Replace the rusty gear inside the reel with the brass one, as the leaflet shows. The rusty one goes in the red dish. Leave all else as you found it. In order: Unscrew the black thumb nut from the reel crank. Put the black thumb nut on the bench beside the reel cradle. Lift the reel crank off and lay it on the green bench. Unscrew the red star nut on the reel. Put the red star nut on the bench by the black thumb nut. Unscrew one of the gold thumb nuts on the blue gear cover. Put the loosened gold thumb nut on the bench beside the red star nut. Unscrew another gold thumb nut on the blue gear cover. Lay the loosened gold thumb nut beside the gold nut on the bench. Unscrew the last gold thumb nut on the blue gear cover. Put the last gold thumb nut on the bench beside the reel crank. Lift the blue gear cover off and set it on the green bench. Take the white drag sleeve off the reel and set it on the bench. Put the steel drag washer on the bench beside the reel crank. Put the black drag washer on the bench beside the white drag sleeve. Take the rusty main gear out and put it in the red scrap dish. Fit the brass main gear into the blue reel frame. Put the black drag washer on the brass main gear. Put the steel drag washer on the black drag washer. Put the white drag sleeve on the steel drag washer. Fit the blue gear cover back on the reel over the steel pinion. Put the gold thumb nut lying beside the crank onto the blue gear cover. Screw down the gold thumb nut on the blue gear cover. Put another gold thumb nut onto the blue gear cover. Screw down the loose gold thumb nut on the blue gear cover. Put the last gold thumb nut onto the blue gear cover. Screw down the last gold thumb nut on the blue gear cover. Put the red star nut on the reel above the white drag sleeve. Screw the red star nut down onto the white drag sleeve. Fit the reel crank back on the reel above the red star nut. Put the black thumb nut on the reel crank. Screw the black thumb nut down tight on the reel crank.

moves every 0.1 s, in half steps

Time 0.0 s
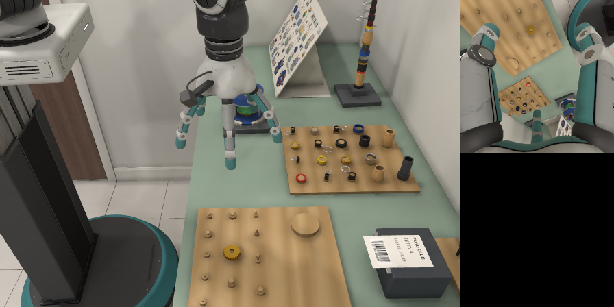C539 R497602396500600500495500600158t500410647i585472647m553573647r447573647l415472647e422489444

R498498501
B503496500
B510487500
R499500498 B520475500
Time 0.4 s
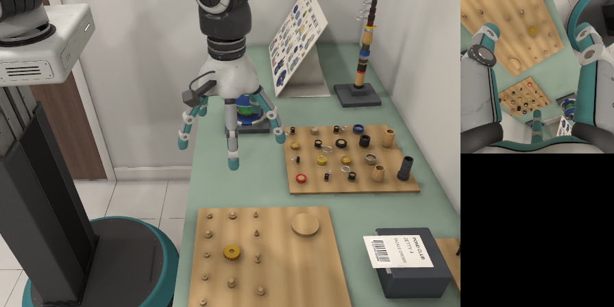C539 R499601393500600500495500600158t500410647i585472647m553573647r447573647l415472647e424489442

B528465501
B534458501
B535455500
B533458500
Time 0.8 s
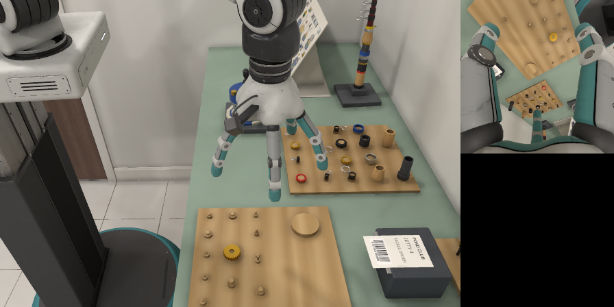C539 R516602375500600500495500600158t500410647i585472647m553573647r447573647l415472647e439489425

B528464500
B521474500
B511486500
hold
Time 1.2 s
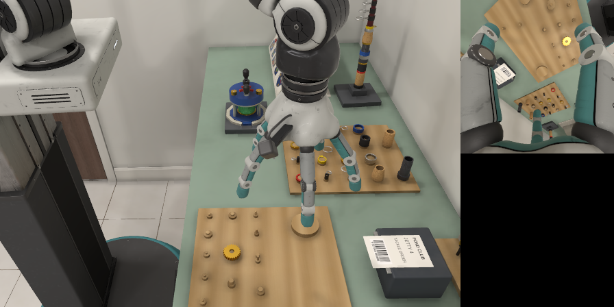C539 R524602365499600500495500600158t500410647i585472647m553573647r447573647l415472647e448488414

hold
hold
hold
hold
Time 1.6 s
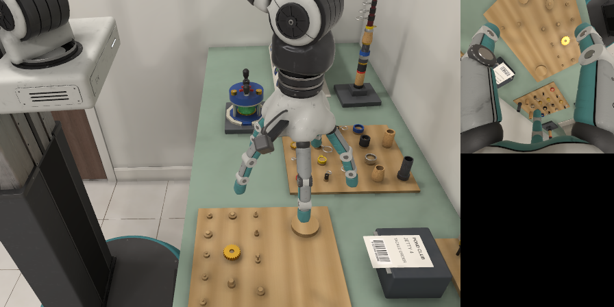C539 R523602366500600500495500600158t500410647i585472647m553573647r447573647l415472647e448489414

hold
hold
hold
Ri502500499l498500499
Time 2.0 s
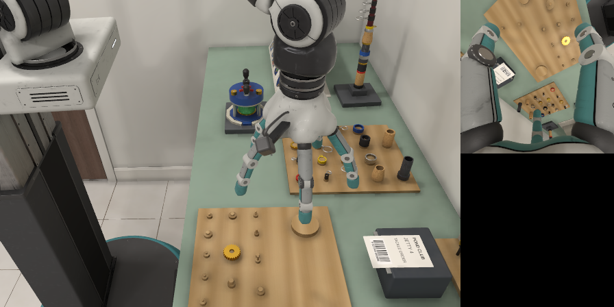C539 R523602366500600500495500600158t500410647i586472647m553573647r447573647l414472647e448489414

Ri509497496l491497496
Ri513496493l487496493
Ri516495491l484495491
R498498501i513496492l487496492
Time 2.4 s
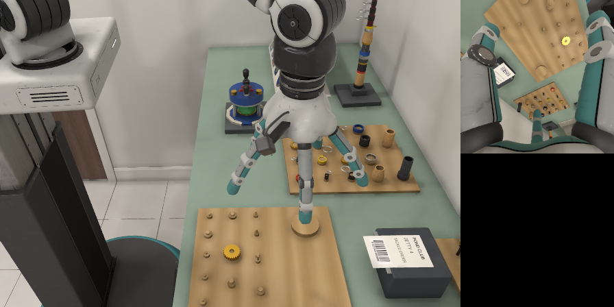C539 R523602366500600500495500600158t500410647i601468639m553573647r447573647l399468639e448489414

Ri512496491l488496491
Ri510496491l490496491
hold
hold
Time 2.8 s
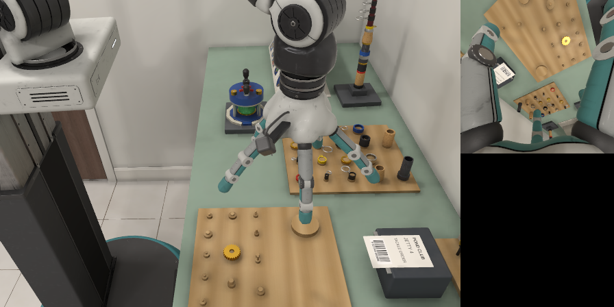C539 R523602366500600500495500600158t500410647i612463630m553573647r447573647l388463630e448489414

R495498524500518500500t500503500i502500499m498497500r502497500l498500499
R490498550500536500500t500507500m496494500r504494500
R488498579499540498500t500510500m495492500r505493500
R484498602500536500500t500510500m494492500r506492500
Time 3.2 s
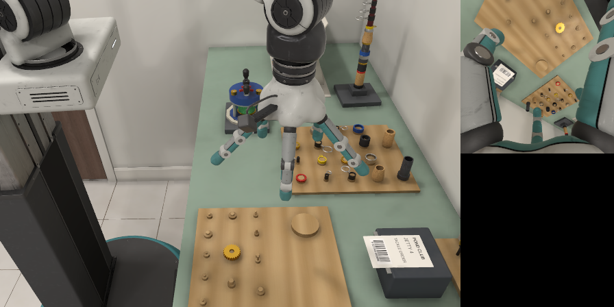C539 R521602379500600500519500598146t500419647i613463629m548565647r452566647l387463629e446486419

R483498620500530500500t500509500m494492500r506492500
R483500629500528500500t500507500m494492500r506491500
R480500632502526499500t500505500m494492500r506491500
R479500630502524499500t500505500m494491500r506491500
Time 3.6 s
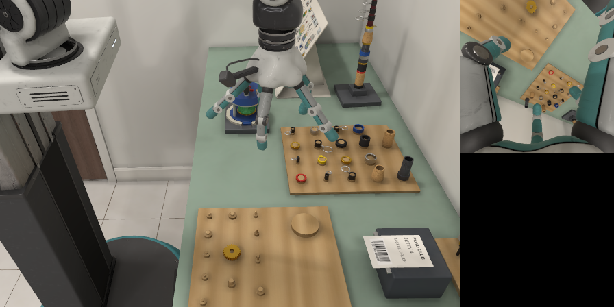C539 R518602407500600499539500592123t500428647i613464629m540555647r460555647l387464629e440479431

R481500630503522501500t500506500m494491500r507491500
R482502631503522501500t500507500m493491500r507491500
R481504630500522500500t500508500m493491500r507491500
R481502630500520500500t500508500m493491500r507491500
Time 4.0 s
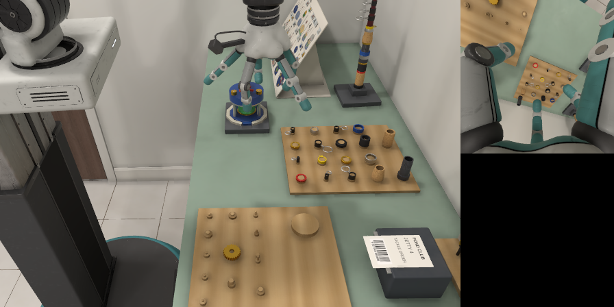C539 R514603435500600499553501584099t500437647i613464629m532544647r468544647l387464629e436476441

R481502630503518501500t500508500m493491500r507491500
R481504630503518501500t500508500m493491500r507491500
R483506629502518499500t500509500m493491500r507491500
R483506629502518499500t500510500m493490500r507490500
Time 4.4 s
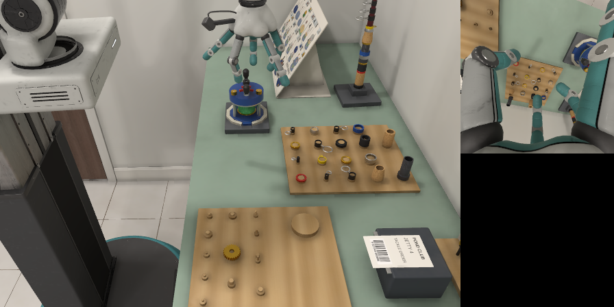C539 R510605464500600499565501576073t500448647i613464629m524534647r476533647l387464629e434475449

R481506630503518501500t500510500m493490500r507490500
R483508629503518501500t500510499m493490499r507490499
R483510629502518499500t500511499m493491499r507491499
R484514626502520499500t500511500m497495500r503495500
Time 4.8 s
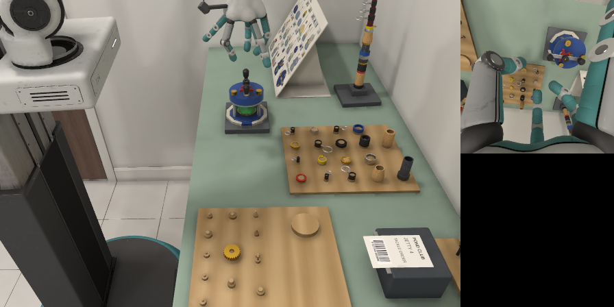C539 R506607492500600499575501566046t500462646i613464629m516522647r484522647l387464629e436477459

R485516613504524498500t500511500m497496500r503496500
R486518595504528498500t500511500m497496500r502497500
R491520567503536501500t500511500r502497500
R495520539503540501500t500508496i499500501m495493496r505492496l501500501
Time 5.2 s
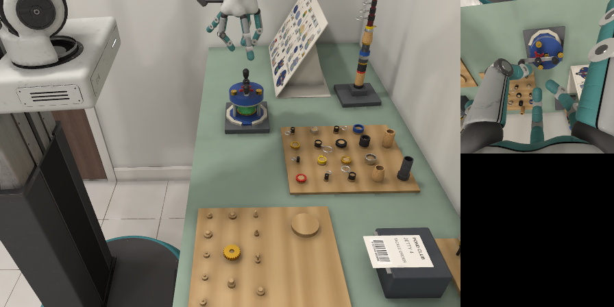C539 R504611511500600499588501547030t500476646i613464629m513518647r487518647l387464629e439481468

R498512516502526499500t500501500i500499500m500499500r501499500l500499500
Rt500501501m501501501
Rt500507497i499500501m496495497r504495497l501500501
Rt500521488i497502503m489485490r511485490l503502503
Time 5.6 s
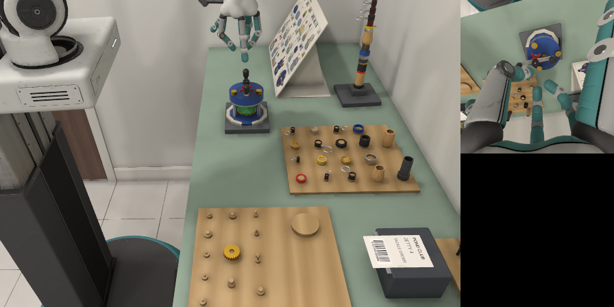C539 R504613512500600500592500540019t500482644i612463630m510514644r490513644l388463630e440482470

Rt500498501i501500499m501501501r499501501l499500499
Rt500492505m505507504r495507504
R498496496t500489507
R496496495r497505502
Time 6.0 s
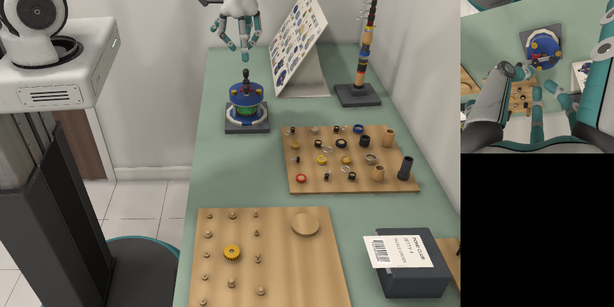C539 R504612512500600500592500540026t500478646i613463629m512517646r488516646l387463629e440482470

Rm501502501
hold
hold
R501504497500544500500
R503510497500586500500
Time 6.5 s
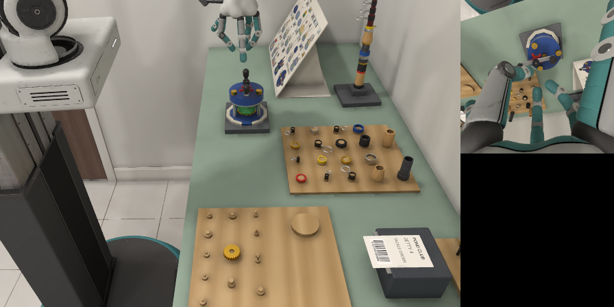C539 R504613512500600500596500528028t500478647i613463629m513518647r487518646l387463629e440482470

R502518495500602500500
R504524494500604500500
R506530493500604500500
R508534492502604499500
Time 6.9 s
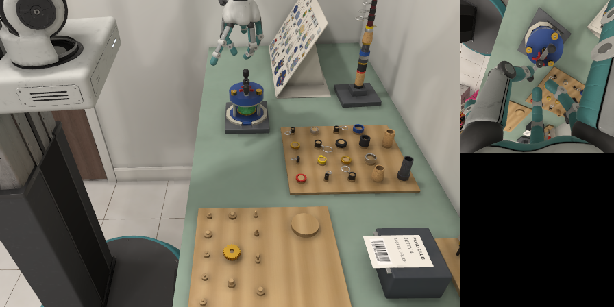C539 R505618511500600500588500453028t500478647i613463629m513518647r487518646l387463629e444484471

R506536493502604499500
R506534493500604500500
R507528495500602500500
R505522496499602498500
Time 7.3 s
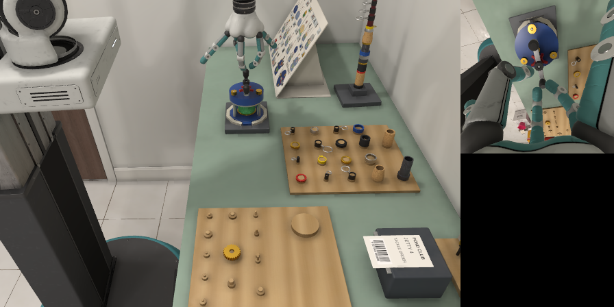C539 R507626510499600500530500405028t500478647i613463629m513518647r487518646l387463629e448488473

R502516495499602498500
R500512496500596500500
R498506496500560500500
hold
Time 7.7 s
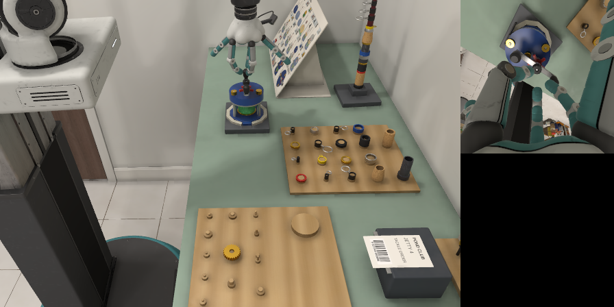C539 R508629510499600500467500406028t500478647i613463629m513518647r487518646l387463629e450490474

hold
R497498499502500499500
R499498498
R499498498500500500500
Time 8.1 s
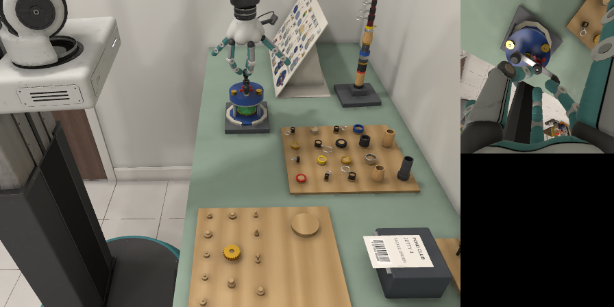C539 R508629510500600500466500406028t500478647i613463629m513518647r487518646l387463629e450490474

hold
hold
R497520497
R497540497
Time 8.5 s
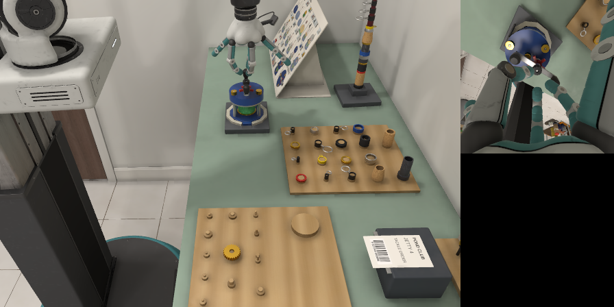C539 R508631510500600500466500406028t500478647i613463629m513518647r487518646l387463629e451491475

R497542499
R499530498
R497518497
R499508498t500502500m499499500r501499500
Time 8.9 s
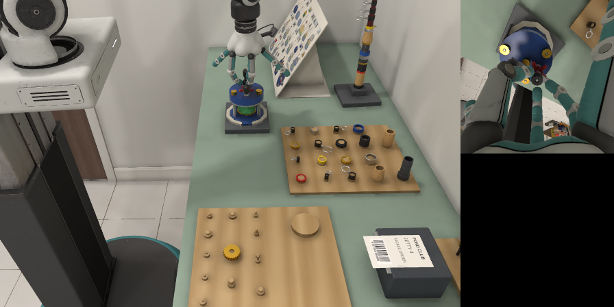C539 R508638510500600500466500406028t500478647i613463629m513518647r487518646l387463629e455495477

R497502499500498500500t500506500m497496500r503496500
hold
Rt500506500m497496500r503496500
Rt500506500m497496500r503496500
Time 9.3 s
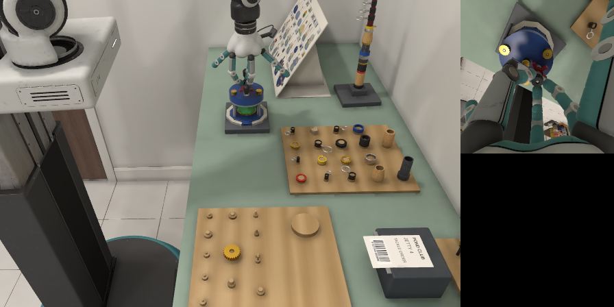C539 R508639510500600500467500406018t500484647i613463629m510514647r490514647l387463629e455495477

Rt500501500m497495500r502498500
R498498496t500510494i498501502m495492495r505493495l502501502
Rt500520486i495502505m489485488r510485488l505502505
Rt500528480i494502505m486481483r514480484l506502505
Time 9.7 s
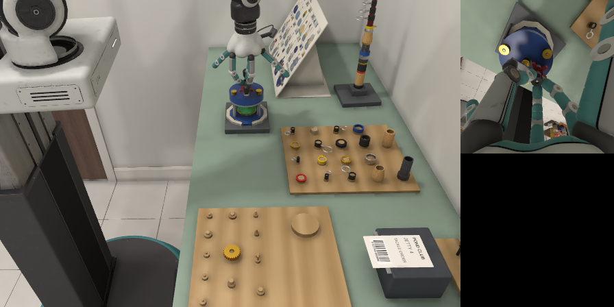C539 R508639510500600500467500406014t500485647i611464631m509512647r491513646l389464631e455495477

R499496498500496500500i494502505r513481485l506502505
R499496498502468499500t500526482i494502505l506502505
R497496499502438499500i494502505l506502505
R497496497499424498500i494502505m488481485l506502505
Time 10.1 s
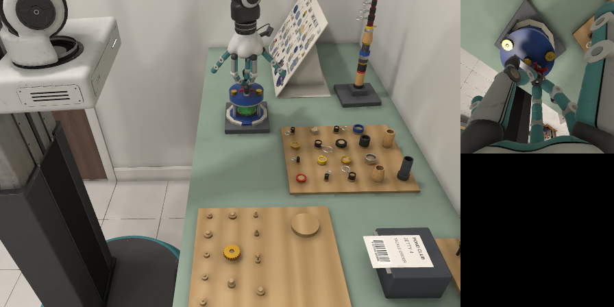C539 R508639510500600500490500401013t500486646i604466637m507513646r491512646l396466637e455495477

R497496497499428498500i494502504m489481485l506502504
R497496499500454500500t500526481i498501502l502501502
hold
R498496496i498501501m489480485l502501501
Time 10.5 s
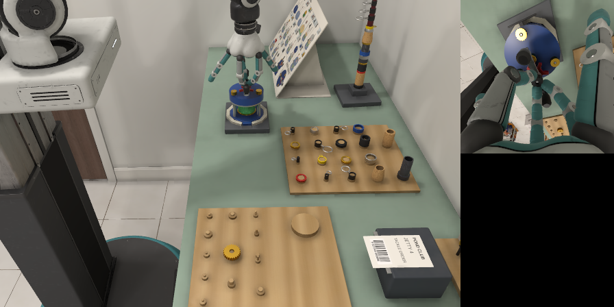C539 R508639510500600500525500403013t500486646i600468640m508513646r491512646l400468640e455495477

hold
R498496496500500500500
Ri497501502l503501502
R499496498500476500500t500522485i496501502m491483488r512485488l504501502
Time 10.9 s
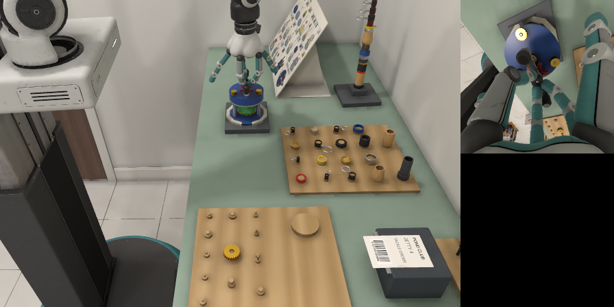C539 R508639510500600500525500403013t500486646i596469642m508512646r491512646l404469642e455495477

R499496498500434500500t500519487m492485490r510487490
R499496498500404500500t500517490m494487492r509489492
R499496498500396500500t500516491i498500501m495488493r508490493l502501501
R499496498502394499500t500515491i498501501m495489493r507490493l502501501
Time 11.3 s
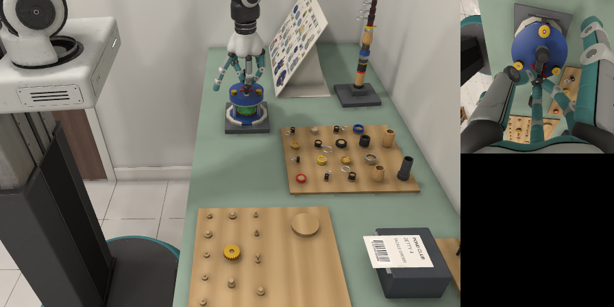C539 R508639510500600500576500435014t500485647i593470644m509512646r491512646l407470644e455495477

R499496498502394499500m495490494r507491494
R499496498500394500500t500514492l502500501
R499496498499394498500i498500500r506492494
R499496498500394500500m496490494
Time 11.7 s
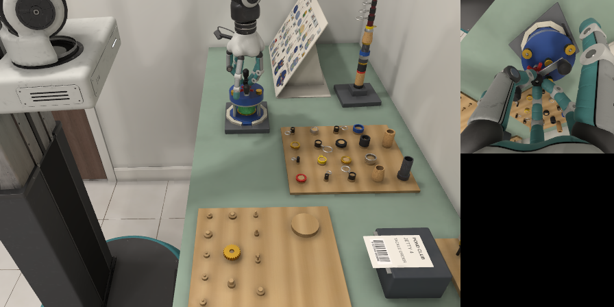C539 R508639510500600500600500509014t500485647i590471645m509512646r491512646l410471645e455495477

R497496499500394500500
R499496498500394500500r506492495
R499496498500394500500t500513492
R499496498502394499500i500500501
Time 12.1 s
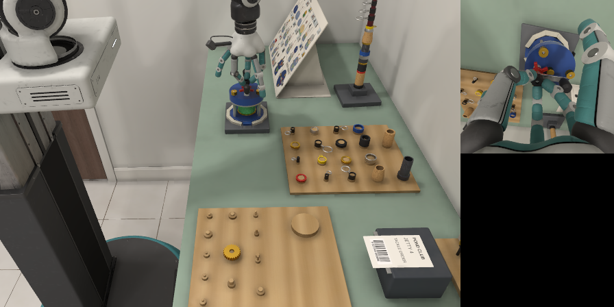C539 R508639510500600500563500577015t500485647i589471645m509512646r491513646l410471645e455495477

R497496499502394499500m495491494
R497496499500394500500
R497496499500394500500
R497496499500394500500
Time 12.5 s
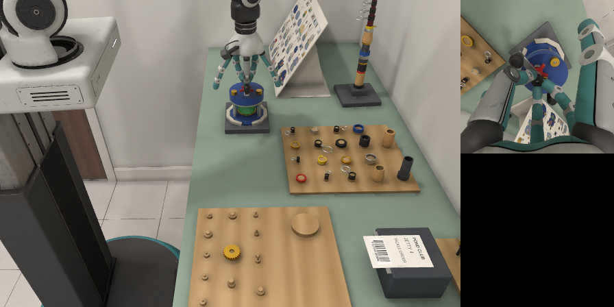C539 R508639510500600500489500599015t500485646i589471645m509513646r491513646l410471645e455495477

R497496499500394500500
R497496499500394500500
R497496499502396499500
R497496497502396499500
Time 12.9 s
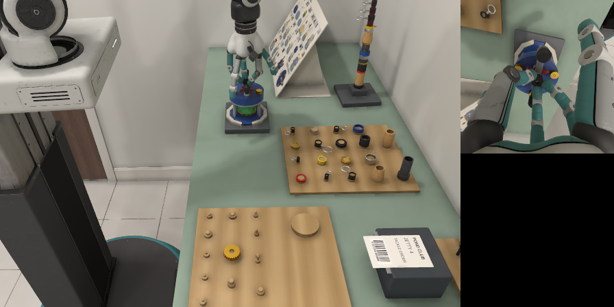C539 R508639510500600500422500562015t500485646i589471645m509513646r491513646l410470645e455495477

R497496497500394500500
R497496499500394500500
R497496499500394500500
R498496496500410500500
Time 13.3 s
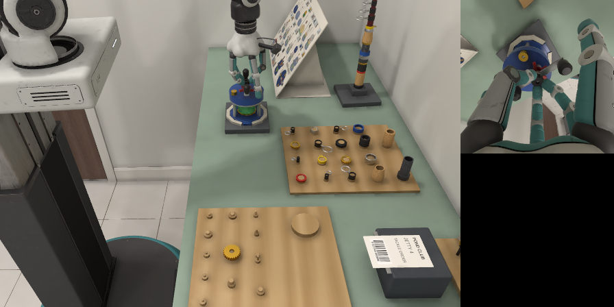C539 R508639510500600500401500488015t500485646i589471645m509513646r491513646l410470645e455495477

R497496497502450499500
hold
hold
R499496498
hold
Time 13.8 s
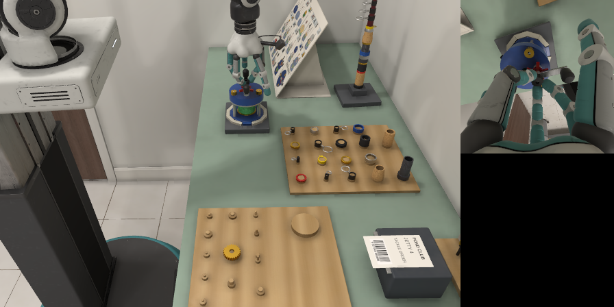C539 R508639510500600500406500467015t500486646i589471645m509513646r491513646l410470645e455495477

Rt500508496m497494497r503495497
R499496498500498500500t500501499m499499499r501499499
Rt500499500m500501500r499500500
R497498499500500500500r499500500
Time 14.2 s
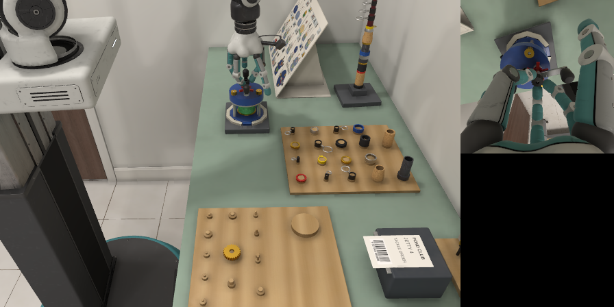C539 R508639510500600500406500466018t500484647i589471645m510514647r490514646l410470645e455495477

R497496499500518500500t500499500m501500500r500500499
R499490498500556500500r500501500
R498486496500590500500t500497499m502502499r498502499
R497490497500602500500t500498500
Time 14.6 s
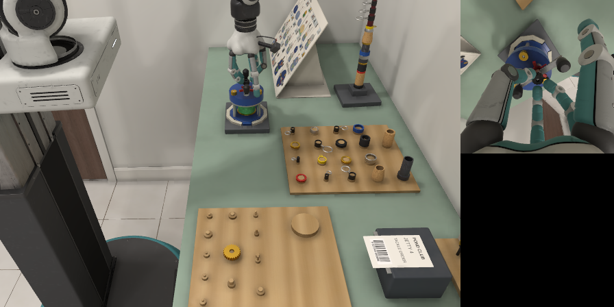C539 R508637510500600500401500513021t500482646i589471645m511515646r489515646l410470645e454494477

R497494499500602500500t500498500i506498497r499501500l495498497
R497498499500602500500t500498500i513496492l487496492
R499498498500604500500i513496492m500500501l487496492
R498498496500604500500t500499500i512496492m500500501l487496491
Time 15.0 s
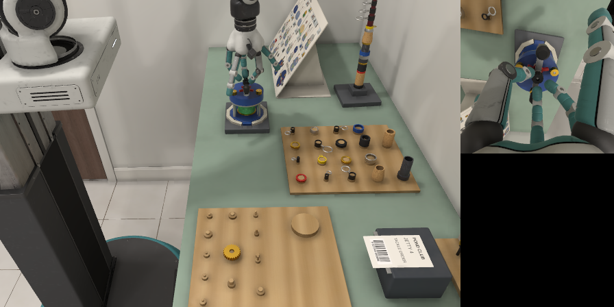C539 R508637510500600500438500578025t500480646i601467638m512516646r488516646l398467638e454494477

R498498496500604500500i512496491l489497491
R497498499500602500500i509497493l491497493
R497498499500602500500r500501501
R497498499500604500500i503499497
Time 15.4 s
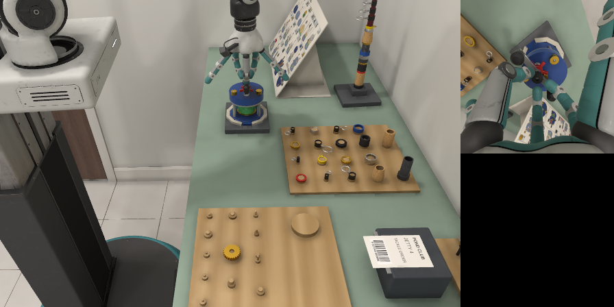C539 R508637510500600500510500599025t500480646i611464631m512516647r488517647l388463630e454494477

R498498496500604500500l499500499
R498498496500602500500
R499498498500602500500
R497498499500604500500
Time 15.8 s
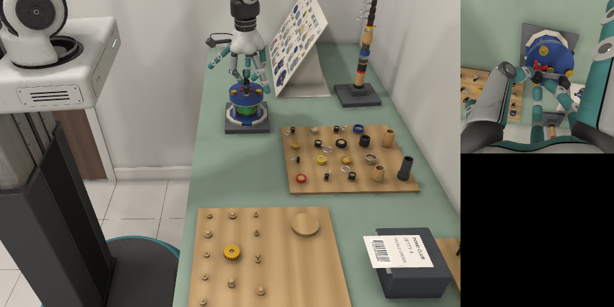C539 R508637510500600500577500564025t500480646i613463629m512516647r488517647l387464629e454494477

R497498499502604499500
R499500498502602499500
R498502496500602500500t500501500m499499500r501498500
R497506497500604500500t500504500m497496500r503495500
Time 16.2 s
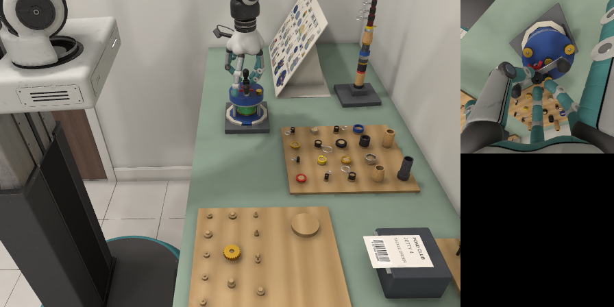C539 R508638510500600500600500492024t500480646i613463629m512516647r489516647l387463629e454494477

R497506499500602500500t500504500
R497504499500576500500t500504500m497496499r503495499
R499500498500536500500t500501500m497496500r501499499
Rt500502499m498498499r502496498
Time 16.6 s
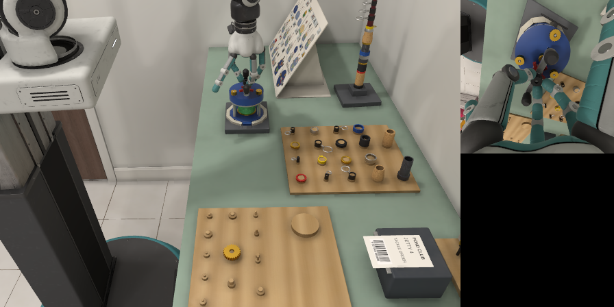C539 R508638510500600500586500449017t500483647i613463629m510512647r491514647l387463629e455495477

Rt500507496i496501503m496495497r504493496l504501503
R497498497502472499500t500510495i494502505m495494495r505491495l506502505
R497498497502430499500t500509495i494502505l506502505
R497498497500404500500t500509495i494502505m494494496r506491495l506502505
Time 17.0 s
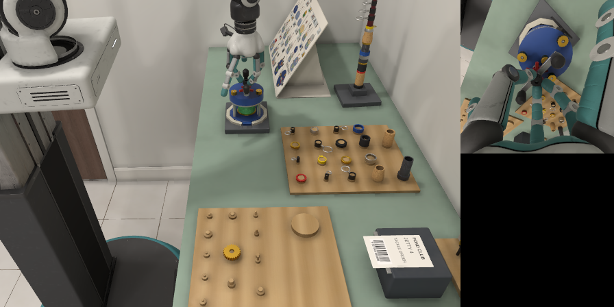C539 R508639510500600500598500481015t500484646i607465634m509512646r491513647l393465634e455495477

R497498497500398500500t500510494i494502505m494493495r507491494l506502505
R498498496500396500500t500512494i494502504m493492495r508490494l506502504
R498498496500396500500i494502504m493492494r508489493l506502504
R498498496500398500500i494502504m492492494l506502504
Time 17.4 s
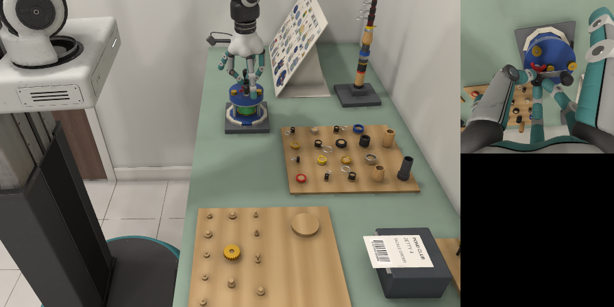C539 R507639510500600500584500555015t500485646i600467639m509512646r491513647l400468639e455495477

R499498498500398500500t500512493i494502504l507502504
R499498498500396500500i493502504l507502504
R499498498500396500500i494502503l507502504
R499498498500396500500
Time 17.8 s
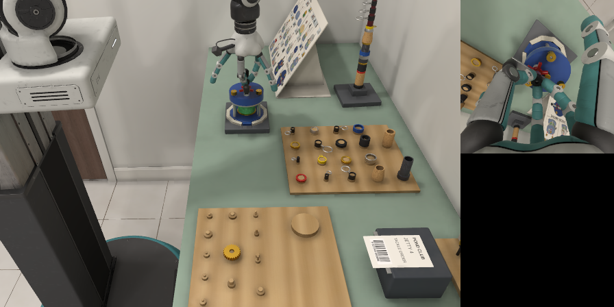C539 R507639510499600500521500598014t500485646i592470644m509512646r491513647l408470644e455495477

R499498498499396498500i496502502l504501502
R499498498501398497500
R499496498500398500500
R501496497500396500500
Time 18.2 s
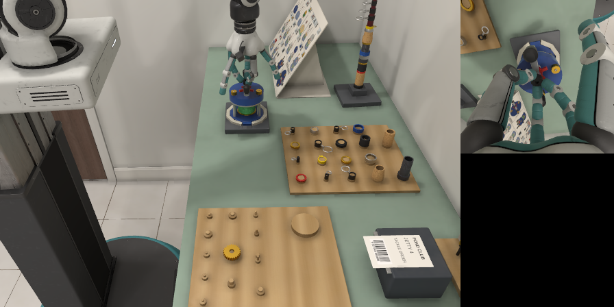C539 R507638510500600500447500585014t500485646i589471645m509512646r491513647l411471645e455495477

R499498498500396500500
R499498498500398500500
R499498498500398500500
R499498498502396499500
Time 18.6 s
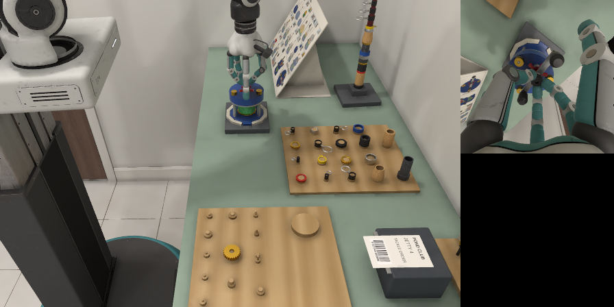C539 R508639509500600500403500524014t500485646i589471645m509512646r491513647l411471645e455495477

R500498500502396499500
R498496501500402500500
R497498499500436500500
R497498499500474500500
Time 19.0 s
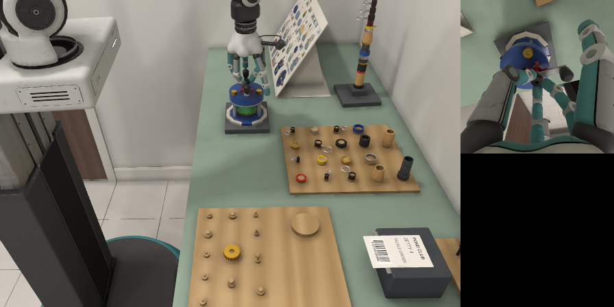C539 R508639509500600500406500467014t500485646i589471645m509512646r491513647l411471645e455495477

hold
hold
Rt500509495m493494495r506492495
R497498499502500499500t500504498m497498498r502497498
Rt500499500m501500500r499500500
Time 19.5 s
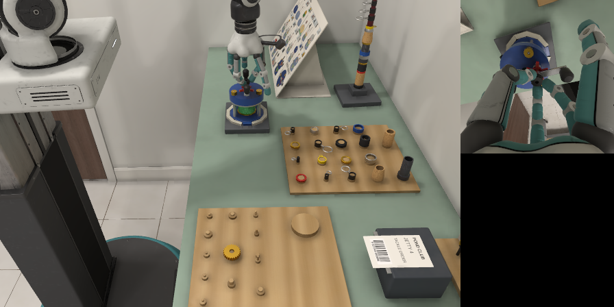C539 R508638510500600500406500466016t500484646i589471645m510512647r491513647l411471645e455495477

R497496499500510500500r499500500
R497492499500546500500t500499500m500501500r499500500
R497488499500582500500r499501500
R499488498500600500500t500498499m500502499r499502499
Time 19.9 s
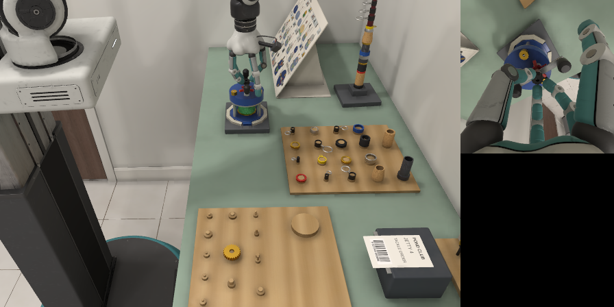C539 R508637510500600500400500507019t500483646i589471645m510514647r490514647l411471645e454494477

R499492498500602500500t500498500i502499499m501502500r498503500l498500499
R499496498500604500500i512496493m502503500l488496493
R498498496500604500500t500499501i516495491l487496492
R498498496500602500500i515495490r499501500l487496492
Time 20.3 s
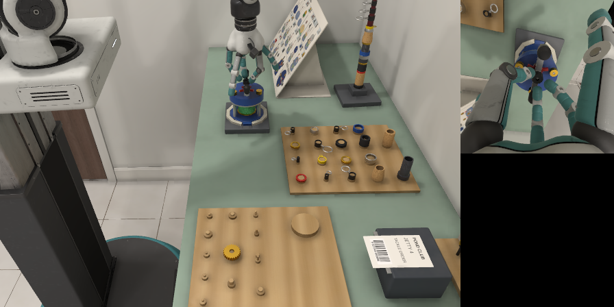C539 R508637510500600500434500575024t500480647i603467638m512516647r488517647l400468639e454494476

R497498499500602500500t500499500i512496491l489496492
R497498499500604500500i507498494l491497493
R497498499500604500500i507498494l492498494
R498498496500602500500i504499496
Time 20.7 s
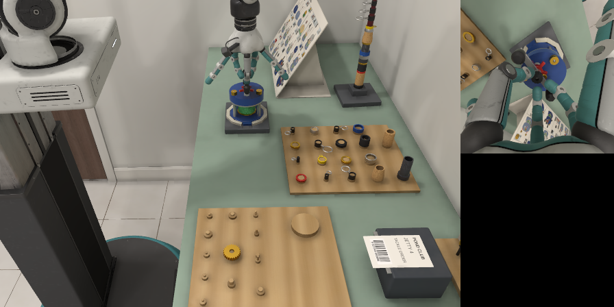C539 R508637510500600500505500600025t500480646i612464631m512516647r488517647l389464631e454494476

R498498496500602500500i502499498
R499498498500604500500
R497498499500604500500i502499498
R497498499500602500500
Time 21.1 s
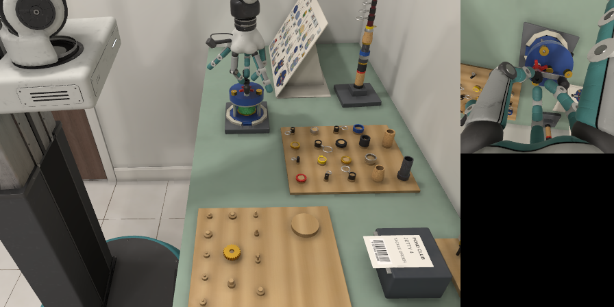C539 R508637510500600500573500568025t500480646i613463629m512516647r488517647l387464629e454494476

R498498496500602500500
R498500496500604500500
R499504498502604499500r501499499
R499506498502602499500t500503500m498497500r503496499
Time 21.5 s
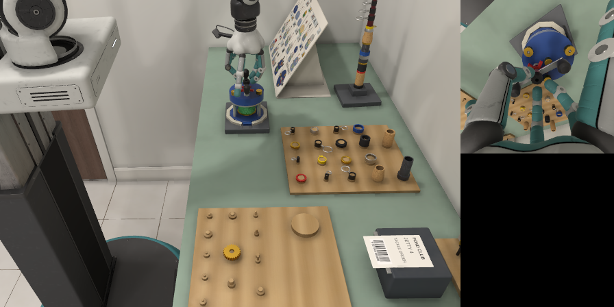C539 R508637510500600500600500498025t500480646i613463629m512516647r488517647l387464629e454494477

R497506499500602500500t500505500m497496500r503496500
R497504499500588500500m497496500r503496500
R499500498500550500500t500505500m497496500r503496500
R498498496t500499500m497496500r500499500
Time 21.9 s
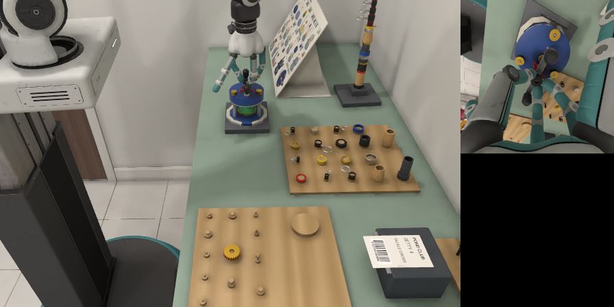C539 R508638510500600500586500449017t500483648i613463629m510512647r491514647l387464629e455495477

Rt500503499m498499499r501497499
R497500497500482500500t500508495i498501502m496496496r503494496l502500501
R497500497500442500500t500511494i494502505m495494495r505492495l505501505
R497498499500410500500t500511494i493502506m495493495l506502505
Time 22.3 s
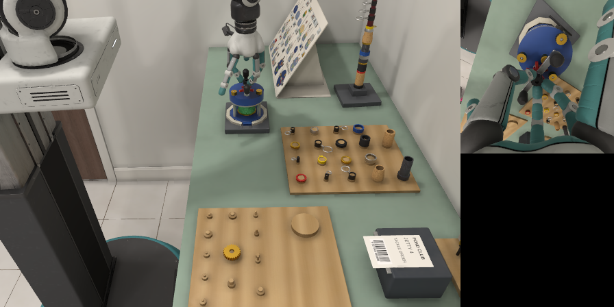C539 R508638510500600500597500475015t500484646i609465633m509512646r491513647l391464632e455495477

R499498498500398500500t500511494i494502505m495492495r506492495l506502505
R498498496500396500500t500513493i494502505m494490494r507491494l506502505
R498496496502398499500i494502505l506502505
R499496498500398500500i494502504l506502504
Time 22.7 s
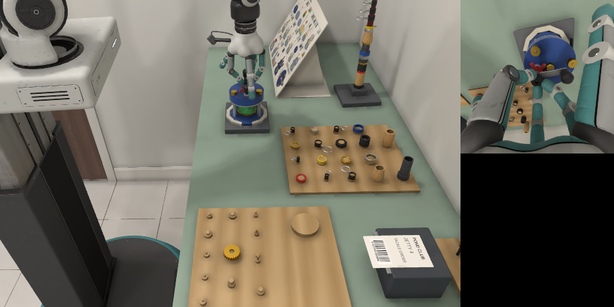C539 R508638510500600500587500550014t500485646i602467638m509512646r492513646l397467638e455495477

R499498498500396500500r506490494l506502504
R499498498500396500500
R499498498500398500500i495501503l505502503
R499498498500396500500i494502503r506491494
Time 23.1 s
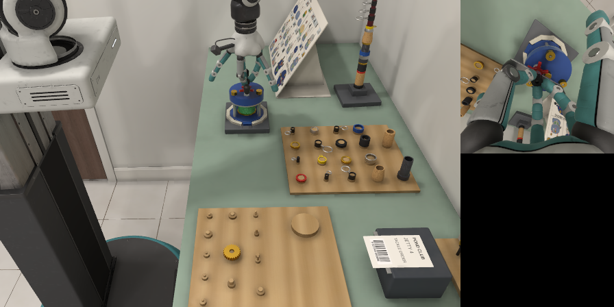C539 R508638510500600500527500596014t500485646i597468642m509512646r492512646l404469642e455495477

R499496498500396500500
R499496498502398499500i496501502l504501502
R499498498502398499500i496501502
R499498498500396500500
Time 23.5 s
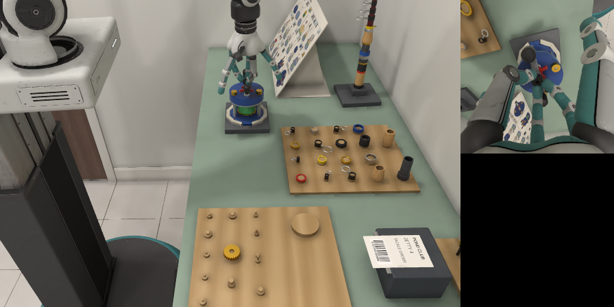C539 R508638510500600500452500588014t500485646i591470644m509512646r492513646l408470644e455495477

R499498498499396498500l502501501
R499498498499396498500
R499496498500396500500
R499498498500398500500t500512493m494489493l502500501
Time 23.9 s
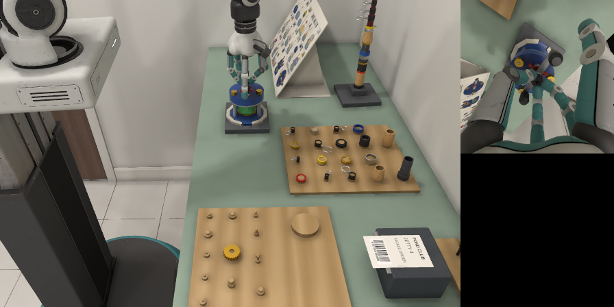C539 R508638510500600500404500529014t500485646i590471645m509512647r492513646l409471645e455495477

R499498498502398499500
R499496498502396499500
R499498498500424500500
R499498498500466500500
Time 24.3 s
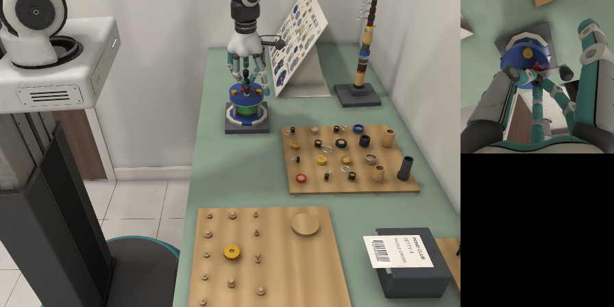C539 R508638510500600500405500468014t500485646i590471645m509512646r491513646l411471645e455495477

hold
hold
R499498498500500500500t500508496m496492496r505493496
R499498498500498500500t500502499m499498499r501498499
Rt500499500m500501500r500501500
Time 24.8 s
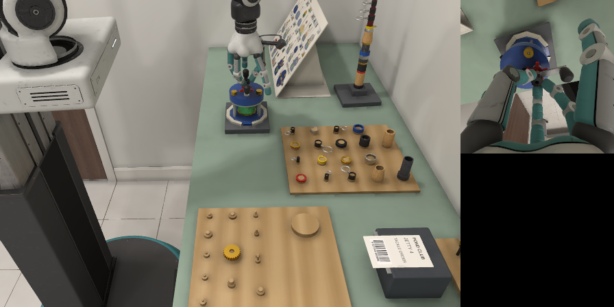C539 R508638509500600500406500466015t500485646i590471645m509513647r491513647l411471645e455495477

R497496499500510500500
R497492499500546500500t500499500m501500500r500500499
R497488499499582498500m501500499r499500499
R499488498499600498500t500497499m502502499r498502499
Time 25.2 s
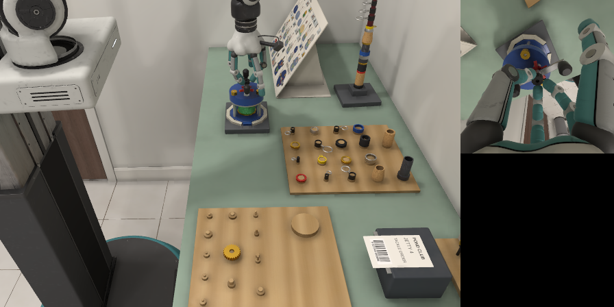C539 R508637510500600500400500497019t500483647i590471645m510514647r490515646l411471645e454494477

R499492498502604499500r498502500
R498496496502604499500t500498500i509497495l491497495
R497498497500602500500t500499501i513496492l487496492
R497498499500602500500i516495490l487496492
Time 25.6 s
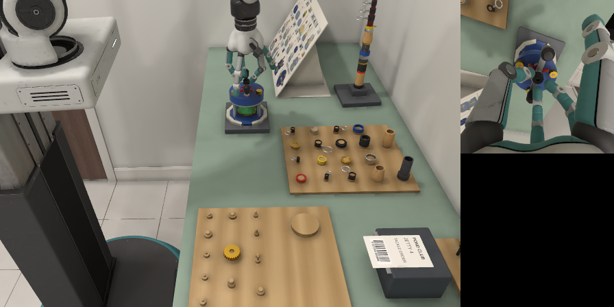C539 R508636510500600500426500568024t500480646i597468641m512516646r489516646l404469642e454493476

R497498499500604500500i513496491l487496491
R497498497500604500500i510497492l489496491
R498498496500602500500r499500500l492497493
R499498498500602500500i504499496
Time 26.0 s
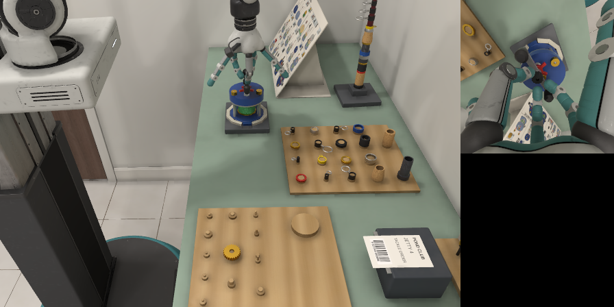C539 R508636510500600500495500600024t500480647i610464631m512516646r489516646l390464632e454494476

R499498498500604500500
R497498499502604499500
R497500499502602499500l499500499
R498502496500602500500
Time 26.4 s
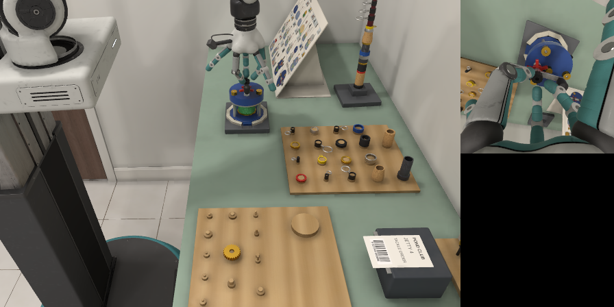C539 R508637510500600500566500575024t500480647i612464629m512516646r488516646l388463630e454494476

R498504496501604502500t500502500r501500500
R499504498500604500500t500505500m498497500r503497500
R497504499500602500500t500505500
R497504499502576499500m497497500r502496500
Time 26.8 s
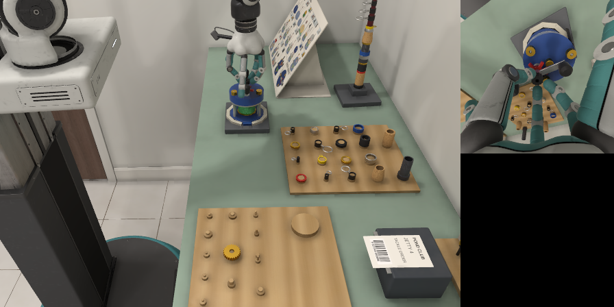C539 R508638510500600500600500507019t500483647i612464629m511514646r490515647l387463629e454494477

R499502498502536499500t500500499m497496500r503496500
R499498498500510500500r499500500
R499498498500500500500t500505498m499498499r501498499l500500501
R497498497500470500500t500511495i497501503m497496496r504495496l504502504
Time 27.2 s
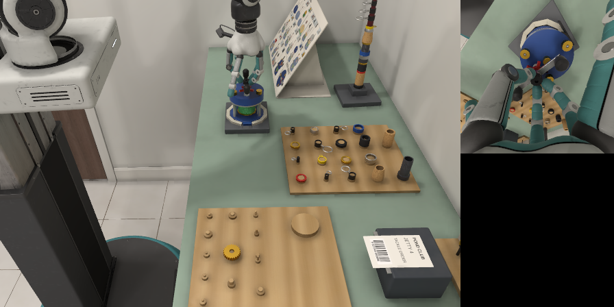C539 R508638510500600500600500491017t500483647i612464629m509512647r490513647l387463629e455495477

R497498497500430500500t500515492i495502505m494493494r507491494l506502505
R499498498500404500500i494502505m494491494r507491494l508503507
R499498498500398500500i494502505l506502505
R499498498500396500500t500513493i494502505l504501503
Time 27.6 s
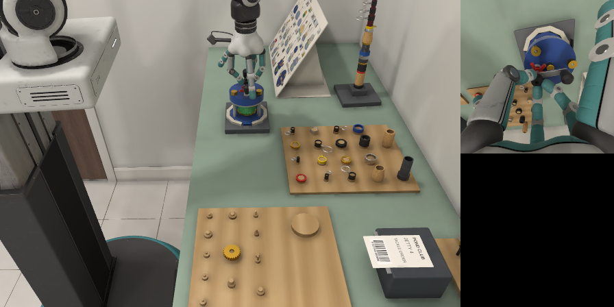C539 R508638510500600500586500551015t500485646i606466635m509513646r491513646l397467638e455495477

R499498498500396500500i494502505
R499496498502396499500i494502504m494491494r505491494l502500501
R499496498502398499500i494502504
R499498498500398500500i494502504l502501501
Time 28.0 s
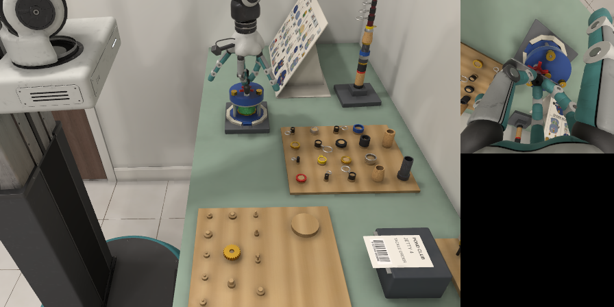C539 R508638510500600500525500597015t500485646i599468640m509513646r491513646l400467640e455495477

R499498498499396498500i494502504l503501502
R499496498499396498500l504502503
R499496498500396500500
R499498498500398500500
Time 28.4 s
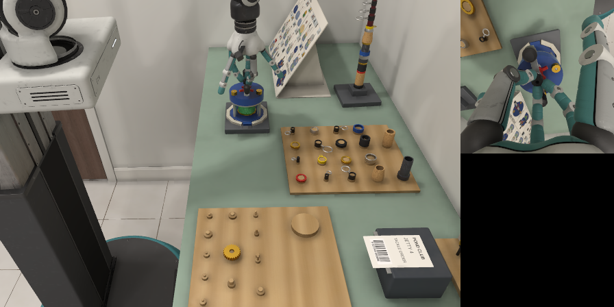C539 R508638510500600500450500587015t500485646i594470644m509513646r491513646l404469642e455495477

R499498498502398499500m494490494l499500499
R499496498500396500500
R499496498500396500500
R499498498500396500500i500500499r506490494l502500501
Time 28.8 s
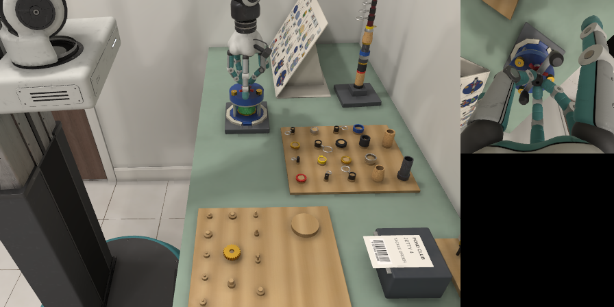C539 R508638510500600500404500527015t500486646i593470644m509513646r491513646l403469642e455495477

R499498498502398499500
R497498499502410499500t500512494i499500500l503501502
R497498499500448500500i496501502
hold
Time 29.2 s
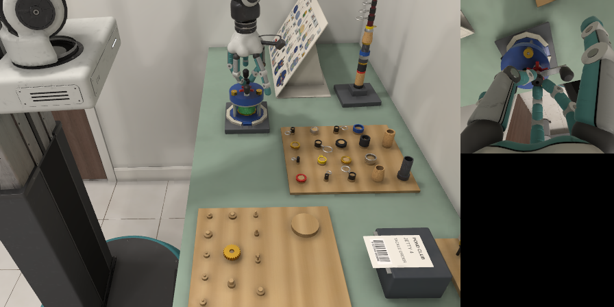C539 R508638510500600500405500467015t500486647i592470644m509513646r491513646l406470643e455495477

R499498498500498500500
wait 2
Rt500508496m496493496r504493496
R497498499500498500500t500502499m499498499r501498499
R497498499500500500500t500499500m500501500r500501500
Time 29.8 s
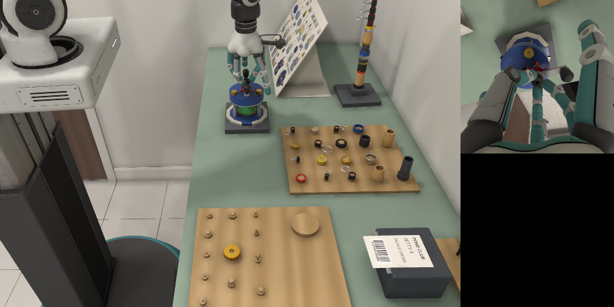C539 R508638510500600500406500466016t500485647i589471645m509513646r491513646l406470644e455495477

R499496498500508500500r500501500
R499492498500544500500t500499500m501500500r499501500
R497488497500582500500m501500499
R497488497500600500500t500497499m502502499r498502499
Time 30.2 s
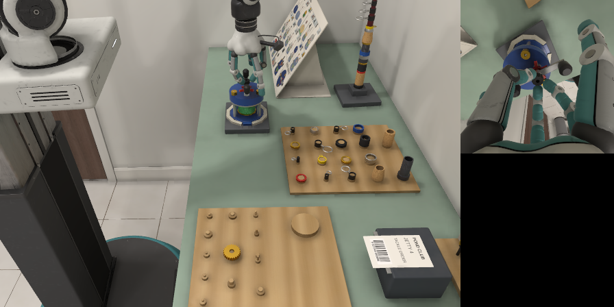C539 R508637510500600500400500497019t500483647i589471645m510514647r490515647l406470644e454494477

R499492498500602500500
R499496498500604500500t500497500i509497495m501502500r499501500l493498495
R497498499500604500500i513496492m500501501l487496491
R497498497499602498500i515495491r499500501l486495490
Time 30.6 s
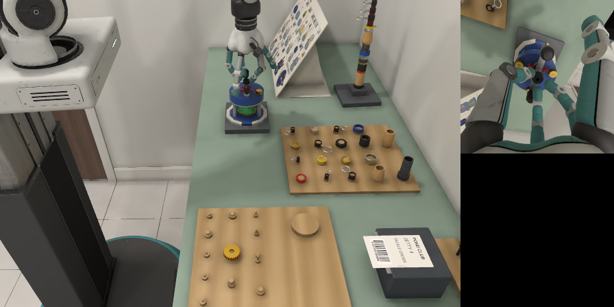C539 R508636510499600500427500568024t500480647i596469642m512517646r489517646l400468640e454494476

R498498496499602498500i514495490l489496491
R499498498500604500500i511496492l493497494
R497500499500604500500i505498495
R497498499500602500500i504499496
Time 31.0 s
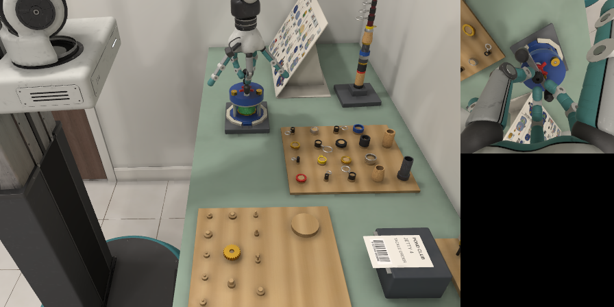C539 R508636510500600500495500600025t500480647i610464632m512517647r488517647l390464632e454494476

R497498499502602499500l497499497
R499498498502604499500
R498498496500604500500
R498502496500602500500
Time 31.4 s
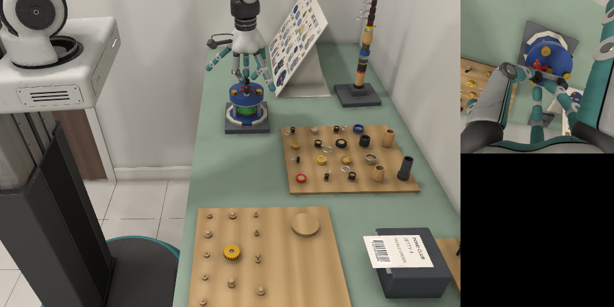C539 R508636510500600500566500575025t500480647i612464629m512517647r488517647l389464631e454494476

R497504499500602500500t500502500m499498500r501498500
R497504499500604500500t500505500m497495500r503496500
R499504498500604500500t500505500r503496500
R498504496502576499500t500505500m497495500r503495500
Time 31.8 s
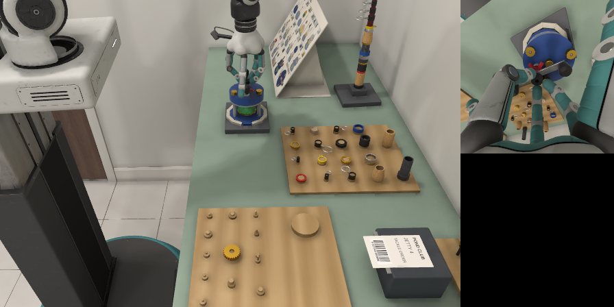C539 R508638510500600499600500507018t500483647i612464629m510514647r490514647l389464631e454494477

R499500498502536499500t500500499r503495499
Rt500505497m497497498r502497498
R498500496500498500500t500510494i496501503m495494495r504494495l501500501
R497500497500470500500t500515492i494502505m493491493r507491493l504502503
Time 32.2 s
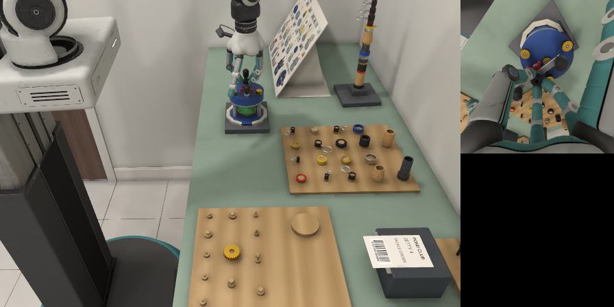C539 R508638510500600500600500492015t500483647i611464630m509512647r491512647l389464631e455495477

R497498497500430500500t500515492i494502505m492491493l507502506
R498498496500406500500i494502505l506502505
R498498496500398500500i494502505r507491494l506502505
R499498498500396500500i494502504l505502504
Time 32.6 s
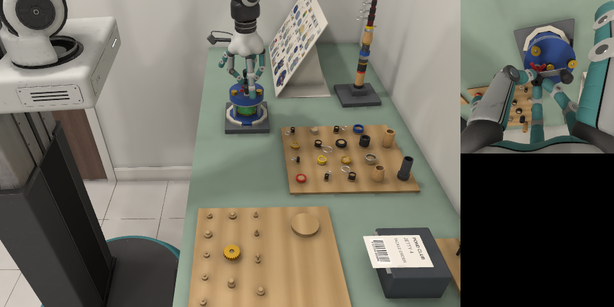C539 R508638510500600500586500551015t500485646i604466636m509512647r491512646l396466637e455495477

R499498498500396500500t500513493i494502504
R499498498500396500500i494502504
R499498498500398500500i493502504l502500501
R499498498500398500500i493502504
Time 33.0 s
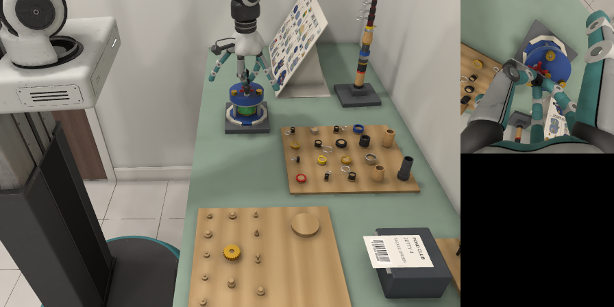C539 R508638510499600500525500597015t500485646i597469641m509512647r491512646l400467640e455495477

R499498498502396499500i493502504
R499498498502396499500i495502503l502501501
R499498498499396498500l503501502
R499498498499396498500
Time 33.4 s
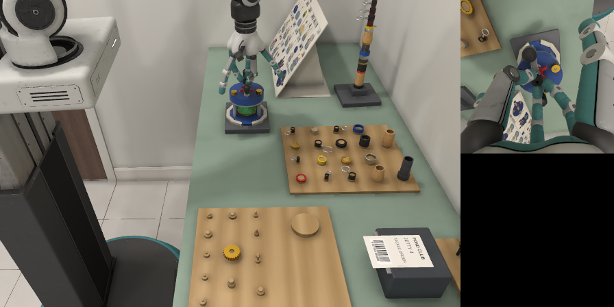C539 R508638510500600500450500587015t500485646i590471645m509512647r491513646l403468641e455495477

R499498498500398500500m491491493l503501502
R499498498500398500500
R499498498502396499500
R499498498502396499500
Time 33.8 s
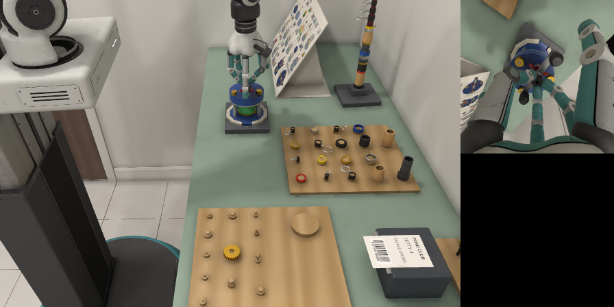C539 R508638510500600500404500527015t500485646i589471645m509512647r491513646l405469643e455495477

R499498498500398500500
R499498498500410500500
R497496499500446500500
R497494499
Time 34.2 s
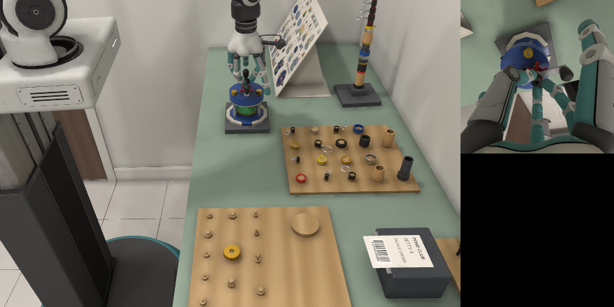C539 R508638510500600500406500467015t500485646i589471645m509512647r491513647l405469643e455495477

R497492499
R499490498502500499500
hold
hold
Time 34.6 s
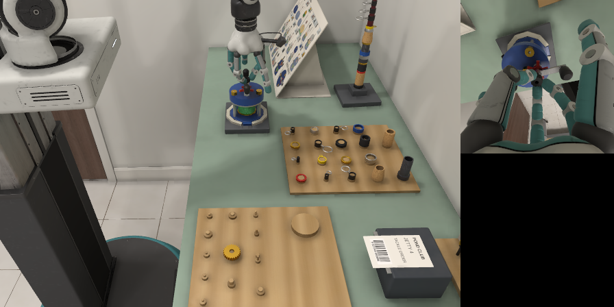C539 R508637510500600500406500466015t500485646i589471645m509512646r491513647l405469643e454494476

hold
R497490497
R497480499500504500500
R494470507500524500500
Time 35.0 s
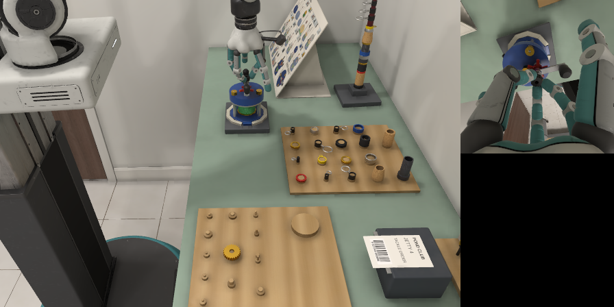C539 R508635510500600500406500467015t500485646i589471645m509512646r491513647l405469643e453493476

R488464518500546500500
R476466545500552500500
R463474576500546500500
R453496600500540500500r508490493
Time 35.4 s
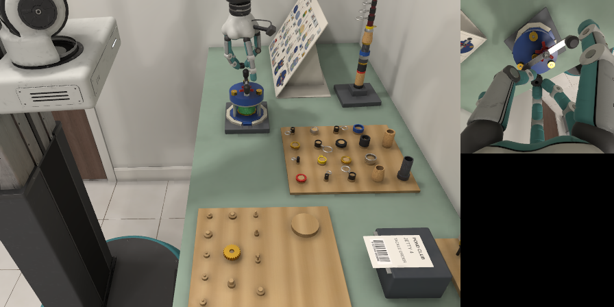C539 R503628520500600500400500500015t500485646i589471645m509512646r491513647l405469643e448490479

R449522610500538500500
R450552608500540500500
R456574597501542502500
R463596576503546501500
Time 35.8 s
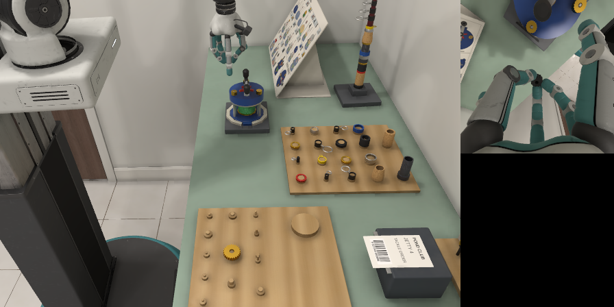C539 R493639543500600499405500530015t500485646i589471645m509512646r491513647l405469643e447500493

R471608560502552499500
R478612540502556499500
R486606523502558499500
R493586509502562499500
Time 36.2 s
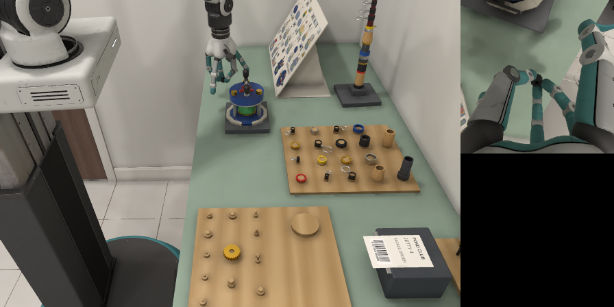C539 R488663553500600499424500565015t500485646i589471645m509512646r491513647l405469643e451517506

R496564502502560499500
R497544499502538499500
R499532498
R499518498
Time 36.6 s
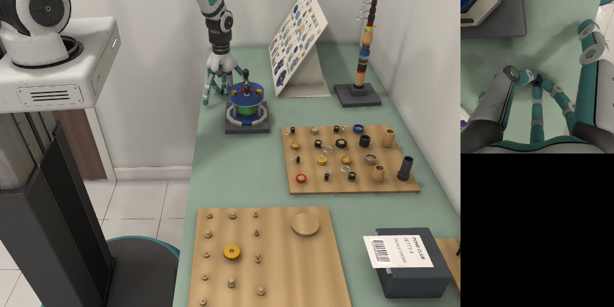C539 R488674554500600500446500584015t500485646i589471645m509512646r491513647l405469643e453526509

R498510496t500509495m493493495r506492495
Rt500503499m498498499r502497499
R499500498500498500500t500499500m500501500r500501500
Rr500501500
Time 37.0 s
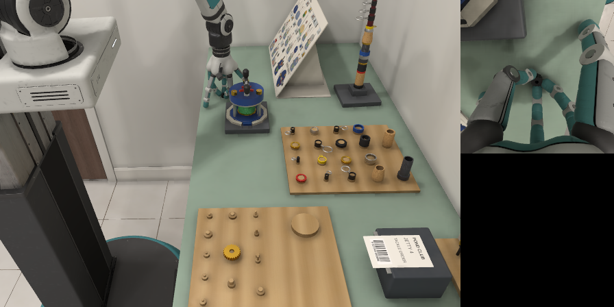C539 R488676554500600500446500584017t500484647i589471645m509513647r490513647l405469643e453527510

R499498498500500500500t500500499m500500499r500501499
Rt500499499m501501499r499501499
Rt500497500m502502500r498502500
Rt500495500i508497496m504505500r497504500l494498496
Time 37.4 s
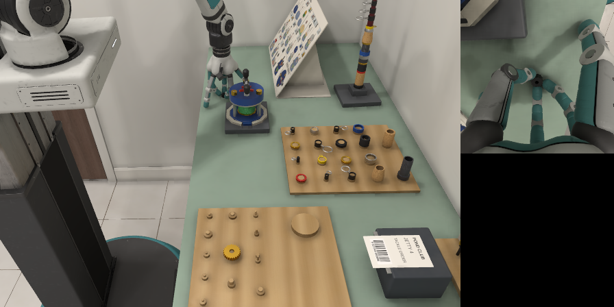C539 R488676554500600500446500584020t500482646i589471645m510514646r489515646l405469643e453528510

Ri513496492m503504500r498503500l490497493
Ri513496492l487496490
R497494497i513496491m500501500l488497491
R497490497i511496491l492498493
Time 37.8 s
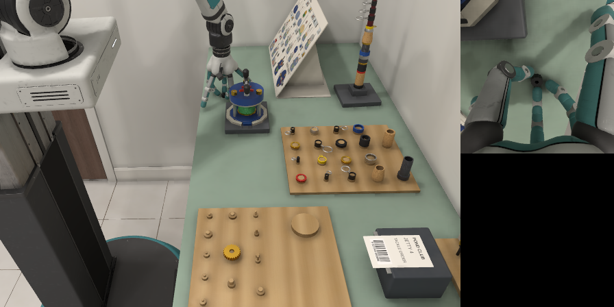C539 R488675554500600500446500584028t500478646i604466637m513518646r487518646l393465634e453527510

R497484499i508497493l495498496
R499478498500498500500t500499500m501501500r499501500
R499474498500482500500l498499498
R499470498500464500500
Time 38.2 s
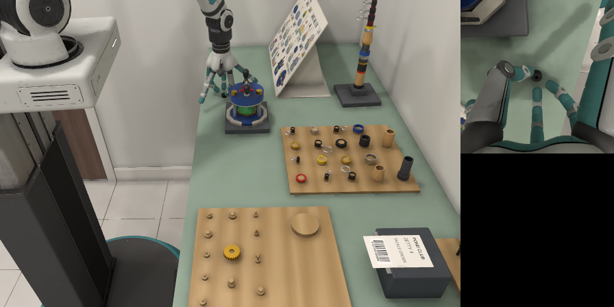C539 R488671554500600500441500581030t500477646i612464630m513519646r487518646l388463630e452524509

R497456499500458500500i501500499
R499434498502456499500
R500404494500456500500
R503382486500458500500
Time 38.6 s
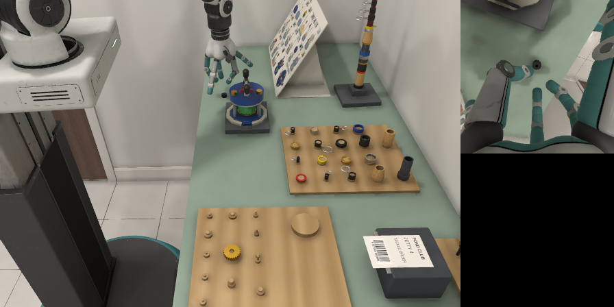C539 R488658553500600500418500557031t500477646i613464629m514519646r486519646l387463629e449514505

R511374469500462500500
R521382448500466500500
R535408418498474501500
R545438394498480501500
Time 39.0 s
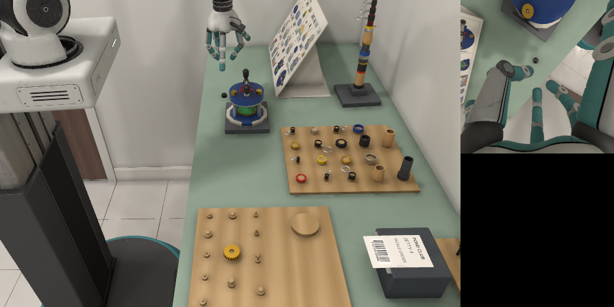C539 R493634543500600500406500535031t500477646i613464629m514519646r486519646l387463629e445496491

R551464379500482500500
R552482376500484500500
R547500389498482501500
R538512410497478499500
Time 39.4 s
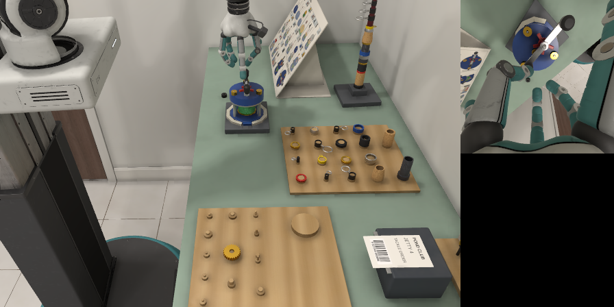C539 R504629517499600501402499522031t500477646i613464629m514519646r486519646l387463629e449491478

R524522444499470498500
R510526472499464498500
R500518489499476498500
hold
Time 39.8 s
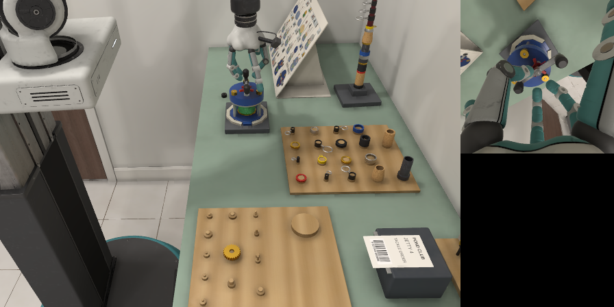C539 R508634510500600500400500501031t500477646i613464629m514519646r486519646l387463629e452492476

R497498499500500500500
hold
R499500498
R498514496500498500500
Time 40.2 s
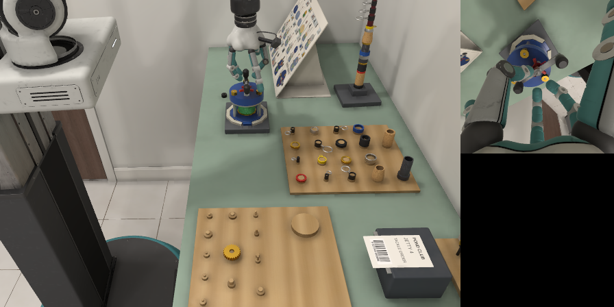C539 R508634510500600500400500501031t500477646i613464629m514519646r486519646l387463629e453492476

R498528496500496500500
R499530498500496500500
R499522498
R497512499
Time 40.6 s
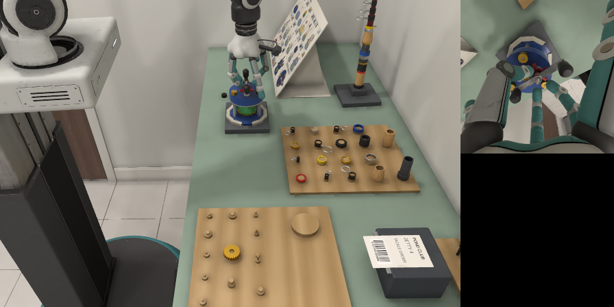C539 R508640510500600500400500498031t500477646i613464629m514519646r486519646l387463629e456496477

R499504498t500502500m499499500r501499500
R499500498t500505500m497496500r503496500
R498500496500498500500
Rt500505500m497496500r503496500
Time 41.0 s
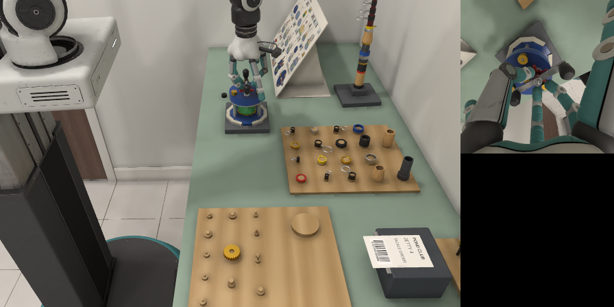C539 R508641510500600500400500498024t500481647i613464629m512516647r488516647l387463629e456496478

R497498499500502500500t500505500m497496500r503496500
Rt500505500m497496500r503496500
Rt500505500m497496500r503496500
Rt500501500m497496500r503495500
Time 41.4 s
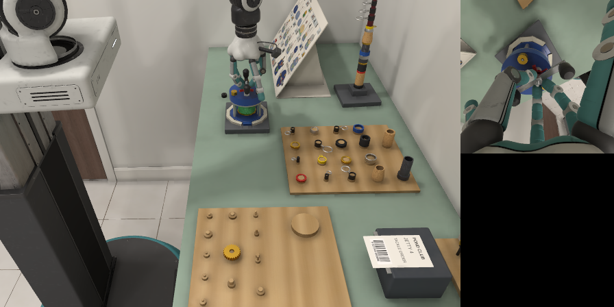C539 R508641510500600500400500499014t500486647i613464629m509513647r491512647l387463629e456497478

Rt500503498m499498498r502498498
Rt500506496i497501503m497496496r503496496l503501503
R499492498t500510494i494502505m496494495r504494495l506502505
R499480498t500509495i494502505l506502505
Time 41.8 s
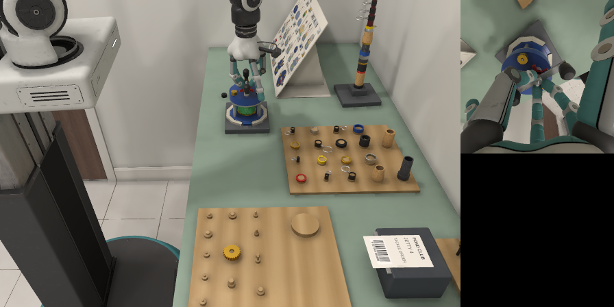C539 R508641510500600500400500499012t500487646i610464631m508512646r492511646l390464631e456496478

R497468497i494502505l506502505
R496460495500504500500i494502505r504494496l506502505
R490462480500524500500i494502505l506502505
R484470463500548500500i494502504l506502504
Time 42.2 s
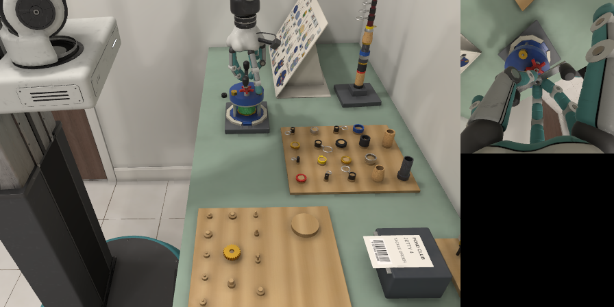C539 R507634508500600500400500506012t500487646i603467637m508512646r492511646l397466637e452492475

R474490437500564500500i494502504l506502504
R462512416500568500500i493502504l506502504
R458542409500570500500i493502504l506502504
R459568413500570500500
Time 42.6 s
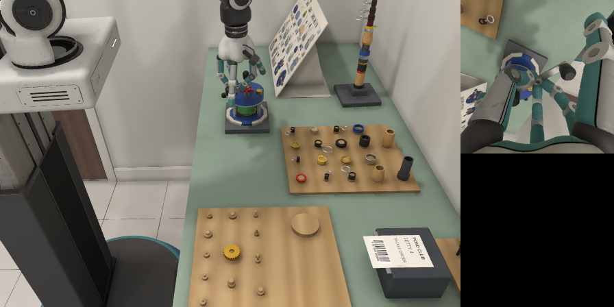C539 R500637492500600500415500553012t500487646i595469642m508512646r492511646l404469642e451488468

R468592429498568501500i495501502
R475604445498564501500
R483604464500562500500i497501501
R488596477499560498500
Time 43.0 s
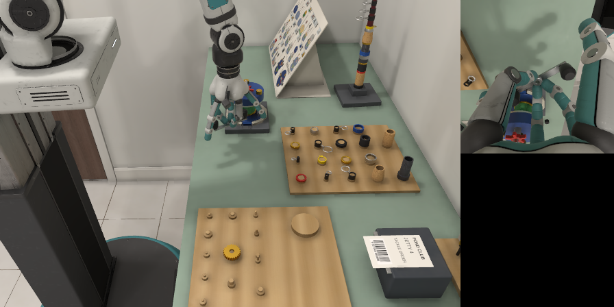C539 R495658480499600500451499587012t500487646i590470644m508512646r492511646l407469644e464499468

R493576488499556498500
R496556495500550500500
R499540498500532500500
R499530498
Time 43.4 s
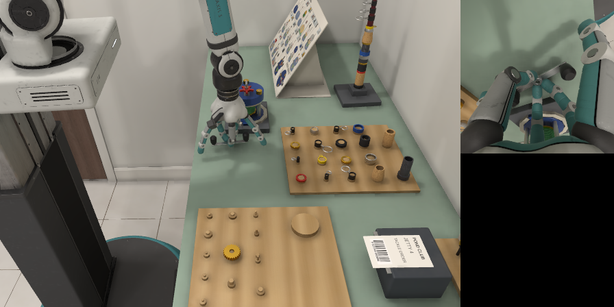C539 R494672479499600500484500599012t500487646i589471645m508512646r492511646l407469644e472511470

R497520499
R497510499t500506497m497495498r503496498
Rt500502499m499498499r501499499
R499498498t500499500m500500499r499500500
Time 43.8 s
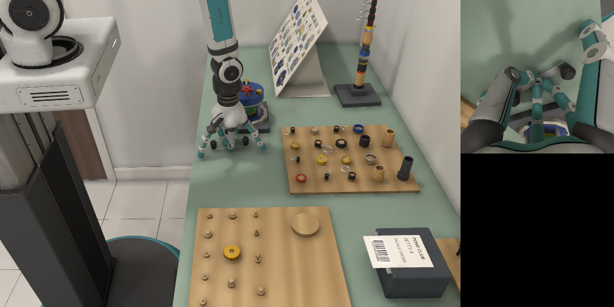C539 R494676479499600500485500599013t500487646i589471645m509512647r492512646l407469644e473513471

Rm500501500
Rt500499500m501501500r500501500
Rm501501500r500501500
Rt500497500m502502500r498503500
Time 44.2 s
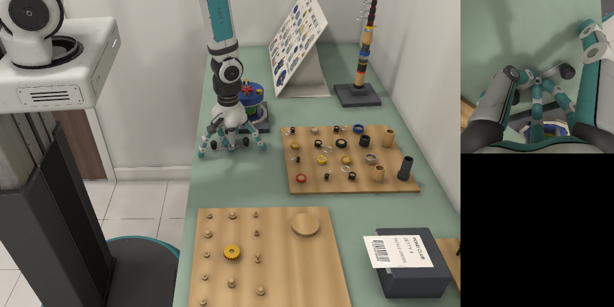C539 R494676479499600500485500599016t500485647i589471645m509513646r491513647l407469644e473513471

Rt500493500i508498496m504505500r496505500l494498496
Ri513496493r496505500l489497493
Ri513496492l486496490
Rt500498500i513496491
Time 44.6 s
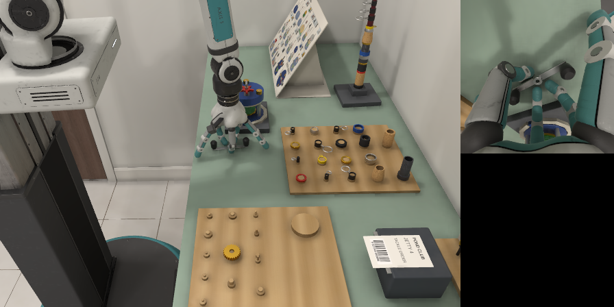C539 R494675479499600500485500599028t500478647i600468639m513518646r487518646l397467638e473513471

R499496498i511496492l492497493
R499490498i508497494l494498495
R497484497i505498496
R497478497l498499498
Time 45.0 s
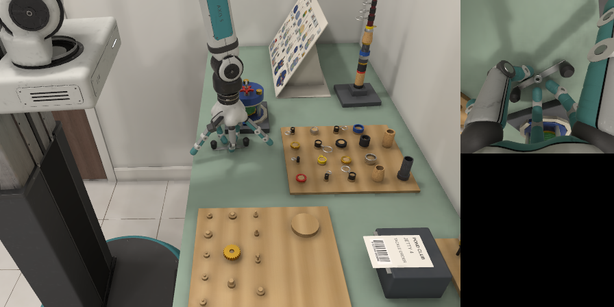C539 R494674479499600500485500599029t500477647i612464630m513518646r487518647l388464630e473512471

R499468498l499500499
R500462500502506499500t500499500i501500499m501501500r499501500
R497464499500538500500t500495500m503504500r497504500l498499498
R498468496500578500500t500492500m505507500r495507500
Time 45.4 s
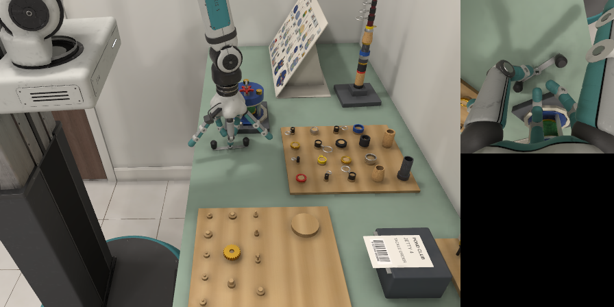C539 R494667479500600500496500600033t500476647i611464631m514519646r486519646l389464631e469506469

R499464498500598500500t500491500i502499498m505507500r495507500l498499498
R497456499500600500500l499500499
R500444500500600500500
R500434500500602500500i501500499
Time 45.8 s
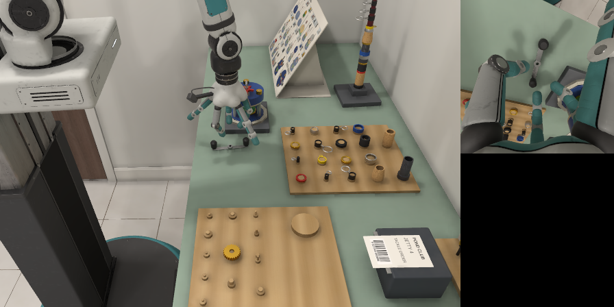C539 R494657479500600500565500576049t500467647i613463629m519526646r481526646l387463629e463498467

R502426504500602500500
R506422510500600500500
R513428521500596500500
R519440529501594502500i502499498
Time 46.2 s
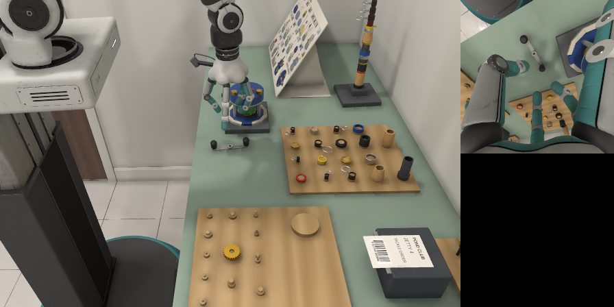C539 R496642482500600500599500512050t500467647i611464631m519526646r481526647l387463629e453488465

R526454541501594502500
R532466551500594500500
R538478560500592500500
R539488562500590500500
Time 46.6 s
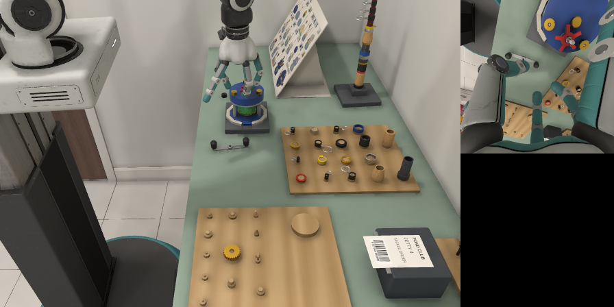C539 R503634493500600500584500445050t500467647i613463629m519526646r481526647l387463629e451488468

R536498554500592500500
R530504546502594499500
R522512532514598503500
R512518519528594505500
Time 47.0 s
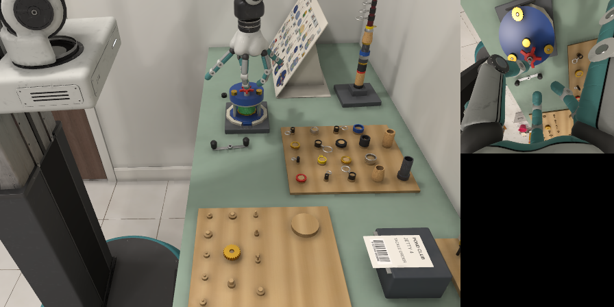C539 R510635504499600503528504404050t500467647i613463629m519526646r481526647l387463629e455492472

R505518507535562505500
R501516497534522503500
R500510496522502500500
R501502497510500498500
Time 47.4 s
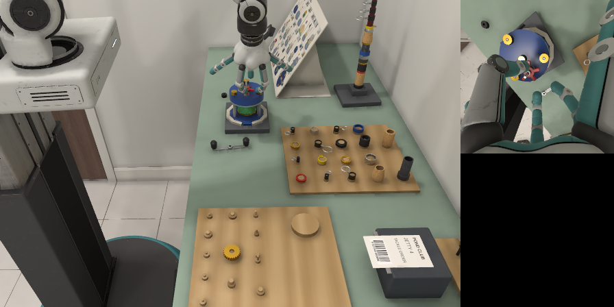C539 R511639505499597525501525403050t500467647i613463629m519526646r481526647l387463629e458494468

R497498499
R497498497
hold
R501504493
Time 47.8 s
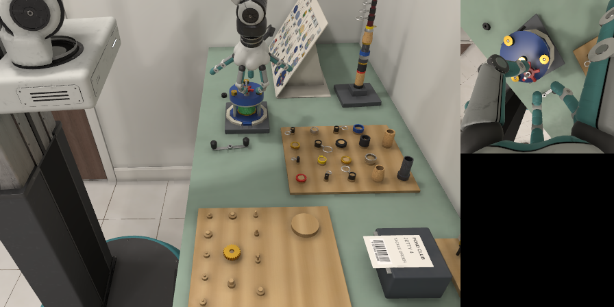C539 R511639505500597526500526403050t500467647i613463629m519526646r481526647l387463629e458494467

R503512488
R505520485
R503524488
R501522493
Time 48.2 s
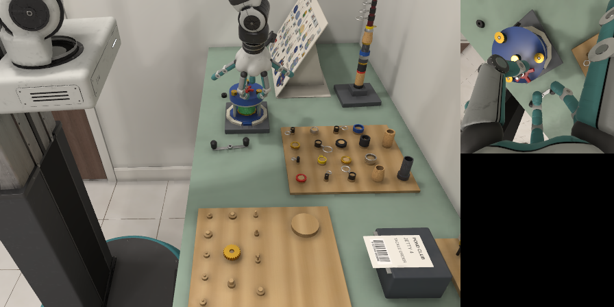C539 R512643503500597526500526403050t500467647i613463629m519526646r481526647l387463629e461497467

R498520496
R497514499
R498506501
R494502507
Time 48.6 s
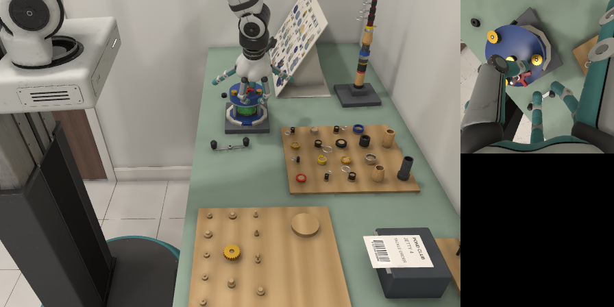C539 R513647503500597526501526403050t500467647i613463629m519526646r481526647l387463629e463499468

R487500514
R481498517
R477498512
R472498505
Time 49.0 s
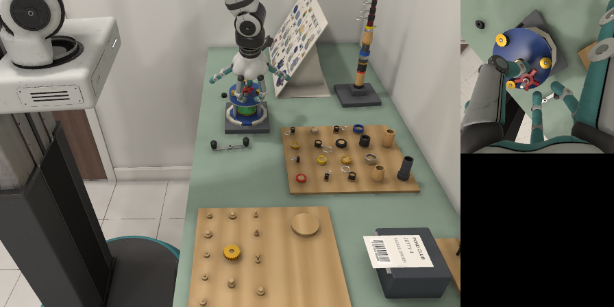C539 R510647506500597526500526403049t500468646i613463629m519526646r481526647l387463629e462498470

R470498500t500498501
R473498492
R476500484
R480500478
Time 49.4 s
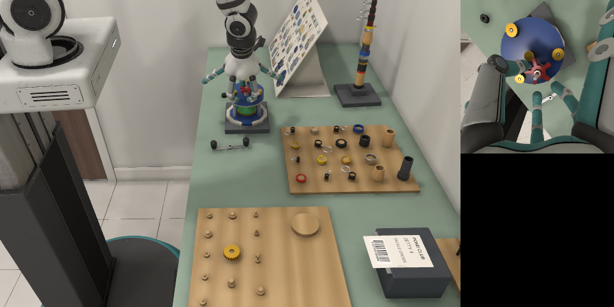C539 R504647505500597526500526403051t500465647i613463629m519526646r481526647l387463629e460496470

R483498475
R491496473t500502499
R499498472
R506498474t500503499
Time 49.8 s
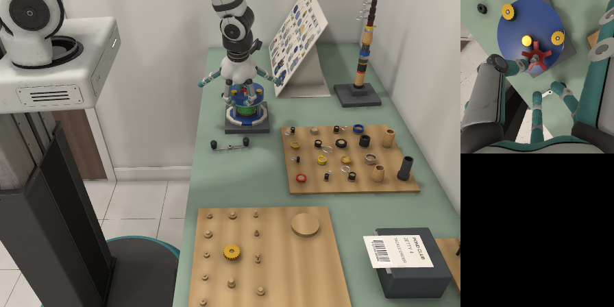C539 R502647500500596526501526404051t500465647i613463629m519526646r481526647l387463629e460495467

R511498476t500504499
R517498480
R521500483t500504499
R522500491
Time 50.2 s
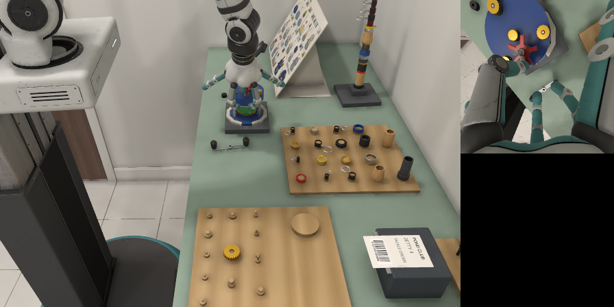C539 R506647496500596526501526404049t500467647i613463629m519526646r481526647l387463629e462496464

R525498498
R524496505
R520498511
R516498517t500499500
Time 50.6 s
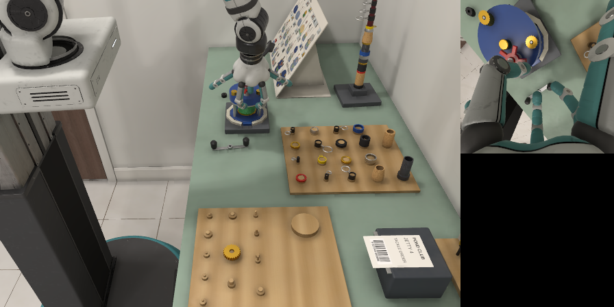C539 R511647497500597526501526403047t500470646i613463629m519526646r481526647l387463629e463498465

R513498521t500498500
R506498524t500497501
R497498525t500496501
R490498524t500495502
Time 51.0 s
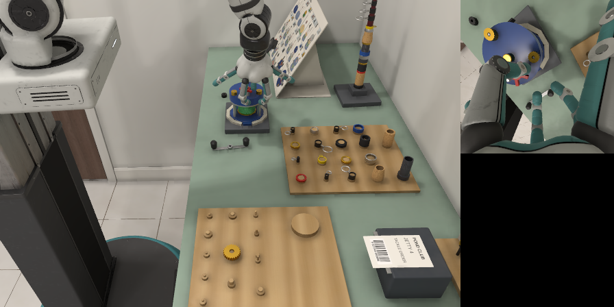C539 R513647502500597526501526403047t500470645i613463629m519526646r481526647l387463629e463499467

R485500521t500495502
R478500516t500495502
R476498510
R474498505
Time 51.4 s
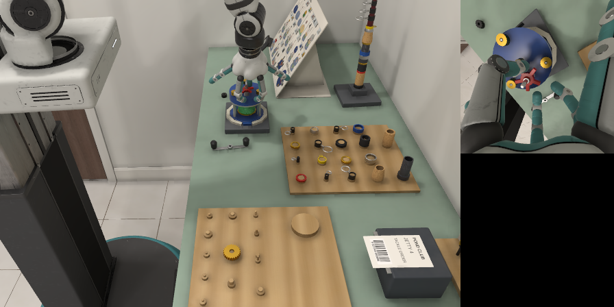C539 R510647506500597526500526403050t500466647i613463629m519526646r481526647l387463629e462498470

R471498499
R473498492
R474498485t500501500
R480498478t500502499
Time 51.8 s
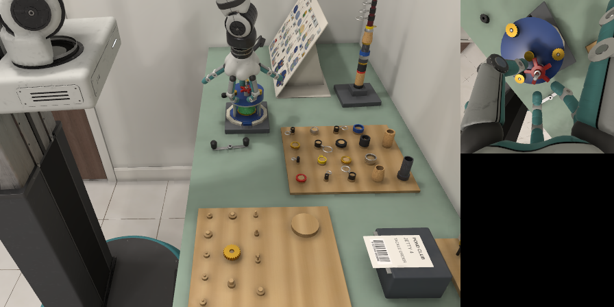C539 R504647505500597526500526403052t500464648i613463629m519526646r481526647l387463629e460496470

R485498476
R491498473t500503499
R495498474t500504499
R500498480
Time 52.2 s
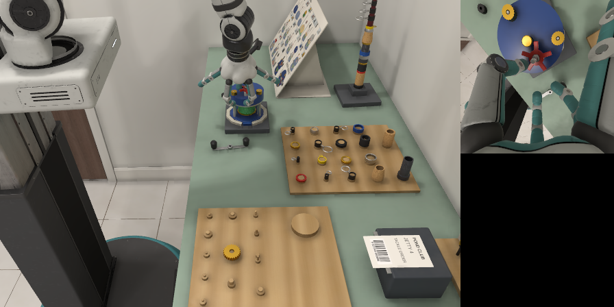C539 R502647500500596526501526404051t500464647i613463629m519526646r481526647l387463629e460495467

Rt500504499
hold
Rt500504498
R498498496
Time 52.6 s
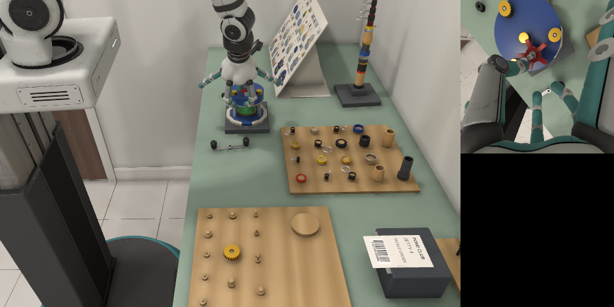C539 R502647499500597526501526403050t500466647i613463629m519526646r481526647l387463629e460495467

R504498490
R509498481
R516498480t500502500
R522498484
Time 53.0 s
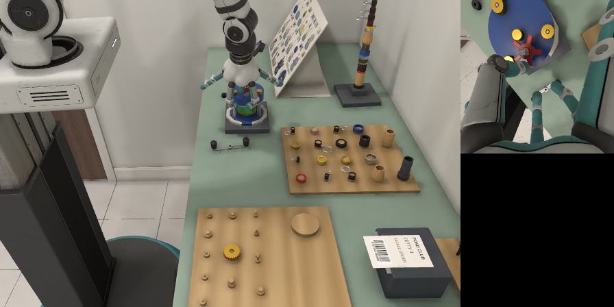C539 R505647497500596526501526404049t500468646i613463629m519526646r481526647l387463629e461495465

R524498490
R524498496t500501500
R524498505
R520498511t500499500
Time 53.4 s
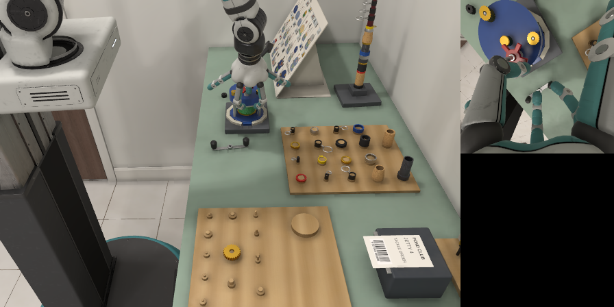C539 R510647496500596526501526404048t500470646i613463629m519526646r481526647l387463629e463497464

R516498517
R511498521t500497501
R506498524
R499498524t500496501
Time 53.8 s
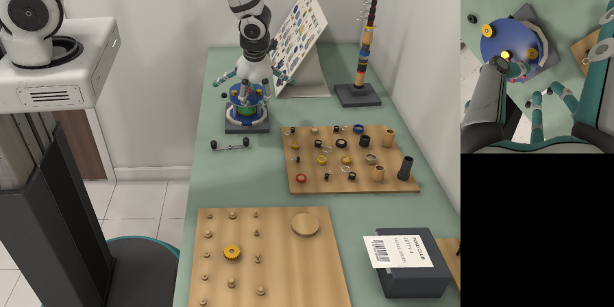C539 R513646501500597526501526403047t500470646i613463629m519526646r481526647l387463629e464498467

R492498523t500495502
R485500521t500495502
R478500516
R474498511t500497501
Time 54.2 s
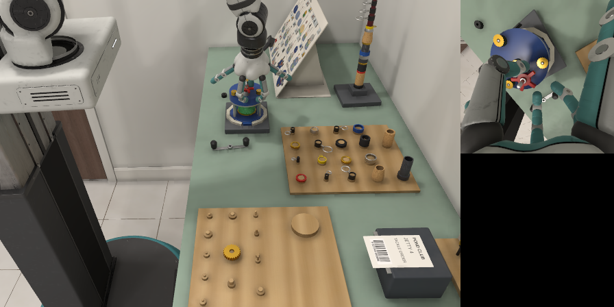C539 R511647506500597526500526403050t500467647i613463629m519526646r481526647l387463629e462498469

R472496505
R471498499
R475498491t500499500
R476498484
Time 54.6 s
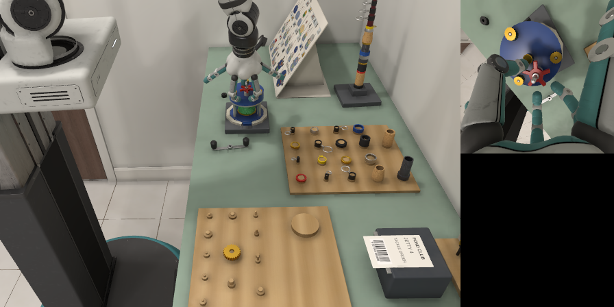C539 R505646506500597526500526403051t500464648i613463629m519526646r481526647l387463629e460496470

R480498478t500501499
R483498475t500502499
R491498473t500503499
R497498473t500504499
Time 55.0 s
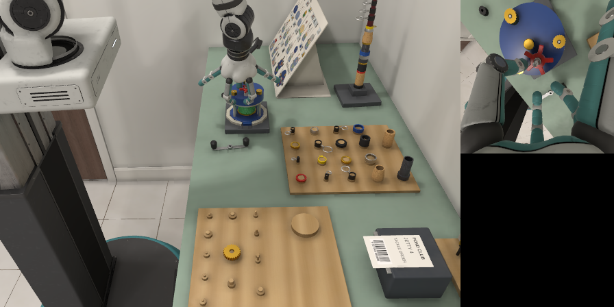C539 R502646501500596526500526404052t500463647i613463629m519526646r481526647l387463629e459495468

R506498474t500505499
R511500476
R516500480t500505498
R521498483
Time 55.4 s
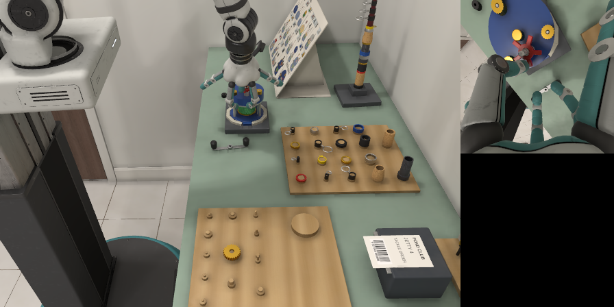C539 R505647497500596526501526404050t500467647i613463629m519526646r481526647l387463629e461495465

R524498490
R525498498
R524498505t500501500
R520498511t500500501
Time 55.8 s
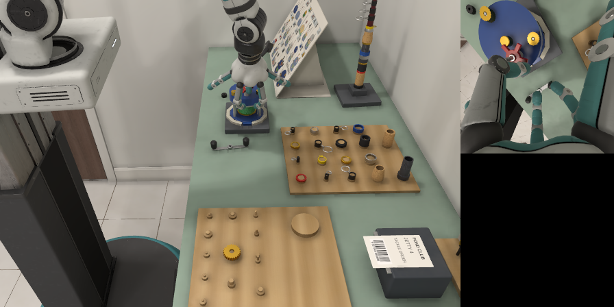C539 R510646496500597526501526404047t500470645i613463629m519526646r481526647l387463629e463497464

R516498517t500498501
R511498521
R506498524t500496501
R499498524
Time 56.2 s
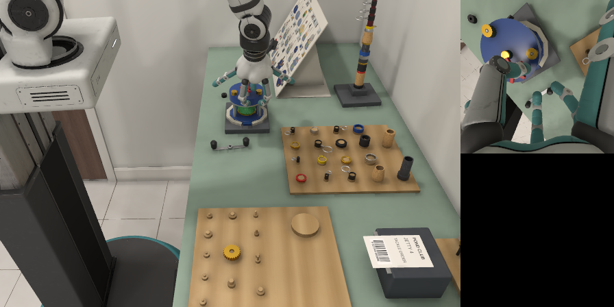C539 R513646501500597526501526403047t500471645i613463629m519526646r481526647l387463629e464498466

R490498524t500495502
R485498521t500495502
R478498516t500495502
R476498510497500499500t500499500
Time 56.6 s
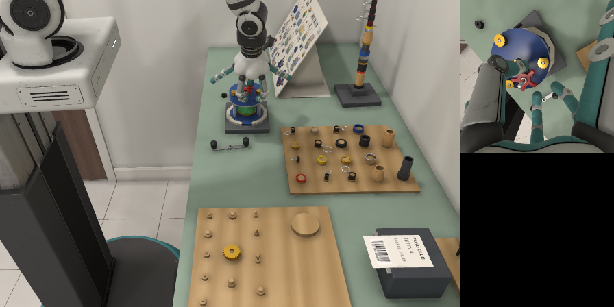C539 R510646506500597526500526403051t500465647i613463629m519526646r481526647l387463629e462498469

R483488507487500501500t500501499
R493478503477498501500t500502499
R496474506471500499500
R496474510471500499500r501499500
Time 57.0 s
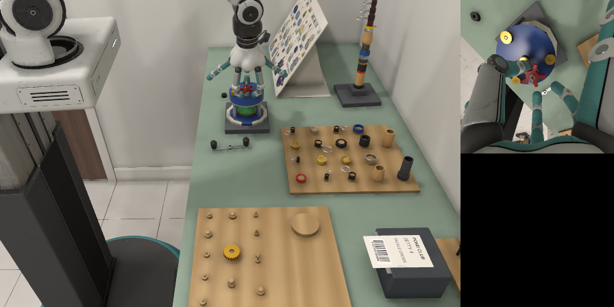C539 R508643507499599512501512401050t500467646i613463629m519526646r481526647l387463629e458496473

R495478513478500499500t500504500m498497500r503497500
R495484513487500499500t500505500r503496500
R496492506494500500500m497496500r503496500
R497496499m499499500r500499500
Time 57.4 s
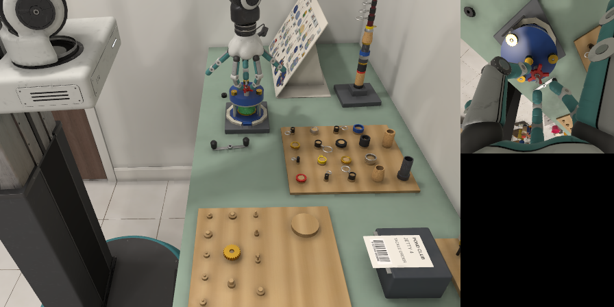C539 R508640509500600500501500400042t500471646i613463629m517524646r484523647l387463629e455496477

Rt500503499i499501501m498498499r502497499l502500501
Rt500501500m500500501r500499500l501500500
R497498499500502500500m500499500l499500500
R498502501500514500500i501500499m500500501
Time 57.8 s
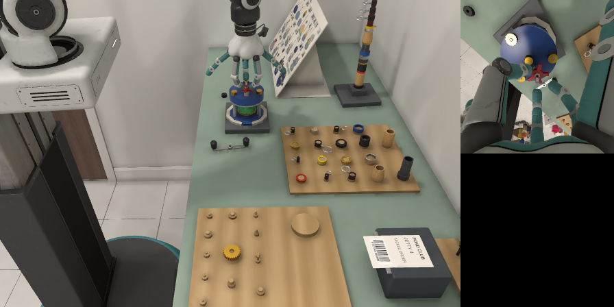C539 R508640509500600500500500400039t500473646i612464630m516523647r484521646l388463629e455496477

R498506501500530500500m500499500
R499510498501536497500t500503499i499500501m498497499r502497499l502500502
R499514498501530497500t500502500i500499500m499498500r501499500l500500501
R497514499500518500500t500502499i499500501m498498499r502499499
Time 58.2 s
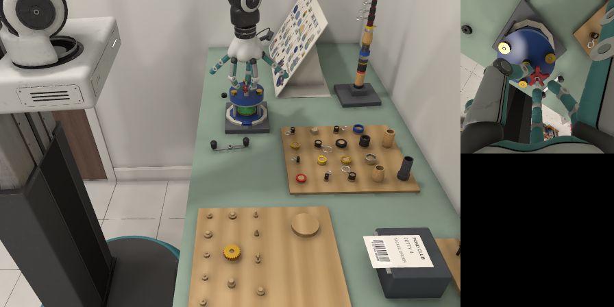C539 R508642510500600500478500402035t500474646i613464629m515521646r485520646l388463630e456497478

R497512499t500499500i500500499m500500501r500501500
R499508498t500500501m500501500
R498504496t500499501i501500499m499500500
Rt500503501m497497500r502497501
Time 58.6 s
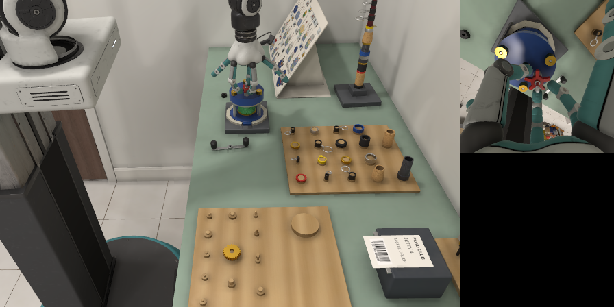C539 R508645510500600500475500403035t500474647i612464629m515521647r485521646l389464631e458498479

Rt500505500m497496500
R497498499t500505500m497496500r502496500
Rt500506500m497495500r503495500
Rt500505500m497495500r503496500
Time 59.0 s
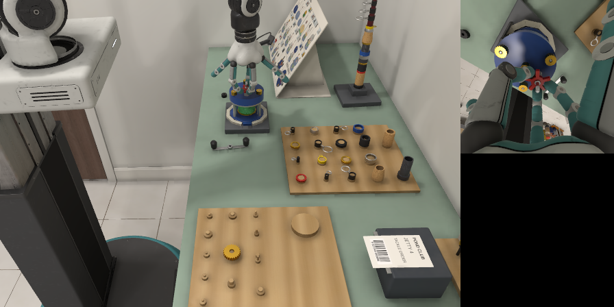C539 R508645510500600500475500403025t500480647i613463629m511516647r488517647l389464631e458498479

Rt500505500m497495500r503496500
Rt500506500m500499500r504495500
Rt500502499m499498499r501499499
Rt500504497i498500501m497495497r503497497
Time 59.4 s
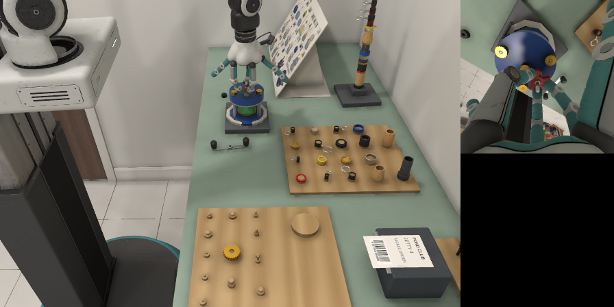C539 R508645510500600500475500403019t500483648i613463629m511515648r490514648l389464631e458498479

R499496498t500507495i494502505m495492495r504494495l502501502
R499490498i494502505m495494496r503495497l506502505
Rt500506497i494502505l508502506
R497494497i494502505m496495497l507502505
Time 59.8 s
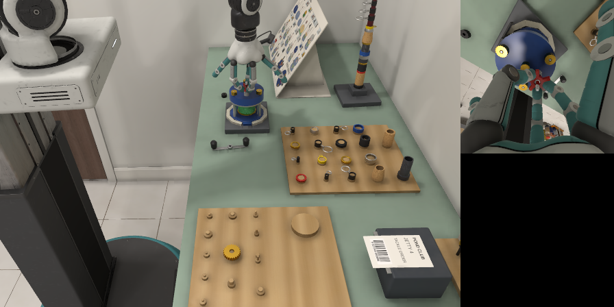C539 R508644510500600500475500403017t500484646i607465634m510514647r490513646l394466635e457498479

Ri494502504l506502505
Ri494502504l506502504
Ri494502504l506502504
R499494498i494502504l503501502
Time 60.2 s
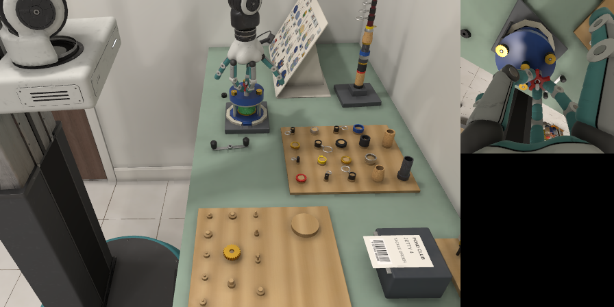C539 R508644510500600500475500403017t500484647i600468639m510514647r490513646l402468641e457498479

R499490498i494502503l503501502
R497484499i494502503
R497478499
R497470499
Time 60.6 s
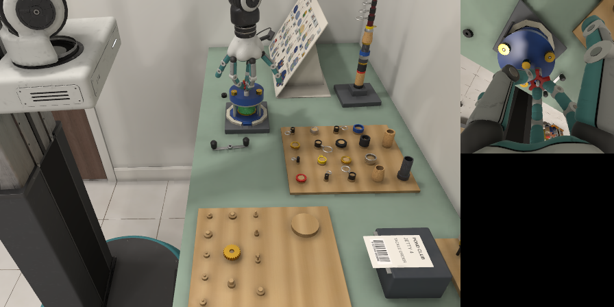C539 R508641510500600500475500403017t500484647i593470643m510514647r490513646l404469642e456496478

R497464499i498501502
R492464512500504500500
R485470530500506500500
R474482557
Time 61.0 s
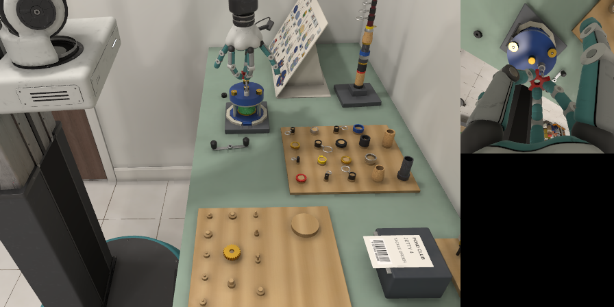C539 R506634513500600500473500404017t500484647i591471644m510514647r490513646l405469643e452492477

R462494581500498500500
R457510598500494500500
R453526604501492502500
R454544602501494502500
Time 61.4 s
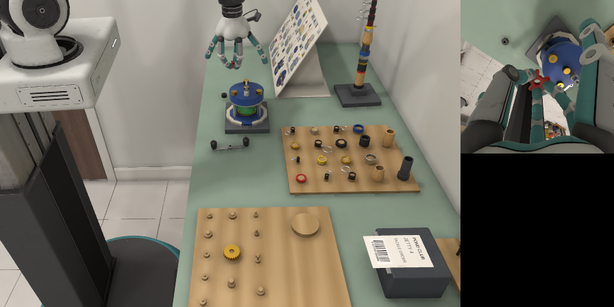C539 R498636534500600499476499403017t500484647i591471645m510514647r490513646l405469643e448496488

R455560595502496499500t500507496i499500500m496494497r504496497
R464578578502500499500t500508496r505495497
R473588559502504499500t500509495m495493496r505494496l501500500
R482586536502510499500
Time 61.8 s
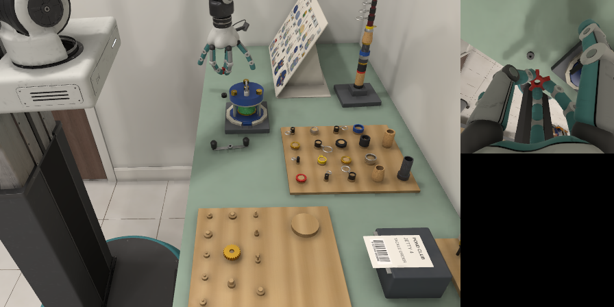C539 R490653551500600499477499403017t500484646i590471645m510514647r490514646l405469643e449510502

R490572517502514499500i499500500l502501501
R496550506502516499500t500508496l503501501
R497530499502516499500t500507497m495494496r504495497l503501502
R497514499502512499500t500505498i501500500m496495497r503496498l503501501
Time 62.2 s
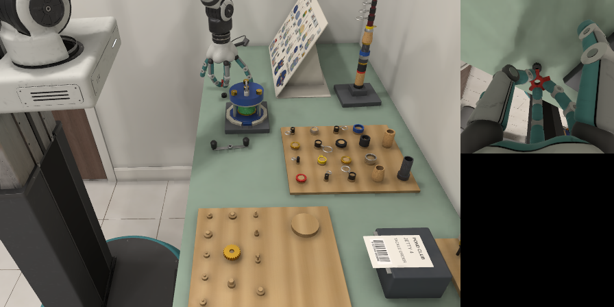C539 R489665554500600499466499406017t500484646i589471645m510514647r490514646l408470644e451519507

Rt500506497
hold
Ri501500500
R498498496
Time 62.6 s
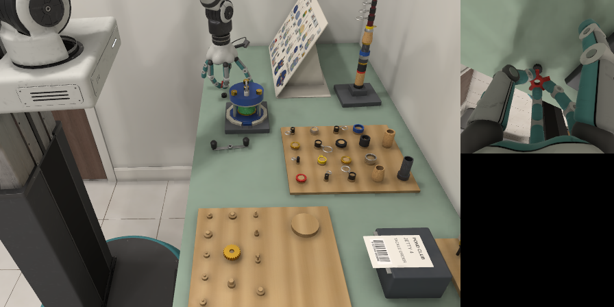C539 R489666554500600500464500407017t500484647i590471645m510514647r490514647l410471645e451520507

R498514496
R497532497
R497536497
R497528497
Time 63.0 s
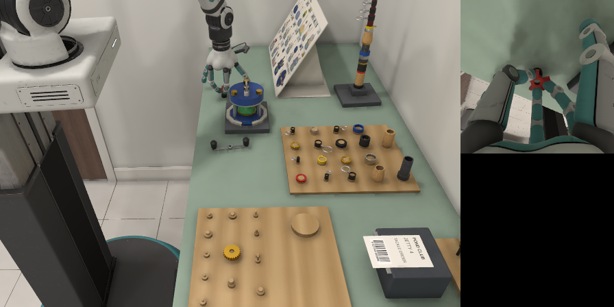C539 R488671554500600500464500407017t500484647i591471645m510514647r490514647l410471645e452524509

R499516498
R499508498t500505498m497496498l499500500
R499502498t500502499m499498499r501499499
R498500496500498500500t500499500m500500499r500501500l501500500
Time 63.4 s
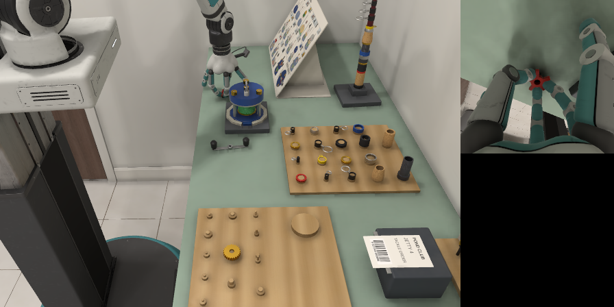C539 R489674554500600500464500407018t500484647i591471645m510514647r490514647l409471644e453526509

Rm500501500l501500500
Rt500499500m500501500r499501500
R497498499m501501500
R497498499502502499500t500498500m502502500r498502500
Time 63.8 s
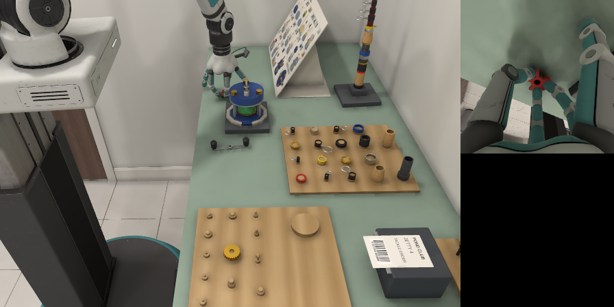C539 R489674554500600500465500406021t500482647i591471645m511515647r489515647l410471645e453526509

Rt500493500i505498497m504505500r497505500l494498497
R499496498500500500500t500492500i513496492m504505500r496505500l486496492
Rt500495500i515495490l484495490
Ri513496491l485495490
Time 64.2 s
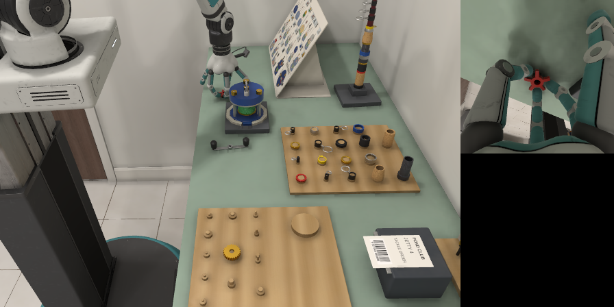C539 R489674554500600500464500407034t500475647i601467638m514520647r486520647l399467638e453526509

Ri510497492
R497494499i507498494l494498495
R497490499l497499497
R499484498
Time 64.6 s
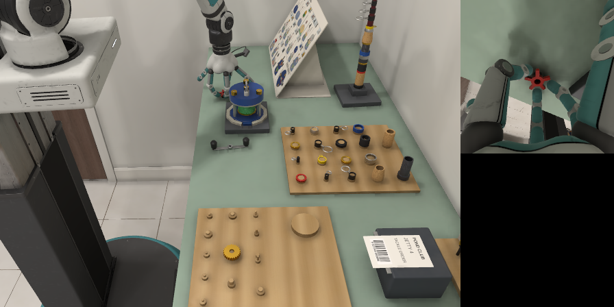C539 R488673554500600500464500407035t500475647i611464630m515520647r485520647l389464631e453526509

R498478496t500502500i501499499m499499500r501499500
R498470496500502500500t500502499m499498499r501499499l499500499
R498460496500504500500t500505498i498500502m497496498r503496498l501501501
R506438489500508500500t500502500i501500500m499498500r502498500l499500499
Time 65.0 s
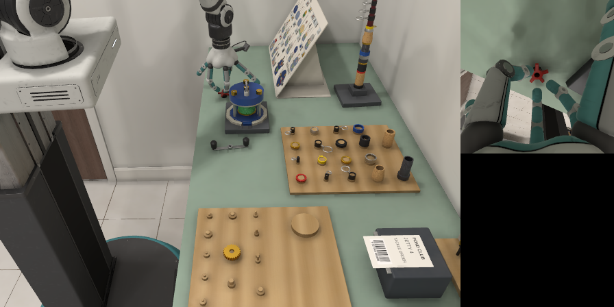C539 R489667554500600500463500407030t500477646i612463630m514519646r486519646l388464630e452521507

R514416477500510500500t500502500i500501500m499499500r501499500l500499500
R530402453500516500500t500504498i498501502m498497498r502497498l503501503
R547402430500522500500t500499500i502499498m500500501r500500501l499500500
R558420415500526500500t500498501m500501501l499500499
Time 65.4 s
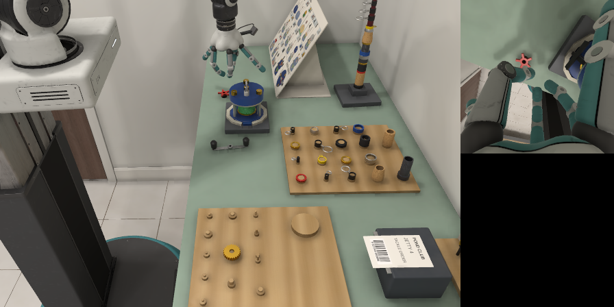C539 R495648545500600501452501412025t500480645i610464632m512516645r488516645l389464631e451506497

R562446409498528501500i503499497
R552472424498524501500
R538486445500518500500l497499497
R519494468500512500500
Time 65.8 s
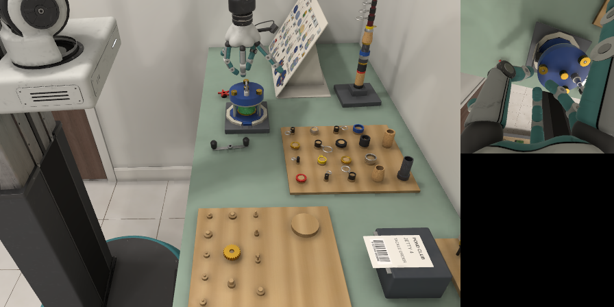C539 R507641529500600501437500422028t500478647i613463629m513518647r487518647l390464632e454500487

hold
hold
Rl498499498
hold
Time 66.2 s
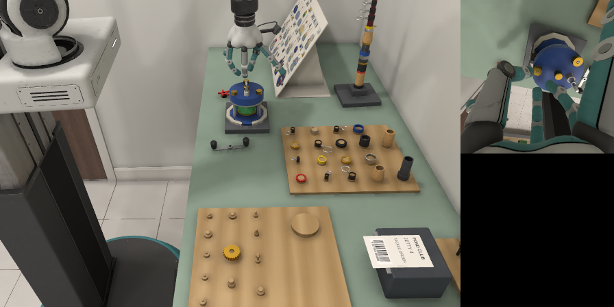C539 R508640527500600500435500424028t500478647i613463629m513518647r487518647l388464630e455500486

R499512498
R501530497l500500499
R499534498
R499524498
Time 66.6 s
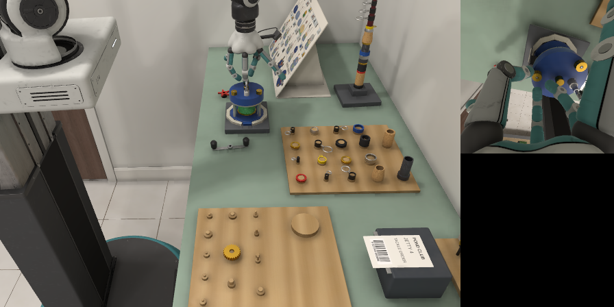C539 R508646527500600500436500424028t500478647i613463629m512518647r487518647l389464631e457504487

R497514497
R498506496t500501500m500499500r501498500l497499497
R499502498499498498500t500504500m498496500r503496500
Rt500505500m497496500r504495499
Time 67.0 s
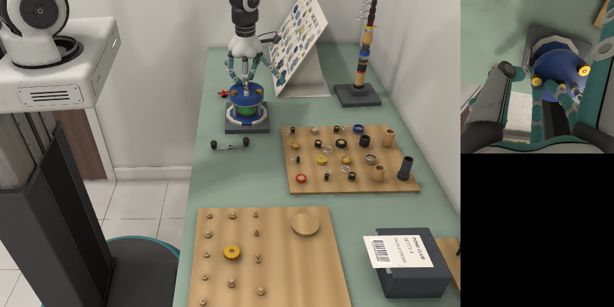C539 R508648527500600500436500423026t500479647i613463629m512517647r488516647l391464633e458505488

Rt500505500m497496500r504495499
Rt500505500m497496500r504495500
Rt500505500m497496500r500499500
R499498498500502500500t500505500m497495500
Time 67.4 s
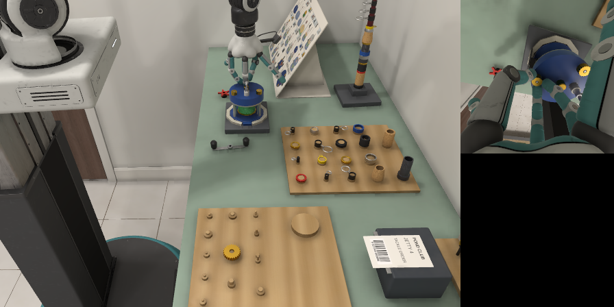C539 R508648527500600500436500423015t500485647i613463629m509513647r491513648l391464632e458505488

Rt500507496i498500501m496494496r506493496l497499497
Rt500516489i495502505m491487490r511485490l500501500
R497500497t500521485i494502505m488483486r514481486l503501503
Rt500518488i494502505m490486489r512484488l505502504
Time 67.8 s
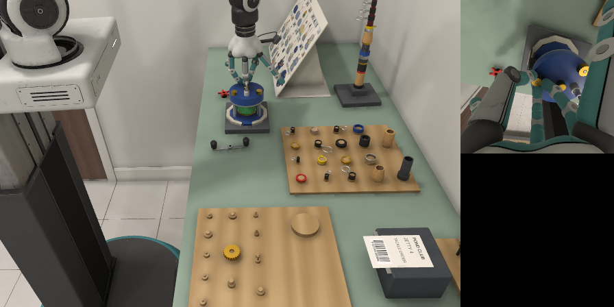C539 R508648527500600500436500424012t500487646i609465633m508511646r491512647l393466635e458505488

R497498499500488500500i494502505l505501504
R497496499500456500500i494502505m490487490r511485489l505501503
R497496499500432500500i494502504l505501503
R497498499500422500500t500519487i494502504m489486489r513484488l504501503
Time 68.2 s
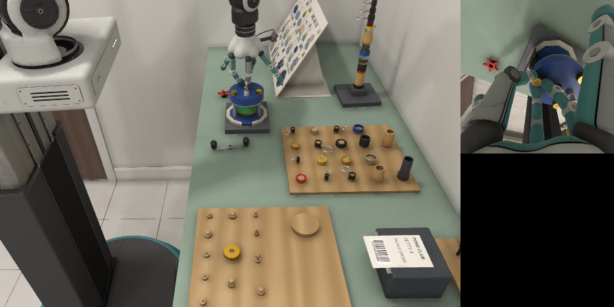C539 R508648527500600500460500409012t500487646i602467639m508511646r491511647l400467639e458505488

R497498497500432500500t500521485i495502503m488484487r514483486l506502504
R497496497500464500500t500523483i494502504m486482485r516481484l504502503
Rt500521485i494502503m488484487r514483486l501501501
Rt500517489m490488490r512486489l501500500
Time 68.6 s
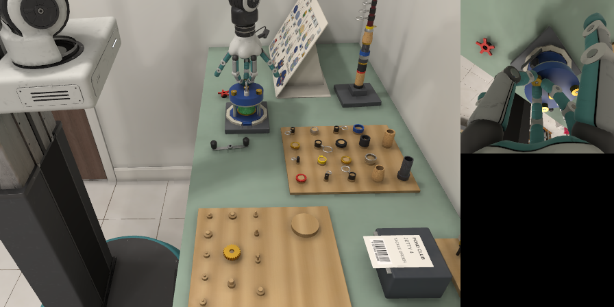C539 R508648527500600499490499401012t500487646i595469643m508511646r491511647l403469642e458505488

R499496498502500499500i497501501l499499499
Ri496501502
Rl501501501
R499498498500500500500
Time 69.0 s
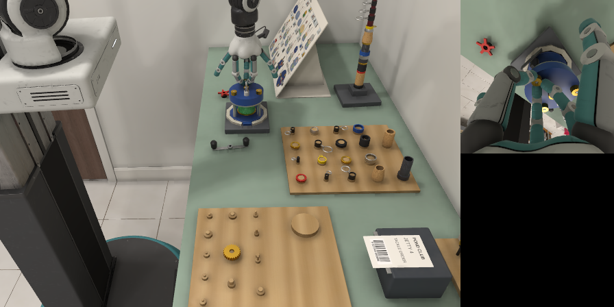C539 R508648527500600500490500401012t500486646i590471645m508511646r491511647l403468642e458505488

R499498498500498500500t500516490m491488491r512487490l501501501
R499496498500464500500t500513492m492490493r510489492l499500499
R499496498500422500500t500512493m493492494r510490493l498499499
R499498498500400500500l499499499
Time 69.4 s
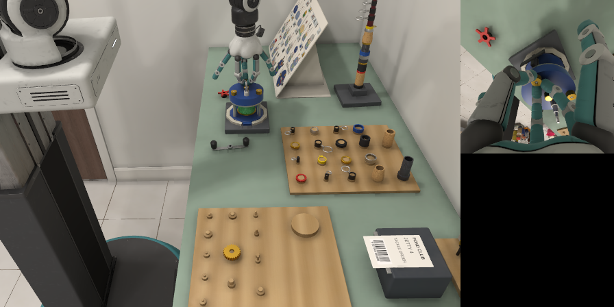C539 R508648527500600500518500402012t500486646i589471645m507511646r491511647l403469642e458505488

R498498496500394500500r510489492
R498498496500392500500t500514492m493491494r511489491
R498498496500392500500t499513492r511489492l501500500
R498496496500394500500m494492494r510490492l502501501
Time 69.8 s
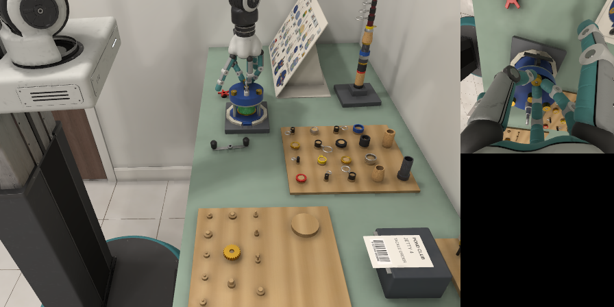C539 R508648527500600500583500444012t500486646i589471645m508511646r492511647l404469642e458505488

R498496496500394500500t499513493r509490493l502501501
R499498498500394500500t499513493l503501502
R498498496500394500500
R498496496500394500500m493492495r507490494
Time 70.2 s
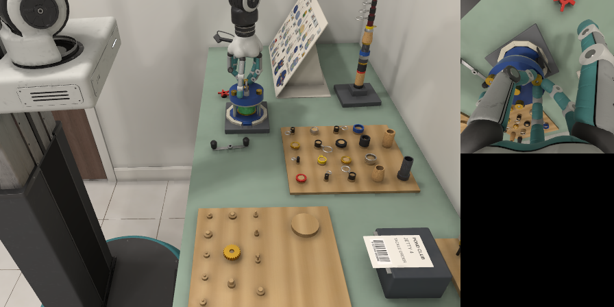C539 R508648527500600500598500520012t500486646i589471645m509511646r492511647l407470644e458505488

R498496496500392500500
R499498498500392500500r507490493l500500499
R499498498500394500500m492491494
R499498498500394500500l501500500
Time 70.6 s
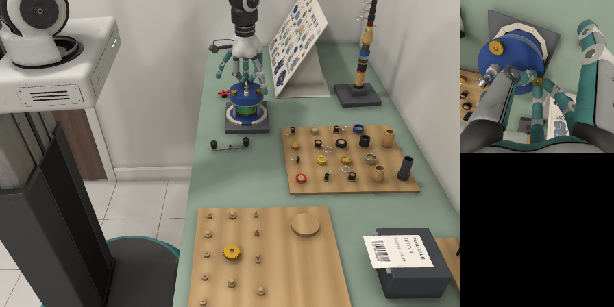C539 R508648527500600500554500584013t500486646i589471645m509512647r493512647l408470644e458505488

R498498496500394500500m492492494l503501501
R498498496500394500500
R499498498500394500500
R499498498500394500500
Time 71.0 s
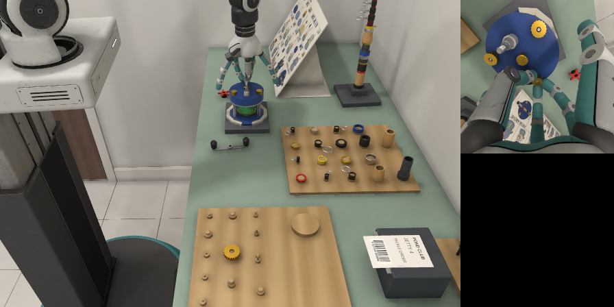C539 R508648527500600500478500597013t500486646i589471645m508512647r492512647l411471645e458505488

R499498498500392500500
R499498498499392498500t500512493r506489493
R499498498499394498500
R499498498500394500500
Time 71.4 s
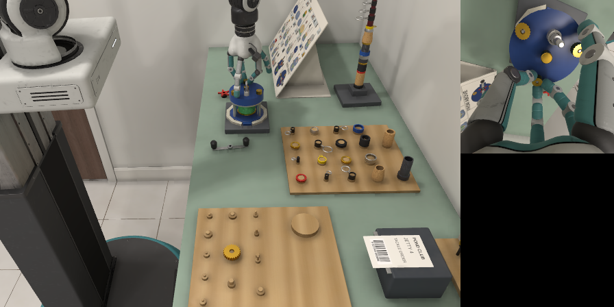C539 R508648527500600500414500552013t500486646i589471645m508512647r491512647l411471645e458505488

R499498498500394500500
R499498498500394500500
R499498498500394500500
R499498498500412500500
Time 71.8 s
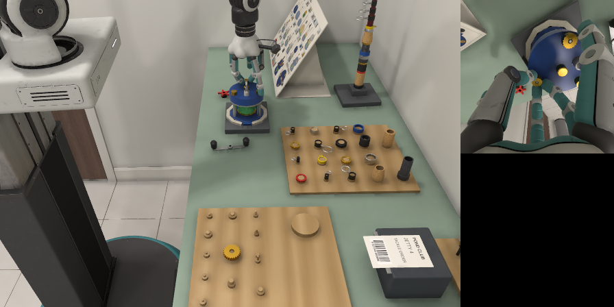C539 R508648527500600499403500475013t500486646i589471645m508512647r491512647l411471645e458505488

R499498498502454499500
Rm494491494r509489493
hold
hold
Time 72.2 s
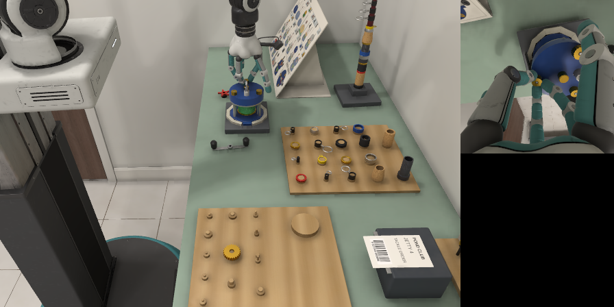C539 R508648527500600500410500456013t500486646i589471645m508512646r491512647l411471645e458505488

R497498499500500500500t500506497m496495497r505494496
R497498499500498500500t500501500m499500500r500499500
Rt500499500m500501500r499500500
R499498498500508500500r499501500
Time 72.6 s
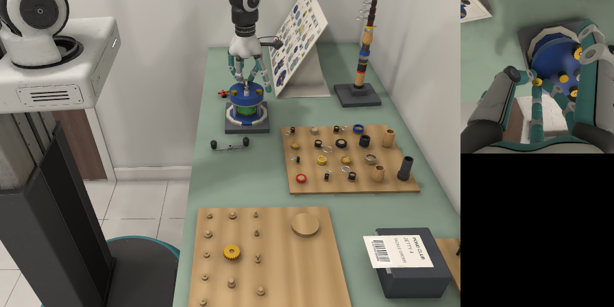C539 R508648527500600500411500455015t500485647i589471645m509513647r490513648l411471645e458505488

R499498498500546500500t500499499m500501499
R497498497500582500500m500501499r499501499
R497498497500600500500t500496499m502503499r497503499
R499498498500602500500t500496500
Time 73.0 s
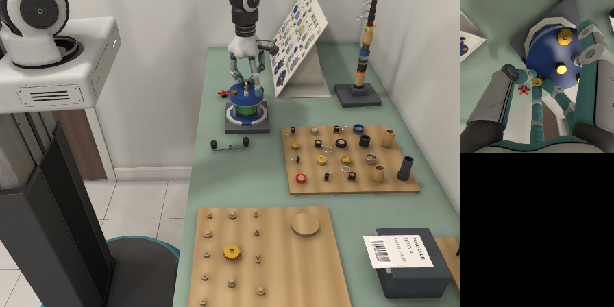C539 R508648527500600500400500505019t500483646i589471645m509514646r489514647l411471645e458505488

R499498498500604500500i504499498r498503500l496499498
R497498499500604500500i513496492m502501501r500501500l486496492
R497498497500602500500i515495491l484495491
R498498496500602500500i515495490l485495490
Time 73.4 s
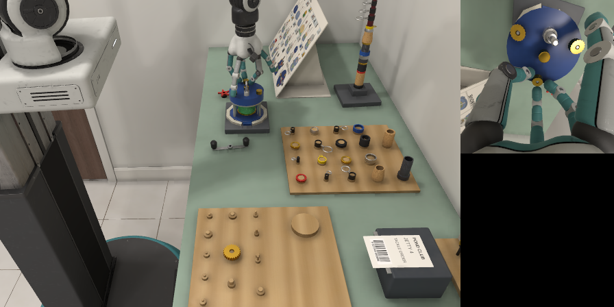C539 R508648527500600500432500573025t500480646i599468640m512517646r487517647l399467639e458505488

R499498498500604500500i512496491l490496492
R499498498500604500500i508497493l493498494
R497498499500602500500
R497498499500602500500i503499497l497499498
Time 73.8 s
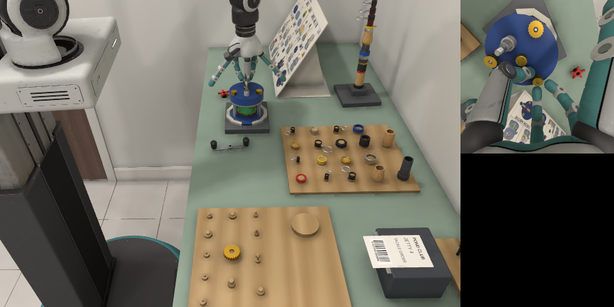C539 R508648527500600500503500600025t500480646i611464631m512517647r487517647l389464631e458505488

R497496499500604500500
R499498498500604500500
R498498496500602500500
R498498496500602500500l498500498
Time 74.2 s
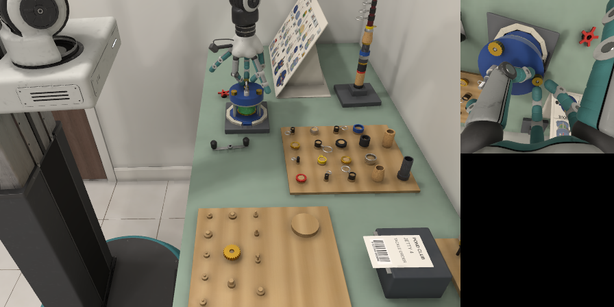C539 R508648527500600500572500570025t500480646i612463629m512517647r487517647l389464631e458505488

R499498498500604500500
R499498498500604500500t500499501l498499498
R497498499500602500500t500503501m498497500r503497500
R497498497500602500500t500504500m497496500r503496500
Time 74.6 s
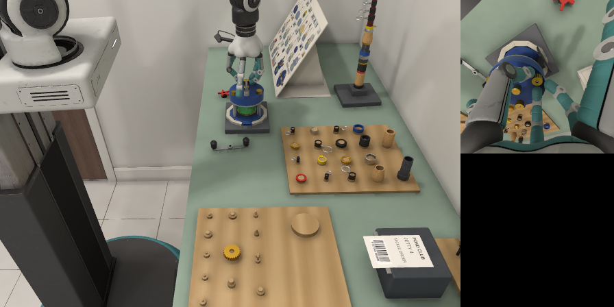C539 R508648527500600500600500500024t500480647i612463629m512516647r488516647l388464630e458505488

R497498497499588498500t500506500m497496500r503496500l499500499
R499496498499550498500t500506500m497495500r503496500
R499496498502516499500t500500499m497495500r503496500
R499498498502500499500t500499499m500499499
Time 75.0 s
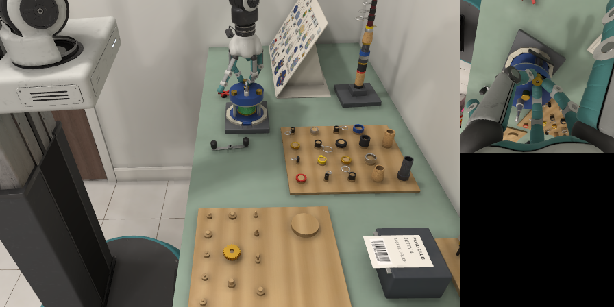C539 R508648527500600500591500459015t500484648i612463629m509512648r491512648l389464631e458505488

R499498498500482500500t500507496i499500501m497496497r503496497l499500499
R497498499500442500500t500513494i496501504m494494495r505494495l502500501
R497498499500410500500t500517492i494502505m492490493r507491493l505501504
R499498498500398500500t500515492i494502505l506502505
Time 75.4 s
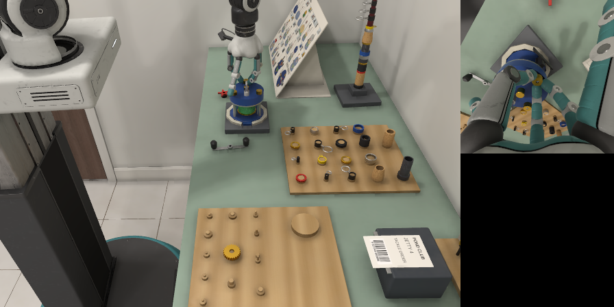C539 R508648527500600500600500496013t500486646i609464632m508512647r491511647l393465635e458505488

R499498498500396500500t500513493i494502505m494489493r508491493l505502504
R499496498500398500500i494502505l503501502
R499496498500398500500i494502504
R499498498500396500500i494502504
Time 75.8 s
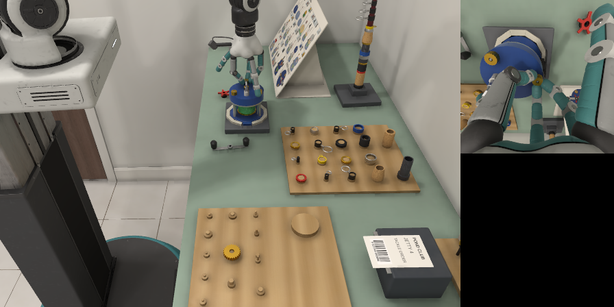C539 R508648527500600500574500567012t500486647i602467638m508512647r491511647l402468641e458505488

R499498498500396500500i494502504l498500499
R497496499500396500500i494502504m494489493
R497496497500398500500i493502504l498499498
R498498496500398500500
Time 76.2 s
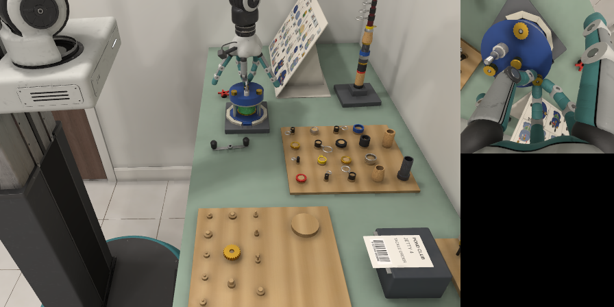C539 R508648527500600500506500600013t500486647i595469643m508512647r491511647l401468641e458505488

R498498496500396500500
R498496496500396500500i497501501l504501502
R498498496500396500500m494488493l505502503
R498498496500398500500i498501501l506502503
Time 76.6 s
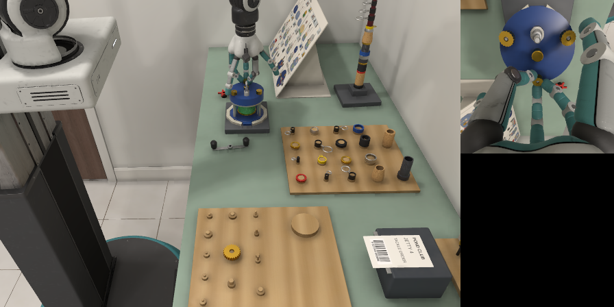C539 R508648527500600500434500576013t500486646i590470645m508512647r491511647l404469642e458505488

R498496496500398500500
R498498496500396500500l504501502
R498498496500396500500l504501502
R498498496500396500500
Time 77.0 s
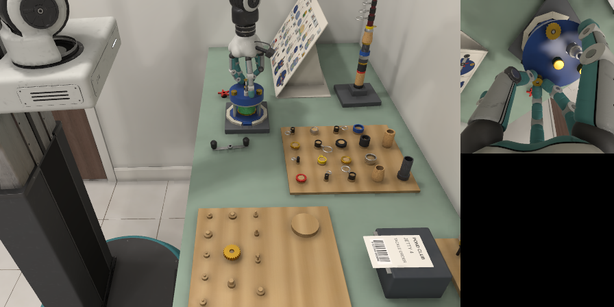C539 R508648527500600500400500508013t500486646i589471645m508512647r491512647l409470644e458505488

R498498496500398500500
R498498496502424499500
R498498496502464499500
R498496496500492500500
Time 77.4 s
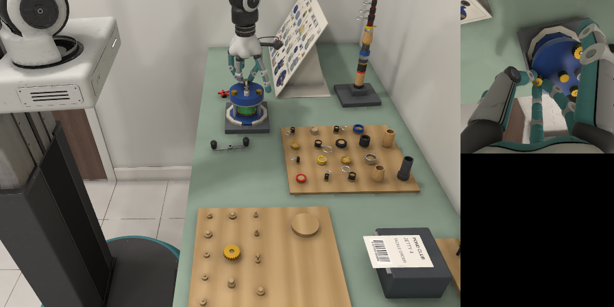C539 R508648527500600500410500456013t500486647i589471645m508512647r491511647l411471645e458505488

hold
R499498498m496489494
Rt500506497m498494497r504495497
R498498496500500500500t500499500m499500500r500500501
Rm500501500r500501500
R499498498m501500500
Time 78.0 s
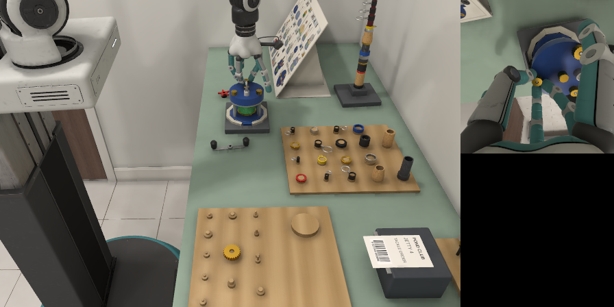C539 R508648527500600500410500455015t500484647i589471645m507513647r490512648l411471645e458505488

R499498498500528500500t500500499m501500500r500501499
R497498499500570500500t500499499m502501499r499501499
R497498497499596498500t500495500i503499499m504504499r497504499l497499499
R497498499499602498500t500495500i513496493m504504499l487496493
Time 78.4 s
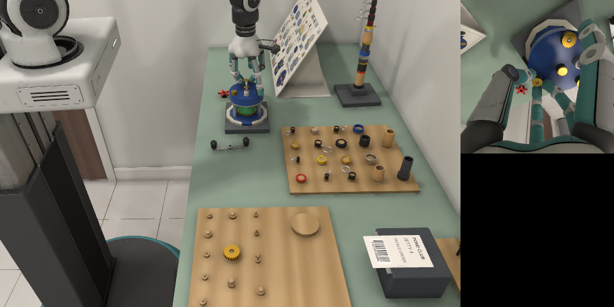C539 R508648527500600500400500497019t500483646i590470645m510515646r489514646l410471645e458505488

R499498498502602499500i516495490m502502500r499502500l487496492
R499498498502604499500t500499500i515495489l488496492
R498496496500604500500i511496491l489497492
R497496499500602500500i508498494l490497492
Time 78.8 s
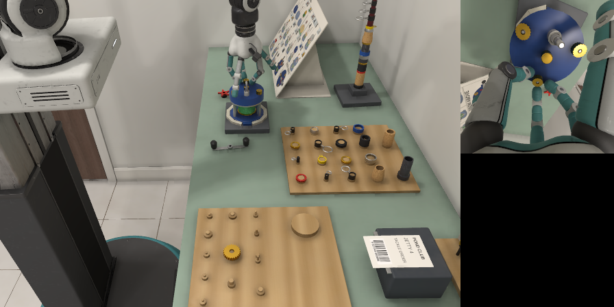C539 R508648527500600500427500568025t500479647i608465633m512517646r488516646l394466636e458505488

R497498499500602500500l493498494
R497498499500604500500i502500498
R499498498500604500500
R499498498500604500500i503499497
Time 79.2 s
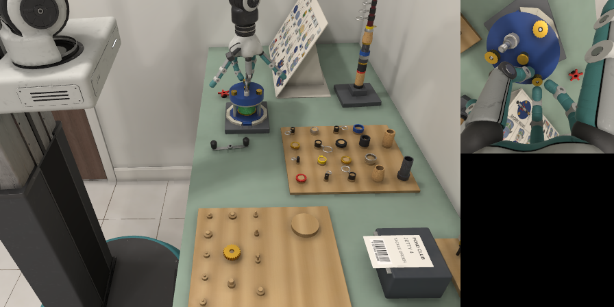C539 R508648527500600500495500600025t500479647i610465632m512517646r488516646l388464630e458505488

R498498496500602500500
R498498496502602499500
R498498496502604499500
R497498499500604500500i502499498
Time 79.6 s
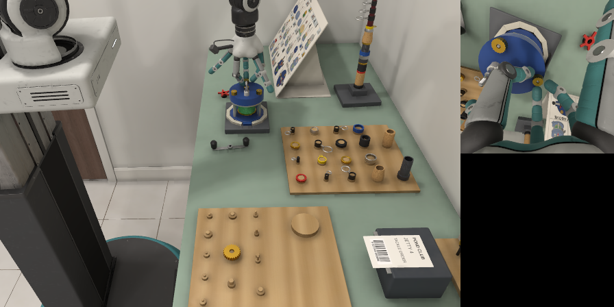C539 R508648527500600500566500575025t500479647i612464630m512517646r488516646l388464630e458505488

R497498499500602500500t500503500i501499499m499497500r502498500
R497498499500602500500t500505500m498496500r503497500
R498496496500590500500t500505500m497496500r503496500
R498496496500554500500t500505500m497496500r503496500
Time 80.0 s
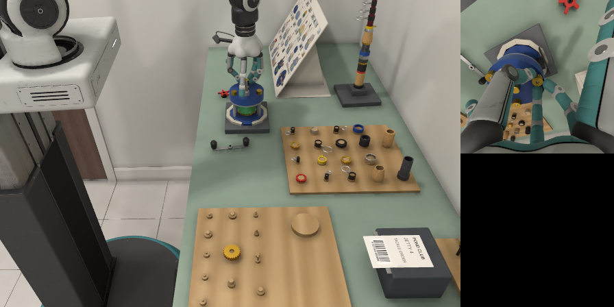C539 R508648527500600500599500511018t500484647i613463629m510514647r490514647l388464630e458505488

R499498498t500505500m497496500r503496500
Rt500500499m499500500r503496500
R499498498502486499500t500504497m498497498r502497498
R497498499502446499500t500510494i497501502m495494495r504494495l502501502
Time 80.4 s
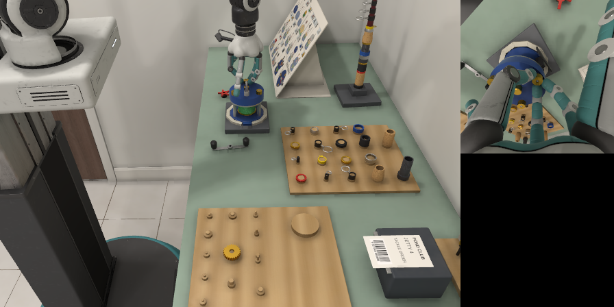C539 R508648527500600500600500507015t500484647i613463629m509513647r492511647l388464630e458505488

R497498499500412500500t500511494i494502506m495493495r505494495l506502505
R497498499500398500500t500512494i494502505m495492495r506494495l508502507
R498498496500398500500t500512494i494502505m495491495r507492495l506502505
R498498496500398500500t500513493i494502505m495490494r507491494l506502505
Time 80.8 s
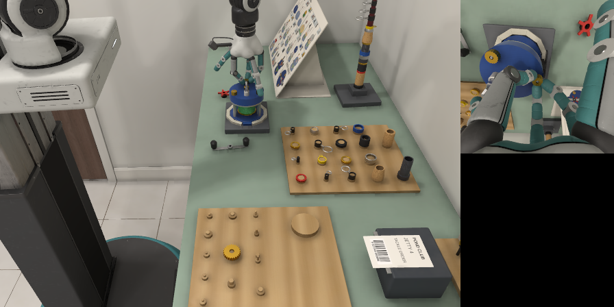C539 R508648527500600500572500570013t500486646i606465635m508512646r492511646l394466636e458505488

R497498499500396500500i494502505l506502504
R497498499500396500500i494502504
R497498497500396500500r507491493l503501502
R498498496500396500500l505502503
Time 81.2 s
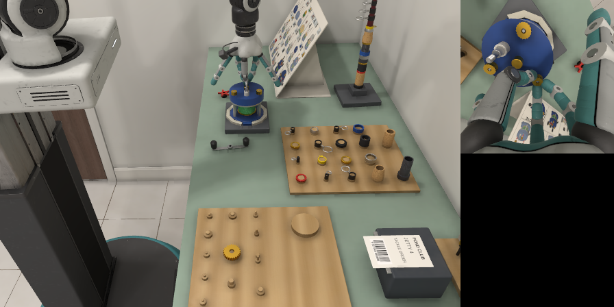C539 R508648527500600500502500600013t500486646i599468640m508512646r492511646l400468640e458505488

R498498496500398500500i496502503l505502503
R497498497500398500500i495502503m494489494
R497496497500396500500l504501502
R498498496500396500500i499500501
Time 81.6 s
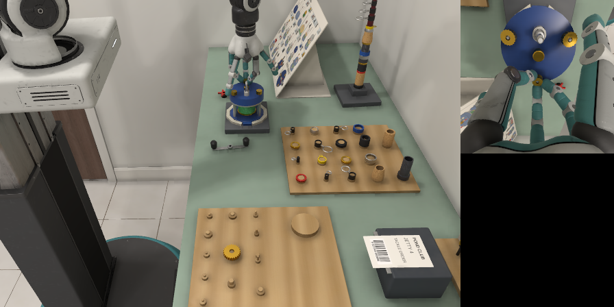C539 R508648527500600500432500573013t500486646i594470643m508512647r492512646l406470643e458505488

R498498496500398500500i498500501l503501501
R498498496500398500500i499500500l503501501
R498498496502396499500i502499498l503501501
R498498496502396499500i501500499
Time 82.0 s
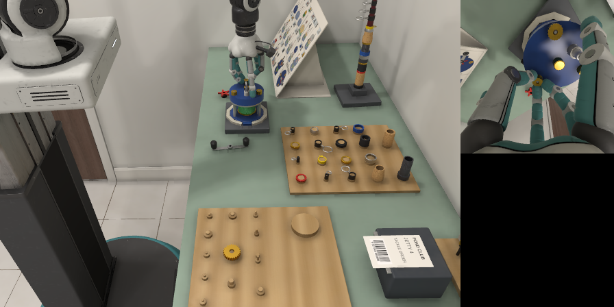C539 R508648527500600500400500505013t500486646i593469643m508512647r491511646l410471644e458505488

R498498496500400500500i498501501m495489493
R498498496499432498500
R498498496499472498500
R498496496500494500500i498501501m496489494
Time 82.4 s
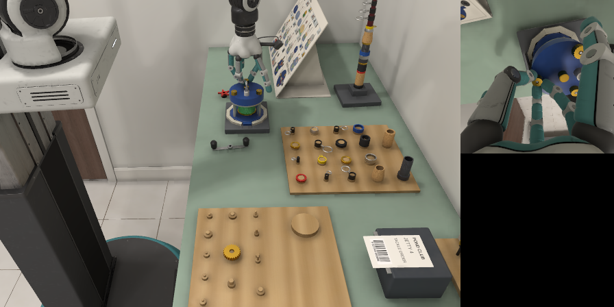C539 R508648527500600500410500456013t500486646i592470644m508512646r491511646l410471645e458505488

hold
hold
Rt500511494i499500500m496491495r507492495
R498498496500500500500t500504498m498496498r503497498
Rt500499500i501500500m500501500r500501500
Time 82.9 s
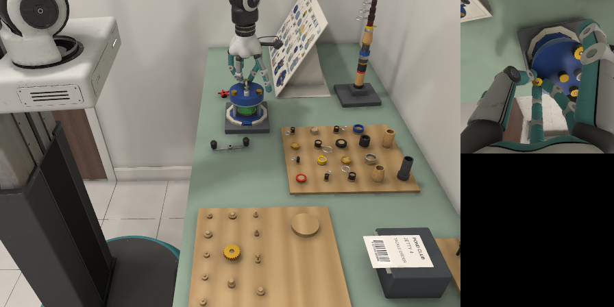C539 R508648527500600500411500455014t500485647i590471645m508512646r491512646l410471645e458505488

R498498496500510500500
R499498498502546499500m501501500r500501500
R499498498502582499500t500500499r500501500
R499498498500600500500t500498500m502502500r499501500
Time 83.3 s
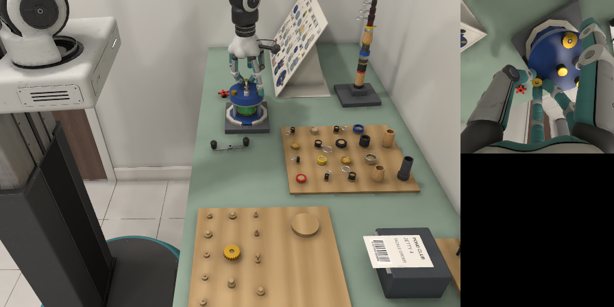C539 R508648527500600500400500495017t500484647i591471645m509513647r490514647l410471645e458505488

R499498498500604500500t500496500m502503500r497502499
R499498498500604500500r497502499
R497496499500602500500
R497496499500602500500i509497494r500501500l490497494
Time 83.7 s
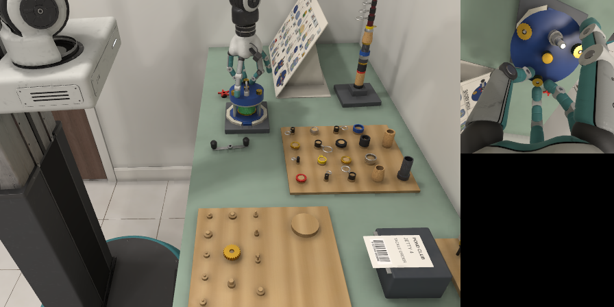C539 R508648527500600500425500566024t500480647i592471645m511516646r488516646l410471645e458505488

R497498499500604500500i512496493m501500500l484495491
R498498496500604500500i513496492m501500500r500501501l486495491
R499498498500602500500i511496492l489496492
R499498498500602500500i506498495l491497493
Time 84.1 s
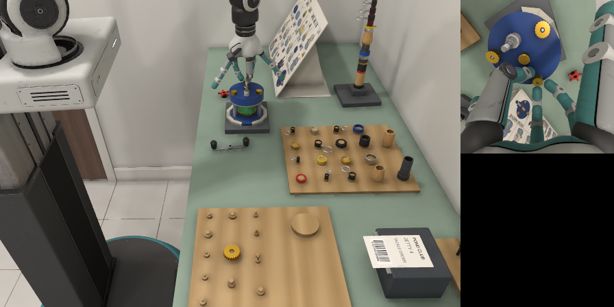C539 R508648527500600500493500600025t500480647i607466635m512516647r488517647l393465634e458505488

R497498499500604500500l493498494
R497498497500604500500i504499497
R498498496500602500500l499500499
R499498498500602500500i504498496l498499498
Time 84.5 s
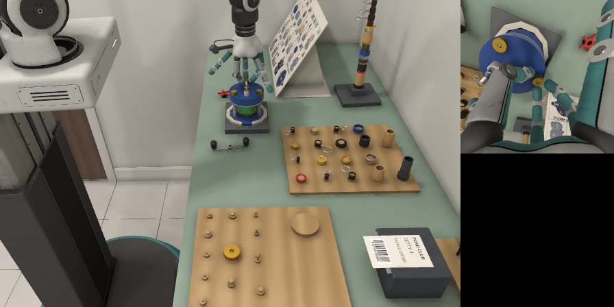C539 R508648527500600500565500576025t500480647i610465632m512516647r487517647l391465632e458505488

R499498498500604500500t500502500m499499500r501499500l496499497
R497498499500604500500t500505500i502499498m497496500r503496500l497499497
R497498497502602499500t500505500
R498498496502576499500t500505500m497496500r504495500
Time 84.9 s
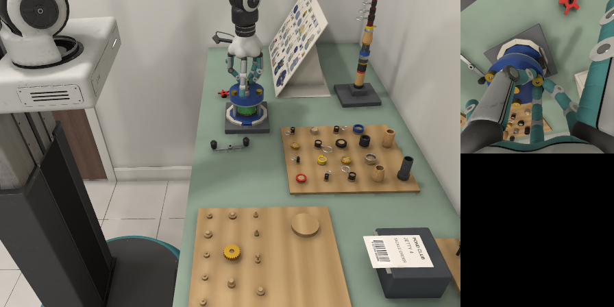C539 R508648527500600500599500512017t500484647i612463629m510513647r490514647l388464630e458505488

R499496498500536500500m497496500r504495500
Rt500500499m499500499r504495499
Rt500503498m498498498r501498498
R499498498500472500500t500509496i498501501m495495496r504495496l502501502
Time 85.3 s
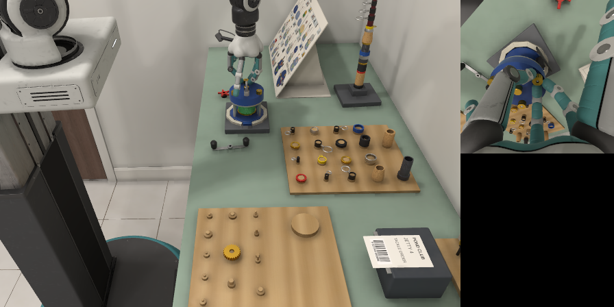C539 R508648527500600500600500505015t500484647i612463629m510512647r491511647l387464629e458505488

R497498499500430500500t500513493i495502505m493491495r506492494l506502505
R497498499502404499500i494502505
R499498498502398499500t500513493i494502505m494490494r508492494l506502505
R499496498500396500500t500514492i492503506m494489493r510491493l506502505
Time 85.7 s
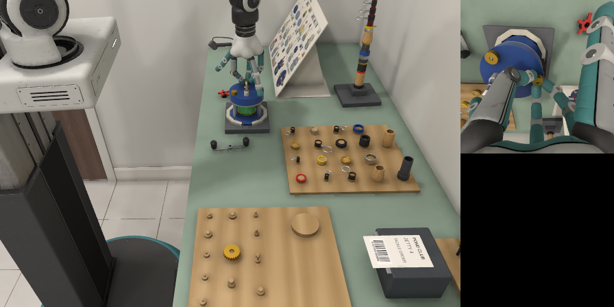C539 R508648527500600500573500568013t500486647i603467638m508512647r491510647l394466635e458505488

R499496498500396500500i496501503l506502505
R497498499500398500500i499500501l506502504
R497496497499398498500m494489493l506502504
R497496497499396498500l507502504
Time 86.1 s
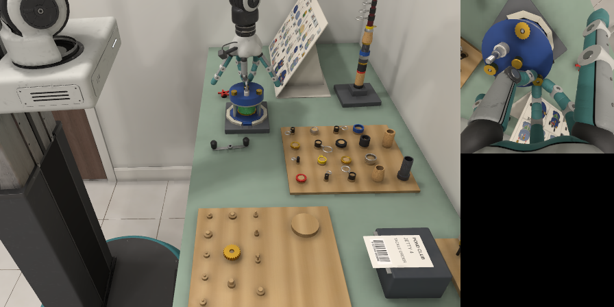C539 R508648527500600500505500600013t500486646i600468640m509512647r491510647l401468640e458505488

R497498497500396500500t500513493l507502504
R498498496500396500500
R498496496500398500500m494488493r510491493l505501503
R498496496500398500500
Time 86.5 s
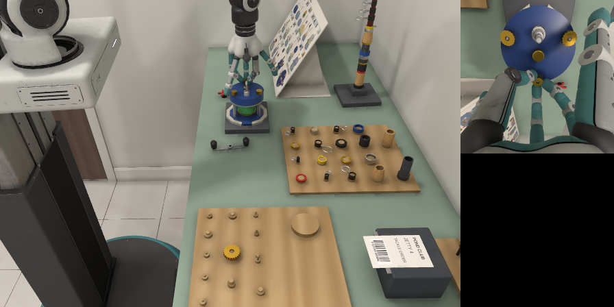C539 R508648527500600500434500575013t500487647i600467640m509512647r491511647l408470644e458505488

R498498496500396500500
R498498496500396500500
R498498496500396500500
R498498496500398500500
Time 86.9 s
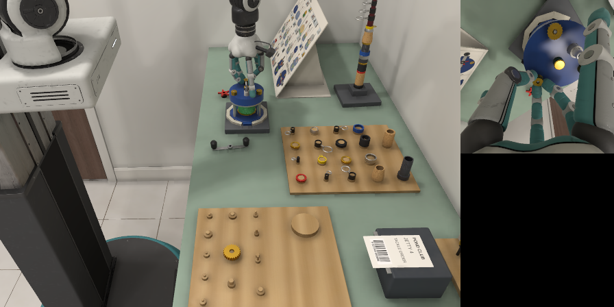C539 R508648528500600500400500506013t500487647i600467640m509512647r491511647l409470645e458505488

R498496494500398500500
R498498494499410498500r511491492l499500499
R500498496499448498500
R498498496500482500500
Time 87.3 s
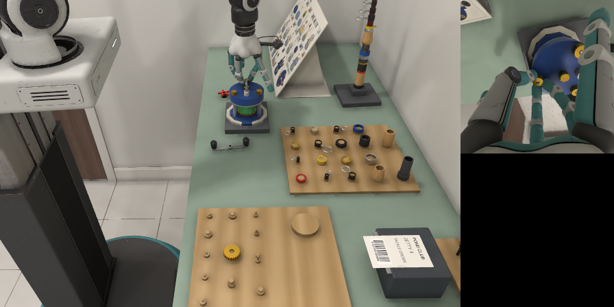C539 R508648527500600500410500456012t500486647i600467640m509512647r491511647l409470644e457505488

Rl502501501
hold
Rt500509496m496492496r507495496l501500500
Rt500502499m499498499r502499499l499500499
R500498496500500500500t500500499m500501500r500501500l498499499
Rt500500499m501501500
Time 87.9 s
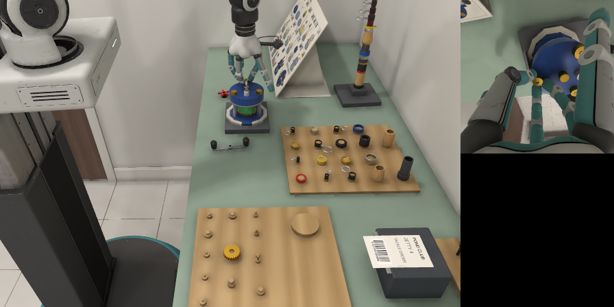C539 R508648527500600500411500455015t500485647i600467640m509513647r490512647l410471644e458505488

R498498496500516500500t500499499r500500499
R498498496500554500500t500499500m501500500r500501499
R498498496500588500500t500496500m502503500r499503499
R499498498500602500500t500495500i505498496m503504500r498505500l491497495
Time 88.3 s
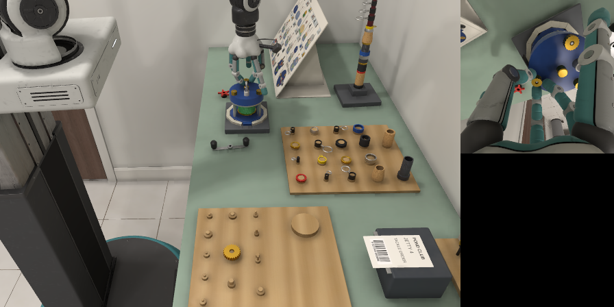C539 R508648527500600500401500490019t500483647i600467640m510514647r489514647l409470644e458505488

R497498499500602500500t500496500i506498495m502503500r498504500l487496492
R497498499499602498500i506498495r499502500l486496491
R497498499499604498500i508498493l488496491
R499496498500604500500i507498494l491497493
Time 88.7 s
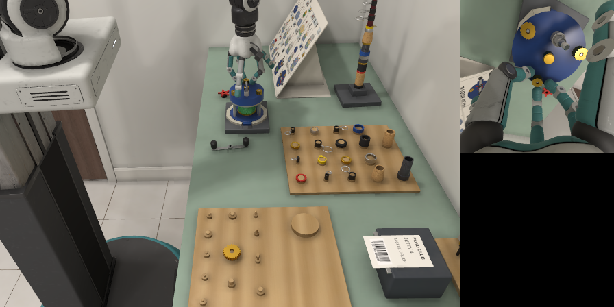C539 R508648527500600500422500562026t500479647i607465634m512517647r488517647l393465635e458505488

R499496498500602500500i506498495
R499498498500602500500l497499497
R497498499502604499500
R497498497502604499500l498499498
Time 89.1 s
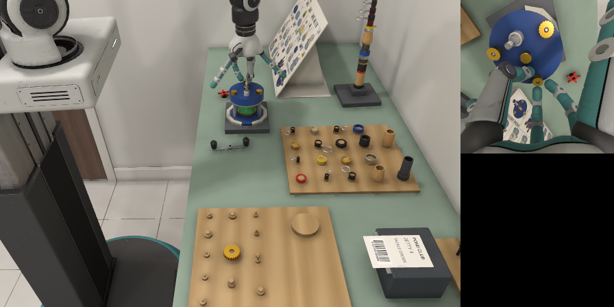C539 R508648527500600500487500599026t500479647i613463629m512517647r488517647l389464631e458505488

R498498496500602500500l497499497
R499498498500602500500
R499498498500604500500l499500499
R497498499500604500500l499500499
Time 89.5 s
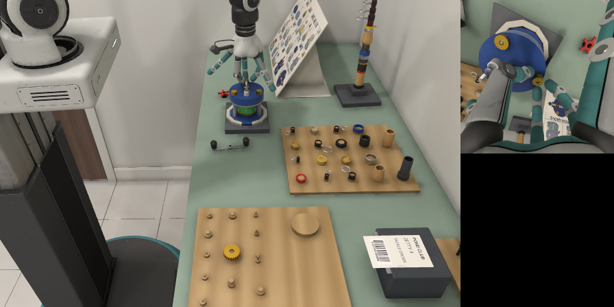C539 R508648527500600500560500580026t500479647i613463629m512517647r488517647l388463630e458505488

R497498499500602500500t500503500m498498500r501498500
R497498499500602500500t500506500m496495500r503496500
R498498496502600499500r503496500
R498498496502570499500t500506500m496495499r503496500
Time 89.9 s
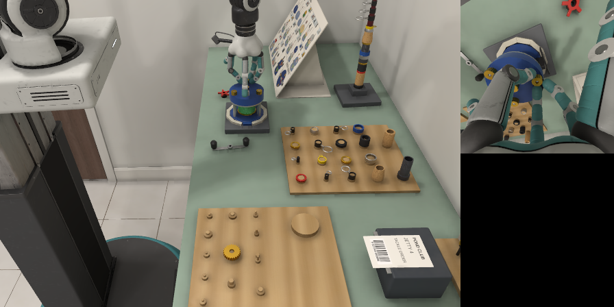C539 R508648527500600500599500516018t500484647i613463629m510513647r490514647l389464631e458505488

R499496498500530500500t500501499m496495499r503496499
Rt500500499m499499499r503496500
R499498498500496500500t500504498m498497498r501499499
R497498497500462500500t500510496i498501501m496495496r503496497l500500499
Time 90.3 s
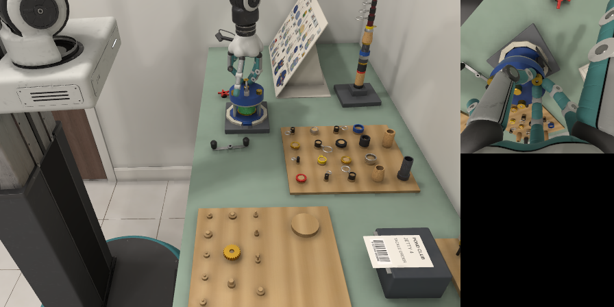C539 R508648527500600500600500504015t500484647i613463629m509512647r491512647l389464631e458505488

R497498497500422500500t500514493i495502504m493491494r506493494l503501502
R499498498500402500500t500512494i494502505l506502505
R499498498500398500500t500512494i494502505m494489494r506492495l505502504
R499496498502398499500t500514493i494502505m493488493r507491494l503501503
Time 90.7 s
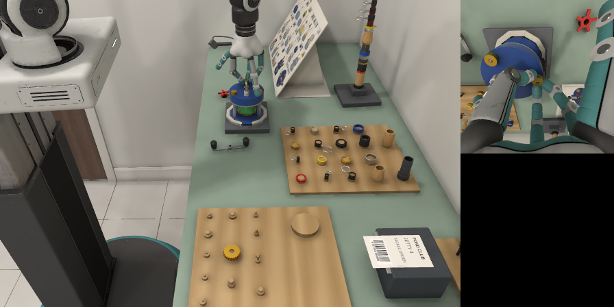C539 R508648527500600500577500564013t500486647i607465634m508512647r492511646l398467638e458505488

R499496498500396500500t500514492i494502505l502501501
R498498496500396500500i494502504
R497498499500396500500i494502504l502501501
R499496498500398500500i493502504m493487492l505502503
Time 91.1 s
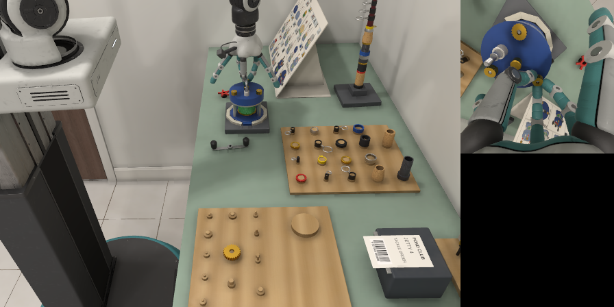C539 R508648527500600500510500600013t500486647i599468640m508512647r492512646l400468640e458505488

R499498498500398500500i493502504l506502504
R498498496500396500500i493502504l506501503
R498498496500396500500
R498498496500398500500i496501502
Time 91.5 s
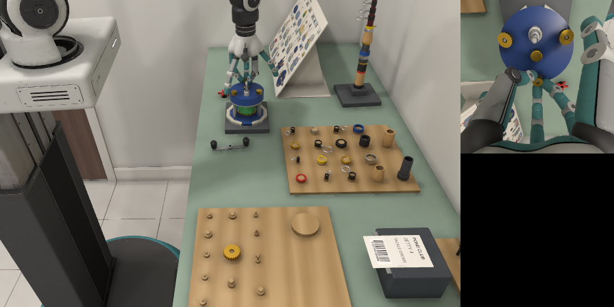C539 R508648527500600500438500578013t500487647i592470644m508512647r492512647l407470644e458505488

R498498496500398500500l503501501
R498498496500396500500
R497498497502396499500
R497498497502396499500
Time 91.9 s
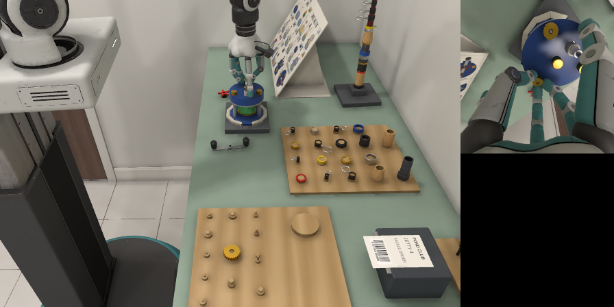C539 R508648527500600500401500512013t500487647i590471645m508512647r492512647l410471645e458505488

R498498496500398500500
R499496498500416500500
R499496498500454500500
R498494496
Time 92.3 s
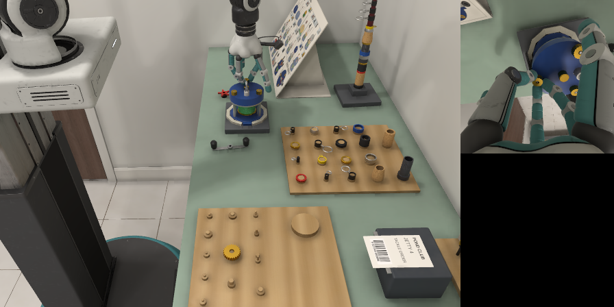C539 R508647527500600500410500456013t500487647i590471645m508512647r491512647l410471645e458505488

R498492496
R498490496
hold
hold
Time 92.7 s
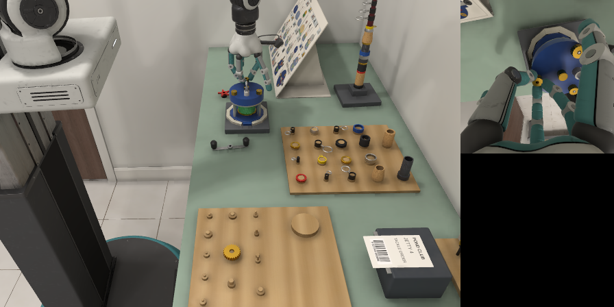C539 R508646527500600500411500455013t500486647i590471645m508512647r491512647l410471645e457504488

hold
R499494498
R499490498
R499484498
R496480500
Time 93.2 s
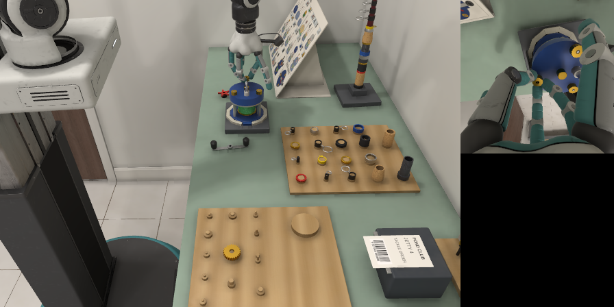C539 R508645527500600500410500455013t500486647i590471645m508512647r492512646l410471645e457503487

R490478513500496500500
R484478533500498500500
R472482562500526500500
R461494588500556500500
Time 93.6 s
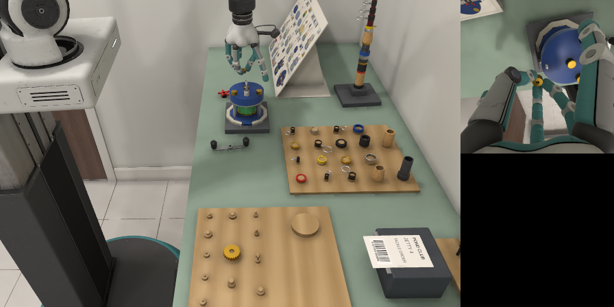C539 R505641535500600500408500461013t500486647i590471645m508512647r492512646l410471645e453502490

R453512604500568500500
R450530612500570500500
R453552609500572500500
R458572596502576499500
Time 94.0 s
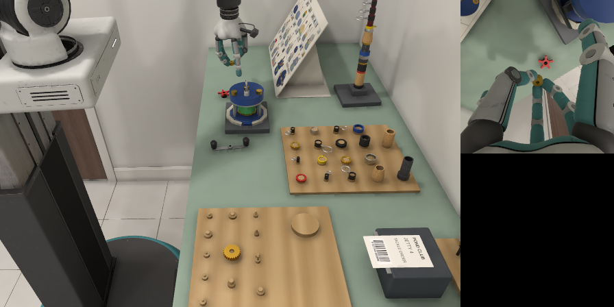C539 R495647559500600499401500512012t500486647i590471645m508512647r492512646l410471645e450512503

R467588572502580499500
R477594549502584499500t500512493m494486492r507490493l501500500
R487584525502588499500
R493564509502586499500
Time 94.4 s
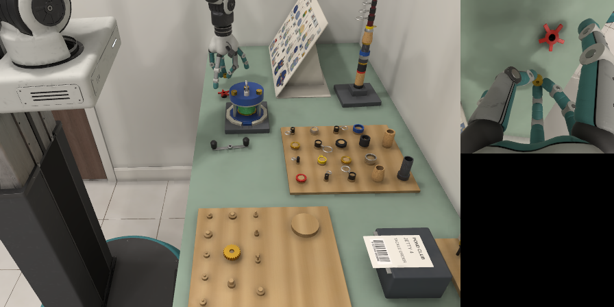C539 R490667571500600499427500568012t500486647i590471645m509511647r492511646l411471645e450530513

R496544502502556499500t500513493m492488492r506491494
R497532497
R499520498
R499512498t500510494m494491494r504493496
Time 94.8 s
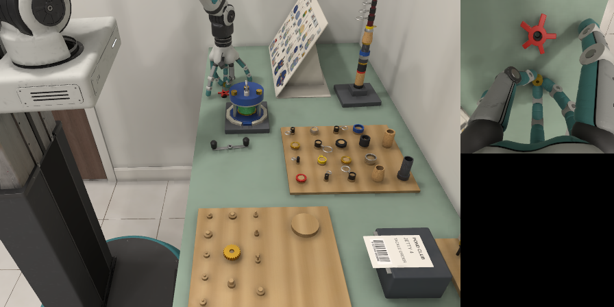C539 R490675571500600500446500584012t500486647i590471645m509511647r493511646l411471645e450536515

Rt500504498m498497498r501498499
R499498498502498499500t500499500m501500500r500501500
Rm501501500
R498500496500500500500t500499500r500501500
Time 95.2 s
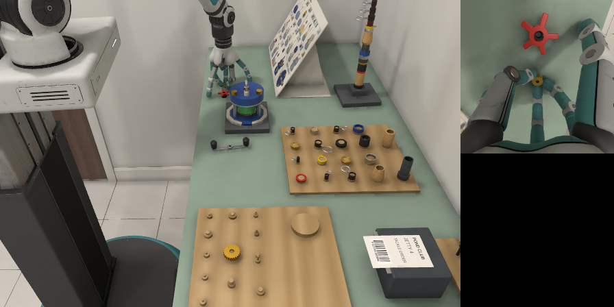C539 R490676571500600500445500583015t500484647i590471645m510512647r492513646l411471645e451537515

Rt500499500m501501500
Rt500496500i503499499m502503500r498502500l497499499
Rt500492500i510497495m504507500r495505500l490497495
Rt500492500i513496492m504507500l487496493
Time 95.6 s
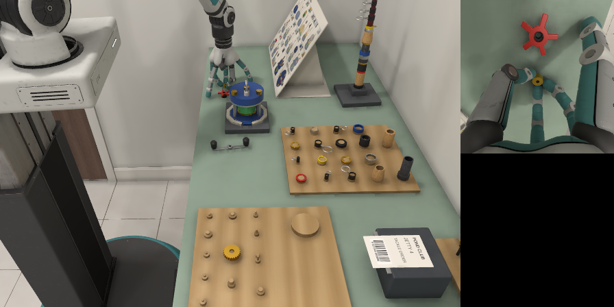C539 R490676571500600500445500584021t500481647i594469643m511514647r490515646l408470643e451537515

Rt500493500i511497493m504507500r497503500l487496492
Ri510497493l488496492
R497494499i509497492l490497492
R497490499t500502499i507498494m499499499r501498499l493498494
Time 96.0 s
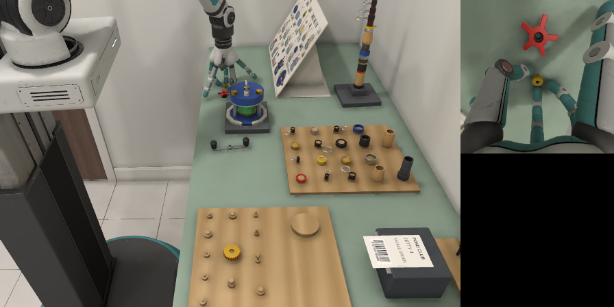C539 R490676571500600500445500584032t500475646i607465634m515520646r487518646l391464633e451537515

R499482498t500509496i503499498m495493497r504494497l499500499
R499478498500502500500t500514494i499500501m492490495r506491495l502501502
R499472498500516500500t500499501i503499497m500500501r499502501l496499496
R498464496500532500500t500495503m502503502r498503502
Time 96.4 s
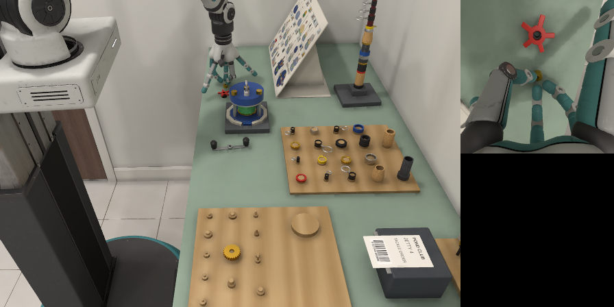C539 R490672571500600500449500586016t500485643i610464632m510514644r491512643l392465634e450533514

R502442490500540500500t500493504m503504503r496506503l496499497
R505420481500542500500i503499497l496499496
R516400461500546500500
R526392439500550500500l497499497
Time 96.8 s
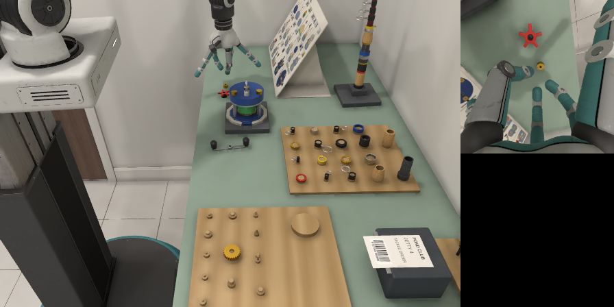C539 R491656567500600500479500598028t500478646i610464631m513518646r487517646l389464631e449520509

R537398417500556500500i503499497
R544414399498558501500
R550434386498562501500
R553452378500564500500
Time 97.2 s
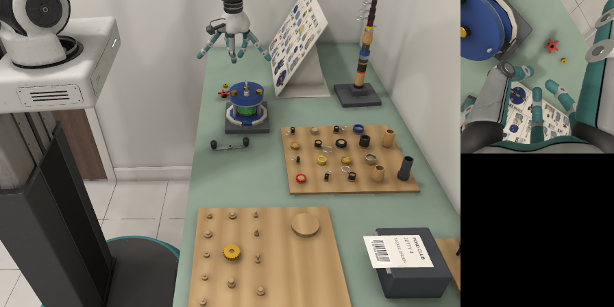C539 R501637546500600500523500597028t500478647i611464631m513518646r487518646l387463629e450503494

R556472375500566500500
R556486375498566501500
R551506385498564501500
R543520402497562499500
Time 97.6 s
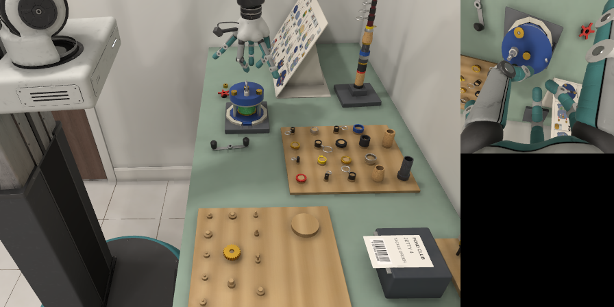C539 R513634520500600501567500575028t500478647i611464631m513518646r487518646l387463629e455497481

R526530433497554499500
R513528464499546498500
R505518485500528500500
hold
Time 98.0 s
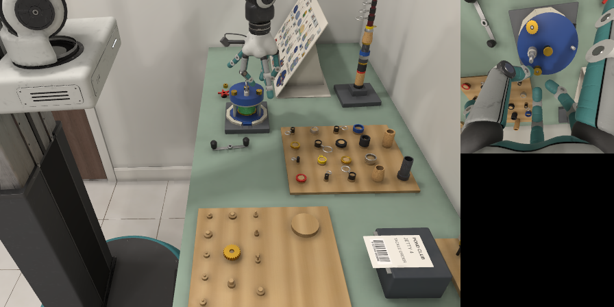C539 R517640511500600500587500548028t500478647i611464631m513518646r487518646l387463629e460500478

R499498498
hold
R497500499
R497514499
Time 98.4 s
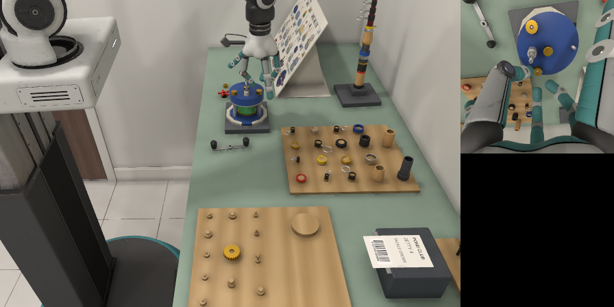C539 R517641511500600500588500548028t500478647i611464631m513518646r487518646l387463629e460500478

R497530499
R497532499
R497524497
R497514497
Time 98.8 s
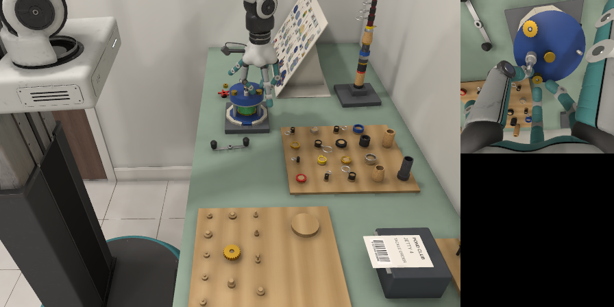C539 R517647511500600500587501548028t500478647i611464631m513518646r487518646l387463629e463504479

R497506499t500501500i502500498m499499500
Rt500505500m497496500r502497500
hold
R498498496t500505500i502499498m497496500r503497500
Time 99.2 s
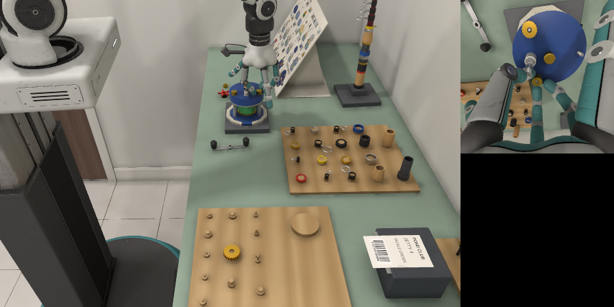C539 R517648511500600500587500549021t500482647i610465632m511515647r489515646l387463629e463504480

Rt500505500m497496500r503497500
Rt500505500m497496500r502497500
Rt500501500m500499500r502496501
Rt500500499r502496500
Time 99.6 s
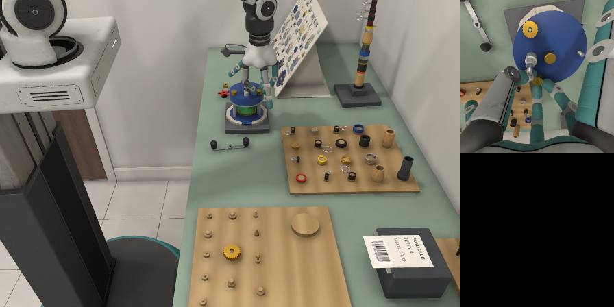C539 R517648511500600500587500548016t500484647i611464631m510513648r491513647l387463629e463504479

Rt500505497m497496497r502498498
R497500499500496500500t500515492i499500501m491489493r506492493l505501504
R497498499500470500500t500521488i496501504m488484489r510487490l506502505
R497498499502440499500t500520488i493502506r510487490l506502505
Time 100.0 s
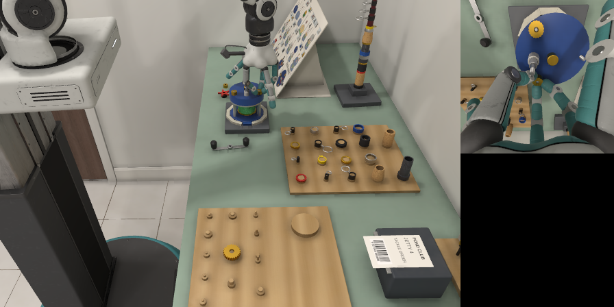C539 R517648511500600500579500561012t500487646i609465633m508512647r490511646l391465632e463505480

R499498498502426499500t500520487i493502506m489483488r512486489l506502505
R499496498499426498500t500522485i494502505m489481486r514485487l506502505
R499498498499450498500t500524483i495502504m488479484r516484485l506502504
Rt500526482m487478484r516483485l506502504
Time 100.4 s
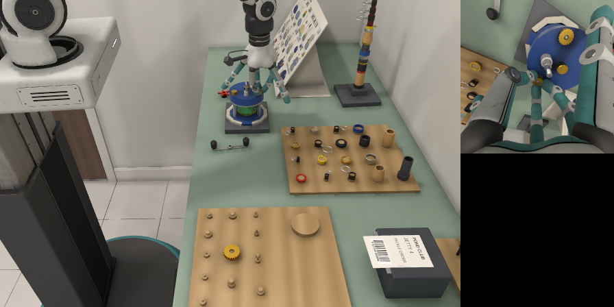C539 R517648511500600500546500589012t500487646i602467639m508512646r491510645l399467638e463504480

Rt500524483m488480485r515485486l506502504
R497496499500500500500t500518489i498501501m490484490r512490491l507502504
Rm490484489l507502504
R497498499500496500500t500517490m491485491r512491492l507502504
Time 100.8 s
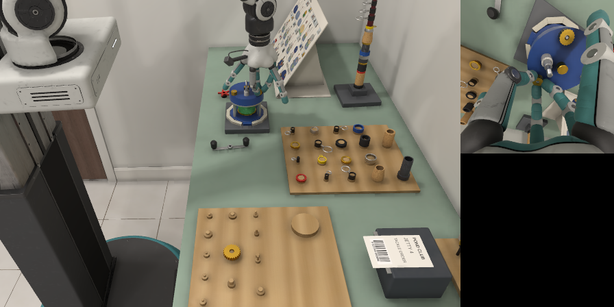C539 R517648511500600500545500589012t500487646i599468641m508512647r491511646l406469643e463504480

R497498499500462500500t500515491i497501502m492486491r511492493l506502503
R497498499500420500500t500513493i495501503m493487493r510493494
R497498499500400500500i496501502m494488493
R497498499500396500500t500514492m493487492
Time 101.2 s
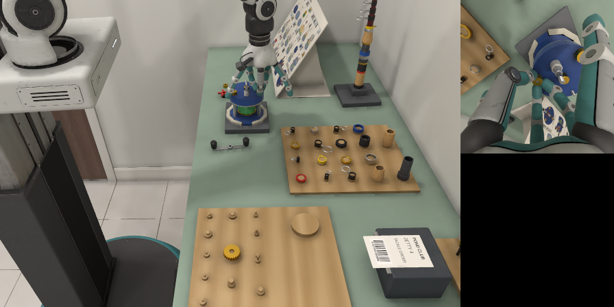C539 R517648511500600500489500599013t500486647i594469643m508512647r491511646l411471645e463504480

R497498497500396500500t500515491i498501501r510492493
R497498497500402500500i497501501
R497498497500434500500
R497498497500472500500t500511494m494490494r508494495
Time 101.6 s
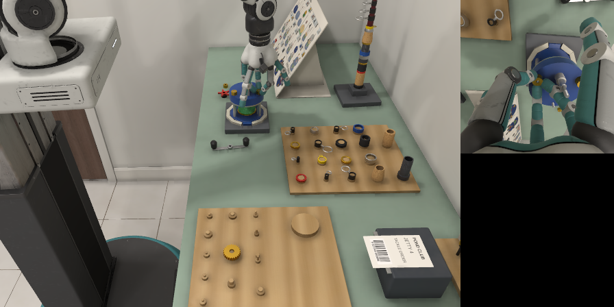C539 R517648511500600500436500576013t500486647i591470644m508512647r491512646l411471645e463504480

Rt500504498i501500500m498496498r503498498
R497498497500498500500t500499500i502499499m501500500r500501500
R497498497500500500500m501500500
R499498498500506500500m501501500r500501500
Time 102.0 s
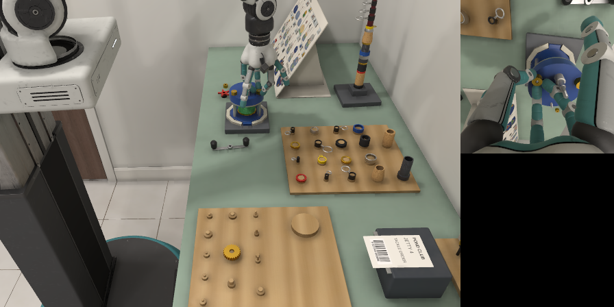C539 R517648511500600500435500576016t500484647i593470643m509513647r490513647l411471645e463504480

R499498498500538500500t500500499
R499498498502572499500t500498499m502502499r499502499
R497498499502590499500t500493499i506498497m504505499r496505499l493498497
R499498498500594500500t500494500i511497493r497505500l485495491
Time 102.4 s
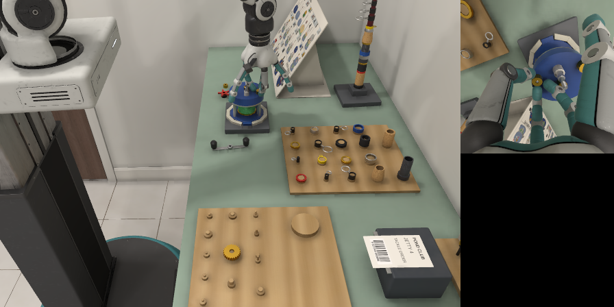C539 R517648511500600500483500598024t500480646i596469642m512516646r488516646l407470643e463504479

R499498498500596500500i513496491m502503500r498503501l484495490
R499498498500596500500t500501500i515495489m499499500r500500501l483494487
R497498497500594500500t500505500m497496500r502497500
R497498497500594500500r503496500l493498494
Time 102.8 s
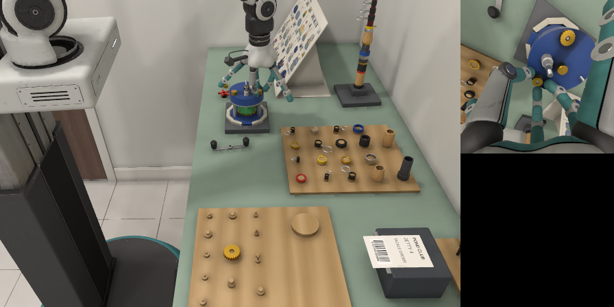C539 R517648511500600500551500586023t500481646i611464630m511516647r488516646l389464630e463504480

R499498498500594500500t500504500m497496500r503496500
R499496498500590500500t500504500m497496500r503496500
R497498499500558500500t500504500m497496500r503496500
R497498499502516499500t500499500m500499500r503496500
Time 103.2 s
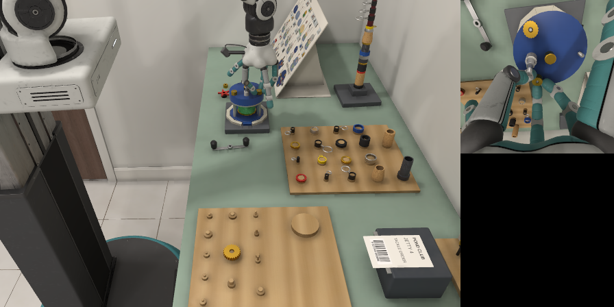C539 R517648511500600500587500549015t500484647i612463629m509512647r491513647l387463629e463504480

R499498498502464499500t500502499m498498499r501498499
R498498496500418500500t500508496i497501503m496495496r504495496l503501503
R497498497500396500500t500512494i494502505m493492494r506493494l506502505
R497498499500394500500t500513493i494502505m493489493r508491493l506502505
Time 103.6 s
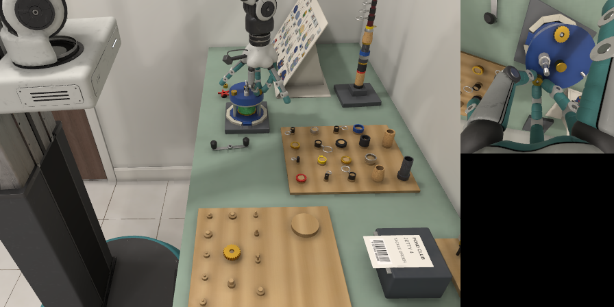C539 R517648511500600500545500590013t500486646i609465633m508513647r490511646l391465632e463504479

R497498499500394500500i494502505l506502505
R497498499499392498500i494502505l506502505
R497496497499392498500i494502504r509492494l506502505
R497496497500394500500i494502504m495489494l506502504
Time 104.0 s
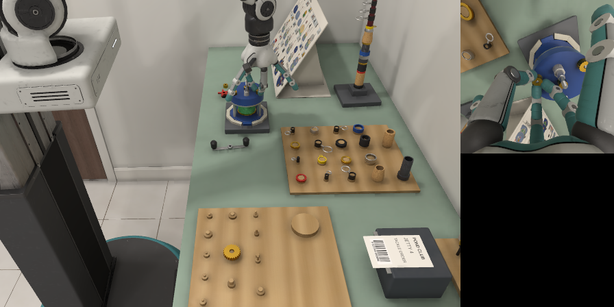C539 R517648511500600500467500594013t500486646i601467638m508512646r491511646l398467638e463504480

R498498496500404500500i494502504l506502504
R498498496500442500500i493502504l507502504
Ri493502504l507502504
R497498497500498500500i493502504l506502503
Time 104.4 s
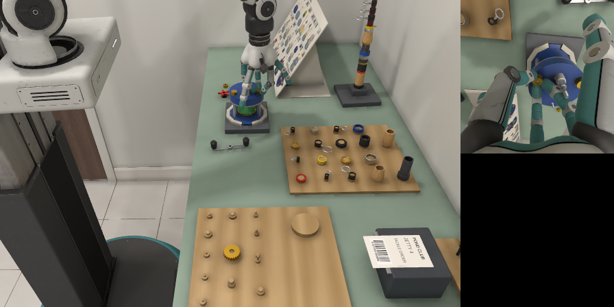C539 R517648511500600500436500577013t500486646i594469643m508512647r491511646l406469643e463504479

Ri494502503l505502503
Rt500508496i498501501m496492496r507494496l502501501
R497498497500500500500t500502499i502499499m499498499r502498499l499500499
Rt500499500i504499498m500501500r500501500l497499498
Rm501501500
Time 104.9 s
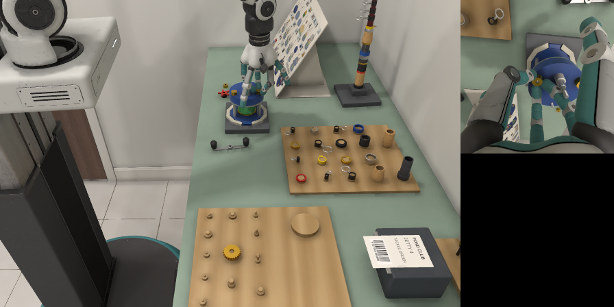C539 R517648511500600500436500576015t500485647i592470644m508513647r490512647l408470643e463504479

R499498498500512500500t500500499r500501499
R499498498500550500500t500499499
R499498498500586500500t500497500m502502500r498503500
R497498499500604500500t500494500i507498496m504505499r497505500l493497496
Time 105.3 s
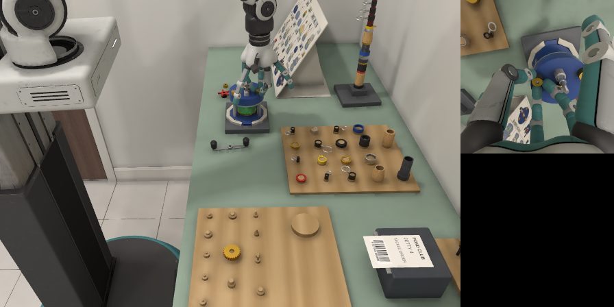C539 R517648511500600500465500594018t500483646i594470643m510514647r489514646l406470643e463504480

R499498498502608499500t500499500i519494486m501501499r501500500l481494486
R499498498502606499500t500504500m497496500r503497500
R499496498500606500500t500504500m498497500
R497496499500606500500t500504500m497496500r503496500
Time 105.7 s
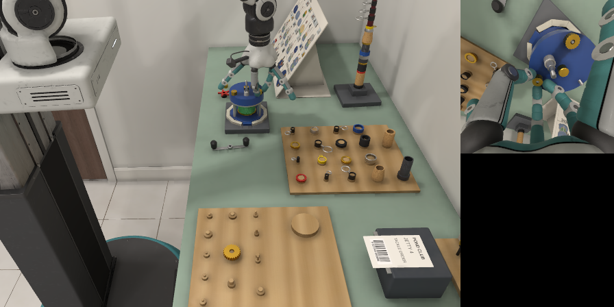C539 R517648511500600500543500590017t500484646i611464630m510514647r490513647l389464630e463504479

R497498499500608500500t500504500m497496500r503496500
R499498498500590500500t500499500m499499500r501499500
R499498498500548500500t500504498i499500501m498497498r502495497l500500501
R497498499500498500500t500509494i497501503m495494495r504492494l502500502
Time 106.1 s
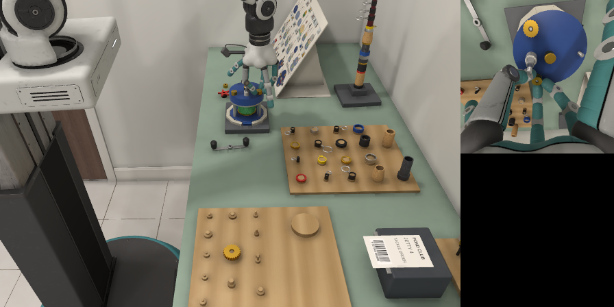C539 R517648511500600500587500549015t500484647i612464629m509512647r492512647l387464629e463504480

R497498497500444500500t500513492i494502505m493491493r506490493l506502505
R497498497500408500500i494502505m494492494l506502505
R499496498500394500500t500511494i494502505l506502505
R499496498500392500500i494502505l506502505
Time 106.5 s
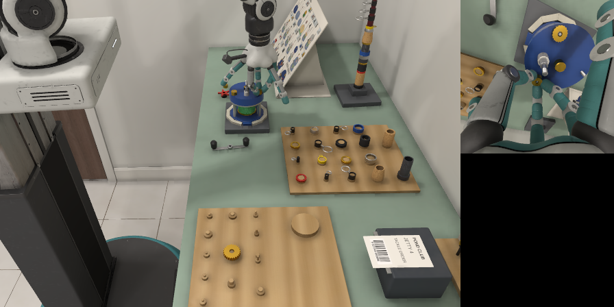C539 R517648511500600500546500589012t500486646i606466635m508512646r492511646l393465634e463504480

R499496498500394500500i494502504m496491495l506502505
R499496498500394500500i494502504l506502504
R499496498500394500500i494502504l506502504
R498498496500394500500i493502504r505490494l507502504
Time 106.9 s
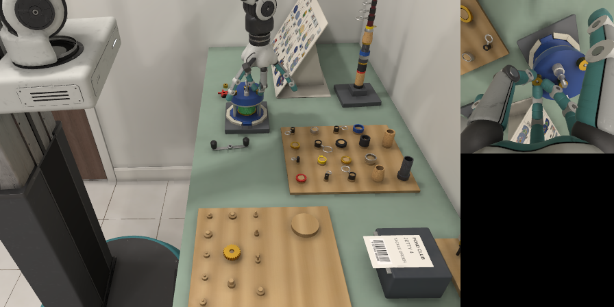C539 R517648511500600500469500595013t500485646i599468640m508511646r492511646l401468640e463505480

R499498498500416500500i493502504l507502504
R499496498500458500500i493502504l507502504
R499496498502486499500t500506497i499500501m497496497r503495497l501500501
Rt500501500i504499498m500499500r501500500l496499498
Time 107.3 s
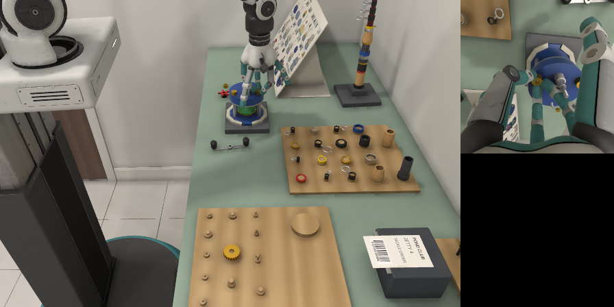C539 R517648511500600500435500576013t500485646i592470644m508512646r492511646l407470644e463504480

Rt500499500m501500500r500501500
Rm501500500r499500500
R499498498500522500500t500499499m500500499r499500499
R497498497500560500500t500499499m500501499r499501499
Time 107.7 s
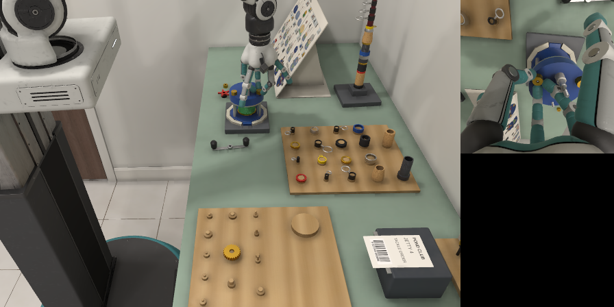C539 R517648511500600500439500580016t500484646i596469642m510513647r491513647l403469641e463504479

R497498497500586500500t500496499m502503499r497504499
R497498499500594500500t500496500m502504499r497504500
R499498498500594500500i503499498m502503500l497499498
R498498496500594500500t500499501i510497493l491497493
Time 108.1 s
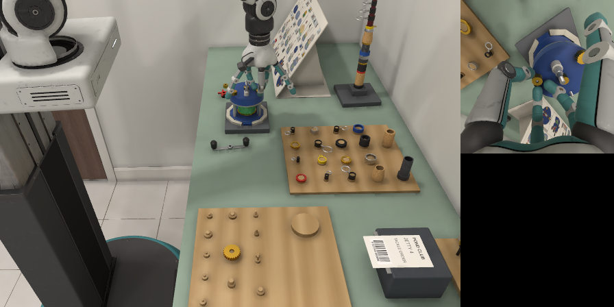C539 R517648511500600500502500600024t500480645i597469641m511516646r489517646l402469641e463504480

R497498497500594500500t500502501i516495488m499498501r501498501l485495488
R497498499500594500500t500503501r502497501
R497498499500594500500t500504500m498497500r502496500
R499498498502596499500t500505500m497496500r503495500
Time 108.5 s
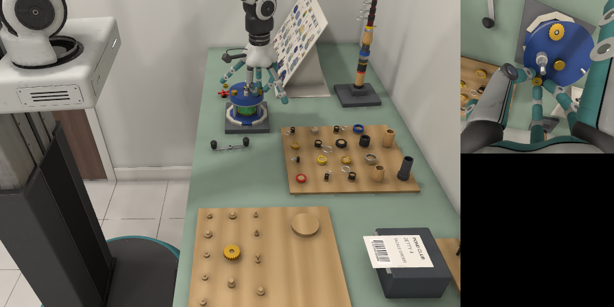C539 R517648511500600500567500575020t500482647i612464630m511515646r490515647l389464630e463504480

R498498496502574499500t500505500m497496500r503495500
R498498496500534500500t500499500m497496500r503495500
R497498499500484500500t500501499m499499499r501498499
R497498499500434500500t500507496i499500501m497496497r503495496l501500502
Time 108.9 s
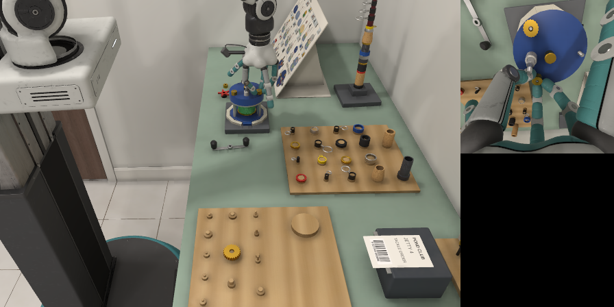C539 R517648511500600500584500554015t500483647i612464630m509512647r491512648l388464629e463504480

R497498497500404500500t500512494i494502505m495493495r506492494l504501503
R497498499500394500500t500514493m494490494r508490493l506502505
R497498499500392500500t500513493i494502505r508490493l506502505
R499498498500392500500i494502505m495490494l506502505
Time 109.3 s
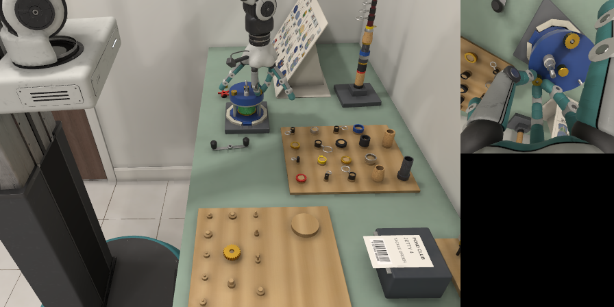C539 R517648511500600500524500597012t500486646i607466634m508512646r491511647l393465634e463504480

R499498498500394500500i494502505l506502505
R499496498500394500500i494502504l506502504
R499496498500394500500i494502504l506502504
R499498498500426500500i495502503l507502504
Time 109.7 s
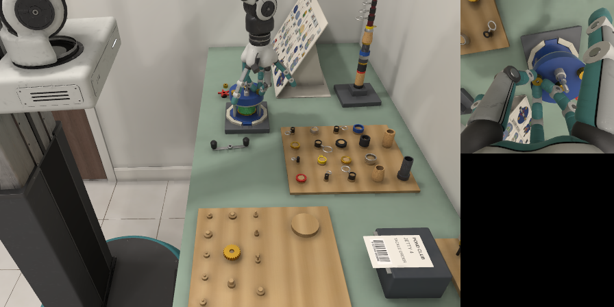C539 R517648511500600500447500585012t500486646i599468640m508512646r492511647l400468639e463505480

R498498496499468498500i494502503l507502504
Rt500512493i495501503l507502504
Rt500511494i495501503r507491494l506502503
Rt500510494i496501502m496491494
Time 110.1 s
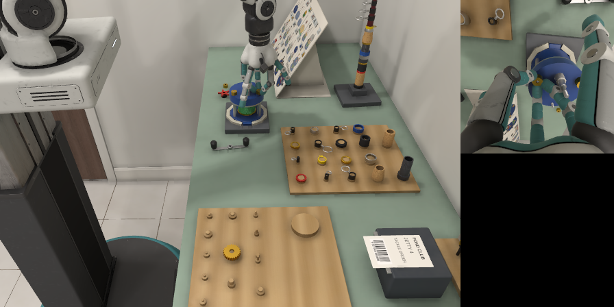C539 R517648511500600500436501577012t500486646i593470643m508512646r492511647l408470644e463504480

Rt500505498i499500500m498496498r503496498l499500500
R499496498500498500500t500499500i503500498m500500501r499500500l497499498
Rm500501500
R497498499500502500500m500500499r500500499
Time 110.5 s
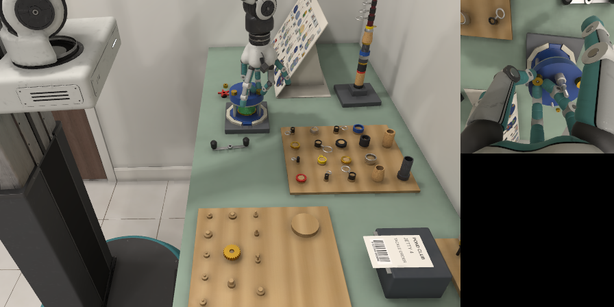C539 R517648511500600500435501576016t500484647i594470643m509514647r491513648l407470643e463504480

R497498499502534499500t500499499m501500499r500500499
R499498498502576499500t500498500m501501500r499501500
R498498496500600500500t500494500i503498498m504505500r496506500l496499498
R497498497500606500500t500495500i510496494r496505500l491497495
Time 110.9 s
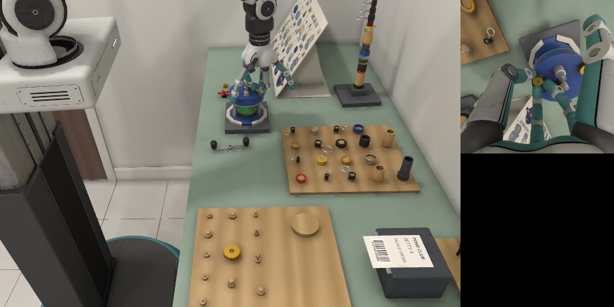C539 R517648511500600500477500597020t500481646i595470642m510515647r490514647l406469642e463504480

R497498499500608500500t500504500i518494487m498497500r503496500l481494487
R497498499500608500500t500505500m498496500r503496500
R499498498502606499500t500505500m497496500r504495499
R498498496502606499500t500505500m497495500r504495499
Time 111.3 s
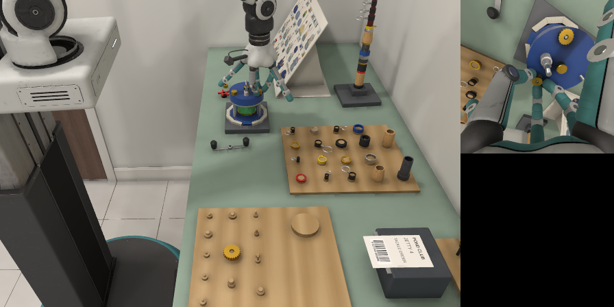C539 R517648511500600500554500584017t500483647i612464630m510514647r491513647l388464630e463504480

R497498497500602500500t500500499m497496500
R497498499500566500500t500502499m498498499r501498499
R497498499500520500500t500507496i498500501m496495496r503494496l502501502
R497498497500464500500t500513493i495501504m494493494r505490493l505502504
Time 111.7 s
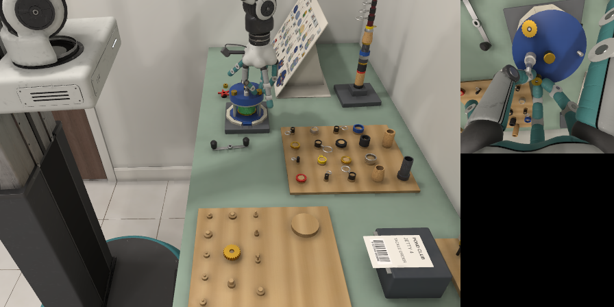C539 R517648511500600500587500549014t500484647i612464630m509511647r493512647l387464629e463504480

R497498497500418500500t500514492i494502505m493492493r506489492l507502506
R498498496500398500500t500512493i494502505l506502505
R499496498500394500500i494502505m495491494l506502505
R499496498500392500500i494502505l506502505
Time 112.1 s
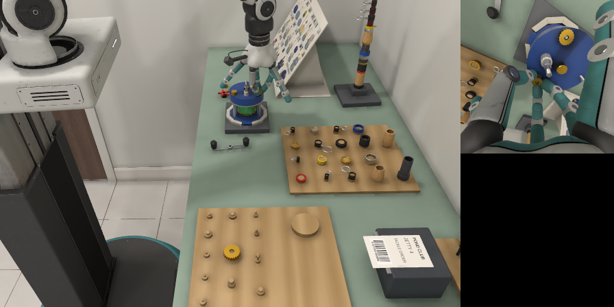C539 R517648511500600500536500593012t500486646i605466636m508512646r492512646l395466636e463504480

R499496498500392500500i494502504l506502504
R499496498500394500500i494502504l505502504
R499496498500394500500i494502504l503501502
R499496498500404500500i493502504l503501502
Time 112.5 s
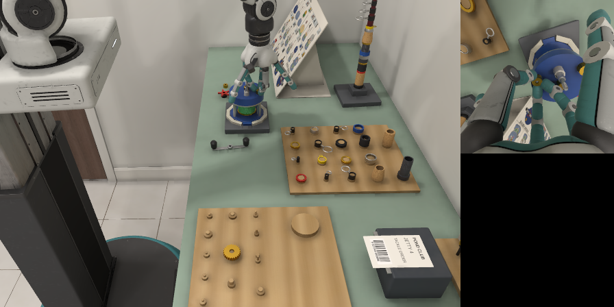C539 R517648511500600500458500591012t500486646i598468641m508512646r492512646l400468640e463504480

R499496498500440500500l500499500
R499496498500478500500t500508496i498501501m496494497r504492496l498499498
R499496498500494500500t500502499i503499499m499498499r501498499l497499498
Rt500499500i504499498m500500499r500501500
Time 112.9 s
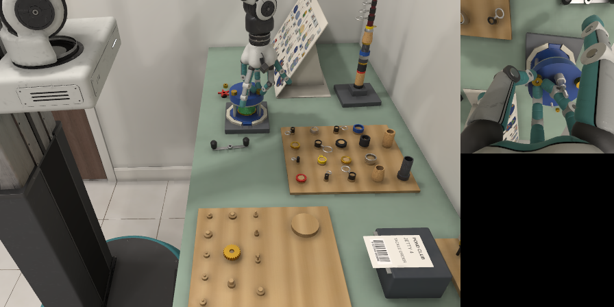C539 R517648511500600500434500576014t500485646i595469643m508512646r492512647l404469642e463504480

Rm500500499
R499498498502512499500t500499499m500500499r500500499
R499498498502546499500m500501500r499500500
R497498497500578500500t500497500m502502500r497502500
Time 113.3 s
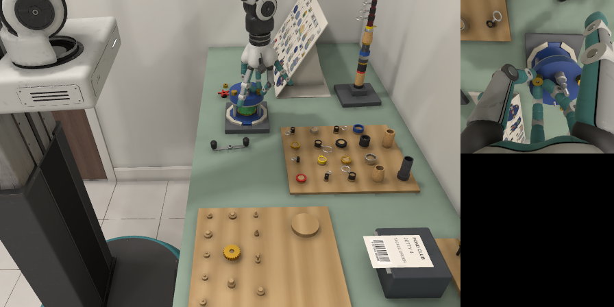C539 R517648511500600500446500584017t500484646i597469642m510514646r492513647l403468642e463504479

R497498497500592500500t500495501i506498496m503504500r496504500l493498495
R497498497500594500500i510497493l491497493
R497498499500594500500i510497492l488496490
R497498499500594500500t500503500i511496491m499499500r501498500l488496490
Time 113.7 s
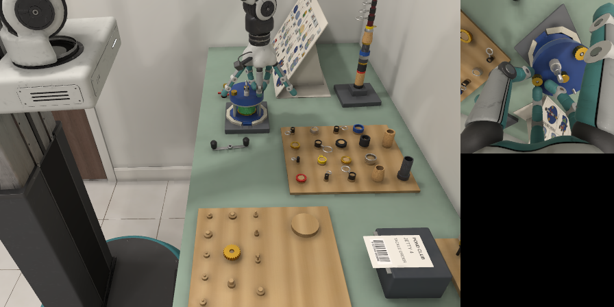C539 R517648511500600500513500599026t500479647i605466636m512517646r488517646l398467638e463504479

R499498498500594500500t500505500m498497500r502496500
R498498496500594500500t500505500r503496500
R498498496500594500500t500505500m498496500r503496500
R497498499500586500500t500505500m497496500r503496500
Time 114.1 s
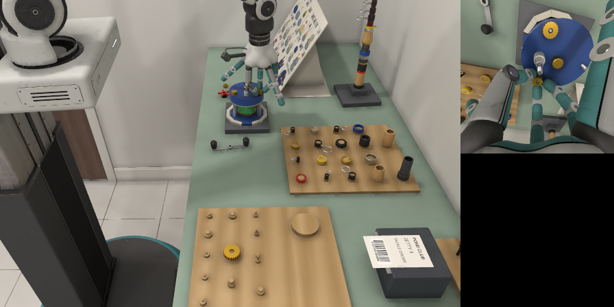C539 R517648511500600500574500567017t500484647i613463629m510514646r491513647l388464630e463504480

R497498499502552499500t500501500r503496500l499500499
R497498499502506499500t500500499m497496500r500499499
R499498498500452500500t500506497i499500501m498498498r502496497
R497498499500412500500t500512494i497501503m496494496r505493495l502500502
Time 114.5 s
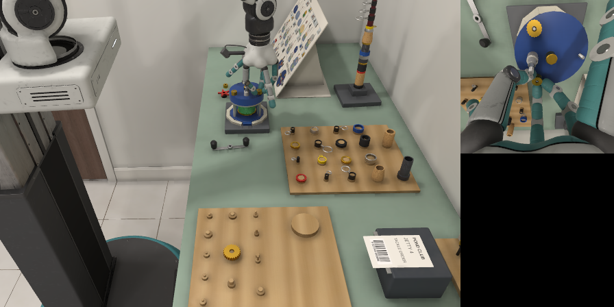C539 R517648511500600500579500561014t500484647i613463629m508512647r491512647l389464631e463504480

R497498499500396500500t500516491i494502505m494491493r508490493l505501504
R499498498500394500500t500515492i493503506l507502506
R499498498500394500500i494502505m495490494l506502505
R499496498500394500500i494502505l506502505
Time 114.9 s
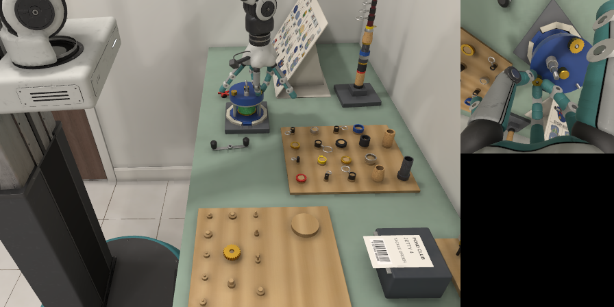C539 R517648511500600500512500599012t500486647i606466635m508512646r492511646l395466636e463504480

R497496499500392500500i494502505l505502504
R497498499500392500500
R497498499500410500500
R497496499502452499500
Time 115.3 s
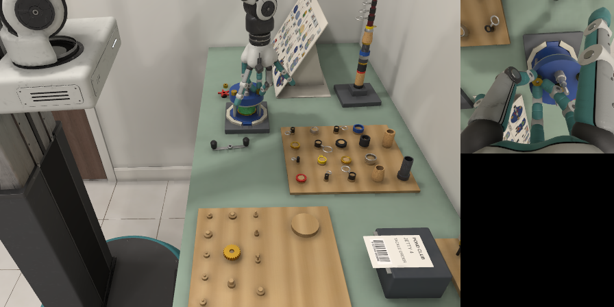C539 R517648511500600500441500581012t500486647i600467640m508512646r492512646l399467640e463505480

R499496498502486499500
hold
Rt500511494m497492495r505493495l501500501
Rt500506497m498496498r503496498l501500500
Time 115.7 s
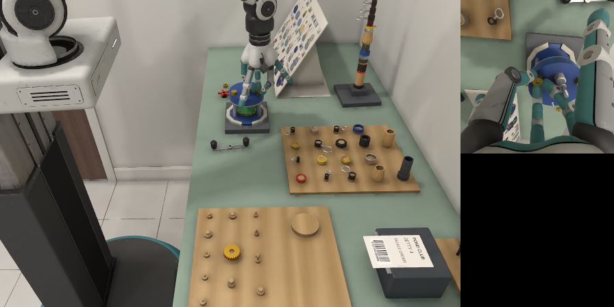C539 R517648511500600500436500577013t500486647i600468640m509512646r492512646l400468640e463504479

R497498499500498500500t500501500m499499500r500499500l499500500
Rt500499500m499500500r499500500
Rm500500499l500500501
R498498496500518500500t500500499m500501499r500501499
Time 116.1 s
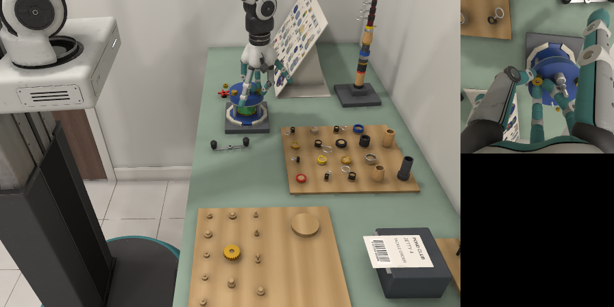C539 R517648511500600500435500576016t500484648i600468640m509513647r491513647l400468640e463504480

R498498496500560500500t500500499m501501499r500501499l500500501
R499498498500592500500t500496500m503504500r498504500
R497498499500604500500t500493499i506498496m504505500r495505500l493498495
R497498499500606500500t500502499i513496489m500499500r500499500l486495488
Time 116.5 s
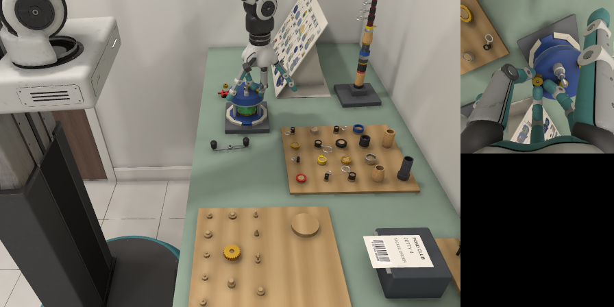C539 R517648511500600500488500599023t500480647i601467640m511516646r489516646l399467639e463504480

R499498498500608500500t500506499m498497500r502496500l488496490
R499498498500608500500t500505500r503496500
R498498496500606500500t500501500m497496500r503496500
R497498499500606500500t500499500r503496500
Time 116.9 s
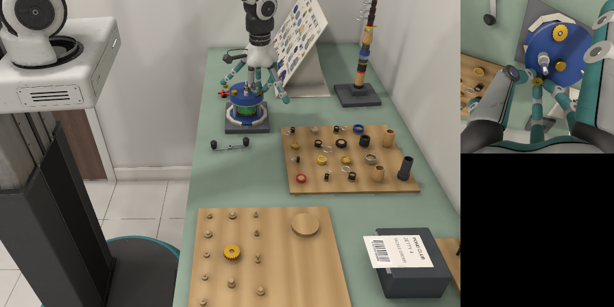C539 R517648511500600500563500577016t500484647i609465633m510513646r491513647l390464632e463504480

R497498499500584500500m499498500r503495500
R497498499500540500500t500505498m499498499r501497498
R497498497500486500500t500510495i501500499m496495496r503494495l501500500
R497498497502434499500t500514493i497501502m494492494r505490493l504501503
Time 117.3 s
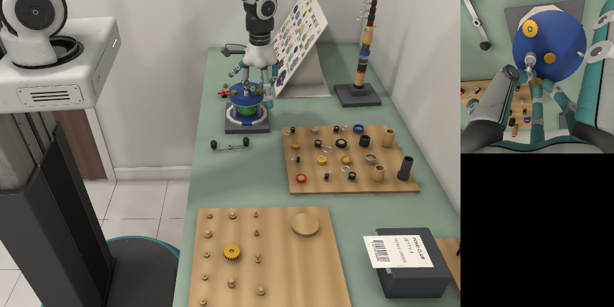C539 R517648511500600500584500554014t500485646i609465632m509512646r492512647l390464632e463504480

R498498496502402499500t500513493i495502504m494492494r506489493l506502505
R498496496500394500500i495501504l505502504
R499496498499394498500i497501502m496491495l503501502
R499496498499394498500
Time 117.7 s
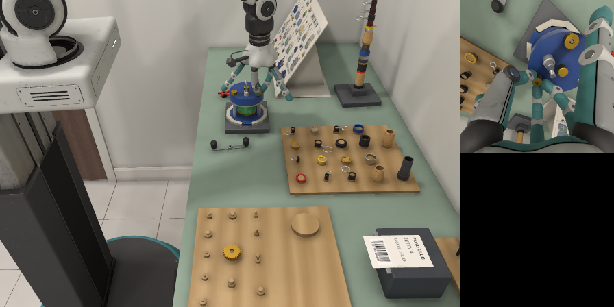C539 R517648511500600500524500597012t500486646i601467639m508512646r492512647l400468640e463504480

R499496498500392500500i499500501l500500499
R499496498500392500500i496501502
R499496498500394500500
R499496498500424500500
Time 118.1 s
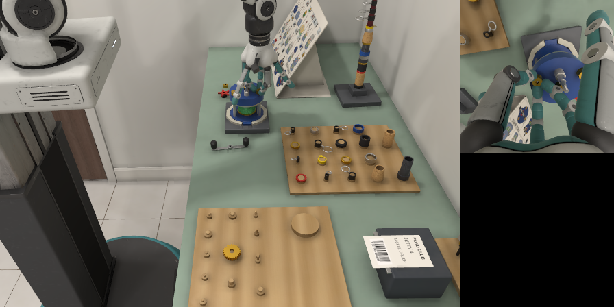C539 R517648511500600500447500585013t500486646i597468641m508512646r492512647l404469643e463504480

R499498498500466500500t500510494i496501502m496492495r506490493
Rt500505498i499500501m498496498r503496498l498499499
R499496498500498500500t500499500i502500499m500501500r499500500l499500500
Rr499500500
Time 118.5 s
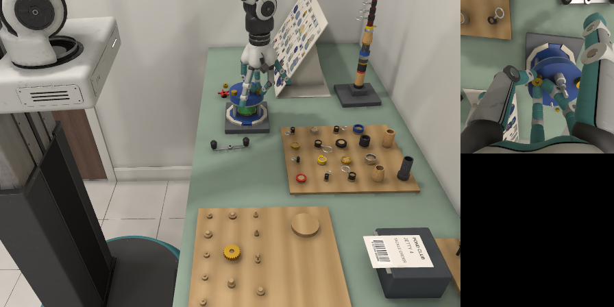C539 R517648511500600500435500576014t500485647i596469642m508512646r492513647l404469643e463504480

R499498498502502499500m501500500r499500500
R499498498502530499500t500499499m501500499r499500499
R498498496500568500500t500498500i503499498m501501500r498502500l496498497
R497498497500588500500t500495500i505498497m503504499r496505499l493497495
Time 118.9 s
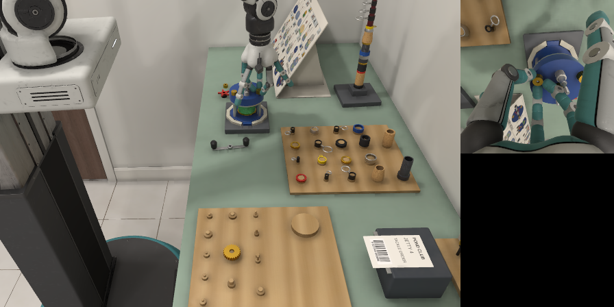C539 R518648511500600500455500589018t500483646i598469641m510514646r491514647l405469643e463504479

R497498499500594500500i509497493m503505500r497504500l492497494
R497498499500594500500i510497492m502503500l487496490
R497498499500594500500t500500501i510496491m501501501r500500501l484495487
R497498497500594500500t500504500m498497500r502496500
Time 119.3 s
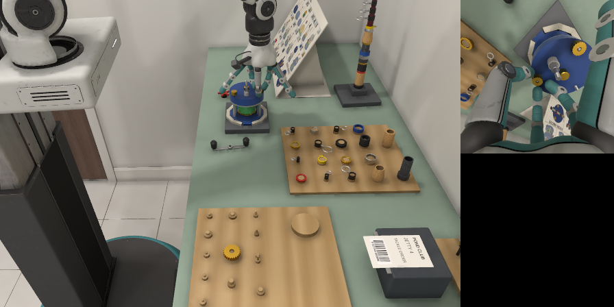C539 R517648511500600500523500597027t500479646i609465632m513518646r488517647l396466637e463504480

R498498496500596500500t500505500m498497500r503496500
R499498498500596500500t500505500m497496500r503495500
R499498498500592500500t500505500m497497500r503495500
R497498499500564500500t500499500m497496500r503495500
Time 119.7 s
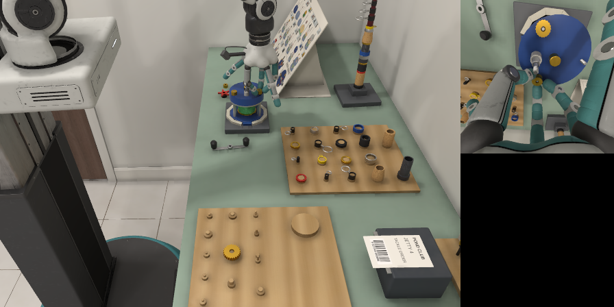C539 R517648511500600500581500559016t500484647i613463629m510514647r491512647l389464631e463504480

Rt500499499m497496500r501499499
R497498499502474499500m497496500
R497498497500426500500t500507497i499501501m499498498r503495497l499500499
R497498497500400500500t500511495i496502504m497496496r506492495l502501502
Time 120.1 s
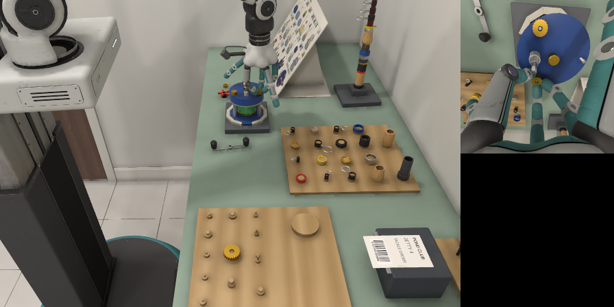C539 R517648511500600500572500570014t500484646i612463629m508512647r491512647l389464631e463504480

R497498497500394500500t500514493i494502505m495491493r508489493l505502504
R499496498500394500500i494502505m495490494r508489493l507502506
R499496498500394500500i494502505l507502505
R499498498500394500500i494502505l504501503
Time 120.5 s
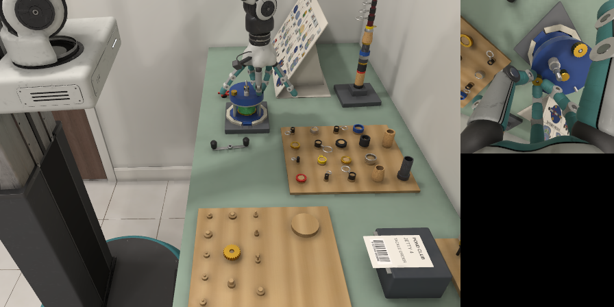C539 R517648511500600500501500600012t500485646i606466635m508512646r492511647l397466638e463504479

R497498499500392500500i494502504m495490494l503501502
R497496497500398500500i494502504l505502503
R498496496500434500500i494502504l504501502
R499498498500474500500i493502504l504501502
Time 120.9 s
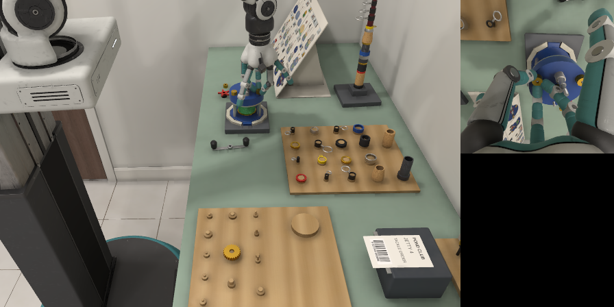C539 R517648511500600500438500578012t500486646i599468640m508512646r492511647l402468641e463504480

Ri493502504l505502503
Rt500510495i493502504m496491495r506490494l505502503
Rt500507497i496501502m498494497r504493496
Rt500503499i501500500m499498499r502497499l499500499
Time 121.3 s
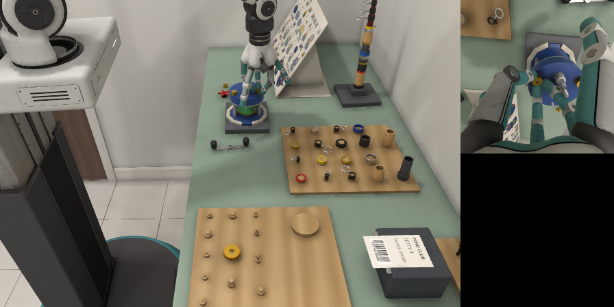C539 R517648511500600500436500577013t500485646i591470644m508512646r492511647l407470644e463504480

R498496496500498500500t500500499i504499498m500501500r500501500l497499498
hold
R498498496500506500500t500499499m500500499r500500499l498499499
R499498498501542497500t500499500m501500499r500500499
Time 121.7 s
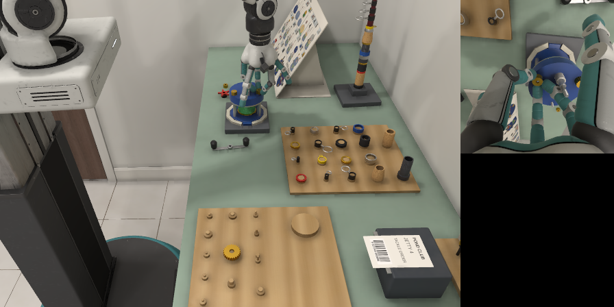C539 R517648511500600500437500577016t500484646i594469643m508514647r491513647l405469642e463504479

R497498499501582497500t500497500m502501499r498501499
R497498499500602500500t500495500i505498497m503504499r495505499l495498497
R499498498501606502500i511496492m503504500l490497493
R499498498500608500500t500504501i517494487m499498501r502497500l484495488
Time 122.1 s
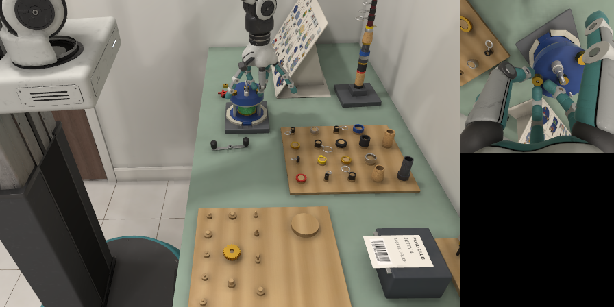C539 R517648511500600500500500600025t500480646i599468640m511517645r488516646l400467639e463504479

R497498497500608500500t500504501m499498501r502497501
R497498497500606500500t500504500m498496500r503496500
R497498497500606500500t500505500m497496500r503496500
R497498499502596499500t500505500i501500499m497496500r503495500
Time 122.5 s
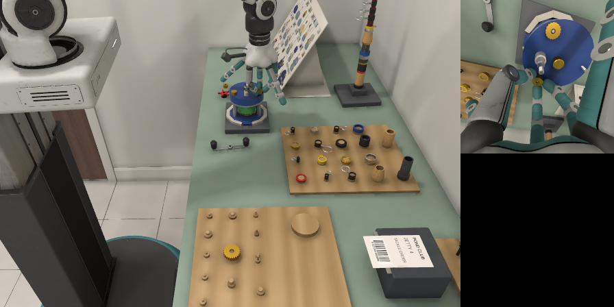C539 R517648511500600500572500569016t500484647i612463629m510514647r491513647l388464630e463504480

R499498498502558499500t500500499m497496500r500499500
R499498498500510500500t500505497i499501501m498498498r502496497
R497498499500454500500t500510494i495502504m496495495r505493494l502501502
R497498499500412500500t500511494i494502505m496494495r505493495l506502505
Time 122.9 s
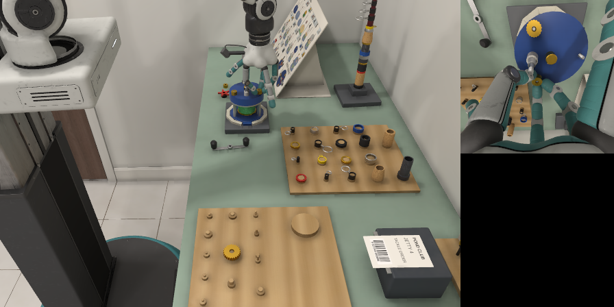C539 R517648511500600500579500561014t500485647i611464630m508512646r491512647l388464630e463504480

R499498498500396500500t500511494i494502505r506492495l508502507
R499496498500394500500t500512493i494502505m495492495r506491494l508502506
R499496498500392500500t500513493i494502505m495491495r507490494l505502503
R499496498500392500500i494502504l503501502
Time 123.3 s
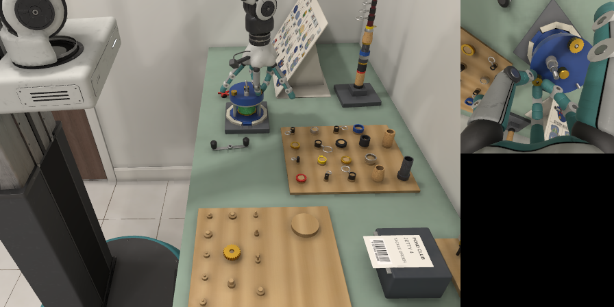C539 R517648511500600500512500599013t500486646i604466637m508512646r492511646l399467639e463504480

R497496499500394500500i494502504l506502504
R497496499500394500500i493502504r506490494l507502504
R499498498500410500500i493502504l505502503
R499498498502450499500i493502504l504501502
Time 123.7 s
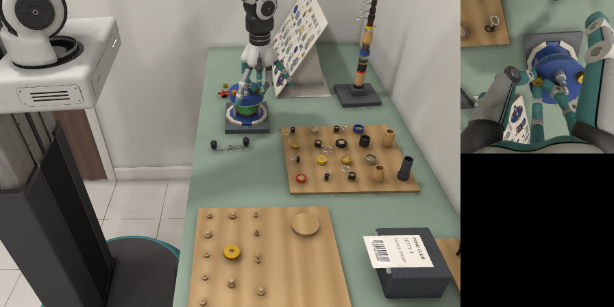C539 R517648511500600500441500581013t500486647i596469642m508512646r492511647l405469643e463505480

R499496498502482499500t500508496i498501501m497495497r504494497l501500501
Rt500501499i503499498m499499499r501499499l499500499
Rt500499500m500501500r499500500
Rr499500500
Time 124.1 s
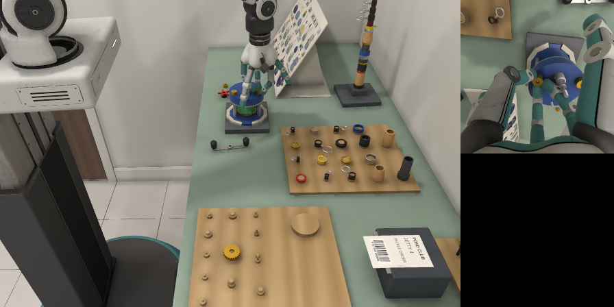C539 R517648511500600500435500576015t500484647i595469642m509513647r492512647l405469643e463504479

R497498497500516500500t500499500m500500499r499500500
R497498497500552500500m501501499r499501499
R497498499500582500500t500496499i501500500m503503499r497503499
R499498498500592500500t500495499i507498496m503504500r496505499l493497496
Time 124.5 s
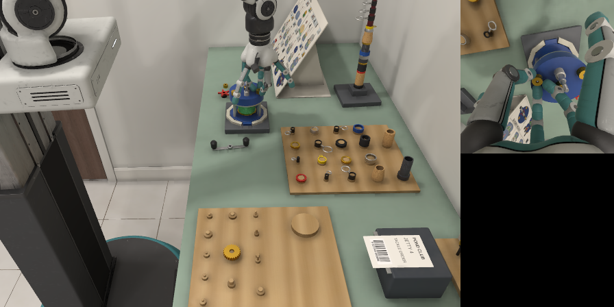C539 R517648511500600500464500593019t500483647i597469641m510514646r490514646l405469642e463504479

R498498496500594500500t500496500i510497493r497504500l490496493
R497498497500594500500i511496492m501502501l488496491
R497498499500594500500t500503501i511496491m499499501r502498501l488496490
R497498499500594500500t500505500m498497501
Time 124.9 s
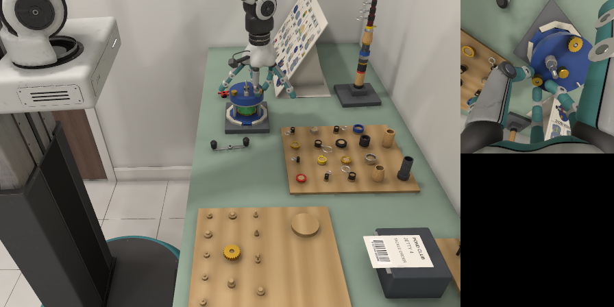C539 R517648511500600500533500594026t500479647i609464632m512517647r488517647l392465633e463504480

R499498498500596500500t500506500m497496500r503496500l495499496
R498498496500596500500t500506500m497495500r503495500
R498498496500580500500t500502500m497495500r503495500
R497498499502542499500t500500499m497495500r503495500
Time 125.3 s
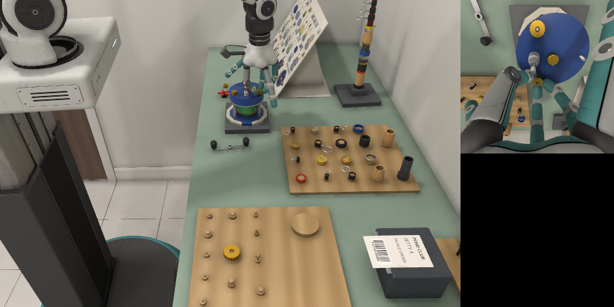C539 R517648511500600500585500553015t500485648i613463629m510513648r491513647l387463629e463504480

R497498499502494499500t500504498m498498498r502498498
R497498499500442500500t500510495i497501503m496496496r504495496l504501503
R497498497500408500500t500515492i494502505m494492493r506492493l506502505
R499498498500396500500t500515492i494502505m494490493r507490493l506502505
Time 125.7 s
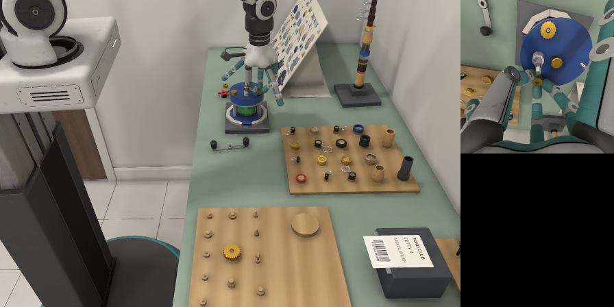C539 R517648511500600500563500578013t500486647i610464631m508512647r491512647l390465632e463504479

R499496498500394500500i494502505r508490493l506502505
R499496498500392500500i494502505l506502505
R499496498500392500500i494502505l506502505
R499496498499394498500i494502504l506502504
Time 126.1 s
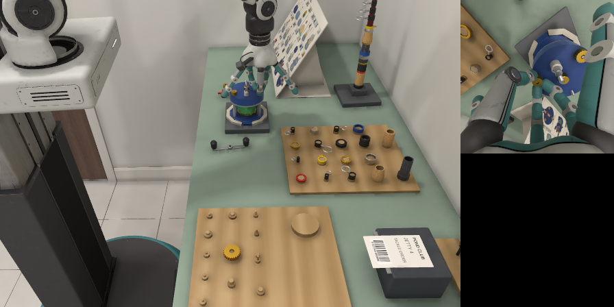C539 R517648511500600500488500599013t500486647i603466637m508512646r491512647l397467637e463504479

R497496499501394497500i494502504l506502504
R497496499500418500500i495502503m494489494l507502504
R499496498500460500500i494502503l507502504
hold
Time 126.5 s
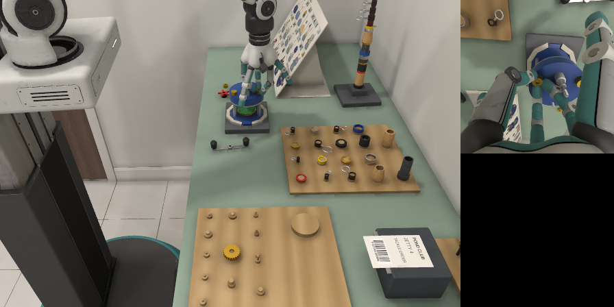C539 R517648511500600500436500577013t500487647i596469642m508512647r492512647l405469642e463504480

Ri495502503r507490493l505502502
R497498499500500500500i495502502l504501502
Rt500507497i498501501m497494497r503495497l501500500
R497496499500498500500t500501500i502499499m500501500r500500501l497499499
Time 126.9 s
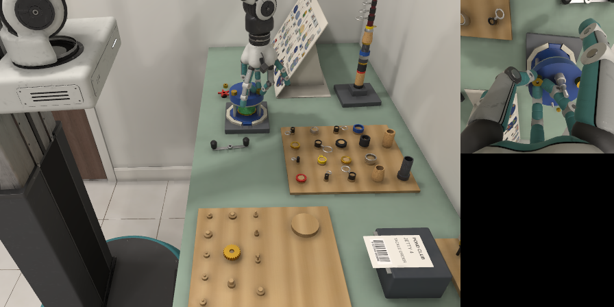C539 R517648511500600500436500577013t500486647i590471645m509512647r492512646l410471645e463504480

Rt500500499r500501500
Rt500500499m500501500r500501500
R499498498500526500500t500500499m501500499r500501499
R499498498500568500500t500499499m501501499r499501499
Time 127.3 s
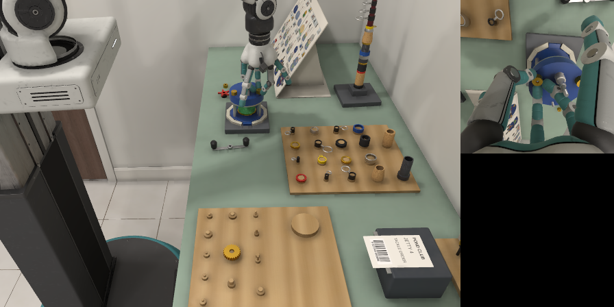C539 R517648511500600500441500581017t500484647i593470643m509514647r491513647l406470643e463504480

R497498497502598499500t500495500i502499499m503504500r497504500l499500499
R497498497502606499500t500493499i511497493m503505500r496504500l490497494
R497498497500606500500t500502500i519494486m499498500r501498500l481494486
R499498498500606500500m497496500
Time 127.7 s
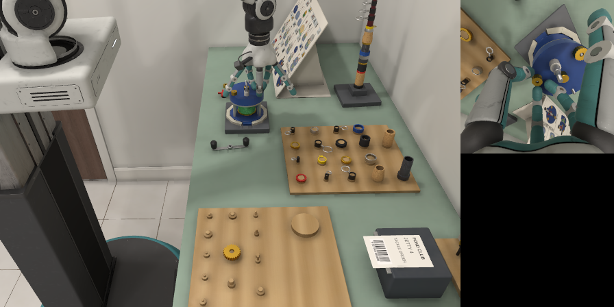C539 R517648511500600500513500599025t500480646i603467637m512517647r488516647l397467637e463504479

R499498498500608500500r503496500
R499498498500608500500t500505500m497495500r503496500
R497498499502604499500t500501500m497495500r503496500
R497498499502574499500t500502499m499499499r501499499
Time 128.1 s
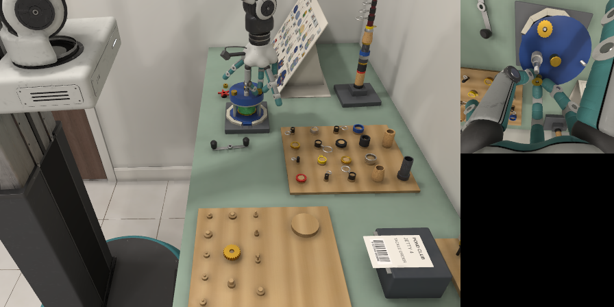C539 R517648511500600500580500560015t500484648i612464630m509512648r492512647l388464630e463504480

Rt500507496i499500501m496496497r502495497l501500501
R498498496500474500500t500512493i495502504m494494494r505492494l506502505
R498498496500426500500t500510494i494502505m494494495r504492495
R497496499500400500500t500510495i494502505m495493495l506502505
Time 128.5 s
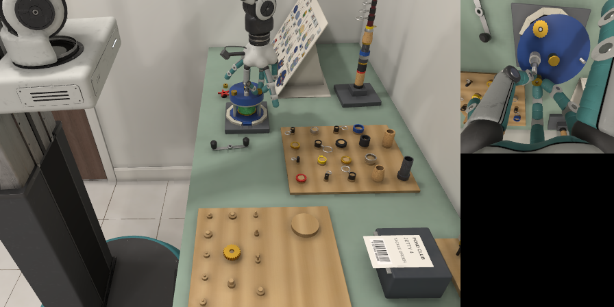C539 R517648511500600500572500570013t500486646i608465633m508512646r492512646l392465633e463504479

R499496498500394500500t500511495i494502505m495492495r505491495l506502505
R499496498500394500500t500513493i494502505m494490494r507490493l506502505
R499496498500392500500i494502504l506502504
R499496498500392500500i494502504l506502504
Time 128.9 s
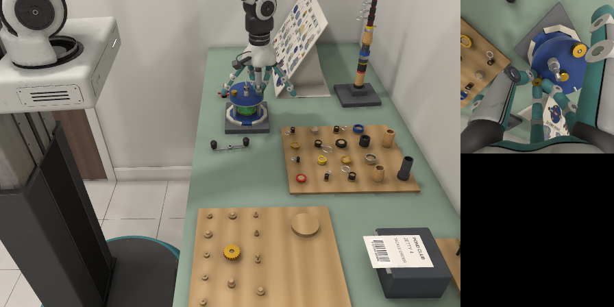C539 R517648511500600500500500600012t500486647i602467638m508512646r492512646l399467639e463504479

R499496498500394500500i493502504l507502504
R499496498499398498500i493502504r506490494l507502504
R499496498499432498500i493502504l506502503
R499496498500472500500t500510494m495492495r505492495
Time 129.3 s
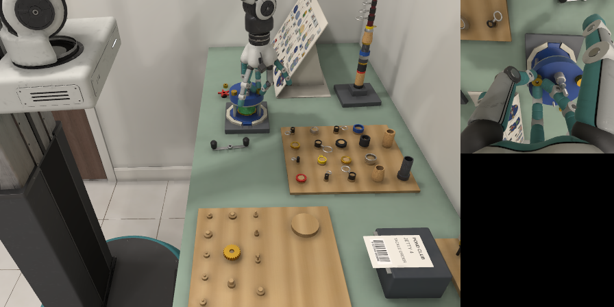C539 R517648511500600500437501578013t500486647i594470643m508512646r492512646l407470643e463504480

Rt500504498i501500500m498497498r502497498l499500500
R499498498502498499500t500499500i504499498m500501500r500500499l496499498
Rr499500500
R497498499500506500500t500499500m500500499r499500500
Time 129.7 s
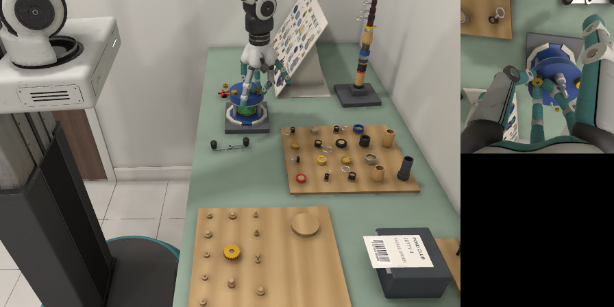C539 R517648511500600500434500575016t500484647i595469642m509513647r491513646l405469642e463504479

R497498499500538500500m500500499r499501500
R497498497500574500500t500498500m501502500r498502500
R497498497500590500500t500494499i505498497m504505500r497504500l495498497
R498498496500594500500i511496492l490496493
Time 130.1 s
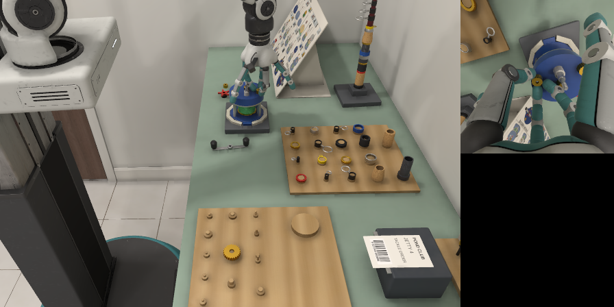C539 R517648511500600500474500597021t500481647i597469641m511515646r490515646l403469641e463504480

R499498498500594500500t500497500i512496492m502503500l488496491
R497498499500594500500t500501500i513496490m499499500r501499500l488496490
R497498499500594500500t500504500m497496500r503496500
R497498497502594499500t500505500
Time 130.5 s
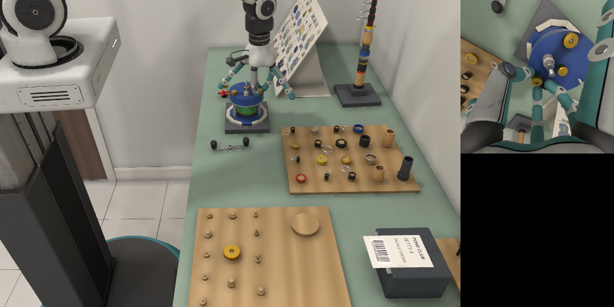C539 R517648511500600500543500590023t500480646i611464631m511516647r489515647l389464631e463504480

R498498496502596499500t500504500m497496500r503496500
R499496498500590500500t500505500m497496500r503496500
R499498498500558500500t500505500m497496500r503495500
R497498499500516500500t500499500m497495500r500499499
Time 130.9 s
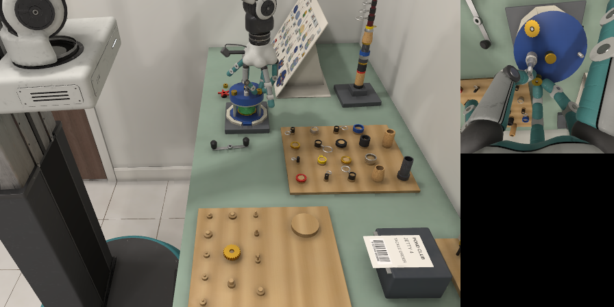C539 R517648511500600500587500550015t500484647i613463629m509512647r492512648l388463629e463504480

R497498497500464500500t500504497i499500501m498497498r502495497l500500501
R497500497500418500500t500510494i496501503m495494494r505492494l504501503
R497498497500398500500t500513493i494502505m494491493r508490493l506502505
R497498497500394500500t500513493i494502505m495490493r508490493l506502505
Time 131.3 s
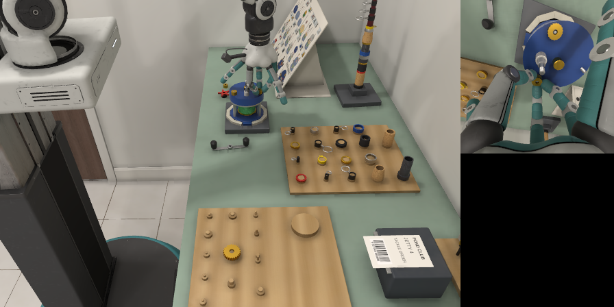C539 R517648511500600500554500584013t500485646i609465632m507512646r492511647l391464632e463504480

R499496498500392500500i494502505l506502505
R499496498500392500500i494502505l506502505
R499498498500394500500i494502504l506502504
R497496499500394500500i494502504l506502504
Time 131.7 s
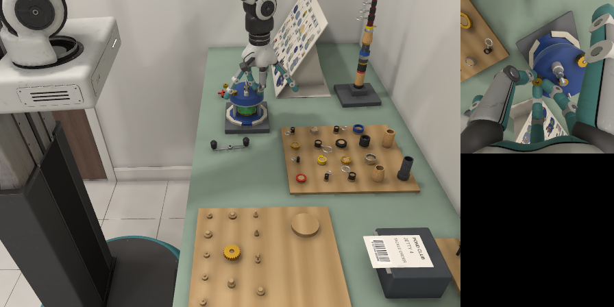C539 R517648511500600500476500597012t500486646i602467638m508512646r492511647l398467638e463504479

R497496499500404500500i494502504l506502504
R499496498500442500500i493502504l507502504
Ri494502504l507502504
Rt500510494i495502503m496491495r506491494l507502504
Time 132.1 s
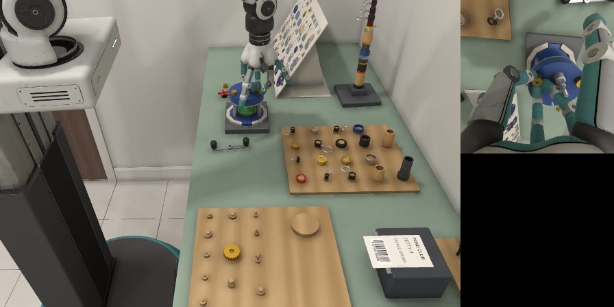C539 R517648511500600500436500577012t500486646i594469643m508512646r492511647l406469642e463504480

Rt500508496m497493496r505493496l505502503
hold
hold
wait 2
R498496496500498500500t500506497m497495497r504495497
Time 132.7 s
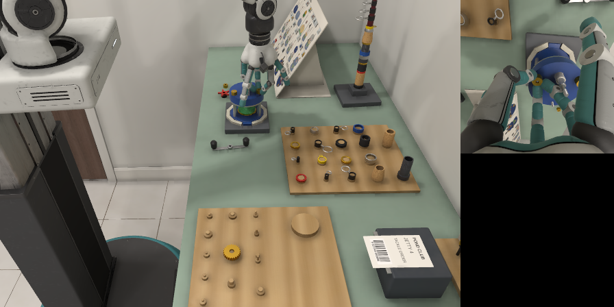C539 R517648511500600500436500577013t500485646i592470644m508512646r492512647l411471645e463504480

Rt500502499m499498499r501498499
Rt500499500m501500500r499500500
R499496498502508499500m501500500
R497496499502544499500t500499500m501500500r500500499
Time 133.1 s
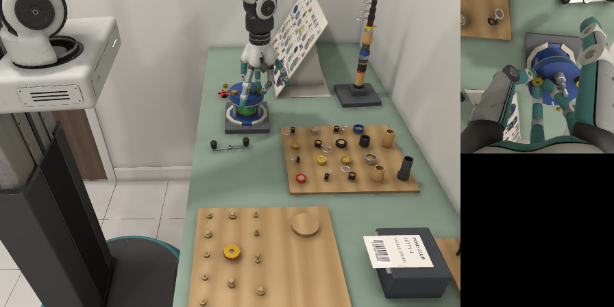C539 R517647511500600500437500578016t500484647i592470644m509513647r491513647l411471645e463504479

R497498499500582500500m500501499r500501499
R499498498500598500500t500496499m501503499r498503499
R498498496500602500500t500494500i508497495m503504500r496505500l491497495
R497498497500604500500t500499500i521493485m498497500r502496500l477492484
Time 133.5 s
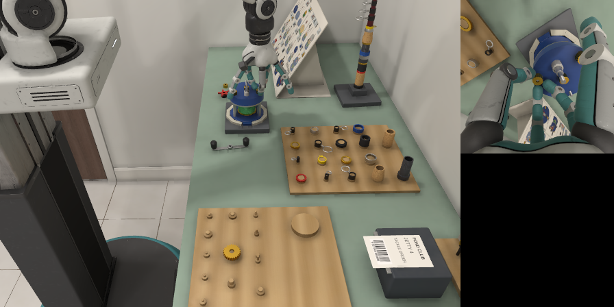C539 R518647511500600500500500600022t500480646i593470644m511515646r490515646l409470644e463504479

R497498499500604500500t500499500m498497500r502496500
R499498498500594500500m497496500
R499498498500556500500t500499500m497496500r503495500
R497498497500520500500m499498500r500499500
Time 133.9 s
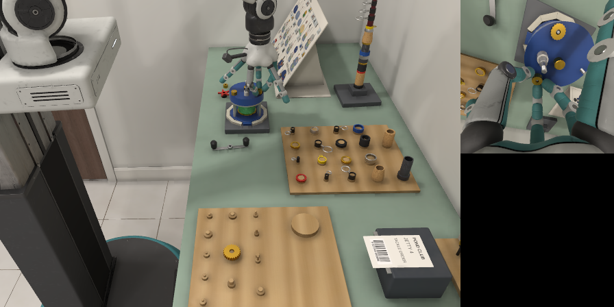C539 R518647511500600500559500581018t500479646i612464630m509512647r492512647l388463630e463504479

R497498497t500504498i499500500m498497497r502496497l500501500
R497500497500488500500t500509496i497501503m495494495r505493495l506502505
R498498496500450500500t500512494i494502505m493491493r507490493l506502505
R497498497500414500500i494502505l506502505
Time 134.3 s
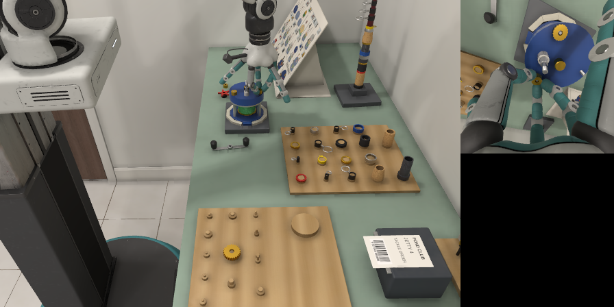C539 R518647511500600500547500588013t500484644i610464632m508511646r492511646l392465633e463504480

R497498497500400500500i494502505m494491494l506502505
R498496496500396500500i494502505l506502505
R498496496500396500500i494502504r508491494l506502504
R498498496500398500500i494502504l506502504
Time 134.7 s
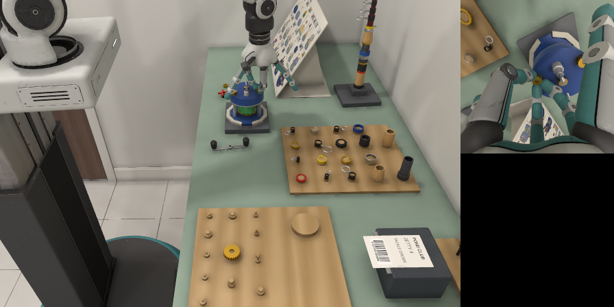C539 R517647511500600500473500596012t500484644i602467638m507511645r492510646l399467639e463504479

R498498496500410500500i496501503l506502504
R498498496500446500500i494502503l507502504
R500496496i496501502
R501492497
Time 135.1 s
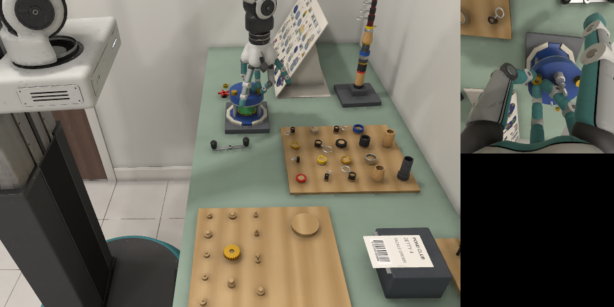C539 R517647511500600500435500576012t500484644i595469643m507511645r492510646l406469643e463504479

R499490498i497501502m495491495r508491493l503501502
Ri496501502r506492494l503501502
R500496496500500500500
Rt500505497m496494496l501500500
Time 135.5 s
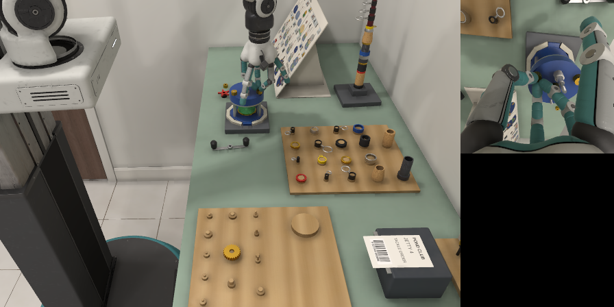C539 R517646511500600500435500576003t500490641i591470644m506508644r495507644l410470645e462503479

Rt500503499i498501500m496495496l499500499
Ri498501501l500500499
Rt500500501l501501500
Rt500489507i512496493m503505503r498505503l489497494
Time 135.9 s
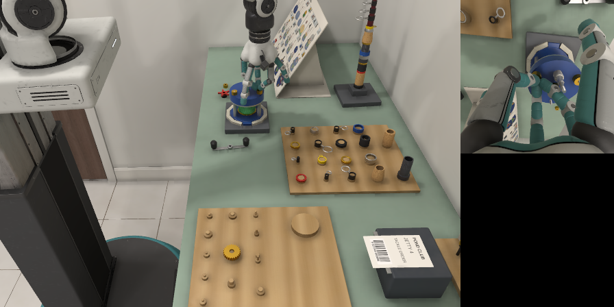C539 R517646511499600500435500576001t500493640i589471645m506507644r494506644l410471645e462503479

Rt500493506i523493484l477493484
Rt500497505
Rt500503501i513496490
Rt500505500l495498496
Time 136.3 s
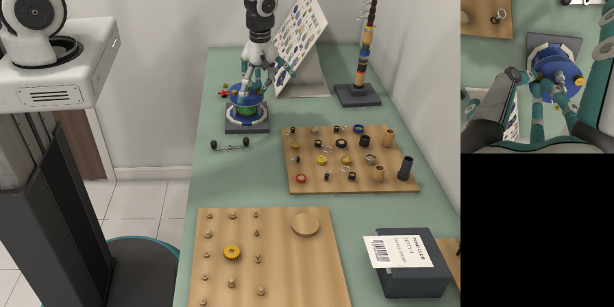C539 R518646511500600500435500576010t500487647i611464630m508510646r493510645l389464630e462503479

hold
Rt500501499m500501500r499500500
Rt500497499m501502500r497502500
R497502499500500500500t500492500m503505501r495505501
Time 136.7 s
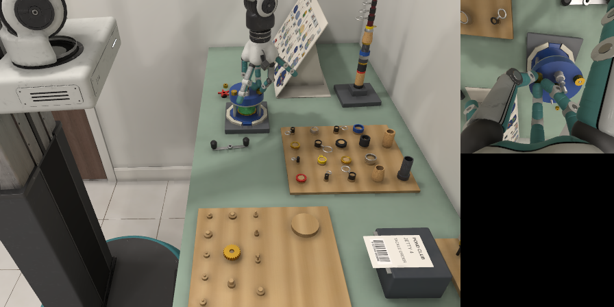C539 R518646511500600500435500576010t500488647i613463629m508511645r493510645l387463629e462503479

Rt500491500m504506501r494507501
hold
Rm502503500
hold
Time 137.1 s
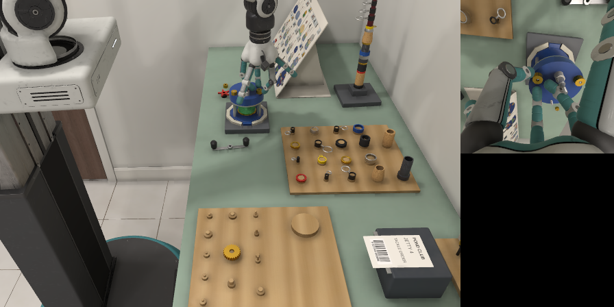C539 R517646511500600500435500576026t500479646i613463629m512517646r487517646l387463629e462504479

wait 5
R497500499
hold
hold
hold
R497496497501498497500
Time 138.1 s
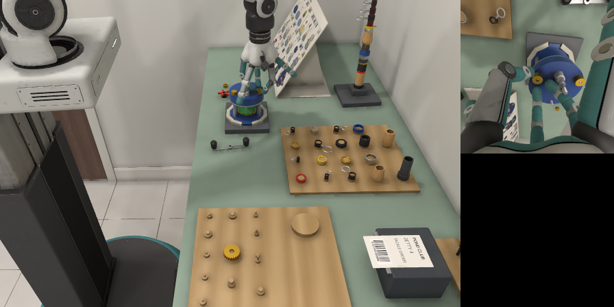C539 R517646511500600500435500576027t500479647i613463629m513517646r487517646l387463629e462504479

hold
hold
R499500498500508500500
R499500498501546502500
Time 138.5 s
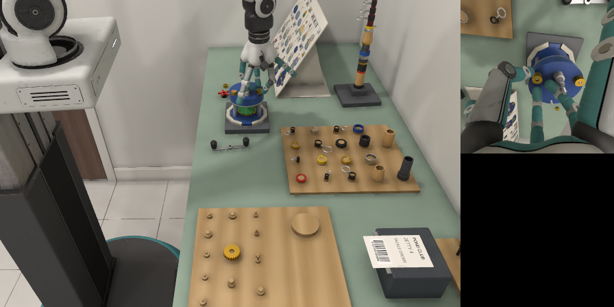C539 R517646511501600500436500577027t500479646i613463629m513517646r487517646l387463629e462503479

R499500498501584502500
R497500499500602500500
R497500499500606500500
R497500499500608500500t500504500m498497500r502498500
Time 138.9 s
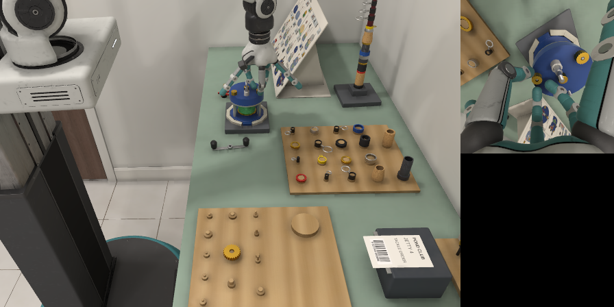C539 R517647511500600500500500600027t500479647i613463629m513517646r487517646l387463629e462504479

R498500496500608500500t500505500r503497500
R497500499500606500500t500505500m497496500r503497500
R497500499500606500500t500505500m497496500r503496500
R497500499502594499500t500505500m497496500r503496500
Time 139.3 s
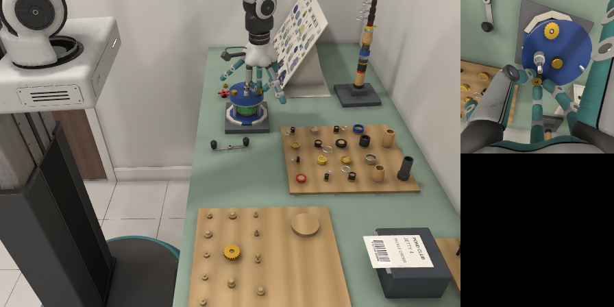C539 R517647511500600500572500569017t500484647i613463629m510514647r490514647l387463629e463504480

R499500498502554499500t500499500m497496500r503496500
R499498498500502500500t500499499m497496500r500500499
R499500498500448500500t500506497i499500501m498498498r502497498l501500501
R497500499500410500500t500513494i495501504m496495495r504494496l504501504
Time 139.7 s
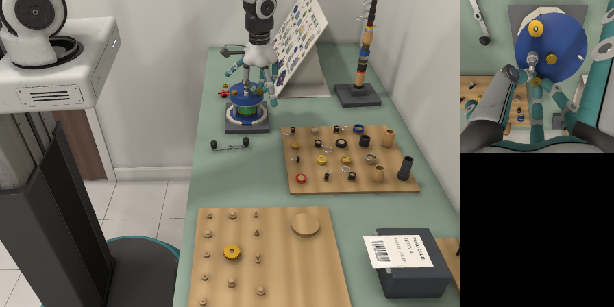C539 R517647511500600500577500564014t500484647i613463629m508511647r491513646l387463629e463504480

R497498497500396500500t500516492i494502505m495491493r506490494l506502505
R499498498500394500500t500515492i494502505r507491494l507502506
R501498497500392500500i494502505r509491493l506502505
R500496500500392500500i494502505r510492494l506502505
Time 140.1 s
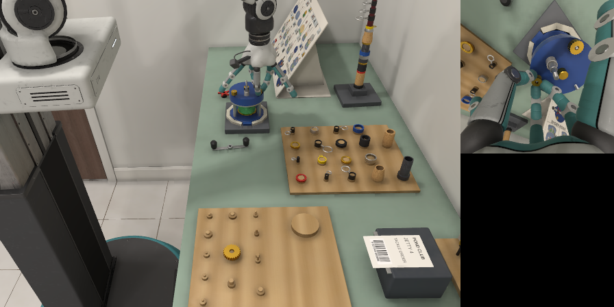C539 R517648511500600500508500600013t500486647i606465635m505513646r489510646l394465635e463504480

R500496500501392497500i494502504m499488494r511494494l506502505
R497498499502392499500i494502504m500486494r510496495l505502504
R495496498500412500500i494502504m500485494r510498496l503501502
R494496496498454501500i493502504m500484493r508500498
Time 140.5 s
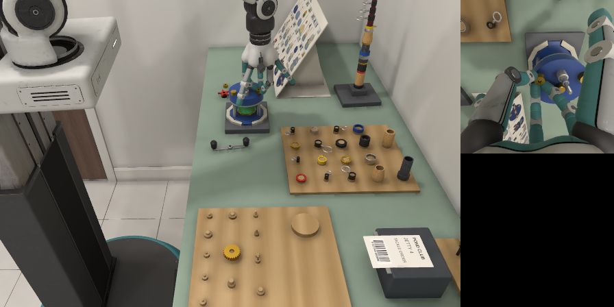C539 R518647511500600500438500579010t500487646i599468640m505514646r492507644l400468640e463504479

R494494496500486500500i493502504m501483493
R494494496
R494492496t499512493i496502502m500483492r503500499
hold
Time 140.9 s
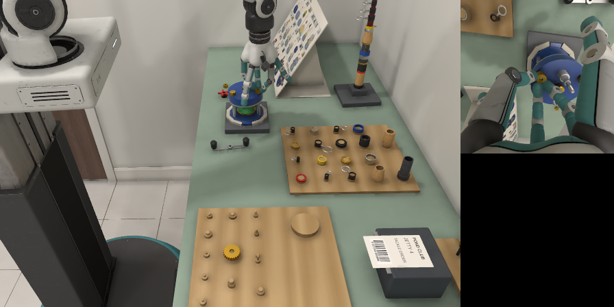C539 R517646511500600501433500574008t500488646i592470644m507513646r496508644l403468642e462503479

Ri497501501r501500500
hold
Rm499482491
Rt500507496m498491496r500500499l498500499
R498498496500498500500t500501500i501500500m500499500r500500499l499500500
Rt500499500m501500500r500501500
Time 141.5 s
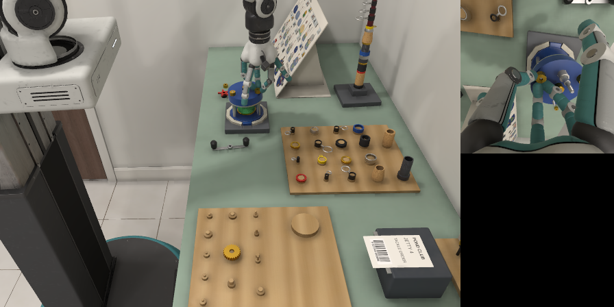C539 R517646511500600501433500574010t500487647i590471645m507514647r495508644l403469642e462503479

Rm501500499r500501500
R496496495500502500500t500499499m502500499r500501500l501500500
Rr500501500l501500501
R497498497t500496499i501500499m504502500r498504500l499499499
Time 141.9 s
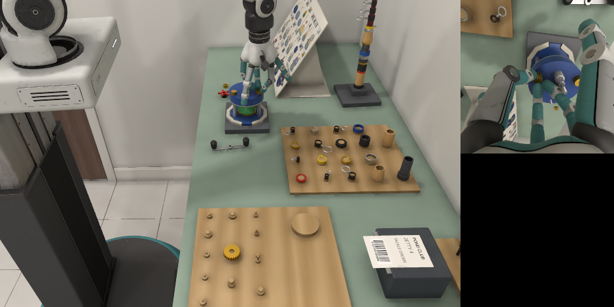C539 R517646511500600501433500574013t500485646i590471645m509515646r494510644l403469642e462503479

Rt500492500i512496493m505504500r493509501l491497494
Rt500493500i513496492m504503500r493509502l490497493
Ri513496492r495505502l488496491
Rt500500501i511496491l491497493
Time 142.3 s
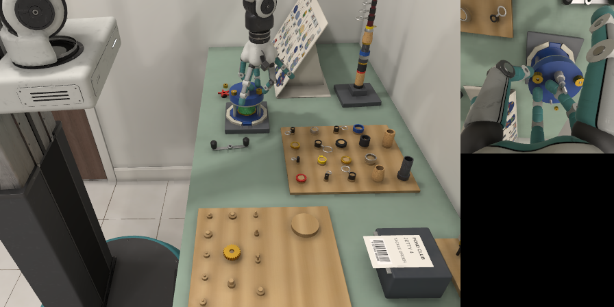C539 R517646511500600500433500575028t500477646i604467637m513518646r488518646l393465634e462503479

Ri509497492l496499496
Rt500501500i507497494m500499500l496499496
hold
R497500497500518500500i502499499
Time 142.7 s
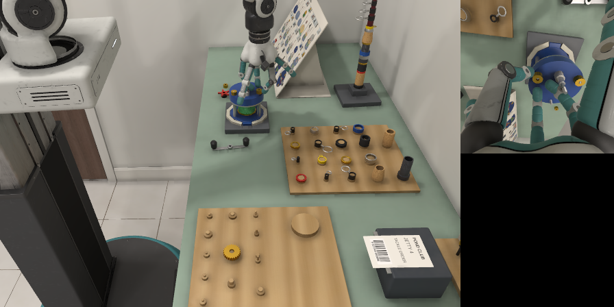C539 R517646511500600500434500576028t500479646i612463629m513517646r487518646l388464630e462503479

R498504496500556500500i501500500
R498506496500586500500
R498504496500594500500
R497502497500594500500i501500499
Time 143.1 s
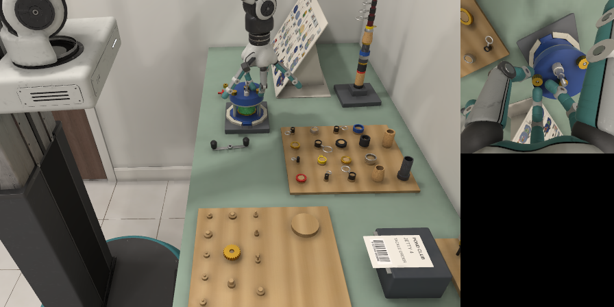C539 R517648511500600500490500600027t500479646i611464631m513517646r487518646l388464629e463504479

R497500499500596500500
R497498499500596500500t500503500m498498500r501498500
R499498498500596500500t500505500m497497500r502496500
R499498498500596500500m497497500
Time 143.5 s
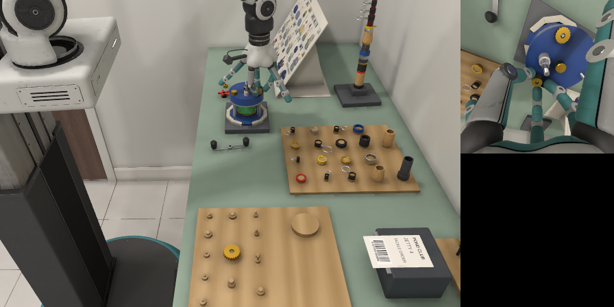C539 R517648511500600500558500581022t500482646i611464631m511515646r488516646l388464629e463504480

R499498498500596500500t500505500m497496500r503496500
R497498497502576499500t500505500m498496500r503496500
R497498497502538499500t500499500m497496500r503496500
R499496498500490500500t500501500m500499500r500499500
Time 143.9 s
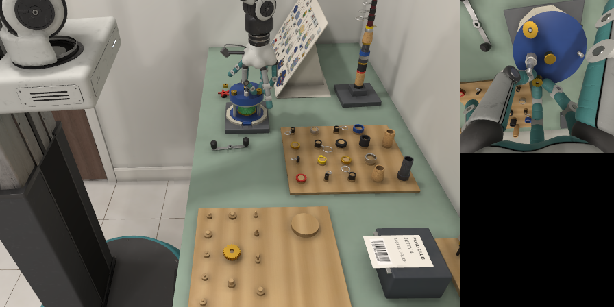C539 R517648511500600500587500550016t500484647i611464631m509512647r491513647l388464629e463504479

R499498498500438500500t500506497i501500499m497497497r502496497l501500501
R497498499500406500500t500512494i498500502m495494495r505494495l505501504
R497498499500396500500t500514492i495501505m494491494r507492494l506502505
R499496498500394500500i493502506m496489494r508493494l506502505
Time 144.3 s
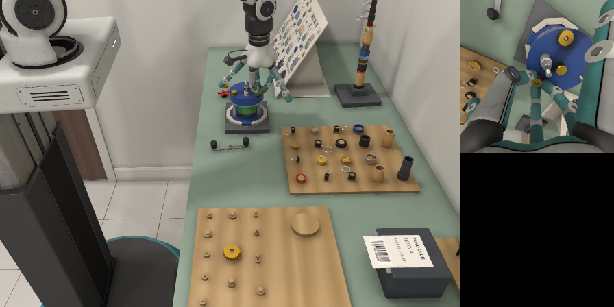C539 R517648511500600500536500593013t500486646i608465634m506513646r489510646l392465633e463504480

R499496498500392500500i493502506r510494494l506502505
R497498499500392500500i494502504l506502505
R497496499500392500500m499487494r511496495l506502504
R495498498500394500500i497501502m500486494r509498496l506502504
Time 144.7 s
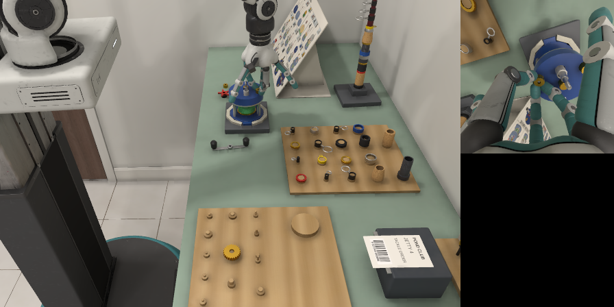C539 R518648511500600500458500591010t500487646i600467639m504515646r492507644l400467639e463504480

R495498498500420500500i494502504m502484493r509499497l506502504
R494500496500464500500r506501499l507502504
R493500494500492500500t499510494m502485494r504497497l507502504
hold
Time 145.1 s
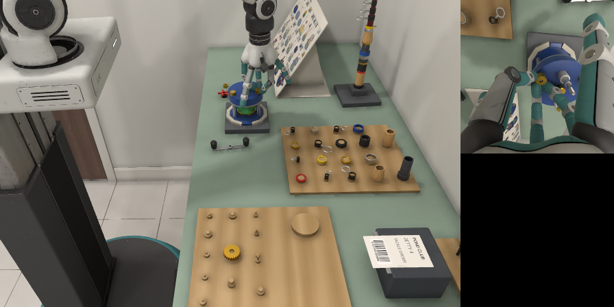C539 R518648511501600500436500577007t500488645i595469643m505513645r494506643l407470643e463504480

Rt499510494l504502502
hold
R494500496500498500500t499510495m500486495r503499499l502501501
Rt500505498m500494498r501499500l500499500
R495500493498498501500t500500499m500500499r499500500l499499499
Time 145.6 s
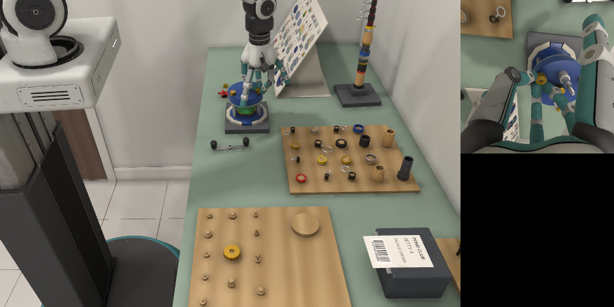C539 R518647511501600500435500576008t500487646i595469643m505513646r494506643l410471645e463504480

Rt500500499m501500500
R496500495501502502500t500499499m502500500r500501499
R496500495501528502500m502500500l499500500
R496500495500566500500t500499500m502500500r500502500
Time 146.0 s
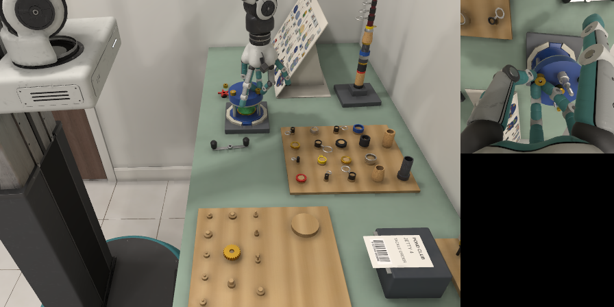C539 R518648511500600500440500580013t500485646i595469643m505516646r492507643l409470644e463504479

R494498496500588500500t500495500i502499499m505503500r499505500l497499499
R495498498500596500500t500493500i510497493m507503500r498508501l489496493
R497498497500596500500t500493501m505502501r497509502l487496492
R499498498500596500500t500498501i514496488m503500501r497507503l483495487
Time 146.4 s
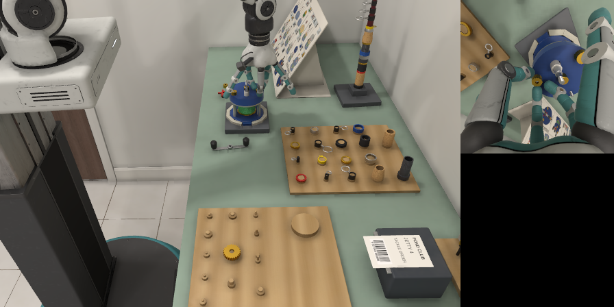C539 R517648511500600500504500600026t500478646i602467638m512518646r489515645l400467639e463504480

R499498498500594500500t500504501i511496491m499496501r500500502l488496490
R498498496500594500500t500505500m498496500
R497498497500594500500t500505500m497495500r503496500
R497498499500594500500t500505500m497495500r503496500
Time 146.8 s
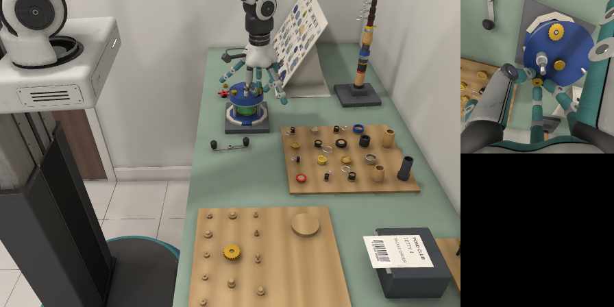C539 R517648511500600500568500573021t500482647i613463629m511514647r489516647l388463630e463504480

R497498499502570499500t500505500m497496500r503496500
R499498498m496495500r503495500l499500500
R499498498500478500500t500502499m499499499r501499499
R499498498500430500500t500507496i499501501m496495496r503496497l502501502
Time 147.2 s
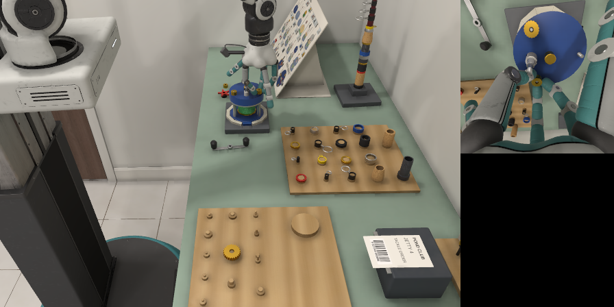C539 R517648511500600500583500555015t500484648i613463629m509512648r491513648l387463629e463504480

R499498498500402500500t500512493i496502504m494492494r505493495l506502505
R499498498500394500500t500515492i493502506m493489493r507491494l506502505
R499498498500394500500t500514492i493502506m495488493l506502505
R499496498500392500500i493502505r510493494l506502505
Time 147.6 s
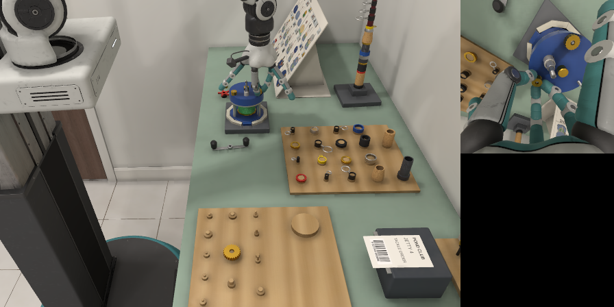C539 R517648511500600500523500597013t500486647i606465635m505513647r489510646l393465634e463505480

R499496498500392500500i494502504m498486493r510495494l506502505
R497498499502394499500t500512493i495502503m501486494r509497496l506502504
R495498498500396500500t500513492i494502504m500484492r509498496l506502504
R494498496500428500500i493502504m501483493r507500498l506502504
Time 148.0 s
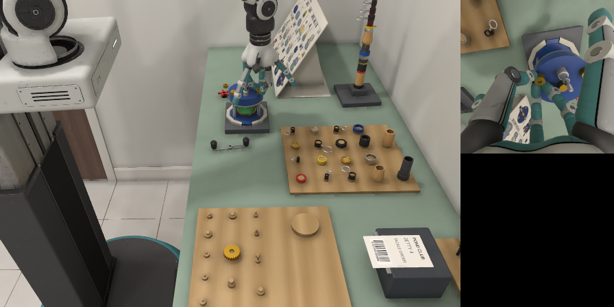C539 R518648511500600500446500584010t500487646i599468640m503514646r492508644l401468640e463504480

R494498496500470500500i493502504m503482493l507502504
Rt499512493r502500499
Rt499512493i496502502m503483493
Rt499510495m503486495r501500500l503501501
Rt500504498i500500499m500495498l501500500
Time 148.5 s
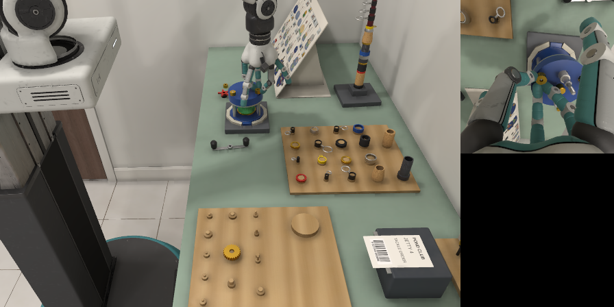C539 R518647511500600500436500576007t500488646i591471644m504513646r495508643l408470644e463504480

R493500494500500500500t500499500i502499499m500501500r500501500l498499499
Rl497499499
Rm501500500r500501500
Rt500500499r500501500
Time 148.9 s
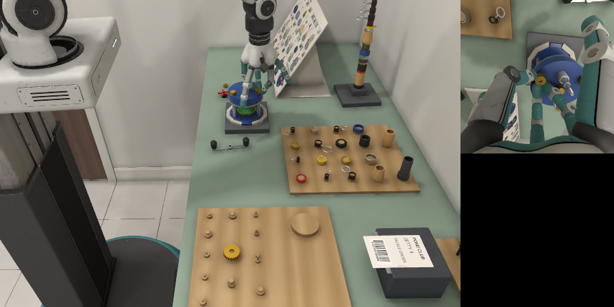C539 R518647511501600500435500576011t500486646i593470643m504515646r493508644l406469643e463504479

R496500495t500498500m502500500r500502500
Rt500494499i505498497m506503499r497506500l496499498
Rt500493500i512496492m508504500r495508501l489497493
R497498497500500500500i513496491m507502500r496509501l489497492
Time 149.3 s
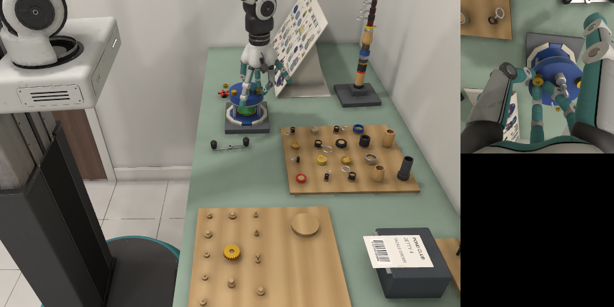C539 R517648511500600500435500576021t500480646i598468640m509517646r490514644l401468640e463504479

Rt500498501i512496491r497505502l491497493
Ri509497493r499501502l491497493
R497500499i506498495m500499500r500499501l493498494
Rt500501500i504499497r500499500
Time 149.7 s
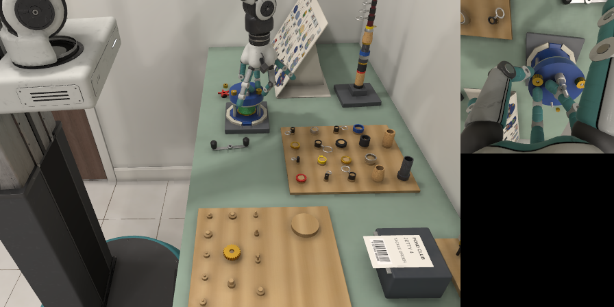C539 R517648511500600500435500576028t500478646i611464631m513518646r487518647l390464631e463504479

R497498499t500504500m498497500r502497500
R497498499500498500500t500505500m498496500r503496500
Rt500505500m498496500r503496500
R497498499500502500500t500505500m497496500r503495500
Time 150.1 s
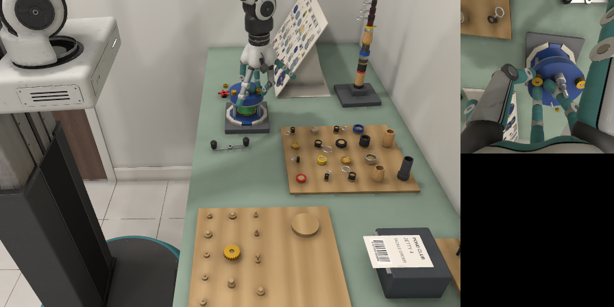C539 R517648511500600500434500575020t500483647i613463629m511514646r490515647l388464630e463504480

Rt500499500m497496500r503495500
Rt500499500m497496500r503495500
Rm499500500r504495499
Rt500503499m499499499r502498499
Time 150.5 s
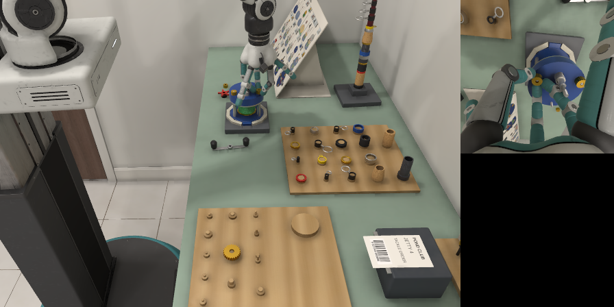C539 R517648511500600500435500576014t500482647i613463629m509512647r492510648l388464630e463504480

Rt500509496i498501502m496495497r503496497l502501502
R500498496t500511494i495502505m495493495r505494495l506502505
R500498494500502500500i494502505r505493495
R498496494t500510495i494502505m495492495r505492494l506502505
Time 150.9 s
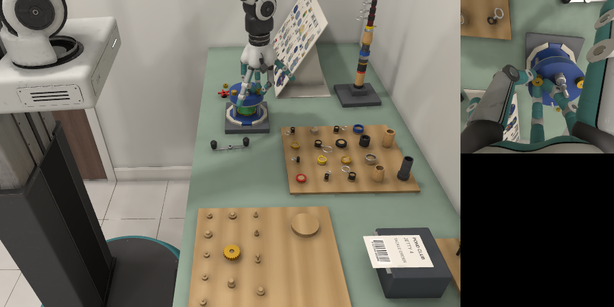C539 R517648511500600500436500577013t500485646i608465634m508512646r493511647l393465634e463504480

R498494496500498500500t500510495i494502505m495491495r506490494l506502505
R498494496t500511494i494502505m494490494r507489493l506502504
R498492496t500512493i494502505m494489493l506502504
Ri496501503r508489492l507502504
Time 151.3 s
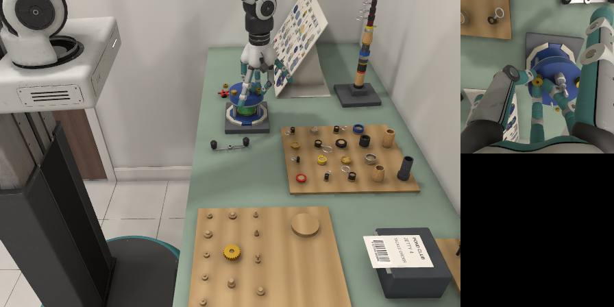C539 R517647511500600500435500576012t500485646i601467639m508511646r493510647l400468639e463504479

Rl507502504
Rl507502504
Rr507489493l506502503
Rl506502503
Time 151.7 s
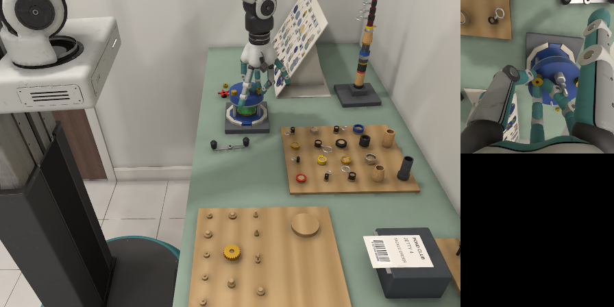C539 R517647511500600500435500576012t500485646i600468640m508511646r493510647l408470644e463504479

R498494496
R498490496
R498484496
R497478499
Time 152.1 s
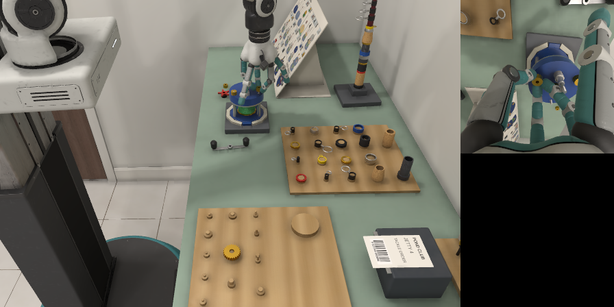C539 R517645511500600500435500576012t500485646i600468640m508511646r493510647l411471645e462503479

R494476511500512500500
R490478528500524500500
R484482555500526500500
R474486578500522500500
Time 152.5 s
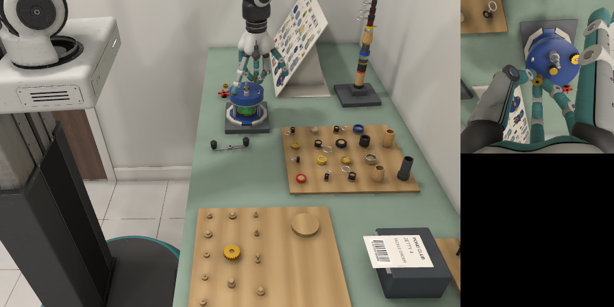C539 R515641519500600500448500585012t500484646i600467640m508511646r493510647l411471645e459501481

R468494600500518500500
R465500612500518500500
R464510620502518499500
R462516620502516499500
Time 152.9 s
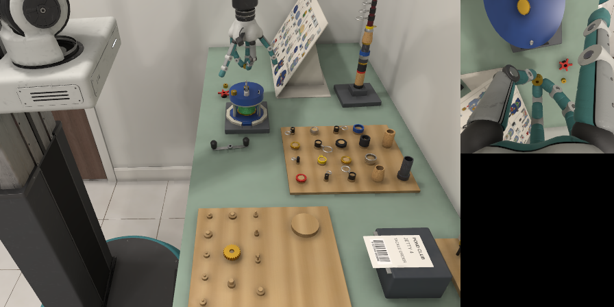C539 R507643545500600499460501591012t500484646i600467640m508511646r493510647l411471645e455506493

R462526616500518500500
R465534612502520499500
R467548607503520501500
R469560602503522501500
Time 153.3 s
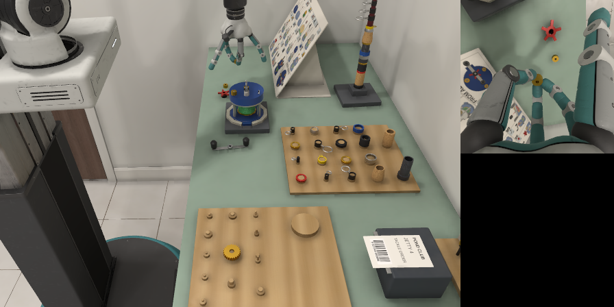C539 R500652569500600499474501596012t500484646i600467640m508511646r493510647l411471645e452520507

R472574583502526499500
R478582561502530499500
R487574536502534499500
R495560515502536499500
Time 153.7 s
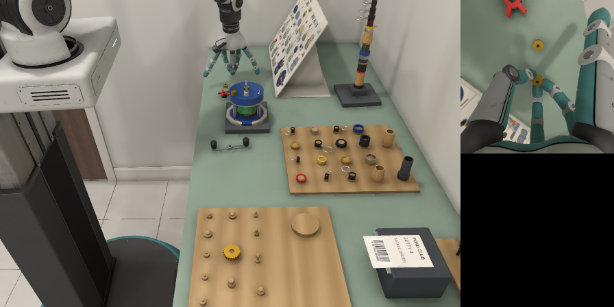C539 R496668582500600499497501600012t500484646i600467640m508511646r493510647l411471645e451540516

R499546503502526499500
R499534498
R499522498
R499512498502500499500t500511494m495492495r506491494
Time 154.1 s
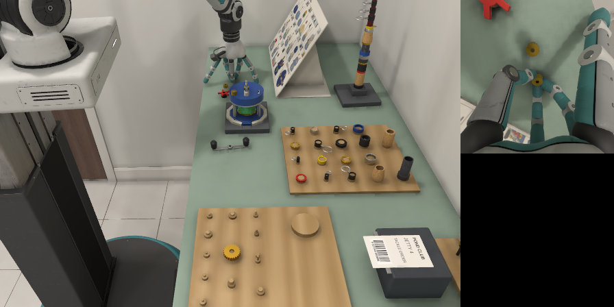C539 R496676582500600499505501600012t500484646i600467640m508511646r493510647l411471645e451548517

R498504496t500505498m498496498r502496498
R498498496500498500500t500499500m500501500r500501500
R498500496500498500500r499501500
R499500498500500500500m500501500
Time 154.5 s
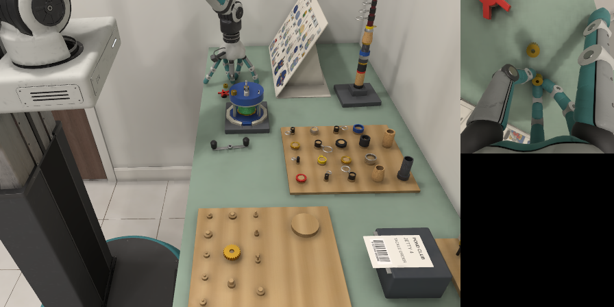C539 R496676582500600500505500600014t500483647i600467640m509512647r493511647l411471645e452548517

Rt500499500m501501500r499501500
Rt500498500m501502500r498502500
Rt500493500i503499498m504505500r495507500l494498497
Rt500492500i506498495m505506500r493509500l487496493
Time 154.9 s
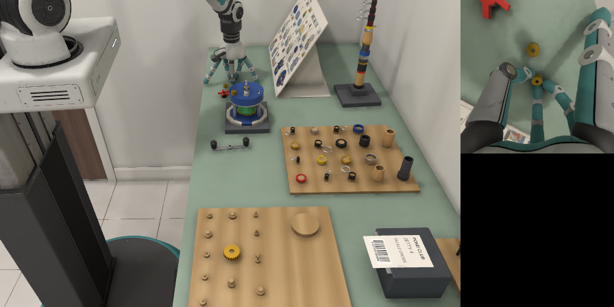C539 R497676582500600500505500600022t500479646i601467639m511515646r490514646l408470644e452548517

R497498497t500493500i508497493m505506500r493508500l487496492
Rt500495500i507498494m503505500r495506500l487496491
R497496497t500500501i510497491m501502501r499502501l486495489
R499492498t500504499i509497493m498498499r502498499l491497493
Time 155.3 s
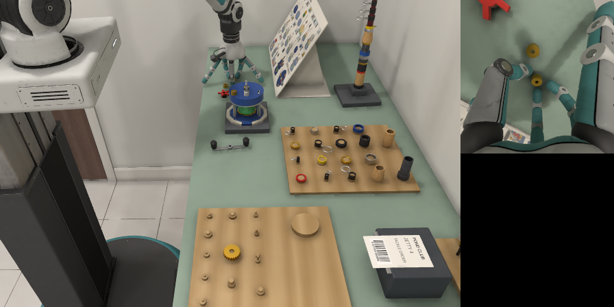C539 R496676582500600500505500600034t500475646i606465635m514519646r485521646l391465632e452548517

R499484498t500509496i504499496m495493497r505493497l500500501
R499478498t500512494i498501502m493490495r507490495l506502505
R497472497500504500500t500496502i498500501m502502502r498503502l501500501
R498466496500508500500t500495504i504498496m503504503r498503503l495498496
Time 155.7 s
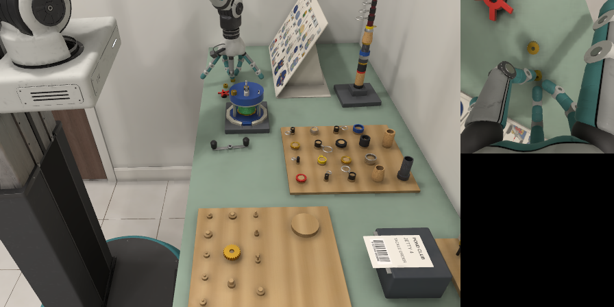C539 R496671582500600500507500600022t500480644i607465634m511515645r488516645l392465633e451545516

R500446489500510500500t500497502i503499497m501502501r499502501l496499496
R499428477500512500500t500498501i506498495m501502501r499501501l497499497
R498410453500514500500t500499501i504499496l497499497
R499404426500518500500t500499501i504499496r499501501l498499498
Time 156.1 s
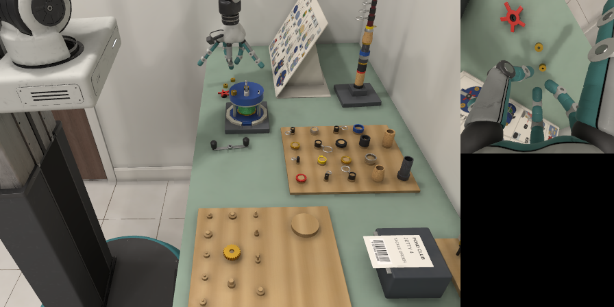C539 R496655575500600500517500599028t500477647i611464631m513517646r487518646l390464631e450529513

R502410402500522500500l496499496
R501426384500522500500l497499497
R501444374498524501500
R501458367498528501500
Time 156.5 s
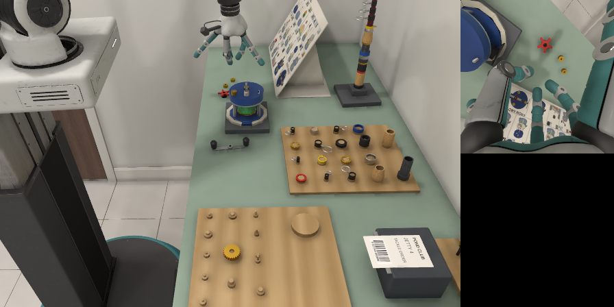C539 R497641550500600500534500594028t500478647i613463629m513518646r487518646l389464631e449506499

R502470365498530501500
R501480363498530501500
R500490372498530501500
R501500384498530501500
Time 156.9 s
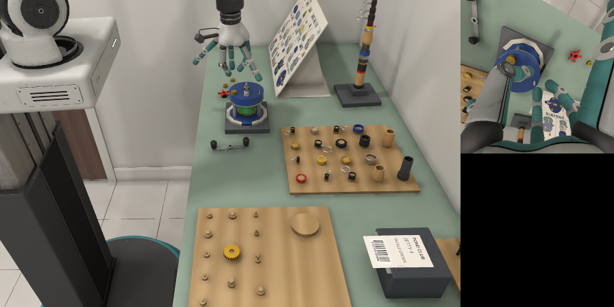C539 R498638522500600500554500584028t500478647i613463629m513518646r487518646l389464630e449494484

R500510413498526501500
R500516444499520498500
R498512470499512498500
R497504488
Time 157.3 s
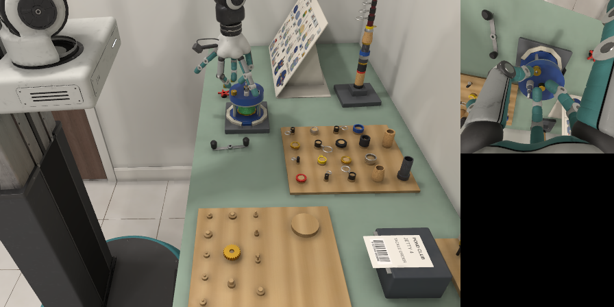C539 R498640511500600500565500576028t500478647i613463629m513518646r487518646l388464630e451493479

hold
hold
R499516498500502500500
R499532498500504500500
R499532498
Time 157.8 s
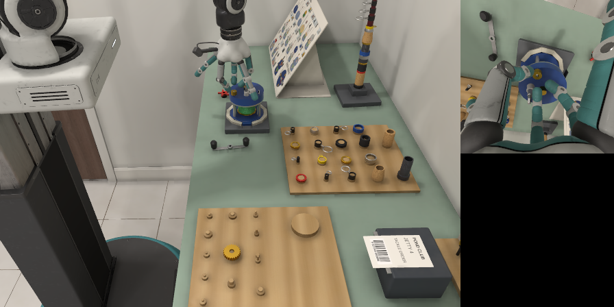C539 R498644511500600500566500575028t500478647i613463629m513518646r487518646l388464630e453495480

R499522498
R498512496500500500500
R498506496t500502500m499499500r501499500l499500499
Rt500505500m497496500r503496500
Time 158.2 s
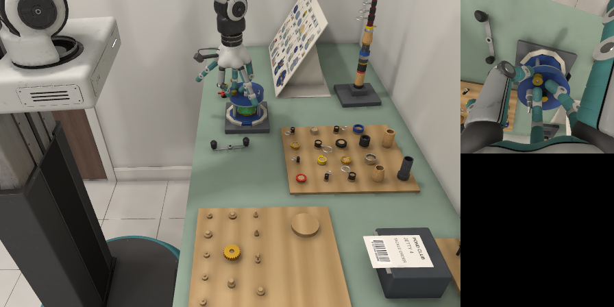C539 R498648511500600500566500575028t500478647i613463629m513518647r487518646l389464631e455497481

R497500499500498500500t500505500
R497498499500500500500t500505500m497496500r503496500l498499498
Rt500505500m497496500r503496500
Rt500505500m497496500r503496500
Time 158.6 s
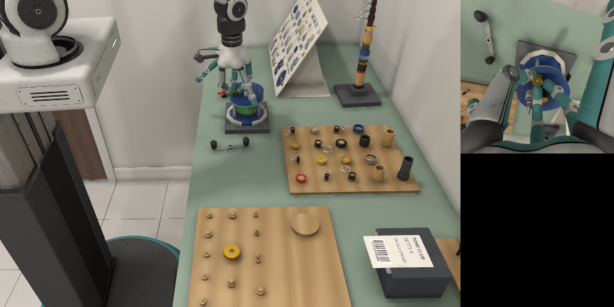C539 R498648511500600500566501575017t500484647i613463629m510513647r490513647l389464631e455498481

Rt500500499m499499500r503496500
Rt500506496i499500501m497495497r503496497
Rt500517490i496501504m491488491r508489491l502501501
R497498497500496500500t500521488i494502505m489485489r510486489l505502504
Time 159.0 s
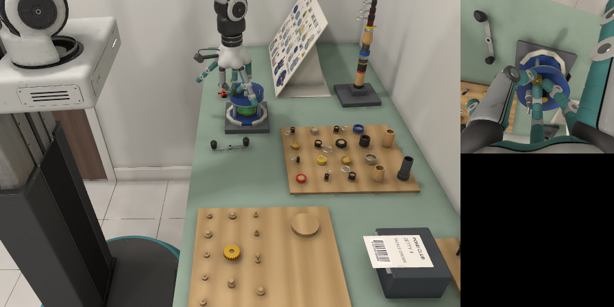C539 R498648511500600500566501575012t500486646i611464631m508512647r492512646l391465632e455498481

R498498496500468500500t500519488i494502505l507502506
R499498498500438500500i494502505l505502504
R499498498502424499500i494502505l503501502
R499498498502426499500t500519488i494502505m491484489r511485489l503501502
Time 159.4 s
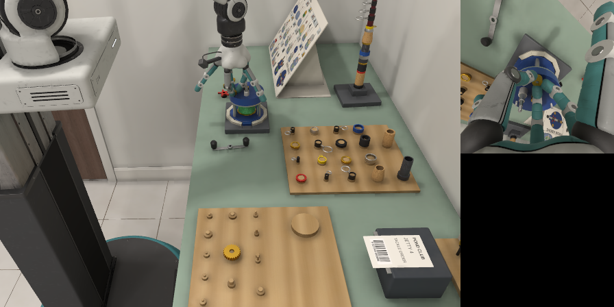C539 R498648511500600500527500596012t500487646i603466637m508512647r492512646l399467639e455498481

R499496498500454500500t500522485i494502504m489482486r512484487l504501502
R499498498500482500500t500524483i495502504m488480485r513482485l505501503
Rt500525482i496501503m487479484r514481484l505501503
Ri497501502r513481485l505502503
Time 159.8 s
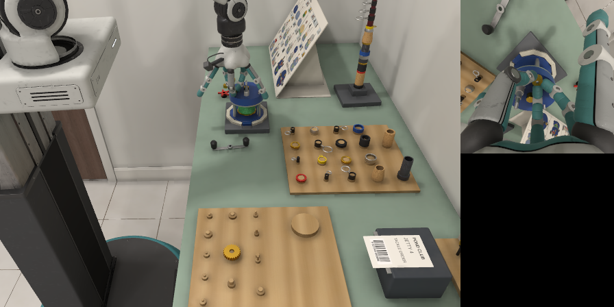C539 R498648511500600500513500599011t500487646i598468641m508512646r492512646l404468642e455498481

R497496499500494500500t500523484i501500499m488481486r512482487
R497496499500458500500t500520487m490483488r510485489l503501501
R499498498500418500500t500518489i499500500m492485490r509486491l503501501
R499498498500400500500t500516490i497501502m493486491r509488491l503501501
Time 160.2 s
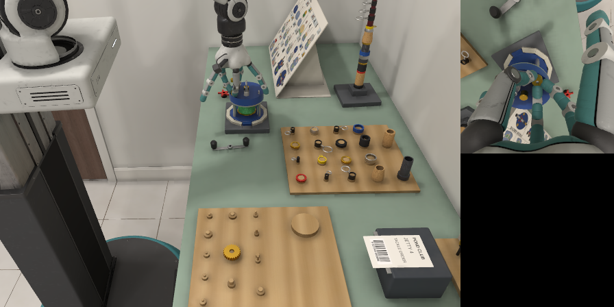C539 R498648511500600500472500596012t500487646i597468641m508512646r492512646l408470644e455498481

R497496497500396500500t500515491i496501502m493487492r508489492l503501501
R497498497500396500500t500514491i497501502m493488492
R499498498500404500500t500514492r507489493
R499498498500438500500t500513492i498501501m494488493r507490493
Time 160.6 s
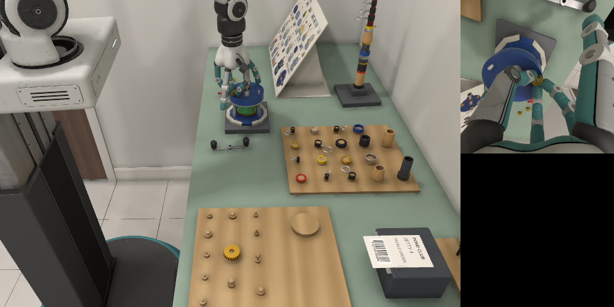C539 R498648511500600499416500554012t500486646i594469643m508512646r492512646l411471645e455498481

R497498497502476499500t500510495i499500500m495491495r505492495
R497498497502494499500t500503498m498497498r502497498
R498498496500498500500t500500499i502499499m500501500r500501500
Rt500500499
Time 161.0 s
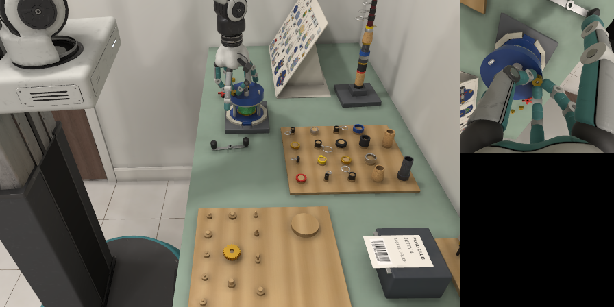C539 R498648511500600500413500549015t500485646i594469643m509513647r491513647l411471645e455497481

R499498498500508500500t500499500i501500500m501500500r500501500
R497498499500542500500m501500499
R497498499500576500500t500497500m502502499r498502499
R499498498500592500500t500494500i506498496m503505500r496504500l492497496
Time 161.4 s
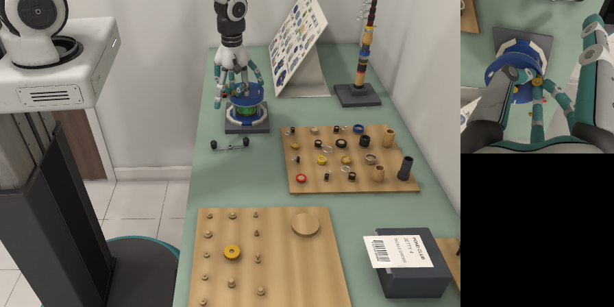C539 R498648511500600500438500578019t500482646i595469643m510514646r490514646l411471645e455498481

R498498496500594500500i509497494m503504500l484495491
R497498497500594500500i510497493l484495490
R497498499500594500500t500502500i513496489m499498500r501498500l484495488
R499498498500594500500t500505500m498497500r503496500
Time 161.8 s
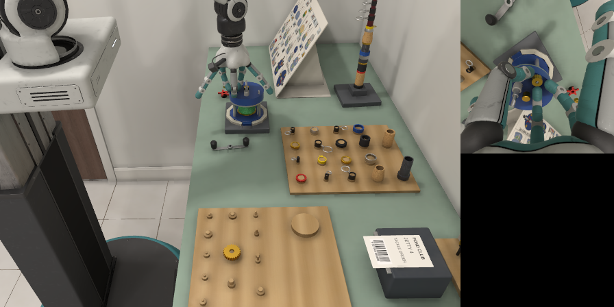C539 R498648511499600500503500600025t500480646i608465633m512516646r488516647l391465633e455498481

R499498498499594498500m498497500r503496500
R499498498499594498500t500505500m497496500r503496500
R497498499500588500500t500505500r503496500
R497498499500556500500t500505500m497496500r503495500
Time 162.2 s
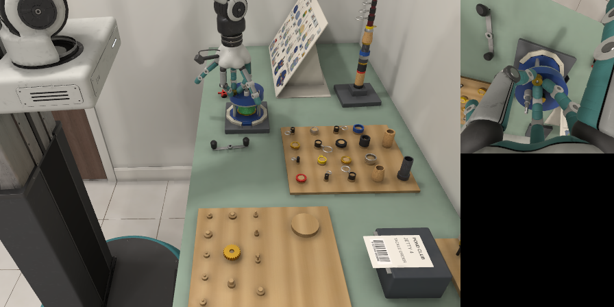C539 R498648511500600500564501577015t500485647i612464629m509513647r492513647l388464630e455498481

R498498496500512500500t500499500m497496500r500499500
R497498497500458500500t500505497i499500501m497497498r502495497l501500501
R497500497500414500500t500511493i497501503m495493494r505492494l505502504
R497500497500396500500t500515491i494502505m494490492r508489492l506502505
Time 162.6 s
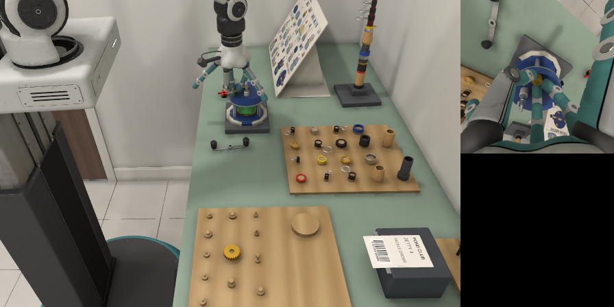C539 R498648511500600499529500596013t500486646i611464631m508512646r491512647l391465632e455498481

R498498496501394502500t500513492i494502505r508490493l506502505
R498498496501394502500i494502505m495490494l506502505
R497498499500392500500t500512493i494502505l506502505
R497496499502392499500i494502504l506502504
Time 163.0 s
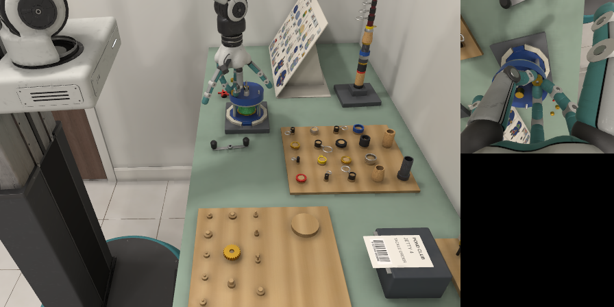C539 R498648511500600500452500588013t500486646i603466637m508512646r492511647l397467638e455498481

R498496496502394499500i494502504l506502504
R498498496500408500500i494502504l507502504
R497498499500446500500i493502504l507502504
R497496499500482500500i493502504l507502504
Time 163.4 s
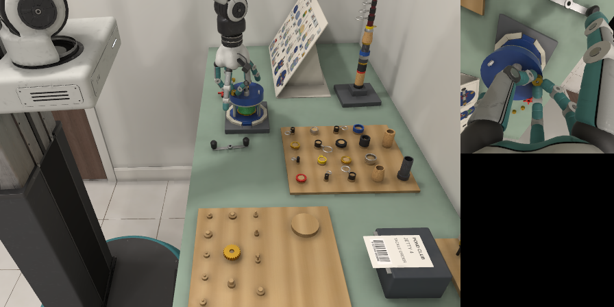C539 R498648511500600500414500551012t500486646i595469642m508512646r492511647l406469642e455498481

Ri493502504m495490494l506502503
hold
Rt500508496i498501501m497494497r505494496l501500501
Rt500502499i502499499m499499499r501498499l498499499
R498498496500498500500t500499500i503499498m500501500r499500500
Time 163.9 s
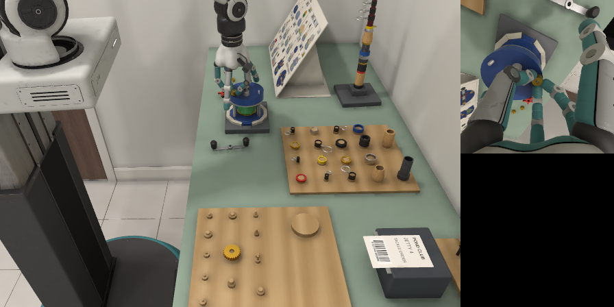C539 R498648511500600500414500551014t500485647i591470645m508512646r492512647l409470644e455497481

Rr500501500
R499498498500514500500m501500500r500501500
R499498498500556500500t500499499m501501499
R499498498500590500500t500496499m503503499r498503499
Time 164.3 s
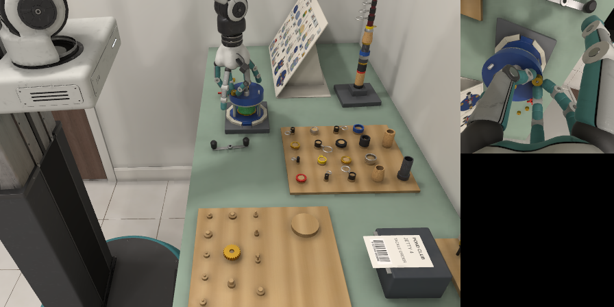C539 R498648511499600500424500565017t500484646i593470643m509514646r491514647l408470644e455498481

R497498499499604498500t500494500i508497495m503504500r495505499l491497495
R497498499499606498500t500499501i520494486m501500501r500499500l479494485
R499498498500608500500t500503501m499497501r502497500
R499498498500608500500t500505500m498496500
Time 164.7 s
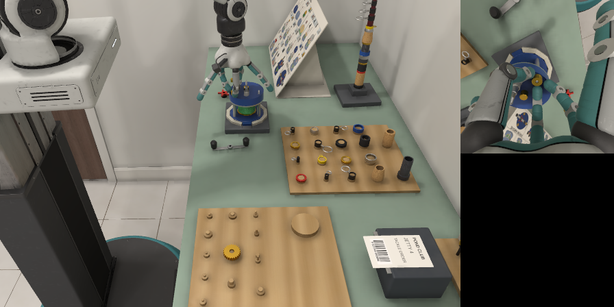C539 R498648511500600500492500600021t500481647i609465632m511515647r490515647l391465633e455498481

R499498498500606500500t500505500m497496500r503495500
R497498499500606500500t500505500m497496500r503496500l499499499
R497498499500586500500t500500499m498498500r500499500
R498498496500544500500t500505497i499500501m497497497r502496497l501500501
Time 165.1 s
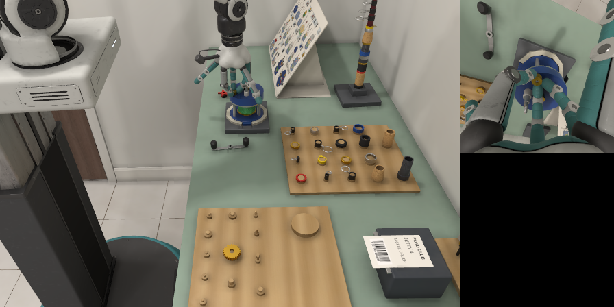C539 R498648511499600500562501579015t500484648i613464629m509512648r492513648l387463629e455498481

R498498496502492499500t500510494i496501504m495494495r504492495l506502505
R498498496502440499500t500514492i494502505m493491493r506489493
R499498498500406500500i493502506l506502505
R499498498500394500500i494502505l506502505
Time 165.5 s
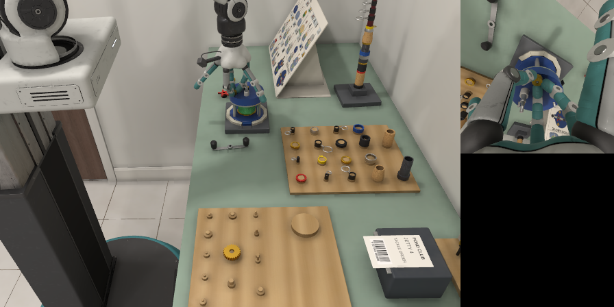C539 R498648511500600500532500595013t500486646i607465634m508512646r492512646l393465634e455498481

R499496498500392500500t500512493i494502505l506502505
R499496498500394500500i494502505l506502504
R499496498500394500500l506502504
R499496498502394499500l506502504
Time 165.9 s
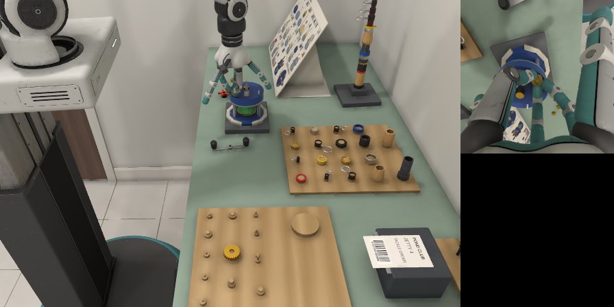C539 R498648511499600499454500589012t500486646i601467639m508512646r492512646l400468639e455498481

R499496498502394499500l507502504
R499498498500420500500r506489493l507502504
R499498498500460500500t500511494m495491495r505490494
Rt500505497m497496497r503495497l500500501
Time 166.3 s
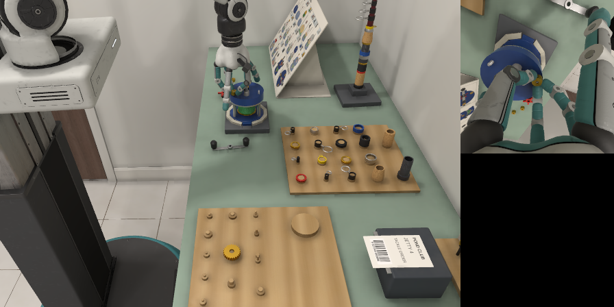C539 R498648511499600500413500550012t500486646i600468640m508512646r492512646l408470644e455498481

R499496498500498500500t500499500m499500500r500501500l496499498
Rm500501500
R499498498502502499500r499500500
R499498498501526497500t500499499m501500499r499500499
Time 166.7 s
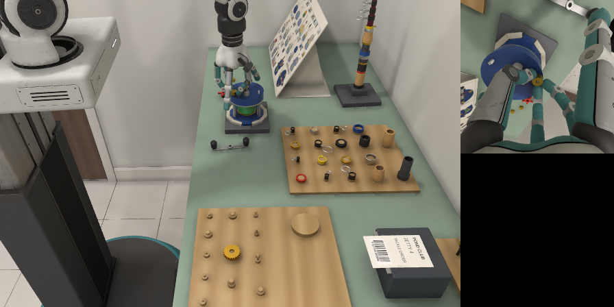C539 R498648511499600500413499550016t500484646i600468640m509514647r492513647l404469642e455498481

R497498497499564498500m501501499r499501499
R497498497500588500500t500495500i502499499m503504499r496504499l498499499
R497498499500594500500i507498495r496504500l491497494
R499498498500594500500i509497493m502503501l489496492
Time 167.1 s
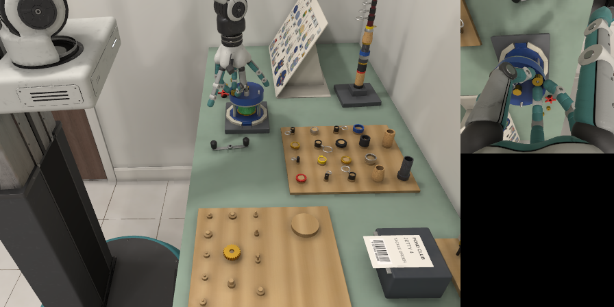C539 R498648511500600500454500589024t500480646i602467639m512516646r489516646l401468640e455497481

R497498497500594500500t500499501r499501501l487496489
R497498497500594500500t500503501i508497492m498498501r502497501
R497498499500594500500t500504500m497496500l494498495
R499498498500594500500t500505500i504499496m497495500r503495500
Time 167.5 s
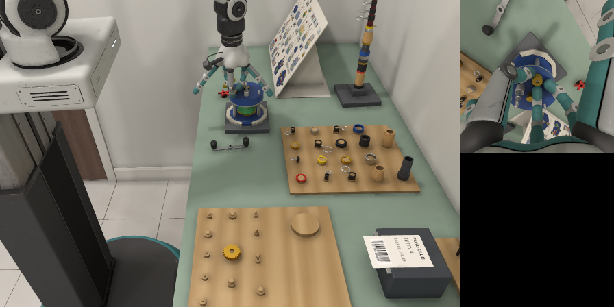C539 R498648511500600500523500597022t500482647i611464631m511516647r489516647l388464630e455497481

R499498498500594500500t500505500m497495500r504495500
R499498498500570500500t500505500m497495499r504495499
R497498499502532499500t500500499m496495499r504495499
R497498499502480499500t500504498i499500501m497497498r502496498
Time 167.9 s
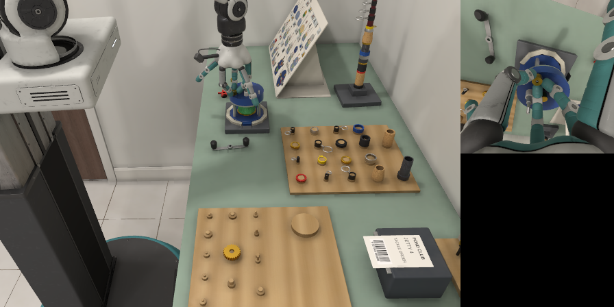C539 R498648511500600500566500575014t500484648i613464629m509512648r492512648l387463629e455497481

R497500497500428500500t500510494i496501503m495494495r504493495l503501503
R497500497500400500500t500515492i494502505m493491493r507490493l506502505
R498498496500394500500i494502505m494490493r508491493l507502506
R498498496500394500500i494502505l506502505
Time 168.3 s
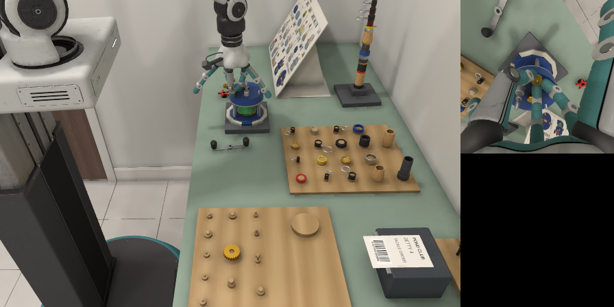C539 R498648511500600500508500600012t500486646i608465633m507512647r491511647l392465634e455497481

R499498498500394500500i494502505m495489494r508490493l506502505
R499498498500394500500i494502504l506502505
R499498498500392500500i494502504l506502504
R499498498500396500500i494502504m494489493
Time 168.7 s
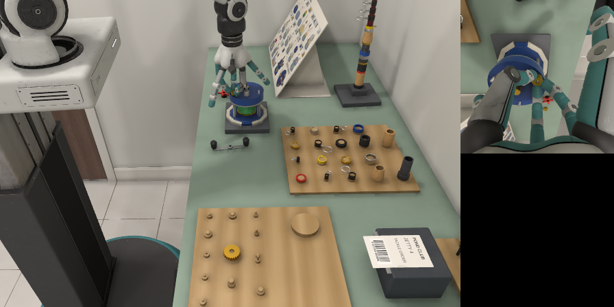C539 R498648511500600500434500575012t500486646i601467638m508512647r492511647l399467639e455498481

R499498498500430500500i493502504
R499498498500472500500i493502504l504501502
Ri494502503l505502503
Ri495502503l505502503
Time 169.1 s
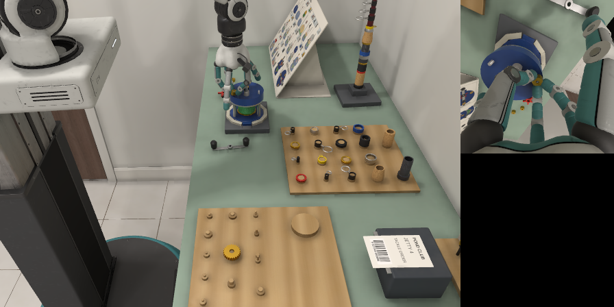C539 R498648511499600500414500551012t500486646i593470643m508512647r492511647l404469642e455498481

Rt500511494m495491494r506491494l504501502
R498498496502498499500t500505498i501500500m498496498r503496498l500500499
Rt500499500i503499498m500500501r500501500l497499498
Rm500501500
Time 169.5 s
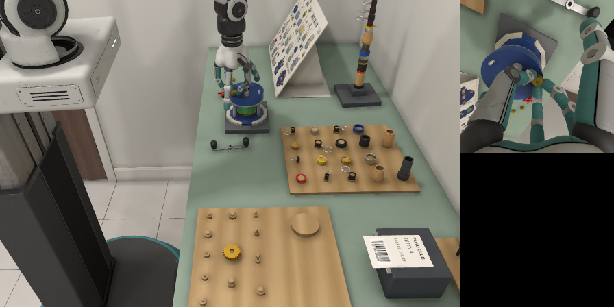C539 R498648511500600500414500550014t500485647i592470644m509513647r491512647l406469643e455497481

R497498499500504500500m500500499r500500499
R497498499500538500500t500499499m501500499r500500499
R499498498500578500500t500498500m502501500r499501500
R499498498500600500500t500494500i505498498m504505500r495506500l496499498
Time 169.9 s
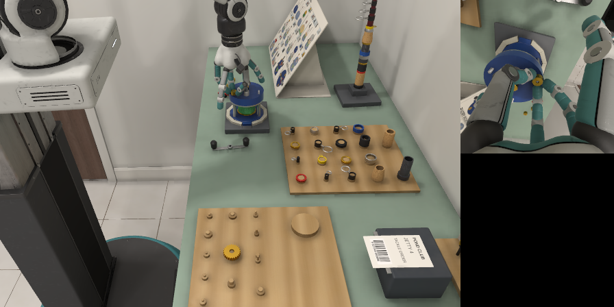C539 R498648511500600500431500573017t500483646i593470642m510514647r491513647l404469642e455497481

R497498497500606500500i512496493r496505500l490497494
R497498497498608501500t500504500i518494487m497496500r503496500l484495488
R499498498498608501500t500505500m497496500r503496500
R499498498500606500500t500505500m496495499r504495499
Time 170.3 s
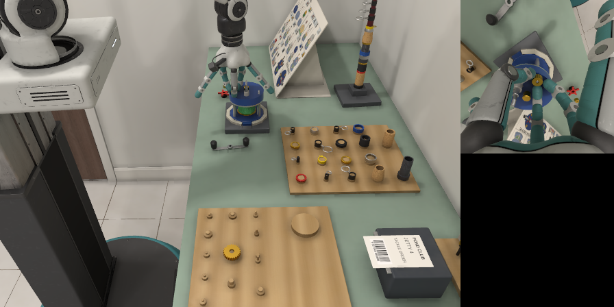C539 R498648511499600500505501600018t500483647i610464632m510514647r490514647l390464632e455498481

R497498499500606500500t500505500m496495499r504495499
R497498499500600500500t500501500m499499500r503495500
R499498498499562498500t500505497i499500501m497497497r502496497
R498498496500514500500t500510494i494502505m495494495r503493495l503501503
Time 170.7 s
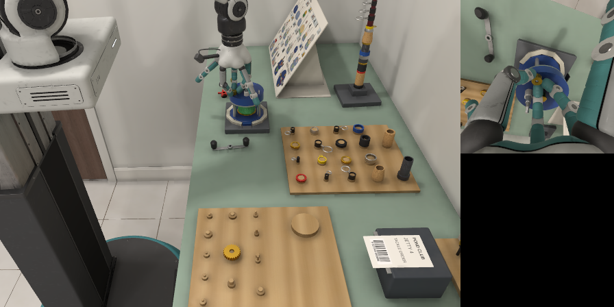C539 R498648511500600500565500576014t500484647i613463629m509512647r493512648l387463629e455498481

R497500497500458500500t500512492m494492494r504491493l507502506
R497498499502416499500t500511493i494502505l507502506
R497496499502396499500t500512493i494502505m494490494r505490494l507502505
R499496498500394500500t500513493i494502505r506490494l506502505
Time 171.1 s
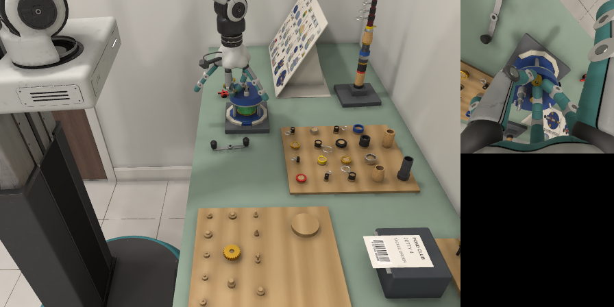C539 R498648511500600500520500598013t500485646i605466635m508512646r492511646l395466636e455498481

R499496498500394500500i494502504l506502504
R499496498500394500500i494502504l506502504
R499496498500392500500i493502504
R499496498500392500500i493502504l505502503
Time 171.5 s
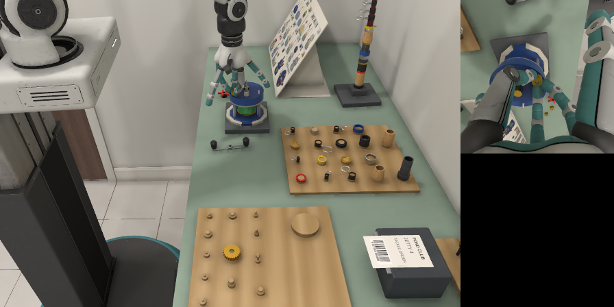C539 R498648511499600500443500582012t500485646i598468641m508512646r492512646l402468640e455498481

R499496498502406499500i494502503m495490494l505502503
R499498498502446499500i495502503l505502503
R499498498500480500500t500508495i498501501m497493496r503493496l502500501
Rt500502499i502499499m499498499r501498499l498499499
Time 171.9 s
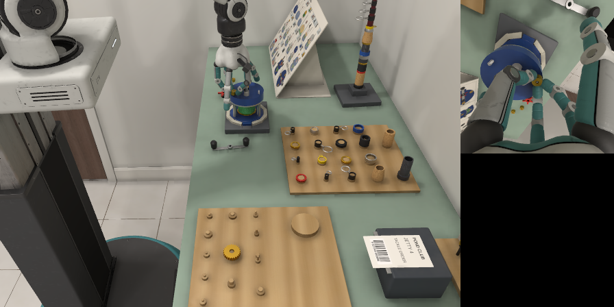C539 R498648511499600500413500550013t500485646i591470644m508512646r492512646l407470643e455498481

Rt500499500m500501500r499500500l497499498
Rr499501500
R499498498500514500500t500499500m500501500
R499498498500548500500r499501500
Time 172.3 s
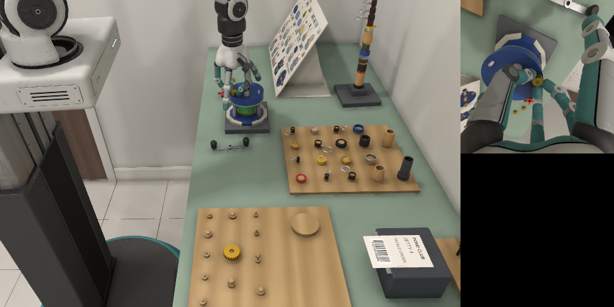C539 R498648511499600500418500557017t500484646i594469643m509514647r491513647l404469642e455498481

R499498498499580498500t500496500m502503500r498503500
R497498497499592498500t500495500i508498495m504504499r497504500l493498496
R497498497500594500500i513496491m504504499r497503500l489496492
R497498497500594500500i513496491m502502500l489496491
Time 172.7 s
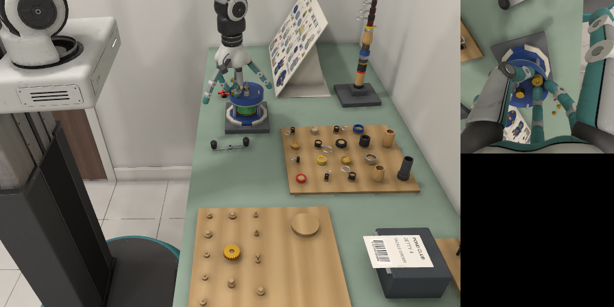C539 R498648511500600500472500596026t500479646i603467637m513517646r489517647l396466637e455498481

R499498498500594500500t500503500i512496490m499498501r501497500l490497491
R497498499500594500500t500505500r503496500
R497498499500596500500t500505500m497496500r503496500
R499498498500594500500t500505500m497495500r503495500
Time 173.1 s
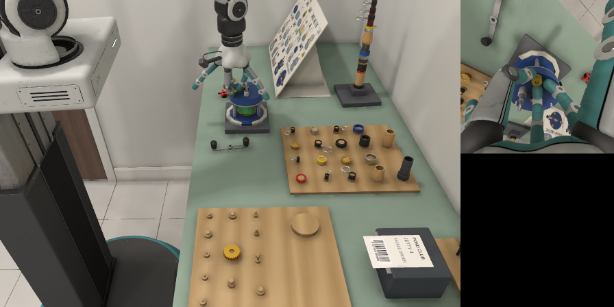C539 R498648511499600500541501591018t500483647i612464629m511514647r491513647l388464629e455498481

R499498498500582500500t500505500m497495500r503495500
R498498496500548500500t500500499i501500500m497495500r503495500
R497498497502502499500t500499499m497497499r500499499
R497500497502448499500t500507497i499500501m497497497r502495497
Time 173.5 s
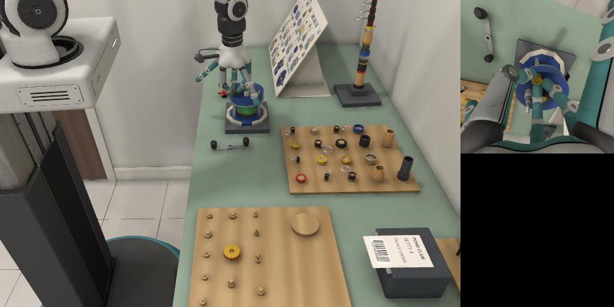C539 R498648511500600500560500580015t500483647i613463629m509512648r492512648l388464629e455497481

R497500497500410500500t500513495i496501504m495494495r505492495l502500502
R497498497500394500500t500516492i494502505m494490493r508489492l504501504
R497498499500392500500t500514492i494502505m494489493r509489492l506502505
R499498498500394500500i494502505l506502505
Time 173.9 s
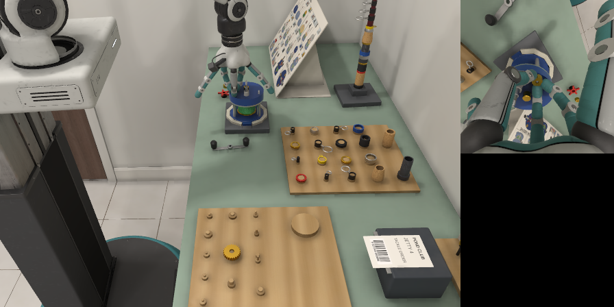C539 R498648511499600500486500599012t500486647i607465634m508512647r492511647l392465633e455498481

R499498498500394500500i494502505l506502505
R499498498500394500500i494502505l506502504
R497498499502392499500i494502504l506502504
R499498498502412499500m494489493l506502504
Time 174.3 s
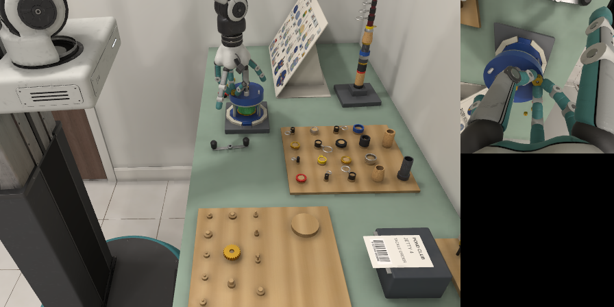C539 R498648511500600500420500560012t500486647i600468640m508512647r493511647l399467638e455498481

R499498498500456500500i497501502l507502504
R499498498500488500500i495502503l507502504
Rl506502503
Ri497501502l505502503
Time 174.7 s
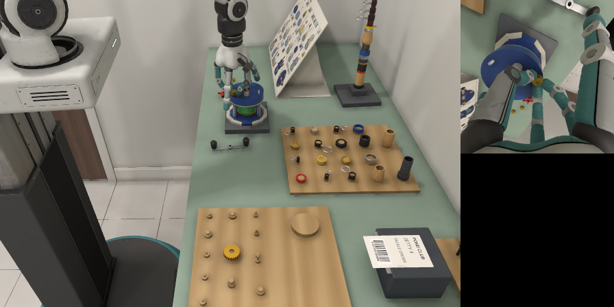C539 R498648511499600500414500550012t500486647i595469643m508512647r493511647l407470643e455498481

Rt500507496i501500500m497494496r504493496l501500501
Rt500501500i502499499m500499500r500499500l498499499
R498498496500498500500t500499500m500501500r500501500l497499498
R498498496500500500500r500501500
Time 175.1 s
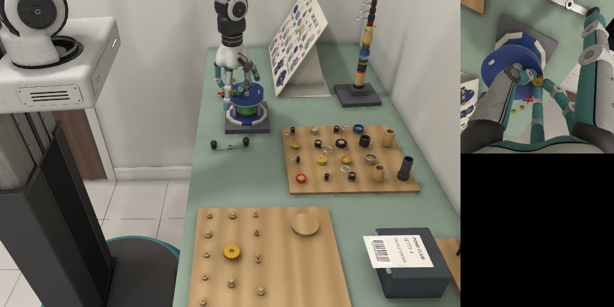C539 R498648511499600500413500550016t500484647i596469642m509513647r492513648l406469642e455498481

R497498499500522500500t500499499m500500499r500500499
R497498499499564498500m501500499r499500499
R499498498499594498500t500495499m503503499r497503499
R499498498500604500500t500493500i508498494m504506500r495506499l492497495
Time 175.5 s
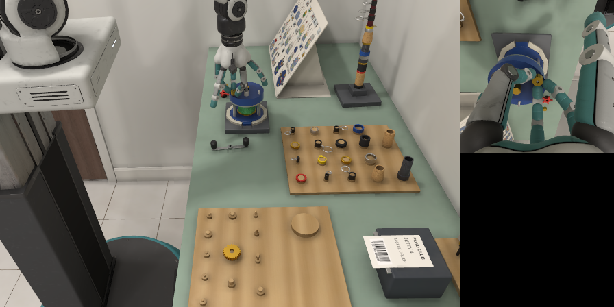C539 R498648511500600500449500586021t500481646i597468642m511515646r490515646l405469642e455498481

R497498497500606500500t500502500i516495487m499499500r500498500l482494487
R497498497500608500500t500504500
R497498499500608500500t500505500r502496500
R499498498500606500500t500505500m497496500r503495500l496499497
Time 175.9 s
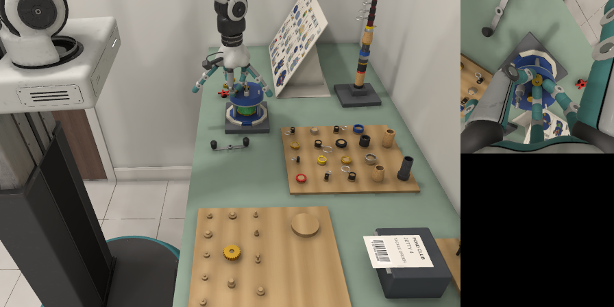C539 R498648511500600500526501596017t500484647i612464630m510514647r490513647l388463629e455498481

R499498498500606500500t500503500m497496500r503496500
R499498498500578500500t500499500m497496500r501499500
R497498499500536500500t500505497m498497497r502496497l501501501
R497500499500480500500t500510494i496501503m496495495r504493495l504501504
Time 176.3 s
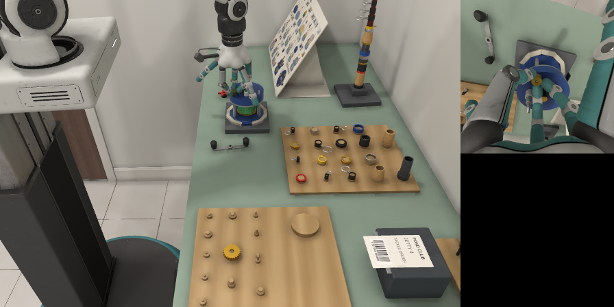C539 R498648511499600500565501576014t500484647i612464629m509511647r492512647l388464629e455498481

R498498496502428499500t500515492i494502505m493492493r506489493l506502505
R498496496502402499500i494502505m494492494l506502505
R499496498500394500500t500513493i494502505l506502505
R499498498500392500500i494502505l506502505
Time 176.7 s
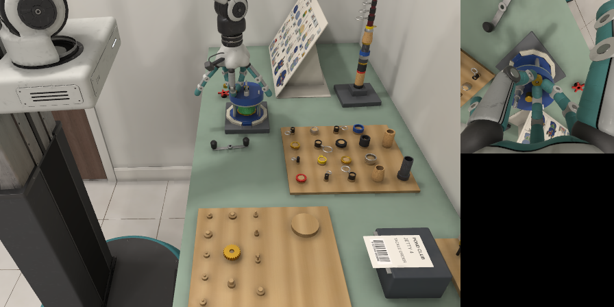C539 R498648511499600500498500600012t500486646i605466635m508512646r492511647l394466635e455498481

R499498498500394500500i494502504l506502505
R499496498502394499500i494502504m495491495l506502504
R499496498502394499500i494502504l505501503
R499498498500396500500i493502504l503501502
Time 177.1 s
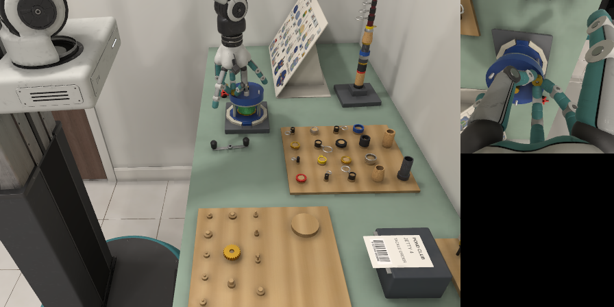C539 R498648511500600500427500569013t500486646i598468640m508512646r492511647l402468641e455498481

R499498498500428500500t500512493i493502504l504501503
R499496498500468500500t500510494m495492495r505491494l504501502
Rt500504498i501500500m498497498r502496498l501500500
R499498498500498500500t500499500i504499498m501500500r501500500l498499498
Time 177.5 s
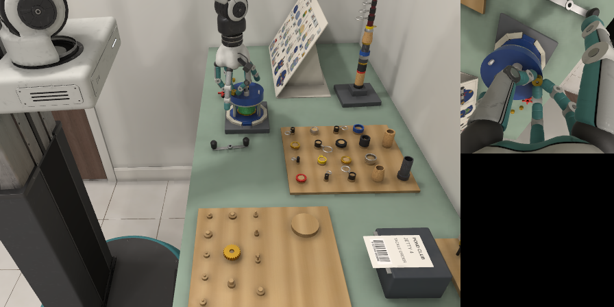C539 R498648511499600500413500549014t500485646i594469643m508513646r492512647l405469642e455498481

Rr500501500
R497498499502504499500t500499500m500501500r499500500
R497498499501534497500m500501499r499500499
R499498498499570498500t500498499m501502499r498501499
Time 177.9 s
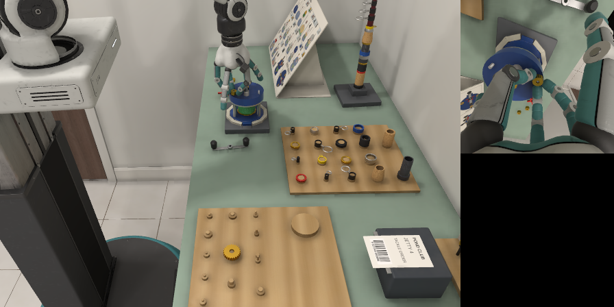C539 R498648511500600500423500564017t500484647i597469641m509514646r491513647l402468641e455497481

R497498497500590500500t500495500i504499497m503504500r496505500l496499498
R497498497500594500500i510497493m503504500l491497494
R498498496500594500500i511496492m502502500r498503500l490497492
R499498498500594500500t500501500i512496490m500499500r501499500l490497491
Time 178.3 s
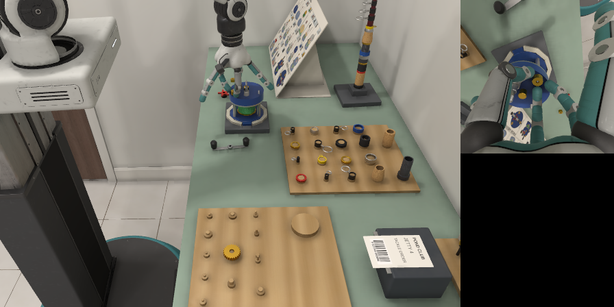C539 R498648511500600500482500598026t500479647i606466635m512517646r488517647l394465635e455497481

R497498499500594500500t500505500m498497501r503496500
R497498499500594500500m498497500r503496500
R497498499500596500500t500505500m497496500r503495500
R499498498500592500500t500501500m497495500r503495500
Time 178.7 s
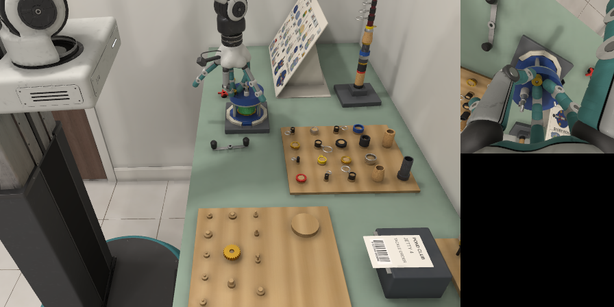C539 R498648511500600499551501586017t500484647i612464629m510514647r491513647l391464633e455498481

R499498498500562500500m497496500r503495500
R499498498500522500500t500499499m497495499r501499499
R497498497502468499500t500503499m499498499r502497498
R497498497502422499500t500509496i499500501m496496497r504494496l497499498
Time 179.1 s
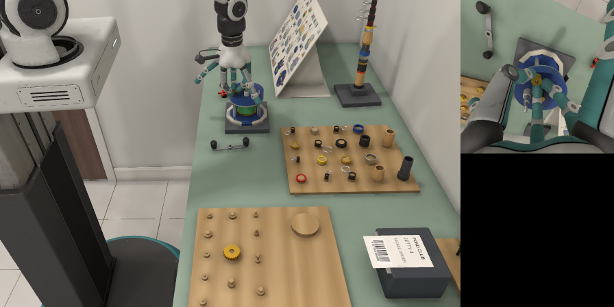C539 R498648511500600500551500586014t500483647i612464629m508512647r492511647l391464633e455497481

R497498497500398500500t500513494i497501503m495493495r506491495l501501501
R497498497500394500500t500514493i495502505m494490493r508489493l505502504
R499498498500394500500t500513493i494502505m494489493l506502505
R499498498500392500500i494502505l506502505
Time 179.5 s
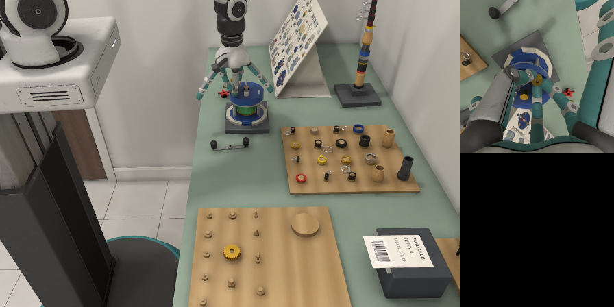C539 R498648511500600500475500597012t500485647i607465634m507512647r492511647l395466636e455497481

R499498498500392500500i494502505l506502505
R498498496500394500500i494502504
R499498498500402500500i494502504
R499498498500438500500i493502504
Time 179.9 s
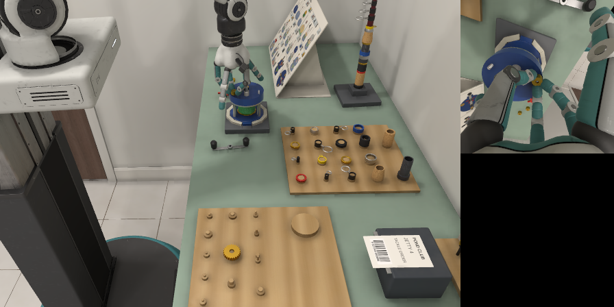C539 R498648511499600500416500554012t500485647i600468639m507511647r492511647l400468640e455498481

R499498498500476500500i494502504
Ri494502503
Ri495502503
Rt500509495i497501502m496492495r506492495
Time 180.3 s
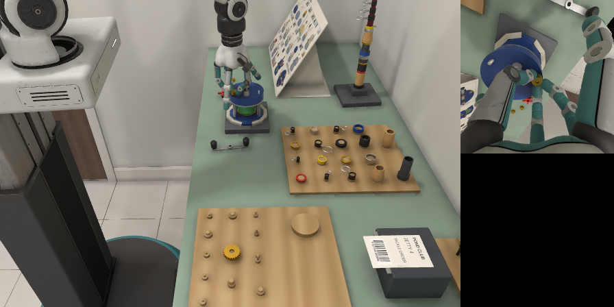C539 R498648511499600499414500550012t500485647i593470643m507512647r492511647l400468640e455498481

Rt500503498i501500500m499497498r502497498
Rt500499500i503499498m500501500r499500500
Rr499500500
R499498498502508499500t500499500m500500499r499500500
R499498498502544499500t500499500m501500500r499501500
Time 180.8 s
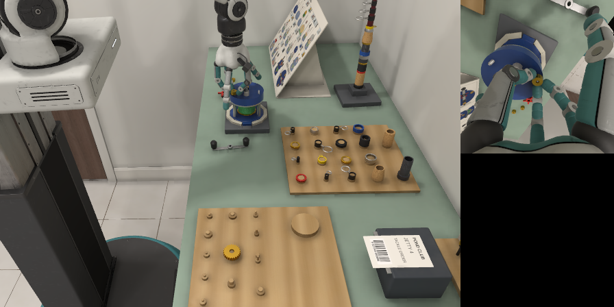C539 R498648511500600500415500552016t500483647i595469641m509513647r491512648l400468640e455498481

R498498496500584500500t500497500m502502500r498502500
R498498496498604501500t500494500i506498497m504505500r495506499l496499497
R497498499500606500500t500498500i516495489m502503499r498503499l491497492
R497498499499606498500t500506500i516495489m497496500r504495500l487496489
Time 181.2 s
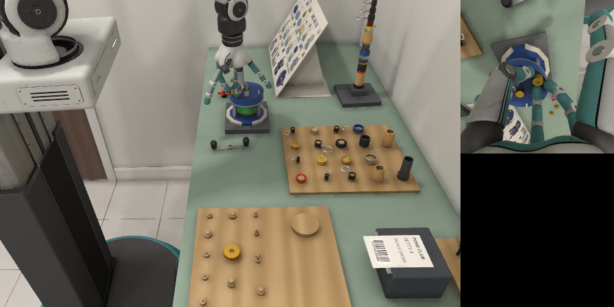C539 R498648511500600500469500595025t500479647i602467637m512516647r488516647l397467638e455498481

R497498497500608500500t500506500m497496500r503496500
R497498497500608500500t500506500i504498496m497496500r503495500
R499498498500606500500t500501499m497495499r504495499
R499498498500592500500t500502499m499499500r501498499
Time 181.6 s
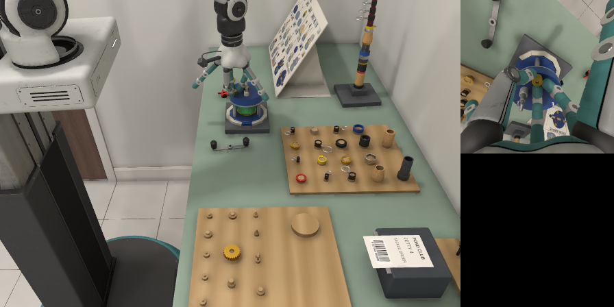C539 R498648511500600500546500589015t500484648i612463629m509512647r492512648l387464629e455497481

R499498498500554500500t500508496i499501502m496496497r503495496l502500502
R497498497500504500500t500513493i495502504m494493495r504491494l506502505
R497498499500448500500t500515492i494502505m493491493r506489493
R499498498500410500500i494502505l506502505
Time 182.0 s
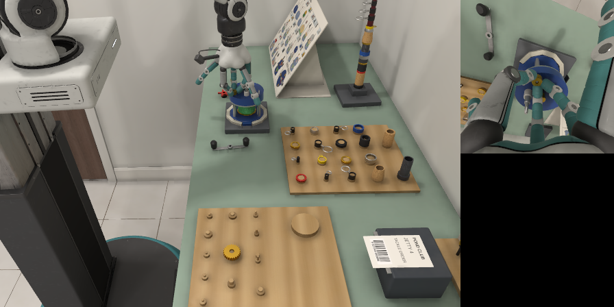C539 R498648511500600500552501585013t500485647i608465633m508512646r492511647l392465633e455498481

R499498498500396500500i494502505l506502505
R499498498502394499500i494502505m495491494l506502505
R499496498502392499500i494502504l506502504
R499496498500392500500i494502504l506502504
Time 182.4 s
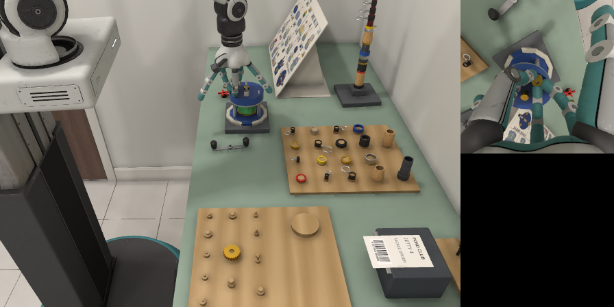C539 R498648511500600500476500597012t500486647i602467638m508512646r492512647l399467639e455497481

R499498498500394500500i493502504l506502504
R499498498500394500500i493502504m494490494r506489493l506502504
R499496498500412500500i493502504
R499498498500454500500t500513493i494502503l502500501
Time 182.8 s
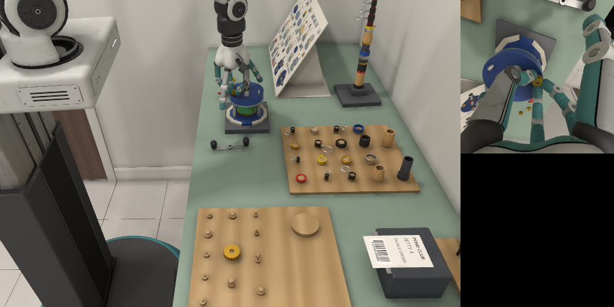C539 R498648511500600500417500555012t500486647i594470643m508512646r492512647l405469643e455498481

R499498498500486500500t500507496i498501501m497494496r503494496
R499496498500496500500t500501500i503499498m500499500r500499500l498500499
Rt500499500m500501500r500501500l498500499
hold
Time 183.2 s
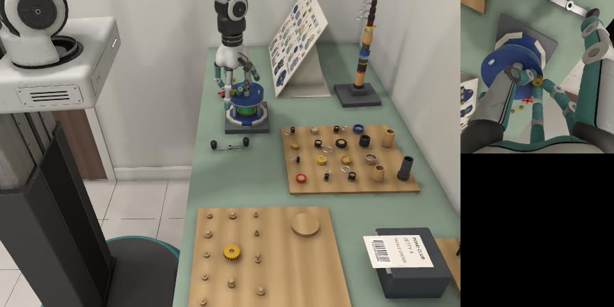C539 R498648511499600499413500549015t500485647i593470643m509513647r492513647l405469643e455498481

R497498499502520499500t500499499m500500499r499500499
R497498499502556499500m501500499r499500499
R498498496500584500500t500496500m503503500r497503500
R498498496500594500500t500494500i508497495m504505500r496505500l492497494
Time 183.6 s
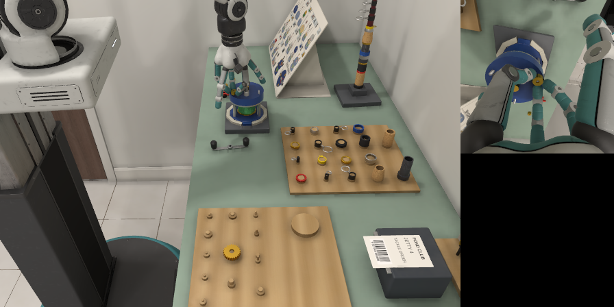C539 R498648511500600500436500577019t500483647i595469642m510514646r491514647l404469643e455497481

R497500499500594500500t500495500i511496493m503504500r497504500l487496491
R497498499500594500500t500498500i511496492m501501500r498502500l487495490
R497498497500594500500t500505500i512496491m498497500r502496500l490496491
R498498496500594500500
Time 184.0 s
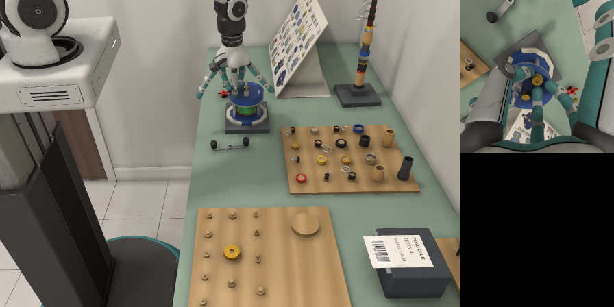C539 R498648511500600500501500600026t500479647i608465633m512517647r488517647l391464633e455497481

R499498498500596500500t500505500m497496500r503496500l496499496
R499498498500596500500t500505500m497496500r503496500
R497498499500576500500t500501500m497496500r503496500
R497498499500538500500t500500499m497496500r503495500
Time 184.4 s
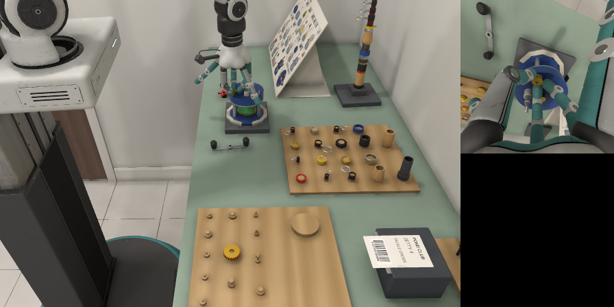C539 R498648511500600500563500578015t500484648i613463629m509513647r492512647l391465633e455497481

R497498499500490500500t500503499m500499500r501498499
R497498497500438500500t500509496i499501501m498497497r503496496l497499497
R497498497500406500500t500513494i496502504m495494495r505492494l500500499
R499498498500394500500t500515491i493502506m494490493r508490492l503501503
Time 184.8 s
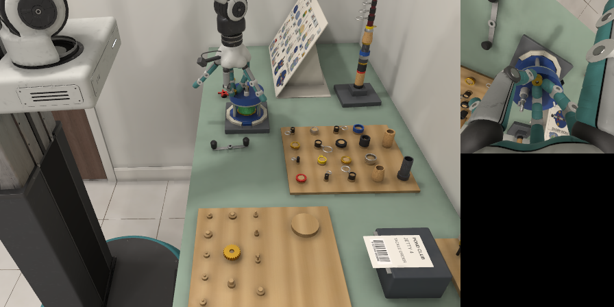C539 R498648511500600500532500595013t500485647i611464631m508512646r491511647l392465634e455497481

R499498498500392500500t500514492i493502506l505502504
R499498498500394500500i493502505r508490493l504501503
R499498498500394500500t500513493i494502504l504501503
R497496499500394500500i495502503l505502503
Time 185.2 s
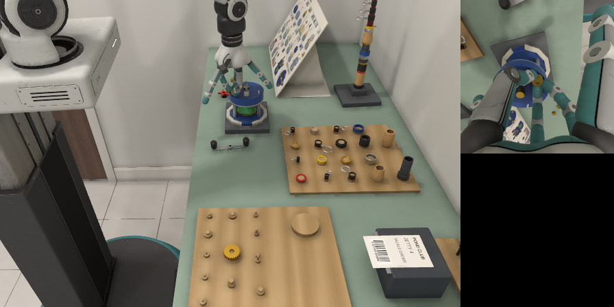C539 R498648511500600499454500589012t500486646i602467638m508512646r492511646l397467638e455498481

R499496498500394500500i494502504
R499498498500420500500i493502504l503501502
R499498498502464499500i493502504l505501503
R499498498502492499500
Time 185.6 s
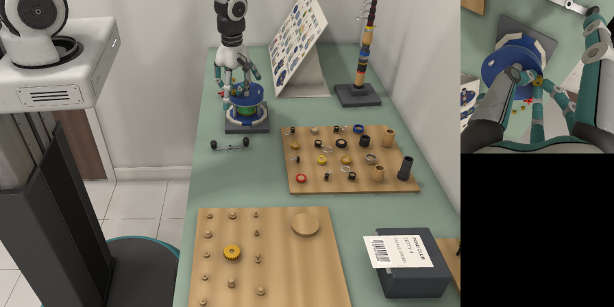C539 R498648511500600500414500551012t500486647i594469643m508512646r492512646l402468641e455498481

Rt500509495i496502502m496493496r504492496
Rl502501501
R499498498500500500500t500504498i499500500m498496498r502496498l500501500
R499498498500498500500t500501500i502499499m500499500r501500500l499500499
Rt500499500m500500499r500500499
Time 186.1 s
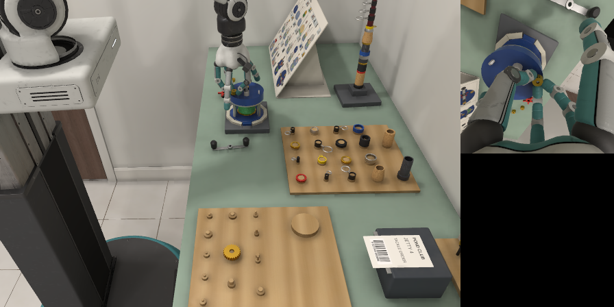C539 R498648511500600500413500550014t500485647i591470644m509513647r492512647l406470643e455498481

R499498498500502500500m500500499r500500499
R497498499500530500500t500499499m500500499r499500499l499499500
R497498497500572500500t500499500m501501500r499501500
R497498497500598500500t500494500i503499499m503504500r496505500l498499499
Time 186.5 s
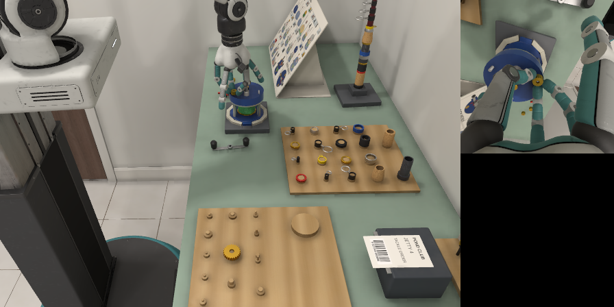C539 R498648511500600500429500570017t500483647i593470643m510514646r491513646l404469642e455498481

R498498496500606500500t500493500i511496493m504505500l491497494
R499498498500606500500t500503500i519494486m499498500r501497500l483495487
R497498499500606500500r502496500
R497498499500606500500
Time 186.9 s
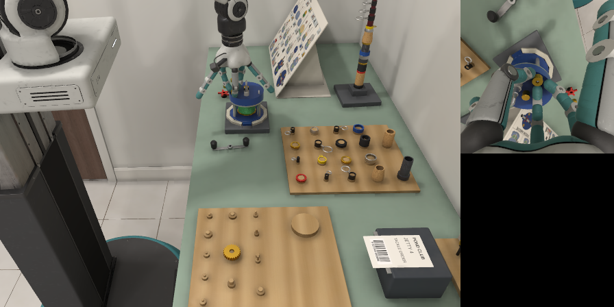C539 R498648511500600500500500600019t500483647i610464632m511515647r490514647l390464632e455498481

R497498499500608500500t500506500m497496500r503496500
R499498498500604500500t500501499m497496500r503496500
R499498498500570500500m497496500r502498500
Rt500506497m499498498r501497498
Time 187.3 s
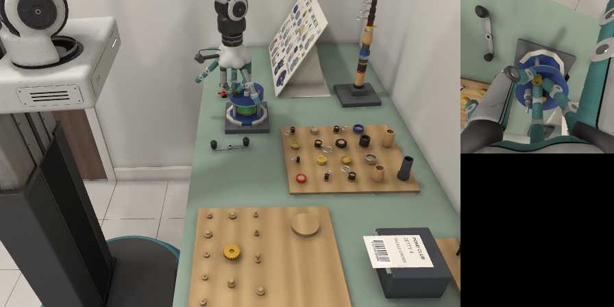C539 R498648511500600500564500577015t500483648i613463629m509512647r492512648l387464629e455498481

R497498497500470500500t500512495i498501502m496496496r503494496l502500502
R497498497500422500500t500516492i495502505m494493494r505490494l505501504
R497498499502398499500t500516492i493502506m493490494r507489493l507502506
R499498498502392499500i493502505m494490494l506502505
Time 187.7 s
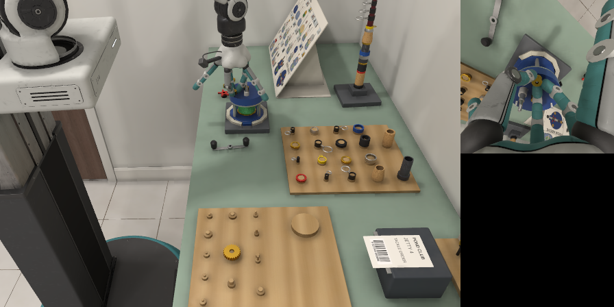C539 R498648511499600500524500597012t500486647i609465633m507512646r492512647l392465633e455498481

R499498498500392500500i494502505m495490494l506502505
R500498500500394500500i494502505l506502505
R500498500500394500500i494502504l506502504
R499498498502394499500
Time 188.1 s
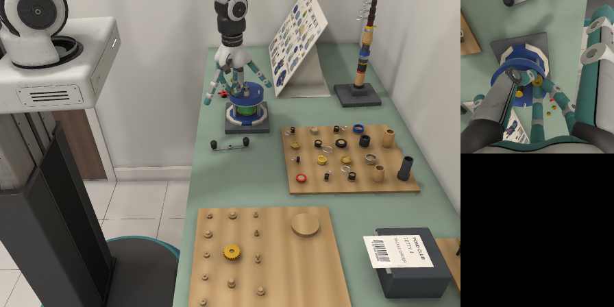C539 R498648511499600500447500585012t500486647i601467639m508512647r492512647l399467639e455498481

R497498499502400499500
R497498499500436500500i495501503l504502503
R497498499500474500500t500511494i496501502m495492495r505491495l504501502
Rt500504498i499500500m498497498r502497498l501500500
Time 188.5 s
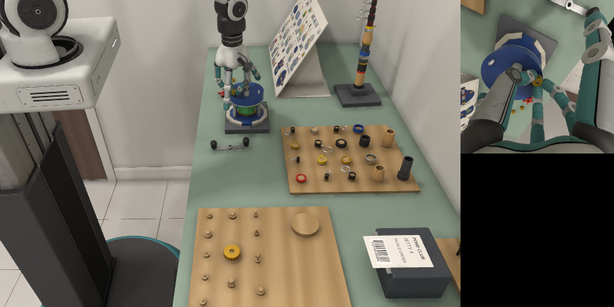C539 R498648511500600500413500549012t500486648i595469642m508512647r493512647l404469642e455498481

Rt500499500i503499498m500501500r500501500l498499498
R499498498
R499498498500508500500m500501500r499501500
R499498498500540500500t500500499i501500500m501501500
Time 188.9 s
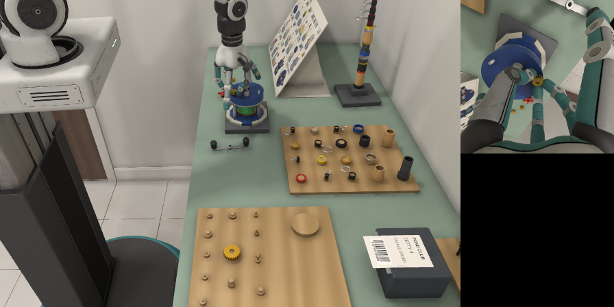C539 R498648511500600500414500551016t500484648i598468641m509513647r492514647l402468640e455498481

R497498499500574500500t500497499m502502499r498502499
R497498497500592500500t500493499i504499497m504505499r496504499l495498497
R497498497500594500500t500492499i509497493r496504500l491497494
R499498498500594500500t500496500i510497492m502503501l490497492
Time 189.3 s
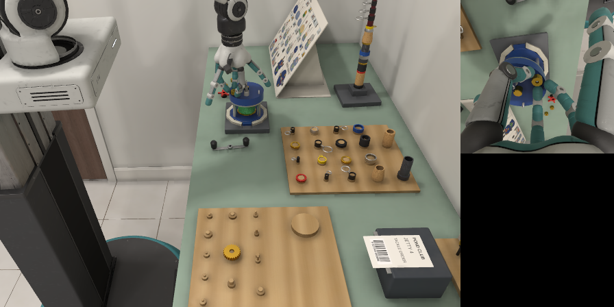C539 R498648511499600500460500592026t500478647i602467638m512517646r489517646l397466637e455497481

R499498498500594500500t500503500i511496491m499499501r500498501l490497492
R499498498500596500500t500505500m498497500r502496500
R498498496499596498500t500506500m497495500r503495500
R498498496499594498500t500505500m497495500r504495500
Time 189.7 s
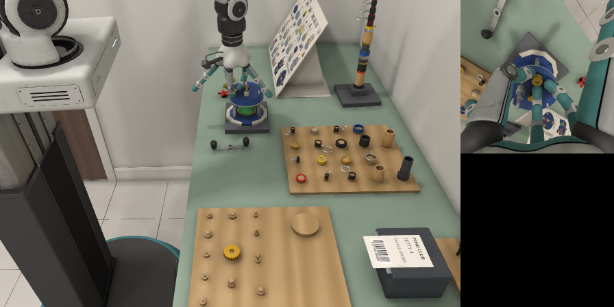C539 R498648511500600500530500595021t500482647i613463629m511516647r489514647l387463629e455497481

R497498499500586500500t500505500m497496500r504495500
R497498499500554500500t500505500m496495500r504495500
R497498499500512500500t500500499m496495500r501499499
R497500499500458500500t500504497m498498498r502496497
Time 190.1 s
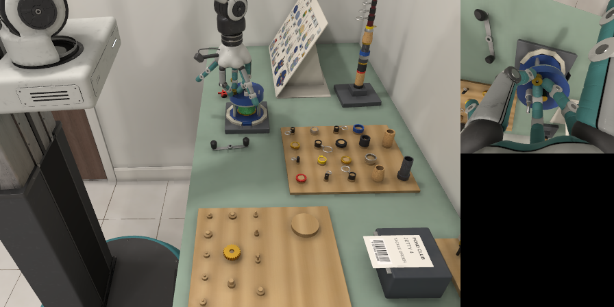C539 R498648511500600500565500576014t500484648i613463629m509512648r492512648l388463630e455497481

R497500499501416502500t500510495i497501502m496495495r505492495l502501501
R497498497501396502500t500514493i494502505m495492493r508490493l505502505
R498498496502394499500t500515492i494502505m495490493r509489492l507503506
R499498498502394499500i494502505m495489494l506502505
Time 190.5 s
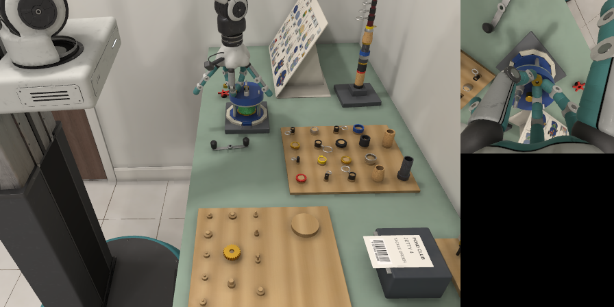C539 R498648511500600500500500600012t500485647i608465633m507512646r492511647l393465635e455498481

R499498498500392500500i494502505l506502504
R499498498500392500500i494502505l506502504
R497498499500394500500i494502504m494489493l505501503
R499498498500408500500i494502504l506502504
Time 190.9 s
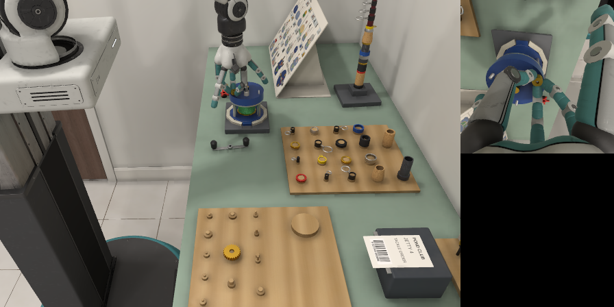C539 R498648511499600500428500570012t500486647i601467639m508512647r493511647l400468640e455498481

R499498498502446499500i494502504l506502504
Ri493502504r507488493
Rt500513493i495502503m494490494r507489494
Rt500510495m496492496r505491496
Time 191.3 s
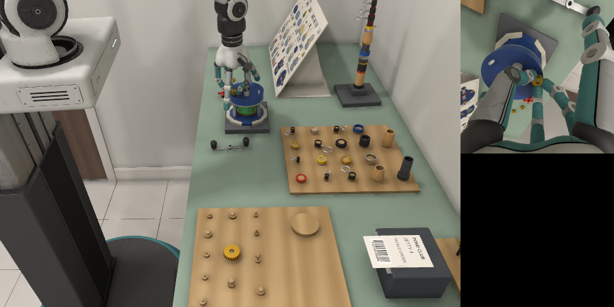C539 R498648511500600500414500551012t500486647i594469643m508511647r493511647l406470643e455498481

R498498496500500500500t500506497m497495497r503494497
R498498496500498500500t500502499i501500499m499499499r501499499
Rt500500499i502499499m500500499r500500499l499500500
Rt500499499r500500499
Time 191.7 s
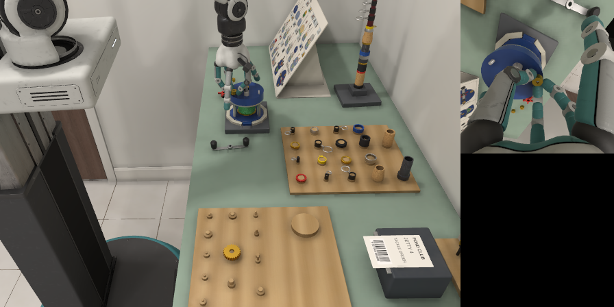C539 R498648511500600500413499550015t500484647i594470643m509513647r492512648l406469643e455497481

R497498499500514500500m500500499r500500499
R497498499500554500500t500499500m501501500r499500499l500500499
R499498498499588498500t500496500m502503500r498503499l501500500
R498498496499600498500t500493500i507498495m504505500r495506499l498499498
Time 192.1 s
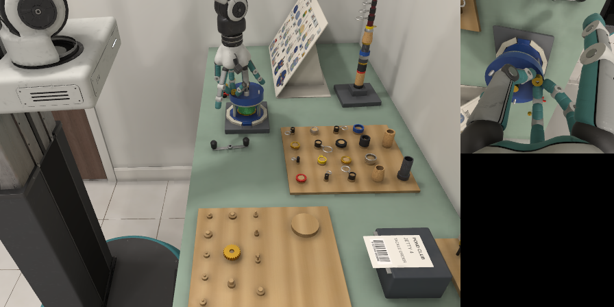C539 R498648511500600500437500577018t500482647i595469643m510514647r491513647l408470645e455497481

R497498499500602500500t500498500i515495489m501502500r497503500l482494486
R497498499500604500500t500505500i517495487m497496500r502496500l478493484
R499498498500604500500t500505500m497496500r502496500
R498498496500588500500t500505500m497496500r503496500
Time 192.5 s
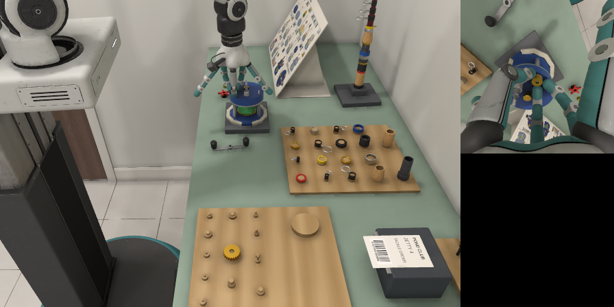C539 R498648511500600500509500600018t500483647i611464631m510513647r490514647l392465634e455497481

R498498496500548500500t500505500m497496500r503496500
R497498499500516500500t500501500m498497500r503496500
R497498499500502500500t500504498i499500500m498497498r502497498
R497498499500482500500t500509494i497501503m495493495r504494495l501500501
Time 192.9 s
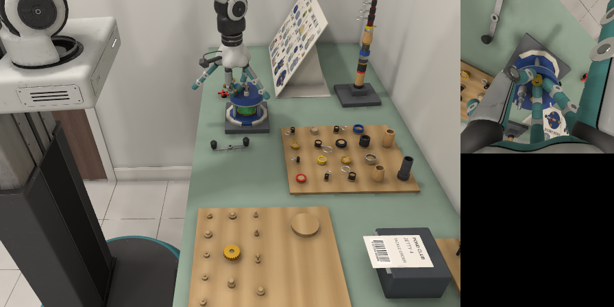C539 R498648511500600499530501595015t500484647i612464629m509512648r492512648l389464631e455497481

R498500496500442500500t500514492i494502505m493491493r506491493l504501504
R499498498502410499500t500513492i494502505m493490493r507491493l507502506
R499496498502398499500i494502505l507502506
R499496498500396500500i494502505m497489494r509493494l506502505
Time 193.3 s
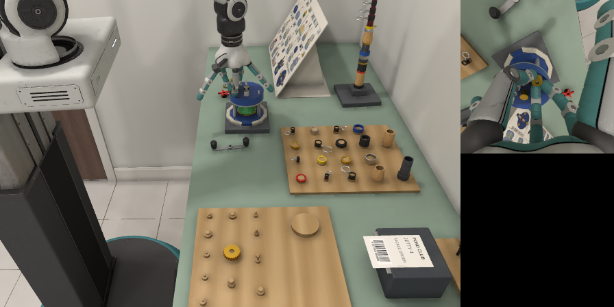C539 R498648511500600500474500597012t500486646i606466635m505513646r490509646l395466636e455497481

R497498499500396500500i494502505m499487494r510495495l505502503
R497498497500396500500t500511494i494502504m500486494r509497496
R496496495500416500500i494502504
R496496495500454500500m501484493r509499496
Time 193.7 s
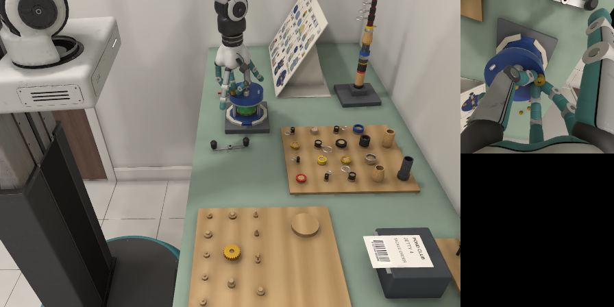C539 R499648512500600500417500555010t500487645i599468640m504515646r492507645l403469642e455498481

R496494495i495502503l497499498
R496490495t499510494i496501502m502483492r507499497
R495490493
Rt499510494i497501501m502483493r506499498
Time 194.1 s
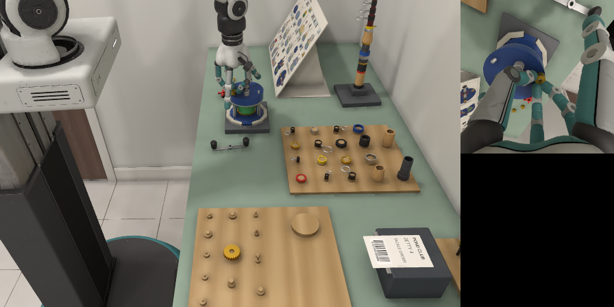C539 R499647512500600500413500550009t500487646i594469643m506513646r495508644l403469642e455497481

R496494495t499510494i497501501r504499499
Rt499510494i497501502m500483492r502499499
hold
R496498495498500501500t500506496i499500501m497491495r501499499l499499499
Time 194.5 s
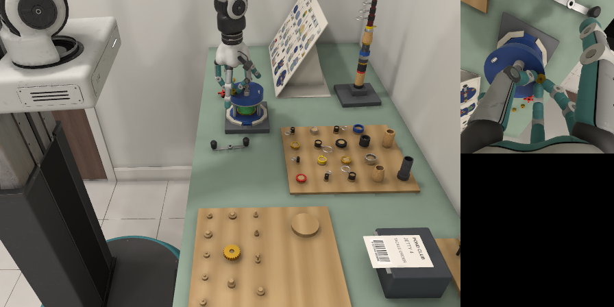C539 R498647512500600501413500550009t500487646i591470645m509512647r496508644l403469642e454497481

R495498493498498501500t500501499i500500499m499499499r499500500l499500500
Rt500500499i501500499m500501500r499501500
Rt500499500
R496498495500518500500m502500500r500501500
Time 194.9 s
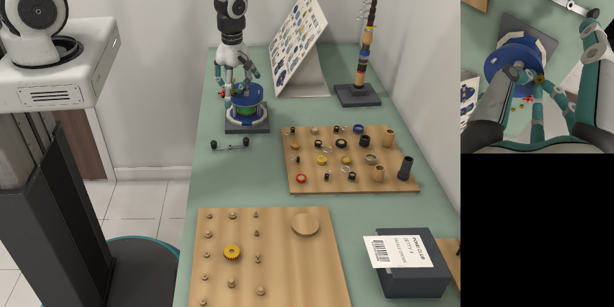C539 R498647511500600500413500549013t500484646i591471644m508515647r494510645l403469642e454497481

R497500497500558500500m502500500r501501500l501500501
R498502496500590500500t500497500i502499499m503503500r499504500l500500501
R498502496500602500500t500494500i511496494m504504499r496507500l493497495
R497500499500604500500t500497501i521493485m500498500r496504502l485495487
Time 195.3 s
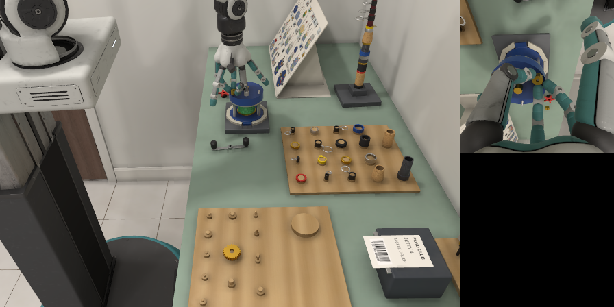C539 R498647511500600500453500588020t500481646i595469642m511516647r492514645l401468641e455497481

R497500499500604500500t500499501m498495500r496502502
R499500498500602500500t500499500m498496500r497502501
R499500498500602500500t500499500m497495499r498501500
R499500498500602500500m497495500r499501500
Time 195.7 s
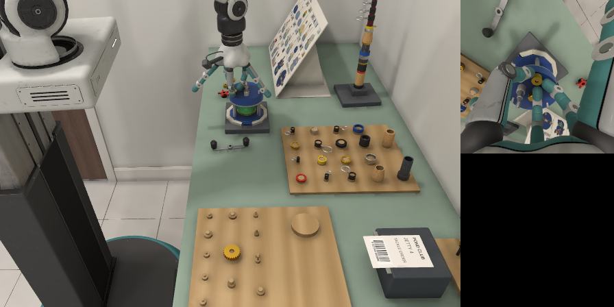C539 R498647511500600500528500596022t500479646i612464630m509512647r488517646l392465634e455497481

R497500499500592500500m497496500
R497500499500556500500t500503499m498498498r501498499
R498500496500508500500t500508496i496501504m496495495r504495497l498499498
R498498496502454499500t500512494i494502505m494492493r506491495l501500501
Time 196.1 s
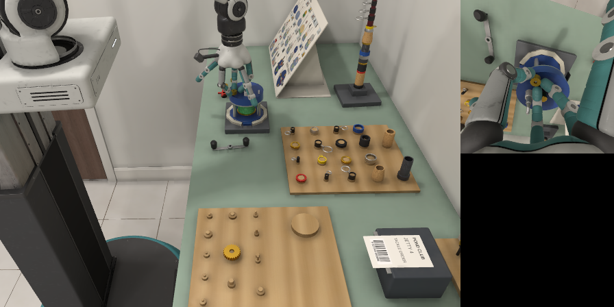C539 R498648511499600499564501577017t500482645i612463630m508510646r489515645l392465634e455498481

R498498496502412499500i494502505r506492496l504501503
R499496498500396500500t500508496i494502505m493491494l505502504
R499498498500394500500i494502505r503496498l505502504
R501498497500394500500i494502505l506502504
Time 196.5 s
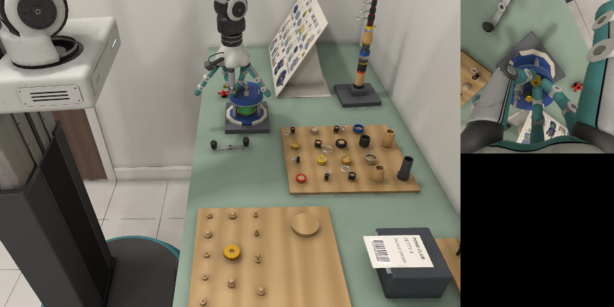C539 R498648511499600500498500600012t500484645i605466636m507510646r492512644l397467638e455498481

R501498497500394500500i494502504l504501503
R501496497502392499500i494502504
R502496499502392499500l502501501
R502496499502410499500i495502503m493490493l501500500
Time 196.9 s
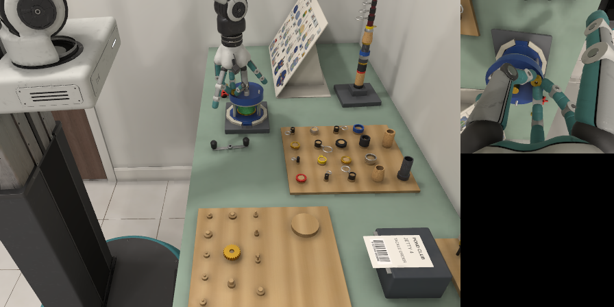C539 R498648511499600500427499568013t500484644i598468641m508510646r492512644l401468641e455498481

R500496500499450498500
R500494500499484498500l503501502
R500492500i498501501l505502503
R502490499502500499500
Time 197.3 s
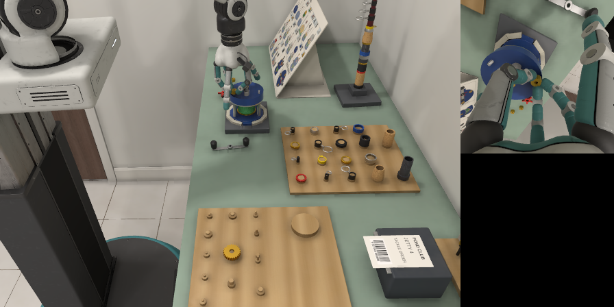C539 R498647511500600499413500550013t500484645i594470643m508510646r492512644l404469642e455497481

Ri498501501l502501501
Ri498500501r503495497l502501501
hold
hold
R499492498
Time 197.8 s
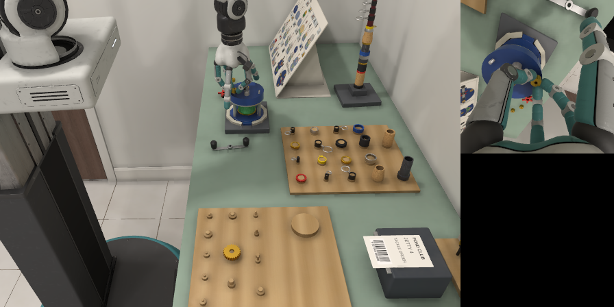C539 R498647511500600500413500549013t500484645i592470644m508510646r492512644l408470644e455497481

R499488498i499501500l502500501
R500484500
R498480496500502500500t501506497i498501500m495492495r503497497
R495476483500506500500t501504498i498500501m496494496r503499498
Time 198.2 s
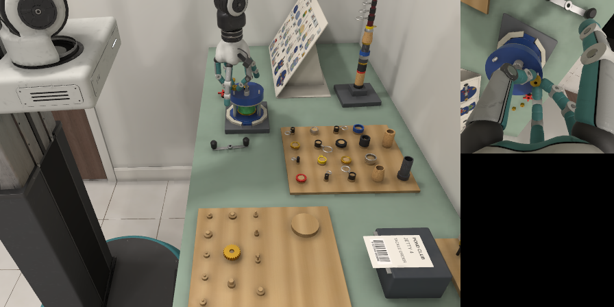C539 R498644511500600500413500550012t500484645i590471645m507510646r492512644l409470645e453495480

R491476463500510500500
R487484434500518500500r502499499
R483494407500524500500t501505498
R479512387500528500500
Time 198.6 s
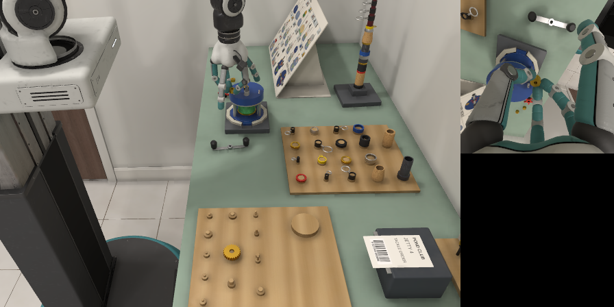C539 R496641498500600500420500560013t500483645i589471645m507510646r492512644l409470645e451490472

R476532380500532500500
R477556384498532501500t501506497m496493496r503497499
R478574396497530499500t501508496m495492495r503496498
R483588423499526498500t501509495m494491494r504495497
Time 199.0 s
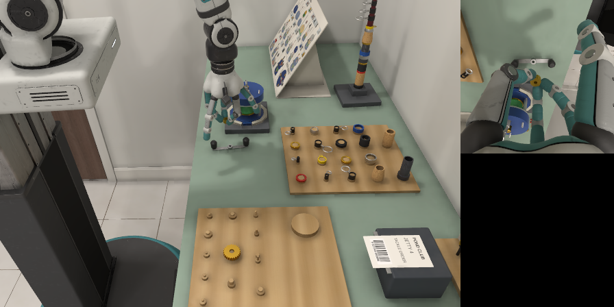C539 R491652474500600500436500577013t500484645i589471646m508509646r492512644l409470645e460493463

R489594448500520500500t501509495
R494582470498512501500t501509495m493490494r505495497
R494564485499508498500t501509495
R496544495t501509495
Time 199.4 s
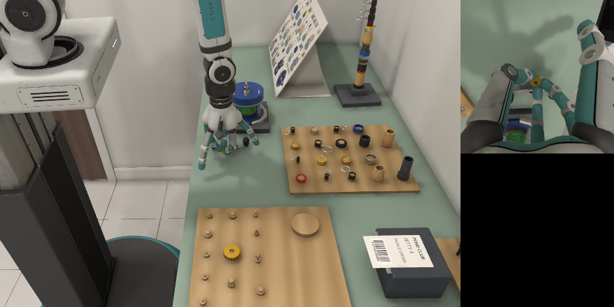C539 R490670466500600500445500584012t500484645i588471646m508509646r492512644l409470645e472507462

R497532499
R500520500500500500500t501507496m494492494r503496497
R499512498t501504498m496495497r501498499
R498504496500498500500t500502500m499498499r500499500
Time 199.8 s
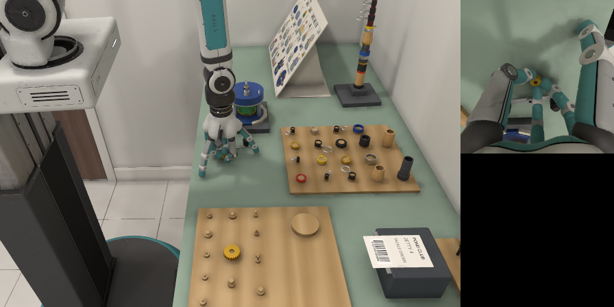C539 R490676466500600500446500584012t500483645i588471646m507509646r492511644l409470645e475512462

Rt500500499m501500500r500501500
R497498499t500500499m501501500
R497498499500502500500t500500499
Rt500499500m501501500r500501500
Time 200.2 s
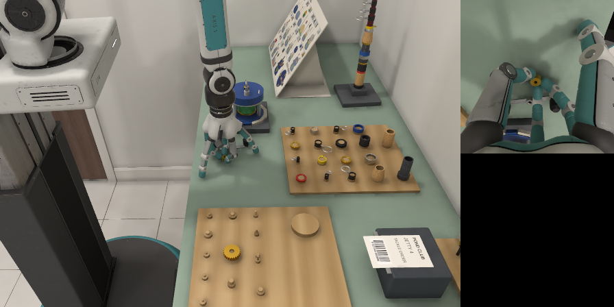C539 R490676466500600500446500584015t500482645i588471646m508510646r492513645l409470645e475512462

Rt500497500m502503500r498503500
Rt500493500i508498496m505507500r496506501l493498496
Rt500494501i513496492m506509500r495506502l487496492
Rt500497501i516495490m504507500l487496492
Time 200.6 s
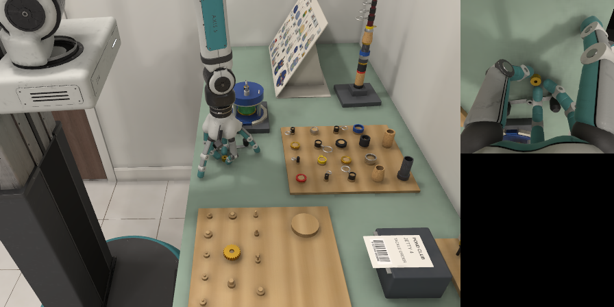C539 R490676466500600500446500584028t500476646i595469642m512516646r488517645l403468641e475512462

Rt500500501i513496491l488496491
R499496498i510497492l491497493
R499490498i508498494l496499497
R497484499i506498495l496499497
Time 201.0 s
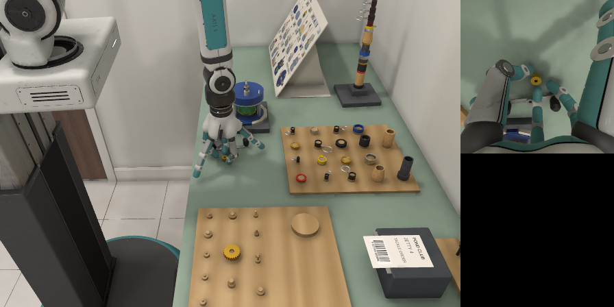C539 R490675466500600500446500584032t500476647i610465632m514520646r487519646l392465634e475512462

R497478499t500502500m500499500r500499500l495499495
R499474498500494500500
R499470498500490500500t500505497i499500500m497496498r502496498l498499498
R501454502500488500500t500501500i502499498m499499500r501499500l497499497
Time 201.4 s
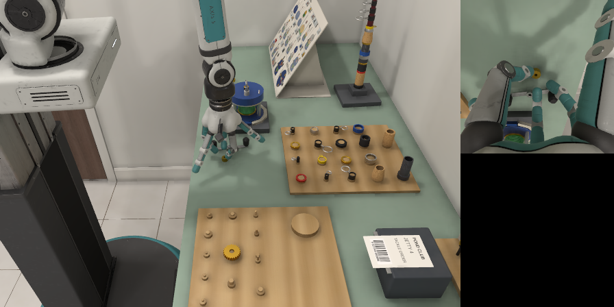C539 R490670466500600500443500582029t500479646i610464632m514518646r487518646l391465633e472507462

R501432508500486500500t500503499i502499498m499499499r501498499
R507410523502482499500t500506498i500500499m497496498r503496498l500500499
R511396537500478500500t500498501i502499498m500500501r500501501l496499496
R520396557500474500500t500496502i504499497l498499498
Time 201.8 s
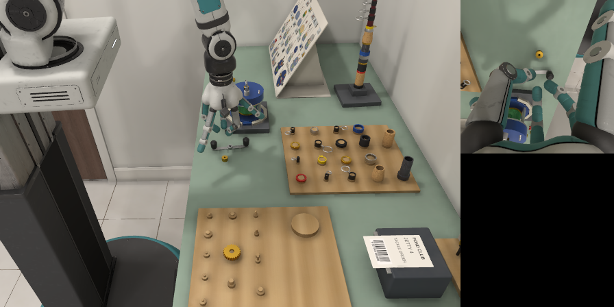C539 R492652471500600500432500574022t500482645i609464633m512516645r489515645l392465634e459493462

R527404575501470502500i504499496l498499498
R534422592501466502500l498499498
R537442604500466500500
R538464612500466500500
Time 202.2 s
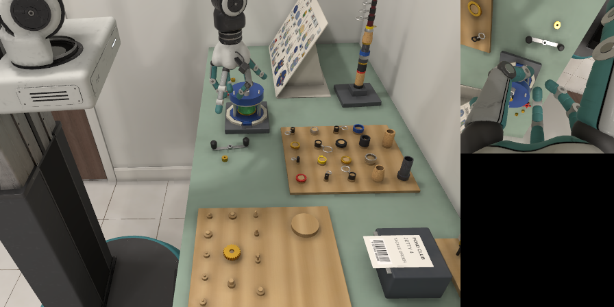C539 R499635491500600499417500555028t500478647i613463629m513517646r488518647l393465634e449486467

R539482614503466501500l496499497
R536504600503470501500
R528520582502476499500l496499496
R517530551502486499500l497499497
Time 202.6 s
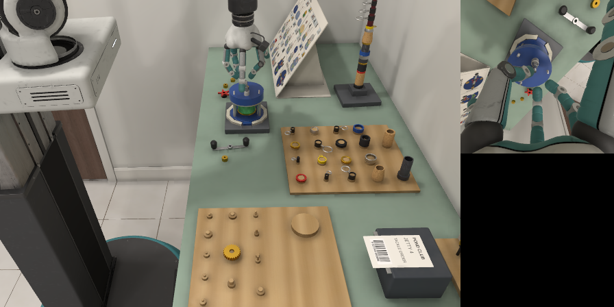C539 R507635513500600499406500535028t500478647i613463629m513517646r488518647l389464631e452493478

R507530523502494499500
R500518506
hold
hold
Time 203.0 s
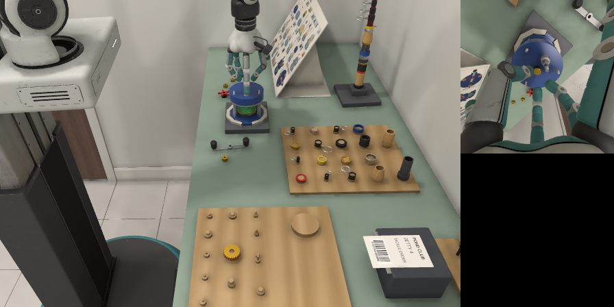C539 R508639517500600500405500532028t500478647i613463629m513517646r488518647l388464629e455497481

hold
R499518498500496500500
R501538497500494500500
R499538498
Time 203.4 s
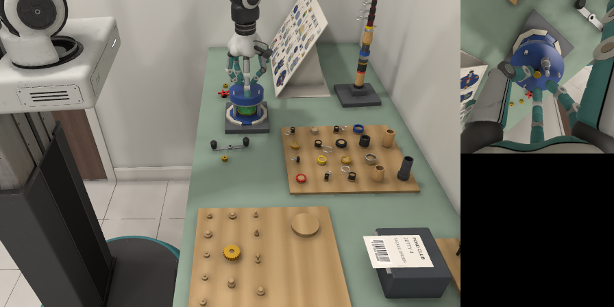C539 R508644516500600500405500530028t500478647i613463629m513517646r488518647l387464629e457500482

R499524498
R497514499
R497508497t500502500m499499500r501498500
Rt500506500m497496500r503496500
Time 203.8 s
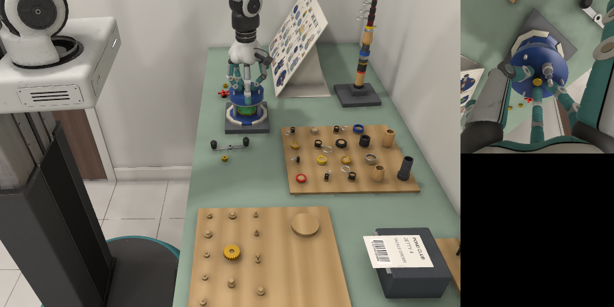C539 R508648517500600500405500530027t500478647i613463629m513517647r488517647l387464629e459502483

R499498498500498500500r503496500
Rt500506500m497496500r503496500
R498498496500500500500t500506500m497496500r503495500
Rt500506500m497496500r503495500
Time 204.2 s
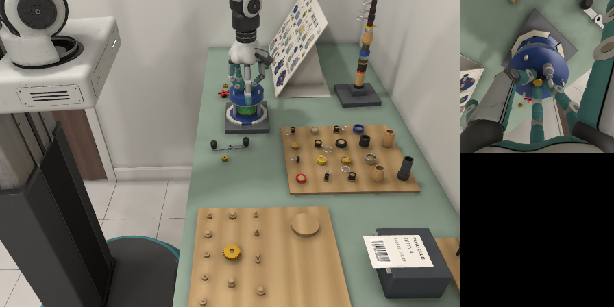C539 R508648516500600500404500529015t500486647i613463629m510513647r491513647l387464629e459502483

Rt500502499m499499499r501499499
Rt500507495i498501502m496495496r504495496l502500501
Rt500512492i495502504m493491493r507490493l506502505
R497496499t500516490i494502505m491488492r509487491l506502505
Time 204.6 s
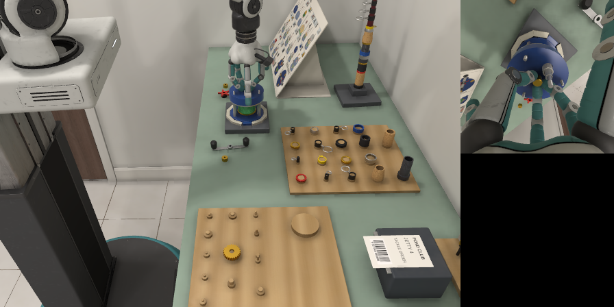C539 R508648516499600500404500529012t500488646i611464631m509512646r492512647l390464631e459502483

R497490499i494502505l506502505
R499482498i494502505l506502505
R499472498i494502505r509489492l506502504
R499460498i494502504l506502504
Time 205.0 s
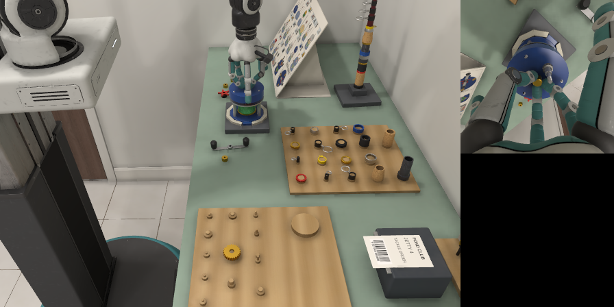C539 R508645516499600500404500529011t500488646i603467637m508511646r492511646l397467637e457500482

R497446499i494502504l506502504
R497436499i493502504l507502504
R499432498i493502504l507502504
R498436501i493502504l507502504
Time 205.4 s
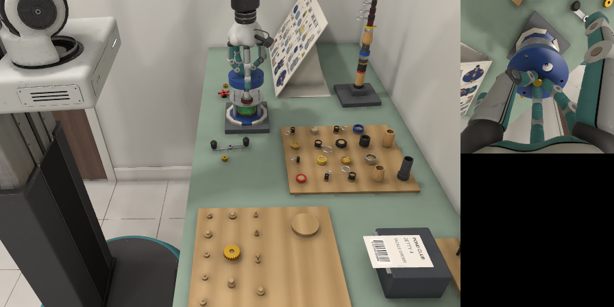C539 R508633517500600500404500529011t500488646i596469642m508512646r492511646l405469642e452493479

R500450522500494500500i494502503l506502503
R504466550500488500500
R508488586500482500500
R509508614500478500500
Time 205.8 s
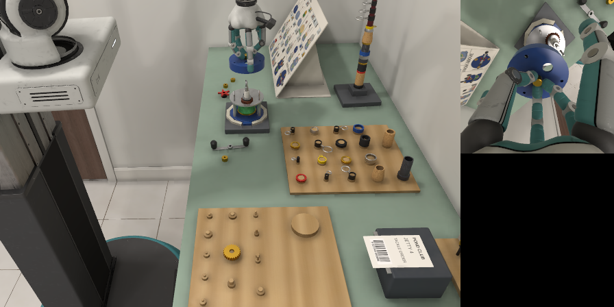C539 R509625527500600500402500522011t500488646i590471644m508512646r492511646l411471645e450493482

R510532626500476500500
R509554624502476499500
R509578609502480499500
R508598590502484499500
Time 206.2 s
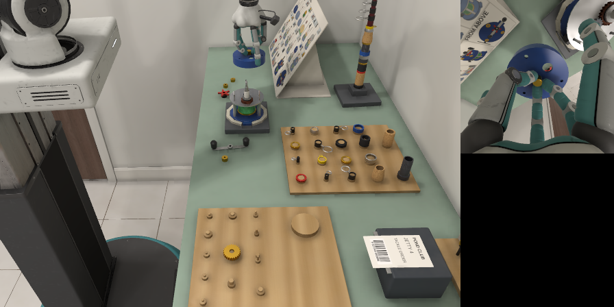C539 R512637554500600499400500505011t500488646i590471644m508512646r492511646l411471645e455511498

R504612566502488499500
R502612540502490499500
R501592519502492499500
R500570504504494498500
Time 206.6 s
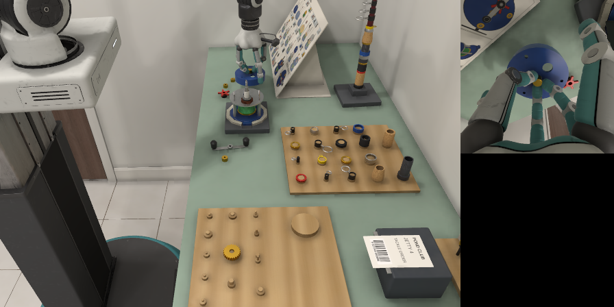C539 R512660565499600499400499496011t500488646i590471644m508512646r492511646l411471645e459533507

R499548498
R498532496
R499518498
R499512498t500511493m494492494r507491493
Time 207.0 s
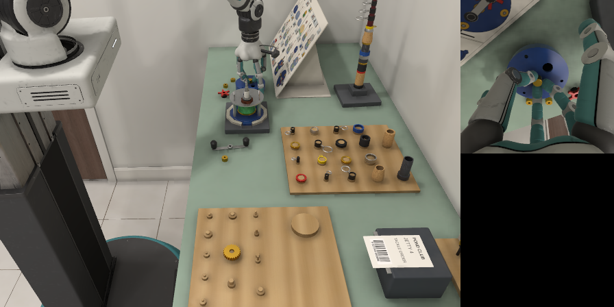C539 R512669565500600500400500495011t500488646i590471644m508512646r492511646l411471645e460539508

R499504498500498500500t500504498m498497498r502497498
Rt500499500m500501500r500501500
hold
Rt500499500m500501500r500501500
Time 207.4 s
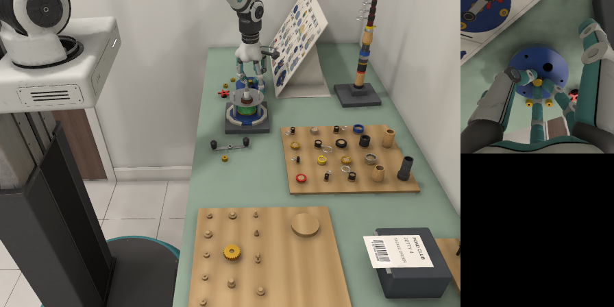C539 R513670565500600500400500494015t500486647i590471644m509513647r491513647l411471645e460540508

R497498497500502500500m501501500r500501500
Rt500497499m502502499r498502499
Rt500492500i508498496m504505500r496505500l492498496
Rt500492500i513496493m503504500l487496493
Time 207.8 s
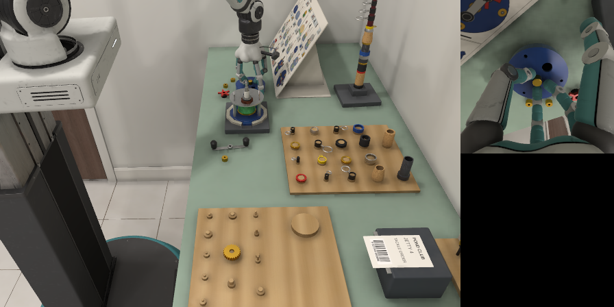C539 R512670565500600500400500495024t500480646i594470643m512516646r489516646l407470643e460540508

R499496498t500496500i513496492l487496492
Rt500499500i512496491r499501500l487496491
R499494498i511496492l489496492
R497488499l492497494
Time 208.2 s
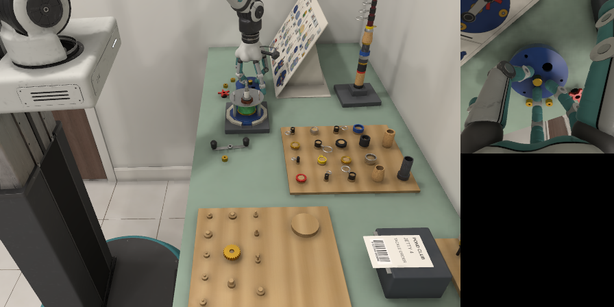C539 R513669565500600500400500495028t500478647i609465632m513518646r487518647l391464632e460540508

R497482499i505498496l495498496
R497476497
R498474496
R499468498500504500500
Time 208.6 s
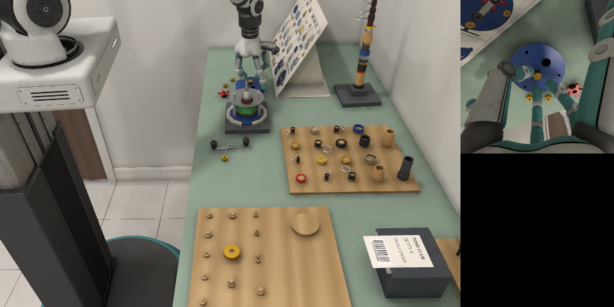C539 R513665565500600500400500495028t500478647i613463629m513518646r487518647l389464630e460536508

R499450498500520500500
R498428494500540500500l498500498
R497402484500550500500
R495388467500554500500
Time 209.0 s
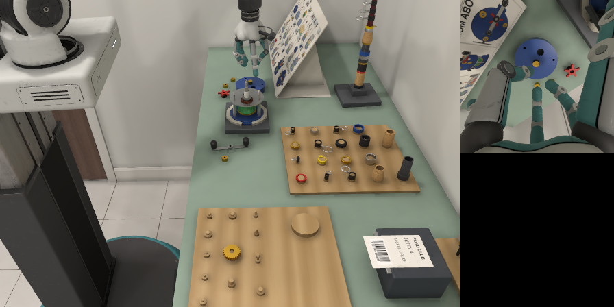C539 R512648563500600500403500525028t500478647i613463629m513518646r487518647l389464631e458525505

R493398438500558500500l497499497
R492422408500562500500
R490448383498564501500
R488468368498566501500l498499498
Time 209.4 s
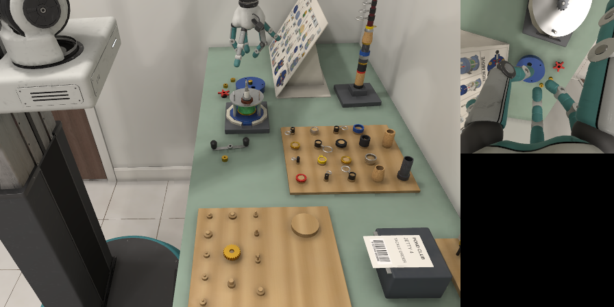C539 R511633542500600500425500567028t500478647i613463629m513518646r487518647l388464630e454504492

R486484365498568501500
R487494367498570501500
R488504384500570500500l500500499
R490512404500566500500
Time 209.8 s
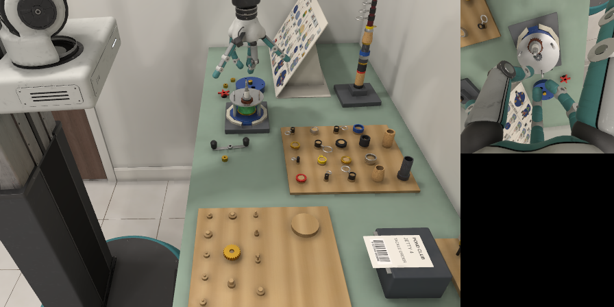C539 R508633516500600501469499595028t500478647i613463629m513518646r487518647l388464630e452494479

R494520440498560501500
R497526471498552501500l498499498
R496518491498530501500l498499498
R498504496500510500500
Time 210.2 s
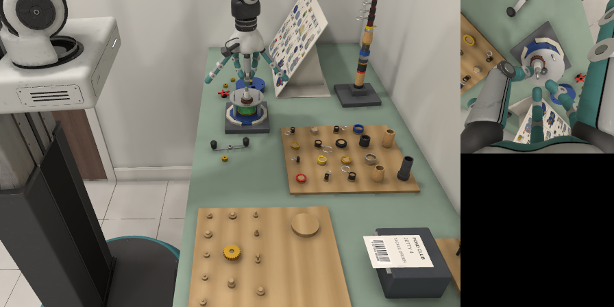C539 R508637510500600500499500600028t500478647i613463629m513518646r487518647l390464632e454494477

Rl496499496
hold
R497502499
R497520499
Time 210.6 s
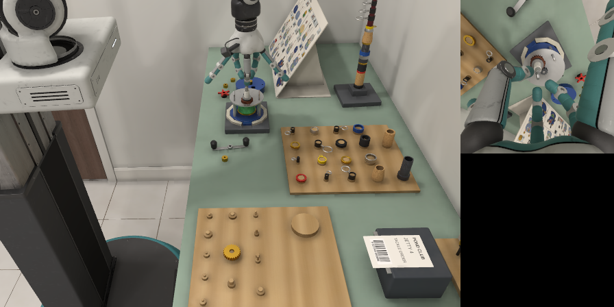C539 R508638510500600500499500600028t500478647i613463629m513518646r487518647l390464631e454494477

R497536497
R497542497
R497540499
R497532499
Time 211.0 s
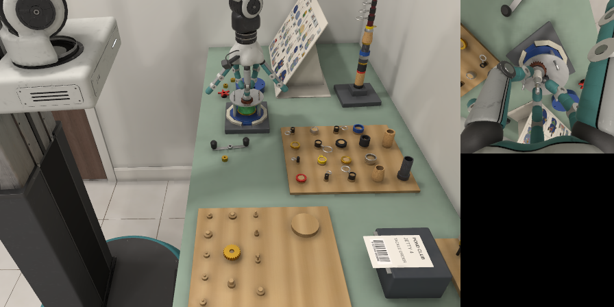C539 R508647510499600500499500600028t500478647i613463629m513518646r487518647l390464631e458499479

R497520497
R497510497
R497506497t500502500m499499500r501499500l498499498
R499502498500498500500t500505500m497496500r503496500
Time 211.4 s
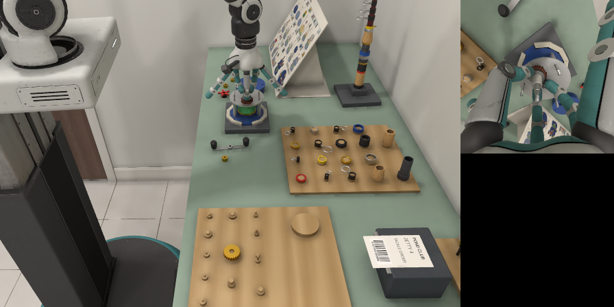C539 R508649510500600500499500600027t500479647i613463629m513517646r487517647l389464631e460501480

Rt500505500
Rt500505500m497496500r503496500
R497498499500502500500t500505500m497496500r503496500
Rt500505500m497496500r503496500
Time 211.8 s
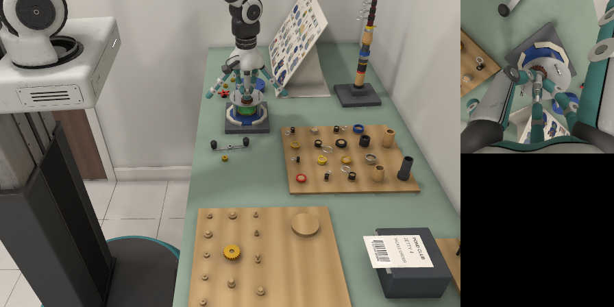C539 R508650510499600500499500600015t500485647i613463629m509513647r491513647l389464631e460502480

Rt500505500m497496500r503495500
Rt500503498m499498498r502498498
Rt500507495i498501502m496495496r504494495l500501500
R498498496t500512492i495502505m493491493r507491493l503501503
R499490498t500513492i493502506r507490493l506502505
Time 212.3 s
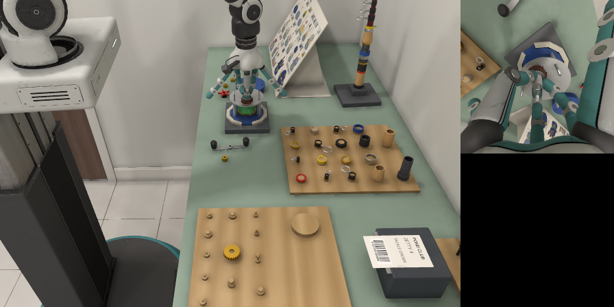C539 R508650510499600500499500600012t500487646i611464631m508511646r491511646l391465633e460502480

R499480498t500512493i493502506m493491494l506502505
R497468499i494502505l506502504
R497458497i494502505l505502504
R499442498r508491494l505501503
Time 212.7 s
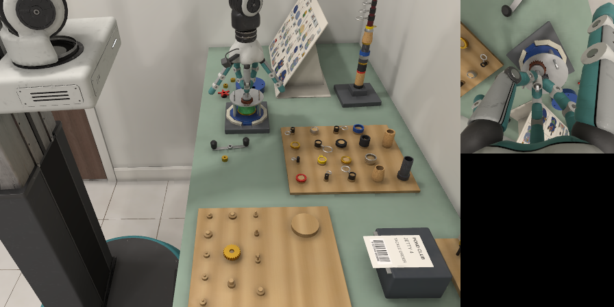C539 R508643510500600500499500600011t500487646i603467638m508511646r491511646l398467639e457498479

R498432494l505501503
R491446478
R483466455l504501502
R475484426500502500500
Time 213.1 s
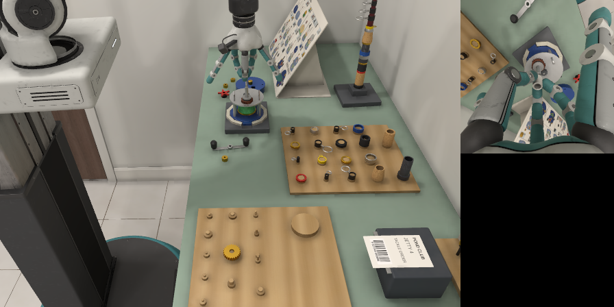C539 R506633505500600500499500600011t500487646i601467640m508511646r492511647l404468642e451490473

R468492403500506500500l504502502
R463504387500512500500
R461512382500516500500i499500501m492491494l504501502
R458524381500518500500
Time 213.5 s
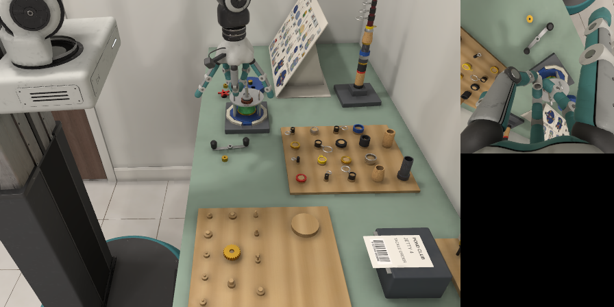C539 R499633482500600501507500600011t500487646i600467640m508511646r492511647l408470644e448484462

R459534383500518500500l503501501
R461546386498520501500
R464558394497520499500
R469574405497518499500
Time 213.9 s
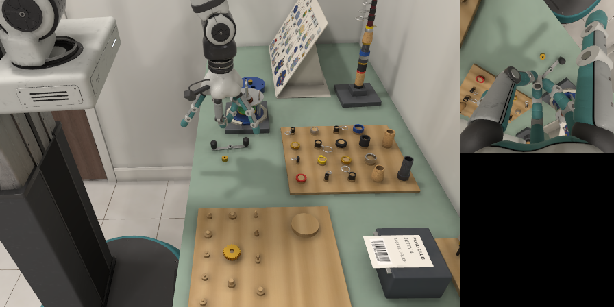C539 R491643458500600501521499598011t500487646i598468641m508511646r492511647l411471645e453486452

R471588417498516501500
R478594438500510500500
R486592461
R491576478497498499500
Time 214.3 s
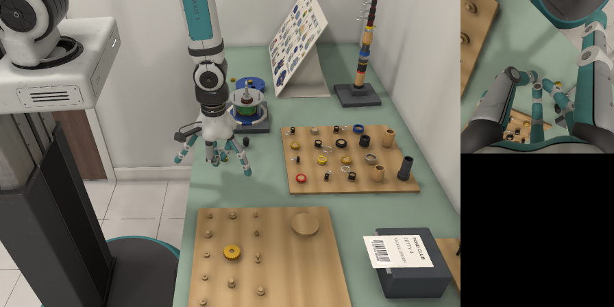C539 R486663445500600501529500596011t500487646i598468641m508511646r492511647l411471645e469500444

R495558489497494499500
R497542497
R498532501500498500500
R500520500
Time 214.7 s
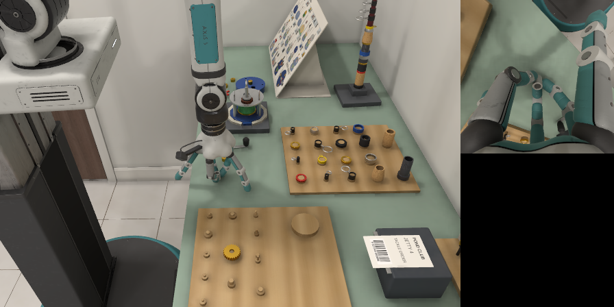C539 R486674443499600500526500597011t500487646i598468641m508511646r492511647l411471645e476510443

R499512498t500508495m494493495r506493495
Rt500503499i501500500m498498499r502498499
R499500498500498500500t500499500m500501500r500501500
hold
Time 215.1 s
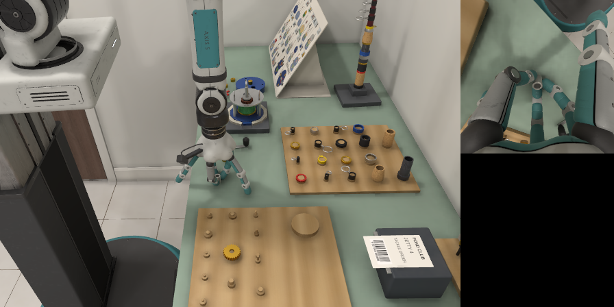C539 R486675443499600500525500597013t500486647i598468641m509512647r491512647l411471645e477511443

R497498499500500500500m500501500r500501500
R497498499t500499500i499500501m501501500r499501500
Rt500497500m502502500r498502500
Rt500493499i504498497m504505499r496506499l492497496
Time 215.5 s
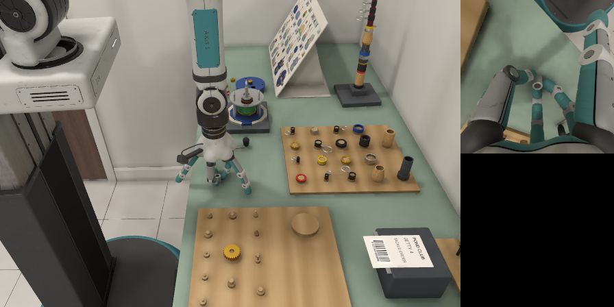C539 R486675443499600500525500597017t500484646i598468641m510513647r490513647l411471645e477511443

Rt500494500i507498495m503505500r497505500l487496493
Ri506499496r498503500l487496492
R497496499i510497492l487496491
R497488499l489496492
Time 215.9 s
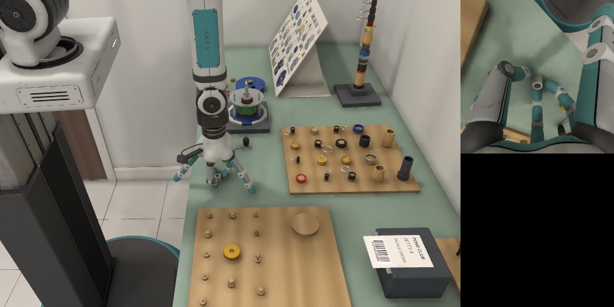C539 R486675443499600500525500597027t500479646i605466636m513518647r487518647l396466636e477511443

R499486498i507498493l492497493
R500490500l496499496
Ri503499497l497499497
Ri502499498l498499498
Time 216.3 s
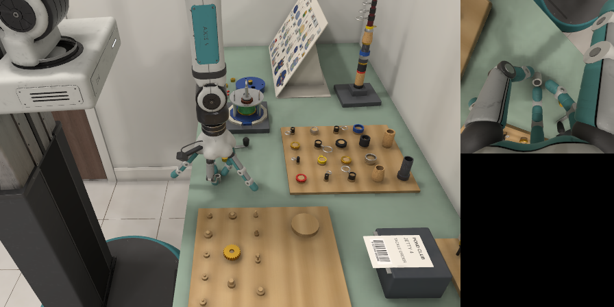C539 R486673443499600500525500597028t500478646i609465633m513518647r487518647l390464632e476509444

hold
Rt500497501i504499497m502502501r498502501l497499497
Rt500482505m510514505r489514505
Rt500459507i503499497m524533506r475534506
Rt500444501m533546501r467546501l496499496
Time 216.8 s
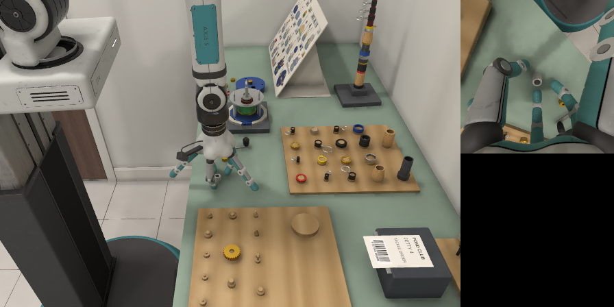C539 R486673443499600500525500597065t500458652i612464630m523532652r477532652l390464632e476509444

Rt500455496m530541495r471541495
Rt500472493r482525493
hold
hold
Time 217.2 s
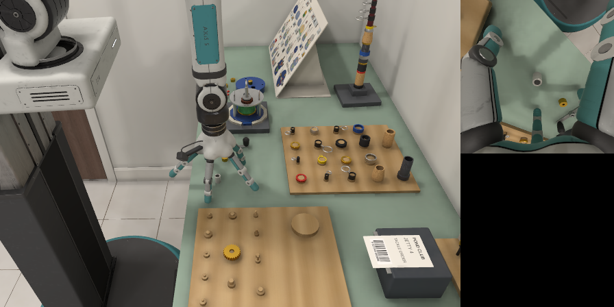C539 R486673443499600500525500597158t500412647i613464629m552572648r448571647l390464632e476509444

hold
hold
R497496499500502500500t500508500m498498500r502498500l498499498
R497492499500504500500t500512500m496495500r504495500
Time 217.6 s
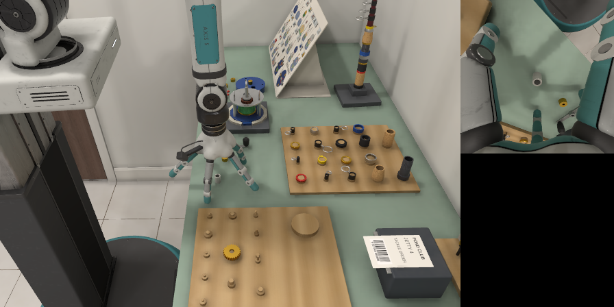C539 R486673443499600500526500597158t500412647i613464629m552572647r448572647l390464631e476509444

R499488498499504498500t500512500m495493500r505492500
R499484498499504498500t500508500m494492499r506492500
R497480499500504500500t500506500m494492499r506492500
R498476501t500504500m494492500r506492500l498500498
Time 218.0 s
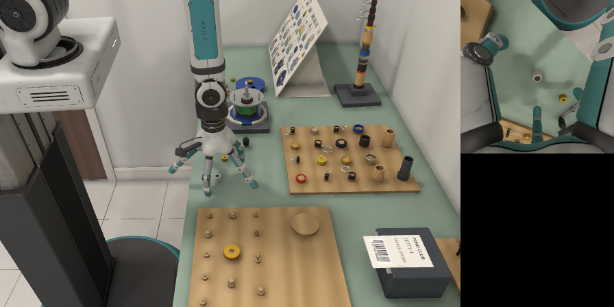C539 R486670443500600500529500596135t500426647i613464629m545562647r455562647l389464631e474506444

R500472504500502500500t500504500m495492500r506491500
R500468504t500505500m494491500r506491500
R501462508t500506500m494491500r506491500
R502458510t500507500m493491500r507491500l497499497
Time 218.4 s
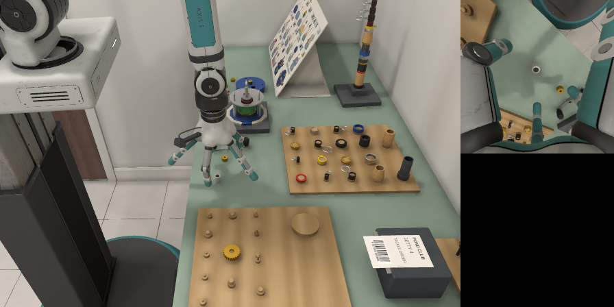C539 R486663445500600500530500595114t500432647i613464629m538551647r462551647l390465632e469500445

R504456516t500507500m493491500r507491500
R507454521500498500500t500508500m493491500r507491500
R507454527500494500500t500508500m493491500r507491500
R509456531500492500500t500508500m493491498r507491497
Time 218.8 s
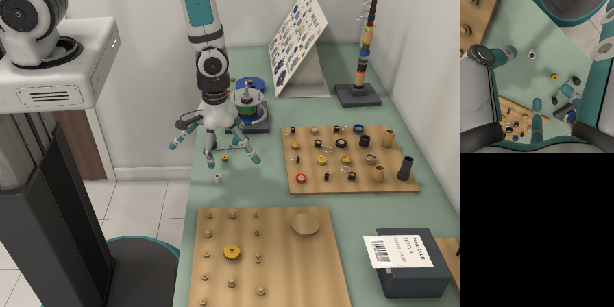C539 R488654450500600499528501596090t500442647i613464629m529541647r471541647l390464632e461493448

R510458535502492499500t500508500m493490494r507490493
R511460537503492501500t500509500m493490490r507491490
R512464538501492502500t500510499m494491488r506491489
R513468542500492500500t500511494m494492491r506492492
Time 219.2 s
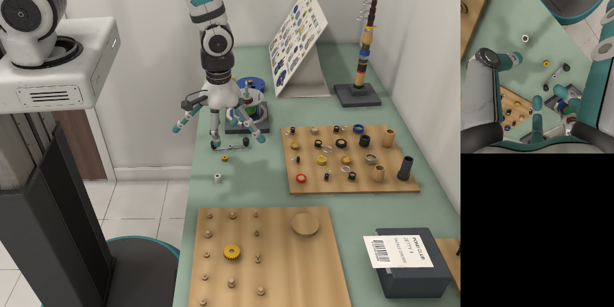C539 R491645458500600500522500598061t500453647i613464629m520528637r480528637l390464632e455487452

R512470545500490500500t500511491m495493496r505493496
R512472545500490500500t500511488m498497499r502497499
R515476546502492499500t500510491m498497500r502497500
R515480546502492499500t500510495
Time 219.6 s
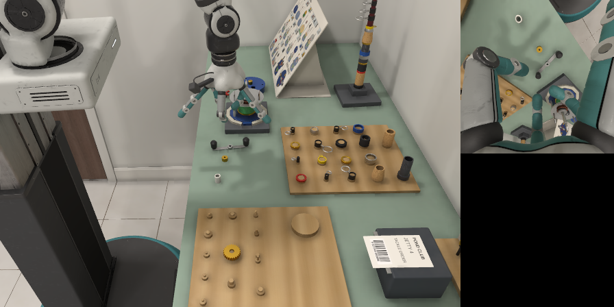C539 R494640468500600500515500599042t500468634i613464629m516522633r484522633l390464632e451485457

R516480548500490500500t500501502i499500501m498498499r501498499l498499498
R514482548500490500500t500495503i500500499m499499500r500499500l497499497
R514484548502492499500t500498499i500500499
R514486548502492499500t500503497i501500499
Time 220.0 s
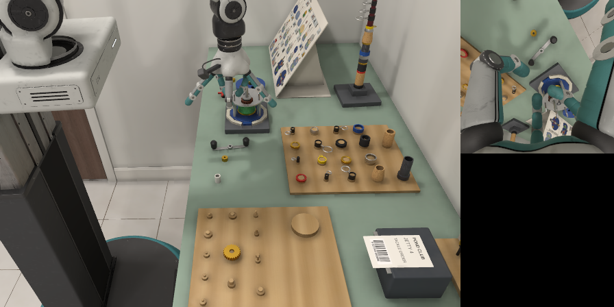C539 R498636479500600499509501600039t500468635i612464630m515521633r485521633l390464632e449485462

R516488549500492500500
R516490549500492500500t500504499
R515492550502494499500t500503499i499500501m499498499r502498499l498499498
R515494550502494499500t500502500i500500501m501500500r501500500l497499497
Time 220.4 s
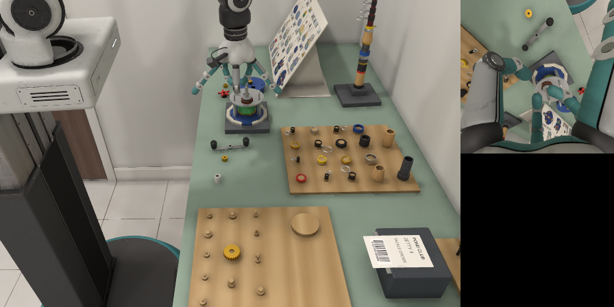C539 R501634490500600499503501600035t500473632i613463629m514520633r485520633l390464631e450487467

R514496548500494500500m501500500
R515498546501494502500r499501500
R513498542
R512500538502496499500
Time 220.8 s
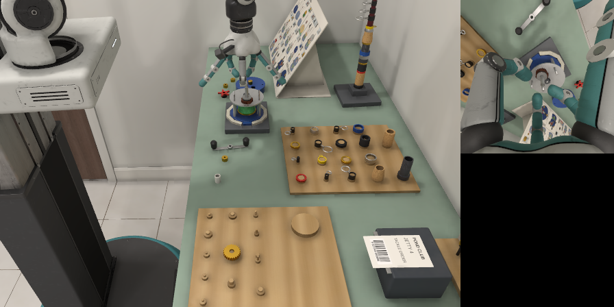C539 R505634501499600500499500600035t500474633i612464630m515520633r485520633l389464631e451490472

R510502533
R507504527
R505506522i502499498
R505506517
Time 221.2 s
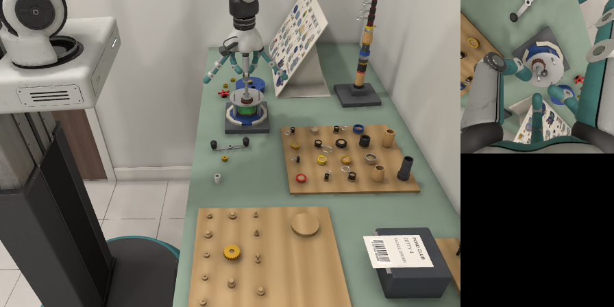C539 R507635508500600500498500600035t500474633i612464630m515520633r485521633l389464631e453492475

R505506511
R500506504500502500500
R498504501
hold
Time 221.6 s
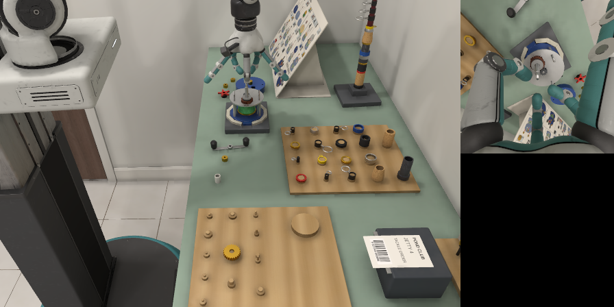C539 R508637510500600500499500600035t500474633i613463629m515520633r485521633l389464631e454494477

hold
hold
R499526498
R499554498
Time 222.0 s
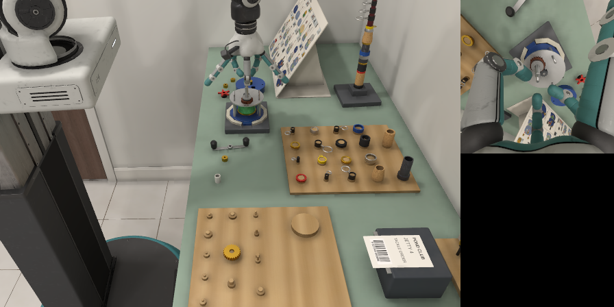C539 R508641510500600500499500600035t500474633i613463629m515520633r485521633l389464631e455495477

R497564499
R497556499
R497544497
R497530497
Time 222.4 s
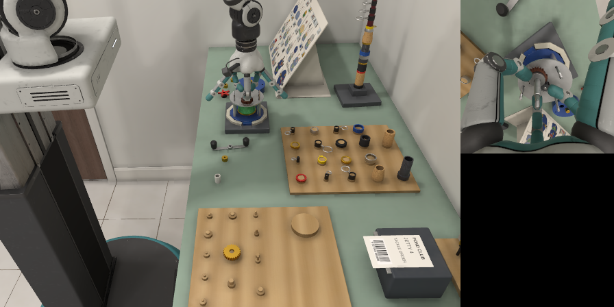C539 R508652510499600500499500600035t500474633i613463629m515520633r485521633l389464631e461503481

R499518498
R499510498t500502500m499499500r501499500
Rt500505500m497496500r503496500
R497498499502498499500t500505500
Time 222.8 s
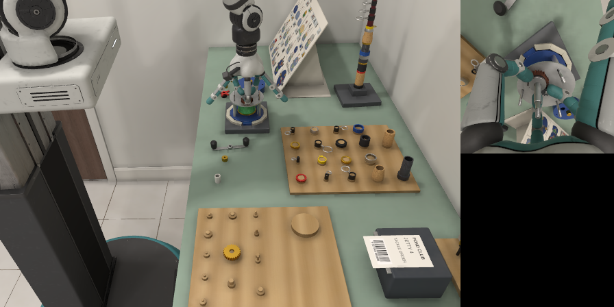C539 R508655510500600500498500600030t500477633i613463629m514518633r486519633l389464631e462505482

Rt500505500m497496500r503496500
R497498497500502500500t500504500m497496500r503496500
Rt500504500m497496500r503496500
Rt500499500m499500500r502498500
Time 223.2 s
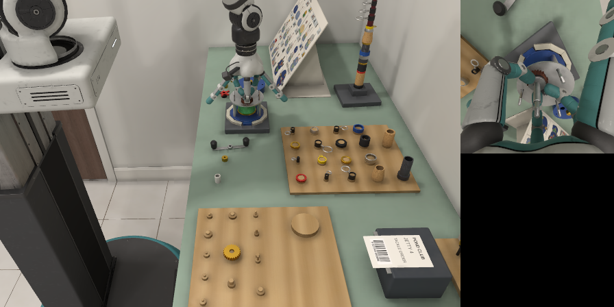C539 R508654510500600500499500600022t500481633i613463629m512515634r489515634l389464631e462505482

Rt500503497i499501501m498498497r502498497l499500499
Ri497501503m498497497r502497497l501500501
R499500498t500505498i496501504l502501502
Rt500505498i494502505l504501503
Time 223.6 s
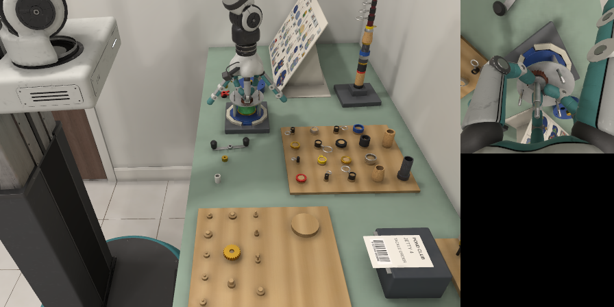C539 R508654510500600500499500600022t500481633i610464632m511515633r489515633l391465633e462505482

R499496498t500505497i494502505m497496497r502496497l505501504
R499492498t500506497i494502505m497495497r503495497l504501503
R497482499t500506496i494502505l505502504
R497472497t500507495i495502504m497494496r503494496l505502504
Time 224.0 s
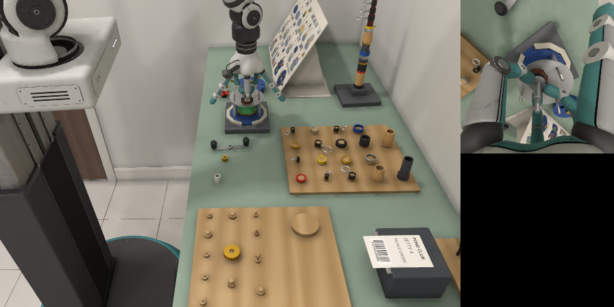C539 R508652510500600500499500600022t500481633i603467638m511515633r489515633l397466637e461504481

R497462497i498501502m496494496r504494496l505502504
R499452498
R499446498t500508494i499500500m496493495r504493495
R499444498i499500501l501500500
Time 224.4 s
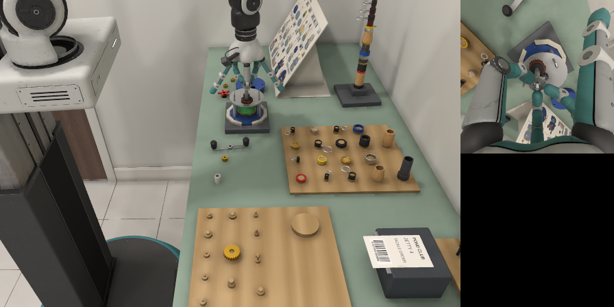C539 R508642510500600500499500600022t500481633i599468641m511515633r489515633l401468640e457498478

R498448494498514501500
R497454484496546500500
R496464465494574500500l504501502
R496476439493586503500t500509493l506502503
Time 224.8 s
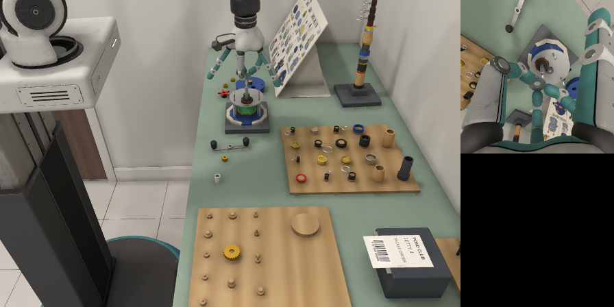C539 R507633505499600497537503593022t500481633i600467640m511515633r489515633l403468641e453492475

R495488411493594505500i499500500l506502503
R495498391493598505500l505502503
R492510382494602507500i498501501l505502502
R491522380496602506500i495502503
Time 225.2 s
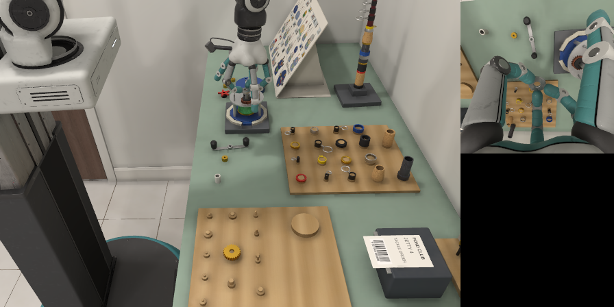C539 R506634481491600497590509543022t500481633i598468641m511515633r489515633l410471645e454489465

R493540390496600506500
R493564407499598507500
R495586432501592508500i497501501
R497602458501586508500
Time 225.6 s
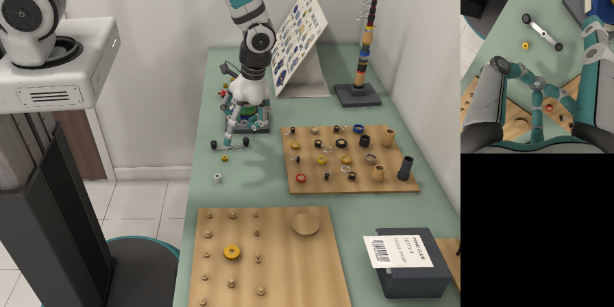C539 R505650464485599505595516473022t500481633i593470644m511515633r489515633l411471645e465496455

R497606477500580506500i497501501m497492495
R497598488502576506500i497501501
R497580493504560505500
R498560494506532504500
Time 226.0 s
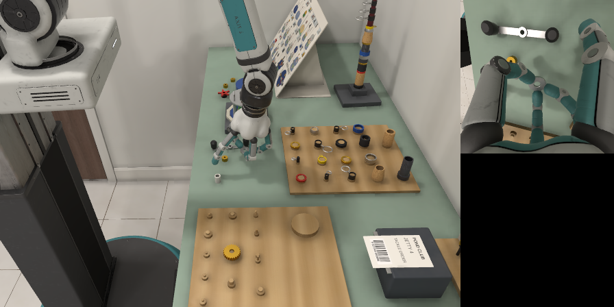C539 R505670462485598514570521431022t500481633i590471645m511515633r489515633l411471645e477512450

R499544498
R499534498
R497524499500498500500
R497516499
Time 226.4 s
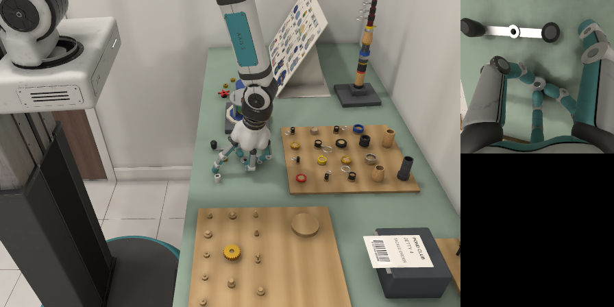C539 R505677462484597516569522431022t500481633i589471645m511515633r489515633l411471645e481520450

R499508498t500505496m498496497r502496497
R499502498502498499500t500501500m500499500r500499500
Rt500499500m500501500r500501500
R499498498500500500500m501501500r499501500
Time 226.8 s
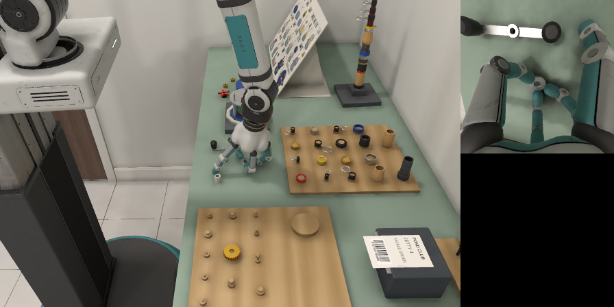C539 R505678462484597516569523432022t500481633i589471645m512515633r489516633l411471645e482521450

Rt500498500m501502500r499502500
Rt500498500i502499499l498500499
R497498499t500495500i511496494m503504500r497504500l487496493
Ri513496492m503504500r497504500l484495491
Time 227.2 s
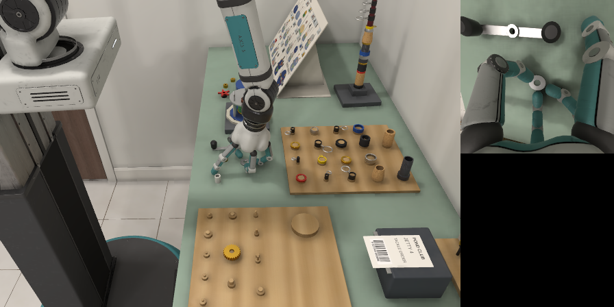C539 R505678462484597516569523431030t500477633i596469642m514518633r487518633l404469641e482521450

Ri516495490l487495492
Ri513496490l488496491
R499496498i509497493l491497493
R499492498i505498495
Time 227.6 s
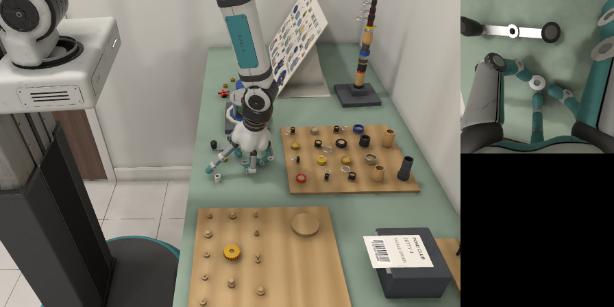C539 R505678462484597516569523431035t500475633i610464631m515520633r486521633l389464631e482521450

R497488499t500499499m500501499r499500499l497499497
R497482499497500497500
R502470499496490495500t500499500i501500499
R509452501496466495500
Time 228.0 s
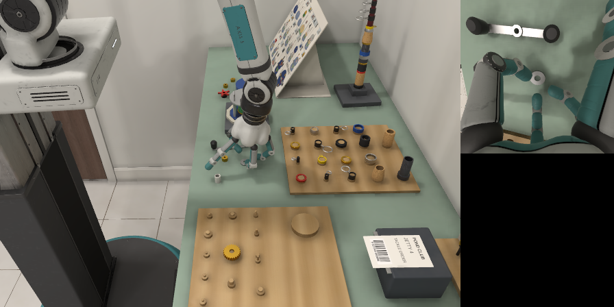C539 R506673462485598513574520435036t500474632i612464629m515521632r485521632l388464630e480517450

R520432500496444495500
R540412503498436494500
R561402507498436494500
R581404516497434493500
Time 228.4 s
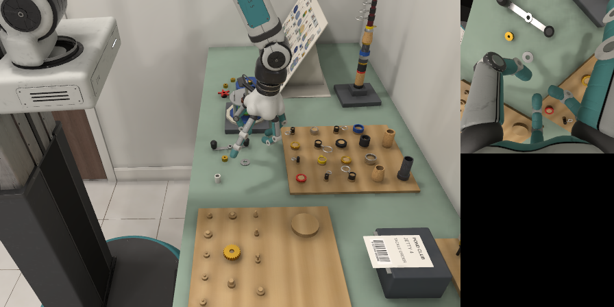C539 R516654463486599504596515476036t500474633i612464629m515521632r485521632l388464629e473506453

R588414533500430494500
R577428554500426494500
R552444576501420493500
R512460597501416493500
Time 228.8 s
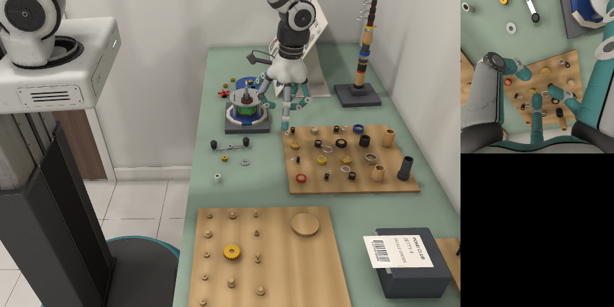C539 R531640477491600497594509533036t500474633i612464629m515521632r485521632l388464629e469503460

R476472608504412494500
R444482608504408494500
R425488601507408495500
R417494587507410497500
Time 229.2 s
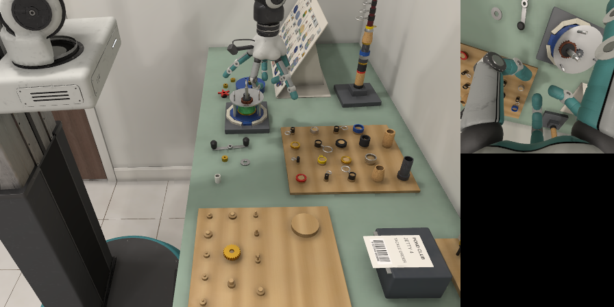C539 R519637500498600496551505586036t500474633i612464629m515521632r485521632l388464629e461498472

R425496569507412497500
R442498548507418497500
R462498529506434500500
R481498510503466501500
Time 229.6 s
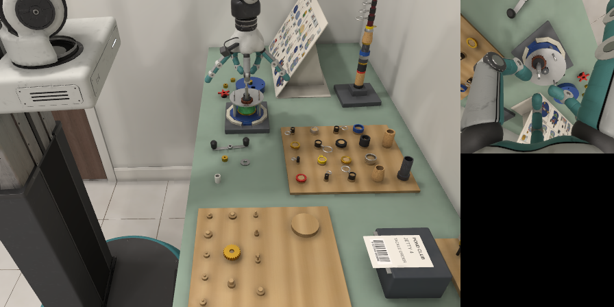C539 R508637510500600500500500600036t500474633i612464629m515521632r485521632l388464629e454494476

hold
R497498499
hold
hold
R499528498
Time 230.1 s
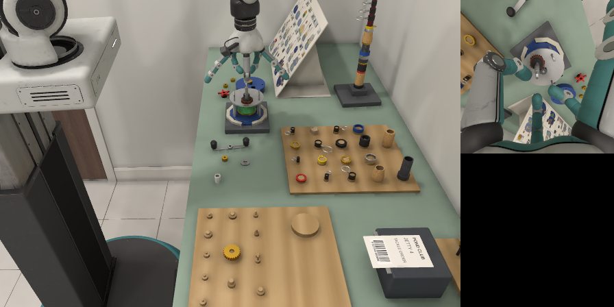C539 R508637510500600500499500600036t500474633i612464629m515521632r485521632l388464629e454494477

R498560496
R498570496
R499560498502500499500
R497544497
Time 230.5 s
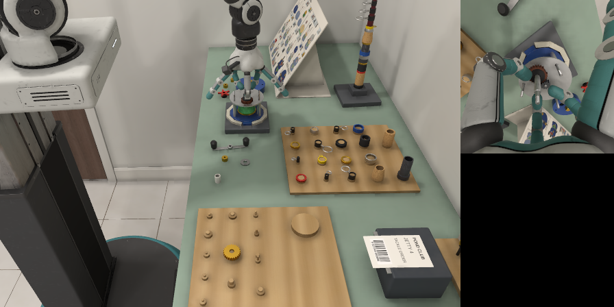C539 R508652510500600500499500600036t500474633i612464629m515521632r485521632l388464629e460502480

R497530497
R497518499
R499510498t500502500m499499501r501499501
R499504498500498500500t500505500m497496501r503497501
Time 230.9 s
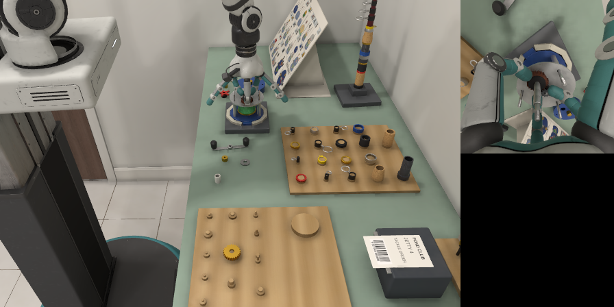C539 R508655510500600500499500600035t500475633i612464629m515521633r485520633l388464629e462505482

Rt500505500m497496500r503496500
Rt500505500m497495500r503496500
R497498497500502500500t500504500m497495500r503495500
Rt500505500m497496500r503496500
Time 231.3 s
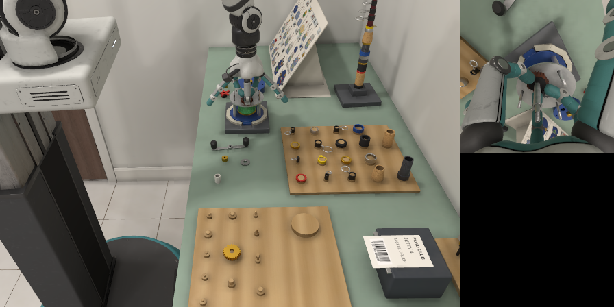C539 R508656510500600500499500600023t500480633i612464629m511516633r489516633l388464629e463506482

Rt500499500m500499500r503495500
Rt500503497m498497497r502498497l501500501
Rt500504497i499500502r502498497l503501503
R499498498i498501502l504501504
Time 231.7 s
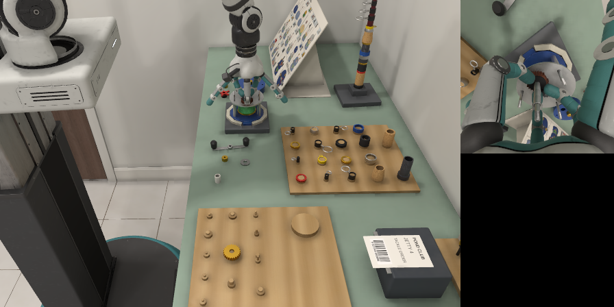C539 R508655510500600500499500600022t500481633i612464629m511516633r489515633l389464631e462506482

R499492498i495501504m498496497r501497498l506502505
R497486499t500505497i494502505r502497498l506502505
R497476497t500505496i494502505m497495497r502496497l506502505
R499466498t500507496i494502504m497494497r503496497l506502505
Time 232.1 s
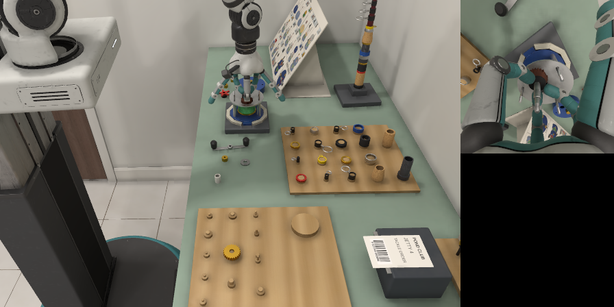C539 R508652510500600500499500600022t500481633i606466635m511516633r489515633l396466637e461504481

R499454498t500507495i494502504m497494496r503495496l506502504
R497446499t500508495i494502504m496493495l503501502
R497440499t500508494r504494496l503501502
R498442494t500509494i495502503m496492495l504501502
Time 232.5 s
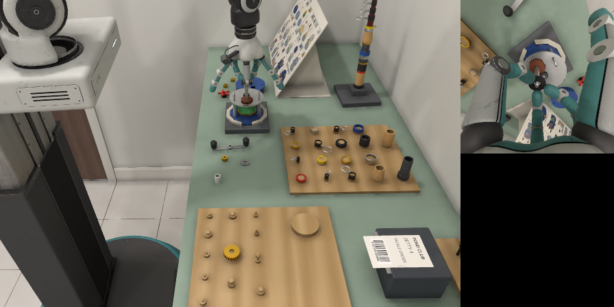C539 R508641510500600500499500600022t500481633i599468639m511516633r489515633l401468640e456497478

R495454474496502502500i495502503l504502503
R493470447494506500500i495502503r504494495l504502502
R486486415491510499500i496501503m496492494l504501502
R482496390491516499500t500509493i496501503
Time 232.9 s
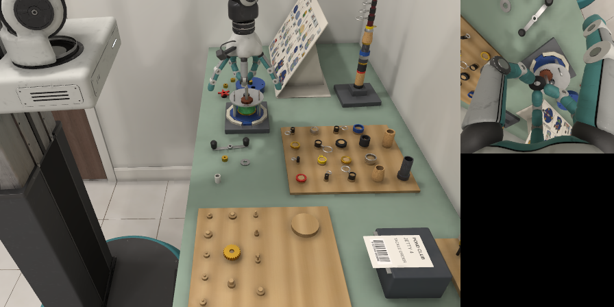C539 R506635496500600495505505600022t500481633i594470643m511515633r489515633l406470643e453491472

R480510374492522501500i495501503l504501502
R481524367492524501500
R480540370490526502500
R480554376490526502500
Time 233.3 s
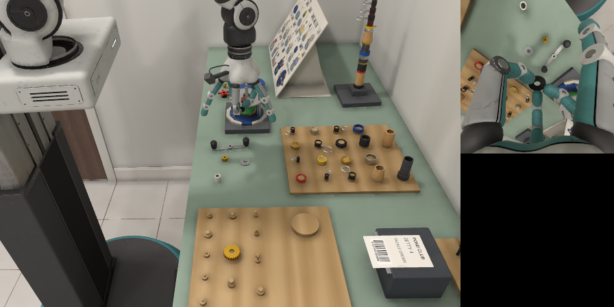C539 R502642468497599490523511597022t500481633i590471645m511515633r489515633l409470645e455490462

R481574387490524502500
R484590400490522502500
R488602425490516502500
R492604449490508502500
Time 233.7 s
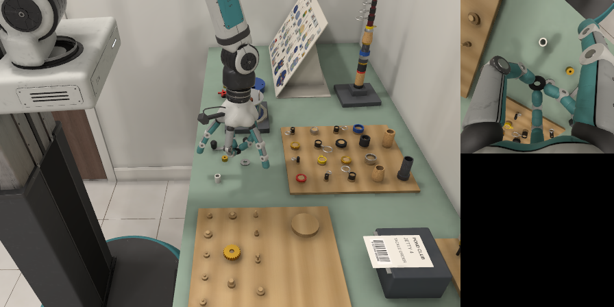C539 R499662449493598484536518592022t500481633i590471645m511515633r489515633l410471645e469501455

R495588474490502502500
R496568491492498501500
R497548497
R497534499
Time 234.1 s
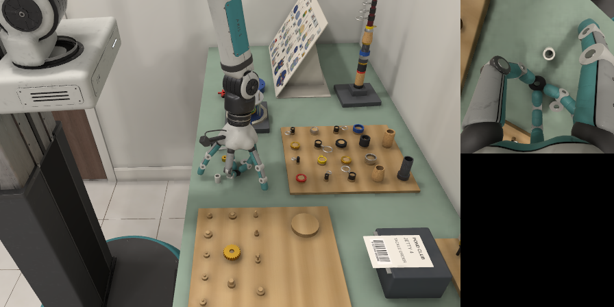C539 R498676447492598479535522591022t500481633i590471645m511515633r489515633l410471645e478515456

R500520500m497491494r504494496l501501500
R499510498t500507495m498493496r503496497l501500500
R499504498500498500500t500502498m499498499r501499499
Rt500499500m500501500r499500500l499499500
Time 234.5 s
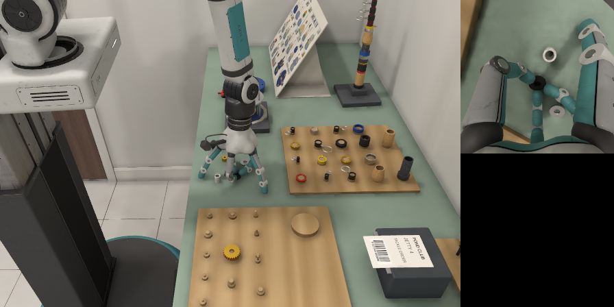C539 R498678447492597479534522591022t500480633i590471645m511515633r489515633l411470645e480518456

Rr499501500
R497498499500502500500t500499500m501501500
Rt500498500m501502500r499502500
Rt500496500m502503500r498503500
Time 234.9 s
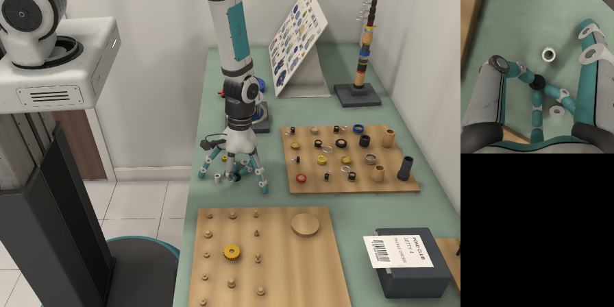C539 R498678447492597479535522591025t500479633i590471645m512517633r488516633l409470645e480518456

Rt500494500i508498496m504505500r496505500l493498496
Ri513496492l487496492
Rt500498500i516495489r498503500l484495489
Ri513496491m501501500l488496491
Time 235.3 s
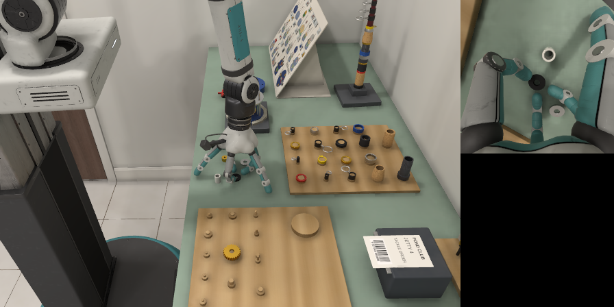C539 R498678447492597479535522591036t500474633i603466637m515521633r485520633l396466636e480518456

R499496498i510497492l490497492
R499490498t500499500i507498495m501501500r499501500
R499480498504502498500t500496500i503499497m503504500r497504500l496499496
R497468499506504498500t500495500r497504500
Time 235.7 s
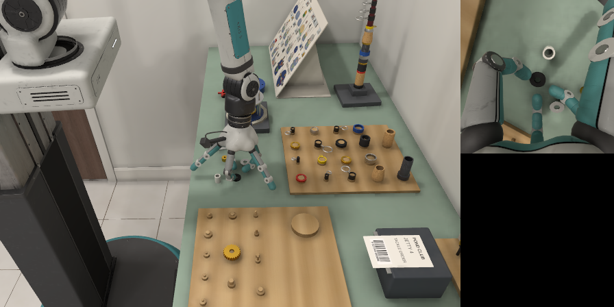C539 R498675447492598481536521591041t500471633i611464631m517523633r483523633l389464630e479516455

R497446503507502497500
R501422513507500497500l499500499
R504400531507496497500
R505390552507490497500
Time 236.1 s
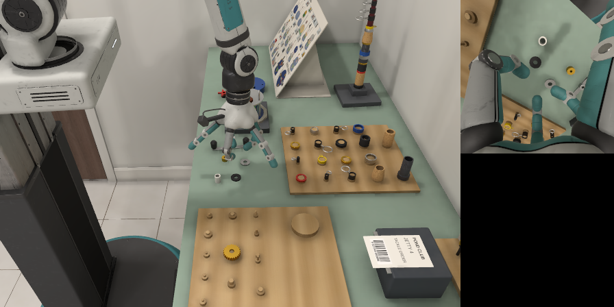C539 R499657452495599486535515592046t500469633i612464629m518525633r482525633l388464629e470502455

R508396577508482499500
R512408595506478500500
R515426609506476500500
R517442619508474499500
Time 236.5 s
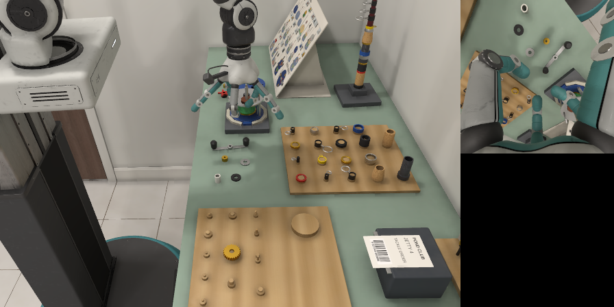C539 R502639474498599490519510598046t500469633i612463629m518525633r482525633l388464629e455489462

R518458625509474501500
R519470627509476501500
R517486619509478501500
R513500603509482501500
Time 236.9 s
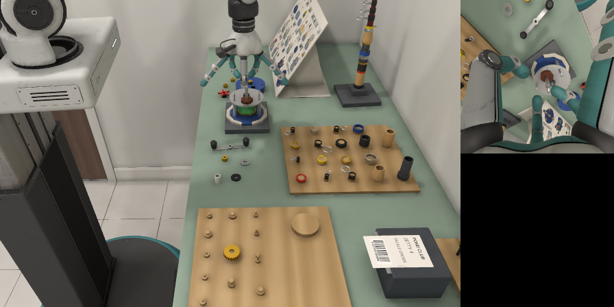C539 R506634501499600495502505600046t500469633i612463629m518525633r482525633l388464629e452490472

R509510572510490498500
R505516543510496498500
R503510518
hold
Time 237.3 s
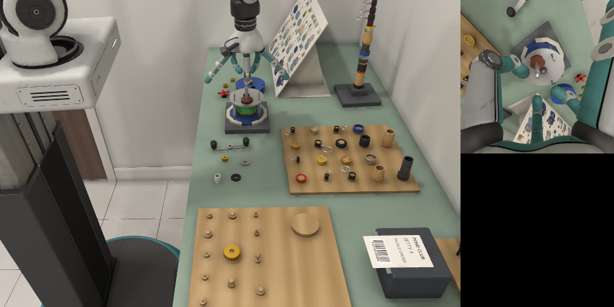C539 R508637510500600500499500600046t500469633i612463629m518525633r482525633l388464629e454494477

hold
hold
R498524496
R498548494
R497558497501502502500
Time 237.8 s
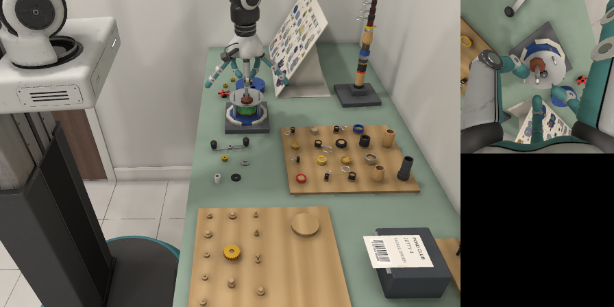C539 R508642509500600500499500600046t500469633i612463629m518525633r482525633l388464629e456497478

R497556499
R497552497
R498546496
R499536498
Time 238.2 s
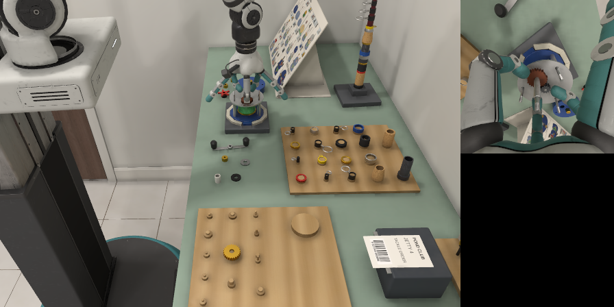C539 R508654510499600500500500600046t500469633i612463629m518525633r482525633l388464629e462504481

R497526499
R497514499
R499506498t500501500m499498500r501499500l499500500
R498502496499498498500t500504500m497495500r503496500
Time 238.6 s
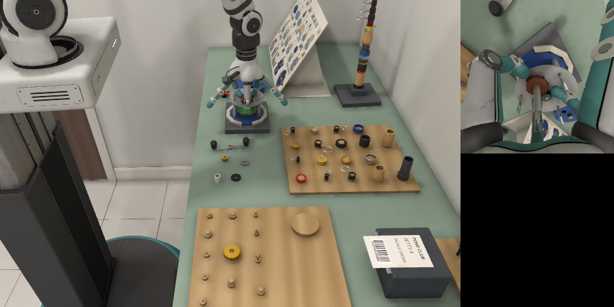C539 R508658510499600500500500600045t500469633i612463629m518525633r482525633l387463629e464507482

hold
Rm497496500r503496500
Rt500504500m497496500r503496500
Rt500505500m497496500r503496500
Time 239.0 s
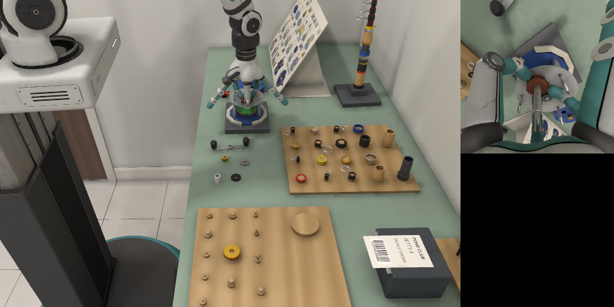C539 R508658510500600500499500600034t500474633i612463629m515519633r485520633l387463629e464507482

Rt500505500m500501500r501500500
Rt500501499m498499499r501499499
Rt500505496i496501503m496495496r504495496l503501502
Rt500508494i494502505m494491494r506492494l506502505
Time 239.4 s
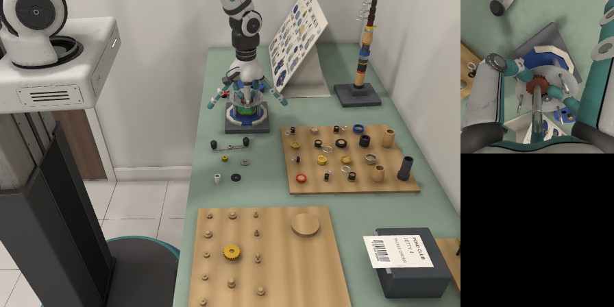C539 R508658510500600500499500600031t500476632i610464631m514519632r486519632l389464631e464507482

Rt500509494i494502505m493491494r506491494l506502505
Ri494502505r506492495l506502505
R497492497i494502505l506502505
R497484497i494502504l506502505
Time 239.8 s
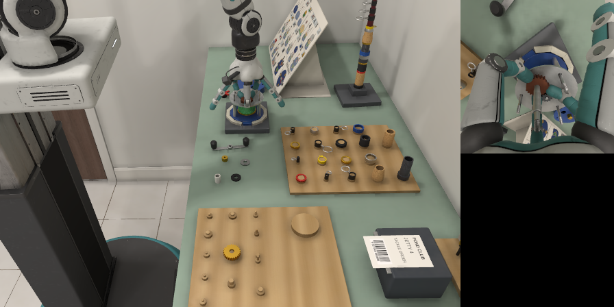C539 R508657510500600500499500600030t500477632i603466637m513518632r486518632l396467637e463507482

R499472498t500509494i494502504l506502504
R499462498i494502504l507502504
R499450498i493502504l505501503
R499440498i493502504r507493494l506502503
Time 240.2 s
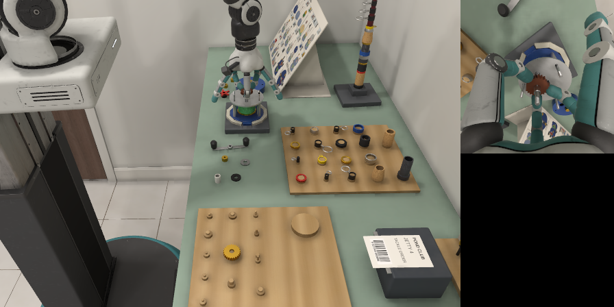C539 R508649510500600500499500600030t500477632i595469642m513518632r486518632l403469641e460502480

R499436498i494502503l506502503
R498438494i495502502
R495448474501498502500r507493495l504501502
R493460447
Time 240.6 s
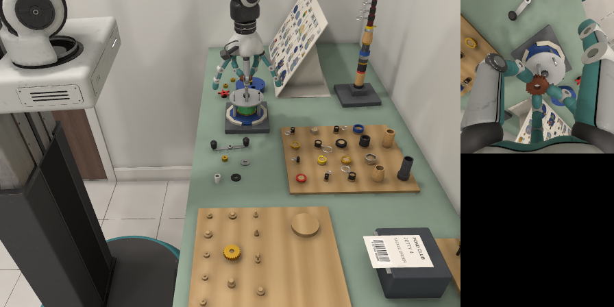C539 R507637506499600500498500600030t500477632i589471645m514518632r486518632l409471644e454494476

R491472412500504500500
R489478385500512500500
R485482367500516500500
R485486361500520500500
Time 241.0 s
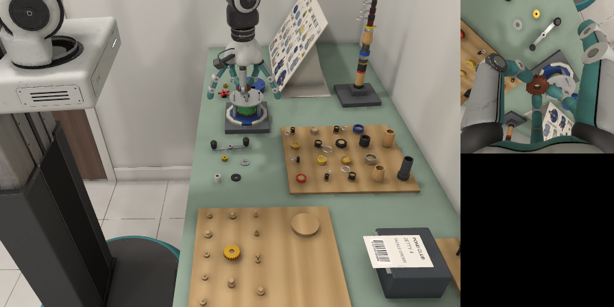C539 R505633481500600501507499600030t500477632i589471645m514518632r486518632l410471645e451487463

R484490359498522501500
R486492358498524501500
R486494358497524499500
R486496358497526499500
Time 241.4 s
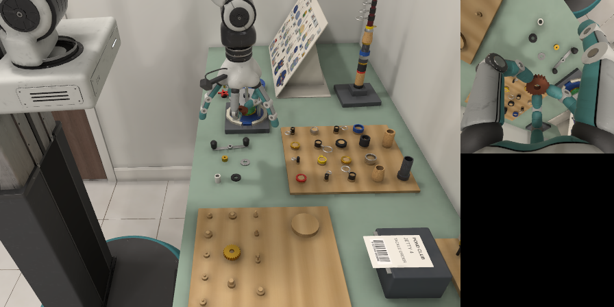C539 R502631451500600501525499597030t500477632i589471645m514518632r486518632l410471645e448483449

R486498358498528501500
R486498358498528501500
R485500357498528501500
R485502357498526501500
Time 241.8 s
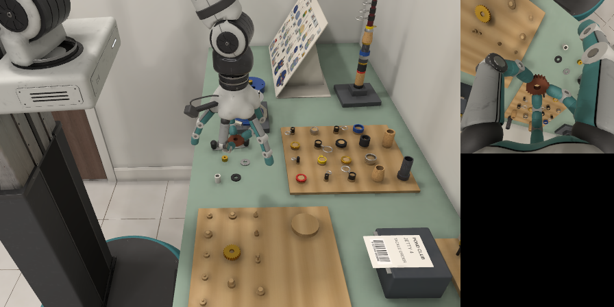C539 R499631420499600501544499590030t500477632i589471645m514518632r486518632l410471645e447482435

R486504358498526501500
R486504358497526499500
R486506358497524499500
R486508358498522501500r508494495
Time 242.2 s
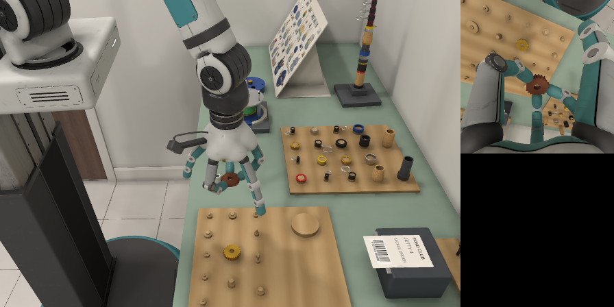C539 R496633390500600501560499580030t500477632i589471645m514518632r486518632l410471645e446485420

R488510358498520501500
R488510358498518501500
R487512360498516501500
R487514360497514499500
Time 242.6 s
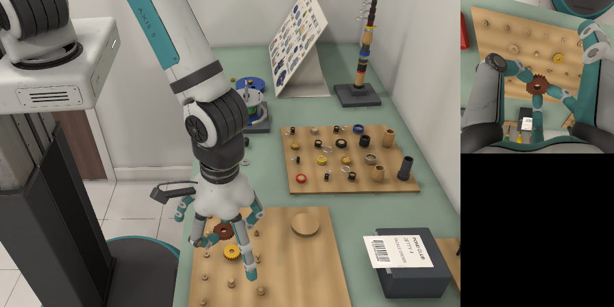C539 R494635359500600501570499572030t500477632i589471645m514518632r487518632l410471645e446493404

R487518360497512499500
R485520361498510501500
R486524363498508501500
R486528365497506499500
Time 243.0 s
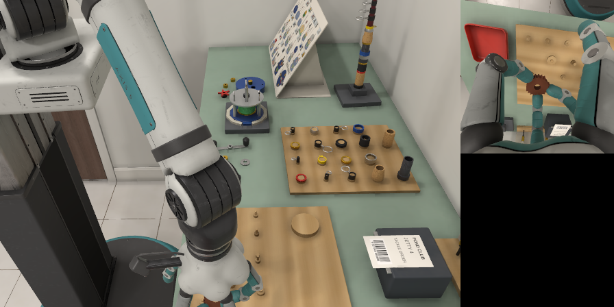C539 R491641329500600501575499567030t500477632i589471645m514518632r487518632l410471645e446505388

R488536368497504499500
R488542375
R489550396
R492552423497498499500
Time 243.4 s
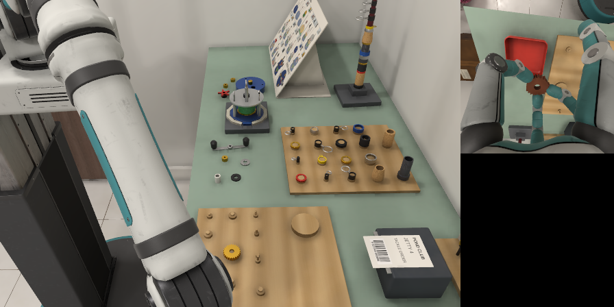C539 R488651304500600501575499566030t500477632i589471645m514518632r487518632l410471645e445525375

R496544458497492499500
R500530485497490499500
R501514497498494501500
hold
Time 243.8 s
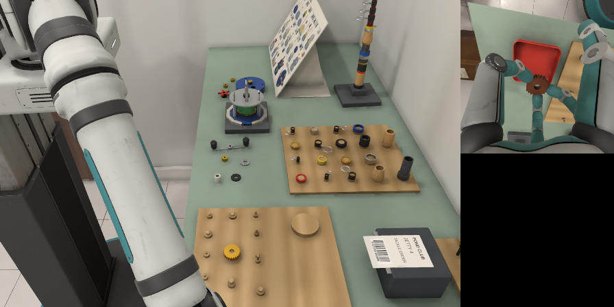C539 R488657300499600501572500570030t500477632i589471645m514518632r487518632l410471645e445535371

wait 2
Rm492492493
hold
R498496505
hold
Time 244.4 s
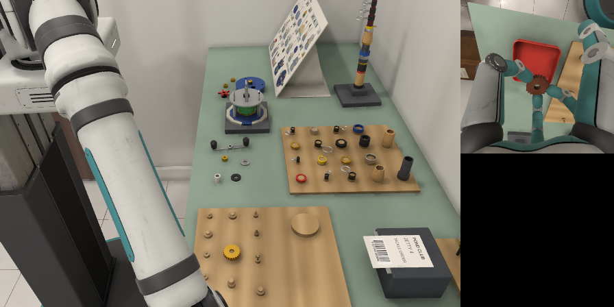C539 R488657300499600501572500569030t500477632i589471645m514518632r487518632l410471645e445534371

hold
hold
R498530494499498498500
R496562486
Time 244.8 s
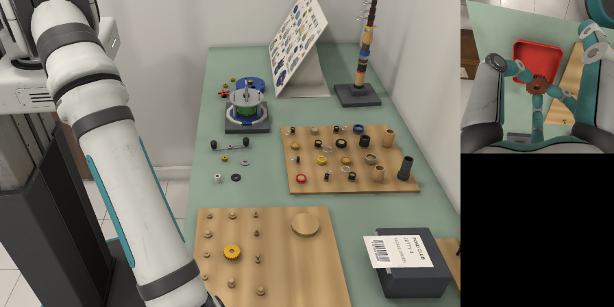C539 R488661300500600500571500570030t500477632i589471645m514518632r487518632l410471645e446536371

R496574486
R499562492
R497546499
R496532502
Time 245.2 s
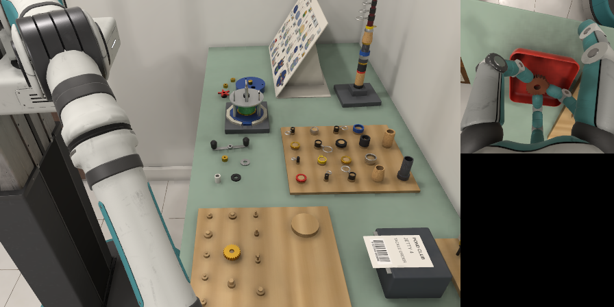C539 R488674298500600500571500570030t500477632i589471645m514518632r487518632l410471645e446550368

R498520501
R499510503t500507496m494494495r505495496
R499502503t500502499m498498499r502498499
R498498501500498500500t500499500m500501500r500501500
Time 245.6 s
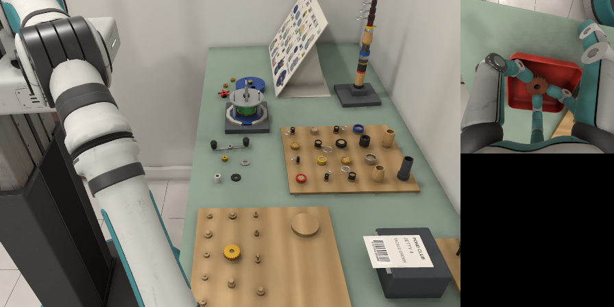C539 R488676298500600500571500570031t500476632i589471645m514518633r487519632l410471645e446553368

hold
R499496503t500499500m501501500r500501500
R499496503t500499500m501501500r500501500
R499494503t500497500i502499499m502503500r498503500l498500499
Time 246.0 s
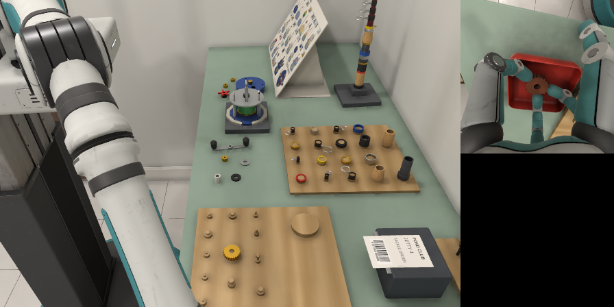C539 R488676298500600501571500571033t500475632i589471645m515519633r486520633l410471645e446553368

Rt500495499m503505499r497504499
Rt500495499r497504499
Rt500496500m503504500
Rt500496501i522493485m502503501r498502501l478493485
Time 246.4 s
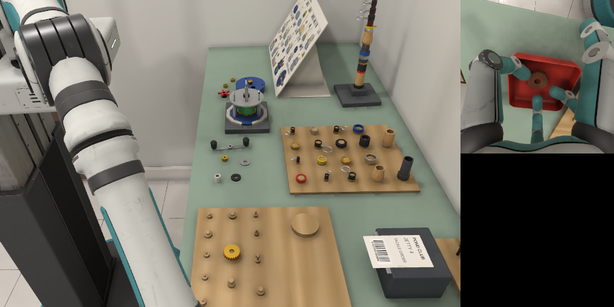C539 R488675298500600500571500571041t500470631i592470643m517523631r484523631l408470644e446552368

Rt500498502m500501501r499500501
R496496502t500503500i514496491m498497499r502497499l487495491
R496490502t500507497i498501502m495494497r504494497l501500500
R498480501t500509495i494502505m494493496r505492496l506502505
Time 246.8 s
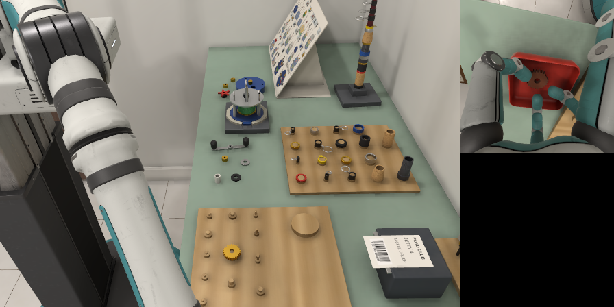C539 R488674298500600500571500571033t500475630i608465634m514519630r486519630l392465634e446551368

R500470504499502498500t500496502i503499497m503504502r497504502l496499496
R499460513499516498500m505507504l494498495
R501458528500532500500r495507503
R504456555500536500500
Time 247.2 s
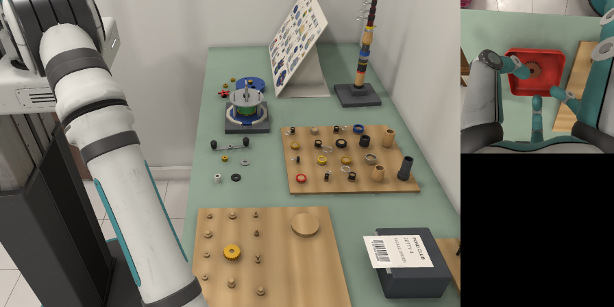C539 R488667302500600500581500559044t500470633i612464630m517524633r483524632l387463629e446542369

R506458586500532500500m501501500
R510462611500528500500
R511470624501526502500
R510478628503526501500
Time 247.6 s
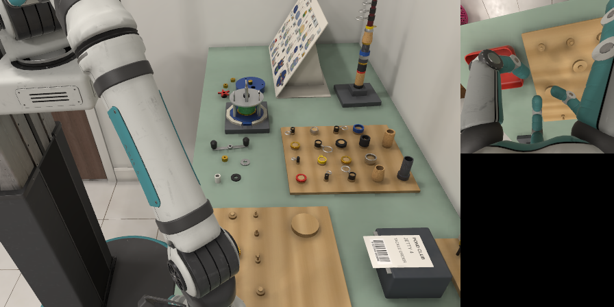C539 R491659326500600499592500540046t500469633i612464630m518525633r482525632l387463629e449522379

R509482631502524499500
R509486631502522499500
R511486630503520501500
R511490630501520502500
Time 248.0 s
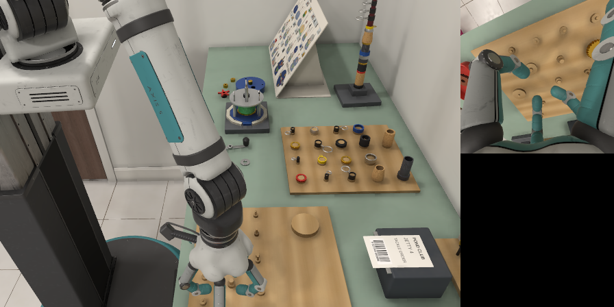C539 R493657354500600500597500524046t500469633i612464630m518525633r482525632l387463629e453509391

R511492630500518500500
R509494620502518499500
R507494604502520499500
R506496580502524499500
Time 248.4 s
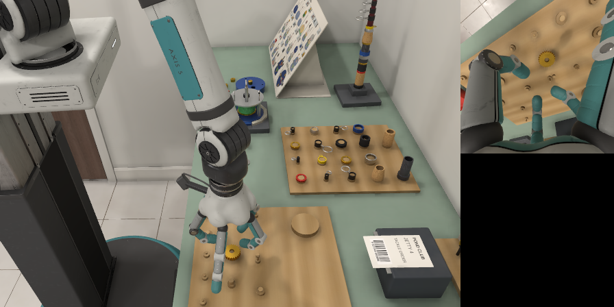C539 R496656378500600499600500509046t500469633i612464630m518525633r482525632l387463629e457502404

R504498555502526499500
R501498528502518499500
hold
hold
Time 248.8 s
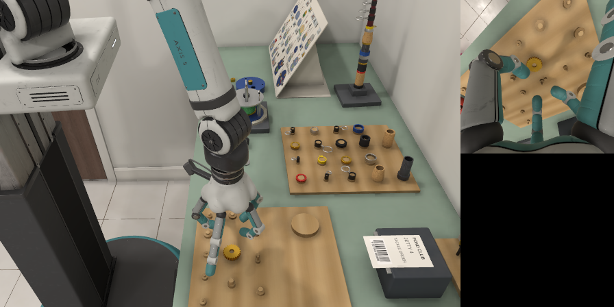C539 R496656383500600500600500499046t500469633i612464630m518525633r482525632l387463629e459501407

hold
hold
hold
R497500499
hold
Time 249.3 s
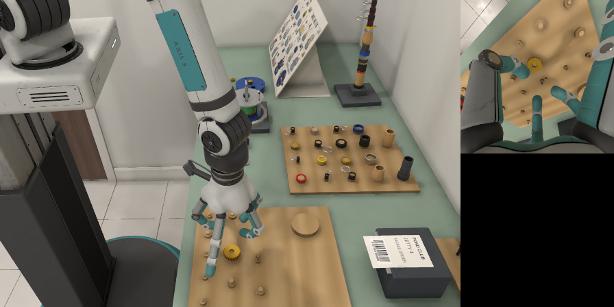C539 R496656383500600500600500499046t500469633i612464630m518525633r482525632l387463629e459501407

hold
hold
R498530496
R497562493
R497572493
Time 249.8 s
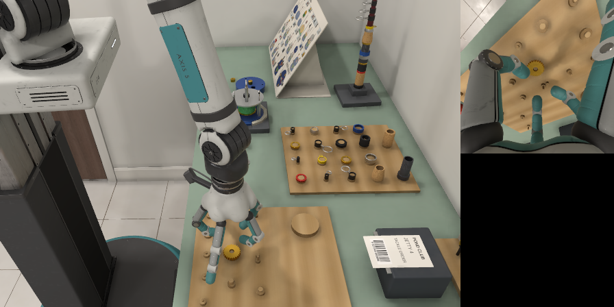C539 R496663382500600500600500499046t500469633i612464630m518525633r482525632l387463629e462507404

R498564494
R497548497
R497534499
R498520501
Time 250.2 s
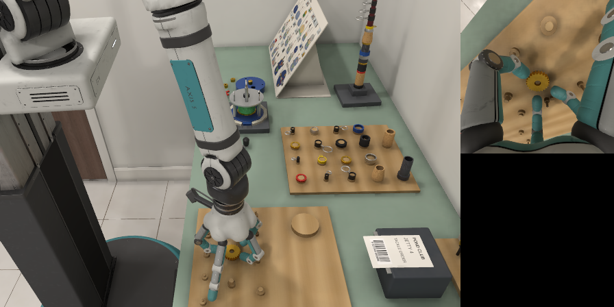C539 R496674381500600500600500499046t500469633i612464630m518525633r482525632l387463629e466516401

R498512501m499499500r501499500
Rt500504500m497496500r503496500
R498500501
Rm497496500r503496500
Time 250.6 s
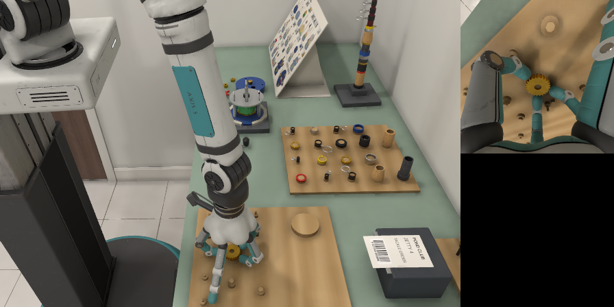C539 R496676381500600500600500499039t500472633i612464630m516522633r484522632l387463629e467517400

Rt500504500m497496500r503496500
Rt500505500m497496500r503496500
Rt500505500m500499500r503496500
R498498501500498500500t500501499m499498499r501499499
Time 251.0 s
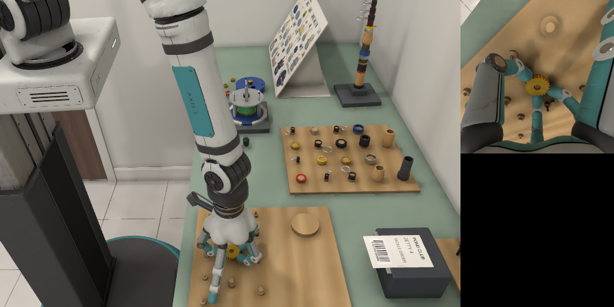C539 R496676381500600500600500499032t500475634i612464630m514519633r486519633l387463629e467517400

Rt500505496i497501503m496495496r503496496l502501502
Rt500507494i494502505m494493495r504494495l506502505
R498498501m495494495l507502506
R498496501t500507496i494502505m495493496l506502505
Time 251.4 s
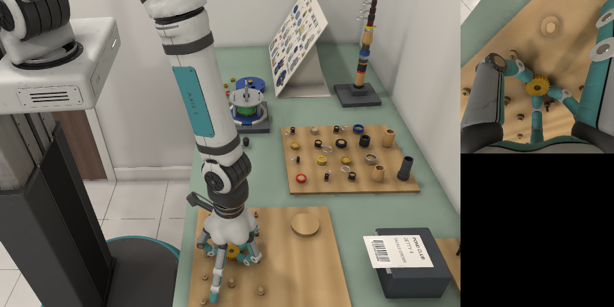C539 R496676382500600500600500500030t500476632i607465634m513519632r486518632l392465634e467517400

R498492501i494502505r505495497l506502505
R498484501i494502504l506502505
R498474501i494502504l506502504
R498464501i493502504
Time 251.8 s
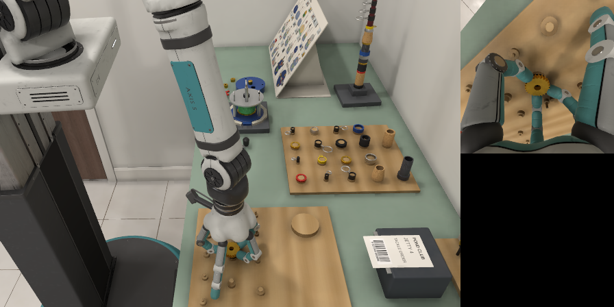C539 R496673382500600500600500500030t500476632i600468639m513519633r487518632l399467639e466515401

R498454505500502500500i493502504m495493495r505495496
R501444513t500509495i493502504m494492494r506494495l504501503
R502430536501496502500t500510494i493502504m494491493r506493494l506502503
R505418563500490500500r507493494l504501502
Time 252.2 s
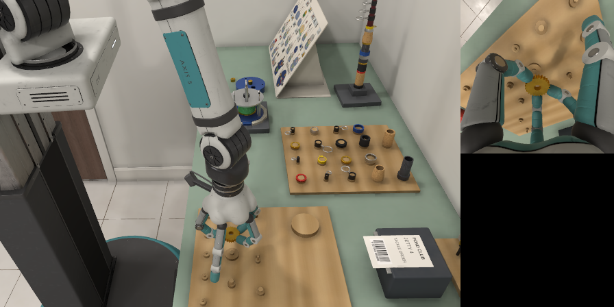C539 R496661385500600500600500500030t500477632i592470644m513519633r487517632l404469642e462505406

R506420593500482500500l500500499
R509428614500476500500l502501501
R510442626500472500500r506493495l504501502
R510452632501468502500
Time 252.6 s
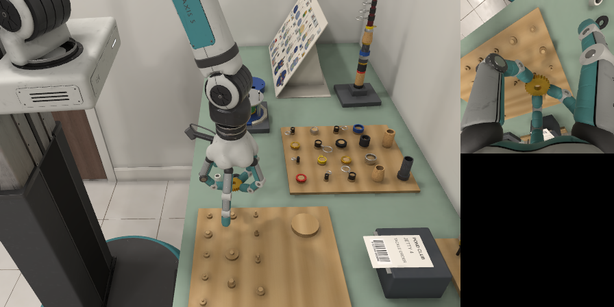C539 R498646408500600499599500517029t500477632i590471645m514518632r487517632l407470644e457491424

R511462634503466501500
R511468634502466499500m493491494l502501501
R512474636502466499500
R513478638503464501500
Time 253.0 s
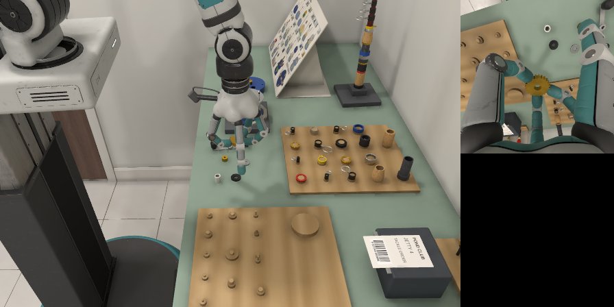C539 R501639437500600499591500541029t500477632i590471645m514518633r487517632l410471645e453486441

R513482638503464501500
R513486638502466499500
R513488638502468499500
R511492639503468501500
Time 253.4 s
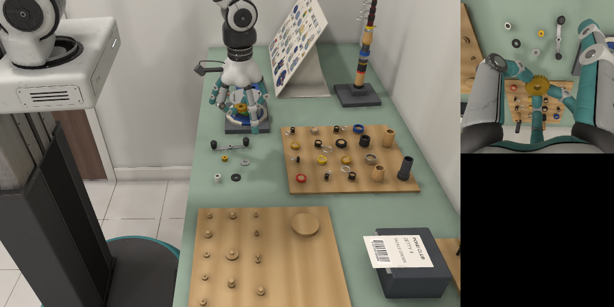C539 R504635467500600499578501563029t500477632i590471645m514518633r487517632l410471645e452486456

R513496640503470501500
R513500638502472499500
R512504627502476499500
R510508611502480499500
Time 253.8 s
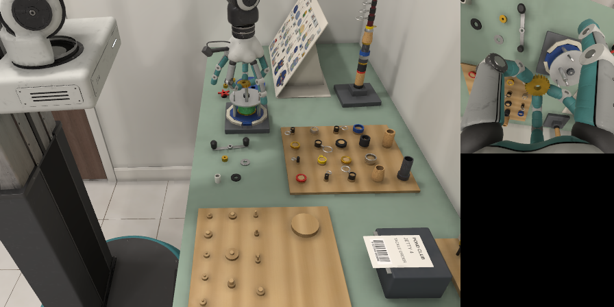C539 R506635497500600499563501577029t500477632i590471645m514518633r487517632l410471645e453490470

R508512581503486501500
R505514552
R501508523502498499500
Rt500506497i499500500m494493495r505496497l501500500
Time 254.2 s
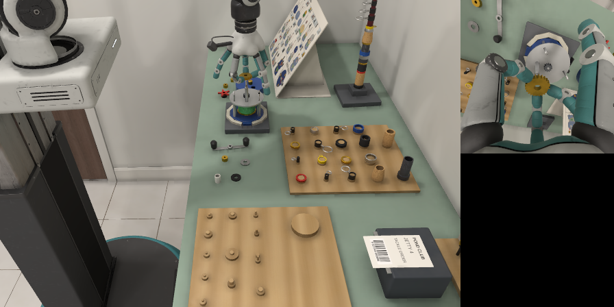C539 R508638510500600499558501581029t500477632i590471645m514518633r487517632l410471645e454495477

hold
hold
R499500498t500507496
hold
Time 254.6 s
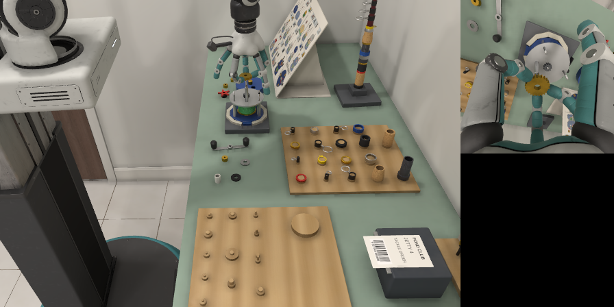C539 R508638510500600500558500581030t500476633i588471645m514518633r487517632l411471645e455495477

R499500498
R501506497
R501512497
R501516497
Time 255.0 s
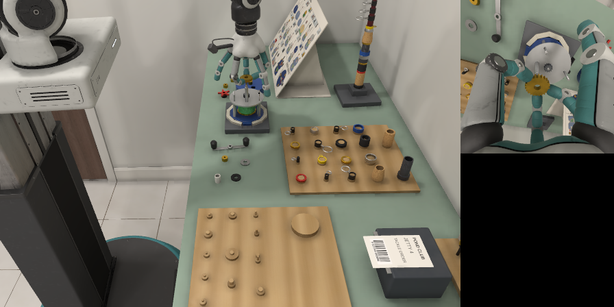C539 R508640510500600500558500581030t500476633i588471645m513518633r487517632l411471645e456496478

R499518498
R497524497
R497524497502480499500
R497514499502448499500
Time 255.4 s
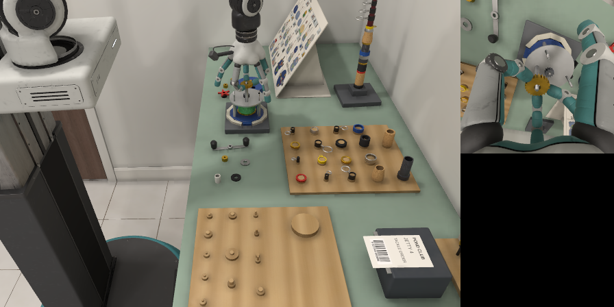C539 R508645510500600500553500585030t500476633i588471645m513518633r487517632l411471645e458499479

R497508499500426500500t500508495
R497506499500418500500t500509494m494492494r506495496
R497512499500434500500t500510493m493491493r507494495
R499520498500468500500
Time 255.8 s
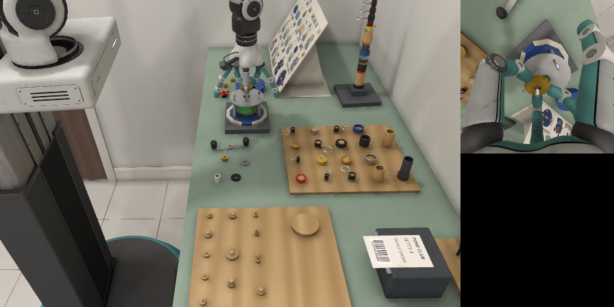C539 R508648510500600500503500600030t500476632i588471645m514518633r487518632l411471645e459501480

R497528499
R497530499t500508495m494492494r506495496
R499528498t500506497m495493495r505496497
R498526496
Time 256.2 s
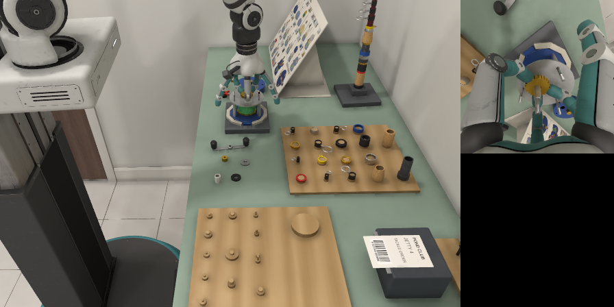C539 R508655510499600500499500600030t500476632i588471645m514518633r487518632l411471645e462505482

R497518497t500507496
R497510499
R499504498t500504498m497497498r502498499
R499502498500498500500t500499500m499500500r500499500
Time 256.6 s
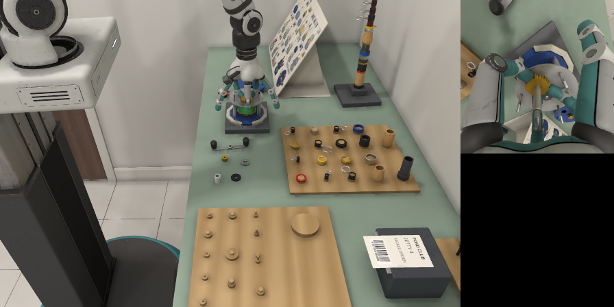C539 R508658510499600500499500600030t500476633i588471645m514518633r487518632l411471645e464507482

Rm500501500r500501500
Rt500499500r500501500
R497498499502502499500m501501500r500501500
Rt500499500m501501500r499501500
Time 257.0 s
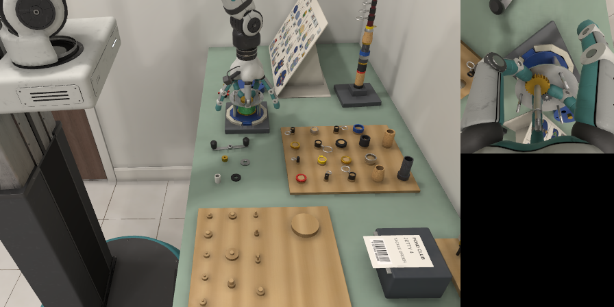C539 R508658510500600500499500600033t500474633i588471645m515520633r486519633l411471645e464507482

Rt500495500i502500499m503504500r497505500l498499499
Rt500492499i512496493m504507499r495507499l488496494
Rt500493500i513496492m503505500r496505500l484495491
Rt500497500i513496492m501502500l485495490
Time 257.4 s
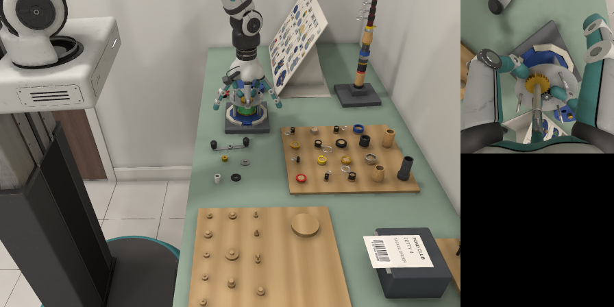C539 R508658510500600501499499600047t500467632i597468640m518525632r482524632l401468640e464507482

R498498496t500501500i510497493l489497492
Rt500502500i508497494l491497493
R498498496t500502500i507498495l494498495
Ri505498496l497499497
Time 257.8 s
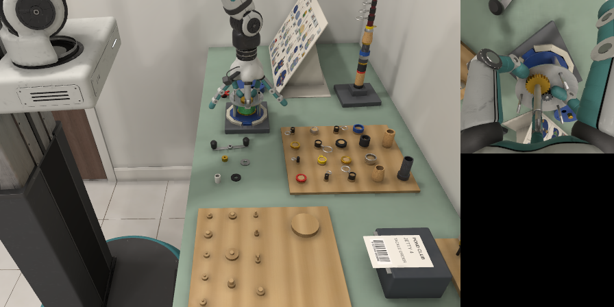C539 R508658510500600501499499600046t500468632i609465633m518525633r482525633l389464631e464507482

Ri504499497
hold
R499496498l498499498
R499490498l497499497
R498484496
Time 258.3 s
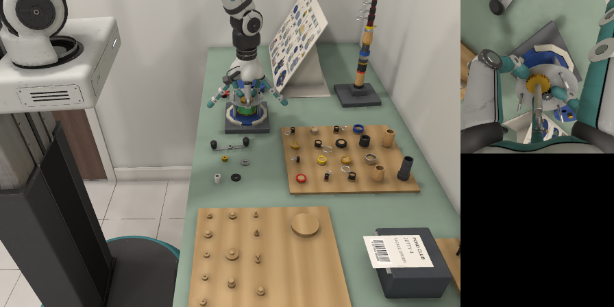C539 R508657510500600501499499600046t500469632i613464629m518525633r482525633l388464630e463507482

R497474497
R497464499
R497452499
R499442498
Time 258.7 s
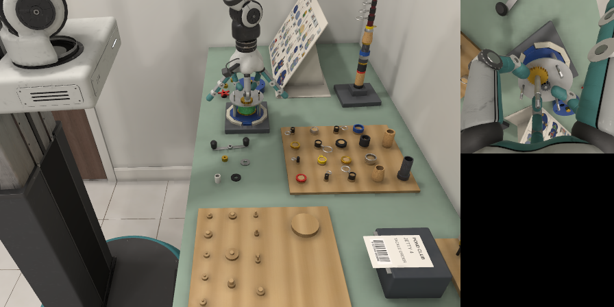C539 R508650510500600501499499600046t500469632i613464629m518525633r482525633l388464630e460502480

R499436498
R498438494m499499500r501499500l499500499
R494454476t500504500m497496500r503496500
R491470454498504501500
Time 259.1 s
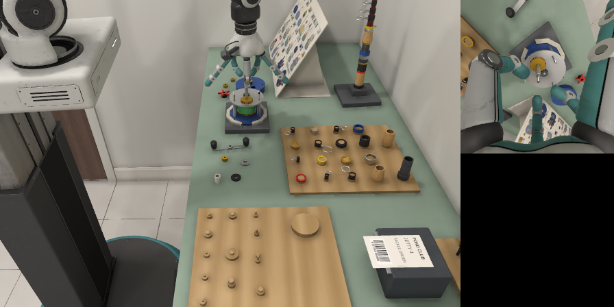C539 R508638508500600501499499600043t500470632i613464629m518524633r483524633l389464631e454494476

R487484423498510501500
R484492400500514500500m499500500r501500500
R482504384500520500500t500501500m499500500r501500500l497499497
R480514376500522500500
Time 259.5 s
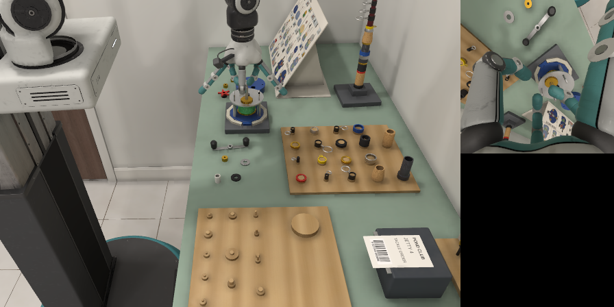C539 R505637488500600500510500600037t500473632i613464629m515522633r485522633l389464631e453489466

R480526376500524500500t500501500
R479538379500524500500
R480554385497524499500
R482566395497524499500
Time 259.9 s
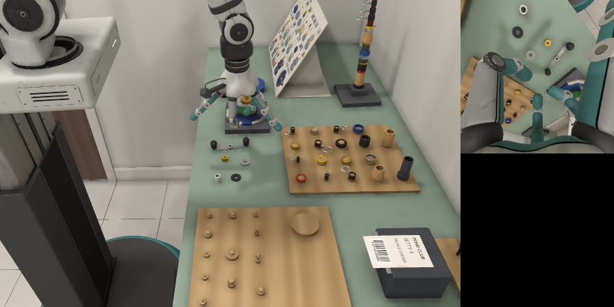C539 R501645462500600501527499596036t500474632i613464629m515521633r485521633l388464630e458490454

R486580415498520501500
R487590434500514500500
R491584458
R494568476
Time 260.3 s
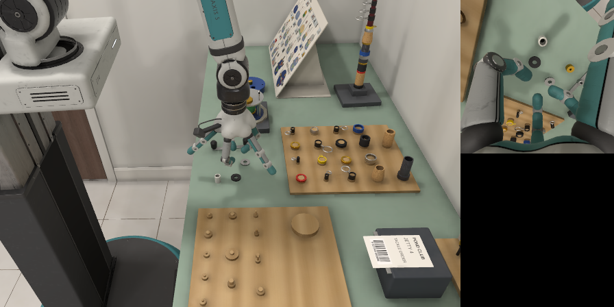C539 R499663448499600501538499593036t500474632i613464629m515521633r485521633l388464630e471503446

R496546491497498499500
R498528496497496499500
R497512499
hold
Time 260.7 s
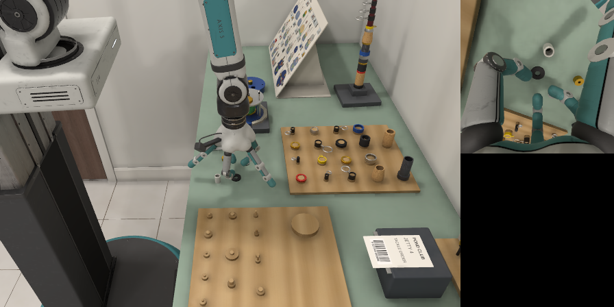C539 R498671446500600500536500593036t500474632i613464629m515521633r485521633l388464630e475509446

hold
R500518500
R498536501
R497536499
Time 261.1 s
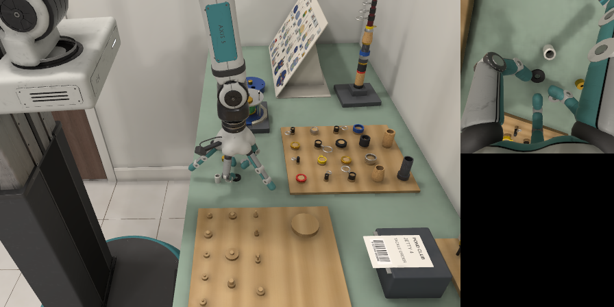C539 R498675447500600500536500593036t500474632i613464629m515521633r485521633l388464630e478512446

R497526499502500499500
R499516498
R499508498t500501500m499498500r501498500l499499499
R499502498500498500500t500505500m498496500r502496500
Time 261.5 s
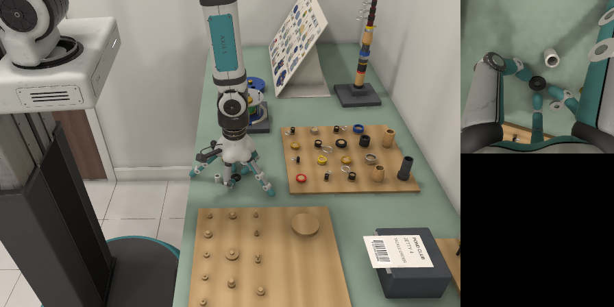C539 R498679446500600500536500593036t500474632i613464629m515521633r485521633l388464630e480516446

Rm497496500r503496500
R497498499t500504500m497496500r503496500l499500499
R497498499500502500500t500504500m497496500r503496500
Rt500504500m497496500r503496500
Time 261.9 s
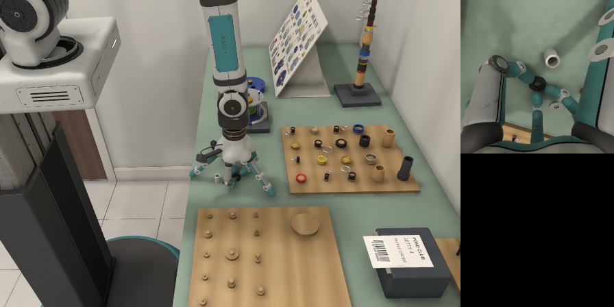C539 R498679446500600500536500593024t500480632i613464629m512516633r489516633l388463630e480516446

Rt500504500m497496500r503496500
Rt500501499m499498499r501499499
Rt500503497i498500501m498497497r502497497l501500500
R497500499i497501503m499497497l502501502
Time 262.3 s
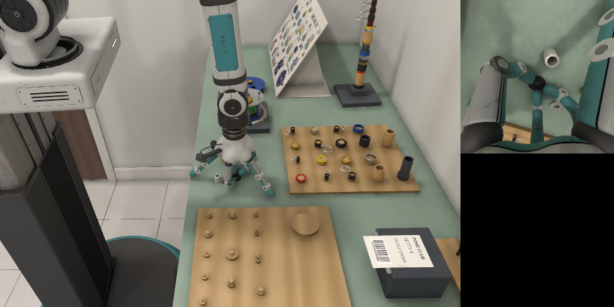C539 R498679446500600500536500593022t500480633i612464630m510515633r490515633l390464631e480516446

R497492499t500504497i496501504l502501502
R497482499500498500500i494502505m498496497r502497497l502501501
R499474498500492500500t500505497i495502504r502496497l502501502
R500466500500486500500t500506496i496502504l503501502
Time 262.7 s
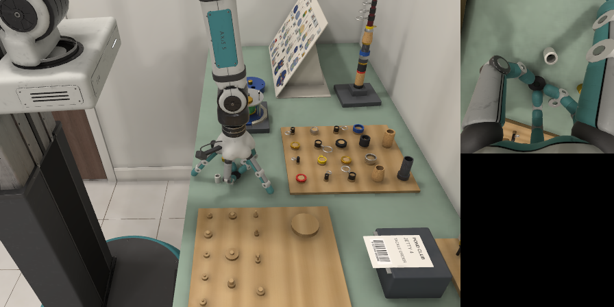C539 R498676446499600500534500594022t500480633i606466635m510515633r489515633l393466635e478514446

R500446506500484500500i495502504m498495497r503495497l506502504
R500424515500480500500t500507495i494502504m498495496r503495496l504501503
R505402533500474500500
R506390552500468500500t500508495i496501502m497494496r504494496l498499498
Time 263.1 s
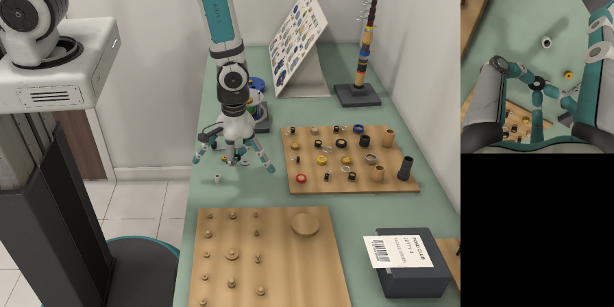C539 R499661450500600500519500598022t500480633i600468640m510515632r489515633l400468640e469500448

R508396577500462500500t500508494i495501503r504494495l499500499
R513410597502458499500i494502504m497493496
R516426610503454501500
R518440620501454502500
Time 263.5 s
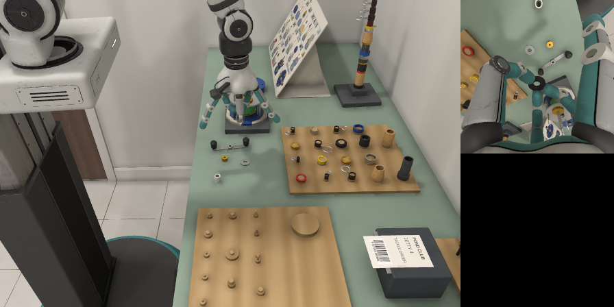C539 R502641470500600500488500599022t500480633i594470643m510515633r489515633l404469642e455488458

R519458627500454500500
R517472627502454499500l497499498
R515486617503458501500
R515498602503462501500
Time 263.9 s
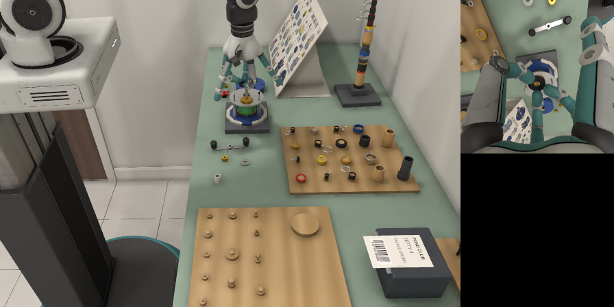C539 R506634498500600500455500589022t500480633i593470644m510515633r489515633l404469642e452489470

R511510573502470499500
R506516545502478499500
R501510519502486499500
hold
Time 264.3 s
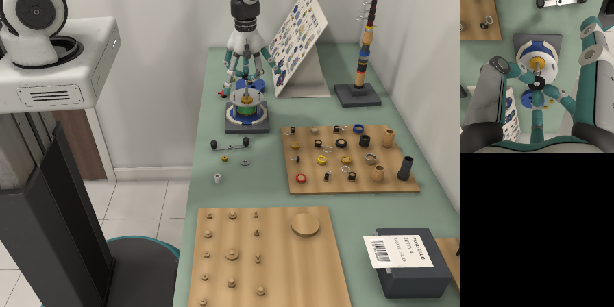C539 R508637510500600500440500580022t500480633i593470644m510515633r489515633l403469642e454494476

hold
R497498497
hold
R497502499
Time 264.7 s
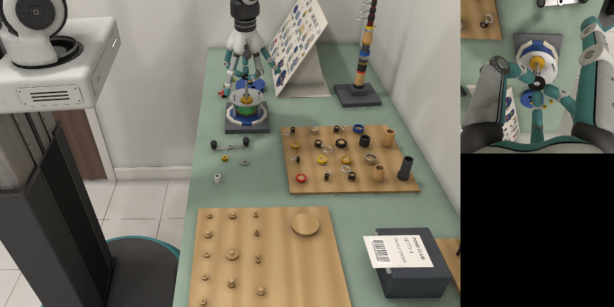C539 R508637510500600500440500580022t500480633i593470644m510515633r489515633l403469642e454494476

R497508499
R497514499
R499516498
R499522498
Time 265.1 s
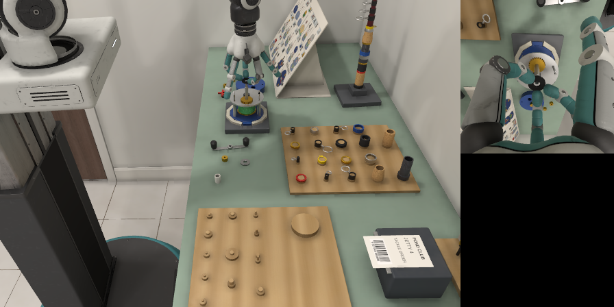C539 R508641510500600500440500580022t500480633i593470644m510515633r489515633l403469642e455496477

R498526496500506500500
R497520497500536500500
R497510499500566500500
R497504499500580500500t500509493m498493496r503494496
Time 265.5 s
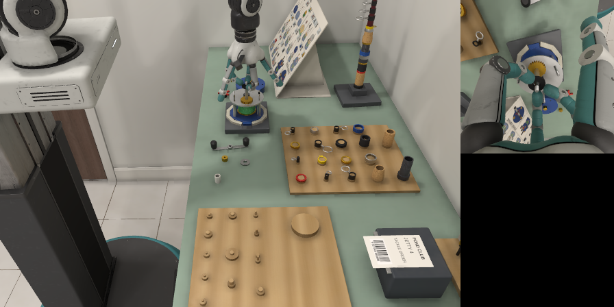C539 R507645510500600500469500595022t500480633i593470644m510515633r489515633l403469642e458498479

R499508498500578500500
R499522498500550500500
R497536499
R497538499
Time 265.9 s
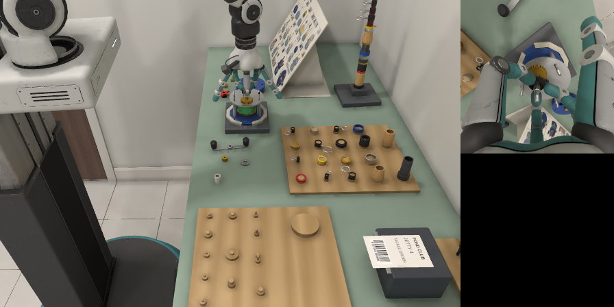C539 R507651510499600500499500600021t500482631i593470644m512514633r488514633l403469642e460502480

R497532499t500507495m496494495r506495495
R498520496
R498512496t500505496m496495496r505496496
Rt500502499m499498499r502499499l499500500
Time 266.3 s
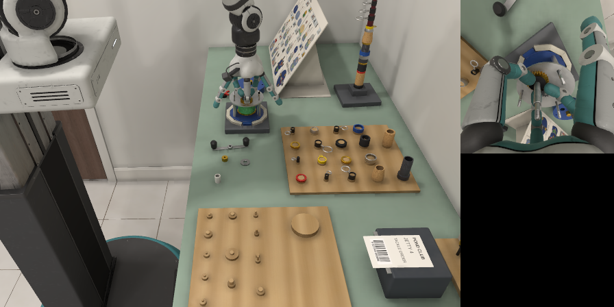C539 R508655510500600500498500600021t500482631i593470644m512514633r488514633l403469642e462505482

R497500499t500499500m500501500r499500500
Rr499501500
Rt500498500m501501500
Rt500496501i507497495m502504500r498504500l494498496
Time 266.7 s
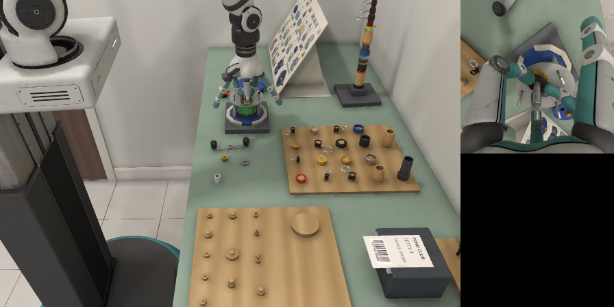C539 R507655510500600500498500600024t500480631i593470644m513515633r487515633l402469641e462505482

Rt500493501i511496493m503506500r497506500l490496492
Rt500495501i512496492
Ri511496491l496498496
Rt500499500i508498493r500502500
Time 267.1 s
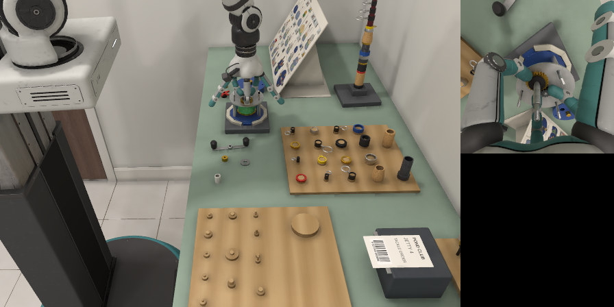C539 R507655510500600500498500600035t500475633i606465635m515521633r484520633l397466638e462505482

R499492498i507498494l490497491
R499486498
R497476497i503499498
R497468497l493498494
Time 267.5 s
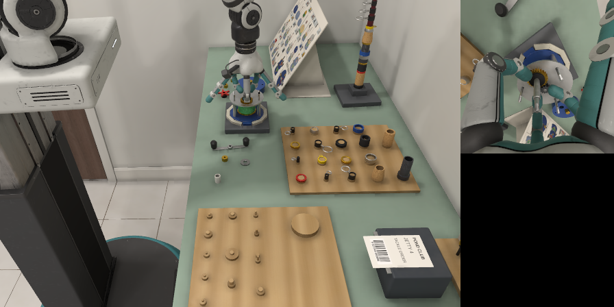C539 R507652510500600500498500600036t500474632i613463629m515521633r485521633l391464632e461503481

R499456498l496499496
R499448498l496499496
R499444498
R498448494500498500500i502499498
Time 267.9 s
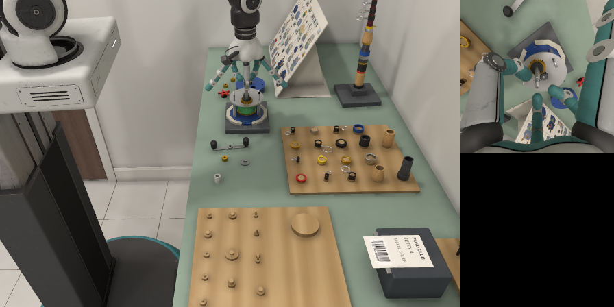C539 R508641510500600500498500600036t500474632i611464631m515521633r485521633l390464632e457497478

R497458477500478500500
R497470456500458500500
R494484424500454500500
R492498399500456500500
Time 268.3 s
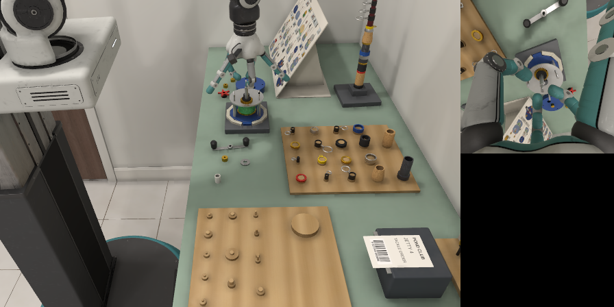C539 R507636498500600500470500595036t500474632i613463629m515521633r485521633l390464631e453491472

R491518385500460500500
R490536383500464500500
R492556388500464500500
R492572399500462500500
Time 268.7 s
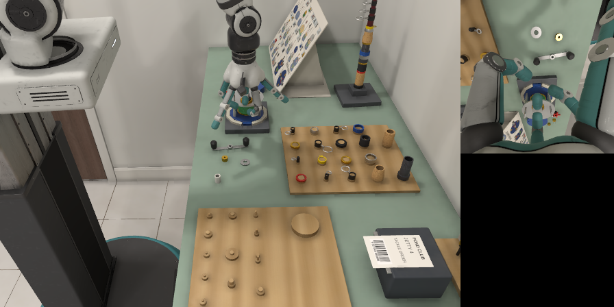C539 R505646473499600501445499583036t500474632i613463629m515521633r485521633l390464631e458492461

R492588419499456498500
R492596440499450498500
R494586466499446498500
R497570482499442498500
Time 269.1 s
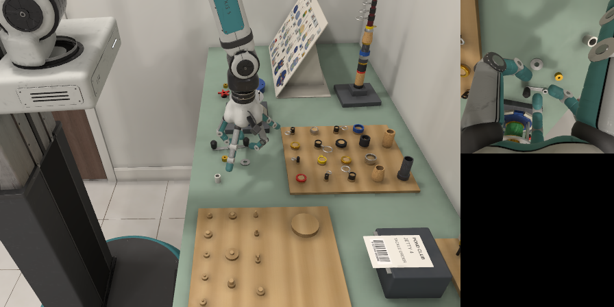C539 R504665463499600501418499557036t500474632i613463629m515521633r485521633l390464631e471504456

R497546493499438498500
R498528496499442498500
R499510498499464498500
hold
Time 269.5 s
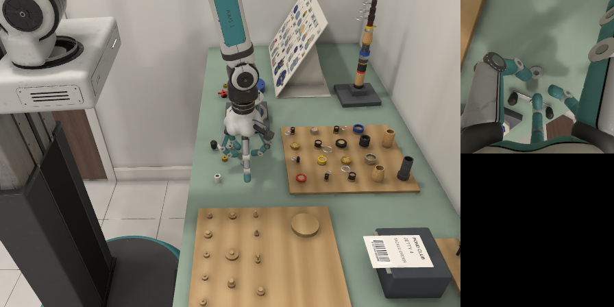C539 R504671462500600500404500526036t500474632i613463629m515521633r485521633l390464631e475510457

R497498499500498500500
hold
hold
R502518499
R502538499
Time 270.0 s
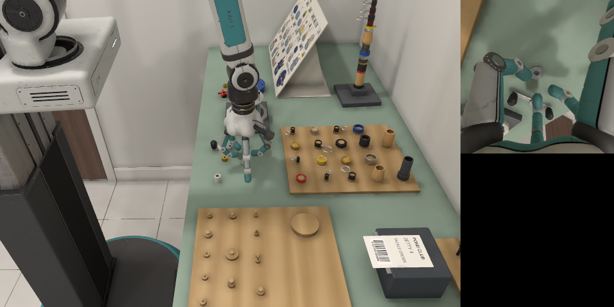C539 R504672462500600500403500526036t500474632i613463629m515521633r485521633l390464631e476512457

R501538497
R499526498
R499514498
R499508498t500502500m498498499r501498499l498499498
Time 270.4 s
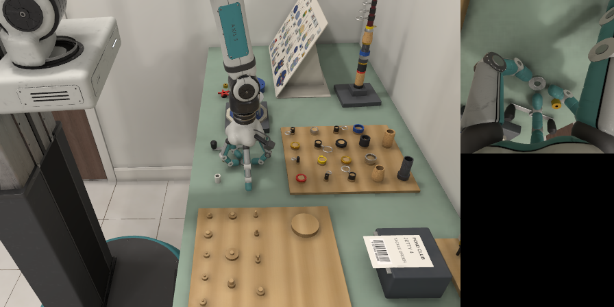C539 R505679462500600500403500526036t500474632i613463629m515521633r485521633l390464631e479518458

Rt500505500m496495499r503496499
R497500499500498500500r503496500
Rt500504500m497496500r503496500
R497498499500502500500t500504500m497496500r503496500
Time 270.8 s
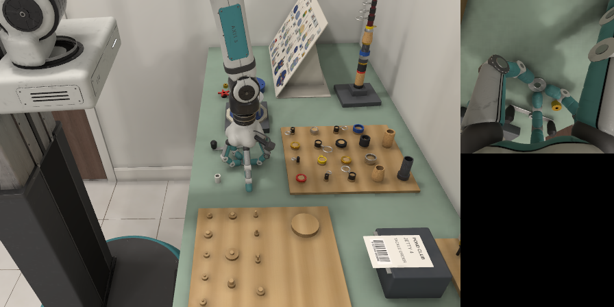C539 R505680462500600500403500525026t500479632i613463629m512516632r488517633l389464631e480518458

Rt500504500m497496500r503496500
Rt500499500m500499500r503496500
R499498498t500502498i499501501m499498498r501498498
Rt500503497i497501503m498498497r501498497l501500500
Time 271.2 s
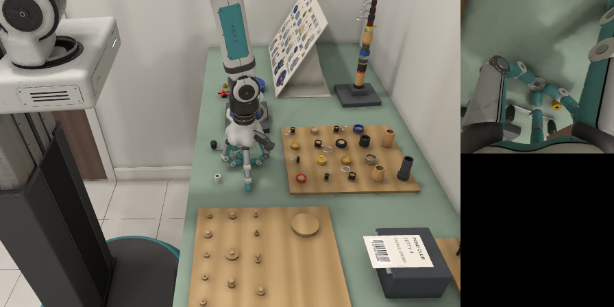C539 R505679462500600500404500526021t500480633i613463629m511514633r490514633l389464631e479518458

Rt500505498i496502504m497498498r501498498l502501502
Ri495502505m497497498l503501502
R497494499t500505498i495502505l502501502
R497488497t500505497i495501504m497495497r503497498l503501502
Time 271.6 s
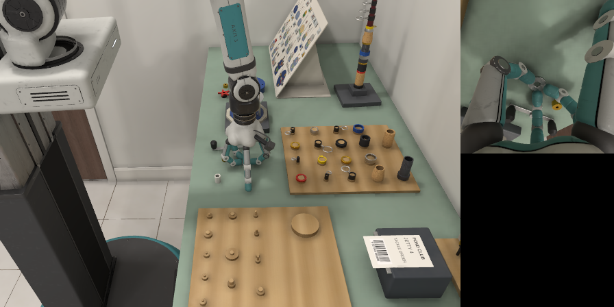C539 R505679462500600500404500526021t500481633i608465634m510515633r489515633l393465634e479518458

R499480498500508500500t500505496i496501503r503496497l506502504
R499472498500524500500t500506496i497501502m496494496
R499454503500536500500t500506495i498500501r503495496l506502504
R499432507500538500500t500507495m495494495l507502504
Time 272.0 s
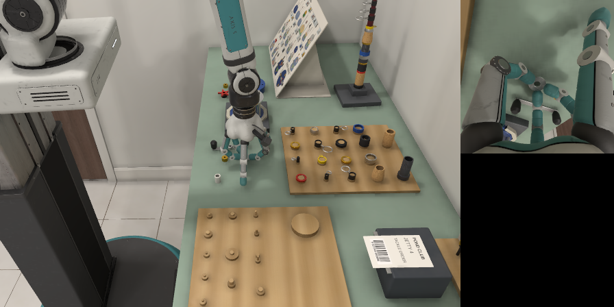C539 R505673462500600500409500541021t500481633i600468640m511515633r490515632l399467639e476512457

R499408518500534500500i501500499m495493495r504494496l507502504
R501388534500530500500t500508494m495493494l507502504
R503384558500524500500l506502503
R504392581501518502500i503499498
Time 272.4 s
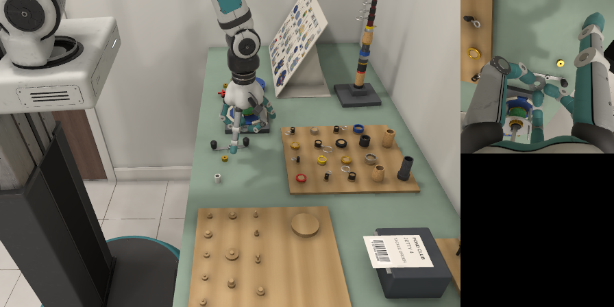C539 R505651470500600500421500561021t500481633i596469643m511514633r490515633l408470643e463496460

R505410600501514502500
R508432616500512500500
R507456621500512500500
R507478614503514501500
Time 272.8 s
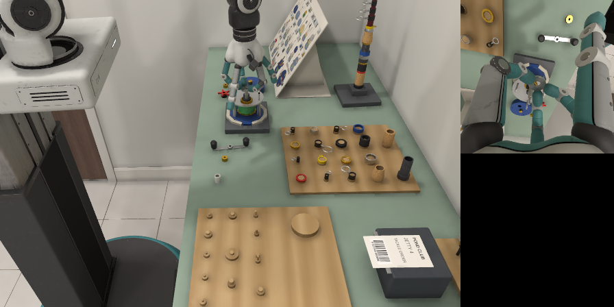C539 R507635495500600499427501569021t500481633i597469642m511514633r490515633l410471644e453490469

R503498590503520501500
R501512558502526499500
R500514530502524499500
hold
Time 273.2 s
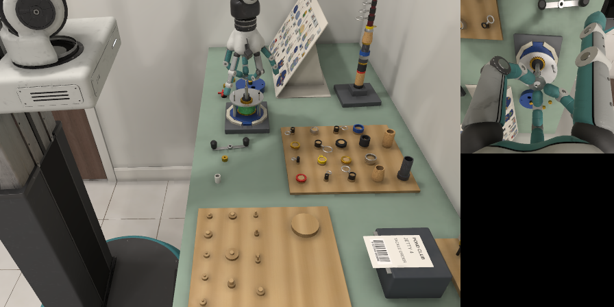C539 R508637509500600500440500580021t500481633i597469642m511514633r490515633l410471644e454494476

R500500500
hold
hold
R497502497
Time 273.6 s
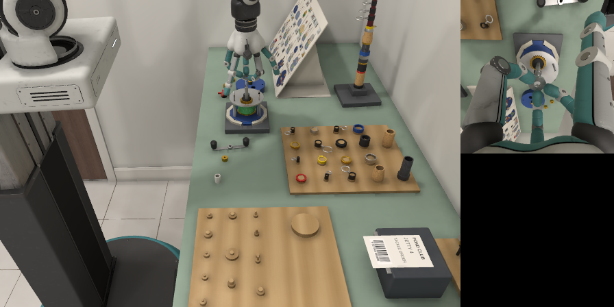C539 R508637510500600500440500580021t500481633i597469642m511514633r490515633l410471644e454494477

R495506498
R497512497
R497516499
R499524498
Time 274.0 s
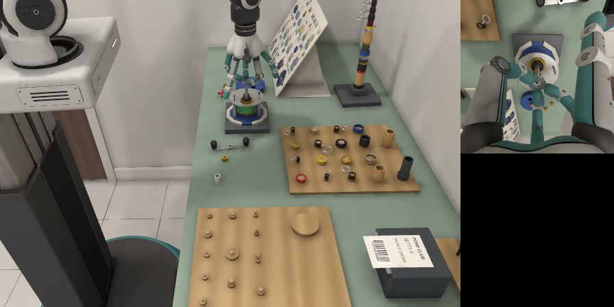C539 R508641510500600500440500580021t500481633i597468642m511514633r490515633l410471644e455496477

R499526498500506500500
R499518498500534500500
R497510499500566500500
R497506497500582500500
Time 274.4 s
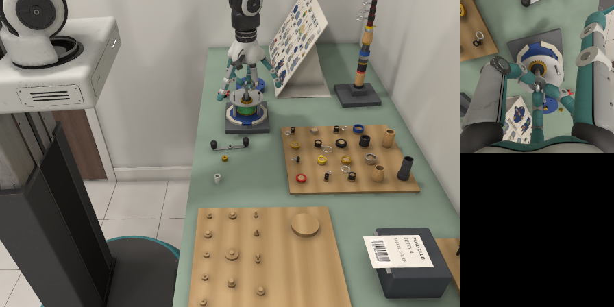C539 R508645510500600500470500595021t500481633i597468642m511514633r490515633l410471644e458498479

R497508497500578500500
R499520498500548500500
R499532498
R497534499
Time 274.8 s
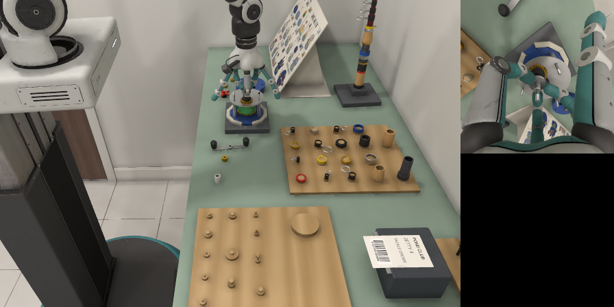C539 R508650510499600500499500600021t500481633i597468642m511514633r490515633l410471644e460501480

R497528499
R499518498m494493493r503494496l501500501
R498510496t500506496m495494495r502496497
Rt500502499i501500500m498498499r501498499l501500500
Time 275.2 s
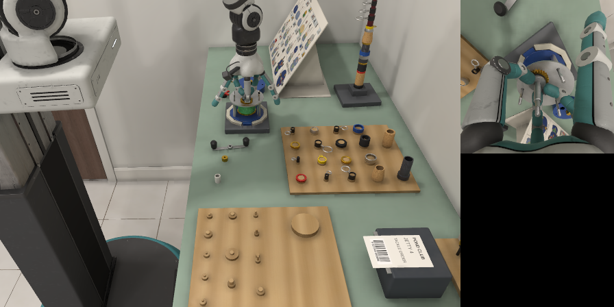C539 R508654510499600500498500600021t500481633i597468642m511514633r490515633l410471645e462505481

Rt500499500m501500500r500501500l500500499
Rm501501500l499500499
Rt500499500r499501500
Rt500497500i504498497m502503500r498503500l493498497
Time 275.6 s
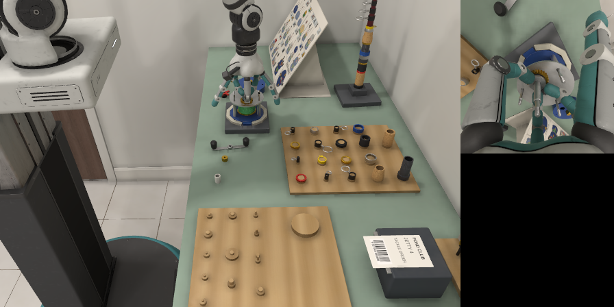C539 R508654510499600500498500600023t500480633i598468641m512515633r489516633l410471644e462505481

Rt500494500i509497493m503506500r496505500l486495492
R497498499i510497492l487496492
R497498499500502500500i510497492r497503500l488496491
Ri507498494l491497493
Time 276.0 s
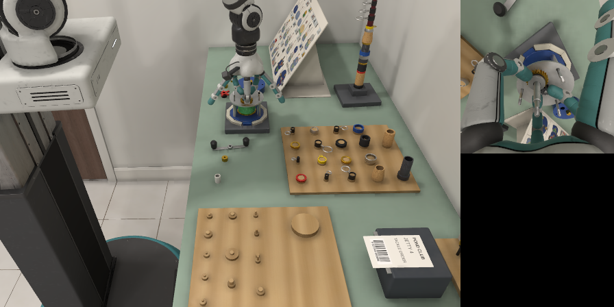C539 R508654510499600500499500600034t500475633i610465632m515520633r486520632l394466635e462505481

Ri504498496l493498495
Ri502499498l496499497
R498494496l497499498
R498488496i501500499
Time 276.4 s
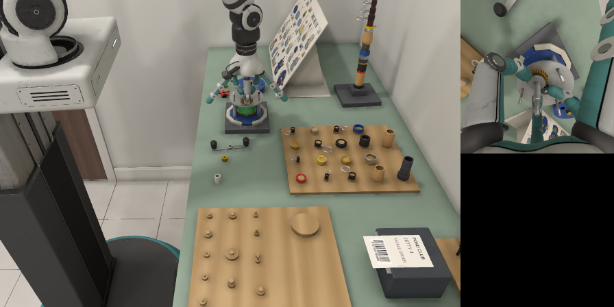C539 R508654510499600500499500600035t500474633i612463630m515521633r485521633l388464630e462504481

R497480499
R497476499
R499484498
R499492498
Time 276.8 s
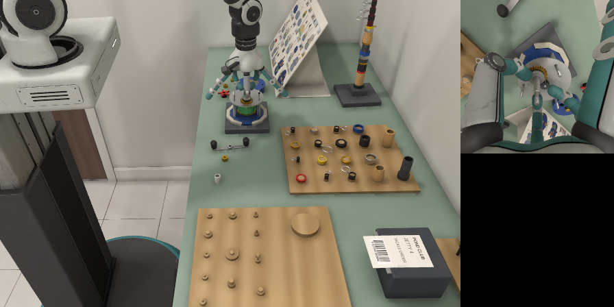C539 R508650510499600500499500600035t500474633i612464629m515521633r485521633l387463629e460502480

hold
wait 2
Rt500493506m505506506r496506506
Rt500477513m516522515r484522515
Rt500453515m527537515r473537516
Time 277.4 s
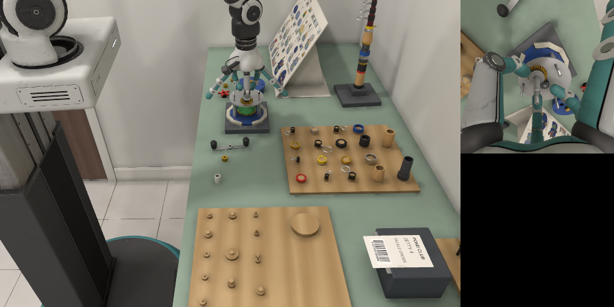C539 R508650510499600500499500600054t500465640i612464629m521528641r480528640l387463629e460502480

Rt500447507m531543506r469543507
Rt500462500m521529500r479529500
Rt500481497m512517497r488517497
Rm505507498r495507498
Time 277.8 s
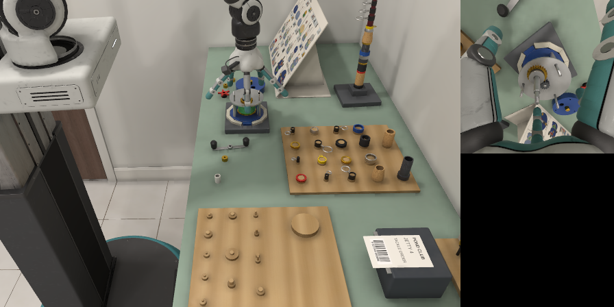C539 R508650510499600500499500600158t500412647i612464629m551570648r449570648l387463629e460502480

hold
Rm501501499
Rt500505500m499499500r501499500
R499494498t500510500m497496500r503496500
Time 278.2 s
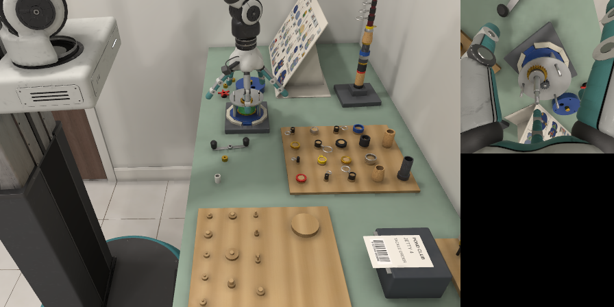C539 R508650510499600500499500600158t500411647i612464629m552572647r448572647l387463629e460502480

R498490496t500512500m495493500r505494500
R498484494t500510499m495492499r505492499
R495480493t500507499m494492499r506492499
R494478490t500505499m494492499r506492499
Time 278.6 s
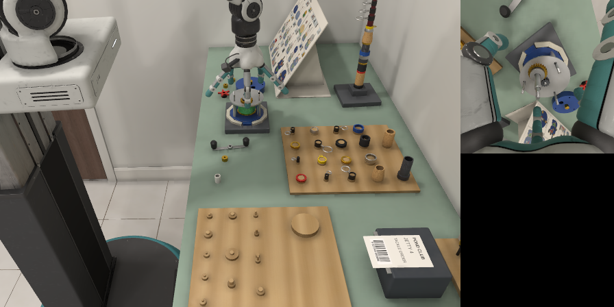C539 R507647509500600500499500600137t500426646i612464629m546563647r455563647l387463629e459500479

R494476485500502500500t500504500m494492500r506492500
R493474479500504500500t500505500m494492500r506492500
R490474472500504500500t500506500m494491500r506491500
R487476464500506500500t500507500m493491500r506491500
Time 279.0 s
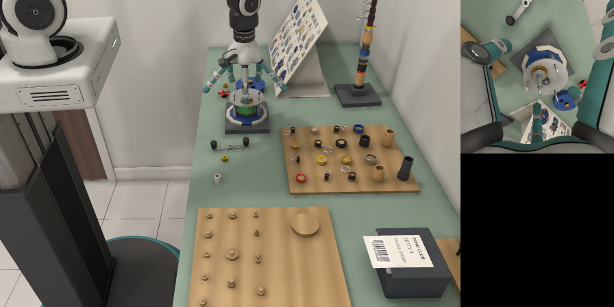C539 R506642505499600500501500600116t500432646i612464629m538552646r462553647l387463629e456496476

R486476461500508500500t500508500m493491500r507491500
R483480455500508500500t500508500m493491500r507491500
R484482451500508500500t500507500m493490500r507491500
R483486449500508500500t500507500m493490500r507490500
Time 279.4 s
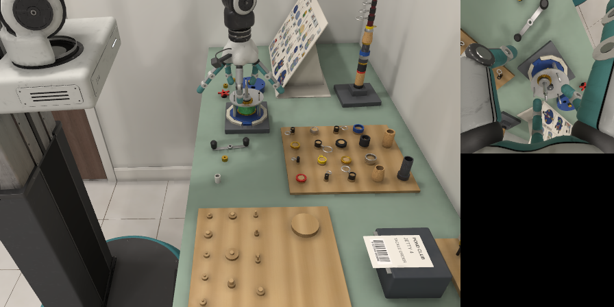C539 R503638496500600500507500600091t500442646i612464629m530541646r470542647l387463629e453490470

R482490447500510500500t500508500m493490500r507490500
R482494447500510500500t500510500m493491500r507490500
R482496447500510500500t500511500m493491500r507491500
R482498447500508500500t500511500m493491500r507491500
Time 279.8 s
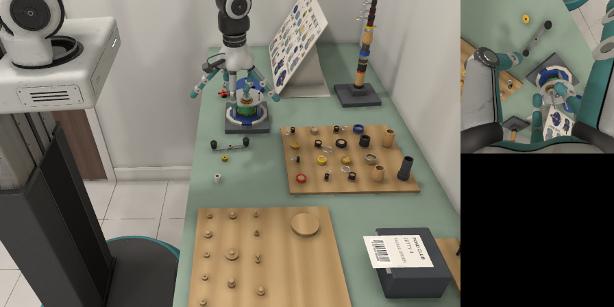C539 R500637485500600501515499599065t500453646i612464629m521530647r478530647l387463629e451487464

R480500448t500511500m493490500r507491500
R480502448498504501500t500511500m493490500r507490500
R482504447t500511501m497495500r503495500
R483508449500504500500t500511500m498496499r503496499
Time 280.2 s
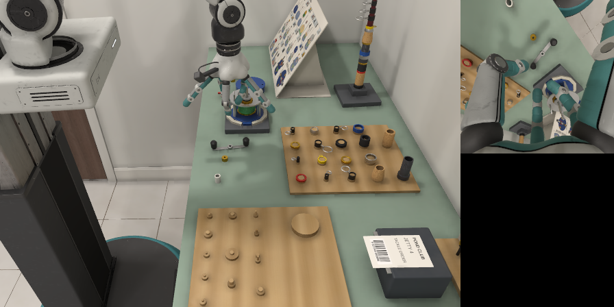C539 R496638474499600500518500598039t500467647i612464629m514520647r486520647l387463629e450485459

R483510449500504500500t500511500m499498500
R483512449499504498500t500502499m497497499r503496499
R481514449499506498500t500504497i496501503m496494497r504494497l502501502
R482518451500506500500t500502500i501500500m500500501r500500501l500500499
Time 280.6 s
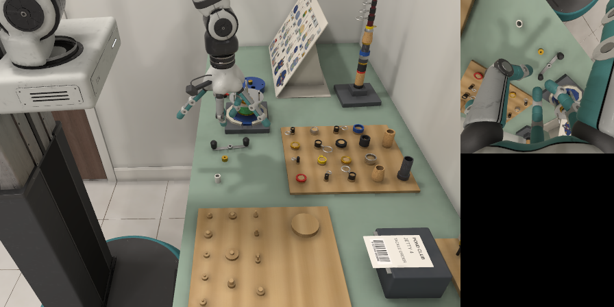C539 R492641463500600500521500598027t500475646i611464630m512516646r489516646l388464630e451485454

R484522451500504500500t500505499i500500501m499498499r501499499l501500501
R484526452500504500500t500508497i497501503m497496497r503496497l505501504
R483528455500504500500t500500501i500500499m501502501r498502501l499500499
R485532459498504501500i502499498
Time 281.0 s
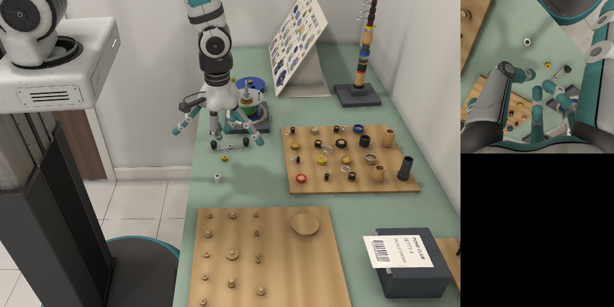C539 R489646453500600501525499597019t500482644i608465633m510514644r490514644l391464632e456488449

R486534462498504501500i504499496
R489536468i504499496
R488538472i503499497
R491536478499498498500i502499498
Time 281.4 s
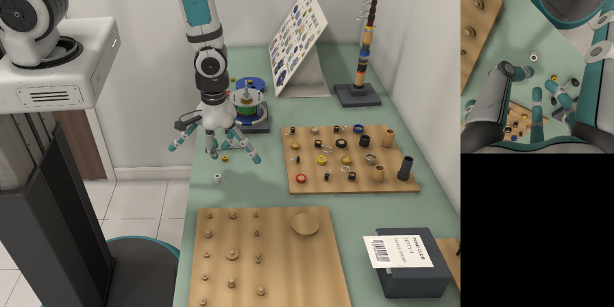C539 R487655446499600500526500596028t500478646i610465632m512518647r487518647l387464629e462493445

R494534485499496498500
R495532489500494500500i503499497
R496528491500494500500
R498522494500492500500
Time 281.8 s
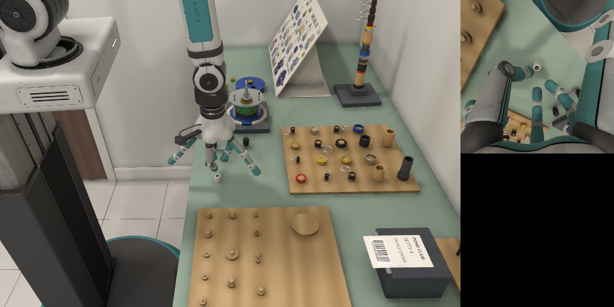C539 R486662444500600500522500597028t500478647i610464631m512518647r487518647l387464629e468499444

R497518497500492500500i503499497
R499514498502492499500
R497510499502492499500
R497506497
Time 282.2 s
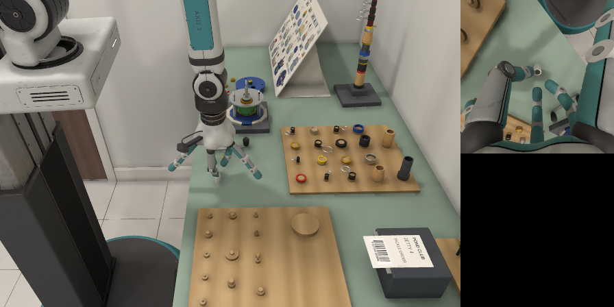C539 R486666443500600501516500599028t500478647i611464631m512518647r487518647l387464629e471502443

R497506499
hold
hold
hold
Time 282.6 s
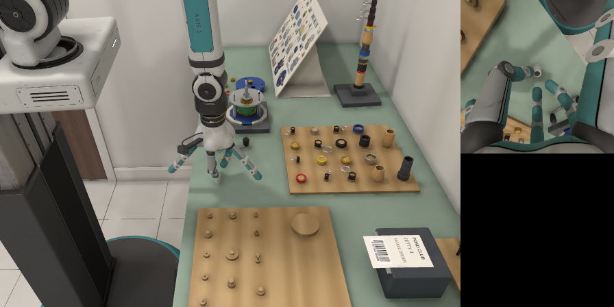C539 R486667443500600501516499599028t500478647i611464631m512518647r487518647l387464629e471503443

R497518499
R497538499
R499538498499500498500
R499526498
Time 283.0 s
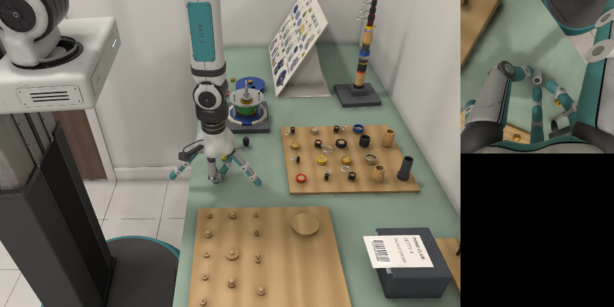C539 R486673443500600500516500599028t500478647i611464631m512518647r487518647l387464629e475509443

R497514499500500500500
R497508499t500502500i502499498m499498500r501498500
R497504499500498500500t500505500m497495500r503496500
R499500498
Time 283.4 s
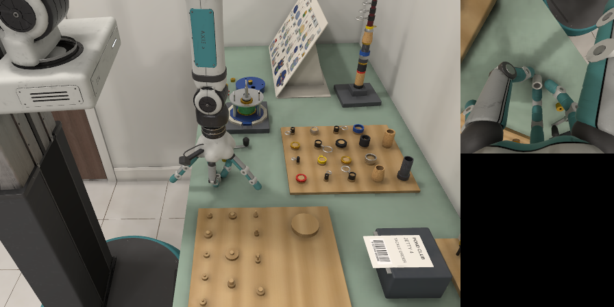C539 R486675443500600500515500599024t500480647i612464630m512516647r488516647l387464629e477511443

Rt500505500i501500499m496495500r504496500
R499498498500502500500t500505500m496495500r503496500
Rt500505500m496495500r503495500
Rt500501500m499498499r503495499
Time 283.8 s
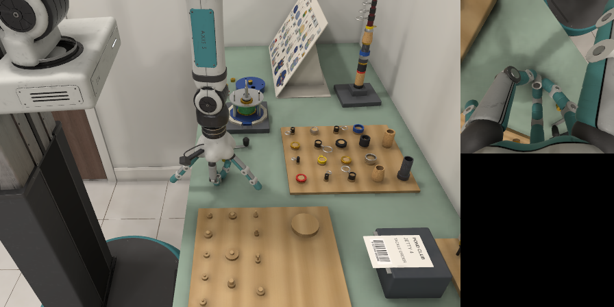C539 R486675443500600500516500599013t500485647i611464631m508511648r491512648l387464629e477511443

Rt500503498m497496497r502497498
Rt500509495i499500501m495493495r505494496l503501503
Rt500513493i496501504m493491494r506493494l506502505
Rt500512493i493502506m494491494l506502505
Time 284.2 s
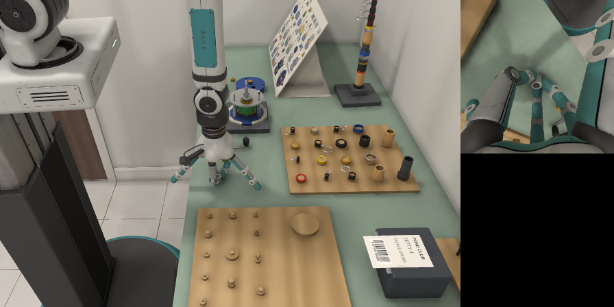C539 R486675443500600500516500599011t500486647i610464632m507511647r492511647l390464631e477511443

R497494499i493502506l506502505
R497486499i493502505r506492495l506502505
R497478499500498500500l506502504
R497472499500494500500i497501502l506502504
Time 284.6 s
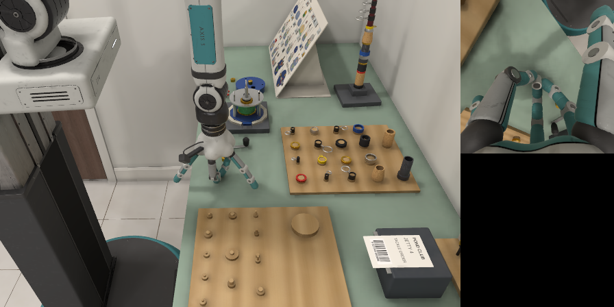C539 R486673443499600500515500599011t500487646i601467639m507511647r492511647l397467637e475509443

R502456504500490500500i495502503l507502504
R504436514500488500500i494502503l507502504
R510416533500482500500i495502503l507502504
R516404558500474500500i495502503m494490493r506492494l506502503
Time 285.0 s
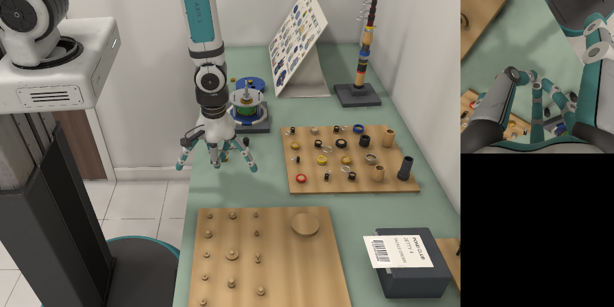C539 R487660447500600500506500600011t500487646i595469642m507511647r492511647l405469642e466497446

R525408581500466500500t500512493i495502503m494489493r507491494l505502503
R530420598500462500500i496501502l504501502
R535436609500462500500
R538448616503462501500r506491494
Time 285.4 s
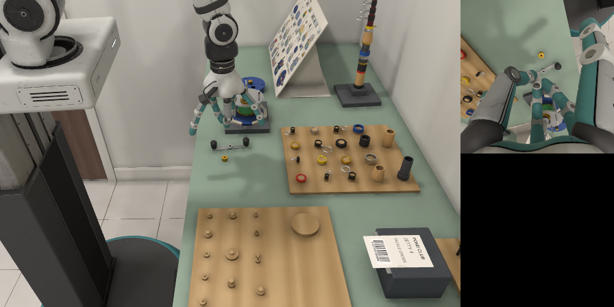C539 R494642467500600499479501598010t500486646i591470645m507510647r492511646l410471645e453487457

R540460620503462501500
R540468622502464499500t500513492i499501500
R536476617502468499500
R534484607503472501500
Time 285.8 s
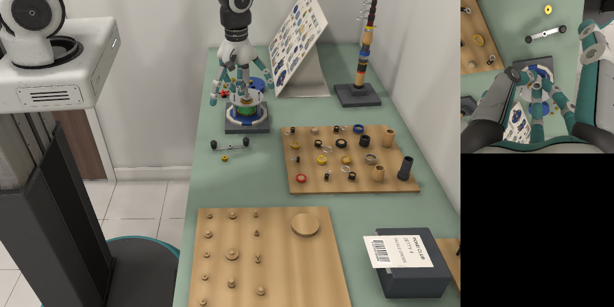C539 R502635494500600499454501589010t500487646i589471645m507510647r492511646l411471645e451488469

R528490588503476501500
R521494565502480499500
R512496538502488499500
R504498514
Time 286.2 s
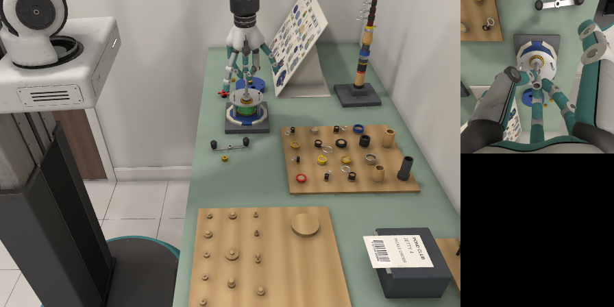C539 R508634509500600500441500581010t500487646i589471645m507510647r492511646l411471645e452492475

R498498501500498500500
hold
hold
R498502496502500499500
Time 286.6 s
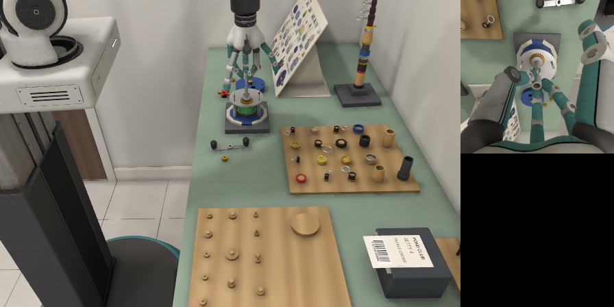C539 R508634510500600500440500580010t500487646i589471645m507510647r492511646l411471645e452492476

R498506496
R497510497
R497516497
R498522496
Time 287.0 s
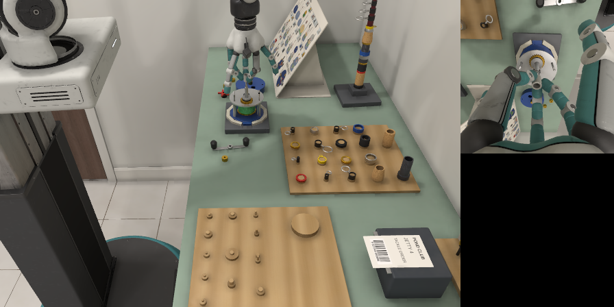C539 R507637510500600500440500580010t500487646i589471645m507510647r492511646l411471645e454494476

R499526498500506500500
R499520498500536500500
R497510499500566500500
R499504498499580498500
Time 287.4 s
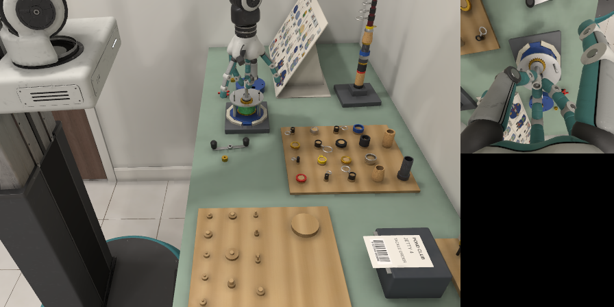C539 R508641510499600500463500593010t500487646i589471645m507510647r492511646l411471645e456496478

R499508498499578498500
R499518498500550500500
R497528499
R497530499
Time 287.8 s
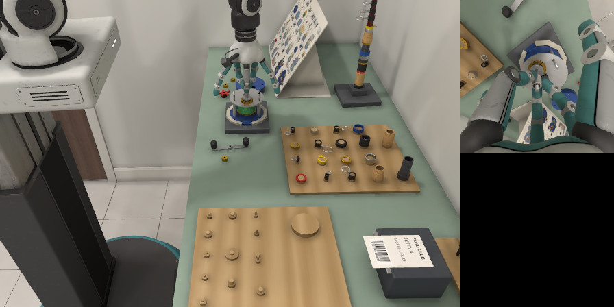C539 R508645510500600500499500600010t500487646i589471645m507510647r492511646l411471645e458499479

R497526497
R498516496
R498508496t500510495m496492496r505494496
Rt500503499m499497499r502498499
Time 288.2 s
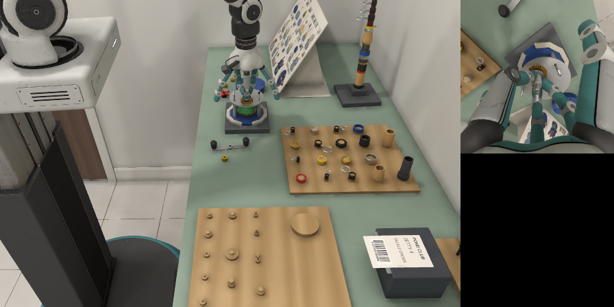C539 R508650509500600500499500600011t500487646i589471645m507510647r492511646l411471645e460502480

R497498499502498499500t500499500m500500499r499500500
Rm500500499r499500500
R499500498500502500500t500500499m500501499r499501499
Rt500500499m501501500
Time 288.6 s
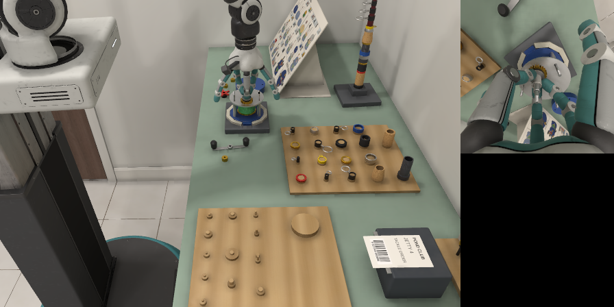C539 R508650510500600500499500600014t500485647i589471645m508511647r491512647l411471645e460502480

Rt500497500m502502500r498503500
Rt500493500i508497496m505507500r496506500l492498496
Rt500493500i513495492m504506500l487496492
Rt500496500i513495492m503504500l487496492
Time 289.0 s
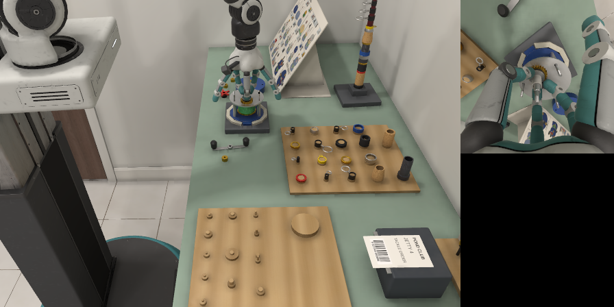C539 R508650510500600500499500600025t500479646i596469642m512516646r488516646l405469642e460502480

Rt500499500i513496491l488496492
R497490499i509497493l491497494
R497480499i508497494l493498494
R498470496i506498495l494498495
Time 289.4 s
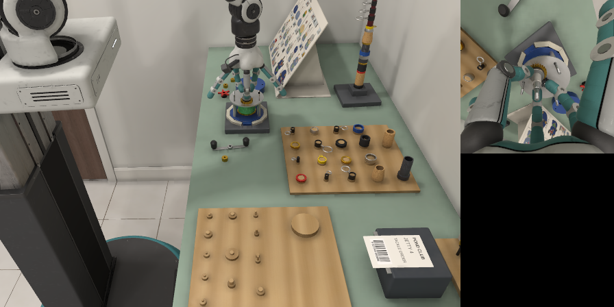C539 R508648510500600500499500600029t500478646i609464632m513518646r487518646l392465633e459500480

R498460496
R498444496
R498434501500496500500
R500436520500472500500
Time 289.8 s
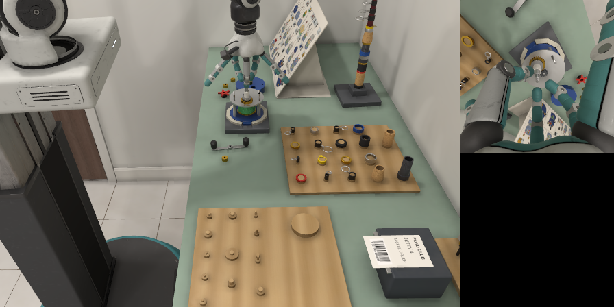C539 R508637510500600500498500600029t500478646i613463629m513518646r487518646l387464629e454494477

R501446543500444500500
R506462580500428500500
R509478609500424500500
R509500624500422500500
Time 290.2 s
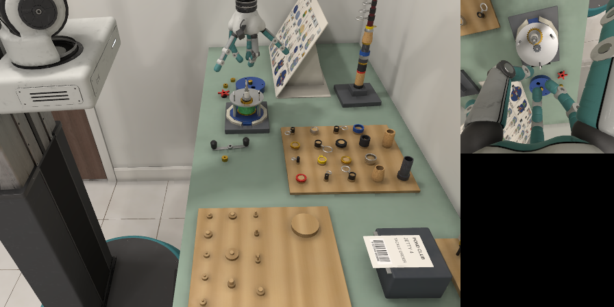C539 R509629526500600500451500587029t500478646i613463629m513518646r487518646l387463629e451495482

R508518627500422500500
R508540622502424499500
R509560614502428499500
R507582593502430499500
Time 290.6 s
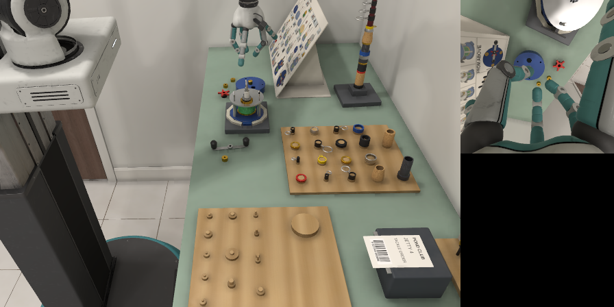C539 R511637553500600499412500547029t500478646i613463629m513518646r487518646l387463629e455510497

R504594572502432499500
R502592545502436499500
R500578522502444499500
R500552506504466498500
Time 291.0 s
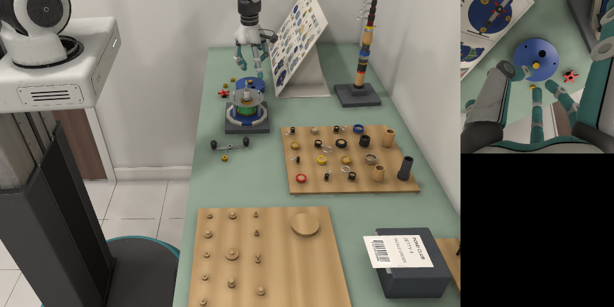C539 R512656565500600499400500501029t500478646i613463629m513518646r487518646l387463629e458529506

R500530500
R498512496
hold
R499498498500500500500
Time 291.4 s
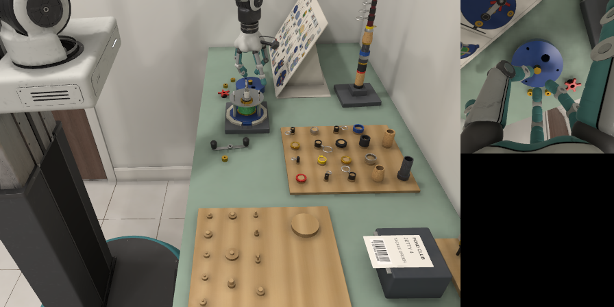C539 R512661565500600500400500496029t500478646i613463629m513518646r487518646l387463629e459532507

hold
hold
R498518496
R498538496
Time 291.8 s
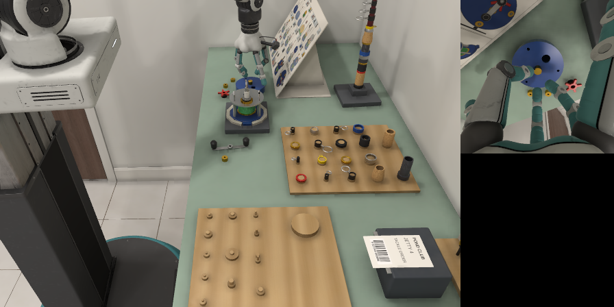C539 R512662565500600500400500495029t500478646i613463629m513518646r487518646l387463629e459534507

R498538496
R499524498
R497512499
R497508497t500501500m499499500r501499500
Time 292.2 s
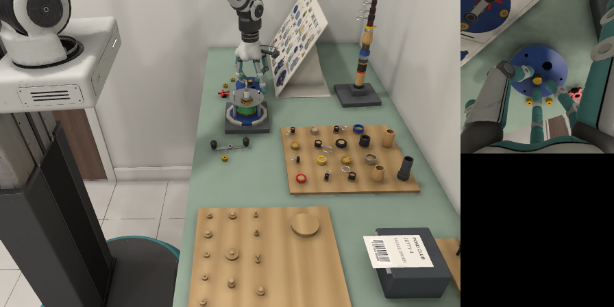C539 R512669565500600500400500496029t500478646i613463629m513518646r487518646l387463629e460539508

Rt500504500m497496500r502497500
Rt500504500
Rt500504500m497496500r503497500
Rt500504500m497496500r503497500
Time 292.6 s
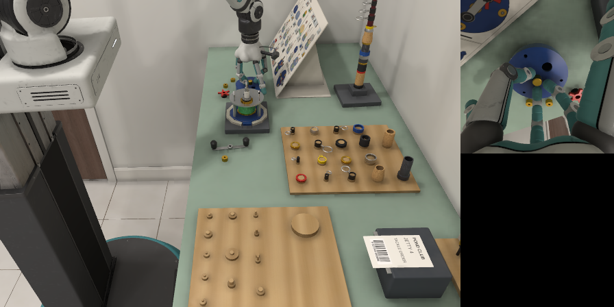C539 R512670565500600500400500496021t500482646i613463629m510514647r489515646l387463629e460539508

Rt500504500m497496500r503497500
Rt500505500m497496500r502496500
Rt500505500m500499499r502496500
Rt500499500r503496500
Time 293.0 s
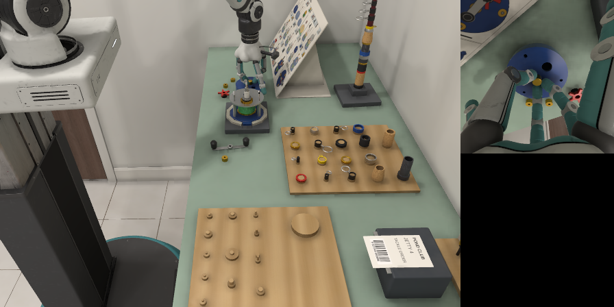C539 R512669565500600500400500496013t500486647i613463629m508512648r491512647l387463629e460539508

Rt500504497i499500501m496495497r502497498
R497492499t500510494i496502504m493490495r505493495l504501504
R499482498t500513493i494502505m492490494r505493494l506502505
R498472496500502500500i494502505l506502505
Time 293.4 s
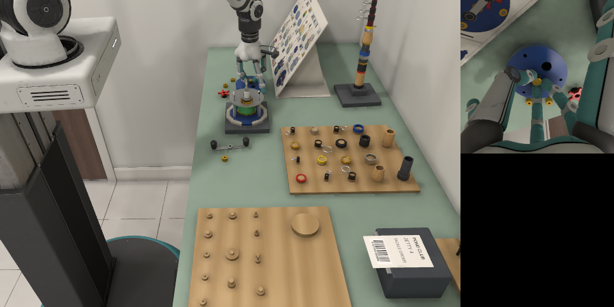C539 R512668565500600500400500496011t500486646i609465632m508511647r492511646l390464632e460538508

R498462494500504500500i494502505l506502505
R497438493500506500500i494502505r506492494l506502505
R498414486500508500500t500513492i494502505m493489493r507491493l506502505
R497392467500508500500t500515491i494502504m492487492r508490493l506502504
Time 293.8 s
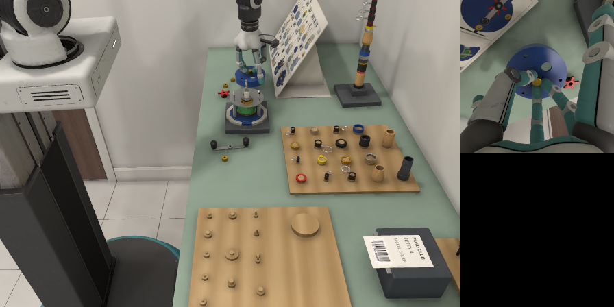C539 R512656563500600500400500500011t500487646i602467638m507511647r492511646l398467638e458528505

R493382447500510500500t500516490i497501502m492487491r508490492l503501502
R492386423500514500500i498500501l502501501
R489400402500516500500i497501502l503501502
R488422384498520501500
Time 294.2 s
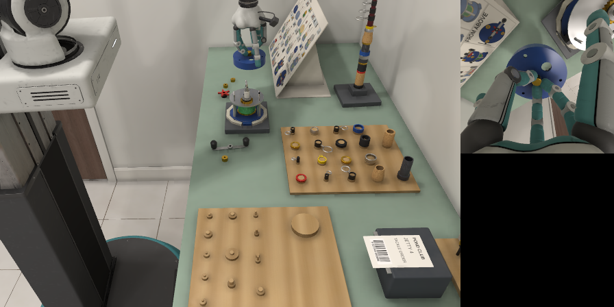C539 R511633548501600501400501510011t500487646i598468641m507510647r492511646l402468641e453505493

R486444374498522501500r508490493l504501502
R485470376499522503500
R486488389499522503500
R490506420498518501500l502501501
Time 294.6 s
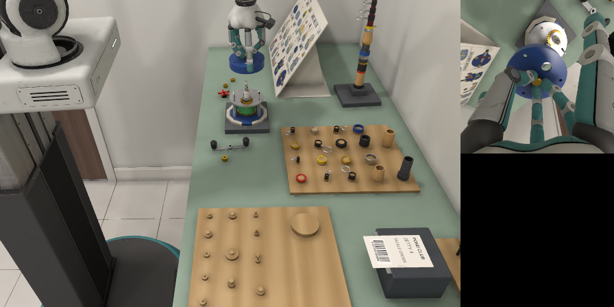C539 R508625523500600501403499526011t500487646i596469642m507510647r492511646l406469643e449491479

R494514450499512498500l503501501
R496512476
R498502490498502501500l503501501
hold
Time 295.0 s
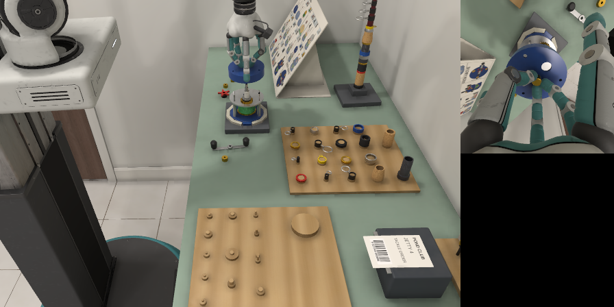C539 R508628516500600500405500531011t500487646i596469642m507510647r492511646l409471644e450491477

hold
R497500499500498500500
R497506499500496500500
R497512497
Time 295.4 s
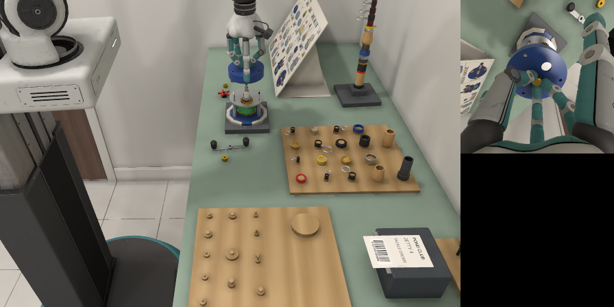C539 R507629516500600500405500530011t500487646i596469642m507510647r492511646l410471645e450491477

R497516497
R499524498502500499500
R499534498
R498540496
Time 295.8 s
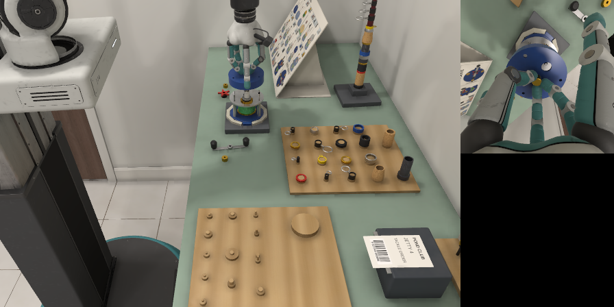C539 R507635516500600500405500530011t500487646i596469642m507510647r492511646l410471645e453494479

R499538498
R497536499
R497532499
R497524497
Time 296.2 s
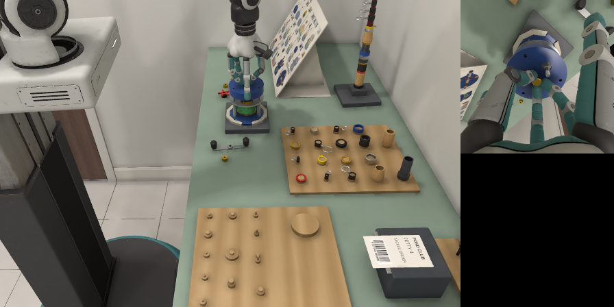C539 R508643516500600500405500530011t500487646i596469642m507510647r492511646l410471645e457499481

R497514497
hold
R499498498
Rr509491493
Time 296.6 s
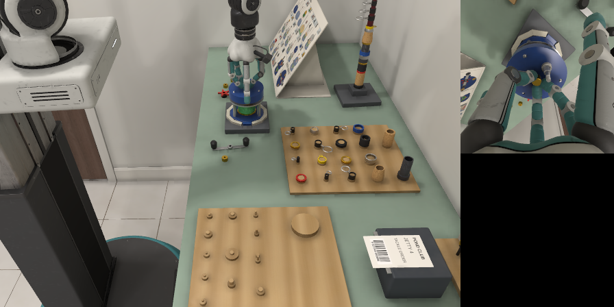C539 R507646516500600500405500530011t500487646i596469642m507510647r492511646l410471645e457500482

hold
R497498499
R497504499
R497510497
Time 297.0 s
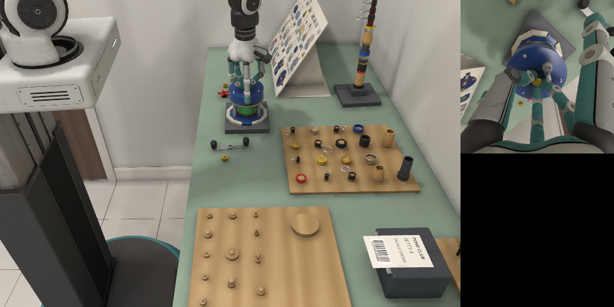C539 R507646516500600500405500530011t500487646i596469642m508511647r492511646l410471645e458501482

R498508496
R499504498t500512493m494490494r507493495
R499500498500498500500t500504498m498497498r502497498
Rt500499500m500501500r500500499
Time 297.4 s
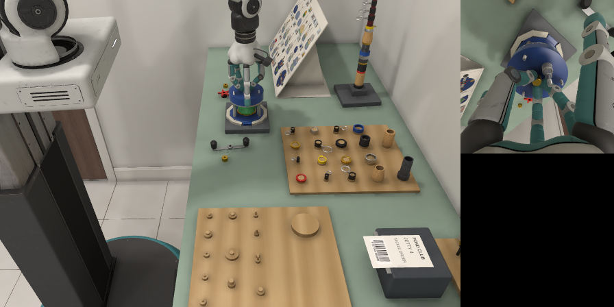C539 R508648516500600500404500529011t500486646i596469642m508511647r492512646l410471645e459502483

Rr500501500
Rt500499500m501500500r500501500
R497498497500502500500m501500500r500501500
Rt500497499m502502499r498502499
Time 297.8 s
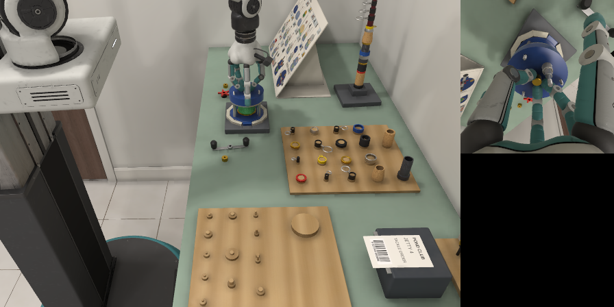C539 R507648516500600500404500530015t500484647i596469642m509512647r491513646l410471645e459502483

Rt500493499i506498496m505506499r496505500l492498496
Ri509497493m504506500l485495491
Rt500496501i509497493l484495490
Rt500499501i509497493l486495490
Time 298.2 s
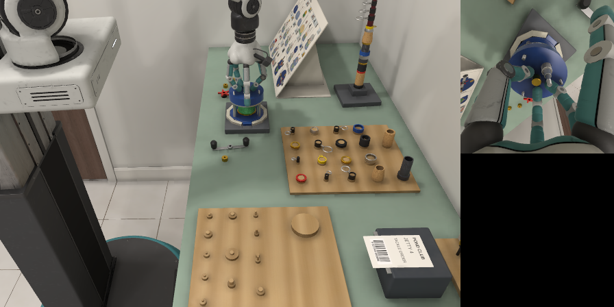C539 R507648516500600500405500530027t500478646i603467637m513517647r488517646l398467637e458502483

R499494498i509497493l491497493
R499488498l495498495
R499478498i503499497l497499497
R497470497
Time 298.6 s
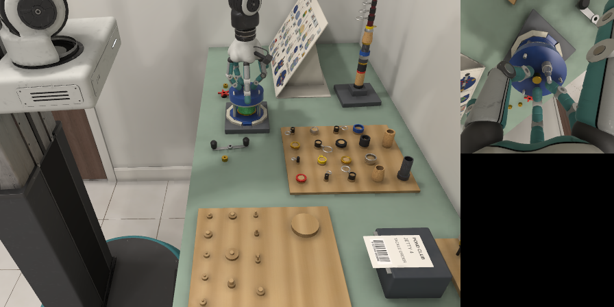C539 R508646516500600500405500530028t500478647i611464631m513518647r487518646l389464630e458500482

R496464495500504500500i502499498
R497456493500508500500
R491438480500512500500i503499497
R486424461500516500500i501500499
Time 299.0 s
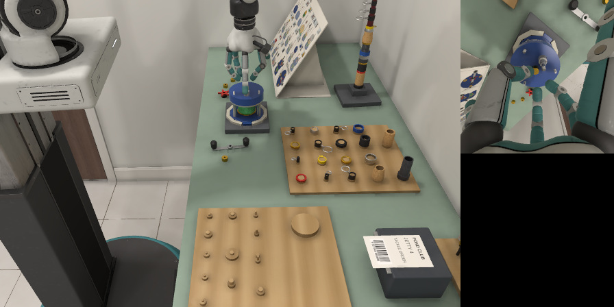C539 R507636514500600500406500535028t500478647i612463629m513518647r487518646l387463629e453494478

R474426428500522500500
R464442400500526500500i501500499
R460474384500530500500i502499498
R458506381500532500500
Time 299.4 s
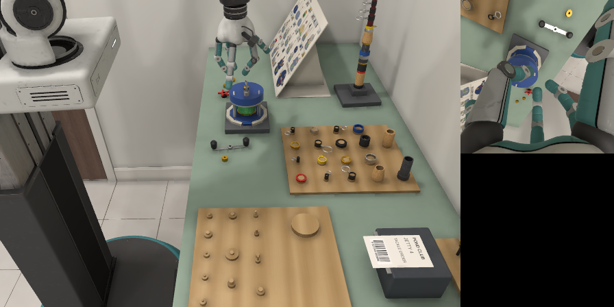C539 R500624495500600501415500552028t500478647i611464631m513518647r487518646l387463629e443482465

R462542388498534501500
R464570400498532501500i501500499
R470592417498528501500
R476604432500526500500
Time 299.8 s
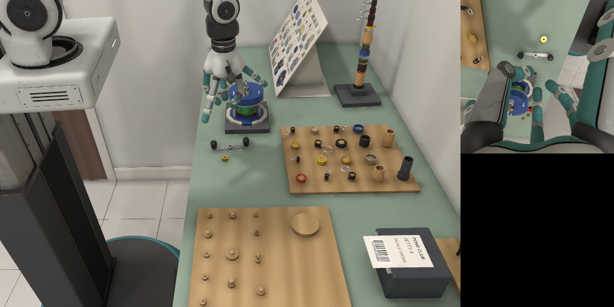C539 R493638474500600500429500571028t500478647i612464630m513518647r487518646l387463629e449484459

R484610451500522500500
R489606468500518500500
R493588483499514498500
R494564492499512498500
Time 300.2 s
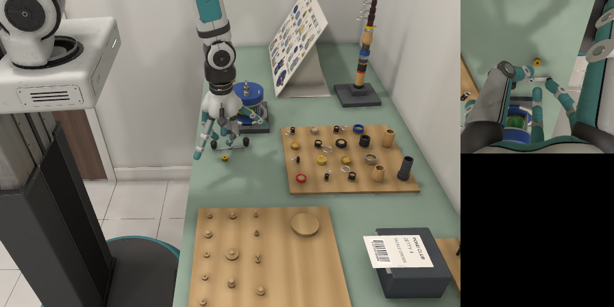C539 R490661466499600501440499580028t500478647i611464631m513518647r487518646l387463629e466499460

R497540497499510498500
R497522497500510500500
R499508498500506500500
hold
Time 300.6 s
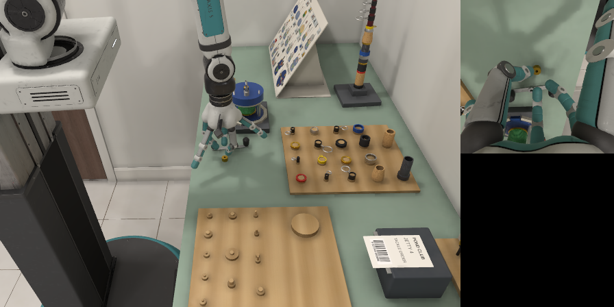C539 R490667466500600500446500584028t500478647i611464631m513518647r487518646l387463629e470505461

hold
hold
R497518499
R497538499
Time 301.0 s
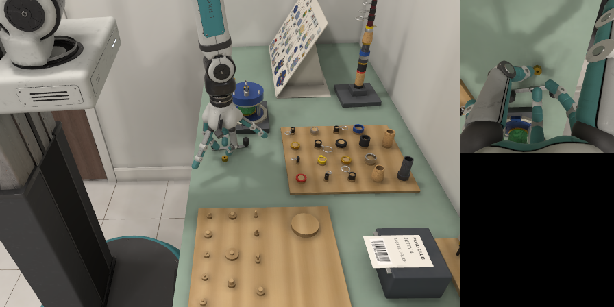C539 R490668466500600500446500584028t500478647i611464631m513518647r487518646l387463629e471506461

R499538498
R499526498
R497514497
R497508497t500502500m499498500r500499500
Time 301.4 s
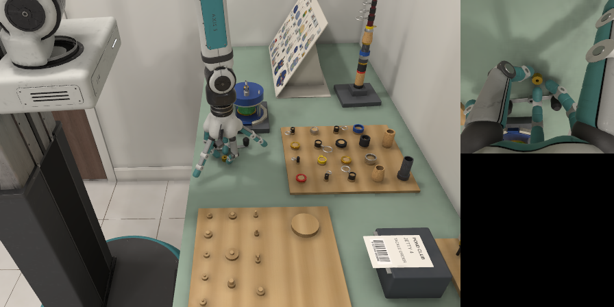C539 R490675466500600500446500584028t500478647i611464631m513518647r487518646l387463629e475512462

Rt500505500m497496500r502497500
R499500498500498500500t500505500m497496500
Rt500505500m497495500r503497500
R497498499500500500500t500505500m497495500r503496500
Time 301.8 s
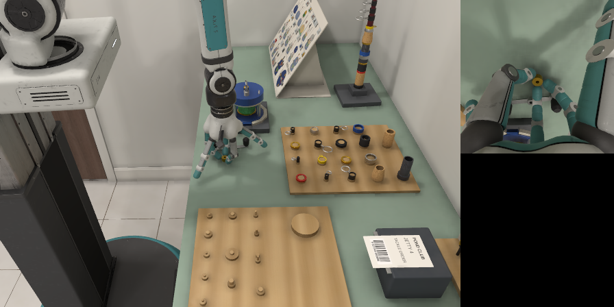C539 R490676466500600500445500583019t500483647i611464631m510514647r489515646l387463629e475512462

R497498499500502500500t500505500m497495500
Rt500501499m499499499r503496500
Rt500502499m498498499r500499500
Rt500507496i501500499m496494496r502496497l501500501
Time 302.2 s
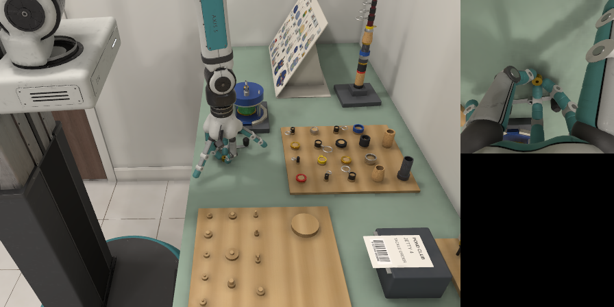C539 R490676466500600500446500584015t500484647i611464631m509512647r491513647l387463629e475512462

R499498498t500512494i498501502m493491494r505494495l506502505
R499492498t500515492i494502505m492488493r507491494
R499482498i493502506l506502505
R497476497500498500500i493502505l506502505
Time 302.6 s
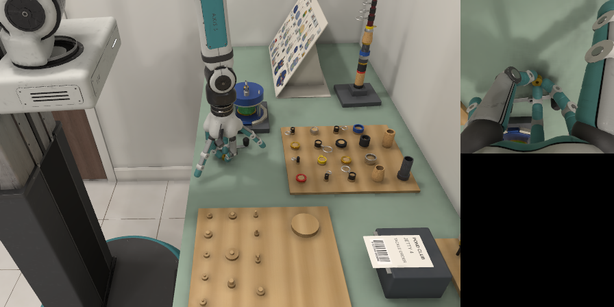C539 R490674466500600500446500584013t500487647i606466635m508512647r492512646l393465634e475511462

R497470497500494500500i494502505m492488492r506491494l506502505
R497452499500494500500i495501503l506502504
R502430504502494499500i495502503l506502504
R502410514502490499500m493488492l506502504
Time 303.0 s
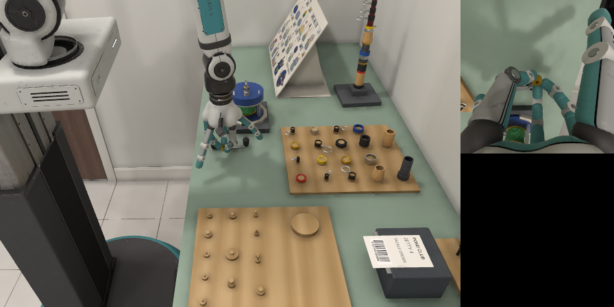C539 R490664466500600500442500582012t500486647i599468640m508512647r492512646l400468640e468502460

R503402529500484500500i495502503l507502504
R510414559500478500500i495501503
R513436588500470500500
R518460610500466500500i497501501l504501502
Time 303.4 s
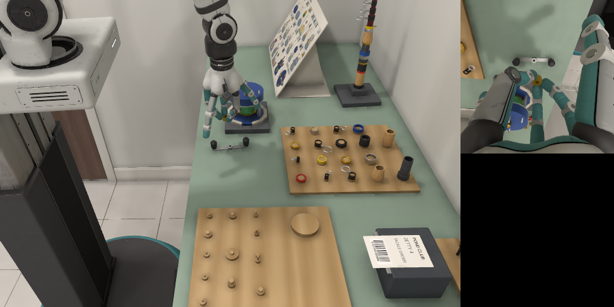C539 R492646479500600500430500571012t500486647i594470643m508511647r492512646l407469643e455490464

R522476619500466500500
R518486614501468502500i498501501l503501501
R517492601501472502500i497501501l502501501
R512496575502482499500
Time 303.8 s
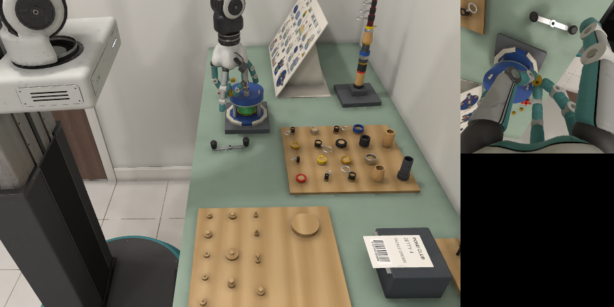C539 R497643503500600499415500552012t500486647i591471644m508511647r492512646l411471645e452492476

R507498552502490499500
R502498525
R500498506502498499500
hold
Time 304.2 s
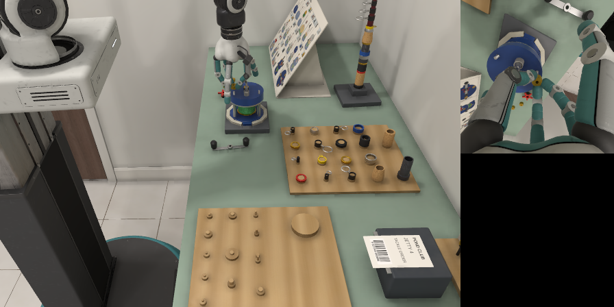C539 R498643511500600500412500548012t500486647i589471645m508511647r492512646l411471645e452494479

hold
R498502496
R498506496
R498512496
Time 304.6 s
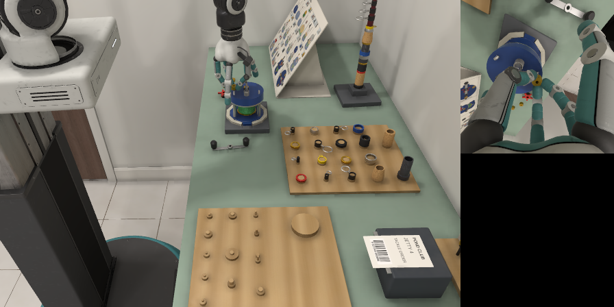C539 R498644511500600500412500548012t500486647i589471645m508511647r492512646l411471645e453495479

R497514499
R497514499
R499510498
R498506496
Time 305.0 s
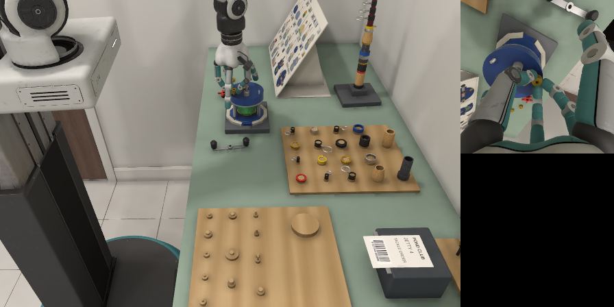C539 R498647511500600500412500548012t500486647i589471645m508511647r492512646l411471645e454497481

R498502496
hold
R499500498
hold
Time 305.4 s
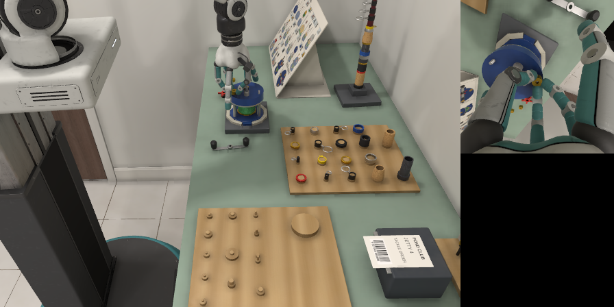C539 R498647511500600500412500548013t500487647i589471645m508512647r491512646l411471645e455497481

hold
R498498496500544500500
R499498498500588500500
R499498498500606500500
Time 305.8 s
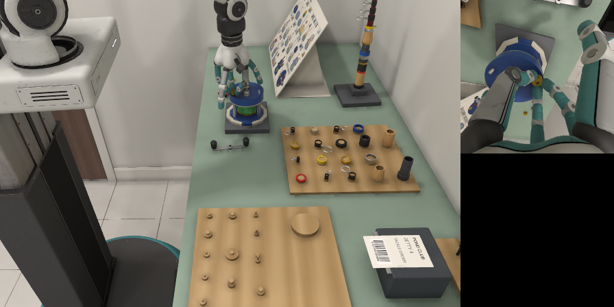C539 R498648511500600500432500573013t500487647i589471645m509512647r492513646l411471645e455497481

R498498496500608500500
R497498497500608500500
R497498499500608500500
R499498498500606500500
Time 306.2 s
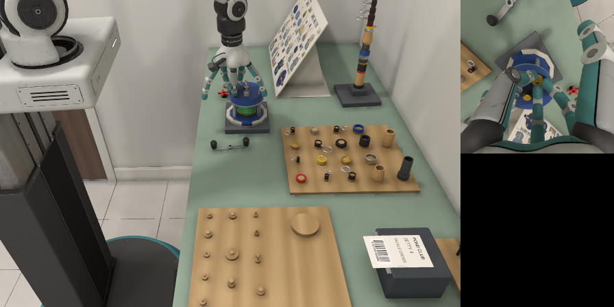C539 R498648511500600500506500600013t500487647i589471645m509511647r492513646l411471645e455497481

R499498498500606500500m492488492r504490494
R499498498502594499500
R499498498502556499500
R498498496500520500500t500509495m494492495r503494497
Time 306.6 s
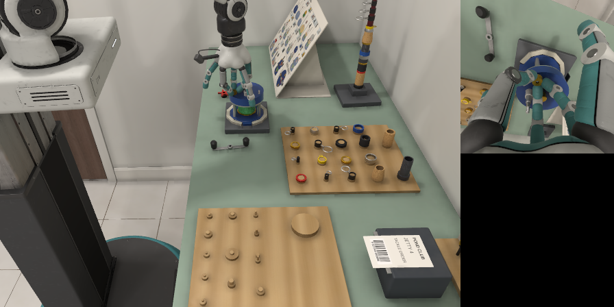C539 R498648511500600500564500577013t500486647i589471645m509511647r492512646l411471645e455497481

R499498498500504500500t500502499m499498499r501499499
Rt500499500m500501500r500501500
hold
R497498497500488500500m500501500r499501500
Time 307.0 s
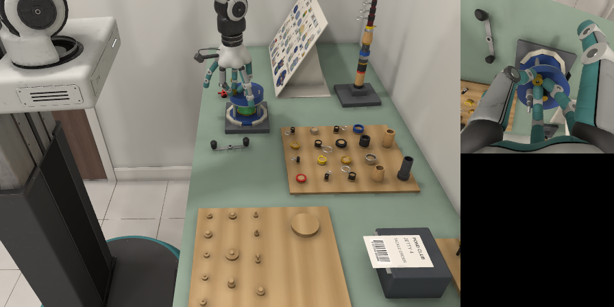C539 R498648511500600500564500576016t500484647i589471645m510513648r492514646l411471645e455497481

R497498497500454500500t500500499m501501500
R499498498500424500500t500496499i502499499m502503499r497503499l498499499
R499498498500414500500t500492499i511497494m504505499r496505500l489497494
R497498499500412500500t500494500i513496492m503504500l485495491
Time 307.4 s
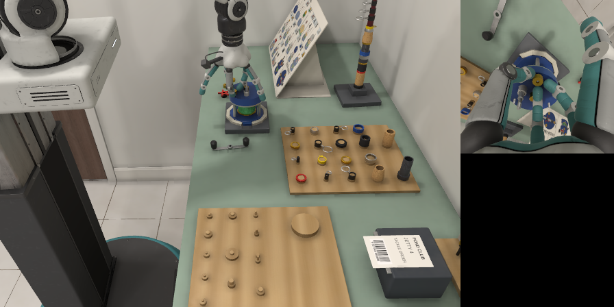C539 R498648511499600500515500599025t500479646i595470642m513516647r489517646l405469642e455497481

R497498497500412500500t500498500i517495490m501502500r498502501l485495491
R498498496502412499500t500503501i516495488m497497500r500498501l485495489
R499498498502412499500t500505500m496496499r502496500
R497498499499412498500t500505500m496496500
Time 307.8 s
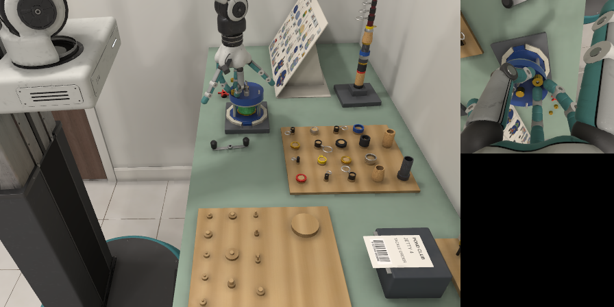C539 R498648511500600500451500587021t500482647i609465633m510514647r489516646l389464631e455497481

R497498499499412498500t500506500m497496500r503496500
R497498499500422500500t500505500m497496500r502496500
R498498496500456500500m497495500r503496500
R499498498500500500500t500500499m500499499r503496500
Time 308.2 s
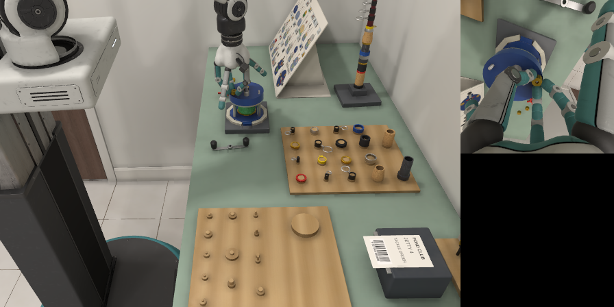C539 R498647511500600500419500559015t500485648i609465633m508513648r490513647l388463629e455497481

R499498498500552500500t500505497i504498496m498496497r502498498
R499498498500588500500t500510495i501499499m495492495r504494496l504501504
R498498496502602499500t500515492i498500502m492489493r506491493l506502505
R498498496502604499500i495502504r506490493l506502505
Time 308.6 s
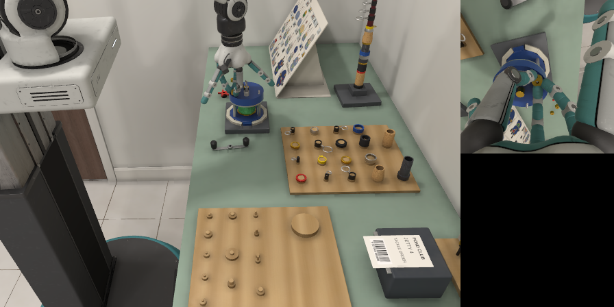C539 R498648511500600500470500595013t500487647i608465634m508512647r492513646l392465633e455497481

R499498498500604500500i494502505l506502505
R499498498500604500500i494502504r505489494l506502505
R499498498500606500500i494502504m492489492l506502505
R499496498500602500500l506502504
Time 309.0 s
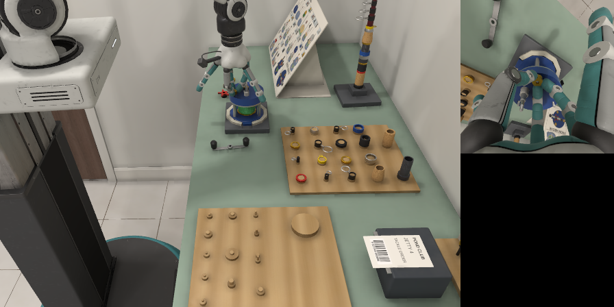C539 R498648511500600500546500589013t500487647i600468640m508512647r492513646l398467639e455497481

R499498498500570500500i494502503
R499498498500528500500
Ri494502503l504501502
Ri494502503l505502503
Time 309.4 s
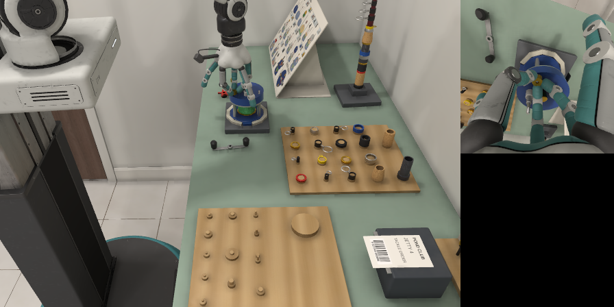C539 R498648511500600500564500577013t500486647i593470643m508512647r492512646l403468642e455497481

Rt500511494m493491494r504491495
Rt500505498i501500500m497496498r502496498l499500500
R498496496500502500500t500499500i504499498m501500500r500501500l497499498
Rl497499498
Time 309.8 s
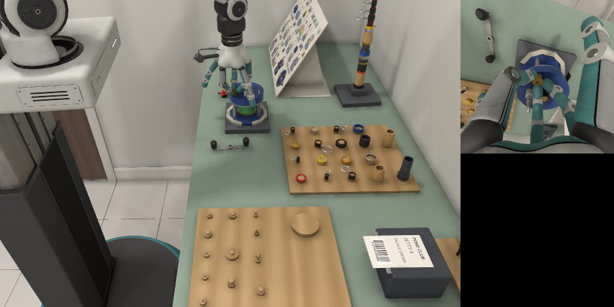C539 R498647511500600500564500576016t500485647i593470643m510513648r492514647l404469642e455497481

R498498496500496500500t500500499m500501499r499501499
R499498498500462500500t500500499
R497498499502422499500t500498500m501502500r498502500
R497498499502402499500t500493500i504498497m503505500r496504501l496499497
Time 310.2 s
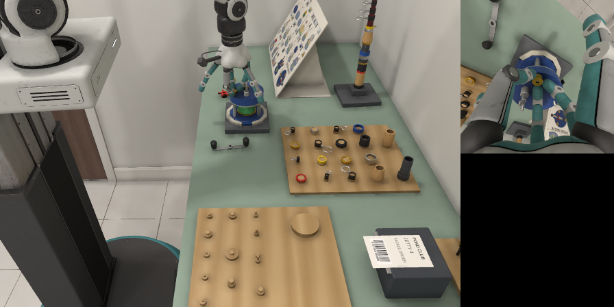C539 R498647511500600500531500595019t500483647i595469642m510515647r490515646l402468641e455497481

R498498496500396500500t500495500i516494488m502502500r498501501l487496490
R498498496500396500500t500505500i517494487m497495500r502496501l485495489
R497498499500396500500t500505500i513496490m497495500r503496500
R497498499499396498500t500506499m496495499r504495499
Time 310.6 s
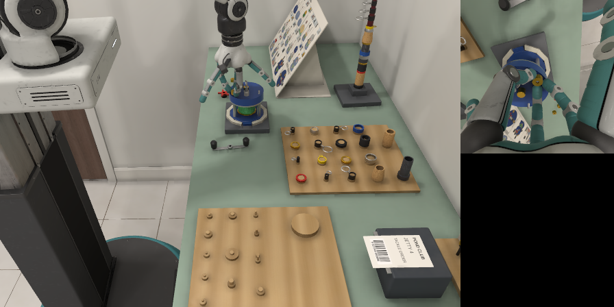C539 R498647511500600500455500589017t500484647i611464630m509513648r490513647l388464630e455497481

R497498497499394498500t500506500m499498499r504494499
R498498496500414500500t500501499r501499499
R498498496500456500500t500505497i499501502m497493497r504496497l501500501
R498500496500510500500t500510493i496501504m494490494r507492493l506502505
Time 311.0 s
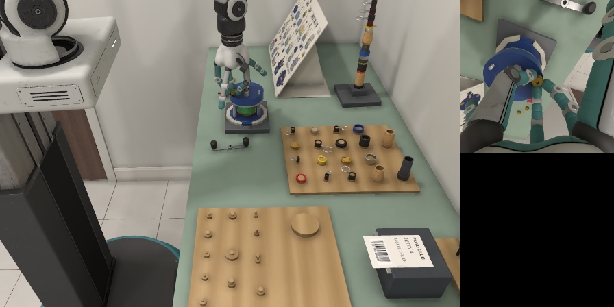C539 R498647511500600500419500559014t500486647i612464630m508513647r490512647l388464630e455497481

R497498499500562500500t500513492i494502505m493488492r509490492
R499498498500592500500t500512493i494502505m493489493l506502505
R498498496502602499500i494502505l506502505
R498496496502604499500i494502505r506490494l506502505
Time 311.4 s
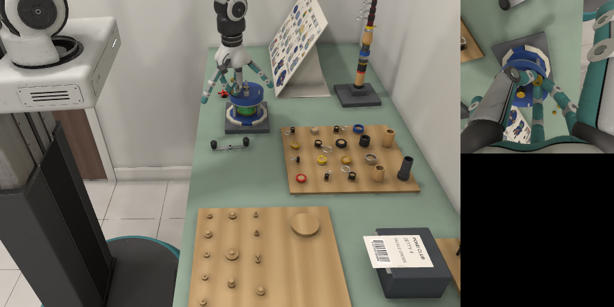C539 R498648511500600500473500596013t500486646i605466636m509512647r493513646l396466636e455497481

R498496496500606500500i494502504m492490493l506502504
R498498496500606500500i494502504l506502504
R498498496500604500500i494502504r506489494l507502504
R498496496500596500500i493502504m491490493r505489494l507502504
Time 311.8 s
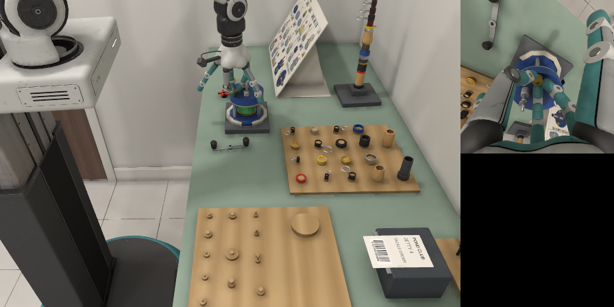C539 R498648511500600500549500587013t500486646i598468641m509512647r493512647l404469641e455497481

R499498498500562500500
R499498498500524500500t500509495i497501501m493493495r504492495
R498496496500506500500t500503499i502499499m498497499r502497499l499500499
R498496496500502500500t500499500i504499498m501500500r500501500l497499498
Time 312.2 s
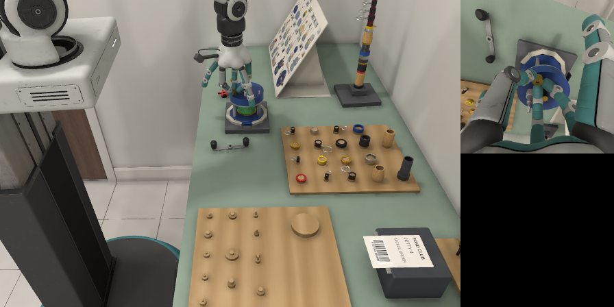C539 R498647511500600500565500576014t500486647i595469642m510512648r492513647l407470643e455497481

hold
R497498499500492500500m500501499r499501499
R497498499500462500500t500499499
R499498498500430500500t500497499m501502499r498502499
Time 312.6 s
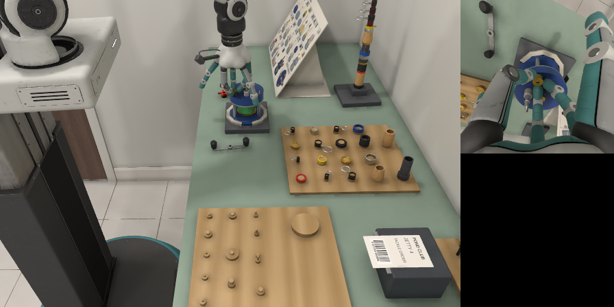C539 R498647511500600500550500587018t500484646i597469641m510514647r491514646l404469642e455497481

R499498498500414500500t500494500i505498496m503505499r497504500l494498497
R497498497500412500500i510496493m503504500l489496493
R497498497502412499500i511496492r497502501l488496491
R499498498502412499500t500501500i511496491m499499500r500498500l489497491
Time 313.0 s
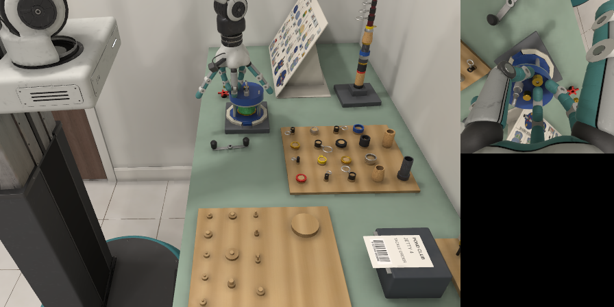C539 R498647510500600500486500599027t500479646i607465634m513518647r488518647l393465634e455497481

R499498498500412500500t500504500i507498494m497496500r502496500
R497498499500410500500r503496500
R497498499500410500500t500504500m497496500r503496500
R499498498500418500500t500504500m497496500r503496500
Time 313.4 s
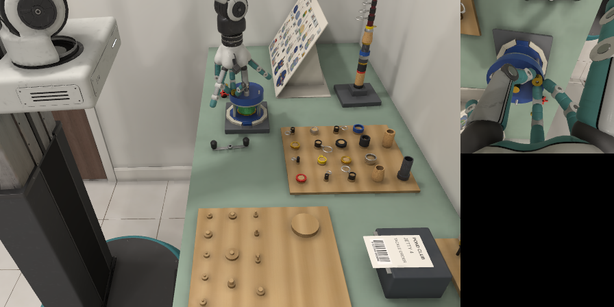C539 R498647511500600500428500569017t500483646i612463630m510514647r490514647l387464629e455497481

R498498496500450500500t500504501m497496500r500499500
R498498496500490500500t500504500m500499499
R498498496499542498500t500502498m498496497r503496497
R497500499499584498500t500506495i497501503m496493495r507492495l503501502
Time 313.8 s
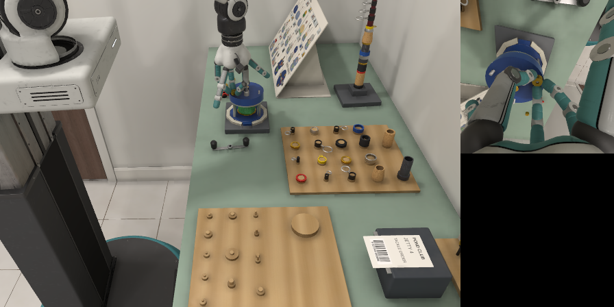C539 R498648511500600500433500574015t500486646i612463630m509513647r491513647l387464630e455497481

R497498499500602500500t500510493i494502505m493490494r509489493l506502505
R498498496502604499500t500511493i494502505m492491494r508489493l506502505
R498498496502604499500i494502505l506502505
R498496496500604500500i494502505r506489494l506502505
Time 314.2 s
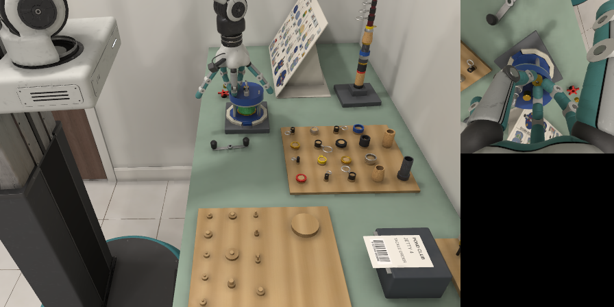C539 R498648511500600500505500600013t500486645i605466636m509512646r492513647l395466636e455497481

R498496496500604500500i494502505l506502504
R499498498500604500500i494502504l506502504
R498498496501578502500r506489493l507502504
R498496496500536500500l507502504
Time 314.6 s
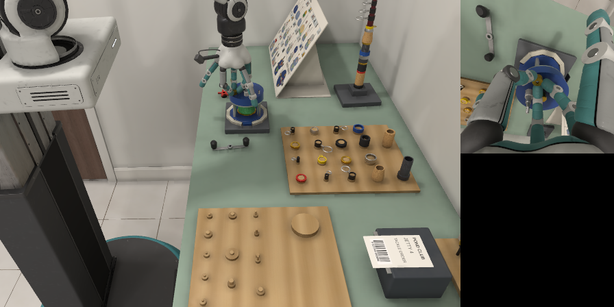C539 R498648511500600500563500577013t500486645i598468641m509512646r492512647l403469641e455497481

R498498496500508500500i496501502l507502504
Ri495502503l507502503
Rt500510494i495502503r505490494
Rt500505497i499500500m496496497r502495497l501500500
R497496497500500500500t500499500i503499498m499500500r500500501l496499498
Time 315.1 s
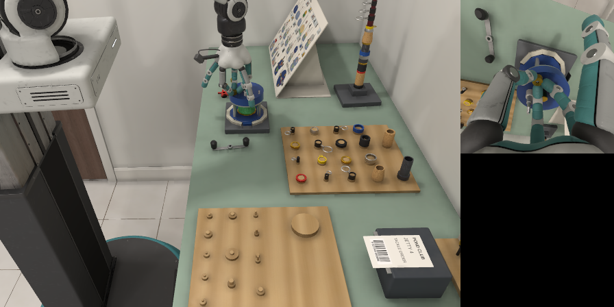C539 R498648511500600500564500577013t500486645i594470643m509512646r492512647l410471644e455497481

Rm500501500r500501500
R498498496500498500500m500501500
R498498496500470500500t500499500m500500499r500500499
R499498498500430500500t500498500m501501499r499501499
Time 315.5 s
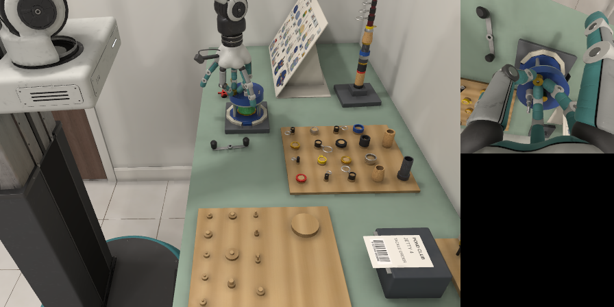C539 R498648510500600500558500582017t500484646i597468641m510514647r492514647l407470643e455497481

R497498499500404500500t500496500m502503499r497503499
R497498499500396500500t500497500m503503500
R498498496500394500500t500502501i516495488m498498500r501496500l481493486
R499498498502396499500t500503501r501496501
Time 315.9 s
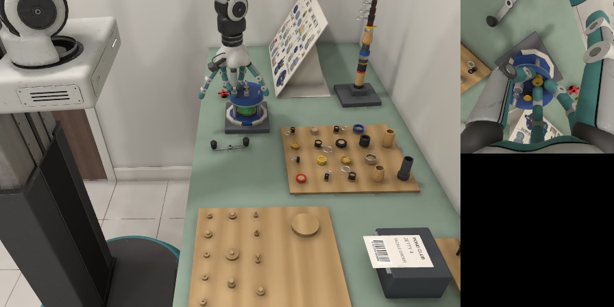C539 R498648510499600500486500599022t500482646i601467639m512516646r490516646l402468640e455497481

R499498498502396499500t500504500r502496500l485495489
R497498497499396498500t500505500m497496500r500501500
R497498497499408498500m501500500
R497498497500448500500t500500499m500499499r503498498
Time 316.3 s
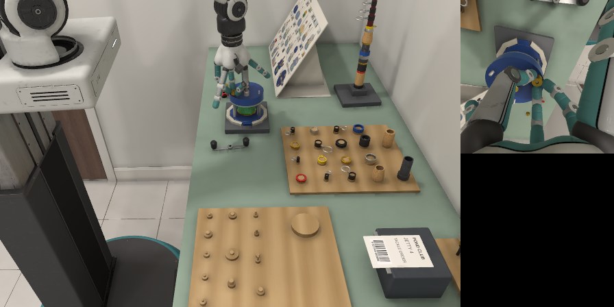C539 R498648510500600500423500563016t500486647i613463629m509513647r489514647l387463629e455497481

R499498498500496500500t500505496i499500501m497496497r506492496l503501503
R499498498500550500500t500510493i495501504m494492495r507490494l506502505
R499498498500588500500t500512493i493502506m493491494r507489494l506502505
R499498498500604500500i494502505l506502505
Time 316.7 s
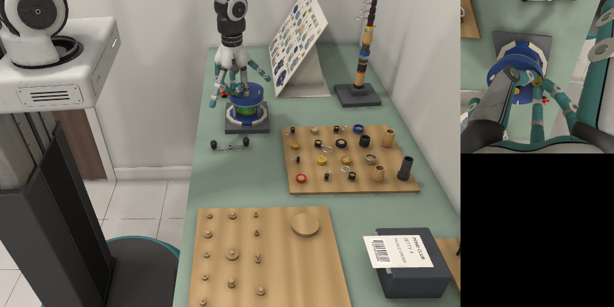C539 R498648510500600500443500582013t500487645i608464633m509512646r491513647l392465633e455497481

R499498498500606500500i494502505m494492495l506502505
R499498498500604500500i494502505l506502505
R499498498500604500500i494502504l506502504
R498496496500604500500i495502503r505489494l506502504
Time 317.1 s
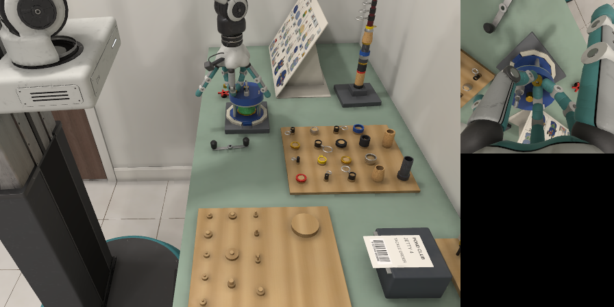C539 R498648511499600500518500598013t500487645i601467639m509512646r492513647l399467639e455497481

R498496496500602500500
R498498496499570498500i495502503l506502503
R498498496499530498500t500509495i495502503m494493495r504490495l504501502
R498498496500508500500t500504498i499500501m497497498r502496498l499500500
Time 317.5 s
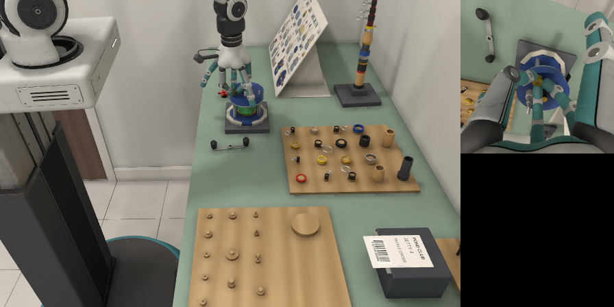C539 R498648511500600500564500576013t500487645i596469642m510512646r492513647l406469643e455497481

Rt500499500i503499498m500501500r500501500l496499498
hold
R498498496500496500500m500501500r499500500
R499498498500468500500t500499500r499500500
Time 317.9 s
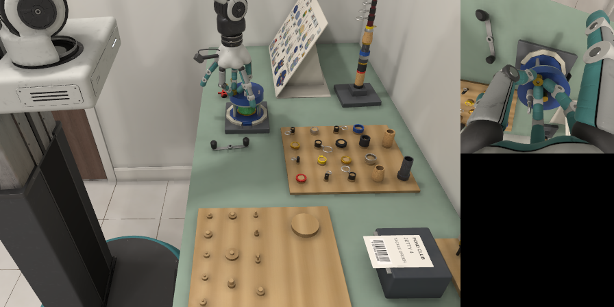C539 R498648510500600500565500576017t500485646i598468640m511513647r492515647l402468641e455497481

R499498498500434500500t500498500m501502500r498502500
R499498498500416500500t500495499m502503499r497503499
R497498497500412500500t500497500m503503499r497503500
R497498497502412499500t500498500i504499497m501502500l496498497
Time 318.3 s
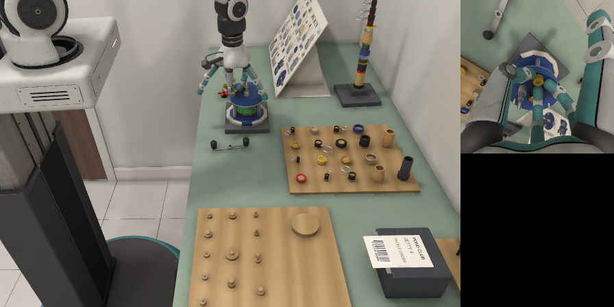C539 R498648510500600500514500599023t500481645i599468640m512516646r489517646l402468641e455497481

R497498499502412499500t500498501i514495489m500501501r500499500l485495488
R499498498500412500500t500502501m498498501r502495500
R499498498500412500500t500503501m497497500
R497498499500412500500t500504500m497496500r503496500
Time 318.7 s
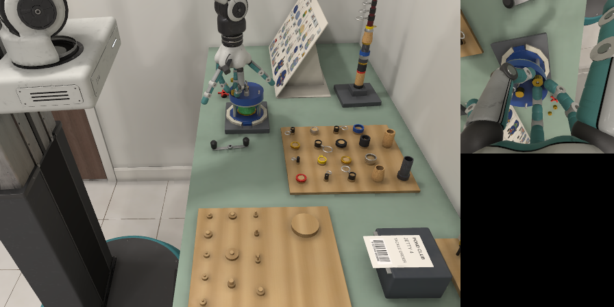C539 R498648510499600500450500587021t500482647i611463630m512515647r490514647l388464630e455497481

R497498499499414498500t500505500m497496500r503496500
R497498497499442498500t500505500m497496500r501500499
R498498496500480500500t500503500m497496500
R498498496500532500500t500504498i500501501m498497498r505495497l501500501
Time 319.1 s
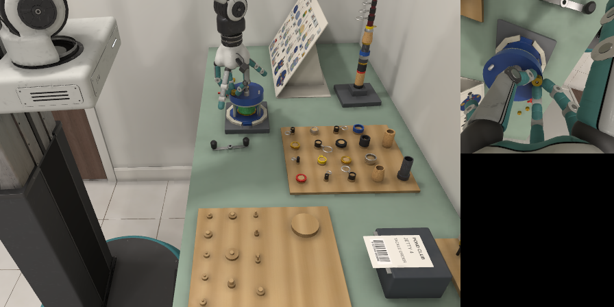C539 R498648510500600500419500558015t500486647i612463629m509513648r490514647l387463629e455497481

R498498496500576500500t500508495i494502505m496494495r507491495l505502504
R497498499502598499500t500509494i494502505m495492494r507489494l506502505
R499498498502604499500t500510493i492503507m494492494r507488493l506502505
R498498496500606500500t500512493i496501503m493491494r507488493l506502505
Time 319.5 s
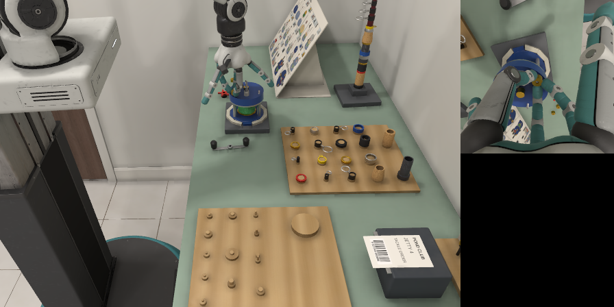C539 R498648511500600500471500596013t500486646i604466637m509512646r491513647l393465634e455497481

R498498496500606500500i497501502l506502505
R498496496500604500500l506502504
R498496496500604500500t500511493i497501502r506488493l506502504
R499498498500584500500i496501503m492491493l506502504
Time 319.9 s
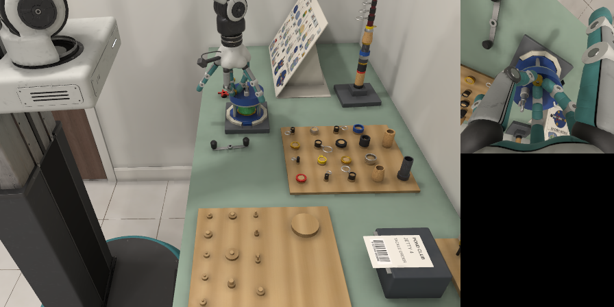C539 R498648510500600500548500588013t500487646i600467640m510512647r492512647l400468639e455497481

R499498498500544500500l507502504
R498496496
Ri501500499l505502503
Rl504502502
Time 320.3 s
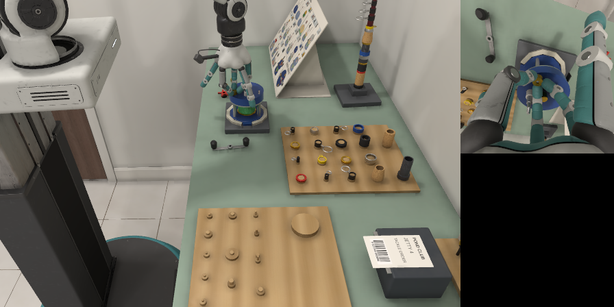C539 R498648511500600500564500577013t500486646i597468642m509512646r492512647l407470643e455497481

Rt500506497i501500499m495495497r503494497l502501501
R498496496500500500500t500501500i501499499m500499500r500499500l498499499
Rt500499500m500501500r500501500
Ri503499498r499500499
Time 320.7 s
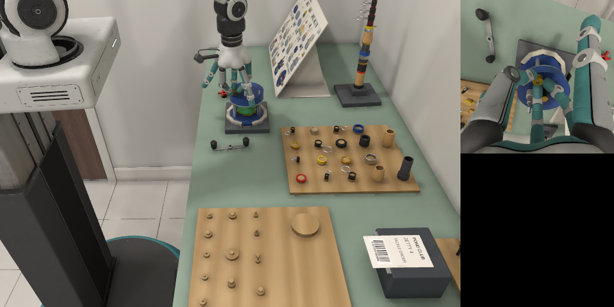C539 R498648510500600500564500576016t500485646i594469644m511513647r491513647l407470644e455497481

R499498498500478500500t500499499m500500499r499500499
R499498498500438500500m500500499r499500499
R497498499500408500500t500496500m502503499r497503500
R497498497500396500500t500495500i509497494m502504499r497504500l491497494
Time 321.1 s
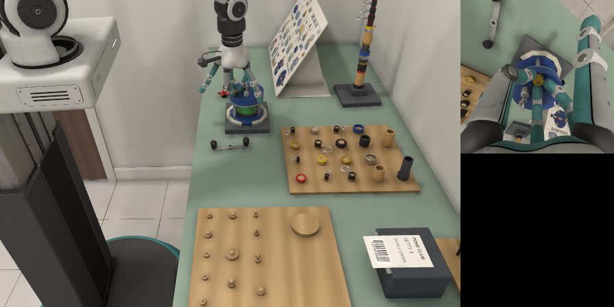C539 R498648510500600500530500595019t500483646i594469644m511514646r490514646l406470643e455497481

R497498497500394500500t500501501i519494485m500501500r502498500l481494486
R499498498500396500500m500501501
R499498498500396500500t500504501m500501501r503496500
R499498498500396500500t500505500r500500499
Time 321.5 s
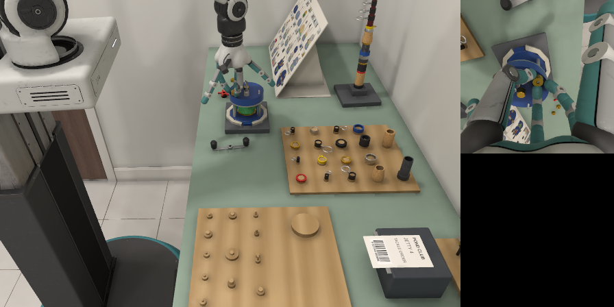C539 R498648510500600500453500588020t500484647i608465634m512517647r490514647l389464631e455497481

R497498497500402500500t500505500
R497498497500438500500t500502500m499499500r501499500
R497498499502486499500t500505497i503499497m497496498r505495498l501500501
R497498499502542499500t500509494i501500500m494492496r508491495l506502505
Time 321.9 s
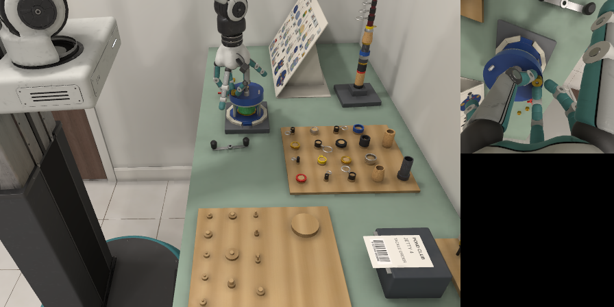C539 R498648510500600500419500559018t500486647i608465633m511516647r490514647l388464630e455497481

R497498499500584500500t500513492i497501502m493491494r509489493
R497498497500600500500i495502504r507489493l506502505
R499498498500604500500i494502505r506487493l506502505
R499498498500606500500i494502504l506502505
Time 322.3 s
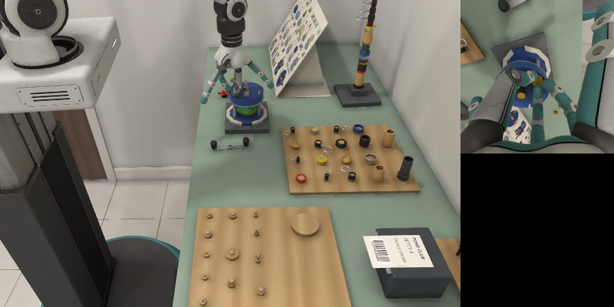C539 R498648510500600500475500597013t500487646i604466636m510512645r492514647l395466636e455497481

R499498498500604500500i494502504l506502504
R499498498500604500500r505487493l506502504
R499498498500604500500i494502504m493496496l506502504
R499498498500578500500l506502504
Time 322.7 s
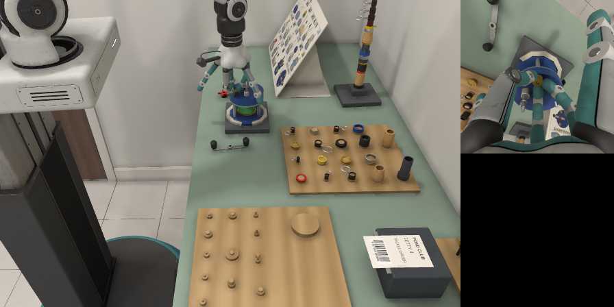C539 R498648510500600500551500586013t500487646i598468641m510512645r492513647l402468641e455497481

R499498498502538499500m493496497r505488494
Rt500506497i500500499m497498498r502494497l501500500
R501496497500502500500t500499500i503499498m501500500r501500500l497499498
Rr500501500
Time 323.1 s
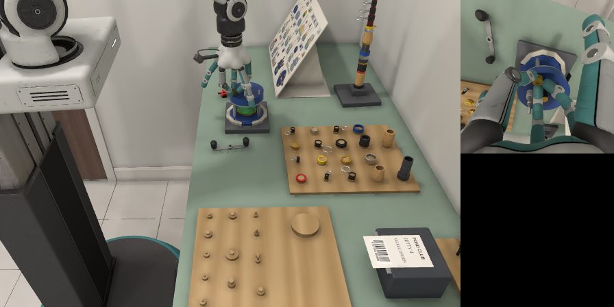C539 R498648510500600500565500576015t500486647i595469642m511512645r492514647l405469643e455497481

R499498498500498500500m500501500
R498498496500476500500t500500499r499501499
R498498496500440500500t500499499m500502499r498501499
R499498498502418499500t500495500i502499499m503505500r497503500l497499498
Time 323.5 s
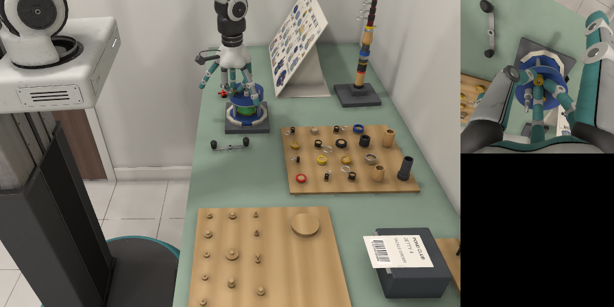C539 R498648510500600500548500588018t500485646i598468641m512514645r491515646l403468641e455497481

R497498499502412499500t500494500i508497494m504507500r497503500l491497494
R497498497500412500500i510497493m503505501r497502500l489496492
R497498497500412500500t500499500i512496490m501504502r499499500l488496490
R497498499500412500500t500505500m498499501r502496500
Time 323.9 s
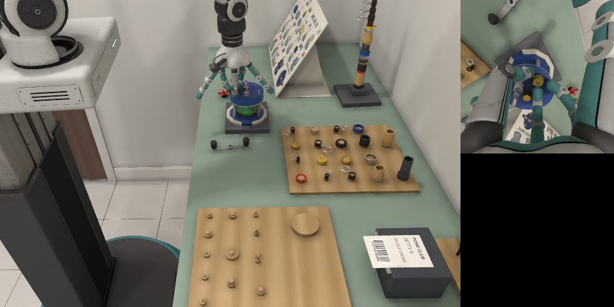C539 R498648510500600500484500599029t500479646i608465634m515520646r488517646l392465634e455497481

R499498498500412500500t500505500m498498501
R499498498500412500500t500505500m497496500r503496500
R497498499500412500500t500505500i501500499m497496500r503496500
R497498497501434497500t500505500m497496500r500501500
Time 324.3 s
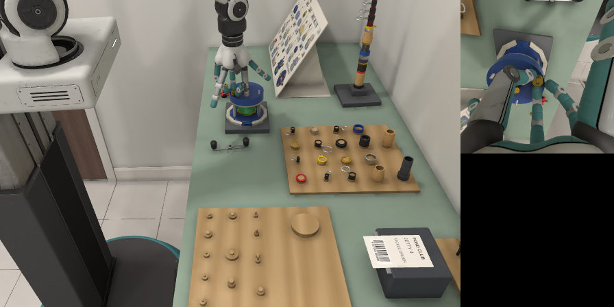C539 R498648510499600500427500568019t500485647i612463630m512517647r490513647l390464632e455497481

Rt500500499m497496500r500501499
R497498497500522500500t500499499m497496500r500501499
R497500499500570500500m497496500
R499498498500596500500m497495500
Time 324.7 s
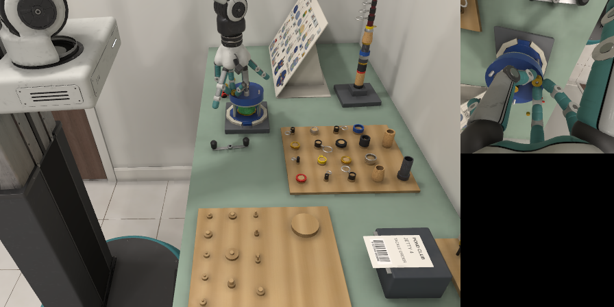C539 R498648510500600500435500576017t500485646i613464629m510513647r490515647l390464632e455497481

R499498498500604500500t500502499m498498498r501498499
R499498498500604500500t500507497i496501503m496495496r504494497l500500499
R499498498500604500500t500512494i494502505m492492493r506491495l503501503
R502498499500604500500t500511494i494502505m491492493r507490494l505502505
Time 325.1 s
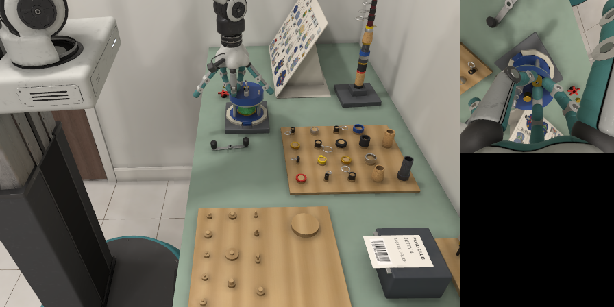C539 R498648510500600500506500600014t500488645i609465632m511511647r491514646l392465634e455497481

R502496499500604500500i494502505r506490494l506502504
R501496497502592499500i494502505l505502504
R501498497502554499500i494502504l503501502
Ri494502504
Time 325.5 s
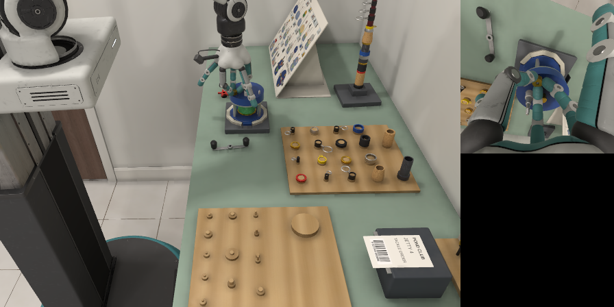C539 R498648510500600500563500577013t500488645i602467638m511510646r491514646l400468640e455497481

Ri494502504
Ri493502504l499500499
Rt500506496i497501502m493496496r503494496
R501496497500500500500t500502499i502499499m498499499r501499499l498499499
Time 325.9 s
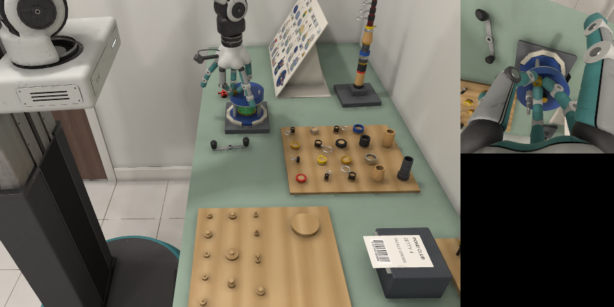C539 R498648510500600500564500577013t500487645i595469642m511510646r491514646l404469643e455497481

Rt500499500i505499497m500501500r500501500
Rr499501500l497499498
R501498497499486498500t500499500m500501500
R499498498499446498500r499501500
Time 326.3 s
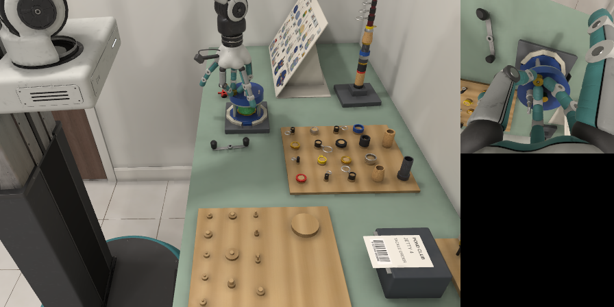C539 R498648510500600500562500579017t500485646i600468639m513512647r491515646l404469642e455497481

R497498499502410499500t500496499i501499499m501503499r497503500l497499498
R498498496502396499500t500495499m502504499r498503500
R498498496500396500500t500500501i513495490m496500500r499499501l485495488
R497498499500396500500r501497501l484495487
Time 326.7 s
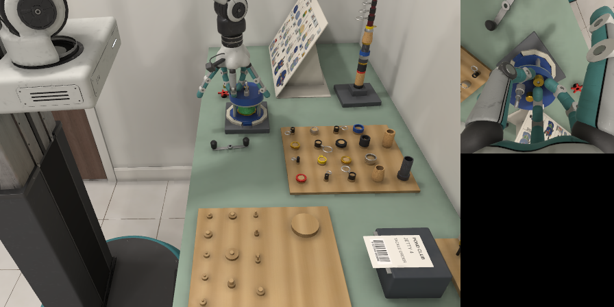C539 R498648510500600500494500600023t500482646i604466636m513514646r489517646l400467640e455497481

R497498499500396500500t500503501l487496489
R497498499500396500500t500505500m496496500r503496500
R499498498500398500500t500505500m500499500r503495500
R498498496500430500500t500501500r503495500
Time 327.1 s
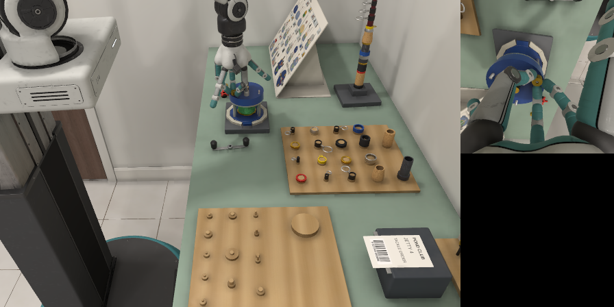C539 R498648511499600500426500567015t500486647i613463629m509513648r490513647l389464631e455497481

R498498496500476500500t500504497i499500501m497495497r503497497l498499498
R497498497500530500500t500509494i497501503m494490494r506494494l501500501
R498498496499576498500t500511494i493503506m493490494r507493494l505502504
R499498498499600498500i493503506m494492495l507502506
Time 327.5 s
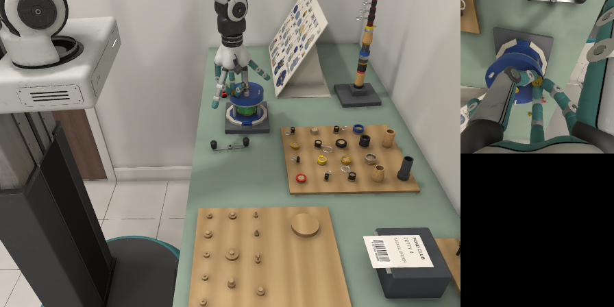C539 R498648510500600500437500578014t500487646i610464632m509512647r491513647l391465633e455497481

R499498498500606500500t500510494i494502505m493491494r506491494l506502505
R499498498502604499500t500512493i494502505m492490493r507490493l506502505
R499498498500604500500i494502504m491490493
R499496498500604500500i494502504r506490494
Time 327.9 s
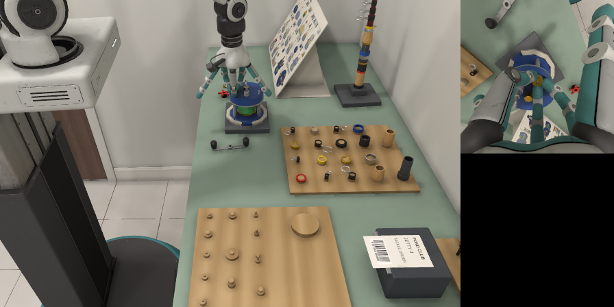C539 R498648510500600500510500599013t500487646i602467639m509512647r492513646l398467639e455497481

R499496498500604500500l502501501
R498496496500586500500i495502503
R498496496500546500500
R499496498500516500500t500506497i498500501m495494497r503494497
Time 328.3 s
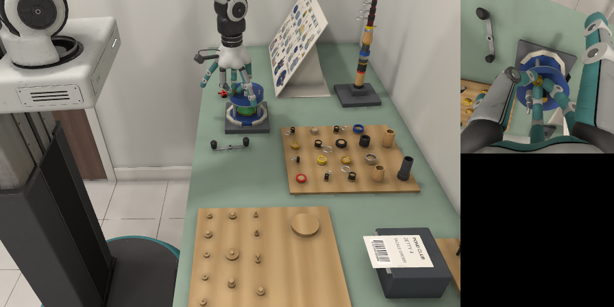C539 R498648510500600500564500577013t500487646i596469642m509512647r492513646l401468640e455497481

Rt500501500i503499498m499499500r500499500
Rt500499500m500501500r500501500
R498498496
R498498496502482499500t500500499m500501499r499501499
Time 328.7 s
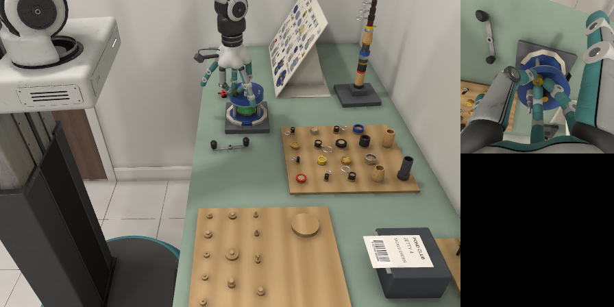C539 R498648510499600500565500576017t500485647i598468641m511513648r491514647l400468640e455497481

R499498498502448499500t500499499m500501499
R499498498500422500500t500495499m502503499r497503499
R499498498499412498500t500493500i507498495m503504499r497503500l494498495
R497498499499410498500i510496492m502503500l490497493
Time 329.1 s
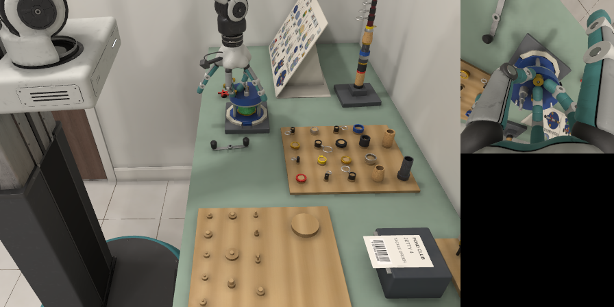C539 R498648510500600500520500598023t500481646i600468639m512516646r489517646l399467639e455497481

R497498497500412500500t500498501i511496492l490496492
R497498497500412500500t500503500i509497492m497497500r501498500l492497493
R499498498500412500500t500505500m497496500r502497500
R499498498500412500500t500505500m497496500r502497501
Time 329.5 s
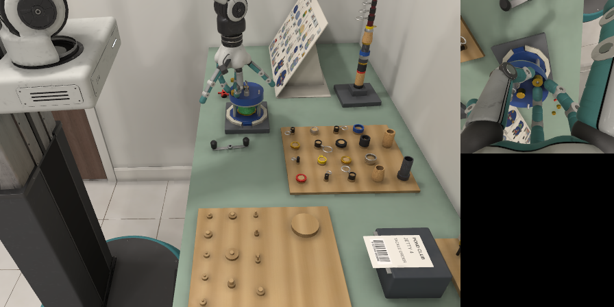C539 R498648510500600500455500590022t500481646i611464630m511515647r489516646l389464630e455497481

R499498498500412500500t500505500m497496499r502497500
R497498497500428500500t500505500i501500500m497496500r502496500
R497498497502464499500t500505500m499499500r502497500
R499498498502510499500t500502499m499498499r501498499
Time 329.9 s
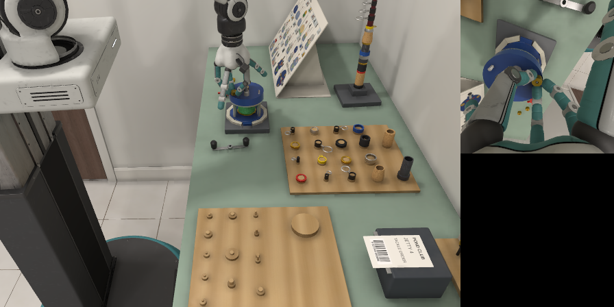C539 R498648510500600500418500558015t500486647i614463628m509513647r490513647l388463629e455497481

R499498498500560500500t500506496i497501503m497494496r504495496l503501503
R497500499500594500500t500511493i494502505m494490494r507491494l506502505
R497498499500604500500t500512492i493502506m492490493r507490493l506502505
R498498496500604500500i494502505l506502505
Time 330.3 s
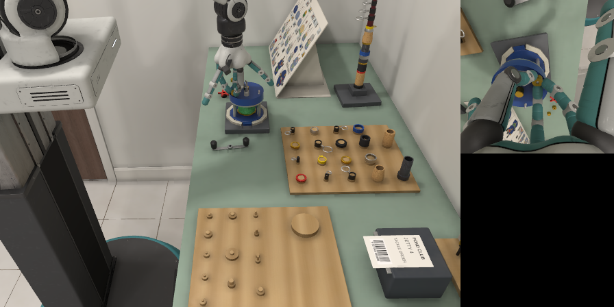C539 R498648510500600500464500593013t500487646i608465633m509512647r491513646l392465633e455497481

R499498498500604500500i494502505l506502505
R499496498500604500500i494502505r505491494l506502504
R498496496500604500500t500511494i494502504l506502504
R498498496500598500500r505491495l506502504
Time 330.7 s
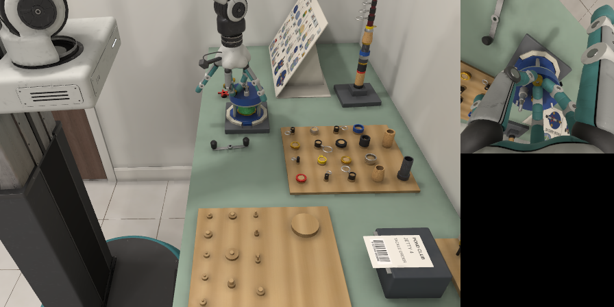C539 R498648510500600500540500592013t500487646i601467639m510512647r492513646l400467639e455497481

R499498498500562500500i497501502l507502504
R499496498500522500500i495501503l507502504
Rm491492493l507502504
hold
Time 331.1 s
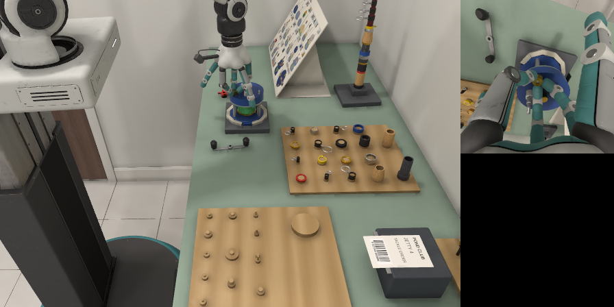C539 R498648511500600500564500577013t500487646i596469642m509512646r492513646l407470643e455497481

Rt500509495m493494495r503493496
R498498496500500500500t500503499i501500499m498498499r501498499l499500499
R498498496500502500500t500499500i502500499m501500500r500501500l497499498
hold
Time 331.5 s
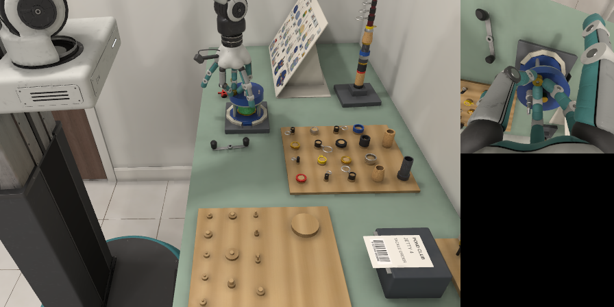C539 R498648510500600500564500576015t500486646i595469642m510513647r491514646l409470644e455497481

R498498496502492499500t500499500m500501500r499500500
R499498498502454499500m500501500r499500500
R499498498500416500500t500497500m501502500r498502500
R499498498500398500500t500495500i505498497m503504499r497504500l493498496
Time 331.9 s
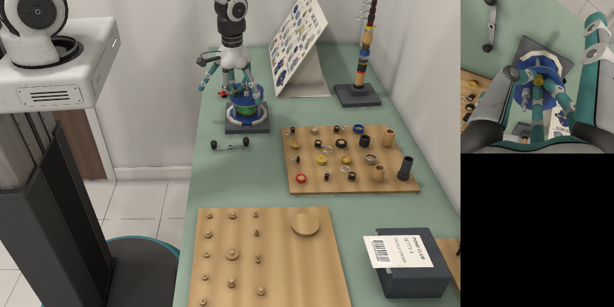C539 R498648510500600500537500593019t500484646i597469642m511514647r490515646l407469643e455497481

R497498499500396500500t500501500i516495487m499499499r500499500l480494486
R497498497499396498500t500505500m497497500r502496500
R497498497499396498500t500505500i509497492m497497500r502496500
R497498499500396500500t500505500m497496500r503496500
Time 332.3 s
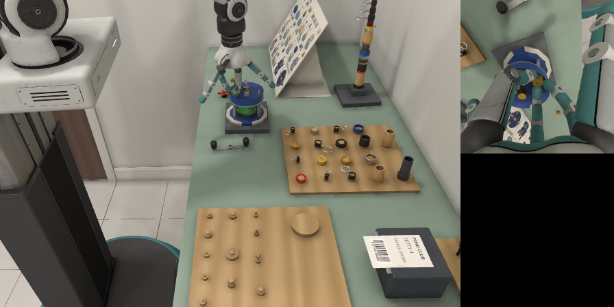C539 R498648510500600500461500592017t500486647i608465633m510514647r489514647l388464630e455497481

R499498498500396500500t500501499m499499499r502499499
R499498498500422500500t500506496i502499498m497495497r504496496l502500501
R499498498500464500500t500511493i498500501m495492495r507492494l505501504
R497498499500520500500t500513493i495502504m494490494r508490494l506502505
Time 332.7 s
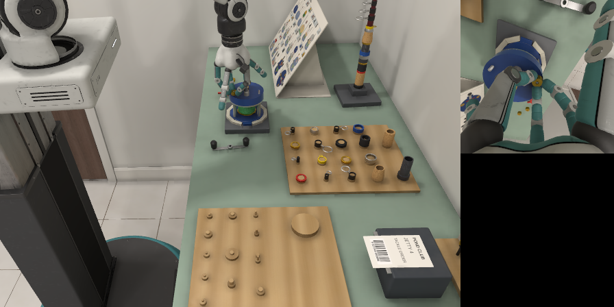C539 R498648510500600500418500558014t500487646i609465633m509513646r490513646l390464631e455498481

R497496499502570499500t500508495i494502505m496494496r506494496l506502505
R497496499502596499500t500508495i496501503r505493496l506502505
R498496496500604500500t500510494i498501501m494494495r505492495l506502505
R498498496500604500500t500512493i499500501m493492494r506490494l506502504
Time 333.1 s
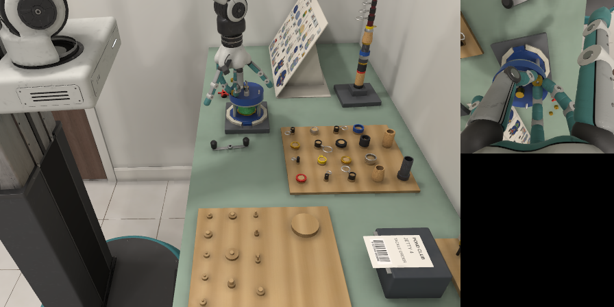C539 R498648510500600500468500595014t500487646i600468640m510512646r491513646l397466637e455497481

R499498498500604500500l506502504
R499496498500606500500r505490494l506502504
R499496498500606500500i501500499m492492495l507502504
R499496498500592500500
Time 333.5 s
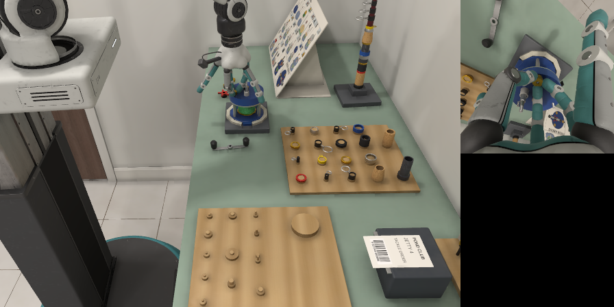C539 R498648510500600500544500590013t500487646i598468641m510512646r491513646l404469642e455497481

R499496498500554500500
Rt500508496m495495496r503494496
R499496498502504499500t500502499i503499498m499499499r501498499l499500499
Rt500499500i503499498m500501500r500501500l498499499
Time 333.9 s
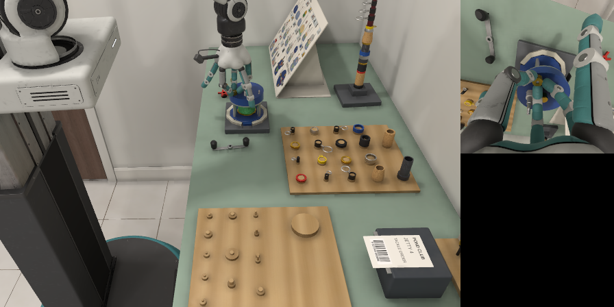C539 R498648511500600500565500576014t500486646i595469643m510512646r491513646l407470643e455497481

R498498496500500500500m500501500
R499498498500488500500m500501500r499501500
R499498498500454500500t500499499m500501499
R498498496500424500500t500496499i504499498m502503499r497503500l499500500
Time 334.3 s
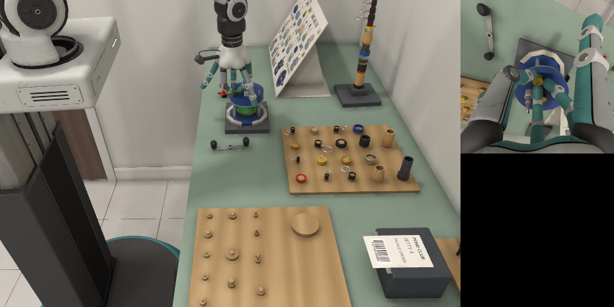C539 R498648510500600500553500585018t500485646i595469643m511514647r491514646l405469642e455497481

R498498496500414500500t500494500i509497493m502504500l492498495
R497498499500412500500i507498495l488497492
R497498499500412500500i511496491l489497492
R497498499500412500500t500502500i512496490m498499500r501498500l489496491
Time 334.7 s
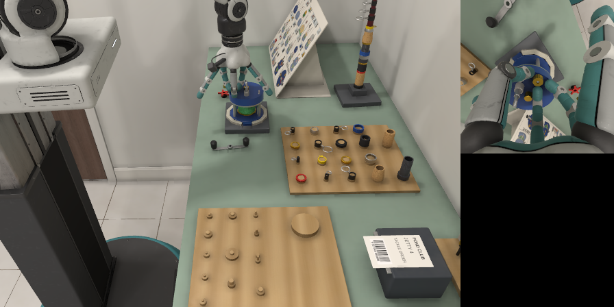C539 R498648510500600500490500600026t500479646i603466637m513517646r488517646l394466636e455497481

R498498496502412499500t500504500m497497500r502496500
R498498496502412499500t500504500m497496500
R497498499500412500500t500504500m497496500r503496500
R497498499499422498500t500504500m497496500r501500500l499500499
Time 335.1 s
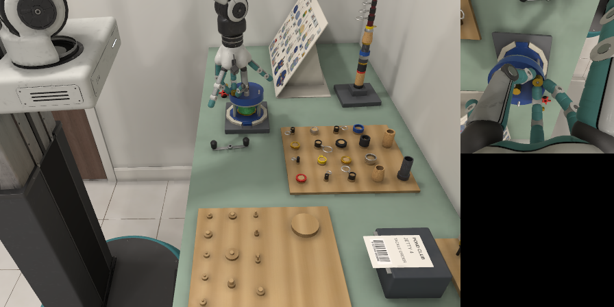C539 R498648510499600500431499573018t500483646i613463629m510514647r489514647l388463630e455497481

R497498497499456498500t500504501m497496500
R498498496500500500500t500504500m500499499r500501499
R499498498500552500500t500503498i499500501m498496498r503495498
R499498498500588500500t500508494i496501504m496492495r506492496l502501502
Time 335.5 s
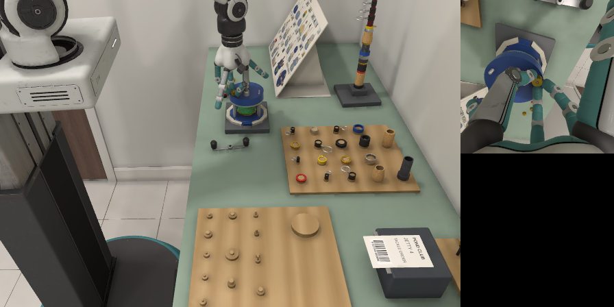C539 R498648510500600500429500571016t500486647i613463629m509513647r490514647l389464631e455497481

R497498499500602500500t500511492i494502505m492489492r508488493l505502504
R499498498500604500500i493502506r506489494l507502506
R498498496500604500500i494502505m492490493l507502505
R498496496500606500500i494502505l504501503
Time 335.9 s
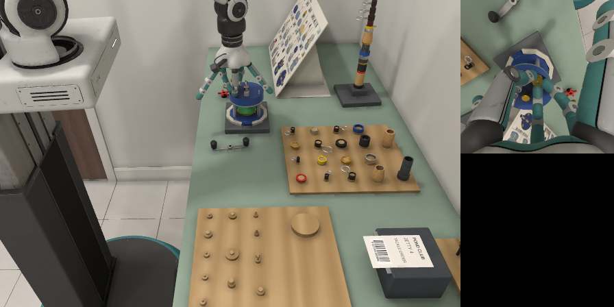C539 R498648511500600500498500600013t500487646i606465635m509512646r492513646l397466637e455498481

R498496496500606500500i494502505l503501502
R498498496500602500500l505502503
R498498496500568500500
R498496496500528500500m492491494l504501503
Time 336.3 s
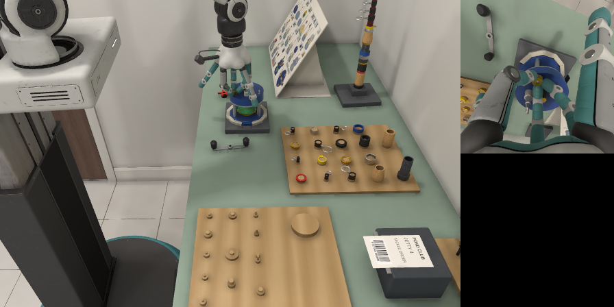C539 R498648511500600500562500579013t500486646i600467640m509512646r492513646l402468641e455497481

Rl505501503
Rl503501502
Rt500509495m493492495r504492496l499500499
Rt500504498m497497498r502497498
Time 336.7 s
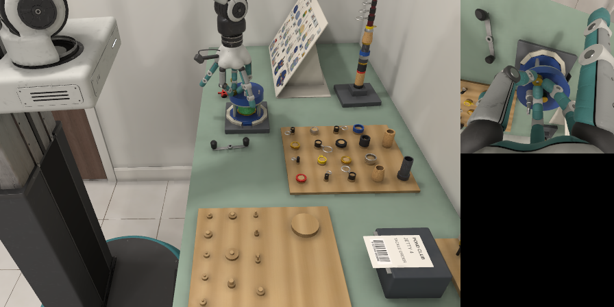C539 R498648511500600500564500577013t500486646i600467640m509512647r492513647l405469643e455497481

R498498496500500500500t500499500m500500499r500500499l498499499
Rm500501500r499500500
R498498496500496500500t500499500r499500500
R499498498500462500500m500501500r499500500
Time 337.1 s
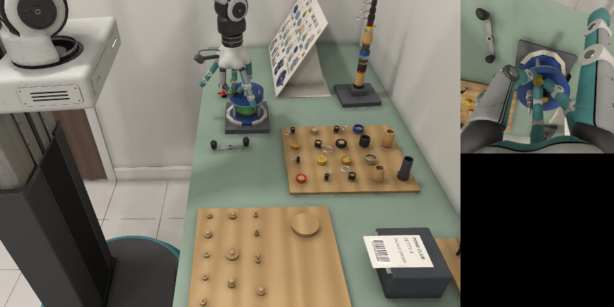C539 R498648510499600500561500579017t500485646i600467640m510514647r491514647l403468642e455497481

R499498498502422499500t500498500m501502500r498502500
R497498499502400499500t500495500i503499498m503504499r497504500l496499498
R497496497499396498500t500497500i510497492m501502499r498501500l490497492
R497498499499396498500t500504501i512496489m497496500r502496500l485496488
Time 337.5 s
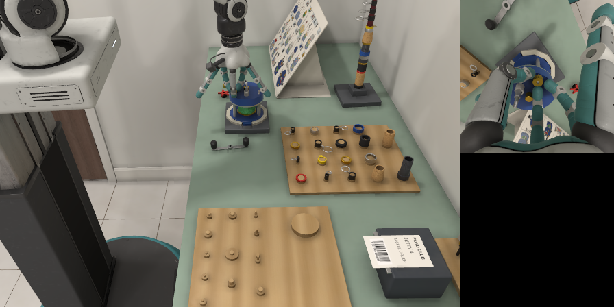C539 R498648510500600500492500600023t500481646i605466636m512516646r489516647l399467639e455497481

R497498499500396500500t500504500m498497500r502496500
R499498498500396500500t500505500m497496500r503496500l491497492
R499498498500396500500t500505500m497496500r500499500
R498498496500414500500t500501500m500499500r501499499
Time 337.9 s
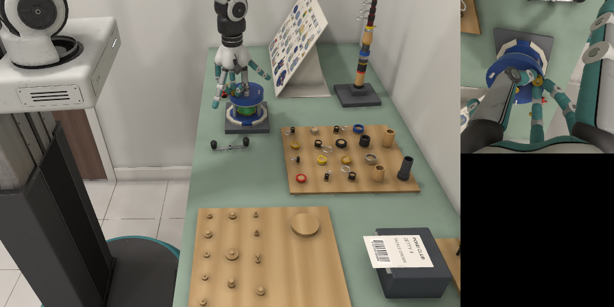C539 R498648510500600500425500567016t500486648i608465633m509513648r489513647l389464631e455497481

R497498497500456500500t500505497i504499497m498496497r505496497l499500499
R497498499500508500500t500509493i501500499m495492494r508492494l502501502
R497498499500560500500t500512492i497501503m493490493r510490493l505502504
R497498497500594500500i494502505l506502505
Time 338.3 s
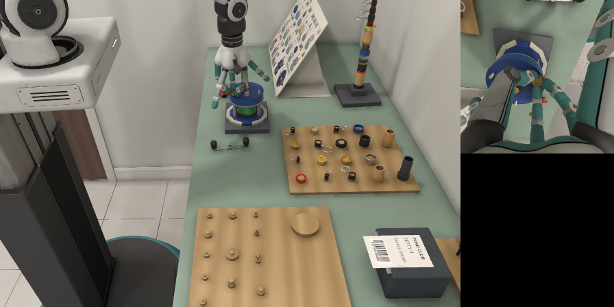C539 R498648511500600500439500579013t500487646i608465634m510511646r491513647l393466635e455497481

R497496497500604500500i494502505m492493494r507490493l506502505
R499496498500604500500i494502505l506502505
R499498498500604500500i494502504
R499496498500604500500i497501502r507490494
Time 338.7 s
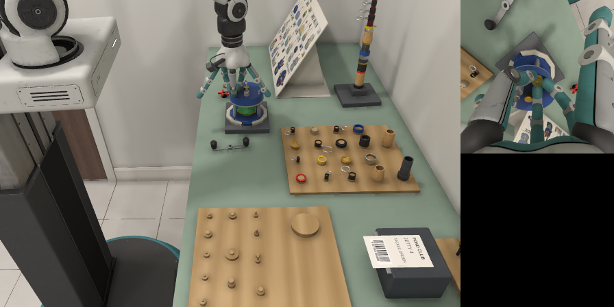C539 R498648511499600500512500599013t500487646i599468640m510511646r491512646l399468640e455498481

R499496498500604500500
R499496498500598500500
R499496498500562500500
Ri503499498m491494495
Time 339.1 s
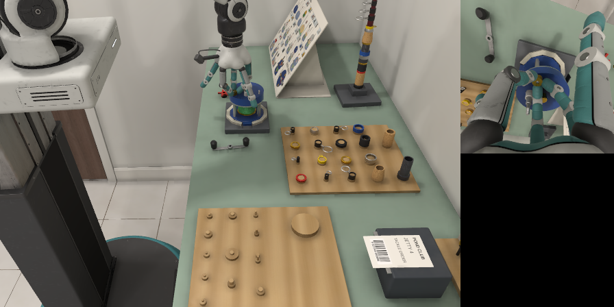C539 R498648511499600500564501577013t500487646i597468642m510511646r492512647l400468640e455498481

Rt500509495m491495496r505491495
Rt500507496m492497496r504493495
Rt500505497i501500499m494497497r503495497
R498498496501502497500t500502499i499500500m498499499r501498499
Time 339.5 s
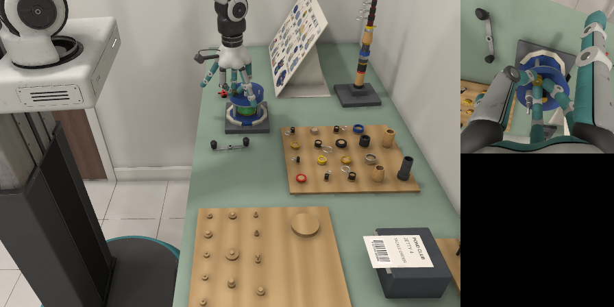C539 R498648511499600500564500577014t500486646i597469642m510512646r491513646l400468640e455498481

Rt500500499m501500500r500500501
R498496496500500500500t500500499r500501500
R499498498500494500500t500499500m500501500r499500500
R499498498500464500500m500501499r499501499
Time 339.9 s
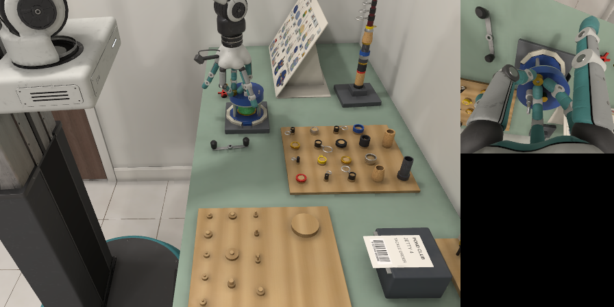C539 R498648510500600500560500580017t500484646i592470645m512513647r491514647l400468640e455497481

R497498499500434500500t500497500i506498496m501503499r498503499l499500499
R497498499500420500500t500494500i509497494m502504500r497504500l495498496
R497498497500416500500t500501500i520494484m498500500r501498500l487495489
R497498497500416500500m497498501l488496490
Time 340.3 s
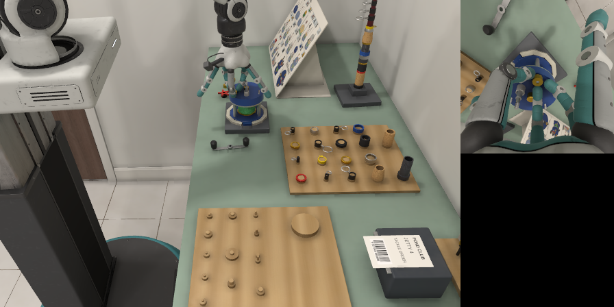C539 R498648510500600500505500600021t500482646i602467638m512515646r490515647l392465634e455497481

R498498496500422500500r503496500
R499498498500450500500t500504501m497496500r501498500
R497498499500480500500t500504501m496495500r500500499
Rt500505500m499499499r500500499
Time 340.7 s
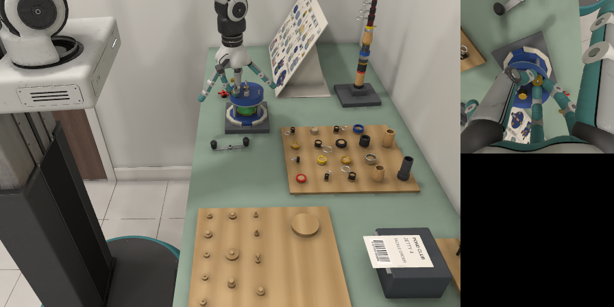C539 R498648511500600500474500597015t500486648i608465633m509513648r490514647l387464629e455497481

R498498496500508500500t500504497i504499496m497496497r504495498
R499500498500538500500t500509493i501500499m495492494r506492495l503501503
R497500499500568500500t500512491i498501502m492488492r508488493l507502506
R497498497500582500500i496501503r506489494l507502506
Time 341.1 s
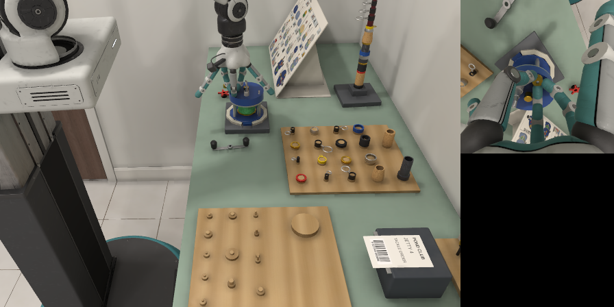C539 R498648511499600500508500600013t500487646i606466636m509512647r492512646l392465633e455498481

R498496496500584500500t500512493i496501503m492491493l507502505
R498498496500584500500i496501503m492491494l506502505
R499498498500578500500i495502504l506502504
R497496499500548500500l506502504
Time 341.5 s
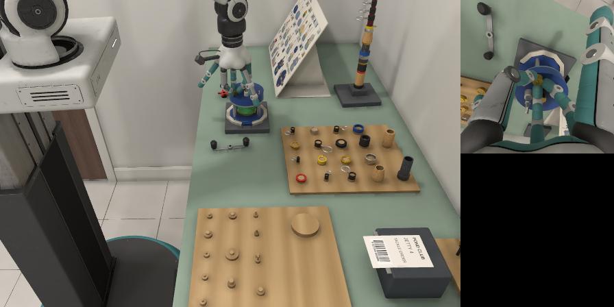C539 R498648511500600500562500579013t500487646i601467639m510512647r492512646l399467639e455497481

Ri498500501
R498498496500502500500t500510494m492493494r504491495l505502503
Rt500509495m493494495r503492496l505502503
Rt500507496i502500499m494495496r503494497l503501502
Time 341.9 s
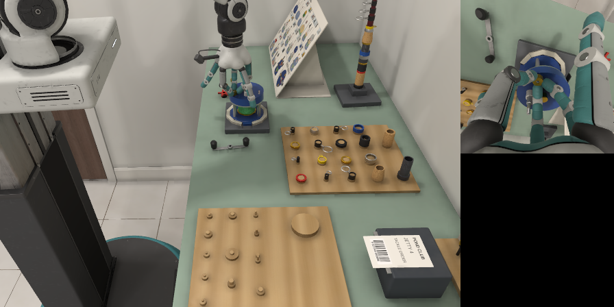C539 R498648510500600500564500577013t500487646i596468642m510512647r492512646l405469643e455497481

R497498499500502500500t500502499i502500499m498498499r501498499l499499499
Rt500499500m500499500r499500500l497499498
Rm500501500r499500500l497499498
R498498496500492500500m500501500r499500500
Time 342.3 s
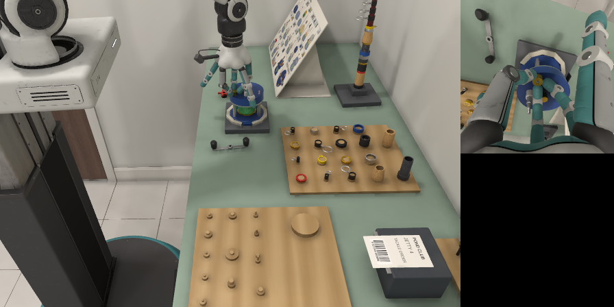C539 R498648511499600500564500577016t500485646i598468641m511513647r491514647l403468641e455497481

R498498496500464500500t500499500r499501500
R499498498502434499500t500497499m502503499r498502499
R497498499502420499500t500495500i505498496m503505499r497504499l495498496
R497498497499416498500t500501501i515495488m498498500r501498500l485495488
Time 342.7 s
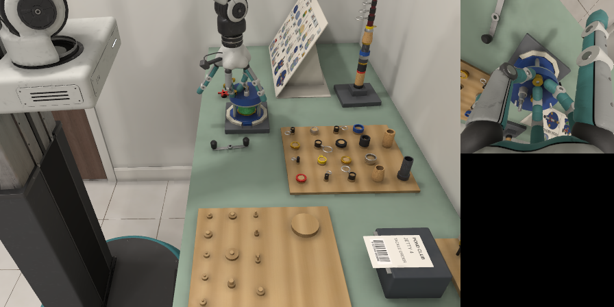C539 R498648510500600500520500598023t500481646i600468640m512516646r489516646l400467639e455497481

R499498498499416498500t500503501m497497500
R499498498500422500500t500505500l490497492
R499498498500450500500t500506500m496495500r503495500
R497498497500480500500t500503500m500499500r500499500
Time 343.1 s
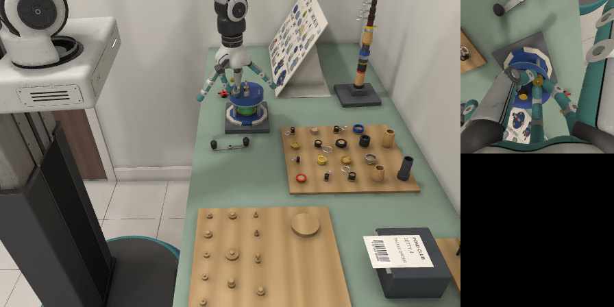C539 R498648511500600500474500597015t500486648i611464631m509513648r490513648l387463629e455497481

R497498497500498500500t500504497i501500499m497496497r503496497l501500501
R497500499500508500500t500509493i498501502m495492494r507493494l505502504
R499498498500538500500t500512491i494502505m493489492r509490492l506502505
R499496498500568500500t500512493i493502506m493491494l506502505
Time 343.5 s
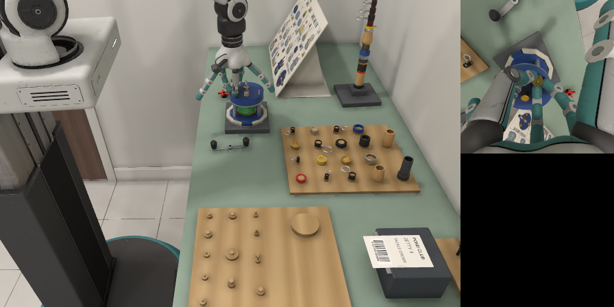C539 R498648510500600500493500600013t500487645i607465634m510511646r491512646l392465633e455498481

R499496498500580500500i493502505r508491494l506502505
R497496497500582500500t500511494i494502505m491493494r506490494l506502505
R497496497500584500500i495502504m490493494r504490494l506502504
R497496499500578500500i495502504r504489494l506502504
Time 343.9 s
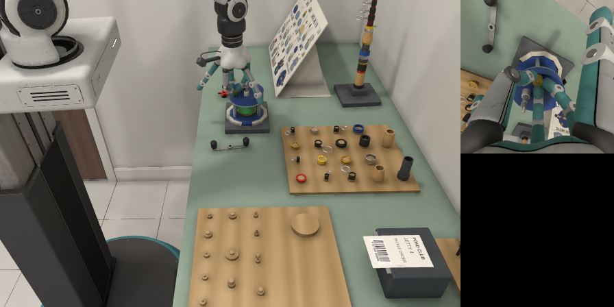C539 R498648510500600500552500586013t500487646i601468640m511511646r493513646l399467638e455497481

R499496498500550500500i498501501l506502504
Rl507502504
Rm489494494r503489494l507502504
Ri497501502r503488494l507502503
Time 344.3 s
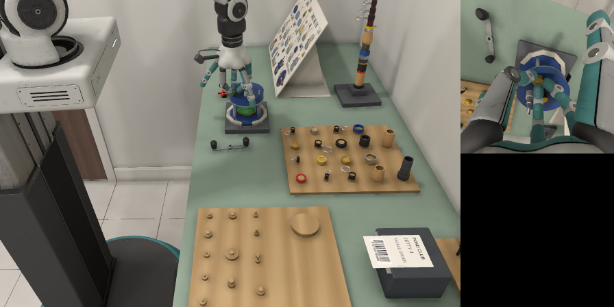C539 R498648511499600500564501577013t500487646i599468640m510511646r493513646l407470643e455498481

Ri495501503l505502503
hold
hold
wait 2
R499496498502502499500t500506497m494497497r501494497
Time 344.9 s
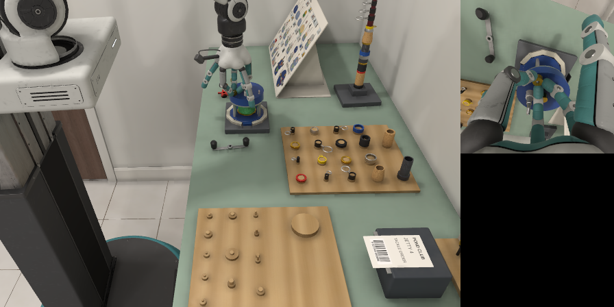C539 R498648511499600500563500577013t500487646i594469643m510512646r493513646l411471645e455498481

Rt500501500m500499500r500500501
Rt500499500m500501500r500501500
R498496496500494500500m500501500r499501500
R497498497500464500500t500500499m500501499
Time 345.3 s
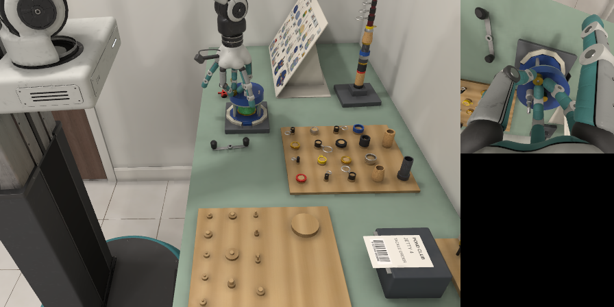C539 R498648510500600501563500578017t500485647i594469643m511513647r493515647l411471646e455497481

R497498499499434498500t500499499m500501499r499501499
R497498499499420498500t500495499i501500499m502504499r497503499l498499499
R499498498500416500500t500500501i519494486m498499500r499497500l476492484
R498498496500416500500t500503501m497498501r500496501
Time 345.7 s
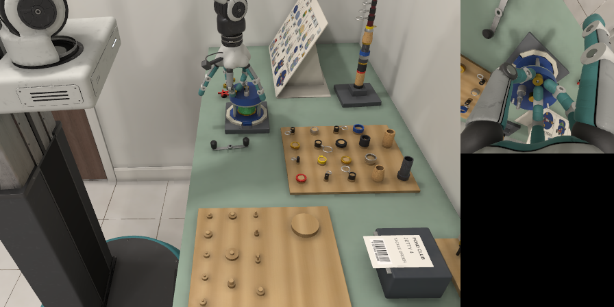C539 R498648511500600500512500599021t500482646i599468640m512515646r490516646l405469642e455497481

R498498496500422500500
R497498499500450500500t500505500m499500500r503496500
R497498497500482500500r500500499
R497498497t500505497m497494497r504496497l501500500
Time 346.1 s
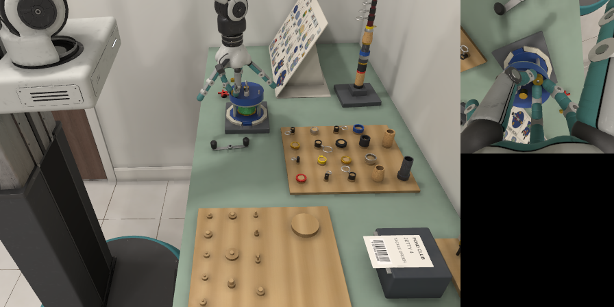C539 R498648511500600500474500597016t500486648i612463630m510515647r490512648l388464630e455497481

R497498497500508500500t500509494i497501503m494490495r507493495l505502505
R497498499500536500500i494502506r507492495l506502505
R497498499500566500500i493502506m494492495r507493495l506502505
R499498498500582500500t500509495i493502505r507492495l506502505
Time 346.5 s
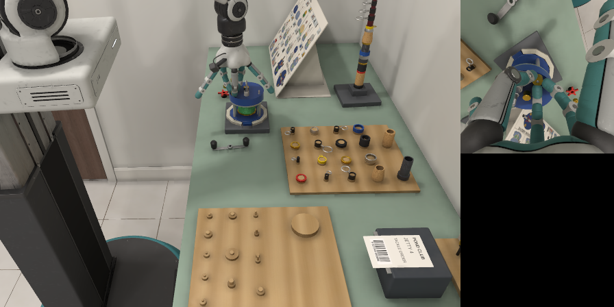C539 R498648511500600500500500600014t500487646i607465634m510512647r492513647l394466635e455497481

R498498496500584500500t500510494i494502505m492493494r506491494l506502505
R497498497500584500500t500511493i494502504m490493494r505489494l506502504
R497498499500578500500i494502504m488493493r504488493l506502504
R497498499500550500500t500511493r504487493l505501503
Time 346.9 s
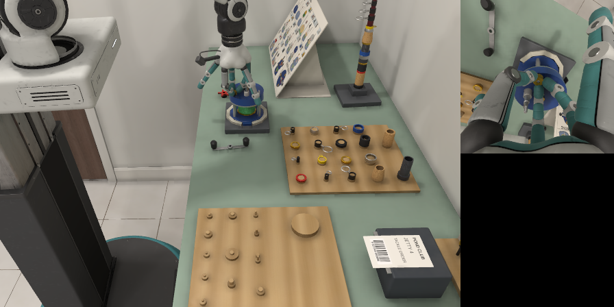C539 R498648510500600500557500582013t500487646i599468640m512511647r494514647l401468640e455497481

Ri495502503m487494493r503487493l506502503
Ri495502503m487496494
R501498497i495502503r504486492l504501502
Rt500508496i498501501m490497496r504490495l502501501
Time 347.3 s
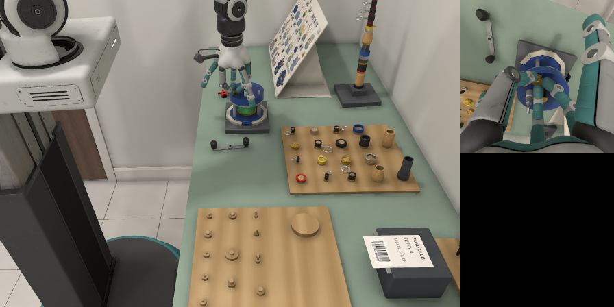C539 R498648511500600500564501577013t500488645i594470643m511510646r493514647l407470643e455497481

Rt500503499i501500499m497499499r501496499l499500500
R501498497502498499500t500499500i503499498m501500500r499500500l498499499
Rr499500500
R499498498500502500500t500500499m500501499r499501499
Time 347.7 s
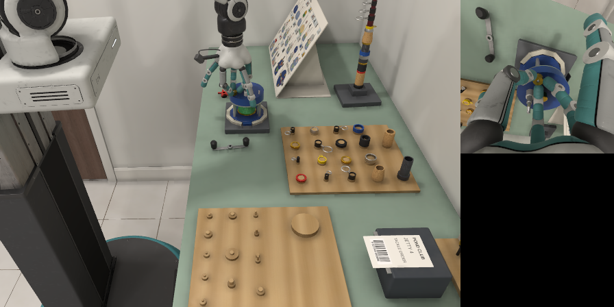C539 R498648510500600500563500577016t500485646i596469642m514511647r492515647l405469643e455497481

R499496498t500500499m499501499
R499490498t500498500m500503500r498503500
R499484498t500494500i506498497m501506500r496504500l494498496
R496480500500496500500t500493500i510496493m501506500r496503500l488496492
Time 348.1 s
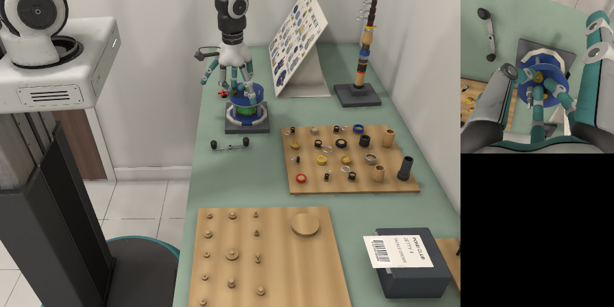C539 R498646511499600500564500577023t500481646i600468640m514515646r490517646l402468641e454496480

R497478514500484500500t500495501i511496492m500504500l487496491
R497476534500470500500i508497493r498500500l489497492
R496480562500458500500i508497493l493498494
R496488588502452499500i506498494
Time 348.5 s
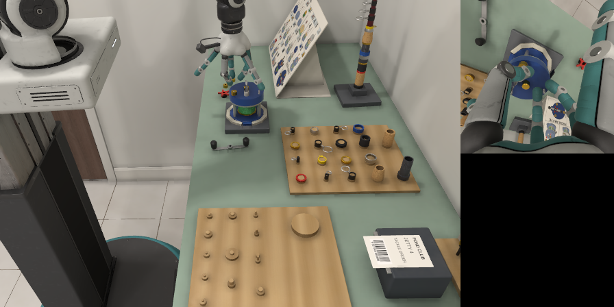C539 R498641521500600500543500590028t500478647i609464632m513517646r487518646l389464631e452495483

R496496610502450499500i504499496l498499498
R495502622500450500500i503499497l497499497
R494510626500452500500
R494516626502452499500
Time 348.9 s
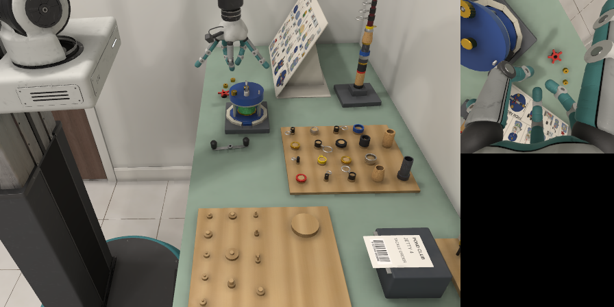C539 R497643548500600499507501600028t500478647i610464632m513517646r487518646l389464631e450504495

R495526622502454499500i504499496
R493536618502456499500
R495552611502456499500
R495562597502458499500
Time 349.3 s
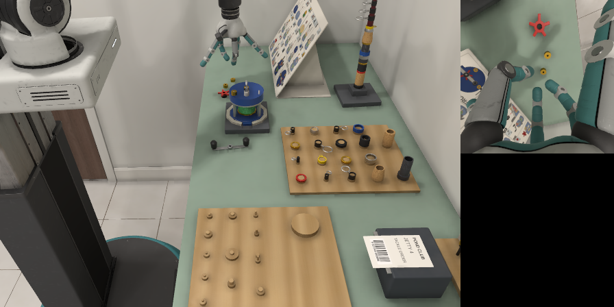C539 R497653573500600499473501596028t500478647i611464631m513517646r487518646l389464631e450521509

R498568568502464499500
R497564540502466499500
R498550516502468499500
R500532504502472499500
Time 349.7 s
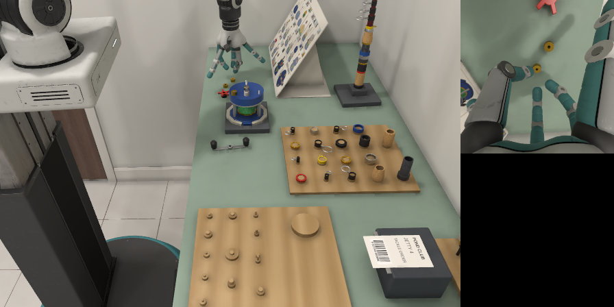C539 R496665581500600499450501586028t500478647i611464631m513517646r487518646l389464631e451538516

R499514498502484499500
hold
R499496498502500499500
R499496498
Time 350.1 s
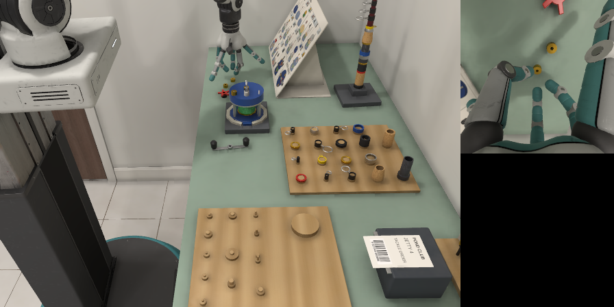C539 R496667582500600500446500584028t500478647i611464631m513517646r487518646l389464631e451540516

hold
R499500498
R499518498
R498536496
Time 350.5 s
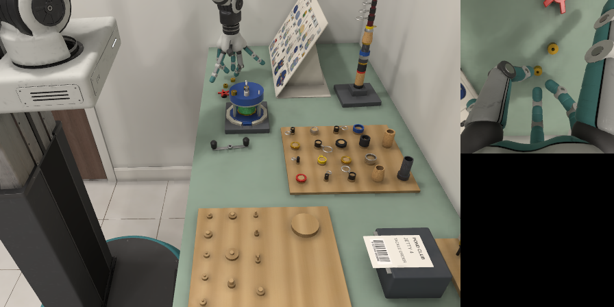C539 R496670582500600500446500584028t500478647i611464631m513517646r487518646l389464631e451541516

R496538495
R497526499
R497516497
R499508498t500502500i502499498m499500500r501499500
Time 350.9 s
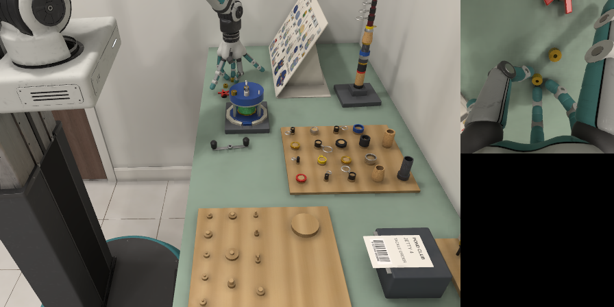C539 R496675581500600500446500584028t500478647i611464631m513517646r487518646l389464631e451547517

R499502498500498500500t500505500m497497500r503496500
Rt500505500
Rt500505500m497497500r503496500
R497496497500502500500t500505500m497496500r503496500
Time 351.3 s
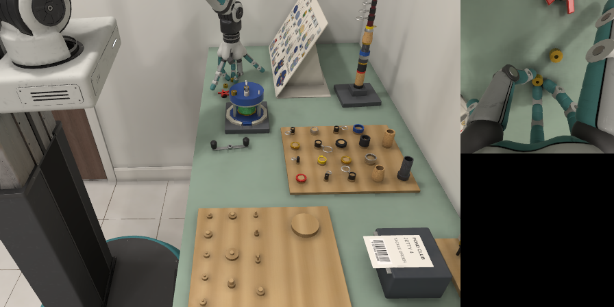C539 R496676581500600500445500584018t500484647i611464631m510514646r490514647l389464631e452547517

Rt500505500r503496500
Rt500502500m497496500r502497500
Rt500504497i501500499m498498498r502497498l499500499
Rt500509494i499501501m496494495r504494495l501500501
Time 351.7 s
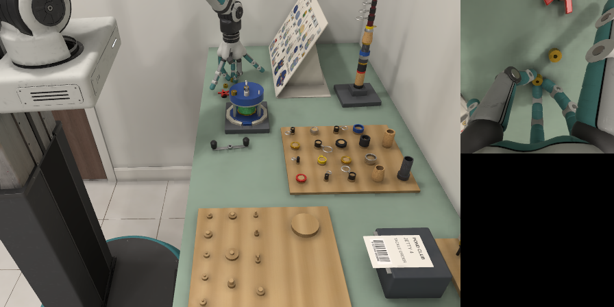C539 R496676581500600500446500584014t500485647i611464631m509513647r491512647l389464631e452547517

Rt500514492i496502504m494491494r507490493l504501503
Ri494502505m494491494l506502505
R499492498i494502505l506502505
R499486498i494502504l506502505
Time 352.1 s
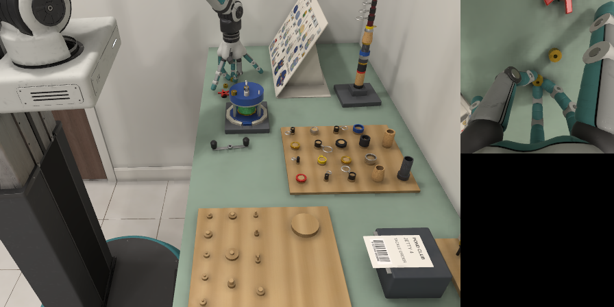C539 R496675581500600500446500584013t500487646i604466637m509513646r492512646l395466636e452547517

R499476498502496499500i495501503l506502505
R498468496500488500500i496501503l504501503
R500450489500484500500i494502504
R503430477500484500500
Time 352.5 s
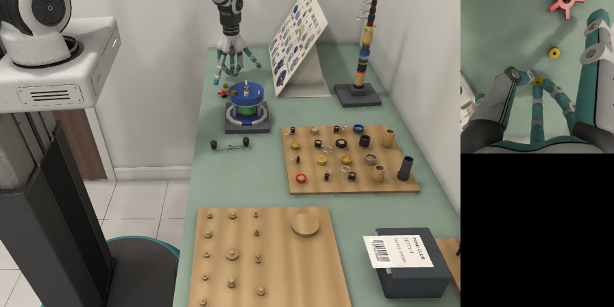C539 R497667580500600500439500579013t500487646i598468641m509512646r492512646l400467640e451541516

R512412456500486500500i498501501
R519406427500490500500i499500500
R528414401i498500501
R532428386
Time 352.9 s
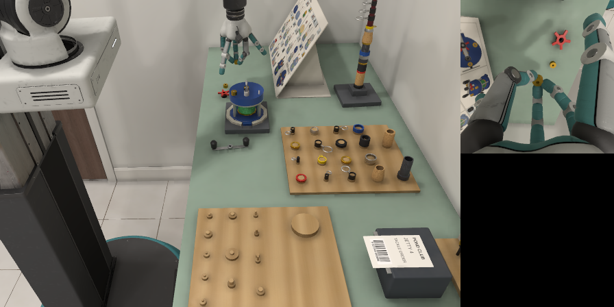C539 R502648563500600501434500575013t500487646i595469643m509512646r492512646l400467640e452520506

R533444378i497501502
R535458372498502501500
R536472368498504501500
R537480367498506501500i500500499
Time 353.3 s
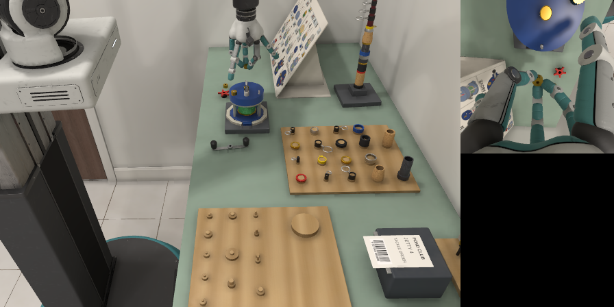C539 R510641536500600501436499577013t500487646i592470644m509512646r492512646l400467640e455505491

R535490372498506501500
R532500385500504500500i499500500
R524508407499500498500i497501501
R515514437497494499500
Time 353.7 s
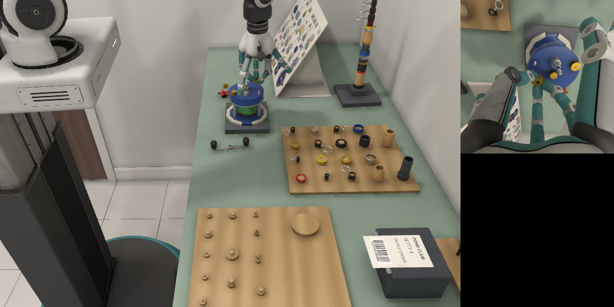C539 R516641513500600501437499577013t500487646i590470644m509512646r492512646l400467640e459500480

R508512466498492501500
R503506486
hold
R497498499499500498500
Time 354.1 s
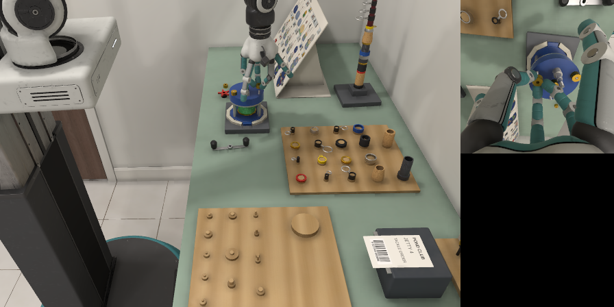C539 R517643511499600500435499576013t500487646i589471645m509512646r492512646l400467640e461501478

hold
hold
R499500498
R498506496
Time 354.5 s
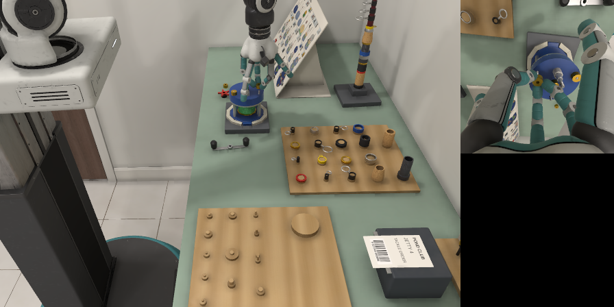C539 R517643511500600500435500576013t500487646i589471645m509512646r492512646l400467640e461501478

R498512496
R499514498
R499512498
R497510499t500512493r505489493
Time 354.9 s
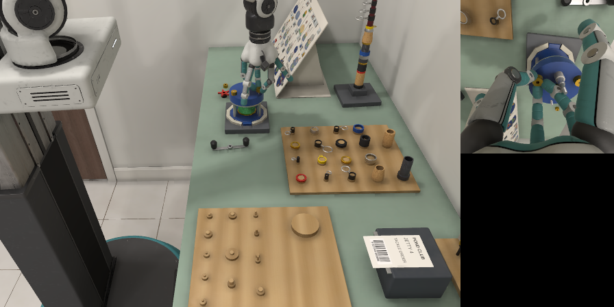C539 R517646511500600500435500576013t500487646i589471645m509512646r492512646l400467640e462503479

R497508499
hold
hold
hold
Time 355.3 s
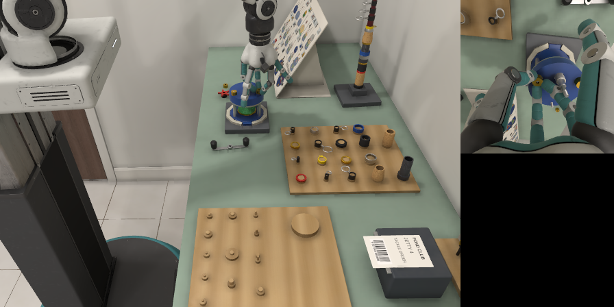C539 R517648511500600500435500576013t500487646i589471645m509512646r491512646l400467640e463504479

R498498496500546500500
R498498496500590500500
R497496497500606500500
R497496499500606500500r506490494
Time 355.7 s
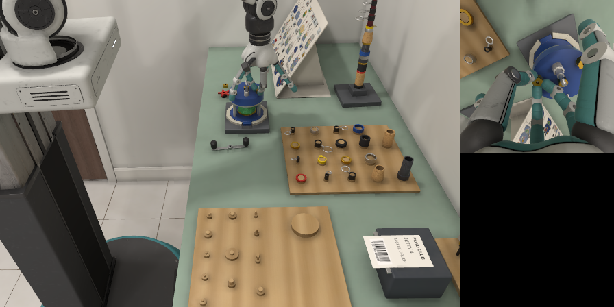C539 R517648511500600500491500600013t500487646i589471645m509512646r491512646l400467640e463504479

R497498499500606500500
R497498499502606499500
R497496499502608499500
R499496498500608500500
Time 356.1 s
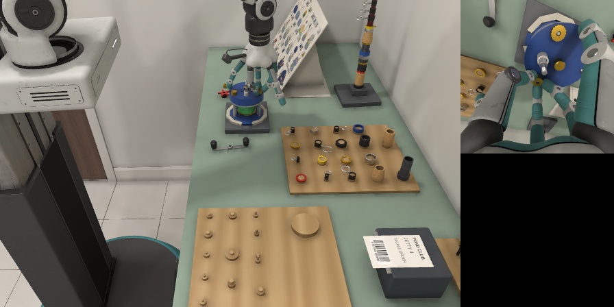C539 R517648511500600500566500575013t500487646i589471645m509512646r491512646l400467640e463504479

R499498498500594500500
R499496498500554500500
R499496498500520500500t500508496m496495497r504494496
Rt500502499m499499499r501498499
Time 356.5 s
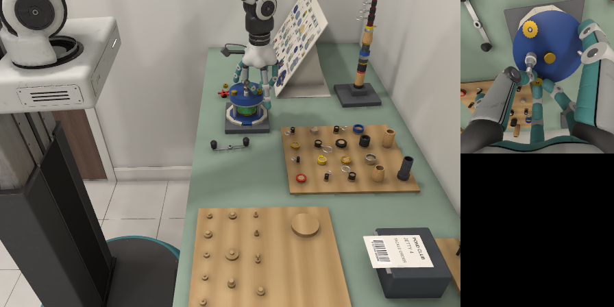C539 R517648511500600500588500548013t500486647i589471645m509512646r492512646l400467640e463504479

Rt500499500m500501500r499500500
Rm500501500r499501500
R497498499500488500500m500501500
R497498499500456500500t500500499m501501500r499501500
R497498499500426500500t500497499m502503500r498503500
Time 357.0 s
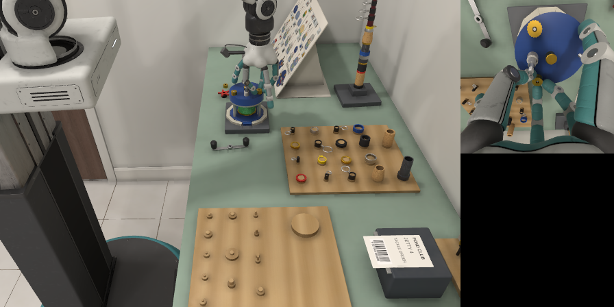C539 R517647511500600500580500560017t500484647i589471645m510514646r490513647l400467640e463504479

R498498496502412499500t500494499i510497495m503504500r497504500l495498496
R498498496502412499500t500494500i516495491l491497493
R497498497500412500500t500497500i516495490m501501500l492498494
R497498499500412500500t500503500i515495488m499498500r501498500l490497491
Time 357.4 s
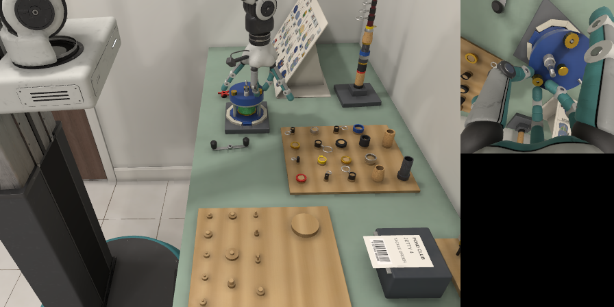C539 R517647511500600500526500596027t500478646i603466637m512517646r488517646l394465635e463504479

R497498499500412500500i510497492m498497500r503496500
R498498496500412500500t500504500m498497500
R499498498500412500500t500504500m497497500r503496500
R499498498500422500500t500504500m497497500r503496500
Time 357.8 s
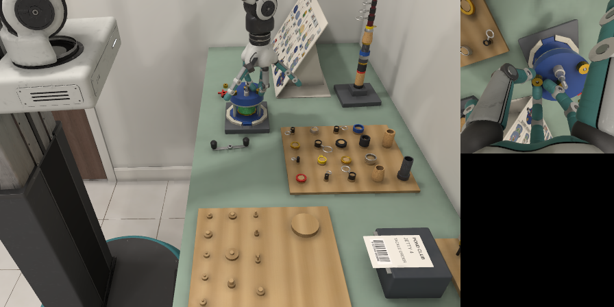C539 R517648511499600500461500592018t500483646i613463629m510514646r490513647l387463629e463504479

R497498499500456500500t500504500m497496500r503495499
R497498497500500500500t500501500m500499500r501499499
R497498497499552498500t500505497i499500501m498496497r504496496l502501502
R498498496499588498500t500510494i496501504m496493495r507492494l505502505
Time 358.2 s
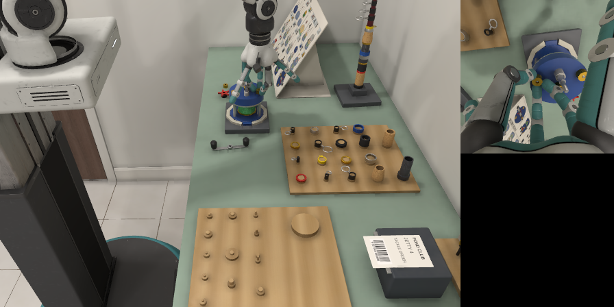C539 R517648511500600500459500591015t500485646i613463629m509513647r491513647l387463629e463504479

R499498498502602499500t500512493i493502506m494491494r508489493l506502505
R498498496502604499500i493502506l506502505
R497496497500604500500i494502505r506490494l506502505
R497496499500604500500i494502505l506502505
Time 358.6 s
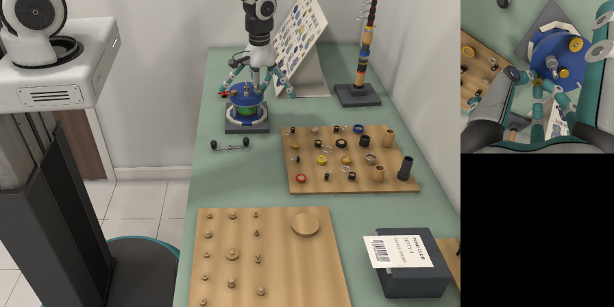C539 R517648511500600500534500594013t500486646i606465636m509512646r492512647l394466635e463504479

R497498499501604502500i494502505m493492495l506502504
R497496499501602502500l506502504
R499496498500570500500l506502504
R499498498500528500500l507502504
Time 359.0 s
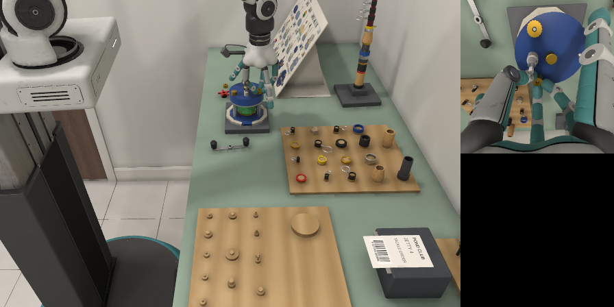C539 R517648511500600500586500552013t500486646i600467640m508512646r492512647l402468640e463504479

Rt500510494m494493495r505490494
Rt500507496m496495496r504492496l504501502
Rt500506497m496496497r503494497l503501501
R497496497t500503499m498498499r502497499l501500500
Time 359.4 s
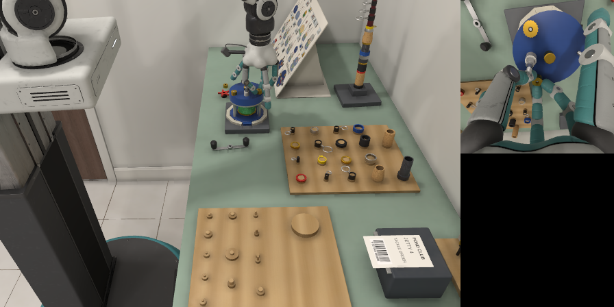C539 R517648511499600500587500550013t500485646i600467640m508512646r491512647l408470644e463504479

R497496497499502498500t500501500m500500501r501500500l498499499
Rt500500499r500501500l497499499
R497498499500496500500t500500499m500500499
R499498498500464500500t500499499m500501499r499500499
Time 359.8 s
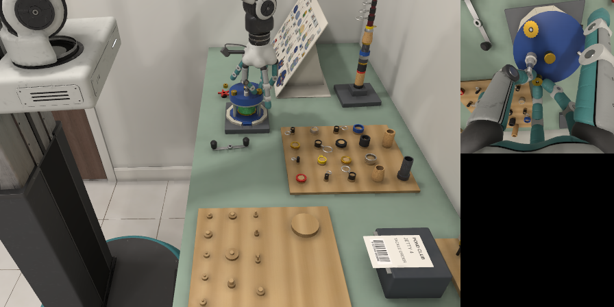C539 R517648511500600500585500553016t500484646i600467640m509513647r491513647l405469643e463504479

R498498496500424500500t500498500m501502499r499501499
R497498497500400500500t500495500i503499498m504504499r497504499l496499497
R497498497500396500500t500497501i510497492m503502500r498502500l485495489
R497498499500396500500t500504501i513496489m499497501r502496501l482495487
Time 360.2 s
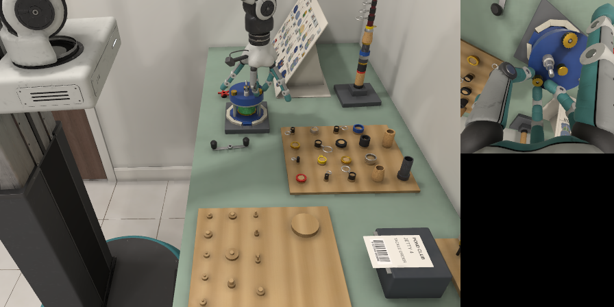C539 R517648510500600500529500596023t500480647i605466636m512516646r489515646l397466637e463504479

R499498498500396500500t500504500m498498501r502497500l487496490
R498498496500394500500t500506500m497496500r503495500l494498495
R497498497500394500500t500505500m496495500r501499499
R497498497500416500500t500505500m499499500
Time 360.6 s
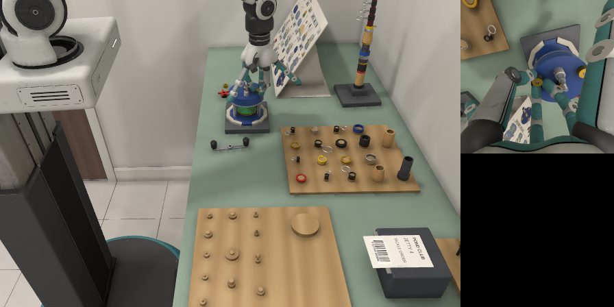C539 R517648510500600500453500589015t500486648i611464631m509513648r489512648l387463629e463504479

R497498497500458500500t500504497i501500499m498497497r506496497
R497498499500508500500t500509494i498501501m496493495r509492495l504501503
R497498499500560500500t500511493i495502504m495491494r510490493l507502506
R497498497502592499500t500511493i494502505m494492495
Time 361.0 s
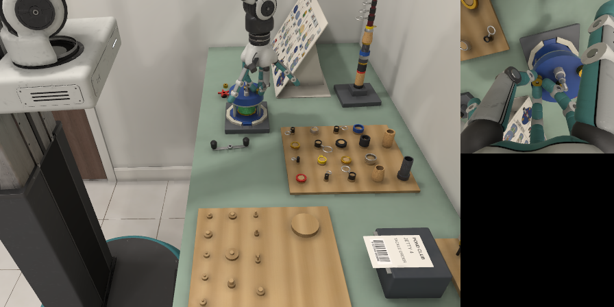C539 R517648510500600500471500596013t500487646i605466636m510511646r491512647l392465633e463504479

R497498497502604499500t500512492i496501503m492492494r508489492l506502505
R497496497500604500500i498501502l506502505
R499496498500604500500t500511493i499500501m492493494l506502505
R499496498500604500500m491493494l506502504
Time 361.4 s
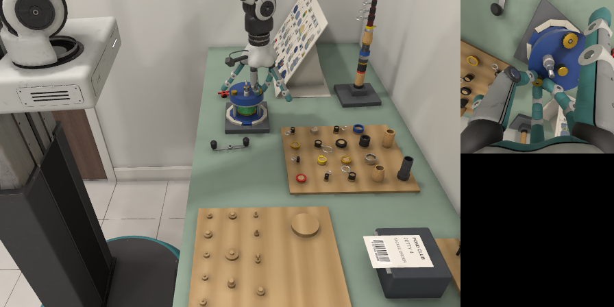C539 R517648510500600500547500589013t500487646i601467640m510511646r491512647l398467639e463504479

R499496498501604502500
R499496498500598500500
R498496496500564500500l504501502
R498496496500524500500t500509495i500501500m493495496r505491495l503501502
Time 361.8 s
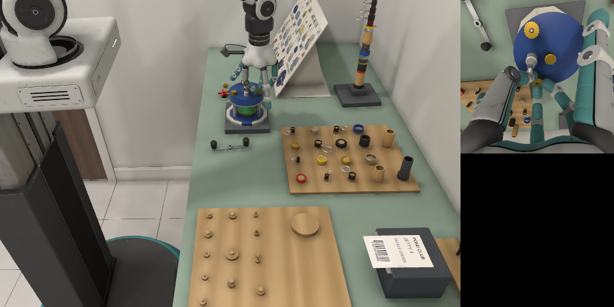C539 R517648511500600500587500549013t500487646i600468640m510512646r491512647l404468642e463504479

R498496496500506500500t500503499i501500500m498498499r502497499l500500501
Rt500499500m500501500r500501500l498499499
Ri501499499
R499498498500492500500t500499499m500501499r499500499l499500499
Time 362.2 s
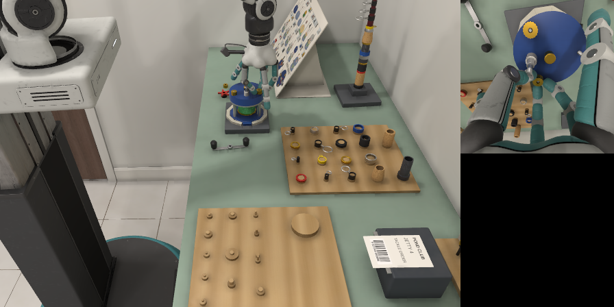C539 R517648510500600500588500548017t500485646i600468640m512513647r491514647l403468641e463504479

R499498498500462500500r499500499
R497498499502428499500t500497500m501502500r498502500
R497498497502414499500t500495500i504499497m502504500r497504500l495498496
R498498496500412500500i509497493l490497493
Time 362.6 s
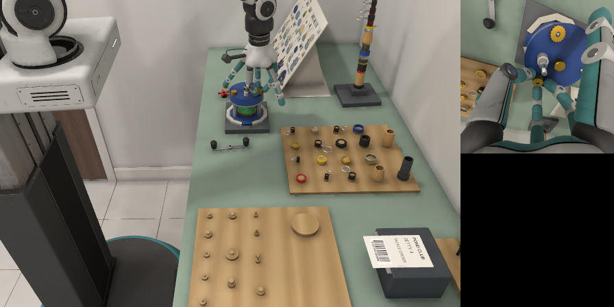C539 R517648510500600500552500585023t500481646i602467639m513516646r488516647l400467639e463504479

R499498498500412500500t500497500i510497492m501502500l489496492
R497498499500412500500t500501500i510497492m498499500r501498500l490497491
R497498499500412500500t500504501m497497500r503496500
R497496499500412500500m497497500
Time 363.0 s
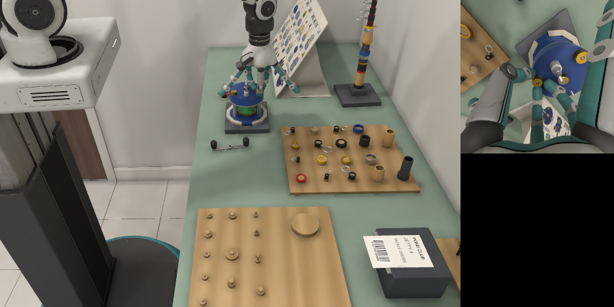C539 R517648510499600500489500599021t500482647i612464630m511515646r489515647l391464633e463504479

R499498498502412499500t500504500m497496500r503496500
R499498498502418499500t500505500m497496500r503496500
R498498496499448498500t500505500m497496500r503495500
R497498497499488498500t500502499m499498499r502498498
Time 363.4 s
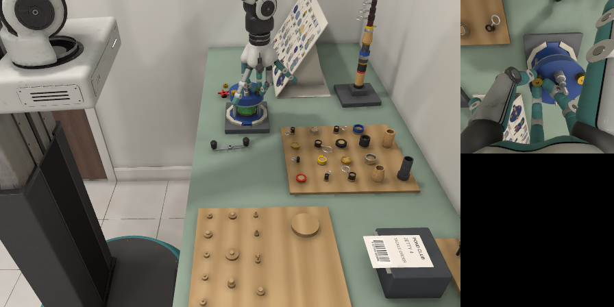C539 R517647510500600500444500583015t500486648i611464631m509513648r490512648l391465633e463504479

R497498497500542500500t500506496i499500500m496494496r506494495l498499498
R498500496500584500500t500511492i496501503m494491493r508491492l501500501
R498498496500602500500t500512492i494502505m493491493r508490492l504501503
R497496497500604500500t500511493i495502504r507489493l505502504
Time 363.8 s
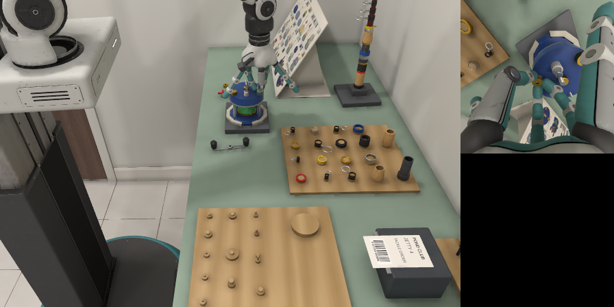C539 R517648511500600500502500600013t500487646i603466637m509512646r492513646l395465636e463504479

R497496497500604500500i497501502l505502504
R498496496500604500500i498501501l506502504
R498496496500606500500r506489493
R498496496500606500500i502499499l504501503
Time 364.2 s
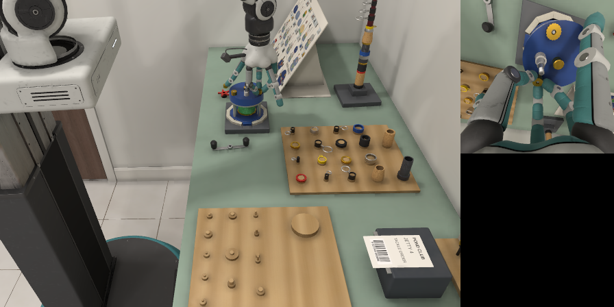C539 R517648510500600500572500570013t500487646i596469642m509512646r492513646l401468640e463504479

R498496496500578500500l505502503
R498496496500534500500m492491494r505489494l503501502
R498496496500508500500l501500500
Rl501500500
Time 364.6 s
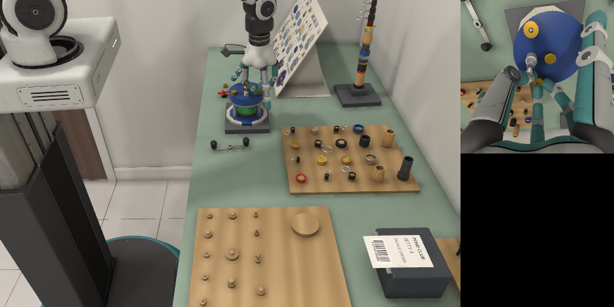C539 R517648510500600500587500549013t500487646i598468641m510512646r492513646l404469642e463504479

Rt500510494m492492494
Rt500505497i501500500m496496497r502495497
R497496497500500500500t500499500m500499500r500501500l499500500
Rm500501500
R498498496500498500500m500501500r499500500
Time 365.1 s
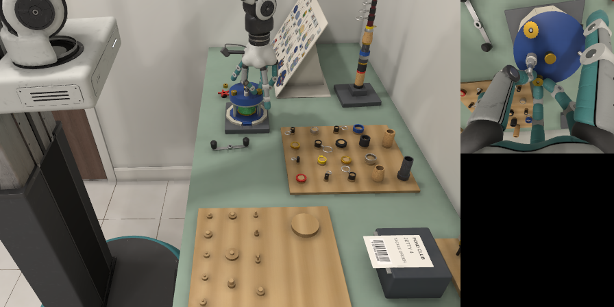C539 R517648510500600500587500549017t500485646i599468641m511513647r492515647l404469642e463504479

R499498498500470500500t500499499i499500501m500501499r499500499
R499498498502430499500m500501499r499501499
R497498499502404499500t500495500i501499499m502503499r497503500l498499499
R497498499500396500500t500495501i508498494m502503500r497503500l491497494
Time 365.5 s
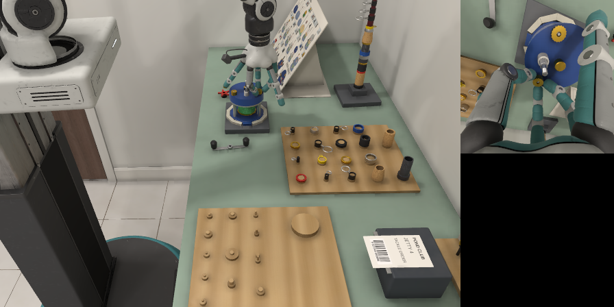C539 R517648510500600500550500587022t500482645i599468641m512515646r490516646l402468641e463504479

R499496498500394500500t500501501i515495488m498498500r501497500l484495487
R499498498500396500500t500503501m497497501
R498498496500396500500t500504500r502496500
R497498497500394500500t500505500m497496500r501498500
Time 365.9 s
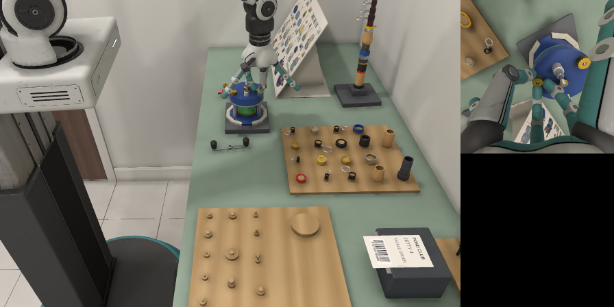C539 R517648510499600500474500597017t500484646i612463630m510514647r490514647l391465633e463504479

R497498497502408499500t500505500i501500499m496495499r500501500
R497498499502448499500t500501500m499498499r502499499
R499498498499498498500t500504497i499501501m498495497r504495497l497499497
R499498498499550498500t500509494i494502505m496492495r506491495l501500501
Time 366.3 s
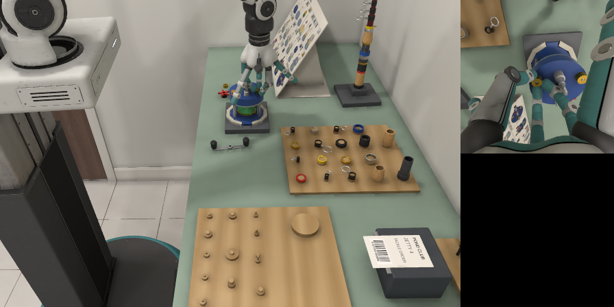C539 R517648510500600500451500587014t500486646i612464630m508513647r491513647l391465633e463504479

R499498498500588500500l504501503
R499496498500604500500t500510494i494502505m495492495r505490495l506502505
R498496496500604500500t500511493i494502505m493490494r505489494l506502504
R498496496500604500500i494502505l506502504
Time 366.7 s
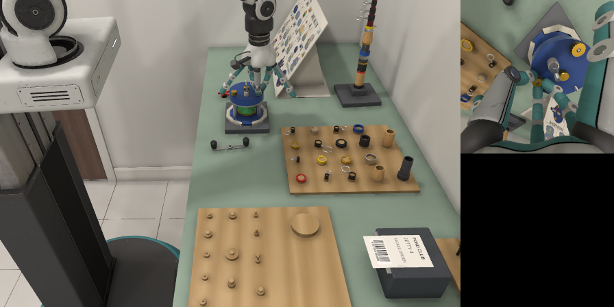C539 R517648510500600500525500597013t500487646i604466636m509512647r492513647l398467638e463504479

R498496496500604500500i494502504l505502503
R498496496500604500500i494502504m493490493l506502504
R498496496500602500500i493502504r504489494l507502504
R498496496500572500500i493502504
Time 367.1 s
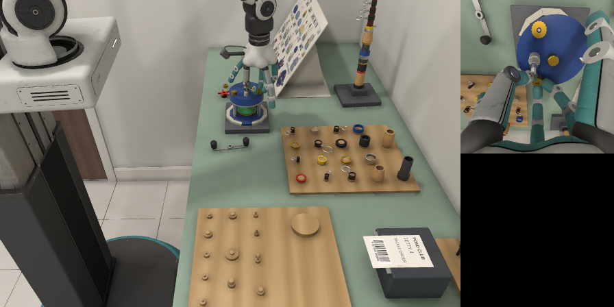C539 R517648511500600500584500554013t500486646i597469641m509512647r492513646l405469643e463504479

R498496496500530500500t500510495i495501503m494492495r503490495
R498496496500508500500t500504498i501500500m497497498r501496498l499500499
Rt500500499i504499498m500501500r500501500l497499498
Rt500500499
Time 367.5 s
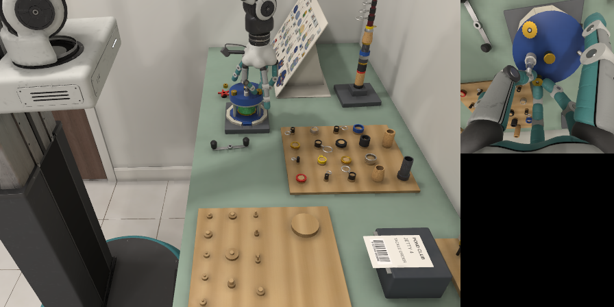C539 R517648511500600500588500548016t500485646i596469642m510513647r492514647l405469642e463504479

R498498496500496500500t500500499i502499498m500501500r499501500
R498498496500468500500t500499500l499500500
R497498497500434500500t500498500m501501499r498502500
R497498499502416499500t500495500i504499497m503504499r497503500l496499498
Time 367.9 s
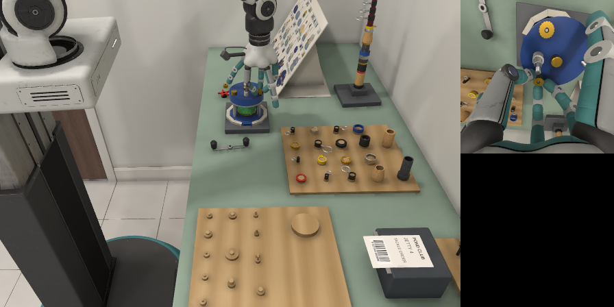C539 R517648510500600500568500573019t500483646i598468640m511515647r490515647l403469641e463504479

R497498499502412499500t500495501i509497494m503504499r497503500l490497493
R499498498500412500500i510497493l489496492
R499498498500412500500t500500501i512496491m499499500r500499500l488496490
R497498499500412500500t500504500m497496500r502496500
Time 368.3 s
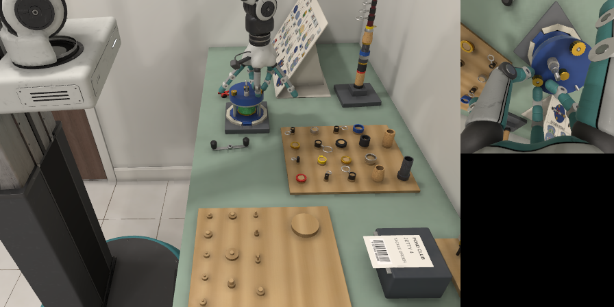C539 R517648510500600500509500600025t500480647i610464632m513517647r488517647l391464632e463504479

R497498497500412500500t500505500
R497496497500410500500t500505500m497496500r503496500
R499498498500414500500t500505500m497496500r503496500
R499498498502442499500t500505500m497496500r500500499
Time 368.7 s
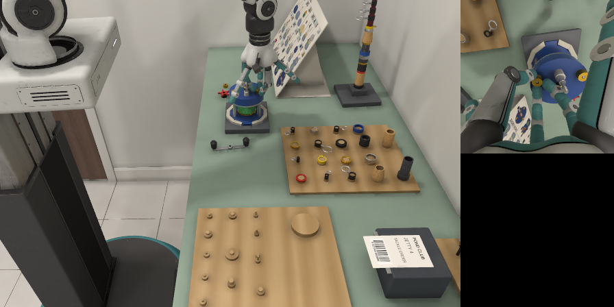C539 R517648510499600500448500585016t500485647i613463629m509513647r490513648l388463629e463504479

R497498497502480499500t500501500m499499500r502498499
R497498497499532498500t500505496i499501501m498496497r504495497l501500501
R499498498500576500500t500510494i496502504m495492495r507491495l505502504
R499498498500600500500t500514492i494502505m493490493r508488493l506502505
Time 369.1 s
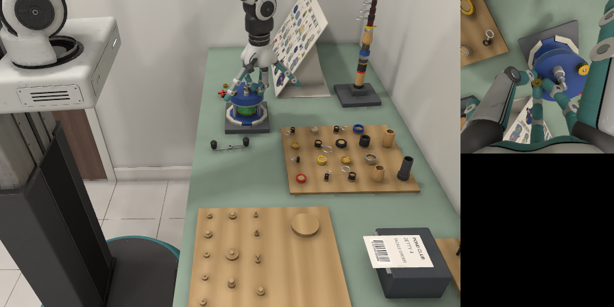C539 R517648510500600501478499598014t500486646i611464631m509511647r491514647l390464632e463504479

R499498498500604500500i494502505l506502505
R499498498500604500500i494502505r506488493l506502505
R499498498500604500500t500512493i494502505l506502505
R499498498500604500500i494502505m491493494r505488493l506502504
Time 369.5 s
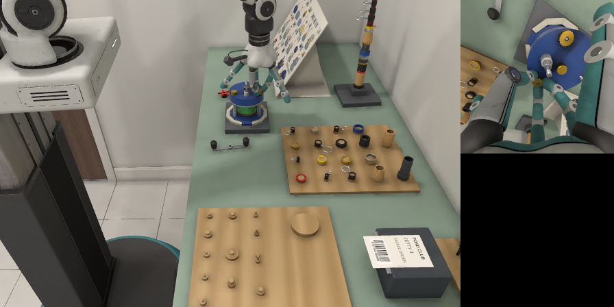C539 R517648511500600500553500585013t500487646i603467637m510510646r492513647l397467638e463504479

R498498496500606500500i494502504l506502504
R498496496500586500500i497501502m490493494l507502504
R498496496500544500500i498500501r504488494l507502504
Ri497501502l507502504
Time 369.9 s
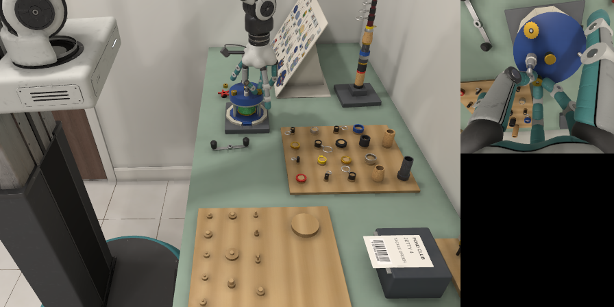C539 R517648511500600500587500549013t500487646i599468641m510511646r492513647l405469642e463504479

Rl506502503
hold
Rt500507496m494496496r503493496l501500500
R498498496500500500500t500501500i502499499m499499500r500499500l497499499
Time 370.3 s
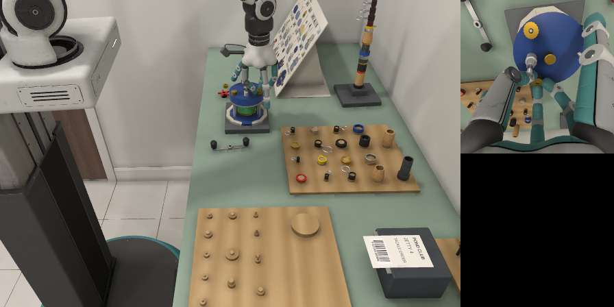C539 R517648511500600500587500549014t500487646i596469642m510511647r492514647l410470644e463504479

Rt500499500m501500500r500501500
Rm500501500r499501500
R498498496500478500500t500499499m500501499
R499498498500438500500i500500499
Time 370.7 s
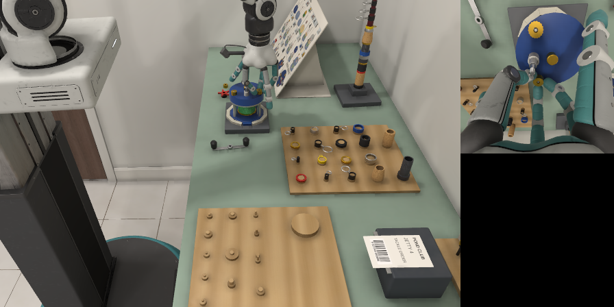C539 R517648510500600500580500559018t500485646i599468641m512513647r491515647l406469643e463504479

R499498498500408500500t500496500m502503500r497503500
R497498499500396500500t500494500i508498494m502505499l491497494
R497498499500396500500t500502501i517495487m498501500r501496500l481494486
R497498499502396499500t500505500m499501500
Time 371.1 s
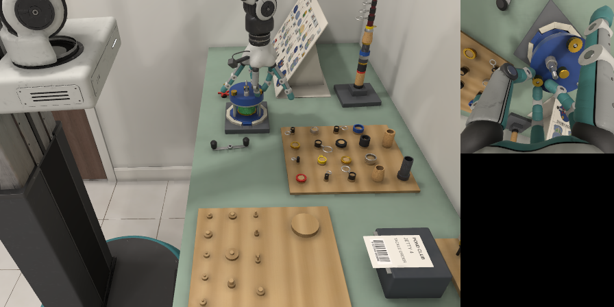C539 R517648510500600500517500599021t500483647i605466636m512516647r490515647l394465635e463504479

R499498498502396499500m500501500r503495499
R498498496500394500500t500506499i505498495r503497499
R497498497500402500500t500504498m498497499r504497498
R497498497500440500500t500507496i499500500m495493497r507493495l504501504
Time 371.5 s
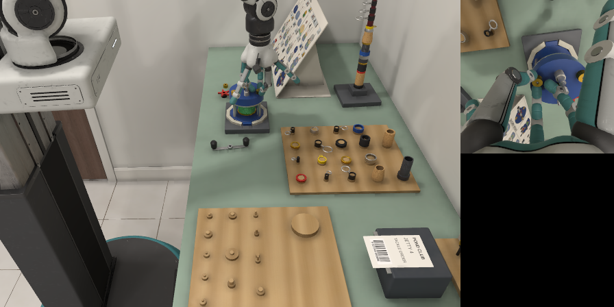C539 R517648510500600500447500585017t500486647i610464632m511515646r489513648l388464630e463504479

R497498499500486500500t500511493i496501503m493490495r510489492l506502505
R497498499500540500500t500511493i495502504m494492495l506502505
R497496497500584500500t500507495i496501503m497497498r508492494l506502505
R497496497500602500500t500508495i498501502m496498498l506502505
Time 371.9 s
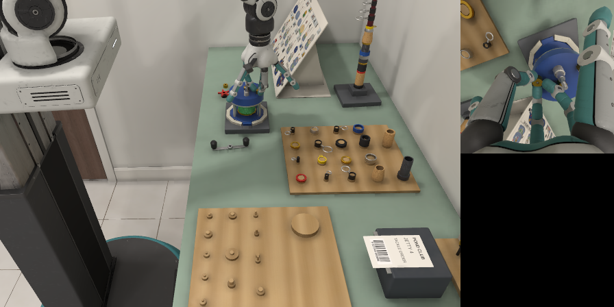C539 R517648510500600500482500598014t500487646i600467640m510512645r491513647l395466636e463504479

R497496499500604500500t500510494i499500500m494496497r508489493l506502504
R497496499500604500500t500511494m493495496r508489492l506502504
R497496499500604500500i499500500l505502503
R499496498500604500500i495502503l506502504
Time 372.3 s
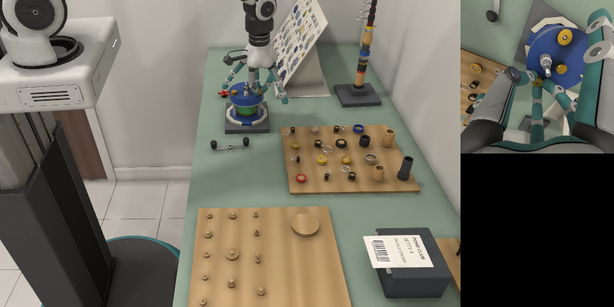C539 R517648510500600500557500582013t500487646i599468640m510512645r491512647l402468641e463504479

R498496496500604500500i493502504l506502503
R498496496500578500500
R499496498500538500500t500510494i496501502m493496496r507489493
R499496498500512500500t500505497i500501500m497498498r503495497l499500500
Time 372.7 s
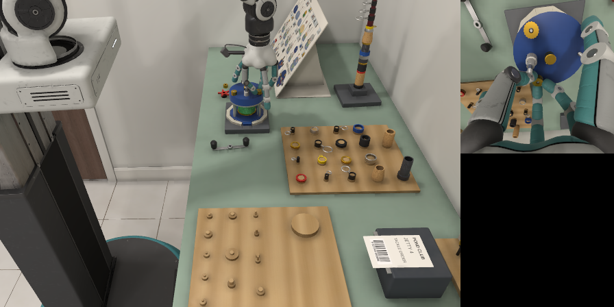C539 R517648510500600500588500548014t500487646i593470644m510512645r491512647l407470643e463504479

Rt500500499i503499499m500499500r499500500l498499499
Rt500499500m500501500
Rm500501500r500501500
R498498496500476500500t500500499r500501500
R498498496500440500500t500499500m501502500r499501500
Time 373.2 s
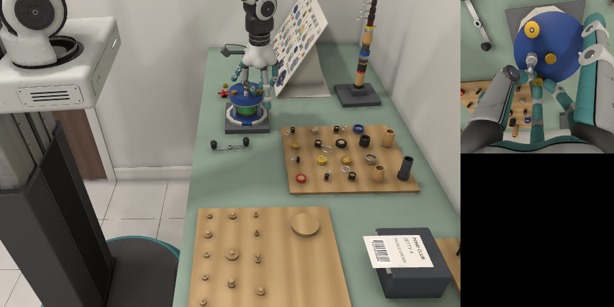C539 R517648510500600500584500554017t500485646i596469642m511514646r490514647l406469643e463504479

R497498499500418500500t500496500m502504500r498503500
R497498499502412499500
R497498499502412499500t500496500i506498496r498503500l493498496
R498498496500412500500t500499500i512496491m501502501r500500499l484495488
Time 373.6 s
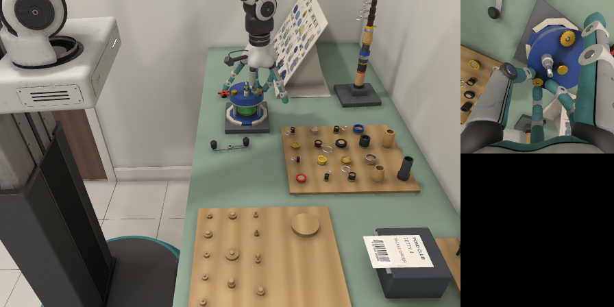C539 R517648510500600501536500593025t500481646i597468642m513517645r489517647l404469642e463504479

R498498496500412500500t500504501i516495487m498499501r503495500l483495487
R497498499500412500500t500504501m498498501r503495500
R497498499499412498500t500505500m497497500
R497498499499412498500t500506500m497496500r501499499
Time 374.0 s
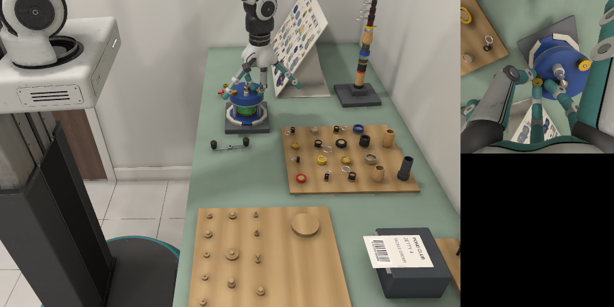C539 R517648510500600500471500596019t500485647i612464630m512516647r490513647l388464629e463504479

R497498497500434500500t500506500m497496500
Rt500500499m497496500r501500499
R497498499502522499500m497496500
R497498499500568500500t500506497i499500501m498497498r504497498l500500501
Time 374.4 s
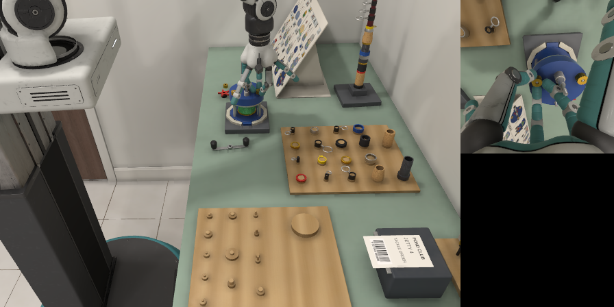C539 R517648510500600500451500587016t500485647i613463629m509512647r489514647l387464629e463504479

R499498498500596500500t500513495i495502504m496495496r506493496l504501503
R499498498500604500500t500517492i494502505m494492493r507489493l506502505
R499498498500604500500i494502505m492492493r506488493l508502507
R500498500500604500500i494502505r506487493l505502504
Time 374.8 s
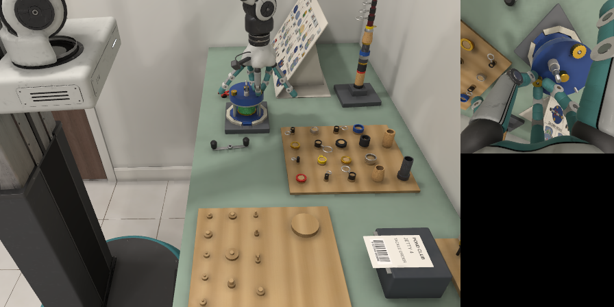C539 R517648510500600500523500597013t500489647i608465633m510511646r491514647l395466636e463504479

R500496500502606499500i494502505m491493494r505487493l504501503
R499496498502606499500i494502504m490493494
R501496497500592500500i494502504l503501502
R501498497500552500500i493502504r505487493
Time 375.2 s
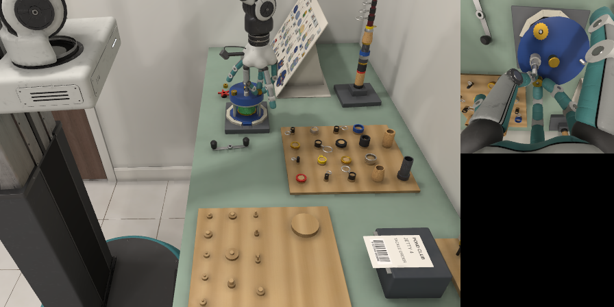C539 R517648511500600500583500556013t500488647i600468639m510511646r491514647l399467639e463504479

Ri493502504l502501501
Ri493502504l503501502
Ri493502503m490493494l503501502
Rt500509495i497501501m493495496r503491496
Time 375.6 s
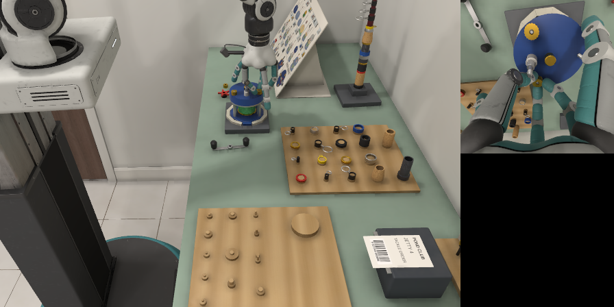C539 R517648511500600500587500549013t500488647i592470644m510511646r491514647l403468641e463504479

R501496497500500500500t500502499i502499499m498499499r501498499l499500499
R501496497500502500500t500499500i505498498m500501500r500501500
Ri504499498m500501500r499501500
R500498496499484498500m500501500
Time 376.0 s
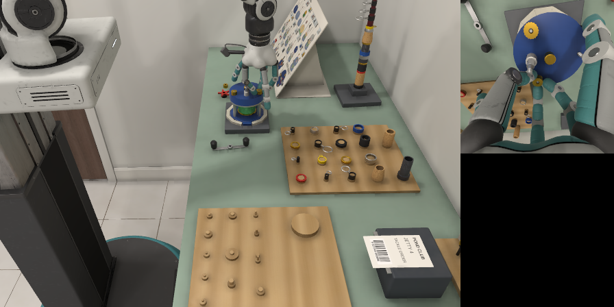C539 R517648510499600500588501548017t500486648i595469642m511513647r491515647l402468641e463504479

R498498496499444498500t500500499r499501499
R497498499502412499500t500497499m502503499r498503500
R499498498502398499500t500491499i507497496m503506499r496505500l494498496
R498498496500396500500t500502499i518494487m498499500r500498500l486495489
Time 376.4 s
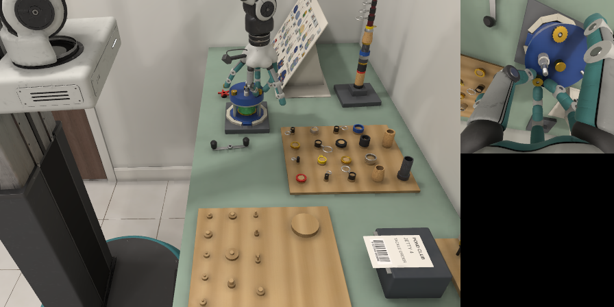C539 R517648510500600501548500588023t500482647i597469641m513515646r489518647l400468640e463504479

R497498497500394500500t500505500r502495500
R497498499500394500500t500505500m497497500r502495500
R499498498500396500500t500505500m496496500r503496500
R499498498500400500500t500501500m497496500r501500500
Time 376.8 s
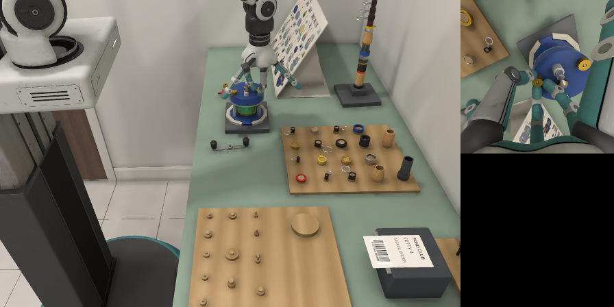C539 R517648510500600500472500596016t500486647i612463629m510514647r489514647l388464630e463504479

R497498497500432500500t500502499m499499499r502499499
Rt500507496i498501502m498495496r505495496l501500501
R499498498500530500500t500512493i494502505m496492494r507491494l506502505
R499498498500578500500t500510494m496494496r506492495
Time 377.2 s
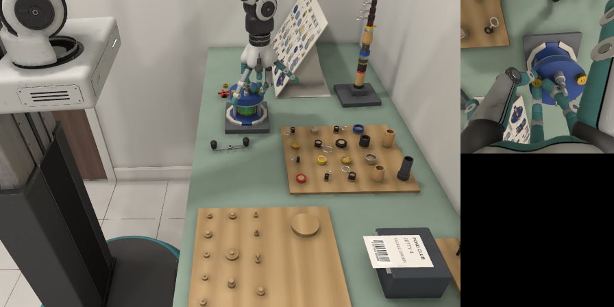C539 R517648510499600500453500588014t500487647i611464631m509512646r490514647l389464631e463504479

R499496498499600498500t500510494i494502505m495495496r506491495l506502505
R497496499499604498500t500511493i494502505m493494495r505490494l506502505
R499496498502604499500t500512493i494502505m492492494r506488493l506502505
R499496498502604499500i494502504l506502504
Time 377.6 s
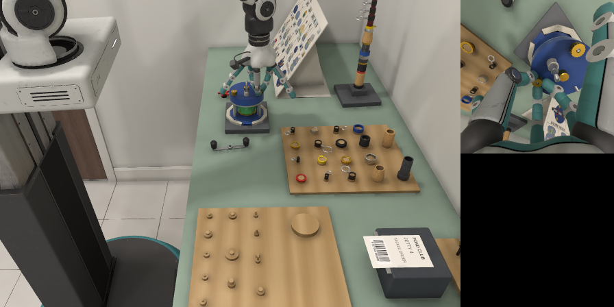C539 R517648510500600500527500596013t500488646i603466637m510512646r491514647l397466638e463504479

R499496498500604500500i494502504l505502504
R501496497500604500500i494502504l504501503
R501496497500586500500i493502504m491493494l504501502
R500496496500546500500m491493495r505489494l499500500
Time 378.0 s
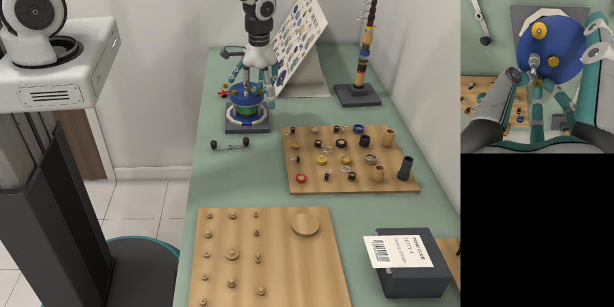C539 R517648511500600500584500554013t500488646i596469642m510511646r491513646l403468642e463504479

R500496496500514500500t500507496i499500501m495496497r503494496
R500496496500504500500t500501500i504499498m500499500r500499500l498500499
Rt500499500m501500500r500501500l499500500
Rr499501500
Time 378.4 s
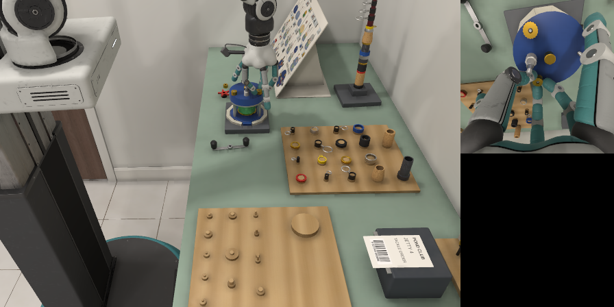C539 R517648510500600500588500547016t500486647i597469642m512512647r491514647l401468640e463504479

R498498496500480500500t500500499m500501499
R499498498500446500500t500500499m499501499r499501500
R497498499502420499500t500496499m501504499r497504500
R497498499502412499500t500492500i507498495m502506500l495498496
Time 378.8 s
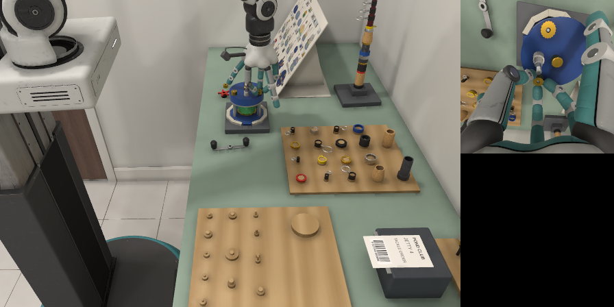C539 R517648510500600500567500575019t500484646i598468641m512514646r490515646l402469641e463504479

R497498497500412500500i510497492m502504500r498502500l490496492
R498498496500412500500t500497500i511496492m500502500l491497493
R499498498500412500500t500504500i510497492m498498500r501497500l487496489
R499498498500412500500m497498501r502496500
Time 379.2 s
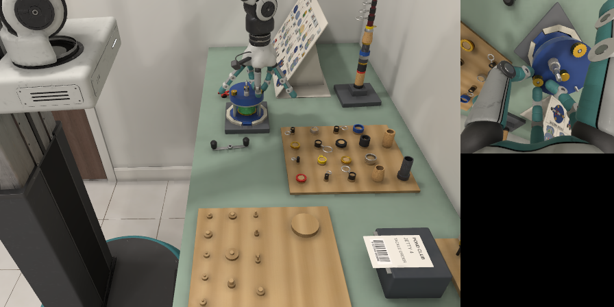C539 R517648510499600500507500600027t500479646i610464632m513517646r488517646l395466636e463504479

R497498499499412498500t500504500i503499497m498497501r503496500
R497498499501412497500t500505500m497497500r503496500
R497498499500428500500m497495500r503496500
R497498497500464500500t500505500m497496500r500500499
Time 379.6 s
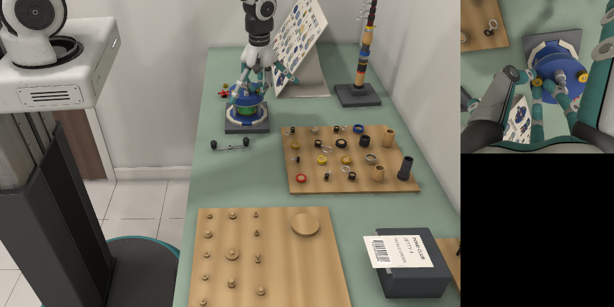C539 R517648510500600500448500585017t500485647i612464629m510514647r490513647l390464632e463504479

R497498497500510500500t500499500m497496500r500501499
R498498496500560500500t500504498i499500501m498497498r504496498l498499498
R499498498500594500500t500508495i495502505m496495496r507492496l501500501
R499498498500604500500t500511494i494502505m494493494r508489494l505501504
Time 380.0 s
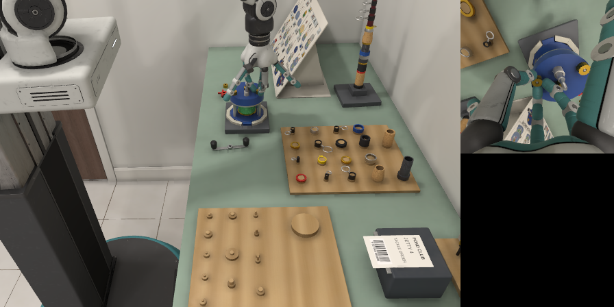C539 R517648510500600500480500598014t500486646i612464630m510512647r491514647l390464632e463504479

R499498498500604500500t500512493i494502505m492492493r507487493l507502506
R498498496500604500500i494502505l507502505
R498496496500604500500i494502505r506488493l506502505
R498496496500604500500i494502505r505488493l505502504
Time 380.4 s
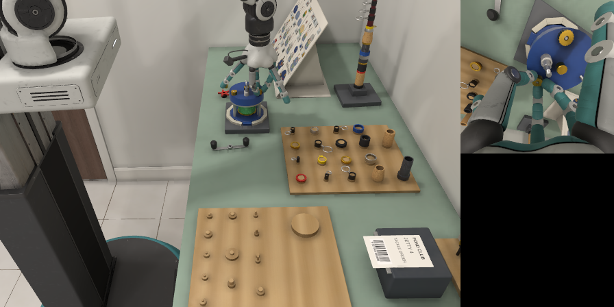C539 R517648511500600500555500584013t500487646i604466637m509512646r492513647l398467638e463504479

R498498496500598500500i494502504l505502504
R498498496500562500500i497501502l502501501
R498496496500522500500
Ri497501501
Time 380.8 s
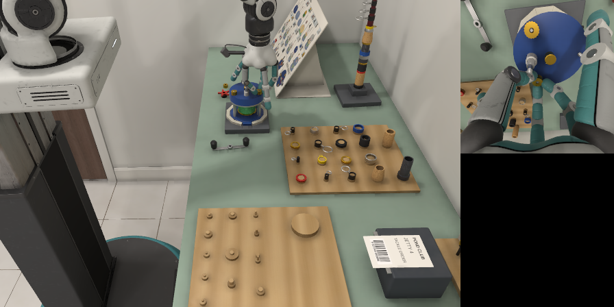C539 R517648511500600500587500549013t500487646i599468641m509512646r492513647l404469642e463504479

hold
Ri497501502
Rt500509495i497501502m494494496r503491495l496499497
R498496496502500499500t500503499i499500500m498498499r501497499l498499499
Rt500499500i501500499m500501500r500501500l499500500
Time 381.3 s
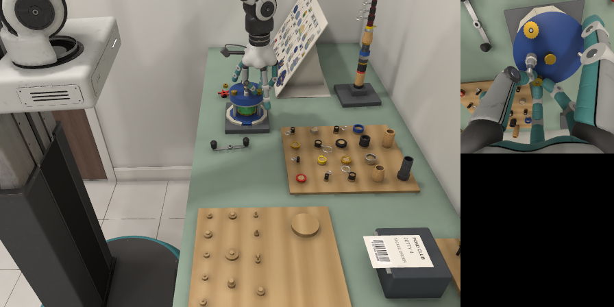C539 R517648511500600501587500549015t500486647i594470643m510512647r491513647l405469644e463504479

R498498496500500500500
R498498496500492500500t500499499m500501499r499500499
R498498496500454500500r499500499
R498498496500416500500t500496500i504499498m501502500r497502500l497499498
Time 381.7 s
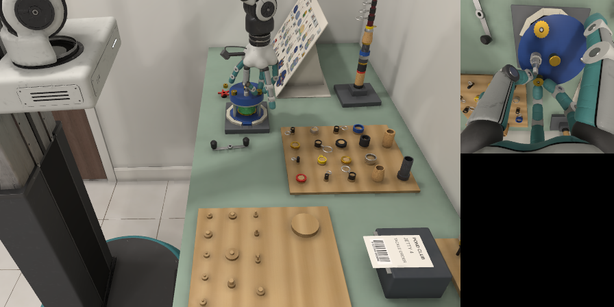C539 R517648510500600500574500567018t500485646i596469642m511514647r491514646l405469643e463504479

R497498499500398500500t500495500i508497495m503504499r496504500l492497494
R497498499500396500500t500500501i516494488m500501500r500499500l483494486
R497498499499396498500t500504501m500501500r503496500
R499498498501396497500m500501500r503496500
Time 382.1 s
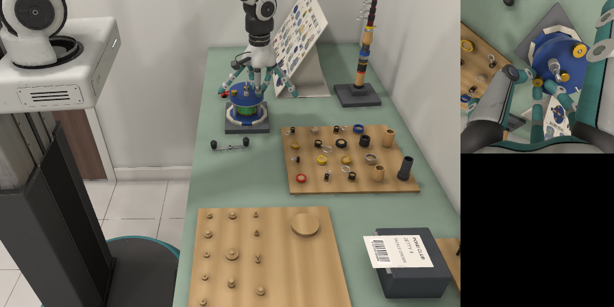C539 R517648510500600500505500600020t500484647i611464631m512516646r490514647l390464631e463504479

R497496499502396499500t500505500m501501500r503495500
R497496497500396500500t500506499r500500499
R497498499500422500500t500502499m500499500r502498499
R497498499500466500500t500506496i499501501m497496498r506494496l502501502
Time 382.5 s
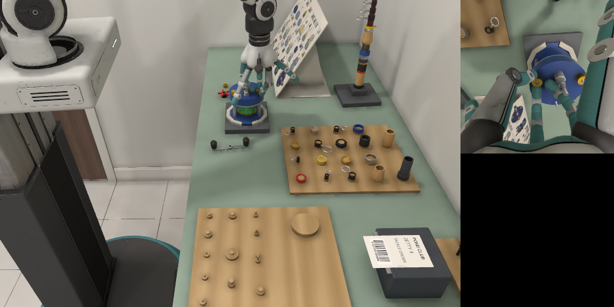C539 R517648510500600500445500583019t500486647i612463630m513517646r489513647l387463629e463504479

R497498499500520500500t500511493i496502504m494492496r509491494l505502504
R497498499500568500500t500513492i493502506m493492495r510490492l506502505
R497498499500596500500i493502506l506502505
R497498499500604500500i493502505r508488493l506502505
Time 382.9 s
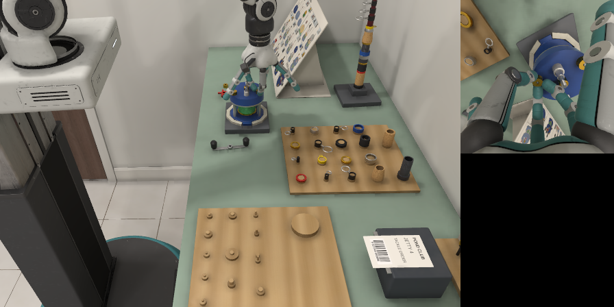C539 R517648510500600500494500600013t500487646i605466636m510512644r492513647l394466634e463504479

R497496499500606500500i495502504r507488493l506502504
R497496499500606500500i496501503l506502504
R499498498500604500500i496501503l506502504
R499498498500604500500i498501501l506502504
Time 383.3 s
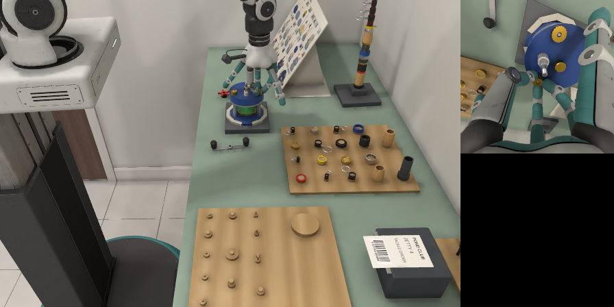C539 R517648510500600500566500575013t500487646i600467640m510512644r492513647l401468639e463504479

R499496498500592500500l506502504
R499496498500554500500m494496497r506488493l506502503
R499496498502520499500t500508496i502499499m496497498r504492496l503501501
Rt500502499m499499499r501498499l498499499
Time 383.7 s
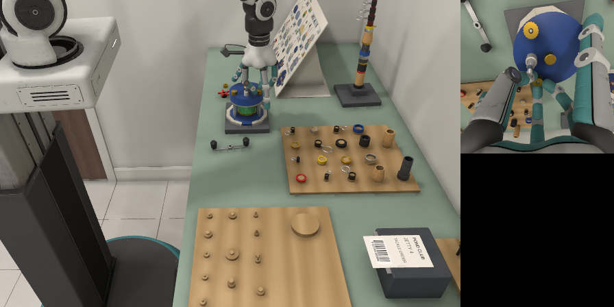C539 R517648511500600500588500548014t500487646i597469642m510512644r492513647l407470643e463504479

Rt500499500m500501500r500501500l496499498
R498498496m500501500
R498498496500488500500t500500499m500501500r499501500
R498498496500454500500t500500499m501501499
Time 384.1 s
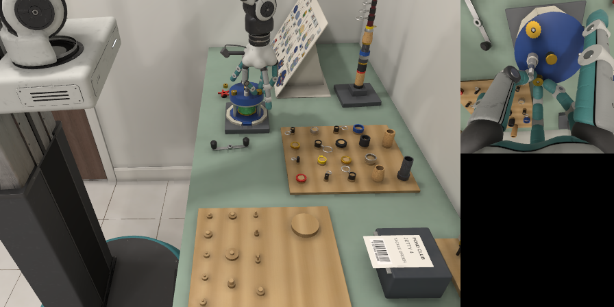C539 R517648510500600500584500555017t500485647i599468641m512513645r491515647l403469641e463504479

R499498498500426500500t500497500m502503500r498503500
R497498499500414500500t500496500m502504500r498503500
R497498499500412500500t500496500i501500499m502503501r498503500l497499499
R497498497500412500500t500496500i508498494m501502501r498502500l491497494
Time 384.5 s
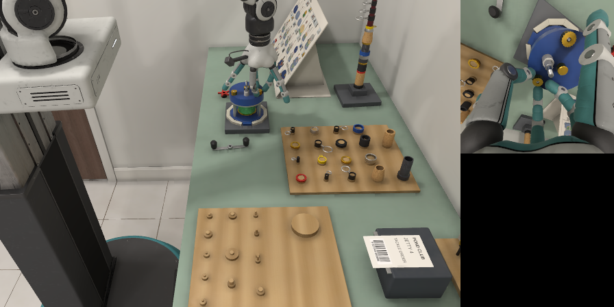C539 R517648510500600500534500594025t500481646i599468641m514517645r489517647l401468640e463504479

R497498497500412500500t500503500i514495488m500502502r502496499l485495489
R497498499500412500500m498499501r503494499
R499498498500412500500t500505500m498498501
R499498498502412499500t500505500i503499497m497497500r503495500
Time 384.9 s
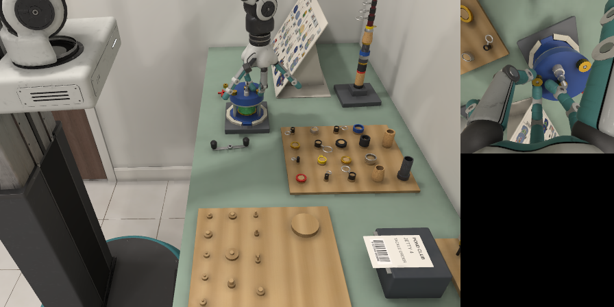C539 R517648510499600500469500595019t500485647i612463630m512517646r490513647l388464630e463504479

R497498497502422499500t500505500m497497500r500500499
R497498497499456498500t500500499m497496500r500501499
R497498497499500498500t500499499m497496500
R497498499500550500500m497496500
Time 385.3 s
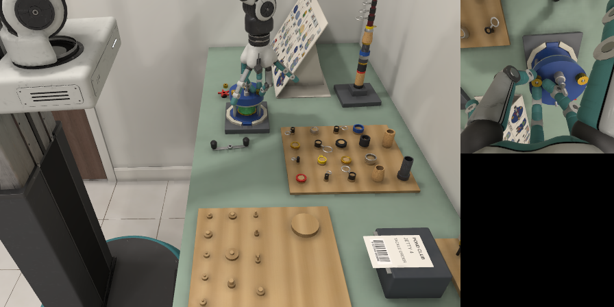C539 R517648510500600500452500587017t500485646i613463629m509513647r489514647l388464630e463504479

R499498498500588500500m497496500
R499498498500602500500t500503498i500500501m498498498r502498498
R499498498500604500500t500508496i497501503m495495495r504494496l502500502
R501498497500606500500t500512494i494502505m492492493r507490494l505501505
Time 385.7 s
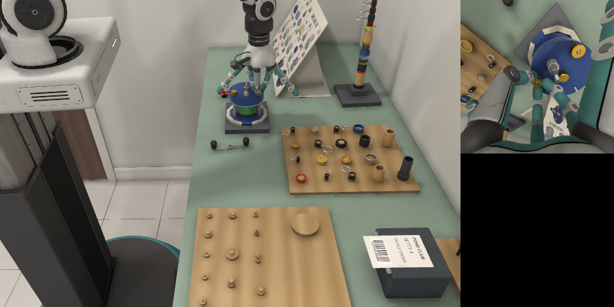C539 R517648510500600500525500597014t500487645i611463630m510511646r491514646l389464630e463504479

R501496497500606500500t500511494i494502505l507502506
R499496498502604499500i494502505m491492494l508503506
R499496498502602499500i494502505l506502505
R501496497500570500500i494502505l503501503
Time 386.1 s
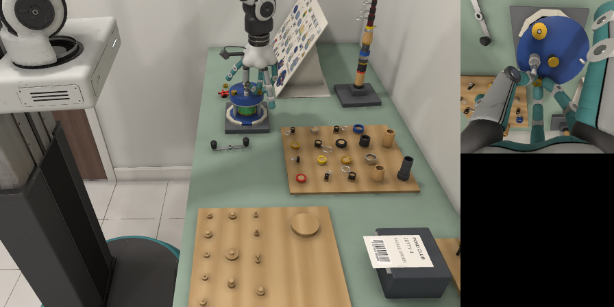C539 R517648511500600500584500554013t500488645i604466637m511510646r492514646l400467640e463504479

R500496496500528500500i494502504m490493494
Ri494502504
Ri494503504l503501502
Rt500508495i495502503m492494494r504491495
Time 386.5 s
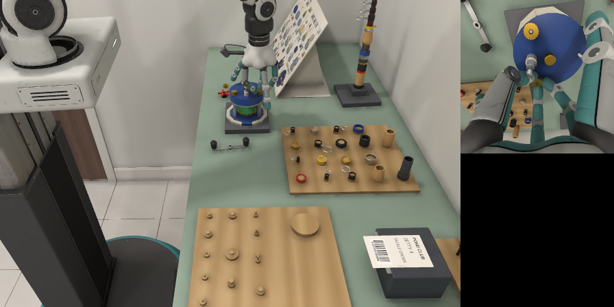C539 R517648511500600500587500549013t500488645i597469642m511510646r492514646l401468640e463504479

Rt500503498i499500500m496498498r502496498l501500501
R500496496500500500500t500499500i503498498m500501500r500501500l498499499
hold
R500498496500496500500i503499498m500501500r499501500l499500499
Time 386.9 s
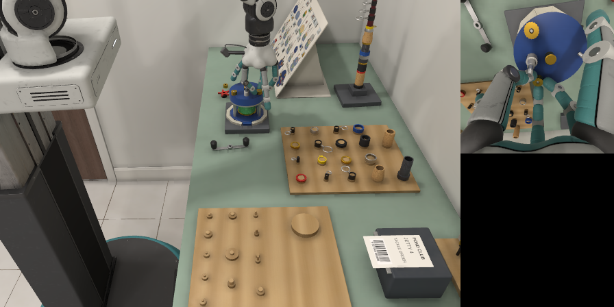C539 R517648510499600500587500549017t500486646i598467640m513511647r492515646l400467640e463504479

R499498498499462498500t500499500l499500499
R499498498499422498500t500498500m500502500r498502500l498499498
R499498498500400500500t500496499m501503499r497503500l496499497
R497498499500396500500t500497500i506498496m499502499r498500500
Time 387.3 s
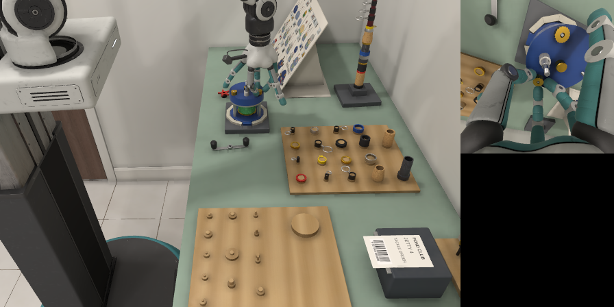C539 R517648510500600500546500589022t500483645i599467639m513514646r489517646l403468642e463504479

R497498499500396500500t500502501i514496489m495497500r501496501l484495487
R497498499500396500500t500502502m496498501r501496501
R498498496500396500500t500503501m496497500r502496500
R498498496500396500500t500505500m500500499r503495499
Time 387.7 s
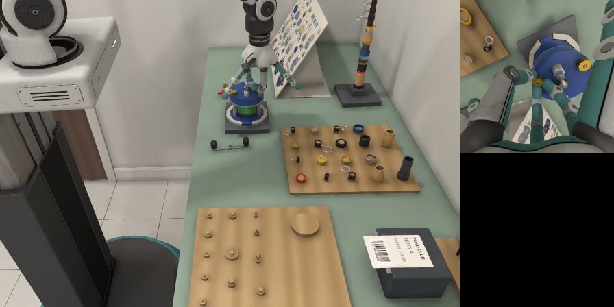C539 R517648510500600500470500596016t500485647i612463629m509514647r490513647l389464631e463504479

R497498497500414500500t500506499i501500499r501499499l497499497
R497498497500456500500t500502498m498496498r503498498
R497498497500508500500t500506495i497501503m495492496r506495496l501500500
R497498499500560500500t500511493i495501504m492489494r509491493l503501503
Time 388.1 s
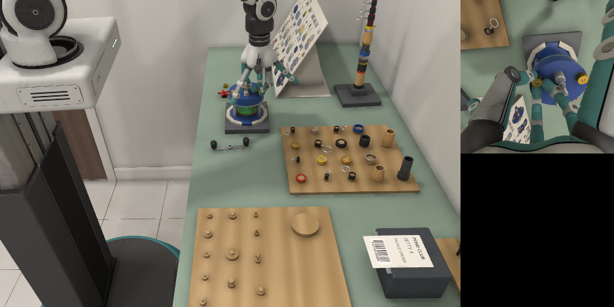C539 R517648510500600500454500589014t500486646i611464630m509512646r490513647l391465633e463504479

R497498499500592500500t500512493i494502505r510490493l505502505
R499496498502604499500i494502505m492491494l505502504
R498496496500606500500i494502505r508490494l505502504
R498498496500604500500i494502504m491491494l504501503
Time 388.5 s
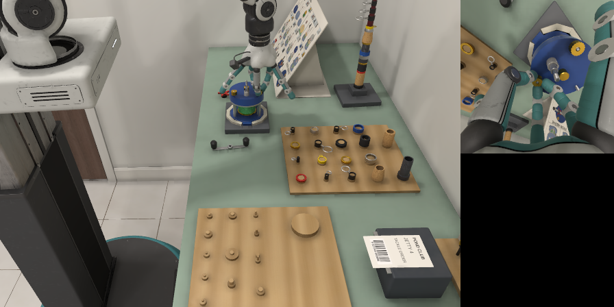C539 R517648510500600500529500596013t500487646i604466636m509512647r491513647l399467639e463504479

R499498498500604500500i494502504
R498496496500604500500i494502504
R498498496500598500500i493502504
R498498496500562500500i493502504m490491493r507489493l501500500
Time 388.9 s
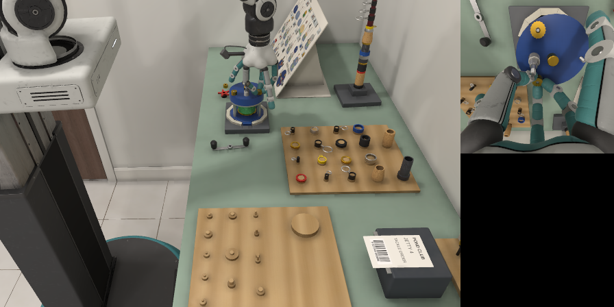C539 R517648511500600500585500553013t500487646i596469641m509512647r492513647l400467640e463504479

Ri494502503
Ri495502503
Ri496501502l504501502
R498498496500500500500t500509495i498501501m492494495r505492495
Rt500503498i501500500m497498498r502497498l501500501
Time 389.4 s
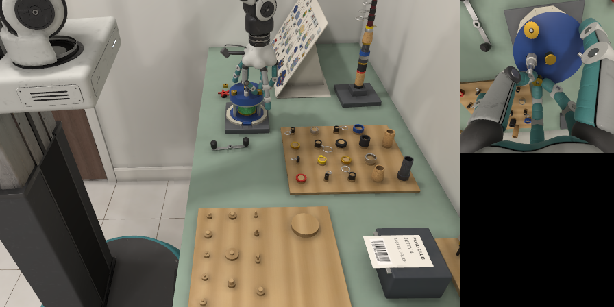C539 R517648511500600500587500549013t500487646i590471644m509512647r491513647l404468642e463504479

R498498496500500500500t500499500i502499499m501500500r500501500l497499499
Ri502499499
R498498496500492500500t500499500m500501500r499501500l499500499
R498498496500464500500m500501500
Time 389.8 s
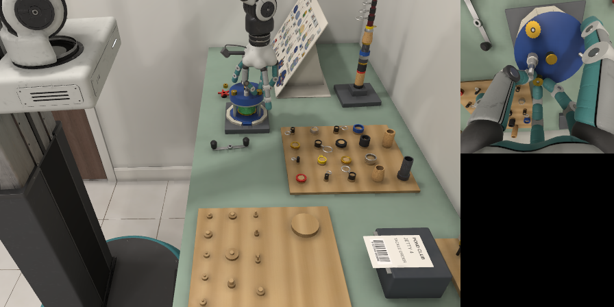C539 R517648510500600500584500553017t500485646i592470643m511513647r490514647l402468641e463504479

R499498498500432500500t500497500m501503500r498502500
R497498499500418500500t500495500i507498496m503505499r497504500l495498496
R497498499499416498500t500502500i520494486m498499499r501498500l486495489
R497498499499416498500m499500500r503495500
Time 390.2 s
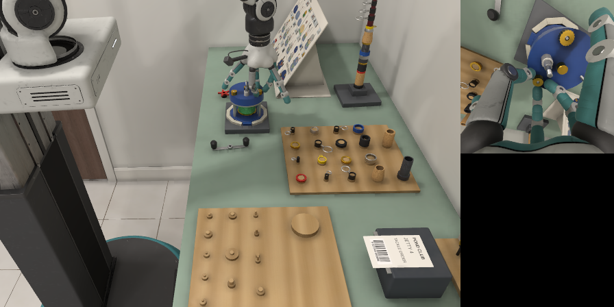C539 R517648510500600500539500592020t500483647i605466636m511515647r489515647l393465634e463504479

R497498499500422500500t500505500i513496490m499500500
R499498498500452500500t500505500r504495499
R498498496500482500500t500502499i501499499m498497499r503498498l499500499
Rt500507495i496501503m495493496r506494495l501501501
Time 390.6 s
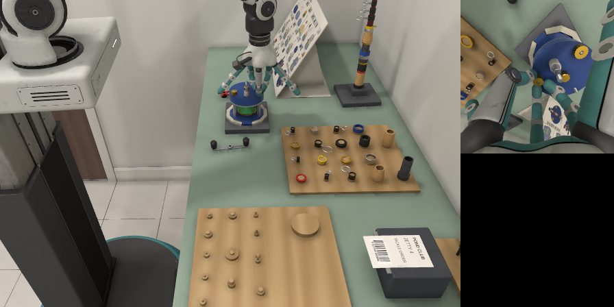C539 R517648510500600500510500600016t500486647i612463629m510514646r490512648l388463630e463504479

R497498499500508500500t500510493i494502505m494491495r508491493l505502505
R497498499500538500500t500508495i494502505m496494496r507493494l506502505
R497498497500566500500t500507496i494502505m496495497r506493495l506502505
R497496497500580500500t500508496i494502505m495495497l506502505
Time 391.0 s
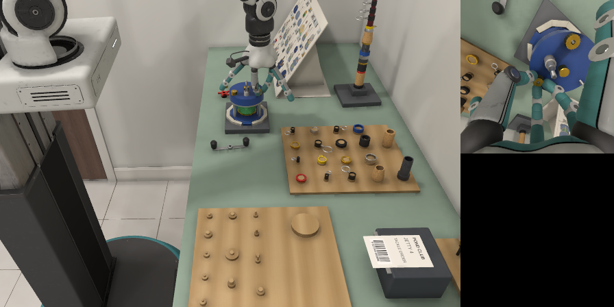C539 R517648510500600500543500591014t500487646i605466636m510513646r491512647l394466635e463504479

R497496499500584500500t500509495i494502504m494494496r507492495l506502505
R497498499502584499500t500510494i494502504m493493495r507491494l506502504
R497498499502578499500t500511493i494502504r508490493l504501502
R499496498500548500500i493502504l502501501
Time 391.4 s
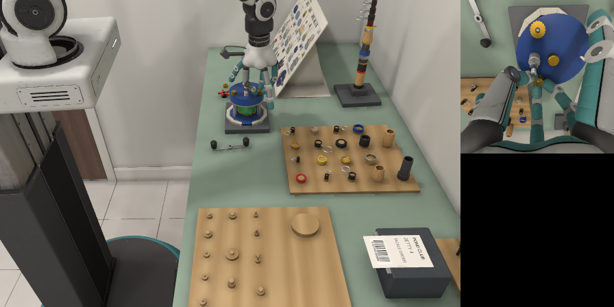C539 R517648510500600500585500552013t500487645i598468640m510513646r491512646l401468640e463504479

R499496498500518500500i493502504l505502503
Rt500509495i493502504m494494496r507492495l507502504
Rt500507496i494502503m495496497r505494496
Rt500505497i497501501m496497498r504495497l502501501
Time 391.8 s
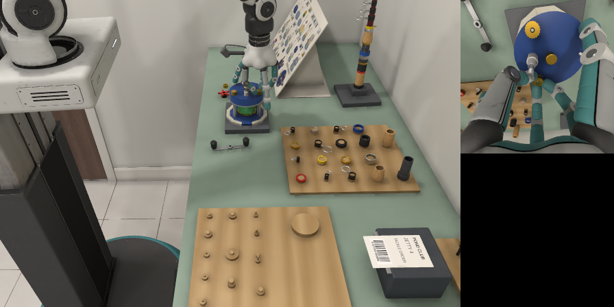C539 R517648510500600500587500549014t500486646i589471645m510513646r491512647l407470644e463504479

Rt500502499i502500499m499499499r502498499l498500499
R497498499500502500500t500500499i504499498m500500499r500500499l496499498
R497498499500500500500t500500499m500501500r500501500
R499498498500492500500t500500499m500501500
R499498498500464500500t500499500m501501500r500501500
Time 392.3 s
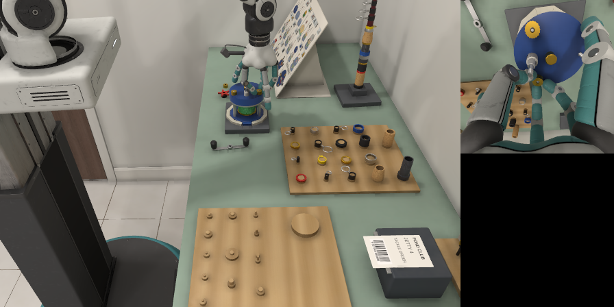C539 R517648510500600500586500551017t500485646i593470643m510514646r490513647l404469642e463504479

R497498499500434500500t500498500m502503500r498503499
R497498497500420500500t500496500
R498498496500416500500t500500501i520493486m499500501r502498500l484495487
R499496498500416500500t500503501m498498501
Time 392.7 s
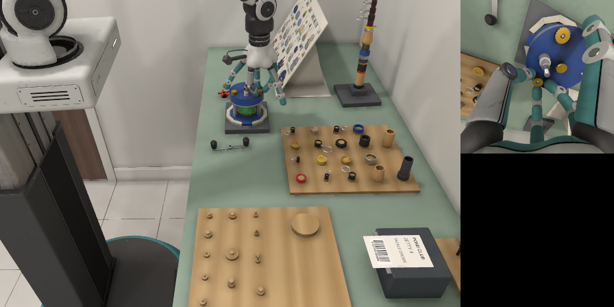C539 R517648510500600500547500588022t500482646i598468641m512516646r489515646l400468639e463504479

R497498499502422499500m498497501
R497498499502450499500t500505500m497496500r501500500
R497498497500480500500t500500499m497495500
Rt500500499m496495499
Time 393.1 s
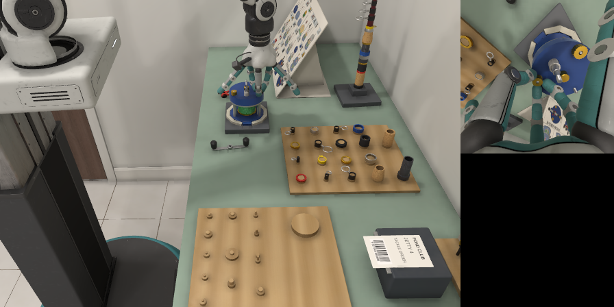C539 R517648510500600500510500600016t500485647i612463630m509513648r490513647l388464629e463504479

R499498498500508500500t500505497m497496497r504495497
R498498496500538500500t500511495i497501503m496493495r506491495l502500502
R498498496500568500500t500513494i493503506m495492494r507490494l504501504
R499498498500582500500t500510495i493503506m494493495r505491495l506502505
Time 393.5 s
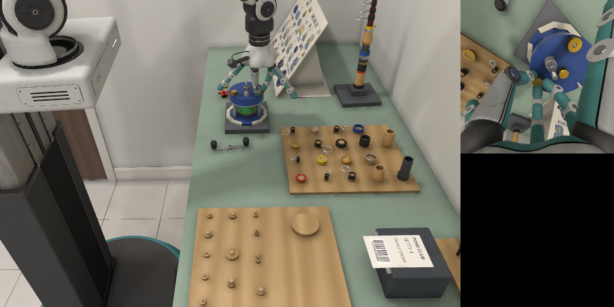C539 R517648510500600500536500593013t500487646i610464632m510512647r492513647l389464630e463504479

R499498498500584500500t500510494i494502505m492492494r505490494l506502505
R499498498500584500500t500512494i494502505r505489494l506502505
R499498498500578500500t500512493i494502504m491491493r505488493l506502504
R498498496500548500500i495502504l506502504
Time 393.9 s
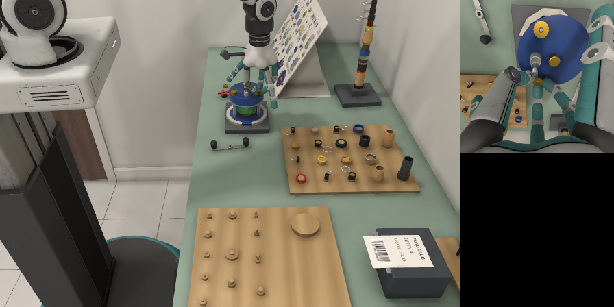C539 R517648510500600500583500556013t500487646i602467639m510512647r492512646l396466636e463504479

Ri497501502l506502504
R498498496500502500500i496501502r504489494l506502504
Ri499500501l506502504
Rt500509495i499500500m493494495r503491496l504501502
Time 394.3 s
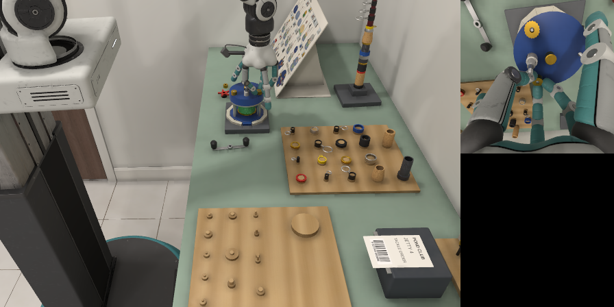C539 R517648510500600500587500549013t500487646i597468641m510512647r492512646l404469641e463504479

Rt500503499i501500499m497498499r501497499l499500499
R498498496500502500500t500499500m500501500r500501500l496499498
Rl496499498
R497498499500494500500t500499499i501500500m500501499r499500499
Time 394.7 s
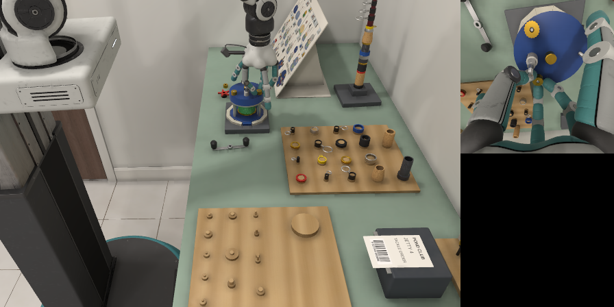C539 R517648510499600500587500549016t500485647i598468641m511513647r492514647l402468640e463504479

R497498499500462500500r499500499
R499498498502432499500t500497500m501502500r497502500
R499498498502420499500t500494500i504498497m503505500r496505500l495498497
R497498497499418498500t500501501i514495489m498499500r500499501l486495489
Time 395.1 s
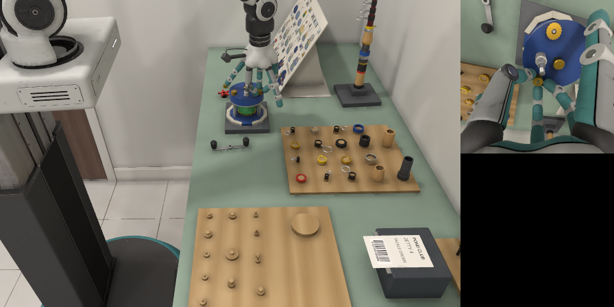C539 R517648510500600501560500580022t500482646i600468640m512515647r490516646l400468639e463504479

R497498499499416498500t500504500m496496499r502496500
R497496499500422500500t500505500m496496500
R499498498500450500500t500506500m497496500r503495500
R498498496500480500500t500502499m499498499r502498499
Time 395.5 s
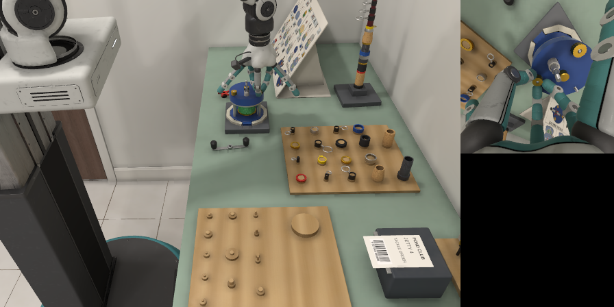C539 R517648510500600500512500599016t500485647i612463630m509513647r490513647l388464630e463504479

Rt500507496i497501503m497494496r505495496l503501503
R497500499500508500500t500511492i494502505m494490493r507491493l505502504
R497498499500538500500t500512493i494502505m493489493r508490493l506502505
R497496497500568500500t500511493i494502505l506502505
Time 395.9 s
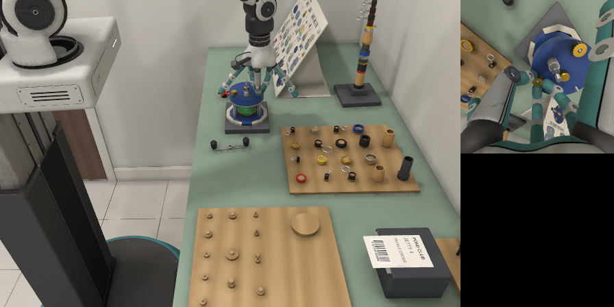C539 R517648510500600500521500598013t500487646i607465634m509512646r491512646l392465633e463504479

R497496497500582500500i494502505m493491494r507492494l506502505
R499496498500584500500i494502505m491492494r506491494l506502504
R499496498500584500500i494502504r505490494l506502504
R499496498500578500500i495502504l506502504
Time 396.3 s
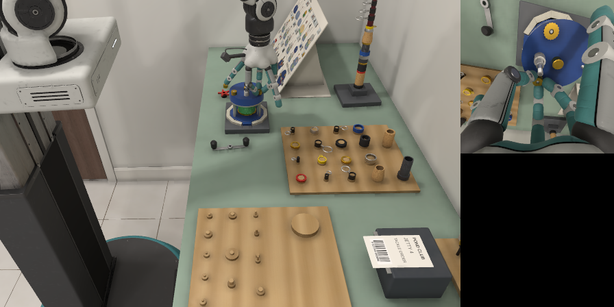C539 R517648510500600500574500567013t500487646i601467639m511511646r493514646l399467638e463504479

R499496498502548499500i496501503m489493493r504489494l507502504
Rt500509495i497501502m490495494r502491495l507502504
R498496496500502500500t500508496i501500499m491496495r501492496l507502504
Rt500509495m490495495r502491495l506502503
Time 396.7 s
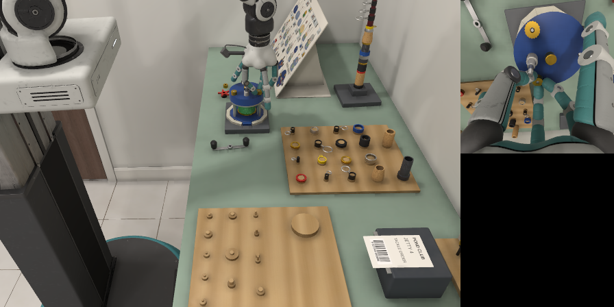C539 R517648510500600500587500550014t500487646i597469642m511511646r493514646l407470643e463504479

Rt500510494i499500500m489494494r502489495
Rt500508495m492494495r502492496l501500501
R499496498500502500500t500503499i499500501m497498499r501497499l499500499
Rt500499500i501500500m501500500r500501500l498499499
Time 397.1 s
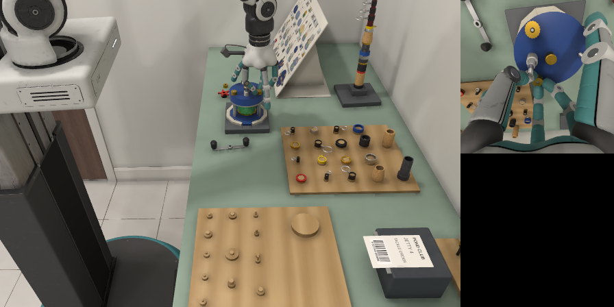C539 R517648510499600500587500549014t500486646i597468642m511512646r493514646l410471645e463504479

hold
R497498499502492499500t500499500m501501500r499501500
R497498499502456499500
R497498497500418500500t500497500m501503500r498502500
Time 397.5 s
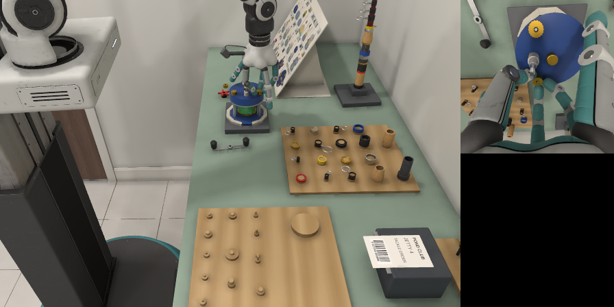C539 R517648510500600501579500561017t500484647i598468641m512513647r493515646l408470644e463504479

R498498496499402498500t500494500i505498496m502504500r496503500l493498496
R499498498499406498500t500502500i515495488m497499500r499497500l479493485
R497498499500440500500t500505500m496497500r501495500l480494486
R497498499500476500500t500505500
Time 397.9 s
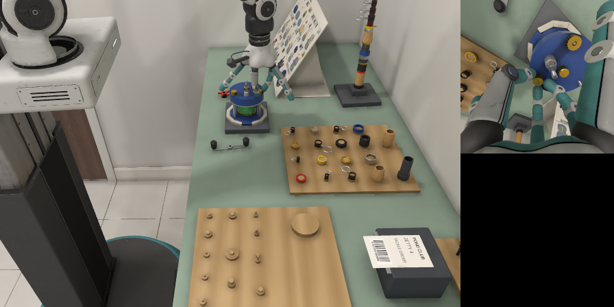C539 R517648510500600500529500596018t500484647i609465633m511514647r490514647l392465633e463504479

R497498497500496500500t500505500m496496500r502496500
Rt500503498m498497498r501498498l499500499
Rt500508495i498501502m495494495r504494495l502501502
R499500498500510500500t500512492i495502505m493490493r507490493l506502505
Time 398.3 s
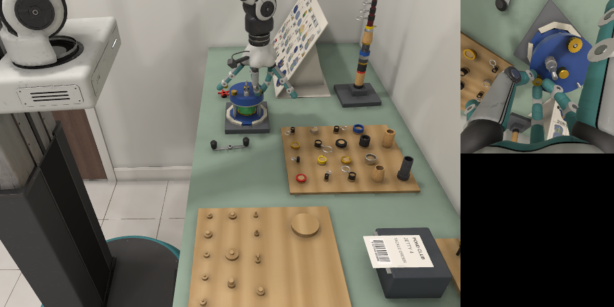C539 R517648510500600500527500596015t500486646i612464630m509513647r490513647l388464630e463504479

R499498498500544500500i493502506m493490493r508490493l506502505
R499496498500580500500t500509495i493502506m494492495r506492495l506502505
R499496498500598500500t500508496i494502505m493494496r504493496l506502505
R497496499500596500500t500509495i494502504m491494495r503491496l506502505
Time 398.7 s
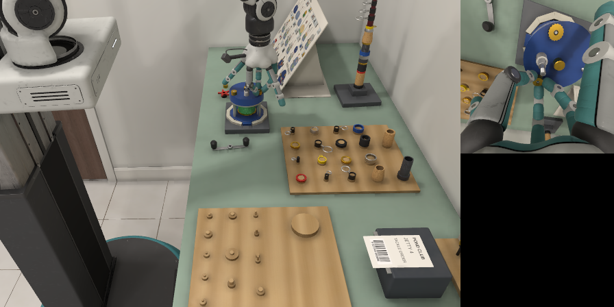C539 R517648510500600500570500571014t500487646i604466637m511511647r494514646l395466636e463504479

R497498499500560500500t500511494m490493494r502489495l506502504
R499498498502522499500t500511493i497501502m489493493l506502504
Ri495502503r502488494l505501503
Ri494502503m489494494l505501503
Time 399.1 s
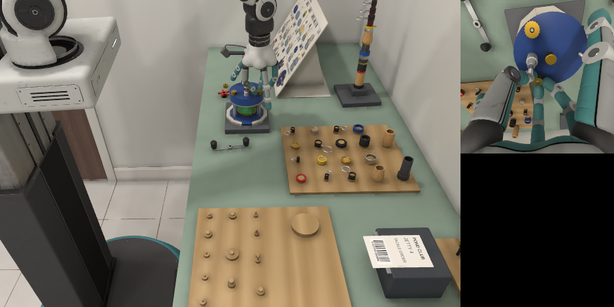C539 R517648510500600500587500549013t500486646i599468640m511510646r494514646l402468641e463504479

Rt500509495i497501502m492495496r502492496l503501502
Rt500503499i502499499m497499499r501497499l499500500
R498496496500498500500t500499500i505498498m500501500r500501500l497499498
Ri503499498m500501500r499501500
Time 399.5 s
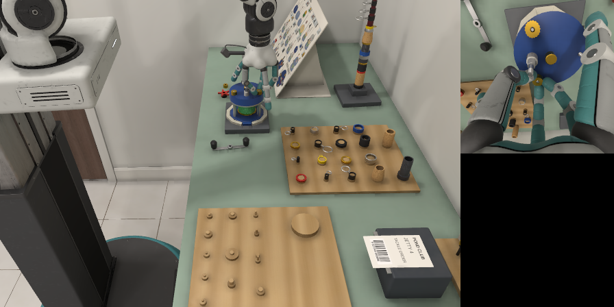C539 R517648510500600500586500550015t500485647i598468641m512511647r494515646l402468641e463504479

R497498499500502500500l497499498
R497494499t500499500m500501500r499501500l496499497
R497490499t500497500m501503499r498502500
R497484497t500494499i505498497m502505499r496503500l496499497
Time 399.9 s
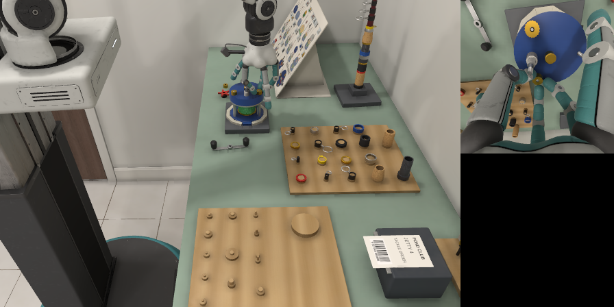C539 R517647510500600500587500549019t500483646i599468640m512512647r493516646l401468641e463504479

R499480498500498500500t500495500i509497493m501505500r496502500l492497494
R512474508500484500500i509497492r496501500l491497493
R527472523500470500500i508498493l492497493
R540476553500462500500i506498495l493498494
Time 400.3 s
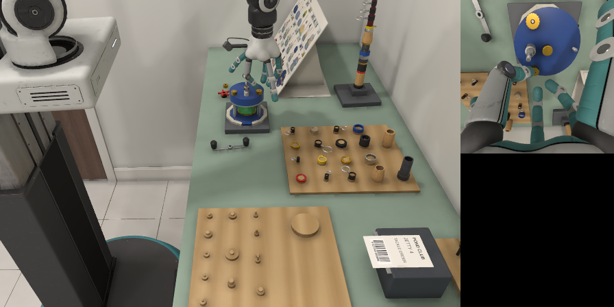C539 R520642513500600500581500559027t500478646i608465633m513517646r488518646l392465634e462503479

R548480582500456500500
R536486611500450500500
R515490628502448499500i501500499l499500499
R487496634501444497500
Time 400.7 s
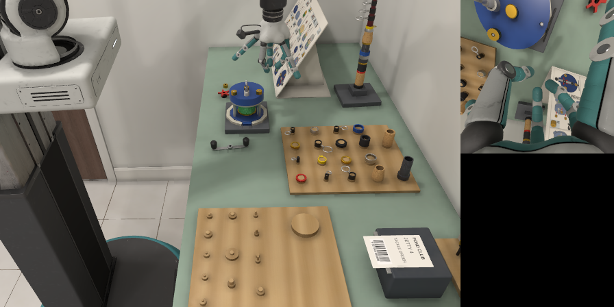C539 R528640536499600500555501584027t500478646i612464630m513517646r488518646l387464630e463513489

R463500628501442497500
R438506620502442499500l498499498
R419514606502442499500
R401528585502444499500l498499498
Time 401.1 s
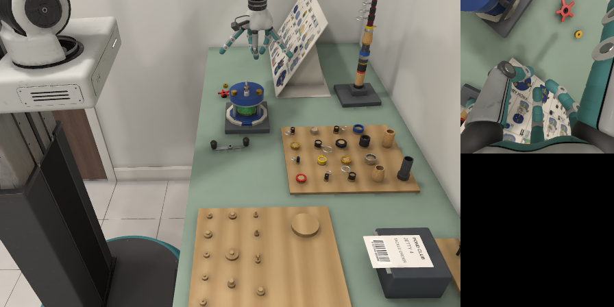C539 R516641562500600500513500599027t500478646i613464629m513517646r488518646l388464630e457520502

R389542562502444499500
R393562534500446500500
R410578512501452502500
R438580498501458502500
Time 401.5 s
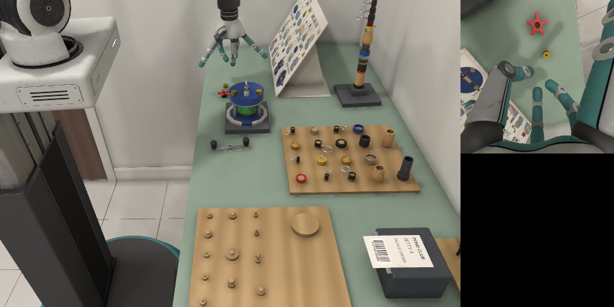C539 R494655572500600500474500596027t500478646i613464629m513517647r488518646l387463629e449523510

R467570494502462499500
R487548495502464499500
R494526496500468500500
R497510497500480500500
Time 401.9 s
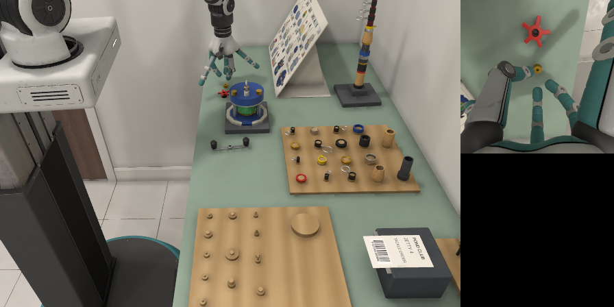C539 R490666571500600500448500586027t500478646i613464629m513517647r488518646l387463629e449529513

hold
hold
hold
R499518498
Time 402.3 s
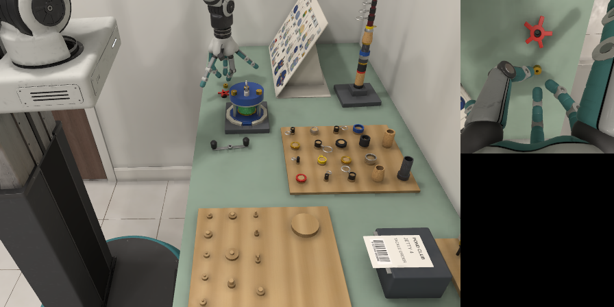C539 R490667571500600500446500584027t500478646i613464629m513517647r488518646l387463629e449529513

R499536498
R498538496
R499524498
R499514498
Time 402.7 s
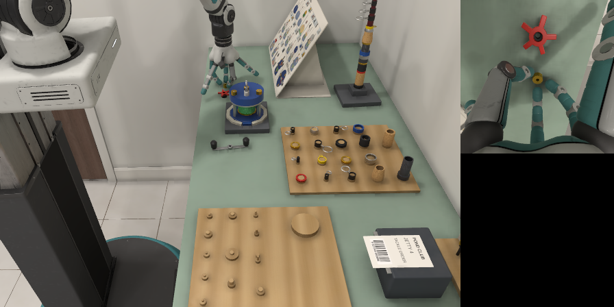C539 R490675571500600500446500584027t500478646i613464629m513517647r488518646l387463629e450535515

R497508499t500501500m499499500r500499500
Rt500505500m497496500r502497500
R497498499502498499500
Rt500505500m497496500r502497500
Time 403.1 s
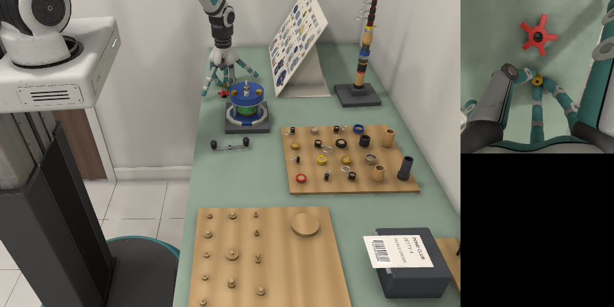C539 R489676571500600500445500584020t500483647i613464629m511514647r489515646l387463629e451536515

R498496496500500500500t500505500m496496500r502497500
Rt500505500m496496500r502497500
R499498498500502500500t500500499m499500500r502496501
Rt500501499m499498499r500499500
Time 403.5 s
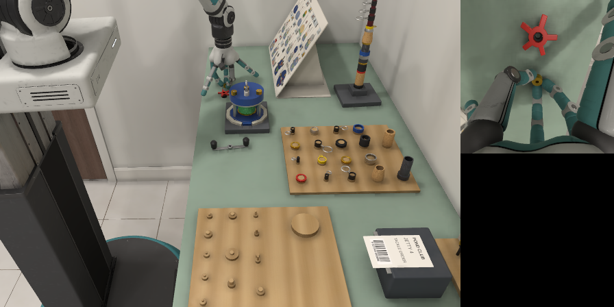C539 R490676571500600500446500584016t500484647i613464629m509513648r490513647l387463629e451536515

Rt500507497i498500502m496494497r502497498l501500501
Rt500512494i494502505m494491495r505495495l504501504
Rl507502507
Rt500510495i494502505r505494496l507503506
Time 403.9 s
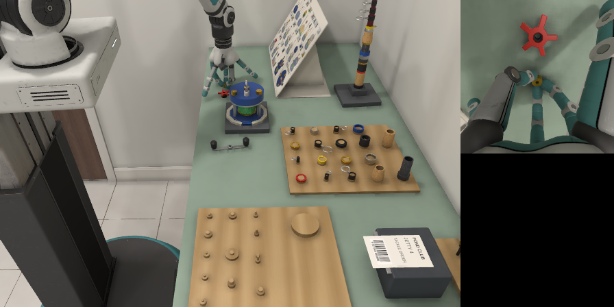C539 R490676571500600500446500584013t500486646i607465634m508512647r491513646l392465633e451536515

R497498497i494502505r504494496l508503506
Rt500509495i494502505l506502504
Ri494502504m495491495
Ri494502504l499500499
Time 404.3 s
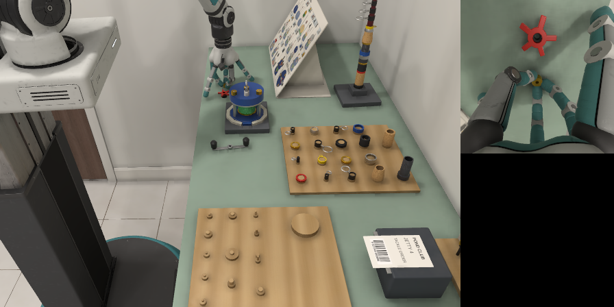C539 R489676571500600500446500584013t500486647i600468639m508512647r491513646l403469642e451536515

Ri493502504
R497494499i493502504l497499498
R497488499
R499478498500484500500i495502503
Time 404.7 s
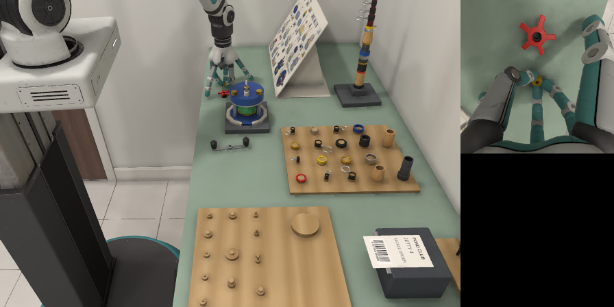C539 R489674571500600500445500583013t500486647i593470643m508512647r491513646l404469642e450535515

R498470496500458500500
R501456493500442500500
R503436488500436500500t500511494i498500501m495490494r504493496
R509416475500438500500t500512493i499500500m494489493r505492495
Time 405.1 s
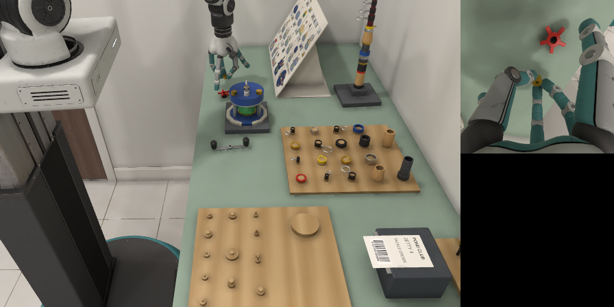C539 R490663569500600500415500553013t500486646i590471645m508512647r491512646l403469642e450528513

R516404454500442500500t500513493m493488493r506492495
R526404433500446500500i499500500
R535416414500450500500
R542436398500452500500
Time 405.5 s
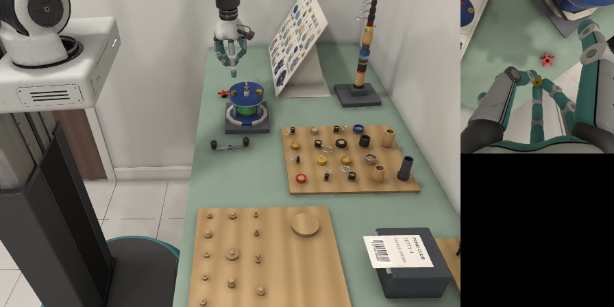C539 R497645554500600501401500516013t500487647i589471645m508512647r491512646l403469642e450510501

R545454390498454501500
R541474392498456501500
R537492402500454500500
R528506423500450500500
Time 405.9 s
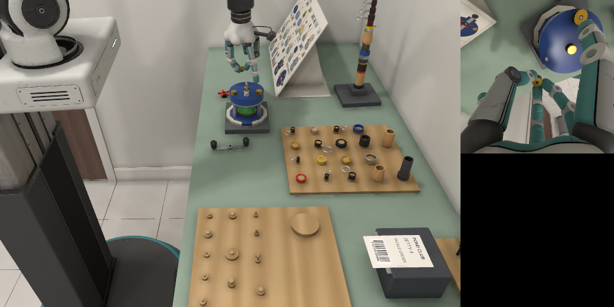C539 R506640532499600501402500481013t500487647i589471645m508512647r491512646l403469642e453501489

R520514448499444498500
R510514472499454498500
R502506488499478498500
hold
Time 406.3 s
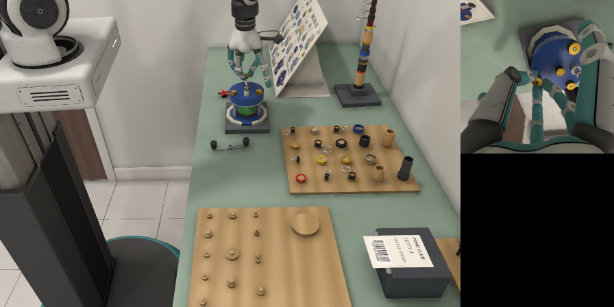C539 R508643527500600501410500457013t500487647i589471645m508512647r491512646l403469642e456502486

hold
hold
R500500500m494488492
R501504502498500501500
R500510500
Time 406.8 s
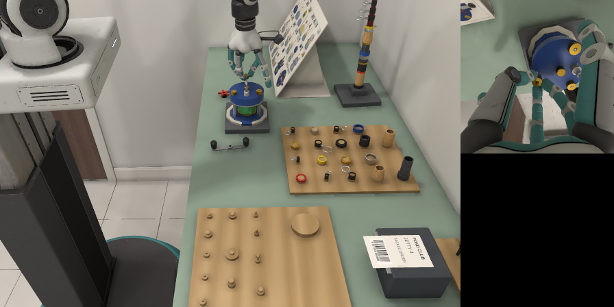C539 R508644527500600500410500457013t500486647i589471645m508511647r491512646l403469642e456502487

R499514498
R499514498502500499500
R499512498
R499506498
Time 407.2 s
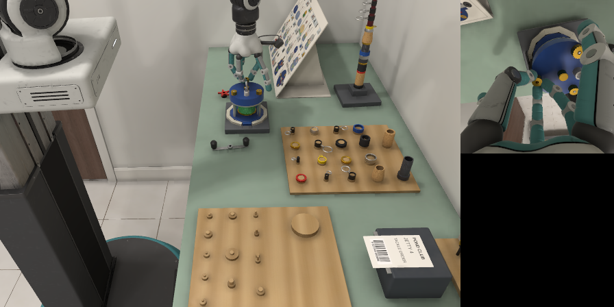C539 R508647527500600500410500457013t500486647i589471645m508511647r491512646l403469642e458505488

R497502499
hold
hold
R498498496500544500500
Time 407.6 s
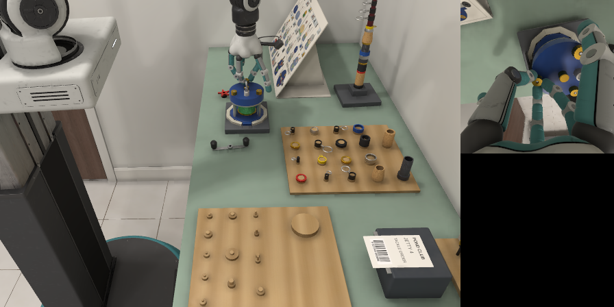C539 R508647527500600500410500457013t500487647i589471645m508512647r491512646l403469642e458505488

R498498496500588500500
R497498499500604500500r504491495
R497498499500606500500
R499498498500606500500
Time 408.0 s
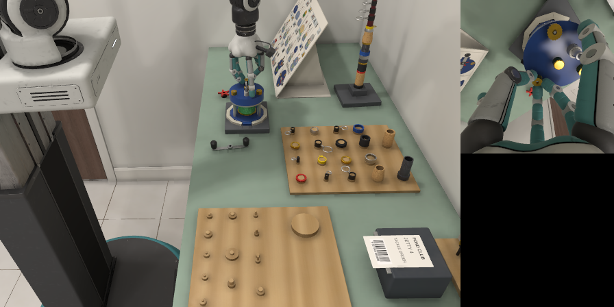C539 R508648527500600500404500526013t500486647i589471645m509511647r492512646l403469642e458505488

R499498498500606500500
R499498498500606500500
R499498498500608500500
R499498498500608500500
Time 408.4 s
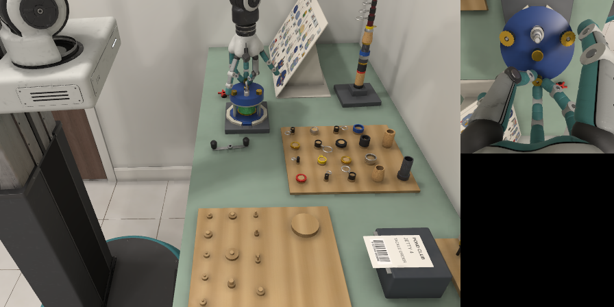C539 R508648527500600500452500588013t500487647i589471645m509511647r492512646l403469642e458505488

R499498498500606500500
R499498498500606500500m492489493
R499498498500606500500
R499498498500606500500
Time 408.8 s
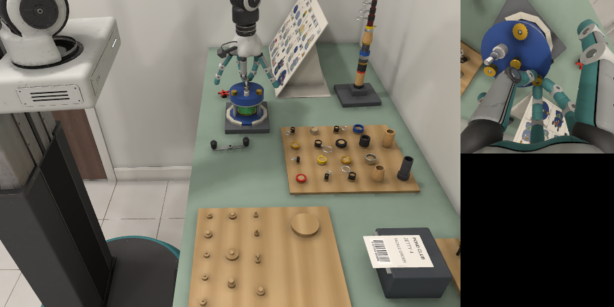C539 R508648527499600500529500596013t500486647i589471645m509511647r492512646l403469642e458505488

R499498498500606500500
R499498498500606500500
R499498498500606500500
R498498496499606498500
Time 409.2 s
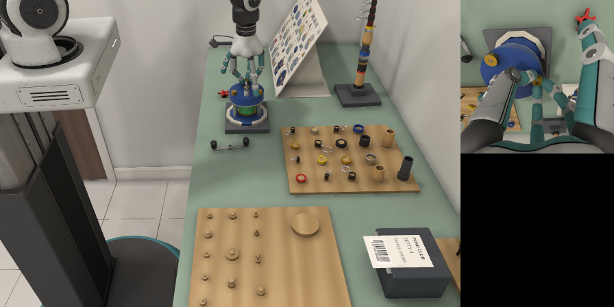C539 R508648527499600500589501546013t500486647i589471645m509511647r491512646l403469642e458505488

R498498496499608498500
R497498497500608500500
R498498496500606500500
R498498496500606500500
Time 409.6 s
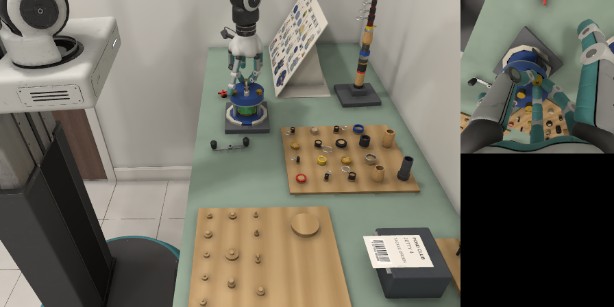C539 R508648527499600500595501469013t500486647i589471645m509511647r491512646l402468642e458505488

R497498497500606500500
R497498497500606500500
R498498496500606500500
R498498496500606500500
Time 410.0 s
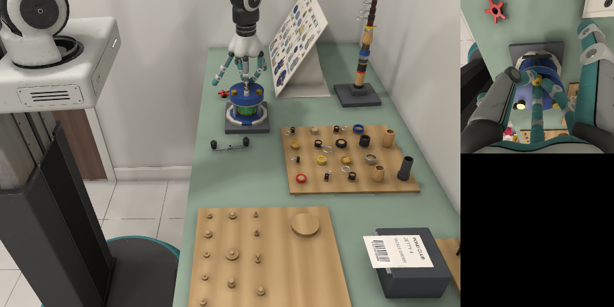C539 R508648527499600500544501410013t500486647i589471645m509511647r491512646l402468642e458505488

R497498497499606498500
R497498497499606498500
R497498497500606500500
R497498497501606502500
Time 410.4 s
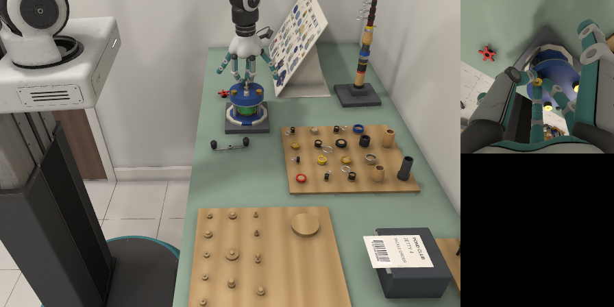C539 R508648527500600500467500406013t500486647i589471645m509511647r491512646l402468642e458505488

R497498497500580500500
R497498499498536501500
hold
R497498497500500500500
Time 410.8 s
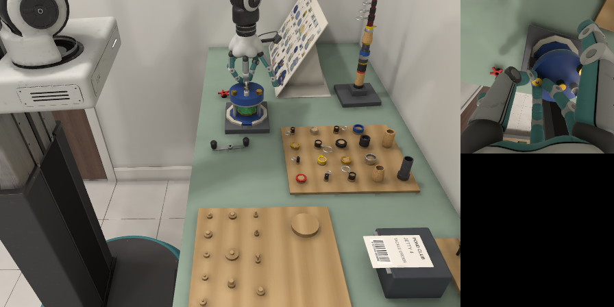C539 R508648527499600500436499424013t500486647i589471645m508511647r491512646l402468642e458505488

hold
Rt501513492m493490493r504493495
R497498499500500500500t500506497m496495497r502496498l499500499
R497498499500502500500t500499500m500500501r500500501l499500500
Rm500501500r500501500l499500500
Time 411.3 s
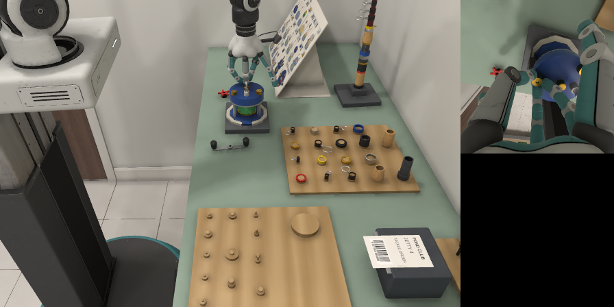C539 R508648527500600500435500424014t500485647i589471645m509512648r491513646l404469643e458505488

R497498497500498500500m500500499r499500500
R499498498500472500500t500500499m500501499r499501499
R499498498500430500500t500499499i502500499m501502499l499499499
R499498498502404499500t500495500i504499498m504505500r497504500l496498497
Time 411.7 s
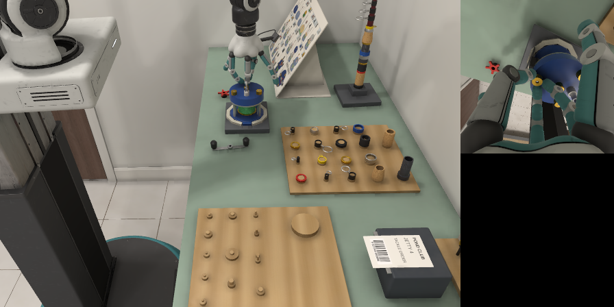C539 R508648527500600500455500411017t500484647i589471645m509514647r490513646l404469643e458505488

R497498497502398499500t500494500i512496493l491497493
R498498496500398500500t500497500i516495490m502502500l487496490
R499498498500396500500i515495490
R499498498500396500500i512496491r500500501
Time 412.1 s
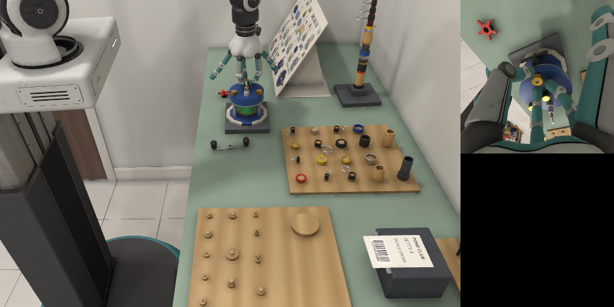C539 R508648527500600500530500405026t500479647i604466636m512517647r488517646l396466637e458505488

R497498499500398500500
R497498499500398500500i504499496
R499498498500396500500i502499498l496499497
R498498496502396499500
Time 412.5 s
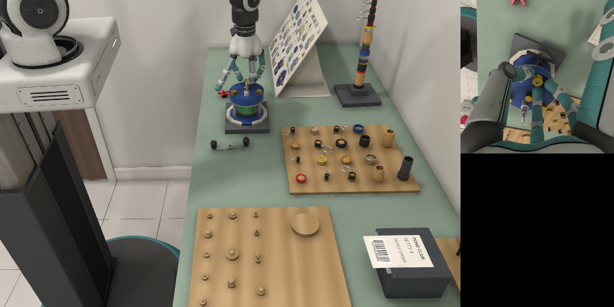C539 R508648527500600500588500453026t500479647i611464630m512517647r488517647l393466635e458505488

R498496496502398499500i501500499l496499497
R499496498500398500500l496498496
R497498499500396500500
R497498499500396500500l497499497
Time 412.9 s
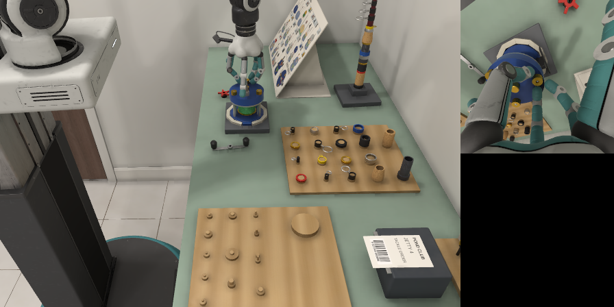C539 R508648527500600500596500528026t500479647i612464629m512517647r488517647l390464632e458505488

R499498498500396500500l497499497
R499498498500396500500t500504500m498497500r503496500
R497498497500398500500t500505500m497496500r504495500
R497498497500410500500t500505500m497496500
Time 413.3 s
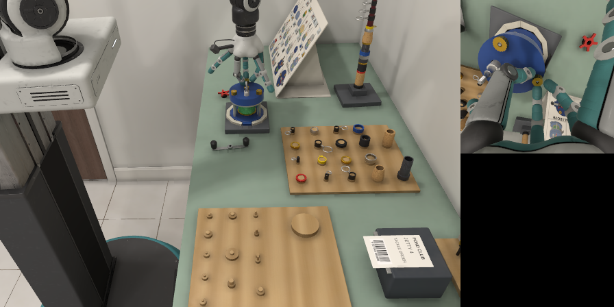C539 R508648527500600500549500587020t500482647i612464629m511515647r490514647l389464631e458505488

R499498498500446500500t500505500m497495500r504495500
R499498498t500505500m497495500r501499499
Rt500502499m498498499r503497498
R497498497500514500500t500507496i498500502m496495496r505494496l500500499
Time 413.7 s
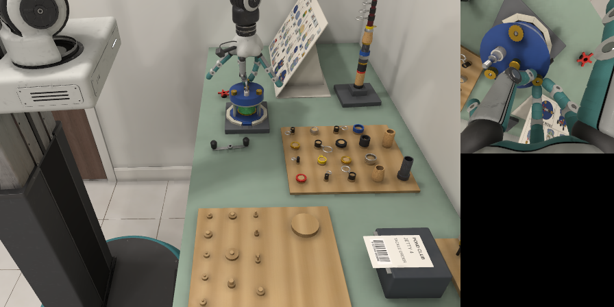C539 R508648527499600500527500596015t500485648i612464629m509512648r490512648l389464631e458505488

R497498499500554500500t500510494i496501504m494493494r507491494l503501503
R497498499500588500500t500509494i494502505l506502505
R497498499500602500500t500509494i494502505m494493495l506502505
R497498499500604500500t500511494i494502505m493492495r507491494l506502504
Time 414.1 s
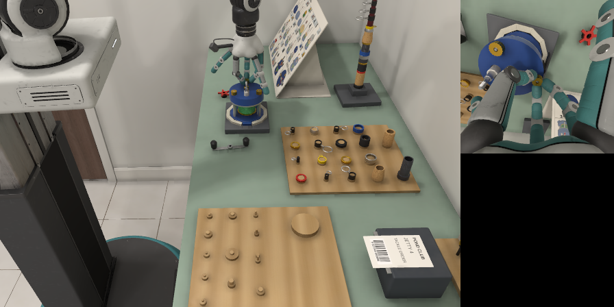C539 R508648527499600500573500568013t500486646i607465634m509512647r491511647l395466636e458505488

R498496496500604500500t500512493i494502505m493492494r508490493l505502504
R498496496500602500500i494502504m492491493l504501503
R497498499500602500500i494502504l505501503
R497496499500604500500i494502504l501500501
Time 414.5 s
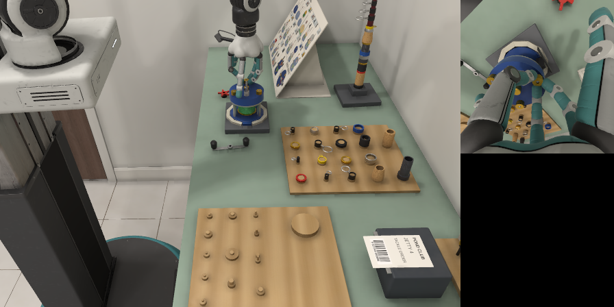C539 R508648527499600500600501498013t500486646i600468639m509512646r491511647l401468640e458505488

R499496498500604500500i493502504
R499496498500604500500l501501501
R499496498500602500500i496501502l501501501
R499496498499602498500i496501502l499500500
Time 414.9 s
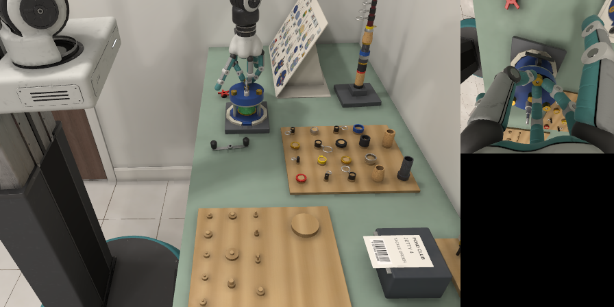C539 R508648527499600500570501428013t500486646i593470643m509512646r491511647l402468641e458505488

R499496498499604498500
R497496499500604500500
R498496496500604500500
R498496496500604500500
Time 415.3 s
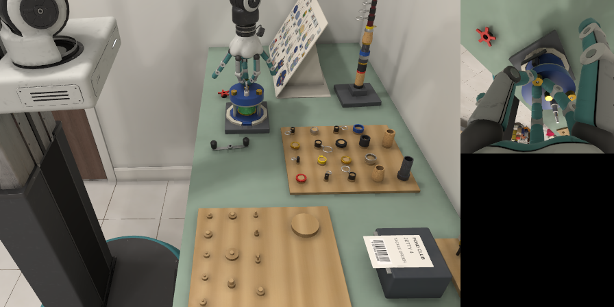C539 R508648527499600500499500400013t500486646i590470645m509511646r491511647l401468641e458505488

R498496496500602500500
R498496496500600500500
R497496497500568500500
R497498497500528500500i499501500m492492494r509492494
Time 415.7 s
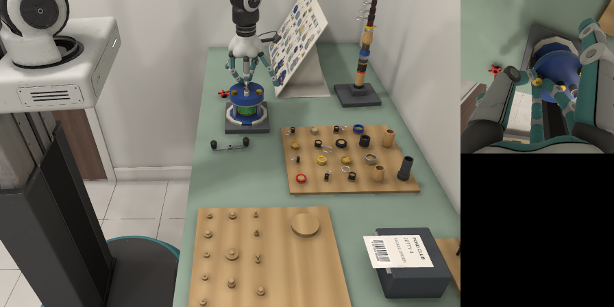C539 R508648527499600500437500422013t500486646i590470645m509511646r491511647l401468641e458505488

hold
hold
R498496496499500498500t500511494m493493495r507492495l499500499
Rt500504498m497497498r503497498
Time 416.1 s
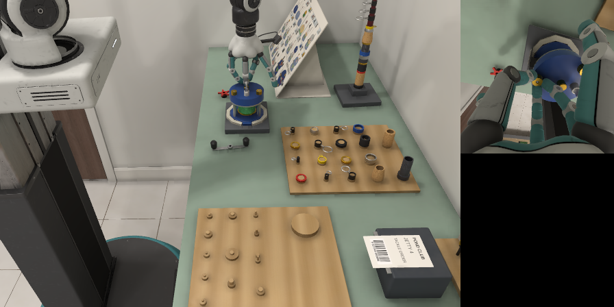C539 R508648527500600500435500424013t500486646i589471645m509512646r491511647l402468641e458505488

Rt500499500m501500500r500500499l499500500
R498498496500492500500r500501500
R499498498500456500500m500501500
R497498499500418500500t500500499m500501500r500501500
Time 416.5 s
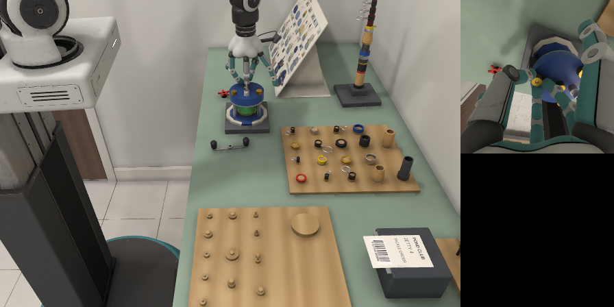C539 R508648527500600500446500416016t500484647i589471645m510512647r490512647l402469641e458505488

R497498499500400500500t500498500m501502500r499502500
R497498497500396500500t500496499m503503499r498503499l501500501
R497498497500396500500m502503500
R499496498500396500500t500498500i510497495r498503500l494498495
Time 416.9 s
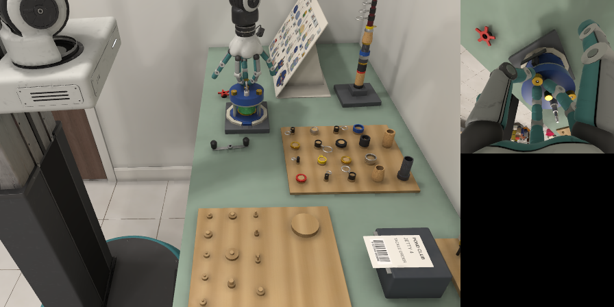C539 R508648527500600500519500402022t500481646i589471645m512515646r489515647l402468641e458505488

R499496498501396502500i516495491r499502500l493497495
R499498498501398502500i513495492l492497494
R497498499502398499500i512496491l491497492
R497498499502396499500i509497492
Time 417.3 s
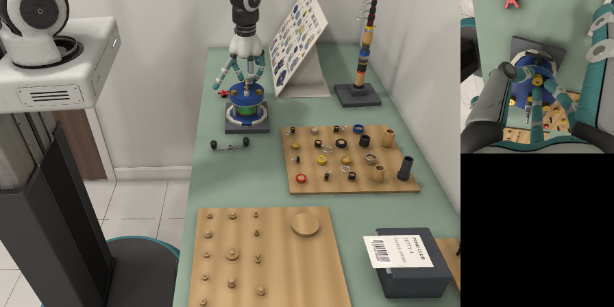C539 R508648527500600500582500443025t500480646i605466636m512516647r488516647l393465634e458505488

R497498497500396500500i507498494
R498498496500396500500i504498496
R499498498500398500500
R499498498500398500500i502499499
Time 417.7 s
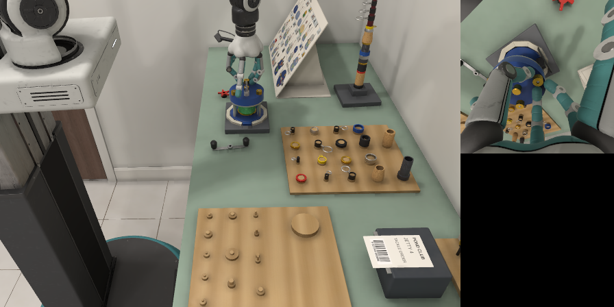C539 R508648527500600500599500517025t500480646i612463630m512516647r488517647l393465634e458505488

R497498499500396500500
R497498499502396499500t500501500m499499500r501499500l494498495
R497498499502398499500t500504500m497496500r503496500
R498496496500398500500t500504500
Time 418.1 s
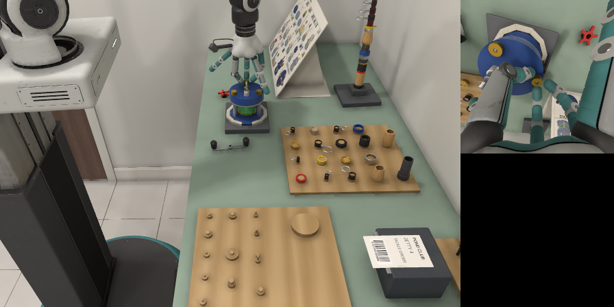C539 R508648527500600500559500581022t500481646i613463629m511515647r488515647l390464632e458505488

R498496496500422500500t500505500m497496500r503496500
R499498498500462500500t500505500m497496500r503496500
Rt500505500m500500499r501500499
R497498499500502500500t500503498i499501501m497496497r503497497
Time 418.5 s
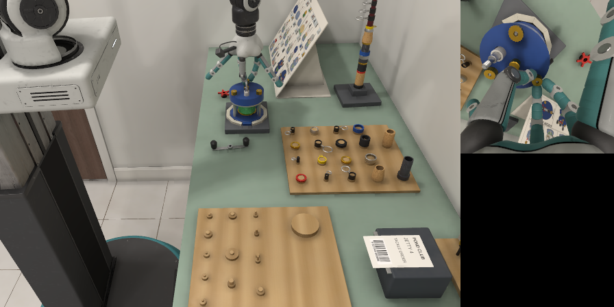C539 R508648527500600500526500597015t500485647i613463629m509513648r490513647l389464631e458505488

R497498499500530500500t500507495i496502503m495493495r506494495l501500501
R497498499500570500500t500512492i494502505m492489493r508490493l505502504
R497498497500596500500i494502505l507502506
R498498496500602500500i494502505l506502505
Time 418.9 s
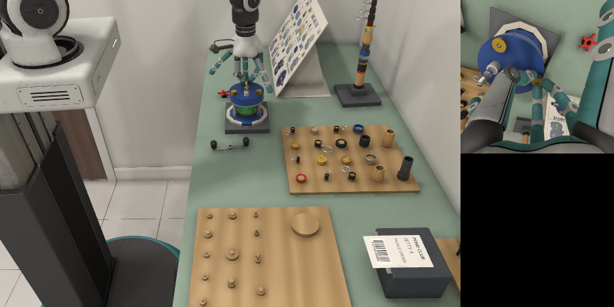C539 R508648527499600500565500576013t500487646i607465634m509511646r491513646l393465634e458505488

R498498496500604500500i494502505m492491494r507490494l506502505
R498496496500604500500i494502504l505502504
R497496497500604500500i494502504r506490494
R497498497500602500500i494502504m491491493
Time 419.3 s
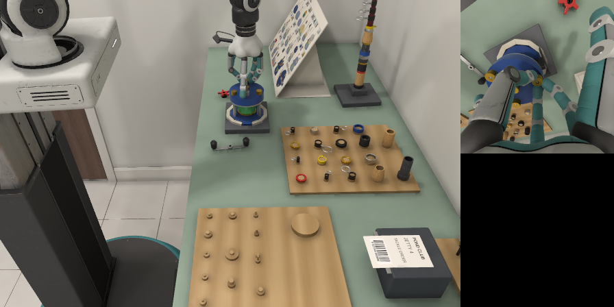C539 R508648527500600500600500509013t500487646i600468639m510511647r492512646l399467639e458505488

R497498497500602500500i493502504l501500501
R497498497500604500500i493502504
R497498497500604500500i494502503
R497496497500604500500i495502503r505490494
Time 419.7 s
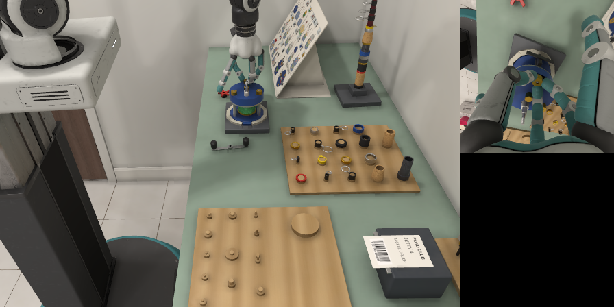C539 R508648527500600500577500437013t500486646i593470643m509511647r492512646l400467640e458505488

R497496497500604500500
R497498497500602500500
R498498496500602500500
R498496496500604500500
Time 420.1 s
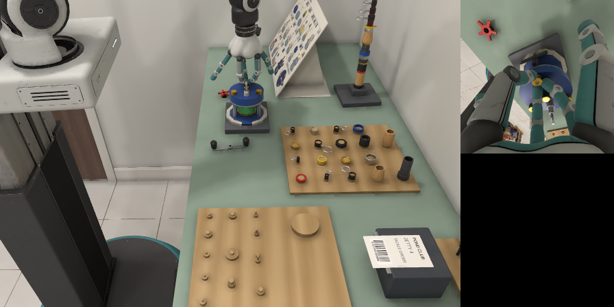C539 R508648527500600500511500401013t500486646i589471645m509511646r492512646l400467640e458505488

R497496497500604500500
R497498497500604500500m491492494l501500500
R497498499500590500500
R497496499500552500500l502501501
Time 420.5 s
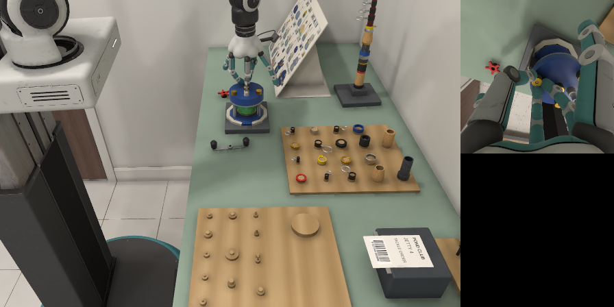C539 R508648527500600500441500419013t500486646i589471645m509511646r491512646l401468640e458505488

Rr506491495l505502503
hold
hold
R498498496500500500500t500508495m494495496r504494496
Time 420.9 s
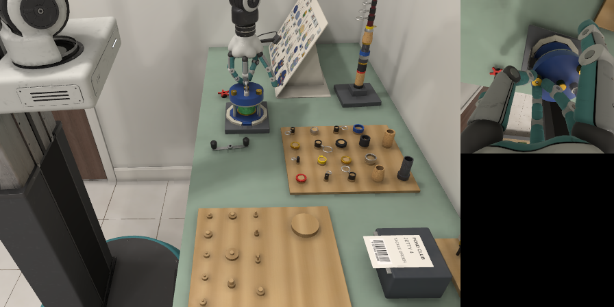C539 R508648527500600500435500424013t500486646i589471645m509511646r491512646l406469643e458505488

R498498496500502500500t500502499m499499499r501499499l499500499
Rt500499500m501500500r500501500l498499499
R497496499500492500500m500501500r500501500
R497498499500456500500m500501500r499501500
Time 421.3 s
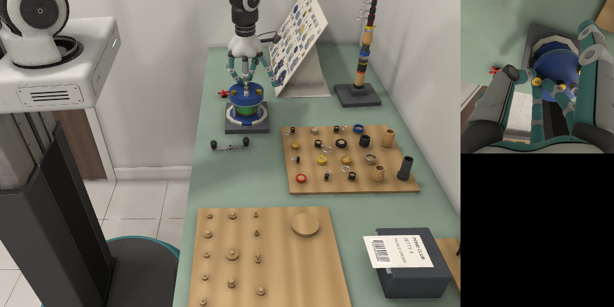C539 R508648527500600500440500420016t500484647i589471645m510513647r490513647l404468642e458505488

R499498498500418500500t500500499
R499498498502400499500t500497499m502503499r498503499
R498498496502396499500t500496500
R498498496500396500500t500497500i502499499l499500499
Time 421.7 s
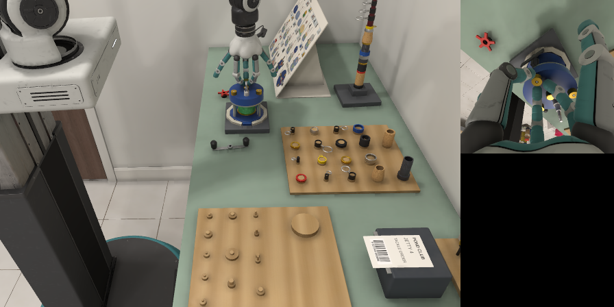C539 R508648527500600500509500400022t500481646i589471645m511515646r489515646l404468642e458505488

R497498499500396500500i512496493m501502501r499501501l491497494
R497498499500396500500i513496492l489497493
R497496499500398500500t500499501i513496492l490497492
R499496498500398500500i512496491l492498493
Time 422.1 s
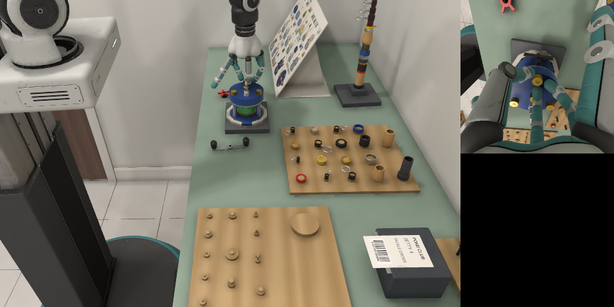C539 R508648527500600500576500435025t500480646i604466637m512517647r488516647l395466636e458505488

R499498498500396500500i510497492l492498493
R498498496500396500500i505498496l492497493
R497498497500398500500i504499496l496498496
R497498499500398500500i503499497l498499498
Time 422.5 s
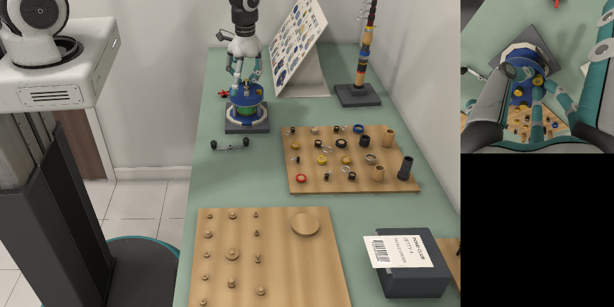C539 R508648527500600500600500507025t500479647i611464631m512517647r488516647l388463630e458505488

R499498498500396500500
R499498498500396500500
R499498498501398502500t500502500m499498500r501499500
R497498499501398502500t500505500m497495500r503496500
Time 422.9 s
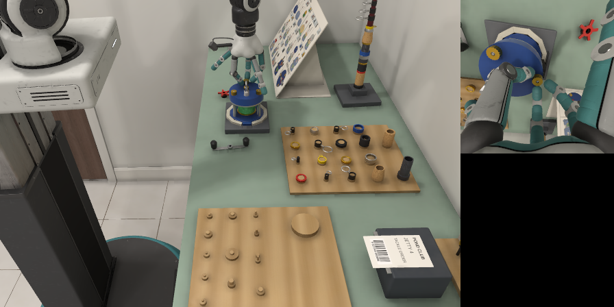C539 R508648527499600500566501575023t500480647i612464629m511516647r488516647l387463629e458505488

R497498497502396499500t500505500
R497498497502422499500t500506500m496495500r504495500
R499496498500464500500t500506500m496495500r504495500
Rt500501499m499498499r502498499
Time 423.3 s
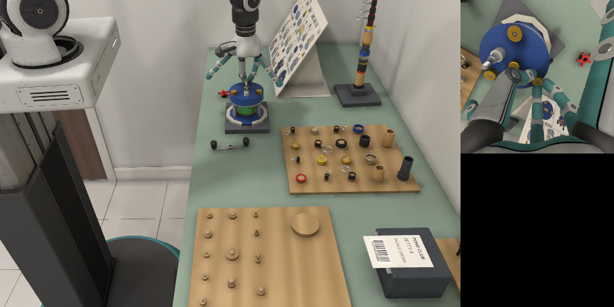C539 R508648527499600500527500596014t500485648i612464629m509513649r491512648l387463629e458505488

Rt500506496i498500501m496494495r504495496l501501501
R498500496500528500500t500511493i494502505m494490493r506492494l504502504
R498498496500570500500t500514492i494502505m493489492r508490493l507502506
R497496497499596498500i494502505r507490493
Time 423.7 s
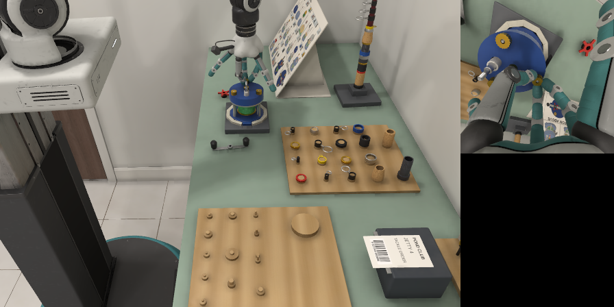C539 R508648527499600500557500582013t500486646i607465634m509511647r492512647l392465634e458505488

R497498497499604498500i494502505m492490493r506490493l506502505
R497498499500604500500i494502504l506502505
R499496498500604500500i494502504l506502505
R498496496500604500500i494502504
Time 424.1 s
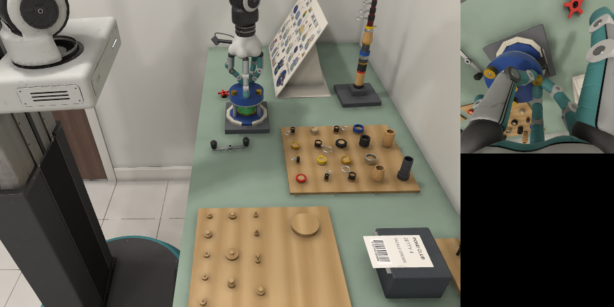C539 R508648527500600500598500518013t500486647i600468639m509511647r492512646l399467639e458505488

R497496499500602500500i493502504
R499496498500602500500i493502504
R499496498500604500500i493502504
R498496496502604499500
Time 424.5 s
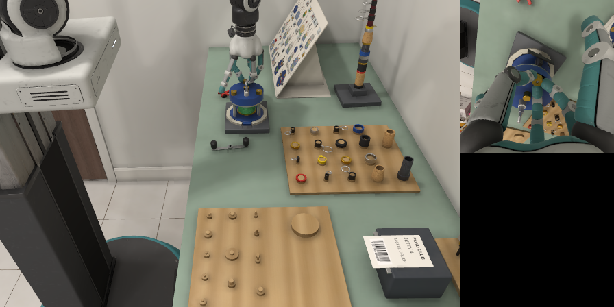C539 R508648527499600500583500444013t500486647i592470644m509511647r492512646l400468640e458505488

R498496496500604500500i496501502
R499496498500604500500
R497498499500602500500
R497496497500602500500
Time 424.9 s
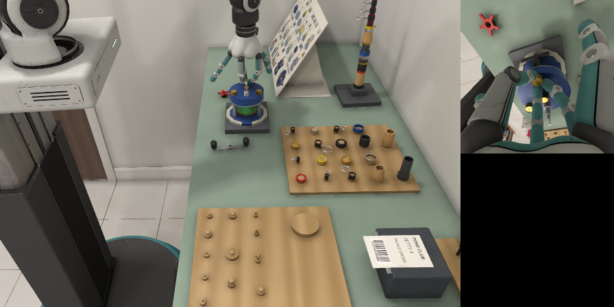C539 R508648527499600500521501402013t500486647i589471645m509511647r492512646l400468640e458505488

R497496497500604500500
R499496498499604498500
R499496498498602501500
R497496497500590500500
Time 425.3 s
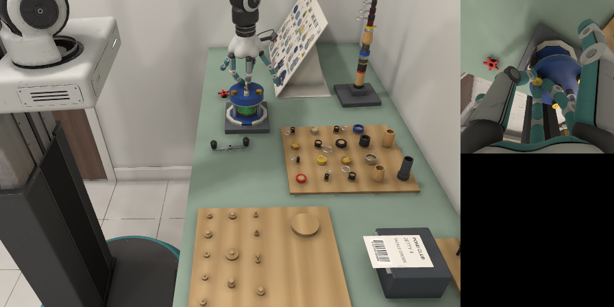C539 R508648527499600500447500415013t500486647i589471645m509511647r492512646l400468640e458505488

R498496496500552500500
R497496497500516500500r505490494
R497498499500502500500
hold
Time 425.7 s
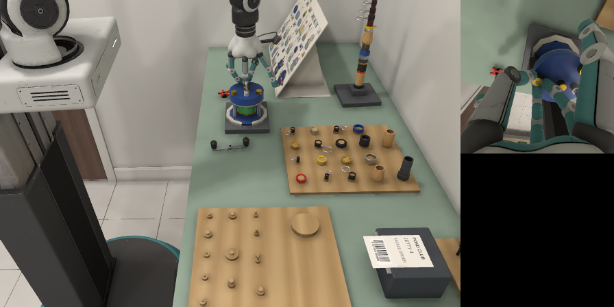C539 R508648527499600500435500424013t500486647i589471645m508511647r491511646l400468640e458505488

R498496496
hold
Rt500512493m494491494r505491495
Rt500505497m497496498r502496498
R497496499500502500500t500499500m501500500r501500500
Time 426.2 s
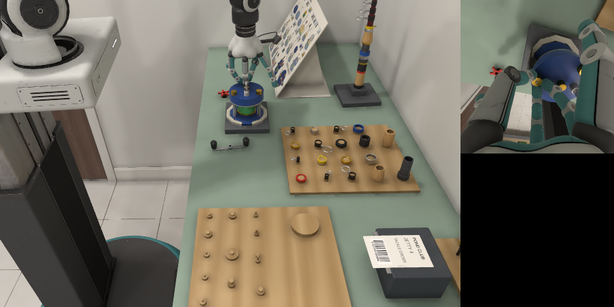C539 R508648527500600500436500424013t500485647i589471645m508512647r491511647l400468640e458505488

Rr500501500
R499498498500498500500m501501500
R499498498500468500500t500500499r499501499
R498498496500428500500t500498499m501502499r499501499
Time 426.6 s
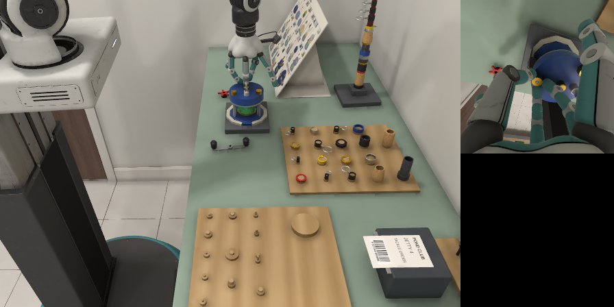C539 R508648527499600500442500418017t500484647i589471645m510513647r490513647l400468640e458505488

R497498497502404499500t500495499i504499498m503504499r497504499l498499498
R497498499502396499500t500495500i513496493l493498495
R499496498500396500500t500497500i516495490r498503500l492498494
R499498498500396500500t500500501i514496491r500501501l491497493
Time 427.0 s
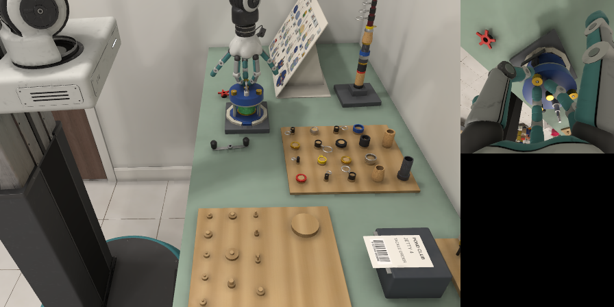C539 R508648527500600500513500401026t500479646i600467639m512516646r488516646l395466636e458505488

R497498499502398499500i511497491l494498494
R497498497502398499500i508498494
R498496496500396500500i504499496l496499496
R499498498500396500500l496499496
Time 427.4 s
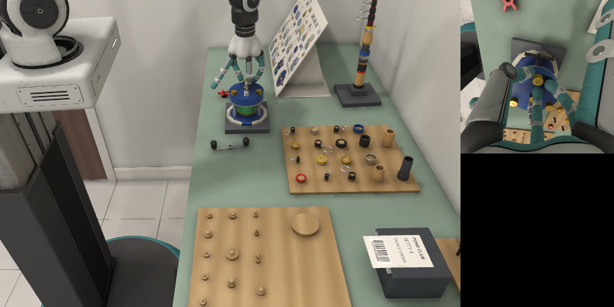C539 R508648527500600500579500439025t500480647i611464631m512517646r488517647l392465634e458505488

R499498498500398500500i502499498l494498494
R499498498500398500500
R497498499500396500500l496498496
R497498499502396499500
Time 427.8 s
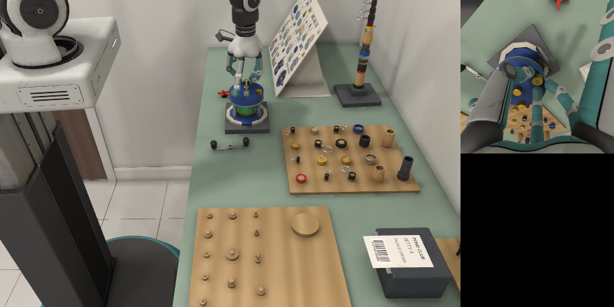C539 R508648527500600500599500511025t500480647i613463629m512517646r488517647l390465632e458505488

R497498497502396499500l496499496
R498498496500398500500t500501500r500499500l497499497
R499498498500398500500t500505500m498498501r502496500
R499498498500396500500t500506500m497497501r503496500
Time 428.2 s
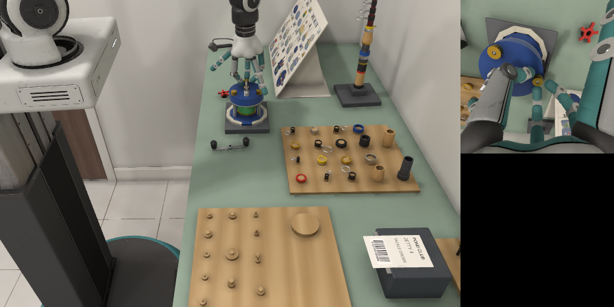C539 R508648527500600500563500577023t500481647i613463629m512517647r488515647l390464632e458505488

R497496499500412500500t500506500m497496500r504495500
R497496499500452500500t500506499m496495499r504495499
R499498498500484500500t500501499m496495499r501499499
Rm498497500
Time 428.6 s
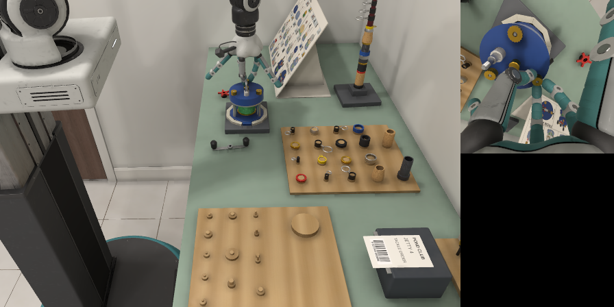C539 R508648527499600500526500596015t500485648i613463629m509513647r490512648l390464632e458505488

R497498497500518500500t500507497i499500501m498496498r505495497l498499498
R497498497500558500500t500512494i496501504m496494495r507492495l501500501
R498498496500590500500t500513493i494502505m495493494r507491494l504502504
R499498498500602500500t500513493i493502506m493492494r507489494l506502505
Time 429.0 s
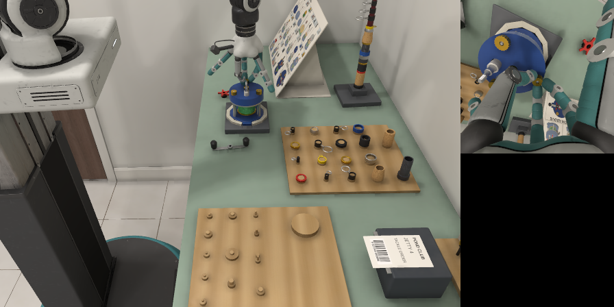C539 R508648527499600500560500580014t500487647i609464632m510512647r492513647l392465633e458505488

R497498499499604498500t500514492i494502505m491491493r507488493l507502505
R497498499499604498500i494502505l506502504
R499498498500604500500i494502505m490492493l505502503
R499496498500604500500l506502504
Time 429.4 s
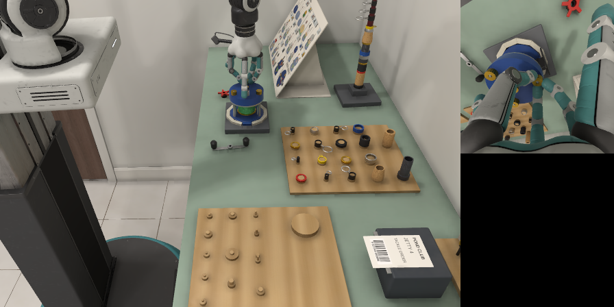C539 R508648527500600500599500515013t500487647i602467638m510511646r492512647l400467639e458505488

R499498498500604500500r506487493l507502504
R498498496502602499500
R498496496502602499500l504501502
R498498496500604500500l504501502
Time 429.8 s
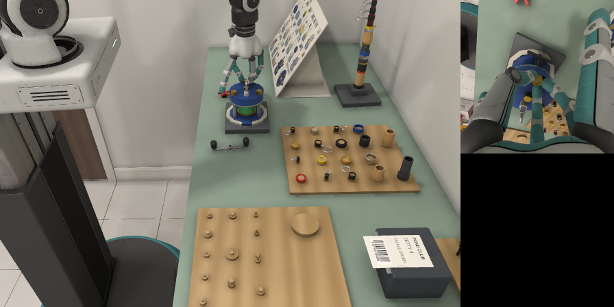C539 R508648527500600500581500442013t500487647i600467640m510511646r491512647l406469643e458505488

R498498496500604500500
R498498496500604500500m490493494l503501501
R498498496500604500500
R497498497500602500500
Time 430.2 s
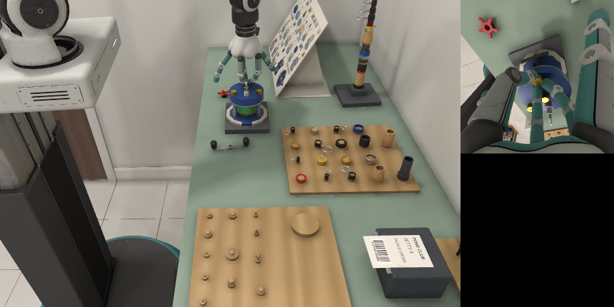C539 R508648527500600500516500401013t500487647i600468640m509511646r491512647l410471645e458505488

R497498497500602500500
R497498497500604500500
R497498497500600500500
R497498497500564500500
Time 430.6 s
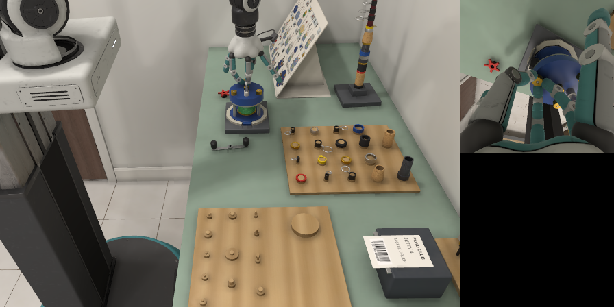C539 R508648527500600500444500417013t500487647i600467640m509511646r493512647l410471645e458505488

R498498496500524500500t501513493m490494494r502487494l501500501
Rt501514492m489493493r502486493
Rt501514492
Rt501512494m492494496r503490495
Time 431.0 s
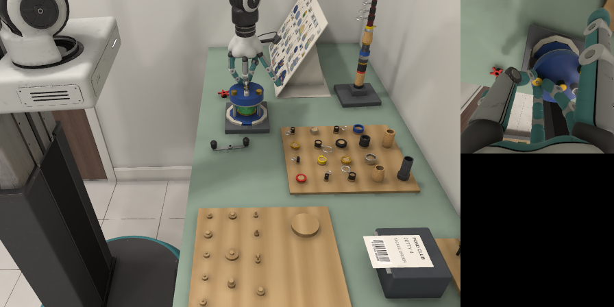C539 R508648527500600500436500423012t500486647i600468640m509512646r493512647l411471645e458505488

R497498497500502500500t500505498m497498499r501496498
Rt500499500m501500500r500501500l499500500
Rm501501500
R499498498500496500500t500500499r499501500
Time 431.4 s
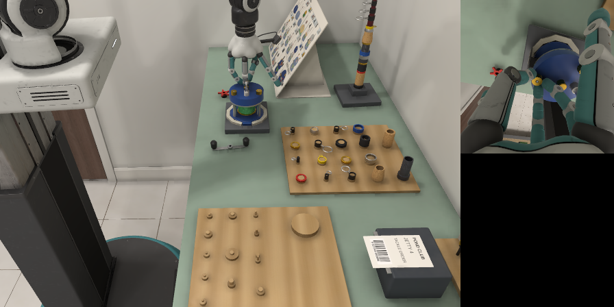C539 R508648527500600500435500424015t500484648i600467640m510512647r493513647l410471645e458505488

R499498498500464500500t500500499m500501500r499501500
R499498498500430500500t500498500m501502500r498502500
R499498498500414500500t500494499i504499497m503504499r496505499l494498496
R497498499500414500500t500501499i513496489m499499500r500497499l477493484
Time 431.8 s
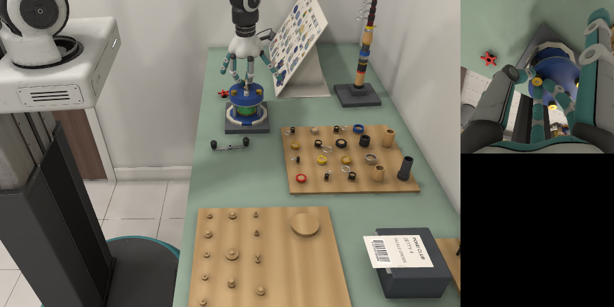C539 R508648527499600500473500404020t500481647i600467640m511514646r491515647l409470645e458505488

R497496497502442499500t500502499m497497500r502495500
R497496497502476499500t500501500m497497500r502496500
R499498498500496500500m497496500r503495500
R499498498500502500500m499500500r503495500
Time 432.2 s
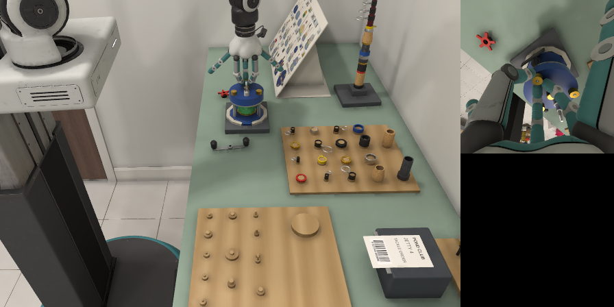C539 R508648527500600500499500400016t500482647i612464630m509512647r492512647l388464630e458505488

Rt500502499m499498499r501498499
R500498500500506500500t500507496i497501503m496495496r503495495l501500501
R500498500500536500500t500512494i494502505m494491494r506492493l505501504
R497498499500570500500t500512494i494502505m493491494r507490493l507502506
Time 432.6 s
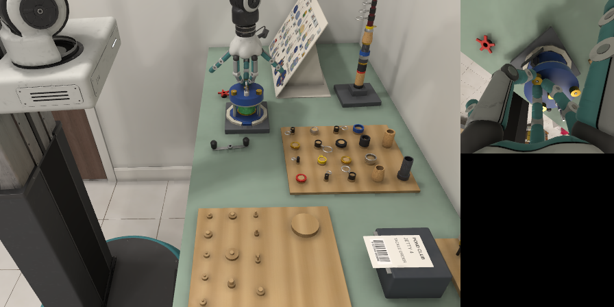C539 R508648527499600500487500401013t500484645i610464632m508511646r493511646l389464631e458505488

R497496499500586500500i494502505m493491494l506502505
R499496498499586498500i494502505l506502505
R499498498499556498500t500506497i494502505m493496496r501492496l506502505
R499498498500522500500i494502504m492496496l506502504
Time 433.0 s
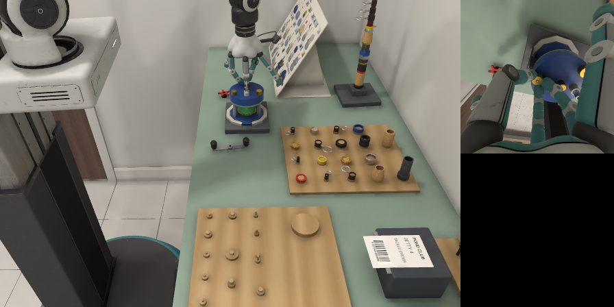C539 R508648527500600500437500422013t500484646i603467638m510510646r495512646l397466637e458505488

Rt500507496i494502504m491496495r501491496
Rt500509495i495502503m490495495r501490495l503501502
Rt500508496i496501502m492495496r502491496l503501502
Rt500503499i501500500m497498499r501497499l501500500
R497496497500498500500t500499500i503499498m501500500r500501500l499500499
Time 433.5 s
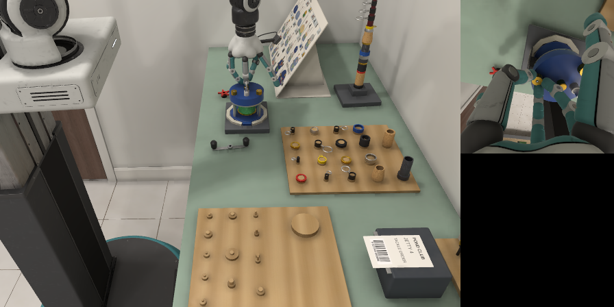C539 R508648527500600500436500423014t500484646i597469642m510510647r494512647l403468641e458505488

R497498497500500500500m501501500
Rt500499499r499500499
R499494498i499500500m500501500r499501500
R499490498t500498500i499500500m501503500r498502500
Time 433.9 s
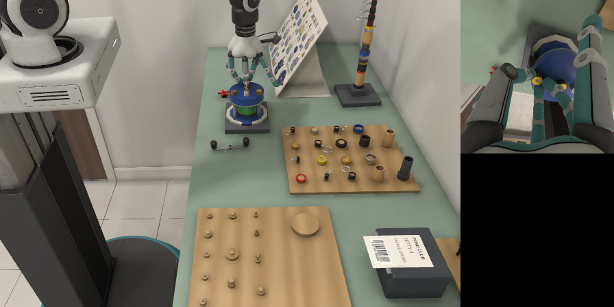C539 R508648527499600500436499423017t500482646i594469644m512511647r494514646l401468640e458505488

R499484498t500495500i508497495m502505500r495505500l496498497
R496478500502498499500t500498501i515495489m500503500r496502500l491497494
R489474509502470499500t500496500i517495488m501505500r495503500l490497492
R479472526500438500500t500495500i510497492m503506500r495504500l492498493
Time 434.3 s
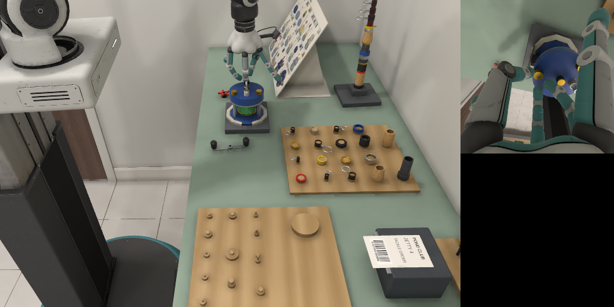C539 R507644528500600501443500418025t500479646i602467638m512516647r489517646l392465634e456502487

R458484555500416500500t500496500i507498495m503505500
R438502580500408500500l498499498
R430536590500406500500
R434564586500406500500i506498495
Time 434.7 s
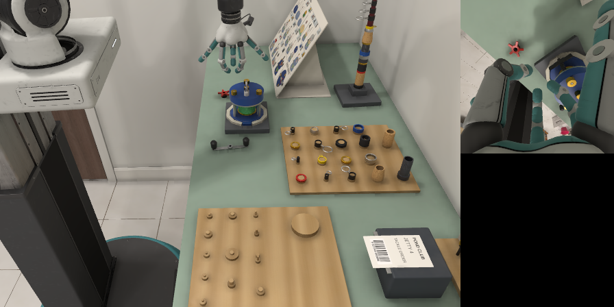C539 R496645544500600500505500400035t500475646i608465634m515520647r486520646l394465635e450505496

R450582562502412499500
R470584537503418501500
R485566515503424501500
R493544503502430499500
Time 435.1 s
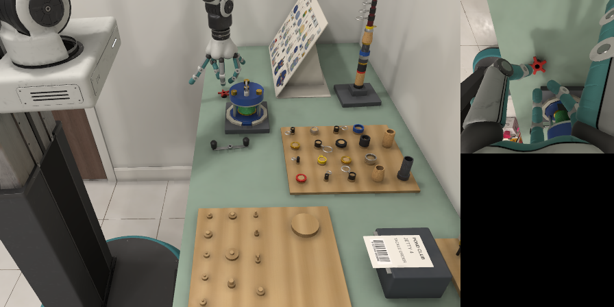C539 R488662554499600499563500423035t500474646i612464630m515520647r486520646l394465635e451517506

R497520499502454499500
hold
hold
hold
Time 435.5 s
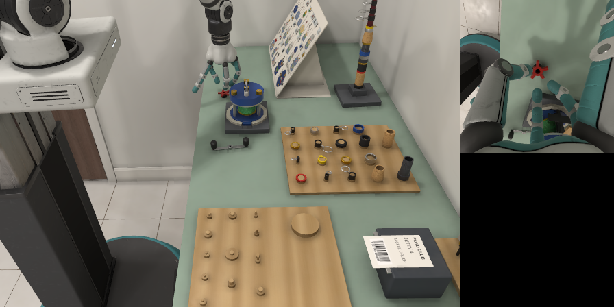C539 R488665554500600500578500437035t500474646i613464629m515520647r486520646l394465635e451519507

R498518496
R498538496
R498538496
R499526498
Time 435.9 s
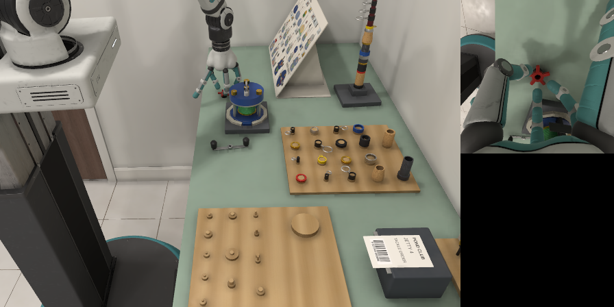C539 R488671554500600500578500437035t500474646i613464629m515520647r486520646l394465635e453524508

R499514498
R499508498t500501500m499499500r500499500l493498494
Rt500504500m497496500r502496500
R499498498500498500500
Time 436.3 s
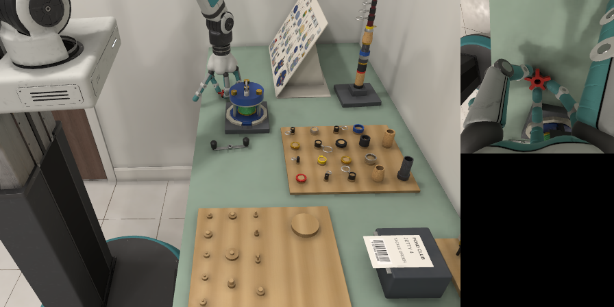C539 R488674554500600500577500437032t500476646i613464629m514519647r486519646l390464632e453526509

Rt500504500m497496500r503497500
R497498499500502500500t500504500m497496500r503497500
Rt500504500m497496500r503496500
Rt500504500m497496500
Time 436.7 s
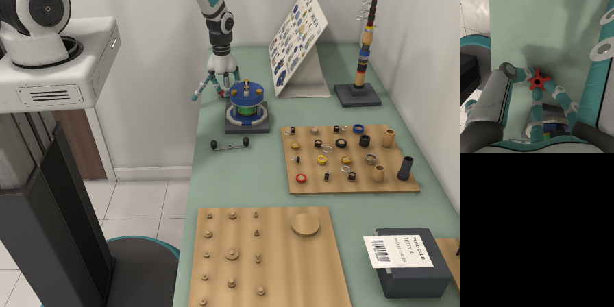C539 R488674554499600500577500437021t500481646i613464629m511515647r489515647l387463629e453526509

Rt500504500m496496500r503496500
Rt500501499m498498498r501499499
R498496496t500504497i498501502m497496496r503497497l502501501
R498490496t500508495i495502505m496494495r504495496l505502504
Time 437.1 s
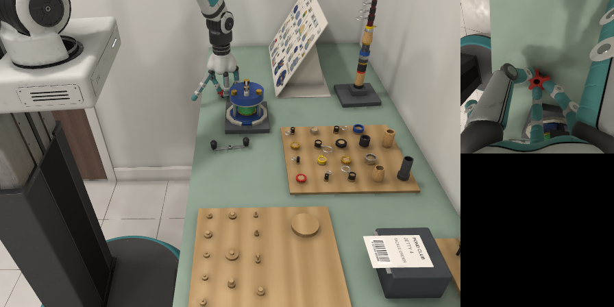C539 R488674554499600500577500437019t500482646i612464630m510513647r490514646l388464630e453526509

R499482498i494502505m495494496r504494496l507502506
R499474498502504499500t500508496i494502505r504495497l506502505
R498466496500510500500i494502505l504501503
R501444491500514500500i494502505m496494497l503501502
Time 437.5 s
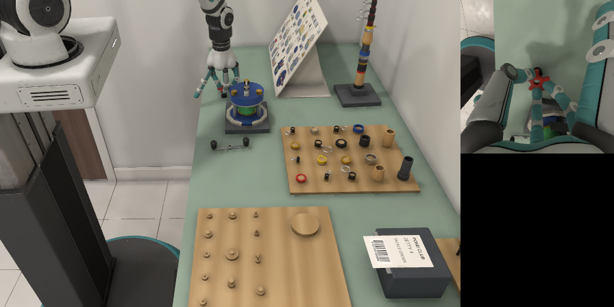C539 R488669554500600500575500434017t500483646i605466636m510513646r490513646l398467639e452522508

R505422485500516500500i494502505
R513398469500520500500
R520388448500522500500
R530394427500528500500
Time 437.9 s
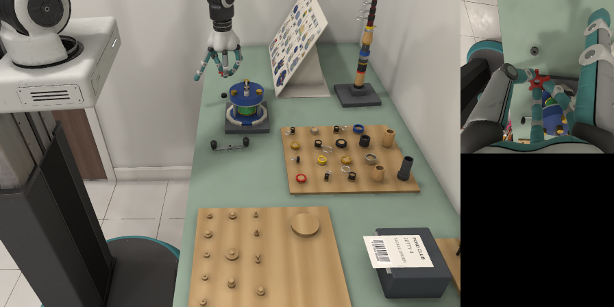C539 R491649547500600501565501424017t500483646i600468640m510513646r490513646l403469642e449506499

R537410408498532501500
R545432394498536501500
R548452387498538501500
R546474392498538501500
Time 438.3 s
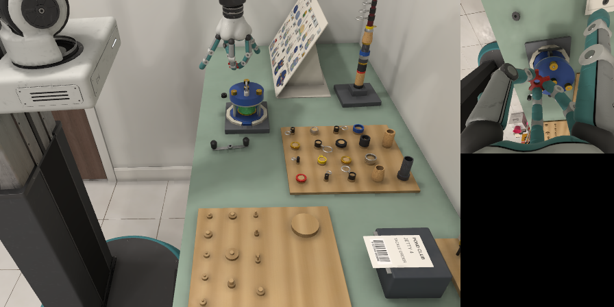C539 R501634526500600501543501410017t500483646i600468640m510513646r490513646l403469642e449494483

R539492403498536501500
R527510430499530498500
R516516456499522498500
R507512480
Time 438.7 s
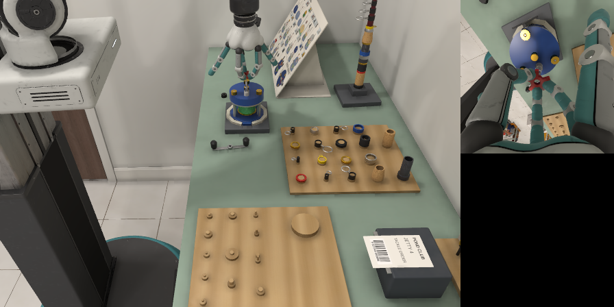C539 R507635510500600501521501402017t500483646i600468640m510513646r490513646l403469642e453493476

hold
R497498499
hold
hold
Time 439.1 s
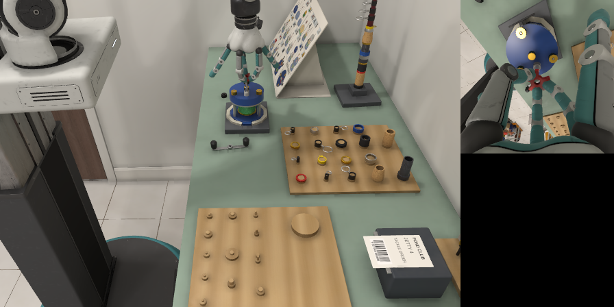C539 R508635509500600500520500402017t500483646i600468640m510513646r490513646l403469642e453493476

R497502499500502500500
R497506499
R497512499
R497516499
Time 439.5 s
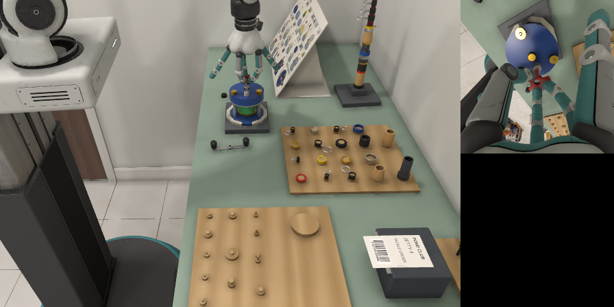C539 R508637510500600500520500402017t500483646i600468640m510513646r490513646l403469642e454494477

R497522499
R499524498500494500500
R499518498500464500500
R499510498502434499500
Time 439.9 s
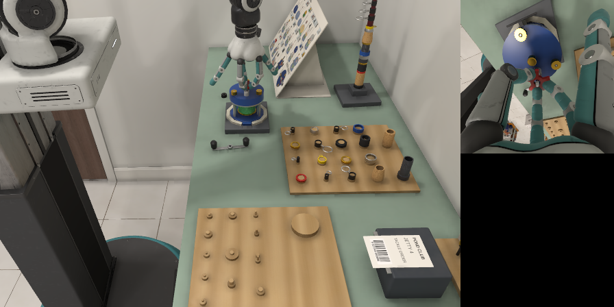C539 R508642510499600500530500405017t500483646i600468640m510513646r490513646l403469642e456497478

R497506497502420499500
R497506497500422500500
R497508499500450500500
R497510499
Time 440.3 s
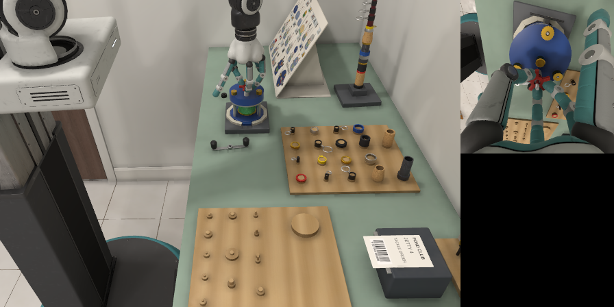C539 R508644510500600500573500432017t500483646i600468640m510513647r490514646l403469642e457498479

R497506499
hold
hold
R497498499
hold
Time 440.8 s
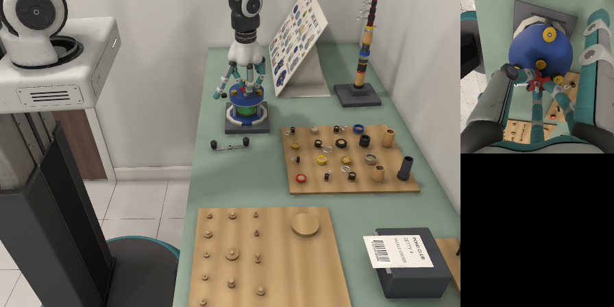C539 R508645510500600500574500432018t500483646i600468640m510513647r490514646l403469642e458499479

hold
R497498499500542500500
R497498499500586500500
R499498498500602500500
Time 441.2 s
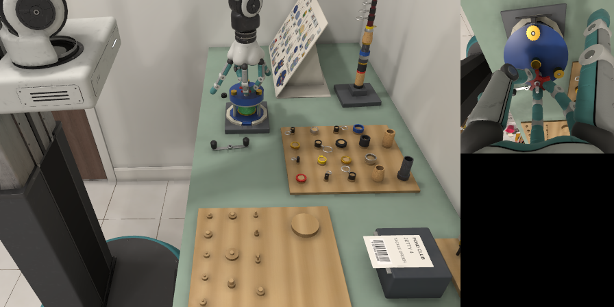C539 R508645510500600500541500409018t500483646i600468640m510513647r491514646l403469642e458499479

R499498498500604500500t500506497m495493496r503494497l497499498
R497498499500578500500
R497498499500538500500
Rt500503499m498497498r502497499l499500500
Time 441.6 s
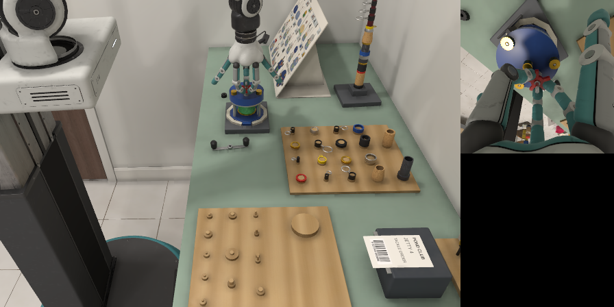C539 R508645510499600500496500400018t500483646i600468640m510513647r491514646l402468641e458499479

Rt500500499m499500500r500501500l501500501
Rt500499500m500501500
Rr499501500
Rt500499500m500501500
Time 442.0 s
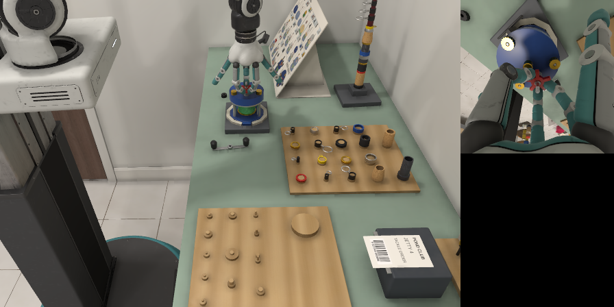C539 R508645510499600500497500400021t500482646i600468640m511515647r490516647l404469643e458499479

R498500496502498499500t500498500i501500499m501501500r498501500l498500499
R498500494506498500500t500494500i502499498m504505499r496504499l496499497
R498500490515498500500t500490501i508497494m506509499r494507500l494498496
R498502486522500500500t500485501i510496492m507510500r493509501l489496492
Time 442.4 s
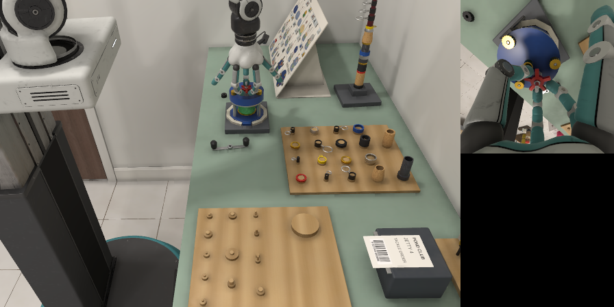C539 R507646509499600507498507400035t500474646i604466637m515521646r486521646l402468641e458498477

R497502484523500499500t500485500i509497492m505508500r494508500l491497493
R498502486523500499500t500491500r496505500l489496491
R498502486523500499500t500500501
R505502487517500499500t500504500i502499498
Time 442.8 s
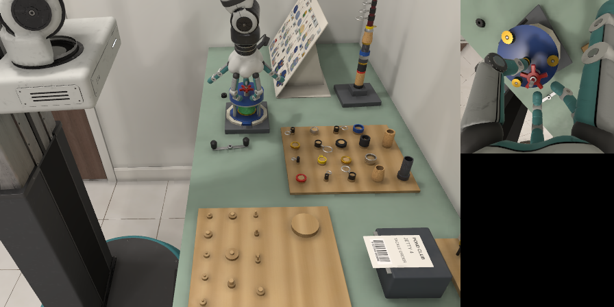C539 R507646506500597524498524403051t500465647i607465634m519526646r481527646l391464632e460497471

R516500491508500499500l496499496
R520498491l497499497
R520496485t500501500
R515498479l496499496
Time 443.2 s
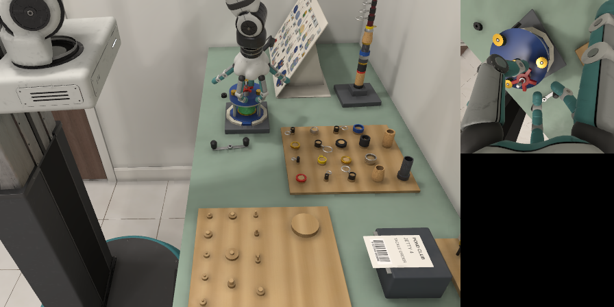C539 R512646504500597526498526403051t500466647i607465635m519527646r481527646l389464631e462498469

R509498475t500502500l497499497
R502498473
R495498472
R489498474t500503499
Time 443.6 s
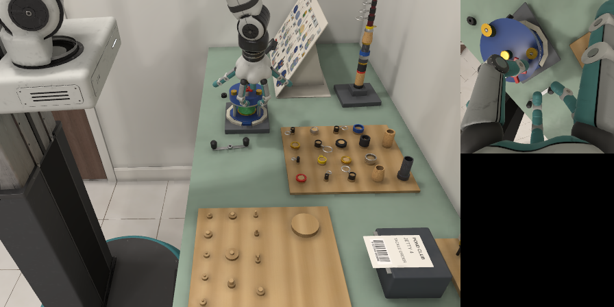C539 R512646499501597526498526403051t500465647i607465635m519527646r481527646l389464631e463498466

R484498477t500504499
R477498481
R472500486
R471500493
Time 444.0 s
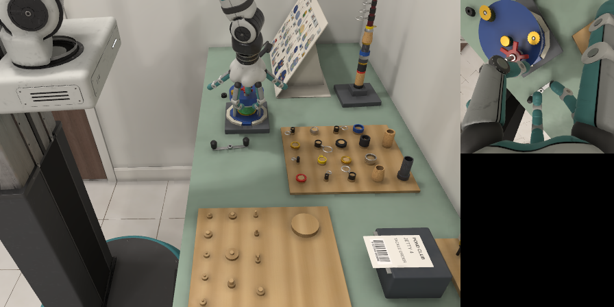C539 R508647496501597526497526403049t500468647i607465635m519527646r481527646l389464631e462496464

R474498500
R475498508
R475498513t500499500
R483498511t500498500
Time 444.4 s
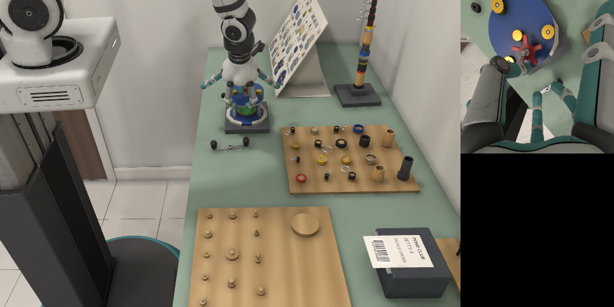C539 R503646498501597526498526403048t500470646i607465635m519527646r481527646l389464631e460495466

R493498505t500497500
Rt500496501
hold
Rt500496501
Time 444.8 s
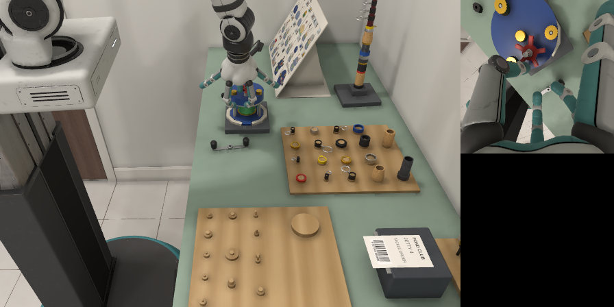C539 R503646498500597526498526403049t500469646i607465635m519527646r481527646l389464631e460495466

R496498506t500496501
R494498516
R494498522t500497501
R499500524
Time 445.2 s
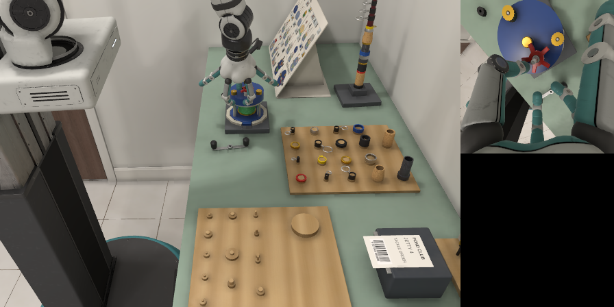C539 R502646502500597526498526403050t500468646i607465635m519527646r481527646l389464630e459495468

R507500523t500496502
R512498519
R517498515
R522498510
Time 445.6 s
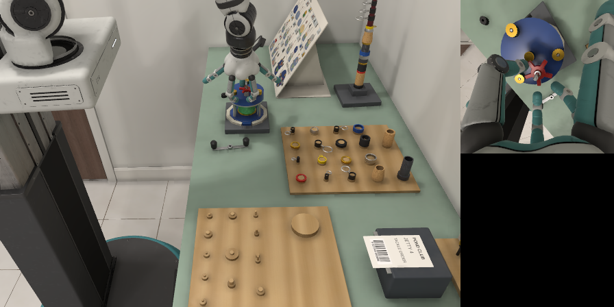C539 R505647506500597526498526403051t500465647i607465635m519527646r481527646l389464630e460496470

R523498503t500499500
R524498496t500501500
R523498488
R522498484
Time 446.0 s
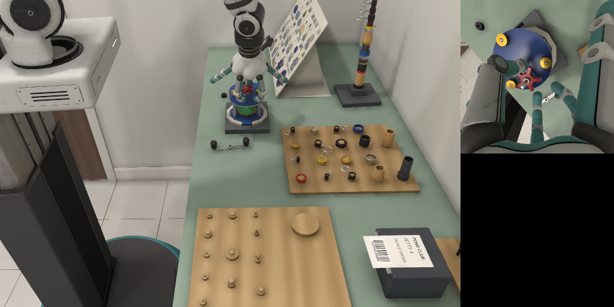C539 R511647505500597526498526403052t500465648i607465635m519527646r481527646l389464630e462498470

R516498480t500502499
R510498476
R504498472t500503499i504499496
R497498471t500503499
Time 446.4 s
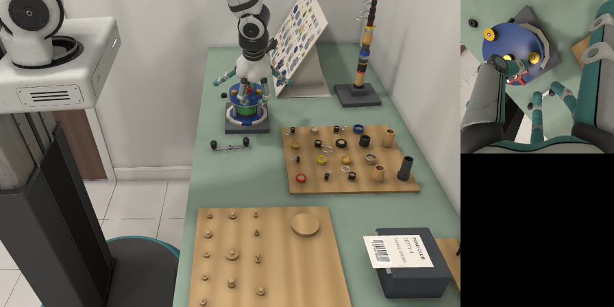C539 R513647501500597526498526403052t500465647i607465635m519527646r481527646l389464630e463498467

R491498473
R485498476t500504498
R479498481
R474498485t500504499
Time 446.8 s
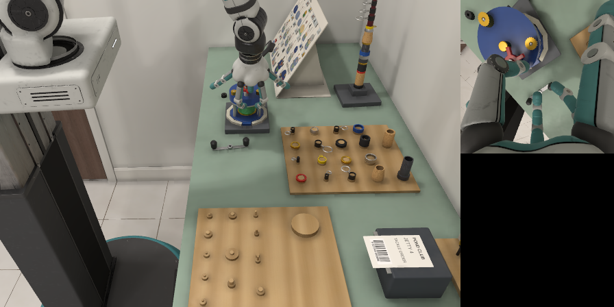C539 R510647497501597526498526403050t500467646i606465635m519527646r481527646l388464630e463497465

R472498490
R473498498
R474500505
R474500511t500499500
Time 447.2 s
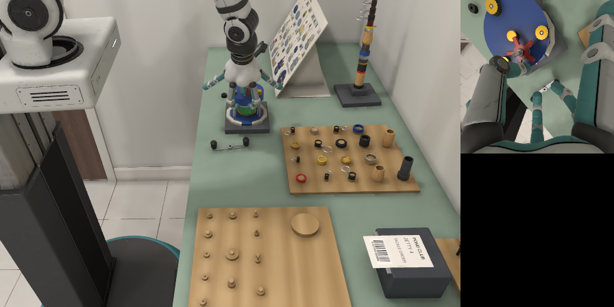C539 R504647497501597526497526403048t500470646i606465635m519527646r481527646l388464630e461495465

R479498517
R485498521t500497501
R492498523
R497500523t500496502
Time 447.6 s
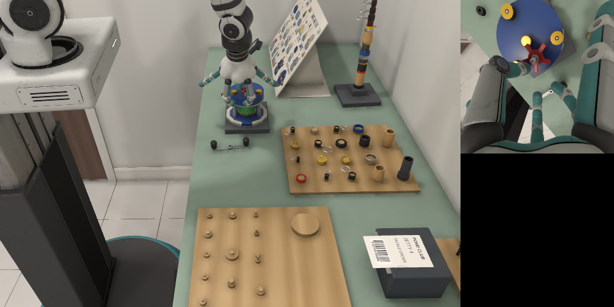C539 R502647502501597526498526403048t500470645i606465635m519527646r481527646l388464630e459495468

R505500522t500495502
R511498521t500495502
R516498517t500495501
R520498511
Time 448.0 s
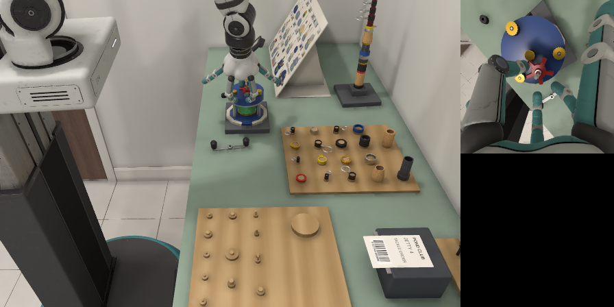C539 R505647506500597526498526403051t500466647i606465635m519527646r481527646l388464630e460496470

R524498505
R525498498
R518498497t500500501
R507498497t500501500
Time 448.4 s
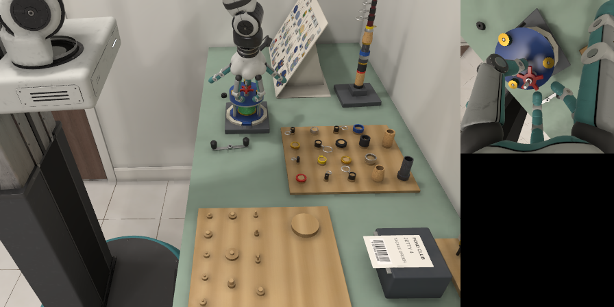C539 R509647506500597526498526403052t500464648i606465635m519527646r481527646l388464630e462498470

hold
Rt500502499
Rt500503499
R504498494
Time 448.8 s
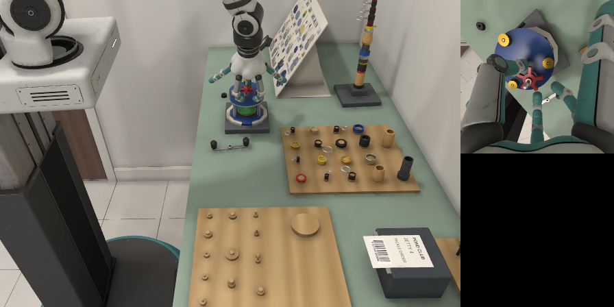C539 R509647506500597526498526403052t500465647i606465635m519527646r481527646l388464630e462498470

R512498488t500504499
R516498480
R513498475
R506498474t500503499
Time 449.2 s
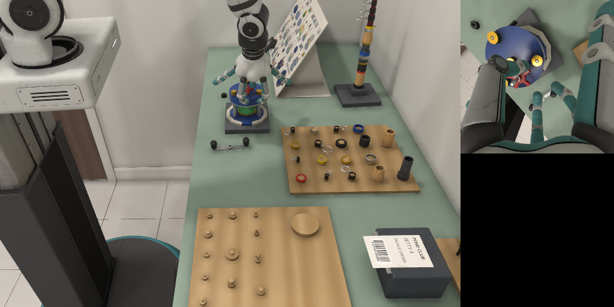C539 R513647503500597526498526403051t500466647i606465635m519527646r481527646l388464630e463499468

R499498472
R493498473
R487498475
R481498480t500503498
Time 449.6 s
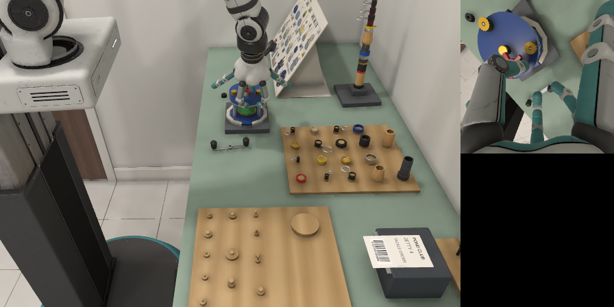C539 R511647498501597526498526403050t500467647i606465635m519527646r481527646l388464630e463498465

R476498484
R473500487t500503499
R472500495t500502500
R473498503
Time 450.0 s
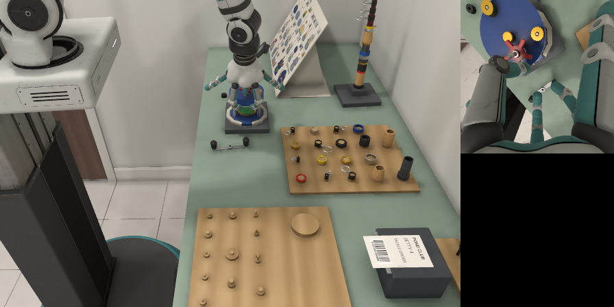C539 R506647496501597526498526403048t500470645i606465635m519527646r481527646l388464630e462496464

R476498510t500499501
R478498516t500498501
R483498520t500497501
R490498522t500496501
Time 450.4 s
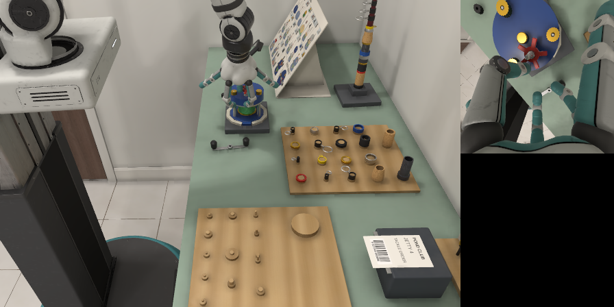C539 R502647500501597526498526403048t500470646i606465635m519527646r481527646l388464630e460495467

R495500524
R503500523t500496501
R509498522t500495501
R509492516494500500500t500495502
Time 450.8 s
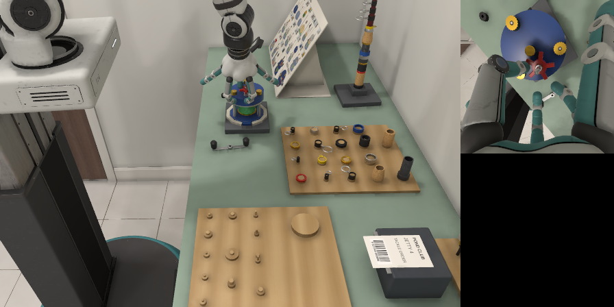C539 R503647505500597525498525403050t500467646i606465635m519527646r481527646l388464630e460496469

R503484507483500501500
R502476506476500499500
R507470512474500500500
R513472514476488499500t500504499i506498494m499498500r501498500l499500499
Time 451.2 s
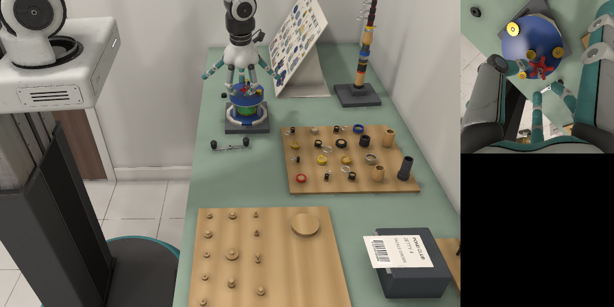C539 R505642507500600508499508400052t500464648i606465635m519527646r481527646l388464630e456494474

R510482509484450498500t500507499m498496500r502496500
R505492502493412499500t500507499r503496500
R503496501497398499500t500506500m497496500r503496500
R501498502499396498500t500501500m499500500r501500500
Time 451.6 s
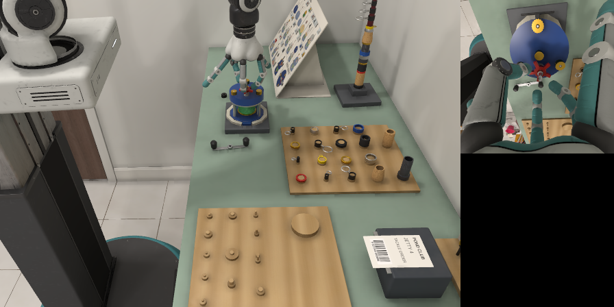C539 R506640508498600502558502419039t500473647i608465634m517522646r484523646l389464631e455495476

R501498502499396498500t500504499i504499496m498497499r502497499l499500499
R501496502499396498500t500502500i505499496m499499500r501499500l498499498
R501496502500396500500t500502499
R500496500500396500500t500499501m501501501r499501501
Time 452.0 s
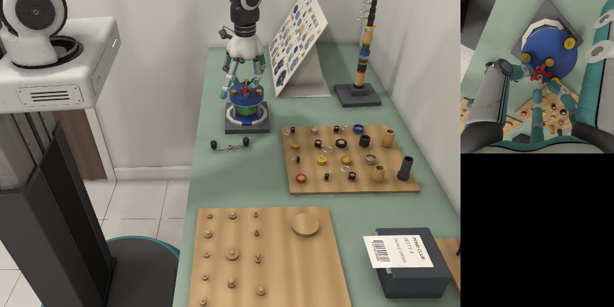C539 R507640509498600500599502484036t500475646i611464631m516522646r485522646l389464631e456495477

R500498500501396497500t500501500i503499497m500500501r500499500
R501496502501396497500t500504499i501499499m498497499r502497499l500500499
R501496502501396497500t500500499i502499498m499499500r501499500l499500499
R503496501502410499500t500499500l498499498
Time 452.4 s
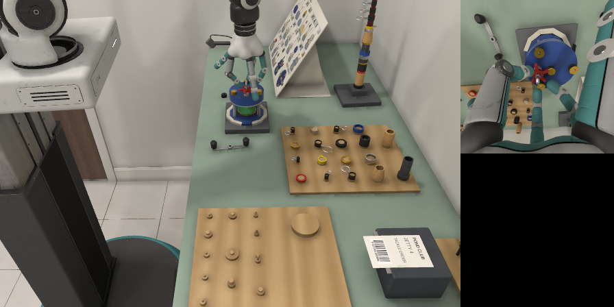C539 R507640509500600500582500557034t500476646i612464630m515520646r485520646l390464632e455495477

R500498500500448500500
Rt500499501l497499497
Rl499500499
hold
R499502498502502499500l498500498
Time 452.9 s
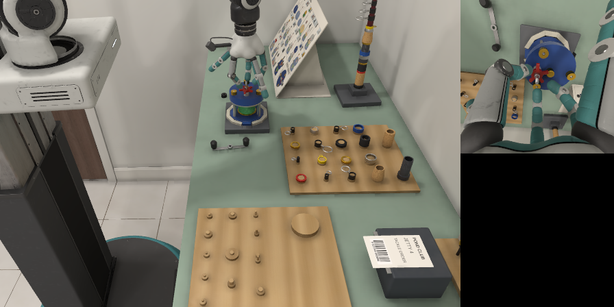C539 R507640510500600500573500568035t500474647i613463629m515521647r485521647l389464631e455496477

R499514498502510499500
R498522496500514500500
R497520497500510500500
R497514499
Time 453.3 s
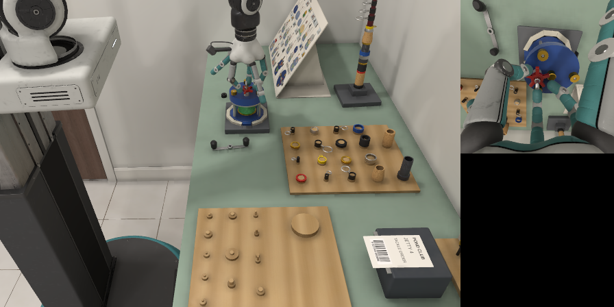C539 R508644510500600500578500563035t500474647i613463629m515521647r485521647l389464631e457498478

R497508499
R499504498t500503500m498498500r501498500l498499498
Rt500505500m497496500r503496500
R498502496500498500500t500505500r503496500
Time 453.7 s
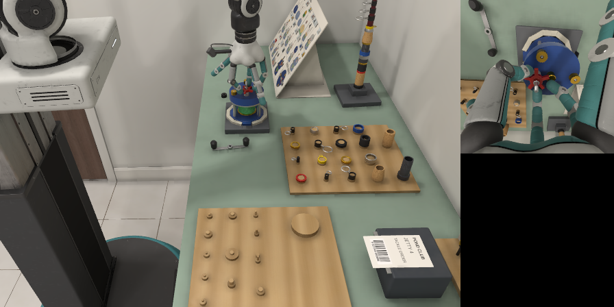C539 R508645510500600501578499563031t500477647i613463629m514519646r486519647l388464630e458499479

R496502495t500505500m497496500r503496500
R496502495498500501500t500505500m497497500r503496500
Rt500505500m497497501r503496500
R497500497500512500500m498497501r503495500
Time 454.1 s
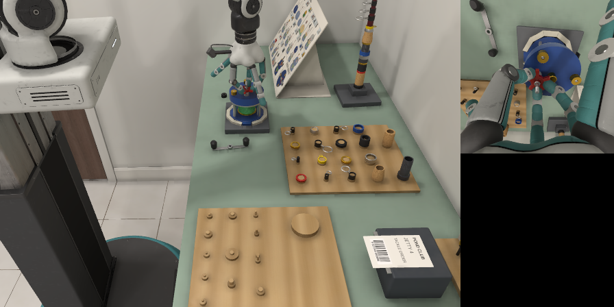C539 R508645510500600500577500563020t500483647i613463629m510514646r489515647l388464630e458499479

R497498499500550500500t500502499m501500500r501499499
R497500499500586500500t500506497i499500501m498498498r503496497l501500500
R497500499500600500500t500510494i496501504m495495495r505493495l503501503
R497498499500602500500t500512494i492502507m494493495r505491495l506502505
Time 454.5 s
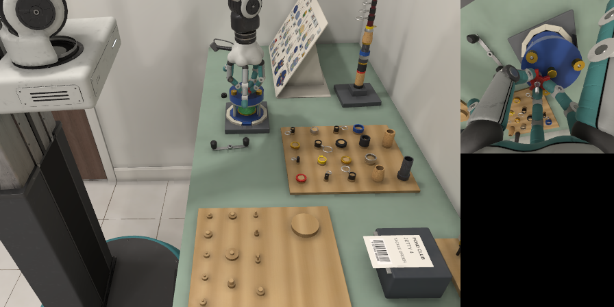C539 R508646510500600500599500515018t500484647i612464630m510513646r490514647l391464632e458499479

R499498498500604500500t500511494i493502506l506502505
R499498498500604500500i493502505l506502505
R499496498500602500500i494502505l506502505
R499496498500602500500i494502504m493494495
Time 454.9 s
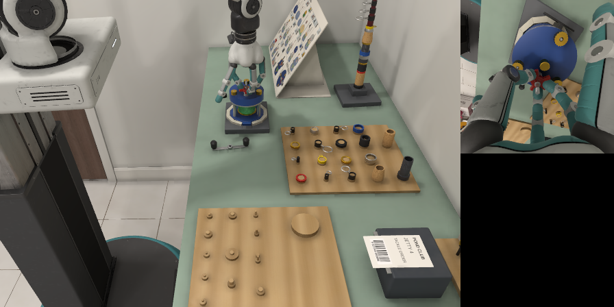C539 R507646510500600500582500442017t500484646i603466637m511513646r491514647l397467638e458499479

R499498498502604499500i494502504
R499498498502602499500
R499496498500572500500i495502503r503490495
R499496498500532500500m490495495r502490495
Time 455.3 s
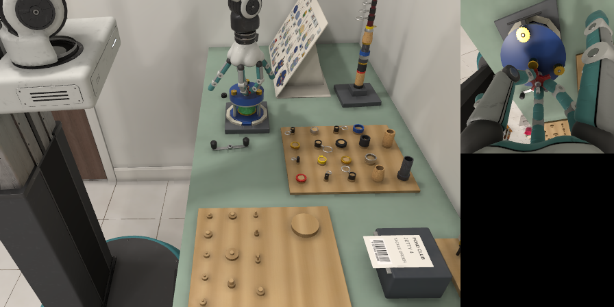C539 R507646510500600500528500404017t500484646i597468641m512512646r493515646l400467640e458499479

Ri496502502r501490495
hold
Rt501509495i498501501m492495496r502491496
Rt500504498i500499500m496498498r501496498
Rt500499500i502499499m501500500r501500500
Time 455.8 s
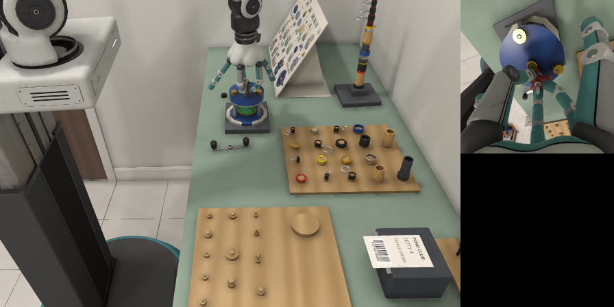C539 R507646510500600500524500403017t500484646i593470643m511513646r492515646l400467640e458499479

Rr500501500
Rt500499500m500501500r499501500
R499494498t500499500m500501500
R499490498t500498500m500502500r498501500
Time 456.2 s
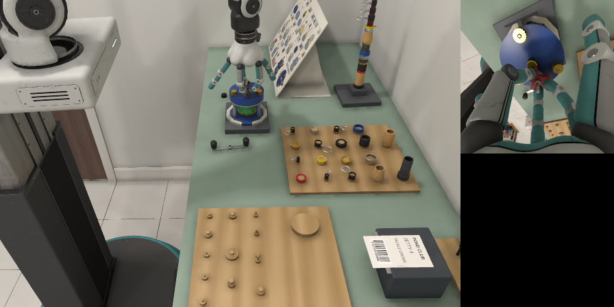C539 R507645510500600500524500403021t500482647i594469643m513514646r491516647l400467640e458499479

R499480498t500493500i503499498m503506500r496504500l498499498
R499472498t500491499i511497493m503507500r495505500l493498495
R497462499t500493500i513496491l490497492
R497454497t500500501i512496491m499500500r499500500l491497493
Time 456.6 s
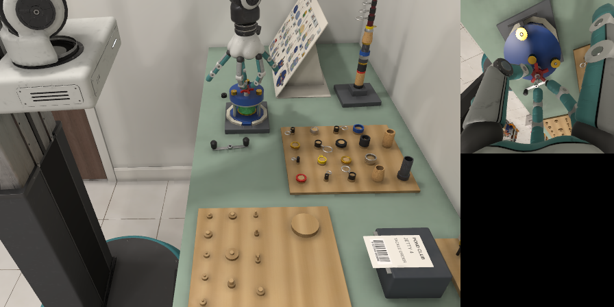C539 R508639510500600500524500403035t500474646i605466636m515520646r487520647l393465634e455495477

R494454490500470500500t500503500i508497493l494498494
R489466479500428500500t500503500i505498495r500498500l496499496
R484480461500406500500i503499497l497499497
R477492445500402500500
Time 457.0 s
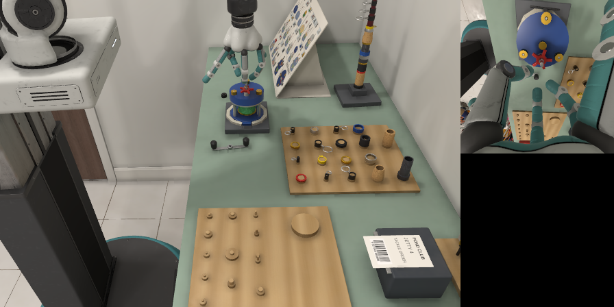C539 R505633504500600500570500428030t500477647i611464630m514518646r487519647l391464632e451490473

R469508433500406500500i502500499
R466524425500410500500l496499496
R467540427500410500500
R469556433500410500500
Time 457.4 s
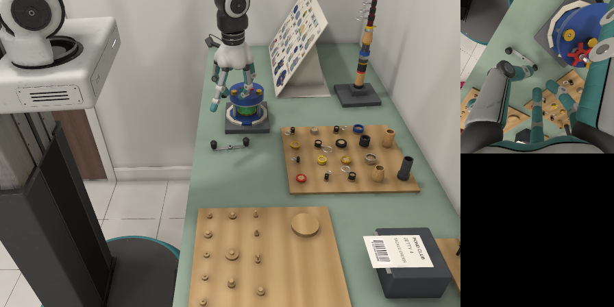C539 R498639489500600501599500489030t500477647i613464629m514518646r486518647l389464631e451488467

R474568444499410498500
R480576457499408498500
R484576468500404500500
R489570479500402500500
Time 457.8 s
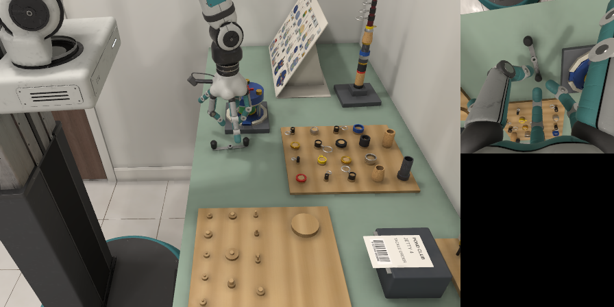C539 R495656480499600501583500556030t500477647i613464629m514518646r486518647l389464631e461496467

R493560488499400498500
R495548493499398498500
R498536494500396500500
R498524496500394500500
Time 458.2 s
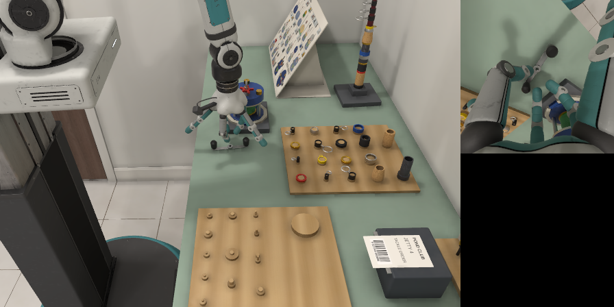C539 R494666479499600500521500598030t500477647i613464629m514518646r486518647l389464631e468505469

R497512497500410500500
R497504499501450497500
hold
hold
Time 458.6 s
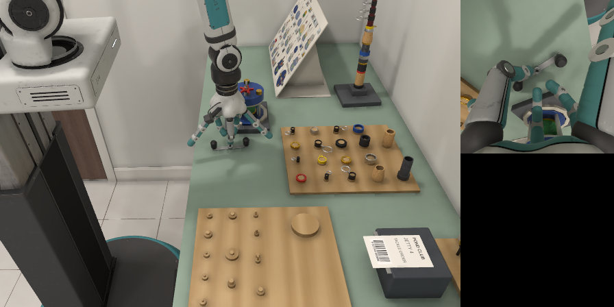C539 R494667479500600500489500599030t500477647i613464629m514518646r486518647l389464631e469506469

R499518498
R498536496
R498536496
R499526498
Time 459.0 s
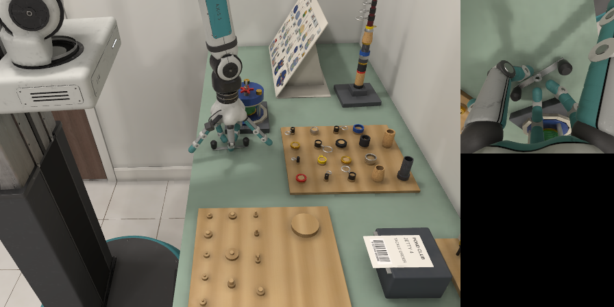C539 R494674479500600500489500599030t500477647i613464629m514518646r486518647l389464631e472511470

R497516499
R497508499t500502500m499500501r501499500l498499498
R499502498500500500500t500505500m497497501r503496500
R499498498t500505500
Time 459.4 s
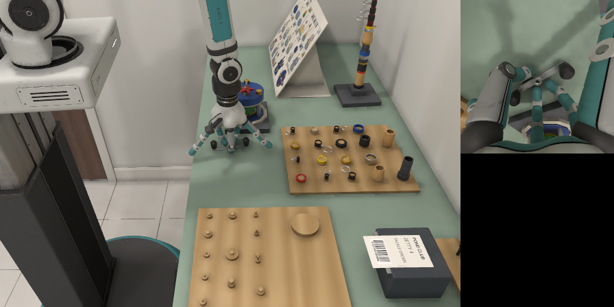C539 R494676479500600500489500599025t500480647i613464629m512517647r488517647l389464631e473513471

Rt500505500m497495500r503496500
Rt500505500m496495500r503496500
Rt500505500m496495500r503496500
Rt500505500m496495500r503496500
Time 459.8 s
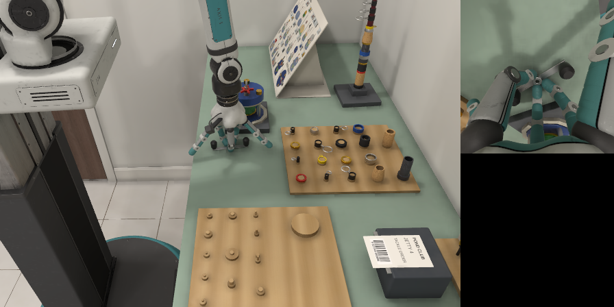C539 R494676479500600500489500599014t500486647i613464629m509512648r491512647l389464631e473513471

Rt500501499m499499499r503495499
Rt500504498i499500500m498497498r502497498
Rt500507496i497500502m496495496r503496497l501500500
R499492498t500511494i494502505m495492495r504494495l504501503
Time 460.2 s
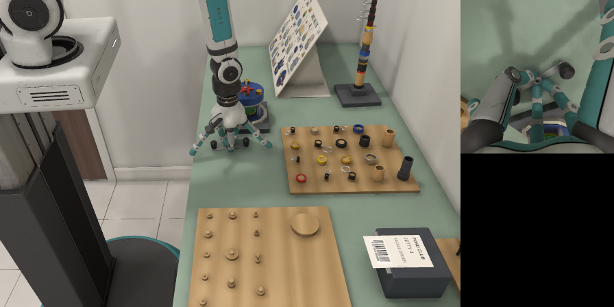C539 R494676479500600500489500599012t500486647i611464631m508511647r492511647l391465633e473513471

R497482499500498500500i494502505l506502505
R497476499500482500500i494502505l505502504
R497470499500462500500t500509495i494502505l503501502
R500454500500454500500i494502504l502501501
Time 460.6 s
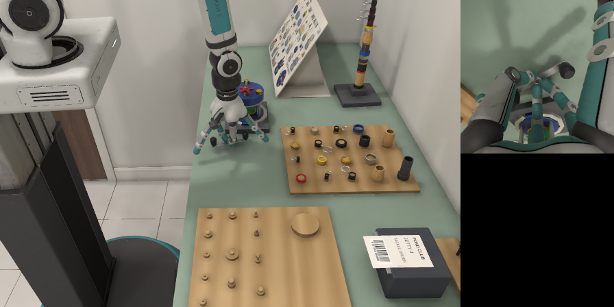C539 R494670479500600500471500596011t500487647i604466637m508511647r492511646l401468641e471509470

R502434504500452500500i494502504
R505412511500450500500i494502504
R509396520500448500500i493502504
R515390535500446500500i493502504
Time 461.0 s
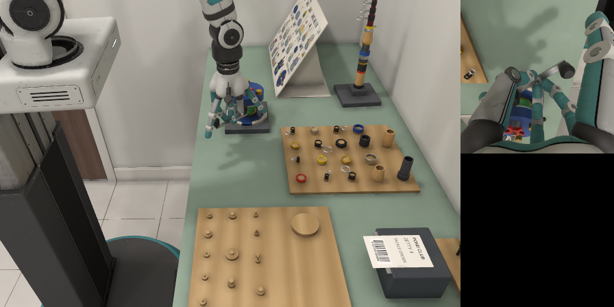C539 R496650483500600500437500578011t500487647i596469642m508511647r492511646l405469643e460496468

R521394550501444502500i493502504
R531408569501440502500
R537426582500438500500
R538456584500438500500
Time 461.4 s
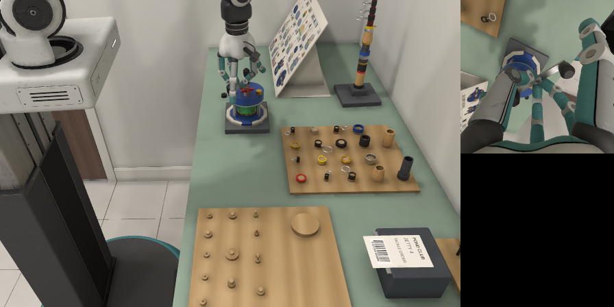C539 R503632499500600500409500542011t500487647i590471645m508511647r492511646l405469643e450488469

R532482576500442500500
R523504553500446500500
R513514531502452499500
R505512511502470499500
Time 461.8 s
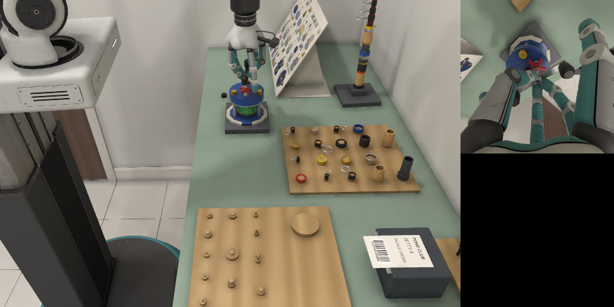C539 R508634509500600500400500505011t500487647i590471645m508511647r492511646l405469643e452492475

hold
hold
hold
R497502499
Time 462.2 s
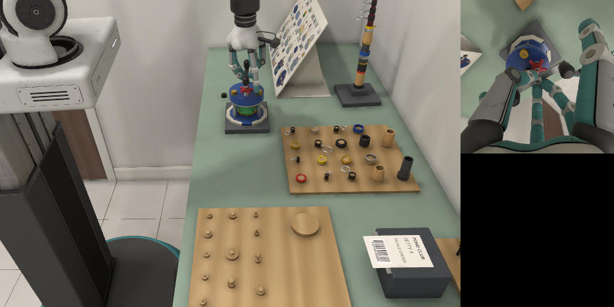C539 R508634509500600500400500503011t500487647i590471645m508511647r492511646l405469643e452492476

R497506499
R497512499
R497514499
R497512499
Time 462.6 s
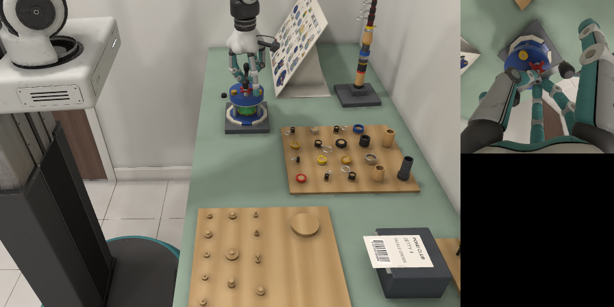C539 R507637510500600500400500504011t500487647i590471645m508511647r492511646l405469643e454494476

R499506498
hold
Ri499501500m497492495r503495497l496498497
hold
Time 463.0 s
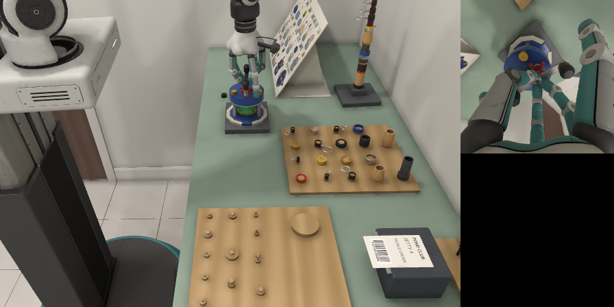C539 R508638510500600500400500504011t500487647i589471645m508511647r492511646l405469643e454494477

hold
R497508499
R497518499
R497516499
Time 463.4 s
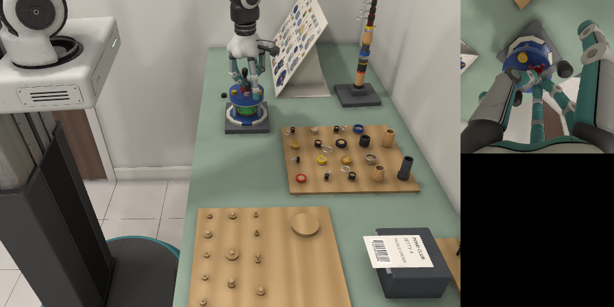C539 R507640510500600500400500504011t500487647i589472645m509510646r492512646l405469643e455495477

R498508496t500507496m497495497r502495497l496499498
R497502497t500502499m499498499r501498499l499500499
R497500499500498500500t500499500m500501500r499500500l501500500
Rr499501500l502500501
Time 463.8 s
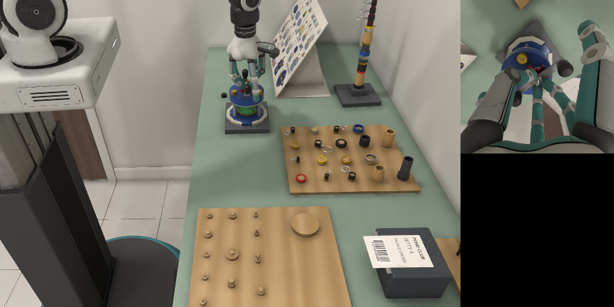C539 R507641510500600500400500503014t500485647i589472645m509511647r492512646l405469643e456496478

R499498498500502500500m500501500l503501502
Rt500499500m501501500r499501500l502501502
Rt500496500i504499498m502503500r498503500l498500499
Rt500492499i511496494m504506499r496505500l491497494
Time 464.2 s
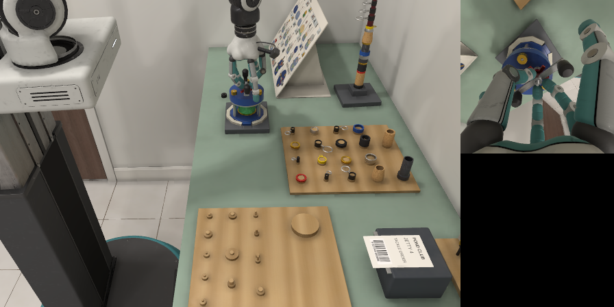C539 R508641510500600500400500504019t500482647i591471644m511513646r490514646l405469643e456496478

Ri516495491m503506500r496505500l487496490
Rt500496500i515495490l490497492
Ri512496491l489496491
R497492497i508497493
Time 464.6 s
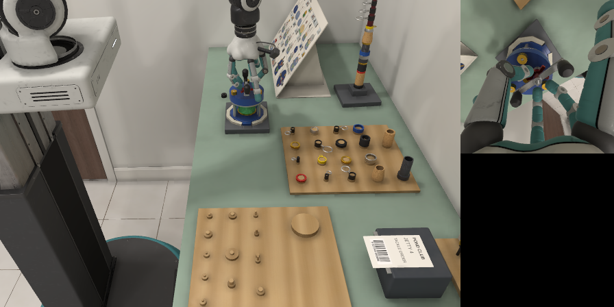C539 R508641510500600500400500504030t500477647i609465633m513518646r487518646l395465636e456496478

R497488497l491497493
R499480498i503499497
R499474498l497499497
R499466498
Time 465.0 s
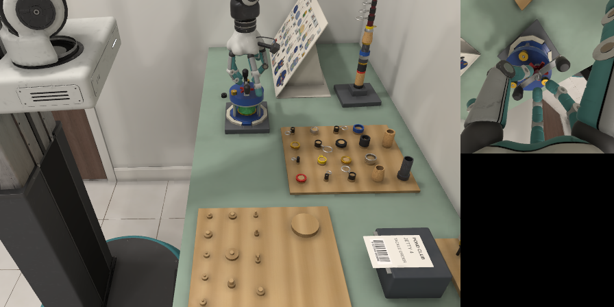C539 R508637510500600500400500504030t500477647i612464629m513518646r487519646l389464631e454494477

R496460502500504500500t500501500
R491454515500518500500t500504498i499500501m498497499r501498499l499500499
R481454536501530502500t500501500i501500500m500499500r500499500l498500498
R467466570500530500500l497499497
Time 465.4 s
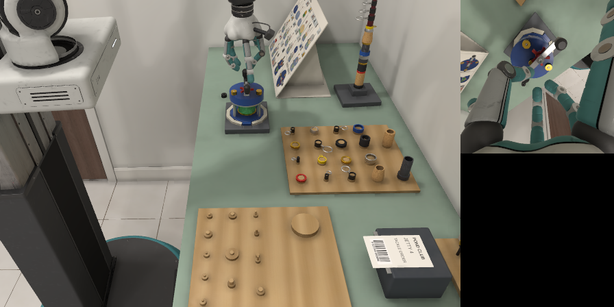C539 R505628516500600500402500519027t500479646i613463629m512517646r487518646l390464632e449490476

R455486599500526500500
R449514615500524500500
R449542615500524500500
R454572602503526501500
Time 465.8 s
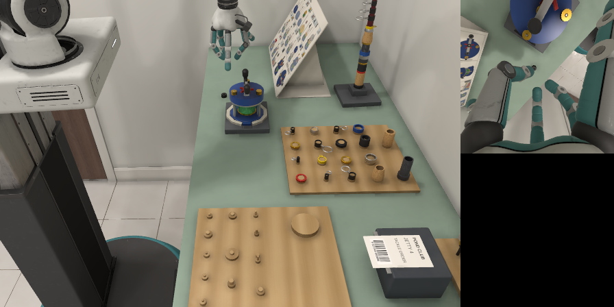C539 R494633540500600499407500537028t500478647i612464630m513517646r487518646l389464631e446495488

R460594586503530501500
R470608563502536499500
R478612542502540499500
R488598523502544499500
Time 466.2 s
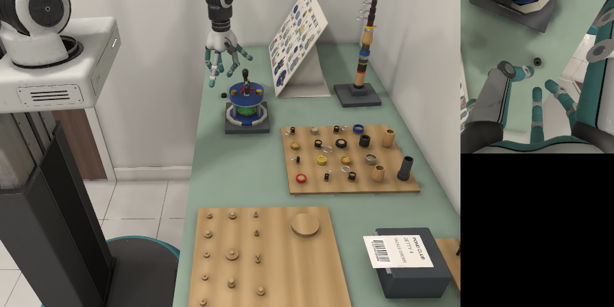C539 R489657553499600499421500561028t500478647i612464630m513517646r487518646l389464630e449511503

R493578509502546499500
R496550502502548499500
R497528497502544499500
R499510498502526499500
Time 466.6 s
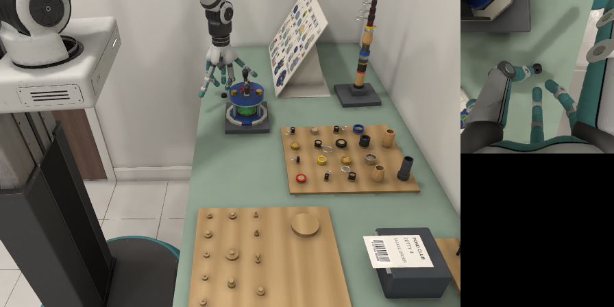C539 R488667554500600500445500583028t500478647i612464630m513517646r487518646l389463630e451520507

hold
hold
R498500496500500500500
R498516496
R498534496
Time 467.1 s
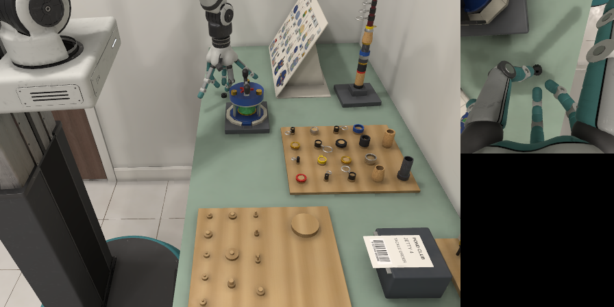C539 R488668554500600500446500584028t500478647i612464630m513517646r487518646l389463630e452522508

R498536496
R498526496
R498514496
R499508498t500502500m499499500r501499500l499500499
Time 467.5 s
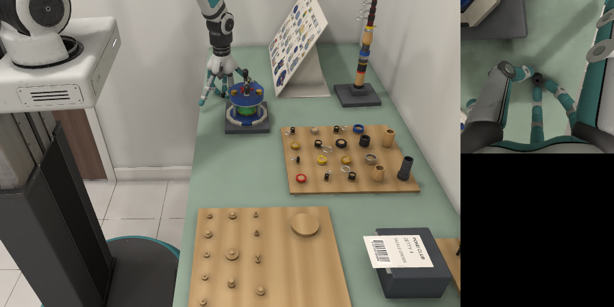C539 R488675554500600500446500584028t500478647i612464630m513517646r487518646l389463630e453527509

Rt500505500m497497500r503497500
R497500499500498500500t500505500r503497500
Rt500505500m497496500r503496500
Rt500505500m497496500r502496500
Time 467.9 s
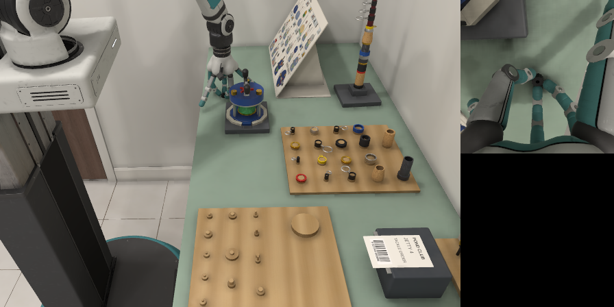C539 R488676554499600500445500584019t500483647i612464630m510515647r490515646l390464632e453528510

R498496496500502500500t500502500m500499500r502496500
Rt500502499m499499499r500499499
Rt500507496i500499500m497495497r503496497l499500499
Rt500512493i497501503m494491495r505493495l502501502
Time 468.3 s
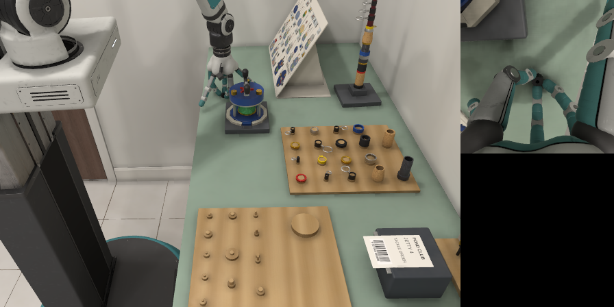C539 R488675554499600500446500584017t500484647i612464631m510514647r490513646l390464632e453527509

Rt500510494i493502506m495492495l505502504
R497490499t500509495i492502506l506502505
R497482499502496499500i493502506l506502505
R499476498502476499500i494502505m495493496r505493496l506502504
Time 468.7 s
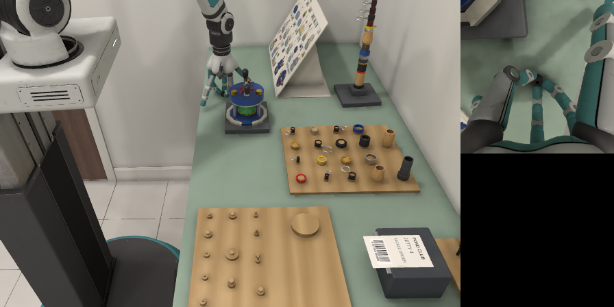C539 R488674554500600500445499583015t500485646i604466637m510513646r491513646l396466637e453526509

R499472498500456500500t500509495i494502504m494493496l504501503
R499454498500446500500t500510495i497501502m494492495r506492495l503501502
R498434496500444500500t500511494m493491494l503501502
R500404494500446500500t500512493m493490494r507491494l501500501
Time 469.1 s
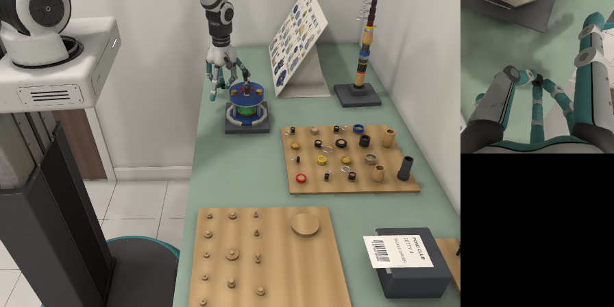C539 R489664554500600500418499558015t500485646i596469642m509513646r491513646l401468641e451519506

R503380488500446500500l501500501
R512370471500450500500
R520378450500454500500l499500499
R532404421500460500500
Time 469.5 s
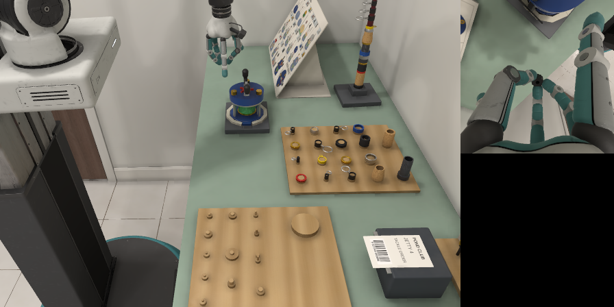C539 R491639548500600501403500523015t500486646i596469642m509513647r491513646l402468642e446500495

R543432395498466501500
R550460377498472501500
R551482374500474500500
R546500387499470498500
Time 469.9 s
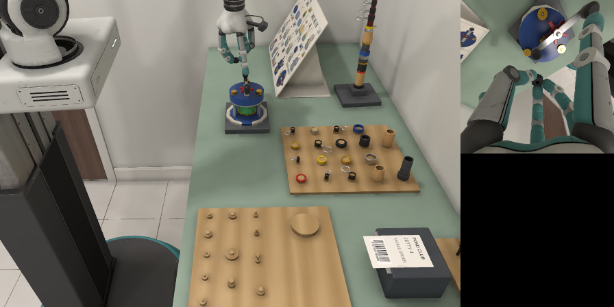C539 R502629523499600501400499501015t500486646i596469642m509513647r491513646l404469643e447491480

R537510408499466498500
R521520441497458499500
R507526471498454501500
R502518490500470500500
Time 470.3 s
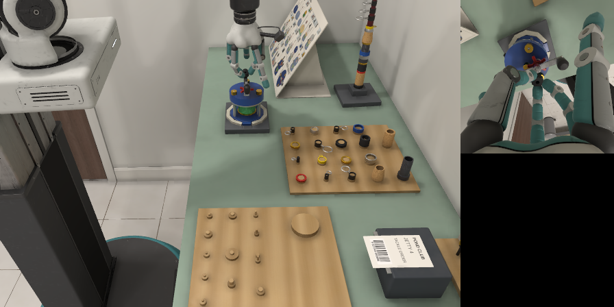C539 R507633510499600500404499471015t500486646i596469642m509513647r491513646l404469643e452492475

hold
R497498497m492491493
R497498497499500498500
hold
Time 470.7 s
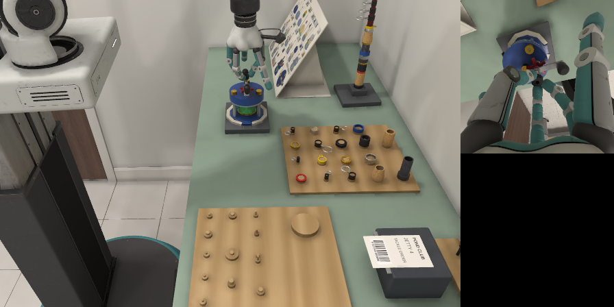C539 R507634509500600500406500467015t500486646i596469642m509513646r491513646l405469643e452492475

hold
R500502500
R500508500
R497512499
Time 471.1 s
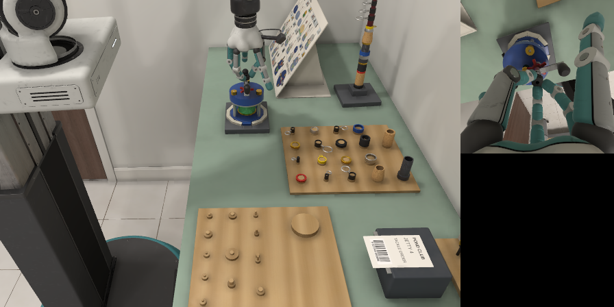C539 R508635510500600500406500467015t500486646i596468642m509513646r491513646l405469643e453493476

R497514499
R497512499
R499508498
R498504496
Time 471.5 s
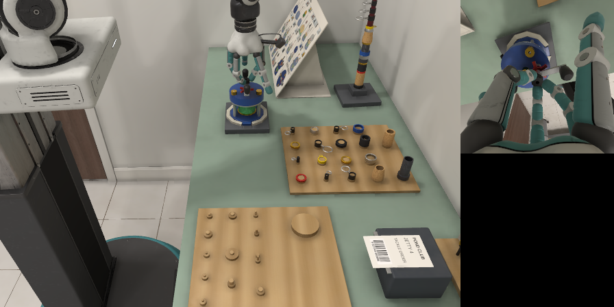C539 R508638510500600500406500467015t500486646i596468642m509513646r491513646l404469643e454494477

hold
hold
R497498499500544500500
R497498499500588500500
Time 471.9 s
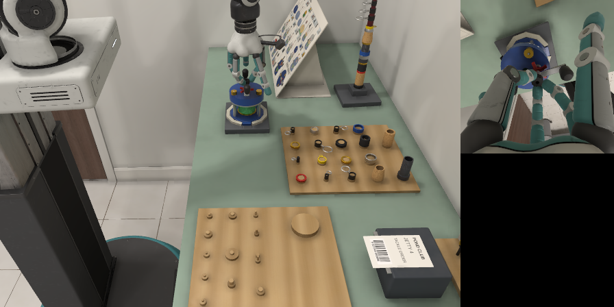C539 R508638510500600500402500479015t500486646i596468642m509513646r492513646l404469643e454495477

R499498498500606500500
R498498496500606500500
R497498499500606500500
R497498499500606500500t500511494r505490494
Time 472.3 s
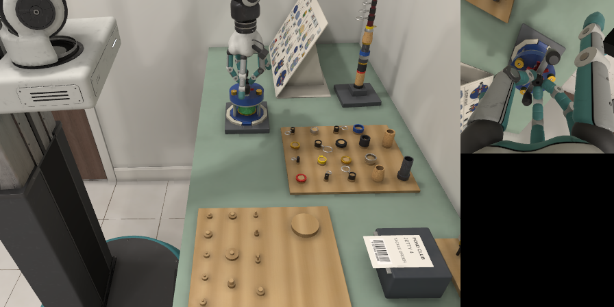C539 R508638510500600500416500555015t500485646i596468642m509513646r492513646l404469643e455495477

R497498499500606500500
R497498499500606500500
R497498499500606500500
R499498498500606500500
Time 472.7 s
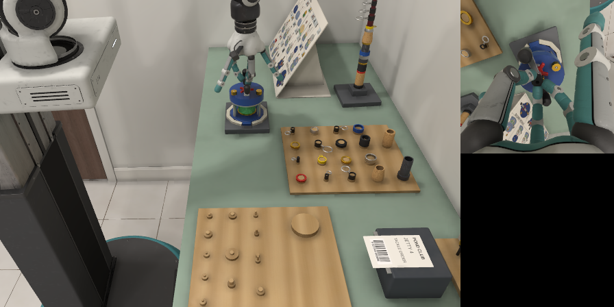C539 R508638510500600500480500598015t500485646i597468642m509513646r492513646l404469643e455495477

R499498498500606500500
R497498499500608500500
R497498499500608500500
R499498498500606500500
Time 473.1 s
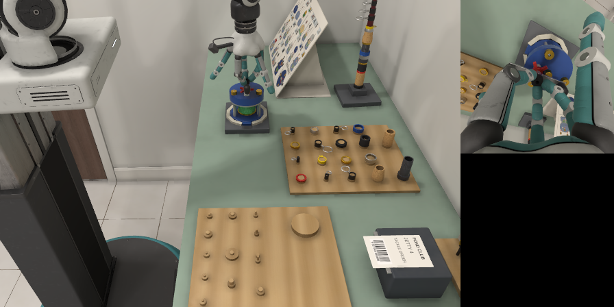C539 R508638510500600500557501582015t500485646i597468642m509513646r491513646l404469643e455495477

R499498498502606499500
R497498499502606499500t500512493m493491495
R499498498500606500500
R499498498500606500500
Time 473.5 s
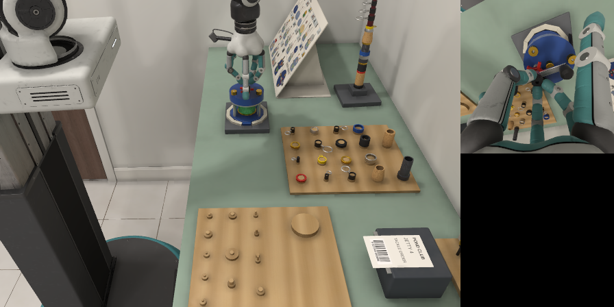C539 R508638510500600500599500517015t500485646i597468642m509513646r491512646l404469643e455495477

R497498499500606500500
R497498499500606500500
R499498498500606500500
R499498498500608500500
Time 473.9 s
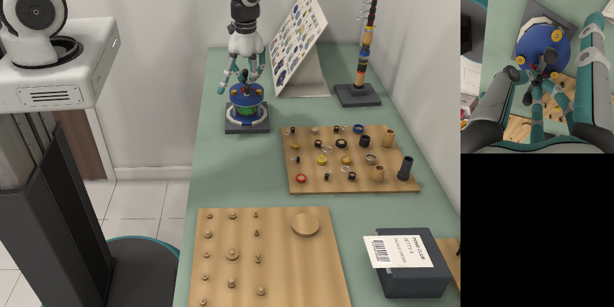C539 R508638510500600500581500442015t500485646i597468642m509513646r491513646l404469643e455495477

R497498499500608500500
R497498499500606500500
R497498497500606500500
R498498496500606500500
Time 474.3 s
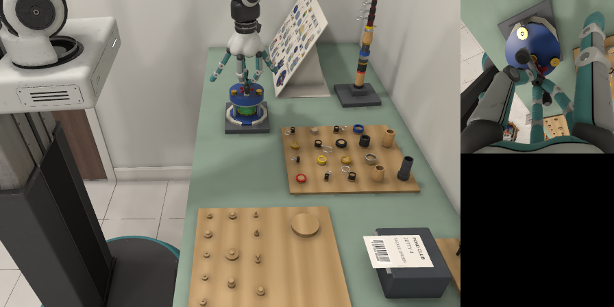C539 R508638510500600500514500401015t500485646i597468642m509513646r491513646l404469643e455495477

R499498498500606500500
R497498499500606500500
R497498499500606500500
R497498499500578500500
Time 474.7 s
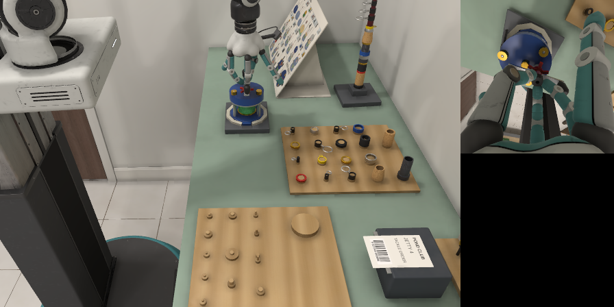C539 R508638510500600500439500420015t500485646i597468642m509513646r491513646l404469643e455495477

R499498498500536500500
hold
hold
R497498499500502500500t500508496i502500499m495493496r504493496l497499498
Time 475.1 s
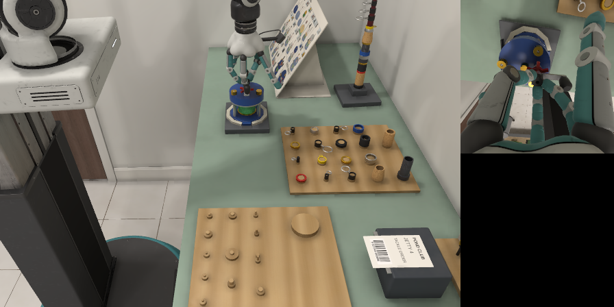C539 R508638510500600500428500431015t500485646i597468642m509513646r491513646l404469643e455495477

Rt500502499i501500500m499498499r501498499l499500499
Rt500499500m500501500r499500500l499500500
R498496496500492500500r499501500
R498492496500456500500t500499500i499500500m500501500l498499499
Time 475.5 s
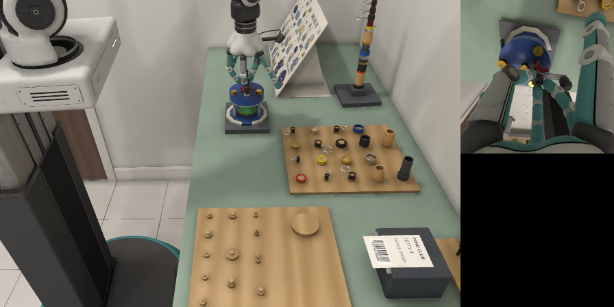C539 R508638510499600500428500430018t500483647i597468642m510514647r491514646l405470643e455495477

R497488499500418500500i499500501
R497488499502400499500t500497499i502499499m502502499r498502499l497499498
R499492498502396499500i503499498r498502500l496498497
R498496496500396500500i509497493m502502500l494498496
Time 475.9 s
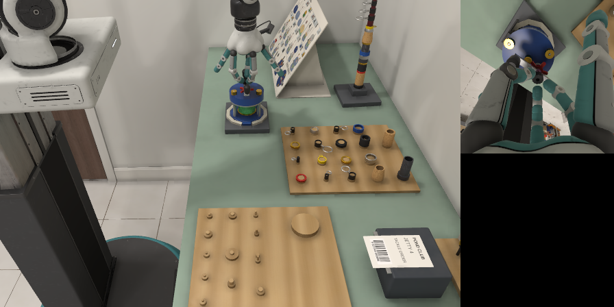C539 R508636510500600500489500401022t500481646i599468641m511515646r489515646l404469642e454494476

R498498496500396500500i509497493r499501501l489496492
R497498499502396499500l492497494
R497498499502398499500l490497491
R497498499500398500500i504499497
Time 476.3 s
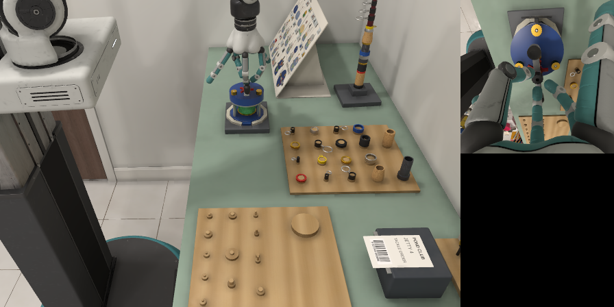C539 R507636510500600500561500421025t500480646i606465635m512516646r488516646l395466636e454494476

R498498496500396500500t500500501i504499497l493498494
R499498498500396500500i504499496
R499498498502398499500i504499496l494498494
R497498499502398499500l497499497
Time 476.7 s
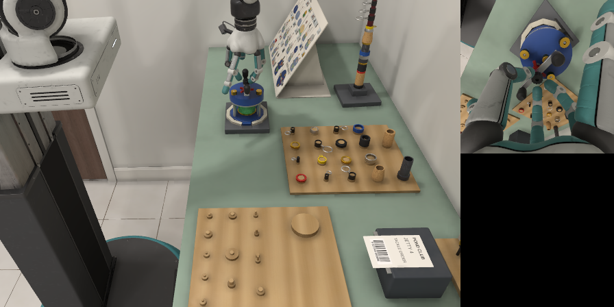C539 R508637510500600500599500487025t500480647i608465634m512516646r488517647l389464631e454494476

R497498497500396500500i502499498l498499498
R497502497500396500500l497499497
R499504498500398500500t500502500i505498495m499499500r501499500l498499498
R499506498500398500500t500506500m497496500r503496500
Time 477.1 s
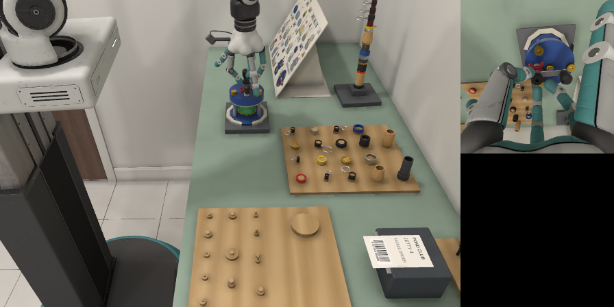C539 R507637510499600500580500560024t500480647i608465634m512516647r488516647l388464630e454494477

R497506499500396500500
R497502499502422499500t500506500m497496500r503496500
R499500498502464499500t500500499m497496500r500500499
Rt500502498m499499499r501498499
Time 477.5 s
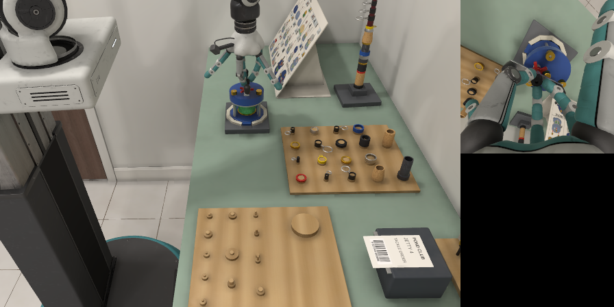C539 R507638510499600500538500593017t500484648i609464632m509513647r490514647l388463630e455495477

Rt500508496i503499498m497496497r504495497
R497498497500528500500t500513494i499500501m495493495r506492496l503501503
R497498497500570500500i495502504l507502506
R499498498500596500500t500512494i494502505m495493495r505492495l508503507
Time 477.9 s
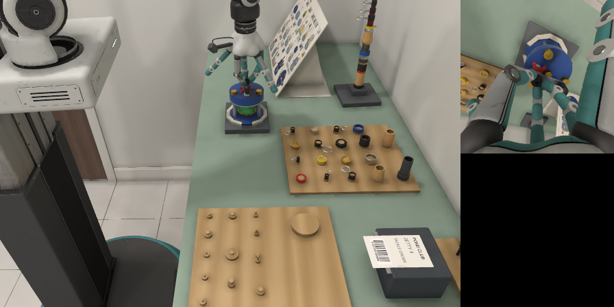C539 R507638510499600500559500581015t500485647i608464633m509513647r491514647l391464632e455495477

R499498498500602500500t500513493i494502505m494491494r506490494l507502506
R497498499500604500500t500514493i494502505m494490494r506489494l506502505
R497498499500604500500t500515492i494502504m493490494
R498498496500604500500t500514492i497501502
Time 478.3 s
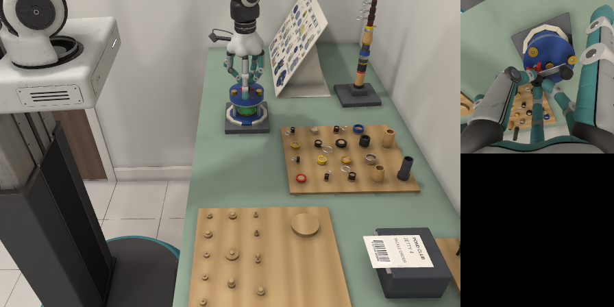C539 R507638510500600500599500517015t500486647i601467639m509512646r491513647l399467639e455495477

R498498496500604500500i498501501r507489493
R497498499500604500500i497501502m493490493l501501501
R497498499500602500500
R497498497500602500500i496501502r506488493
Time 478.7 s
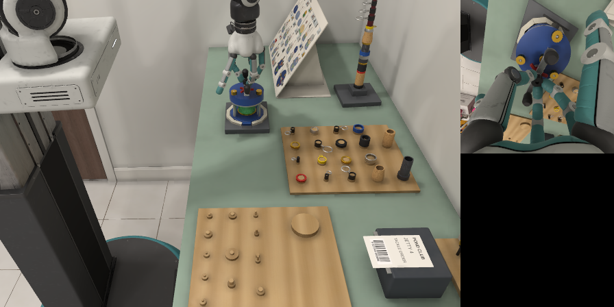C539 R508638510500600500582500443015t500486647i597468641m509512646r491514647l400468640e455495477

R497498497500604500500
R497498497500604500500
R497498497500604500500i497501502
R497498497500604500500
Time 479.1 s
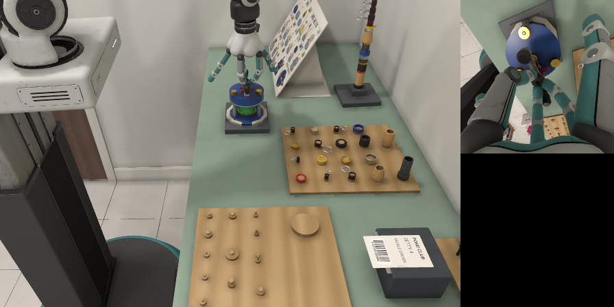C539 R508638510500600500519500402015t500486647i594469643m509512646r491513647l400468640e455495477

R497498497500602500500
R497498497500602500500
R497498497500604500500i500500499m492490493r505489493
R497498497500592500500
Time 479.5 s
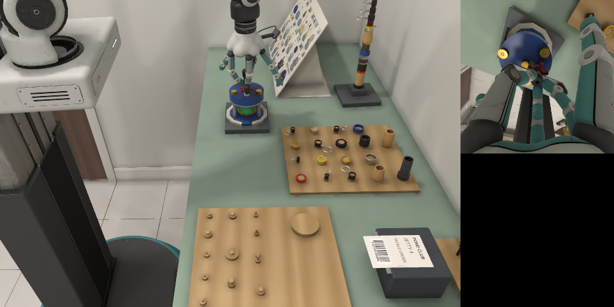C539 R508638510500600500445500416014t500485647i592470644m509512646r492513647l400468640e455495477

R497498499500552500500i500501500
R497498499500516500500i497501501r505489494
hold
hold
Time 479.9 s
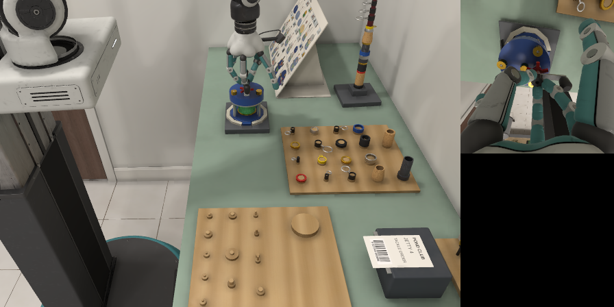C539 R508638510500600500427500432015t500486647i589471645m509512646r491513646l400468640e455495477

hold
R497498499500500500500t500509495m495493496r503493496
Rt500502499m499498499r501498499
Rt500499500m500501500r500501500
R497496499500492500500m500501500
R497492499500456500500m500501500r499501500
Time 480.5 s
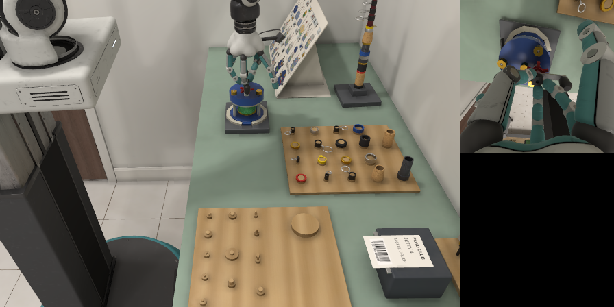C539 R508638510500600500431500427018t500483648i589471645m510514647r491515647l400468640e454495477

R497488497500418500500t500499499m500501499
R497488497502400499500t500496499m502502499r497503500
R499492498502396499500t500496499m502503499
R499496498500396500500i509497495m502502500r498501500l495498496
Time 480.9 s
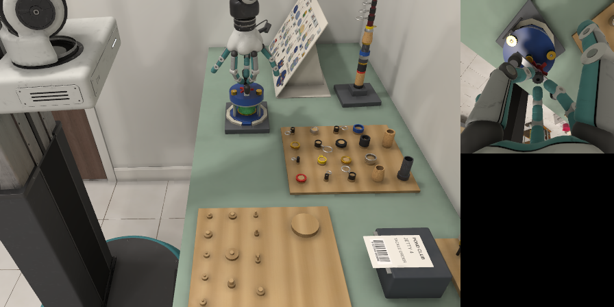C539 R507637510500600500499500400025t500480647i589471645m512516646r488517647l400468640e454494476

R499498498500398500500i513496493l494498496
R499498498500398500500i517495490
R498498496500396500500i514495490l492497493
R497498497500396500500i511497492
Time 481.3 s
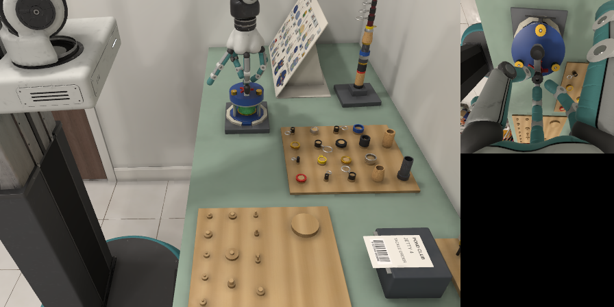C539 R507637510500600500569500428025t500479646i607465634m512517646r488517647l393465634e454494476

R497498499500398500500i507498494l493498494
R499498498500398500500
R499498498500396500500
R499498498502396499500
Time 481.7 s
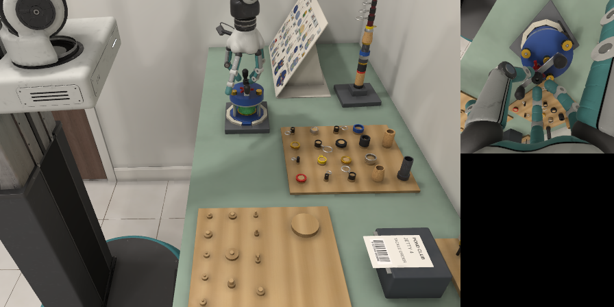C539 R508637510500600500600500496025t500479646i612464630m512517646r488517647l387464629e454494477

R497498499502396499500
R497502497500398500500
R497504497500398500500t500501500r501499500
R499504498500396500500t500505500m498497501r503496500
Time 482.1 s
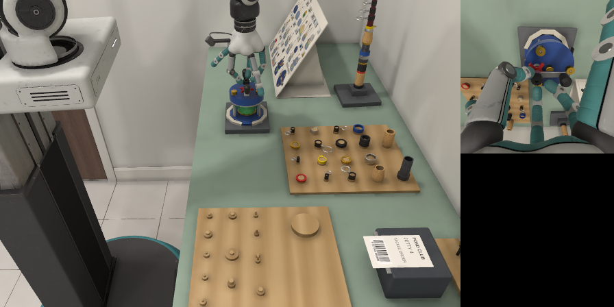C539 R507638510500600500574500567025t500480646i612464629m512517646r488516647l387464629e454494477

R499504498500396500500r503496500
R497504497500424500500t500505500m497496500r503495500
R497502497500464500500t500500499m496495500r502497500
Rt500499500m496495500r501500499
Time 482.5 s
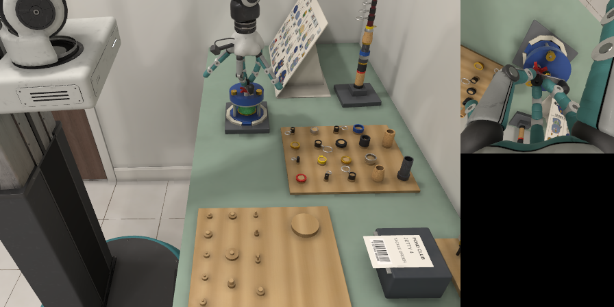C539 R507638510500600500537500593017t500483647i612464629m509513648r490513648l387464629e455495477

Rt500502499m499499499r503497498
R499498498500530500500t500508497i498500502m497496496r505494496l501500501
R498498496500570500500t500513494i494502505m495493494r508490494l504501504
R498498496500596500500t500513493m493491494r508489493l508502506
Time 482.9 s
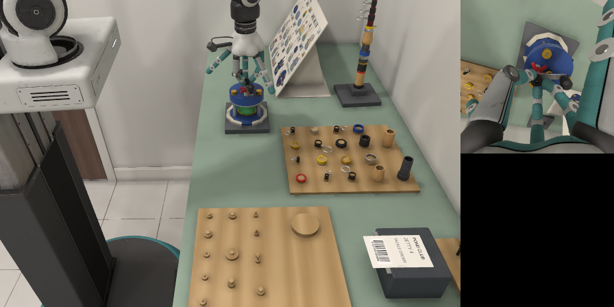C539 R507638510499600500566500575015t500485646i609465633m510511647r491513647l390464631e455495477

R497498499500602500500t500513493i494502505m492492494r507488493l507502506
R497498499500604500500t500512493i494502505m491492493l506502505
R497498499500604500500i494502505r506487493l506502505
R497498497500604500500i494502504m491492494l506502505
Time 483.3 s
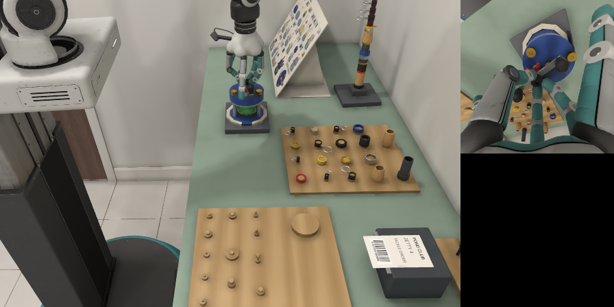C539 R507639510500600500600500507015t500485646i602467638m510511646r491513647l398467638e455495477

R498498496500602500500i494502504l504501503
R497498497500602500500
R497498497500604500500i494502503
R497498497500604500500
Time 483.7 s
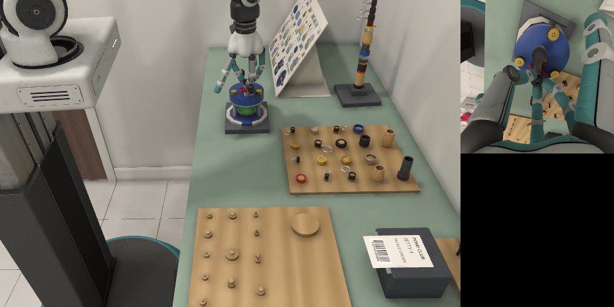C539 R508639510500600500576500436015t500485646i595469642m510512647r491513647l400467640e455495477

R497498497500604500500
R497498497500604500500i495501502
R497498497500604500500
R497498497500602500500m490492494
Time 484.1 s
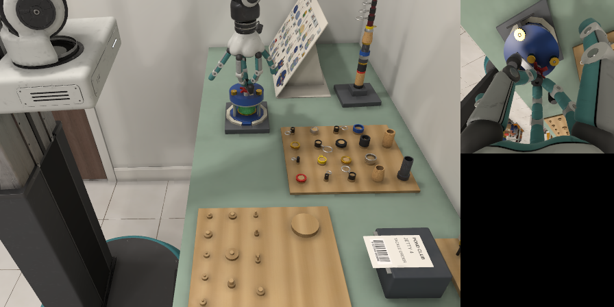C539 R508639510500600500509500400015t500485646i590471644m510511646r491513647l400467640e455495477

R497498497500602500500
R496498500500604500500
R496498500500604500500
R497498499500590500500
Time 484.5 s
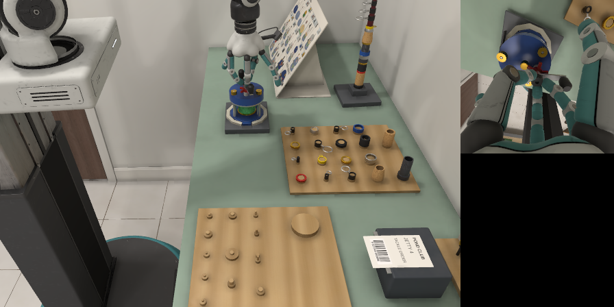C539 R508639510500600500438500421015t500485646i589471645m510511647r491513647l400467640e455495477

R497498499500552500500m489493493
hold
R496498500502502499500
hold
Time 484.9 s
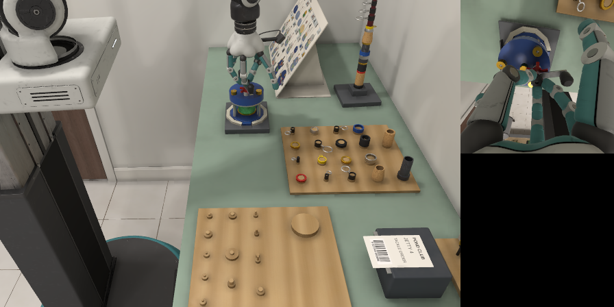C539 R508639510500600500427500432014t500485646i589471645m509512646r491513647l400467640e455495477

hold
R497498499500500500500t500508496m493495496r504492496
Rt500502499m498499499r501498499
Rt500499500m500501500r500501500
R496496500500490500500m500501500
R497492499500454500500r499500500
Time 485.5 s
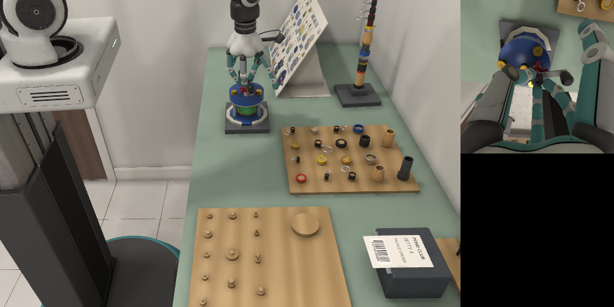C539 R507638510500600500428500430018t500483647i589471645m511513647r490514648l400467640e454495477

R497488499500418500500t500500499m500501499r499501499
R499488498500400500500t500497499m501502499r498503500
R499492498500396500500m502502499r498503500
R499496498502398499500t500498500i507498497m502502500l496499497
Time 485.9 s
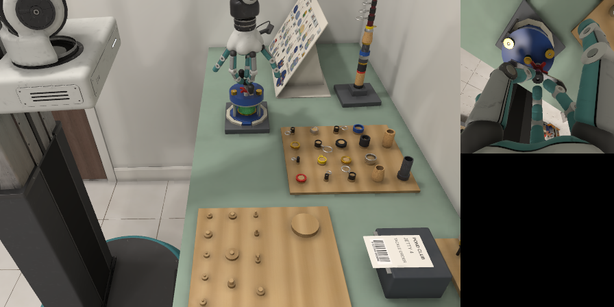C539 R507637510500600500489500401022t500481646i589471645m511515646r489516647l400467640e454494477

R497498499502398499500t500499501i515495492l494498495
R497498497500396500500i516495490l495499496
R498498496500396500500i514496490m500501500r500500499l490497492
R499498498500396500500i508498493
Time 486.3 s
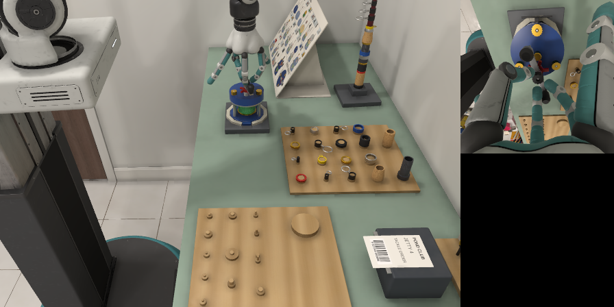C539 R507637510500600500562500421025t500480647i605466636m512516646r488517647l397467638e454494476

R497498499500398500500i508498493l493498494
R497498499500398500500i504499497l496499496
R499498498500396500500i504499496l496499496
R499498498500396500500i503499497
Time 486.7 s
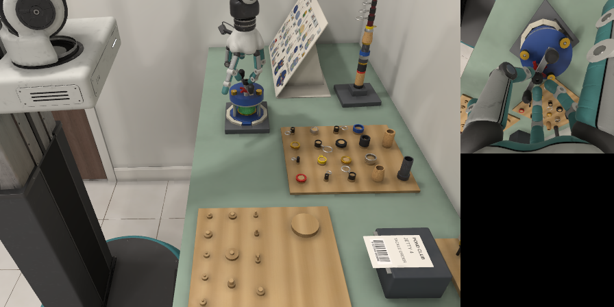C539 R507637510500600500599500487025t500480647i611464631m512517646r488517646l389464631e454494477

R497498497500398500500l498499498
R497502497500398500500
R499504498500396500500t500502500m499499500r500499500
R499506498500396500500t500505500m497497500r502497500
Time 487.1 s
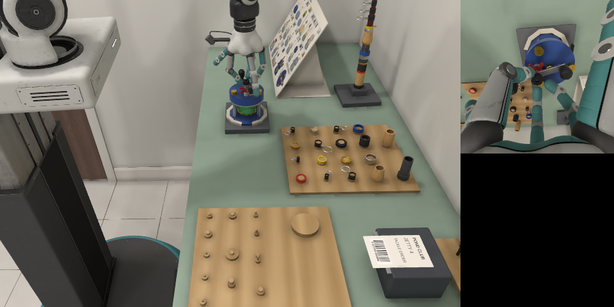C539 R507638510500600500580500560025t500480647i613464629m512516646r488516646l388464629e454494477

R497504499500398500500t500505500
R497502497500424500500t500505500m497496500r503496500
R497500499502464499500t500500499m497496500r503496500
R499500498m497496500r500501500
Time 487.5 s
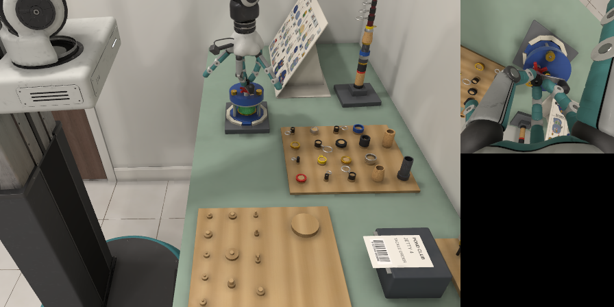C539 R507638510500600500538500593017t500484647i613464629m509513647r489514647l388464629e454494477

Rt500506497i499500501m499498498r503498498l501500501
R498500496500528500500t500512495i495501504m497495496r505494496l504501504
R498498496500570500500t500512495i494502505r505493496l506502505
R497498499500596500500t500511494i494502505m495493495r505492495l506502505
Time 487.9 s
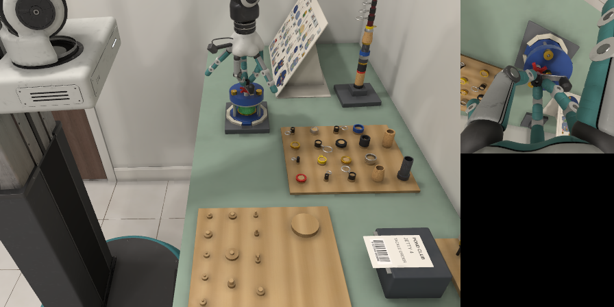C539 R507639510500600500559500581015t500485646i609465633m510513647r491514647l391464632e454495477

R497498499500602500500t500512494i494502505m493492494r505490494l506502505
R499498498500602500500t500513493i494502505m493491494r505489494l506502505
R499498498500604500500i494502504l506502504
R497498499500604500500i494502504l506502504
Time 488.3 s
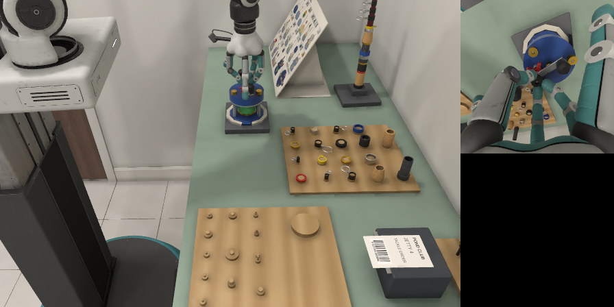C539 R507639510500600500599500517015t500486647i602467638m509512646r491514646l398467638e455495477

R497498497500604500500i493502504l506502504
R497498497500604500500i493502504m493491494l507502504
R497498497500604500500t500512493i493502504r505489493
R497498497500602500500i494502503
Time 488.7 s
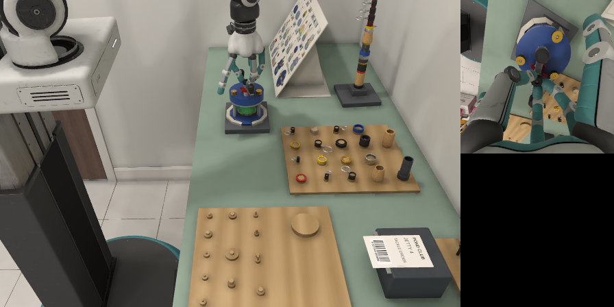C539 R507639510500600500582500443015t500486646i594469643m509512646r491514646l406469643e455495477

R497498497500602500500l504501502
R497498497500604500500
R497498497500604500500
R497498497500604500500i499500501m492491493l502501501
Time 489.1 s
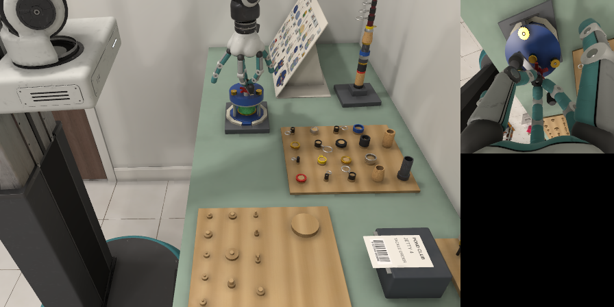C539 R508639510500600500519500402015t500486646i590471645m509512646r491514646l409470644e455495477

R495498498500604500500
R495498498500604500500
R495498498500602500500
R495498498500590500500m492491494r504489494
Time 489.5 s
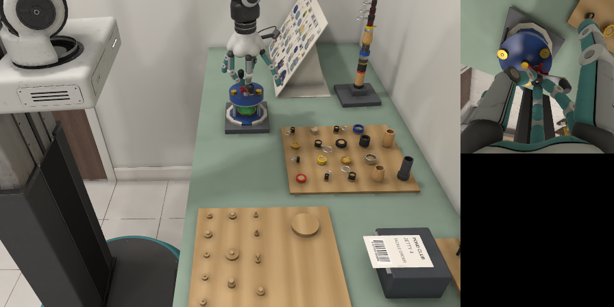C539 R508639510500600500445500416015t500486646i590471645m509512646r491514646l410471645e455495477

R495498498500552500500
hold
R497498499500502500500
hold
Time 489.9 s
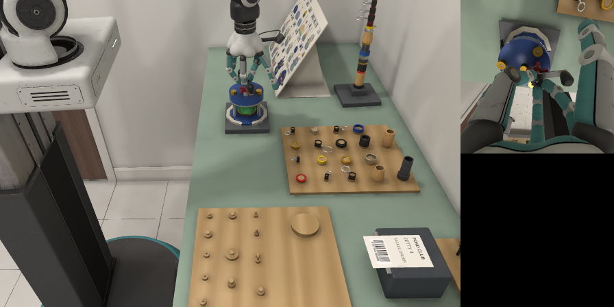C539 R508639510500600500427500432015t500486647i589471645m509512646r491513646l410471645e455495477

hold
Rt500508496m494494496r502493497
R496498500500500500500t500502499m499499499r501498499
Rt500499500m500501500r500501500
R495498498500492500500
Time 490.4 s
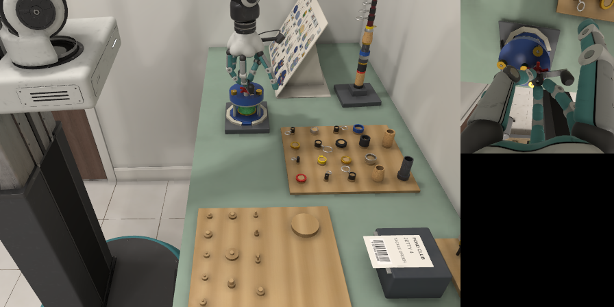C539 R507639510500600500427500432018t500484647i589471645m510514647r491515646l410471645e455495477

R497492497500454500500t500500499m500501500r499501500
R497486499501416502500t500500499
R497488499501400502500t500498499m502502499r498502500
R499494498502398499500
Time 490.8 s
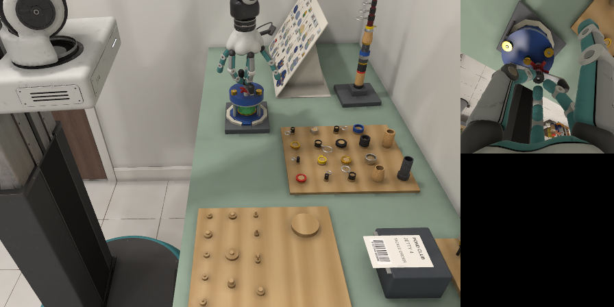C539 R507637510499600500479500402021t500482646i589471645m511515646r490516646l410471645e454494477

R499496498502396499500t500497500i511497494m501501500l490497494
R498498496500396500500i513496492r499500500l485495491
R498498496500396500500i513496492l482494488
R499498498502396499500i511496492l487496490
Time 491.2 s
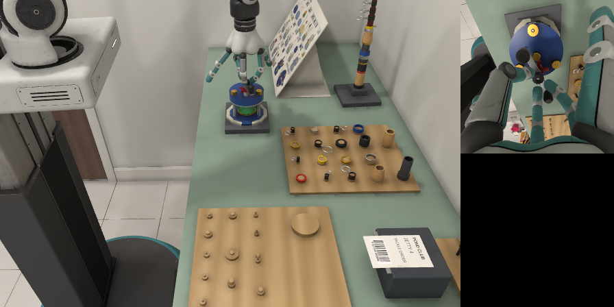C539 R507637510500600500554500416024t500480646i603466637m512516646r489516646l394466635e454494477

R499498498502398499500i510497492m500501500l492497493
R497498499500398500500r499500500l495499496
R497498499500396500500i505499495
R497498499500396500500i503499497l499500499
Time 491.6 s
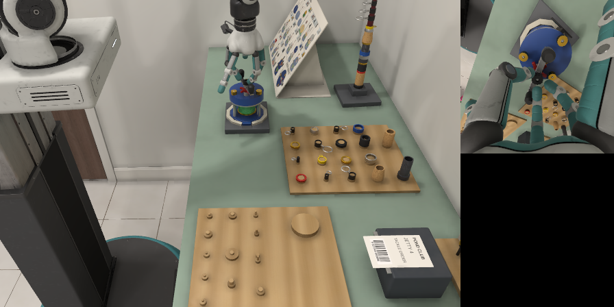C539 R507637510500600500597500477024t500480646i611464631m512517646r488516646l387464629e454494477

R498498496500398500500
R498498496500398500500l500499499
R499500498502396499500l497499497
R497504499502396499500t500501500m500499500l497499497
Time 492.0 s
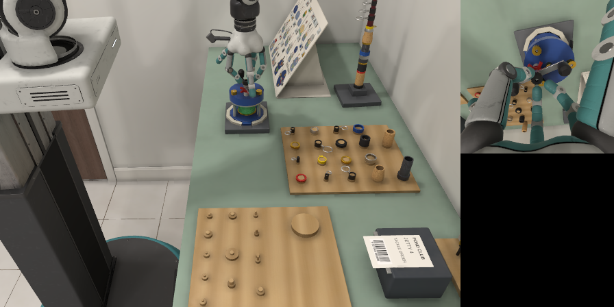C539 R507637510500600501585500552024t500480646i613463629m512517646r488516646l390464632e454494477

R497506499500398500500t500504500m498496500r502497500
R499506498500398500500
R499502498500422500500t500504500m497496500r503497500
R498500496500462500500t500499500m497496500r503497500
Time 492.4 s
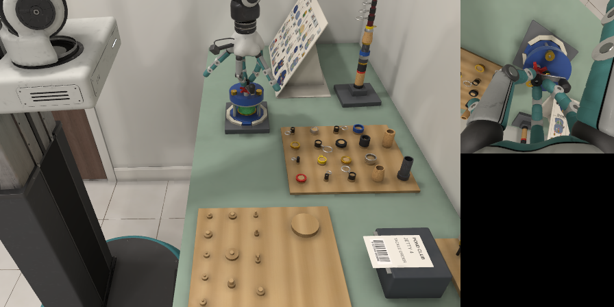C539 R507639510499600500538500592018t500483647i613463629m510513647r490514647l390464632e455495477

Rt500499500m497496500r500501500
R497498499500502500500t500504498m499498498r501498498
R497498497500530500500t500509496i496501504m496495496r504495497l499500499
R498498496499570498500t500513494i494502505m494492494r506492495l503501502
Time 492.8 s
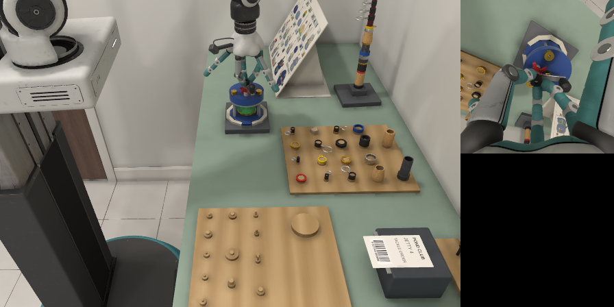C539 R507639510499600500551500586016t500484646i611464631m509512646r491514646l391465633e455495477

R499498498499596498500t500510495i494502505m495493495l505502504
R497498499500602500500t500510495i494502505m494492495r505491495l505502504
R497498499500604500500t500511494i494502505m493491494l503501502
R498498496500604500500t500512493i494502505r506490494l501500501
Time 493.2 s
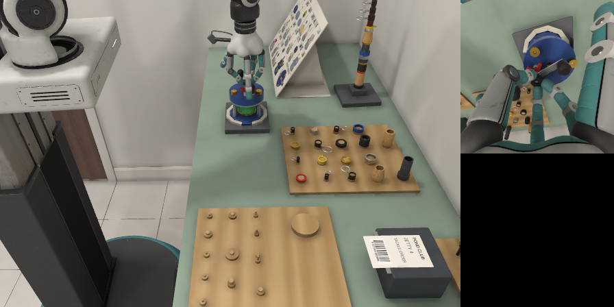C539 R507639510500600500596500526015t500485646i604466637m509512646r491514646l401468641e455495477

R497498497500604500500i494502504
R497498497502604499500i495502503l499499499
R497498497500602500500
R497498497500602500500i495502503
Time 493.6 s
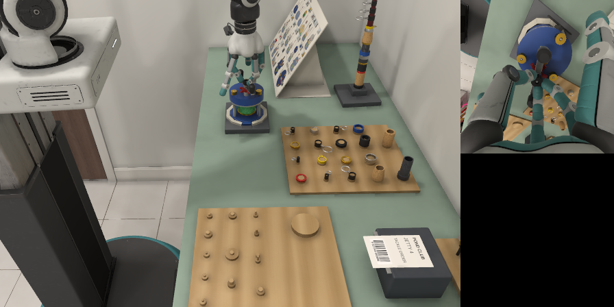C539 R508639510500600500588500452015t500485646i597469641m509512646r492514646l403468642e455495477

R497498497500604500500i495502503
R497498497500604500500
R497498497500604500500
R497498497500604500500i497500501m492491494
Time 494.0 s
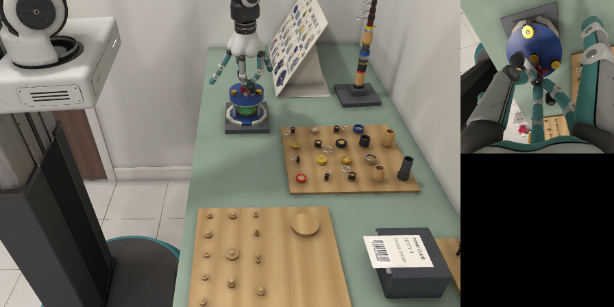C539 R508639510500600500528500404015t500485646i593470644m509512646r492514646l404468642e455495477

R495498498500604500500
R496498500500602500500
R497498499500602500500i498501501r504490494
R497498499500604500500
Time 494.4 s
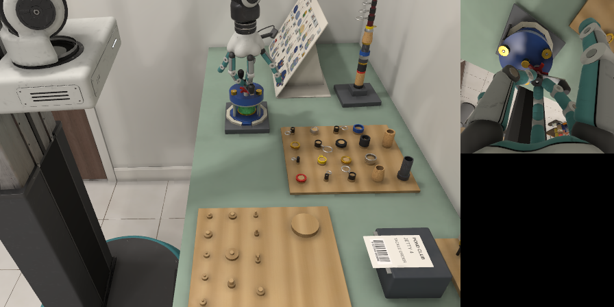C539 R508639510500600500454500411015t500485646i590470645m510511647r492514646l404468642e455495477

R496498500500592500500
R496498500500552500500m489493493r504489494
hold
Rt501511494m487495494r503489495
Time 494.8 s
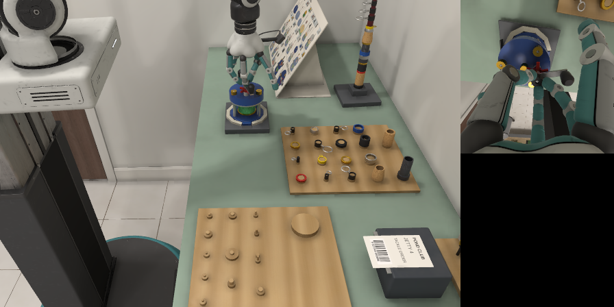C539 R507639510500600500427500431015t500485646i589471645m511510646r493514646l404468642e455495477

hold
Rt501508496m493496496r502493497l498500499
R497498499500502500500t500502499m498499499r501498499l499500500
Rt500499500m501500500r500500499
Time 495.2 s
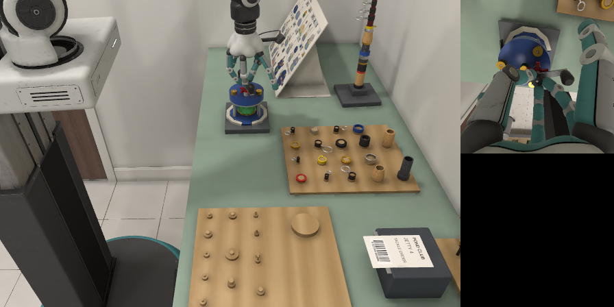C539 R507639510500600500427500432016t500484646i589471645m512511647r493515646l403469642e455495477

Rr499500500
R497496499502486499500t500499500m500501500r499500500l501500500
R497494499502452499500r499501500l501500501
R497494497500424500500t500498499i503499499m500503499r498502499l498499499
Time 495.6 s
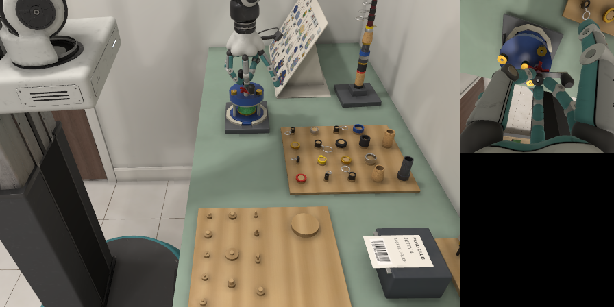C539 R507638510500600500445500417019t500483646i590471645m513512647r492515646l404468642e454495477

R497498497500412500500m500503499r498502500
R499502498500420500500t500502500i523493484m497501499r499497501l484495487
R499502498500452500500t500503501i521493485m499502500
Rt500503501
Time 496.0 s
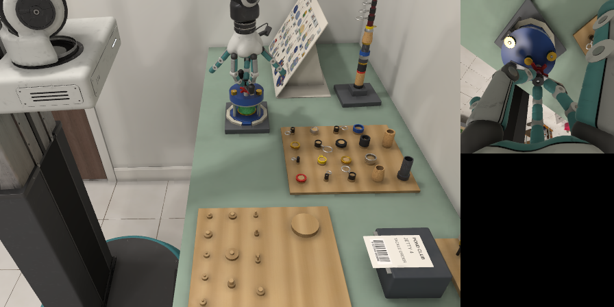C539 R507639510500600500488500401019t500484647i610464632m511515646r490514647l391465633e455495477

Rt500501500r503496500
Rt500501499m499500500r501499499
R498498496500502500500t500505497i499500501m497497498r503496497l499500499
R499498498500514500500t500508496i495502505m496495497r503495496l503501503
R499498498502546499500i493502506l506502505
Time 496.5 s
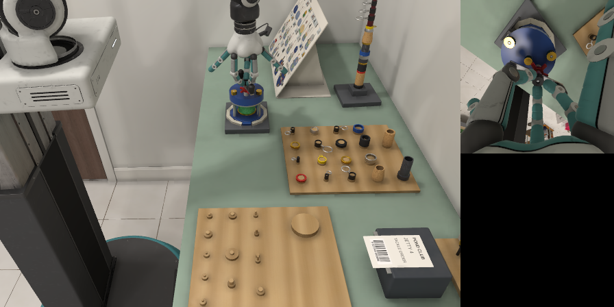C539 R507639510500600500483500401017t500485646i611464631m511514646r491513646l391464632e455495477

R499498498502576499500t500508496i493502506r504494497l507502506
R497498497500588500500i494502505m495496498r504492496l506502505
R497498497500580500500t500508496i494502505l506502504
R498498496500546500500m494497498r500491496l503501502
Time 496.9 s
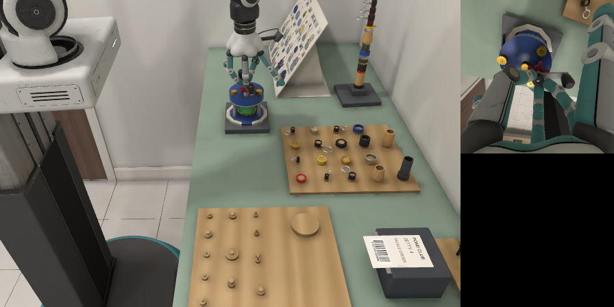C539 R507639510500600500432500427016t500485646i603466638m512512646r494514646l398467639e455495477

R498498496m493498497l503501502
R498498496500502500500t500510495m492497496r502491496l504501503
Rt500511494m491496495r504491495
Rt500512493m490495495l502501501
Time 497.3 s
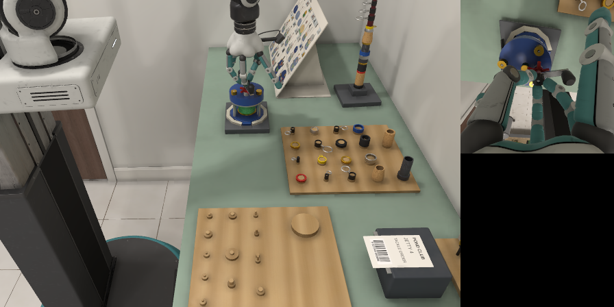C539 R507639510500600500427500432015t500486646i601467640m512512646r492512646l402468641e455495477

Rt500508496m494497497r503494497l499500499
R498498496500500500500t500502499m499499499r501499499
Rt500499500m501500500r499500500
Rt500499500m500501500r499500500
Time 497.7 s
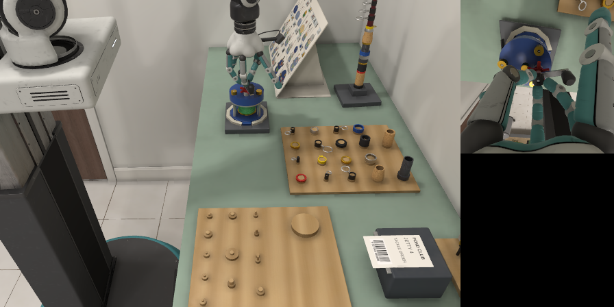C539 R507639510500600500427500432017t500484646i601467640m513513646r491513646l406469644e455495477

R498498496500486500500t500499500m500501500r499500500
R498494496500446500500m500502500r499501500
R497494499500412500500t500498499m501502500r499502499
R497498499500398500500m501501500r499502499
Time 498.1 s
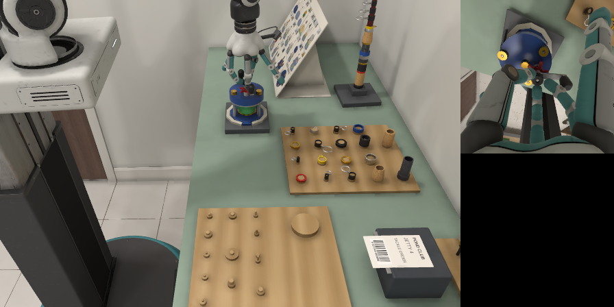C539 R507638510499600500456500410020t500483646i601467640m512514645r490514646l406469644e454495477

R499502498502408499500t500503500i512496490m499501501r501498500l481494485
R499502498502446499500m500503501
R498500496500482500500t500504501i510497491
Rt500501500m499500500r501500500
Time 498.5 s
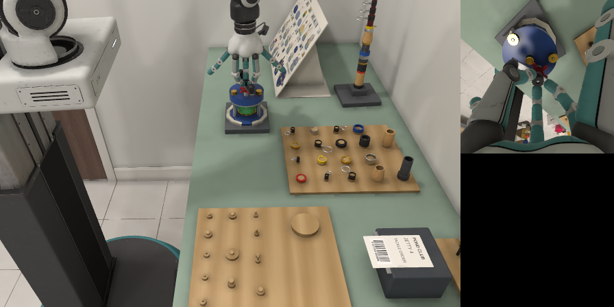C539 R507639510500600500498500400019t500484647i611464631m512516646r490513647l391465633e455495477

Rt500505497i501500499m497496498r503497498l497499497
R497498499500502500500t500509494i498501502m495493496r505494495l502500501
R497498499500516500500t500510494i495502504m495493496r506493495l505502504
R499498498500552500500t500507495i494502505m497495497r504494496l506502505
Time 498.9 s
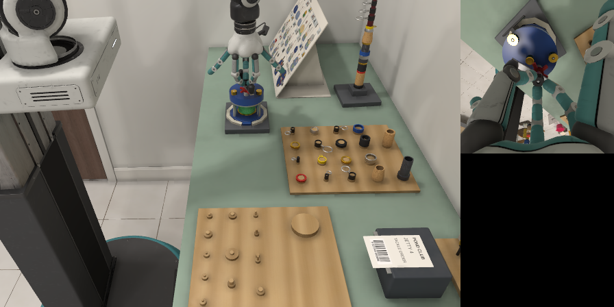C539 R507639510499600500493500400016t500486646i608465634m511514645r491513646l395466636e455495477

R498498496500588500500t500507496i494502505m496496498l504501503
R498496496500602500500i494502505r503494497
R498498496500592500500t500508496i496501503m492498498r502493497l501500501
R497498497500552500500t500510495m491497496r502491496
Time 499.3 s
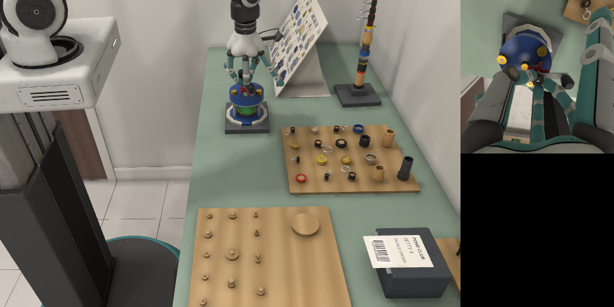C539 R507639510499600500433500426016t500485646i601467639m511513645r493514646l400467640e455495477

R497498497500516500500t500507496m494498497r499492497
Rt500509495m493498497r499491497
Rt500510494m492497496r501491496
Rt500507497m495498498r502496498
Rt500501499m499499499r501500499
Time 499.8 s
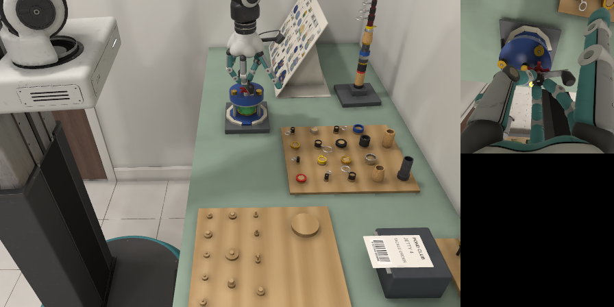C539 R507639510499600500428500431015t500485646i600467640m512513645r491512645l400467640e455495477

Rt500499500m500501500r501501500
Rt500499500m500501500r500501500
R498496496m500501500r500501500
R499490498t500499500m501501500r499502500
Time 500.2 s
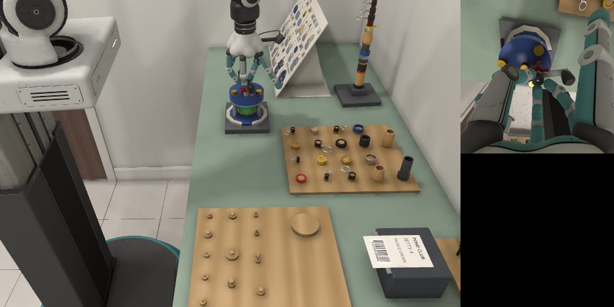C539 R507639510499600500428500431019t500483646i600467640m512514646r491513646l400467640e455495477

R499482498t500497499m502503500r498503500
R499472498m501502500
R497462499501496497500t500497500i505498496l495499497
R498450501499478498500t500495501i506498496m502504501r497504501l493498495
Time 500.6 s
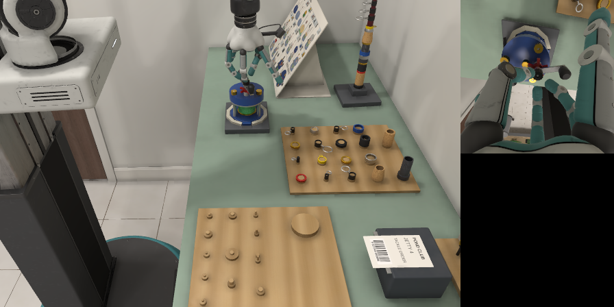C539 R507633510500600500428500430024t500480646i601467639m514516645r489516646l399467639e452492475

R503436507500460500500t500492501m504507501r495507501l491497493
R515418526501450502500t500490501i508498493m505510501r493509501l493498494
R525410548500446500500t500489500i507498494m506510500r493510500
R536424570500444500500t500489500i506498494m507510500r493510500l496499496
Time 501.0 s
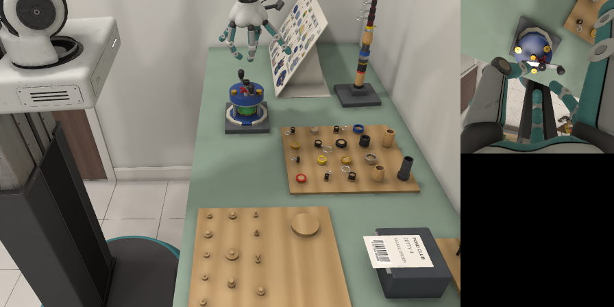C539 R511617516500600500457500410046t500469647i609465633m518525646r482525646l392465633e446487474

R538446575500446500500t500489500i504499497m507510500r493510500
R533472564500448500500t500489500i502499498m507510500r493510500
R522486543500454500500t500489500m507510500r493510500l498499498
R510494518502474499500t500489500m507510500r493509500l495498496
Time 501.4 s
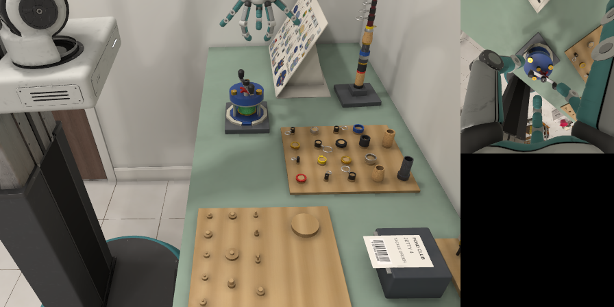C539 R518610530500600499494499400074t500455647i612464629m527537646r474536646l392465634e449491479

R501496502m504506500
Rr497504500
hold
R498500494t500503500m499498500r502498500
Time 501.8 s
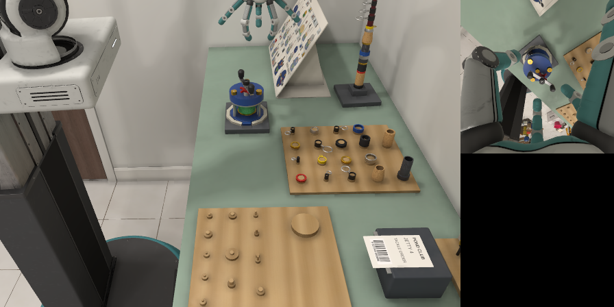C539 R518610530500600500498500400089t500448647i612463629m531542646r469542646l388463629e449491479

R496500484500500500500t500507500m496495500r504494500
R493500468t500510500m494492500r506492500
R489502453t500511500m493491500r506491500
R484504442500502500500t500511500m493491500r507490500
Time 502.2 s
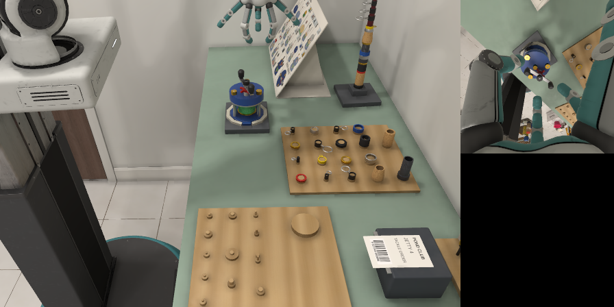C539 R517610525500600500498500400070t500458647i612463629m525535647r475535647l387463629e448489476

R481512430500504500500t500511500m493491500r507490500
R482520421500506500500t500511500m493491500r507490500
R481532419500508500500t500511500m493490500r507491500
R483540425500508500500t500506500m494491500r503496500
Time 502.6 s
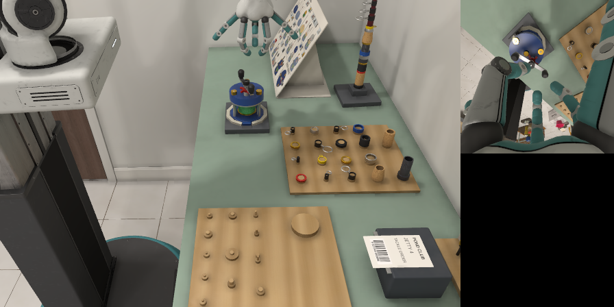C539 R514615509500600501493501400042t500472647i612463629m517524647r483524647l387463629e446486470

R485548439t500505500m497496500r503496500
R488550457t500502499m499499499r501498499
R491548473t500506497i498501502m498497498r503495498l502501502
R496538484500498500500t500501500i501500500m499498500r501498500l499500500
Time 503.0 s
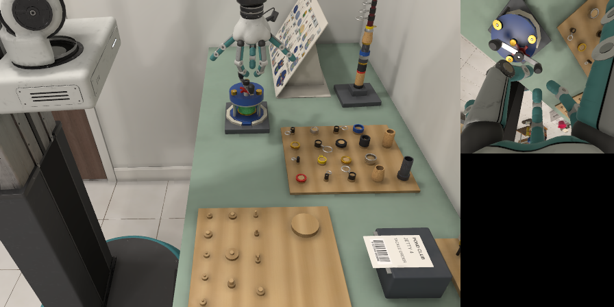C539 R511626499500600501491501400031t500477646i612464630m514520646r486520646l388463629e450487468

R497528493500496500500t500502499i500500501m499498499r501498499l501500501
R498516494500494500500t500506498i496501503m497495498r503496498l504501503
R497506497t500499501i500500499m500500501r500500501l500500499
Ri502499498l496499496
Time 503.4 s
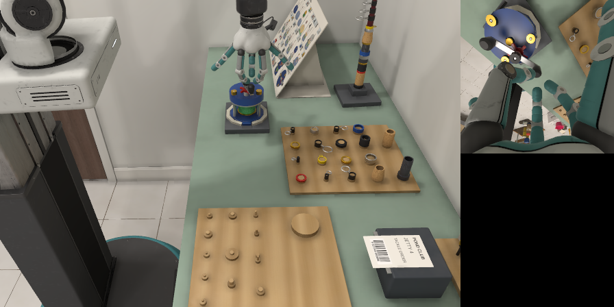C539 R511630498499600500495500400024t500481645i610464632m512516645r488517645l392465634e452489469

hold
R499498498l496499496
R499504498l496499496
R497518499
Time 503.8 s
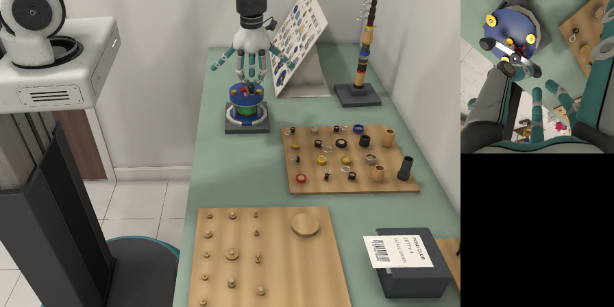C539 R511631498499600500495500400029t500477647i613463629m513518647r486518647l390464632e453490469

R497530499499500498500l496499496
R497528499
R497520499
R497510499
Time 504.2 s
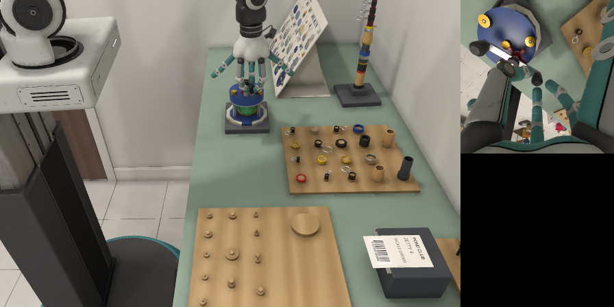C539 R511637498500600500495500400029t500477647i613463629m513518647r486518647l389464631e456493471

R497506497t500503500m498498500r502498500l498499498
Rt500505500m497496500r503496500
R499498498500498500500t500505500m497495500r504495500
R499498498500500500500t500505500m497495500r504495500
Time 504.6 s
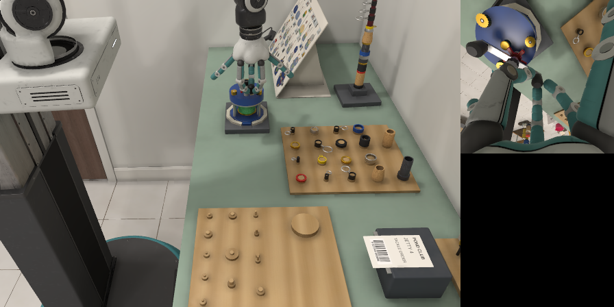C539 R511638498500600500495500400021t500482647i613463629m511515647r489515647l389464631e456493471

Rt500505500m497495500r504495500
Rt500505499m498497499r501499499
Rt500503498i499500501m498497498r502497498
Rt500506496i495502504m496495496r504494496l501500501
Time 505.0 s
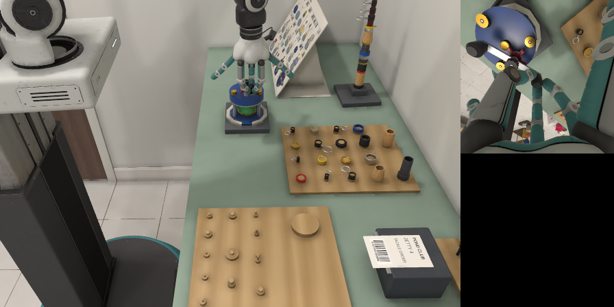C539 R511638498500600500495500400017t500484647i613463629m510513648r490514648l389464631e456493471

Ri494502505l505501504
R497498497500504500500t500504497i494502505m497496497r503495497l506502505
R494496496500512500500t500504498i494502505m497497498
R490496496500520500500i494502505l504502503
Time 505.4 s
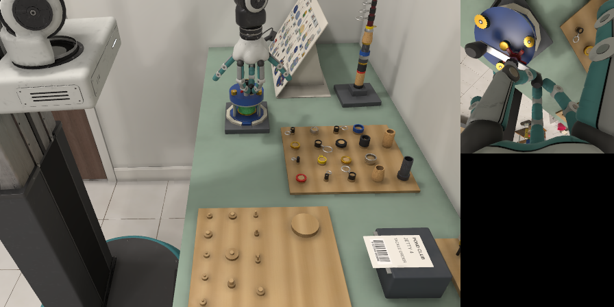C539 R511638498500600500490500400016t500484646i606465635m510512647r491513647l395466636e456493471

R485498495500528500500i494502504r503497498l504501503
R481498497500534500500t500506497i494502504m496497497l504501503
R480498498500534500500t500507496i494502504m495496497r502497498l504501503
R481498497500528500500t500504498i497501502m496497498r500498499l502501501
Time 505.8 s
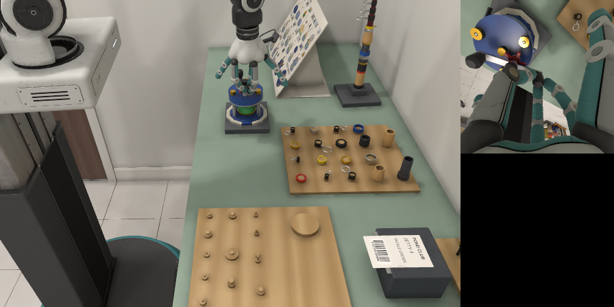C539 R508638498500600500468500405015t500484646i598468640m511513647r493512646l399467639e455492471

Rt500501500i502499499m498499499r500499500l499500499
R492500497501504502500t500499501i504499497m499499500r499501501l497499498
Rt500498500i503499498m500500499
R499498498500502500500t500498500i502499498m501501500r498503500l498499499
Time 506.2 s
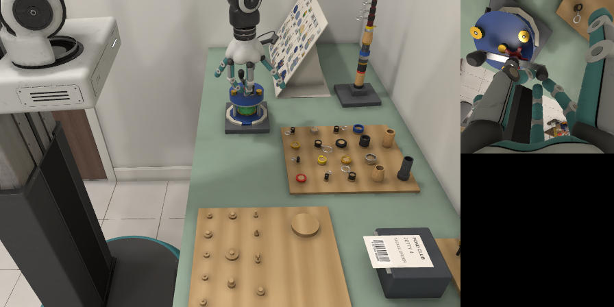C539 R507638498500600500462500408016t500483647i600467639m511513647r492512646l397467638e454492471

Rt500497500m502502500
R499498498500498500500t500496500m503504500r497504500
Rt500493500i506498496m504506500r495506500l496499497
Ri507498495m503506500
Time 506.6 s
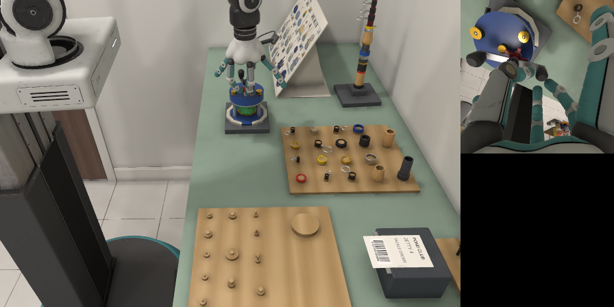C539 R507638498500600500462500407026t500478647i603466637m513516647r489516646l396466637e454492471

Ri508498494l496499496
Ri506498495m500502500r498502501l496499496
R499496498i505499496l494498494
R499490498l492497493
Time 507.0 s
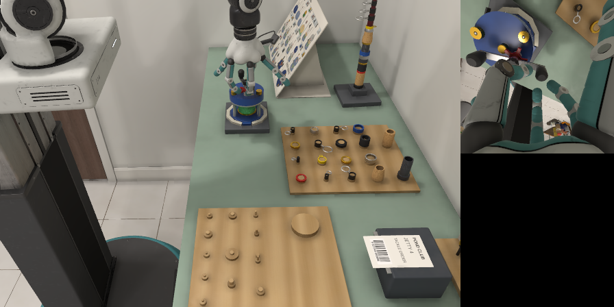C539 R507638498500600500462500407034t500475647i611464631m515520647r486520647l394466635e454492471

R497482497
R497472497
R497462499t500498500m501502500r499502500
R500448500t500495500m503504500r497505500l499500499
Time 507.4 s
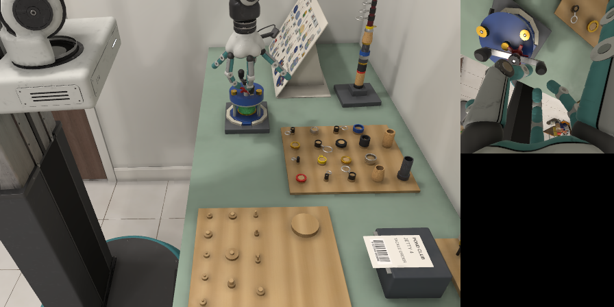C539 R507632498500600500462500407035t500474647i613464629m515521647r485520647l388463630e451489470

R505434502t500492500m505507500r495507500
R519418509t500490500m506508500r494509500l499500499
R529416516t500489500m507509500r493509500
R535438520t500489500m507510500r493509500
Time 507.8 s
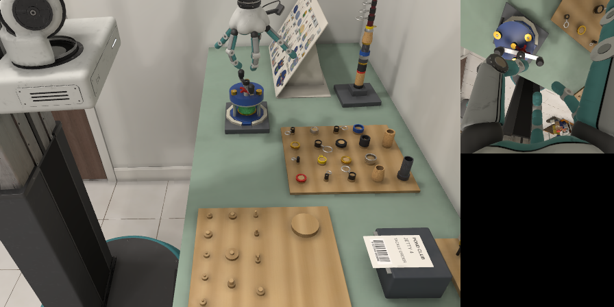C539 R511616500500600500462500407057t500463647i613464629m521529647r479529647l389464631e445483466

R532466519t500489500m507510500r493509500
R520488511r495507500
R505496502
hold
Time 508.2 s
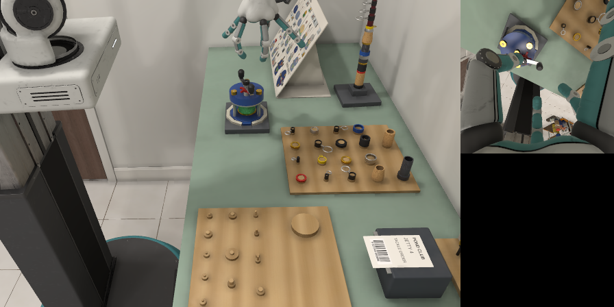C539 R516612503499600500462500407079t500452647i613464629m528538647r472538647l389464631e446484467

hold
hold
hold
hold
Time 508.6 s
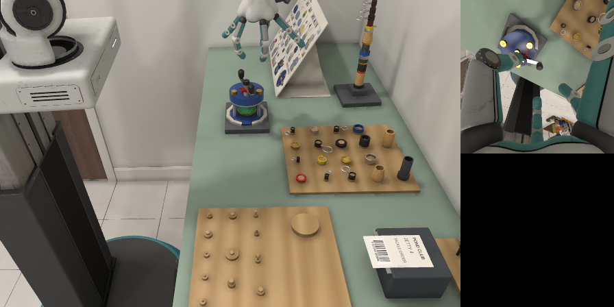C539 R516612503500600500462500407080t500452647i613464629m528539647r472539647l389464631e446484467

hold
hold
hold
hold
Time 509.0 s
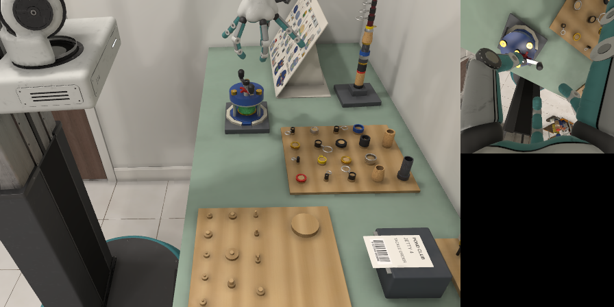C539 R516612503500600500462500407080t500452647i613464629m528539647r472539647l389464631e446484467

done
